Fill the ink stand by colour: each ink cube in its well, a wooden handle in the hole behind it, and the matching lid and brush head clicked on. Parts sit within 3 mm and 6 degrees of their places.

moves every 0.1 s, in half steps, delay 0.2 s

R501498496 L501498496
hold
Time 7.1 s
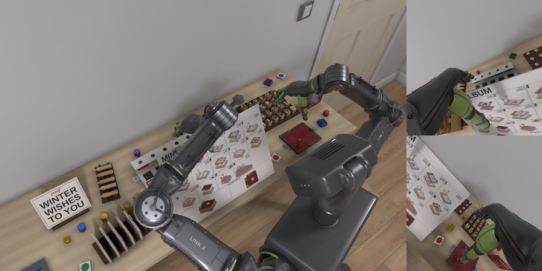C550 R581716459500600500423500564096t515488623i521606624m504606625r487607622l472604602e661711449 L500712420500600500577500436096t515512623i521394624m504394625r487393622l472396602e474684343

Ri501500500r500489501l500498501
Ri502500500m501500500r500458494l502476507
Rm502500500r502436467l506446496
Rm502500500r503447447l507438468
Ri501500500r502475452l504460454
hold
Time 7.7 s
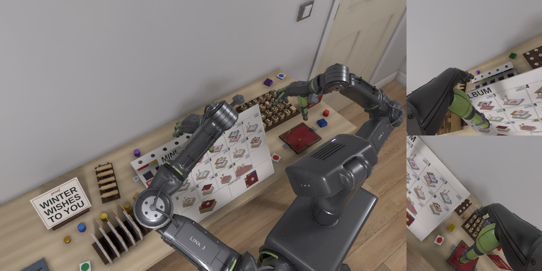C550 R581716459500600500423500564096t515488623i523605624m505606625r488552605l476565606e661711449 L500712420500600500577500436096t515512623i521394624m504394625r487393622l472396602e474684344

Rl501500485
Rt500501500i500499500m500499500r500500498l501500494
R507500504500502500500t500512501i500485501m500488500l501500496
R521502514500504500500
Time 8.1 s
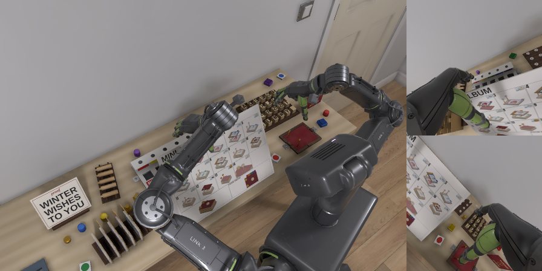C550 R581716459500600500423500564096t515488623i524605624m506606625r490540567l478539564e661711449 L500712420500600500577500436096t515512623i521394624m504394625r487393622l472396602e474684343

R540508527500506500500t500514501i500487500m500488500
R558514540500510500500t500512500i500489500m500488500
R571520552500514500500t500513500i500488500m500488500
R576524556502514501500t500513500i500488500m500488500
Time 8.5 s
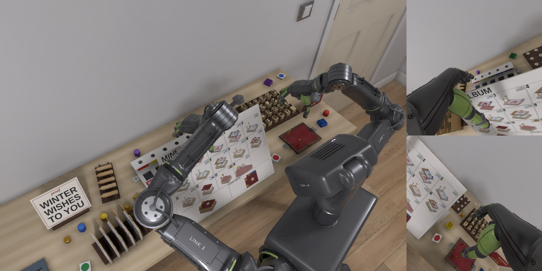C550 R587718464500600500426500567075t515502624i524590625m506593625r490540567l479539560e665717444 L500712420500600500577500436096t515512623i521394624m504394625r487393622l472396602e474684344

R578530558502514501500t500505500i500495500m500490500e529550454
R578536558500516500500t500503500i500497500m500495500e527542451
R576540556500518500500t500503500m500496500e523538454
R572546555500518500500e520536456 L499498498
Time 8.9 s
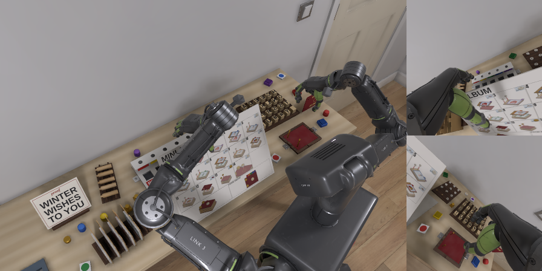C550 R604724476500600500433500575049t515514624i524578625m506579625r490540567l479539560e671728435 L500712420500600500577500436096t515512623i521394624m504394625r487393622l472396602e474684343

R569552552500518500500t500506499i500496499m500496499r500500499
R567556551502518501500t501518497i499490499m500490498r500500497l500500498
R564562548502518501500t500501500i500501500m501500500r500501500l501500500
R560568545501518498500t500496501i500503501m500503501l500500501
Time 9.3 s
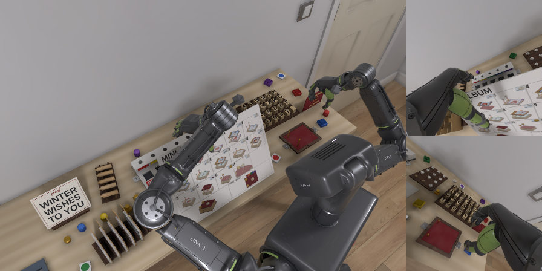C550 R620735488499600500444500583042t515518624i523575625m506575625r490540566l479539560e674735426 L500712420500600500577500436096t515512623i521394624m504394625r487393622l472396602e474684343

R550576538501518498500r500500501l500500501
R538586529502518501500e506526462
R522586518502516501500e506524462
R509576506502510501500
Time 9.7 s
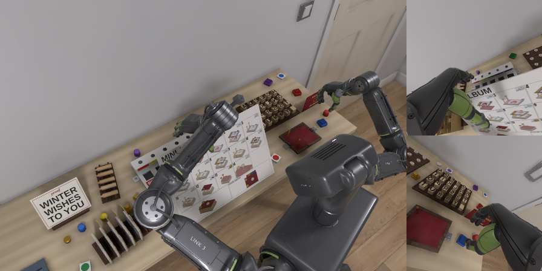C550 R633751497500600500455501590043t515518625i523576626m506576625r490540566l478539560e676741418 L500712420500600500577500436096t515512623i521394624m504394625r487393622l472396602e474684343

R500560500500506500500
R498542499
R498524499
R499508498
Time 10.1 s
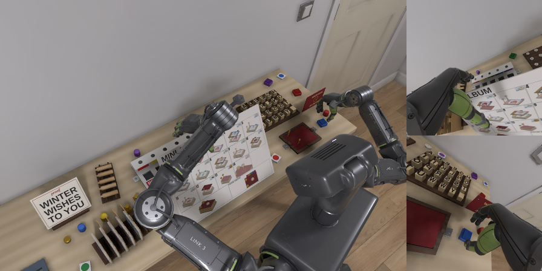C550 R635767498500600499461501592044t515517625i523576626m506576626r490540566l478539560e676745413 L500712420500600500577500436096t515512623i521394624m504394625r487393622l472396602e474684343

hold
hold
hold
hold
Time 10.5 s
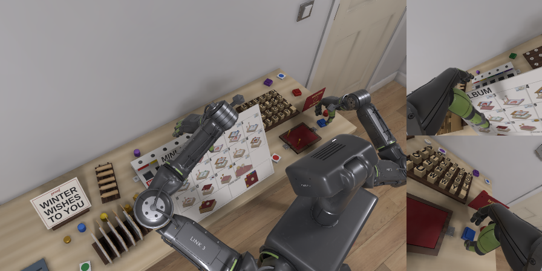C550 R635769498500600500461500592044t515517625i523576626m506576626r490540566l478539560e675746413 L500712420500600500577500436096t515512623i521394624m504394625r487393622l472396602e474684343

hold
R499496498
R499494496
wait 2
R498500499
R496508507502498501500
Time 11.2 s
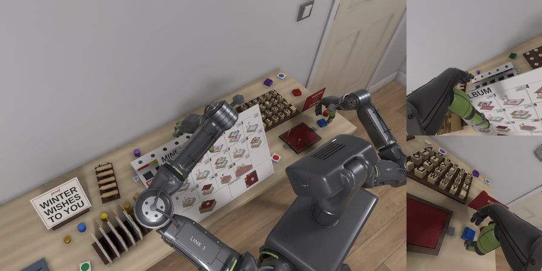C550 R635769498500600500461500592044t515517625i523576626m506576626r490540566l478539560e675746413 L500712420500600500577500436096t515512623i521394624m504394625r487393622l472396602e474684343

R496516514502494501500
R497526510
R498534501
R499534498
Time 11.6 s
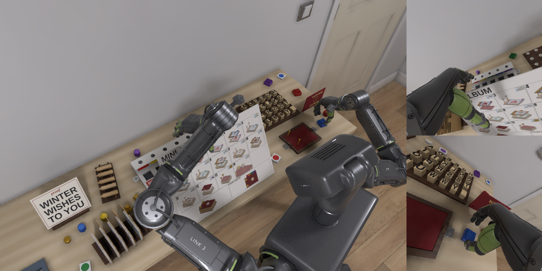C550 R635773500500600500459500591044t515517625i523576626m506576626r490540566l478539560e675747414 L500712420500600500577500436096t515512623i521394624m504394625r487393622l472396602e474684343

R501530498
R500518500
hold
hold
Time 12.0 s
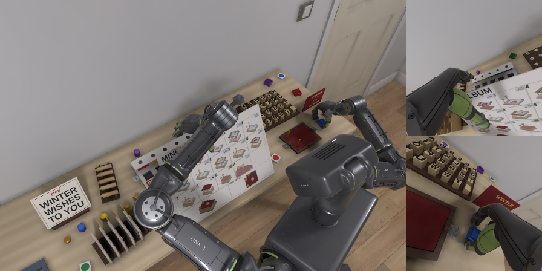C550 R635779500500600501459499591044t515517625i523576626m506576625r490540566l478539560e674749412 L500712420500600500577500436096t515512623i521394624m504394625r487393622l472396602e474684343

Rt500506500i500494500m500495500
hold
Ri500494500
Rt500506500i500494500m500495500
Rt500506500i500494500m500495500
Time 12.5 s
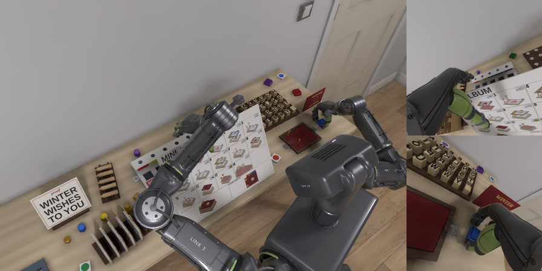C550 R635779500500600500459500591038t515518625i523571626m506572625r490540566l478539560e674748412 L500712420500600500577500436096t515512623i521394624m504394625r487393622l472396602e474684344

Rt500507500i500494500m500495500
Ri500494500m500495500
R499504498t500503499i500499499m500495500
Rm500495500
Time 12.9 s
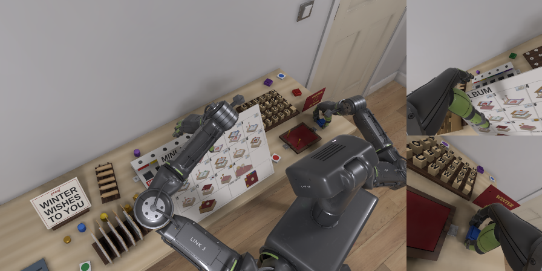C550 R635779500500600500459500591032t515519625i524565626m506566625r490540566l478539560e674748412 L500712420500600500577500436096t515512623i521394624m504394625r487393622l472396602e474684344

Rt500510498i500495499m500499499
Rt501517497i499492498m500497498r500501498l501500498
Rt501524495i499489498m500494497r500500497
Rt502524495m500493497l501501497
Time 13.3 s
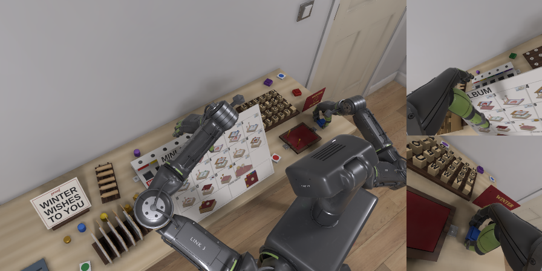C550 R635779500500600500459500591030t515518625i524564626m506564625r490540566l478539560e674748412 L500712420500600500577500436096t515512623i521394624m504394625r487393622l472396602e474684344

Rt501521495m500491496r500500497
Ri499496499m500489496r500500497l501500497
Rl500500498
Rr500500497l500500498
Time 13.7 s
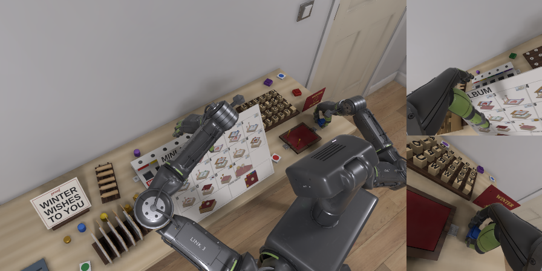C550 R635779500500600500459500591024t516523624i524558625m506566625r490540563l479540557e674749412 L500712420500600500577500436096t515512623i521394624m504394625r487393622l472396602e474684344

R498498499t501518496l500500498
R498480499
R498456499m500488496r500501497l500501498
R499426498500496500500
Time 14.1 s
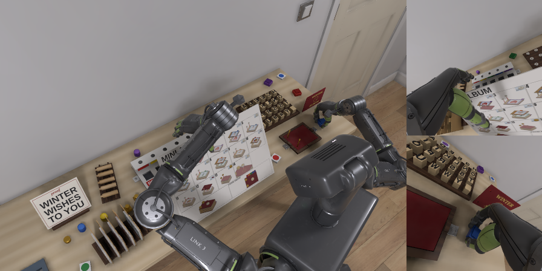C550 R635778500500600500459500591024t516524624i524558625m506566625r490540559l479540553e674748412 L500712420500600500577500436096t515512623i521394624m504394625r487393622l472396602e474684344

R499406496500492500500
R499394496500488500500t499515497i499497499m500489496r500501499l500501499e505460535
R499394496500488500500t499512497i499498499m500490496l500501499
R499414498500490500500t499514497m500489496r500501499
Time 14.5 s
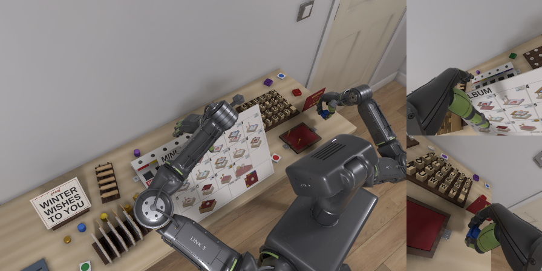C550 R634760500500600500455500589024t516524625i524559625m506567626r490541557l478541552e675742418 L500712420500600500577500436096t515512623i521394624m504394625r487393622l472396602e474684343

R501442498500492500500t500516496i499496498m500488495r499501499
R501472498t499514497i499497499m500489496
Rt499512497i500498499m500490496r500501499
hold
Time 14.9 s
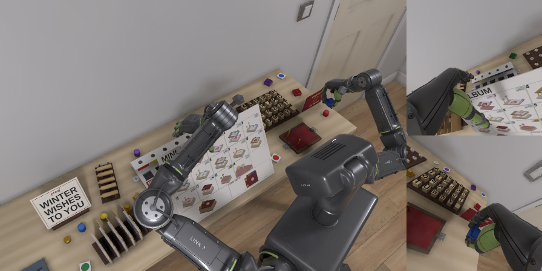C550 R634747501500600500450500586024t516524625i523559625m506566625r490542556l478542551e675738423 L500712420500600500577500436096t515512623i521394624m504394625r487393622l472396602e474684343

Rr500501500
R499496498
R499488498e502488501 L499488498e501490502
R501472498e502472499 L499472498e501474502
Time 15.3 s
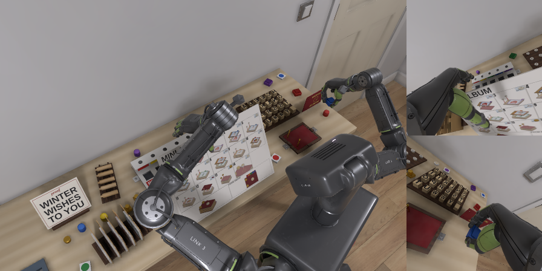C550 R634747501500600500450500586024t516523624i524559624m506566625r490543556l478542551e675738423 L500712420500600500577500436096t515512623i521394624m504394625r487393622l472396602e474684343

R501456498e500460500 L501456498e501460502
R499446498e499454504 L501448498e503452503
R499446498e499454504 L499448498e503454503
R499450498e499456502 L499452496e503454503
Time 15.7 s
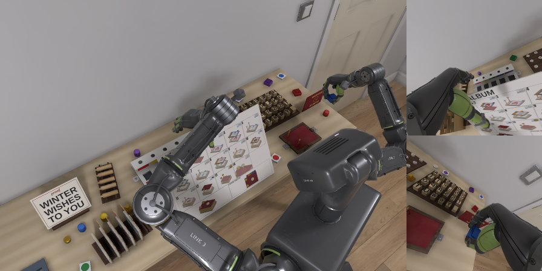C550 R634738501500600500450500586024t516523624i524559624m506566625r490543556l478542551e675730424 L500703420500600500576500436096t515512623i521394624m504394625r487393622l472396602e475676343

R499456498e500458500 L499458496e501458502
R501458498e501460498 L499460498e501460502
R501468496e501464496 L499468498e499464502
R501484496e502476494 L501484496e499478502
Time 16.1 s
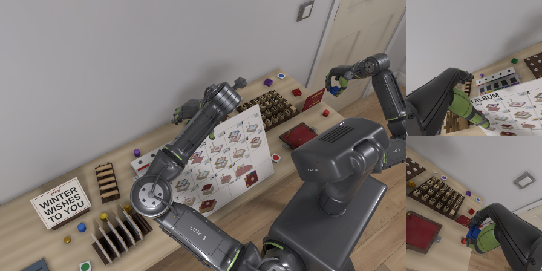C550 R634729501500600500450500586024t516523624i524559624m506566625r490543556l478542551e675721424 L499694420500600500577500436096t515512623i521394624m504394625r487393622l472396602e475667343

L501496496
hold
hold
hold
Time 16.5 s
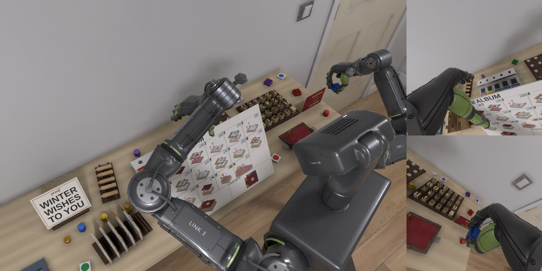C550 R634727501500600500450500586024t516523624i524559624m506566625r490543556l478542551e675718423 L499693420500600499577500436096t515512623i521394624m504394625r487393622l472396602e474665343

hold
B500496507
B500488521
B500478539
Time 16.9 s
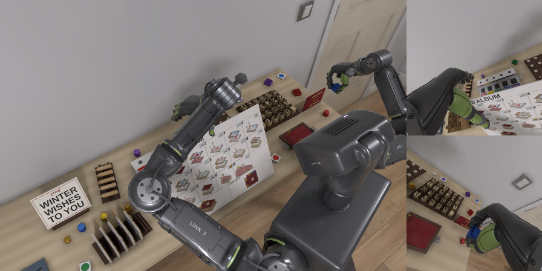C550 R634727501500600500449500586024t516523624i524559624m506566625r490543556l478542551e675718424 L499692420500600500577500436096t515512623i521394624m504394625r487393622l472396602e475664343

B501469552
B501463562
B502459568
B502458571
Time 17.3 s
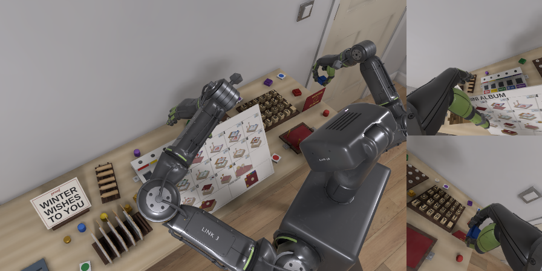C550 R620727513500600500439499580024t516523624i524559624m506566625r490543556l478542551e671718439 L496692417500600500584500446096t515512623i521394624m504394625r487393622l472396602e480664339

B502460569
B501465562
B501471552
B501478538
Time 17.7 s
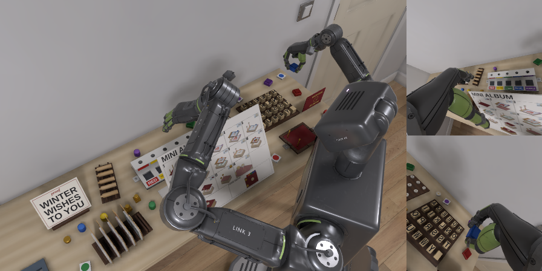C550 R591727535500600500423500564024t516523624i524559624m506566625r490543556l478542551e656718476 L492692413500600499594500466096t515512623i521394624m504394625r487393622l472396602e495664331

R500494494 B500487522
Ri499499500m499489496
hold
hold
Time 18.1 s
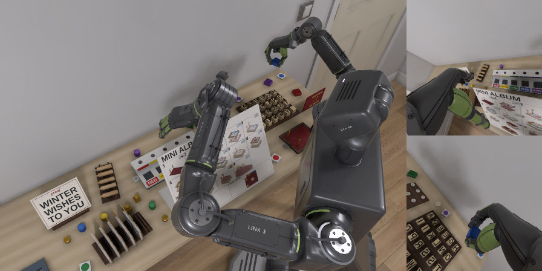C550 R579727540500600500418500558024t516523624i524559624m506566625r490543556l478542551e649718486 L491692410500600499596500474096t515512623i521394624m504394625r487393622l472396602e500665329

hold
hold
R497508481499492502500 L501498502
R488516451497480503500
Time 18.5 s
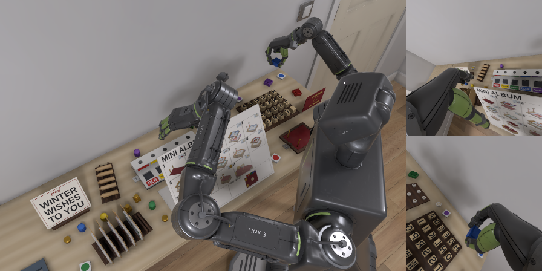C550 R580727539500600500418500558024t516523624i523559625m505566625r490543556l478542551e649718486 L491692410500600500596500473096t515512623i521394624m504394625r487393622l472396602e500664330

R476526419495466505500t499513497i500497499m501488495
R463534397494456507500t499514497
R450542393494450509500t499515497i499497499e505524483
R438546399492446508500t499517496i499497499m499487494e495514495
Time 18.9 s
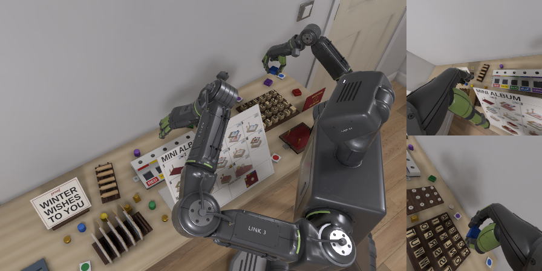C550 R574733524497600496407498538024t516523624i524559625m506566625r490543556l478542551e651723482 L491692410500600499596500473096t515512623i521394624m504394625r487393622l472396602e500664329

R425548408492444508500e480506511
R411548416491444510500
R401548430491444510500i499497499
R395544443492448508500
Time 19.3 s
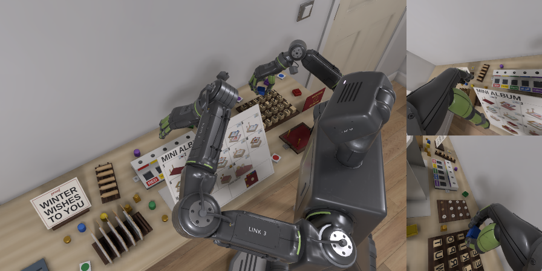C550 R558744504494599488400494499024t516523625i524558624m505566625r490543556l478542551e647725483 L491692410500600499596500473096t515512623i521394624m504394625r487393622l472396602e500664330

R406536458494456507500
R418528472494464507500e433442557
R427522478494470507500e432430552
R442518486497478505500e435438541
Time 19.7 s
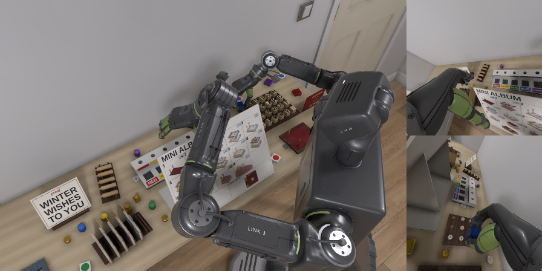C550 R538753494495598481407489466024t516523625i523558624m505566625r490543556l478542551e633716496 L491692410500600499596500473096t515512623i521394624m504394625r487393622l472396602e500664329

R456512494498484506500e446466525
R473506499499490504500
R489500501
hold
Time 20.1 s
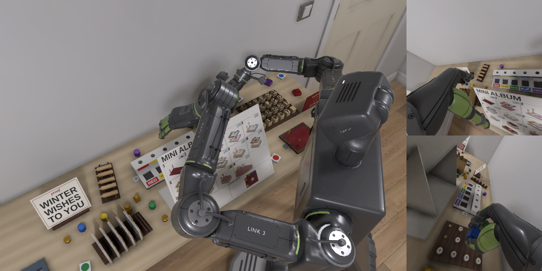C550 R527756493495597478413485454024t516523625i523558624m505566625r490543556l478542551e622707502 L491692410500600499596500473096t515512623i521394624m504394625r487393622l472396602e500664329

hold
hold
hold
hold
R503498497
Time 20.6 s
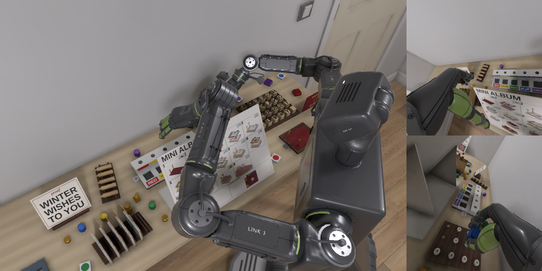C550 R527757493495597478413485454024t516523625i523558624m505566625r490543556l478542551e622707502 L491692410500600499596500473096t515512623i521394624m504394625r487393622l472396602e500664329

hold
Rt498518496 L503498497
hold
hold
R486500482
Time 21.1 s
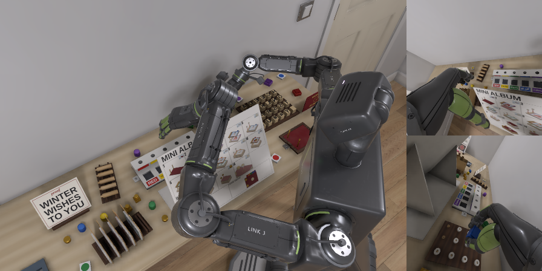C550 R527757493495597478413485454024t515523625i523558624m505566625r490543556l478542551e622707502 L491692410500600499596500473096t515512623i521394624m504394625r487393622l472396602e500664329

R466504464500498500500
R441506443500496500500e443570489
R420510427501494502500e421592479
R409512416501494502500e404582472
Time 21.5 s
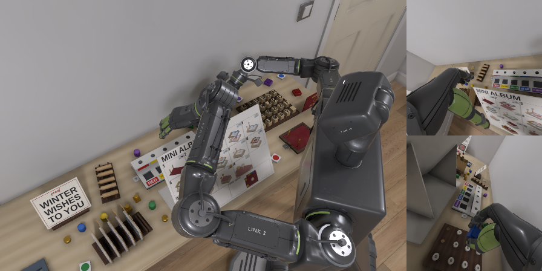C550 R522758488496597478413485453023t515524625i523558624m505566625r490543556l478542551e616714502 L491692410500600499596500473096t515512623i521394624m504394625r487393622l472396602e500664329

R407510413499494502500
R407508413499494502500
R409512414499494502500
R418520420499494502500
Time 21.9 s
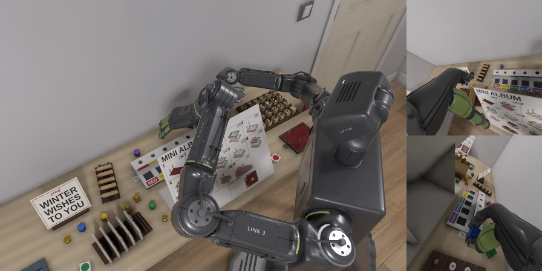C550 R502761470496597477416484448023t515524625i523558624m505566625r490543556l478542551e594729495 L491692410500600499596500473096t515512623i521394624m504394625r487393622l472396602e500664329

R431530432499494502500
R458536458
R482538483
R499524496
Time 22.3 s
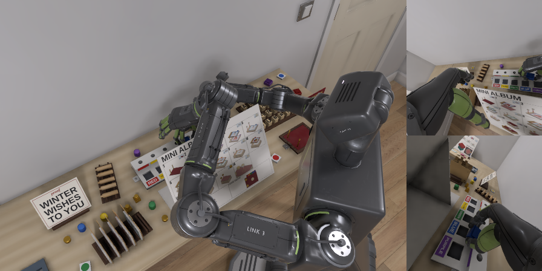C550 R485767455497597476418484444023t515524625i523558624m505566625r490543556l478542551e578735487 L491692410500600499596500473096t515512623i521394624m504394625r487393622l472396602e500664330

R502506499
Rt499517496m501488496
hold
R500498500502500501500
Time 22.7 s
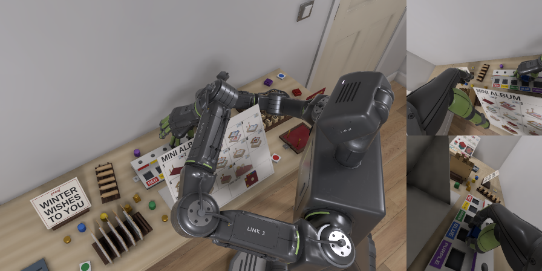C550 R484771454496597476419483445023t515524625i523558624m505567625r490543556l478542551e578736486 L491692410500600499596500473096t515512623i521394624m504394625r487393622l472396602e500664330

R500488500507498498500
R495480505512494495500m500487495
R486482513516490494500t499514497i499498499
R480490520521488491500t499511498i500499500m499488496
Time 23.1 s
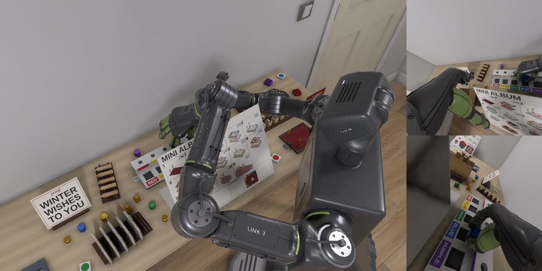C550 R484770455497598480419486443024t514524625i523558625m506567625r490543556l478542551e576735486 L491692410500600499596500473096t515512623i521394624m504394625r487393622l472396602e500664330

R479494523521490491500
R482498522519492493500t500512497
R490504516514494495500
R497508505
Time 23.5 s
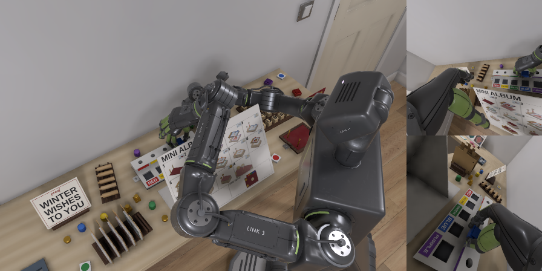C550 R480768459504600492423498437024t514523625i524558625m506566625r490543556l478542551e569731485 L491692410500600499596500473096t515512623i521394624m504394625r487393622l472396602e500664330

R500510500
R501510498
Rt500514497m500488495
Rt500515497i499498499m500489496
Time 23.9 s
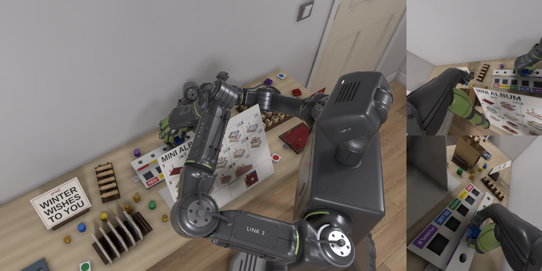C550 R479771462507600498425504434024t515523625i524558625m506566625r490543556l478542551e566730484 L491692410500600499596500473096t515512623i521394624m504394625r487393622l472396602e500664330

Rt500517496m500488495
Rt500518496i499497499m500489496
Rt500514497i500498499m500492497
R502498499t500505499i500499500m500497499
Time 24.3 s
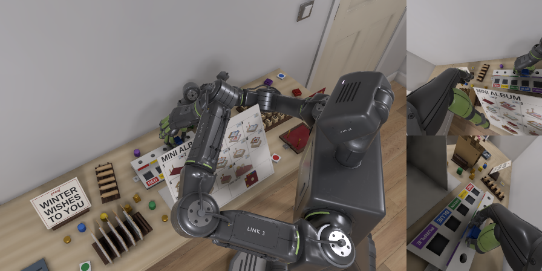C550 R478771462506600498424503435024t515523625i524557624m506566625r490543556l478542551e566730484 L491692410500600499596500473096t515512623i521394624m504394625r487393622l472396602e500664330

R502496499t500499500i500501500m500501500
Rt500496500i500504500m500503500
R501494496t500495500i500506500m500505500
R503486497501504502500t500491499i501519500m500511500r500498503l501498502
R503474497503508505500t500495500i500516501m501508501r500498506l501497503
R501470502503510505500t500499500i500511501r500499504l501498505
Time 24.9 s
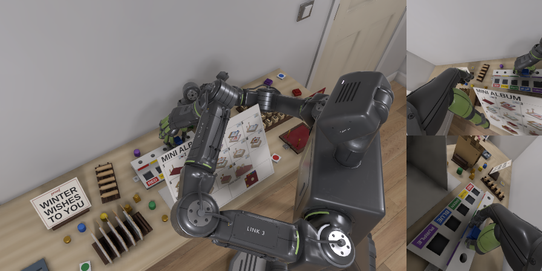C550 R479771462506600498424503435032t515519625i524562624m506570625r490543556l478542551e566729485 L491692410500600499596500473096t515512623i521394624m504394625r487393622l472396602e500664330

R498470506502510507500r500499503
R495478509503510505500t500503500r500500502l500500503
R495484509503508505500
R497490505r500500502l500500502
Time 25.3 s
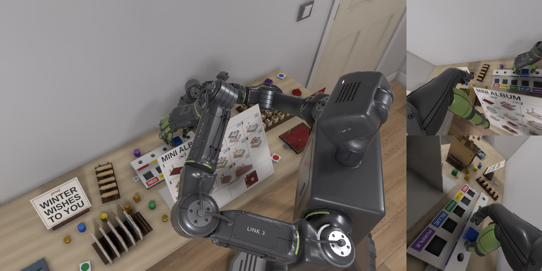C550 R478765463502600499420501441046t515516624i524576625m506577626r490541561l479539556e568728487 L491692410500600499596500473096t515512623i521394624m504394625r487393622l472396602e500664330

Rr500500502
R501496498r500500502l501500502
Rr500500502
R501498496500502500500
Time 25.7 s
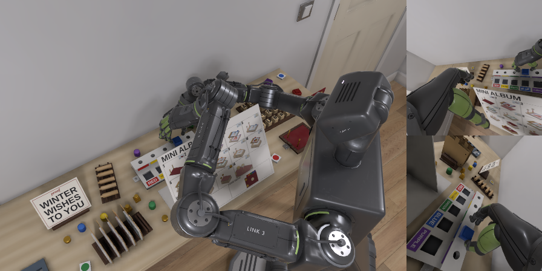C550 R477764465500600500418500443044t515517624i524576626m506577626r490541564l478539558e568728487 L491692410500600499596500473096t515512623i521394624m504394625r487393622l472396602e500664330

R502506499500506500500l500500501
R502514501500510500500r500499501
R501522502500508500500
R500526500
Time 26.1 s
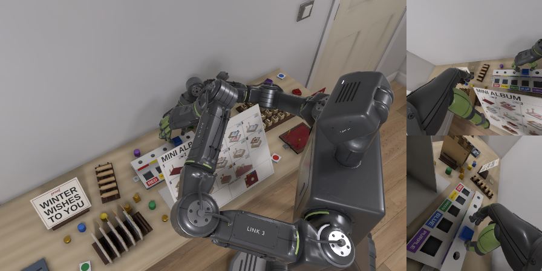C550 R477765465500600500416500445044t515517624i524576626m506577626r490541565l479539559e569729487 L491692410500600499596500473096t515512623i521394624m504394625r487393622l472396602e500664330

R501518498
hold
hold
Rt500505500i500495500m500494500
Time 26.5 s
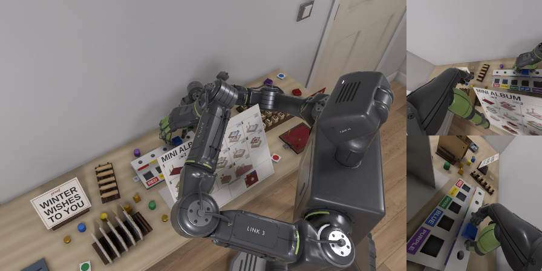C550 R477769465500600500415500447044t515517624i524576626m506577626r490540566l479539560e570730486 L491692410500600499596500473096t515512623i521394624m504394625r487393622l472396602e500664330

hold
Rt500505500i500495500m500494500
Rt500504500i500494500m500494500
Rt500504500i500495500m500494500
Rt500499500i500494500m500494500
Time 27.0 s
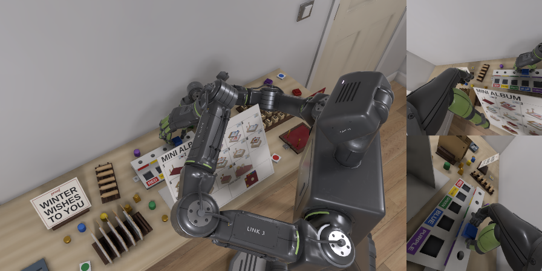C550 R477769465500600500415500447034t515522624i524571626m506571626r490540566l479539560e570730486 L491692410500600499596500473096t515512623i521394624m504394625r487393622l472396602e500664330

Rt500505499i500498499m500498499
Rt501512497i499496498m500496497r500501498l500500498
Rt502520495i499495498m499495497r500500497l501500497
Ri499493498m499493497
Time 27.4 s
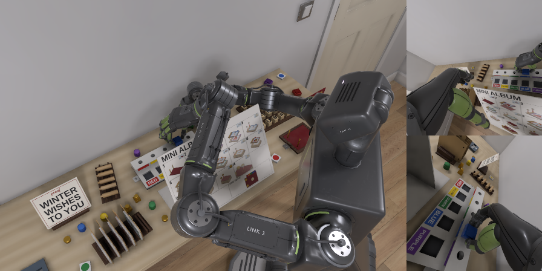C550 R477769465500600500415500447031t515520625i524567626m507567626r490540566l479539560e570730486 L491692410500600499596500473096t515512623i521394624m504394625r487393622l472396602e500664330

R503494497i499492498m499492497r500500497l501501497
R503476497r500500497
R506458493l500500498
R521458475487498503500r500500497l500500498
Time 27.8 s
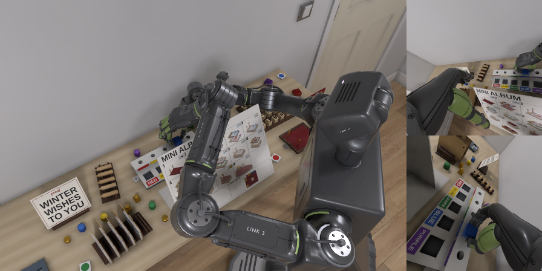C550 R477769465500600500415500447029t515524624i524568625m506568625r490540563l479539557e570730486 L491692410500600499596500473096t515512623i521394624m504394625r487393622l472396602e500664330

R537472454474494505500
R543498447467492506500t501517496r500501497l500501498
R540522453470494504500
R525536469482496504500
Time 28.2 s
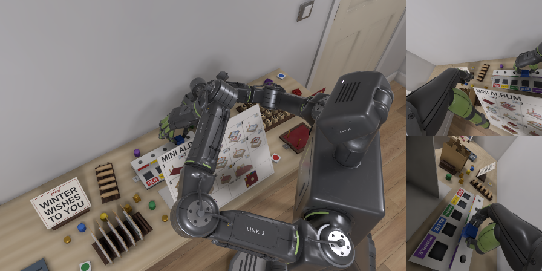C550 R482762458497599488417491445029t515524624i524568625m506568625r490540559l479540554e576732488 L491692410500600499596500473096t515512623i521394624m504394625r487393622l472396602e500664330

R510536486r500501498l500501498
R501522496498500499500
hold
Rm500492498r499501499l500501499
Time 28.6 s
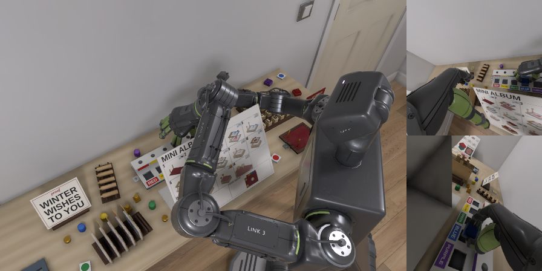C550 R486769453496597477418483445029t515524624i524568625m506568625r490541557l478541552e580737486 L491692410500600499596500473096t515512623i521394624m504394625r487393622l472396602e500664330

hold
R501498496
R499502496502496499500
R497508495503494497500
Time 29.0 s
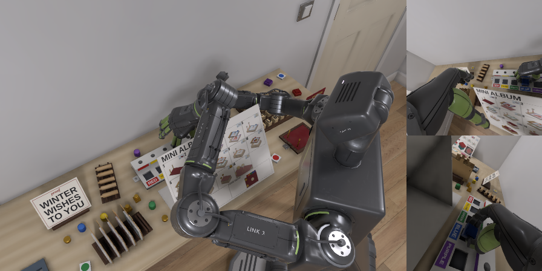C550 R486770453496597476418483445029t515524624i524568625m506568625r490542556l478542551e580737486 L491692410500600499596500473096t515512623i521394624m504394625r487393622l472396602e500664330

R497510495
R499510498
R502508499
R502506499
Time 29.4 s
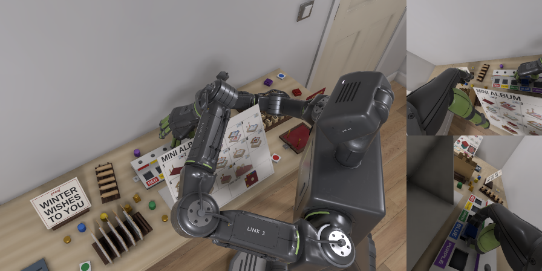C550 R485772452498597477419485443029t515524624i524568625m506568625r490542556l478542551e578737485 L491692410500600499596500473096t515512623i521394624m504394625r487393622l472396602e500664330

R503502505
R504500509502500501500
R503500505509500498500
R501504496515500498500
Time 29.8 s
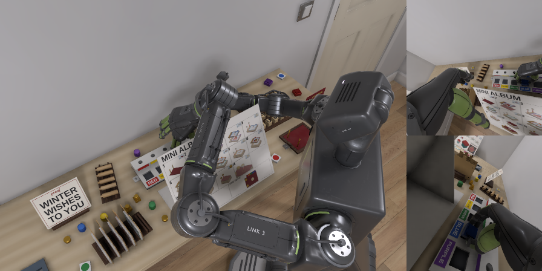C550 R485773453498597477419485443029t515524624i524568625m506568625r490542556l478542551e578737485 L491692410500600499596500473096t515512623i521394624m504394625r487393622l472396602e500664330

R500506492519500497500
R501508490524500496500
R501510490524500494500
R501508490522500496500t499516496i499491498r500501500
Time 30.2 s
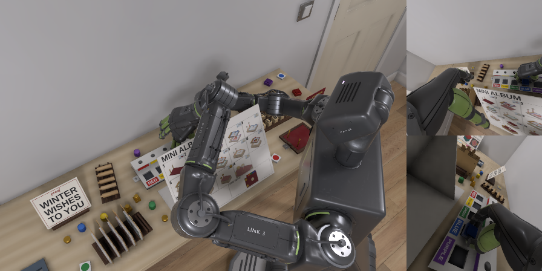C550 R485774453500599488419493441029t515524624i524569625m506568626r490542556l478542551e576736486 L491692410500600499596500473096t515512623i521394624m504394625r487393622l472396602e500664330

R502506492515500498500
hold
hold
R502498499
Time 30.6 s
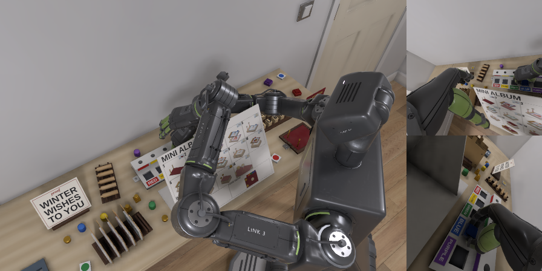C550 R485775452503600501419503441029t514524624i524568625m506568626r490543556l478542551e574735485 L491692410500600499596500473096t515512623i521394624m504394625r487393622l472396602e500664330

Rt500512498i499493499m500493498
Rt500504499i500498499m500498499
Rt500499500i500501500m500501500
Rt500497500i500503500m500503500
Rt500497500i500503500m500503500
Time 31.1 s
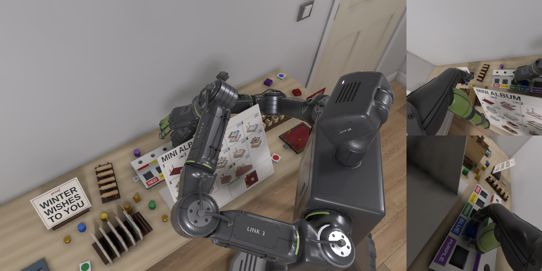C550 R485775452503600501419503441030t515524624i524569625m506569626r490543556l478542551e574735485 L491692410500600499596500473096t515512623i521394624m504394625r487393622l472396602e500664330

Rm500503500
Rt500499500
Ri500501500
R501494496m500502501
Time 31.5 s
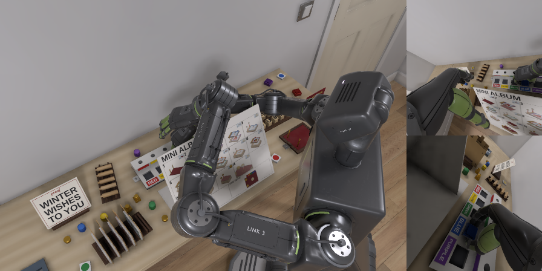C550 R485775452503600501419503441036t514521624i524572625m506571625r490543556l478542551e574735485 L491692410500600499596500473096t515512623i521394624m504394625r487393622l472396602e500664330

R501480498
R501462502500502500500t500497500i500503500m500505500r500499502l500499501
R504454524500514500500r500498504l500499503
R508460546500530500500i500503500m500503499r500497505l501498506
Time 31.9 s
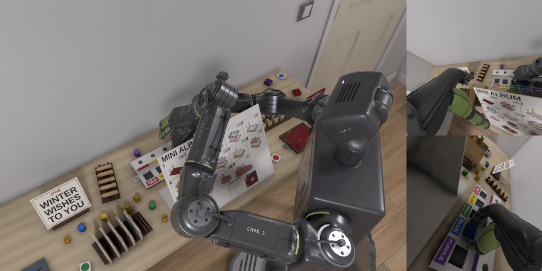C550 R485772452503600501419503441038t514520624i524573625m506574626r490543556l478542551e574734486 L491692410500600499596500473096t515512623i521394624m504394625r487393622l472396602e500664330

R510474571499544502500r500499506l501499504
R512486586499554502500t501499500
R512492594500558500500r500500504l500500502
R513492592502558501500r500500502
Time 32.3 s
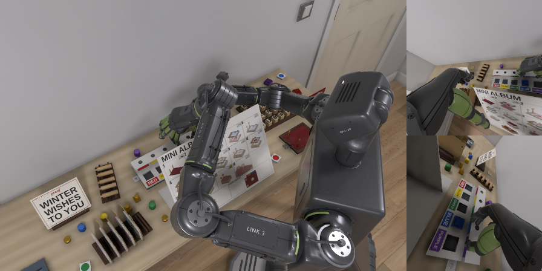C550 R487766467502600500405502468044t514518624i524576625m506577625r490541563l478540556e581731491 L491692410500600499596500473096t515512623i521394624m504394625r487393622l472396602e500664330

R510492594501558502500r500500502
R511496590501556502500l500500502
R511508575502550501500r500500501
R507518558500540500500
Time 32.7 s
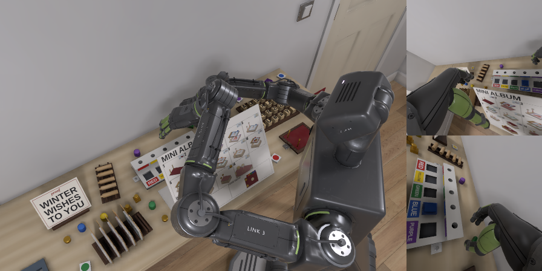C550 R490765487501600500401501510044t515517624i524576625m506577625r490541565l478540558e588729494 L491692410500600499596500473096t515512623i521394624m504394625r487393622l472396602e500664330

R504528532500522500500l501499501e506504500
R503532513
R501520502
hold
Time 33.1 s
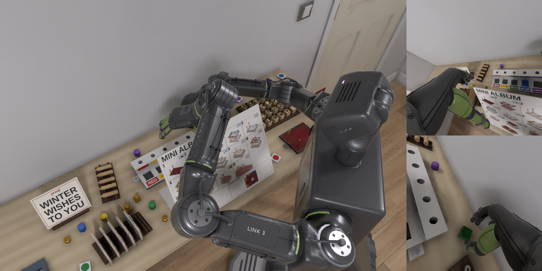C550 R491770496501600499404501528044t515517624i524576625m506577625r490540566l478540559e589729494 L491692410500600499596500473096t515512623i521394624m504394625r487393622l472396602e500664329

hold
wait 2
R501508496501498502500
R499518496501496502500
R501524496502496501500
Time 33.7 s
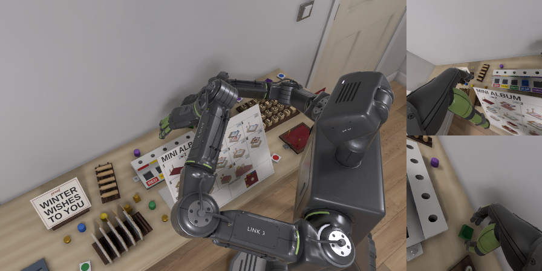C550 R491772496500600500404500528044t515517624i524576625m506577625r490540566l479539559e590730494 L491692410500600499596500473096t515512623i521394624m504394625r487393622l472396602e500664330

R501520498t500505500i500495500m500495500
R502512499
hold
Rt500504500i500495500m500495500
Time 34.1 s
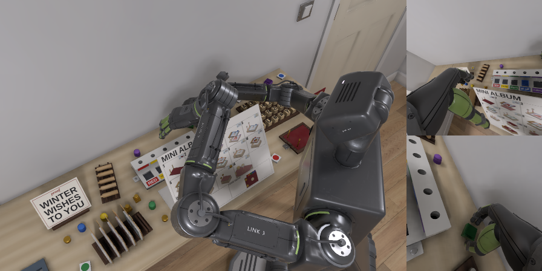C550 R491777496500600501403500526040t515519624i524574625m506575625r490540566l479539559e590732493 L491692410500600499596500473096t515512623i521394624m504394625r487393622l472396602e500664330

hold
Rt500503500i500495500m500496500
Rt500501500i499500500m500499500
Rt500507499i499497499m500498499r500500499l500500499
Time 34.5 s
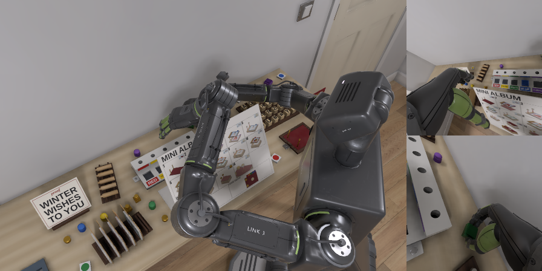C550 R491777496500600501403500526032t515522624i524569625m506570625r490540566l479539559e590732493 L491692410500600499596500473096t515512623i521394624m504394625r487393622l472396602e500664330

Rt501514497i499495498m500495498r500500497l500500497
Rt501518496i499492498m500493498l501500497
R501494498t501516496m500493498r500500497
R501476496t501516496i499491498m499492497r500500497l501501498
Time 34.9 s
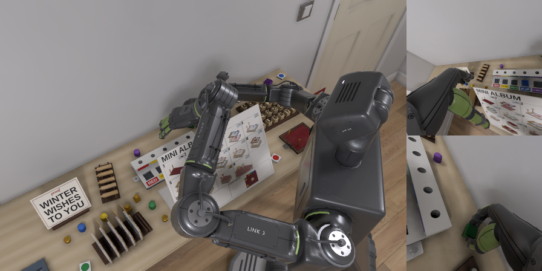C550 R491777496500600501403500526030t515524624i523569625m506569625r490540564l479539558e590732493 L491692410500600499596500473096t515512623i521394624m504394625r487393622l472396602e500664330

R501456490498498499500l500500498
R494440469495486503500r500500497l500500498
R486434443493470504500m500492498r500500497l500500498
R479436418492458506500
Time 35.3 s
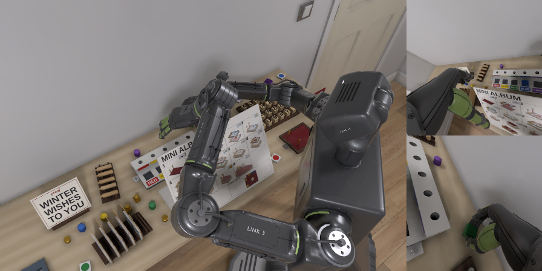C550 R491773495500600500403500525029t515524624i523568625m506569625r490540561l479540555e590730494 L491692410500600499596500473096t515512623i521394624m504394625r487393622l472396602e500664330

R473444400489450510500r500501497l500501498
R471460391487446509500
R470474388485446508500
R468494388485446508500r500501499l500501499
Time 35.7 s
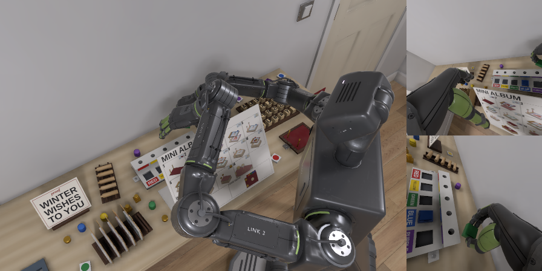C550 R484760477495600492400495493029t515524624i523568625m506569625r490541558l479540553e582729493 L491692410500600499596500473096t515512623i521394624m504394625r487393622l472396602e500664330

R469512390487446511500
R474530404487454509500
R479540424490464508500r499501499l500501499
R487542455495478505500
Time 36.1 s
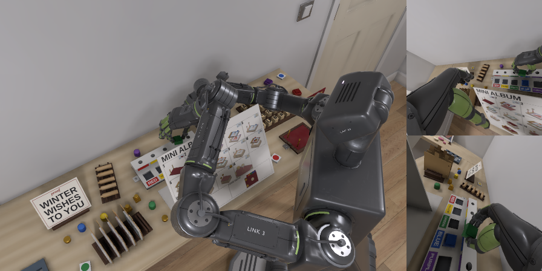C550 R478759456495598482409488459029t515524624i523568625m506569625r490542557l478541552e573732487 L491692410500600499596500473096t515512623i521394624m504394625r487393622l472396602e500664330

R497536481
R502522494
hold
hold
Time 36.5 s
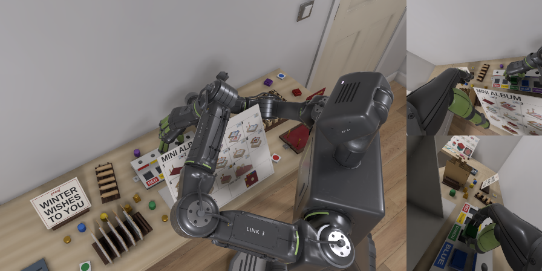C550 R474769445496597476418483445029t515524624i523568625m506569625r490542556l478542551e568737480 L491692410500600499596500473096t515512623i521394624m504394625r487393622l472396602e500664330

hold
R501502498502500501500
R499508496504500499500
R499512496
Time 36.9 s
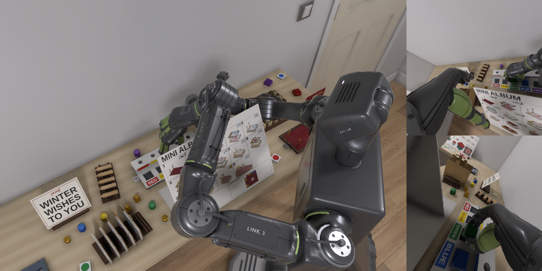C550 R474770445495597476418483445029t515524624i523568625m506569625r490542556l478542551e568737480 L491692410500600499596500473096t515512623i521394624m504394625r487393622l472396602e500664330

R501510498
R502508499
R502506499
R503502505
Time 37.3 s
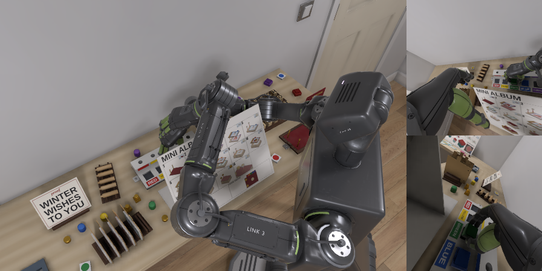C550 R474773444496597478418484445029t515524624i523568625m506569625r490542556l478542551e568738479 L491692410500600499596500473096t515512623i521394624m504394625r487393622l472396602e500664330

R504500509502500501500
R503500505508500500500
R501504498515500498500
R502506494522500496500
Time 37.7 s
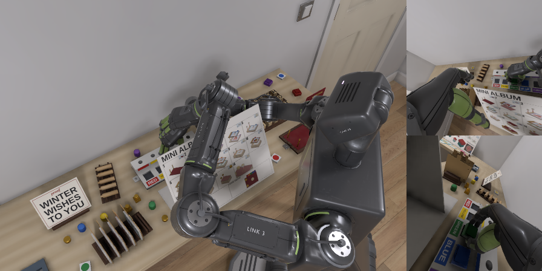C550 R474773445496598480418485444029t515525624i524569625m506569625r490542556l478542551e568738480 L491692410500600499596500473096t515512623i521394624m504394625r487393622l472396602e500664330

R500508492524502496500
R500508492526502497500
R500508492524500496500
R500502494515500498500
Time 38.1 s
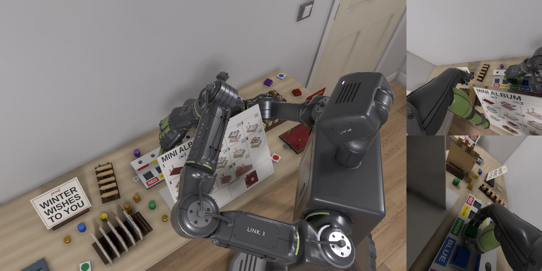C550 R474775444499600496418496443029t516525624i524569625m506569625r490542556l478542551e566736479 L491692410500600499596500473096t515512623i521394624m504394625r487393622l472396602e500664330

hold
hold
Rt500512497i500494499m500493498r500501500
Rt500504499i500498499m500498499r500501500
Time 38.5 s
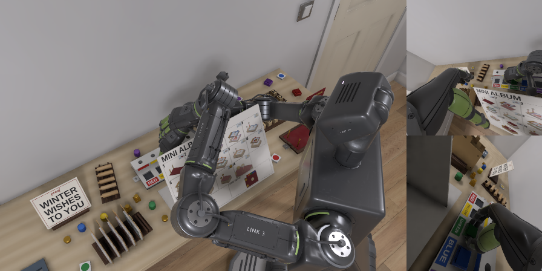C550 R474775444500600502418501443029t515525624i524568625m506569625r490542556l478542551e564736478 L491692410500600499596500473096t515512623i521394624m504394625r487393622l472396602e500664330

Rt500499500i500501500m500501500r500499500
Rt500497500i499503500m500503500r500499500
Rt500497500i500503500m500503500
R502498499
Ri500502500m500502500r500499502l500499501
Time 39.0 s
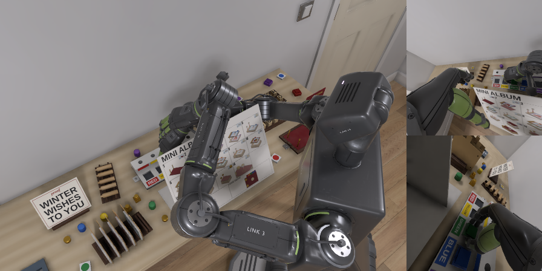C550 R474775444500600502418501443033t516522624i524570625m507570625r490542556l478542551e564736478 L491692410500600499596500473096t515512623i521394624m504394625r487393622l472396602e500664330

Rr500499504l501497503
R503494497l500498504
R504476499r500499506l501498506
R507456506500502500500t500497500i500503500m500503500
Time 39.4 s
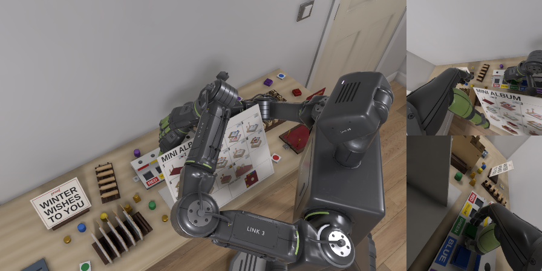C550 R474775444500600502418501443037t515521624i523573625m507573625r490541559l478540553e564736479 L491692410500600499596500473096t515512623i521394624m504394625r487393622l472396602e500664330

R518450532500518500500r500500504l501500504
R535454563499536502500i500503500r500500502
R548468590498550501500r500500502l500500502
R556478606497556503500r500500502
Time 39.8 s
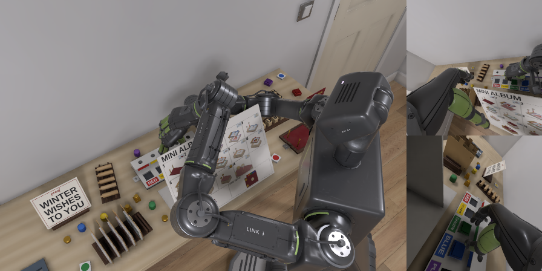C550 R478766451499600502411500454043t515518624i524576625m507576625r490540564l479539558e569733484 L491692410500600500596500473096t515512623i521394624m504394625r487393622l472396602e500664330

R557482611497558503500
R557482611497560503500
R556482606498560501500
R558482607498560501500e574466532
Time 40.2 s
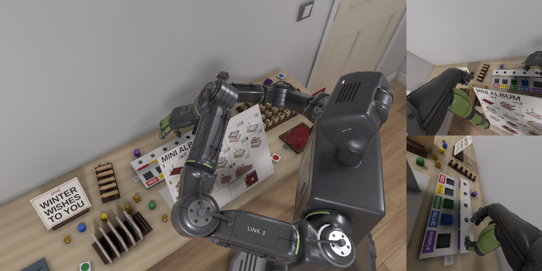C550 R490762475497600500400497495043t515518624i524576625m507576625r490540566l478539560e588730494 L491692410500600499596500473096t515512623i521394624m504394625r487393622l472396602e500664330

R563484606497560503500
R567486605497562503500
R571488600497562503500
R576490597498562501500
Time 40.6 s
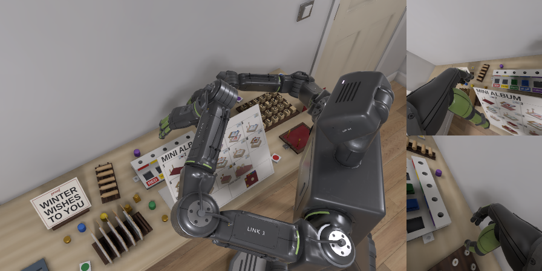C550 R504759498494600499408495539043t515518624i524576625m507576625r490540566l478539560e604722500 L491692410500600499596500473096t515512623i521394624m504394625r487393622l472396602e500664329

R580494594498562501500
R581496590497560503500
R572496573497552503500e542416513
R560498555499542502500e519380515
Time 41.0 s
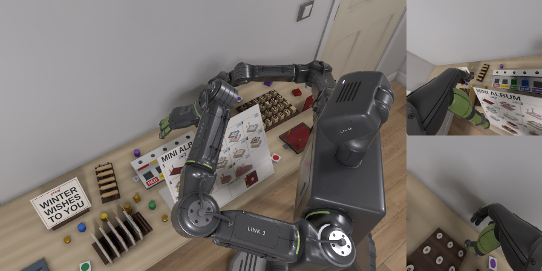C550 R521758519491600500435494576043t515518624i524576625m507576625r490540566l478539560e618709503 L491692410500600499596500473096t515512623i521394624m504394625r487393622l472396602e500664329

R550500544500536500500e491348510
R559500549499540502500
R582500563497552503500
R601504573497560503500
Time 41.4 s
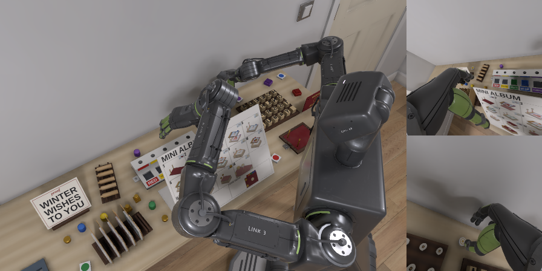C550 R533759530490600502460494591043t515518624i524576625m507576625r490540566l478539560e618680505 L491692410500600499596500473096t515512623i521394624m504394625r487393622l472396602e500664329

R608508570497560503500
R608510568497560503500
R607510566497562503500
R605510563497560503500
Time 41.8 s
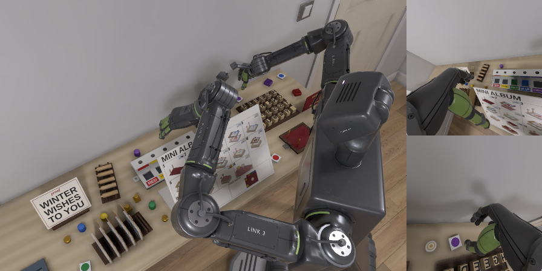C550 R555760546488599504503497600043t515518624i524576625m507576625r490540566l478539560e620668502 L491692410500600499596500473096t515512623i521394624m504394625r487393622l472396602e500664329

R605512563496560501500
R598516559496556501500
R586524550498550501500
R563532535499538502500
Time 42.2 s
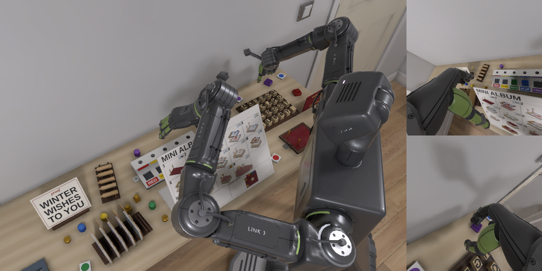C550 R577764560488599506545500589043t515518624i524576625m507576625r490540566l478539560e622667501 L491692410500600499596500473096t515512623i521394624m504394625r487393622l472396602e500664329

R535538518
R514532504500504500500
R502514499
hold
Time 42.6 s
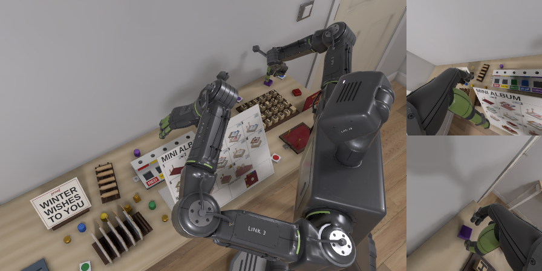C550 R586771565488599507560501580043t515518624i524576625m507576625r490540566l478539560e622673503 L491692410500600499596500473096t515512623i521394624m504394625r487393622l472396602e500664329

hold
hold
R501504498501494498500
R500512500502490499500
R502520501
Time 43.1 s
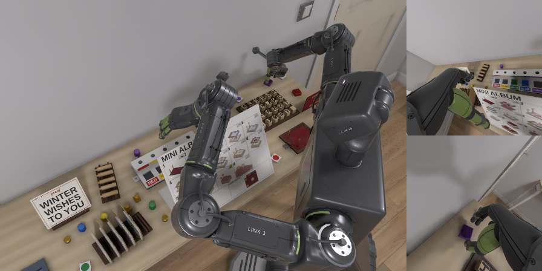C550 R586772565489599508559501581043t515518624i524576625m507576625r490540566l478539560e622674503 L491692410500600499596500473096t515512623i521394624m504394625r487393622l472396602e500664329

R502520499t500505500i500496500m500495500
R501512496
R501502498i500496500m500495500
Rt500503500i500496500m500494500
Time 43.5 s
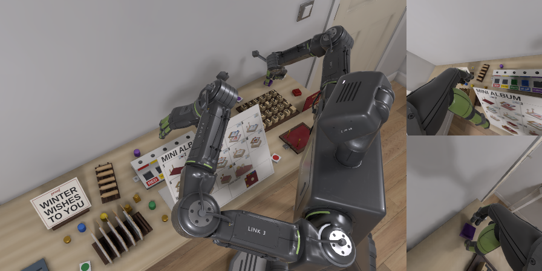C550 R586776565489599508556500583040t515520624i524575625m507574626r490540566l478539560e622677503 L491692410500600499596500473096t515512623i521394624m504394625r487393622l472396602e500664329

Rt500503500i500496500m500495500
Ri500496500m500494500
Rt499499500i500496500m500500499
Ri500496500
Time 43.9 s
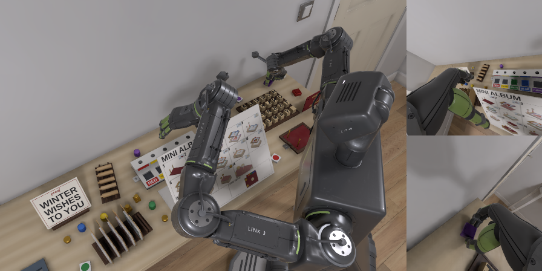C550 R586777565489599508556500583032t516523624i523570625m507569626r490540566l478539560e622677503 L491692410500600499596500473096t515512623i521394624m504394625r487393622l472396602e500664329

Rt500502500i500501500m500497499
Rt501510499i500499500m499494499r500500499l501500499
Rt502517497i499496499m499491498r500500497l501500497
Rt502519495i499492498m499491497
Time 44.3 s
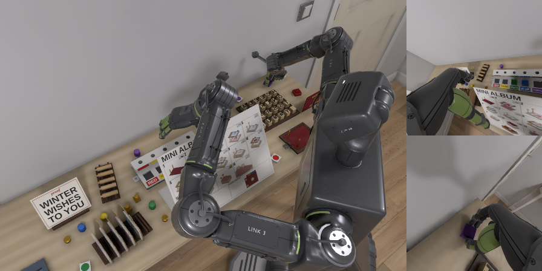C550 R586777565489599508556500583032t515521624i524567625m507568625r490540566l478539560e622677503 L491692410500600499596500473096t515512623i521394624m504394625r487393622l472396602e500664329

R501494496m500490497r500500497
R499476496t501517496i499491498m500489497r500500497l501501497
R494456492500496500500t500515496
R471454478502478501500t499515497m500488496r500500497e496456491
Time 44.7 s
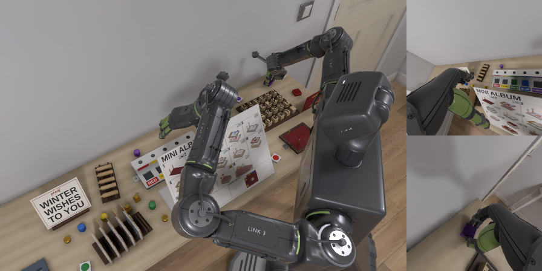C550 R586776565489599508556500583025t516526624i523566625m506567626r490540563l479539557e622676503 L491692410500600499596500473096t515512623i521394624m504394625r487393622l472396602e500664329

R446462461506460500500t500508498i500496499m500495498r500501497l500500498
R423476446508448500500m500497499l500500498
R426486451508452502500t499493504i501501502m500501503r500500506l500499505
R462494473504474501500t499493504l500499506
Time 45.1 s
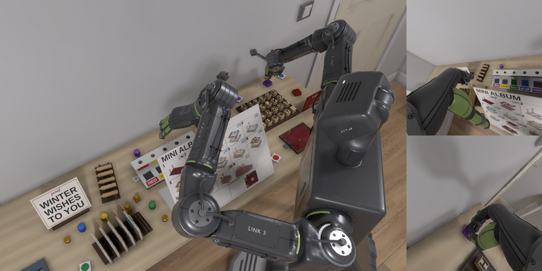C550 R578768560488599508538497592000t516542620i522558623m506555622r490541559l479540554e621668501 L491692410500600499596500473096t515512623i521394624m504394625r487393622l472396602e500664329

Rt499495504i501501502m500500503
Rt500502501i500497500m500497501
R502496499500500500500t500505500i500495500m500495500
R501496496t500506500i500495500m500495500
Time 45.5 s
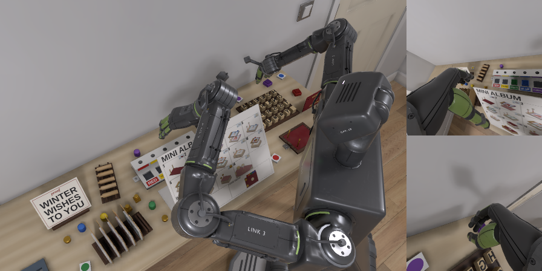C550 R570767555486599508522495597007t515536624i524559625m506556625r490540565l479539559e621668501 L491692410500600499596500473096t515512623i521394624m504394625r487393622l472396602e500664329

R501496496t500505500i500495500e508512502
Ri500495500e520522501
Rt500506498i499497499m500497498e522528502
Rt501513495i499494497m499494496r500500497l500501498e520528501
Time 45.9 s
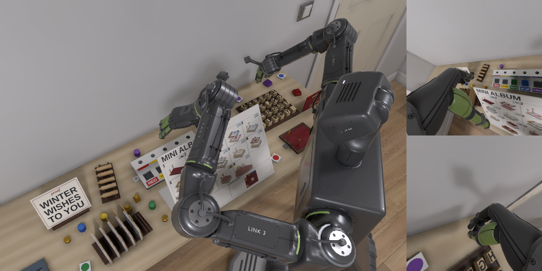C550 R570767555486599508522495597000t515541625i524554625m506551626r490540566l479539559e622668501 L491692410500600499596500473096t515512623i521394624m504394625r487393622l472396602e500664329

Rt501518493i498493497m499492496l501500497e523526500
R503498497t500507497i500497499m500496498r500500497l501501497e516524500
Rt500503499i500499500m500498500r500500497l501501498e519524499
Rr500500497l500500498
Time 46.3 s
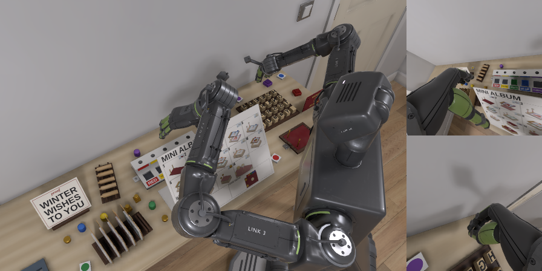C550 R569767555486599508522495597000t515545624i524552625m506550625r490540563l479539557e628674501 L491692410500600499596500473096t515512623i521394624m504394625r487393622l472396602e500664329

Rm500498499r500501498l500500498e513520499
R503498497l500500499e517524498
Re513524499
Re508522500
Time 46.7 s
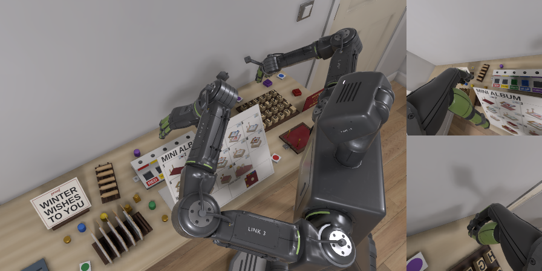C550 R570767555486599508522495597000t515543624i524552625m506550625r490541560l479540555e631679501 L491692410500600499596500473096t515512623i521394624m504394625r487393622l472396602e500664329

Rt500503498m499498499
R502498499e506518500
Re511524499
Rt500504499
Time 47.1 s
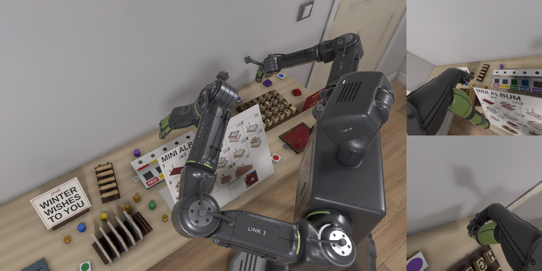C550 R570767555486599508522495597000t515543624i524552625m506550625r490541560l479540555e633682500 L491692410500600499596500473096t515512623i521394624m504394625r487393622l472396602e500664329

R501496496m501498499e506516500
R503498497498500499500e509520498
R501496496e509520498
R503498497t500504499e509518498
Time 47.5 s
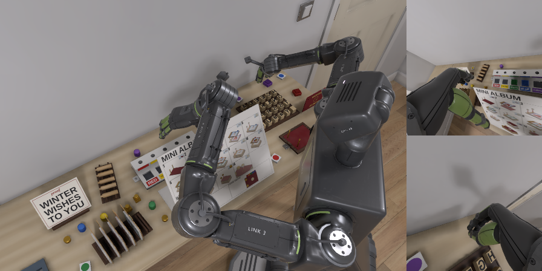C550 R569767555486599508522495597000t515543624i524552625m506550625r490541560l479540555e635686500 L491692410500600499596500473096t515512623i521394624m504394625r487393622l472396602e500665329

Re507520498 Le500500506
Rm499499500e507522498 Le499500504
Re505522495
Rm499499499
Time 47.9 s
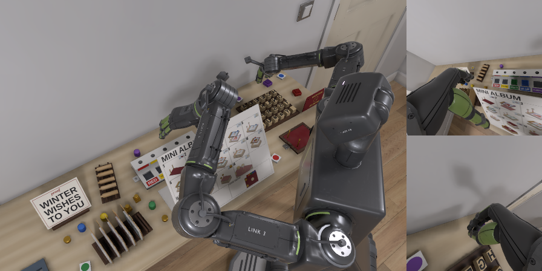C550 R570767555486599508522495597000t516543624i524552625m507550625r490541560l479540555e637691499 L491692410500600499596500473096t515512623i521394624m504394625r487393622l472396602e500665329

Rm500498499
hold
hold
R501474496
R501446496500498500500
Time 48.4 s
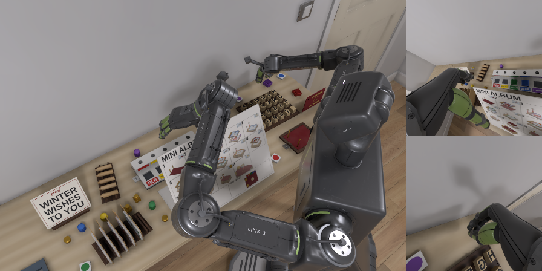C550 R570767555486599508522495597000t516543624i524552625m506550625r490541560l479540555e638692499 L491692410500600499596500473096t515512623i521394624m504394625r487393622l472396602e500665329

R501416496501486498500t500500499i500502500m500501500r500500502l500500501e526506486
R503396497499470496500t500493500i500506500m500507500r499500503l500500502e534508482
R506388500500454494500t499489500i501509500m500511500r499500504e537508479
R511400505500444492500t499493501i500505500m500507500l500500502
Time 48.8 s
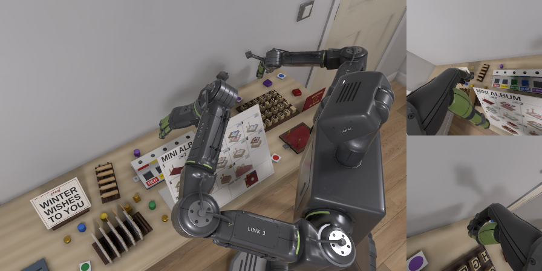C550 R570754555487599507515495599000t516542624i524553625m506551625r490541561l479540555e644693496 L491692410500600499596500473096t515512623i521394624m504394625r487393622l472396602e500665329

R520456511501438490500t500485500i500514500m500515500r500500502l500500502
R532520519501438490500t500483500i499517500m500517500r500500502
R542574528501440490500
R546602529500444492500t500491500r500499501l501500501e508510494
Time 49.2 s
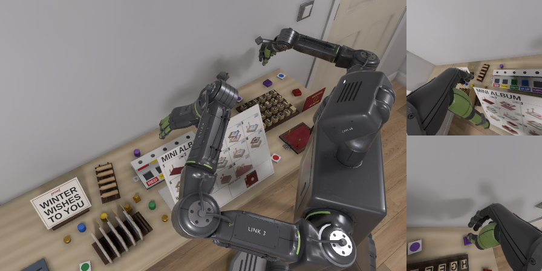C550 R573740557492600502475496597020t515530624i524564625m506565625r490541564l478540558e650693491 L491692410500600499596500473096t515512623i521394624m504394625r487393622l472396602e500665329

R541608525500452494500
R532598519501462496500
R520576510503478497500l500499501
R512554503
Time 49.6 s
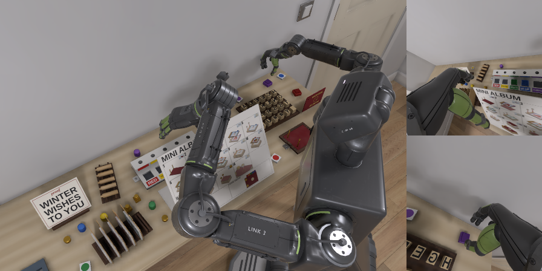C550 R581758562498600499443499582043t515518624i524576625m506576625r490540566l479540559e651695491 L491692410500600499596500473096t515512623i521394624m504394625r487393622l472396602e500665329

R502526499
hold
hold
R503496497
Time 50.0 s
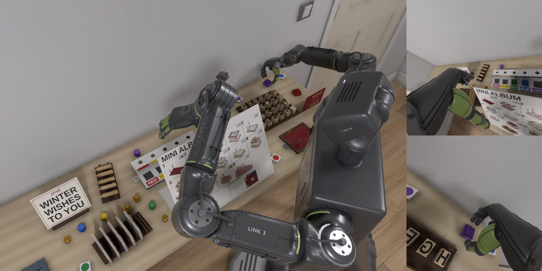C550 R584771564500600500435500576044t515517624i524576625m506576625r490540566l478539560e648696493 L491692410500600499596500473096t515512623i521394624m504394625r487393622l472396602e500665329

R503498497500498500500
R501504502500494500500
R500512506500492500500
R499520504
R500522500t500505500i500495500m500495500
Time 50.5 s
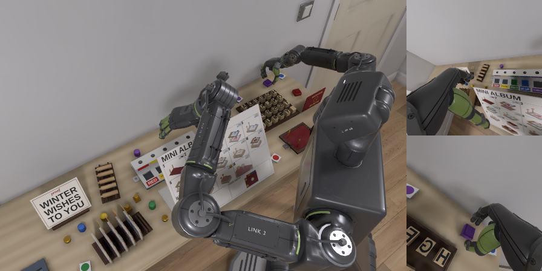C550 R585772565500600500434500575044t515517624i524576625m506576625r490540566l478539560e647697493 L491692410500600499596500473096t515512623i521394624m504394625r487393622l472396602e500665329

R501514498
Rm500495500
Rt500504500i500496500m500495500
Rt500504500i500496500m500495500
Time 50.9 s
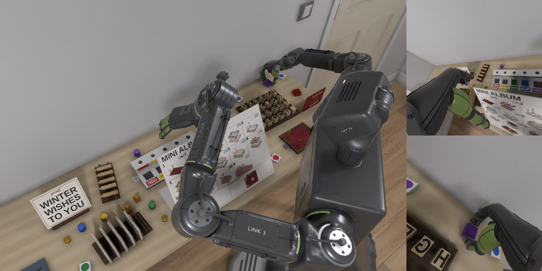C550 R584776566500600500433500574037t515520624i524573625m506573625r490540566l478539560e645697494 L491692410500600499596500473096t515512623i521394624m504394625r487393622l472396602e500665329

Ri500496500m500495500
Rt499500500i500501500m500499500
Rt500507499i500498500m500497499r500500499l501500499
Rt501514497i499495499m500494498r500500497l501500497
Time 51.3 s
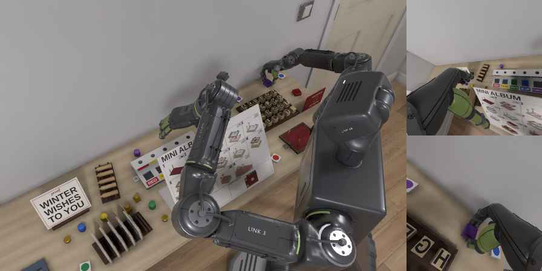C550 R584776566500600500433500574032t515522625i524570625m506569626r490540566l478539560e645697494 L491692410500600499596500473096t515512623i521394624m504394625r487393622l472396602e500665329

Rt502518496i499492498m500492497
R501494496i499492498r500500497
R500474494t501517496i499491498m500490497r500500497l501501497
R495452486500498500500
R475444460499486502500r500500497
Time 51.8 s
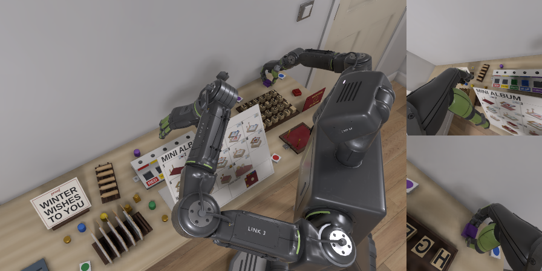C550 R584775565500600500432500574029t515524624i523569625m506568625r490540562l479539556e646697494 L491692410500600499596500473096t515512623i521394624m504394625r487393622l472396602e500665329

R452448433497472503500t501518495r500501497l500500498
R435458412497464505500e513506491
R423466401497462505500r500501497l500500498e505508495
R420470398495460505500
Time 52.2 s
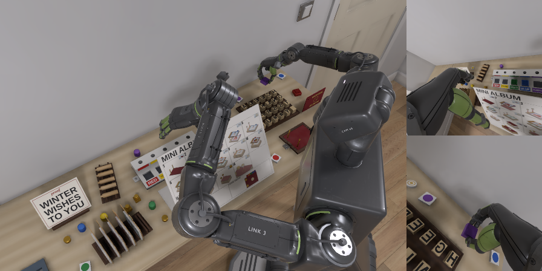C550 R577765556498600499423500564029t515524624i523568625m507568626r490540559l479540554e649695492 L491692410500600499596500473096t515512623i521394624m504394625r487393622l472396602e500665329

R422472398495460505500
R422476396494460507500r500501499l500501499
R422478396494460507500e473502517
R422482396494460507500e461502523
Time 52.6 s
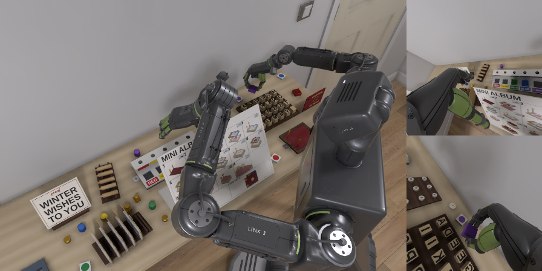C550 R556759532495600494407498536029t515524624i523568625m507568626r490541557l479540552e647696493 L491692410500600499596500473096t515512623i521394624m504394625r487393622l472396602e500665329

R420484396496460507500r499501499l500501499e452498526
R418488395496460507500e445490529
R420494396494460507500
R420496398494462507500
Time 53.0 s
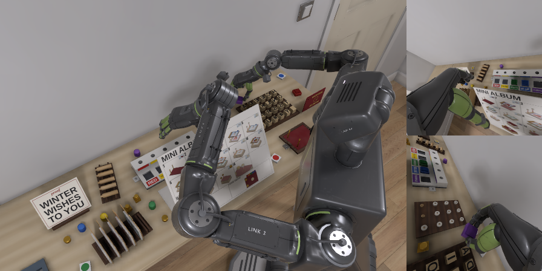C550 R538757510493599489400494507029t515524624i523568625m507568626r490542556l478542551e638695499 L491692410500600499596500473096t515512623i521394624m504394625r487393622l472396602e500665329

R420500398496462507500
R420504396496460507500
R422508398495460505500
R420508398494462507500
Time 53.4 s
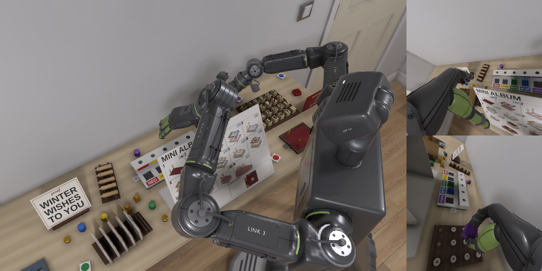C550 R523757491493598484402490482029t515524624i523568625m507568626r490542556l478542551e624692504 L491692410500600499596500473096t515512623i521394624m504394625r487393622l472396602e500665330

R422510398496462507500e381494497
R430518407496464507500e384502492
R439526419496468507500
R462534448497480503500
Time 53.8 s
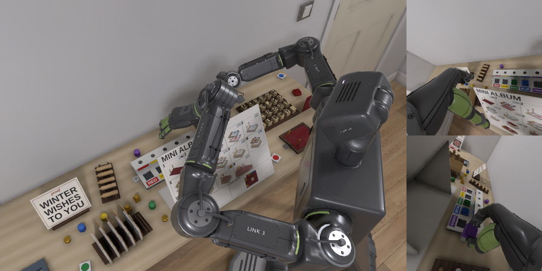C550 R503761467495597478414485452029t515524624i523568625m507568626r490542556l478542551e594689506 L491692410500600499596500473096t515512623i521394624m504394625r487393622l472396602e500665330

R485536477
R497524495
R502506499
hold
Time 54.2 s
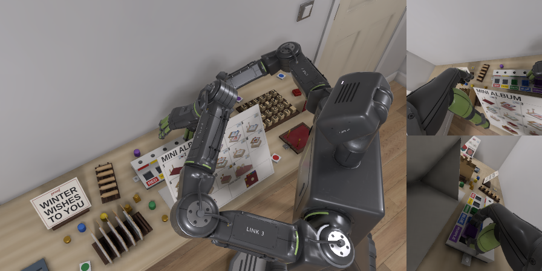C550 R498769461496597476419483444029t515524624i523568625m507568626r490542556l478542551e584694504 L491692410500600499596500473096t515512623i521394624m504394625r487393622l472396602e500665330

hold
R498506501502496501500
R497512503502492499500
R498514501
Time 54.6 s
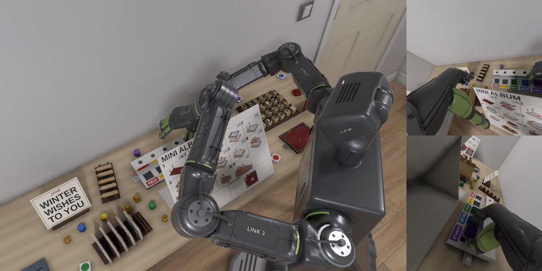C550 R497769461496597477419483444029t515524624i523568625m507568626r490542556l478542551e584694504 L491692410500600499596500473096t515512623i521394624m504394625r487393622l472396602e500665330

R500510500
R503508497
R502504499
R503502505
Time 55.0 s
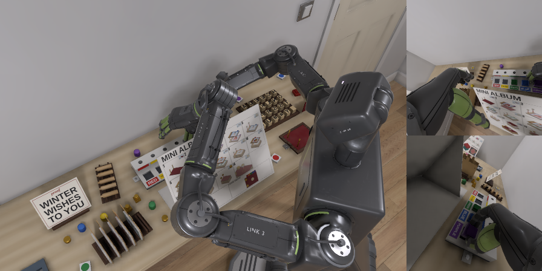C550 R497772461498597477420484441029t515524624i523568625m507568626r490542556l478542551e582696503 L491692410500600499596500473096t515512623i521394624m504394625r487393622l472396602e500665330

R502500509502500501500
R501502502509500498500
R503504497516500496500t501517496i500492498m499490496r500501500
R502508494522500496500
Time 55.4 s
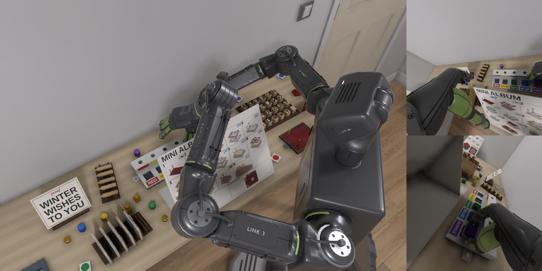C550 R497773462498598479420486441029t516525624i523569625m507568626r490542556l478542551e582696503 L491692410500600499596500473096t515512623i521394624m504394625r487393622l472396602e500665330

R502510492526500497500
R503508490526502497500
R500506492524502496500
R502504494
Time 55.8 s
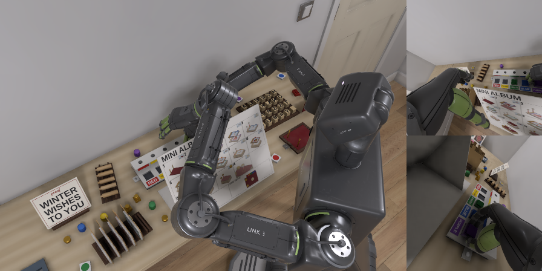C550 R497775461501600495420497440029t516525624i524569625m507568626r490543556l478542551e577690502 L491692410500600499596500473096t515512623i521394624m504394625r487393622l472396602e500665330

R501500496506500500500
R502498499
hold
Rt501513497i499494499m499492497
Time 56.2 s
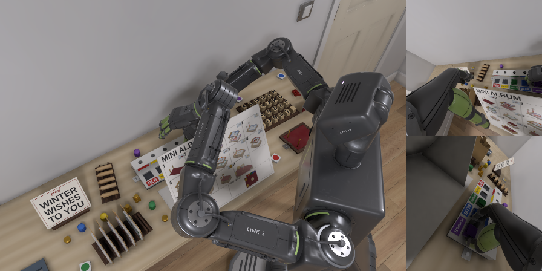C550 R497775461502600501420502440029t516525624i524569625m507568626r490543556l478542551e574686501 L491692410500600499596500473096t515512623i521394624m504394625r487393622l472396602e500665330

Rt500504499i500498499m500497499
Rt500499500i500501500m500501500
Rt500497500i500503500m500503500
Rt500496500i500504500m500504500
hold
Rm500503500
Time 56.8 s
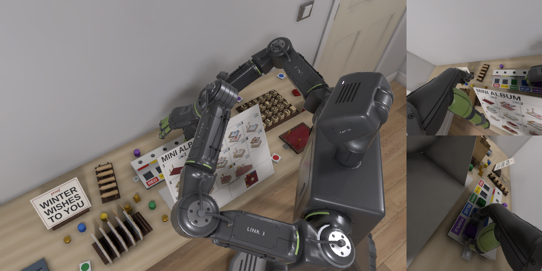C550 R497775461502600501420502440034t516522624i525572625m507571625r490543556l478542551e574686501 L491692410500600499596500473096t515512623i521394624m504394625r487393622l472396602e500665330

Rm500503500
R501494496
R502476499e513502506
R507456504500496500500t500497500i500503500m499507500r500499502l500499501e528508512
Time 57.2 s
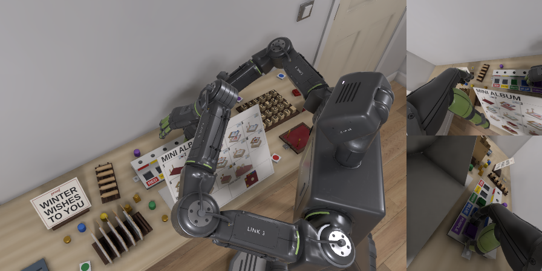C550 R497775461502600501420502440038t515520624i525574625m507572625r490543556l478542551e574686501 L491692410500600499596500473096t515512623i521394624m504394625r487393622l472396602e500665330

R529452522500480500500i499503500m500504500r500497503l501497503e543508516
R553460541500462500500m500502500r500498506l501498505e559514520
R574472557498446499500r500499504e564518517
R584482566498438501500r500500503l500500502e555514513
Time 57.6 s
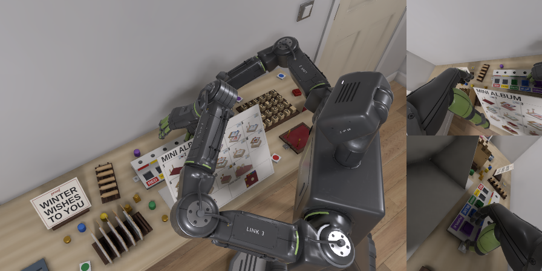C550 R503767466501600502429502429044t515517624i524576625m507577625r490540559l478539553e584688504 L491692410500600500596500473096t515512623i521394624m504394625r487393622l472396602e500664330

R586486565498436501500r500500502l500501503
R588488557499436502500r500500502
R594490544500434500500r500500502
R598490528500434500500r500500502l500500502
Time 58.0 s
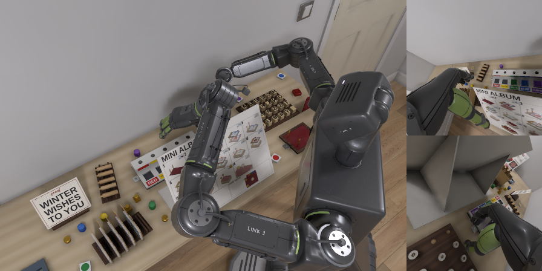C550 R519764478500600502462502407044t515517624i524576625m507577625r490540563l478540557e594690506 L491692410500600499596500473096t515512623i521394624m504394625r487393622l472396602e500665330

R601490510500434500500r500500502
R603492494501436498500r500500502
R608492477501436498500l501499501
R609492465501436498500
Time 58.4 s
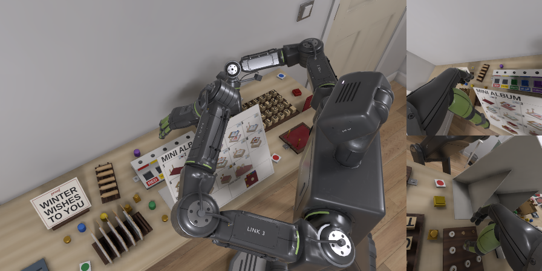C550 R539762483499600501510501400044t515517624i524576625m507577625r490540565l478540559e603691507 L491692410500600499596500473096t515512623i521394624m504394625r487393622l472396602e500665330

R604494460501436498500
R596502459501440498500
R568524462501456498500
R537544469501476498500
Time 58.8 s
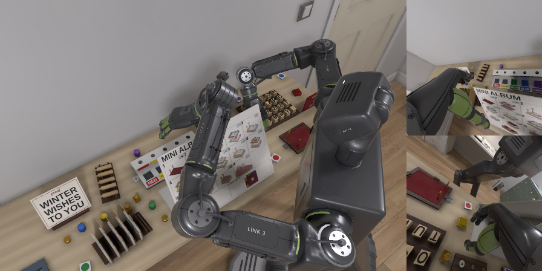C550 R564761475499600500558501419044t515517624i524576625m507577625r490540566l479539560e616691506 L491692410500600499596500473096t515512623i521394624m504394625r487393622l472396602e500665330

R513550476501490498500
R500544484
R496524491
R499506496
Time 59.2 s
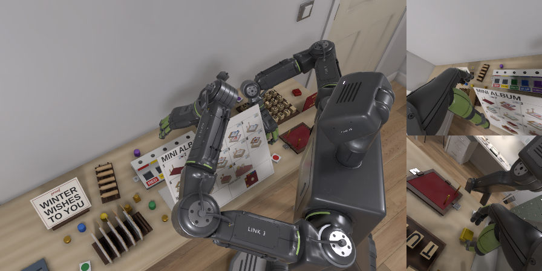C550 R568770470500600500567500426044t515517624i524576625m507577625r490540566l479539560e614692506 L491692410500600499596500473096t515512623i521394624m504394625r487393622l472396602e500665330

hold
hold
R501506498500496500500
R498516499500494500500e481498503
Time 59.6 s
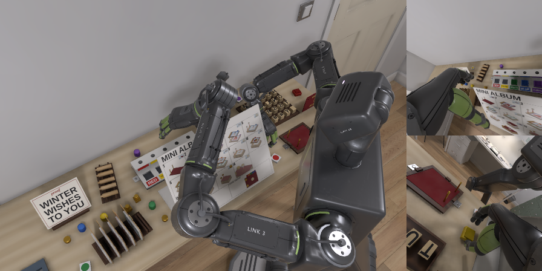C550 R568772469500600500567500426044t515517624i524576625m507577625r490540566l479539560e612693506 L491692410500600499596500473096t515512623i521394624m504394625r487393622l472396602e500665330

R498522499e481500501
R499520498t500505500i500495500m500495500e487502501
R502512499e494502500
Rm500495500
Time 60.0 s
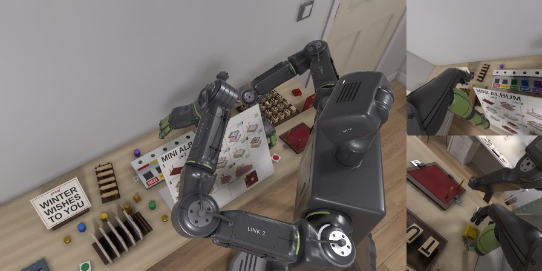C550 R567776470500600500569500428043t515518624i524576625m507576625r490540566l479539560e609693506 L491692410500600499596500473096t515512623i521394624m504394625r487393622l472396602e500665330

Rt500504500i500495500m500495500
R503498497t500504500m500495500
Ri500495500m500495500
Rt500501500i500499500m500499500
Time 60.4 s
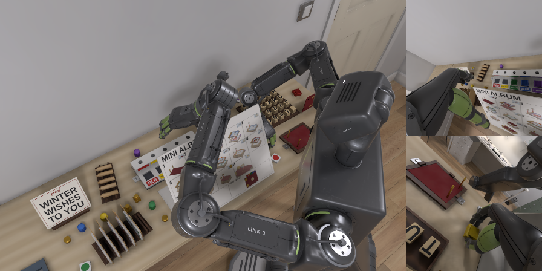C550 R567777470500600500569500428032t516522624i524570625m507570625r490540566l479539560e609693506 L491692410500600499596500473096t515512623i521394624m504394625r487393622l472396602e500665330

R501498498t500507499i500498500m500497499r500500499l500500499
Rt501514497i499495499m499495498r500500497l500500497
Rt501518495i499492498m499492497l501500497
R502494499r500500497
R504474501t501517496i499490498m500490497r500500497l501501497
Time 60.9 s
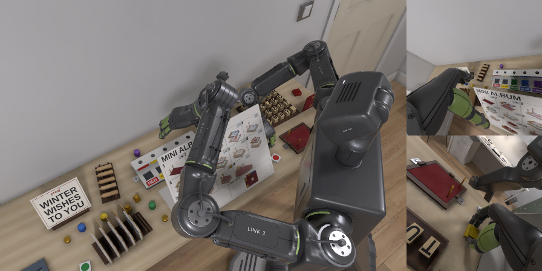C550 R567777470500600500569500428029t516524624i524569626m506569625r490540564l479539558e609693506 L491692410500600499596500473096t515512623i521394624m504394625r487393622l472396602e500665330

R503450505
R494434509500504500500r500500497
R475430510498512499500t501518496r500501497l500500498
R430450508497530497500
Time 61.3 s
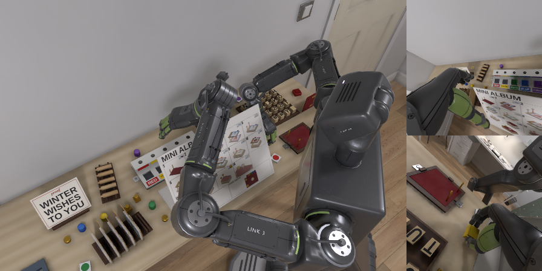C550 R567768471500600500568500427029t515524624i524568626m506568625r490540561l479540555e613692506 L491692410500600499596500473096t515512623i521394624m504394625r487393622l472396602e500665330

R389478505493546494500t501519495m500492497r500501497l500500498
R368494504491554494500e407496500
R367496502493556494500e410496495
R366494497493558494500r500501499l500501499e410500488
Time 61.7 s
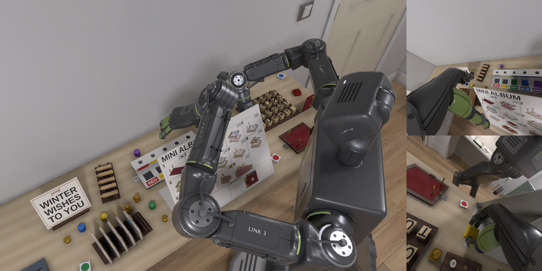C550 R547762473503600495543495410029t515524624i524568626m507568625r490541557l479540553e600691506 L491692410500600499596500473096t515512623i521394624m504394625r487393622l472396602e500665330

R368496490493558494500e413504483
R369496477493558494500
R373496464495560495500r499501499l500501499
R379496451495560495500
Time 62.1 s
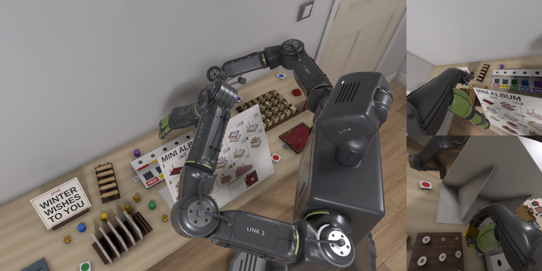C550 R518762472505599489502489401029t515524624i524568626m507568625r490542557l478541552e581691503 L491692410500600499596500473096t515512623i521394624m504394625r487393622l472396602e500665330

R384498440493560496500
R391498427493558496500
R396498418493558494500
R399498413495558495500
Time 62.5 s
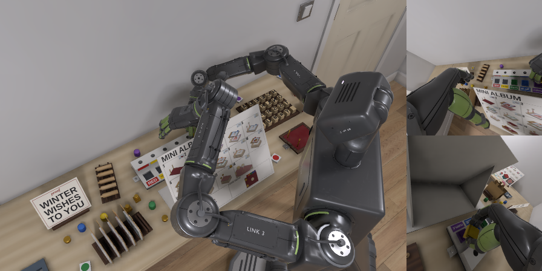C550 R492762460503598482459485410029t515524624i524568626m507568625r490543556l478542551e569694498 L491692410500600499596500473096t515512623i521394624m504394625r487393622l472396602e500665330

R404500410495558495500
R413508417495554495500e439488457
R426518428495546497500e440488453 Le500500500
R453532452499530498500
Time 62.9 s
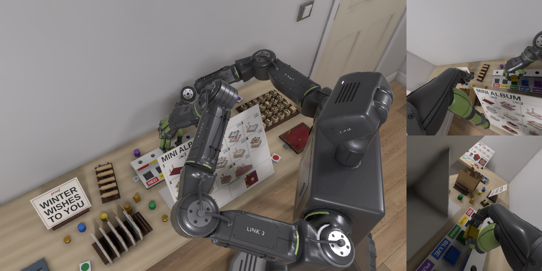C550 R471762442499597477426484435029t515524624i524568626m507568625r490543556l478542551e556693490 L491692410500600499596500473096t515512623i521394624m504394625r487393622l472396602e500665330

R479536478
R498532493
Rt502518495m499491497
R502498499499500502500
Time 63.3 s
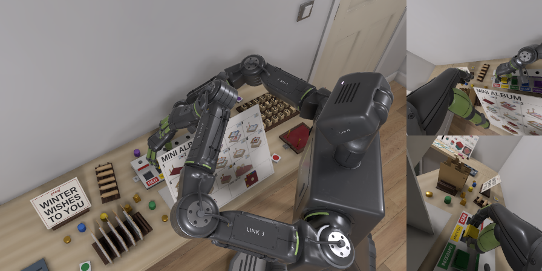C550 R464769436497597476418484445029t515524624i524568626m507568625r490543556l478542551e549695485 L491692410500600499596500473096t515512623i521394624m504394625r487393622l472396602e500664330

hold
hold
R501504496502498501500
R500510494502496501500
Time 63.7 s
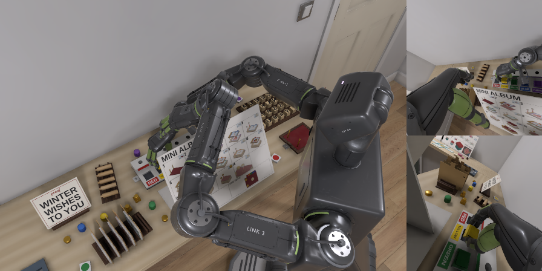C550 R464769436496597476418483445029t515524624i524568626m506568625r490543556l478542551e550695485 L491692410500600499596500473096t515512623i521394624m504394625r487393622l472396602e500664330

R500512494
R501510496
R502508499
R502506499
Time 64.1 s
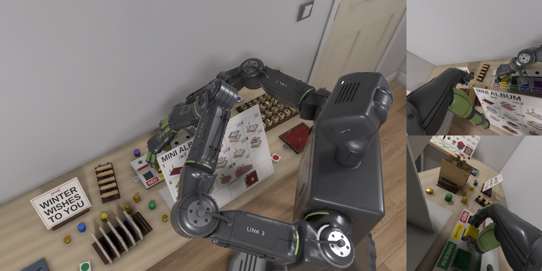C550 R464772436497597477419484443029t515524624i524568626m506568625r490543556l478542551e549697484 L491692410500600499596500473096t515512623i521394624m504394625r487393622l472396602e500664330

R503502503
R504500507
R503502505506500500500
R501506498515500498500
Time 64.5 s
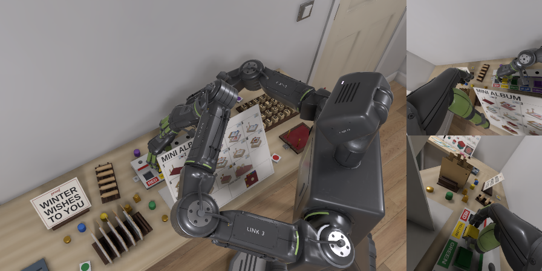C550 R464773436497597477419484443029t515524624i524568626m506568625r490543556l478542551e549698484 L491692410500600499596500473096t515512623i521394624m504394625r487393622l472396602e500664330

R502508494522500496500
R502508492524502496500
R501508490526502497500
R500508492524500496500
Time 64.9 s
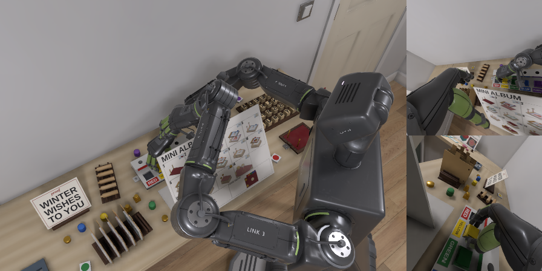C550 R464774436499599489419493442029t516525624i524568626m506568626r490543556l478542551e545692480 L491692409500600499596500473096t515512623i521394624m504394625r487393622l472396602e500664330

R502502494515500498500
hold
hold
Rt501513497i499493498m500493498
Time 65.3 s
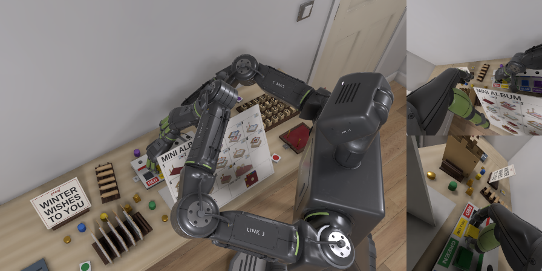C550 R463775435500600500419500441029t516524624i524568626m506568625r490543556l478542551e541686476 L491692409500600499596500473096t515512623i521394624m504394625r487393622l472396602e500664330

Rt500504499i500498499m500498499
Rt500499500i500501500m500501500
Rt500497500i500503500m500503500
Rt500496500i500504500m500504500
hold
Rt500499500m500503500
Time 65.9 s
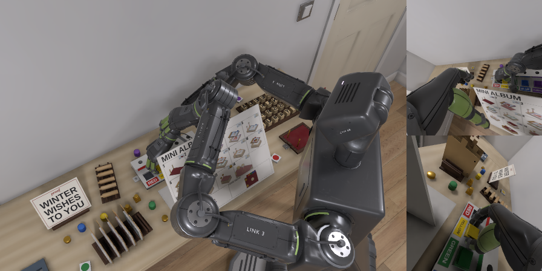C550 R463775435501600500419501441034t516521624i524571626m507571625r490543556l478542551e541686476 L491692410500600499596500473096t515512623i521394624m504394625r487393622l472396602e500664330

Ri500501500
R501494496m500502500
R504474499
R511454505t500497500i500504500m500504500r500499502l500499502
R530446533500502500500m500503500r500499504l500499503e537474541
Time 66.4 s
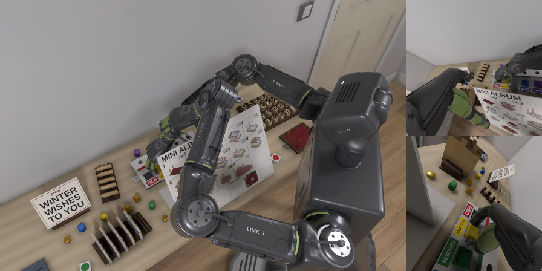C550 R464774435501600500419501441038t516520624i524573626m507574625r490543556l478542551e541685476 L491692410500600499596500473096t515512623i521394624m504394625r487393622l472396602e500664330

R556454563501504498500r501497505l501498506e563484567
R572462586500506500500r500499506l501499504e584496580
R580472594500506500500l500500503e599506580
R584476597500504500500i500499500r500501503l500500502e603510571
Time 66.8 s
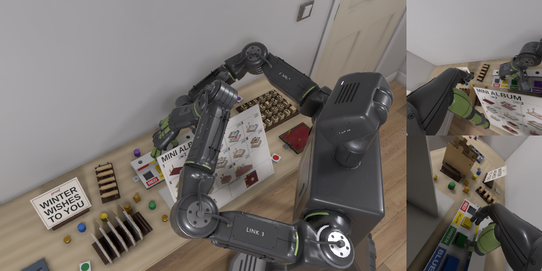C550 R471765444501600500418501443044t516518624i524577626m507577625r490540560l478540555e549680484 L491692409500600500596500473096t515512623i521394624m504394625r487393622l472396602e500664330

R584474597500504500500t499500500r500500502e610512562
R583476593501506498500r500500502e609512550
R584478595501506498500r500500502l501500501e606512539
R587478594500504500500e608512529
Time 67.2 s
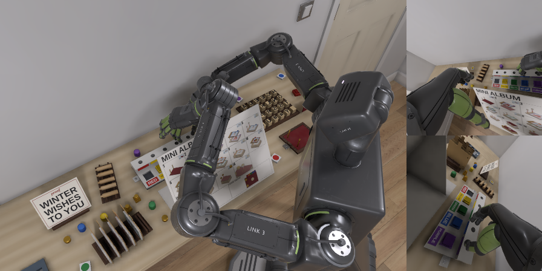C550 R492759468500600500415500447044t515517624i524576626m507577625r490540565l478540558e578682502 L491692410500600499596500473096t515512623i521394624m504394625r487393622l472396602e500664330

R587476592500504500500r500500501e608516521
R590480588500506500500l500499501e607524512
R593480587500506500500e605526503
R598484584501506498500
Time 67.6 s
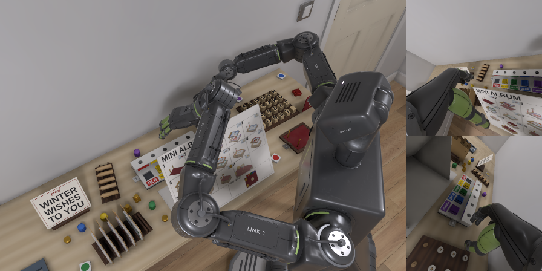C550 R508755486500600500413500450044t515517624i524576626m507577625r490541566l479540559e597684506 L491692410500600499596500473096t515512623i521394624m504394625r487393622l472396602e500664330

R601486581501506498500
R602488577500506500500
R606490576
R608490570500504500500
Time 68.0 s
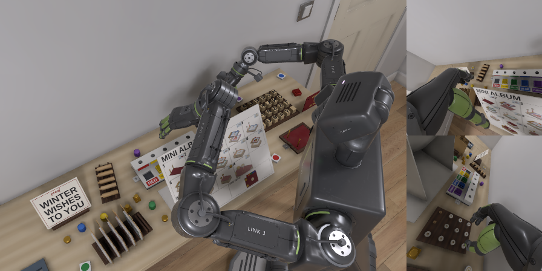C550 R530752504500600500411500455044t515517624i524576626m507577625r490540566l478539559e620691505 L491692410500600499596500473096t515512623i521394624m504394625r487393622l472396602e500664329

R610492569500506500500e571540467
R612496563501506498500
R614498560501506498500
R617500558501506498500
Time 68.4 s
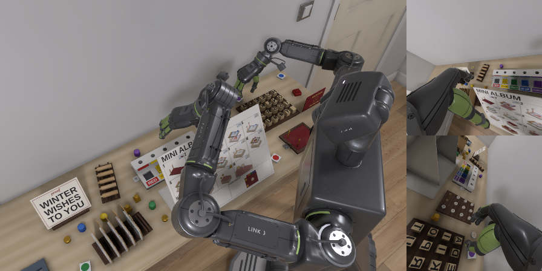C550 R556751521500600500409500459044t515517624i524576626m507577625r490540566l478539559e641701496 L491692410500600499596500473096t515512623i521394624m504394625r487393622l472396602e500664329

R618500554500506500500
R618502552500506500500
R618502552500506500500
R617502552502506499500e519508484
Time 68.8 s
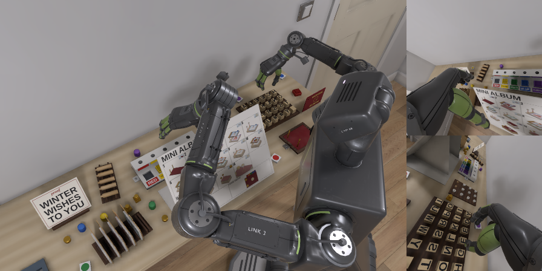C550 R582752533500600500407500463044t515517624i524576626m507577625r490540566l478539559e652705489 L491692410500600499596500473096t515512623i521394624m504394625r487393622l472396602e500664329

R617504552502506499500e511506490
R613518549500506500500
R604538546500506500500
R566564530501506498500
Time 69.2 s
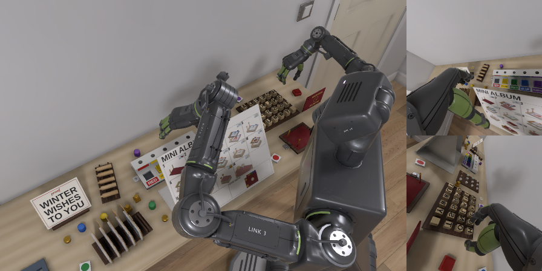C550 R608754544500600500405500468044t515517624i524576626m507577625r490540566l478539559e655706486 L491692410500600499596500473096t515512623i521394624m504394625r487393622l472396602e500665329

R529582514
R509574505502502499500e482530506
R499552502e482528504
R498526499
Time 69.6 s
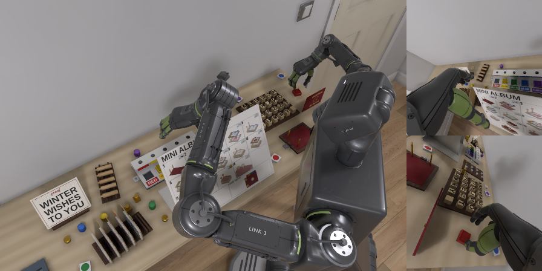C550 R618769548500600500405500470044t515517624i524576626m507577625r490540566l478539559e652710487 L491692410500600499596500473096t515512623i521394624m504394625r487393622l472396602e500665329

R499506498
hold
hold
R503504503500498500500
R504510507499496502500
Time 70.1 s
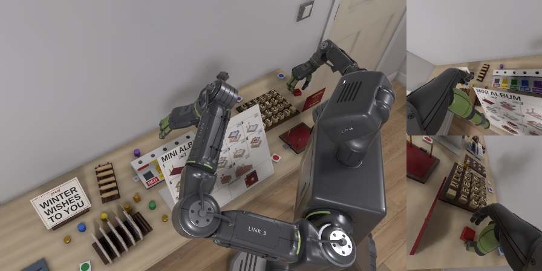C550 R618773548501600500405501470044t515517624i524576626m507577625r490540566l478539559e651712487 L491692410500600499596500473096t515512623i521394624m504394625r487393622l472396602e500664329

R503516505499496502500
R500518500
hold
R501500496
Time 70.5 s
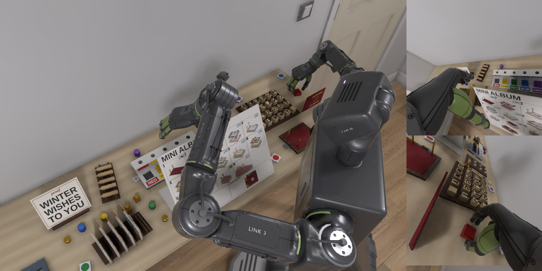C550 R618776550500600500405500468044t515517624i524576626m507577625r490540566l478539559e648713489 L491692410500600499596500473096t515512623i521394624m504394625r487393622l472396602e500664329

hold
Rt500505500i500494500m500495500
hold
Ri500494500m500495500
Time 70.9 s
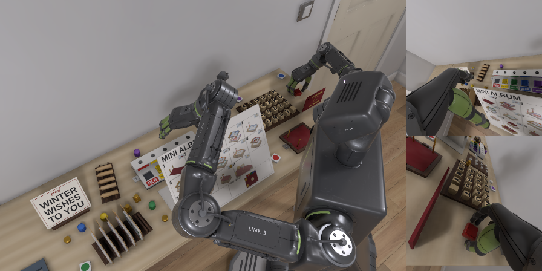C550 R618777550500600500405500468044t515517624i524576626m507577625r490540566l478539559e648713489 L491692410500600499596500473096t515512623i521394624m504394625r487393622l472396602e500664329

Rt500504500i500494500m500495500
Ri500494500m500495500
Rt500499500i500498500m500495500
Rm500498500
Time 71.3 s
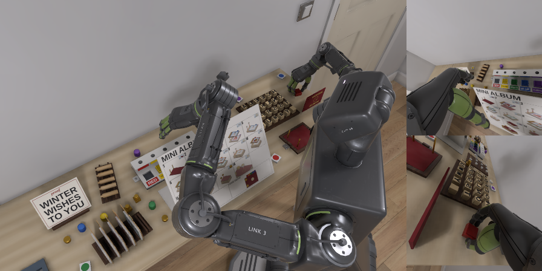C550 R618777550500600500405500468033t515522624i524569626m507571625r490540566l478539559e648713489 L491692410500600499596500473096t515512623i521394624m504394625r487393622l472396602e500664329

Rt501507499i499495499m499498499r500500499
Rt502516497i499492498m499496498r500500497l501500498
Rt502520495i498490497m499493497
Rr500500497l501501497
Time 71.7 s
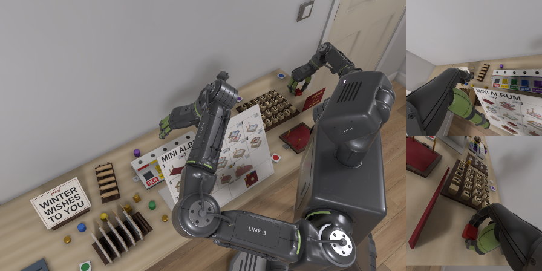C550 R618777550500600500405500468032t515521624i524567626m507568626r490540566l478539559e648713489 L491692410500600499596500473096t515512623i521394624m504394625r487393622l472396602e500664329

Ri498489497m500493498r500500497
Rt501517496i499489497l501500497
Rr500500497l500500498
hold
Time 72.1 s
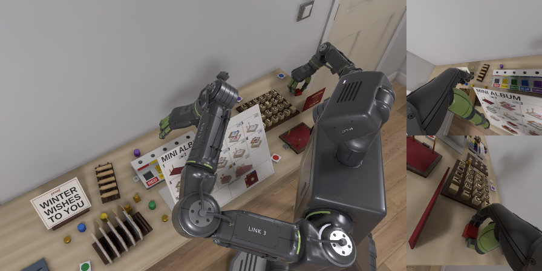C550 R618777550500600500405500468029t515523624i523567626m506568625r490540562l479540556e648713489 L491692410500600499596500473096t515512623i521394624m504394625r487393622l472396602e500664329

R501494498r500501497l500500498
R501476498
R501452498m500492497r500501497l500501498
R501426496
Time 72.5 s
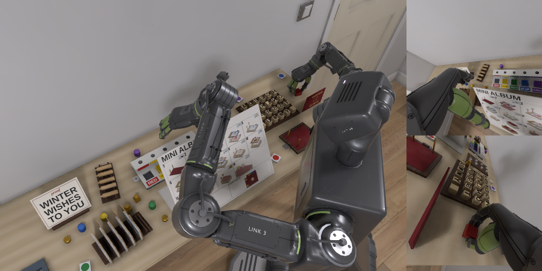C550 R618776550500600500405500468029t514523624i524567626m506568625r490541559l479540554e648713489 L491692410500600499596500473096t515512623i521394624m504394625r487393622l472396602e500664329

R501406496
R501394496501498498500t502518496r499501499l500501499
R503394497
R503418497
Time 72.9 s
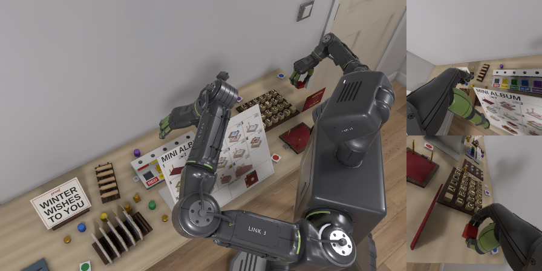C550 R618760550500600500405500468029t514523624i524567626m507568625r490541557l478541552e652706488 L491692410500600499596500473096t515512623i521394624m504394625r487393622l472396602e500664329

R501444498
R501472498
R501490498
hold
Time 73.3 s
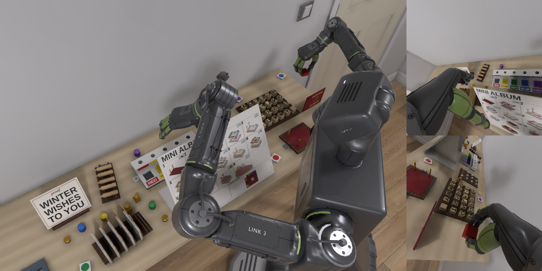C550 R618745550500600500405501468029t514523624i524567626m507568625r490542556l478541551e653702489 L491692410500600499596500473096t515512623i521394624m504394625r487393622l472396602e500664329

hold
B501501500
B505506500
B514517500
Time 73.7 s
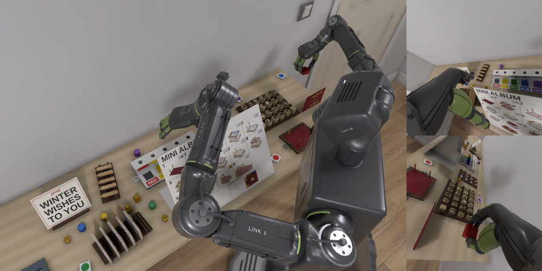C550 R618744550500600500405500468029t514523624i524567626m507568625r490542556l478541551e652702489 L491692410500600499596500473096t515512623i521394624m504394625r487393622l472396602e500664329

B524529501
B532538501
B536542502
B537543501
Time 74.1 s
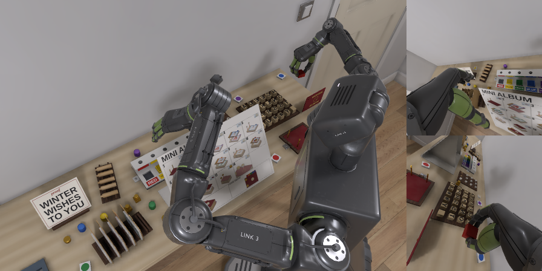C550 R607745542500600500405500468029t514523624i524567626m507568625r490542556l478541551e641702480 L480692402499600499596500474096t515512623i521394624m504394625r487393622l472396602e488665320

B534540501
B527533501
B518522501
B508510500
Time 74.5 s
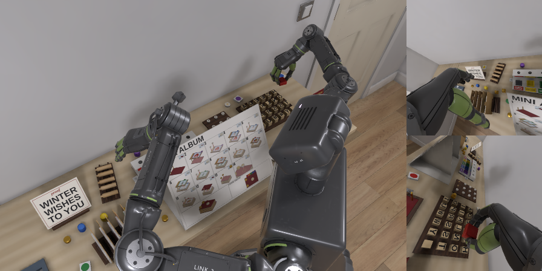C550 R586744529501600500406501467029t514523624i524567626m507568625r490542556l478541551e621702468 L459693388500600500597500474096t515512623i521394624m504394625r487393622l472396602e470664308

hold
hold
hold
hold
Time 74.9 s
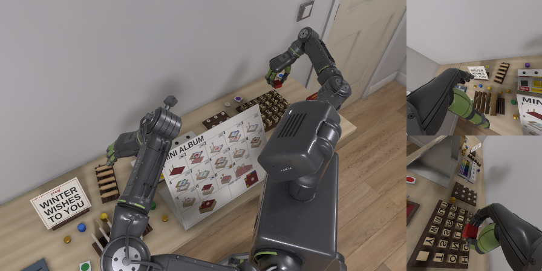C550 R584744527500600500406501467029t514523624i524567626m507568625r490542556l478541551e619702466 L458692386500600500597500474096t515512623i521394624m504394625r487393622l472396602e467664306

hold
hold
hold
hold
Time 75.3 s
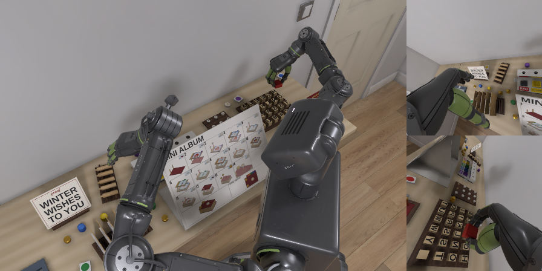C550 R584744527501600500406501467029t514523624i524567626m507568625r490542556l478541551e619702466 L458692386500600500597500474096t515512623i521394624m504394625r487393622l472396602e467665306

hold
R480496489
R452494477498498499500
R423494463498496501500
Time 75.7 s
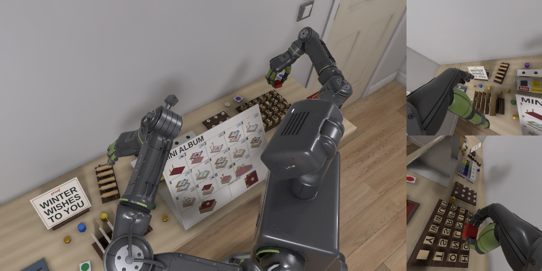C550 R583745527500600500405500467029t514523624i524567626m507568625r490542556l478541551e619702466 L458692387500600499597500474096t515512623i521394624m504394625r487393622l472396602e467664306

R400494455496494501500
R387496449496494501500
R384496446496496501500
R387498443495496503500
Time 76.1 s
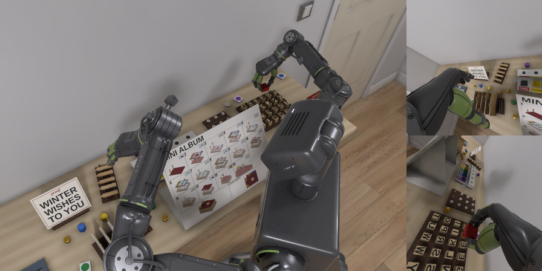C550 R566744520500600498407499464029t514523624i524567626m507568625r490542556l478541551e619703466 L458692386500600499597500474096t515512623i521394624m504394625r487393622l472396602e467664306

R386498440495496503500
R386498438495496503500
R387500436495494503500e455488529
R391502436495494503500e451488528
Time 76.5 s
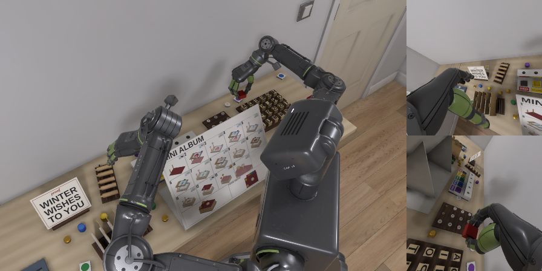C550 R540745508499600495408497461029t514523624i524567626m507568625r490542556l478541551e614702469 L458692386500600499597500474096t515512623i521394624m504394625r487393622l472396602e467664306

R391502434495494503500
R392504430495496503500
R397508427495496503500
R398508423495494503500
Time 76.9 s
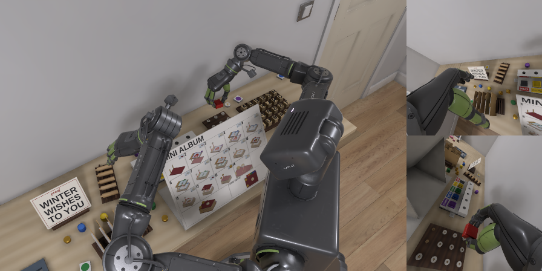C550 R516746495498600491410494457029t514523624i524567626m507568625r490542556l478541551e604699476 L458692386500600499597500474096t515512623i521394624m504394625r487393622l472396602e467664306

R401512420495494503500
R405514414495494503500
R410516412495494503500
R415520407493492502500
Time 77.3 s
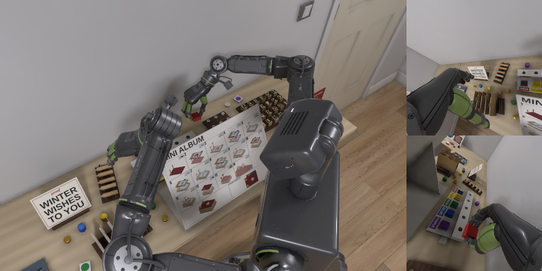C550 R491749476497599486412491453029t514523624i524567626m507568625r490542556l478541551e585690482 L458692386500600499597500474096t515512623i521394624m504394625r487393622l472396602e467664306

R420522404493492502500
R421524400495494503500
R424524399497496505500
R424526399495496503500
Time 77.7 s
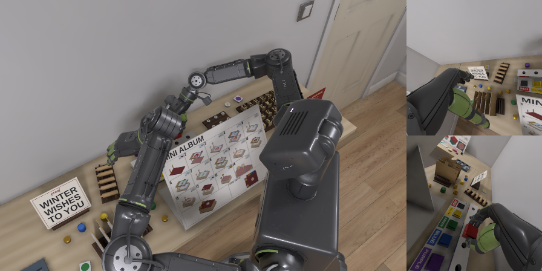C550 R475754459497598482415488449029t514523624i524567626m507568625r490542556l478541551e569686484 L458692386500600499597500474096t515512623i521394624m504394625r487393622l472396602e467664306

R427526402495494503500e399506475
R433532410495494503500e406512471
R444538425497496503500
R467542454
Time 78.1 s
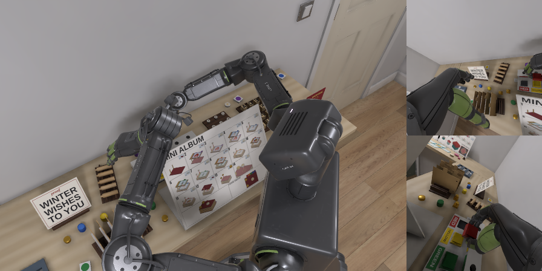C550 R457761435497597477418484445029t514523624i524567626m507568625r490542556l478541551e543687479 L458692386500600499597500474096t515512623i521394624m504394625r487393622l472396602e468664306

R487542480
R497524495
hold
hold
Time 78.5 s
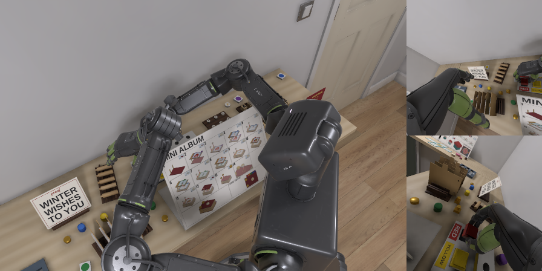C550 R452770429496597477418484445029t514523624i524567626m507568625r490542556l478541551e537692476 L458692386500600499597500474096t515512623i521394624m504394625r487393622l472396602e468664306

hold
R499504496499504502500t503518495m499493498r500501499
R499510496498506501500
R501512496
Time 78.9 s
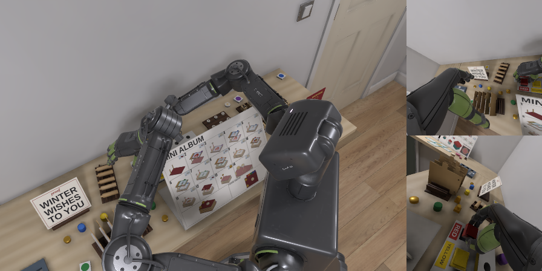C550 R451770429495597476418482446029t514523624i524567626m507568625r490542556l478541551e536693476 L458692386500600499597500474096t515512623i521394624m504394625r487393622l472396602e468664306

R501510496
R501508496
R501506498
R503502505
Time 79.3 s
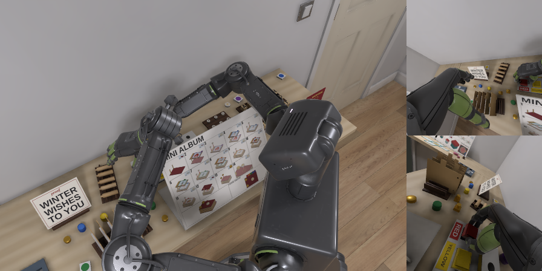C550 R451773429494597475417482447029t515523624i524567626m506568625r490543556l478541551e536695476 L458692386500600499597500474096t515512623i521394624m504394625r487393622l472396602e468664306

R504500507502500501500
R503500503508500500500
R502504499515502498500
R502508494522502496500
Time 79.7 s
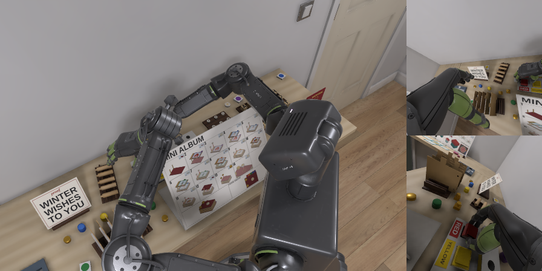C550 R451774429494597478417483447029t515524624i524567626m506568625r490543556l478541551e536695476 L458692386500600499597500474096t515512623i521394624m504394625r487393622l472396602e468664306

R502510492524500494500t501517496i498488497e461454477
R502510492526500495500e458454472
R500508492524502496500e460458471
R502504494515502498500e473470478
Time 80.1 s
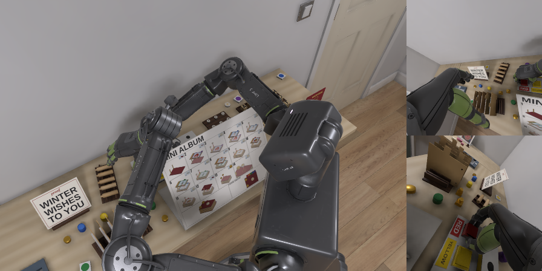C550 R451775428498600493417494445029t515524624i524567626m506568625r490543556l478541551e529685471 L458692386500600499597500474096t515512623i521394624m504394625r487393622l472396602e468664306

hold
R502502501
hold
hold
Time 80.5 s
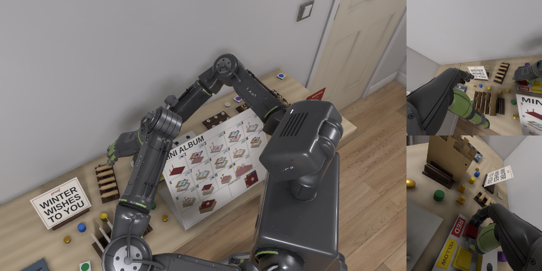C550 R451775428499600499417498445029t514524624i524567626m506568625r490543556l478541551e525681469 L458692386500600499597500474096t515512623i521394624m504394625r487393622l472396602e468664306

Li499500500m500507500r500502500
Li497500500m500533494r500520501l501508504
Li495500500m501556473r501552487l503537506
Li495500500m502552456r502563458l507561486
Lm502530460r502544447l507556457
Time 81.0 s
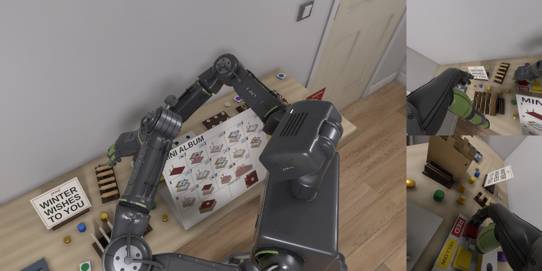C550 R451775428499600499417498445029t514524624i524567626m506568625r490543556l478541551e525681469 L458692386500600499597500474086t515512623i518395624m505427619r488416622l473407607e468664306

Lm501509477r502516459l505528452
Lm501502492r501502485l501504470
Lm500500494r500500498l500499493
Lr500500498l500500498
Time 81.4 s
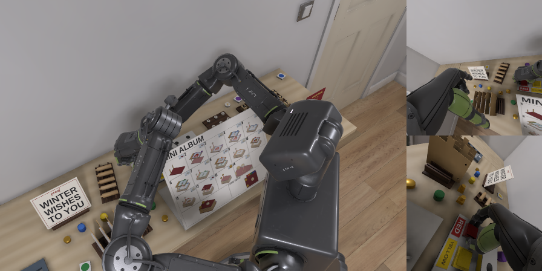C550 R451775428499600499417498445029t514524624i524567626m506568625r490543556l478541551e525681469 L458692386500600499597500474072t515512623i515395624m506456579r490460570l479462565e468664306

Lm500500497r500500498l500500498
Lr500500498l500500498
Lr500500498
Rt501513498i499491498m500494498
R502500501t500504499i500497499m500498499
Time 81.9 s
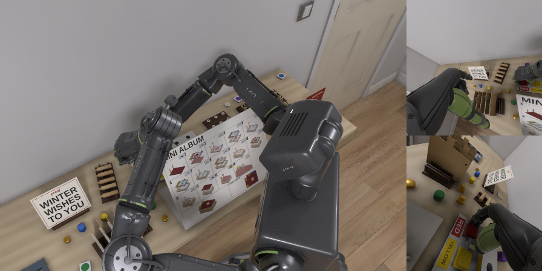C550 R451775428499600499417498445029t514524624i524567626m506568625r490543556l478541551e525681469 L458692386500600499597500474072t515512623i515395624m506456574r490460567l479461560e468664306

R502498501t500499500i500501500m500501500
Rt500497500i500503500m500503500
R502494501t500496500i499504500m500504500 L501498498t500495502i500510502
R501478498e509502506 L494502500500504500500t500488502i500517502
R496458499t500499500i500502500e519504513 L484506504502508501500t500489501i500516501e500500494
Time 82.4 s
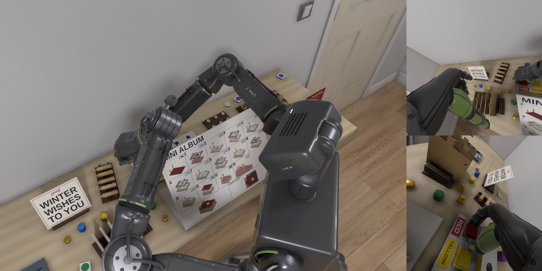C550 R451775428499600499416499445033t515522624i524569626m506570625r490543556l478541551e526680469 L458692386500600499597500474072t515512623i515395624m506456574r490460566l479461560e468664306

R482442512t500501500i500503500m500501500r500499502l500499502e523514516 L473512509504512501500t500488500i500511500e498504491
R468434529r500498506l500499503 L463516513504516501500t500491500i500511500
R450436547500498500500i500501500r500499505 L456528519504522501500t500489500i500512500
R445438558r500499503l501499506 L449538521505526503500t500488500i500511500
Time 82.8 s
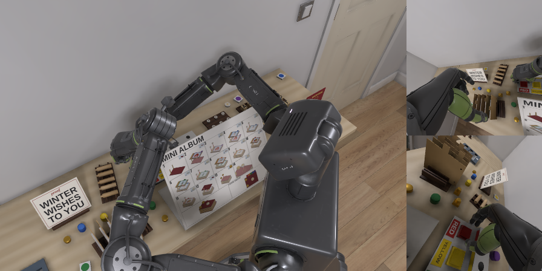C550 R448766431498600500416498445038t514520624i524573626m506573625r490542557l478541552e530682472 L453694389500600501594501467048t515498625i515413625m506456574r490460566l479461560e467666305

R480434561501498498500r500500502 L449548521505528503500t500490500i500512500
R528428557r500500502 L454552519505526503500t500490500i500512500
R565432544r500500502 L460554516507526504500t500491500i500506500
R579444529r500500502l500500501e574476532 L465556515507526504500t500491500i500506500
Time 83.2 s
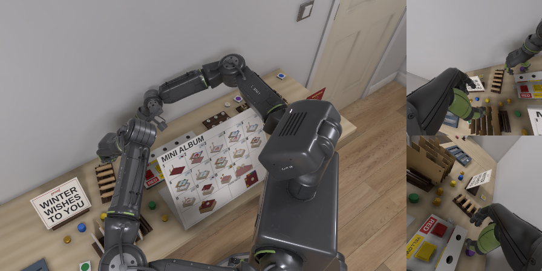C550 R441753444500600500417500445038t514521624i524573626m506573626r490541562l478540558e534682474 L442704394499600503586502450028t515486625i515428626m506456574r490460566l479461560e465675304

R564462515r500500502e556484521 L467562514506524502500t500489500
R542478507501500498500r500500502e532492511 L465566513506522502500t501488497i502516496m500500499r500500499l500500499
R520492501 L466570512504520501500t500496500i500501500m499500500l500499500
Rr500499501 L469566508503520503500t501487496i502512496m500500499l500500499
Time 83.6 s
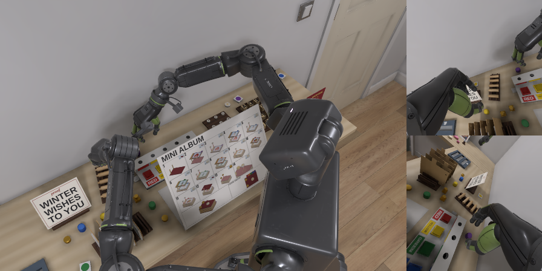C550 R454743450499600500417499445038t514521624i524573626m506573626r490541564l478539559e546678479 L436714398499600507577506436015t515476625i515434626m506456574r490460566l479461560e463683303

L475568508505520503500t499501501i498493501m500500501l500500501
L479568509506520502500i499495501
L481568509506522502500t499506502e504542507
L479568509505524503500e505540512
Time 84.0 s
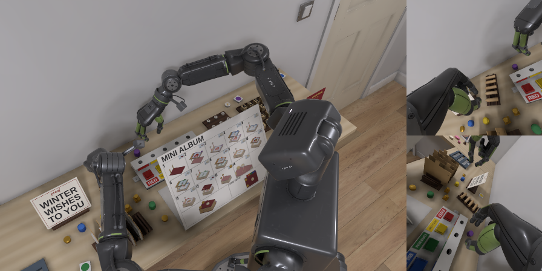C550 R456743450500600500417500445038t514521624i524573626m506573626r490540566l478540559e548678480 L428732401499599510564509424002t516466623i516442624m506456574r490460566l479461559e463696303

L478570506505524503500e506542516
L480572507504522501500
L480570507504522501500
L480568507505522503500
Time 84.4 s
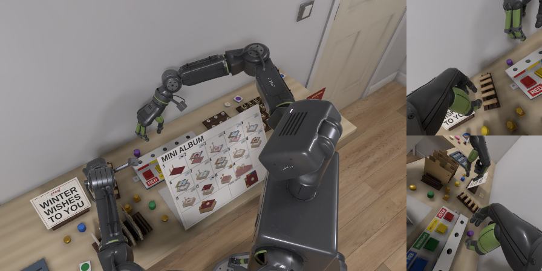C550 R457743450500600500417500445038t514521624i524573626m506573626r490540566l478540559e548678480 L424745404500599513552512415009t515470624i515437625m506456575r490460566l478461560e464702305

L484562506505520503500
L489556503503516503500
L494548500501510502500
L498542499
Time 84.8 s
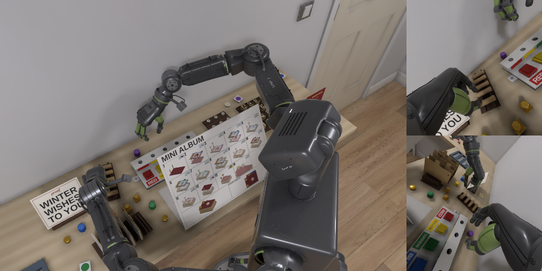C550 R456743450500600500417500445038t514521624i524573626m506573626r490540566l478540559e548678480 L419762407502599517536515408009t515471624i515437625m506456575r490460566l478461560e468713313

L501530498
L501518496
L501508496
hold
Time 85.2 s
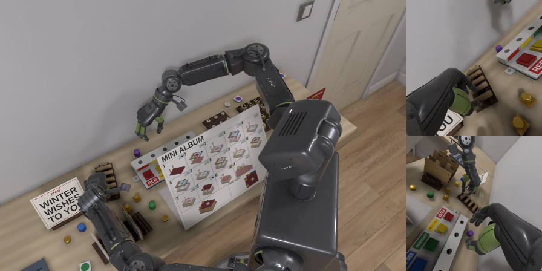C550 R456742450500600500417500445038t514521624i524573626m506573626r490540566l478540559e548678480 L418770407502598517533516407009t515471624i515437625m506456575r490460566l478461560e470717316

hold
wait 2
L503496497
L503494495
L506494493
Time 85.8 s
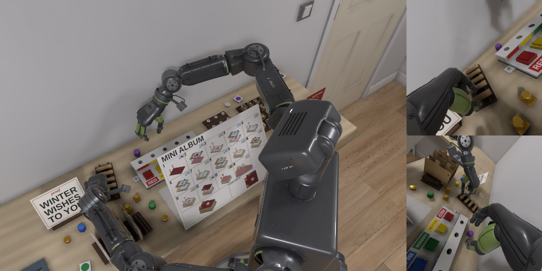C550 R456742450500600500417500445038t514521624i524573626m506573626r490540566l478540559e548678480 L418771407502599517534515407009t515471624i515437625m506456575r490460566l478461560e470717316

hold
hold
hold
L504482501501500498500
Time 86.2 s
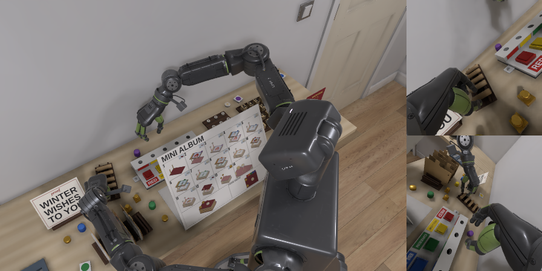C550 R456742450500600500417500445038t514521624i524573626m506573626r490540566l478540559e548678480 L418771406502599517534515407009t515471624i515437625m506456575r490460566l478461560e470717315

L505470503502500494500
L507472504504502493500
L507488504505502491500
L504506501
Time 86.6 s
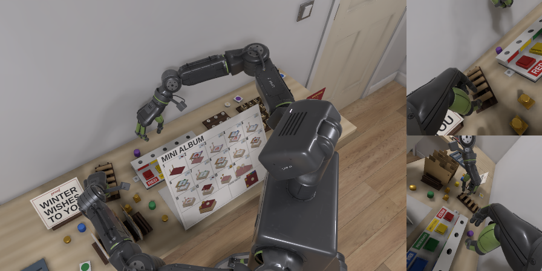C550 R456742450500600500417500445038t514521624i524573626m506573626r490540566l478540559e548678480 L419767407504598518534515407009t515471624i515437625m506456575r490460566l478461560e469716316

L502518499
L503514497
hold
hold
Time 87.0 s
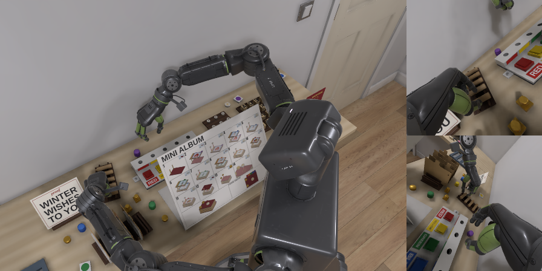C550 R456743450500600500417500445038t514521624i524573626m506573626r490540566l478540559e548678480 L420769408508598519534515407009t515471624i515437625m506456575r490460566l478461560e470717318

L503504497
L503514497502500501500
L503518497
L503518497
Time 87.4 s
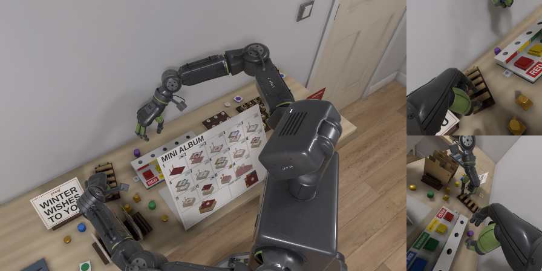C550 R457742450500600500417500445038t514521624i524573626m506573626r490540566l478540559e548678480 L420771408508598519534516407009t515471624i515437625m506456575r490460566l478461560e471718318

L503516497
L503514497
L503506497
L503500497
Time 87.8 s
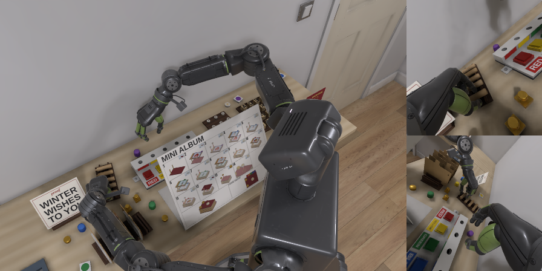C550 R456742450500600500417500445038t514521624i524573626m506573626r490540566l478540559e548678480 L419775408508598520534516407009t515471624i515437625m506456575r490460566l478461560e472720319

hold
Lt500494500i500505500
hold
Lt500494500i500505500
Lt500499499i500502499
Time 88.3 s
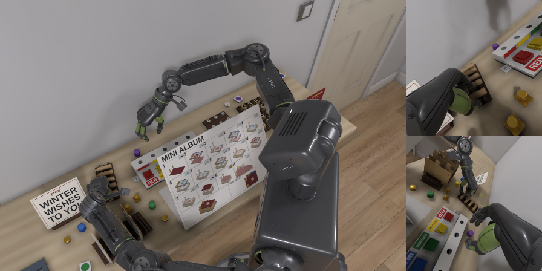C550 R456742450500600500417500445038t514521624i524573626m506573626r490540566l478540559e548678480 L420776408508598520534516407004t515467625i515439626m506456575r490460566l478461560e472720320

Lt500495498i501506498m500500499l501500499
Lt501490497i502510497m500500497r500500497l501500497
Lt501488496i502512496
Lm500500497r500500497
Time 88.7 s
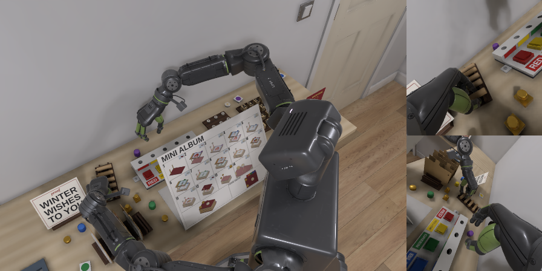C550 R456743450500600500417500445038t514521624i524573626m506573626r490540566l478540559e548678480 L419776408508598520534516407003t515466624i516440625m506456574r490460565l479461559e472720320

Lm500500497r500500497l501500497
Lt501489497m500500497
Lm500500497r500500497
Lm500500497r500500497l500500498
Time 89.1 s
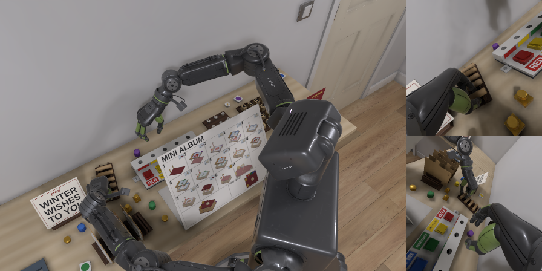C550 R456742450500600500417500445038t514521624i524573626m506573626r490540566l478540559e548678480 L420776408508598520534516407002t515466624i516441625m506456570r490460561l479461555e472720320

hold
R506490487501502496500t501501500i500498499m500499499 L502484499t502484495i503515495m500500497r500499498l500500498
R508478471501506490500t501506499i499495499m500496499r500500499l501500499 L502462499t502483494i503516494m500500497l500499498e489478495
R510458447501512482500t501501500i500498500m500499500r500500501l501500500 L503432497500506506500m500500497r500499499
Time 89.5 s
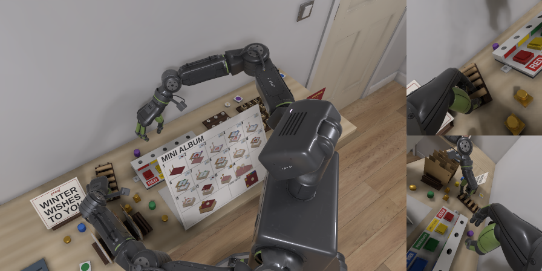C550 R457742450501600500416501445037t515521624i524573626m506573625r490540566l478540559e548678479 L420775408508598520534516407002t515466624i516441625m506456567r490460558l479461553e472720320

R512438423501516473500t501506499i500497499m500497499r500500499l501500499 L505408497499512518500m500500497r499499499
R505422412501522465500t500501501i500499501m500498501r500500501l500500501e441436457 L511390499499520529500
R490412413501528457500t500503500i500498500m500498500r500501500l500499500e422426436 L518376503498526539500m500499499r500499499l500499499
R469414432500530454500t500509498i499495499m500496499r500501498l500500498e407438421 L527384507497528543500
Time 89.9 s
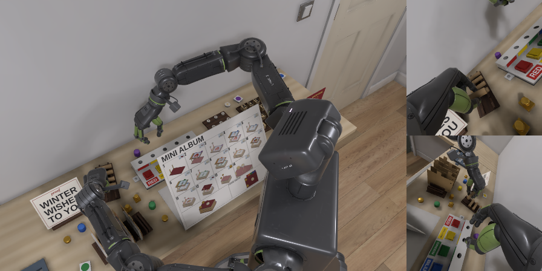C550 R458730436519598499412517456029t516525623i524569625m506570625r490540565l479539559e540667474 L420757408498598519524519405002t515465624i517441625m507456563r490459557l479460552e467712312

R449424457499528456500t499499500i501500500m500499500r500500501l500500501e401462413 L538408512497526543500
R440436478498524460500i500501501m500500501r500500501l500500501e401484407 L543430516497526541500r499498499l500499500
R447454490500518471500i500503501m500502501 L543452516498522532500
R459466497501512480500i500501500 L540466513498516524500
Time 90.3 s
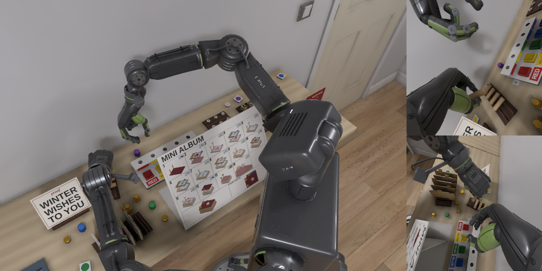C550 R449714425548587491414545474026t515527624i524568625m506568625r490540566l479539559e521658457 L426737411471593521498521402002t515465624i517441625m507455563r490458556l478459551e464702306

R468474502500510485500 L540474513499514520500
R468478502499510487500 L540476515499514518500
R468478502500508485500 L540478515499514518500
R483492495501506488500 L554468521500516525500e498480508
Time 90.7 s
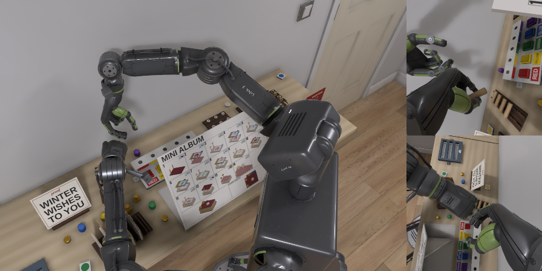C550 R441708426558580486419556481029t515525624i524569625m506569625r490540566l478539560e508660444 L433731414458587524483519403002t515465624i517441625m507455563r490457556l478458551e464700305

R505514491502504494500 L575454530499520533500e498470514
R516518496501504498500 L580452532498520532500t503484495
L565464528498516524500
L538480514498510514500
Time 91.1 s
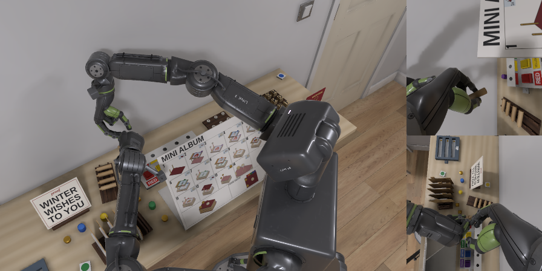C550 R440709424563576484422561484029t515525624i524568625m506569625r490540566l478539560e504663439 L446723419444577530467513406002t515465624i517441625m507455563r490457556l478458551e464694307

R501500498
hold
L499498496
hold
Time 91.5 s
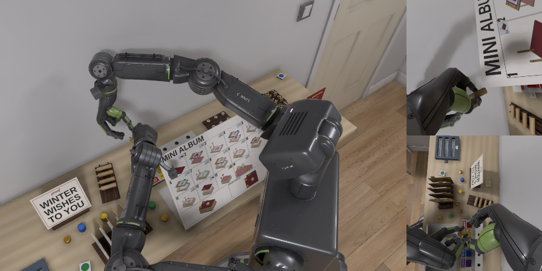C550 R440710425562576483422561484030t514524624i524569625m506569625r490540566l478539560e505663439 L451720422440573532462510408002t516465624i517441625m507455563r490457556l478458551e464693309

hold
hold
R507498498 L504498501
R507498498
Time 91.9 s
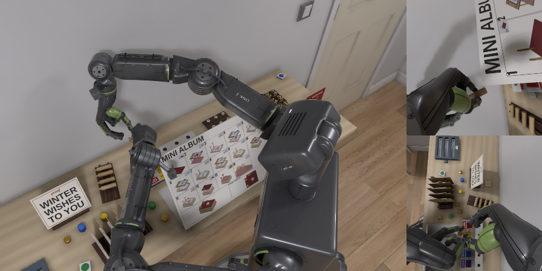C550 R440710425562576483422560484030t514524624i524569625m506569625r490540566l478539560e505663440 L450720422441574532462510408002t516465624i517441625m507455563r490457556l478458551e464693309

hold
hold
R506506493t501500501
R510514492
R515520492
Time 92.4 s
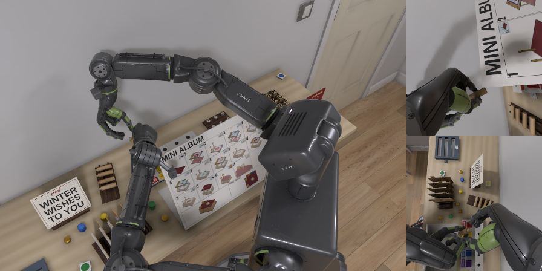C550 R440710425562576483422560484029t514525624i524569625m506569625r490540566l478539560e505663441 L451720422441574532462510408002t516465624i517441625m507455563r490457556l478458551e464693309

R519522493t502499500
R520522493
R520518493t501495501
R516510494t502494501
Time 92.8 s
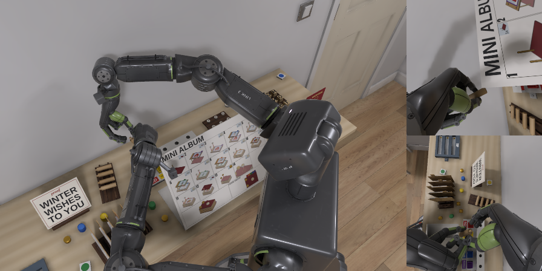C550 R443714424562576483422560484025t515529624i524569625m506569625r490540566l478539560e508663445 L451720422441573533462510408002t516465624i517441625m507455563r489457556l478458551e464693309

Rt502492501
Rt501501501i500495500m500495500
Lt504484495
Rt501501501i500495500m500495500
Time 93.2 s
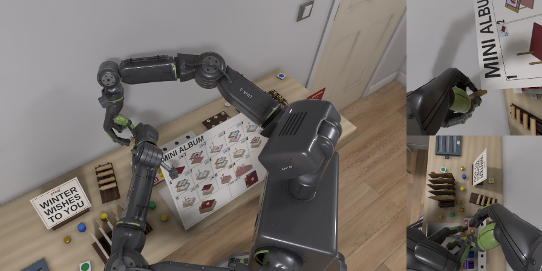C550 R444716424562576483422560484023t514531623i524569625m506569625r490540566l478539560e509663447 L452720422440573533461510408002t516465624i517441625m507455563r489457556l478458551e464693309

Rt501502501i500495500m500495500
Rt501502501i500495500m500495500
Rt501502501i500495500m500495500
R503498497502500501500t500499500i500499500m500499500
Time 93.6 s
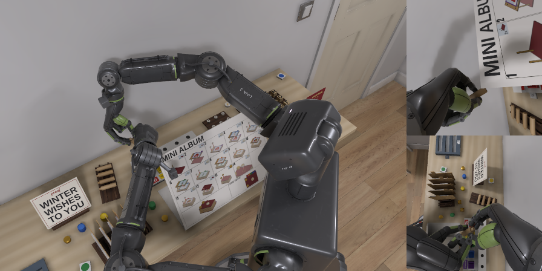C550 R445716424563576483422561484012t515536624i524562626m506562625r490540566l478539560e509663447 L451720422440573533462510408002t517465624i517441625m507455563r489457556l478458551e464693309

Rt501505498i499497499m500498499r500500499l500500499
Rt502511496i499495498m500496498r500500497l501500497 Lt501484494
Rt502514495i498492497m500494497
Rt502512496r500500497
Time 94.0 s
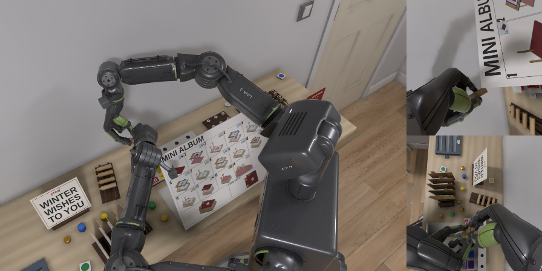C550 R445716423563576484422561484009t515537624i524561626m506561626r490540566l478539559e509663447 L451720422441573533462510408002t517465624i517441625m507455563r489457556l478458551e464693309

Rt502512496m499493497r500500497l501501497
hold
Rr500500497
Rr500500497l500500498
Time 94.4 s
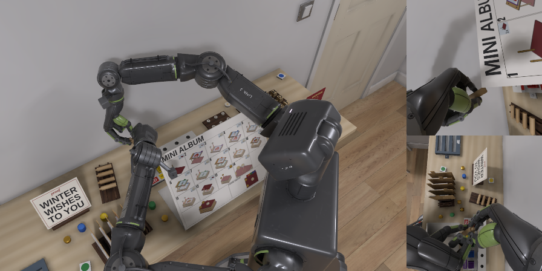C550 R445716423563576484422561484008t515538624i524561625m506560625r490540562l479540556e509663447 L451720422441574533462510408002t517465624i517441625m507455563r489457556l478458551e464693309

Lt500494498i500506498
Rt501505498m501500500r500501497l500500498 Lt499506502i499492503
Rt500498501i500500501r500501499l500501499 Lt499514502i499485502m500501503r500502502l500501502
R503498497t500499501r500502500l500501500 Lt498513502i499487502m500502504r501503504
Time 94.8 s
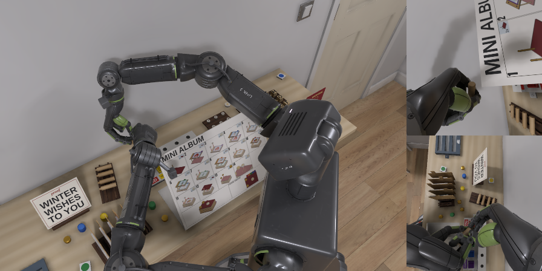C550 R445716423563576484422561484000t516546621i523556624m506555623r490540559l479540553e509663447 L450720422441574532462510408000t518459622i517447623m507455563r489457556l478458551e464693309

Rt499496503i501500502m500499502r500499508l500499507 Lm500501508r500502506l501502505
Rt499498503i501497501 Li499497500l501501503
Rt500499502i501496500m500497501 Lt499502500i499499500r500500503
Rt500502500i500494499m500495500 Lt499501500m500500502r500500502l500500502
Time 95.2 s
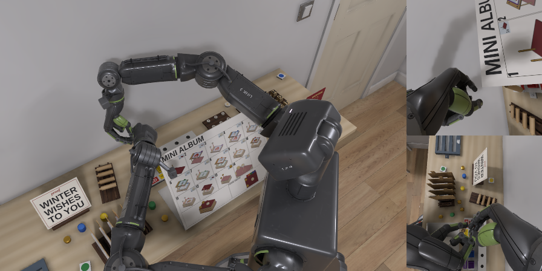C550 R445716423563576484422561484000t515542623i523556626m506556625r490540562l479540556e509663447 L450720422441574532462510408012t516472624i516434626m507457569r490460561l478460555e464693309

Rt501504498i499497499m500498499 Lm500500502r500500502
Rt501510496i499496498m500497498r500501498l500500498 Lr500500502
Rt501514495i498494498m499495497r500500497l501500497 Lm500500502r500500502l500500502
Rt500504499i500498500m500499500 Lr500500502
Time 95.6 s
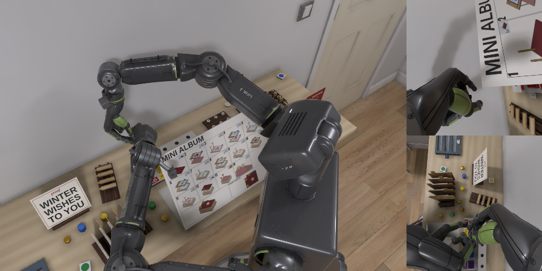C550 R445716423562576484422561484000t515542624i524552625m506553625r490540566l479539559e509663447 L450720422441574532462510408013t515473624i515433626m507457572r490460564l478460557e464693309

R498486501r500500497l501501497 L510488492
R488468507l500500498 L523472485t500498500i500502500l501501501
R494444523502496515500t501502499i499500499m500500499l500500499 L511470480501494496500t500496499i500504499
R513422543507492537500t500496500i500504500m500504500r500500502l500500502 L481486476501484488500t501490498i501510498m500500498r500500498l501500499
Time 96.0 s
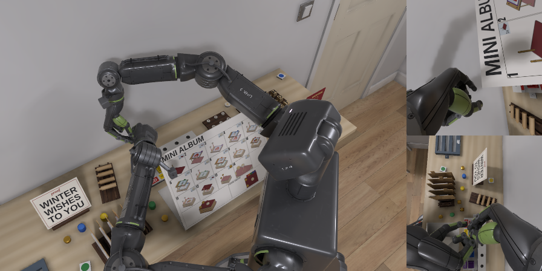C550 R444716424562576484422561484000t515544624i524552626m506553625r490540563l479539556e509663446 L451720422441574532462510408014t515473624i515433626m507457574r490460566l478460559e464693309

R534428565509490552500t500490500i501509500m500508500r499501503l500500502e602448590 L445514481503476482500t500496499i500505499m499500500r501500500l501500500
R548462577509488558500t500488501i501509500m500508501r499501504e623474603 L416538488504470478500t500492498i501508498m500500498r500500498l500500498
R543516570510488556500i500507500r500500502l500500502e620516600 L398554493502468476500t499504501i499496501m500500502r500500501l500500501
R532560552510490555500m500503500r500500502e607544587 L390562493503466474500l500500501
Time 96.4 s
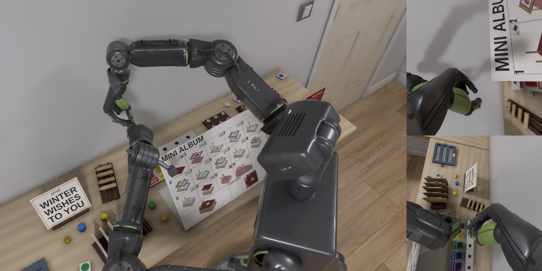C550 R446702435540591492409538482004t515538624i524557625m506558625r490541564l479540557e528654461 L445719417444579526476514404003t516466623i516440624m506457573r490460565l479461559e463694307

R518572526507492543500r500499501l500500502e577546560 L401572492503464474500
R511558505504494530500e546536535 L418590490503462472500
R506534493502496517500e521520516 L444604491505464474500
R504514493 L469614494504466478500
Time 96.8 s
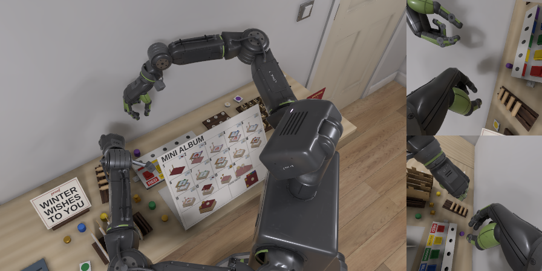C550 R451713446505600500403505476016t515531625i524562625m506562625r490540566l478539559e546662475 L423734417456589514505517402008t515470624i515437625m507457575r490460566l479461559e465701313

R503500497 L486612496503472482500
L498602499502478486500
L502580499503486490500
L502558499501494496500
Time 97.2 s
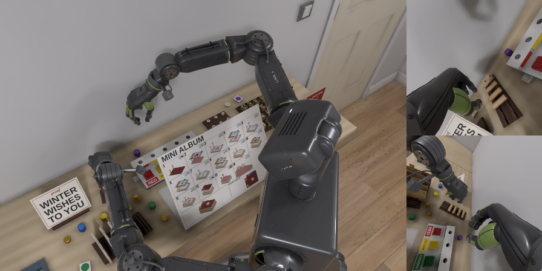C550 R451716445500600500403500474016t515531625i524562625m506563625r490540566l478539559e547663476 L417758416469595507530516406008t515470624i515437625m507457575r490460566l479461560e469712320

L503534497
L503512497
hold
hold
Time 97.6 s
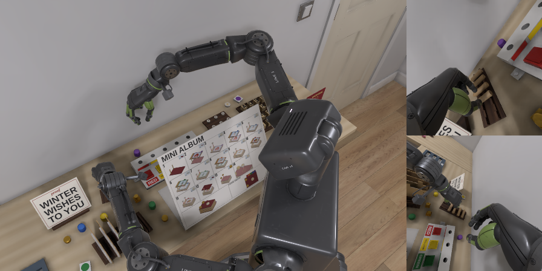C550 R451716445500600500403500474016t515531625i524562625m506563625r490540566l478539559e547663475 L417770416472596506534516407008t515470624i515437625m507457575r490460566l479461560e471716322

hold
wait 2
R499498496 L501496496
hold
hold
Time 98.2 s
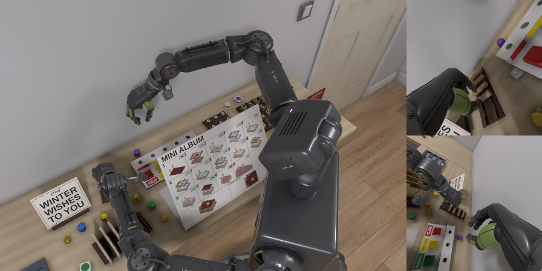C550 R451716445500600500403500474016t515531625i524562625m506563625r490540566l478539559e547663475 L417770416472596506534516407008t515470624i515437625m507457575r490460566l479461560e471716322

hold
L501506496
L501516496500502500500
L501520496
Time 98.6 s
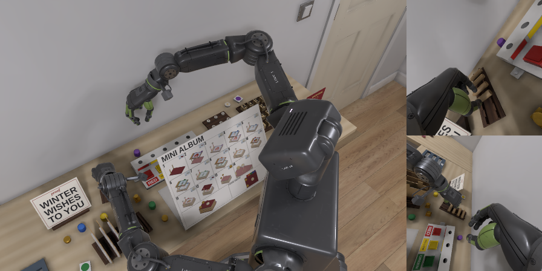C550 R451717445500600500403500474016t515531625i524562625m506563625r490540566l478539559e547663475 L417770416472596506534516407008t515470624i515437625m507457575r490460566l479461560e471716322

L501518498
L502518499
L503514497
L503508497
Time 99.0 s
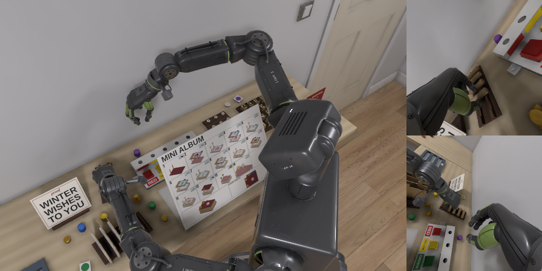C550 R451717445500600500403500474016t515531625i524562625m506563625r490540566l478539559e547663475 L417774416472596506533516407008t515470624i515437625m507457575r490460566l479461560e472718323

hold
L503500497
Lt501496500i501504500
hold
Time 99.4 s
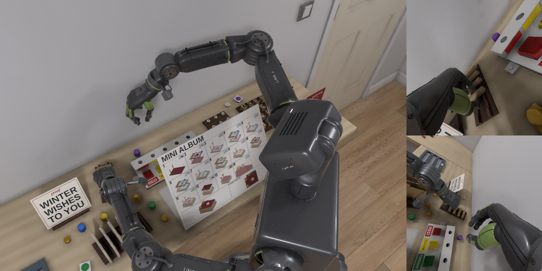C550 R451716445500600500403500474016t515531625i524562625m506563625r490540566l478539559e547663475 L417776416472596506533516407008t514470624i515437625m507457575r490460566l479461560e473719324

Lt501496500i501504500
Lt501498500i500501500
Lt501497499i500504499m500500499
Lt501493498i501508497m500500497r500500498l500500498
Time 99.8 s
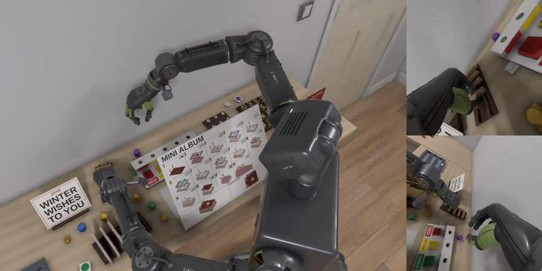C550 R451716445500600500403500474016t515531625i524562625m506563625r490540566l478539559e547663475 L417776416472596506533516407005t515468624i516439626m507457575r490460566l479461560e473719324

Lt501489497i501511496r500500497
Lm500500497l501500497
Lm500500497r500500497l501499497
Lm500500497r500500497
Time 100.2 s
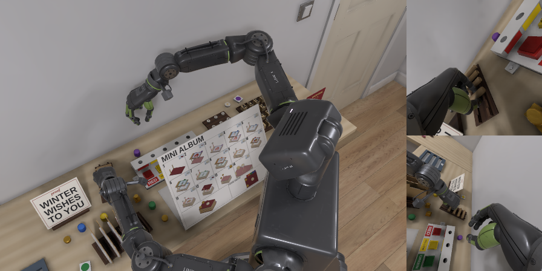C550 R451717445500600500403500474016t515531625i524562625m506563625r490540566l478539559e547663475 L417776416472596506533516407003t514466624i516441625m507456572r490460563l479461557e473719324

Lt502490497m500500497l500500498
R499496498t500495500i500505500m500505500 L503494497t502488496i502512496m500500497r500500497l500500498
R484486498501500496500t500493500i500506500m500506500 L501474496t502485495i502514495m500500497l500500498e492484498
R466474495500502492500 L501446498501500502500t502487496i502513496m500500497r500499497l500499498e486472490
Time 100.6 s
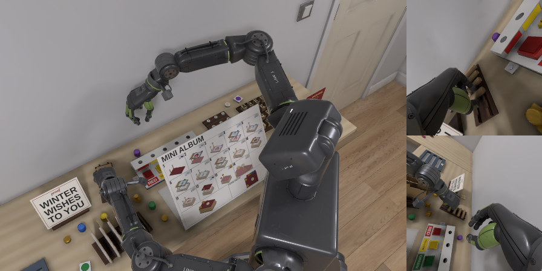C550 R451716445500600500403500475018t515531625i524563625m506563625r490540566l478539559e546663475 L417776416472596506533515407003t515466624i516441625m507456568r490460560l479460555e473719324

R442456491497504487500 L503414497500506515500t501493498i501508498m500500497l500499498e478462475
R427444487496506482500m500501500 L508396494500512525500t501495498i501506498m500500497
R432434476497508479500 L513390489498516532500t501493498i501507497m500499498r499499499l500499499
R442430468497508474500 L521392485496518536500t501491498i501509497m500499498l500499499
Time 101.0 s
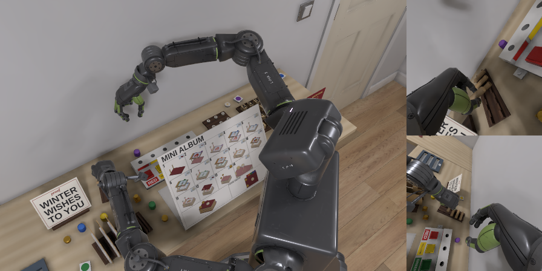C550 R439709445510600498403509477029t515525625i524568625m506569625r490540566l478539559e533659467 L417760416463593508528519406003t515467624i516441625m507456565r490459558l479459552e469712318

R473428455495508472500 L531394477497520541500t502489497i502510497r500499499
R511428437496510470500 L545390464498522545500t502487496i502512496r500499499
R539438430497510472500 L562392454497524549500t502486495i503514495
R553458433498508477500e498470470 L577398450496524553500t502485495i503515494r500499499e494470422
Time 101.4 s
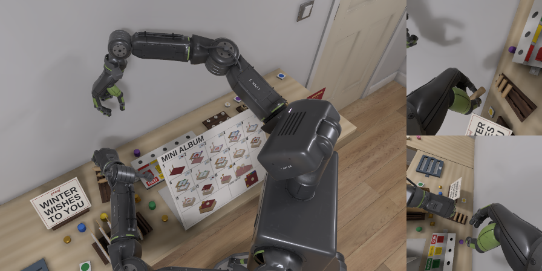C550 R433694435530595493406529483029t515525625i524568625m506569625r490540566l478539559e516654450 L421737411438578514507523403003t515466624i516441625m507455563r490458557l478458551e465705305

R550488451498506483500e510480492 L584408466495526557500i502515494
R536514474e512494509 L585422500495528557500
R519522491 L582436541495526557500
R506512500 L573450574495524550500
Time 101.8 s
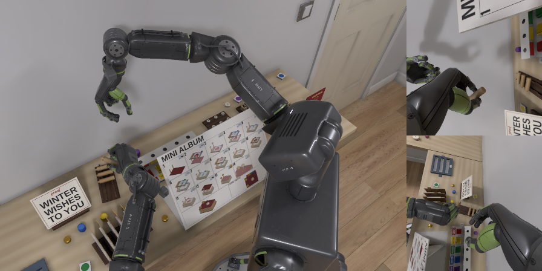C550 R443690424541591490409540487029t515525625i524568625m506569625r490540566l478539559e518649448 L437715404416547527480519404002t515466624i516441625m507455563r490457556l478458551e464700293

L557462580495520540500t501488496i502512496
L540476560499514529500t501493498i501507498
L524488533500508516500t501491497i501509497
L511494511t501494498i501506498
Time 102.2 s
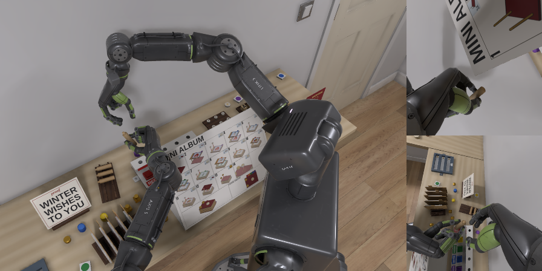C550 R443692424541591490409540487029t515525625i524568625m506569625r490540566l478539559e519649449 L449706420410521539462508408003t515466624i516441625m507455563r490457556l478458551e464699305

hold
R503498497 Lm500500501
hold
hold
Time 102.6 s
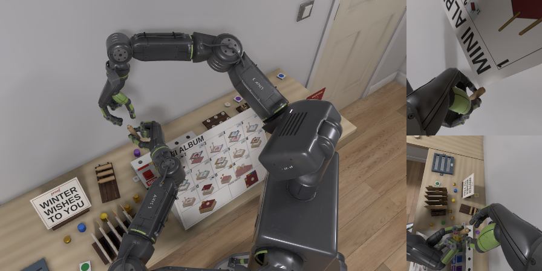C550 R443692424541591490409540487029t515525625i524568625m506569625r490540566l478539559e519649449 L451705421410519540461507408004t515466624i516441625m507455563r490457556l478458551e464699306

hold
L503500497
hold
hold
L501498498
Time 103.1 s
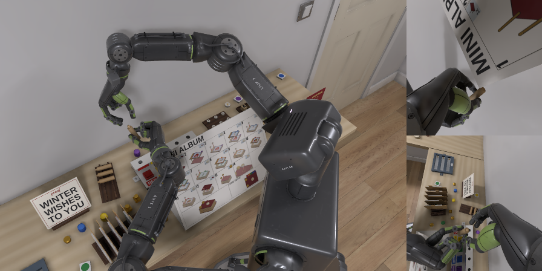C550 R443692424541591490409540487029t515525625i524568625m506569625r490540566l478539559e519649450 L451706421410519540460507408003t515466624i516440625m507455563r490457556l478458551e464699306

hold
R501500496
R500508494
R500516492
R506526493
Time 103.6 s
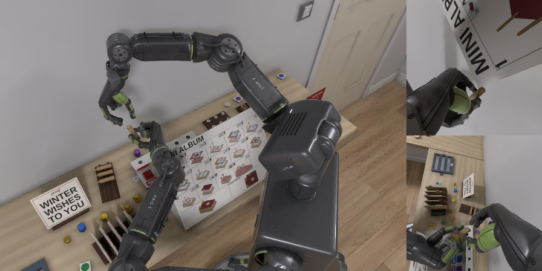C550 R443693424541591490409540487029t515525625i524568625m506569625r490540566l478539559e519650450 L450706422410519540460507408003t515466624i516440625m507455563r490457556l478458551e464699306

R512530495
R516530494
R514524493
R509514496
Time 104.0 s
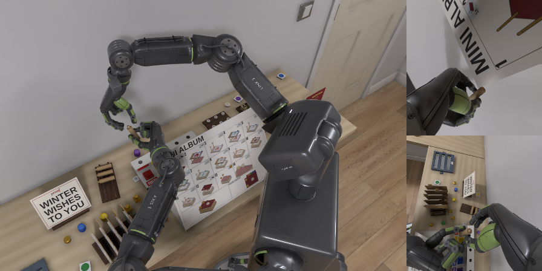C550 R444699423541591490409540487029t515525625i524568625m506569625r490540566l478539559e520652453 L450706422410519540460507408003t515466624i516440625m507455563r490457556l478458551e464699306

hold
hold
Rt500507500i500495500m500495500
hold
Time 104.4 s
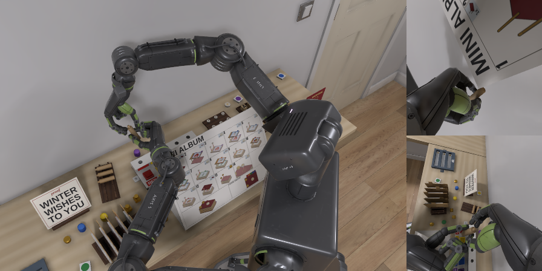C550 R446702423541591490409540487029t515525625i524568625m506569625r490540566l478539559e521652454 L451706422410519540460507408003t515466624i516440625m507455563r490457556l478458551e464699306

Ri500494500m500495500
Rt500506500i500494500m500495500
Rt500505500i500494500m500495500
Rt500505500i500494500m500495500
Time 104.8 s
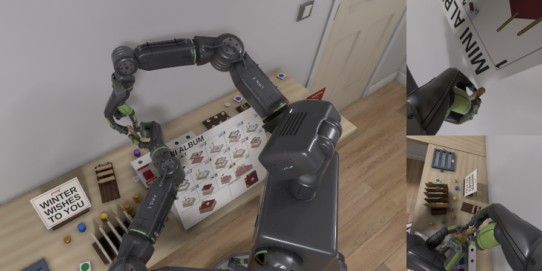C550 R446702423541591490409540487016t515532625i524562626m506563625r490540566l478539559e521652454 L450706422410519540460507408003t515466624i516440625m507455563r490457556l478458551e464699306

Rt500506500i500494500m500495500
Rt500504498i499497499m500499499
Rt501510497i499496498m500497498r500500498l501500499
Rt502515494i498494497m499495497r500500497l501500497
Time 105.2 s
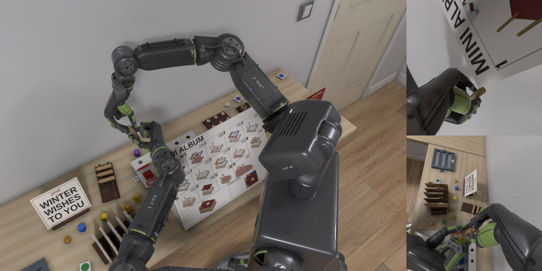C550 R445701423541591490409540487009t515534626i525558626m507559626r490540566l478539559e521652454 L451706422410519540460507408003t515466624i516440625m507455563r490457556l478458551e464699306

Rt502515495i498493497m499493497
Ri498492497m499492497r500500497
Rr500500497l501500498
Rl501500498
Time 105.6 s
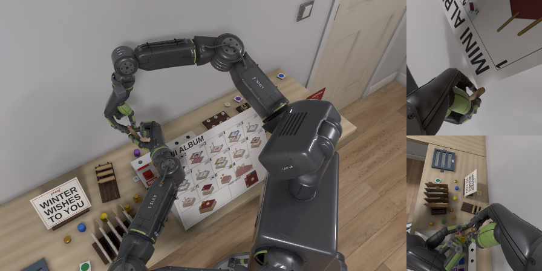C550 R446702423541591490409540487007t515537624i524558625m506560625r490540563l479540557e521652454 L451706422410519540460507408003t515466624i516440625m507455563r490457556l478458551e464699306

Rr500500497l500500498
Rl500500498 Lt501496499i501505499r500500501
Rr500501497l500500498 Lt500499500i500502500r500500501
Lt500501500i500499500r500500499
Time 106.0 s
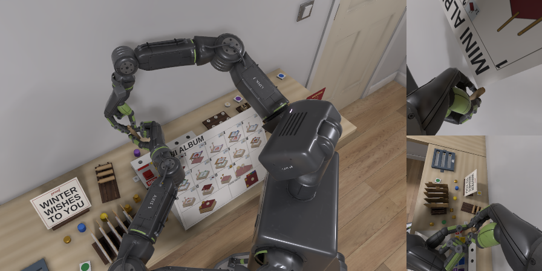C550 R446702423541591490409540487007t515537624i524558625m506559625r490540560l479540554e521652454 L451706422410519540460507408003t515466624i516440625m507455563r490457556l478458551e464699306

Rt501514495r500501498l500501498 Lt500503500i500497500r500500499
Lt500504500i500496500
hold
Rr500501499l500501499 Li499497500m500500502r500501502l500501501
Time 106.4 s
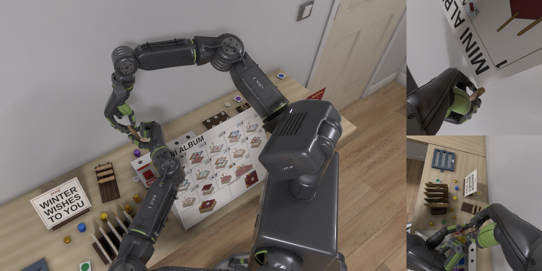C550 R446701423541591490409540487007t515537624i524558625m506559625r490541557l478540552e521652454 L451706422410519540460507408008t514469624i516437625m507455564r490457556l478458551e464699306

Lt500502500m500502504r500503503l501503503
Li500498500m500503505r500502506l500501504
Rr499502499 Lt501502501i500499500m499500503r500501504l500501503
R503496497 L505496495i500499500m499501504r500500503l500500502
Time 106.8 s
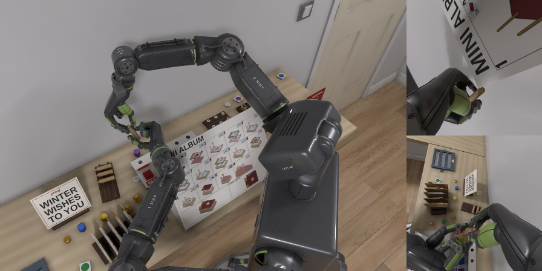C550 R446701423541591490409540487007t515537624i524558625m506559625r490541557l478541551e521652454 L451706422410519540460507408011t514471624i515434625m507456566r490459558l478460553e464699306

R501486502499498502500 L524494488m500500502r500500502l500500503
R506482510498492508500 L538492475501498498500t500499500i500501500m500500506r500500505l501501505
R533518517497480518500e543512549 L523502454501492490500t500494499i500505499m500499504r500500503l501500503e499500473
R564564523495470526500e577534585 L490518437502486478500t500498500i500503500r500500503l501500502e497506456
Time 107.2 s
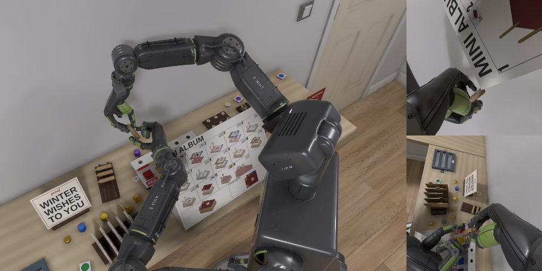C550 R445700423540591490409539485007t515537624i524558625m506559625r490543556l478541551e521652454 L453705420410519540460507408012t515473625i515433625m506458570r490460562l478460556e464699306

R575594528492464531500e591560595 L450536433504482470500t500493499i500505499m500499500r499500500e501516440
R564604532489460534500e584578582 L419548439504478464500t500501500i500499500m500500501r500500501
R532610535488458536500e562588562 L399556460503474457500i500499500
R496612538488458536500e531590539 L393562488504472455500m500500501
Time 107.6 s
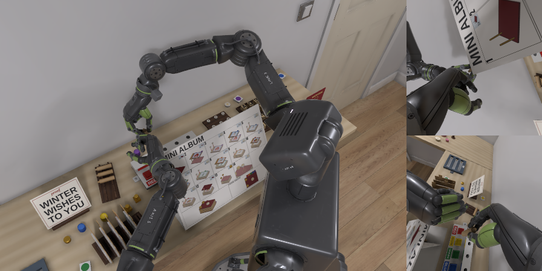C550 R459718430520598493410516459007t515537624i524558625m506559625r490543556l478541551e540663473 L445713406412537529475515404005t515467624i516437625m506457573r490460566l479461559e464701294

R462608540488458536500 L399562529504474455500
R442598540491462535500 L411560561503474457500
R441592536492466529500 L426570573503474457500
R452584526493474525500 L443586567505474458500
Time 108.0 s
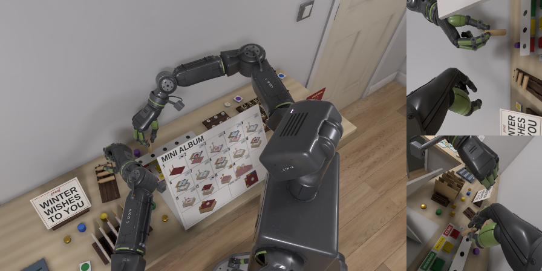C550 R452741439498599489426491433007t515537624i524558625m506559625r490543556l478541551e542682478 L424728410425565513501520402009t515470624i516436625m506457574r490460566l479461559e464704304

R474568512496484515500 L458602549505474460500
R491548502500494506500e480528489 L476612529504478462500e529522584
R499522496 L491610512504482470500e526516565
Rt500513495 L498598501504484478500
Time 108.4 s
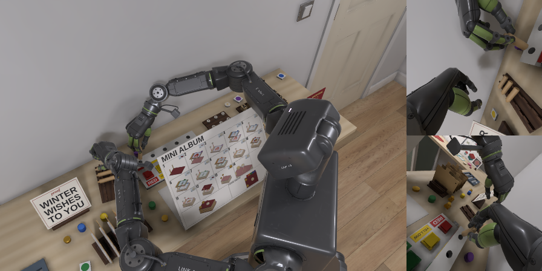C550 R445757443489598485437481425007t515537624i524558625m506559625r490543556l478541551e536694476 L415751422447585502525518405009t515470624i516436625m506457574r490460566l479461559e470709324

L502576499501492488500
L502554499
L502528499
hold
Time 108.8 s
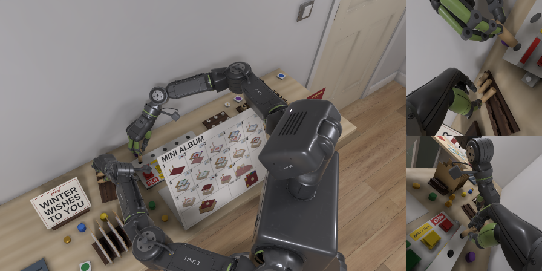C550 R445758443488598485437481425007t514536624i524558625m506559625r490543556l478541551e536694476 L414768422457590499534515407009t515470624i516436625m506457574r490460566l479461559e474714332

hold
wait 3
L503494497
hold
Rt502513496m500492496
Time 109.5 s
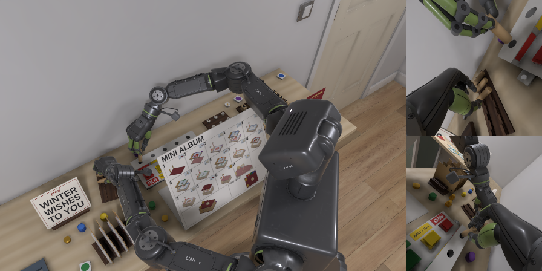C550 R445758443488598485437481425007t514536624i524558625m506559625r490543556l478541551e536694476 L414770422457590499534515407009t515470624i516436625m506457574r490460566l479461559e475714332

hold
hold
R501500498
R501504498501500502500
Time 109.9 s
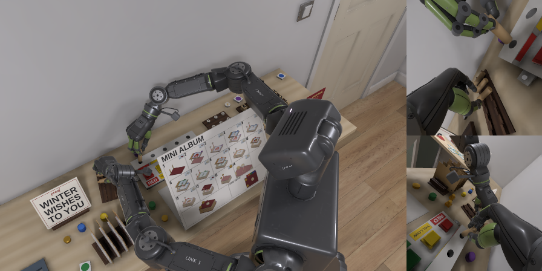C550 R445758443488598485437481425007t514536624i524557625m506559625r490543556l478541551e536694476 L414769422457590499534515407009t515470624i516436625m506457574r490460566l479461559e475714332

R499508498501502504500
R501508498501502504500
R501508498
R501508496499500502500
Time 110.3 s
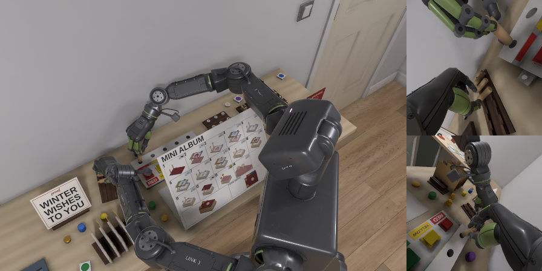C550 R444760443486598486436480425007t514536624i524557625m506559625r490543556l478541551e536695476 L414769422457590499534515407009t515470624i516436625m506457574r490460566l479461559e475714332

R501506496
R502504499
R504504501
R506504502502500499500
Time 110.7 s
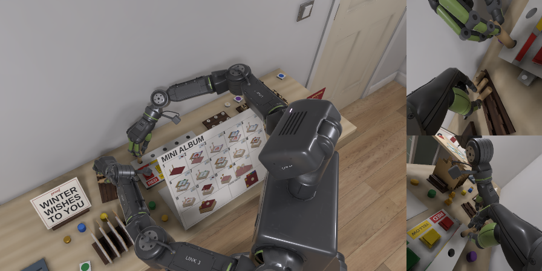C550 R444762443485598485437479425007t514536624i524557625m506559625r490543556l478541551e536697476 L414769422457590499534515407009t515470624i516436625m506457574r490460566l479461559e475714332

R501506496508500494500 L503498497
R496508491514500487500
R493506488516500488500
R495502488513500489500
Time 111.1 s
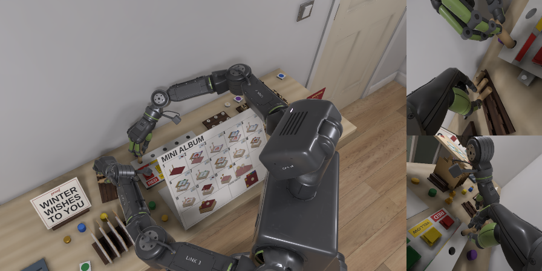C550 R445763443488599489436484425007t514536624i524557625m506559625r490543556l478541551e534695474 L414769422457590499534515407009t515470624i516436625m506457574r490460566l479461559e475714332

R497504489513500491500
R498506491510500492500
R498506493507500496500
R499510496
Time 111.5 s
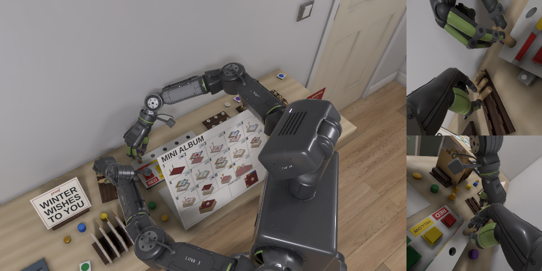C550 R443764441496600498436496424007t514536624i524557625m506559625r490543556l478541551e529692472 L414770422457590499534515407009t515470624i516436625m506457574r490460566l479461559e475714332

R501508496
R502508499
R502508499
hold
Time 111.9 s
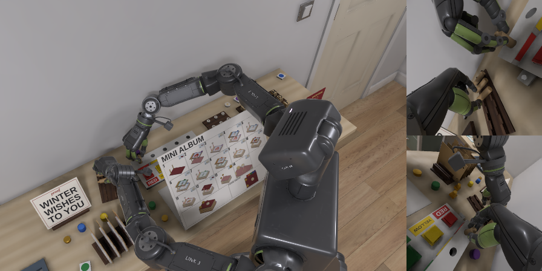C550 R443767441498600500436499424007t514536624i524557625m506559625r490543556l478541551e528693471 L414770422457590499534515407009t515470624i516436625m506457574r490460566l479461559e475714332

hold
R501500498 L502498499
L501504502
L498512506502500499500
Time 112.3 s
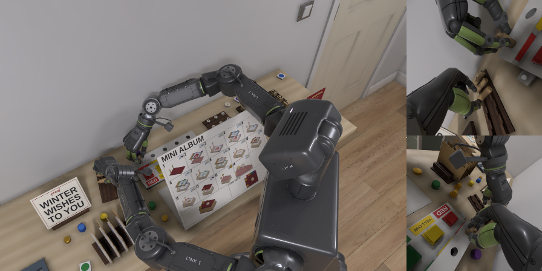C550 R443768441498600500436499424007t515536624i524557625m506559625r490543556l478541551e528694471 L414769422457590499534515407009t515470624i516436625m506457574r490460566l479461559e475714332

L499518504
L501520498
L503520497
L501516496
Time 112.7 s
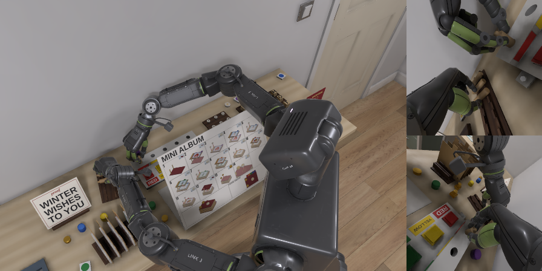C550 R443768441498600500436499424007t515536624i524557625m506559625r490543556l478541551e528694471 L414773424457590500534516407009t515470624i516436625m506457574r490460566l479461559e477716335

L503508497
hold
L503500497
Lt501496500i500503500
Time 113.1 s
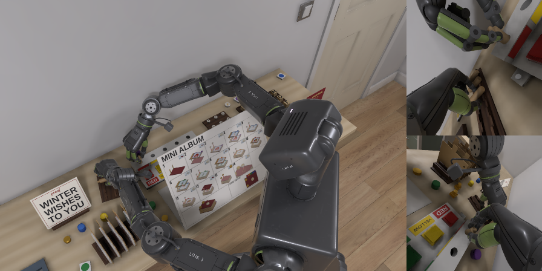C550 R443768441498600500436499424007t515536624i524557625m506559625r490543556l478541551e528694471 L414776424457590500534516407009t515470624i516436625m506457574r490460566l479461559e478717336

hold
Lt501496500i500504500
Lt500496500i500504500
Lt501499500i499500500
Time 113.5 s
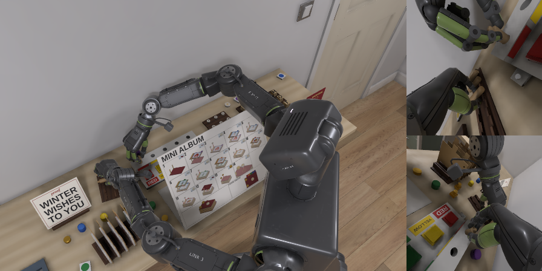C550 R443768441498600500436499424007t515536624i524557625m506559625r490543556l478541551e528694471 L414776424457590500534516407005t515467624i516438625m506457574r490460566l479461559e478717336

Lt501497499i500503499m500500499r500500499
Lt502493498i501507498m500500497r500500497l500500498
Lt502490497i502511497
Lt501494498i501506498m500500497r500500497l501500497
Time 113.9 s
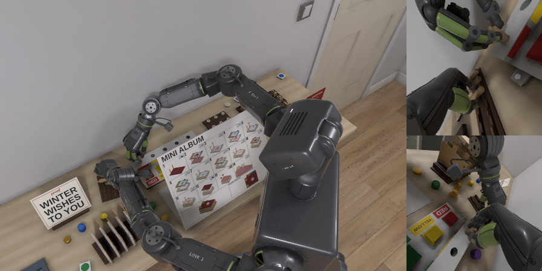C550 R443768441498600500436499424007t515536624i524557625m506559625r490543556l478541551e528694471 L414776424457590500534516407003t514466624i515439625m506457574r490460565l479461559e478717336

Lt501497499i500503499m500500497r500500497
Lm500500497l500500498
Lm500500497r500499497l500500498
Lm500500497
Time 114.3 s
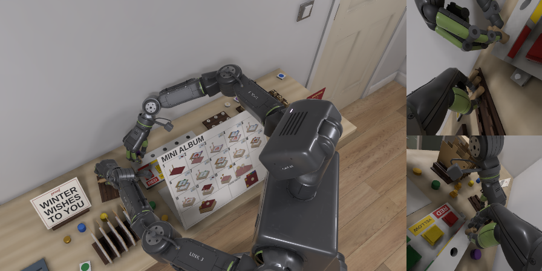C550 R443768441498600500436499424007t515536624i524557625m506559625r490543556l478541551e528694471 L414776424457590500534516407003t514466624i516440625m507456569r491460561l479460556e478717336

Rt500511497i499494498m500495498 Lt502495499i501504499l500499498
Rt500504499i500498499m500498499 Li501505498m500499498r499499498
Rt500499500i500501500m500501500 Lt502493498i501506498m500499498
Rt500497500i500504500m500503500 Lm500499498l500499498
Rt500495500i500505500m500505500 Lm500500498r500499498
Rt500493500i500507500m500507500r500498504l501499504
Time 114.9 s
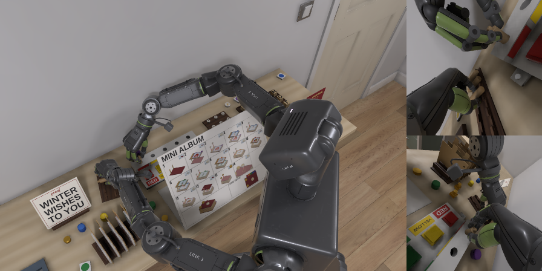C550 R443768441498600500436499424009t514534625i524558625m506560625r490543556l478541551e528694471 L414776424457590500534516407003t515466624i516440625m507455566r490459558l479459553e478717336

Rt501495500i499505500m500504500r500499504l500499503 Lt501492498i501508498m500500498
Rr500498507l501498506 Lt501494499i501506499r500499499l500500499
R503492497m501500501l500499503 L503494495
R501472496r500500504l500500503 L502474492
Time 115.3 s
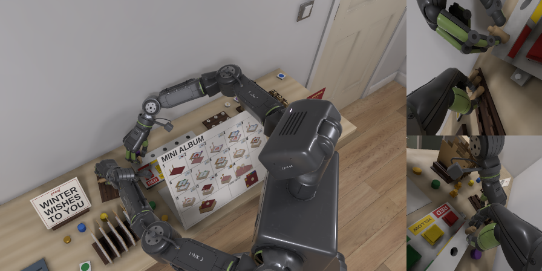C550 R443768441498600500436499424022t515528624i524565625m506566625r490542559l478540554e528694471 L414776424457590500534516407003t515466624i516440625m507455564r490458557l478459552e478717336

R501448496501500498500r500500502l500500502e498468501 L501450488499500502500i501507498
R500424492502506494500r500500502 L499436465496504515500
R499410487505510491500t500499500i500501500m500501500 L498438437492506531500
R494402467506512485500t500497500i500503500m500503500r500500502l501500501 L498444415491508543500t502493498
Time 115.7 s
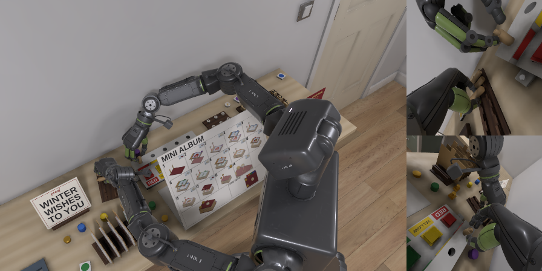C550 R443761441499600500435499424023t515528624i523565625m507566626r490541564l478540558e528688471 L413769422456590499533516407003t515466624i516440625m507455563r490457556l478459551e473715329

R488396443505516481500e464430465 L501446405488512553500t502491497i501509497e474498388
R484396419506518479500 L515450405484514558500t501489496i501511496
R482404406508518479500 L533448416483514562500t501488496i502512495
R482416398508518479500 L558446429483514562500t501486496i502514495
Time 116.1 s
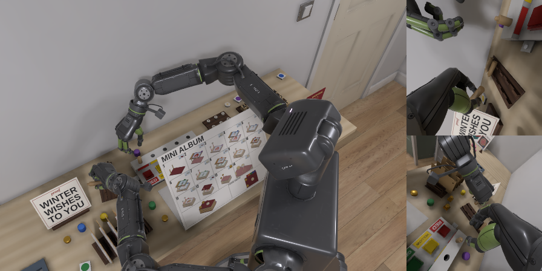C550 R441740433510599503428509432028t515525624i523568625m507568626r490541566l479539559e523673465 L411757404427569498520518404003t515466624i516440625m507455563r490457556l478459551e467715304

R479422393506518479500e441448412 L583440437483514562500t502485495i503515495
R477434386506520479500e437454396 L599440448484512558500
R474446379508520477500e436470382 L604444460486510552500
R479464378506520477500e440488376 L590454472489508543500
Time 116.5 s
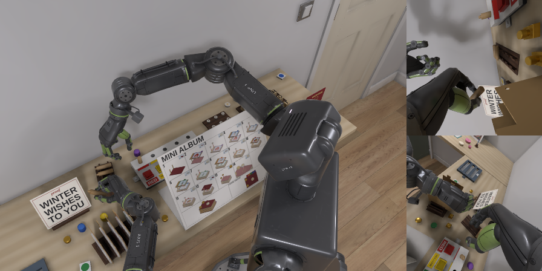C550 R436722411526596505422524443029t515525624i523568625m507569626r490541566l479539559e510661448 L423743389405530501503514401002t515465624i516440625m507455563r490457556l478459551e469717287

R482480383506518479500 L567468483492506531500
R494504415504514486500 L537484491495502517500
R510526455502506494500 L516492500t502488496i501512495
R515526492 L507498506498500501500t501493498i500507497m500500499l500499500
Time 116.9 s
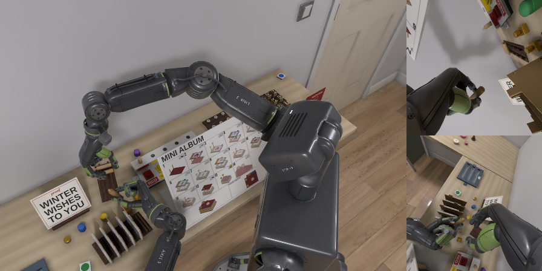C550 R431716386541591504419539456029t515525624i523568625m507569626r490541566l479539559e500660425 L440733382400503506495508400002t515465624i517440625m507455563r490457556l478459551e470719282

R510512503 Lt501495499i499506498
Li500506498m499500500
Lm500500501l501500500
hold
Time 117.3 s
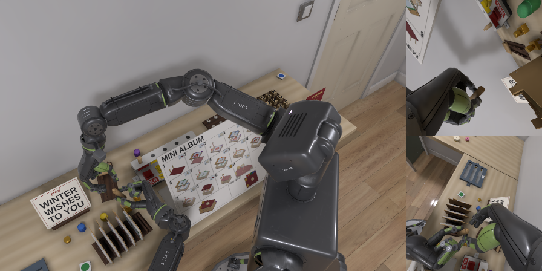C550 R432720383543590504419540457029t515525624i523568625m507569626r490541566l479539559e500661425 L440733383400501506495507400003t515466624i516440625m507455562r490457556l478458551e470719283

hold
hold
R503498505 L501500502
hold
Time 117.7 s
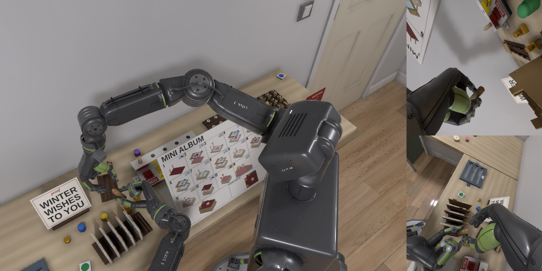C550 R432720382543590504419540457029t515525624i523568625m507569626r490541566l479539559e500661425 L440733382400502505495507400004t515466624i516440625m507455563r490457556l478458551e470719283

hold
hold
R505508495
R506518493
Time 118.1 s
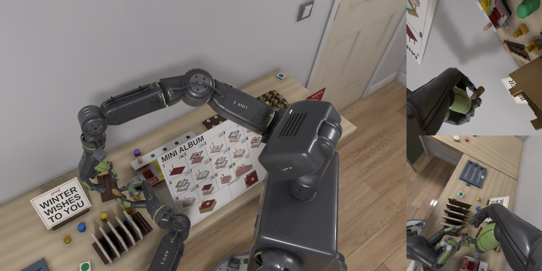C550 R432720383543590504419540457029t515525624i523568625m507569626r490541566l479539559e500661426 L440733383400502505495507400004t515466624i516440625m507455563r490457556l478458551e470719283

R509528496
R515532500
R518532503
R516526502
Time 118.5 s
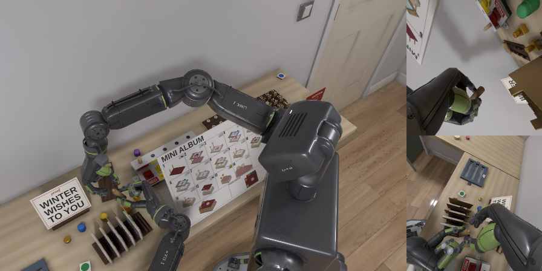C550 R434726382543590504419540457029t515525624i523568625m507569626r490541566l479539559e499663427 L440733383400502506495507400004t515466624i516440625m507455563r490457556l478458551e470719283

R510514501
L502498501
hold
Rt500506500i500496500m500494500
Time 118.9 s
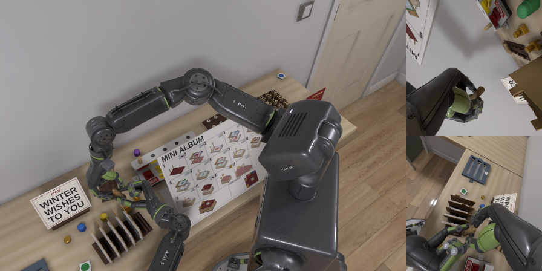C550 R436730382543590504419540457029t515525624i523568625m507569626r490541566l479539559e500664430 L440733383400502505495507400004t515466624i516440625m507455563r490457556l478458551e470719283

hold
R504498501i500496500m500494499 Lt500493498
Rt500505500i500496500m500494499
Rt500504500i500496500m500494500
Rt500504500i500496500
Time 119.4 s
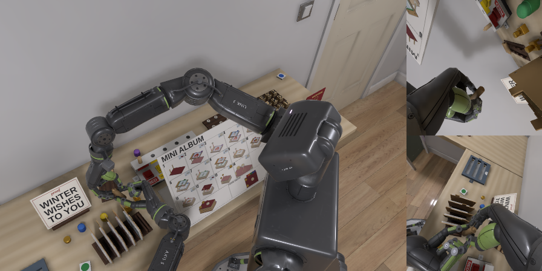C550 R436730382543590504419540456018t515531624i523564625m507563625r490541566l479539559e500664430 L440733383400502505495507400004t515466624i516440625m507455563r490457556l478458551e470719283

Rt500505500i500496500m500501500
Rt499500500i500496500
Ri500496500
Rt500504499i500499500m499496499
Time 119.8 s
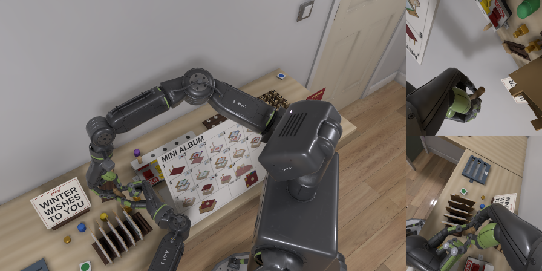C550 R436729382543590504419540457011t515534625i523560625m507560626r490541566l479539559e500664430 L440734383400502506495507400003t514466624i516440625m507455563r490457556l478458551e470719283

Rt501511497i499498499m499493498r500500498l500500499
Rr500500497l501500497
Rt501510497i499496498
Rt501510497r500500497
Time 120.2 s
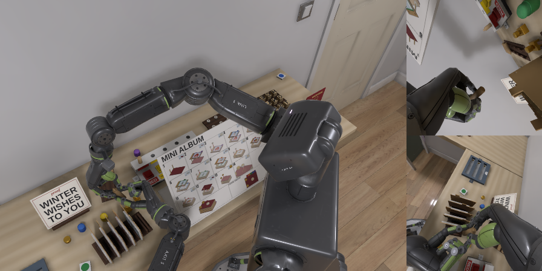C550 R436730382543590504419540456009t515535624i523559625m506559625r490541565l479539559e500664430 L440734383400502506495507400003t514466624i516440625m507455563r490457556l478458551e470719283

Rr500500497l501500498
Rm500494498l500500498
Rt501510497r500500497l500500498
Rt501511497l500500498 Lt501495499i501504499
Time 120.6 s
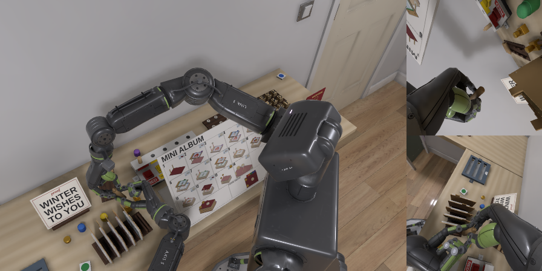C550 R436730382543590504419540456008t515536624i523559625m506559625r490541562l479539556e500664430 L440733383400502506495507400003t514466624i516440625m507455563r490457556l478458551e470719283

Rm500494497r500501497l500501498 Lt500498500i500501500
Rt501511496i499495498l500501498 Lt500501500i500499500
Rm500493497r500501497l500501498 Lt500503500i500497500
Rt501511496r500501498 Lt500505500i500496500
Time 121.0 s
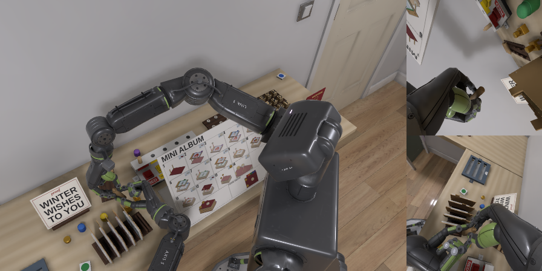C550 R436730382543590504419540456008t515536624i523559625m506559626r490541559l479540553e500664430 L440733383400502506495507400004t514467624i516439625m507455563r490457556l478458551e470719283

Rt501512496l500501499
Rr500501499 Lt500504500m500501503r500501502l500501501
Rr500501499 Li499498500m500500506r500500504l501502505
R501494502 L506498500r500501505l500501504
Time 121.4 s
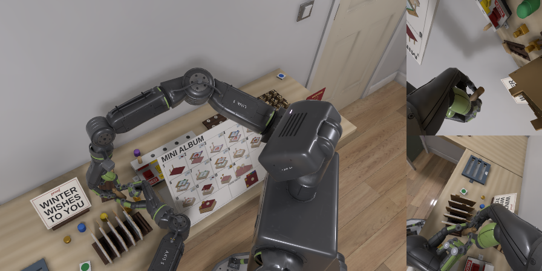C550 R436730382543590504419540456008t515536624i523559625m506559625r490542557l478541551e500664430 L440733383400502505495507400011t514471624i516435625m507455563r490457556l478458551e470719283

R496480507t501513496i499494498m500492497 L525498500t501501500m499500504r500501503l500501506e498500506
R494470521501500504500 L544496499501500498500m499499503r500503504l500501504e500504508
R508490554498502514500 L546494500499500487500m499500502r500502504e498500508
R526516590494502523500 L535494499499500473500m500500502l501501502
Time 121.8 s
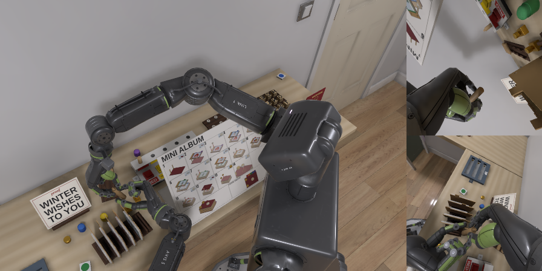C550 R435727383542591504419540457008t515536624i523559625m506559625r490543556l478542551e500663430 L443734383400502506494507400013t515473624i515433625m506456569r490458561l478460557e470719284

R539534610491500527500e567500619 L518490503499500458500m500500502r500500502
R542540615493500527500 L501488502498500446500m500500502r500500502
R542544613493500527500 L492486500498500439500m500500502
R541542610493500527500 L486488498498500437500
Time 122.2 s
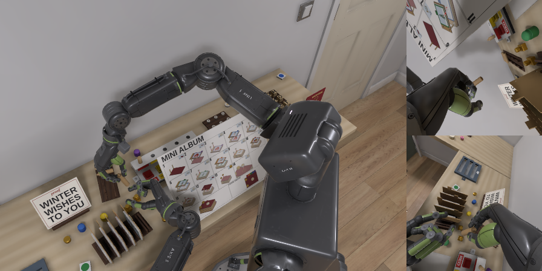C550 R439730399529596501414527456008t515536624i523559625m507559626r490543556l478542551e510661447 L449733382402520506496507400014t515473624i515433625m506456571r490460565l479461559e469717284

R539542608493500527500e590544588 L484490498498500437500
R541542608493500527500e593550577 L484492498499500435500m500500501
R541542608491500527500e596560567 L482492497499500435500
R540544606491500527500e593564554 L480492499498500437500
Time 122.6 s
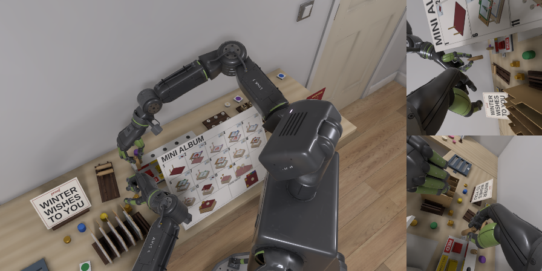C550 R448741426507600495411504455008t515536624i523559625m507559626r490543556l478542551e535671473 L446733383424565504499505400013t515473624i515433625m506456573r490460566l479461559e466704281

R533548592494500523500 L477492500498500437500
R528552574495500519500 L477494500498500437500m500500501
R516546541 L476494498500500440500
R506540516 L478496496500500444500
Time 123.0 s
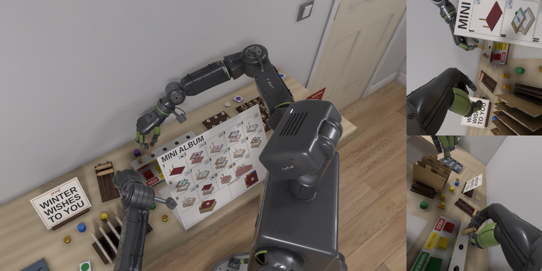C550 R455750445490599490412487455008t515536624i523559625m507559626r490543556l478542551e549681480 L443733383456590502500502400013t515473624i515433625m506456574r490460566l479461559e465699282

R500520500 L486498498501502459500
R501506498502500501500 L492498498500502471500
Rm499491496
hold
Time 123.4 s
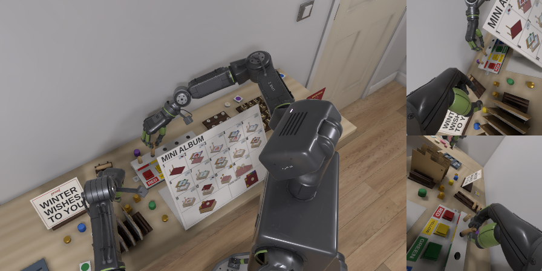C550 R457759451486598489412483455008t515536624i523559625m507559626r490543556l478542551e553688482 L439733383496600501500501400013t515473624i515433625m506456574r490460566l479461559e464699289

L503498497
hold
R501498496
hold
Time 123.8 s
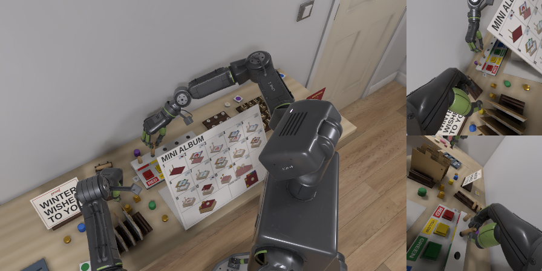C550 R457759451486598489412482455008t516536624i523559625m506559625r490543556l478542551e553688482 L440733383499600500500500400013t515473624i515433625m506456574r490460566l479461559e464699289

R502498494 L501498496
L502498494
R502496494
hold
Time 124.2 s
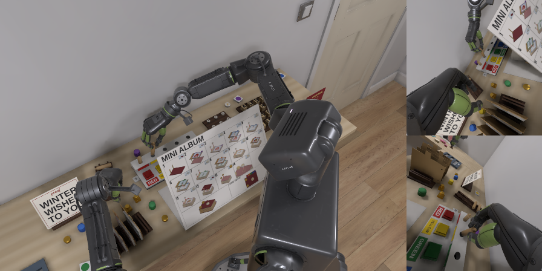C550 R457759450486598489412483455008t516536624i523558625m506559625r490543556l478542551e553688482 L439733383499600500500500400013t515473624i515433625m506456574r490460566l479461559e464699289

hold
hold
R501500496502500501500
R502504494510502503500
R502506494512502503500
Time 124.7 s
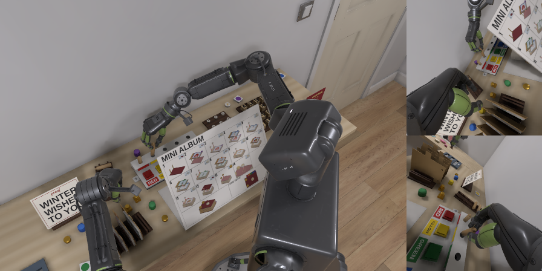C550 R457759450486598490412483455008t516536624i523558625m506559625r490543556l478542551e553687482 L439733383499600500500500400013t515473624i515433625m506456574r490460566l479461559e464699289

R502504494
R501506496
R501506496
R502504499
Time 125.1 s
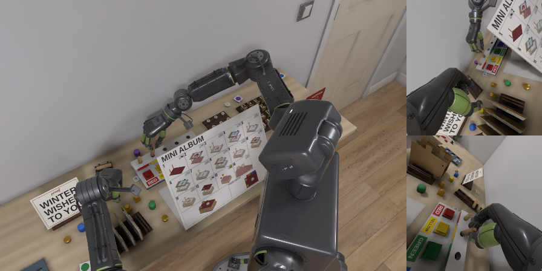C550 R457760450484599495412484455008t516536624i523558625m506559625r490543556l478542551e552686481 L439733383499600500500500400013t515473624i515433625m506456574r490460566l479461559e464699289

R506504500
R506504500503500497500
R499504496506500491500t499513496i499495499m500491496
R492500492509500484500
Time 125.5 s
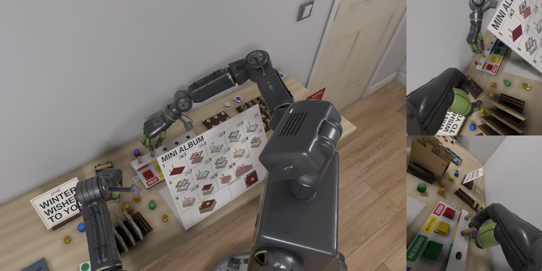C550 R457761450484599495412484455008t516536624i523558625m506559625r490543556l478542551e552686481 L439733383499600500500500400013t515473624i515433625m506456574r490460566l479461559e464699289

R492502492509500484500
R491504494508500486500
R493504494507502489500
R496504493507500489500
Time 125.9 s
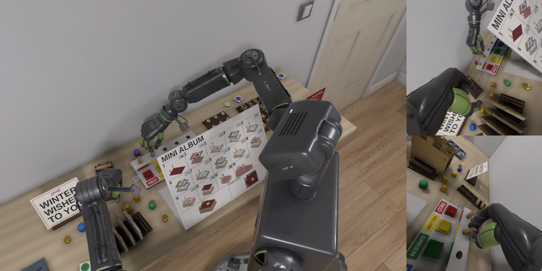C550 R456763449495600500411495454008t515536624i523558625m506559625r490543556l478542551e545683479 L439733383499600500500500400013t515473624i515433625m506456574r490460566l479461559e464699289

R497506495
R499508498
R503510497
R503510497
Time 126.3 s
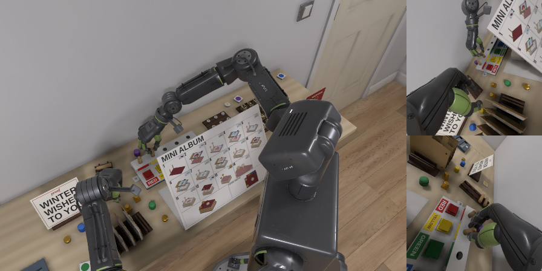C550 R454764449501600503411502454008t515536624i523558625m506559625r490543556l478542551e541682478 L439733383499600500500500400013t515473624i515433625m506456574r490460566l479461559e464699289

R502508499
R501502498
hold
hold
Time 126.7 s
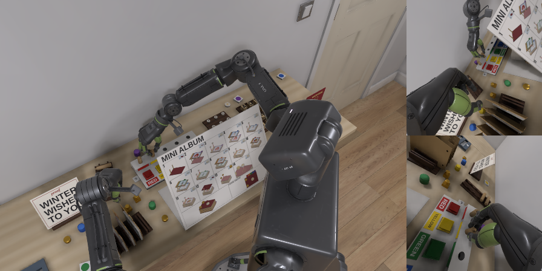C550 R455767449501600503411502454008t515536624i523558625m506559625r490543556l478542551e541684478 L439733383499600500500500400013t515473624i515433625m506456574r490460566l479461559e464699289

Rt500511496i499496498m500492496
Rt500505499i500498500m500497499
Rt500499500i500501500m500501500
Rt500497500i500503500m500503500
Rt500496500i500505500m500505500
Rt500493500i500507500m500507500r500500503l500500502
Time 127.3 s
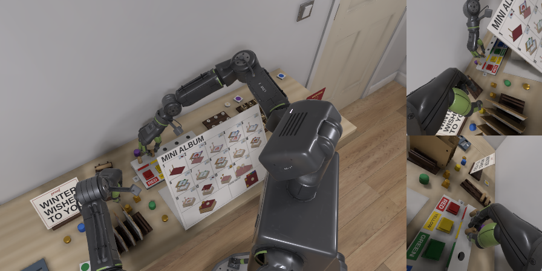C550 R454767449501600503411502454010t515534625i524559625m506560626r490543556l478542551e540684477 L439733383499600500500500400013t515473624i515433625m506456574r490460566l479461559e464699289

Rt500495500i500505500m500505500r500499504l500499503
Ri500502500m500502500r500498507l501497504
Rl501498505
R503482497r499500504l500500503
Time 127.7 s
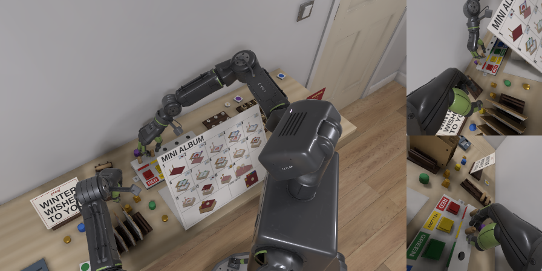C550 R455767449501600503411502454022t515529625i524565625m506566626r490542558l478541553e540684477 L439733383499600500500500400013t515473624i515433625m506456574r490460566l479461559e464699289

R503462497r500500502l500500503
R503440497r500500502
R503426497498500499500l501499502
R502432499496500501500
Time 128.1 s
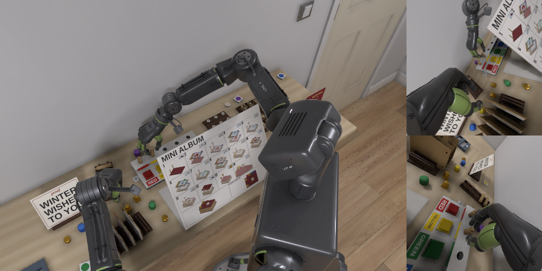C550 R455762449501600503411502454023t515528625i524565625m506566626r490541564l478539558e543681478 L439733383499600500500500400013t515473624i515433625m506456574r490460566l479461559e464699289

R503450497496500501500r500499501
R502472499
R501488498498500499500
hold
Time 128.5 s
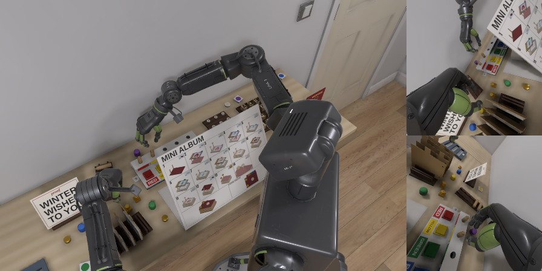C550 R455750449500600501411500454023t515528625i524565625m506566625r490540566l479539559e546679479 L439733383499600500500500400013t515473624i515433625m506456574r490460566l479461559e464699289

hold
hold
B500499492
B499496476
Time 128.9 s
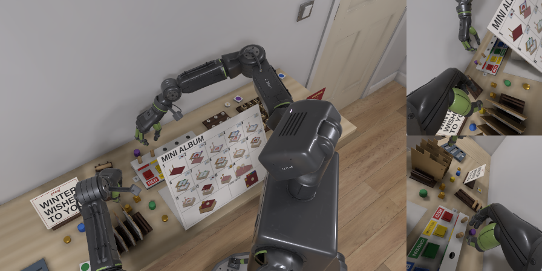C550 R454750449500600500411500454023t515528625i524565625m506566625r490540566l479539559e546679479 L439733383499600500500500400013t515473624i515433625m506456574r490460566l479461559e464699289

B497493458
B496491445
B496490441
B497490444
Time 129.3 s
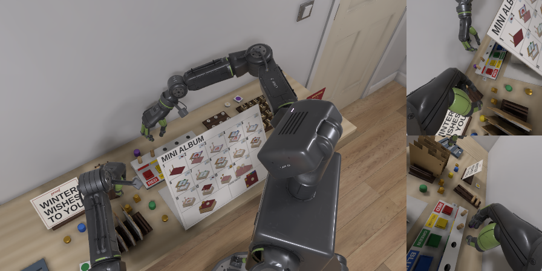C550 R462750456501600501408501460023t515528625i524565625m506566626r490540566l479539559e555679481 L442733391500600500494500400013t515473624i515433625m506456574r490460566l479461559e461699297

B497492455
B498496472
B499497487
B500489485
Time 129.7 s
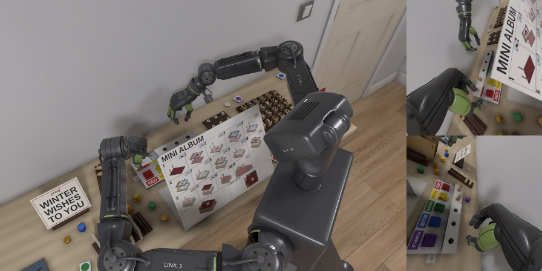C550 R486750478500600500403500477023t515528625i524565625m506566625r490540566l479539559e582679485 L455733417499600500476500403013t515473624i515433625m506456574r490460566l479461559e457699320

B499475469
B497462451
L516496517498500501500 B495455441
B495454440
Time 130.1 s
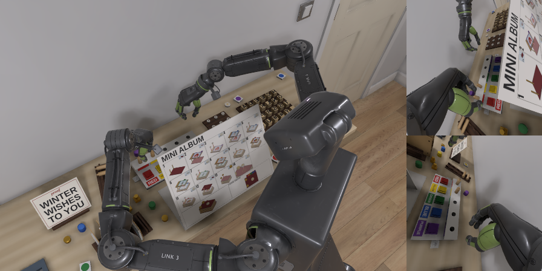C550 R496749486501600501401501483023t515528625i524565625m506566625r490540566l479539559e598679491 L461733428500600501470501405013t515473624i515433625m506456574r490460566l479461559e459699338

L505496497 B496461449
B497472462
B498487482
hold
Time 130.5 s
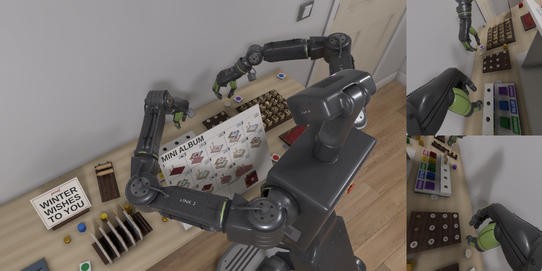C550 R534750515500600499400500500023t515528625i524565625m506566625r490540566l479539559e629679499 L490733463499600499454499411013t515473624i515433625m506456574r490460566l479461559e468699369

hold
hold
hold
hold
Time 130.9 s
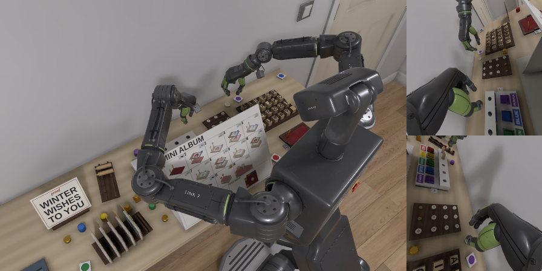C550 R534749514501600501400501501023t515528625i524565625m506566625r490540566l479539559e630679499 L490733463500600500453500412013t515473624i515433625m506456574r490460566l479461559e469699369

hold
hold
hold
hold
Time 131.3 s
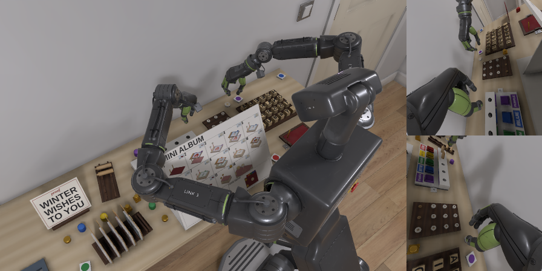C550 R536750516500600500400500502023t515528625i524565625m506566625r490540566l479539559e631679499 L492733465499600500453500412013t515473624i515433625m506456574r490460566l479461559e469699370

L480500489502494501500t500497500i500503500
R502498499 L460502479502488501500t500496499i501503499m500500499r500499499
L431508465504482501500t500498500i500502500m499500500r500499500
L407512454506478502500t500496499i500503499m500500499r500500499
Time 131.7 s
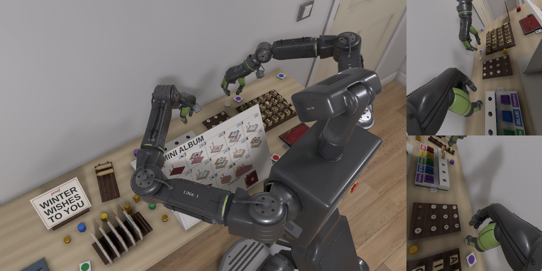C550 R536750515500600500400500502023t515528625i524565625m506566625r490540566l479539559e630679499 L489733464499600500454500411013t515473624i515434625m506456574r490460566l479461559e468699369

L392516448506474502500t501492498i501507498m500500497r500500498l500499498
L390518448506472502500t500499500i500501500m500500501r499500500l500499500e490508444
L390524448505470503500t500495499i501505499m500500499r500500499l500500499e493504442
L394528449505468503500t499502501i499498501m500500502r500500501l500500501
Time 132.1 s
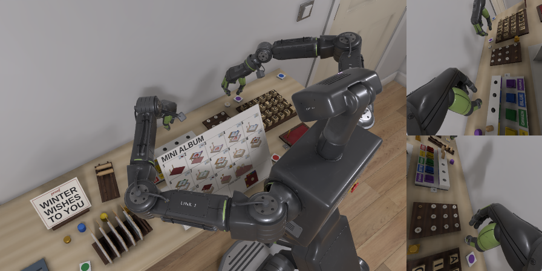C550 R536750515500600500400500502023t515528625i524565625m506566625r490540566l479539559e631679499 L468736455498600504471503404003t516466623i516440624m506456572r490460565l479461558e465702354

L394534449507466504500t499504501i499497501r500500501
L393538451507464504500l500500501
L397546452508464502500
L401550453508464502500
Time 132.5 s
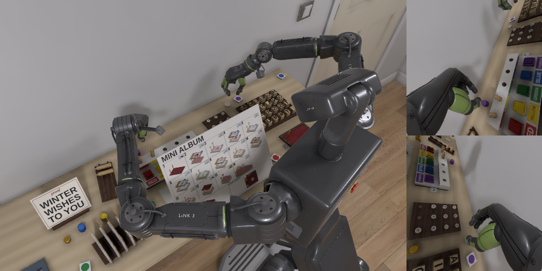C550 R536750515500600500400500502023t515528625i524565625m506566625r490540566l479539559e631679499 L444743445495600508495508400006t515468624i515438625m506456574r490460566l479461559e464704343

L403554453507466504500
L407558454507468504500e504518493
L419562462505472503500
L438562469503478503500
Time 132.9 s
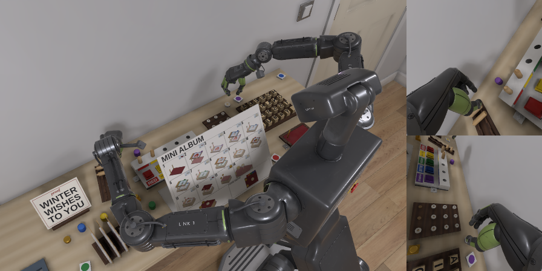C550 R536750515500600500400500502023t515528625i524565625m506566625r490540566l479539559e631679499 L422755436491599511521513403009t515470624i515436625m506456574r490460566l478461560e465709339

L465554482503486503500
L488542493
L500522500
hold
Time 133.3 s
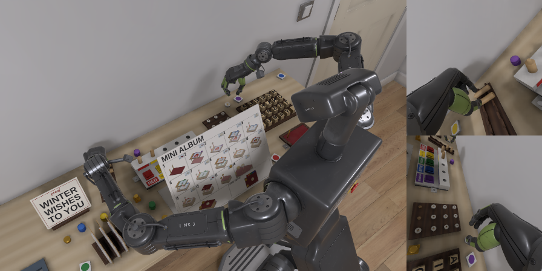C550 R536750515500600500400500502023t515528625i524565625m506566625r490540566l479539559e631679499 L410768431488598513534516407009t515470624i515436625m506456574r490460566l478461560e467714341

L502496499
hold
hold
hold
L504496501
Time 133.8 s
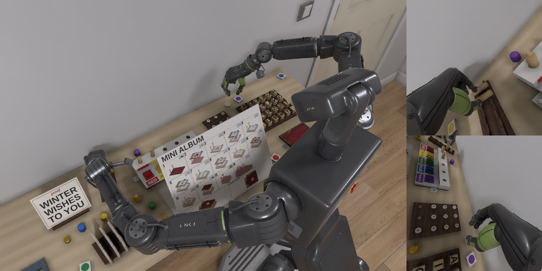C550 R536750515500600500400500502023t515528625i524565625m506566625r490540566l479539559e631679499 L410770431488598513534516407009t515470624i515436625m506456574r490460566l478461560e467714341

L506496502
hold
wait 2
L502506499
L504514499498502499500
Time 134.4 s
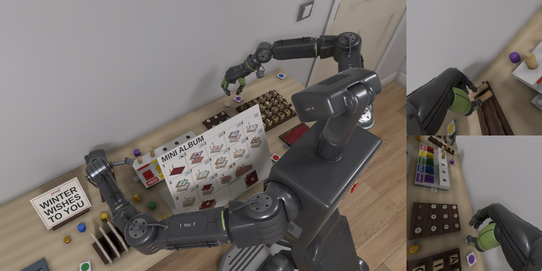C550 R536750515500600500400500502023t515528625i524565625m506566625r490540566l479539559e631679499 L411769431488598513534516407009t515470624i515436625m506456574r490460566l478461560e467714341

L506518500
L504518499
L502520499
L502516499
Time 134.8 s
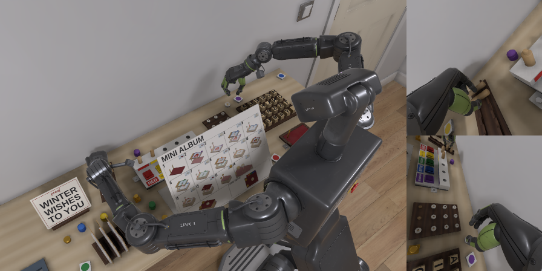C550 R536750515500600500400500502023t515528625i524565625m506566625r490540566l479539559e631679499 L411773431488599512533515407009t515470624i515436625m506456574r490460566l478461560e467716342

L502506499
hold
hold
Lt500495500i500504500
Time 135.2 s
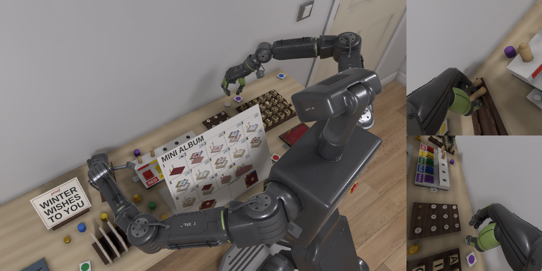C550 R536750515500600500400500502023t515528625i524565625m506566625r490540566l479539559e631679499 L411776431488599512533515407009t515470624i515436625m506456574r490460566l478461560e468717343

hold
Lt500495500i500504500
Lt500499500i500501500
Lt501495498i501505498m500500499r500500499l501500499
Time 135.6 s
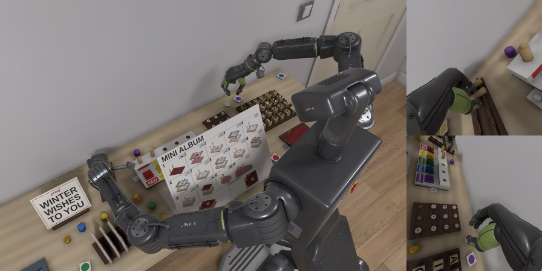C550 R536750515500600500400500502023t515528625i524565625m506566625r490540566l479539559e631679499 L411776431488599512533515407005t515467625i515439626m506456574r490460566l478461560e468717343

Lt501491497i501509497m500500497r500500497l501500497
Lt502489496i502511496
Lt501489497m500500497r500500497
L502498499m500500497r500500497l501500498
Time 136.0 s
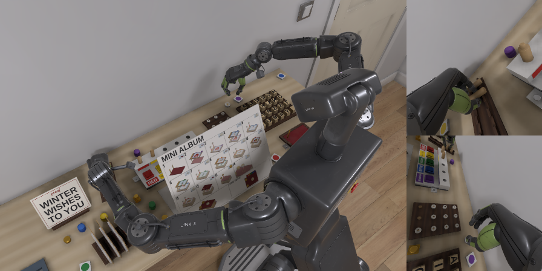C550 R536750515500600500400500502023t515528625i524565625m506566625r490540566l479539559e631679499 L411776431488599512533515407003t515466624i516440625m506456572r490460564l479461558e468717343

Lm500500497l501500498
Lm500500497r500500497l500500498
Lm500500497r500500497l500500498
hold
R501492488499502498500t500497500i500503500m500503500 L501484498t502485495i502514495m500500497r500499497l500499498
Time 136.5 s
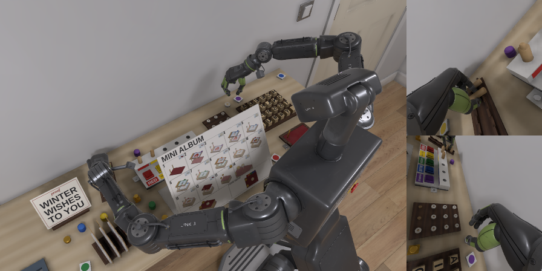C550 R536750515500600500400500502023t515528625i524565625m506566625r490540566l479539559e631679499 L411776431488599512533515407003t515466624i516440625m507456568r490460560l479461555e468717343

R500482471494508492500 L501462498t502484495i502515495m500500497l500499498
R494468447487512486500i500503500 L501432498501504502500
R488454422482516481500 L502408499504514507500m500499498r500499499l500499499
R479442407480520476500e452446493 L511388497505528512500e490460477
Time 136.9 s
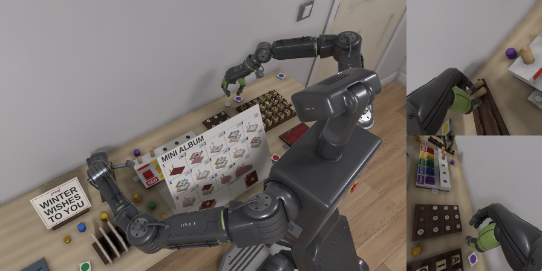C550 R535747511504600497400504505027t515525625i524568625m506568626r490540566l479539559e629676498 L411771431488599512533515407002t515465624i516440625m507456565r490459557l478460552e467714341

R474436404476524473500e437440489 L527380493506538516500e490458468
R465434406473528468500 L549382486507544519500i503516494m500500499r499499499l500499499
R455434411472530466500 L573396482507546519500
R442434424468530465500 L594414480507544519500
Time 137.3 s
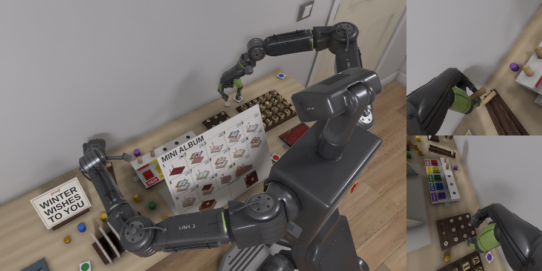C550 R530735492519596478405523519029t515525625i524569625m507569626r490540566l479539559e617664496 L414747431482596520510522403003t515465624i516440625m507455563r490459557l478459551e465706333

R429436440466532464500 L611434478507542519500
R419440455466532464500e374490460 L621450481506544518500
R413444470471528468500e373500449 L619460488506546518500
R413450477474524472500e371522447 L618466501507546519500
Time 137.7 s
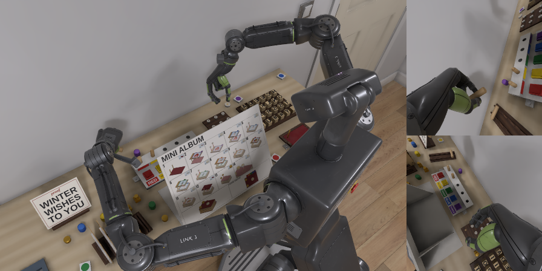C550 R517721476534580451421553531029t515525625i524569625m507569626r490540566l479539559e593659490 L434730426476592532475526407003t515465624i516440625m507455563r490458556l478458551e467703319

R421460477476522475500e382544446 L618472517507544519500
R440472476479520478500e404552449 L618478530508544517500
R474494472489512489500e454534477 L619480544506542516500
R501510471497506497500e496510501 L618484554506540516500e487506555
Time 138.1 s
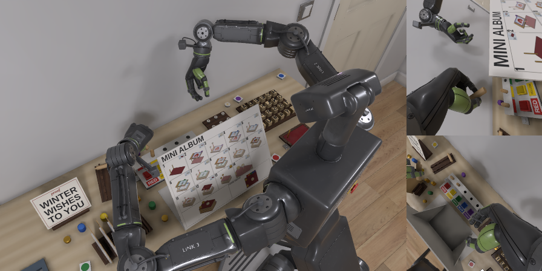C550 R498711470538561431440574532029t515525625i524569625m507569626r490540566l479539559e569666480 L459724427475586545443524422003t515465624i516440625m507455563r490458556l478458551e468703317

R510508484 L617488565506540516500e483506572
R507500496 L612490569506538516500
L603496571505532514500
L590498567505528512500
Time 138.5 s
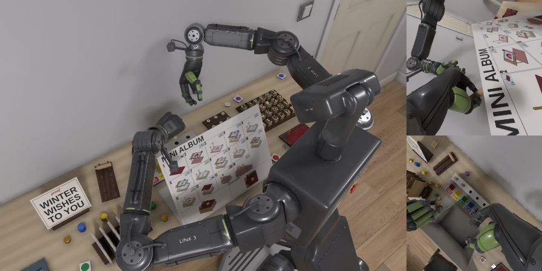C550 R497712465537557427444576531029t515525625i524569625m507569626r490540566l479539559e570667480 L484721439480581555420519444003t515465624i516440625m507455563r490458556l478458551e465704331

L567498551506522510500
R504498499 L545498535504516507500
L523498514
hold
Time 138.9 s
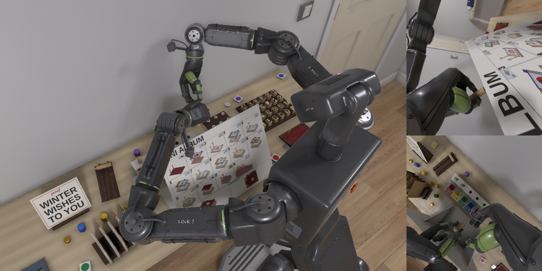C550 R497713465537557427444576531029t515525625i524569625m507569626r490540566l479539559e570667480 L501720452485577562409514461003t515465624i516440625m507455563r490458556l478458551e465706347

L502498499
hold
L502498501500502500500
hold
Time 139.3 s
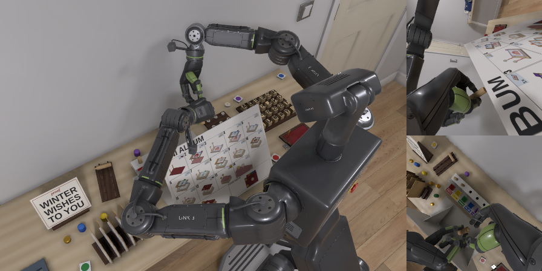C550 R497712465537558427444576532029t515525625i524569625m507569626r490540566l479539559e570666480 L502720453485577562408513462003t515465624i516440625m507455563r490458556l478458551e465706348

R506498502
R508498502 L502498499
R508498502
hold
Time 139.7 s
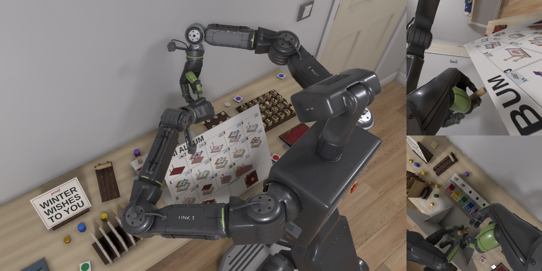C550 R497712465537557427444576532029t515525625i524569625m507569626r490540566l479539559e570666480 L502720453486577562408513463003t515465624i516440625m507455563r490458556l478458551e465706348

hold
hold
R497506495
R494514490
R501520482
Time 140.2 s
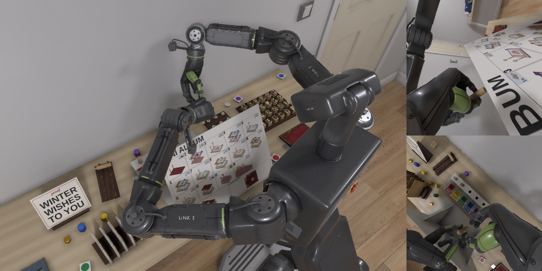C550 R497713465537558427444576532029t515525625i524569625m507569626r490540566l479539559e570667480 L502720453486577562408513463003t515465624i516440625m507455563r490458556l478458551e465706348

R511520476
R515518475500500500500
R514514477 Lt503484494r500499500
R510508486
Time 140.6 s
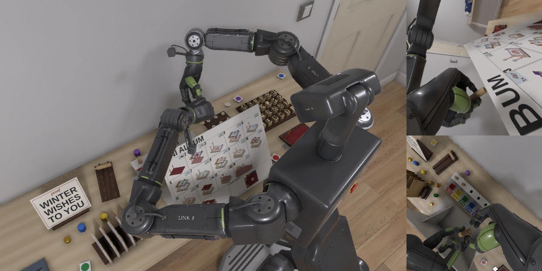C550 R497717461537557427444576531029t515525625i524569625m507569626r490540566l479539559e571668482 L502720453486577562408513463003t515465624i516440625m507455563r490458556l478458551e465706348

R505502495
hold
Rt500506500i500495500m500494500
hold
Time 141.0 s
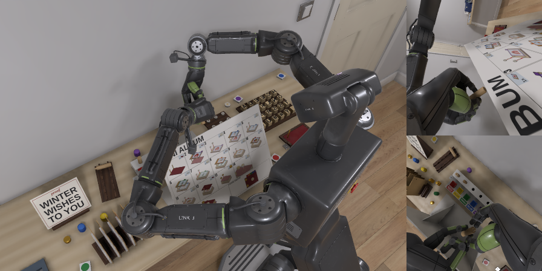C550 R498719459537557427444576531029t515525625i524569625m507569626r490540566l479539559e572668483 L502720453486577562408513463003t516465624i516440625m507455563r490457556l478458551e465706348

Rt500506500i500495500m500494500
Rt500505500i500495500m500494500
Rt500505500i500495500m500494500
Rt500505500i500495500m500494500
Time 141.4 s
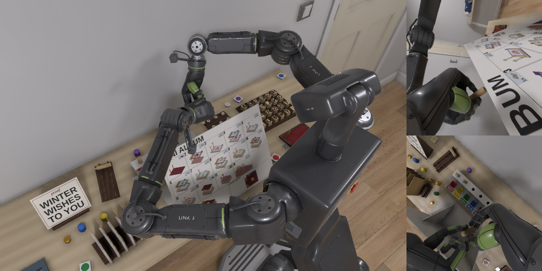C550 R498719459537557427444576531017t515531625i524564625m506563626r490540566l479539559e572668483 L502720453486577562408513463002t516465624i516440625m507455563r490457556l478458551e465706348

Rt500505500i500495500m500499500
Rt500502499i500499500m500498499
Rt500507498i499497499m500496498r500500499
Rt501512496i499495498m499492497r500500497l500501498
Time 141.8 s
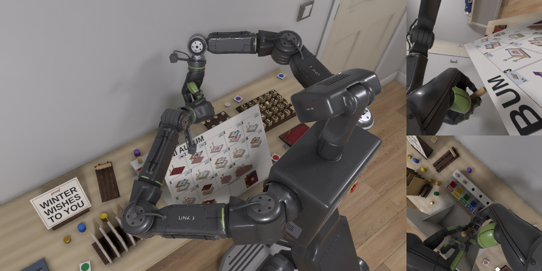C550 R498719459537557427444576531010t515534625i524559626m507559626r490540566l479539559e572668483 L502720453486577562408513463002t516465624i516440625m507455563r490457556l478458551e465706348

Rt501511496m499493497l501500497
Rr500500497
Ri499494498r500500497l501501497
Rr500500497l500500498
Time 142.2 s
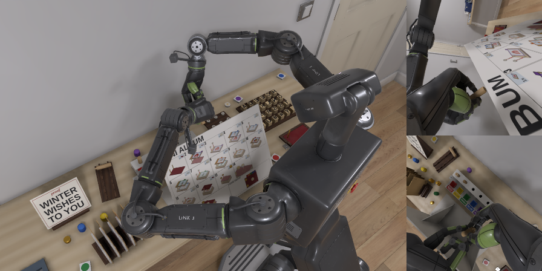C550 R498719459537557427444576531008t516535624i524559626m506557625r490540563l479539557e572668483 L502720453486577562408513463002t516465624i516440625m507455563r490457556l478458551e465706348

Rt500510497r500500497l500500498
Rr500500497l500500498 Lt501489496i501512496
Lt500496499i500504499
Lt500501500i500499500
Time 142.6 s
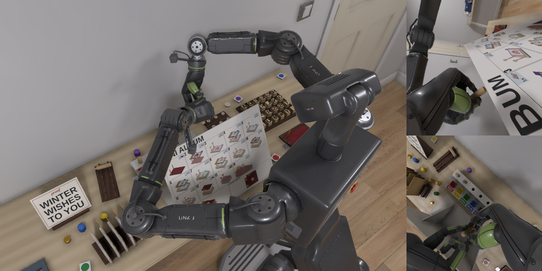C550 R498719459537557427444576531008t515535624i524559626m506557625r490540560l479539554e572668483 L502720453486577562408513463002t516465624i516440625m507455563r490457556l478458551e465706348

Rr500501498l500501498 Lt500503500i500497500
Lt500505500i500495500
Li500496500
Rm500495498r499501499l500501499 Lt500504500i500498500m500500502r500501502l500501501
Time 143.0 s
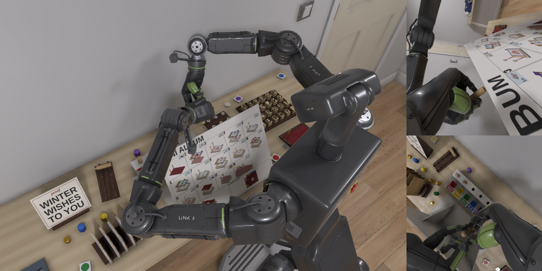C550 R498719459537557427444576531008t515535624i524559625m506557625r490540558l479540552e572668483 L502720453486577562408513463006t515467624i516437625m507455563r490457556l478458551e465706348

Li500499500m500501506r500502504l500502504
R501496502 L503494497t500502500r500501503l501503504
R491490516r500502499l500501500 L506480485r500501506l501502505
R479486532501496502500 L503466474500498500500m499500507r500501507l501501506
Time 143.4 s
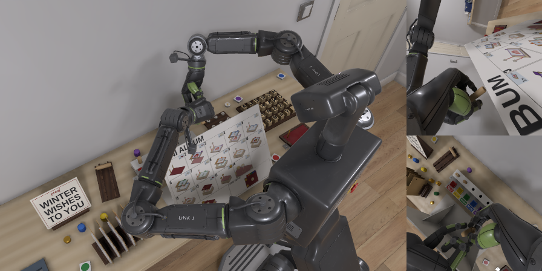C550 R498719459537557427444576531008t515535624i524559625m506557625r490541556l478541551e572668483 L502720453486577562408513463012t515472624i516434625m507456567r490459559l478460554e465706348

R468498541507484519500 L479466478499488496500t500496500i500505499r500501505l501500504
R460516543515470535500 L449478490497476489500t500498500i500502500r500500503l501500503
R455532546520462543500t501511497i498493498m500494498e473524485 L418502513494466484500t500495499i500505499m500500501l501500500e499494487
R453542545519458544500t501513496i498492497e475530485 L396522532493458481500t500501500i500498500m500500501r500500501l500500501e499500502
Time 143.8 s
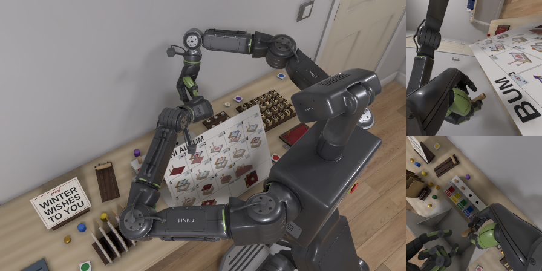C550 R492719468538566435431567528008t515535624i524559625m506557625r490543556l478542551e567671479 L497714449483578560412516455009t515470624i516436625m506456574r490460565l479461559e464704343

R455546536519458544500t502514496i498491497 L388534540493456481500t500495499i500505499m500500499r500500499l500500499e501504513
R458546524521460547500m500494497 L386538538493454481500t501490497i501510497m500500497r500500497l500500498e503512521
R465544505521460547500 L387540528493452480500t501485496i502515496e503512521
R470544488521460547500 L388544516493450480500t499505501i499495501m500500501r500500501l500500501e502508515
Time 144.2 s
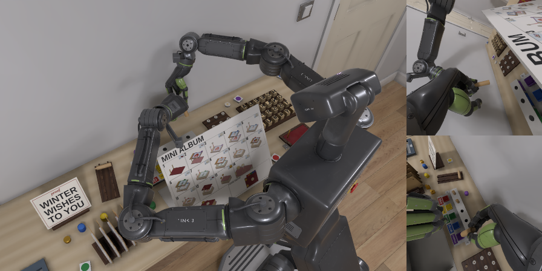C550 R481730477530585457408538510007t515536624i524559626m506556626r490543556l478542551e563678478 L473721457478584549434523429002t516466623i516441624m506456573r490460565l479461559e464704345

R474546466521458547500 L390552500493450480500t499510503
R478546451521458545500 L392558488493452481500
R481548439521460545500 L395564474493454481500i499496501m500500501r500500501
R483550433519462544500 L402564465493456481500
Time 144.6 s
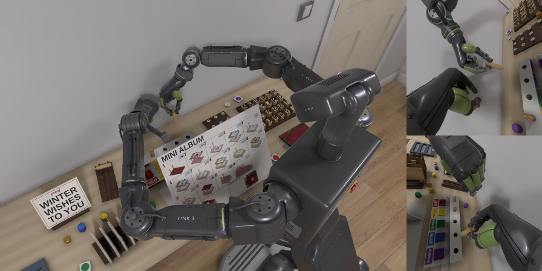C550 R474740472510597479402506483007t515536624i524559626m506556625r490543556l478542551e568684483 L449733458477591535467526409007t515469624i515437625m506456574r490460565l478461559e465706346

R487550441516464540500 L406566456493456481500
R492552454512472532500e502548501 L410566451492456483500
R495552472507484519500t501512496i498492497m500496498 L411568447492456483500
R499544487t501510497i498493497 L415566448494458484500
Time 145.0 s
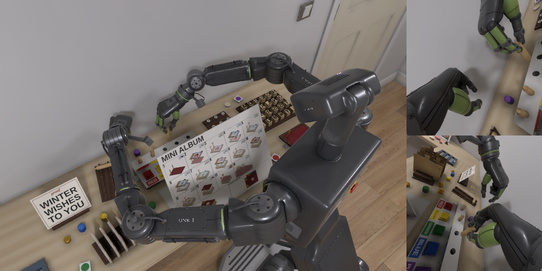C550 R469752460486599491411483457007t515536624i524559626m506556625r490543556l478542551e570693485 L427748449481596522502523403009t515471624i515436625m506456574r490460566l478461560e466710345

R501526496 L425570455494462484500
L441566466495468488500
Rm500497499 L468558479497482495500
L490544491498494499500
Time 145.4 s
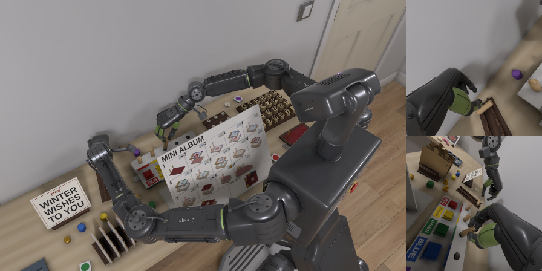C550 R468758458483598492413481455007t515536624i524559625m506556625r490543556l478542551e570697484 L412761440487598514529517406009t515471624i515436625m506456574r490460566l478461560e466712347

L501522498
hold
hold
hold
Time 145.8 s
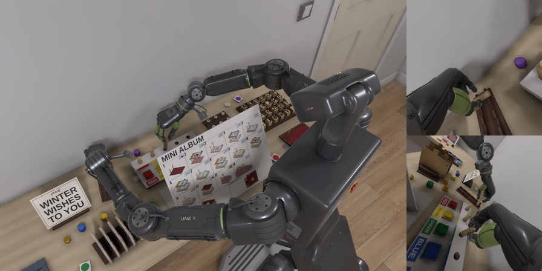C550 R468758458483598492413482455007t515536624i524559625m506557626r490543556l478542551e570697484 L409770438488599512534515407009t515471624i515436625m506456574r490460566l478461560e468716350

hold
hold
L506494502
R504498499
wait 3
R502502501501500504500
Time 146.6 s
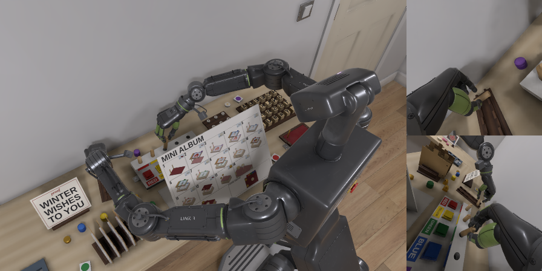C550 R468758458483598492413482455007t515536624i524559625m506557626r490543556l478542551e570697484 L409770438488599512534515407009t515471624i515436625m506456574r490460566l478461560e468716350

R502506501502500509500
R502508499
R504508499501500502500
R502506499
R504504499
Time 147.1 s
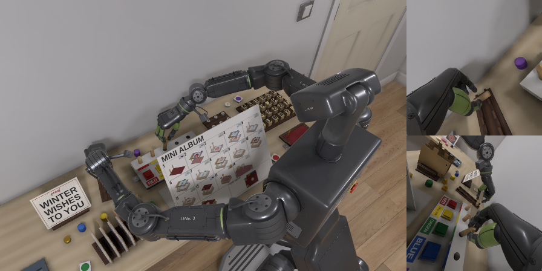C550 R468760458480598493413479455007t515536624i524559625m506557626r490543556l478542551e571699485 L409770438488599512534515407009t515471624i515436625m506456574r490460566l478461560e468716350

R506502500
R510502503
R504502499504500493500
R495502495508500486500
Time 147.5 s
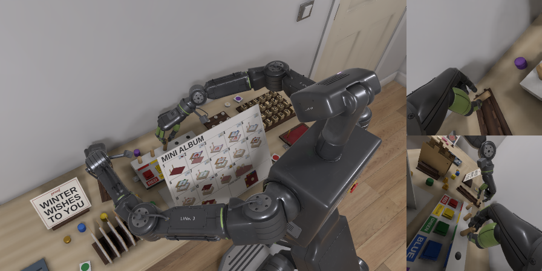C550 R468761458480598493413479455007t515536624i524559625m506557626r490543556l478542551e571700485 L409770438488599512534515407009t515471624i515436625m506456574r490460566l478461560e468716350

R490500491509500482500
R493502494508500486500
R495504495507500488500
R497506497507500489500
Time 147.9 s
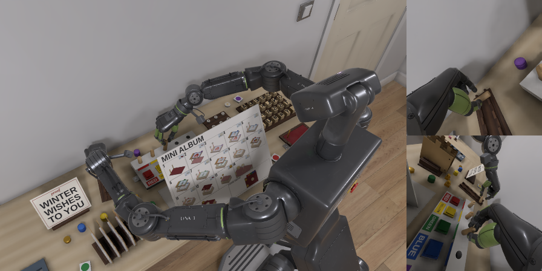C550 R467762458488599497412488454007t515535624i524559625m506557626r490543556l478542551e566697481 L409770438488599512534515407009t515471624i515436625m506456574r490460566l478461560e468716350

R499506498506500493500
R501508498503500497500
R502508499
R504510499
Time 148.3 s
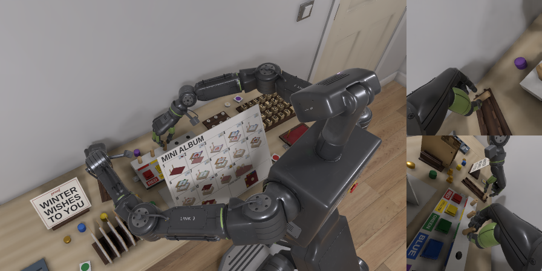C550 R466764457496600502411498454007t515535624i524559625m506557626r490543556l478542551e561697477 L409770438488599512534515407009t515471624i515436625m506456574r490460566l478461560e468716350

R504508499
R504504499
hold
hold
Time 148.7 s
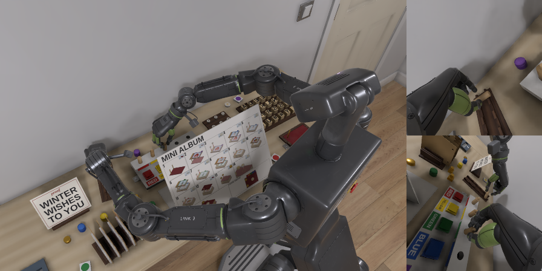C550 R466766457497600502411498454007t515535624i524559625m506557626r490543556l478542551e561698476 L409770438488599512534515407009t515471624i515436625m506456574r490460566l478461560e468716350

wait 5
L501504498
L498514499502500499500
L500518500
L504518501e503504513
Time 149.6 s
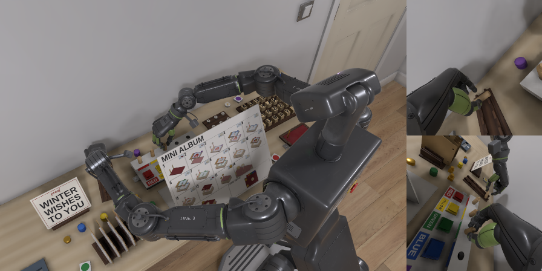C550 R466767457497600502411498454007t515535624i524559625m506557626r490543556l478542551e561698476 L408771438488599512534515407009t515471624i515436625m506456574r490460566l478461560e468717351

L504516499
L502514499
L504506499
hold
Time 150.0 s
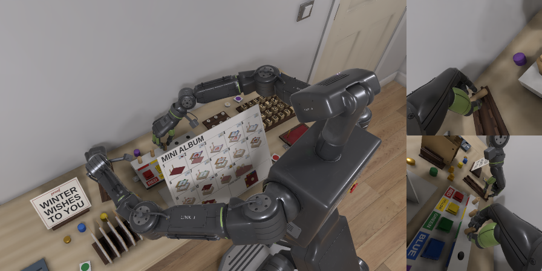C550 R466767457497600502411498454007t515535624i524559625m506557626r490543556l478542551e561698477 L408775438489599513534516407009t515471624i515436625m506456574r490460566l478461560e469717352

hold
L504498499t500495500i500504500
Rt500510497
Lt500495500i501504500
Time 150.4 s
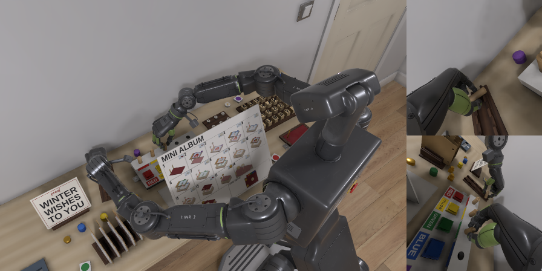C550 R466767457497600502411498454007t515535624i524559625m506557626r490543556l478542551e561698477 L408776438489599513534516407009t515471624i515436625m506456574r490460566l478461560e469718353

Lt500498500i500503500
Lt500497499i500504499
Lt501492497i501508497m500500497r500500498l501499498
L504496499t501489496i502511496r500500497
Lm500500497l501499497
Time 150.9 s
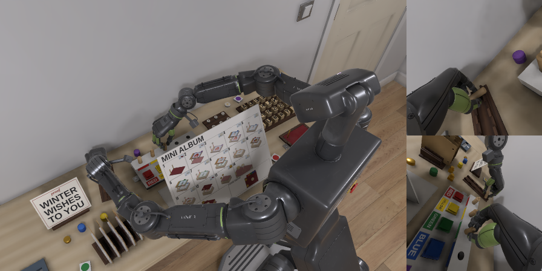C550 R466767457497600502411498454007t515535624i524559625m506557626r490543556l478542551e561698477 L408776438489599513534516407004t515467624i515439626m506456574r490460566l478461559e469718353

Lt501489497m500500497r500500497
Lm500500497r500500497l500500498
Lm500500497l500500498
Rt500507498i499494499m500497499 Lt501488496i502512496m500500497r500500497l500500498
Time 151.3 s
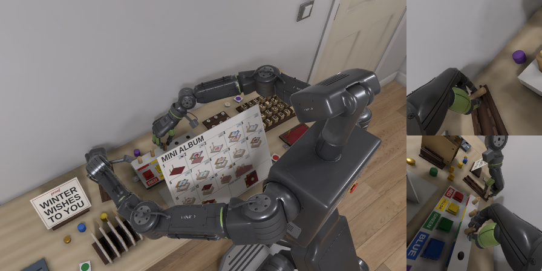C550 R466767457497600502411498454007t515535624i524559625m506557626r490543556l478542551e561698477 L408776438489599513534516407003t515466624i516440625m506456570r490460562l479460556e469718353

Rt500503499i500498499m500499499 Lt501485495i502515495m500500497l500499498
Rt500499500i500501500m500501500 Lt501484495m500500497r500499497l500499498
Rt500497500i500503500m500503500 Li503516494m500500497l500499498
Rt500495500i500505500m500505500 Lt502484495m500500497r500499498l500499498
Rt500493500i499507500m500509500r500498504l501498503
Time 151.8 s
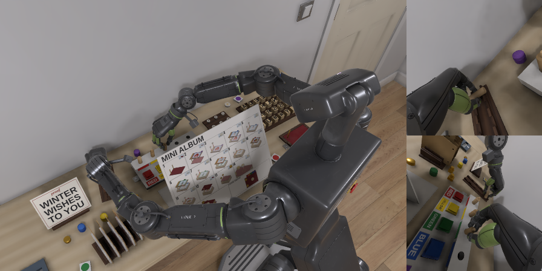C550 R466767457497600502411498454009t515534625i524560625m506557626r490543556l478542551e561698477 L408776438489599513534516407002t515466624i516441625m506456566r490460559l478459553e469718353

Rt500495500i499505500r500499504l500499503
Rt500498500i500501500m500504500r500498507l500499504 Lm500499499r500499499l500500499
R502492499l500499502 L504492499
R502472501r500500504l501497504e496484499 L504472499
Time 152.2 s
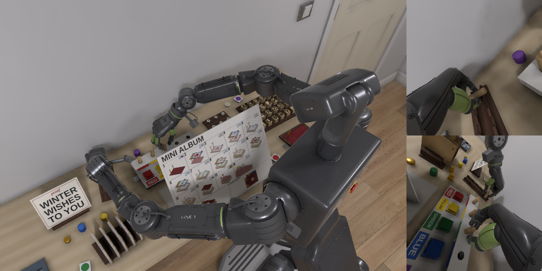C550 R466767457497600502411498454024t515528625i523567625m506566626r490541559l478541553e561698477 L408776438489599513534516407002t515465624i517441625m506456563r490459557l478458552e469718353

R502446501499502498500m500499500r500500502l501498503e494468498 L504446499
R502416501494512490500r500500502l501499503e491448495 L504416499502510507500
R502392501489524480500r500500502 L506392500503522511500
R507380504485536471500r500500502 L520384493505534514500
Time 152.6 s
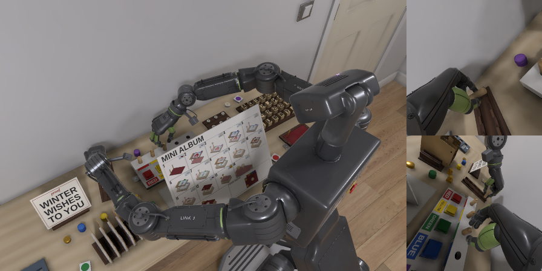C550 R466762457498600502411499454023t515528625i524565625m506566626r490541564l479538557e561694477 L408771438489599513534516407002t515465624i517441625m506455563r490458556l478458551e468716351

R512372507481542464500t500497500i500503500m500504500l500501501 L539378488507540519500t503484494r499499499
R524380513479544461500e479440463 L565388482507544520500e495474441
R535394518479546461500t500497500e484454469 L587404476507546519500e499476434
R552400529480548459500e496464484 L607422471507546519500
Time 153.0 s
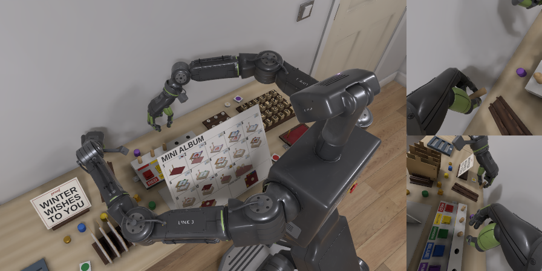C550 R467734458519597486403516480025t515527625i524567625m506567626r490541566l479539559e557677472 L413744437480596522506523403002t515465624i517441625m506455563r490457556l478458551e465708339

R569408535478548459500e506470500 L620442470507544519500
R578408542478548459500e515464504 L626454478507546519500
R580414542478546459500e514466502 L629462489507548520500
R571440538478546459500e510482501 L629466504507550520500
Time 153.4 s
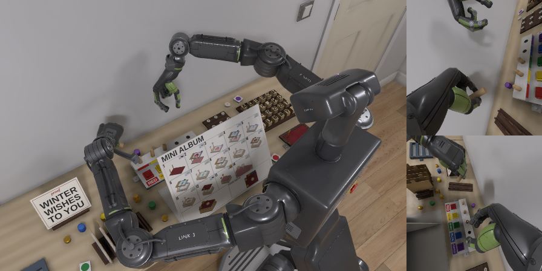C550 R479713463536585461410543510029t515525625i524568625m506569626r490541566l479539559e560668472 L435729430476591534471527408002t516465624i517441625m506455563r490457556l478458551e466704323

R560476533478546459500 L630474518507548519500t503485495
R541524517481540464500 L628480534507546519500
R527556499485532471500 L624486546506544518500
R524556481492518483500 L622488555506540516500
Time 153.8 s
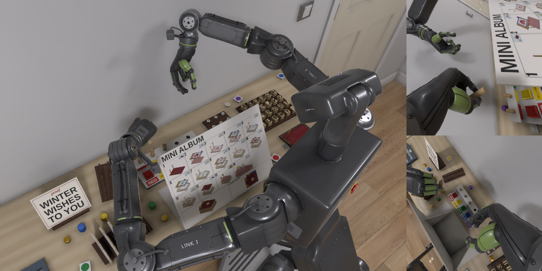C550 R492702470539565435433569529029t515525625i524568625m506569626r490541566l479539559e563667475 L462722432476585548437524426002t516465624i517441625m506455563r490457556l478458551e467705322

R522536473 L618490561507536514500
R516516477 L614494562507534514500e492506585
L602496560505530514500e495502588
R502498499500500500500 L576498547504524509500e499502572
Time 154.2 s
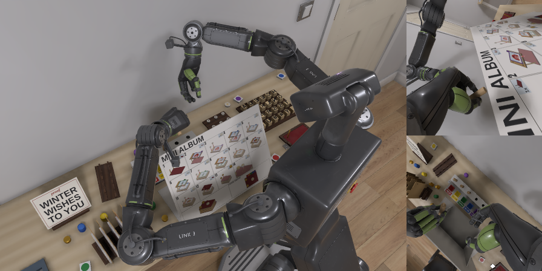C550 R496712465537557427444577531029t515525625i524568625m506569626r490541566l479539559e569670481 L487720444482579558416518448002t516465624i517441625m506455563r490457556l478458551e465707337

L549500532502516507500
R502498499 L523498514503508503500
L509496505502504501500
hold
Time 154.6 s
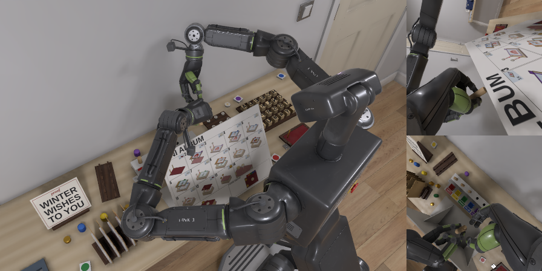C550 R496712465537557427444577531029t515525625i524568625m506569626r490541566l479539559e569670481 L502720453485577562408513462002t516465624i517441625m506455563r490457556l478458551e465708347

L502498499
hold
hold
L501500498
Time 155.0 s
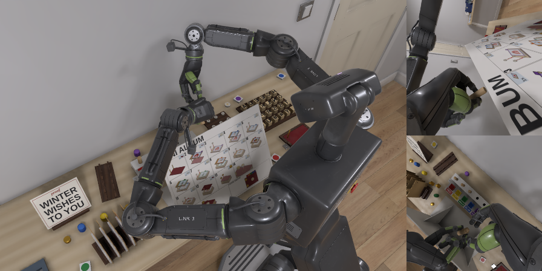C550 R496712465537557427444577531029t515525625i524568625m506569626r490541566l479539559e569670481 L502720453486576563408514464002t516465624i517441625m506455563r490457556l478458551e465708348

L501502498
hold
hold
Lt504484495i501515494
hold
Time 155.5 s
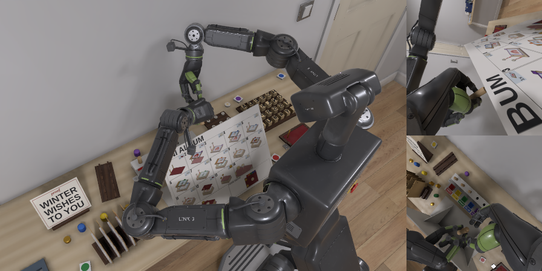C550 R496712465537557427444577531029t515525625i524568625m506569626r490541566l479539559e569670481 L502720453486576563408514463002t516465624i517441625m506455563r490457556l478458551e465708347

R503502497
R500510492
R502518486e498502499 Lt500485495
R508520477
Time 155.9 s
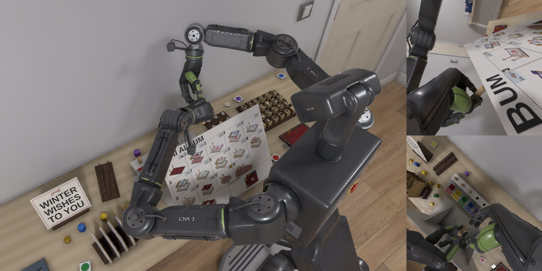C550 R496713465537557427444577531029t515525625i524568625m506569626r490541566l479539559e569671481 L502720453486576563408514463002t519465624i516441625m506455563r490457556l478458551e465708347

R513518475
R515518475
R513512483
R508504492
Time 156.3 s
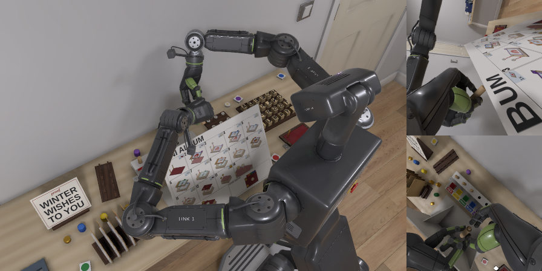C550 R497717460537557427444577531029t515525625i524568625m506569626r490541566l479539559e571671483 L502720453486576563408514463002t519465624i516441625m506455563r490457556l478458551e465708347

Lt499485494
hold
Rt500506500i500495500m500494500
hold
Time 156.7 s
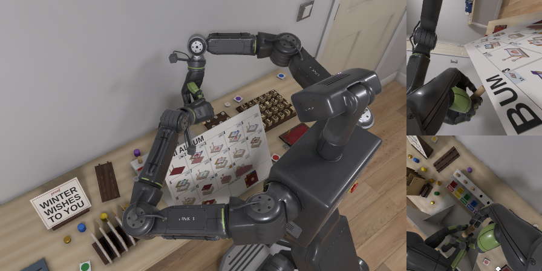C550 R498719458537557427444577531029t515525624i524568625m506569626r490541566l479539559e572671484 L502720453486576563408514464002t518465624i516441625m506455563r489457556l478458551e465708347

Rt500506500i500495500m500494500
Rt500505500i500495500m500494500
Rt500504500i500495500m500494500
Rt500505500i499499500m500494500
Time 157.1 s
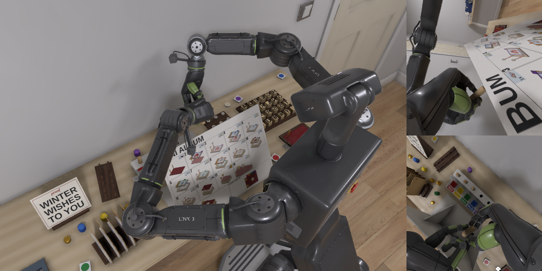C550 R498719458537557427444577531017t515531625i524564625m506563626r490541566l479539559e572671484 L502720453486576563408514463002t517465624i516441625m506455563r490457556l478458551e465708347

Rt500505500m500494500
Rt500501499i499499499m500498499
Rt500505498i499494499m500497498r500500499
Rt501509497i499492498m500495497r500500497l500500497
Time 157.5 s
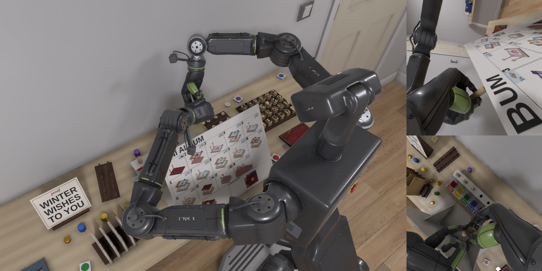C550 R498719458537557427444577531010t515535625i524562626m506558627r490541566l479539559e572671484 L502720453486576563408514463002t517465624i516441625m506455563r490457556l478458551e465708347

Rt501510497l501500497
Rr500500497 Lt500485495i503516494
Rr500500497l501501498
Rt501510497l500500498
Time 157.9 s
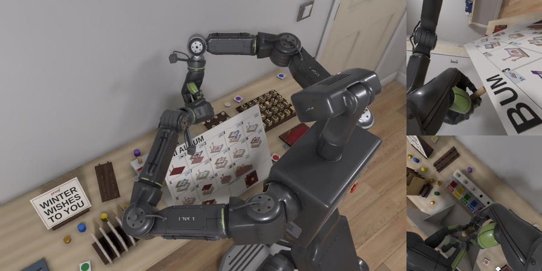C550 R498719458537557427444577531008t515536624i524560626m506557625r490541564l479539557e572671484 L502720453486576563408514463002t516465624i516441625m506455563r490457556l478458551e465708347

Rr500500497l500500498
Ri499493498r500500497l500500498
R502498499l500501498
Rt501511497r500501497l500501498
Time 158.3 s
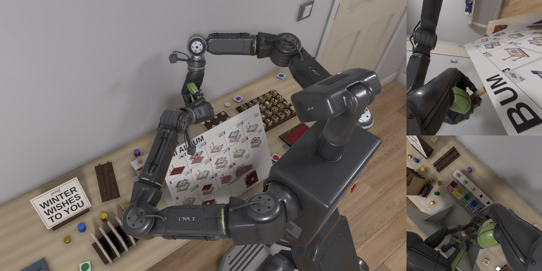C550 R498719458537557427444577531008t515536624i524560626m506557625r490540561l479540554e572671484 L502720453486576563408514463002t516465624i516441625m506455563r490457556l478458551e465708347

Rt501511496m499495497l500501498
hold
Rt501511496r499501498l500501499
Rt501511496i499492497
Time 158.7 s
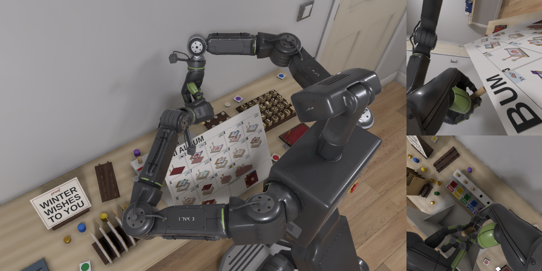C550 R498719458537557427444577531007t515536624i524560626m506556625r490541557l479541552e572671484 L502720453486576563408514463003t516465624i516441625m506455563r490457556l478458551e465708347

Rt501512496 Lt500489497i502512496
Rr500501499 Lt500496499i501504499
Lt500501500i500499500
Lt500503500i499497500
Rt502513496 Lt500505500i499495500
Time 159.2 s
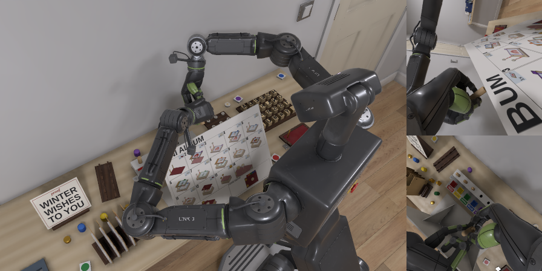C550 R498719458537557427444577531007t515536624i524560625m505556624r490542556l478542551e572671484 L502720453486576563408514463003t516466624i517441625m506455563r490457556l478458551e465708347

R502498499
Lm500500502r500501502l500500501
Ri498491497m500496499 Lt500502500i500498500m500501505r500502504l501501504
R501498502 L503494497t499502500m500503506l501503504
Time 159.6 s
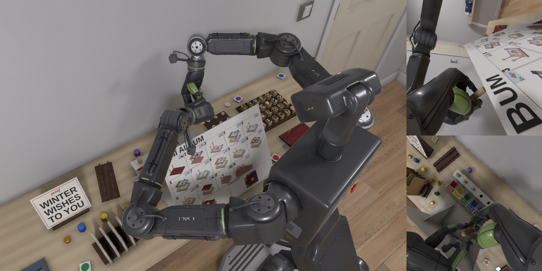C550 R498719458537557427444577531006t515537624i525561625m505556624r490543556l478542551e572671484 L502720453486577563408514463011t516471624i516435625m506455563r490457556l478458551e465708347

R493492512502500501500 L507478483m500501504r500501506l501502505
R483488524503496505500 L513458475498498499500m500500502l500500503
R478500521509482519500 L529442485491490495500m500500502r500500504l500500503
R480518511516468533500 L548434507480480489500m500500502
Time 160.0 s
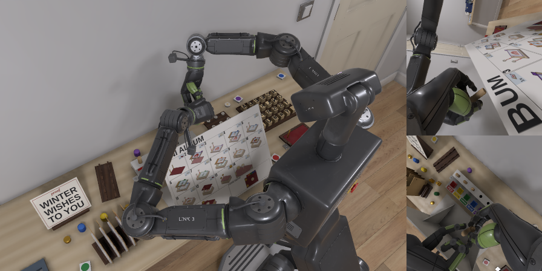C550 R497718460537558427444576532006t515537624i525561625m505555625r490543556l478542551e570671482 L502718451486577563408514463012t515473624i516434625m506457568r490459561l478461556e465706346

R482532504520460543500 L563434534470468480500i499500500m500500502r500500502l501500502
R484540504519460544500e516514517 L568440549461460475500m500500502r500500502
R483544502519460544500e516518517 L557442528458456472500m500500502
R482546499519460544500i497490497m501498499e518524517 L537440491458456472500m500500502l500500501
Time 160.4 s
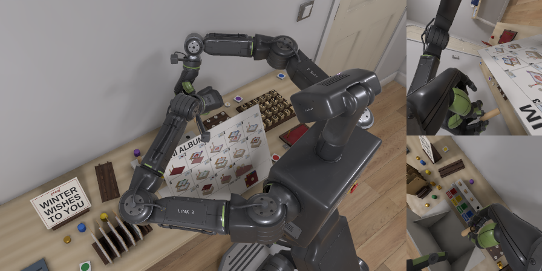C550 R491723463537575445421556523006t515537624i525561625m505555625r490543556l478542551e571673484 L512705453485587546418515445013t515473624i515434625m507457570r490459565l478461558e466692362

R481544495519458544500 L518436449459458475500m500500502
R481544495521458545500 L504436422463460476500m500500502
R482546497521460545500 L496452429472470480500
R484548498519460544500 L495470449481480487500m500499502
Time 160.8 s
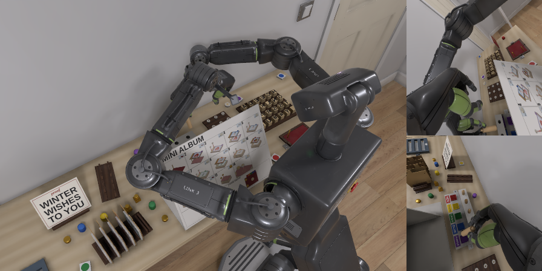C550 R487733465526590464405529504006t515537624i524561626m506555625r490543556l478542551e574677487 L519695450491598516438507422013t515473624i515433625m507457572r490459566l478460559e468681368

R485548502519458544500 L497484474
R485548502517460544500 L502494492496498499500
R489552503517466538500e517560507
R493550502513472528500e512554501
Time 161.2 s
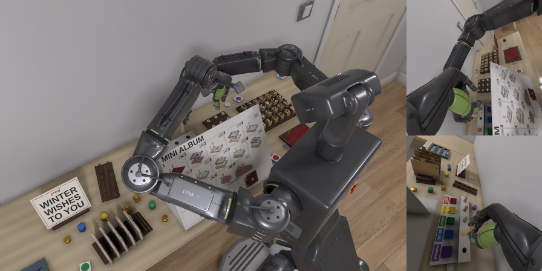C550 R482745465500599486404496471006t515537624i524561626m506555625r490543556l478542551e580691491 L518687438500600500453500412013t515473624i515433625m507456574r490459566l478461559e467675363

R494546498508484517500e501542496 L501500498
R497546497502494507500e493532494
R499524498t500511496i498488496e495518495
hold
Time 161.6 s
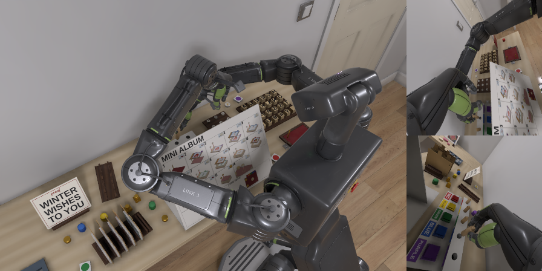C550 R479756466484598493412483455006t515537624i524561626m506555625r490543556l478542551e581700491 L518688438500600500453499412013t515473624i515433625m507456575r490459566l478461559e467675363

hold
hold
hold
R502500501496500501500 L502498499
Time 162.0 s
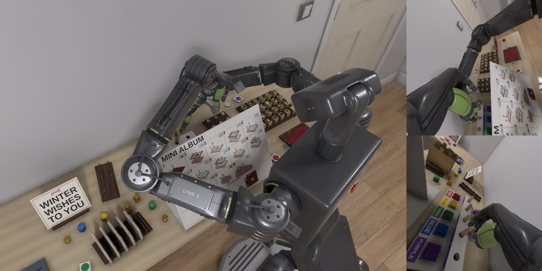C550 R479758466484598492413482455006t515537624i525561626m506555625r490543556l478542551e581701491 L518688438500600500453500412013t515473624i515433625m507456575r490459566l478461559e467675363

R499504502493500502500m500499500
R499508504491500502500
R499508502
R502510501
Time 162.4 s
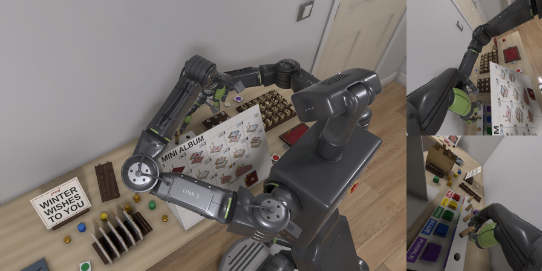C550 R479759466483598489413480455006t514537624i525561626m506555625r490543556l478542551e581704490 L518688438500600500453500412013t515473624i515433625m507456575r490459566l478461559e467675363

R502506499
R502504499
R506504500
R506502502501500498500
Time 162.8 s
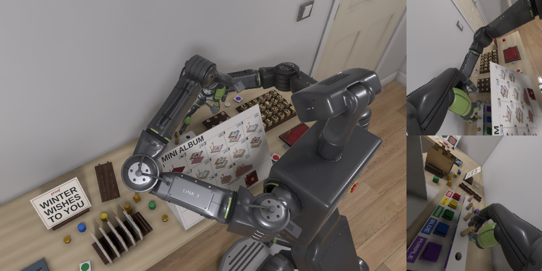C550 R479761467483598488413479456006t514537624i525561626m506555625r490543556l478542551e581705490 L518688438500600500453500412013t515473624i515433625m507456575r490459566l478461559e467675363

R501502498505500491500
R493502494508500486500t502512496
R492502492510500484500
R493504494510500486500
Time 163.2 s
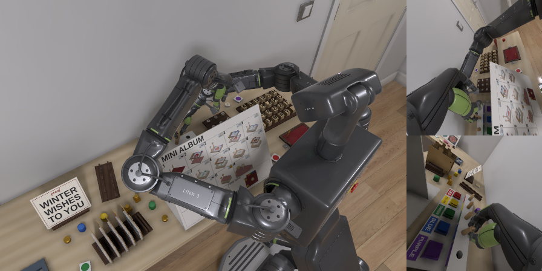C550 R479762467486598489412482456006t514537624i525561626m506555625r490543556l478542551e580705490 L518688438500600500453500412013t515473624i515433625m507456575r490459566l478461559e467675363

R493504494507500488500
R495506495505500489500
R497508497504500493500
R499508498503500497500
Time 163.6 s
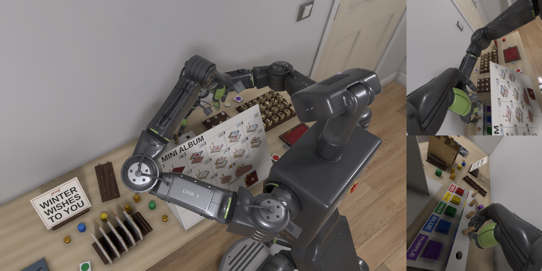C550 R477764466498600495411496455006t514537624i525561626m506555625r490543556l478542551e572701486 L518688438500600500453500412013t515473624i515433625m507456575r490459566l478461559e467675363

R502508499t503511496
R502510499
R502510499
hold
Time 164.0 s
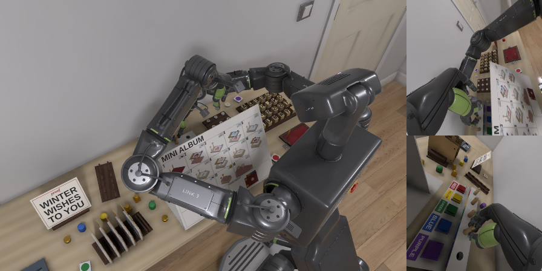C550 R477766466500600497411499455006t514537624i525561626m506555625r490543556l478542551e571702484 L518688438500600500453500412013t515473624i515433625m507456575r490459566l478461559e467675363

hold
hold
Lt506498501i500496501m499500501
Lt530483496i500475500m499498518r500503507l500500501
Lt548465484i504447490m496465548r499491535l499499519
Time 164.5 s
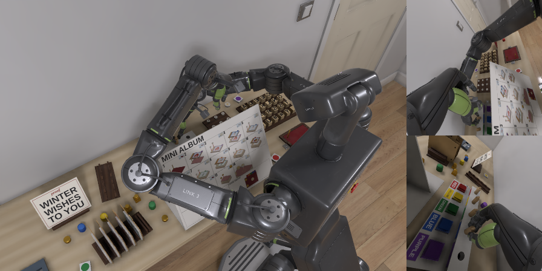C550 R477767465500600497411499455006t515537624i525561626m506555625r490543556l478542551e571703484 L518688438500600500453500412013t515473624i515433625m507456575r490459566l478461559e467675363

Lt545448467i508436477m495412541r494448554l491475542
Lt519442456i508447471m499395509r493403530l483431534
Lt496454463i509473480m502422480r494404497l483422510
Li505492493m503477487r498450485l488445489
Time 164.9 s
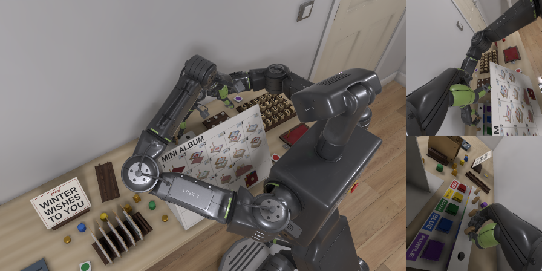C550 R477767465500600497411499455006t515537624i525561626m506555625r490543556l478542551e571703484 L518688438500600500453500412030t567434604i520375613m502402628r487436614l477452591e467675363

Lt491490493i503502502m501499499r500488491l497481489
Lt495502505i502507507m500533518r501512508l499495496
Lt492511514i502519515m500583508r503554516l502523512
Rt504511496i497488495 Lt484518517i503523516m501602467r506593488l512566504
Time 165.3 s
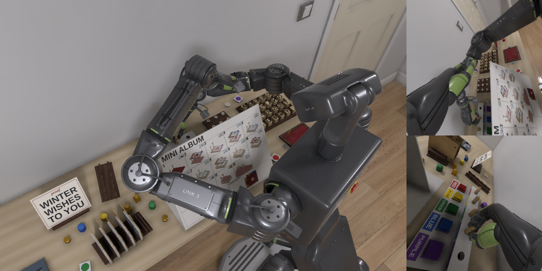C550 R477767465500600497411499455006t515537624i525561626m506555625r490543556l478542551e571703484 L518688438500600500453500412025t559398575i526360601m504355610r483364605l460383591e467675363

Lt478518513i502519512m501573441r506585450l518579473
Lt483513507m501527447r504547442l513555454
Ri498489496m500501500 Lt490507503i500506504l508518462
Lt497503501i500506503m500499493l503500482
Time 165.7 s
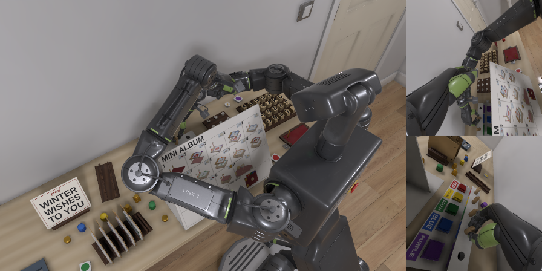C550 R477767466500600497411499455006t515537624i524560625m506554625r490543556l478542551e571703484 L518688438500600500453500412000t539416593i529383618m505460577r490462583l473458584e467675363

Lt499502500r500499494l501498494
Rt501505499i498495499 Lm500500499r500500498l500500498
Rt500499500i499500500m500499500 Lt500502500r500500498l500500498
Rt500497500i500502500m500502500 Lr500500499l500500499
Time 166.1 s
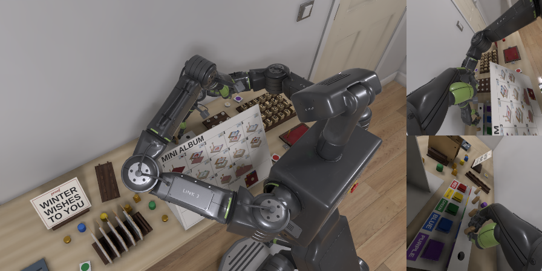C550 R477767466500600497411499455006t516537623i525560625m506555625r490543556l478542551e571703484 L518688438500600500453500412000t533421595i529390621m505459564r490463560l478463556e467675363

Rt500496500i500504500m500504500
Rt500494500i500506499m500510500r500499502l500499502 Lr500499499
Rm500509501r500499504l501498503
Ri500501500r500497505l501498505
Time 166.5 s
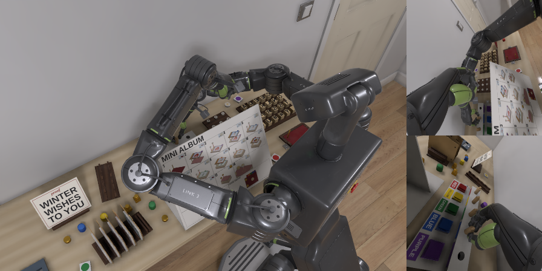C550 R477768466500600497411499455012t515533624i524564626m506558625r490543556l478542551e571703484 L518688438500600500453500412000t533422595i529390621m505460564r490463559l478463555e467675363

Rr500499506l500499503
R502482501 L490506499500502500500
R499462502t500498501i499500500m500502500r500500504l500500502e498478501 L468518502501506498500
R482444512t500496501i500503500m500503500e482470491 L439536504501510496500
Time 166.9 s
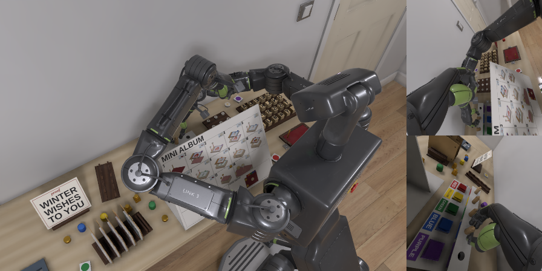C550 R477767465500600497411499455022t515529624i524566625m506565625r490540562l478540556e571702484 L518688438500600500452500412000t533422595i529390621m505460564r490462559l478463554e467675363

R457436528i500503500m500503500r500500502 L414554504501514496500
R450428540502500501500i500502500l500500502 L397568497502518494500
R459420545504500501500r500500501 L395574490502520494500e491556464
R495424534504500501500 L405574485502522494500
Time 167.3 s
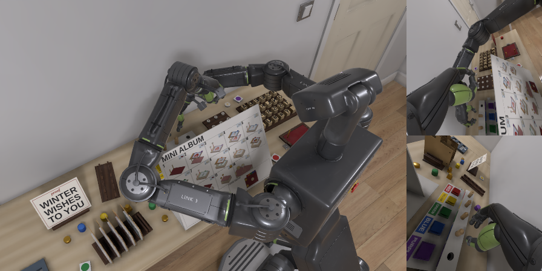C550 R471756470500600497411499455028t515526625i524569625m506568625r490540565l478539557e565696480 L503697440503600500445501416000t533422595i529390621m505460564r490462559l478463554e465686357

R543436511504500501500l501500501 L423570479501520496500
R573450499 L434570474501520496500
R570464494502500501500e556470546 L438578463502522494500
R550476491 L437588450502524494500
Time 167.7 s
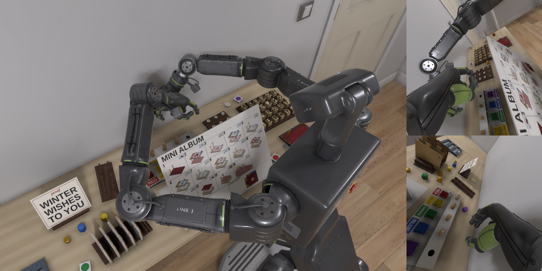C550 R472742476500600500411500455028t515525625i524569625m506569625r490540566l479539559e571689486 L483713436508600500433505426000t533422595i529390621m505460564r490462559l478463554e464697351

R525486492 L441596434502524494500
L452600425502524494500
L459598421502522494500
L466598425502522494500
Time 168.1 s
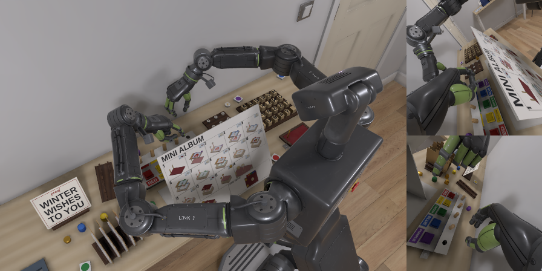C550 R481737475499600500411500455028t515525625i524569625m506569625r490540566l479539559e577686489 L470733425513599499422510438000t533422595i529390621m505460564r490462559l478463554e465706342

L473604437502522494500
R504498499 L482610452501522496500e508534502
L502598468501518496500e508530502
L521574477501510498500
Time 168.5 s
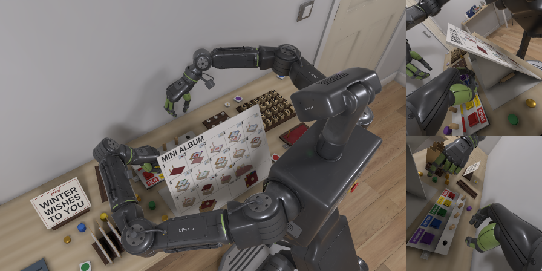C550 R480737474500600500411500455028t515525625i524569625m506569625r490540566l479539559e577686489 L463755410518598498414515452000t533422595i529390621m505460564r490462559l478463554e467714337

L531552477500504500500
L531534477
L522514487
L509502496
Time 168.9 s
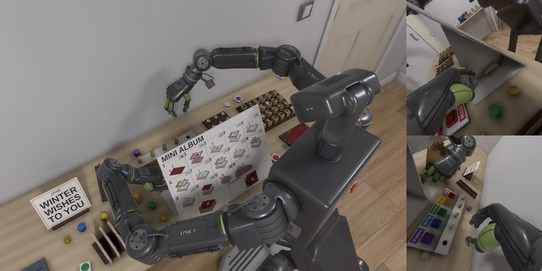C550 R480737474500600500411500455028t515525625i524569625m506569625r490540566l479539559e577686489 L466770405520598497411517458000t533422595i529390621m505460564r490462559l478463554e468718334

hold
hold
hold
hold
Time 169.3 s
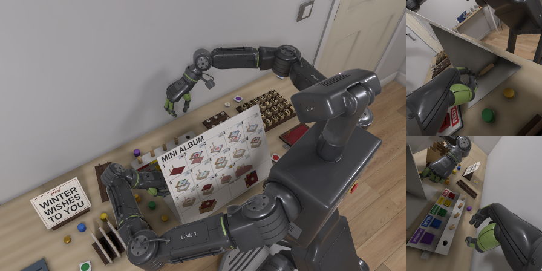C550 R480737474500600500411500455028t515525625i524569625m506569625r490540566l479539559e577686489 L468772403520598497411517458000t533422595i529390621m505460564r490462559l478463554e469719332

hold
L504494499
hold
hold
L502498501
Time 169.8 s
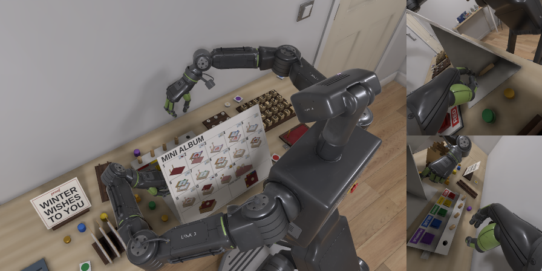C550 R480737474500600500411500455028t515525625i524569625m506569625r490540566l479539559e577686489 L468772403520598497411517458000t533422595i529390621m505460564r490462559l478463554e469719332

hold
L509500498
L518504494
L525506492
L527506491
L527508491
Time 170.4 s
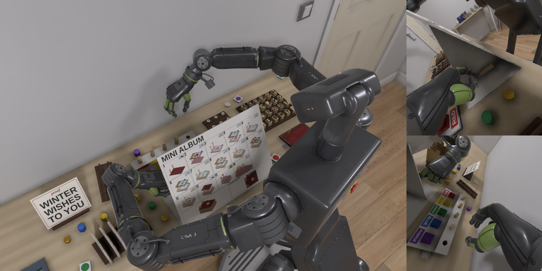C550 R480737474500600500411500455028t515525625i524569625m506569625r490540566l479539559e577686489 L470773403520598497411517458000t533422595i529390621m505460564r490462559l478463554e470720330

L524508494
L520510495
L513512497
L506508500
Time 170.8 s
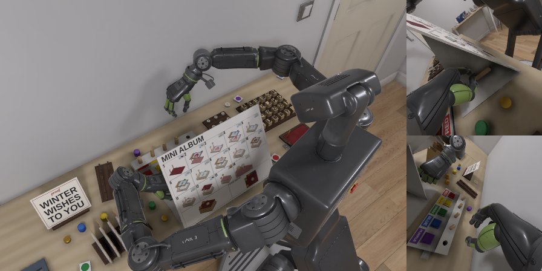C550 R480737474500600500411500455028t515525625i524569625m506569625r490540566l479539559e577686489 L475775401519598497411516458000t533422595i529390621m505460564r490462559l478463554e470720327

L504502499
L504500499
Li499499500
hold
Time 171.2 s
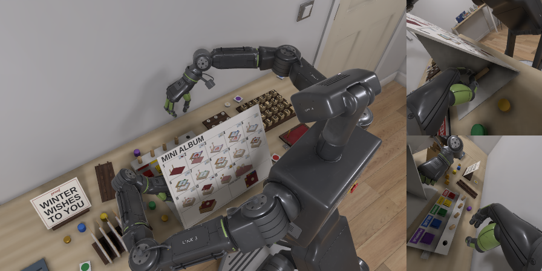C550 R480737474500600500411500455028t515525625i524569625m506569625r490540566l479539559e577686489 L476777401520598497411517458000t533422595i529391621m505460564r490462559l478463554e471721327

L502500501
L500504500
hold
L502502499
hold
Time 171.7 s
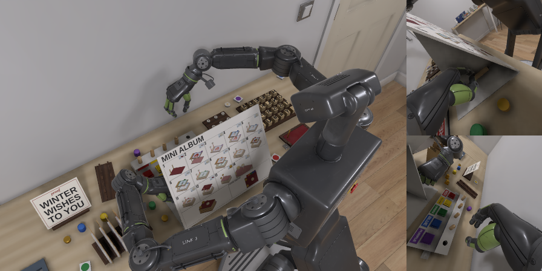C550 R480737474500600500411500455028t515525625i524569625m506569625r490540566l479539559e577686489 L476777401520598497411517458000t533422595i529390621m505460564r490462559l478463554e471722327

hold
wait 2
L501500502
L498500506
L495500511i500501500
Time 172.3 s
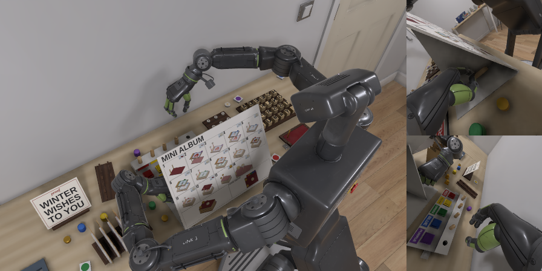C550 R480737474500600500411500455028t515525625i524569625m506569625r490540566l479539559e577686489 L476778400520598497411517458000t533422595i528389621m505460564r490462559l478463554e471722327

L492498514
L491498516
L489500518499500502500i499502501
L489500518
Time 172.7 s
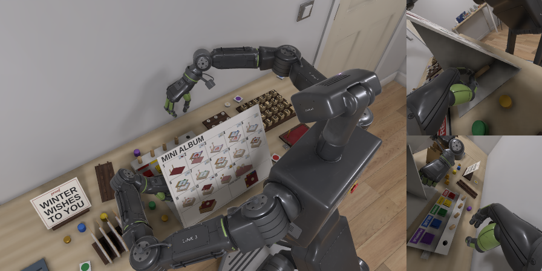C550 R480737474500600500411500455028t515525625i524569625m506569625r490540566l479539559e577686489 L474778402520598497411517458000t533422595i529389621m505460564r490462559l478463554e471722329

L490498516
L491496516
L491498518i500499500
L489500518
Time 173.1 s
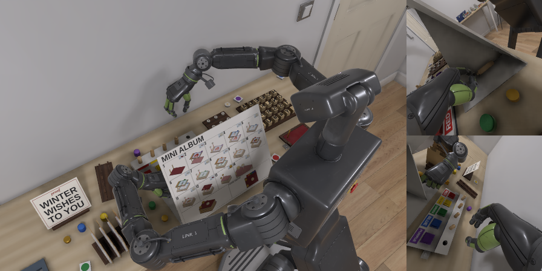C550 R480737474500600500411500455028t515525625i524569625m506569625r490540566l479539559e577686489 L471778406520598497411517458000t533422595i528391622m505460564r490462559l478463554e470723335

L489500518
L489500518
L489500518
L490500516
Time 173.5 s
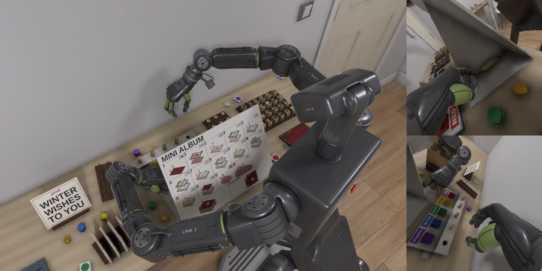C550 R480737474500600500411500455028t515525625i524569625m506569625r490540566l479539559e577686489 L469779410520598497411517458000t533422595i528390622m505460564r490462559l478463554e470723341

L491500516
L491502518
L489500518
L489500518
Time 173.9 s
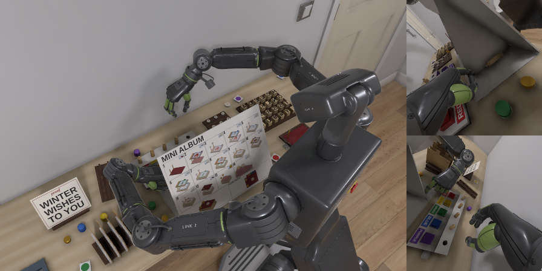C550 R480737474500600500411500455028t515525625i524569625m506569625r490540566l479539559e577686489 L466779414520598497411517458000t533422595i528390622m505460564r490462559l478463554e470723347

L490500516
L491500516
L490500516
L492500514
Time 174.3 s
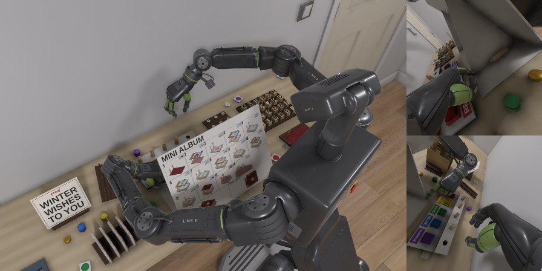C550 R480737474500600500411500455028t515525625i524569625m506569625r490540566l479539559e577686489 L463780418520598497411517458000t533422595i528390622m505460564r490462559l478463554e471723351

L495500511
L498500506
hold
hold
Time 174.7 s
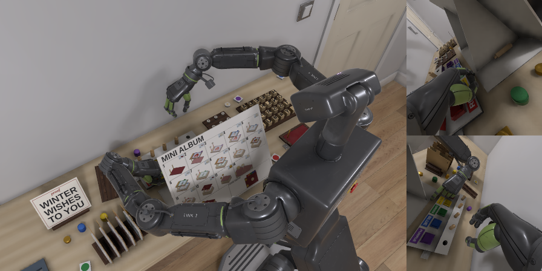C550 R480737474500600500411500455028t515525625i524569625m506569625r490540566l479539559e577686489 L461781421520598497411517458000t533422595i528390622m505460564r490462559l478463554e472722358

L502496499
hold
L506490493500502500500
L511478482499506498500
L515474473495510497500
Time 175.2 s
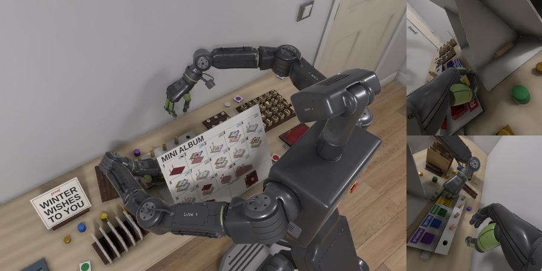C550 R480737474500600500411500455028t515525625i524569625m506569625r490540566l479539559e577686489 L461781421519598497411516458000t533422595i528390622m505460564r490462559l478463554e471722357

L521476466493512494500
L531486463492518490500
L542496458489524487500
L549502455488528484500
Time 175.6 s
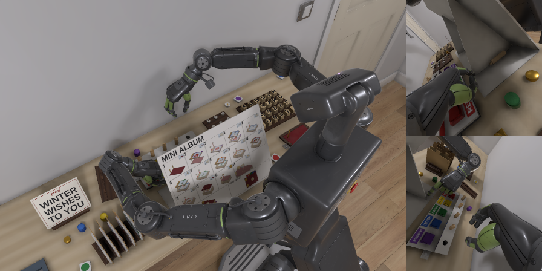C550 R480737474500600500411500455028t515525625i524569625m506569625r490540566l479539559e577686489 L464776415522597492408518465000t533422595i528390622m505460564r490462559l478463554e470722353

L550504453488528484500
L547504457487526486500e503506497
L542504459489522487500e499496498
L536502466492516490500e498496491
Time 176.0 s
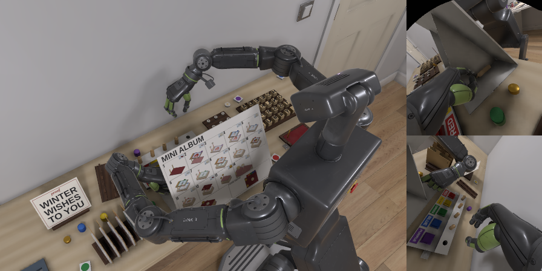C550 R480737474500600500411500455028t515525625i524569625m506569625r490540566l479539559e577686489 L474777405529593478405526482000t533422595i528390622m505460564r490462559l478463554e471724351

L531504471e500502477
L528508474
L523508477
L519510484
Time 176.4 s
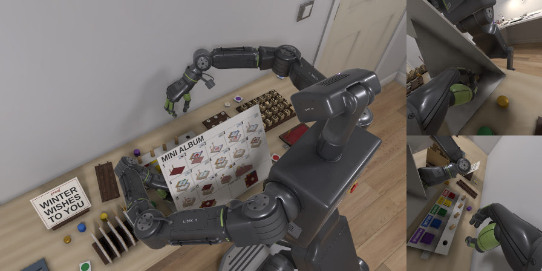C550 R480737474500600500411500455028t515525625i524569625m506569625r490540566l479539559e577686489 L480778397532590471405530490000t533422595i528390622m505460564r490462559l478463554e471724346

L513514489
L510516492
L510516494
L507512496
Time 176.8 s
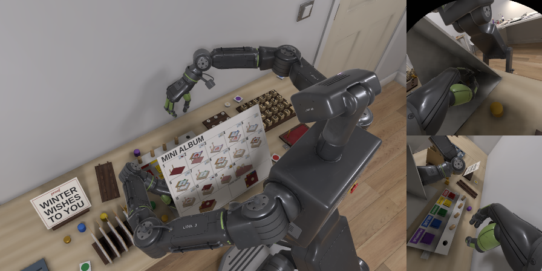C550 R480737474500600500411500455028t515525625i524569625m506569625r490540566l479539559e577686489 L484781394532590471405530489000t533422595i528390622m505460564r490462559l478463554e471726343

hold
hold
hold
L499496504501498504500
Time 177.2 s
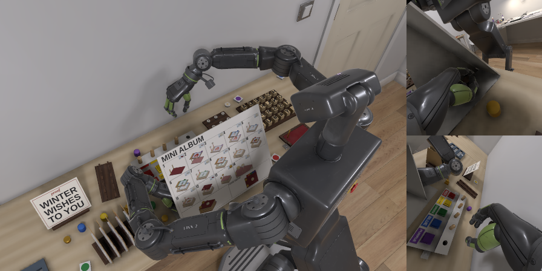C550 R480737474500600500411500455028t515525625i524569625m506569625r490540566l479539559e577686489 L484784393532590471405530489000t533422595i528390622m505460564r490462559l478463554e472726342

L495494509502494507500
L491492512504490507500
L488492513506488508500
L486492515506486508500
L483494518508486510500
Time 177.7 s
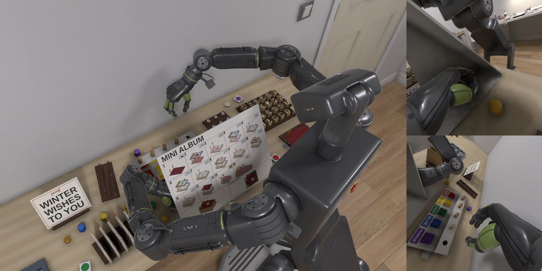C550 R480737474500600500411500455028t515525625i524569625m506569625r490540566l479539559e577686489 L483783395530592474405527486000t533422595i528390622m505460564r490462559l478463554e471726342

L480492520508484510500
L480492520508484510500
L483492518508484510500
L482492520508484508500
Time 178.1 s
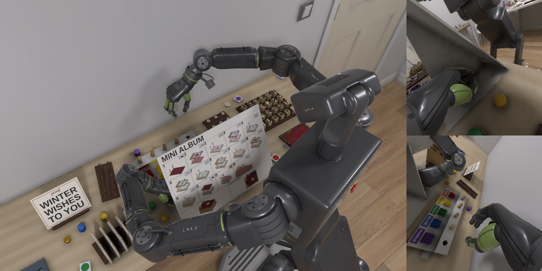C550 R480737474500600500411500455028t515525625i524569625m506569625r490540566l479539559e577686489 L478782400526595483405521476000t533422595i528390622m505460564r490462559l478463554e471724339

L482494520507484506500
L482496520505486505500
L482496522505486505500e496492507
L484496521505486505500
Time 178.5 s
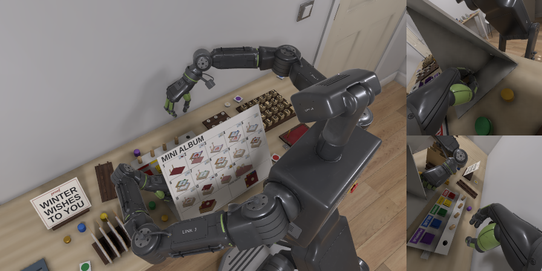C550 R480737474500600500411500455028t515525625i524569625m506569625r490540566l479539559e577686489 L474781404522597490408518466000t533422595i528390622m505460564r490462559l478463554e470724338

L488494515505490505500
L491496512
L493496511501498502500
L497496510502498501500
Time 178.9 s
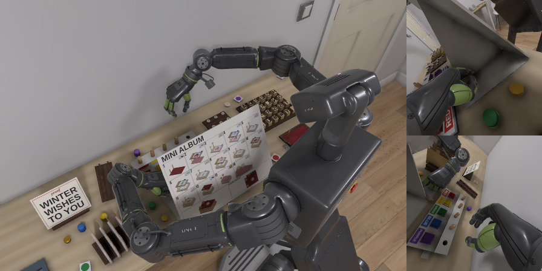C550 R480737474500600500411500455028t515525625i524569625m506569625r490540566l479539559e577686489 L470781409519598495410516459000t533422595i528390622m505460564r490462559l478463554e470722339

L500498506
L501498502502500501500
hold
hold
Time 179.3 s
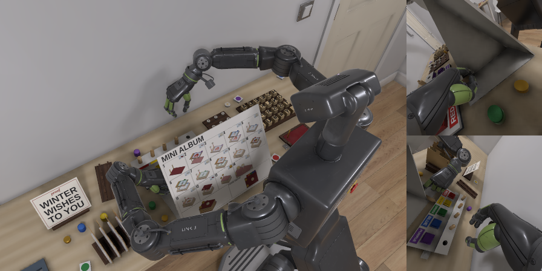C550 R480737474500600500411500455028t515525625i524569625m506569625r490540566l479539559e577686489 L469781410519598496411516458000t533422595i528390622m505460564r490462559l478463554e470723340

hold
hold
L501486496
L498472493498500499500
L492458500494496500500
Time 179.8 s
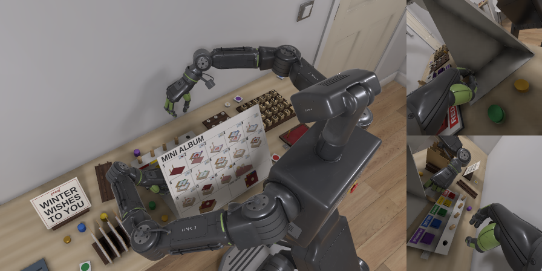C550 R480737474500600500411500455028t515525625i524569625m506569625r490540566l479539559e577686489 L469780410519598497411516458000t533422595i528390622m505460564r490462559l478463554e470722340

L487452511490492499500
L490452528490490499500
L499456543490492499500
L503458551490492499500
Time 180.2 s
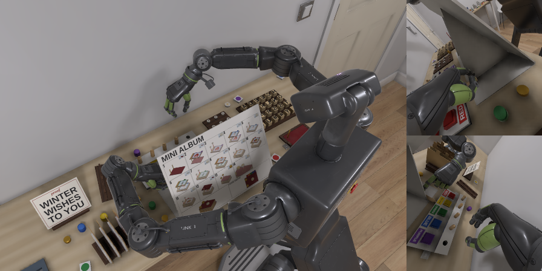C550 R480737474500600500411500455028t515525625i524569625m506569625r490540566l479539559e577686489 L466771412520598492413514453000t533422595i528390622m505460564r490462559l478463554e468719343

L505460551490492499500
L505464545492492500500
L505472535494494500500
L504484518
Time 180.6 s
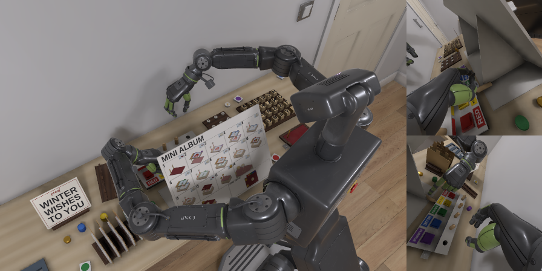C550 R480737474500600500411500455028t515525625i524569625m506569625r490540566l479539559e577686489 L466763423521597486416511447000t533422595i528390622m505460564r490462559l478463554e468715353

L503494505
L502498499
hold
hold
hold
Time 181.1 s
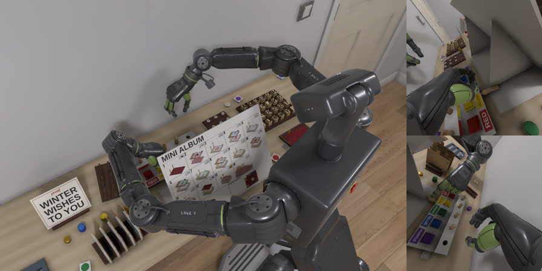C550 R480737474500600500411500455028t515525625i524569625m506569625r490540566l479539559e577686489 L466761425521597485416510446000t533422595i528390622m505460564r490462559l478463554e468714356

L502498499
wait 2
L502498499t500501502
Lt498516516i496501501m500500501
Lt494543530i492502502m501499505r500500502l500500501
Lt489571528i490504502m501499506r500500503l501500502
Lt486573514i491504501m501498508r500498506l501499504
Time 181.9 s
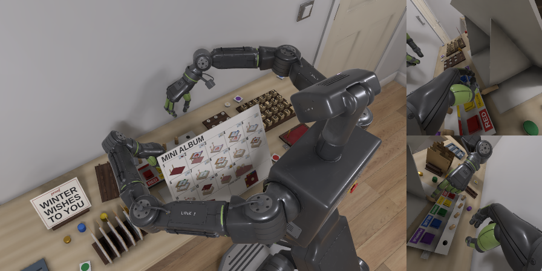C550 R480737474500600500411500455028t515525625i524569625m506569625r490540566l479539559e577686489 L466761425521597485416510446000t531436610i525390622m506460566r490462559l478463555e468714356

Lt487553501i494503501m500497506
Lt492527496
hold
Lr500499502l500499501
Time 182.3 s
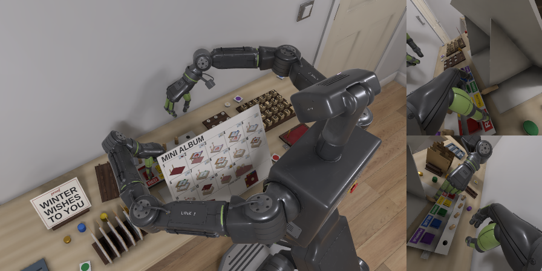C550 R480737474500600500411500455028t515525625i524569625m506569625r490540566l479539559e577686489 L466761425521597485416510446068t516509624i516394624m506457574r490460565l479462558e468714356

L504498499t499493501i499510502
L506500500t500489501i500511502
L510502503t500486501i500515501
L512504503t500488500i500511500
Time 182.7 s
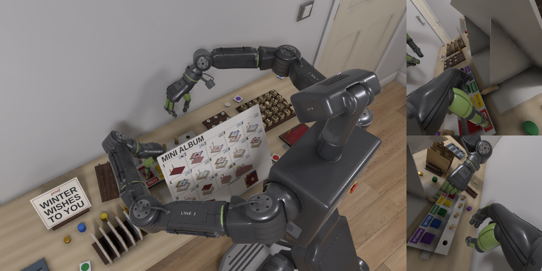C550 R480737474500600500411500455028t515525625i524569625m506569625r490540566l479539559e577686489 L467761425521597485416510446061t515505624i515402626m506456574r490459566l478461559e468715355

L514504504t499489500i500510500
L512504503t499488500i500511500
L512504503t500488500i500511500
L512504503t500490500i500511500
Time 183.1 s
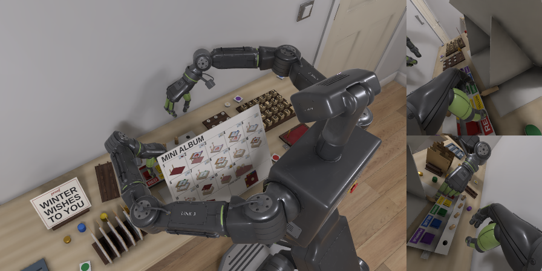C550 R480737474500600500411500455028t515525625i524569625m506569625r490540566l479539559e577686489 L469763426521597485416510446040t515491625i515416626m506456574r490459566l478461560e468716355

L512504503t500491500i500512500
L512504503t500491500i500506500e500496506
L512504503t500491500i500506500
L510504503t500499499i500505499r500500499
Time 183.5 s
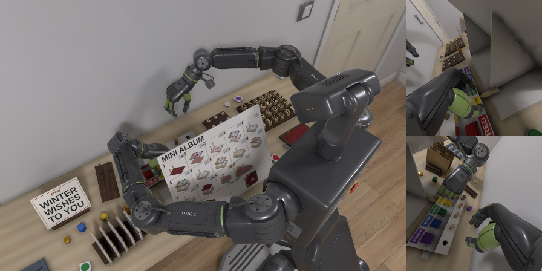C550 R480737474500600500411500455028t515525625i524569625m506569625r490540566l479539559e577686489 L471764427521597485416510446021t515479625i515430626m506456574r490459566l478461560e469716356

L512504503t501494498i501512497m500500498r500500498l501500499
L512504503t500497499i500504499m500501500r500500499l501500500
L510506501t501490498i501507498m500500498r500500498l500500499
L509506498t501487497i501509497m500500497r500500497l500500497
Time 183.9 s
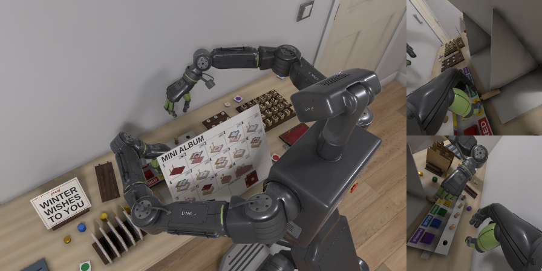C550 R480737474500600500411500455028t515525625i524569625m506569625r490540566l479539559e577686489 L472766427521597485416510446010t515473623i516438624m506457573r490459565l479461559e469716356

L509506498t500502501i499496501m500500501r500500501l500500501
L509508498t500501501i500499501m500500501r500500501l500500501
L509508498t499509503i499491503m500500502r500500502
L509506498499500502500m500500501r500500501l500500501
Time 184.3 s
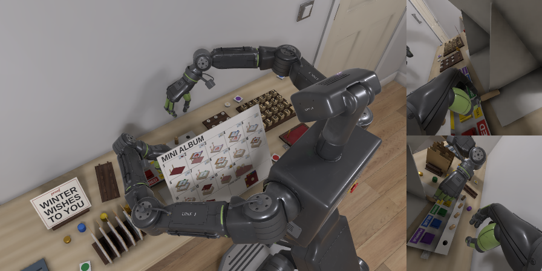C550 R480737474500600500411500455028t515525625i524569625m506569625r490540566l479539559e577686489 L474767427521597485416510446003t516466623i516440623m506457572r490460564l479461558e469717355

L509506498
L509508498m500500501
L508508500
L506506500
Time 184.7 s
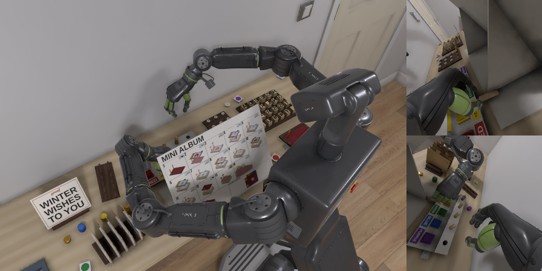C550 R480737474500600500411500455028t515525625i524569625m506569625r490540566l479539559e577686489 L475769427520597485416509446012t515473625i516434625m506457574r490460566l479461560e469718355

L507506498
hold
hold
hold
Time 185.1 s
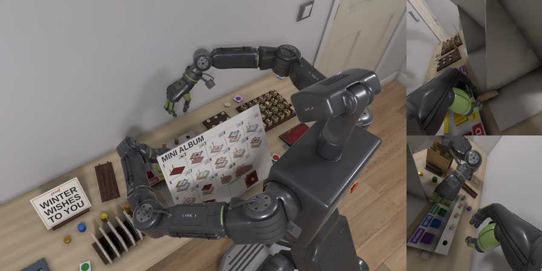C550 R480737474500600500411500455028t515525625i524569625m506569625r490540566l479539559e577686489 L476771427520597485416509446012t515473625i515434625m506457574r490460566l479461560e470719354

L502504501499504504500
L504510501498506508500
L506516500498506506500
L507518498
L505520495
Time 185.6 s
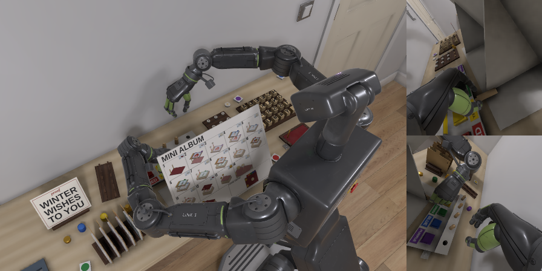C550 R480737474500600500411500455028t515525625i524569625m506569625r490540566l479539559e577686489 L476773427517597484415506448012t515473625i515434625m506457574r490460566l479461560e470720355

L505518495
L505512497
hold
Lt500493500i500505500
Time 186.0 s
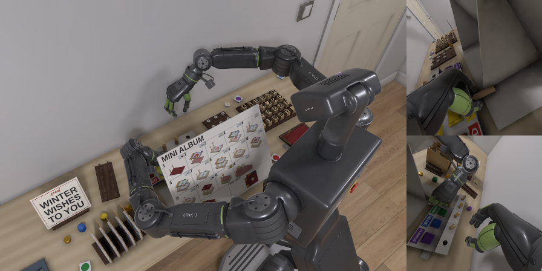C550 R480737474500600500411500455028t515525625i524569625m506569625r490540566l479539559e577686489 L476777426516597483414506449012t515473625i515434625m506457574r490460566l479461560e471721355

hold
Li500505500
Lt500492499i501505500
Li500505500
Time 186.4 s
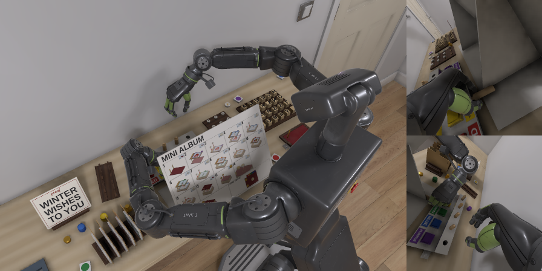C550 R481737474500600500411500455028t515525625i524569625m506569625r490540566l479539559e577686489 L476777426516597483414505449007t515470625i516438626m506457574r490460566l479461560e471721355

Lt499497499i500502500
Lt500493498i501506498m500500499r500500499l500500499
Lt500489496i502510496m500500497r500500497l501500497
Lt501486496i502512496
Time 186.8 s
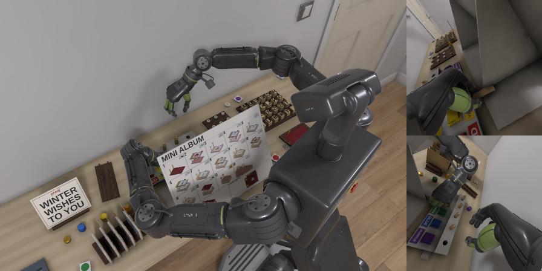C550 R480737474500600500411500455028t515525625i524569625m506569625r490540566l479539559e577686489 L476777426516597483414505449004t516468625i515440626m506457574r490460566l479461560e471721355

Li501511496m500500497r500500497
L501500496m500500497r500500497l501500497
L496498491i502511496m500500497
L488498484m500500497r500500497
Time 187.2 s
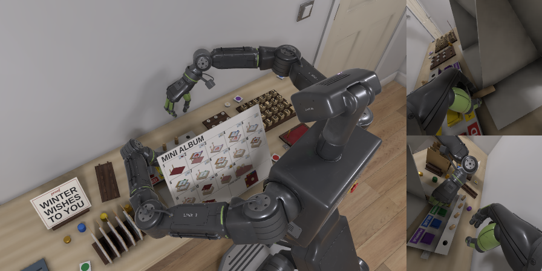C550 R480737474500600500411500455028t515525625i524569625m506569625r490540566l479539559e577686489 L476777426516597483414505449003t516467625i516441625m506456571r490460563l479461557e471721355

L482498481t501490497i502510497m500500497r500500497l500500498
L479498478t500494498i501507498m500500497l500500498
L478498475t500495499i500505499m500500497r499499498l500499499
L477498477i500506498m500499499r499498500l500499500
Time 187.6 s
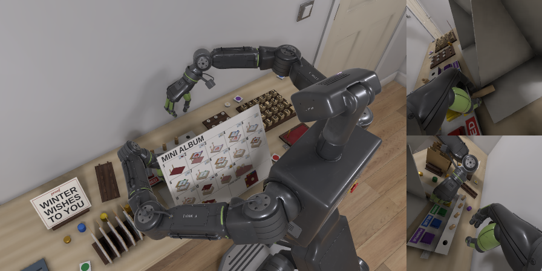C550 R481737474500600500411500455028t515525625i524569625m506569625r490540566l479539559e577686489 L473777423516597483414506449003t515466624i516440626m507456567r491460559l479461554e470721353

L479498480
L482498483i501508498m500500501
L487500486i501507498
L494502490
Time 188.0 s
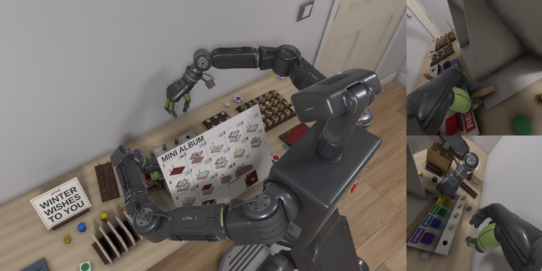C550 R481737474500600500411500455028t515525625i524569625m506569625r490540566l479539559e577686489 L468777419516597483414506449004t515466625i515440626m507455566r490458559l479460553e470720351

hold
Lt500497499i500504499
Lt500501500i500501500
Lt501503500i500498500
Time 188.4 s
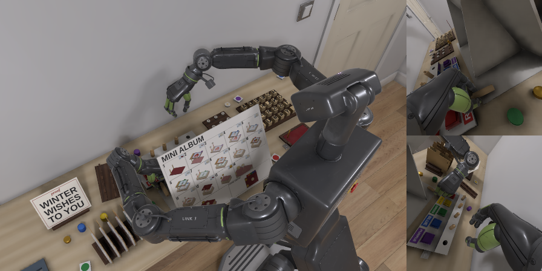C550 R481737474500600500411500455028t515525625i524569625m506569625r490540566l479539559e577686489 L466777418516597484414506449003t515466625i515439626m507456566r490458559l479460553e470720351

Lt501505500i500496499
L502500499t500508500i499495499m500500502r500500502l500500502
Lt500508500m500500505r500500503l500501504
Lt500508501i500498500m500500505r500499503
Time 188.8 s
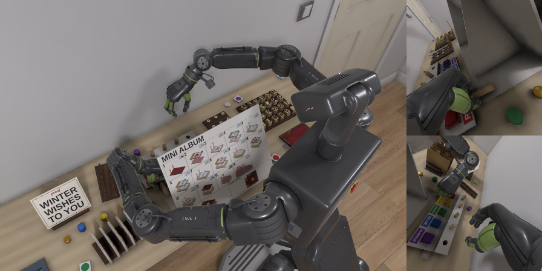C550 R481737474500600500411500455028t515525625i524569625m506569625r490540566l479539559e577686489 L466777418516597484414506449005t515466624i515437626m507456566r490458559l479460553e470720351

Lt499507501m500500505r500500502l500501504
L505500495503500503500i500501500m499500502r500500502l500500502
L509500490507500506500m499500502r500500502e497496472
L510500484512498509500i500501500r500500502l501500501
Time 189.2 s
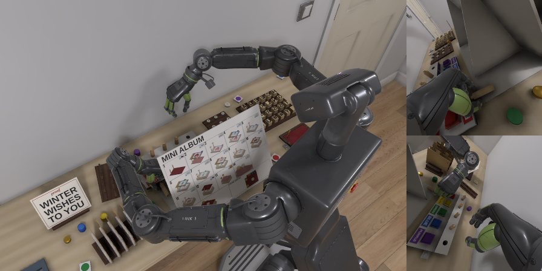C550 R481737474500600500411500455028t515525625i524569625m506569625r490540566l479539559e577686489 L466777418516597484414506449012t516472624i515433625m507456572r490458562l478461558e470720350

L514500479515498512500t500504501i500501500m500500502
L514500477515500512500r500501501
L513500481514500510500t501501501i500502500r500501501
L511500489509500506500
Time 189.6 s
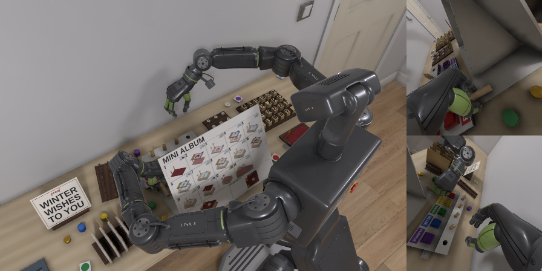C550 R480737474500600500411500455028t515525625i524569625m506569625r490540566l479539559e577686489 L468777415509599493414504449015t514475624i515433625m506457574r490458564l479461559e469720339

Lt502499500r500501501
Lt502498500
L504500499
Lt503497500i500499500
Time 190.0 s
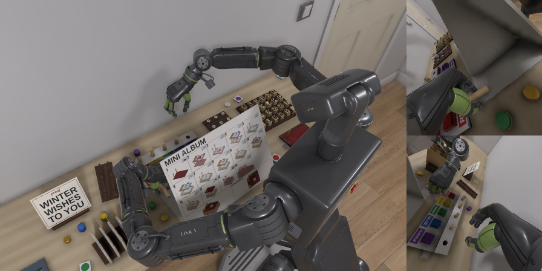C550 R480737474500600500411500455028t515525625i524569625m506569625r490540566l479539559e577686489 L468777413504600498414503449015t514476625i515435626m506456574r490460566l479461559e469720335

L506498500499502502500
L506496500495504509500t502497500
L506494502493504512500
L505494503493504512500t500499500
L508494502495504509500t499500500
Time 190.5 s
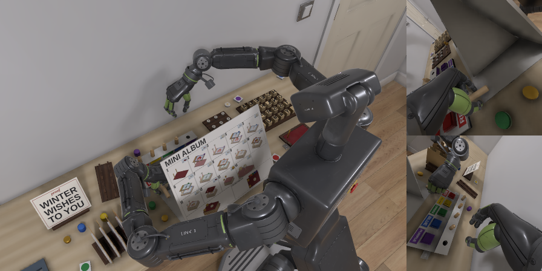C550 R480737474500600500411500455028t515525625i524569625m506569625r490540566l479539559e577686489 L469777413500600496413498451012t516472625i515434625m506456574r490460566l479461559e469719335

L509498498
L509500496
L512500495
hold
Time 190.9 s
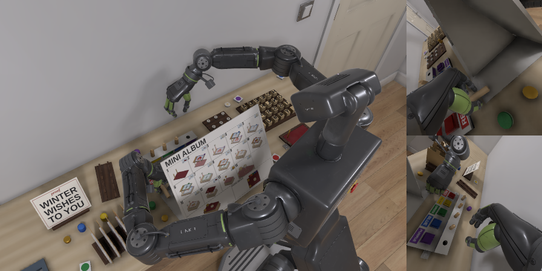C550 R480737474500600500411500455028t515525625i524569625m506569625r490540566l479539559e577686489 L469777413495600494412492452012t516472625i515434625m506456574r490460566l479461559e468718335

L507500498
hold
Lt499493499i500505500
hold
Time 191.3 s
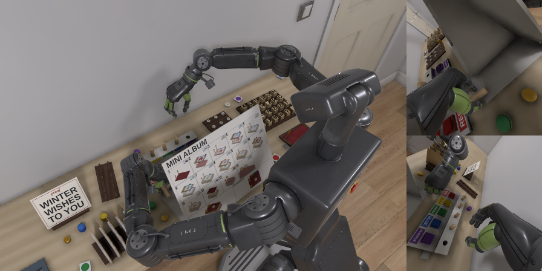C550 R480737474500600500411500455028t515525625i524569625m506569625r490540566l479539559e577686489 L471777412495600494412493452011t515472625i515435625m506456574r490460566l479461559e468718335

Lt500494500i500505500
Lt501496500i501506500
Lt501498499i501504499
Lt501494498i501508498m500500498r500500498l500500499
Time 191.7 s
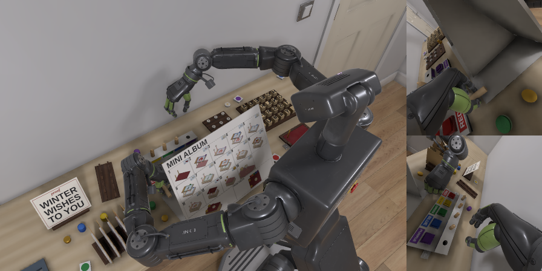C550 R481737474500600500411500455028t515525625i524569625m506569625r490540566l479539559e577686489 L471777412495600494412493452004t515467625i515438626m506456574r490460566l479461559e468718335

Lt501490496i502511496m500500497r500500497l500500497
Lt501489496l501500497
Lt501488496i502511496m500500497r500500497
Lm500500497r500500497l501499498
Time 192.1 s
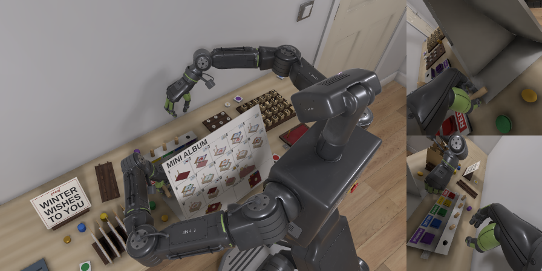C550 R480737474500600500411500455028t515525625i524569625m506569625r490540566l479539559e577686489 L471777412495600494412493452003t515466624i516440625m506456572r490460564l479461558e468718335

Lt501488497m500500497l500500498
Lm500500497r500500497l500500498
Lm500500497l500500498
R511492497498498499500 L502486501t502484495i502515495m500500497r500499497l500499498
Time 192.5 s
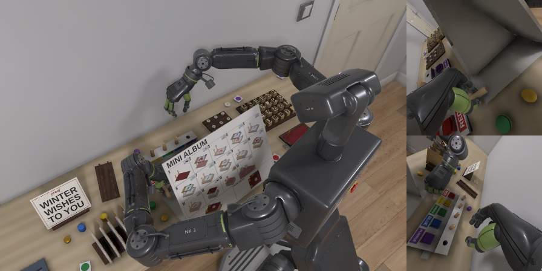C550 R480737474500600500411500455028t515525625i524569625m506569625r490540566l479539559e577686489 L471777412495600494412493452003t515466624i516440625m506456569r490460561l479460555e468718335

R523480490496494501500 L502466501t502483494i502516494m500500497l500499498
R541462480491490502500 L493444511507504504500m500500497r500499498l500499498
R555444471485486502500 L481428524521508508500t502483494m500500497r500499498
R557426464476478504500 L467420539534512511500e492476500
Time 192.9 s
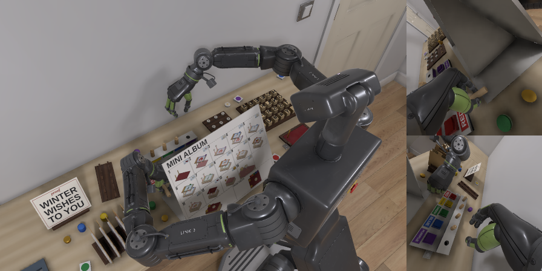C550 R483735473500600498412499452028t515525625i524569625m506569625r490540566l479539559e580685491 L470773412495600494412493453002t515466624i516440625m506456566r490459558l479460552e468716334

R546412459472472505500 L454420550546516514500e493480502
R514410462468468504500 L454428554554518516500m500499499r499499499l500499499
R470416471468468504500 L471438548554518516500
R446432477470472504500 L485444540550518515500
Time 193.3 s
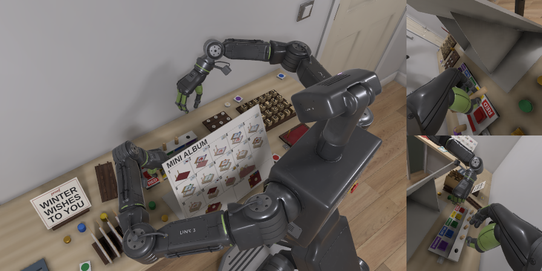C550 R493718464498598481421486440028t515525625i524569625m506569625r490540566l479539559e584685493 L462757423487597523408497460002t515465624i516440625m506456563r490458556l478459551e467713334

R443454481478478504500 L501446535544516514500
R449470482482482504500 L514448533540514513500
R463488482489488503500 L529440539544514514500
R484512481 L544430545550516515500
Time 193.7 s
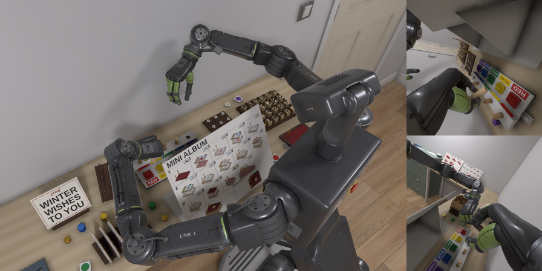C550 R481706459501592462434472430028t515525625i524569625m506569625r490540566l479539559e564683480 L459745433484581557404500472003t515465624i516440625m507455562r490458556l478458551e467715332

R499520487 L559424549550518515500e505516503
R505512497 L568426547546518514500
L560440539537514510500
R504498499498500499500 L545460525527510507500
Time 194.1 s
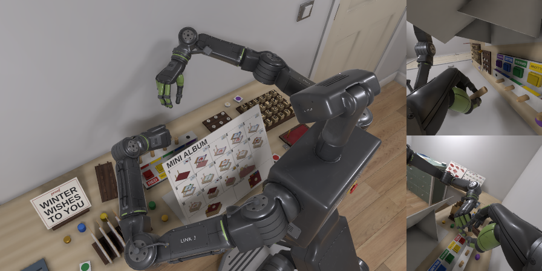C550 R477708456502591459437469429028t515525625i524569625m506569625r490540566l479539559e561685477 L469729443485554583401498484003t515465624i516440625m507455562r490458556l478458551e469718332

R503498497 L527474514517506505500
hold
hold
hold
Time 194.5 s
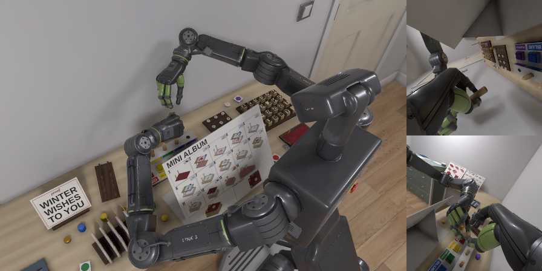C550 R477708456502591458437469429028t515525625i524569625m506569625r490540566l479539559e560685476 L477721448489538592401497489003t515465624i516440625m507455562r490458556l478458551e470721333

hold
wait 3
R506498500
hold
hold
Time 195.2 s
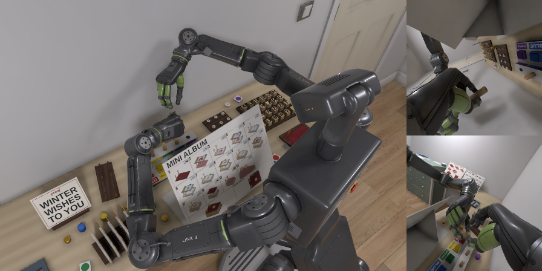C550 R477708456502591458437469429028t515525625i524569625m506569625r490540566l479539559e560685476 L477721448489538592401497489003t515465624i516440625m507455562r490458556l478458551e470721333

hold
R500506500
R496512499
R495518497
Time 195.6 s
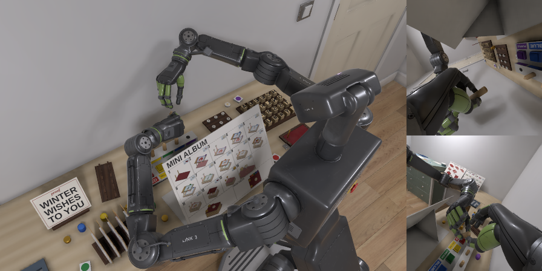C550 R477708456502591458437469429028t515525625i524569625m506569625r490540566l479539559e560685476 L477721448489538592401497489003t515465624i516440625m507455562r490458556l478458551e470721333

R497520495
R500524492e499508498
R505524489
R507524488
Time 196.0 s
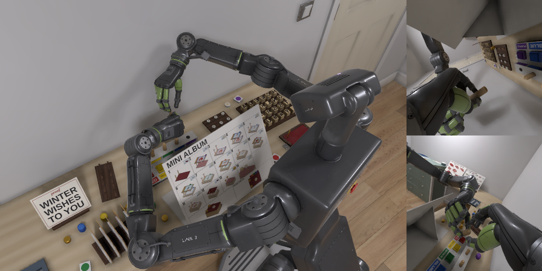C550 R475714455502591458437469429028t515525625i524569625m506569625r490540566l479539559e559687475 L477721448489538592401497489003t515465624i516440625m507455562r490458556l478458551e470720333

R507524489
R504510493
hold
hold
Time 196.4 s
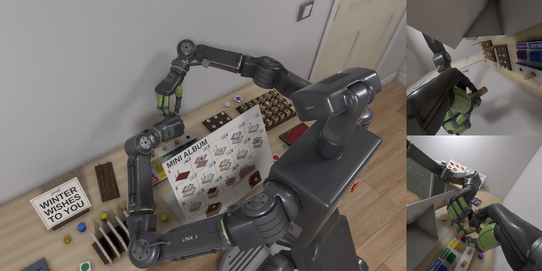C550 R476718453502591458437469429028t515525625i524569625m506569625r490540566l479539559e560690476 L477721449489538592401497489003t515465624i516440625m507455562r490458556l478458551e470720333

Rt500506500i500495500m500495500
R506498500
Rt500506500i500495500m500495500
Rt500506500i500495500m500494500
Rt500505500i500495500m500495500
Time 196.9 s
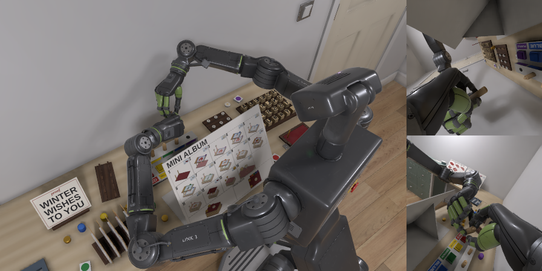C550 R476718453502591458437469429020t515530625i524565625m506565626r490540566l479539559e560690477 L477721448489538592401497489003t515465624i516440625m507455562r490458556l478458551e470720333

Rt500505500i500495500m500494500
Rt500506500i500499500m500500499
Rt500502499i500498499m500498499
Rt500507497i499496499m500496498r500500499l500500499
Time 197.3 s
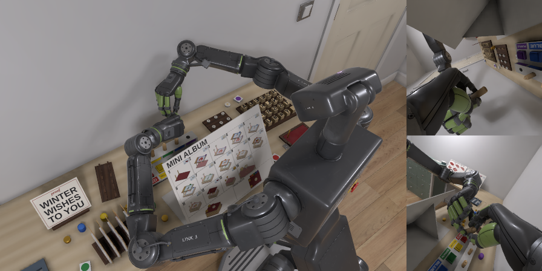C550 R476718453502591458437469429011t515535625i524561626m506560626r490540566l479539559e560690476 L477721448489538592401497490003t515465624i516440625m507455562r490458556l478458551e470720333

Rt501511495i499492497m500492497r500500497l500500497
Rt501515495i498492498m500492497
Rt501514495i498492497r500500497
Rr500500497l501501498
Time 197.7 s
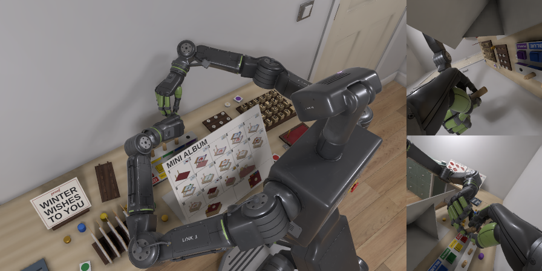C550 R476718453502591458437469429008t516536624i524560625m506559625r490540564l479539558e560690476 L477721449489538592401497490003t515465624i516440625m507455562r490458556l478458551e470720333

Rl501501498
Rr500500497l501501498
Rr500500497l500500498
hold
Rr500501497l500500498 Lt501491498i501508498
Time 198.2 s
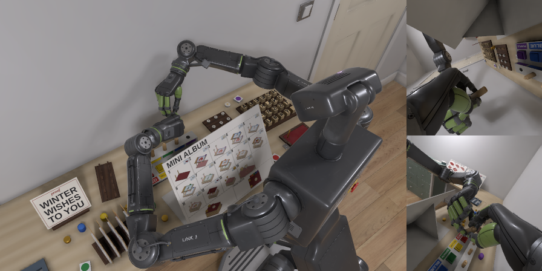C550 R476718453502591458437468429008t516537624i524560625m506559625r490540560l479540554e560690477 L477721449489538592401497489003t515465624i516440625m507455562r490458556l478458551e470720333

Lt501500500i500501500
Lt500502500i500498500
Rr499501499l500501499 Lt500504500i500496500
Lt500506500i500495500m500500502r500501502l500501501
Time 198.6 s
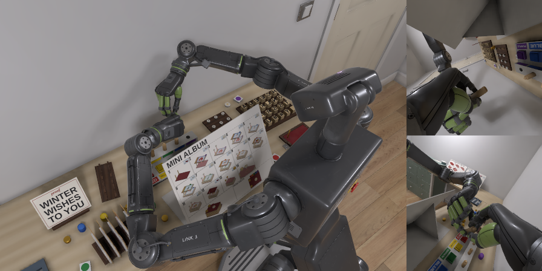C550 R476718453502591458437469429008t516537624i524560625m506559625r490541557l479540552e560690477 L477721448489538592401497489005t515467624i515438626m507455562r490458556l478458551e470720333

Lt500506500i499495499m500503504r500502506l501502505
Rr500501499 Li499497500m500500505r500501505l500501504
Li500499500m500502505r500501503l501502504
R505490505502502501500 L505494489m500500507r500500502l501501504
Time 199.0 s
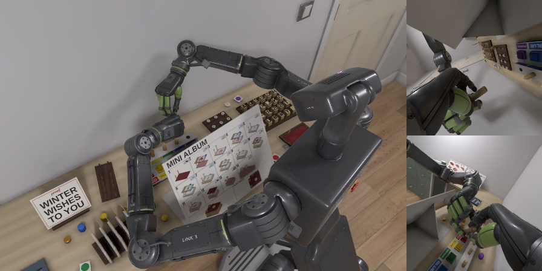C550 R476718453502591458437469429008t516537624i524560625m506559625r490542557l478541551e560690477 L477721448489538592401497489012t515472624i515433625m507457565r490459559l478460553e470720333

R506480516 L508486471m500500505r500500502l501501504
R511492528506508502500 L504478455499498498500m500499504r500500502
R524530533514518504500 L495474449493494494500m500500502r500500502
R535562538519526507500 L482474452488488491500m500500502r500500502l500500501
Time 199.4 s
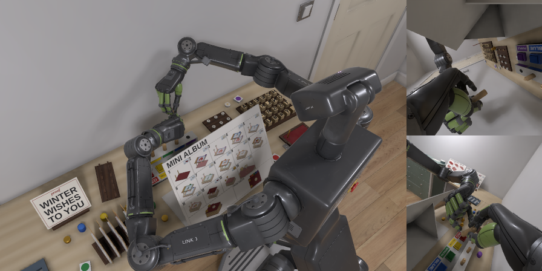C550 R476717456500592460435470430007t516537624i523559625m506559625r490542556l478541551e562689478 L477718443489538592401497489014t515473624i515433626m507457572r490459563l479461558e470719328

R542582542521532508500 L461474459476478483500r500500502
R542592542523534508500e593532554 L443476464465470474500r500500502
R542598542523534508500e586520544 L443476466460466471500
R539594539521532508500e572516532 L457478468460464471500
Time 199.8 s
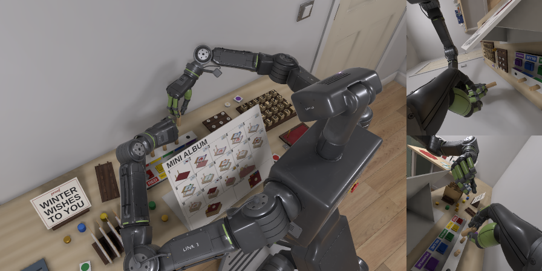C550 R483731465490596474424476440007t516537624i523559625m506559625r490542556l478541551e576695489 L470714434482551584403504477014t515473624i515433626m507457574r490460565l478461559e469714322

R533588532517526505500e553522518 L482478468460464471500
R523576523514518504500e531522508 L511478468460464471500
R513558514 L541478470458464470500
R507542504 L560486470459464468500
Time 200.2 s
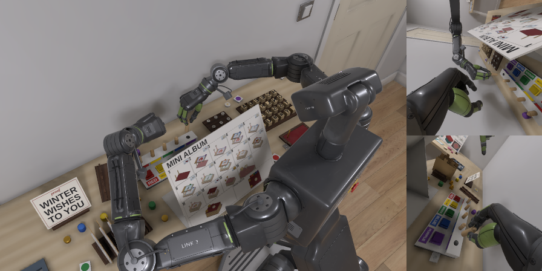C550 R490752473482598492414480454007t516537624i523559625m506559625r490542556l478541551e594700496 L463711426478580555416513447014t515473624i515433626m507457574r490460566l478461559e467702321

R504518501502502501500 L562498477461464469500e494468507
L555514482460464471500e494476515
L539528488462466471500
L524540496465470474500
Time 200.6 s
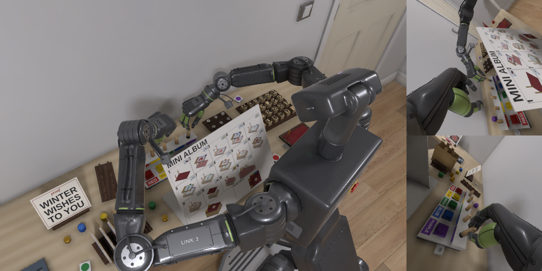C550 R491758474481598494413480455007t516537624i523559625m506559625r490542556l478541551e594703496 L475711419486597522437509423014t515473624i515433626m507457574r490460566l478461559e465696322

L513540499475476479500
L504528501483484487500
L502514501
hold
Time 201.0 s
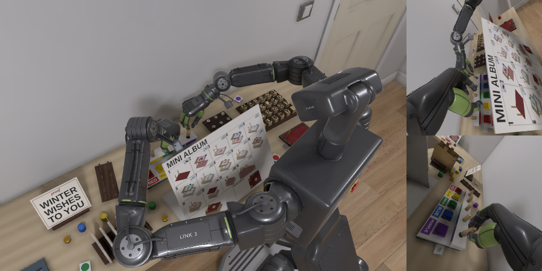C550 R491758474481598494413480455007t516537624i523559625m506559625r490542556l478541551e594702496 L478719417499600501452500412014t515473624i515433626m507457574r490460566l478461559e465697326

Rt500512496i499494498m499492496r500501500 L504498499500500500500
hold
hold
hold
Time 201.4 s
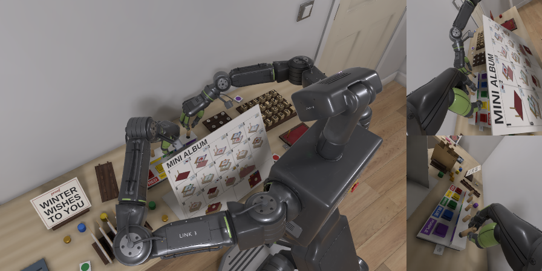C550 R491758474481598494413480455007t516537624i524559625m506559625r490543556l478541551e594702496 L478720417499600500453500412014t515473624i515433626m507457574r490460566l478461559e465697327

R500498500
R498498499
R501498498
hold
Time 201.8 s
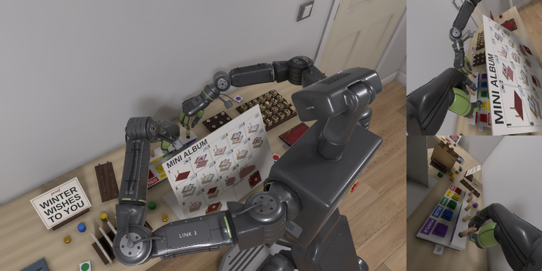C550 R491758474481598494413480455007t516537624i524559625m506559625r490543556l478541551e594702496 L478720418499600500453500412014t515473624i515433626m507457574r490460566l478461559e465697327

hold
hold
R502500499498500501500 L502498499
R502506499496500501500
R502510501494500500500
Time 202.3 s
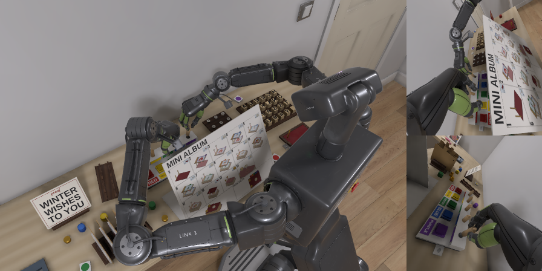C550 R491758474481598494413480455007t516537624i524559625m506559625r490543556l478541551e594702496 L478720418499600500453500412014t515473624i515433626m507457574r490460566l478461559e465697327

R502510499
R502508499
R502506499
R504504501
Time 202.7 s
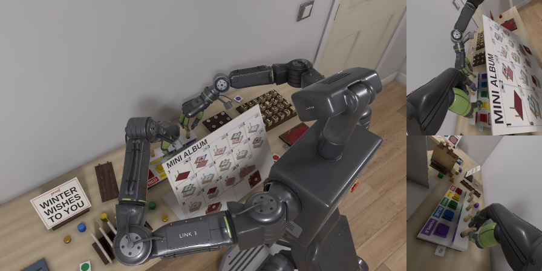C550 R491761474481598490413479456007t516537624i524559625m506559625r490543556l478541551e594705495 L478720417499600500453500412014t515473624i515433626m507457574r490460566l478461559e465697326

R506504502
R508504502
R502504499504500493500
R493502494509500484500
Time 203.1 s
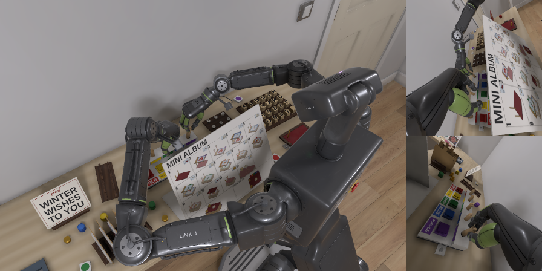C550 R491762474481598490413479456007t516537624i524559625m506559625r490543556l478541551e595706495 L478720417499600500453500412014t515473624i515433626m507457574r490460566l478461559e465697326

R489502493511500482500
R493504494510500486500
R495504495507500488500
R495506497505500489500
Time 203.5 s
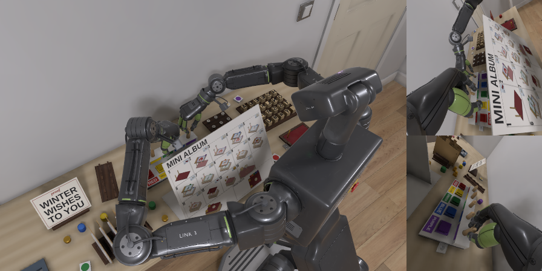C550 R490763473491599496411490455007t516537624i524559625m506559625r490543556l478541551e589703494 L478720417499600500453500412014t515473624i515433626m507457574r490460566l478461559e465697326

R497506497504500493500
R501508498
R502510499
R502510499
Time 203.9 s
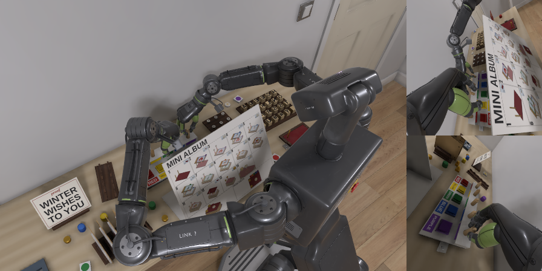C550 R489765473498600499411498455007t516537624i524559625m506559625r490543556l478541551e584701492 L478720417499600500453500412014t515473624i515433626m507457574r490460566l478461559e465697326

R502508499
Rt499513495m500493497
R502500501
hold
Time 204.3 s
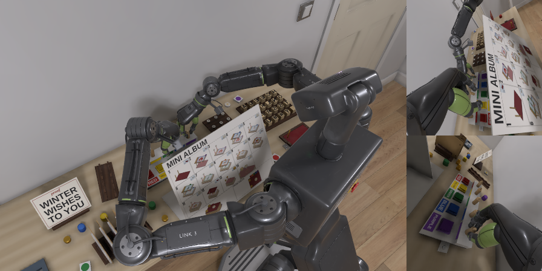C550 R489767473498600499411497454007t515537624i524559625m506559625r490543556l478541551e584702492 L478720417499600500453500412014t515473624i515433626m507457574r490460566l478461559e465697326

hold
Rt499509497i499496499m500495498
Rt500503500i500499500m500498500
Rt500499500i500501500m500501500
Rt500497500i500504500m500503500
Rt500494500i500506500m500506500
Rt500493500i500506500m500506500r500498504l500499504
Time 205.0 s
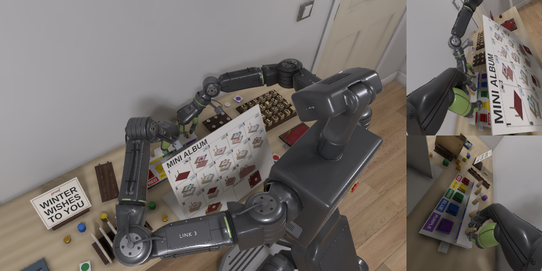C550 R489767473497600499411497454010t515535624i524560625m505560626r490543556l478541551e584703492 L478720417499600500453500412014t515473624i515433626m507457574r490460566l478461559e465697326

Ri500503500m501504500r500499503l500499503
Rt500498500m501501500r500498507l501498506
R504492499i500499500l501499504
R506470502r500499505l501499504
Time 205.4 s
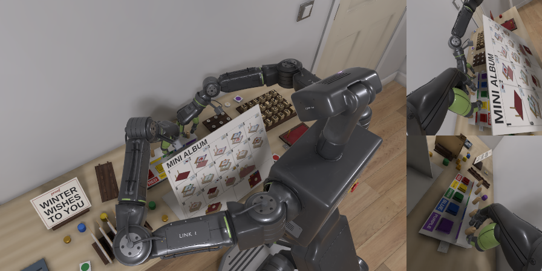C550 R489768473498600499411497454022t515528624i524566625m506566625r490541559l478540554e584703492 L478720417499600500453500412014t515473624i515433626m507457574r490460566l478461559e465697326

R513452512500504500500t500493500i500507500m500507500r500500502l500500502e510470511
R537452539500518500500t500489500i500511500m500511500r500500502e541462523
R564466571498534499500l500500501e574466532
R583478593498544499500
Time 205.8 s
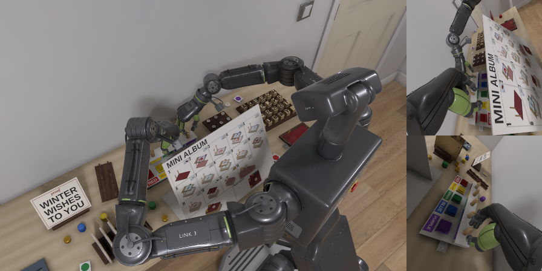C550 R490761475498600500410498457028t515526624i524568625m507569625r490540565l479539559e588697495 L478720417499600500453500412014t515473624i515433626m507457574r490460566l478461559e465697326

R590490599501546498500
R589492600501548498500t500499500
R586492597499546498500
R588492598499546498500e581482505
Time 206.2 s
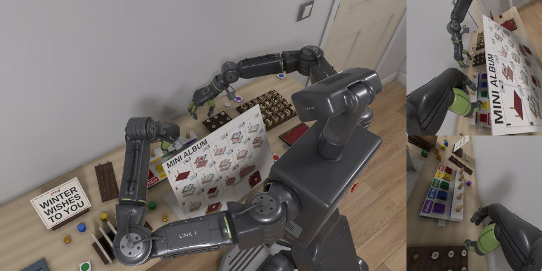C550 R505757492498600500401498483043t515518624i524576625m507577625r490540566l479539559e604693499 L478720417499600500453500412014t515473624i515433626m507457574r490460566l478461559e465697326

R588492598501548498500
R587492600501548498500
R586496597501548498500
R586508597501550498500
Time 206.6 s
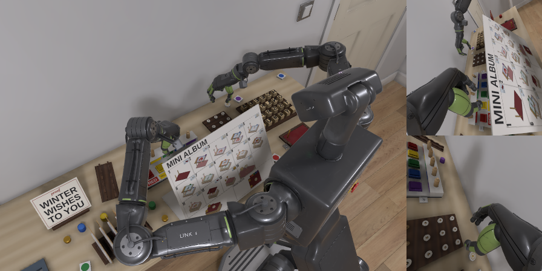C550 R527756515499600500403499523044t515517624i524576625m507577625r490540566l479539560e627690500 L478720417499600500453500412014t515473624i515433626m507457574r490460566l478461559e465697327

R578528587501552498500
R552560560501548498500e504512499
R523580529501538498500
R506574510501522498500
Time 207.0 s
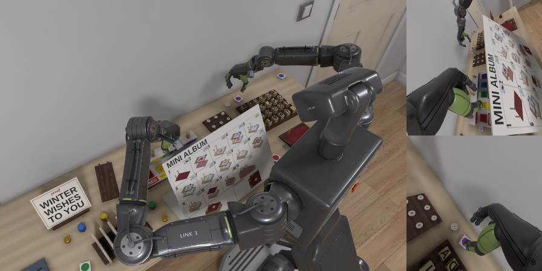C550 R544760535499600500417500556044t515517624i524576625m507577625r490540566l479539560e635691498 L479720418499600500453500412014t515473624i515433626m507457574r490460566l478461559e465697327

R500554500
R499524498
R501506496
hold
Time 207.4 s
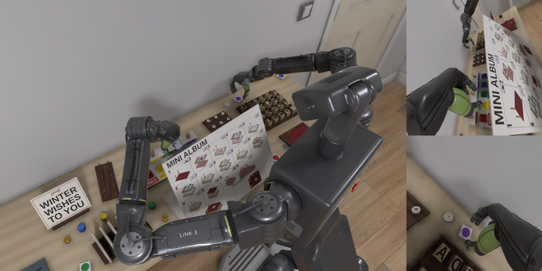C550 R546774537500600499426501567044t515517624i524576625m507577625r490540566l479539560e632696499 L478720418499600500453499412014t515473624i515433626m507457574r490460566l478461559e465697326

hold
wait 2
R499496498
hold
hold
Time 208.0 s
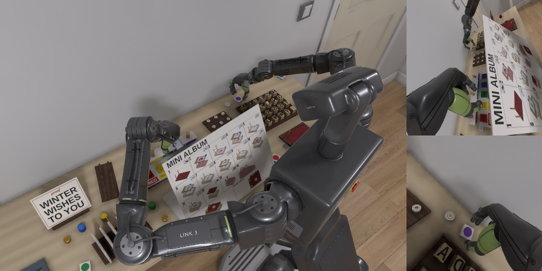C550 R546775537500600500426501567044t515517624i524576625m506577625r490540566l479539560e631696499 L478720418499600500453500412014t515473624i515433626m507457574r490460566l478461559e465697326

R501498496
R499506496502496501500
R499516496502494501500
R501524496
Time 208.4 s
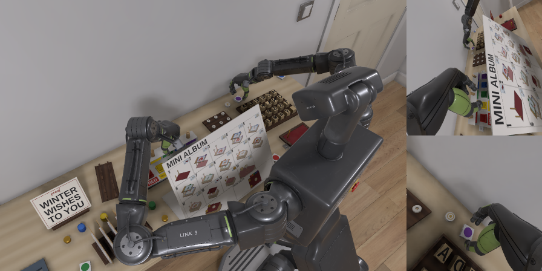C550 R546775537500600500425500566044t515517624i524576625m507577625r490540566l479539560e631696499 L479720418499600500453500412014t515473624i515433626m507457574r490460566l478461559e465696326

R501524498t500505500i500495500m500495500
R501514498
Rt500505500m500495500
R503504497t500505500i500496500m500495500
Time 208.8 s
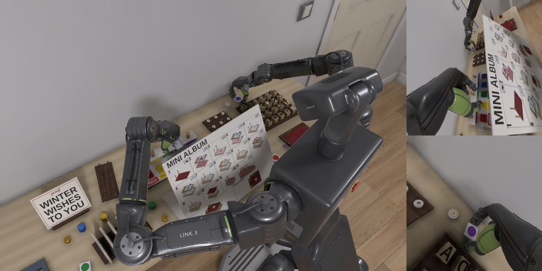C550 R545779537500600500424500565041t515519624i524574625m506574625r490540566l479539560e630698499 L479720418499600500453500412014t515473624i515433626m507457574r490460566l478461559e465697326

Rt500505500i500496500m500495500
Ri500496500m500495500
Rt501506500i500496500m500495500
Rt501501500i500495500m500499500
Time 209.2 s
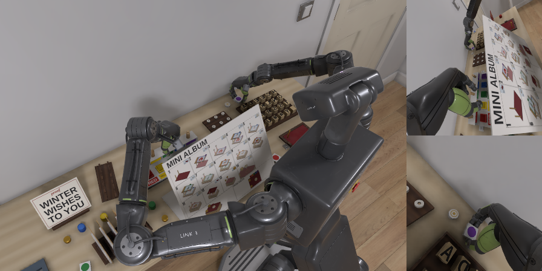C550 R545779536500600500424500565032t514521625i524568625m506568625r490540566l479539560e630698499 L479720417499600500453500412014t515473624i515433626m507457574r490460566l478461559e465697327

Rt501505499i500499500m500499499
Rt501512497i499497499m500496498r500500498l500500498
Rt502519495i499495498m499493497r500500497l501500497
Rt502521495i499493498m499492497
R502500499t502518496i499492498r500500497l501501497
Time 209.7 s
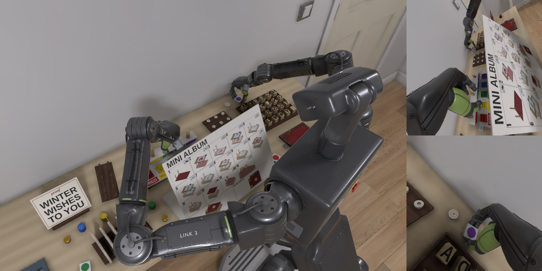C550 R545779536500600500424500565030t515522624i524567625m507567625r490540565l478539559e630698499 L479720417499600500453500412014t515473624i515433626m507457574r490460566l478461559e465697327

R503480497r500500497
R498456491500496500500l500500498
R482438466501484502500r500500497l500500498
R465436437500470500500e499474502
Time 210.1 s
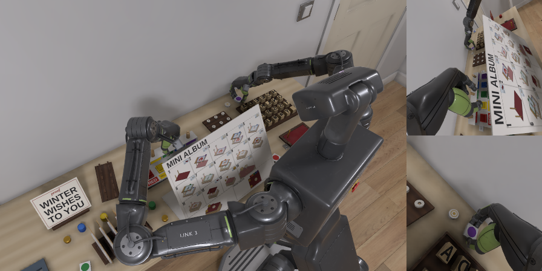C550 R545777536500600500424500564029t515523624i524567625m506567625r490540561l479540555e631696499 L478720418499600500453499412014t515473624i515433626m507457574r490460566l478461559e465697326

R450442410500456500500t501517496r500501497l500501498e486472505
R439454397500448500500
R434462389500446500500
R432462389500446500500r499501498l500501498
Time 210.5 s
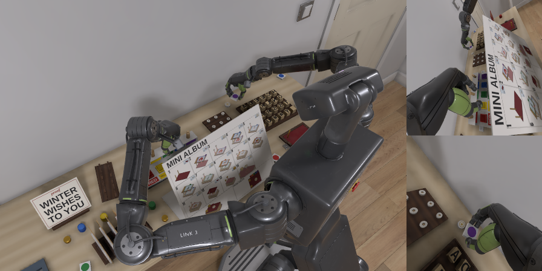C550 R537765522499600501410499544029t515523624i524567625m506567625r490541558l479540553e630691500 L479720418499600500453499412014t515473624i515433626m507457574r490460566l478461559e465697327

R434474389498446499500e439490504
R433480387498446499500e429492502
R435490387500446500500r500502499e422504498
R435500387500446500500e419514493
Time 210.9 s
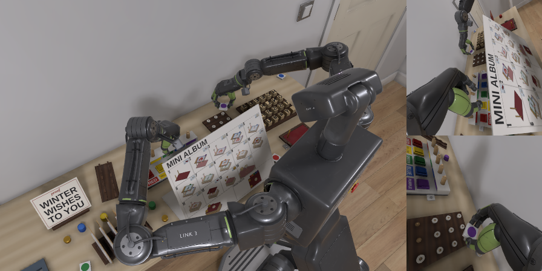C550 R521758499500600500400500505029t515523624i524567625m506567625r490542556l478541551e617689501 L478720418499600500453500412014t515473624i515433626m507457574r490460566l478461559e465697327

R435506387498446501500e410520486
R434512389498446501500e404522480
R442524400500450500500e408532473 Le499504504
R452530415500456500500e417536470
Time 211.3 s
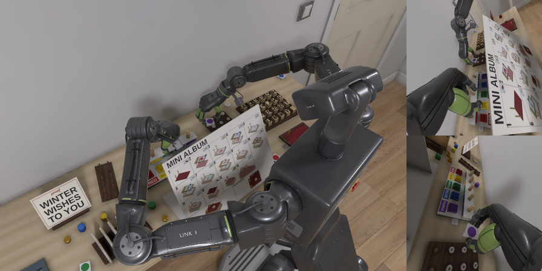C550 R506759475500600499406500466029t515523624i524567625m506567625r490543555l478542551e598693498 L478720417499600500453500412014t515473624i515433626m507457574r490460566l478461559e465697326

R469532446499474502500
R489544478
R499524496499500502500
Rt500517496
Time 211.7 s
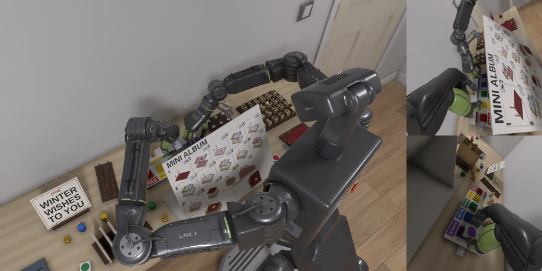C550 R497765461501600500418500443029t515523624i524567625m506567625r490543555l478542551e587698494 L478720417499600500453500412014t515473624i515433626m507457574r490460566l478461559e465697326

R504498501
hold
hold
hold
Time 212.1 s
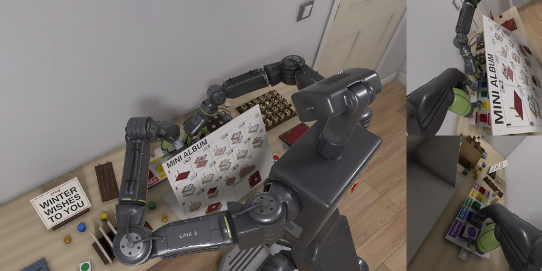C550 R497769460500600499418500443029t514523624i524567625m506567625r490543555l478542551e586700493 L478720417499600500453500412014t515473624i515433626m507457574r490460566l478461559e465697326

hold
R506498502
hold
hold
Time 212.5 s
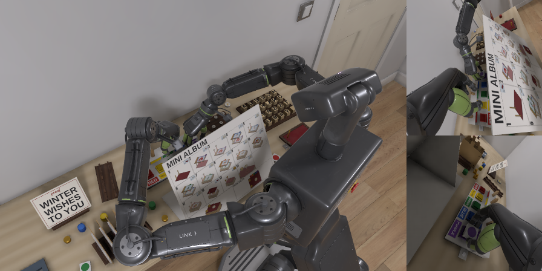C550 R497769460500600499418500443029t514523624i524567625m506567625r490543555l478542551e586700493 L478720417499600500453500412014t515473624i515433626m507457574r490460566l478461559e465697326

hold
R499500496498498499500
R497504495494496498500
R499514496
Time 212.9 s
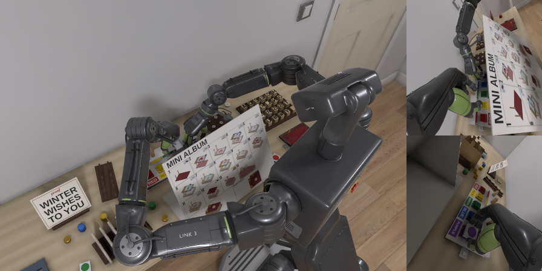C550 R497769460500600499418499443029t514523624i524567625m506567625r490543555l478542551e586700493 L478720417499600500453500412014t515473624i515433626m507457574r490460566l478461559e465697326

R502520499
R502516501
R504510501t501513497i499494498m500494498
R504504499t500504499i500498499m500498499
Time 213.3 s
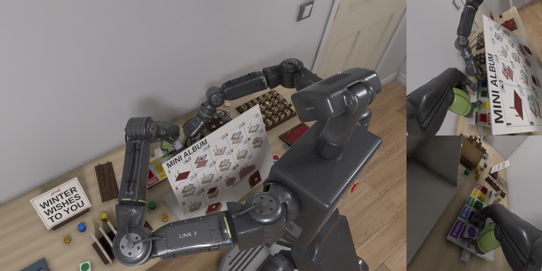C550 R496773460501600497419499442029t514523624i524567625m506567625r490543555l478542551e585704492 L478720417499600500453500412014t515473624i515433626m507457574r490460566l478461559e465697326

Rt500499500i500501500m500501500
Rt500497500i500503500m500503500
R502500501t500497500i500504500m500504500
Ri500503500
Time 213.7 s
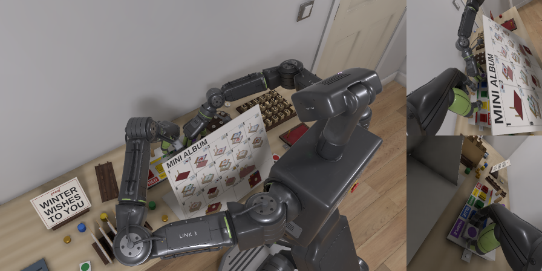C550 R497773459501600497419499442033t513521624i524568625m506569625r490543555l478542551e585704492 L478720417499600500453500412014t515473624i515433626m507457574r490460566l478461559e465697326

Rt501500500i500503500m500503500r500499502l500499501
Rr500496504l501497503
R502494499r500499505l501498505
R502482499r500499503
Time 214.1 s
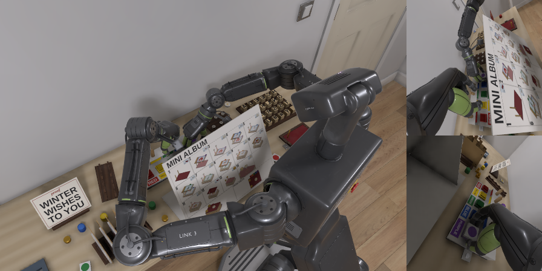C550 R496774460501600497419499442038t514520624i524572625m506573625r490542557l478540552e585704492 L478720417499600500453500412014t515473624i515433626m507457574r490460566l478461559e465697326

R504470501r500500506l500500503
R504476501t501500500i500501500l500501503
Rr500499505l500500503
Rr500500502
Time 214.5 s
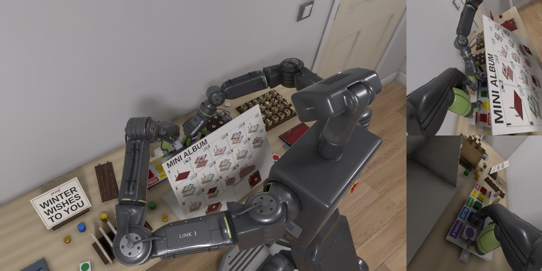C550 R497770460501600497419499442038t514520624i524573625m506573625r490540564l478539557e586702493 L478720417499600500453500412014t515473624i515433626m507457574r490460566l478461559e465697326

Rr500500501
Rt500505500i500495500m500495500l501500501
R504498501504502501500t500511500i500489500m500489500
R506498502508504502500t500511500m500489500
Rt500510500i500489500m500489500
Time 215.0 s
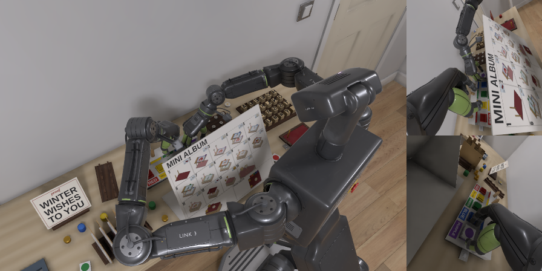C550 R497770460501600498418499442030t515524624i524569625m506568625r490540566l479539559e586702493 L478720417499600500453500412014t515473624i515433626m507457574r490460566l478461559e465697326

Rt500508500i500496500m500495500
Rt500502500i500496500m500496500
Rt500503500i500497500
Ri500498500
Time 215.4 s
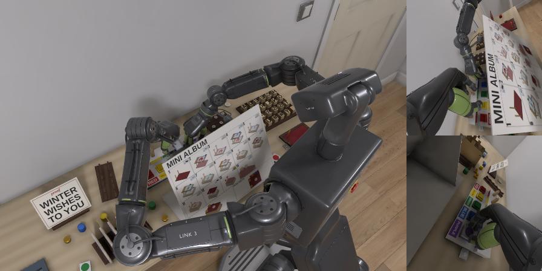C550 R497770460500600500418500443010t515535624i524560625m506559625r490540566l479539559e586701493 L478720417499600500453500412014t515473624i515433626m507457574r490460566l478461559e465697326

R502502501t501507498i499496499m500496499r500500498l500500499
R502508501t500502500i500499500m500499500r499500500l500500501
R502510499t500507498i499496499m500496499r500500498l500500499
R502512499t499500500i500501500m501500500r500500501l500500501
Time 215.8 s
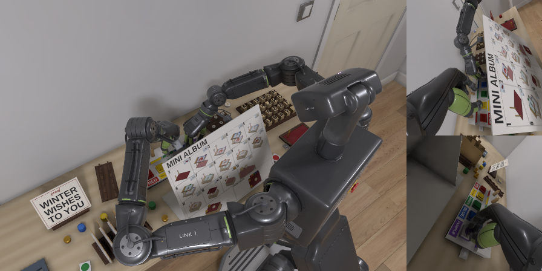C550 R497771460500600500418500443002t516539623i523556625m506555625r490540565l479539559e586701493 L478720417499600500453500412014t515473624i515433626m507457574r490460566l478461559e465697326

R504516499t499497501i501502501m500502501
R506520502m500504501
R506526502t499495502i501503502
R506532502t499494502m500504501
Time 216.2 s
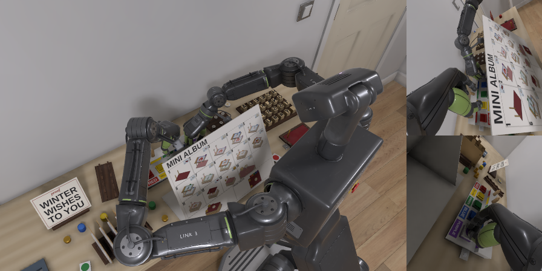C550 R496771460499600500418499443000t516540623i523555624m506555624r490540566l479539560e586702493 L479720417499600500453500412014t515473624i515433626m507457574r490460566l478461559e465697327

R507534504t499494502i501505502m500504502
R510536503t499493502i501506501
R510538503i501507502
Rt498492503i501507502m501502502
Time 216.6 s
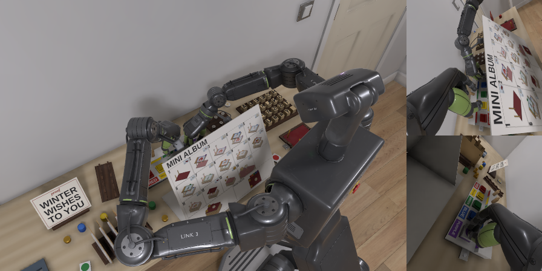C550 R496771460498600500418499443002t516539623i523555625m506557625r490540566l479539560e586703493 L479720417499600500453500412014t515473624i515433626m507457574r490460566l478461559e465697327

R510540503t498491503i501507502
Rm501503502
R510540503t497490502
Rt497489502
hold
R499500502500500500500t497488503
R505502503501500496500i502506502
R510502503t497490502
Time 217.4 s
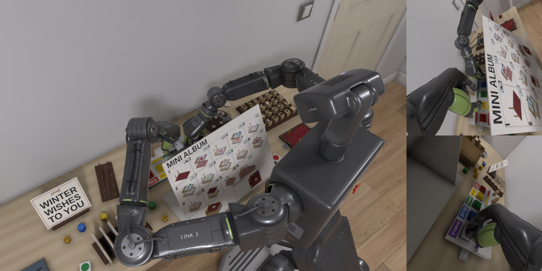C550 R496771460499600500418499443007t515536625i524559626m507558626r490540566l479539560e586702493 L479720417499600500453500412014t515473624i515433626m507457574r490460566l478461559e465697327

R515484500t500503499i500498500m499500500
R515462504t501502498i499502499m499504500
R528448526500508500500t502491498i499513499m499515499
R548456552500518500500t501486499i499516499m500517499e557466526
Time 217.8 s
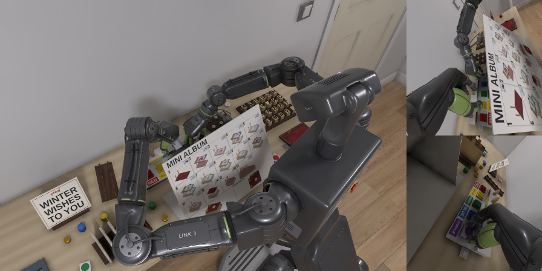C550 R497767461500600501418501443014t514531626i524560626m506560626r490540566l479539560e587700494 L478720417499600500453500412014t515473624i515433626m507457574r490460566l478461559e465697326

R569476576500524500500e583474529
R581492590500528500500e593484525
R588502596500532500500m500501500
R586504596500532500500
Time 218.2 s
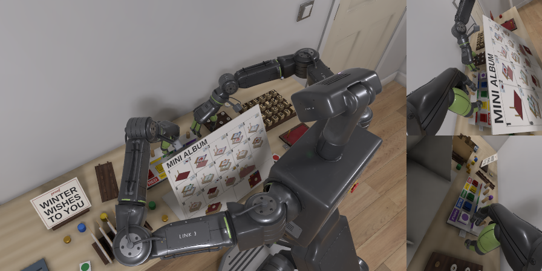C550 R511762476500600501409500458044t514517625i524576625m506576625r490540566l479539560e604695499 L478720417499600500453500412014t515473624i515433626m507457574r490460566l478461559e465697326

R584502595500530500500
R586502596499530498500e585494498
R587502594499532498500e581494493
R585500593500532500500e575494489
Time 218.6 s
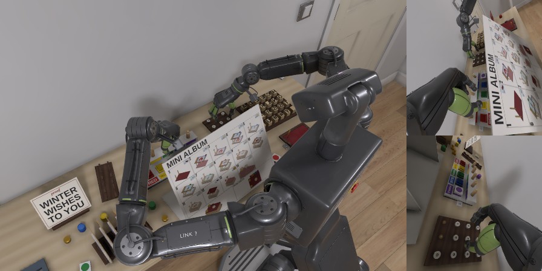C550 R530763496501600500402501480045t514517625i523576625m506576625r490540566l479539560e626694500 L479720418499600500453500412014t515473624i515433626m507457574r490460566l478461559e465697327

R586502596500532500500
R585502593500530500500
R583502593500530500500
R583502593500530500500
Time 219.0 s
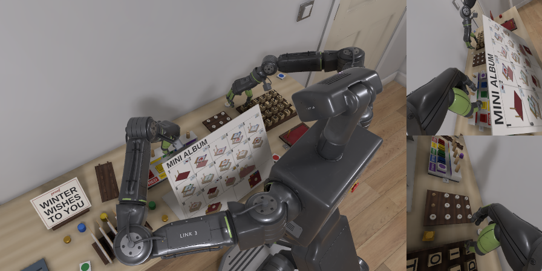C550 R548763517501600500400501503045t514517625i523576625m506576625r490540566l479539560e642693497 L479720418499600500453500412014t515473624i515433626m507457574r490460566l478461559e465697326

R584500595501532498500
R585500593501532498500
R585500593500530500500e520492493
R585502593500530500500
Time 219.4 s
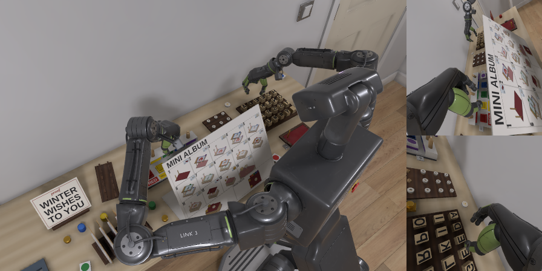C550 R567764537501600499404502527045t514517625i523576625m506576625r490540566l479539560e651694493 L479720418499600500453500412014t515473624i515433626m507457574r490460566l478461559e465697327

R582500595500530500500
R584502595500532500500
R584500595500532500500
R581502592500530500500
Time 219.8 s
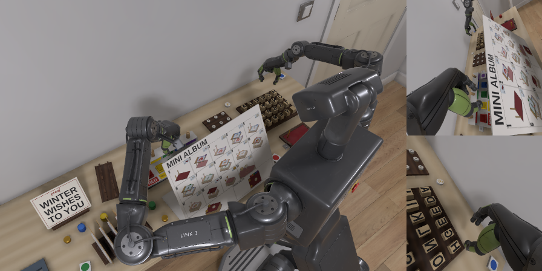C550 R583765555501600498411502545045t514517625i523576625m506576625r490540566l479539560e652693492 L479720418499600500453499412014t515473624i515433626m507457574r490460566l478461559e465697327

R575510584502528501500
R562522570502526501500
R540532544502516499500
R516536517
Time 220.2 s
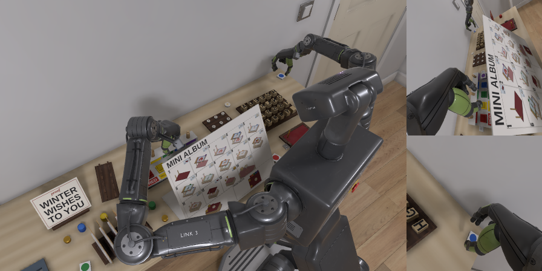C550 R602768575500600498424502565045t514517625i523576625m506576625r490540566l479539560e646698495 L479720418499600500453499412014t515473624i515433626m507457574r490460566l478461559e465697327

R503522503
hold
hold
hold
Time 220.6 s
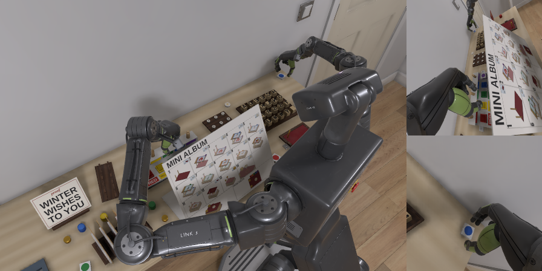C550 R605773578501600498426502567045t514517625i523576625m506576625r490540566l479539560e642701496 L479720418499600500453499412014t515473624i515433626m507457574r490460566l478461559e465697326

hold
hold
R497496495
hold
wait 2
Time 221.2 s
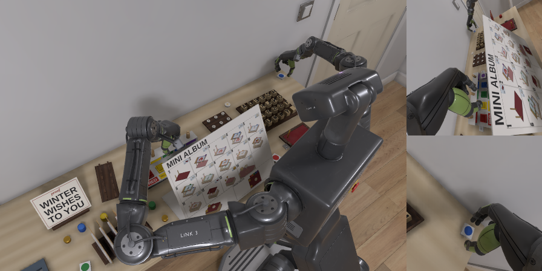C550 R604773578501600499426502567045t514517625i523576625m506576625r490540566l479539560e643701495 L479720418499600500453499412014t515473624i515433626m507457574r490460566l478461559e465697327

R500508500501498502500
R499522504503496503500
R498530501
R498528499502498501500t501506500i500495500m500495500
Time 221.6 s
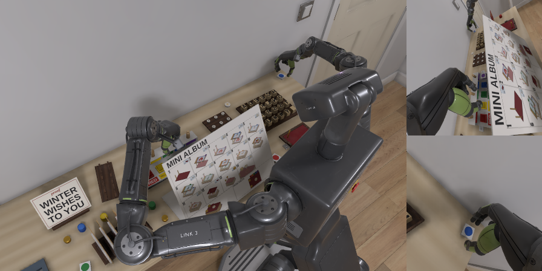C550 R604775578500600499425501566045t514517625i523576625m506576625r490540566l479539560e641703496 L479720418499600500453499412014t515473624i515433626m507457574r490460566l478461559e465697327

R501516498
R501504496t500506500i500495500m500495500
Ri500495500m500495500
Rt500506500i500495500m500495500
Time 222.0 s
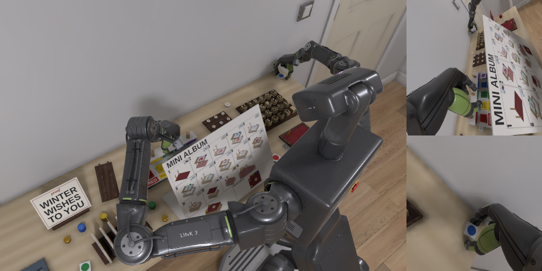C550 R604779579500600500424500565040t515518625i523573625m506573625r490540566l479539560e638706496 L479720418499600500453500412014t515473624i515433626m507457574r490460566l478461559e465697327

Rt500506500i500495500m500495500
Rt500507499i500495500m500495500
Rt500504499i500495500m500495500
Rt500508498i500498499m500499499
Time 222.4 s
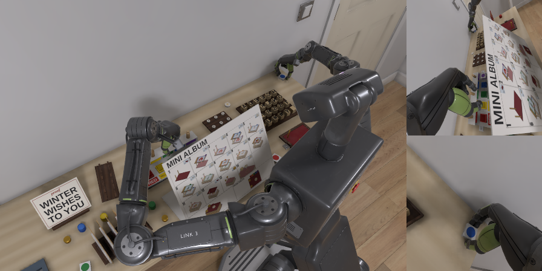C550 R604779579500600500424500565032t515519625i524567626m506567625r490540566l479539560e638706496 L479720417499600500453500412014t515473624i515433626m507457574r490460566l478461559e465697327

Rt501515497i499497498m500497498r500500498l500500498
Rt502522495i499494498m500495497r500500497
Rt502523495i499493498m500493497l501500497
R499498498t502521495i499492498r500500497
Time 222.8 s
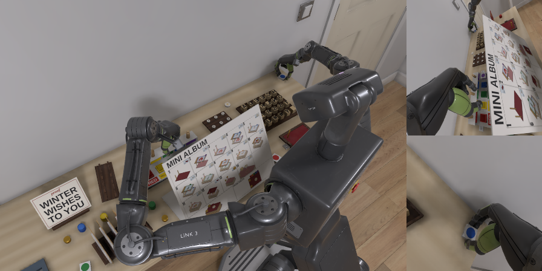C550 R604780579500600500424500565030t515520624i523566625m506566625r490540565l478539559e638706496 L479720418499600500453500412014t515473624i515433626m507457574r490460566l478461559e465697327

R497480497t501520496m500492497r500500497l501501497
R494456490500498500500t501519496i499491498e525466500
R478442467500492500500r500500497l500500498e545452493
R456444441500484500500l500500498e554454485
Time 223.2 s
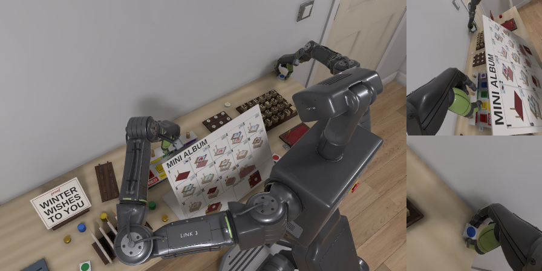C550 R604777579500600500424501565029t515522624i523566625m507566625r490540561l479540556e641702496 L478720418499600500453499412014t515473624i515433626m507457574r490460566l478461559e465697327

R435458418500478500500r500501497l500500498
R421470408500474500500
R414476403500472500500r500501498l500501498
R416476403500472500500
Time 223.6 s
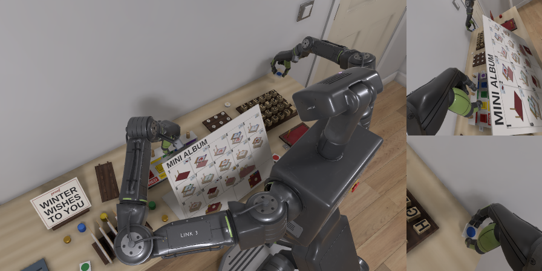C550 R593767566500600500416500555029t515522624i524566625m507566625r490541559l479540553e651695493 L479720417499600500453500412014t515473624i515433626m507457574r490460566l478461559e465697326

R415476401500472500500r500501498
R417476401498472499500e490490506
R415478401498472499500e478488511
R416480403500472500500r499502499l500501499
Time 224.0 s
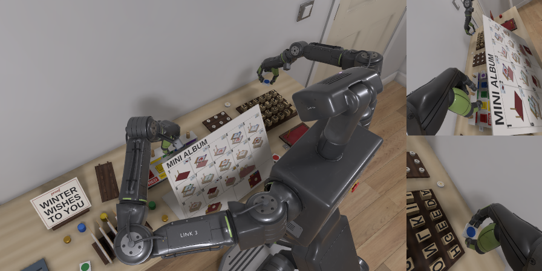C550 R574763546500600500407500536029t515522624i524566625m507566625r490542557l478541551e652693492 L479720418499600500453499412014t515473624i515433626m507457574r490460566l478461559e465697327

R416484403500472500500
R414484403499472502500
R414488403500472500500
R416490403500472500500e435496520
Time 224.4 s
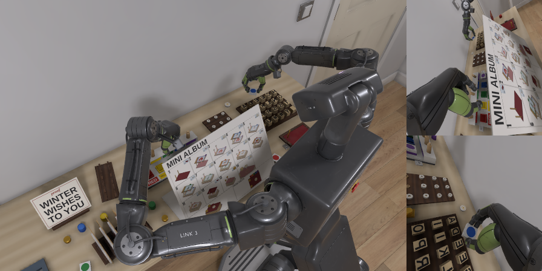C550 R557760528500600500402500519029t515522624i524566625m507566625r490543556l478542551e647692495 L479720418499600500453499412014t515473624i515433626m507457574r490460566l478461559e465697327

R414492403498472499500
R414494403500472500500
R415498401500472500500
R414498403499472502500e411500507
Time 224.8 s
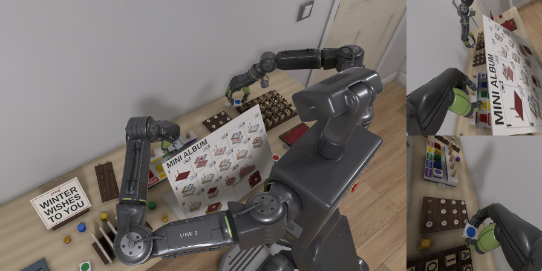C550 R536758506500600499400500495029t515522624i524566625m507566625r490543555l478542550e631692499 L479720418499600500453499412014t515473624i515433626m507457574r490460566l478461559e465697327

R416502405499472502500
R416504405500472500500
R416506403500472500500
R418504404499472502500t503519496m499491497e396512478
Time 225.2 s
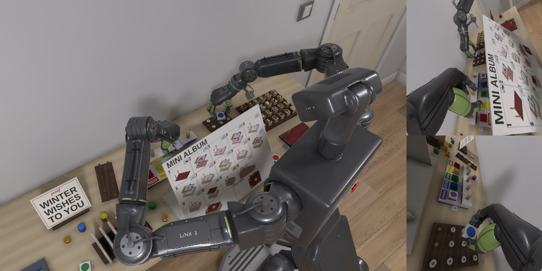C550 R519758488500600499403500477029t515522624i524566625m507566625r490543555l478542550e616692500 L478720418499600500453499412014t515473624i515433626m507457574r490460566l478461559e465697327

R418506404499472502500e396512470
R418506405499472502500e392516461
R426516414500474500500e402524455
R437522427500478500500e417528453
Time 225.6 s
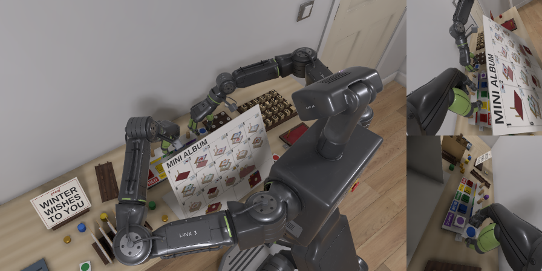C550 R497760465500600499411500454029t516522625i524566626m506566625r490543555l478542550e587696494 L478720417499600500453500412014t515473624i515433626m507457574r490460566l478461559e465697326

R462534455499488502500e447530465
R486538482499496502500
R501526498t500519495i499490497m499492497
hold
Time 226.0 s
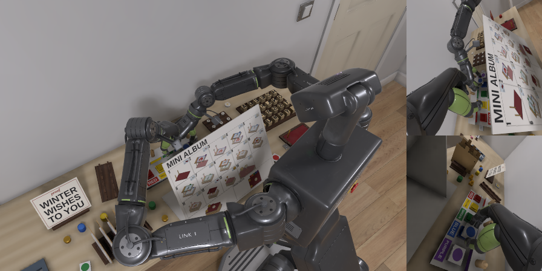C550 R486765452501600499418500443029t516522625i524566626m506566625r490543555l478542550e575700488 L478720417499600500453500412014t515473624i515433626m507457574r490460566l478461559e465697326

hold
hold
hold
hold
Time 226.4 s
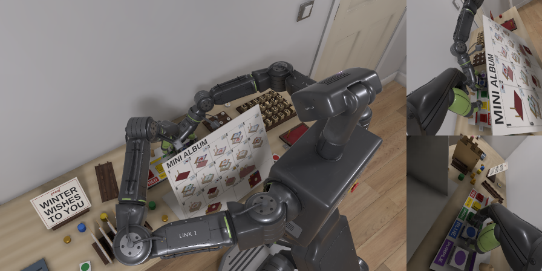C550 R485769451500600499418500443029t515522625i524566625m506566625r490543555l478542550e575702487 L478720417499600500453500412014t515473624i515433626m507457574r490460566l478461559e465697326

R503498503
R505498503
R505498503
hold
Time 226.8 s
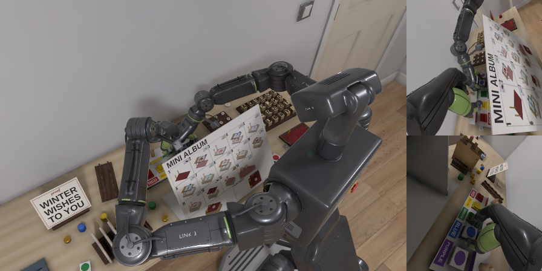C550 R485769452500600499418500443029t515522625i524566625m506566625r490543555l478542550e575702487 L478720417499600500453500412014t515473624i515433626m507457574r490460566l478461559e465697326

hold
R499502498498498499500
R497506497494494498500
R498512499
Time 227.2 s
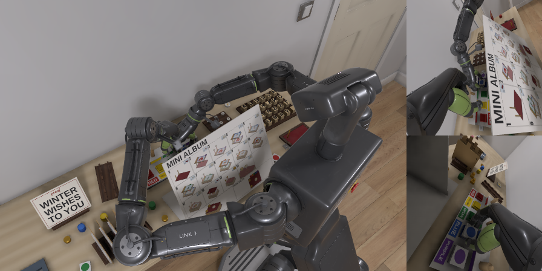C550 R485769452500600499418500443029t515522625i524566625m506566625r490543555l478542550e575703487 L478720417499600500453500412014t515473624i515433626m507457574r490460566l478461559e465697326

R500516500
R502516499
R502510499500500500500t501514497i499493498m500494498
R504506499t500505499i500498499m500498499
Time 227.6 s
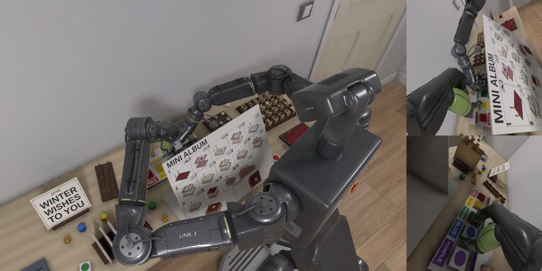C550 R484772452501600496419499441029t515522625i524566625m506566625r490543555l478542550e574706485 L478720417499600500453500412014t515473624i515433626m507457574r490460566l478461559e465697326

Rt500499500i500501500m500501500
R504500501t500497500i500503500m500503500
Rt500495500i500505500m500505500
hold
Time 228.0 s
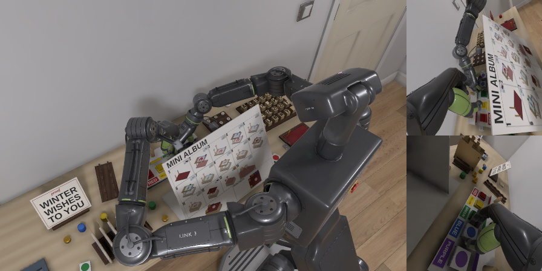C550 R485773452501600496419499441032t515520625i524567625m506567625r490543555l478542550e574706485 L478720417499600500453500412014t515473624i515433626m507457574r490460566l478461559e465697326

Rt500499500i500504500m500504500r500499502l500499501
Rt500502500r501496504l501497503
R502494499t500503500i500502500r500499505l500499504
R502482499r500497505l501498505
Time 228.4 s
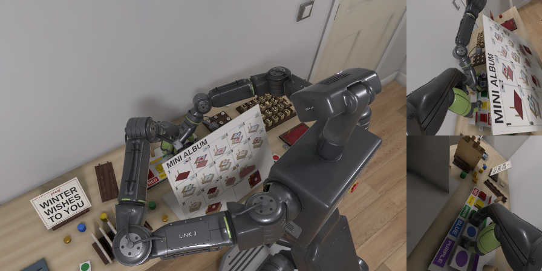C550 R485774452501600496419499441040t515517625i524572625m506572625r490543556l478541551e574707485 L478720417499600500453500412014t515473624i515433626m507457574r490460566l478461559e465697326

R504472499r500500506l501499506
R504478501l501499504
Rr500501503
Rr500500502l500500501
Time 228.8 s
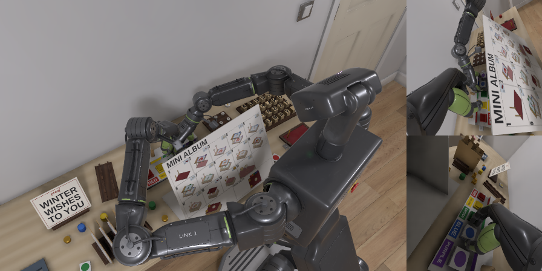C550 R485770452501600496419499441039t515520625i524574625m506573625r490540563l479539557e574705486 L478720417499600500453500412014t515473624i515433626m507457574r490460566l478461559e465697326

Rl500500501
Rt500507500i500494500m501495500
R506498500504502501500t500513500i500488500m501489500
R508498500508504502500t500513500i500488500m500489500
R508498502t500511500i500489500m500489500
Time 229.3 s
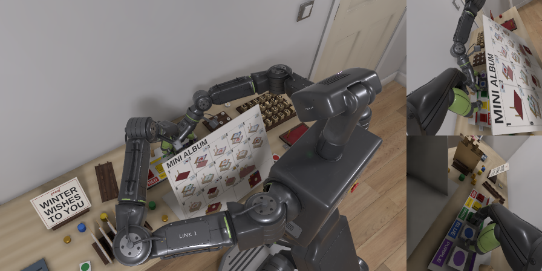C550 R485770452501600497419499441033t515523625i524571625m506571625r490540566l479539559e574704486 L478720417499600500453500412014t515473624i515433626m507457574r490460566l478461559e465697326

R506498502502502501500t500504498i499498499m500498499
Rt500503500i500496500m500496500
Rt500504498i499497499m500498499
R502502501t501510498i499494499m499495499r500500497l500501498
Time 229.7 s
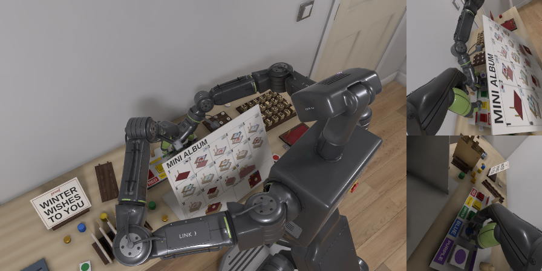C550 R485770452501600500418500443010t515535624i524560625m507560625r490540566l479539559e575703487 L478720417499600500453500412014t515473624i515433626m507457574r490460566l478461559e465697326

Rt500501500i500499500m500499500r499500500l501500500
R504506499t501504499i500498500m500498500r500500499l501500499
R504510499t500497501i500501501m500500501r500500501l500500501
R504512499t500497501i500501501m500501501r500500501l500500501
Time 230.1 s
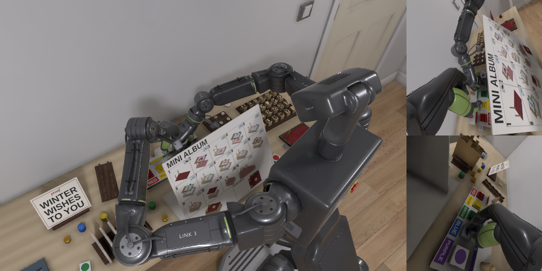C550 R485770452501600500418500443001t516540623i523556625m506557624r490540565l479539559e575704487 L478720417499600500453500412014t515473624i515433626m507457574r490460566l478461559e465697326

R504518501
R505524503t499496502i501504501
R507530504t499495501
R507532504t499494502i501505501m500503502
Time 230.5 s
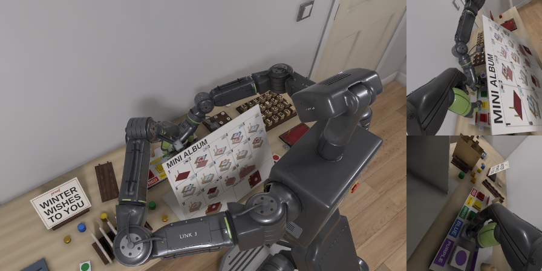C550 R485771452500600500418499443000t516539623i523554625m506555624r490540566l479539560e575705486 L479720417499600500453500412014t515473624i515433626m507457574r490460566l478461559e465697327

R507536504i501505502
Rt498493503i501506502m501504502
R509538505t498492503
R509540505t498491503i502507502
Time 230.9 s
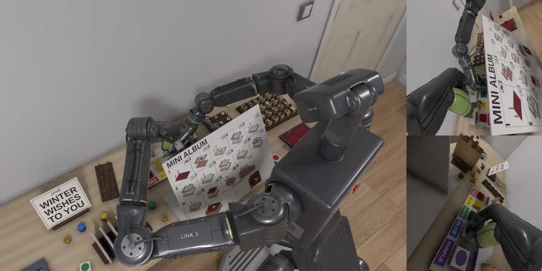C550 R485771452499600499418499443000t516540623i523555625m506556624r490540566l479539560e574705486 L479720417499600500453500412014t515473624i515433626m507457574r490460566l478461559e465697327

Rt498490502m500504502
Rt497489502i501507502
Rt497488502i501507502m500504502
Rt496487503
Ri502508502m500505503
Rt496486503m500506503 L499496502
Ri502509502 L498480501
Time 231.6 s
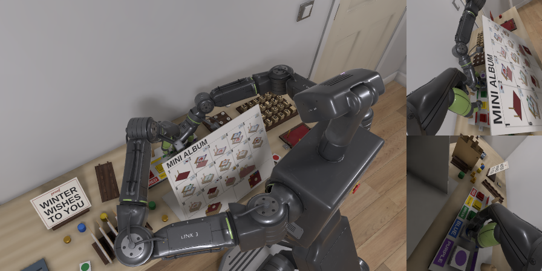C550 R485771452499600499418499443001t516540623i523555625m506556624r490540566l479539560e575705486 L479720417499600500453500412014t515473624i515433626m507457574r490460566l478461559e465697327

Rt496485503 L497462503
Rt496484503i502509503 L499442504501500498500
Rm501507504 L499428504
Rt497490503i501506502m500504502 L499436504
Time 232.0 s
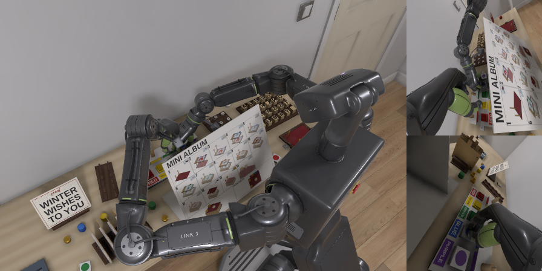C550 R485771452499600499418499443002t516540623i524557625m506556625r490540566l479539560e575705486 L479714417499600500453500412014t515473624i515433626m507457574r490460566l478461559e464694329

Rt499503500i499500500m500498500r500500499l500500499 L499458504
Rt500510497i499496499m500495498r500500497l501500497 L499478502
Rm500495498
Rt500506498i499496499m500498499r500500497
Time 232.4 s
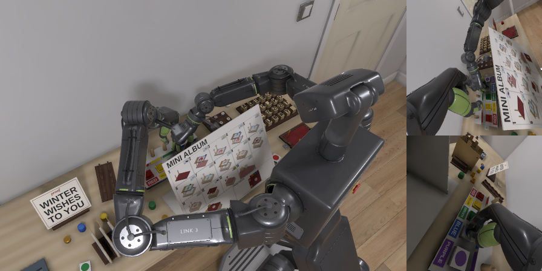C550 R485771452499600499418499443001t516540623i523557625m506556625r490540566l478539559e575705486 L479703417500600500453500412014t515473624i515433626m507457574r490460566l478461559e463690332

Rt500501500i500499500m500501500r500500497l501500497
Rt500498501i500501501m500502501
Rt500497501m500502501r500500497
Rt499496501i500502501m500502501r500501499l500501499 L500500506
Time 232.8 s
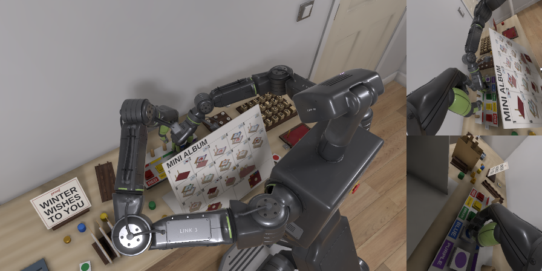C550 R484771451498600499418498443000t516544622i523554624m506553624r490540562l479539556e575705486 L478703417500600500453500412014t515473624i515433626m507457574r490460566l478461559e463690332

Rt499495501m500503501l500501500 L500500508
Rr500501501l500501501
Ri501503501r500500502l500500502
Rt500498501i500502501m500501501
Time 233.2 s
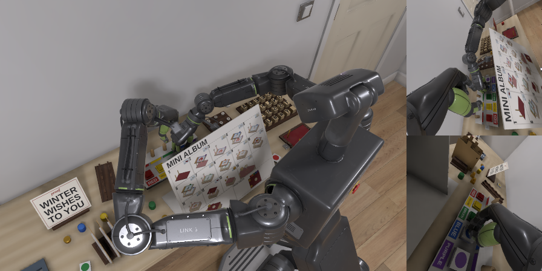C550 R484771451498600499418498443000t516543622i523553624m506554624r490541560l479540554e575706486 L478703418500600500453500412014t515473624i515433626m507457574r490460566l478461559e463690332

Rt500502500i500500501m500499500r500501500l501500500
Rt500506499i500498500m500498500r500501497l500501498
Rm500498499 Lt500506502i500492502m499500507
Rl500500498 Lt500518502i501480502m498495525
Rt500505498r500501497l500501498 Lt500531500i505469500m498471545
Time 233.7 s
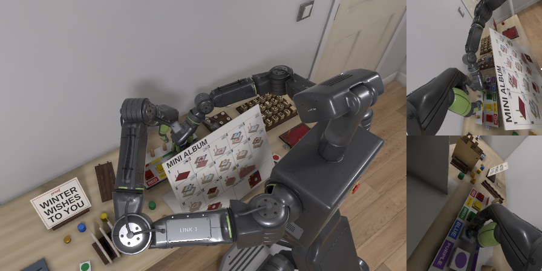C550 R484771451498600499418498443000t516544622i523554624m506553624r490541560l479541555e575705486 L478703418500600500453500412014t515473624i515433626m507457574r490460566l478461559e463690332

L499500502t501532497i504472497m501448542
Lt501523497i503481496m503448527
Rr499501498l500500498 Li503491497m500461507
Lt500504499m500481500
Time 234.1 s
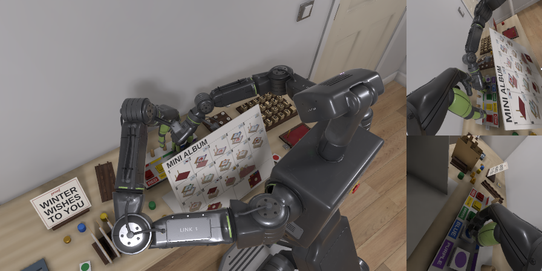C550 R484771451498600499418498443000t516544622i523554624m506553623r490542557l478542552e575706486 L478703418500600500453500412079t515505625i520400626m506422623r490460566l478461559e463690332

Li503499500
R503500503501500498500t500502499i499499500 Lm500497500
R509502505503500495500t500499501i500500501m500501501
R511498505t499492502i500503501m500504502r500499503l501499503
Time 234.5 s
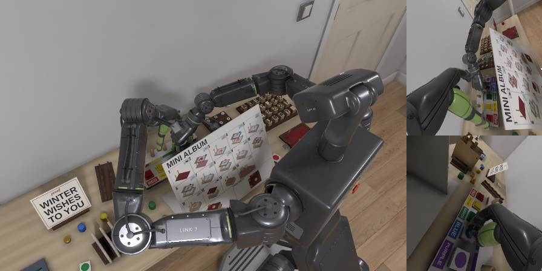C550 R484771451498600499418498443000t516544622i523554624m506553623r490543556l478542551e575706486 L478703418500600500453500412096t515512623i523394624m506395625r490460566l478461559e463690332

R514476504r500498507l501498506
R501452504t500489501i500508500m500508501 L507496498500500500500
R473428509502500501500t500492501
R448422515i500505500r500500502l500500502e455464474
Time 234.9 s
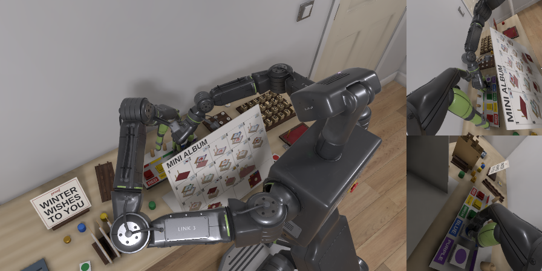C550 R486768453500600500418500443004t515538624i523557625m506556625r490541560l479540555e575702487 L478703418500600500453500412096t515512623i524394624m506394625r490460566l478461559e463690332

R439414519501502498500r500500502l500500502e449458466
R455410513501506498500r500500502e462456473
R516418494502506499500r500500502l500500502e507448512
R563426480502504499500l501500501
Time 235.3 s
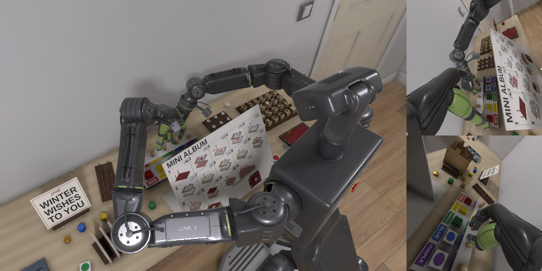C550 R475752457502600501417502445016t515531624i523563625m506562625r490541564l478539558e567694482 L478703418500600500453500412096t515512623i524394624m506394625r490460566l478461559e463690332

R574452480l501500501
R549466486500502500500r500499501
R523490492
R505498497
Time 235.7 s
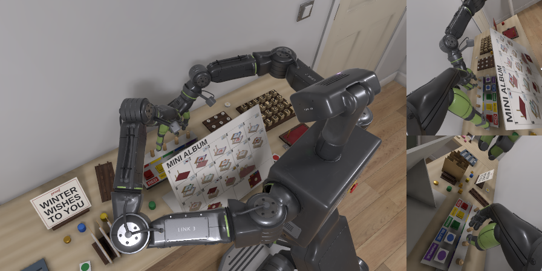C550 R484738453502600502415503447016t515531625i523563625m506562625r490541565l479539559e576685489 L478703418500600500453500412096t515512623i524394624m506394625r490460566l478461559e463690332

hold
hold
hold
B500502499
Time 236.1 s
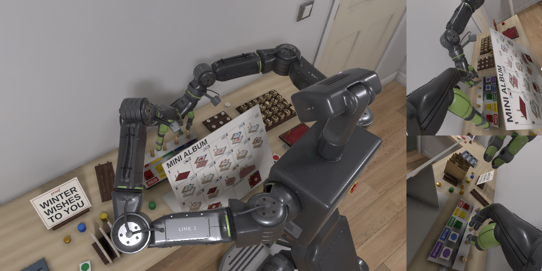C550 R485738453503600502415503447016t515531625i523563625m506562625r490540566l479539559e576685489 L478703418500600500453500412096t515512623i524394624m506394625r490460566l478461559e463690332

R504498499 B500508496
B500515492
B500523487
B501530484
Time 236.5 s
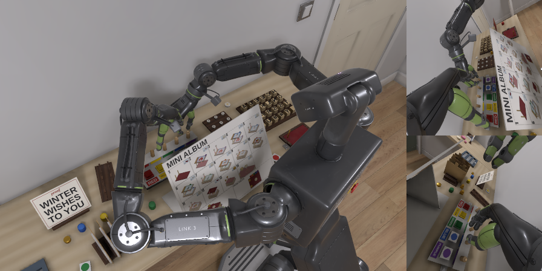C550 R485738452502600501415503448016t515531625i523563625m506562625r490540566l479539559e575685487 L478703418500600500452500412096t515512623i524394624m506394625r490460566l478461559e461690331

B501536481
B501542478
B501547475
B501551472
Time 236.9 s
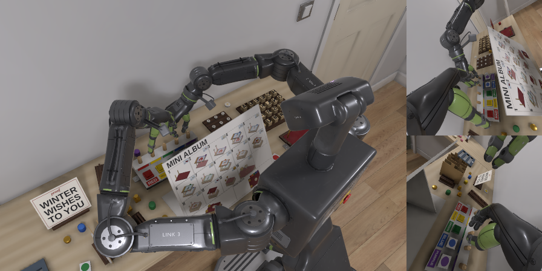C550 R479738447503600501412503452016t515531625i523563625m506562625r490540566l479539559e571685477 L470703414500600500448500415096t515512623i524394624m506394625r490460566l478461559e448690328

B501555470
B501558468
B502561468
B502561467
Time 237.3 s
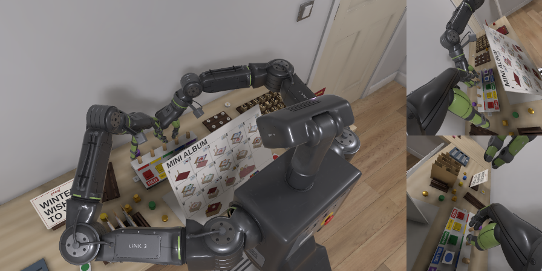C550 R471738441503600501409503459016t515531625i523563625m506562625r490540566l479539559e566685465 L459703408500600500442500419096t515512623i524394624m506394625r490460566l478461559e433690325

B502562467
B502561467
B502560468
B502557469
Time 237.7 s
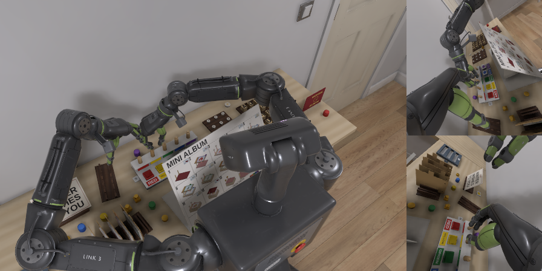C550 R458738433503600501405503469016t515531625i523563625m506562625r490540566l479539559e553685445 L442703401500600500433500426096t515512623i524394624m506394625r490460566l478461559e405690322

B502554471
B501551472
B501546475
B501540478
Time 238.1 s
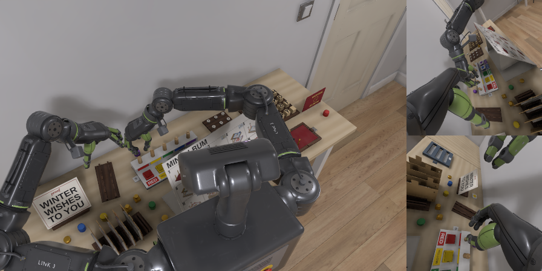C550 R446738428503600501403503478016t515531625i523563625m506562625r490540566l479539559e543685431 L428703398500600500426500432096t515512623i524394624m506394625r490460566l478461559e384690322

B501534482
B500529485
B500522488
B500514492
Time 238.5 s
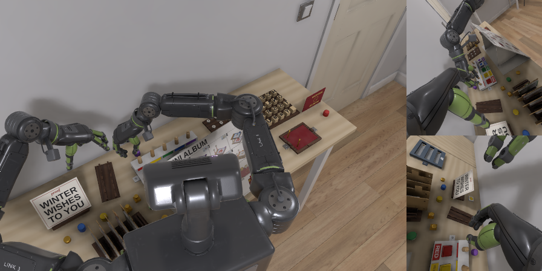C550 R438738425503600500401503484016t515531625i523563625m506562625r490540566l479539559e535685423 L418703396500600500422500437096t515512623i524394624m506394625r490460566l478461559e370690323

B500506496
hold
hold
hold
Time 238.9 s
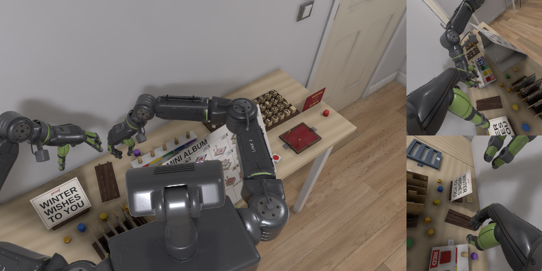C550 R435738424503600500401503486016t515531625i523563625m506562625r490540566l479539559e534685421 L414703395500600500421500439096t515512623i524394624m506394625r490460566l478461559e367690324

hold
hold
hold
hold
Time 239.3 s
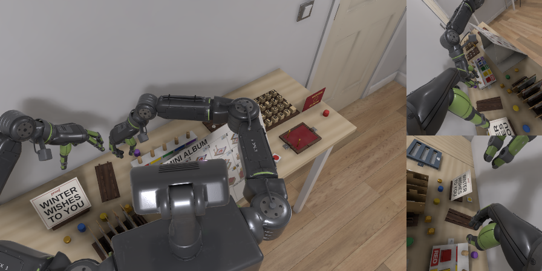C550 R436738424503600500401503486016t515531625i523563625m506562625r490540566l479539559e533685421 L415703396500600500421500439096t515512623i524394624m506394625r490460566l478461559e367690323

hold
R504498499
hold
hold
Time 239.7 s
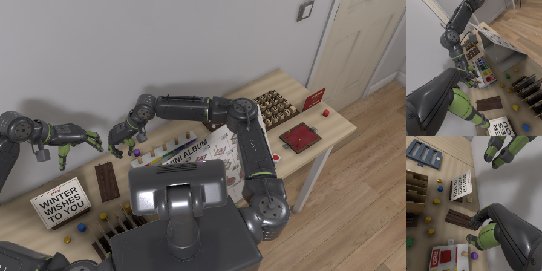C550 R436738424503600500401503486016t515531625i523563625m506562625r490540566l479539559e533685421 L415703396500600500421500439096t515512623i524394624m506394625r490460566l478461559e367690323

hold
hold
hold
hold
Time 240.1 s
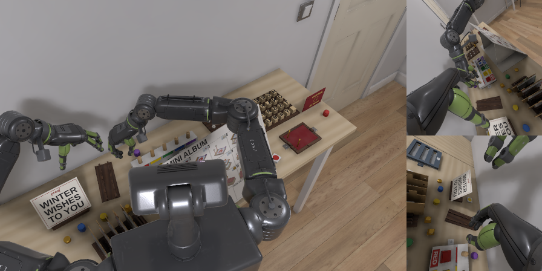C550 R436738424503600500401503486016t515531625i523563625m506562625r490540566l479539559e533685421 L415703396500600500421500439096t515512623i524394624m506394625r490460566l478461559e367690323

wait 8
L491514504t500484501i500515501m500512500
L477534510
L457558520t500486501i500513501m500511500
L445574527500502500500t500489500i500510500m500512500
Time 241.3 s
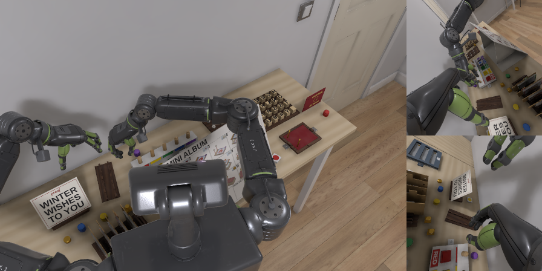C550 R436738424503600500401503486016t515531625i523563625m506562625r490540566l479539559e533685421 L412707397500600500421500439081t515500625i524407626m506403625r490460566l478461559e367692322

L436586530t500493500i500511500m500512500
L435590532t500494500m500512500
L435592532501502502500t500496500i500504500m500505500
L435592532t500496500i500501500m500504500
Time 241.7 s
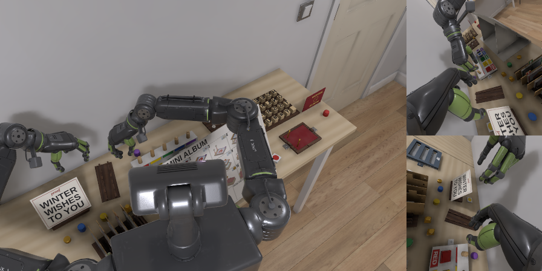C550 R436738424503600500401503486016t515531625i523563625m506562625r490540566l479539559e533685421 L399725404501600499420500439058t515490624i524419626m506416626r490460566l478461559e367700321

L436590530501502502500t500499500i500502500m500501500e511524522
L438594529t500493499i499505499m500505499r500500499l501500499
L445600527502502501500t500498500i500502500m500502500r500501500l501500500
L459606520t500499500i500499500m500501500r500500501
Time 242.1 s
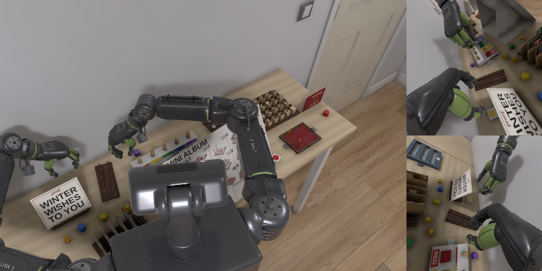C550 R436738424503600500401503486016t515531625i523563625m506562625r490540566l479539559e533685421 L385745411500600500419500441051t515487624i524422625m506420625r490460566l479461559e369706325

L478596511501502502500m500498500r500500501l500500501
L493584502i500498500m500499500
L500566500t500501500
L502546499
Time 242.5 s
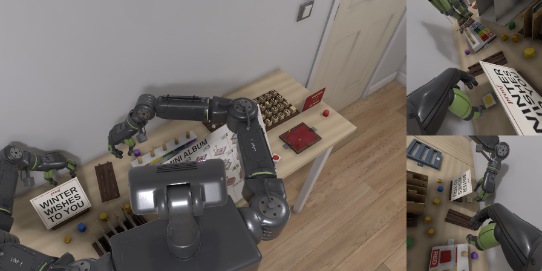C550 R436738424503600500401503486016t515531625i523563625m506562625r490540566l479539559e533685421 L379767414500600500419500442050t515486624i524421625m506420625r490460566l479461560e374714330

L502520499
L502504499
hold
hold
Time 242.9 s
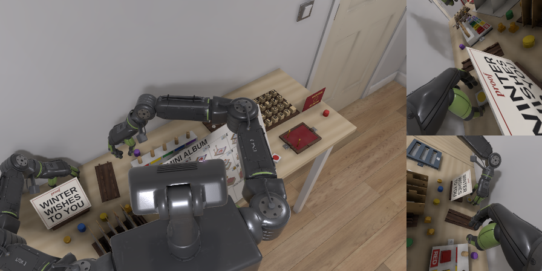C550 R436738424503600500401503486016t515531625i523563625m506562625r490540566l479539559e533685421 L379773414500600501419500442051t515486624i524420625m506420625r490460566l479461560e375717330

hold
hold
L503496497
L502494494
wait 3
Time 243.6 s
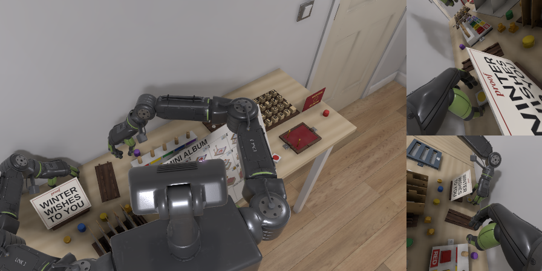C550 R436738424503600500401503486016t515531625i523563625m506562625r490540566l479539559e533685421 L378773414500600501419500442051t515486624i524420625m506420625r490460566l479461560e375717330

L506508502
L505520503498500499500
L504528501
L502526499t500495500i500505500m500505500
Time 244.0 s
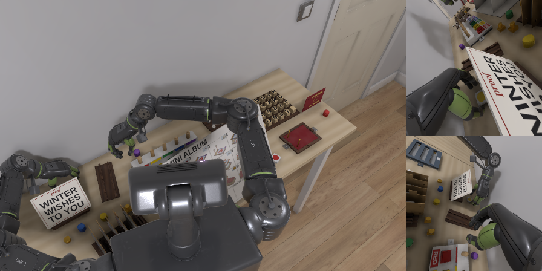C550 R436738424503600500401503486016t515531625i523563625m506562625r490540566l479539559e533685421 L379775414500600500419500442051t515486624i524420625m506420625r490460566l479461560e375718331

L502514499
L503506497i500505500m500505500e500496506
Li500505500m500505500
Lt500495500i500505500m500505500
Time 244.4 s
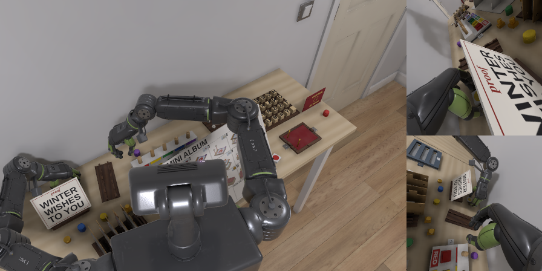C550 R436738424503600500401503486016t515531625i523563625m506562625r490540566l479539559e533685421 L379778415500600500419500442046t515485624i524424626m506425625r490460566l479461560e376718332

Li500506500m500505500
Lt499500500i500506500m500505500
Li500506500m500505500
Li500507500m500505500
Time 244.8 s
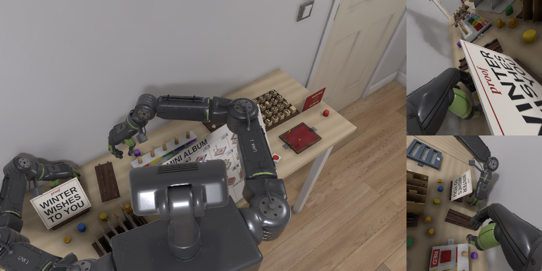C550 R436738424503600500401503486016t515531625i523563625m506562625r490540566l479539559e533685421 L379778415500600500419500442041t515484625i524427626m506430625r490460566l479461560e376718332

Li500507500m500505500
Lt500499500i500508499m500505500
Li500509499m500505500
Li499509499m500505500
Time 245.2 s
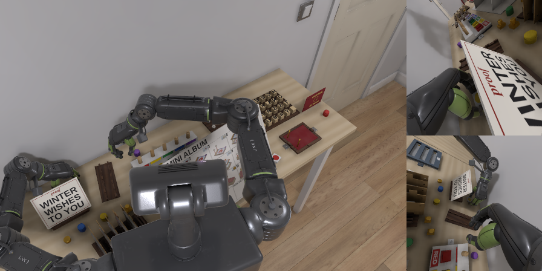C550 R436738424503600500401503486016t515531625i523563625m506562625r490540566l479539559e533685421 L379778415501600500419501442037t515485625i524430626m506436625r490460566l479461560e376718332

Li499506500m500500499
Lt501498500i500501500m500501500
Lt501490499i499503499m500503499r500500499l500500499
Lt501483498i499506498m500507498r500500497l501500497
Lt501479496i499509497m499509496
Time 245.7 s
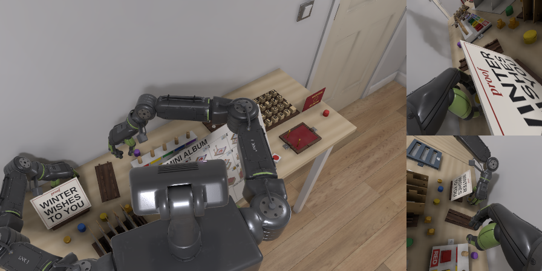C550 R436738424503600500401503486016t515531625i523563625m506562625r490540566l479539559e533685421 L379778415501600500419501442032t515485625i524437626m506438626r490460566l479461560e376718332

R503496497 L501504496i499509497r500500497
R513484489 L501484496t501480496i499510497m499511496r500500497l501500497
R526468480 L503458497
R545446464 L506424500r500500497
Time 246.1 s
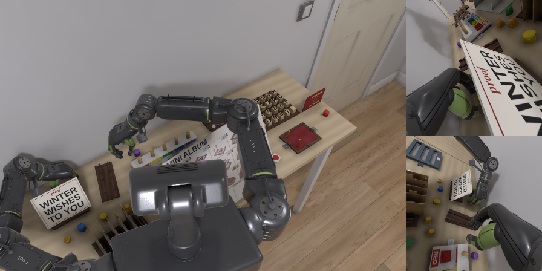C550 R436738423503600500401503486016t515531625i523563625m506562625r490540566l479539559e534684421 L379778415500600500419500442029t515482624i524438625m506439625r490460563l479461557e376718332

R560428452 L518406501r500500497l500500498
R568418446501500502500 L549408509
R568416446e558452491 L582422520500502500500
R568416446e557452486 L604446528r500499498l500499498
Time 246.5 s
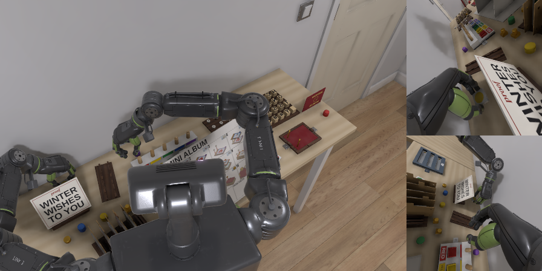C550 R445725416502600501401502486016t515531625i523563625m506562625r490540566l479539559e546677420 L381762415500600500419500442029t515482624i524438625m506439626r490460560l479461554e373712330

R566416445e554456483 L615466533e513492535
R566416445e553462481 L623480535e522496543
R569416444e553464479 L623484535e528500549
R566420445499500502500e549468478 L624494533r500499499l500499499e534506552
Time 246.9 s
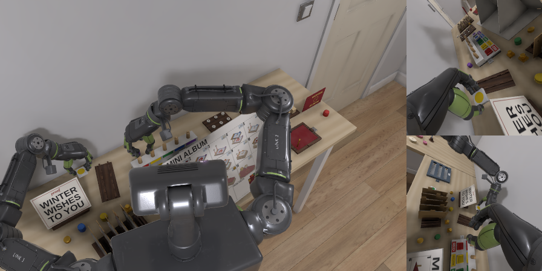C550 R459707404501600501401501486016t515531625i523563625m506562625r490540566l479539559e558667416 L403752421500600500418499443029t515482624i524438625m506439626r490459558l479460552e375710336

R559426451e543472478 L624502533e539508556
R545444462 L624512533
R530464475 L620520532r499499499l500499500
R514480487 L616526531
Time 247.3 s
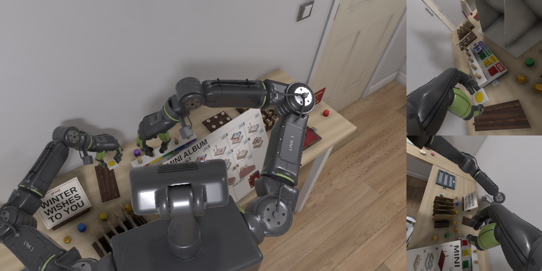C550 R472691394499600501401500487016t515531625i523563625m506562625r490540566l479539559e568660412 L430752428500600500418499443029t515482624i524438625m506439626r490459557l478459551e384711348

L614530531
L602538527
L583544522e558518538
L551546512e538516521
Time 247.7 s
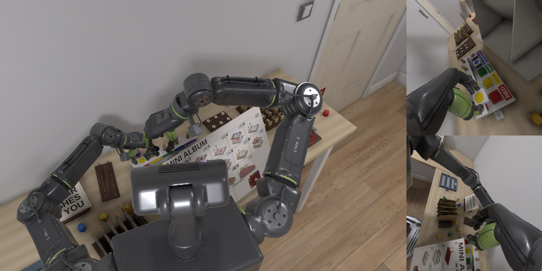C550 R474688392500600500401500487016t515531625i523563625m506562625r490540566l479539559e569660411 L455758434500600500418500443029t515482624i524438625m506439626r490458556l478458551e397715359

L520540503
L503524497
hold
L499498498500502500500
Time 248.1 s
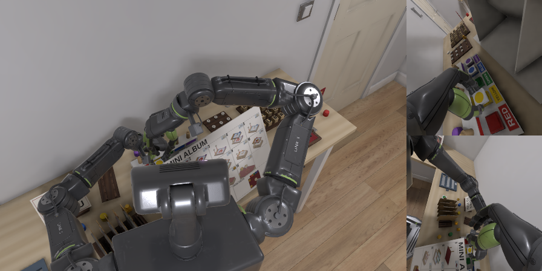C550 R475688392500600500401500487016t515531625i523563625m506562625r490540566l479539559e569660411 L465767437500600500418500442029t515482624i524438625m506439626r490458556l478458551e403719361

hold
L499496498500500500500
hold
hold
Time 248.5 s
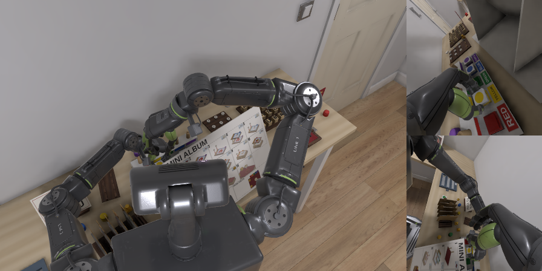C550 R474688391500600500401500486016t515531625i523563625m506562625r490540566l479539559e569660411 L465768437500600500418500443029t515482624i524438625m506439626r490458556l478458551e403719361

hold
L501498498
R497498495
R495498495
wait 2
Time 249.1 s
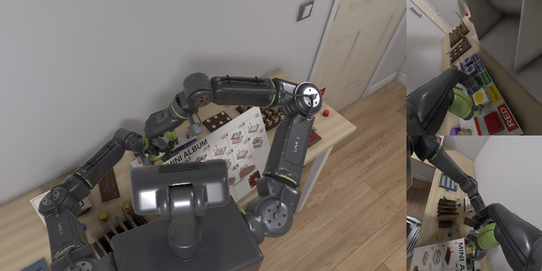C550 R474688391500600500401500486016t515531625i523563625m506562625r490540566l479539559e569659411 L465768437500600500418500443029t515482624i524438625m506439626r490458556l478458551e403719361

hold
L500502500504502501500
L502506501508504500500
L500510500
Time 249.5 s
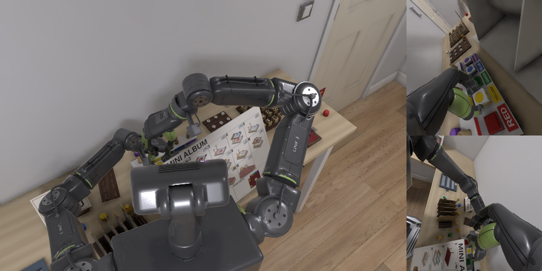C550 R474688391500600500401500486016t515531625i523563625m506562625r490540566l479539559e568659411 L465768437500600501418500443029t515482624i524438625m506439626r490458556l478458551e403719361

L499514498
L501512498
L501510498t501485498i498507498m500508497r500499500
Lt500495499i499502499m500503499
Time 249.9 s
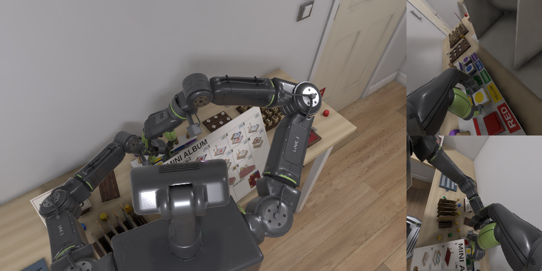C550 R474688391500600500401500487016t515531625i523563625m506562625r490540566l479539559e569659411 L465771438500600503417502444029t515483624i524438625m506439626r490458556l478458551e403721361

L499502496t500501500i500499500m500499500r500501500
Lt500503500i501497500m500497500r500501500
Lt500504500i501495500m500495500
Li500488500m500486499r500501502l501502502
Lt501500500i499490500m500489499r500501506l501503503
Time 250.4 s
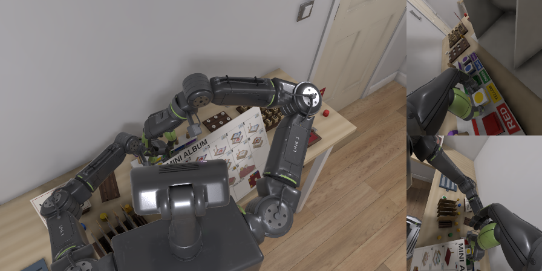C550 R474688391500600500401500487016t515531625i523563625m506562625r490540566l479539559e569659411 L465772438500600503417502444033t514485624i524436625m506437626r490458556l478458551e403721360

Lt501495500i499494500m500493500r500501505l500501504
L501494498t501493500m500499500l500501503
L501484498t500494500m500501500r500500502l500500502
L501474498r500500502l501500502
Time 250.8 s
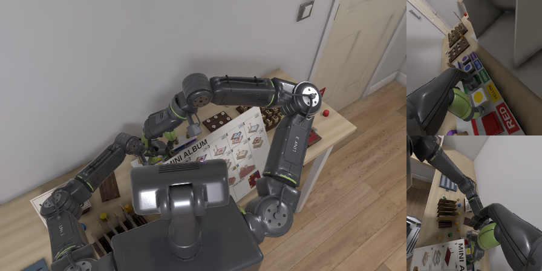C550 R474688391500600500401500487016t515531625i523563625m506562625r490540566l479539559e569659411 L465772438500600503417502444044t515485624i524426625m506426625r490460561l478460555e403721360

L499480498r500500502
L499490498r500500502l501500502
Lr500500502l500500502
Lr500500502
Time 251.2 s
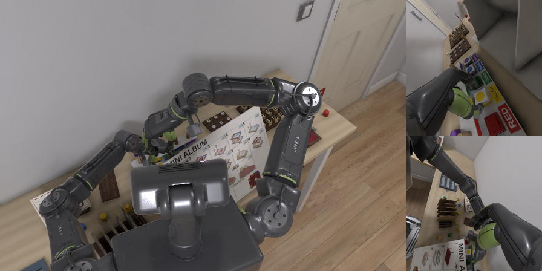C550 R474688391500600500401500487016t515531625i523563625m506562625r490540566l479539559e569659411 L465769438500600503417502444039t515480624i524426625m506426625r490460563l479461557e403720361

Ll500500502
hold
L499498498
L497500497
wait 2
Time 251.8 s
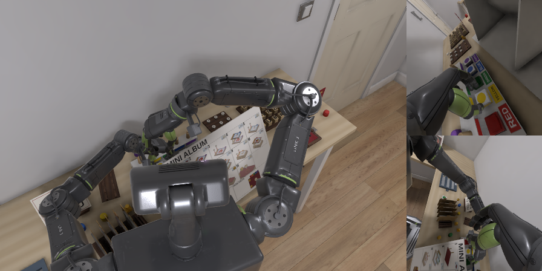C550 R474688391500600500401500487016t515531625i523563625m506562625r490540566l479539559e569659411 L465768438500600503417502444039t515480624i524426625m506426625r490460566l478461560e403720361

hold
L499496489498498499500
L496496484494498500500t500494500i500506500m500506500
L497498487t500488500i500512500m500512500
L498498493498498499500t500488500i500512500m500512500
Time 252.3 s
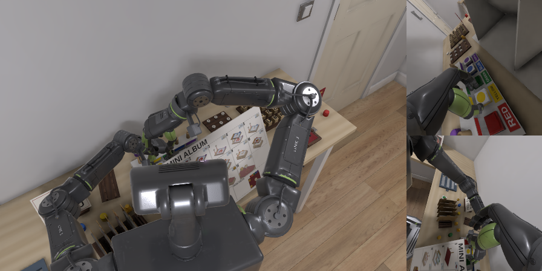C550 R474688391500600500401500487016t515531625i523563625m506562625r490540566l479539559e569659411 L464769437500600502417501444039t515480624i524426625m506427625r490460566l478461560e402720360

Lt500495499i500502499m500502499
Lt500497500i500503500m500503500
L501498498t500497499i500503499m500503499
Lt501490497i499508498m500507498r500500498l501500498
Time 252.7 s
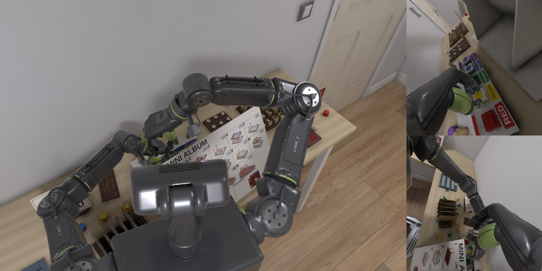C550 R474688391500600500401500487016t515531625i523563625m506562625r490540566l479539559e569659411 L464769435500600500418500443016t515469624i524438625m506438625r490460566l478461560e401720360

Lt500498500i500501500m500501500r500500501l501500500
Lt500494499i499502500m500502500r500500499l500500499
L499502498t500503501i500498501m500499501r500500501l500500501
L499508498t500503501i500499501m500498501
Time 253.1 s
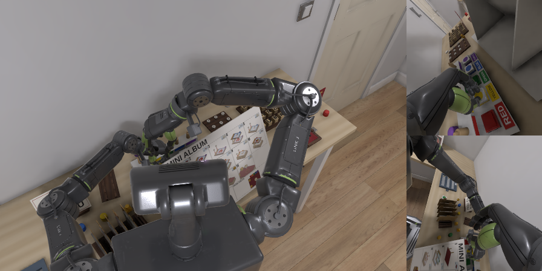C550 R474688391500600500401500487016t515531625i523563625m506562625r490540566l479539559e569659411 L464769436500600500418500443007t515464623i523441624m506441624r490460565l479461559e402720360

L501506498500496500500i501498501m500498501
L499506496500492500500t499505502i501497501
L499506496500490500500t499505502i501496501m500498501
L499506496499490502500t500506502i501496501
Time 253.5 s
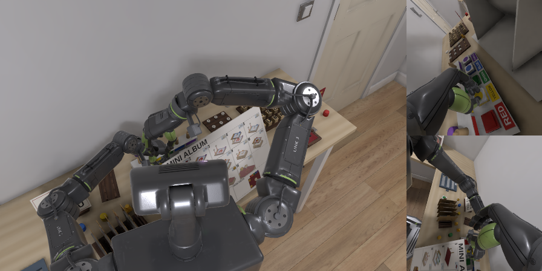C550 R474688391500600500401500486016t515531625i523563625m506562625r490540566l479539559e568659411 L464769436500600500419500441007t515464623i523442625m506440625r490460566l479461559e401720360

L497508495499492502500i501496501
L497508495t500507501
hold
Lt500506501
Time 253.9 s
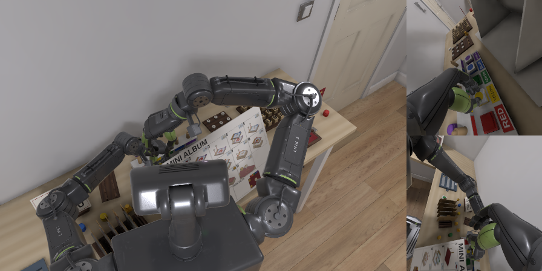C550 R474688391500600500401500487016t515531625i523563625m506562625r490540566l479539559e568659411 L464769436500600501423500437011t515465624i524439625m506439625r490460566l479461559e401720360

Li499500500m501500500
L497512495i499502500m501500500
L497516495m500499500
L497522495
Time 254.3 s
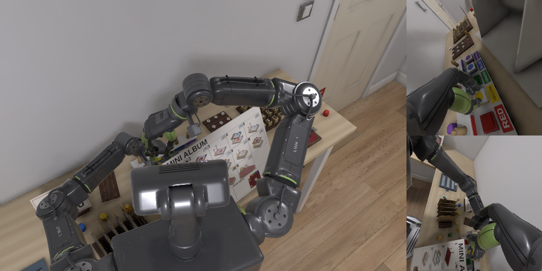C550 R474688391500600500401500487016t515531625i523563625m506562625r490540566l479539559e568660411 L464769436500600501423500436014t515468624i524437626m507440625r490460566l479461559e401720359

L495528495i500501499
L493532494i500501499
L494536492m500498501
L494540492t500503501
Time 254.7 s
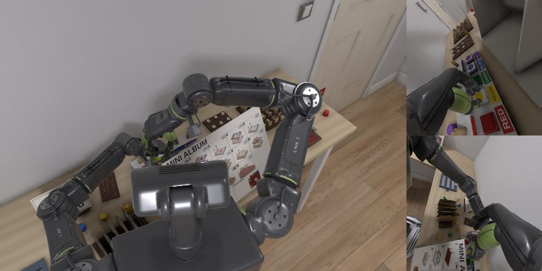C550 R474687391500600501401500487016t515531625i523563625m506562625r490540566l479539559e568660411 L464769436500600501423501436014t515469625i524439626m506440624r490460566l479461559e401720360

L492542492t500502501m500498502
Lt501499500m500499501
Lt501491498i499504499m500502500r500500499l500500499
Lt501485495i499507498m500506497r500500497l501500497
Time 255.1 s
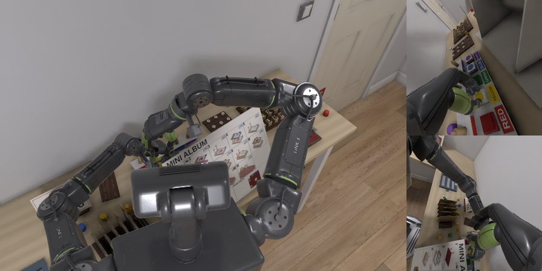C550 R474687391500600501401500487016t515531625i523563625m506562625r490540566l479539559e568660411 L464769436500600502423501436014t515468624i524439625m506440625r490460566l479461559e402721360

Lt501492498i499505499m500503498
Lr500500497
Lt501493498m500499500r500500497l500500498
L499500502500500500500t501491498i499507498m500501500l500500498
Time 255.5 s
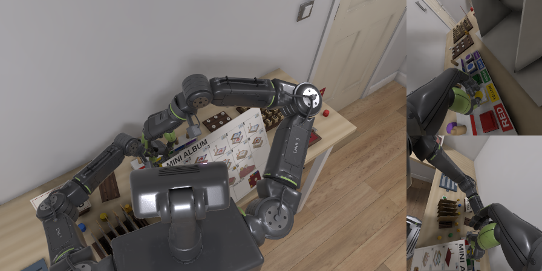C550 R474687390500600501401500486016t515531625i523563625m506562625r490540566l479539559e568660411 L464769436500600501423501436010t515465623i524437626m506443623r490460563l479461557e401721359

L500502500
L499506498500500500500t501493498i499508498m500502500r500499498l500499498
R500498494 L495490488t499509503i500499500m500496502r500500503l500500503
L493468486
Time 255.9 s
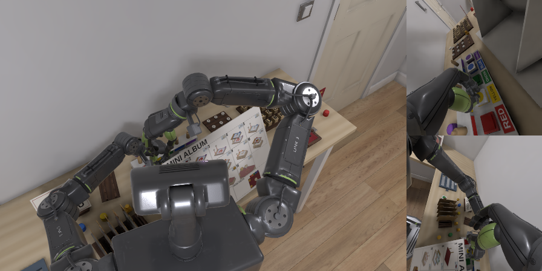C550 R474688392500600500401500487016t515531625i523563625m506562625r490540566l479539559e568660411 L464770437500600501423501436000t516457621i523441625m506444623r490460561l479461555e401721360

L496470491i500498500l500501503
Li500499501r500500502l500500502
Lr500500502l500500502
L499498498t500504500i500498500m500497500r500500502
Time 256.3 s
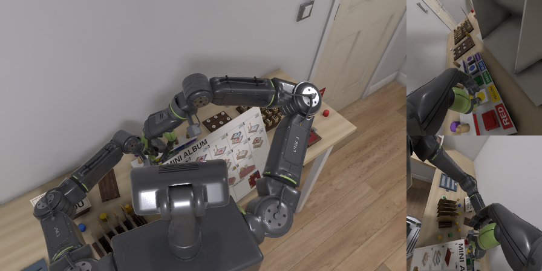C550 R474688391500600501401500486016t515531625i523563625m506562625r490540566l479539559e568659411 L463765435500600500423500436012t515466624i523439625m506440625r490460564l478461558e400719359

L492488483500508500500t500516500i500486499m500485500
R499498496 L481474462500518500500i500485499m500484500
L467454437500528500500i500488500m500488500
L455442413500538500500
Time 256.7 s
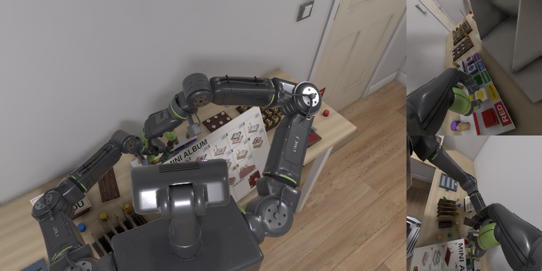C550 R474688391500600500401500487016t515531625i523563625m506562625r490540566l479539559e568659411 L462764433500600500420500439028t515475625i523432625m506432625r490460566l478461559e399719358

L446436401500544500500
L442436393498546499500
L442440391498550499500
L443446389498554499500
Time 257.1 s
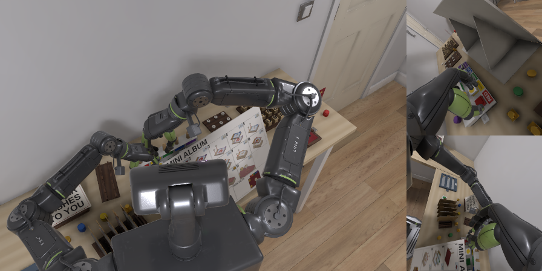C550 R474688391500600500401500486016t515531625i523563625m506562625r490540566l479539559e568659411 L450751412500600501405500468044t515482624i523424625m506424625r490460566l478461559e383714346

L440454385498558499500e454474438
L438464384498560499500
L440476385498564499500
L441488387498568501500
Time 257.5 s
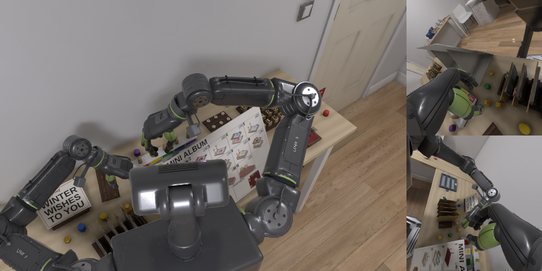C550 R474688391500600500401500487016t515531625i523563625m506562625r490540566l479539559e568659411 L437741389500600502400500509044t515482624i523424625m506424625r490460566l478461559e373709333

L444504392498568501500
L446518399498566499500
L447532397498562501500
L444542392498560501500
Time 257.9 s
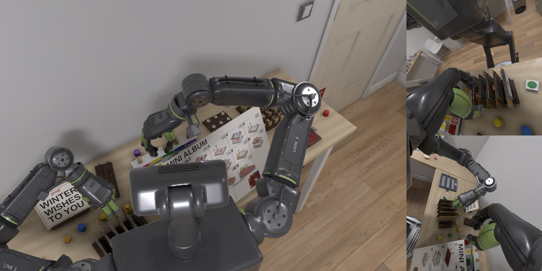C550 R473688391500600500401500487016t515531625i523563625m506562625r490540566l479539559e568660411 L425741369500600501413500549044t515482624i523424625m506424625r490460566l478461559e369708323

L444558394498560501500
L449572404498558501500e493498432
L465586431498554501500
L483592464498546501500
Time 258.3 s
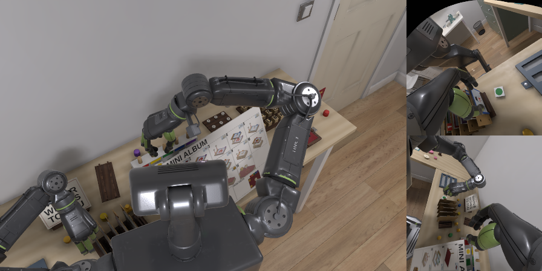C550 R473688391500600500401500487016t515531625i523563625m506562625r490540566l479539559e568660411 L411754345500600501447499585044t515482624i523424625m506424625r490460566l478461559e366708304

L495584486498530499500e506518510
L501562496e502506509
L500532500
L502510499
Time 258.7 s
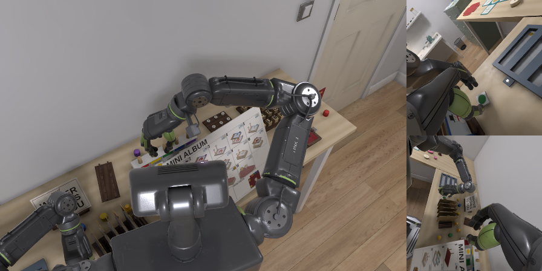C550 R473688391500600500401500487016t515531625i523563625m506562625r490540566l479539559e568659411 L409771341501600500468501595044t515482624i523424625m506424625r490460566l478461559e366712303

hold
hold
L501498498
hold
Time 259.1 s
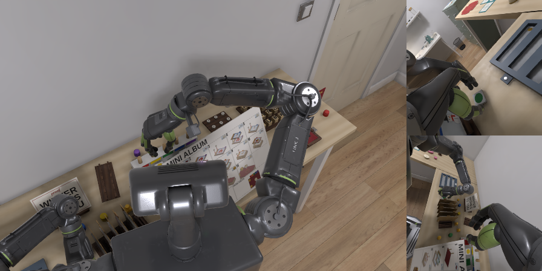C550 R473688391500600500401500486016t515531625i523563625m506562625r490540566l479539559e568660411 L409773340501600500468501595044t515482624i523424625m506424625r490460566l478461559e367712303

L502502499
L504514499501504502500
L505524497
L502526499
L501522498t500493500i500505500m500505500
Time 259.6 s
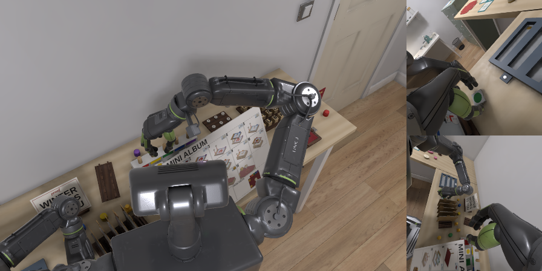C550 R473688391500600500401500487016t515531625i523563625m506562625r490540566l479539559e568660411 L409776340500600500469500595044t515482624i523424625m506424625r490460566l478461559e367713304

L502512499
Lt500494500
Lt500493500i500506500m500505500
Lm500505500
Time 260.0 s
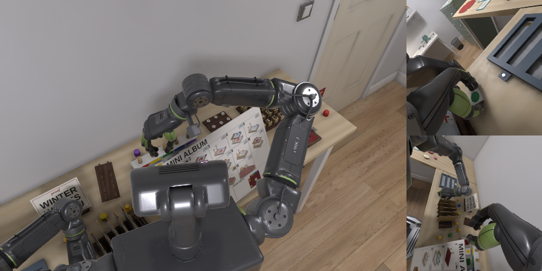C550 R474688391500600500401500487016t515531625i523563625m506562625r490540566l479539559e568659411 L409778340499600500469500595040t515481625i524424626m506428625r490460566l478461559e367714304

Li500503499
Lt500493499i500501499m500505500
L501510498t500493499m500505500
Lt500493499i499502500m500502499
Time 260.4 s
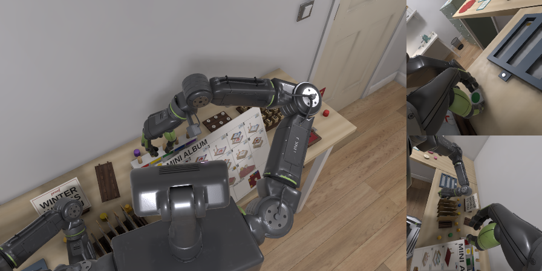C550 R474688391500600500401500487016t515531625i523563625m506562625r490540566l479539559e568660411 L409778341499600501469499595035t515479625i524426625m506432625r490460566l478461559e367714304

Lt500487497i499506499m500505498r500500498l501500498
Lt501480495i499509499m500507497r500500497
Ll501499497
R508498502t500491500i500509500m500510500 L502500494i500503500m499508498r500500497
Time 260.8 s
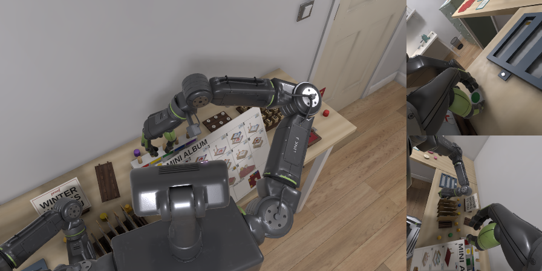C550 R474688391500600500401500487016t515531625i523563625m506562625r490540566l479539559e568660411 L409778341499600501469498595030t515478624i523431624m506433625r490460564l479461558e367714304

R528500512500504500500t500486500i500514500m500514500 L502476494i500503500r500500497l501500498
R553504527500508500500 L503444497500498500500m499509497l500500498
R581508545500510500500 L504412499500488500500t500484496i500505499m500511496r500500497l500500498
R601510556500512500500e594544467 L509390505500476500500
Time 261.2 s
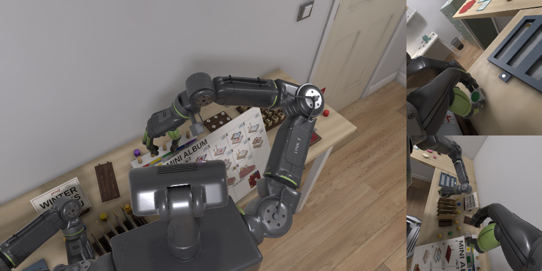C550 R479688394500600500401500489040t515520625i523575625m506574625r490540566l479539559e574662410 L409773340500600501469499595029t516475624i523430625m506432626r490460561l479460555e367712303

R612512563500514500500e599546454 L516378519498462499500r500499497l500499498
R612516563500516500500e591546448 L528386541498452499500
R610518562500516500500e581546443 L543406570500448500500
R606520561500516500500 L558434592500450500500r499499498l500499498
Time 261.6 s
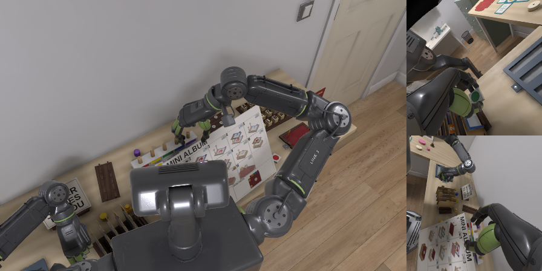C550 R499691405500600500400500498044t515517625i523577625m506576625r490540566l479539559e590670404 L411752343499600501450499586029t516475624i524430625m506432626r491459558l479460553e365706302

R605522563500516500500 L567464607498454499500
R607524564500516500500 L571480612500458500500e525506600
R608526562500518500500 L573488613500458500500r500498499e532502598
R606530559500520500500 L573488613502458501500e537500593
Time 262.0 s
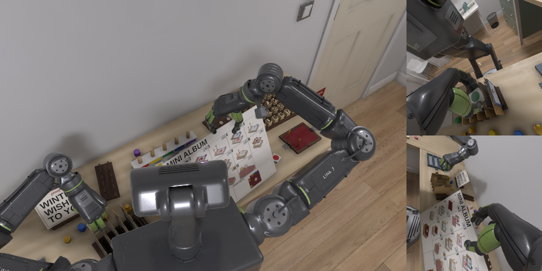C550 R525697421499600500401499512044t515517625i523577625m506576625r490540566l479539559e608682387 L426739366499600499421499561029t516475624i524430625m506432626r490459556l478458551e369706324

R602534558501520498500 L571490612502458499500e543498588
R600540558501520498500 L569490612502460499500
R597544557502520501500 L569490612502460501500
R595554556502520501500 L569490612502458501500
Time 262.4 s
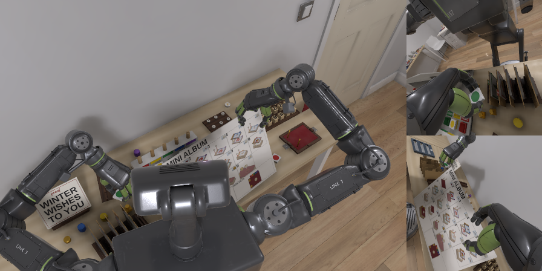C550 R546703432500600500403500525044t515517625i523577625m506576625r490540566l479539559e614686379 L440737387499600499407500538029t516475624i524430625m506432626r490457556l478458551e375705339

R589566553500520500500 L571488614502458499500
R579578546500520500500 L569490612502458499500
R566590540502522499500 L569490612502458501500e573476567
R551602532502522499500 L569496612502456501500t499485497e579476562
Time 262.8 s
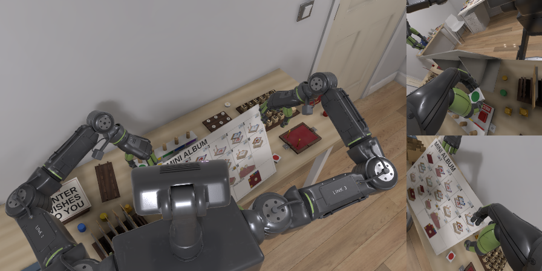C550 R569719445499600499409500541044t515517625i523577625m506576625r490540566l479539559e618689370 L458735414500600498400500505029t516475624i524430625m506432626r490457556l478458551e392703359

R537614522500520500500 L568512609504452501500e581484555
R521622514500520500500 L559544597504450501500
R509624506502520501500 L542582573502446501500
R499618502502518501500 L525610546502450501500
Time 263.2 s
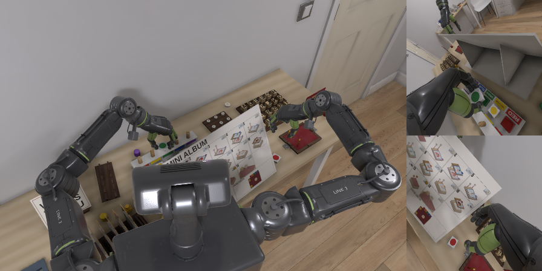C550 R578741450500600499415500553044t515517625i523577625m506576625r490540566l479539559e619690368 L471737434500600498403499475029t515476624i524430625m506432626r490457556l478458551e405700368

R494608498501514498500 L509614519504460501500
R494592498500510500500 L501600502504472501500
R499568498502506501500 L499578498e506534493
R499542498 L499552498
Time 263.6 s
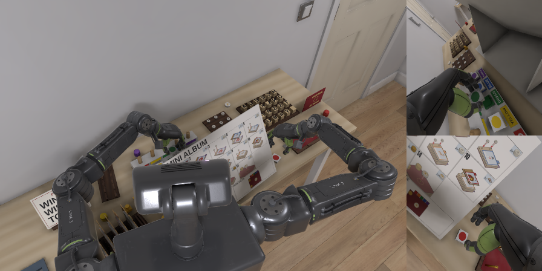C550 R578768451500600499422501562044t515517625i523577625m506576625r490540566l479539559e617690371 L477761443500600498417499444029t515476624i524431625m506432626r490457556l478458551e412711369

R499518498 L499522498
L499504496
hold
hold
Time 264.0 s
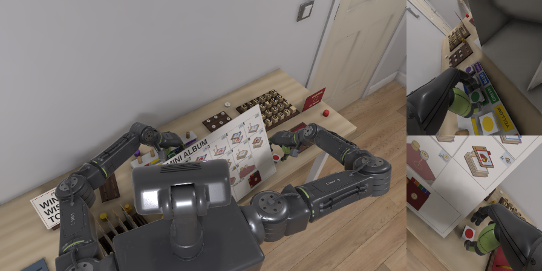C550 R579774451500600500423500563044t515517625i523577625m506576625r490540566l479539559e617691373 L477768443500600499418499443029t515476624i524431625m506432626r490457556l478458551e413713369

hold
hold
R498494499
Lt501484496m499512495
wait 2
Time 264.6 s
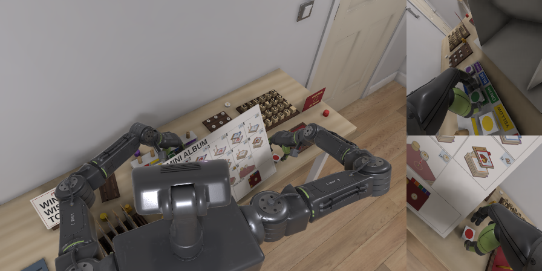C550 R579774451500600500422500563044t515517625i523577625m506576625r490540566l479539559e617691373 L477768443500600499418499443029t515476624i524431625m506432625r490457556l478458551e413713369

L497500495503504497500
L495504495505508495500
L495512497503508497500
L499514498
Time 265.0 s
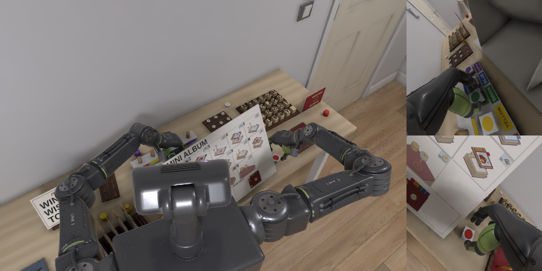C550 R579774451500600500422500563044t515517625i523577625m506576625r490540566l479539559e617691373 L476768443501600500417501445029t515476624i524430625m506433625r490457556l478458551e412715368

L501514496
L499510498t500488497i499503499m500508497
L499504498t500496499i500501500m500503499
Lt500501500i500499500m500499500
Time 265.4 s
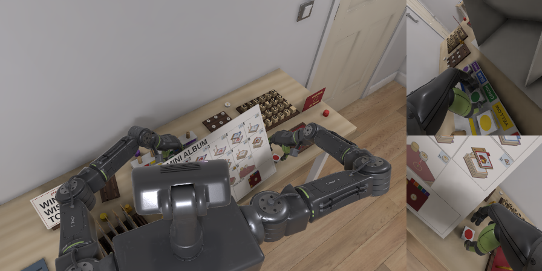C550 R578774451500600500422500563044t515517625i523577625m506576625r490540566l479539559e617691373 L476771443502600501415502447029t515476624i524430625m506433625r490457556l478458551e413716368

Lt500503500i500497500m500497500
Lt500503500i500496500m500496500
hold
Lt500502500i501500500m500497500r500501501l500500501
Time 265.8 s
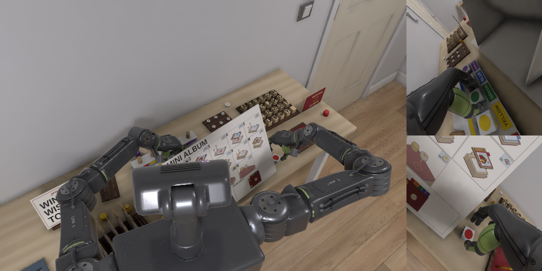C550 R578774451500600500422500563044t515517625i523577625m506576625r490540566l479539559e617691373 L476772443502600501415502447035t515479624i524428625m506430625r490457556l478458551e413717368

Li500501500
L499494498m500497500r500500501
L499484498
L499474498
L499478498m500500501r500501502l501502503
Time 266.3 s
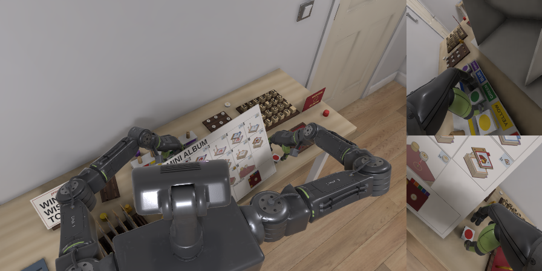C550 R578774451500600500422500563044t515517625i523577625m506576625r490540566l479539559e617691373 L476771443502600501415502447038t515480624i524428625m506426625r490457557l478458552e413716368

Li500499500m500501500r500503504l500501503
Lt500499500r500502506l501502505
Lr500500504
Lt500494500i500505500m500506500r500500505l501501504
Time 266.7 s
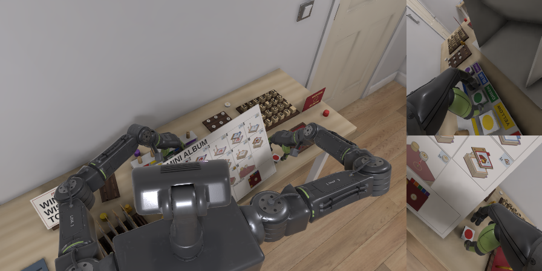C550 R578774451500600500422500563044t515517625i523577625m506576625r490540566l479539559e617691373 L476768443502600501415502447039t515480624i524427625m506427625r490460561l478460555e412715368

L496498499499494502500t500488500i500511500m500511500
L496498501499490504500t499488500m500511500l500500502
L496496501t499489500i500511500m500511500
L498496499t500498499i500501500m500501500
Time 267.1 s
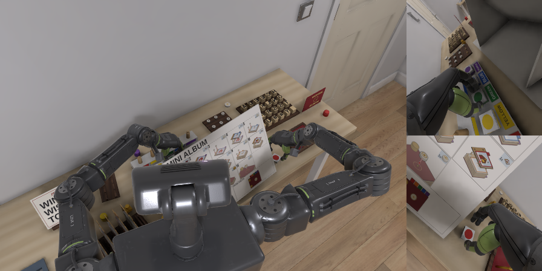C550 R578774451500600500422500563044t515517625i523577625m506576625r490540566l479539559e617691373 L476768443500600500417500444020t515471625i524436625m506436625r490460565l479461559e412715368

Lt501492497i499504499m500504498r500500498l500500498
Lt500499500i500501500m500501500r500500501l501500500
L499498498500498500500t501493498i499505499m500505499r500500499l500500499
Lt501489497i499506498m500506498r500500497l501500498
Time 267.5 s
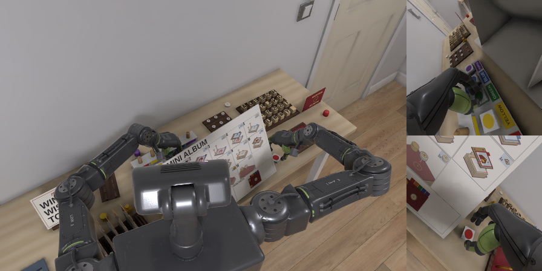C550 R578774451500600500422500563044t515517625i523577625m506576625r490540566l479539559e617691373 L475768443500600500418500443007t515463623i523440625m506441624r490460565l479461558e412714368

Lt500500501i500502501m500501501r500500501l500500501
L499500496t500501500i500499500m500499500r500500501l500500501
L499504496t499507503i501498502m500497502r500500503l500500502
L499510498
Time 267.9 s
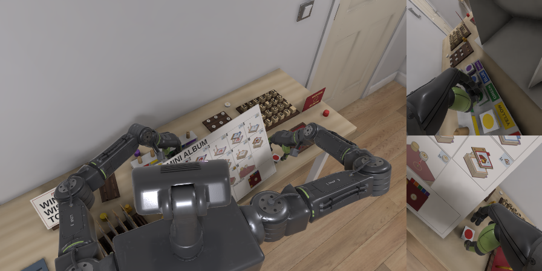C550 R578774451500600500422500563044t515517625i523577625m506576625r490540566l479539559e617691373 L475769443500600500418500442001t516460623i523443625m506444625r490460565l479461559e412714368

L499512498i501500501
L497518495t500497499i500500499m500502499
L497524495t500491497i500503498m500505498r500500497l500500498
L495530495t500492498i499503499l501500497
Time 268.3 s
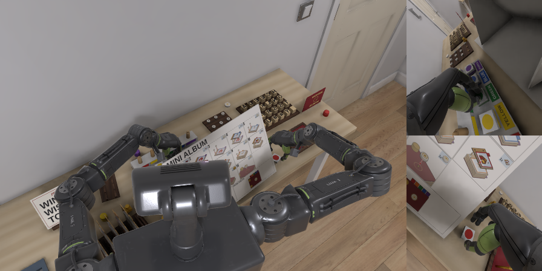C550 R578774451500600500422500563044t515517625i523577625m506576625r490540566l479539559e617691373 L476769443500600501418501442003t516462624i523445625m506443625r490460566l479461560e412715368

L495532495t500494498
L497534495t500492497i499503499m500502499r500500497l501499497
L497538495t500495499i500502500m500501500
R498500501 Lt500497499i500501500m500499500r500500497l500500498
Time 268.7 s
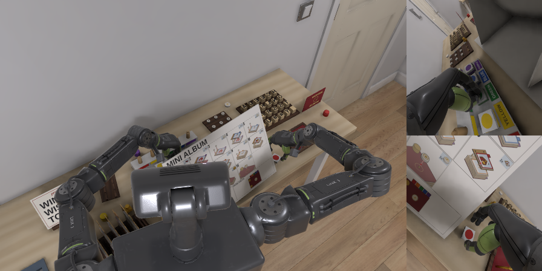C550 R578774451500600501422500563044t515517625i523577625m506576625r490540566l479539559e616691373 L475770443501600501418501442000t516458623i523446624m506447623r490460563l479461557e413715368

L497540495t500498500i500500501m500498501r500500497l500500498
Lt499500500i500499500m500497501l500500498
L495540495t499501501i501498501r499499499l500499499
Li501497501m500498501r499498500
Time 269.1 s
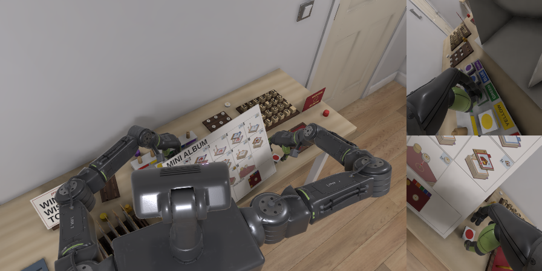C550 R578774450500600501422500563044t515517625i523577625m506576625r490540566l479539559e616691373 L475770443501600501418502442000t516459622i523447624m506446624r491460559l479460553e413716368

R499500504 Lt500500501i500498500r499499501l500500501
R501508504500496500500 Lt499499500m500501500
R505518505500494500500 Lt499500500m501500500
R505528505 Lt499500500i500500501m500501500
R499530504 Lt500496499i500502500m500502499r500499499l500500499
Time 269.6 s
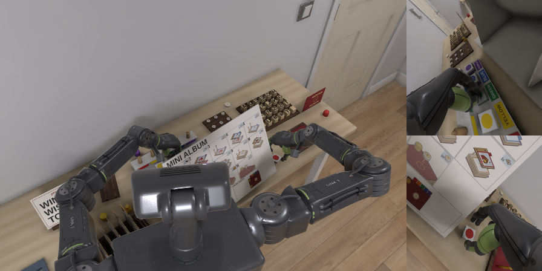C550 R579776451500600501421500561044t515517625i523577625m506576625r490540566l479539559e616692375 L475770443501600501418501442000t516458622i523446624m506445624r490459560l478460554e413716368

R497520503 Lt500491497i500504499m499504498r500499498l500499498
hold
Lt500492498i500502500m500502500r500499498
R498504501500498500500t500506500i500496500m500495500 Lt500494499m500500501r500499498l500499499
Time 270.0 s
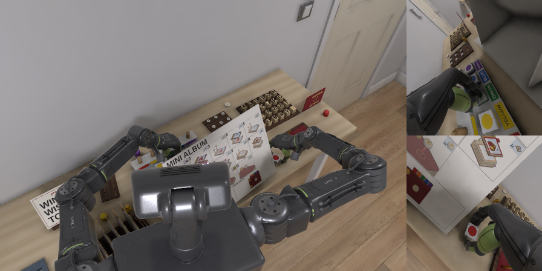C550 R580779451500600500421500561045t515516625i523577625m506576625r490540566l479539559e615692377 L475770443501600501418501442000t516458622i523447624m506448622r490458558l478459553e413716368

Li500501500m500499501r500499498l500499499
Rt500506500i500496500 Lt500497499i500499500m500498500
Rt500506500i500496500m500495500 Lt499499500m500497501l501500500
R497504503500500500500i500496500 Lt499501501i500498501r500500501l501501501
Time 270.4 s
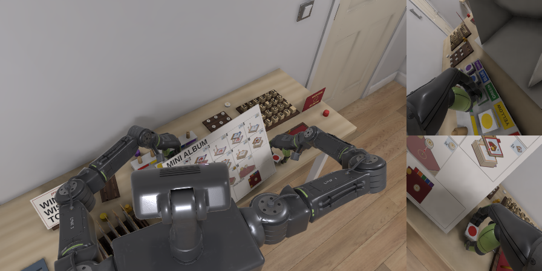C550 R580779451500600500420500561040t515518625i523573625m506571625r490540566l479539559e615692377 L475770443501600501418501442000t516458623i523447624m506448623r490457556l478458551e413716368

Rt500506499i500496500m500495500 Lm501498501r500501502l501501502
Rt500507499i500496500m500495500 Lr500501503l501501502
Ri500496500m500495500 Lt499502501l501501502
Rt500501500i500496500m501500500 Lt499503501i501497501m500499501r500501502l500501502
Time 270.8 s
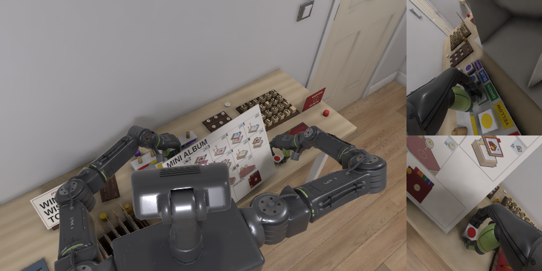C550 R580779451501600500420500561032t515520625i523568625m506567625r490540566l479539559e615692377 L475769443501600501418501442000t516458623i523447624m506445624r490458558l479459553e413716368

Rt500505499i500499500m500499499 Lr500501502l500501502
Rt500512498i500497499m500496498r500501498l500500498 Lm500498501r500501502l500501502
Rt501519496i499495498m499492497r500500497 Lt499503501r500500502
R497504503t501520496i499494498l501500497 Lr500500502l501500502
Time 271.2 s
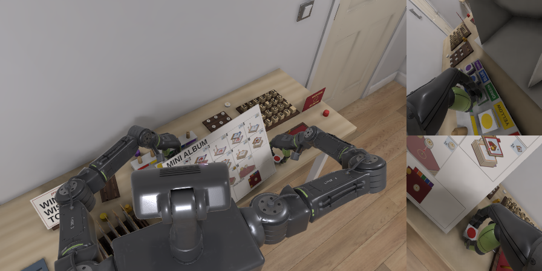C550 R580779451501600500420500561031t515520624i524567625m506566625r490540566l479539559e615692377 L475770443501600501418501442000t516458622i523447624m506446624r490459561l478460555e413716368

Ri499493498m500492497r500500497 Lt499504502
Rr500500497l501501498 Lt499502501m500499500
Rl500500498 Lt499501501i500498501r500500499l500500499
Rr500500497l500500498
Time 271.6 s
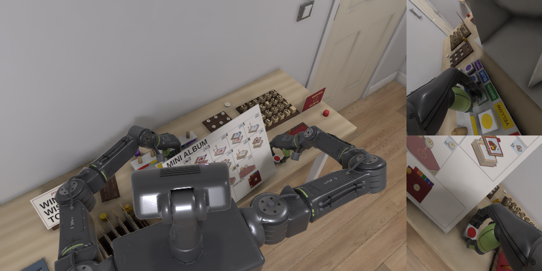C550 R580779451501600500420500561029t515522624i523566625m506565625r490540562l479540556e615692377 L475770443501600501418501442000t516458622i523447624m506445624r490459563l479460557e413716368

L497536495t500499500r500500498l500499498
Rr500501497l500501498 L497522497i500499500m500501500r500499497l500499498
R495500503 L497506497
R495482503 L497484497t500499500r500499498l500499498
R496458499r500501498l500501498 L491460494
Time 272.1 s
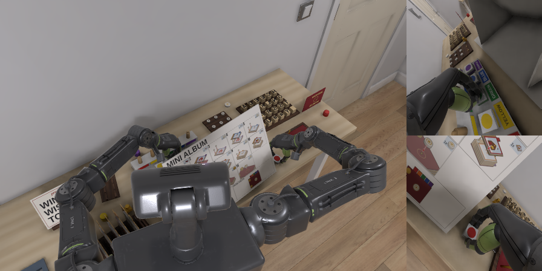C550 R580779451501600500421501561029t516521624i523566625m507565625r490541558l478540553e615692376 L475769443500600500418500443000t516458622i523447624m506445624r490458560l478460555e413715368

R497424495 L471438484t500502501i501498501m500498501r500500501l501500500
R498402491 L450430472502496501500t500507501i501494501m500494501l501502503
R498390491r500501499e513500468 L425438461500494500500t499510502i501492501m500492501r500503504l500501503e434468470
R500394494 L416454459498494499500t499509501r500502504e432474461
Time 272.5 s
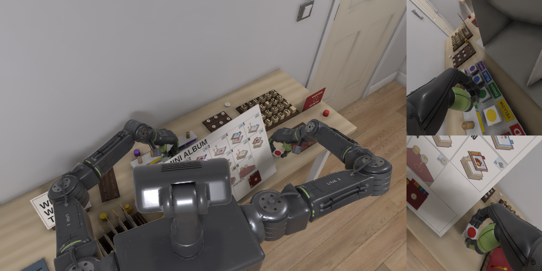C550 R579769452500600500421500561029t515522624i523566625m507565625r490541557l478541551e617691373 L471761442500600500418500442000t516459623i523445624m506445624r490458560l479459554e408712367

R501416498 L428470466l500500502
R501446498 L454480477498498499500r500500502
R501472498 L478488488r500500502l500500502
Ll500500502
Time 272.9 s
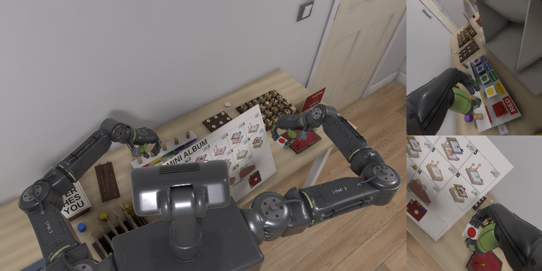C550 R579748451500600501421500561029t515522624i523566625m507565625r490542556l478541551e619691366 L455752435500600500421500439016t515468624i524438625m506438625r490460564l478460557e393707358

hold
Lr500499501
hold
Ll501501500
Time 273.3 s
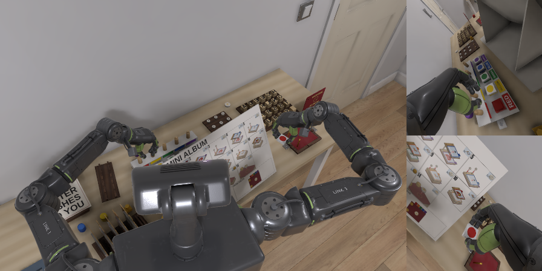C550 R579747451500600500421500561029t515522624i523566625m507565625r490542556l478541551e619691366 L454751434500600499421499439016t515469624i524438625m506438625r490460566l478460559e392707358

L497500497
R499500498
hold
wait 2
L499498498 B501497502
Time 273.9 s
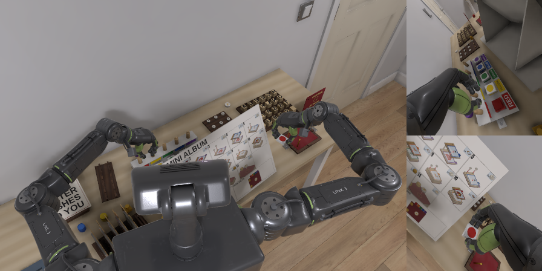C550 R579748452500600500421500561029t515522624i523566625m507565625r490542556l478541551e619691366 L454752434500600499421499439016t515469624i524438625m506438625r490460566l479461559e392707358

B503490506
B505479512
B508468519
B510459525
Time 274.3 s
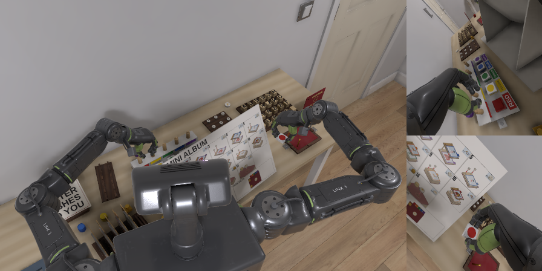C550 R579747455500600501420500560029t515522624i523566625m507565625r490542556l478541551e621691371 L454751436500600500422500437016t515469624i524438625m506438625r490460566l479461559e395707359

B513453528
B514449530
B514449531
B513450530
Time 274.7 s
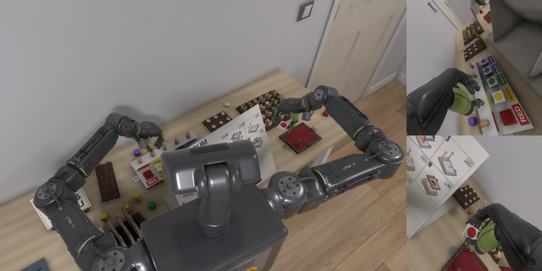C550 R584748472500600500416500554029t515522624i523566625m507565625r490542556l478541551e629691387 L460752444500600499426499432016t515469624i524438625m506438625r490460566l479461559e404707362

B512455528
B510461524
B508470519
B506479512
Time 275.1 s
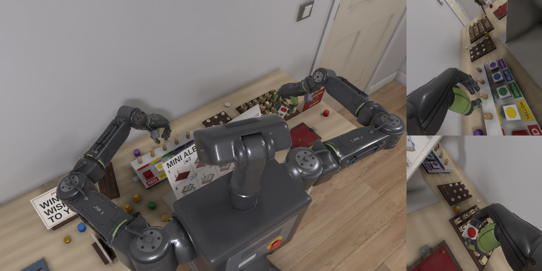C550 R586748494500600500411500546029t515522624i523566625m507565625r490542556l478541551e641691417 L466752454500600499433499426016t515469624i524438625m506438625r490460566l479461559e419707368

B503490506
hold
hold
hold
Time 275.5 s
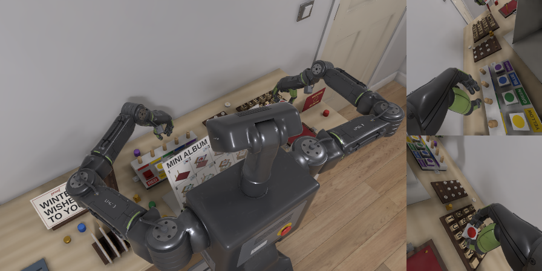C550 R586748500500600500410500543029t515522624i523566625m507565625r490542556l478541551e643691424 L467752457500600499435499424016t515469624i524438625m506438625r490460566l479461559e422707369

hold
hold
hold
hold
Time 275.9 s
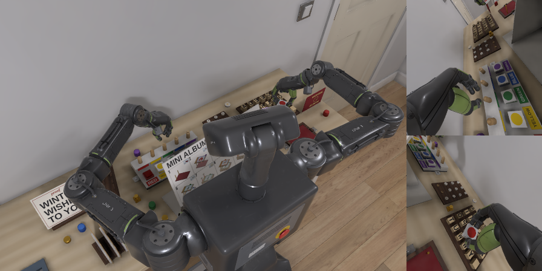C550 R586747499500600500410500543029t515522624i523566625m507565625r490542556l478541551e642691424 L467752457500600499435500424016t515469624i524438625m506438625r490460566l479461559e422707369

hold
hold
hold
hold
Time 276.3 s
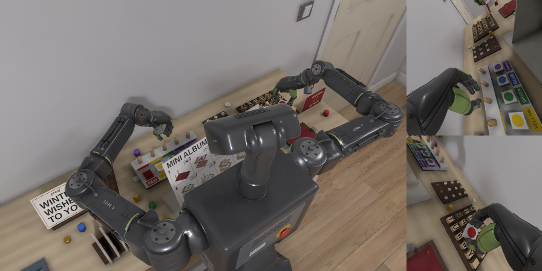C550 R586748499500600500410500543029t515522624i523566625m507565625r490542556l478541551e643691424 L467752457500600499435499424016t515469624i524438625m506438625r490460566l479461559e422707369

Re498508501
hold
Re498518501 Le503502503
R499496496
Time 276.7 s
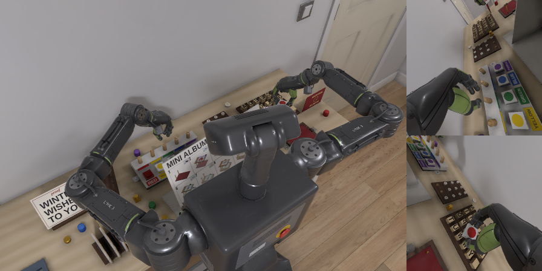C550 R586748499500600500410500544029t515522624i523566625m507565625r490542556l478541551e643692424 L467752457500600499435499424016t515469624i524438625m506438625r490460566l479461559e422707370

Re495520503
Rt502518496r499501500
Re498518499
Re498518499
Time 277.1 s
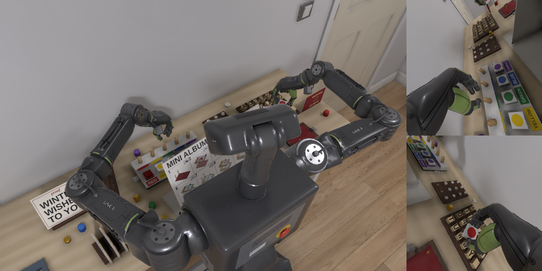C550 R586747499500600500410500543029t516522624i523566625m507565625r490542556l478541551e642696424 L467752457500600499435499424016t515469624i524438625m506438625r490460566l479461559e422707369

Re495524503
R499498498
Re495520503
R499498496e493528504
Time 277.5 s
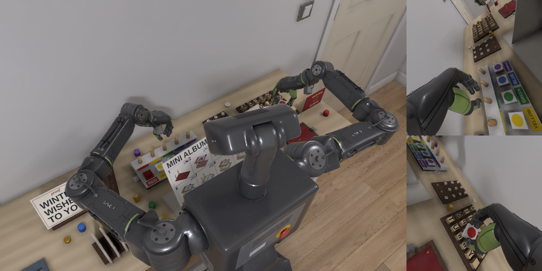C550 R586747499500600500410500544029t516522624i523567625m507565625r490543556l478541551e642699424 L467751457500600499435499424016t515469624i524438625m506438625r490460566l479461559e422707370

hold
hold
hold
R497472495500494500500e500480506 L487500478500504500500t500509500i500491500m500491500
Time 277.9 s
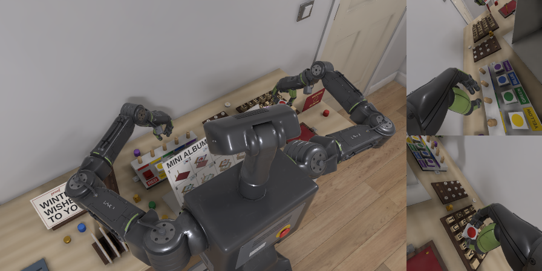C550 R586748499500600500410500544029t516522624i523567625m507565625r490543556l478541551e641704424 L467752457500600499435499424016t515469624i524438625m506438625r490460566l479461559e422707370

R489446495500488500500e498462514 L471504453498508499500
R456430486500482500500e490448528 L450508424497512497500
R421426479500478500500 L437512404497516495500
R393440473500476500500 L430514392497518495500
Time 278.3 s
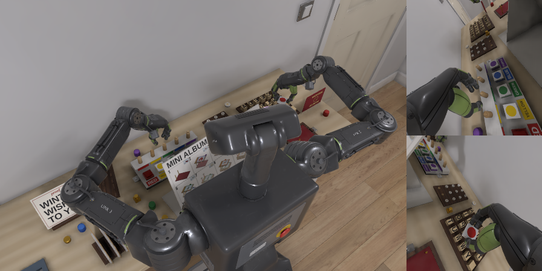C550 R584741499500600500408500539029t516522624i523567625m507565625r490543556l478541551e641700425 L463752451500600498432499427031t515476624i524430625m506430625r490460566l479461559e419708366

R380460470500478500500 L429514388495520497500e465500408
R376474469500478500500 L429514388493520496500e472496410
R376476469500478500500e444446555 L431516388493522496500e480498414
R374476466500478500500e435450557 L430514390493524496500e486498422
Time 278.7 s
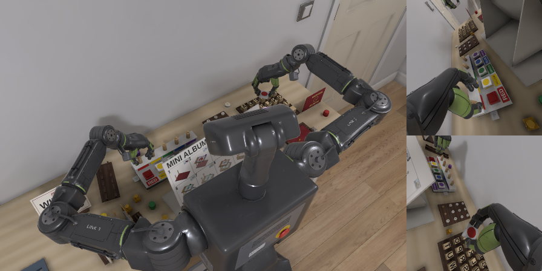C550 R557729494500600500402500520029t516522624i523567625m507565625r490543556l478541551e633685437 L445756425503600495422499438034t515477624i524429625m506429625r490460566l479461559e409709341

R374480462500478500500e427452555 L428514390493526494500e489492425
R375486458502476501500e420456551 L428512390493526494500
R379496451499476502500e415462546 L428516390493524496500
R381504443499476502500e412468541 L434522398495522497500
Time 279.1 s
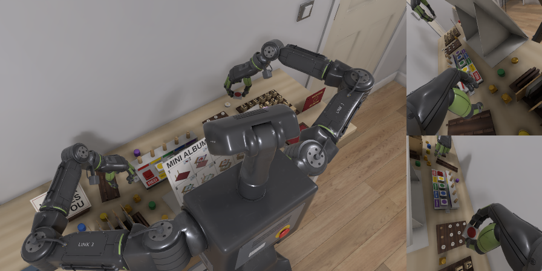C550 R530726487501600500400501503029t516522624i523567625m507565625r490543556l478541551e618675449 L430760402505599490412500453034t515477624i524429625m506429625r490460566l479461559e406708324

R386512440502478501500e410476536 L447532413495520497500
R389522435502476501500e406486533 L467538446
R396532431499476502500e403492528 L486540476498504499500
R401538428499478502500e403498522 L496526493
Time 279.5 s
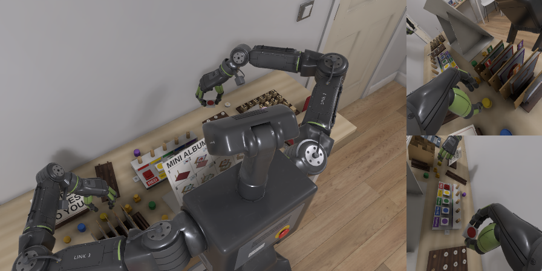C550 R504729474501600500401501485029t516522624i523567625m507565625r490543556l478541551e598669458 L418766385506599486406501465034t515477624i524429625m506429625r490460566l479461559e407707314

R406544425499478502500e402506517
R414550421499478502500e399514512 L504498501
R416554418502480501500
R420556419502480501500
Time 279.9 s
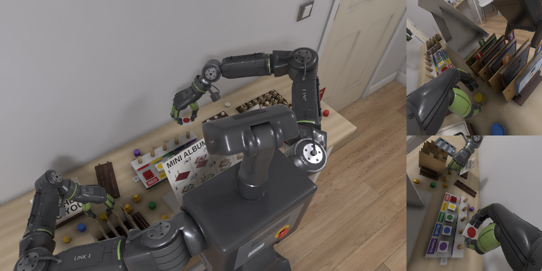C550 R484737461500600499405500470029t516522624i523567625m507565625r490543556l478541551e582669461 L417770384506599486406501466034t515477624i524429625m506429625r490460566l479461559e407708314

R419556416499478502500
R419558416499478502500e394540486
R420560419499478502500t500518496i500494499m499492498e394544478
R432560428499480502500e410548474
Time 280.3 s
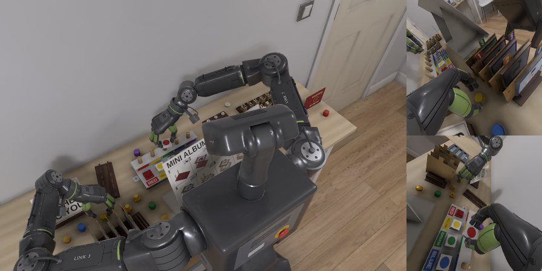C550 R464752441500600499412500453029t516522624i523567625m507565625r490543556l478541551e555676461 L417770384506599486406500466034t515477624i524429625m506429625r490460566l479461559e407708314

R446562440499484502500
R469558463
R487544486
R501526498
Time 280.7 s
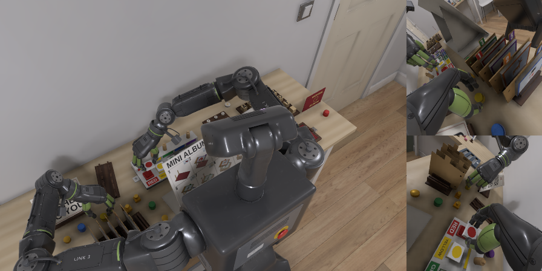C550 R451765428500600499418500443029t515523624i524567625m506566626r490543556l478541551e538687456 L417770384506599486406501465034t515477624i524429625m506429625r490460566l479461559e407709314

hold
L502498499
R502498501
hold
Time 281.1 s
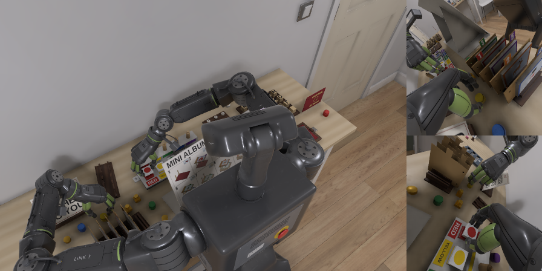C550 R451769428500600499418499443029t515523624i524567625m506566626r490543556l478541551e538689456 L417770384506599486406500466034t515477624i524429625m506429625r490460566l479461559e407709314

R502498499500498500500
hold
L504496501
L508496502
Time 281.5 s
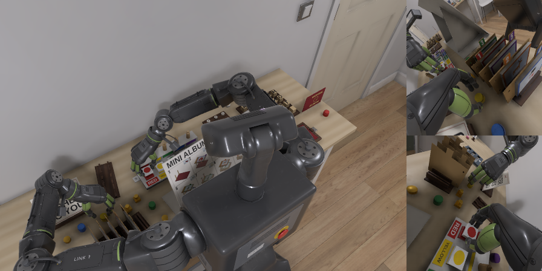C550 R451769428500600499418500443029t515523624i524567625m506566626r490543556l478541551e538690456 L417770384506599486406500465034t515477624i524429625m506429625r490460566l479461559e407709314

Rt502517496i499492498m500490496
hold
L502498501
hold
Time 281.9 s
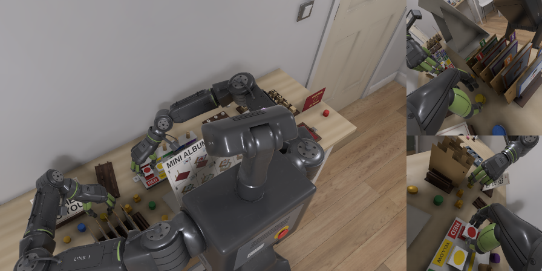C550 R451769428500600499418499443029t516523624i524567625m506566626r490543556l478541551e538690456 L418770384506599486406500466034t515477624i524429625m506429625r490460566l479461559e407709314

hold
R504500499499494502500
R504506499499490504500
R504514499499492502500
R502518499
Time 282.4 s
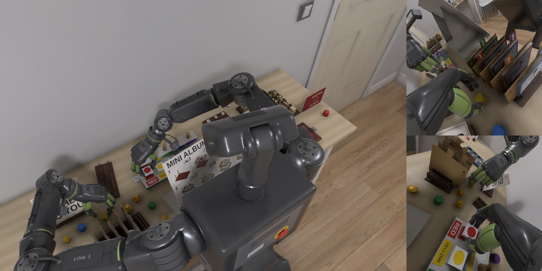C550 R451769427499600499420499440029t516523624i524567625m506566626r490543556l478541551e538692456 L417770384506599486406500465034t515477624i524429625m506429625r490460566l479461559e407709315

R502516499
R502512501t501513497i499494498m499493497
Rt500504499i500498499m500498499
Rt500499500i500501500m500501500
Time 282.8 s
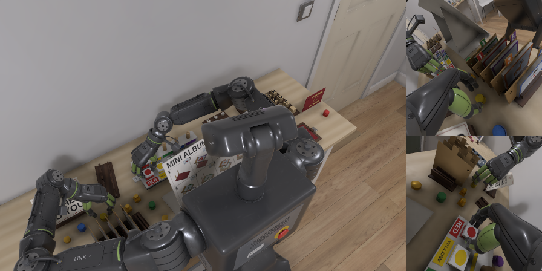C550 R451773427499600499421498439029t516523624i524567625m506566626r490543556l478541551e538694456 L417770384506599486406500465034t515477624i524429625m506429625r490460566l479461559e407709315

Rt500497500i500504500m500504500
Rt500496500i500505500m500505500
Ri500504500
Rt499500500i500503500m500505500r500499502l500499501
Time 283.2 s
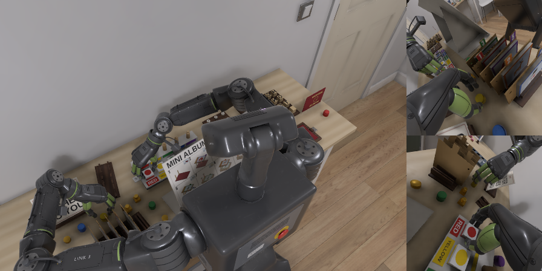C550 R451773428499600499421498439035t516519624i524571625m506569625r490543556l478541551e538695455 L417770384506599486406500465034t515477624i524429625m506429625r490460566l479461559e407709315

Rm500503500r500497504l501497503
R502494499t499502500r500498507l501498505
R502482499r500500504l501499503
R504472499r500500503l500500502
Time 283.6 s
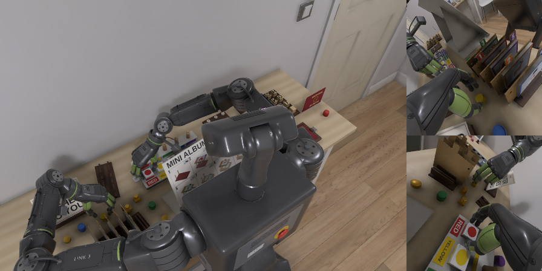C550 R451773427499600499421498439039t515519624i524573625m506574625r490540560l478539554e538695455 L417770384506599486406500466034t515477624i524429625m506429625r490460566l479461559e407709315

R504478499r500500502l500500502e502480501
Re494494498
Rr500500502
R502500499500500500500r500500502l501500502
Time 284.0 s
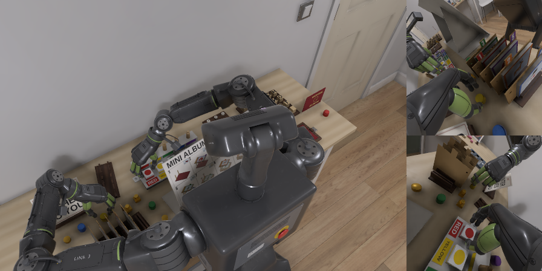C550 R451769428498600499421498439039t515520624i524573625m506574625r490541563l478539557e538692456 L417770385506599486406500465034t515477624i524429625m506429625r490460566l479461559e407709314

hold
Rr500500502
R506498500l500500501
R508498502
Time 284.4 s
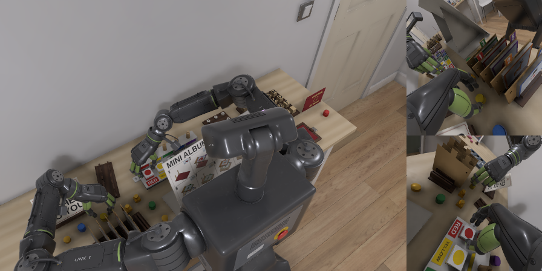C550 R451770428499600499421498439039t515520624i524573625m506574625r490541566l479539559e538692456 L417770384506599486406500465034t515477624i524429625m506429625r490460566l479461559e407710314

hold
hold
Rt500501500m500499500
R502498499502504501500t500512500i499489500m500488500
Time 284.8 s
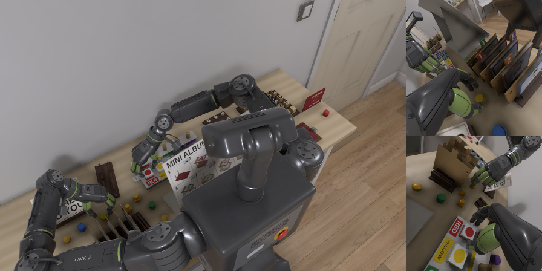C550 R451770428499600499421498439039t515520624i524573625m506574625r490541566l478539559e538692456 L417770384506599486406500465034t515477624i524429625m506429625r490460566l479461559e407710314

R504498501502510499500
R504498501503508497500t500512500i500488500m500488500
R502498499501504498500t500504500i500495500
R502498499t500503500i500496500m500495500
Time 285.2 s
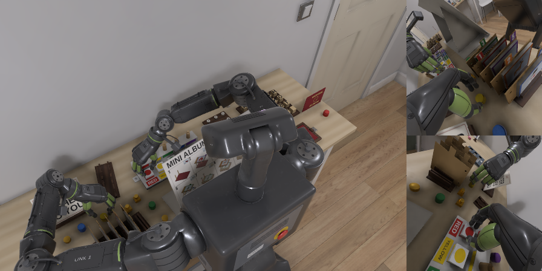C550 R451770428500600501418500442017t515531624i524563625m506562625r490541566l478539559e538690456 L417770384506599486406500465034t515477624i524429625m506429625r490460566l479461559e407710314

Rt500504500i500496500
Rt500503499i500498500m500498499r500500499
R504500499t501509497i499496499m500496498r500500498l501501498
R502506499t500503499i500498499m500498499r500500499l501500500
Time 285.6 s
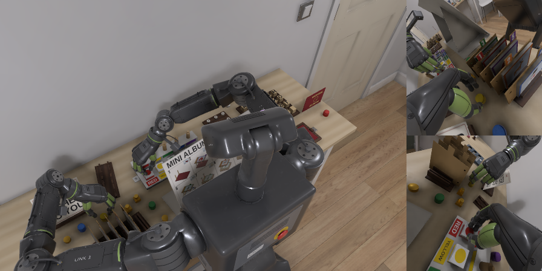C550 R451770428500600500418500443008t515535624i524558625m506557625r490541566l478539559e538690456 L417770384506599486406500465034t515477624i524429625m506429625r490460566l479461559e407710314

R502510499t500508498i499496499m500496499r500500498l501500499
R502512499t501511496i499494498m500495498r500500497l500500497
R504514501t501513495m500495497l501500497
R506520502t501509497r500500497
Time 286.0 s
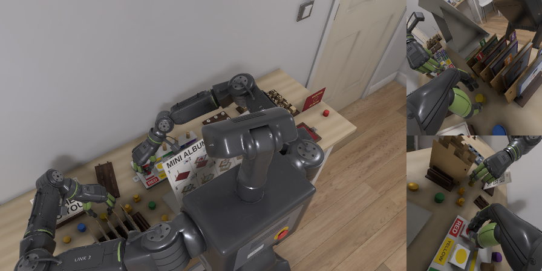C550 R451771428500600500418500443000t516543622i523554624m506553624r490541564l479539558e538691456 L417770384506599486406500465034t515477624i524429625m506429625r490460566l479461559e407710314

R507524504t499492503i501504502m500505502r500500502l500500503
R509528505t499491504i501506503r500499503
R509532506t499491503i502507503
R511534507t499490503i502508503m500504502r500500502
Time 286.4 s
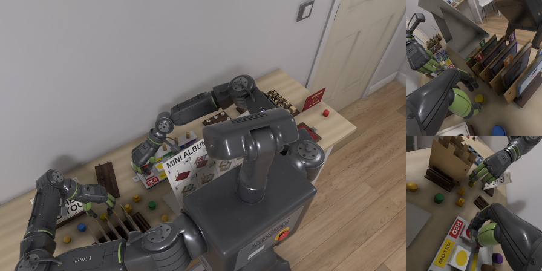C550 R451771427498600500418499443000t516544622i523553624m506554623r490540564l479539558e538692456 L418769384506599486406500465034t515477624i524429625m506429625r490460566l479461559e407710315

R511536507t499488503i502509503m500504502
R511538507t498487504i502510504
Rt498486504i502511504m500504503
Rt498485504i502511504m500504503
Rt498484504i502513504m500505503
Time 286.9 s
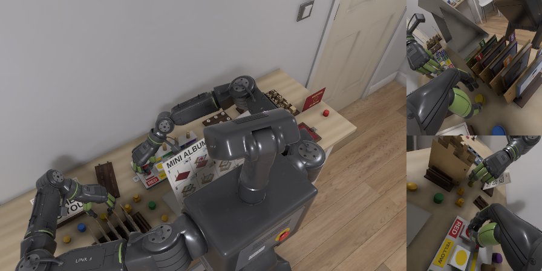C550 R451771428498600500418498443000t516543622i523553624m506556624r490540566l479539559e538693456 L418769384506599486406500465034t515477624i524429625m506429625r490460566l479461559e407710315

Rt497483504
Rt497482504i502514503m501505503
Rt497481504i502515503
Rt497480504i502516503m501506503 L499506504
Rt496479504 L498518506
Rt496478504i502514503 L498526506498500501500
Rt495477504i503514503m500507503 L498528506t500499500i500501500m500501500
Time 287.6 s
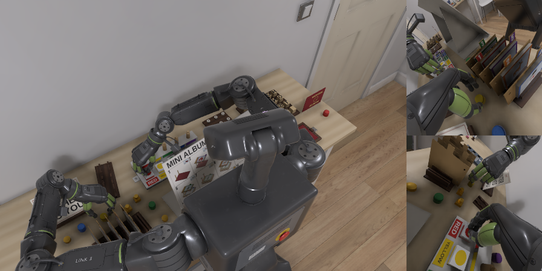C550 R450771428498600500418498443000t517542623i523556625m506556625r490540566l479539559e538693456 L418770384506599486406500465034t515477624i524429625m506429625r490460566l479461559e407711315

R511530505t495476504 L499520504t500495500i500505500m500505500
R514512504t495475504
R512490503t495475503i503512503m501507503 L499488504i500505500m500505500
R508468502t496478502i501506502m501506502 L501464504t500496500i500505500m500505500
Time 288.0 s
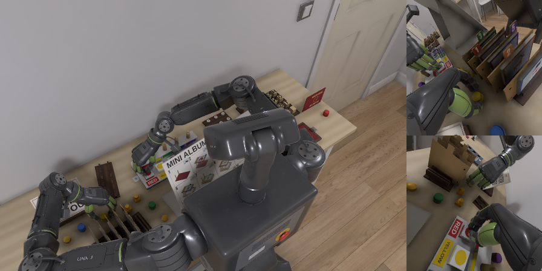C550 R451771428499600500418499443005t516538624i524560626m506558625r490540566l479539559e538692456 L417775385505599485406500465029t515475624i524431625m506431625r490460566l479461559e407712316

R504432499502502501500t501502499i498496499m500507501e506454502 L505442520i500505500m500505500
R505402495502504501500t503512498i498493497m499501498e509430498 L504432547502498499500t500497500i500505500m500505500
R510386494500506500500t503515498i498493498m499498498e515426498 L503436575501496498500t500496500i500505500m500505500
R518376494500508500500i499497499m500496498e528420497 L501442598501496498500i500505500m500505500
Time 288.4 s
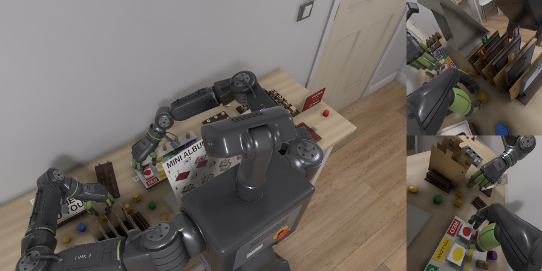C550 R451764429500600501418500443036t512516627i526569628m507565628r490540566l479539559e539687456 L417769387505599485406500465019t515471624i524437625m506437625r490460566l479461559e407710317

R534370497500510500500e542414497 L503444613501494498500t500496500i500505500m500505500
R554378492501510498500e557418497 L509448612500494500500t500496500i500505500m500505500
R574388487501510498500e572424494 L522452610502494501500t500496500i500505500m500505500
R590398483501510498500e587430492 L540456604502494501500t500496500i500505500m500505500
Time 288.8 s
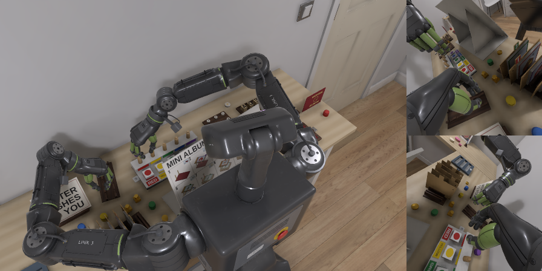C550 R456735428500600501414501449017t515531625i523563626m506562626r490540566l479539559e550664456 L417756410508599486408502462008t515467624i524443625m506443625r490460566l479461559e408708341

R603414480499510498500e600442491 L561466595502494499500t500496500i500504500m500504500
R611424478499510498500 L580476588502494499500t500496500
R620436478501510498500 L595488577500494500500t500496500
R624446479501510498500 L606494568500494500500t500496500e531500554
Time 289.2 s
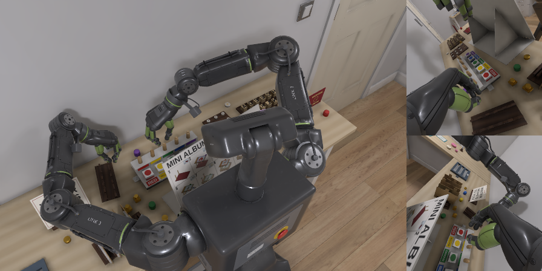C550 R475715424501600501410501456017t515531625i523562626m506562625r490540566l479539559e571650453 L427747431509599487409503458000t515462624i524448626m506449626r490460566l479461559e414705359

R624456479499510498500e624498477 L601502556502494499500t500497499i499503499m500502499e528504543
R622462479499508498500e621512474 L589516545t501489496i498506498m499506497r500500498l500499498e529512539
R600472481501506498500 L562528531502498499500t502481492i497510496m499510495r500500497l500500497
R570484486501504498500 L531536515t501490496i498505498m499505497l501500497
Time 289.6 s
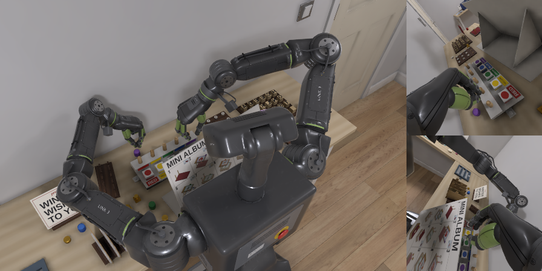C550 R501703420501600501407501463017t515531625i523562626m506562625r490540566l479539559e599649447 L449747445510599487411503454000t515459624i524450625m506449626r490460566l479461559e421706369

R537492491 L506530502t500498499i499501499m500501499r500500497l501499497
R512496495 Lr500500497l501499498
R501498496499500498500 L497502497l500499498
Lr499499498
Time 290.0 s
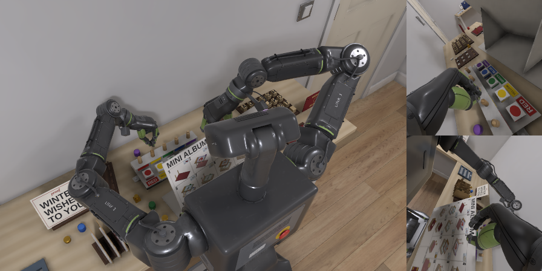C550 R514700417501600501406502466017t515531625i523562626m506562625r490540566l479539559e609653445 L456754448511599488411504454000t515458624i523450625m506451625r490460562l479460556e423709371

R501498498
hold
L499498496
L498498493l500500501
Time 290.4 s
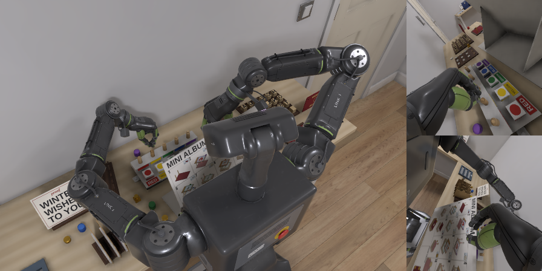C550 R514700417502600500406502466017t515531625i523562626m506562625r490540566l479539559e609653445 L455754448511599488411504454000t515459624i523450625m506450625r490459560l479460554e423709371

hold
hold
hold
L490500477i500502500m500501500
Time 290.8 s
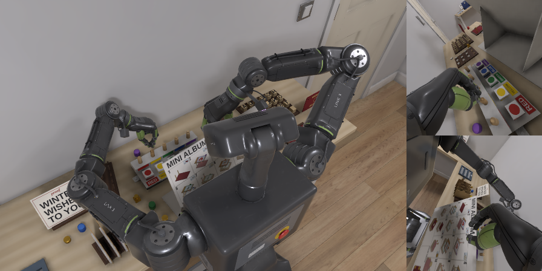C550 R514700417502600500406502466017t515531625i523562626m506562625r490540566l479539559e609653445 L455754448511599488412504454000t515459624i523450625m506450625r490459560l478460555e423709370

L476504452501502502500t500503501i501496501m500495501r500500502l501501501
L455508422501504502500t500513501i501486501m500485501r500500503l501501503
L444510398501504502500t500519501i502479501m500480500r500500504l500501504e452506410
L437512386501504502500i500483500m500483500r500500502e453502396
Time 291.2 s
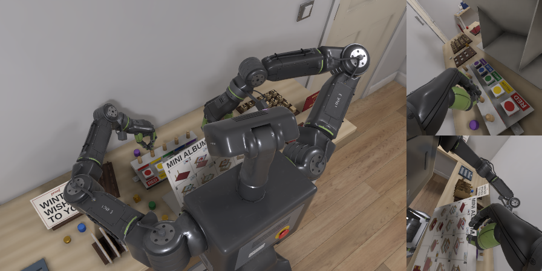C550 R514700418502600500406502466017t515531625i523562626m506562625r490540566l479539559e609653445 L452755442509599489411503455000t515459624i524448626m506448625r490459561l479460555e417711362

L436514383501506502500i499490499r500500502l500500502e462500395
L437514386501508502500e472500395
L437514386501508502500e478492395
L436512383501508502500r500501501
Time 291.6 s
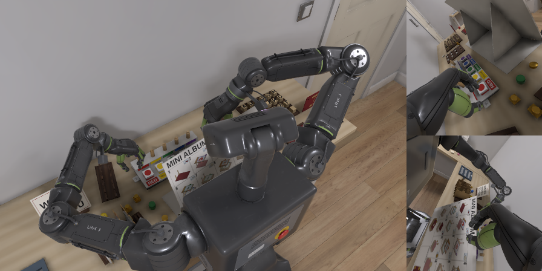C550 R514700417502600500406502466017t515531625i523562626m506562625r490540566l479539559e609653445 L439757421507599490410502457032t515477625i524430626m506429625r490459564l478461559e410711344

L439514386501508504500
L445522396501508504500
L452530410501506502500
L469538444
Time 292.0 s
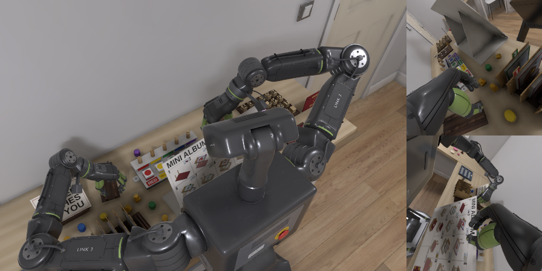C550 R514700417502600500406502466017t515531625i523562626m506562625r490540566l479539559e609653445 L423761395504600491407501463034t515478625i524428625m506428626r490460566l478461559e406708317

L488540476
L500526494499500502500
hold
L502498501
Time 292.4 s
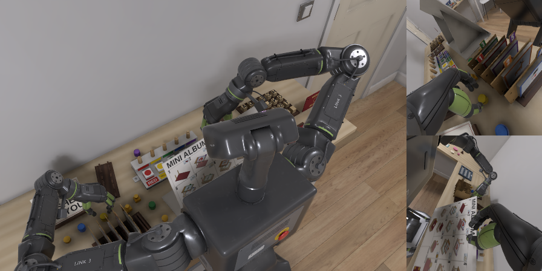C550 R514700417502600500406502466017t515531625i523562626m506562625r490540566l479539559e608653445 L417769384504600492406501465034t515478625i524428625m506428626r490460566l478461559e407710311

hold
L502500499
L502508501
L502520501
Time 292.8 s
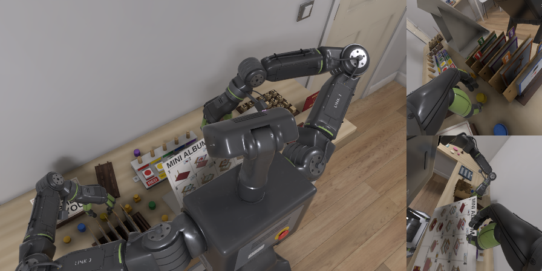C550 R514700417502600500406502466017t515531625i523562626m506562625r490540566l479539559e608653445 L417770385503600492406500465034t515478625i524428625m506428626r490460566l478461559e407710311

L502526501500502500500
L502524501t500494500i500505500m500505500
L502512499
L502502499t500494500i500505500m500506500
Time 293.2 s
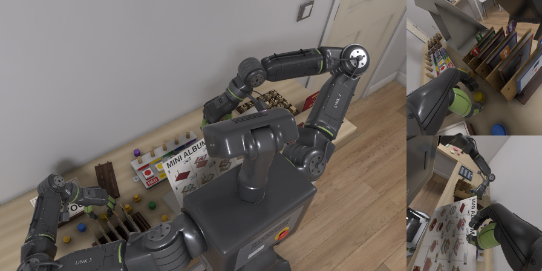C550 R514700417502600500406502466017t515531625i523562626m506562625r490540566l479539559e608653445 L417774385503600492406500466034t515478625i524428625m506428626r490460566l478461559e407712313

Lt500494500i500505500m500506500
Lt500495500i500505500m500506500
Lt500495500i500505500m500506500
Lt500497499i500501500m500502499
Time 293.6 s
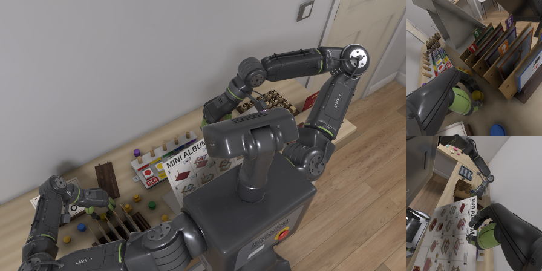C550 R514700417502600500406502466017t515531625i523562626m506562625r490540566l479539559e608653445 L417776385503600492406500466020t515471625i524435625m506435626r490460566l478461559e407712313

Lt501488496i499504498m500505497r500500499l501500499
Lt502479492i499508497m500508495r500500497l501500497
Lt502474490i498512496m499512495
L502494499t502476491r500500497
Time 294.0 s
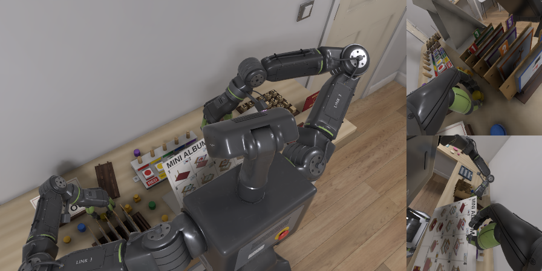C550 R514700417502600500406502466017t515531625i523562626m506562625r490540566l479539559e608653445 L417776385503600492406500466018t515470625i524436626m506437626r490460566l479461559e407712313

L502474501t502478492r500500497l501500498
L506452508t501485495i499509497m500509496l501500498
L521436530500504500500r500500497l500500498e493484525
L536430557499508498500r500499497l500500498e492488554
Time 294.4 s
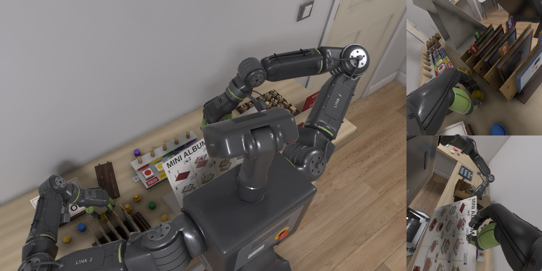C550 R514700417502600500406502466017t515531625i523562626m506562625r490540566l479539559e608653445 L417772385503600492406500466015t515468624i523436625m505438625r490460562l479461556e407710312

L547430581499510498500m500508497l500500498e493492579
L556436594501510498500e498494593
L560440601501512498500i498508498r500499498l500499498
L562448601501512498500
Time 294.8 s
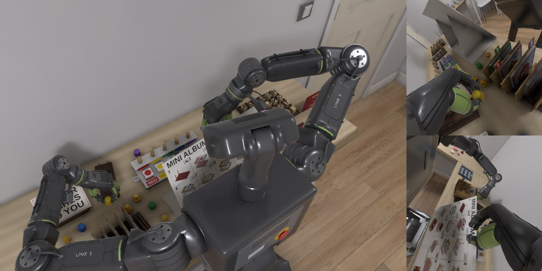C550 R514700417502600500406502466017t515531625i523562626m506562625r490540566l479539559e608653445 L425758398504600492404501471016t515468624i524437625m506438625r490460559l479461553e406708328

L565456606502512499500
L565468606502512499500r500499499l500499499
L564480608501514498500e550486623
L562492608501512498500e562484624
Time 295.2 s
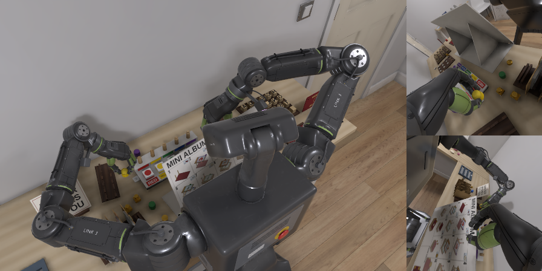C550 R514700417502600500406502466017t515531625i523562626m506562625r490540566l479539559e608653445 L439748421504600492402503480016t515468624i523436625m506438625r490459557l478460552e412707353

L559504598502512499500t501483494i499509497r499499499l500499500e570490610
L552518584502510499500t502480494i499510497m500510496e574496594
L532530552502506501500t502478492i499511496m500511495
L513536520t502477492i498512496
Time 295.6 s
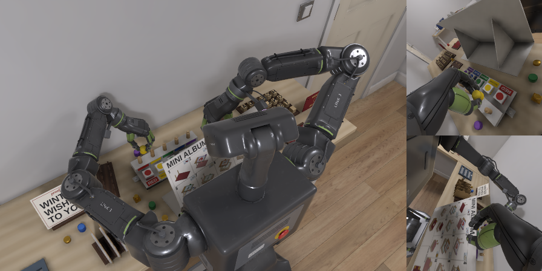C550 R514700417502600500406502466017t515531625i523562626m506562625r490540566l479539559e608653445 L452748443505599491401504489016t515468624i524437625m506438625r490458556l478458551e427705376

L501526502
L497510497t501484495i498508498m500508497
hold
hold
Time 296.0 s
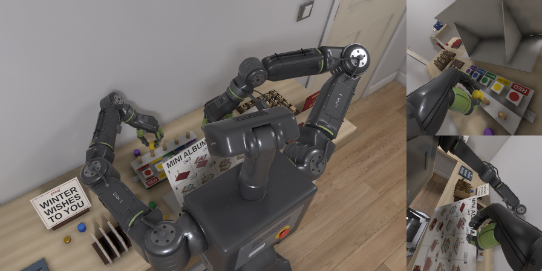C550 R514700417502600500406502466017t515531625i523562626m506562625r490540566l479539559e608653445 L456754448505599491400504491016t515468624i524437625m506438625r490457556l478458551e431707380

L501500498502500501500t502481494i499510497m500510496
L499506496504500501500t502476491i498513495m500512494
L497514495508500502500t503475490m500513494
L497516495t503474490i498514495m500514494
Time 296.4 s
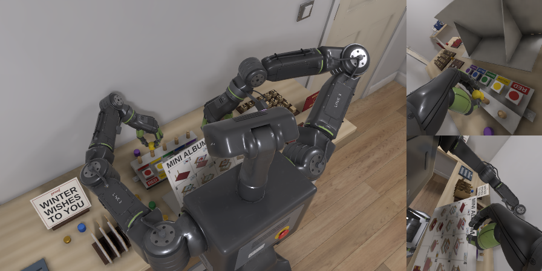C550 R514700417502600500406502466017t515531625i523562626m506562625r490540566l479539559e609653445 L455754449504600492400504491016t515468624i524437625m506437626r490457556l478458551e430707379

L499512498
L501512498m499514494
L501512498
L501514496
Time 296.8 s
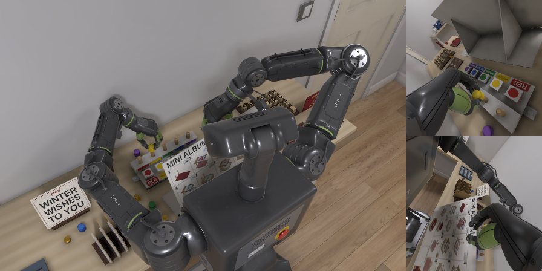C550 R514700417502600500406502466017t515531625i523562626m506562625r490540566l479539559e609653445 L455758448504600495400503491015t515468624i524437625m507437626r489457556l478458551e430709378

L499518496t504470488i497515495m499515493
L497522495t504467485i497517494m499517492
L497526495t505464483i496518493m499518491
L497528497t505463482
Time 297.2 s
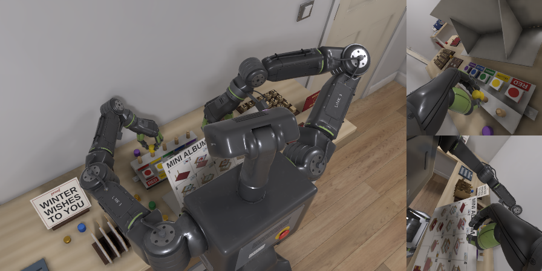C550 R514700417502600500406502466017t515531625i523562626m506562625r490540566l479539559e609653445 L455758448504600496400504491015t515468624i524438625m506438625r490457556l478458551e430709378

L497530495
L497530495i498518493
L497528495
L497530495
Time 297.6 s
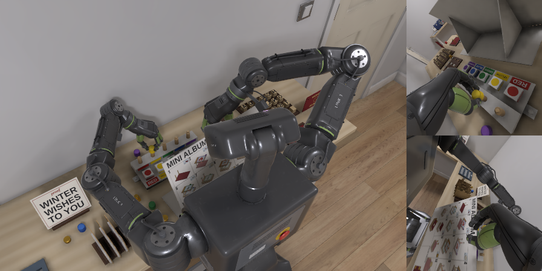C550 R514700417502600500406502466017t515531625i523562626m506562625r490540566l479539559e608653445 L455760448504600496400504491014t515467624i523437625m505438625r490457556l478458551e430710378

L497532495
hold
L497534495
hold
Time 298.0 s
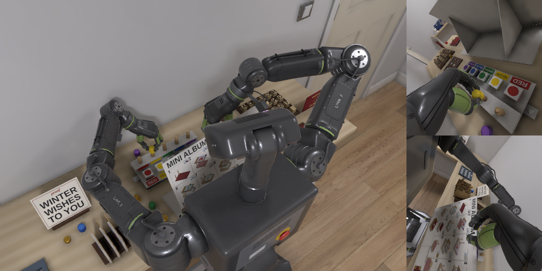C550 R515700417502600500406502466017t515531625i523562626m506562625r490540566l479539559e608653445 L455760449504600496400504491014t516466624i524437625m505438625r489457556l478458551e431710378

hold
L499500498t502481493i498510497m500509496
Lt500501500i500501500m500501500
L499504498t500502500i500498500m500498500
L500500494t500504500i500496500m500496500
L500482492t499509500i500491500m500491500r500501502l500501501
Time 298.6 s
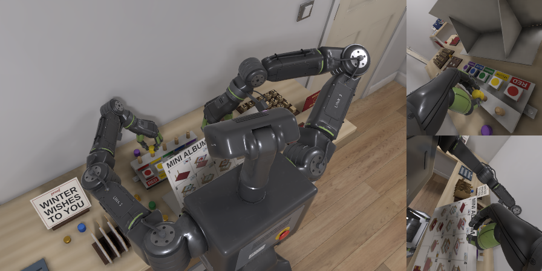C550 R514700418502600500406502466017t515531625i523562626m506562625r490540566l479539559e608653445 L455760449504600495400504491017t516468624i525436625m505438625r489457556l478458551e430710378

L501464490t499510500i499490500m501490500r501503503l501502505
L502456469502500501500t499507500i499495500m501494500r500502506l500501503
L506464439t500502500i499500500m501499500r500501504l501502506
L508488409502500501500i500503500l501501504e440512416
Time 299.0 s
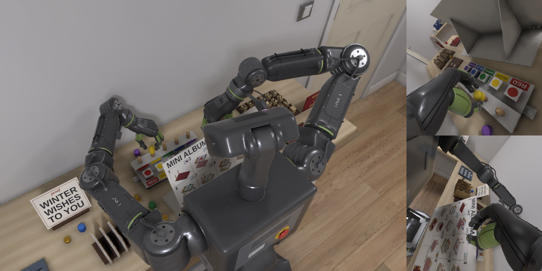C550 R514700417502600500406502466017t515531625i523562626m506562625r490540566l479539559e609653445 L455755448504600495400503491035t515477624i524427625m505428625r490459558l478460554e427709375

L511510391501500502500r500500502e442520400
L511522381501500502500r500500502e448518393
L513524381r500500502l500500502
L513524383502500501500r500500502
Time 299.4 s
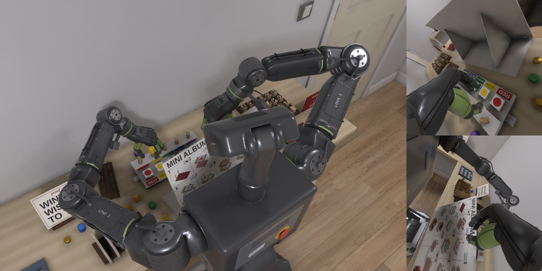C550 R514700417502600500406502466017t515531625i523562626m506562625r490540566l479539559e609653445 L456754428502600497400501491034t515478624i524429625m506429625r490460562l479461558e414712355

L514526388501500502500r500500502
L512532402r500500502
L509542422500500500500
L504542455500500500500
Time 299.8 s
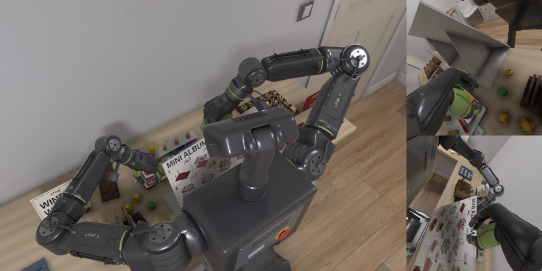C550 R514700417502600500406502466017t515531625i523562626m506562625r490540566l479539559e609653445 L458759407500600499400500491034t515478624i524429625m506429625r490460565l478461560e409714338

L503538482
L501522496
hold
hold
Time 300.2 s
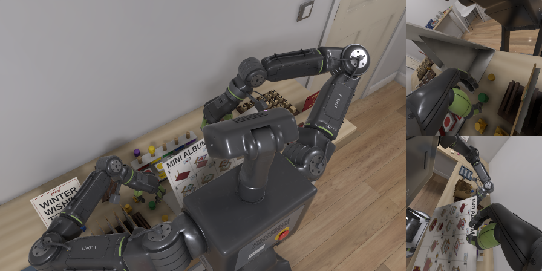C550 R514700417502600500406502466017t515531625i523562626m506562625r490540566l479539559e608653445 L458769396500600499400500491034t515478624i524429625m506429625r490460566l478461560e409717327

hold
L504510499502500501500
L506522502
L504528501502500501500
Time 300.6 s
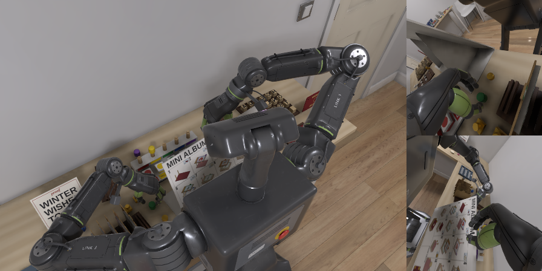C550 R514700417502600500406502466017t515531625i523562626m506562625r490540566l479539559e608653445 L459770396500600500400500491034t515478624i524429625m506429625r490460566l478461560e409717327

L502526501t500496500i500504500m500505500
L502518499e499500502
Li500505500m500505500e499496504
Lt500497500i500505500m500505500
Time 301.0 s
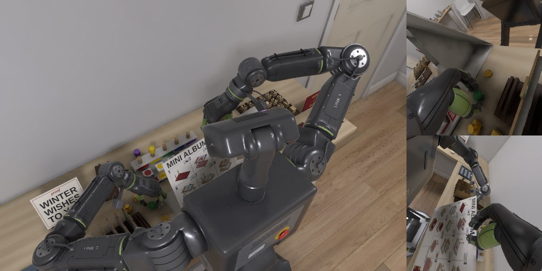C550 R514700417502600500406502466017t515531625i523562626m506562625r490540566l479539559e608653445 L459775396500600500400500491030t515476624i524431625m506431625r490460566l478461560e409720327

Lt500497500i500505500m500505500
Li500505500m500505500
Lt500497500i500505500m500505500
Lt500501500i500505500m501500500
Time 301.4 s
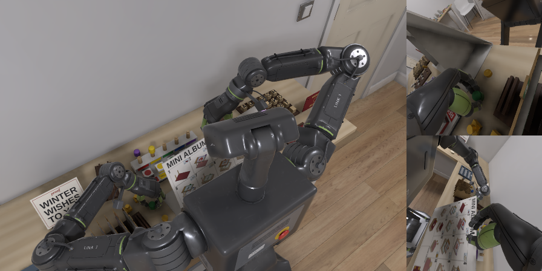C550 R514700417502600500406502466017t515531625i523562626m506562625r490540566l479539559e608653445 L459775396500600500400500491021t515473624i524437625m506437625r490460566l478461560e409719327

Lt500496499i499502499m500502499
Lt501486496i499505498m500505497r500500498l501500498
Lt502477493i498508497m499510496r500500497
Lt502483496i499507498m499507497l501500497
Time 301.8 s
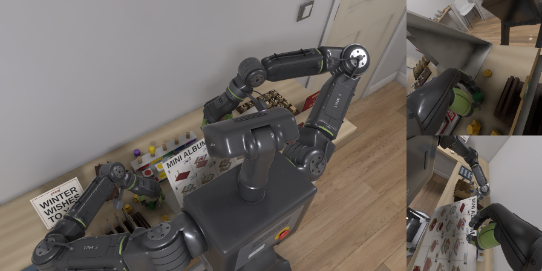C550 R514700417502600500406502466017t515531625i523562626m506562625r490540566l479539559e608653445 L459775396500600500400500491018t515472624i524439625m506439625r490460565l478461560e409719328

L501494498i498508498m499508497r500500497l501500497
L500474500i498508497m500509496r500500497
L502452509l501500498
L505432535t501485495r500500497l500500498
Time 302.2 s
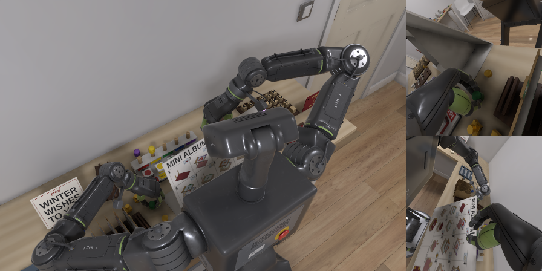C550 R514700417502600500406502466017t515531625i523562626m506562625r490540566l479539559e608653445 L459773396500600500400500491016t515470624i523439626m506439625r490460562l479461556e409718327

L508422562501500498500
L510422587r500499497l500500498
L513428605501500498500
L515436614501500498500r500499498l500499498e528472613
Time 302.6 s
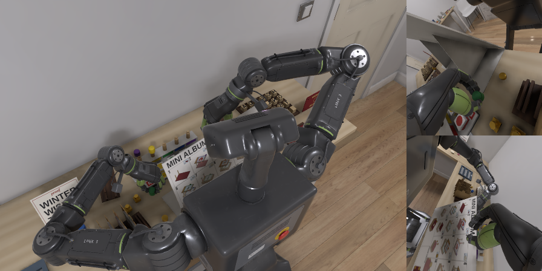C550 R514700417502600500406502466017t515531625i523562626m506562625r490540566l479539559e608653445 L460758409500600501400501491016t515471624i523439625m506439625r490460559l479461554e410715340

L514446618501500498500e538470614
L514462620501500498500t501483495i499508497r500499499e551472613
L514480624503500497500t501481494i499510497m499510496l500499499
L512500617t502478492i499511496m499511495r499499499
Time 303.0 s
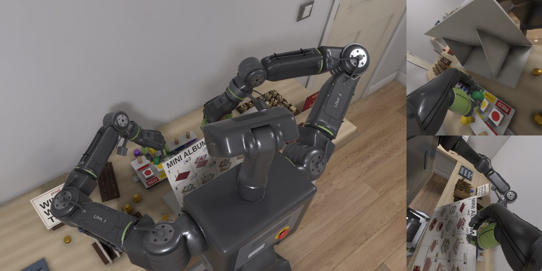C550 R514700417502600500406502466017t515531625i523562626m506562625r490540566l479539559e608653445 L464747434502600500400502491016t515471624i523439625m506439625r490459557l478460552e418709364

L510516600502500499500m499512495r499499499l500499499
L506532562t502477492i498511496r499499499l500499499
L502540525m500513495
L497528503
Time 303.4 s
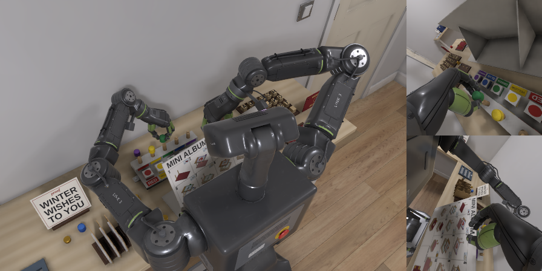C550 R514700418502600500406502466017t515531625i523562626m506562625r490540566l479539559e609653445 L467750455504600500400504491015t515470624i524440625m505439625r490458556l478459551e434707382

L497508497
hold
hold
hold
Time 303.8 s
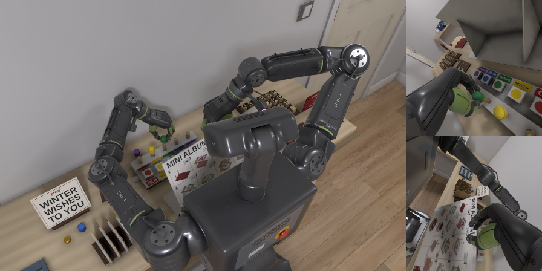C550 R514700417502600500406502466017t515531625i523562626m506562625r490540566l479539559e608653445 L467754456504600501400504491015t514470624i524440625m506439626r489458556l478458551e435708383

hold
L501504496t504468487i497516494m499518491r500499500
L499512496t505466485i496517493m499519490
L499516496t505465484i496518493m499520490
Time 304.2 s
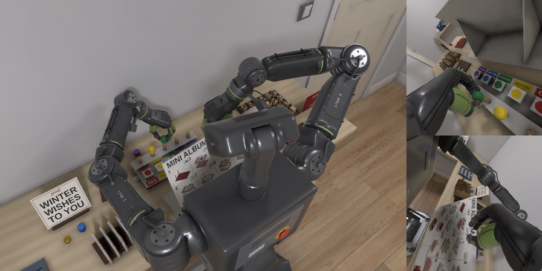C550 R514700417502600500406502466017t515531625i523562626m506562625r490540566l479539559e609653445 L467754456504600501400504491015t514470624i524440625m506439626r489457556l478458551e435709383

L499514498
L501512498t505464484m497520489
L501512498m495521489
L499512496t507464484
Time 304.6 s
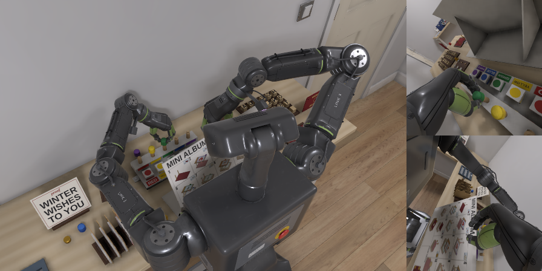C550 R514700417502600500406502466017t515531625i523562626m506562625r490540566l479539559e609653445 L467758456504600501401504491015t514470624i524441625m509439626r490457556l478458551e435710383

L497516495
L495520497499500502500
L497524497
L497528495
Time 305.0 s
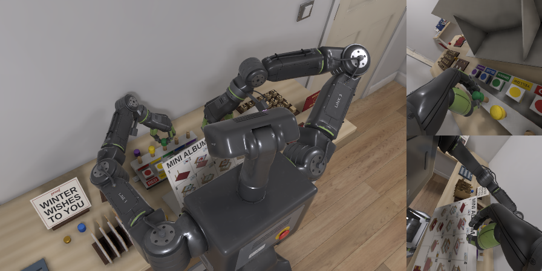C550 R514700417502600500406502466017t515531625i523562626m506562625r490540566l479539559e608653445 L467759456504600502400504491015t515470624i523440625m506440625r490457556l478458551e436711383

L495530495t504464483m499518490
L495526497
L495528495
L495532495
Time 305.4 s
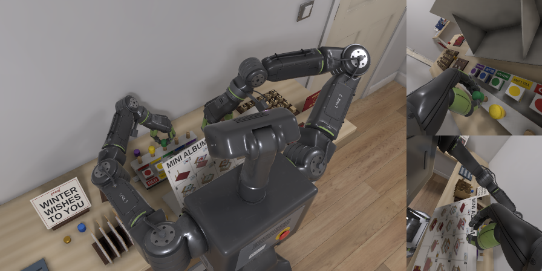C550 R514700417502600500406502466017t515531625i523562626m506562625r490540566l479539559e608653445 L467760456504600502400504491015t516470624i523440625m508440625r490457556l478458551e436711383

L495534495
hold
L495536495
hold
hold
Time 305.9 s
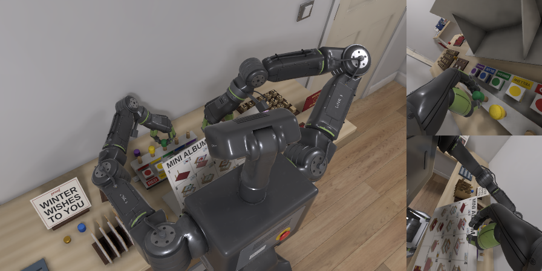C550 R515700417502600500406502466017t515531625i523562626m506562625r490540566l479539559e608653445 L467760457504600502400504491015t515470624i524441625m510439625r490457556l478458551e437712383

L496502499t502481494i498509497m497510496
L495502495t501500500i500501500m500501500
Lt500502500i500498500m501498500
L496500493t500504500i500496500m502496500
L496480493t500508500i500489500m501489500r500501502l500501501
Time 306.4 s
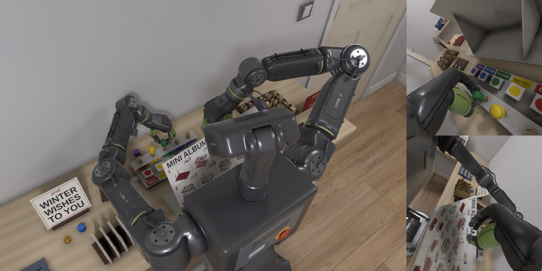C550 R514700418502600500406502466017t515531625i523562626m506562625r490540566l479539559e608653445 L467760457504600501400504491018t515472624i524440625m509438625r490457556l478458551e436711383

L493456488t500508500i500488500m499489499r501503504l501503503
L476444467500496500500t500504500i499492500r500501505l500501504
L453450438500494500500i499498500m497498500r500501503l501501503
L433466412500492500500t500498500r500499504l501500506e422496413
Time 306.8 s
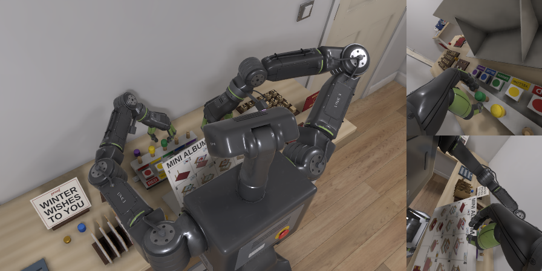C550 R514700417502600500406502466017t515531625i523562626m506562625r490540566l479539559e608653445 L465754455503600501400503491036t515479624i524429625m510428625r490459558l478460553e435710382

L424480397500492500500i500501500m498502500r500499504e424498399
L419488391498492501500m499501500
L419492393498492501500m499501500r500500502
L420498396498490499500r500501501
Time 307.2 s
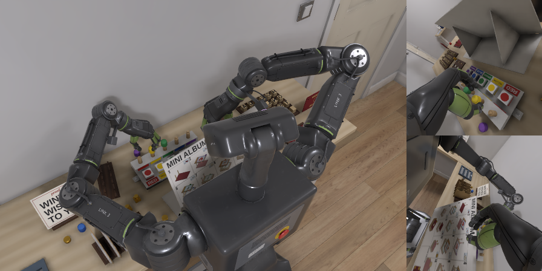C550 R514700417502600500406502466017t515531625i523562626m506562625r490540566l479539559e609653445 L448748434502600501401502484034t515478624i523429625m507428625r490458564l479461559e415709359

L419504393498490499500
L419512393498492501500r500501501e475494394
L420518396498492501500e482488398
L422524398498490501500r500501501
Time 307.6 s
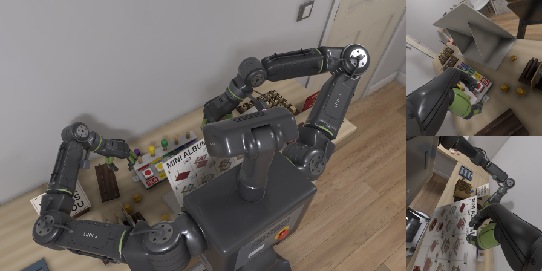C550 R514700417502600500406502466017t515531625i523562626m506562625r490540566l479539559e609653445 L432749414502600501403502478034t515478624i523429625m506429625r490459565l479461559e409710341

L424530399498490501500
L422532398498492501500
L423534401499492502500
L431540411499492502500
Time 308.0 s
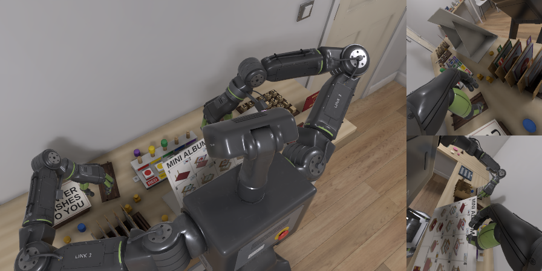C550 R514700417502600500406502466017t515531625i523562626m506562625r490540566l479539559e609653445 L412755390501600500404501470034t515478624i523429625m506429625r490460566l479460559e406708315

L444546425498492501500
L467548454
L487544480
L499526496499500502500
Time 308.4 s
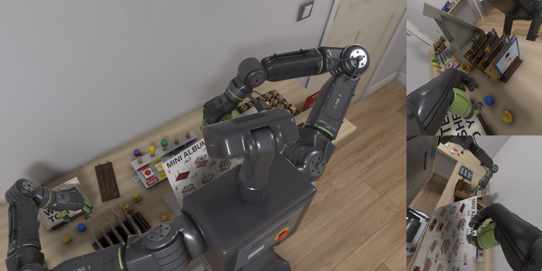C550 R514700417502600500406502466017t515531625i523562626m506562625r490540566l479539559e608653445 L399765375501600499406500465034t515478624i523429625m506429625r490460566l479460559e408708304

L502506501
hold
hold
hold
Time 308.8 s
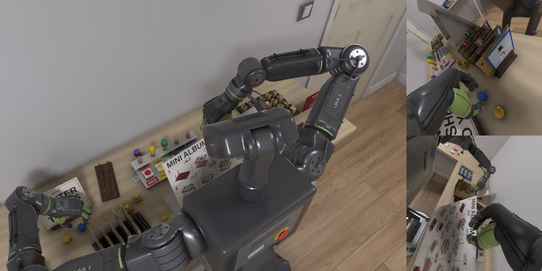C550 R514700417502600500406502466017t515531625i523562626m506562625r490540566l479539559e608653445 L399769374500600499406500465034t515478624i523429625m506429625r490460566l479460559e408709305

hold
L504498501
L503498503
Le499496502
hold
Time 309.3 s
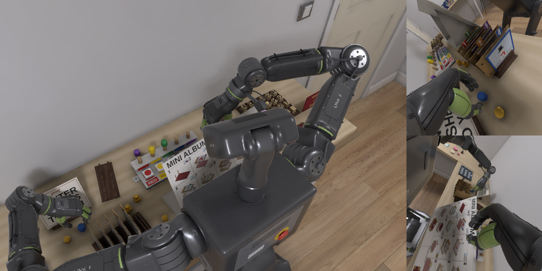C550 R514700417502600500406502466017t515531625i523562626m506562625r490540566l479539559e608653445 L399769375500600499406499465034t515478624i523429625m506429625r490460566l479460559e408709305

hold
hold
L506510500502500501500
L508524500
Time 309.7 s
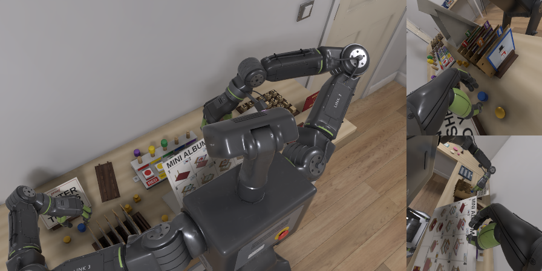C550 R514700417502600500406502466017t515531625i523562626m506562625r490540566l479539559e608653445 L399769375500600499406499465034t515478624i523429625m506429625r490460566l479460559e408708305

L508530500
L504528499t500497500i500504500m500505500
L502516499
Li500504500
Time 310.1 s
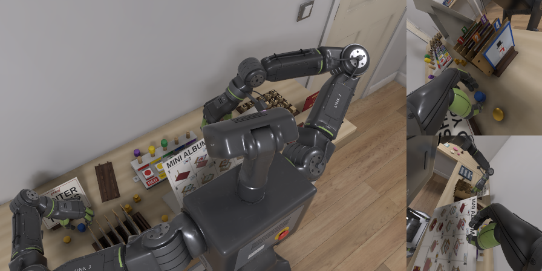C550 R514700417502600500406502466017t515531625i523562626m506562625r490540566l479539559e608653445 L400775375500600500406500465033t515477624i523429625m506429625r490460566l479460559e408710305

Lt500497500i500504500m500505500
Li500504500m500505500
Lt500497500i500504500
Li500505500m500505500
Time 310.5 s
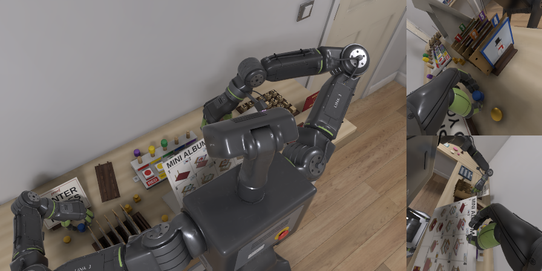C550 R514700417502600500406502466017t515531625i523562626m506562625r490540566l479539559e608653445 L400776375500600500406500465023t515474624i523435625m506436625r490460566l479460559e408710305

Lt500497500m500505500
Lt500502500i500505500m500501500
Lt500496499i500502499m500501499
Lt501486496i499505498m500505497r500500498l500500498
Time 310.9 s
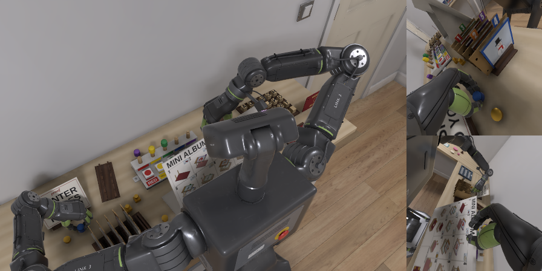C550 R514700417502600500406502466017t515531625i523562626m506562625r490540566l479539559e608653445 L400776375500600500406500465019t515474624i524439626m506440626r490460566l479460559e408710305

Lt502477494i499507497m499509496r500500497
L502494499t501484496i499506498m499507497l501500497
L504474501t501485496i499508498m499508497r500500497
L510452509i498509497m500509496r500500497l501499498
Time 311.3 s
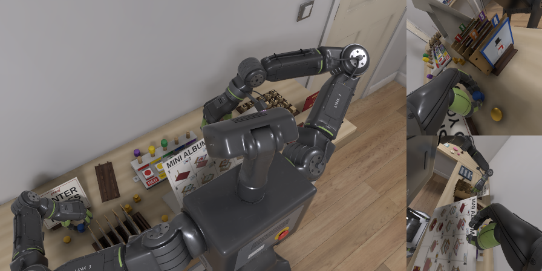C550 R514700417502600500406502466017t515531625i523562626m506562625r490540566l479539559e608653445 L400776375500600500406500465016t516470624i524438625m506440625r490460563l479460557e408710305

L529440532502492499500t501485496l500500498
L551442557502482499500r500500497l500500498
L570448579501476498500t501484495l500500498e492490523
L579452592501472498500t501483495r500499497l500499498e491494533
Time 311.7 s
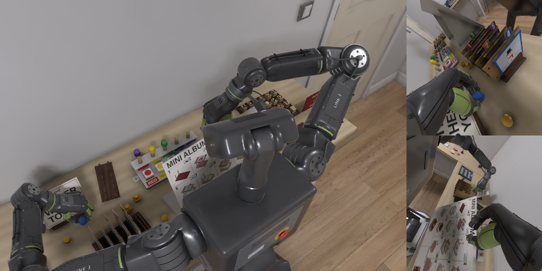C550 R514700417502600500406502466017t515531625i523562626m506562625r490540566l479539559e608653445 L405765381500600501409500459016t515471624i524439625m506440625r490460561l479460555e408708305

L582454595501472498500i498509497m500509496l500499498
L582456595502472499500t502480493i498510496m500510495r500499498l500499498
L582462595502472499500t502478493i498511496m500511495
L584464595502472499500r499499499l500499499
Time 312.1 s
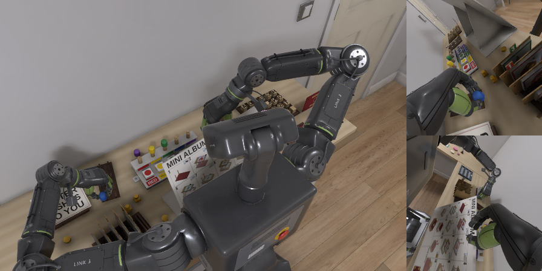C550 R514700417502600500406502466017t515531625i523562626m506562625r490540566l479539559e608653445 L423755401501600501419501442016t515471624i523439625m506440625r490459558l479459552e406708314

L584470595501470498500
L584472597501470498500
L584478597502472499500r500499499e510496594
L586484597502470501500e517496598
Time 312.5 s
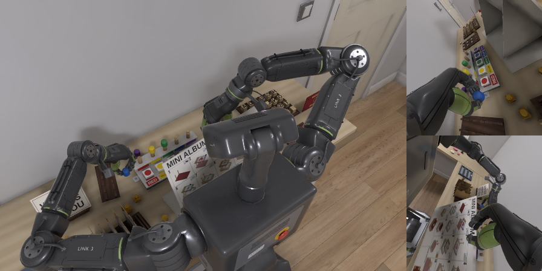C550 R514700417502600500406502466017t515531625i523562626m506562625r490540566l479539559e608653445 L441749421501600501433502426016t515470624i523439625m507440625r490458557l478458551e407710331

L586488597502470501500e526500602
L584494597502470499500e536502605
L583496599502470499500
L582500596502472499500
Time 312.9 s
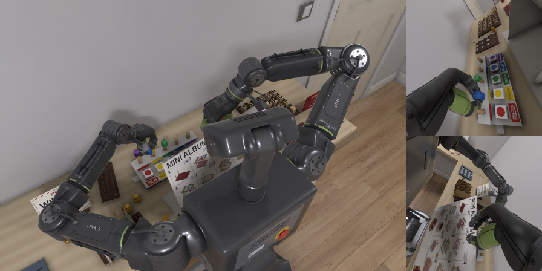C550 R514700417502600500406502466017t515531625i523562626m506562625r490540566l479539559e608653445 L457747440501600503448503415016t515470624i523439625m507440625r490458556l478458551e410709348

L576510587502474499500
L565520575502476501500
L540532546500484500500
L516538517
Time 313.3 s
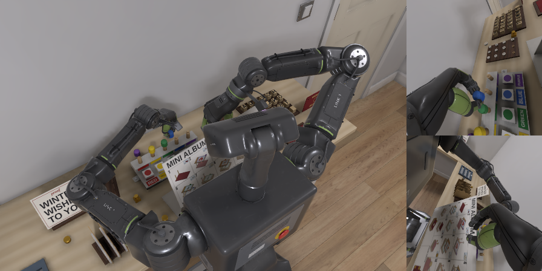C550 R514700417502600500406502466017t515531625i523562626m506562625r490540566l479539559e608653445 L475748460501600504465504406016t515470624i523439625m507440625r490458556l478458551e422710369

L498528501
hold
hold
hold
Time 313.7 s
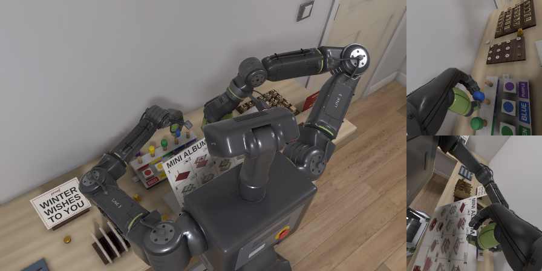C550 R514700417502600500406502466017t515531625i523562626m506562625r490540566l479539559e608653445 L479754465501600504470504405016t515470624i523439625m507440625r490458556l478458551e428713375

hold
hold
L499498496
L498500493
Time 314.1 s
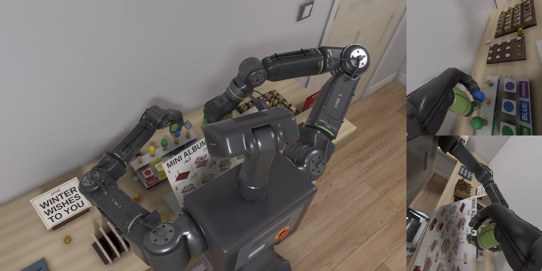C550 R514700417502600500406502466017t515531625i523562626m506562625r490540566l479539559e609653445 L479754465501600504470504405016t515470624i523439625m507440625r490458556l478458551e428713375

hold
hold
hold
L498498499501500504500t504469486i498516494m498517491r500499500
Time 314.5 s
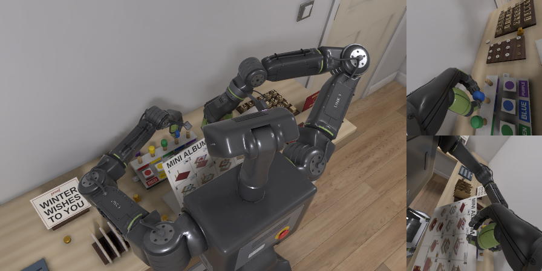C550 R514700417502600500406502466017t515531625i523562626m506562625r490540566l479539559e608653445 L478754464501600504470504405016t515470624i523439625m507440625r490458556l478458551e428714375

L498502499504500509500t504467485i497517494m498518491
L498508499504500509500t504465484i497519493m499519490
L501510498t504467485i496521492
L499510498t503468486
L499512498i496522491m503516492
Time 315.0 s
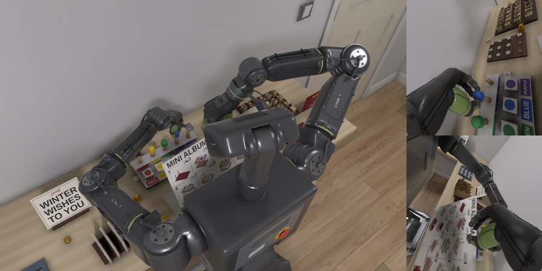C550 R514700417502600500406502466017t515531625i523562626m506562625r490540566l479539559e609653445 L478756465496600506470504405013t516468623i524437626m502443624r490457556l478458551e429714375

L499512498
L501512496
L502516494
L502522492
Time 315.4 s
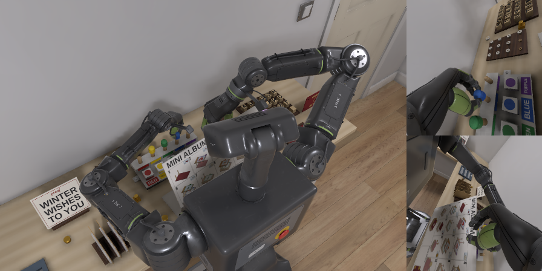C550 R514700417502600500406502466017t515531625i523562626m506562625r490540566l479539559e608653445 L478758465496600506470505405013t516468623i528439625m510441626r490457556l478458551e429715375

L502526494t505467485m495520488
L502530492
L498532493t507467485i493517493m497519490
L497532495
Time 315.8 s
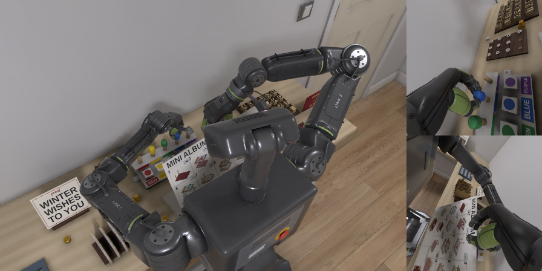C550 R514700417502600500406502466017t515531625i523562626m506562625r490540566l479539559e608653445 L478759465496600507470506405012t511468623i527441625m505441625r490457556l478458551e429716375

L497534495
L500530494
L500534492
L501536490
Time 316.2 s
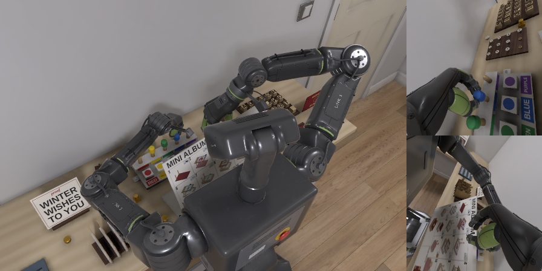C550 R514700417502600500406502466017t515531625i523562626m506562625r490540566l479539559e608653445 L478760465496600508470506405011t509467622i526440625m510441625r490457556l478458551e429717375

L501536490
hold
hold
hold
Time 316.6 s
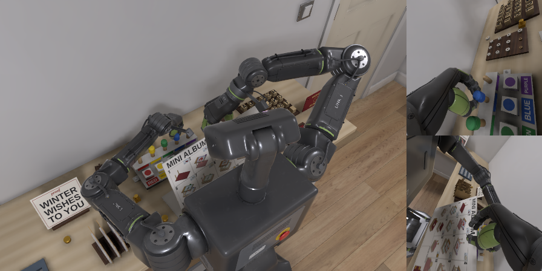C550 R514700417502600500406502466017t515531625i523562626m506562625r490540566l479539559e608653445 L478760465496600508470507405010t506466622i525441625m510442625r490457556l478458551e429717375

L499502496t507484495i497509497m497509496
L498506491t501500500i500500501m500501500
L498508491t500502500i500498500m501498500
L499504489t500504500i500496500m502496500
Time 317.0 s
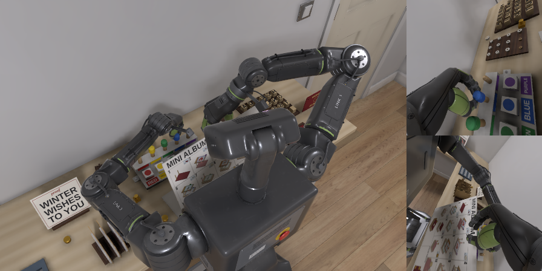C550 R514700417502600500406502466017t515531625i523562626m506562625r490540566l479539559e608653445 L478760465496600506470505405010t506467622i525440625m509442625r490457556l478458551e429716375

L500482492t503510501i500490499m501486500r500501502l500501501
L492458492t507512502i500489500m499485500r500500504l501502505
L458446487498508499500t508508502i499491500m497489500r500502506l500501503
L419456478496518499500t506502501i498497500m496497500r500501503l501502504
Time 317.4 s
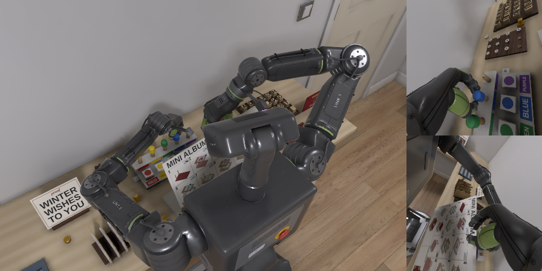C550 R514700417502600500406502466017t515531625i523562626m506562625r490540566l479539559e608653445 L478758464496600506470504405025t507474623i526433625m511433625r490458557l478459552e428715375

L388472470494524498500m497502500r500500502l501502503
L374486466494526498500r500502503
L371504465494530498500i500501500l500500502
L380524468494532498500r500501503
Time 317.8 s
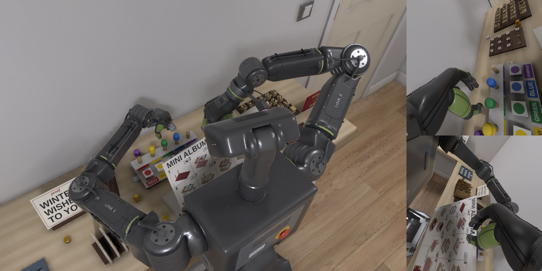C550 R514700417502600500406502466017t515531625i523562626m506562625r490540566l479539559e608653445 L459750460497600503457501410036t514478624i524428625m507427625r490458562l479461557e420710366

L419556478494530498500r500500502l500500501
L459582489496524501500l500500502
L489580495498514501500e517528515
L499558498
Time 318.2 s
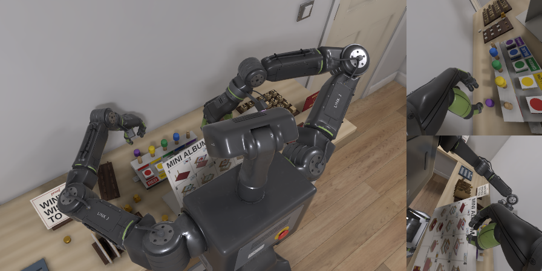C550 R514700417502600500406502466017t515531625i523562626m506562625r490540566l479539559e609653445 L438759455499600499439498421034t514478624i524429625m506428625r490460565l479461558e420715363

L501528498
hold
hold
hold
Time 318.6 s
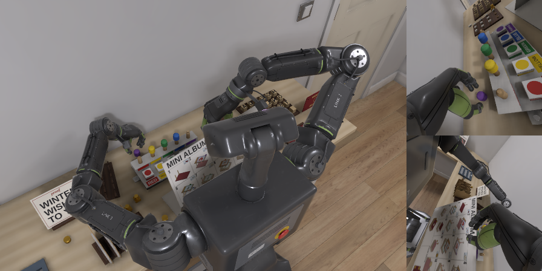C550 R514700417502600500406502466017t515531625i523562626m506562625r490540566l479539559e609653445 L437770455499600498436498423034t514478624i524429625m506428625r490460566l478461560e421718364

hold
hold
hold
L502496499
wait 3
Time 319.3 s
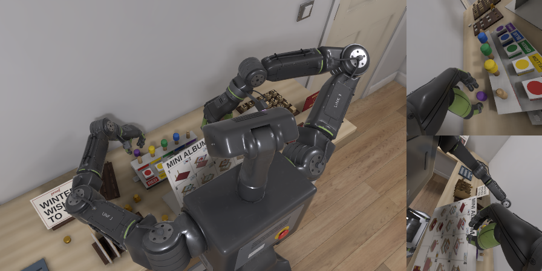C550 R514700417502600500406502466017t515531625i523562626m506562625r490540566l479539559e609653445 L437769455498600498436498423034t514478624i524429625m506428625r490460566l478461560e421717364

L500510500502500499500
L501522502503500497500
L502528501
L502526501t501496500i500504500m500504500
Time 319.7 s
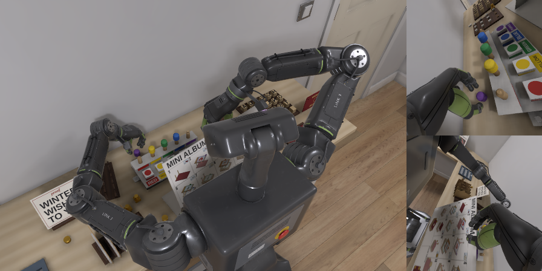C550 R514700417502600500406502466017t515531625i523562626m506562625r490540566l479539559e609653445 L438772456500600499436499423034t514478624i524429625m506428625r490460566l478461560e422719364

L501516498502500501500
hold
Lt500497500i500504500m500504500
Lt500497500
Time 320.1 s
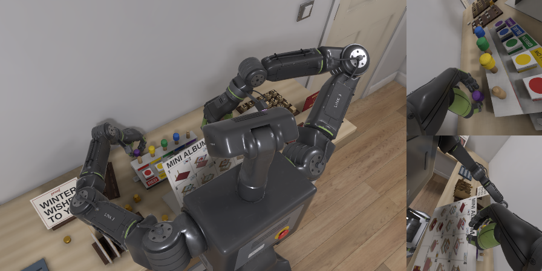C550 R514700417502600500406502466017t515531625i523562626m506562625r490540566l479539559e609653445 L438776456500600500436500423028t515475624i524432625m506432625r490460566l478461560e423721364

Li500504500m500504500
Lt500497500i500504500m500504500
Lt500497500i500504500m500504500
Lt500501500i500504500m500504500
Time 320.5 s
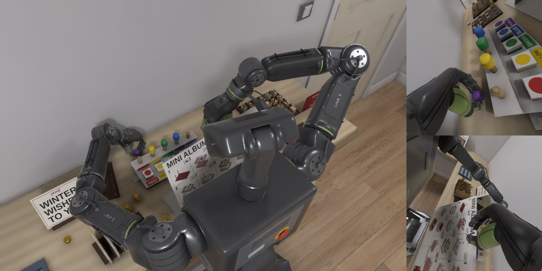C550 R514700417502600500406502466017t515531625i523562626m506562625r490540566l479539559e609653445 L438776456500600500436500423021t515472624i524436625m506436625r490460566l478461560e423721364

Lt500496499i499501499m500501499
Lt501486496i499504498m500504498r500499498l501499498
Lt502477492i498508497m499507496r500500497
L501494498t502477492i498510497m499510496l501500497
L501476498t502479493i498511497m499511496r500500497l501500497
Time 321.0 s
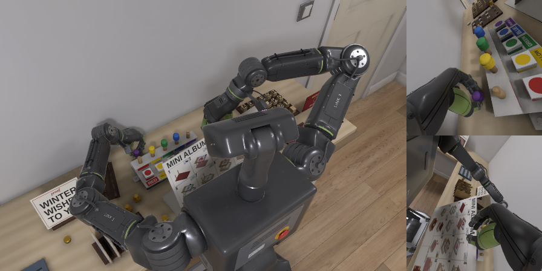C550 R514700417502600500406502466017t515531625i523562626m506562625r490540566l479539559e609653445 L438776456500600500436500423018t515470624i524438625m507438625r490460565l479461559e423721364

L501454498r500500497
L502430499500496500500i499512496m500511495r500500497l500500498
L510412501501490498500r500500497l500500498e482460497
L533404509502484499500e485456502
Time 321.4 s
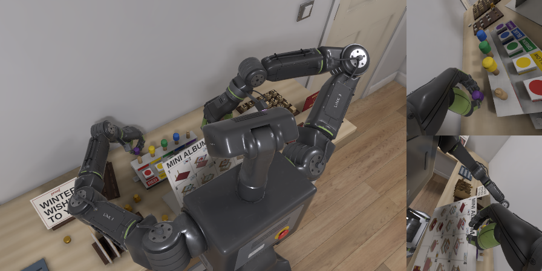C550 R514700417502600500406502466017t515531625i523562626m506562625r490540566l479539559e609653445 L438769456500600500436500423016t515469623i523438625m506438625r490460561l479461556e421718364

L559408518502480499500i498511496r500499497l500499498e494458513
L584424525501480498500
L599440531501482498500
L607460535502482499500r499499499l500499498
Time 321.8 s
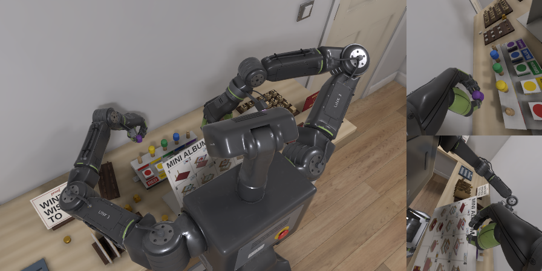C550 R514700417502600500406502466017t515531625i523562626m506562625r490540566l479539559e609653445 L447750459501600501446501416016t515469623i524438625m506438625r491460558l479460553e419709366

L611474536502480499500
L611494534502480499500
L611510534502480499500r500499499l500499499
L596528530502482499500
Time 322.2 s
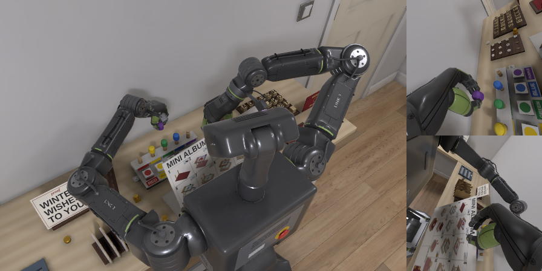C550 R514700417502600500406502466017t515531625i523562626m506562625r490540566l479539559e609653445 L466743465501600502457502410016t515469623i524438625m506438625r490459557l478459552e424706373

L573540522502486499500e546516537
L543542511500492500500e532518521
L516536502e516516509
L501522498e504510499
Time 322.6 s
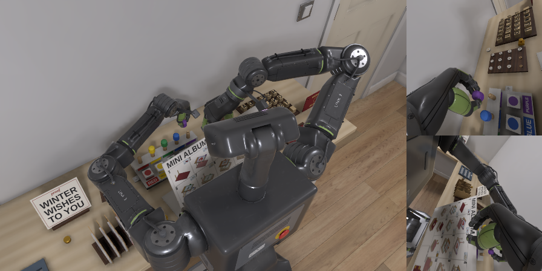C550 R515700417502600500406502466017t515531625i523562626m506562625r490540566l479539559e608653445 L489750472501600503469504405016t515469623i524438625m506438625r490458556l478458551e437709384

L499506496
hold
hold
L501498498t503475491i498512496m499513494r500499500
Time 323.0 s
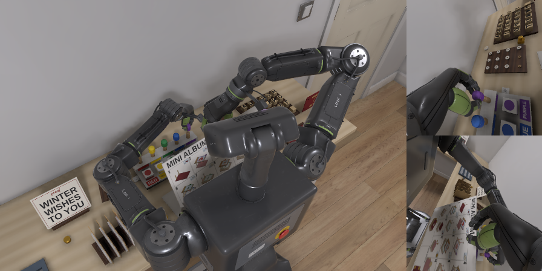C550 R514700417502600500406502466017t515531625i523562626m506562625r490540566l479539559e608653445 L489754472501600503470503405016t515469623i524439625m506438625r490458556l478458551e437710384

L501506498502500499500t504468486i497516494m499516492
L501514498t504467485i497517493m499517491
L499516496t504466485i497519493m500518491
L499514496
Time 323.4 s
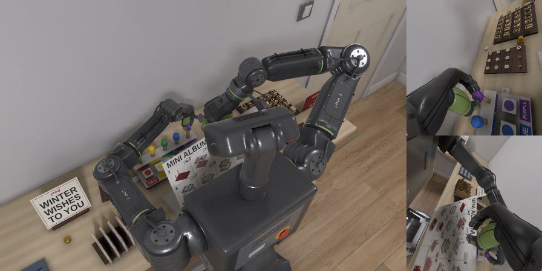C550 R514700417502600500406502466017t515531625i523562626m506562625r490540566l479539559e608653445 L490755472501600504470504405015t515468623i524438625m505438625r490457556l478458551e437712384

L499512498m500519491
L499512498i495517493m498519490
L499514496t507466485
L499520496
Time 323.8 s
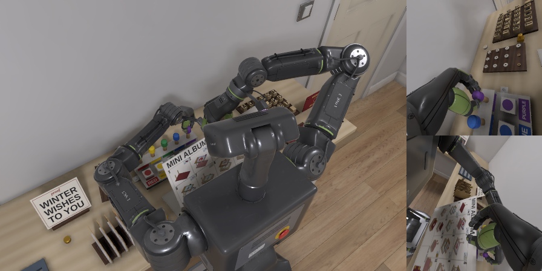C550 R514700417502600500406502466017t515531625i523562626m506562625r490540566l479539559e608653445 L490758472502600504470505405014t512468623i526440625m508438625r490457556l478458551e438713384

L497524495
L495528495
L495532495t507466484m501517492
L495534495
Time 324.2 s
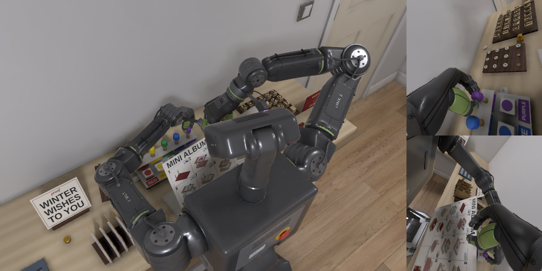C550 R514700417502600500406502466017t515531625i523562626m506562625r490540566l479539559e608653445 L490758472502600505470506405014t512468623i523440625m504438625r490457556l478458551e438714383

L495534495
L495536495
L495538495
hold
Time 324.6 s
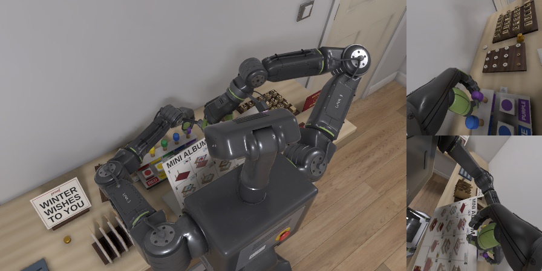C550 R514700417502600500406502466017t515531625i523562626m506562625r490540566l479539559e608653445 L490759472502600506470507405014t512468623i523440625m506438625r490457556l478458551e438714383

L495534495
L495536495
hold
hold
L496504499t506474490i498513495m499514494
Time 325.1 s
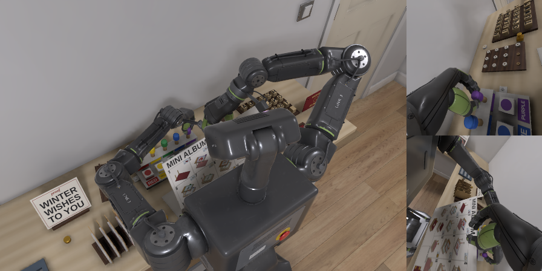C550 R515700417502600501406502466017t515531625i523562626m506562625r490540566l479539559e608653445 L490760472502600506470507405014t511468623i523440625m507438625r490457556l478458551e438715383

L497506497t502491498i499504499m500505499
Lt500501500i500499500m500499500
L498508493t500503500i500497500m500497500
Lt500504500i500495500m500495500
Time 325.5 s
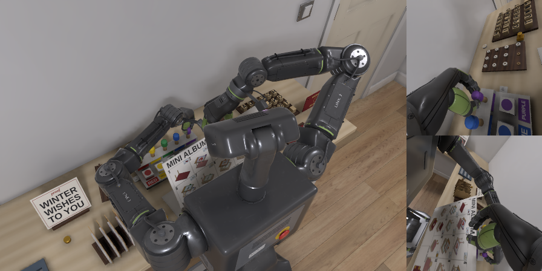C550 R514700418502600500406502466017t515531625i523562626m506562625r490540566l479539559e608653445 L490760472502600505470505405016t511470623i524439625m506437625r490457556l478458551e438714383

Lt502508500i500490500m500491500r500502503l500502504
Lt503508501i500490500m500491500r500502506l500501503
Lt503505501i500494500m500495500r500501504l501502506
Lt502501501i500499500m500499500r500501503
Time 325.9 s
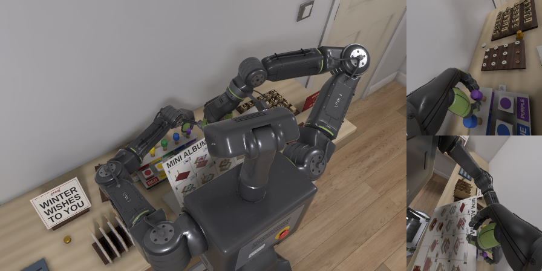C550 R514700418502600500406502466017t515531625i523562626m506562625r490540566l479539559e608653445 L490761472502600504470504405032t513477623i524430625m506429625r490459559l478459553e438715383

Lm500502500r500500502l500500503
L499496496l500500502
L499496496r500500502l500500502
Lr500500502l501501502
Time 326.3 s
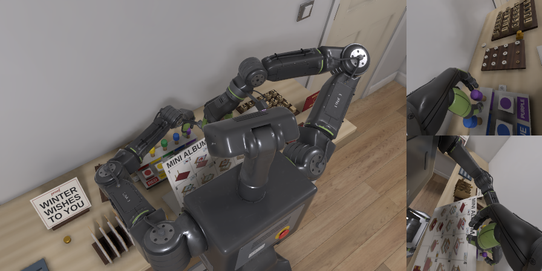C550 R514700417502600500406502466017t515531625i523562626m506562625r490540566l479539559e608653445 L490761472502600504470504405034t515478624i524428625m506428625r490459562l478460557e438715383

Lr500500502
Lr500500502
hold
Re498508506 L499498496
Re494520515
Re492532523
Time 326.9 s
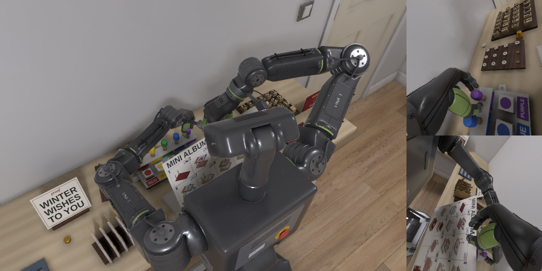C550 R514700417502600500406502466017t515531625i523562626m506562625r490540566l479539559e608654445 L489761472502600504470504405034t515478624i524428625m506429625r490459565l479461559e438715383

Re489536524
R501498498e487536524
Re487536524
R501500496502500501500e486536521
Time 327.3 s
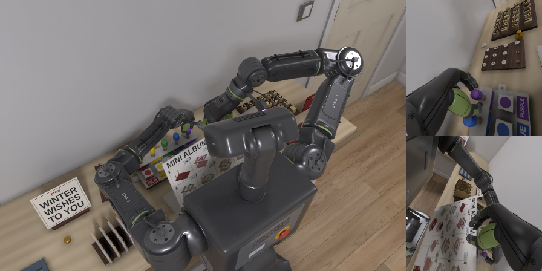C550 R514700417502600500406502466017t515531625i523562626m506562625r490540566l479539559e606660450 L489761472502600504470504405034t515478624i524428625m506429625r490459565l479461559e437715383

Re488528515
hold
hold
R502498499500502500500 L501494498
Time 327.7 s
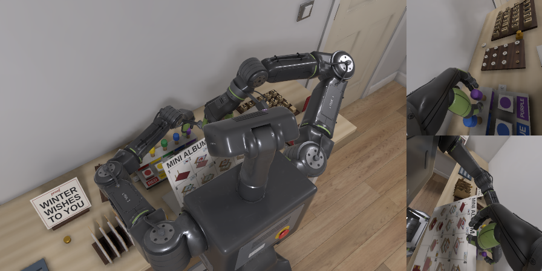C550 R514700417502600501406502466017t515531625i523562626m506562625r490540566l479539559e604666453 L489761472502600504470504405034t515478624i524428625m506429625r490459565l479461559e437715383

R518498511500512500500t500491500i500509500m500509500 L501476498
R538496527500526500500 L499456496502500499500
R568496547500540500500 L480444480
R589496563502550501500 L454442463
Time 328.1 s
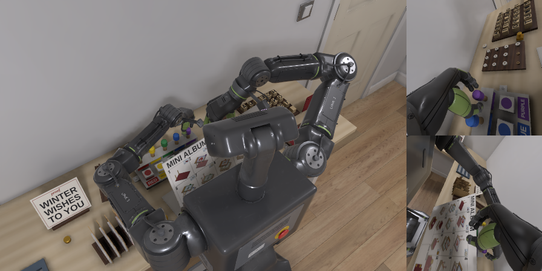C550 R518700420502600500403502475029t514525625i523569626m507569625r490540566l479539559e610668451 L489757472502600505470505405034t515478624i524428625m506429625r490459565l479461559e437713383

R601500571502556499500 L428450445
R603502573502560499500 L410462433e431480432
R602504575501562498500 L404470427498500499500
R604508577501564498500 L402470426496500501500
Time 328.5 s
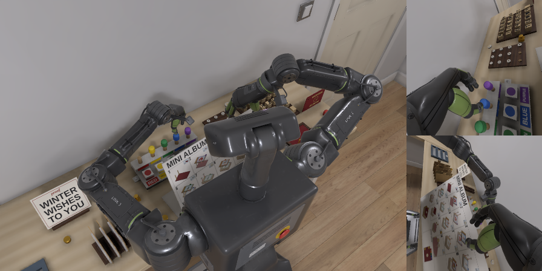C550 R540700436502600500401502515034t514522625i523571626m507571625r490540566l479539559e631682439 L476747462502600505470506405034t515478624i524428625m506429625r490459565l479461559e424709372

R604512577502566499500 L403472429
R604516577502566499500e536564441 L405470429
R600518574501566498500 L405470429496500501500
R596520573500566500500 L403470429
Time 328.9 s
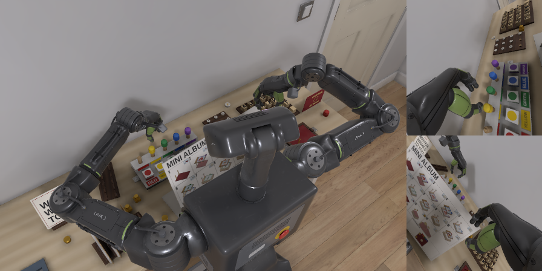C550 R559702450501600500416501554034t514522625i523571626m507571625r490540566l479539559e641693427 L457741449501600504470504405034t515478624i524428625m506429625r490459565l479461559e415706359

R596524573502566499500 L403470429e473478416
R595530571502564499500 L404472427
R596536573501562498500e512520462 L403470429498500501500
R598544576501560498500e508520469 L403470429
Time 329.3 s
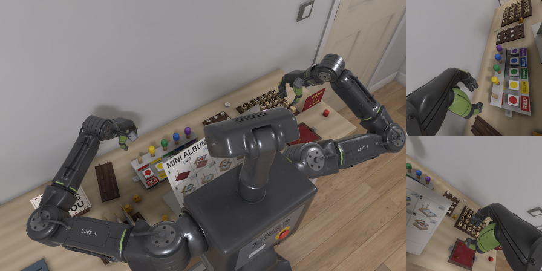C550 R583709467501600499456501590034t514522625i523571626m507571625r490540566l479539559e647704413 L434735432501600502470503405034t515478624i524428625m506429625r490459565l479461559e406702336

R596550575502560499500 L410470434
R594556573502562499500 L417474438498500499500
R591560570502560499500e503498488 L438480452
R589566569501558498500e500500500 L459488468498500501500
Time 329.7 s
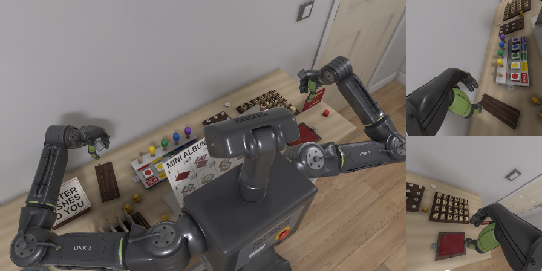C550 R605720483500600499499501600034t514522625i523571626m507571625r490540566l479539559e648706407 L414729419501600501470501405034t515478624i524428625m506429625r490459565l479461559e404699323

R589572571501556498500 L479494484
R588574573502554499500
R589572571502552499500 L501498498
R585572568502550499500e490482537
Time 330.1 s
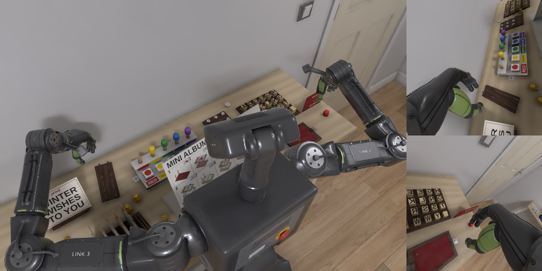C550 R622733495500600498535502594034t514522625i523571626m507571625r490540566l479539559e648706407 L408727415500600500470500405034t515478624i524428625m506429625r490459565l479461559e404698320

R579582562502552499500e482484551
R568592554501554498500
R544596537501548498500
R522596518502538499500
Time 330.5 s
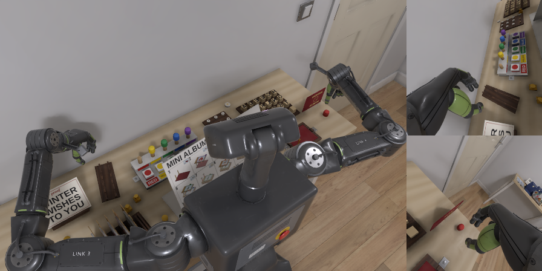C550 R640750509499600499567501574034t514522625i523571626m507571625r490540566l479539559e646702415 L408727415500600500470500405034t515478624i524428625m506429625r490459565l479461559e404698320

R509576506503522497500
R502552501e486480529
R499526498e491486518
R499506498
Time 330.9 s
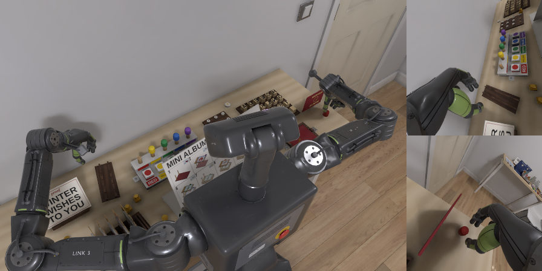C550 R645770513500600499582500558034t514522625i523571626m507571625r490540566l479539559e641696427 L408727415500600500470500405034t515478624i524428625m506429625r490459565l479461559e404698320

hold
hold
R499496498500502500500
hold
L498500499
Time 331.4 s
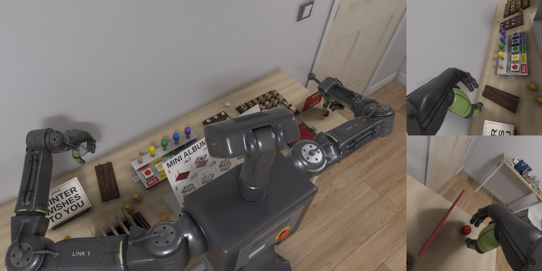C550 R644771513500600499582500558034t514522625i523571626m507571625r490540566l479539559e640695428 L408727415500600500470500405034t515478624i524428625m506429625r490459565l479461559e404698320

hold
L501500498
hold
hold
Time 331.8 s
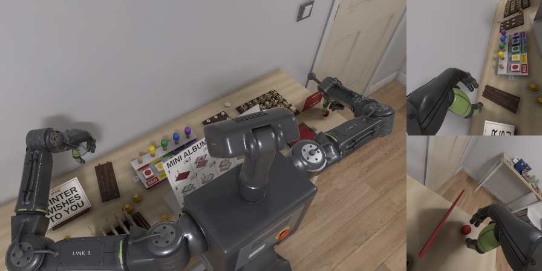C550 R644771512500600499582500557034t514522625i523571626m507571625r490540566l479539559e640695428 L408727415500600500470500405034t515478624i524428625m506429625r490459565l479461559e404698320

R500504506502498501500
R501512511
R502518509
R502520501t501508500i500493500m500495500
R499512498
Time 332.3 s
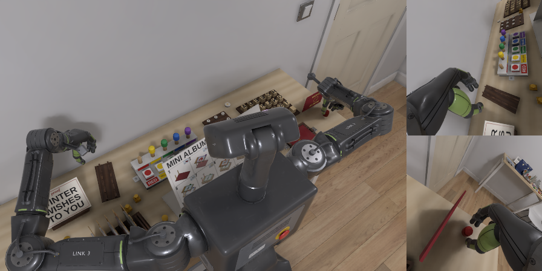C550 R645773514500600500582500558034t514522625i523571626m507571625r490540566l479539559e639694430 L408727415500600500470500405034t515478624i524428625m506429625r490459565l479461559e404698320

Ri500493500m500494500
Rt500506500i500493500m500494500
Rt500503500i500495500m500494500
Rt500501499i500499499m500494499
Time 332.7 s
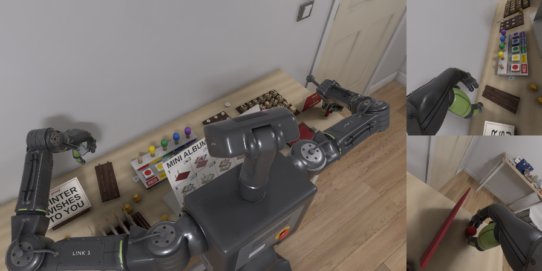C550 R644776515500600500582500558022t515529625i523565626m507566626r490540566l479539559e638694431 L408727415500600500470500405034t515478624i524428625m506429625r490459565l479461559e404698320

Rt501511497i499494498m500496498r500500499
Rt502521493i499490496m499494496r500500497l500500497
R501494498l501500497
R501474496m499493497r500500497
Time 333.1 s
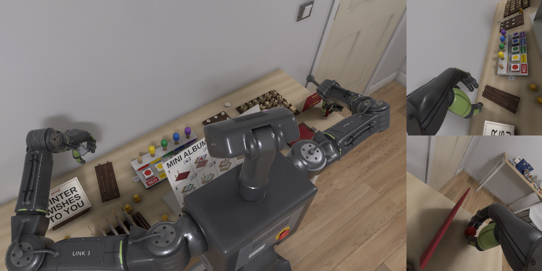C550 R645776514500600500582500558018t515529625i524562626m507562625r490540565l479539559e638694431 L408727415500600500470500405034t515478624i524428625m506429625r490459565l479461559e404698320

R499448496502498501500r500500497l501501498
R491418495502492501500m500492497l501501498
R479402492500484500500r500500497l500500498
R445408487500480500500t503520493i497489496m500491496r500500497l500500498
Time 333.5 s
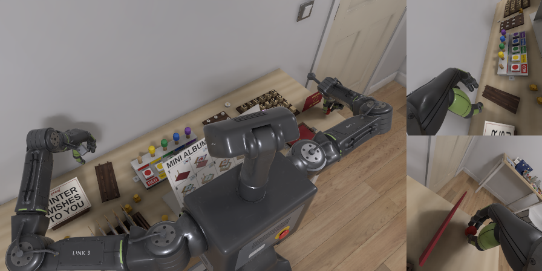C550 R644769514500600501581500559016t515531624i525562625m506563625r490540562l479540556e641695427 L408727415500600500470500405034t515478624i524428625m506429625r490459565l479461559e404698320

R412422483500476500500t503522492i497488496m500490496l500500498
R385440480501474498500t503524491i497487496m500489496r500501497l500501498 L499500498
R378454476501476498500l500501498
R376462475500478500500
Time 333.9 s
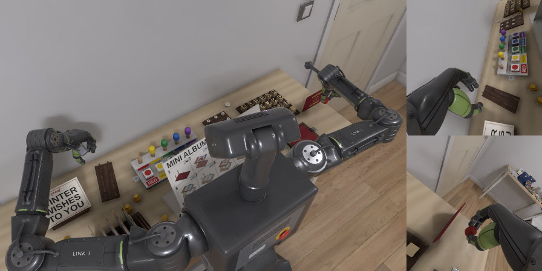C550 R630751512500600501571499570016t515532624i524562625m506563625r490540559l479540553e643695423 L408727415500600500470500405034t515478624i524428625m506429625r490459565l479461559e404698320

R376462477500478500500m499489495r500501499l500501499
R376460477500476500500
R376460477500476500500
R376462475500478500500t504523491r499502499
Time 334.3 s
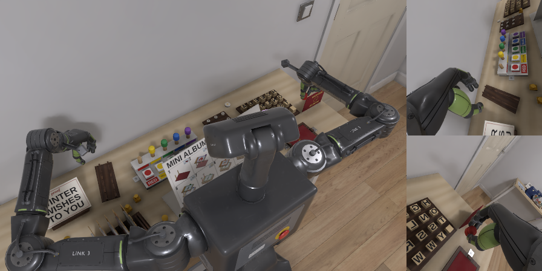C550 R603743508501600502558498581016t515532624i524562626m506563625r490541557l478541551e639693430 L408728415500600500470500405034t515478624i524428625m506429625r490459565l479461559e404698320

R377466473500478500500
R377468471500476500500
R378470469502476501500e443470551
R377474465502476501500e434466553
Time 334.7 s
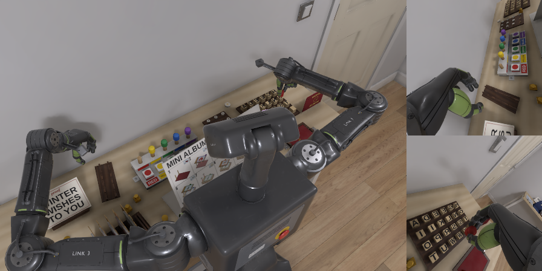C550 R577736504500600502544498590015t515532624i524562626m506563625r490543556l478542551e630689440 L408728415500600500470500405034t515478624i524428625m506429625r490459565l479461559e404698320

R378478461500476500500e431464550
R379484457500476500500
R379486455502476501500
R380494451500476500500
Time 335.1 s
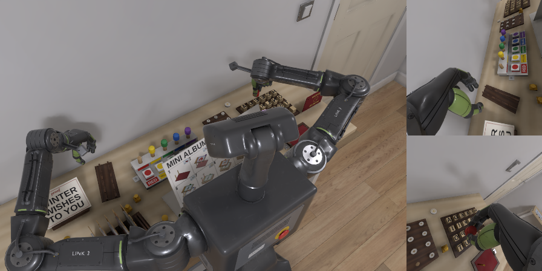C550 R550731497500600503527498596015t515532624i524562626m506563625r490543556l478542551e616681452 L408728415500600500470500405034t515478624i524428625m506429625r490459565l479461559e404698320

R383498450500476500500
R384500446501478502500e403482530
R385504442501476502500e401482523
R386508440500476500500e396488518
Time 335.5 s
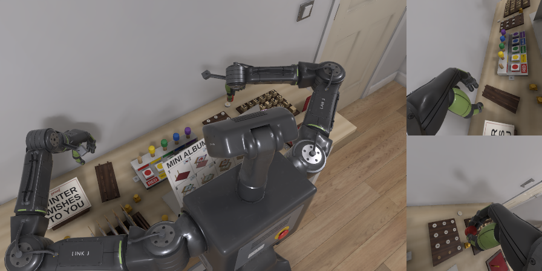C550 R523731487500600503509497600015t515532624i524562626m506563625r490543556l478542551e596678460 L408728415500600500470500405034t515478624i524428625m506429625r490459565l479461559e404698320

R390514438500478500500t502523492i498485495e396496511
R391518434502476501500e393500505
R393520434502476501500e395506499
R396524433500478500500e394514492
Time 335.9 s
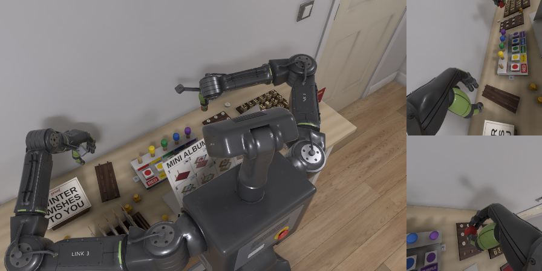C550 R498733474499600503492497600015t515532624i524562626m506563625r490543556l478542551e573676463 L408728415500600500470500405034t515478624i524428625m506429625r490459565l479461559e404698320

R394526430499478502500e395516484
R396526431501478502500e395512474
R398524431502478501500
R396524431500476500500t505524491i497487495
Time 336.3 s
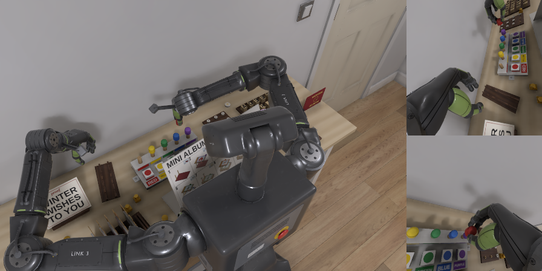C550 R474739460499600503475496597015t514532624i525561626m506563625r490543556l478542551e550678460 L408728415500600500470500405034t515478624i524428625m506429625r490459565l479461559e404698320

R398526431499476502500
R410534441501480502500e421524456
R424540451501482502500e431528457
R452542469e454528469
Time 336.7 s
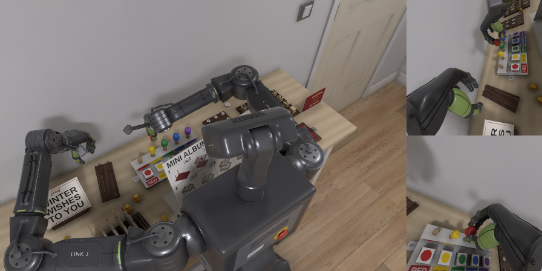C550 R454744447499600504461496592015t514532624i524561626m506563625r490543556l478542551e535682453 L408728415500600500470500405034t515478624i524428625m506429625r490459565l479461559e404698320

R485540488
R500524500
hold
R504498501
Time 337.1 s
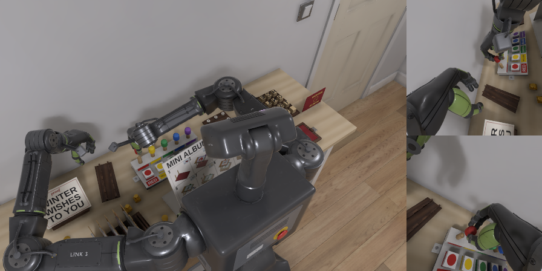C550 R442754439498600504454495588015t515532624i524562626m506563625r490543556l478542551e524688447 L407728415500600500470500405034t515478624i524428625m506429625r490459565l479461559e404698320

hold
R502498499t505528489i497484494m500487494
R503502495498500501500t506534484i496480492m500484492
R504506493t506536483i496479491m500483491
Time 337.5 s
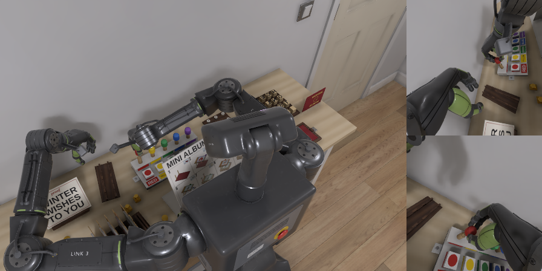C550 R442755440497600504454495588015t515532624i524562626m506563625r490543556l478542551e524688447 L408728415500600500470500405034t515478624i524428625m506429625r490459565l479461559e404698320

R503508495
R503510497
R502512499
R502512501
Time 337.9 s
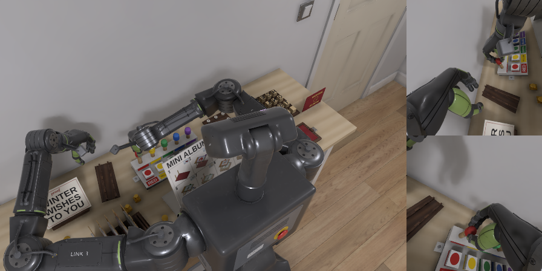C550 R442756439497600503454496589015t515532624i524561626m507563625r490543556l478542551e524689447 L408728415500600500470500405034t515478624i524428625m506429625r490459565l479461559e404698320

R504512501
R504512499
R505512497
R505518497
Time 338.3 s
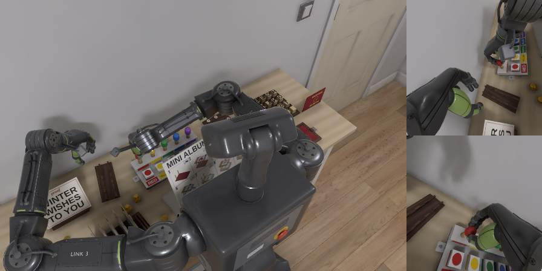C550 R442759439497600503454496589015t515532624i524561625m508563625r490543556l478542551e524691447 L408728415500600500470500405034t515478624i524428625m506429625r490459565l479461559e404698320

R505522497
R505526497
R505528497t508535483
R505530497t506536482i496482492m498482492
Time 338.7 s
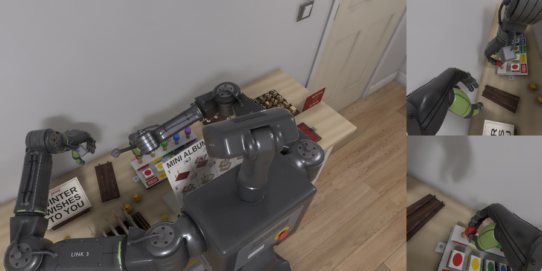C550 R442760439496600504454495589015t514532624i524561625m508564625r490543556l478542551e524692447 L408727415500600500470500405034t515478624i524428625m506429625r490459565l479461559e404698320

R507532498
R507532498
R506530500
R507528498
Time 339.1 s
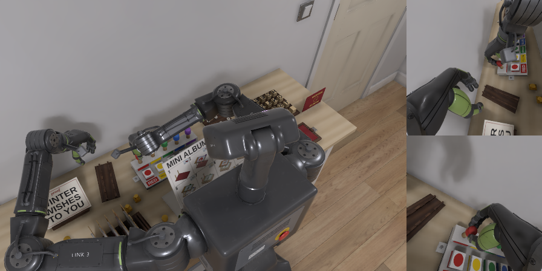C550 R442761438496600504454494588015t513533623i523562625m507564625r490543556l478542551e524693446 L408728415500600500470500405034t515478624i524428625m506429625r490459565l479461559e404698320

hold
hold
hold
R504500499t503519494i499490497m499491497
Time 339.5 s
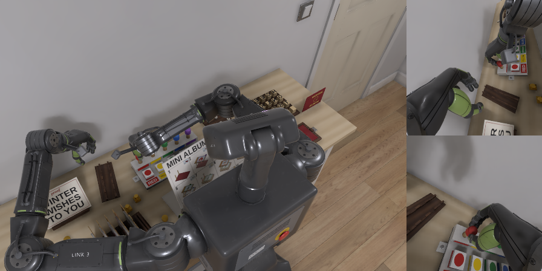C550 R442761438496600504454494589015t512533623i523562625m507564625r490543556l478542551e524694446 L408728415500600500470500405034t515478624i524428625m506429625r490459565l479461559e404698320

R507502498t501500500i500499500m500499500
Rt500498500i500502500m500502500
R509500496t500496500i499504500m501504500
R507480496t501491500i499509500m500509500r500499502l500499501
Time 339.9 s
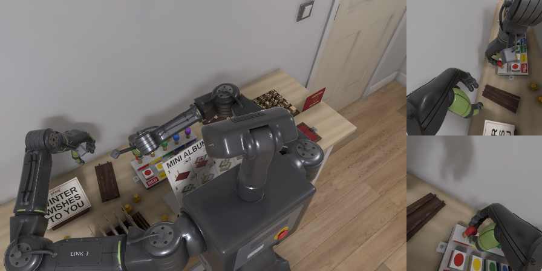C550 R442761438497600503454496589018t512531624i523563625m507565625r490543556l478542551e524693447 L407728415500600500470500405034t515478624i524428625m506429625r490459565l479461559e404698320

R505454497t502490500i500510500m500509500r501497503l500500503
R502424501498498499500t502493500i501506500m499505500r500499505l500499504
R504406499497498497500t502498500i501501500m499500500r500499503e506446502
R504392499495500495500r500501505l501498505e503440497
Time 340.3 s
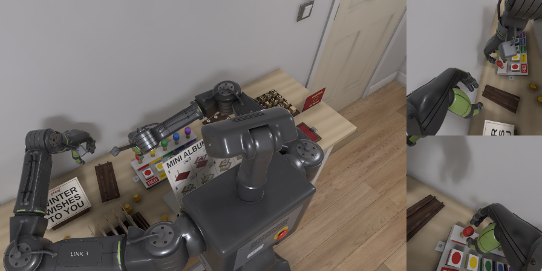C550 R442753438497600502453496588037t514521624i523573625m507574625r490541559l478541554e525689448 L408728415500600500470500405034t515478624i524428625m506429625r490459565l479461559e404698320

R503390497495500495500m500498500r500499505e500442492
R502412499495500495500r500499505
R502442499l500500502
R502472499
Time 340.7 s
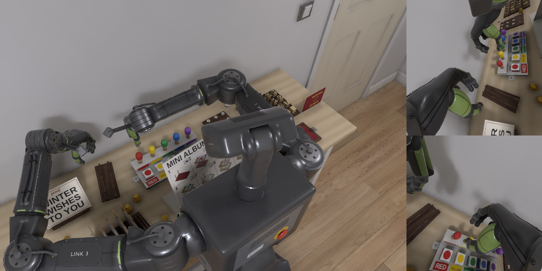C550 R442733438500600500453500588035t515522624i523571625m506572625r490541564l479539558e526679447 L408728415500600500470500405034t515478624i524428625m506429625r490459565l479461559e404698320

hold
R504496501
hold
R504498499
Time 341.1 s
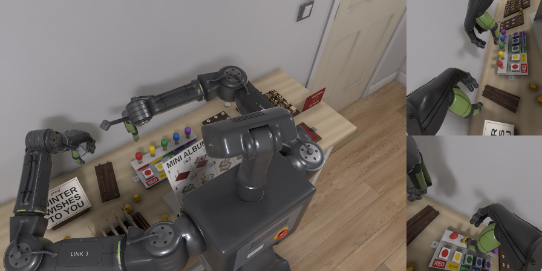C550 R442728438501600499454502589035t515522624i523571625m507572625r490540566l478539560e526675446 L408728415500600500470500405034t515478624i524428625m506429625r490459565l479461559e404698320

hold
hold
hold
hold
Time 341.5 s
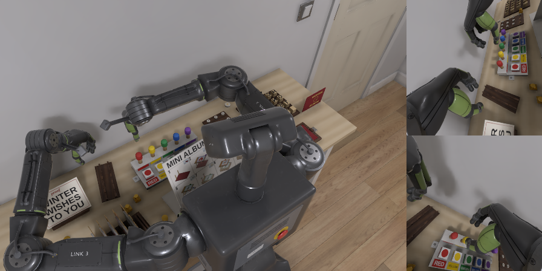C550 R442728438501600499454501589035t515522624i523571625m507572625r490540566l478539560e526675446 L408728415500600500470500405034t515478624i524428625m506429625r490459565l479461559e404698320

hold
hold
hold
hold
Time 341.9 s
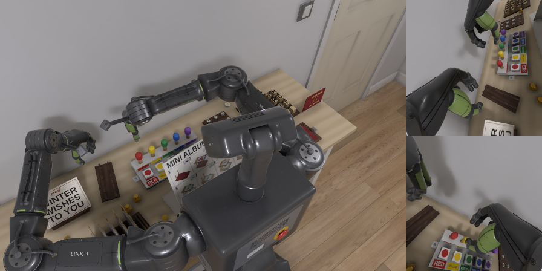C550 R442728438501600499454501589035t515522624i523571625m507572625r490540566l478539560e526675446 L408728415500600500470500405034t515478624i524428625m506429625r490459565l479461559e404698320

hold
hold
hold
hold
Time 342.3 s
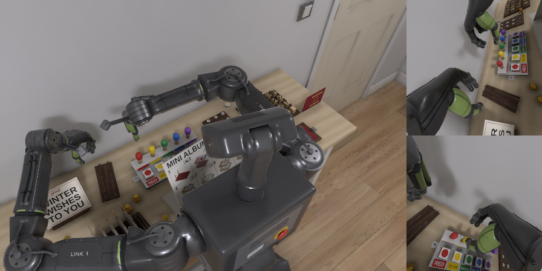C550 R442728438501600499454501589035t515522624i523571625m507572625r490540566l478539560e526675446 L408728415500600500470500405034t515478624i524428625m506429625r490459565l479461559e404698320

done
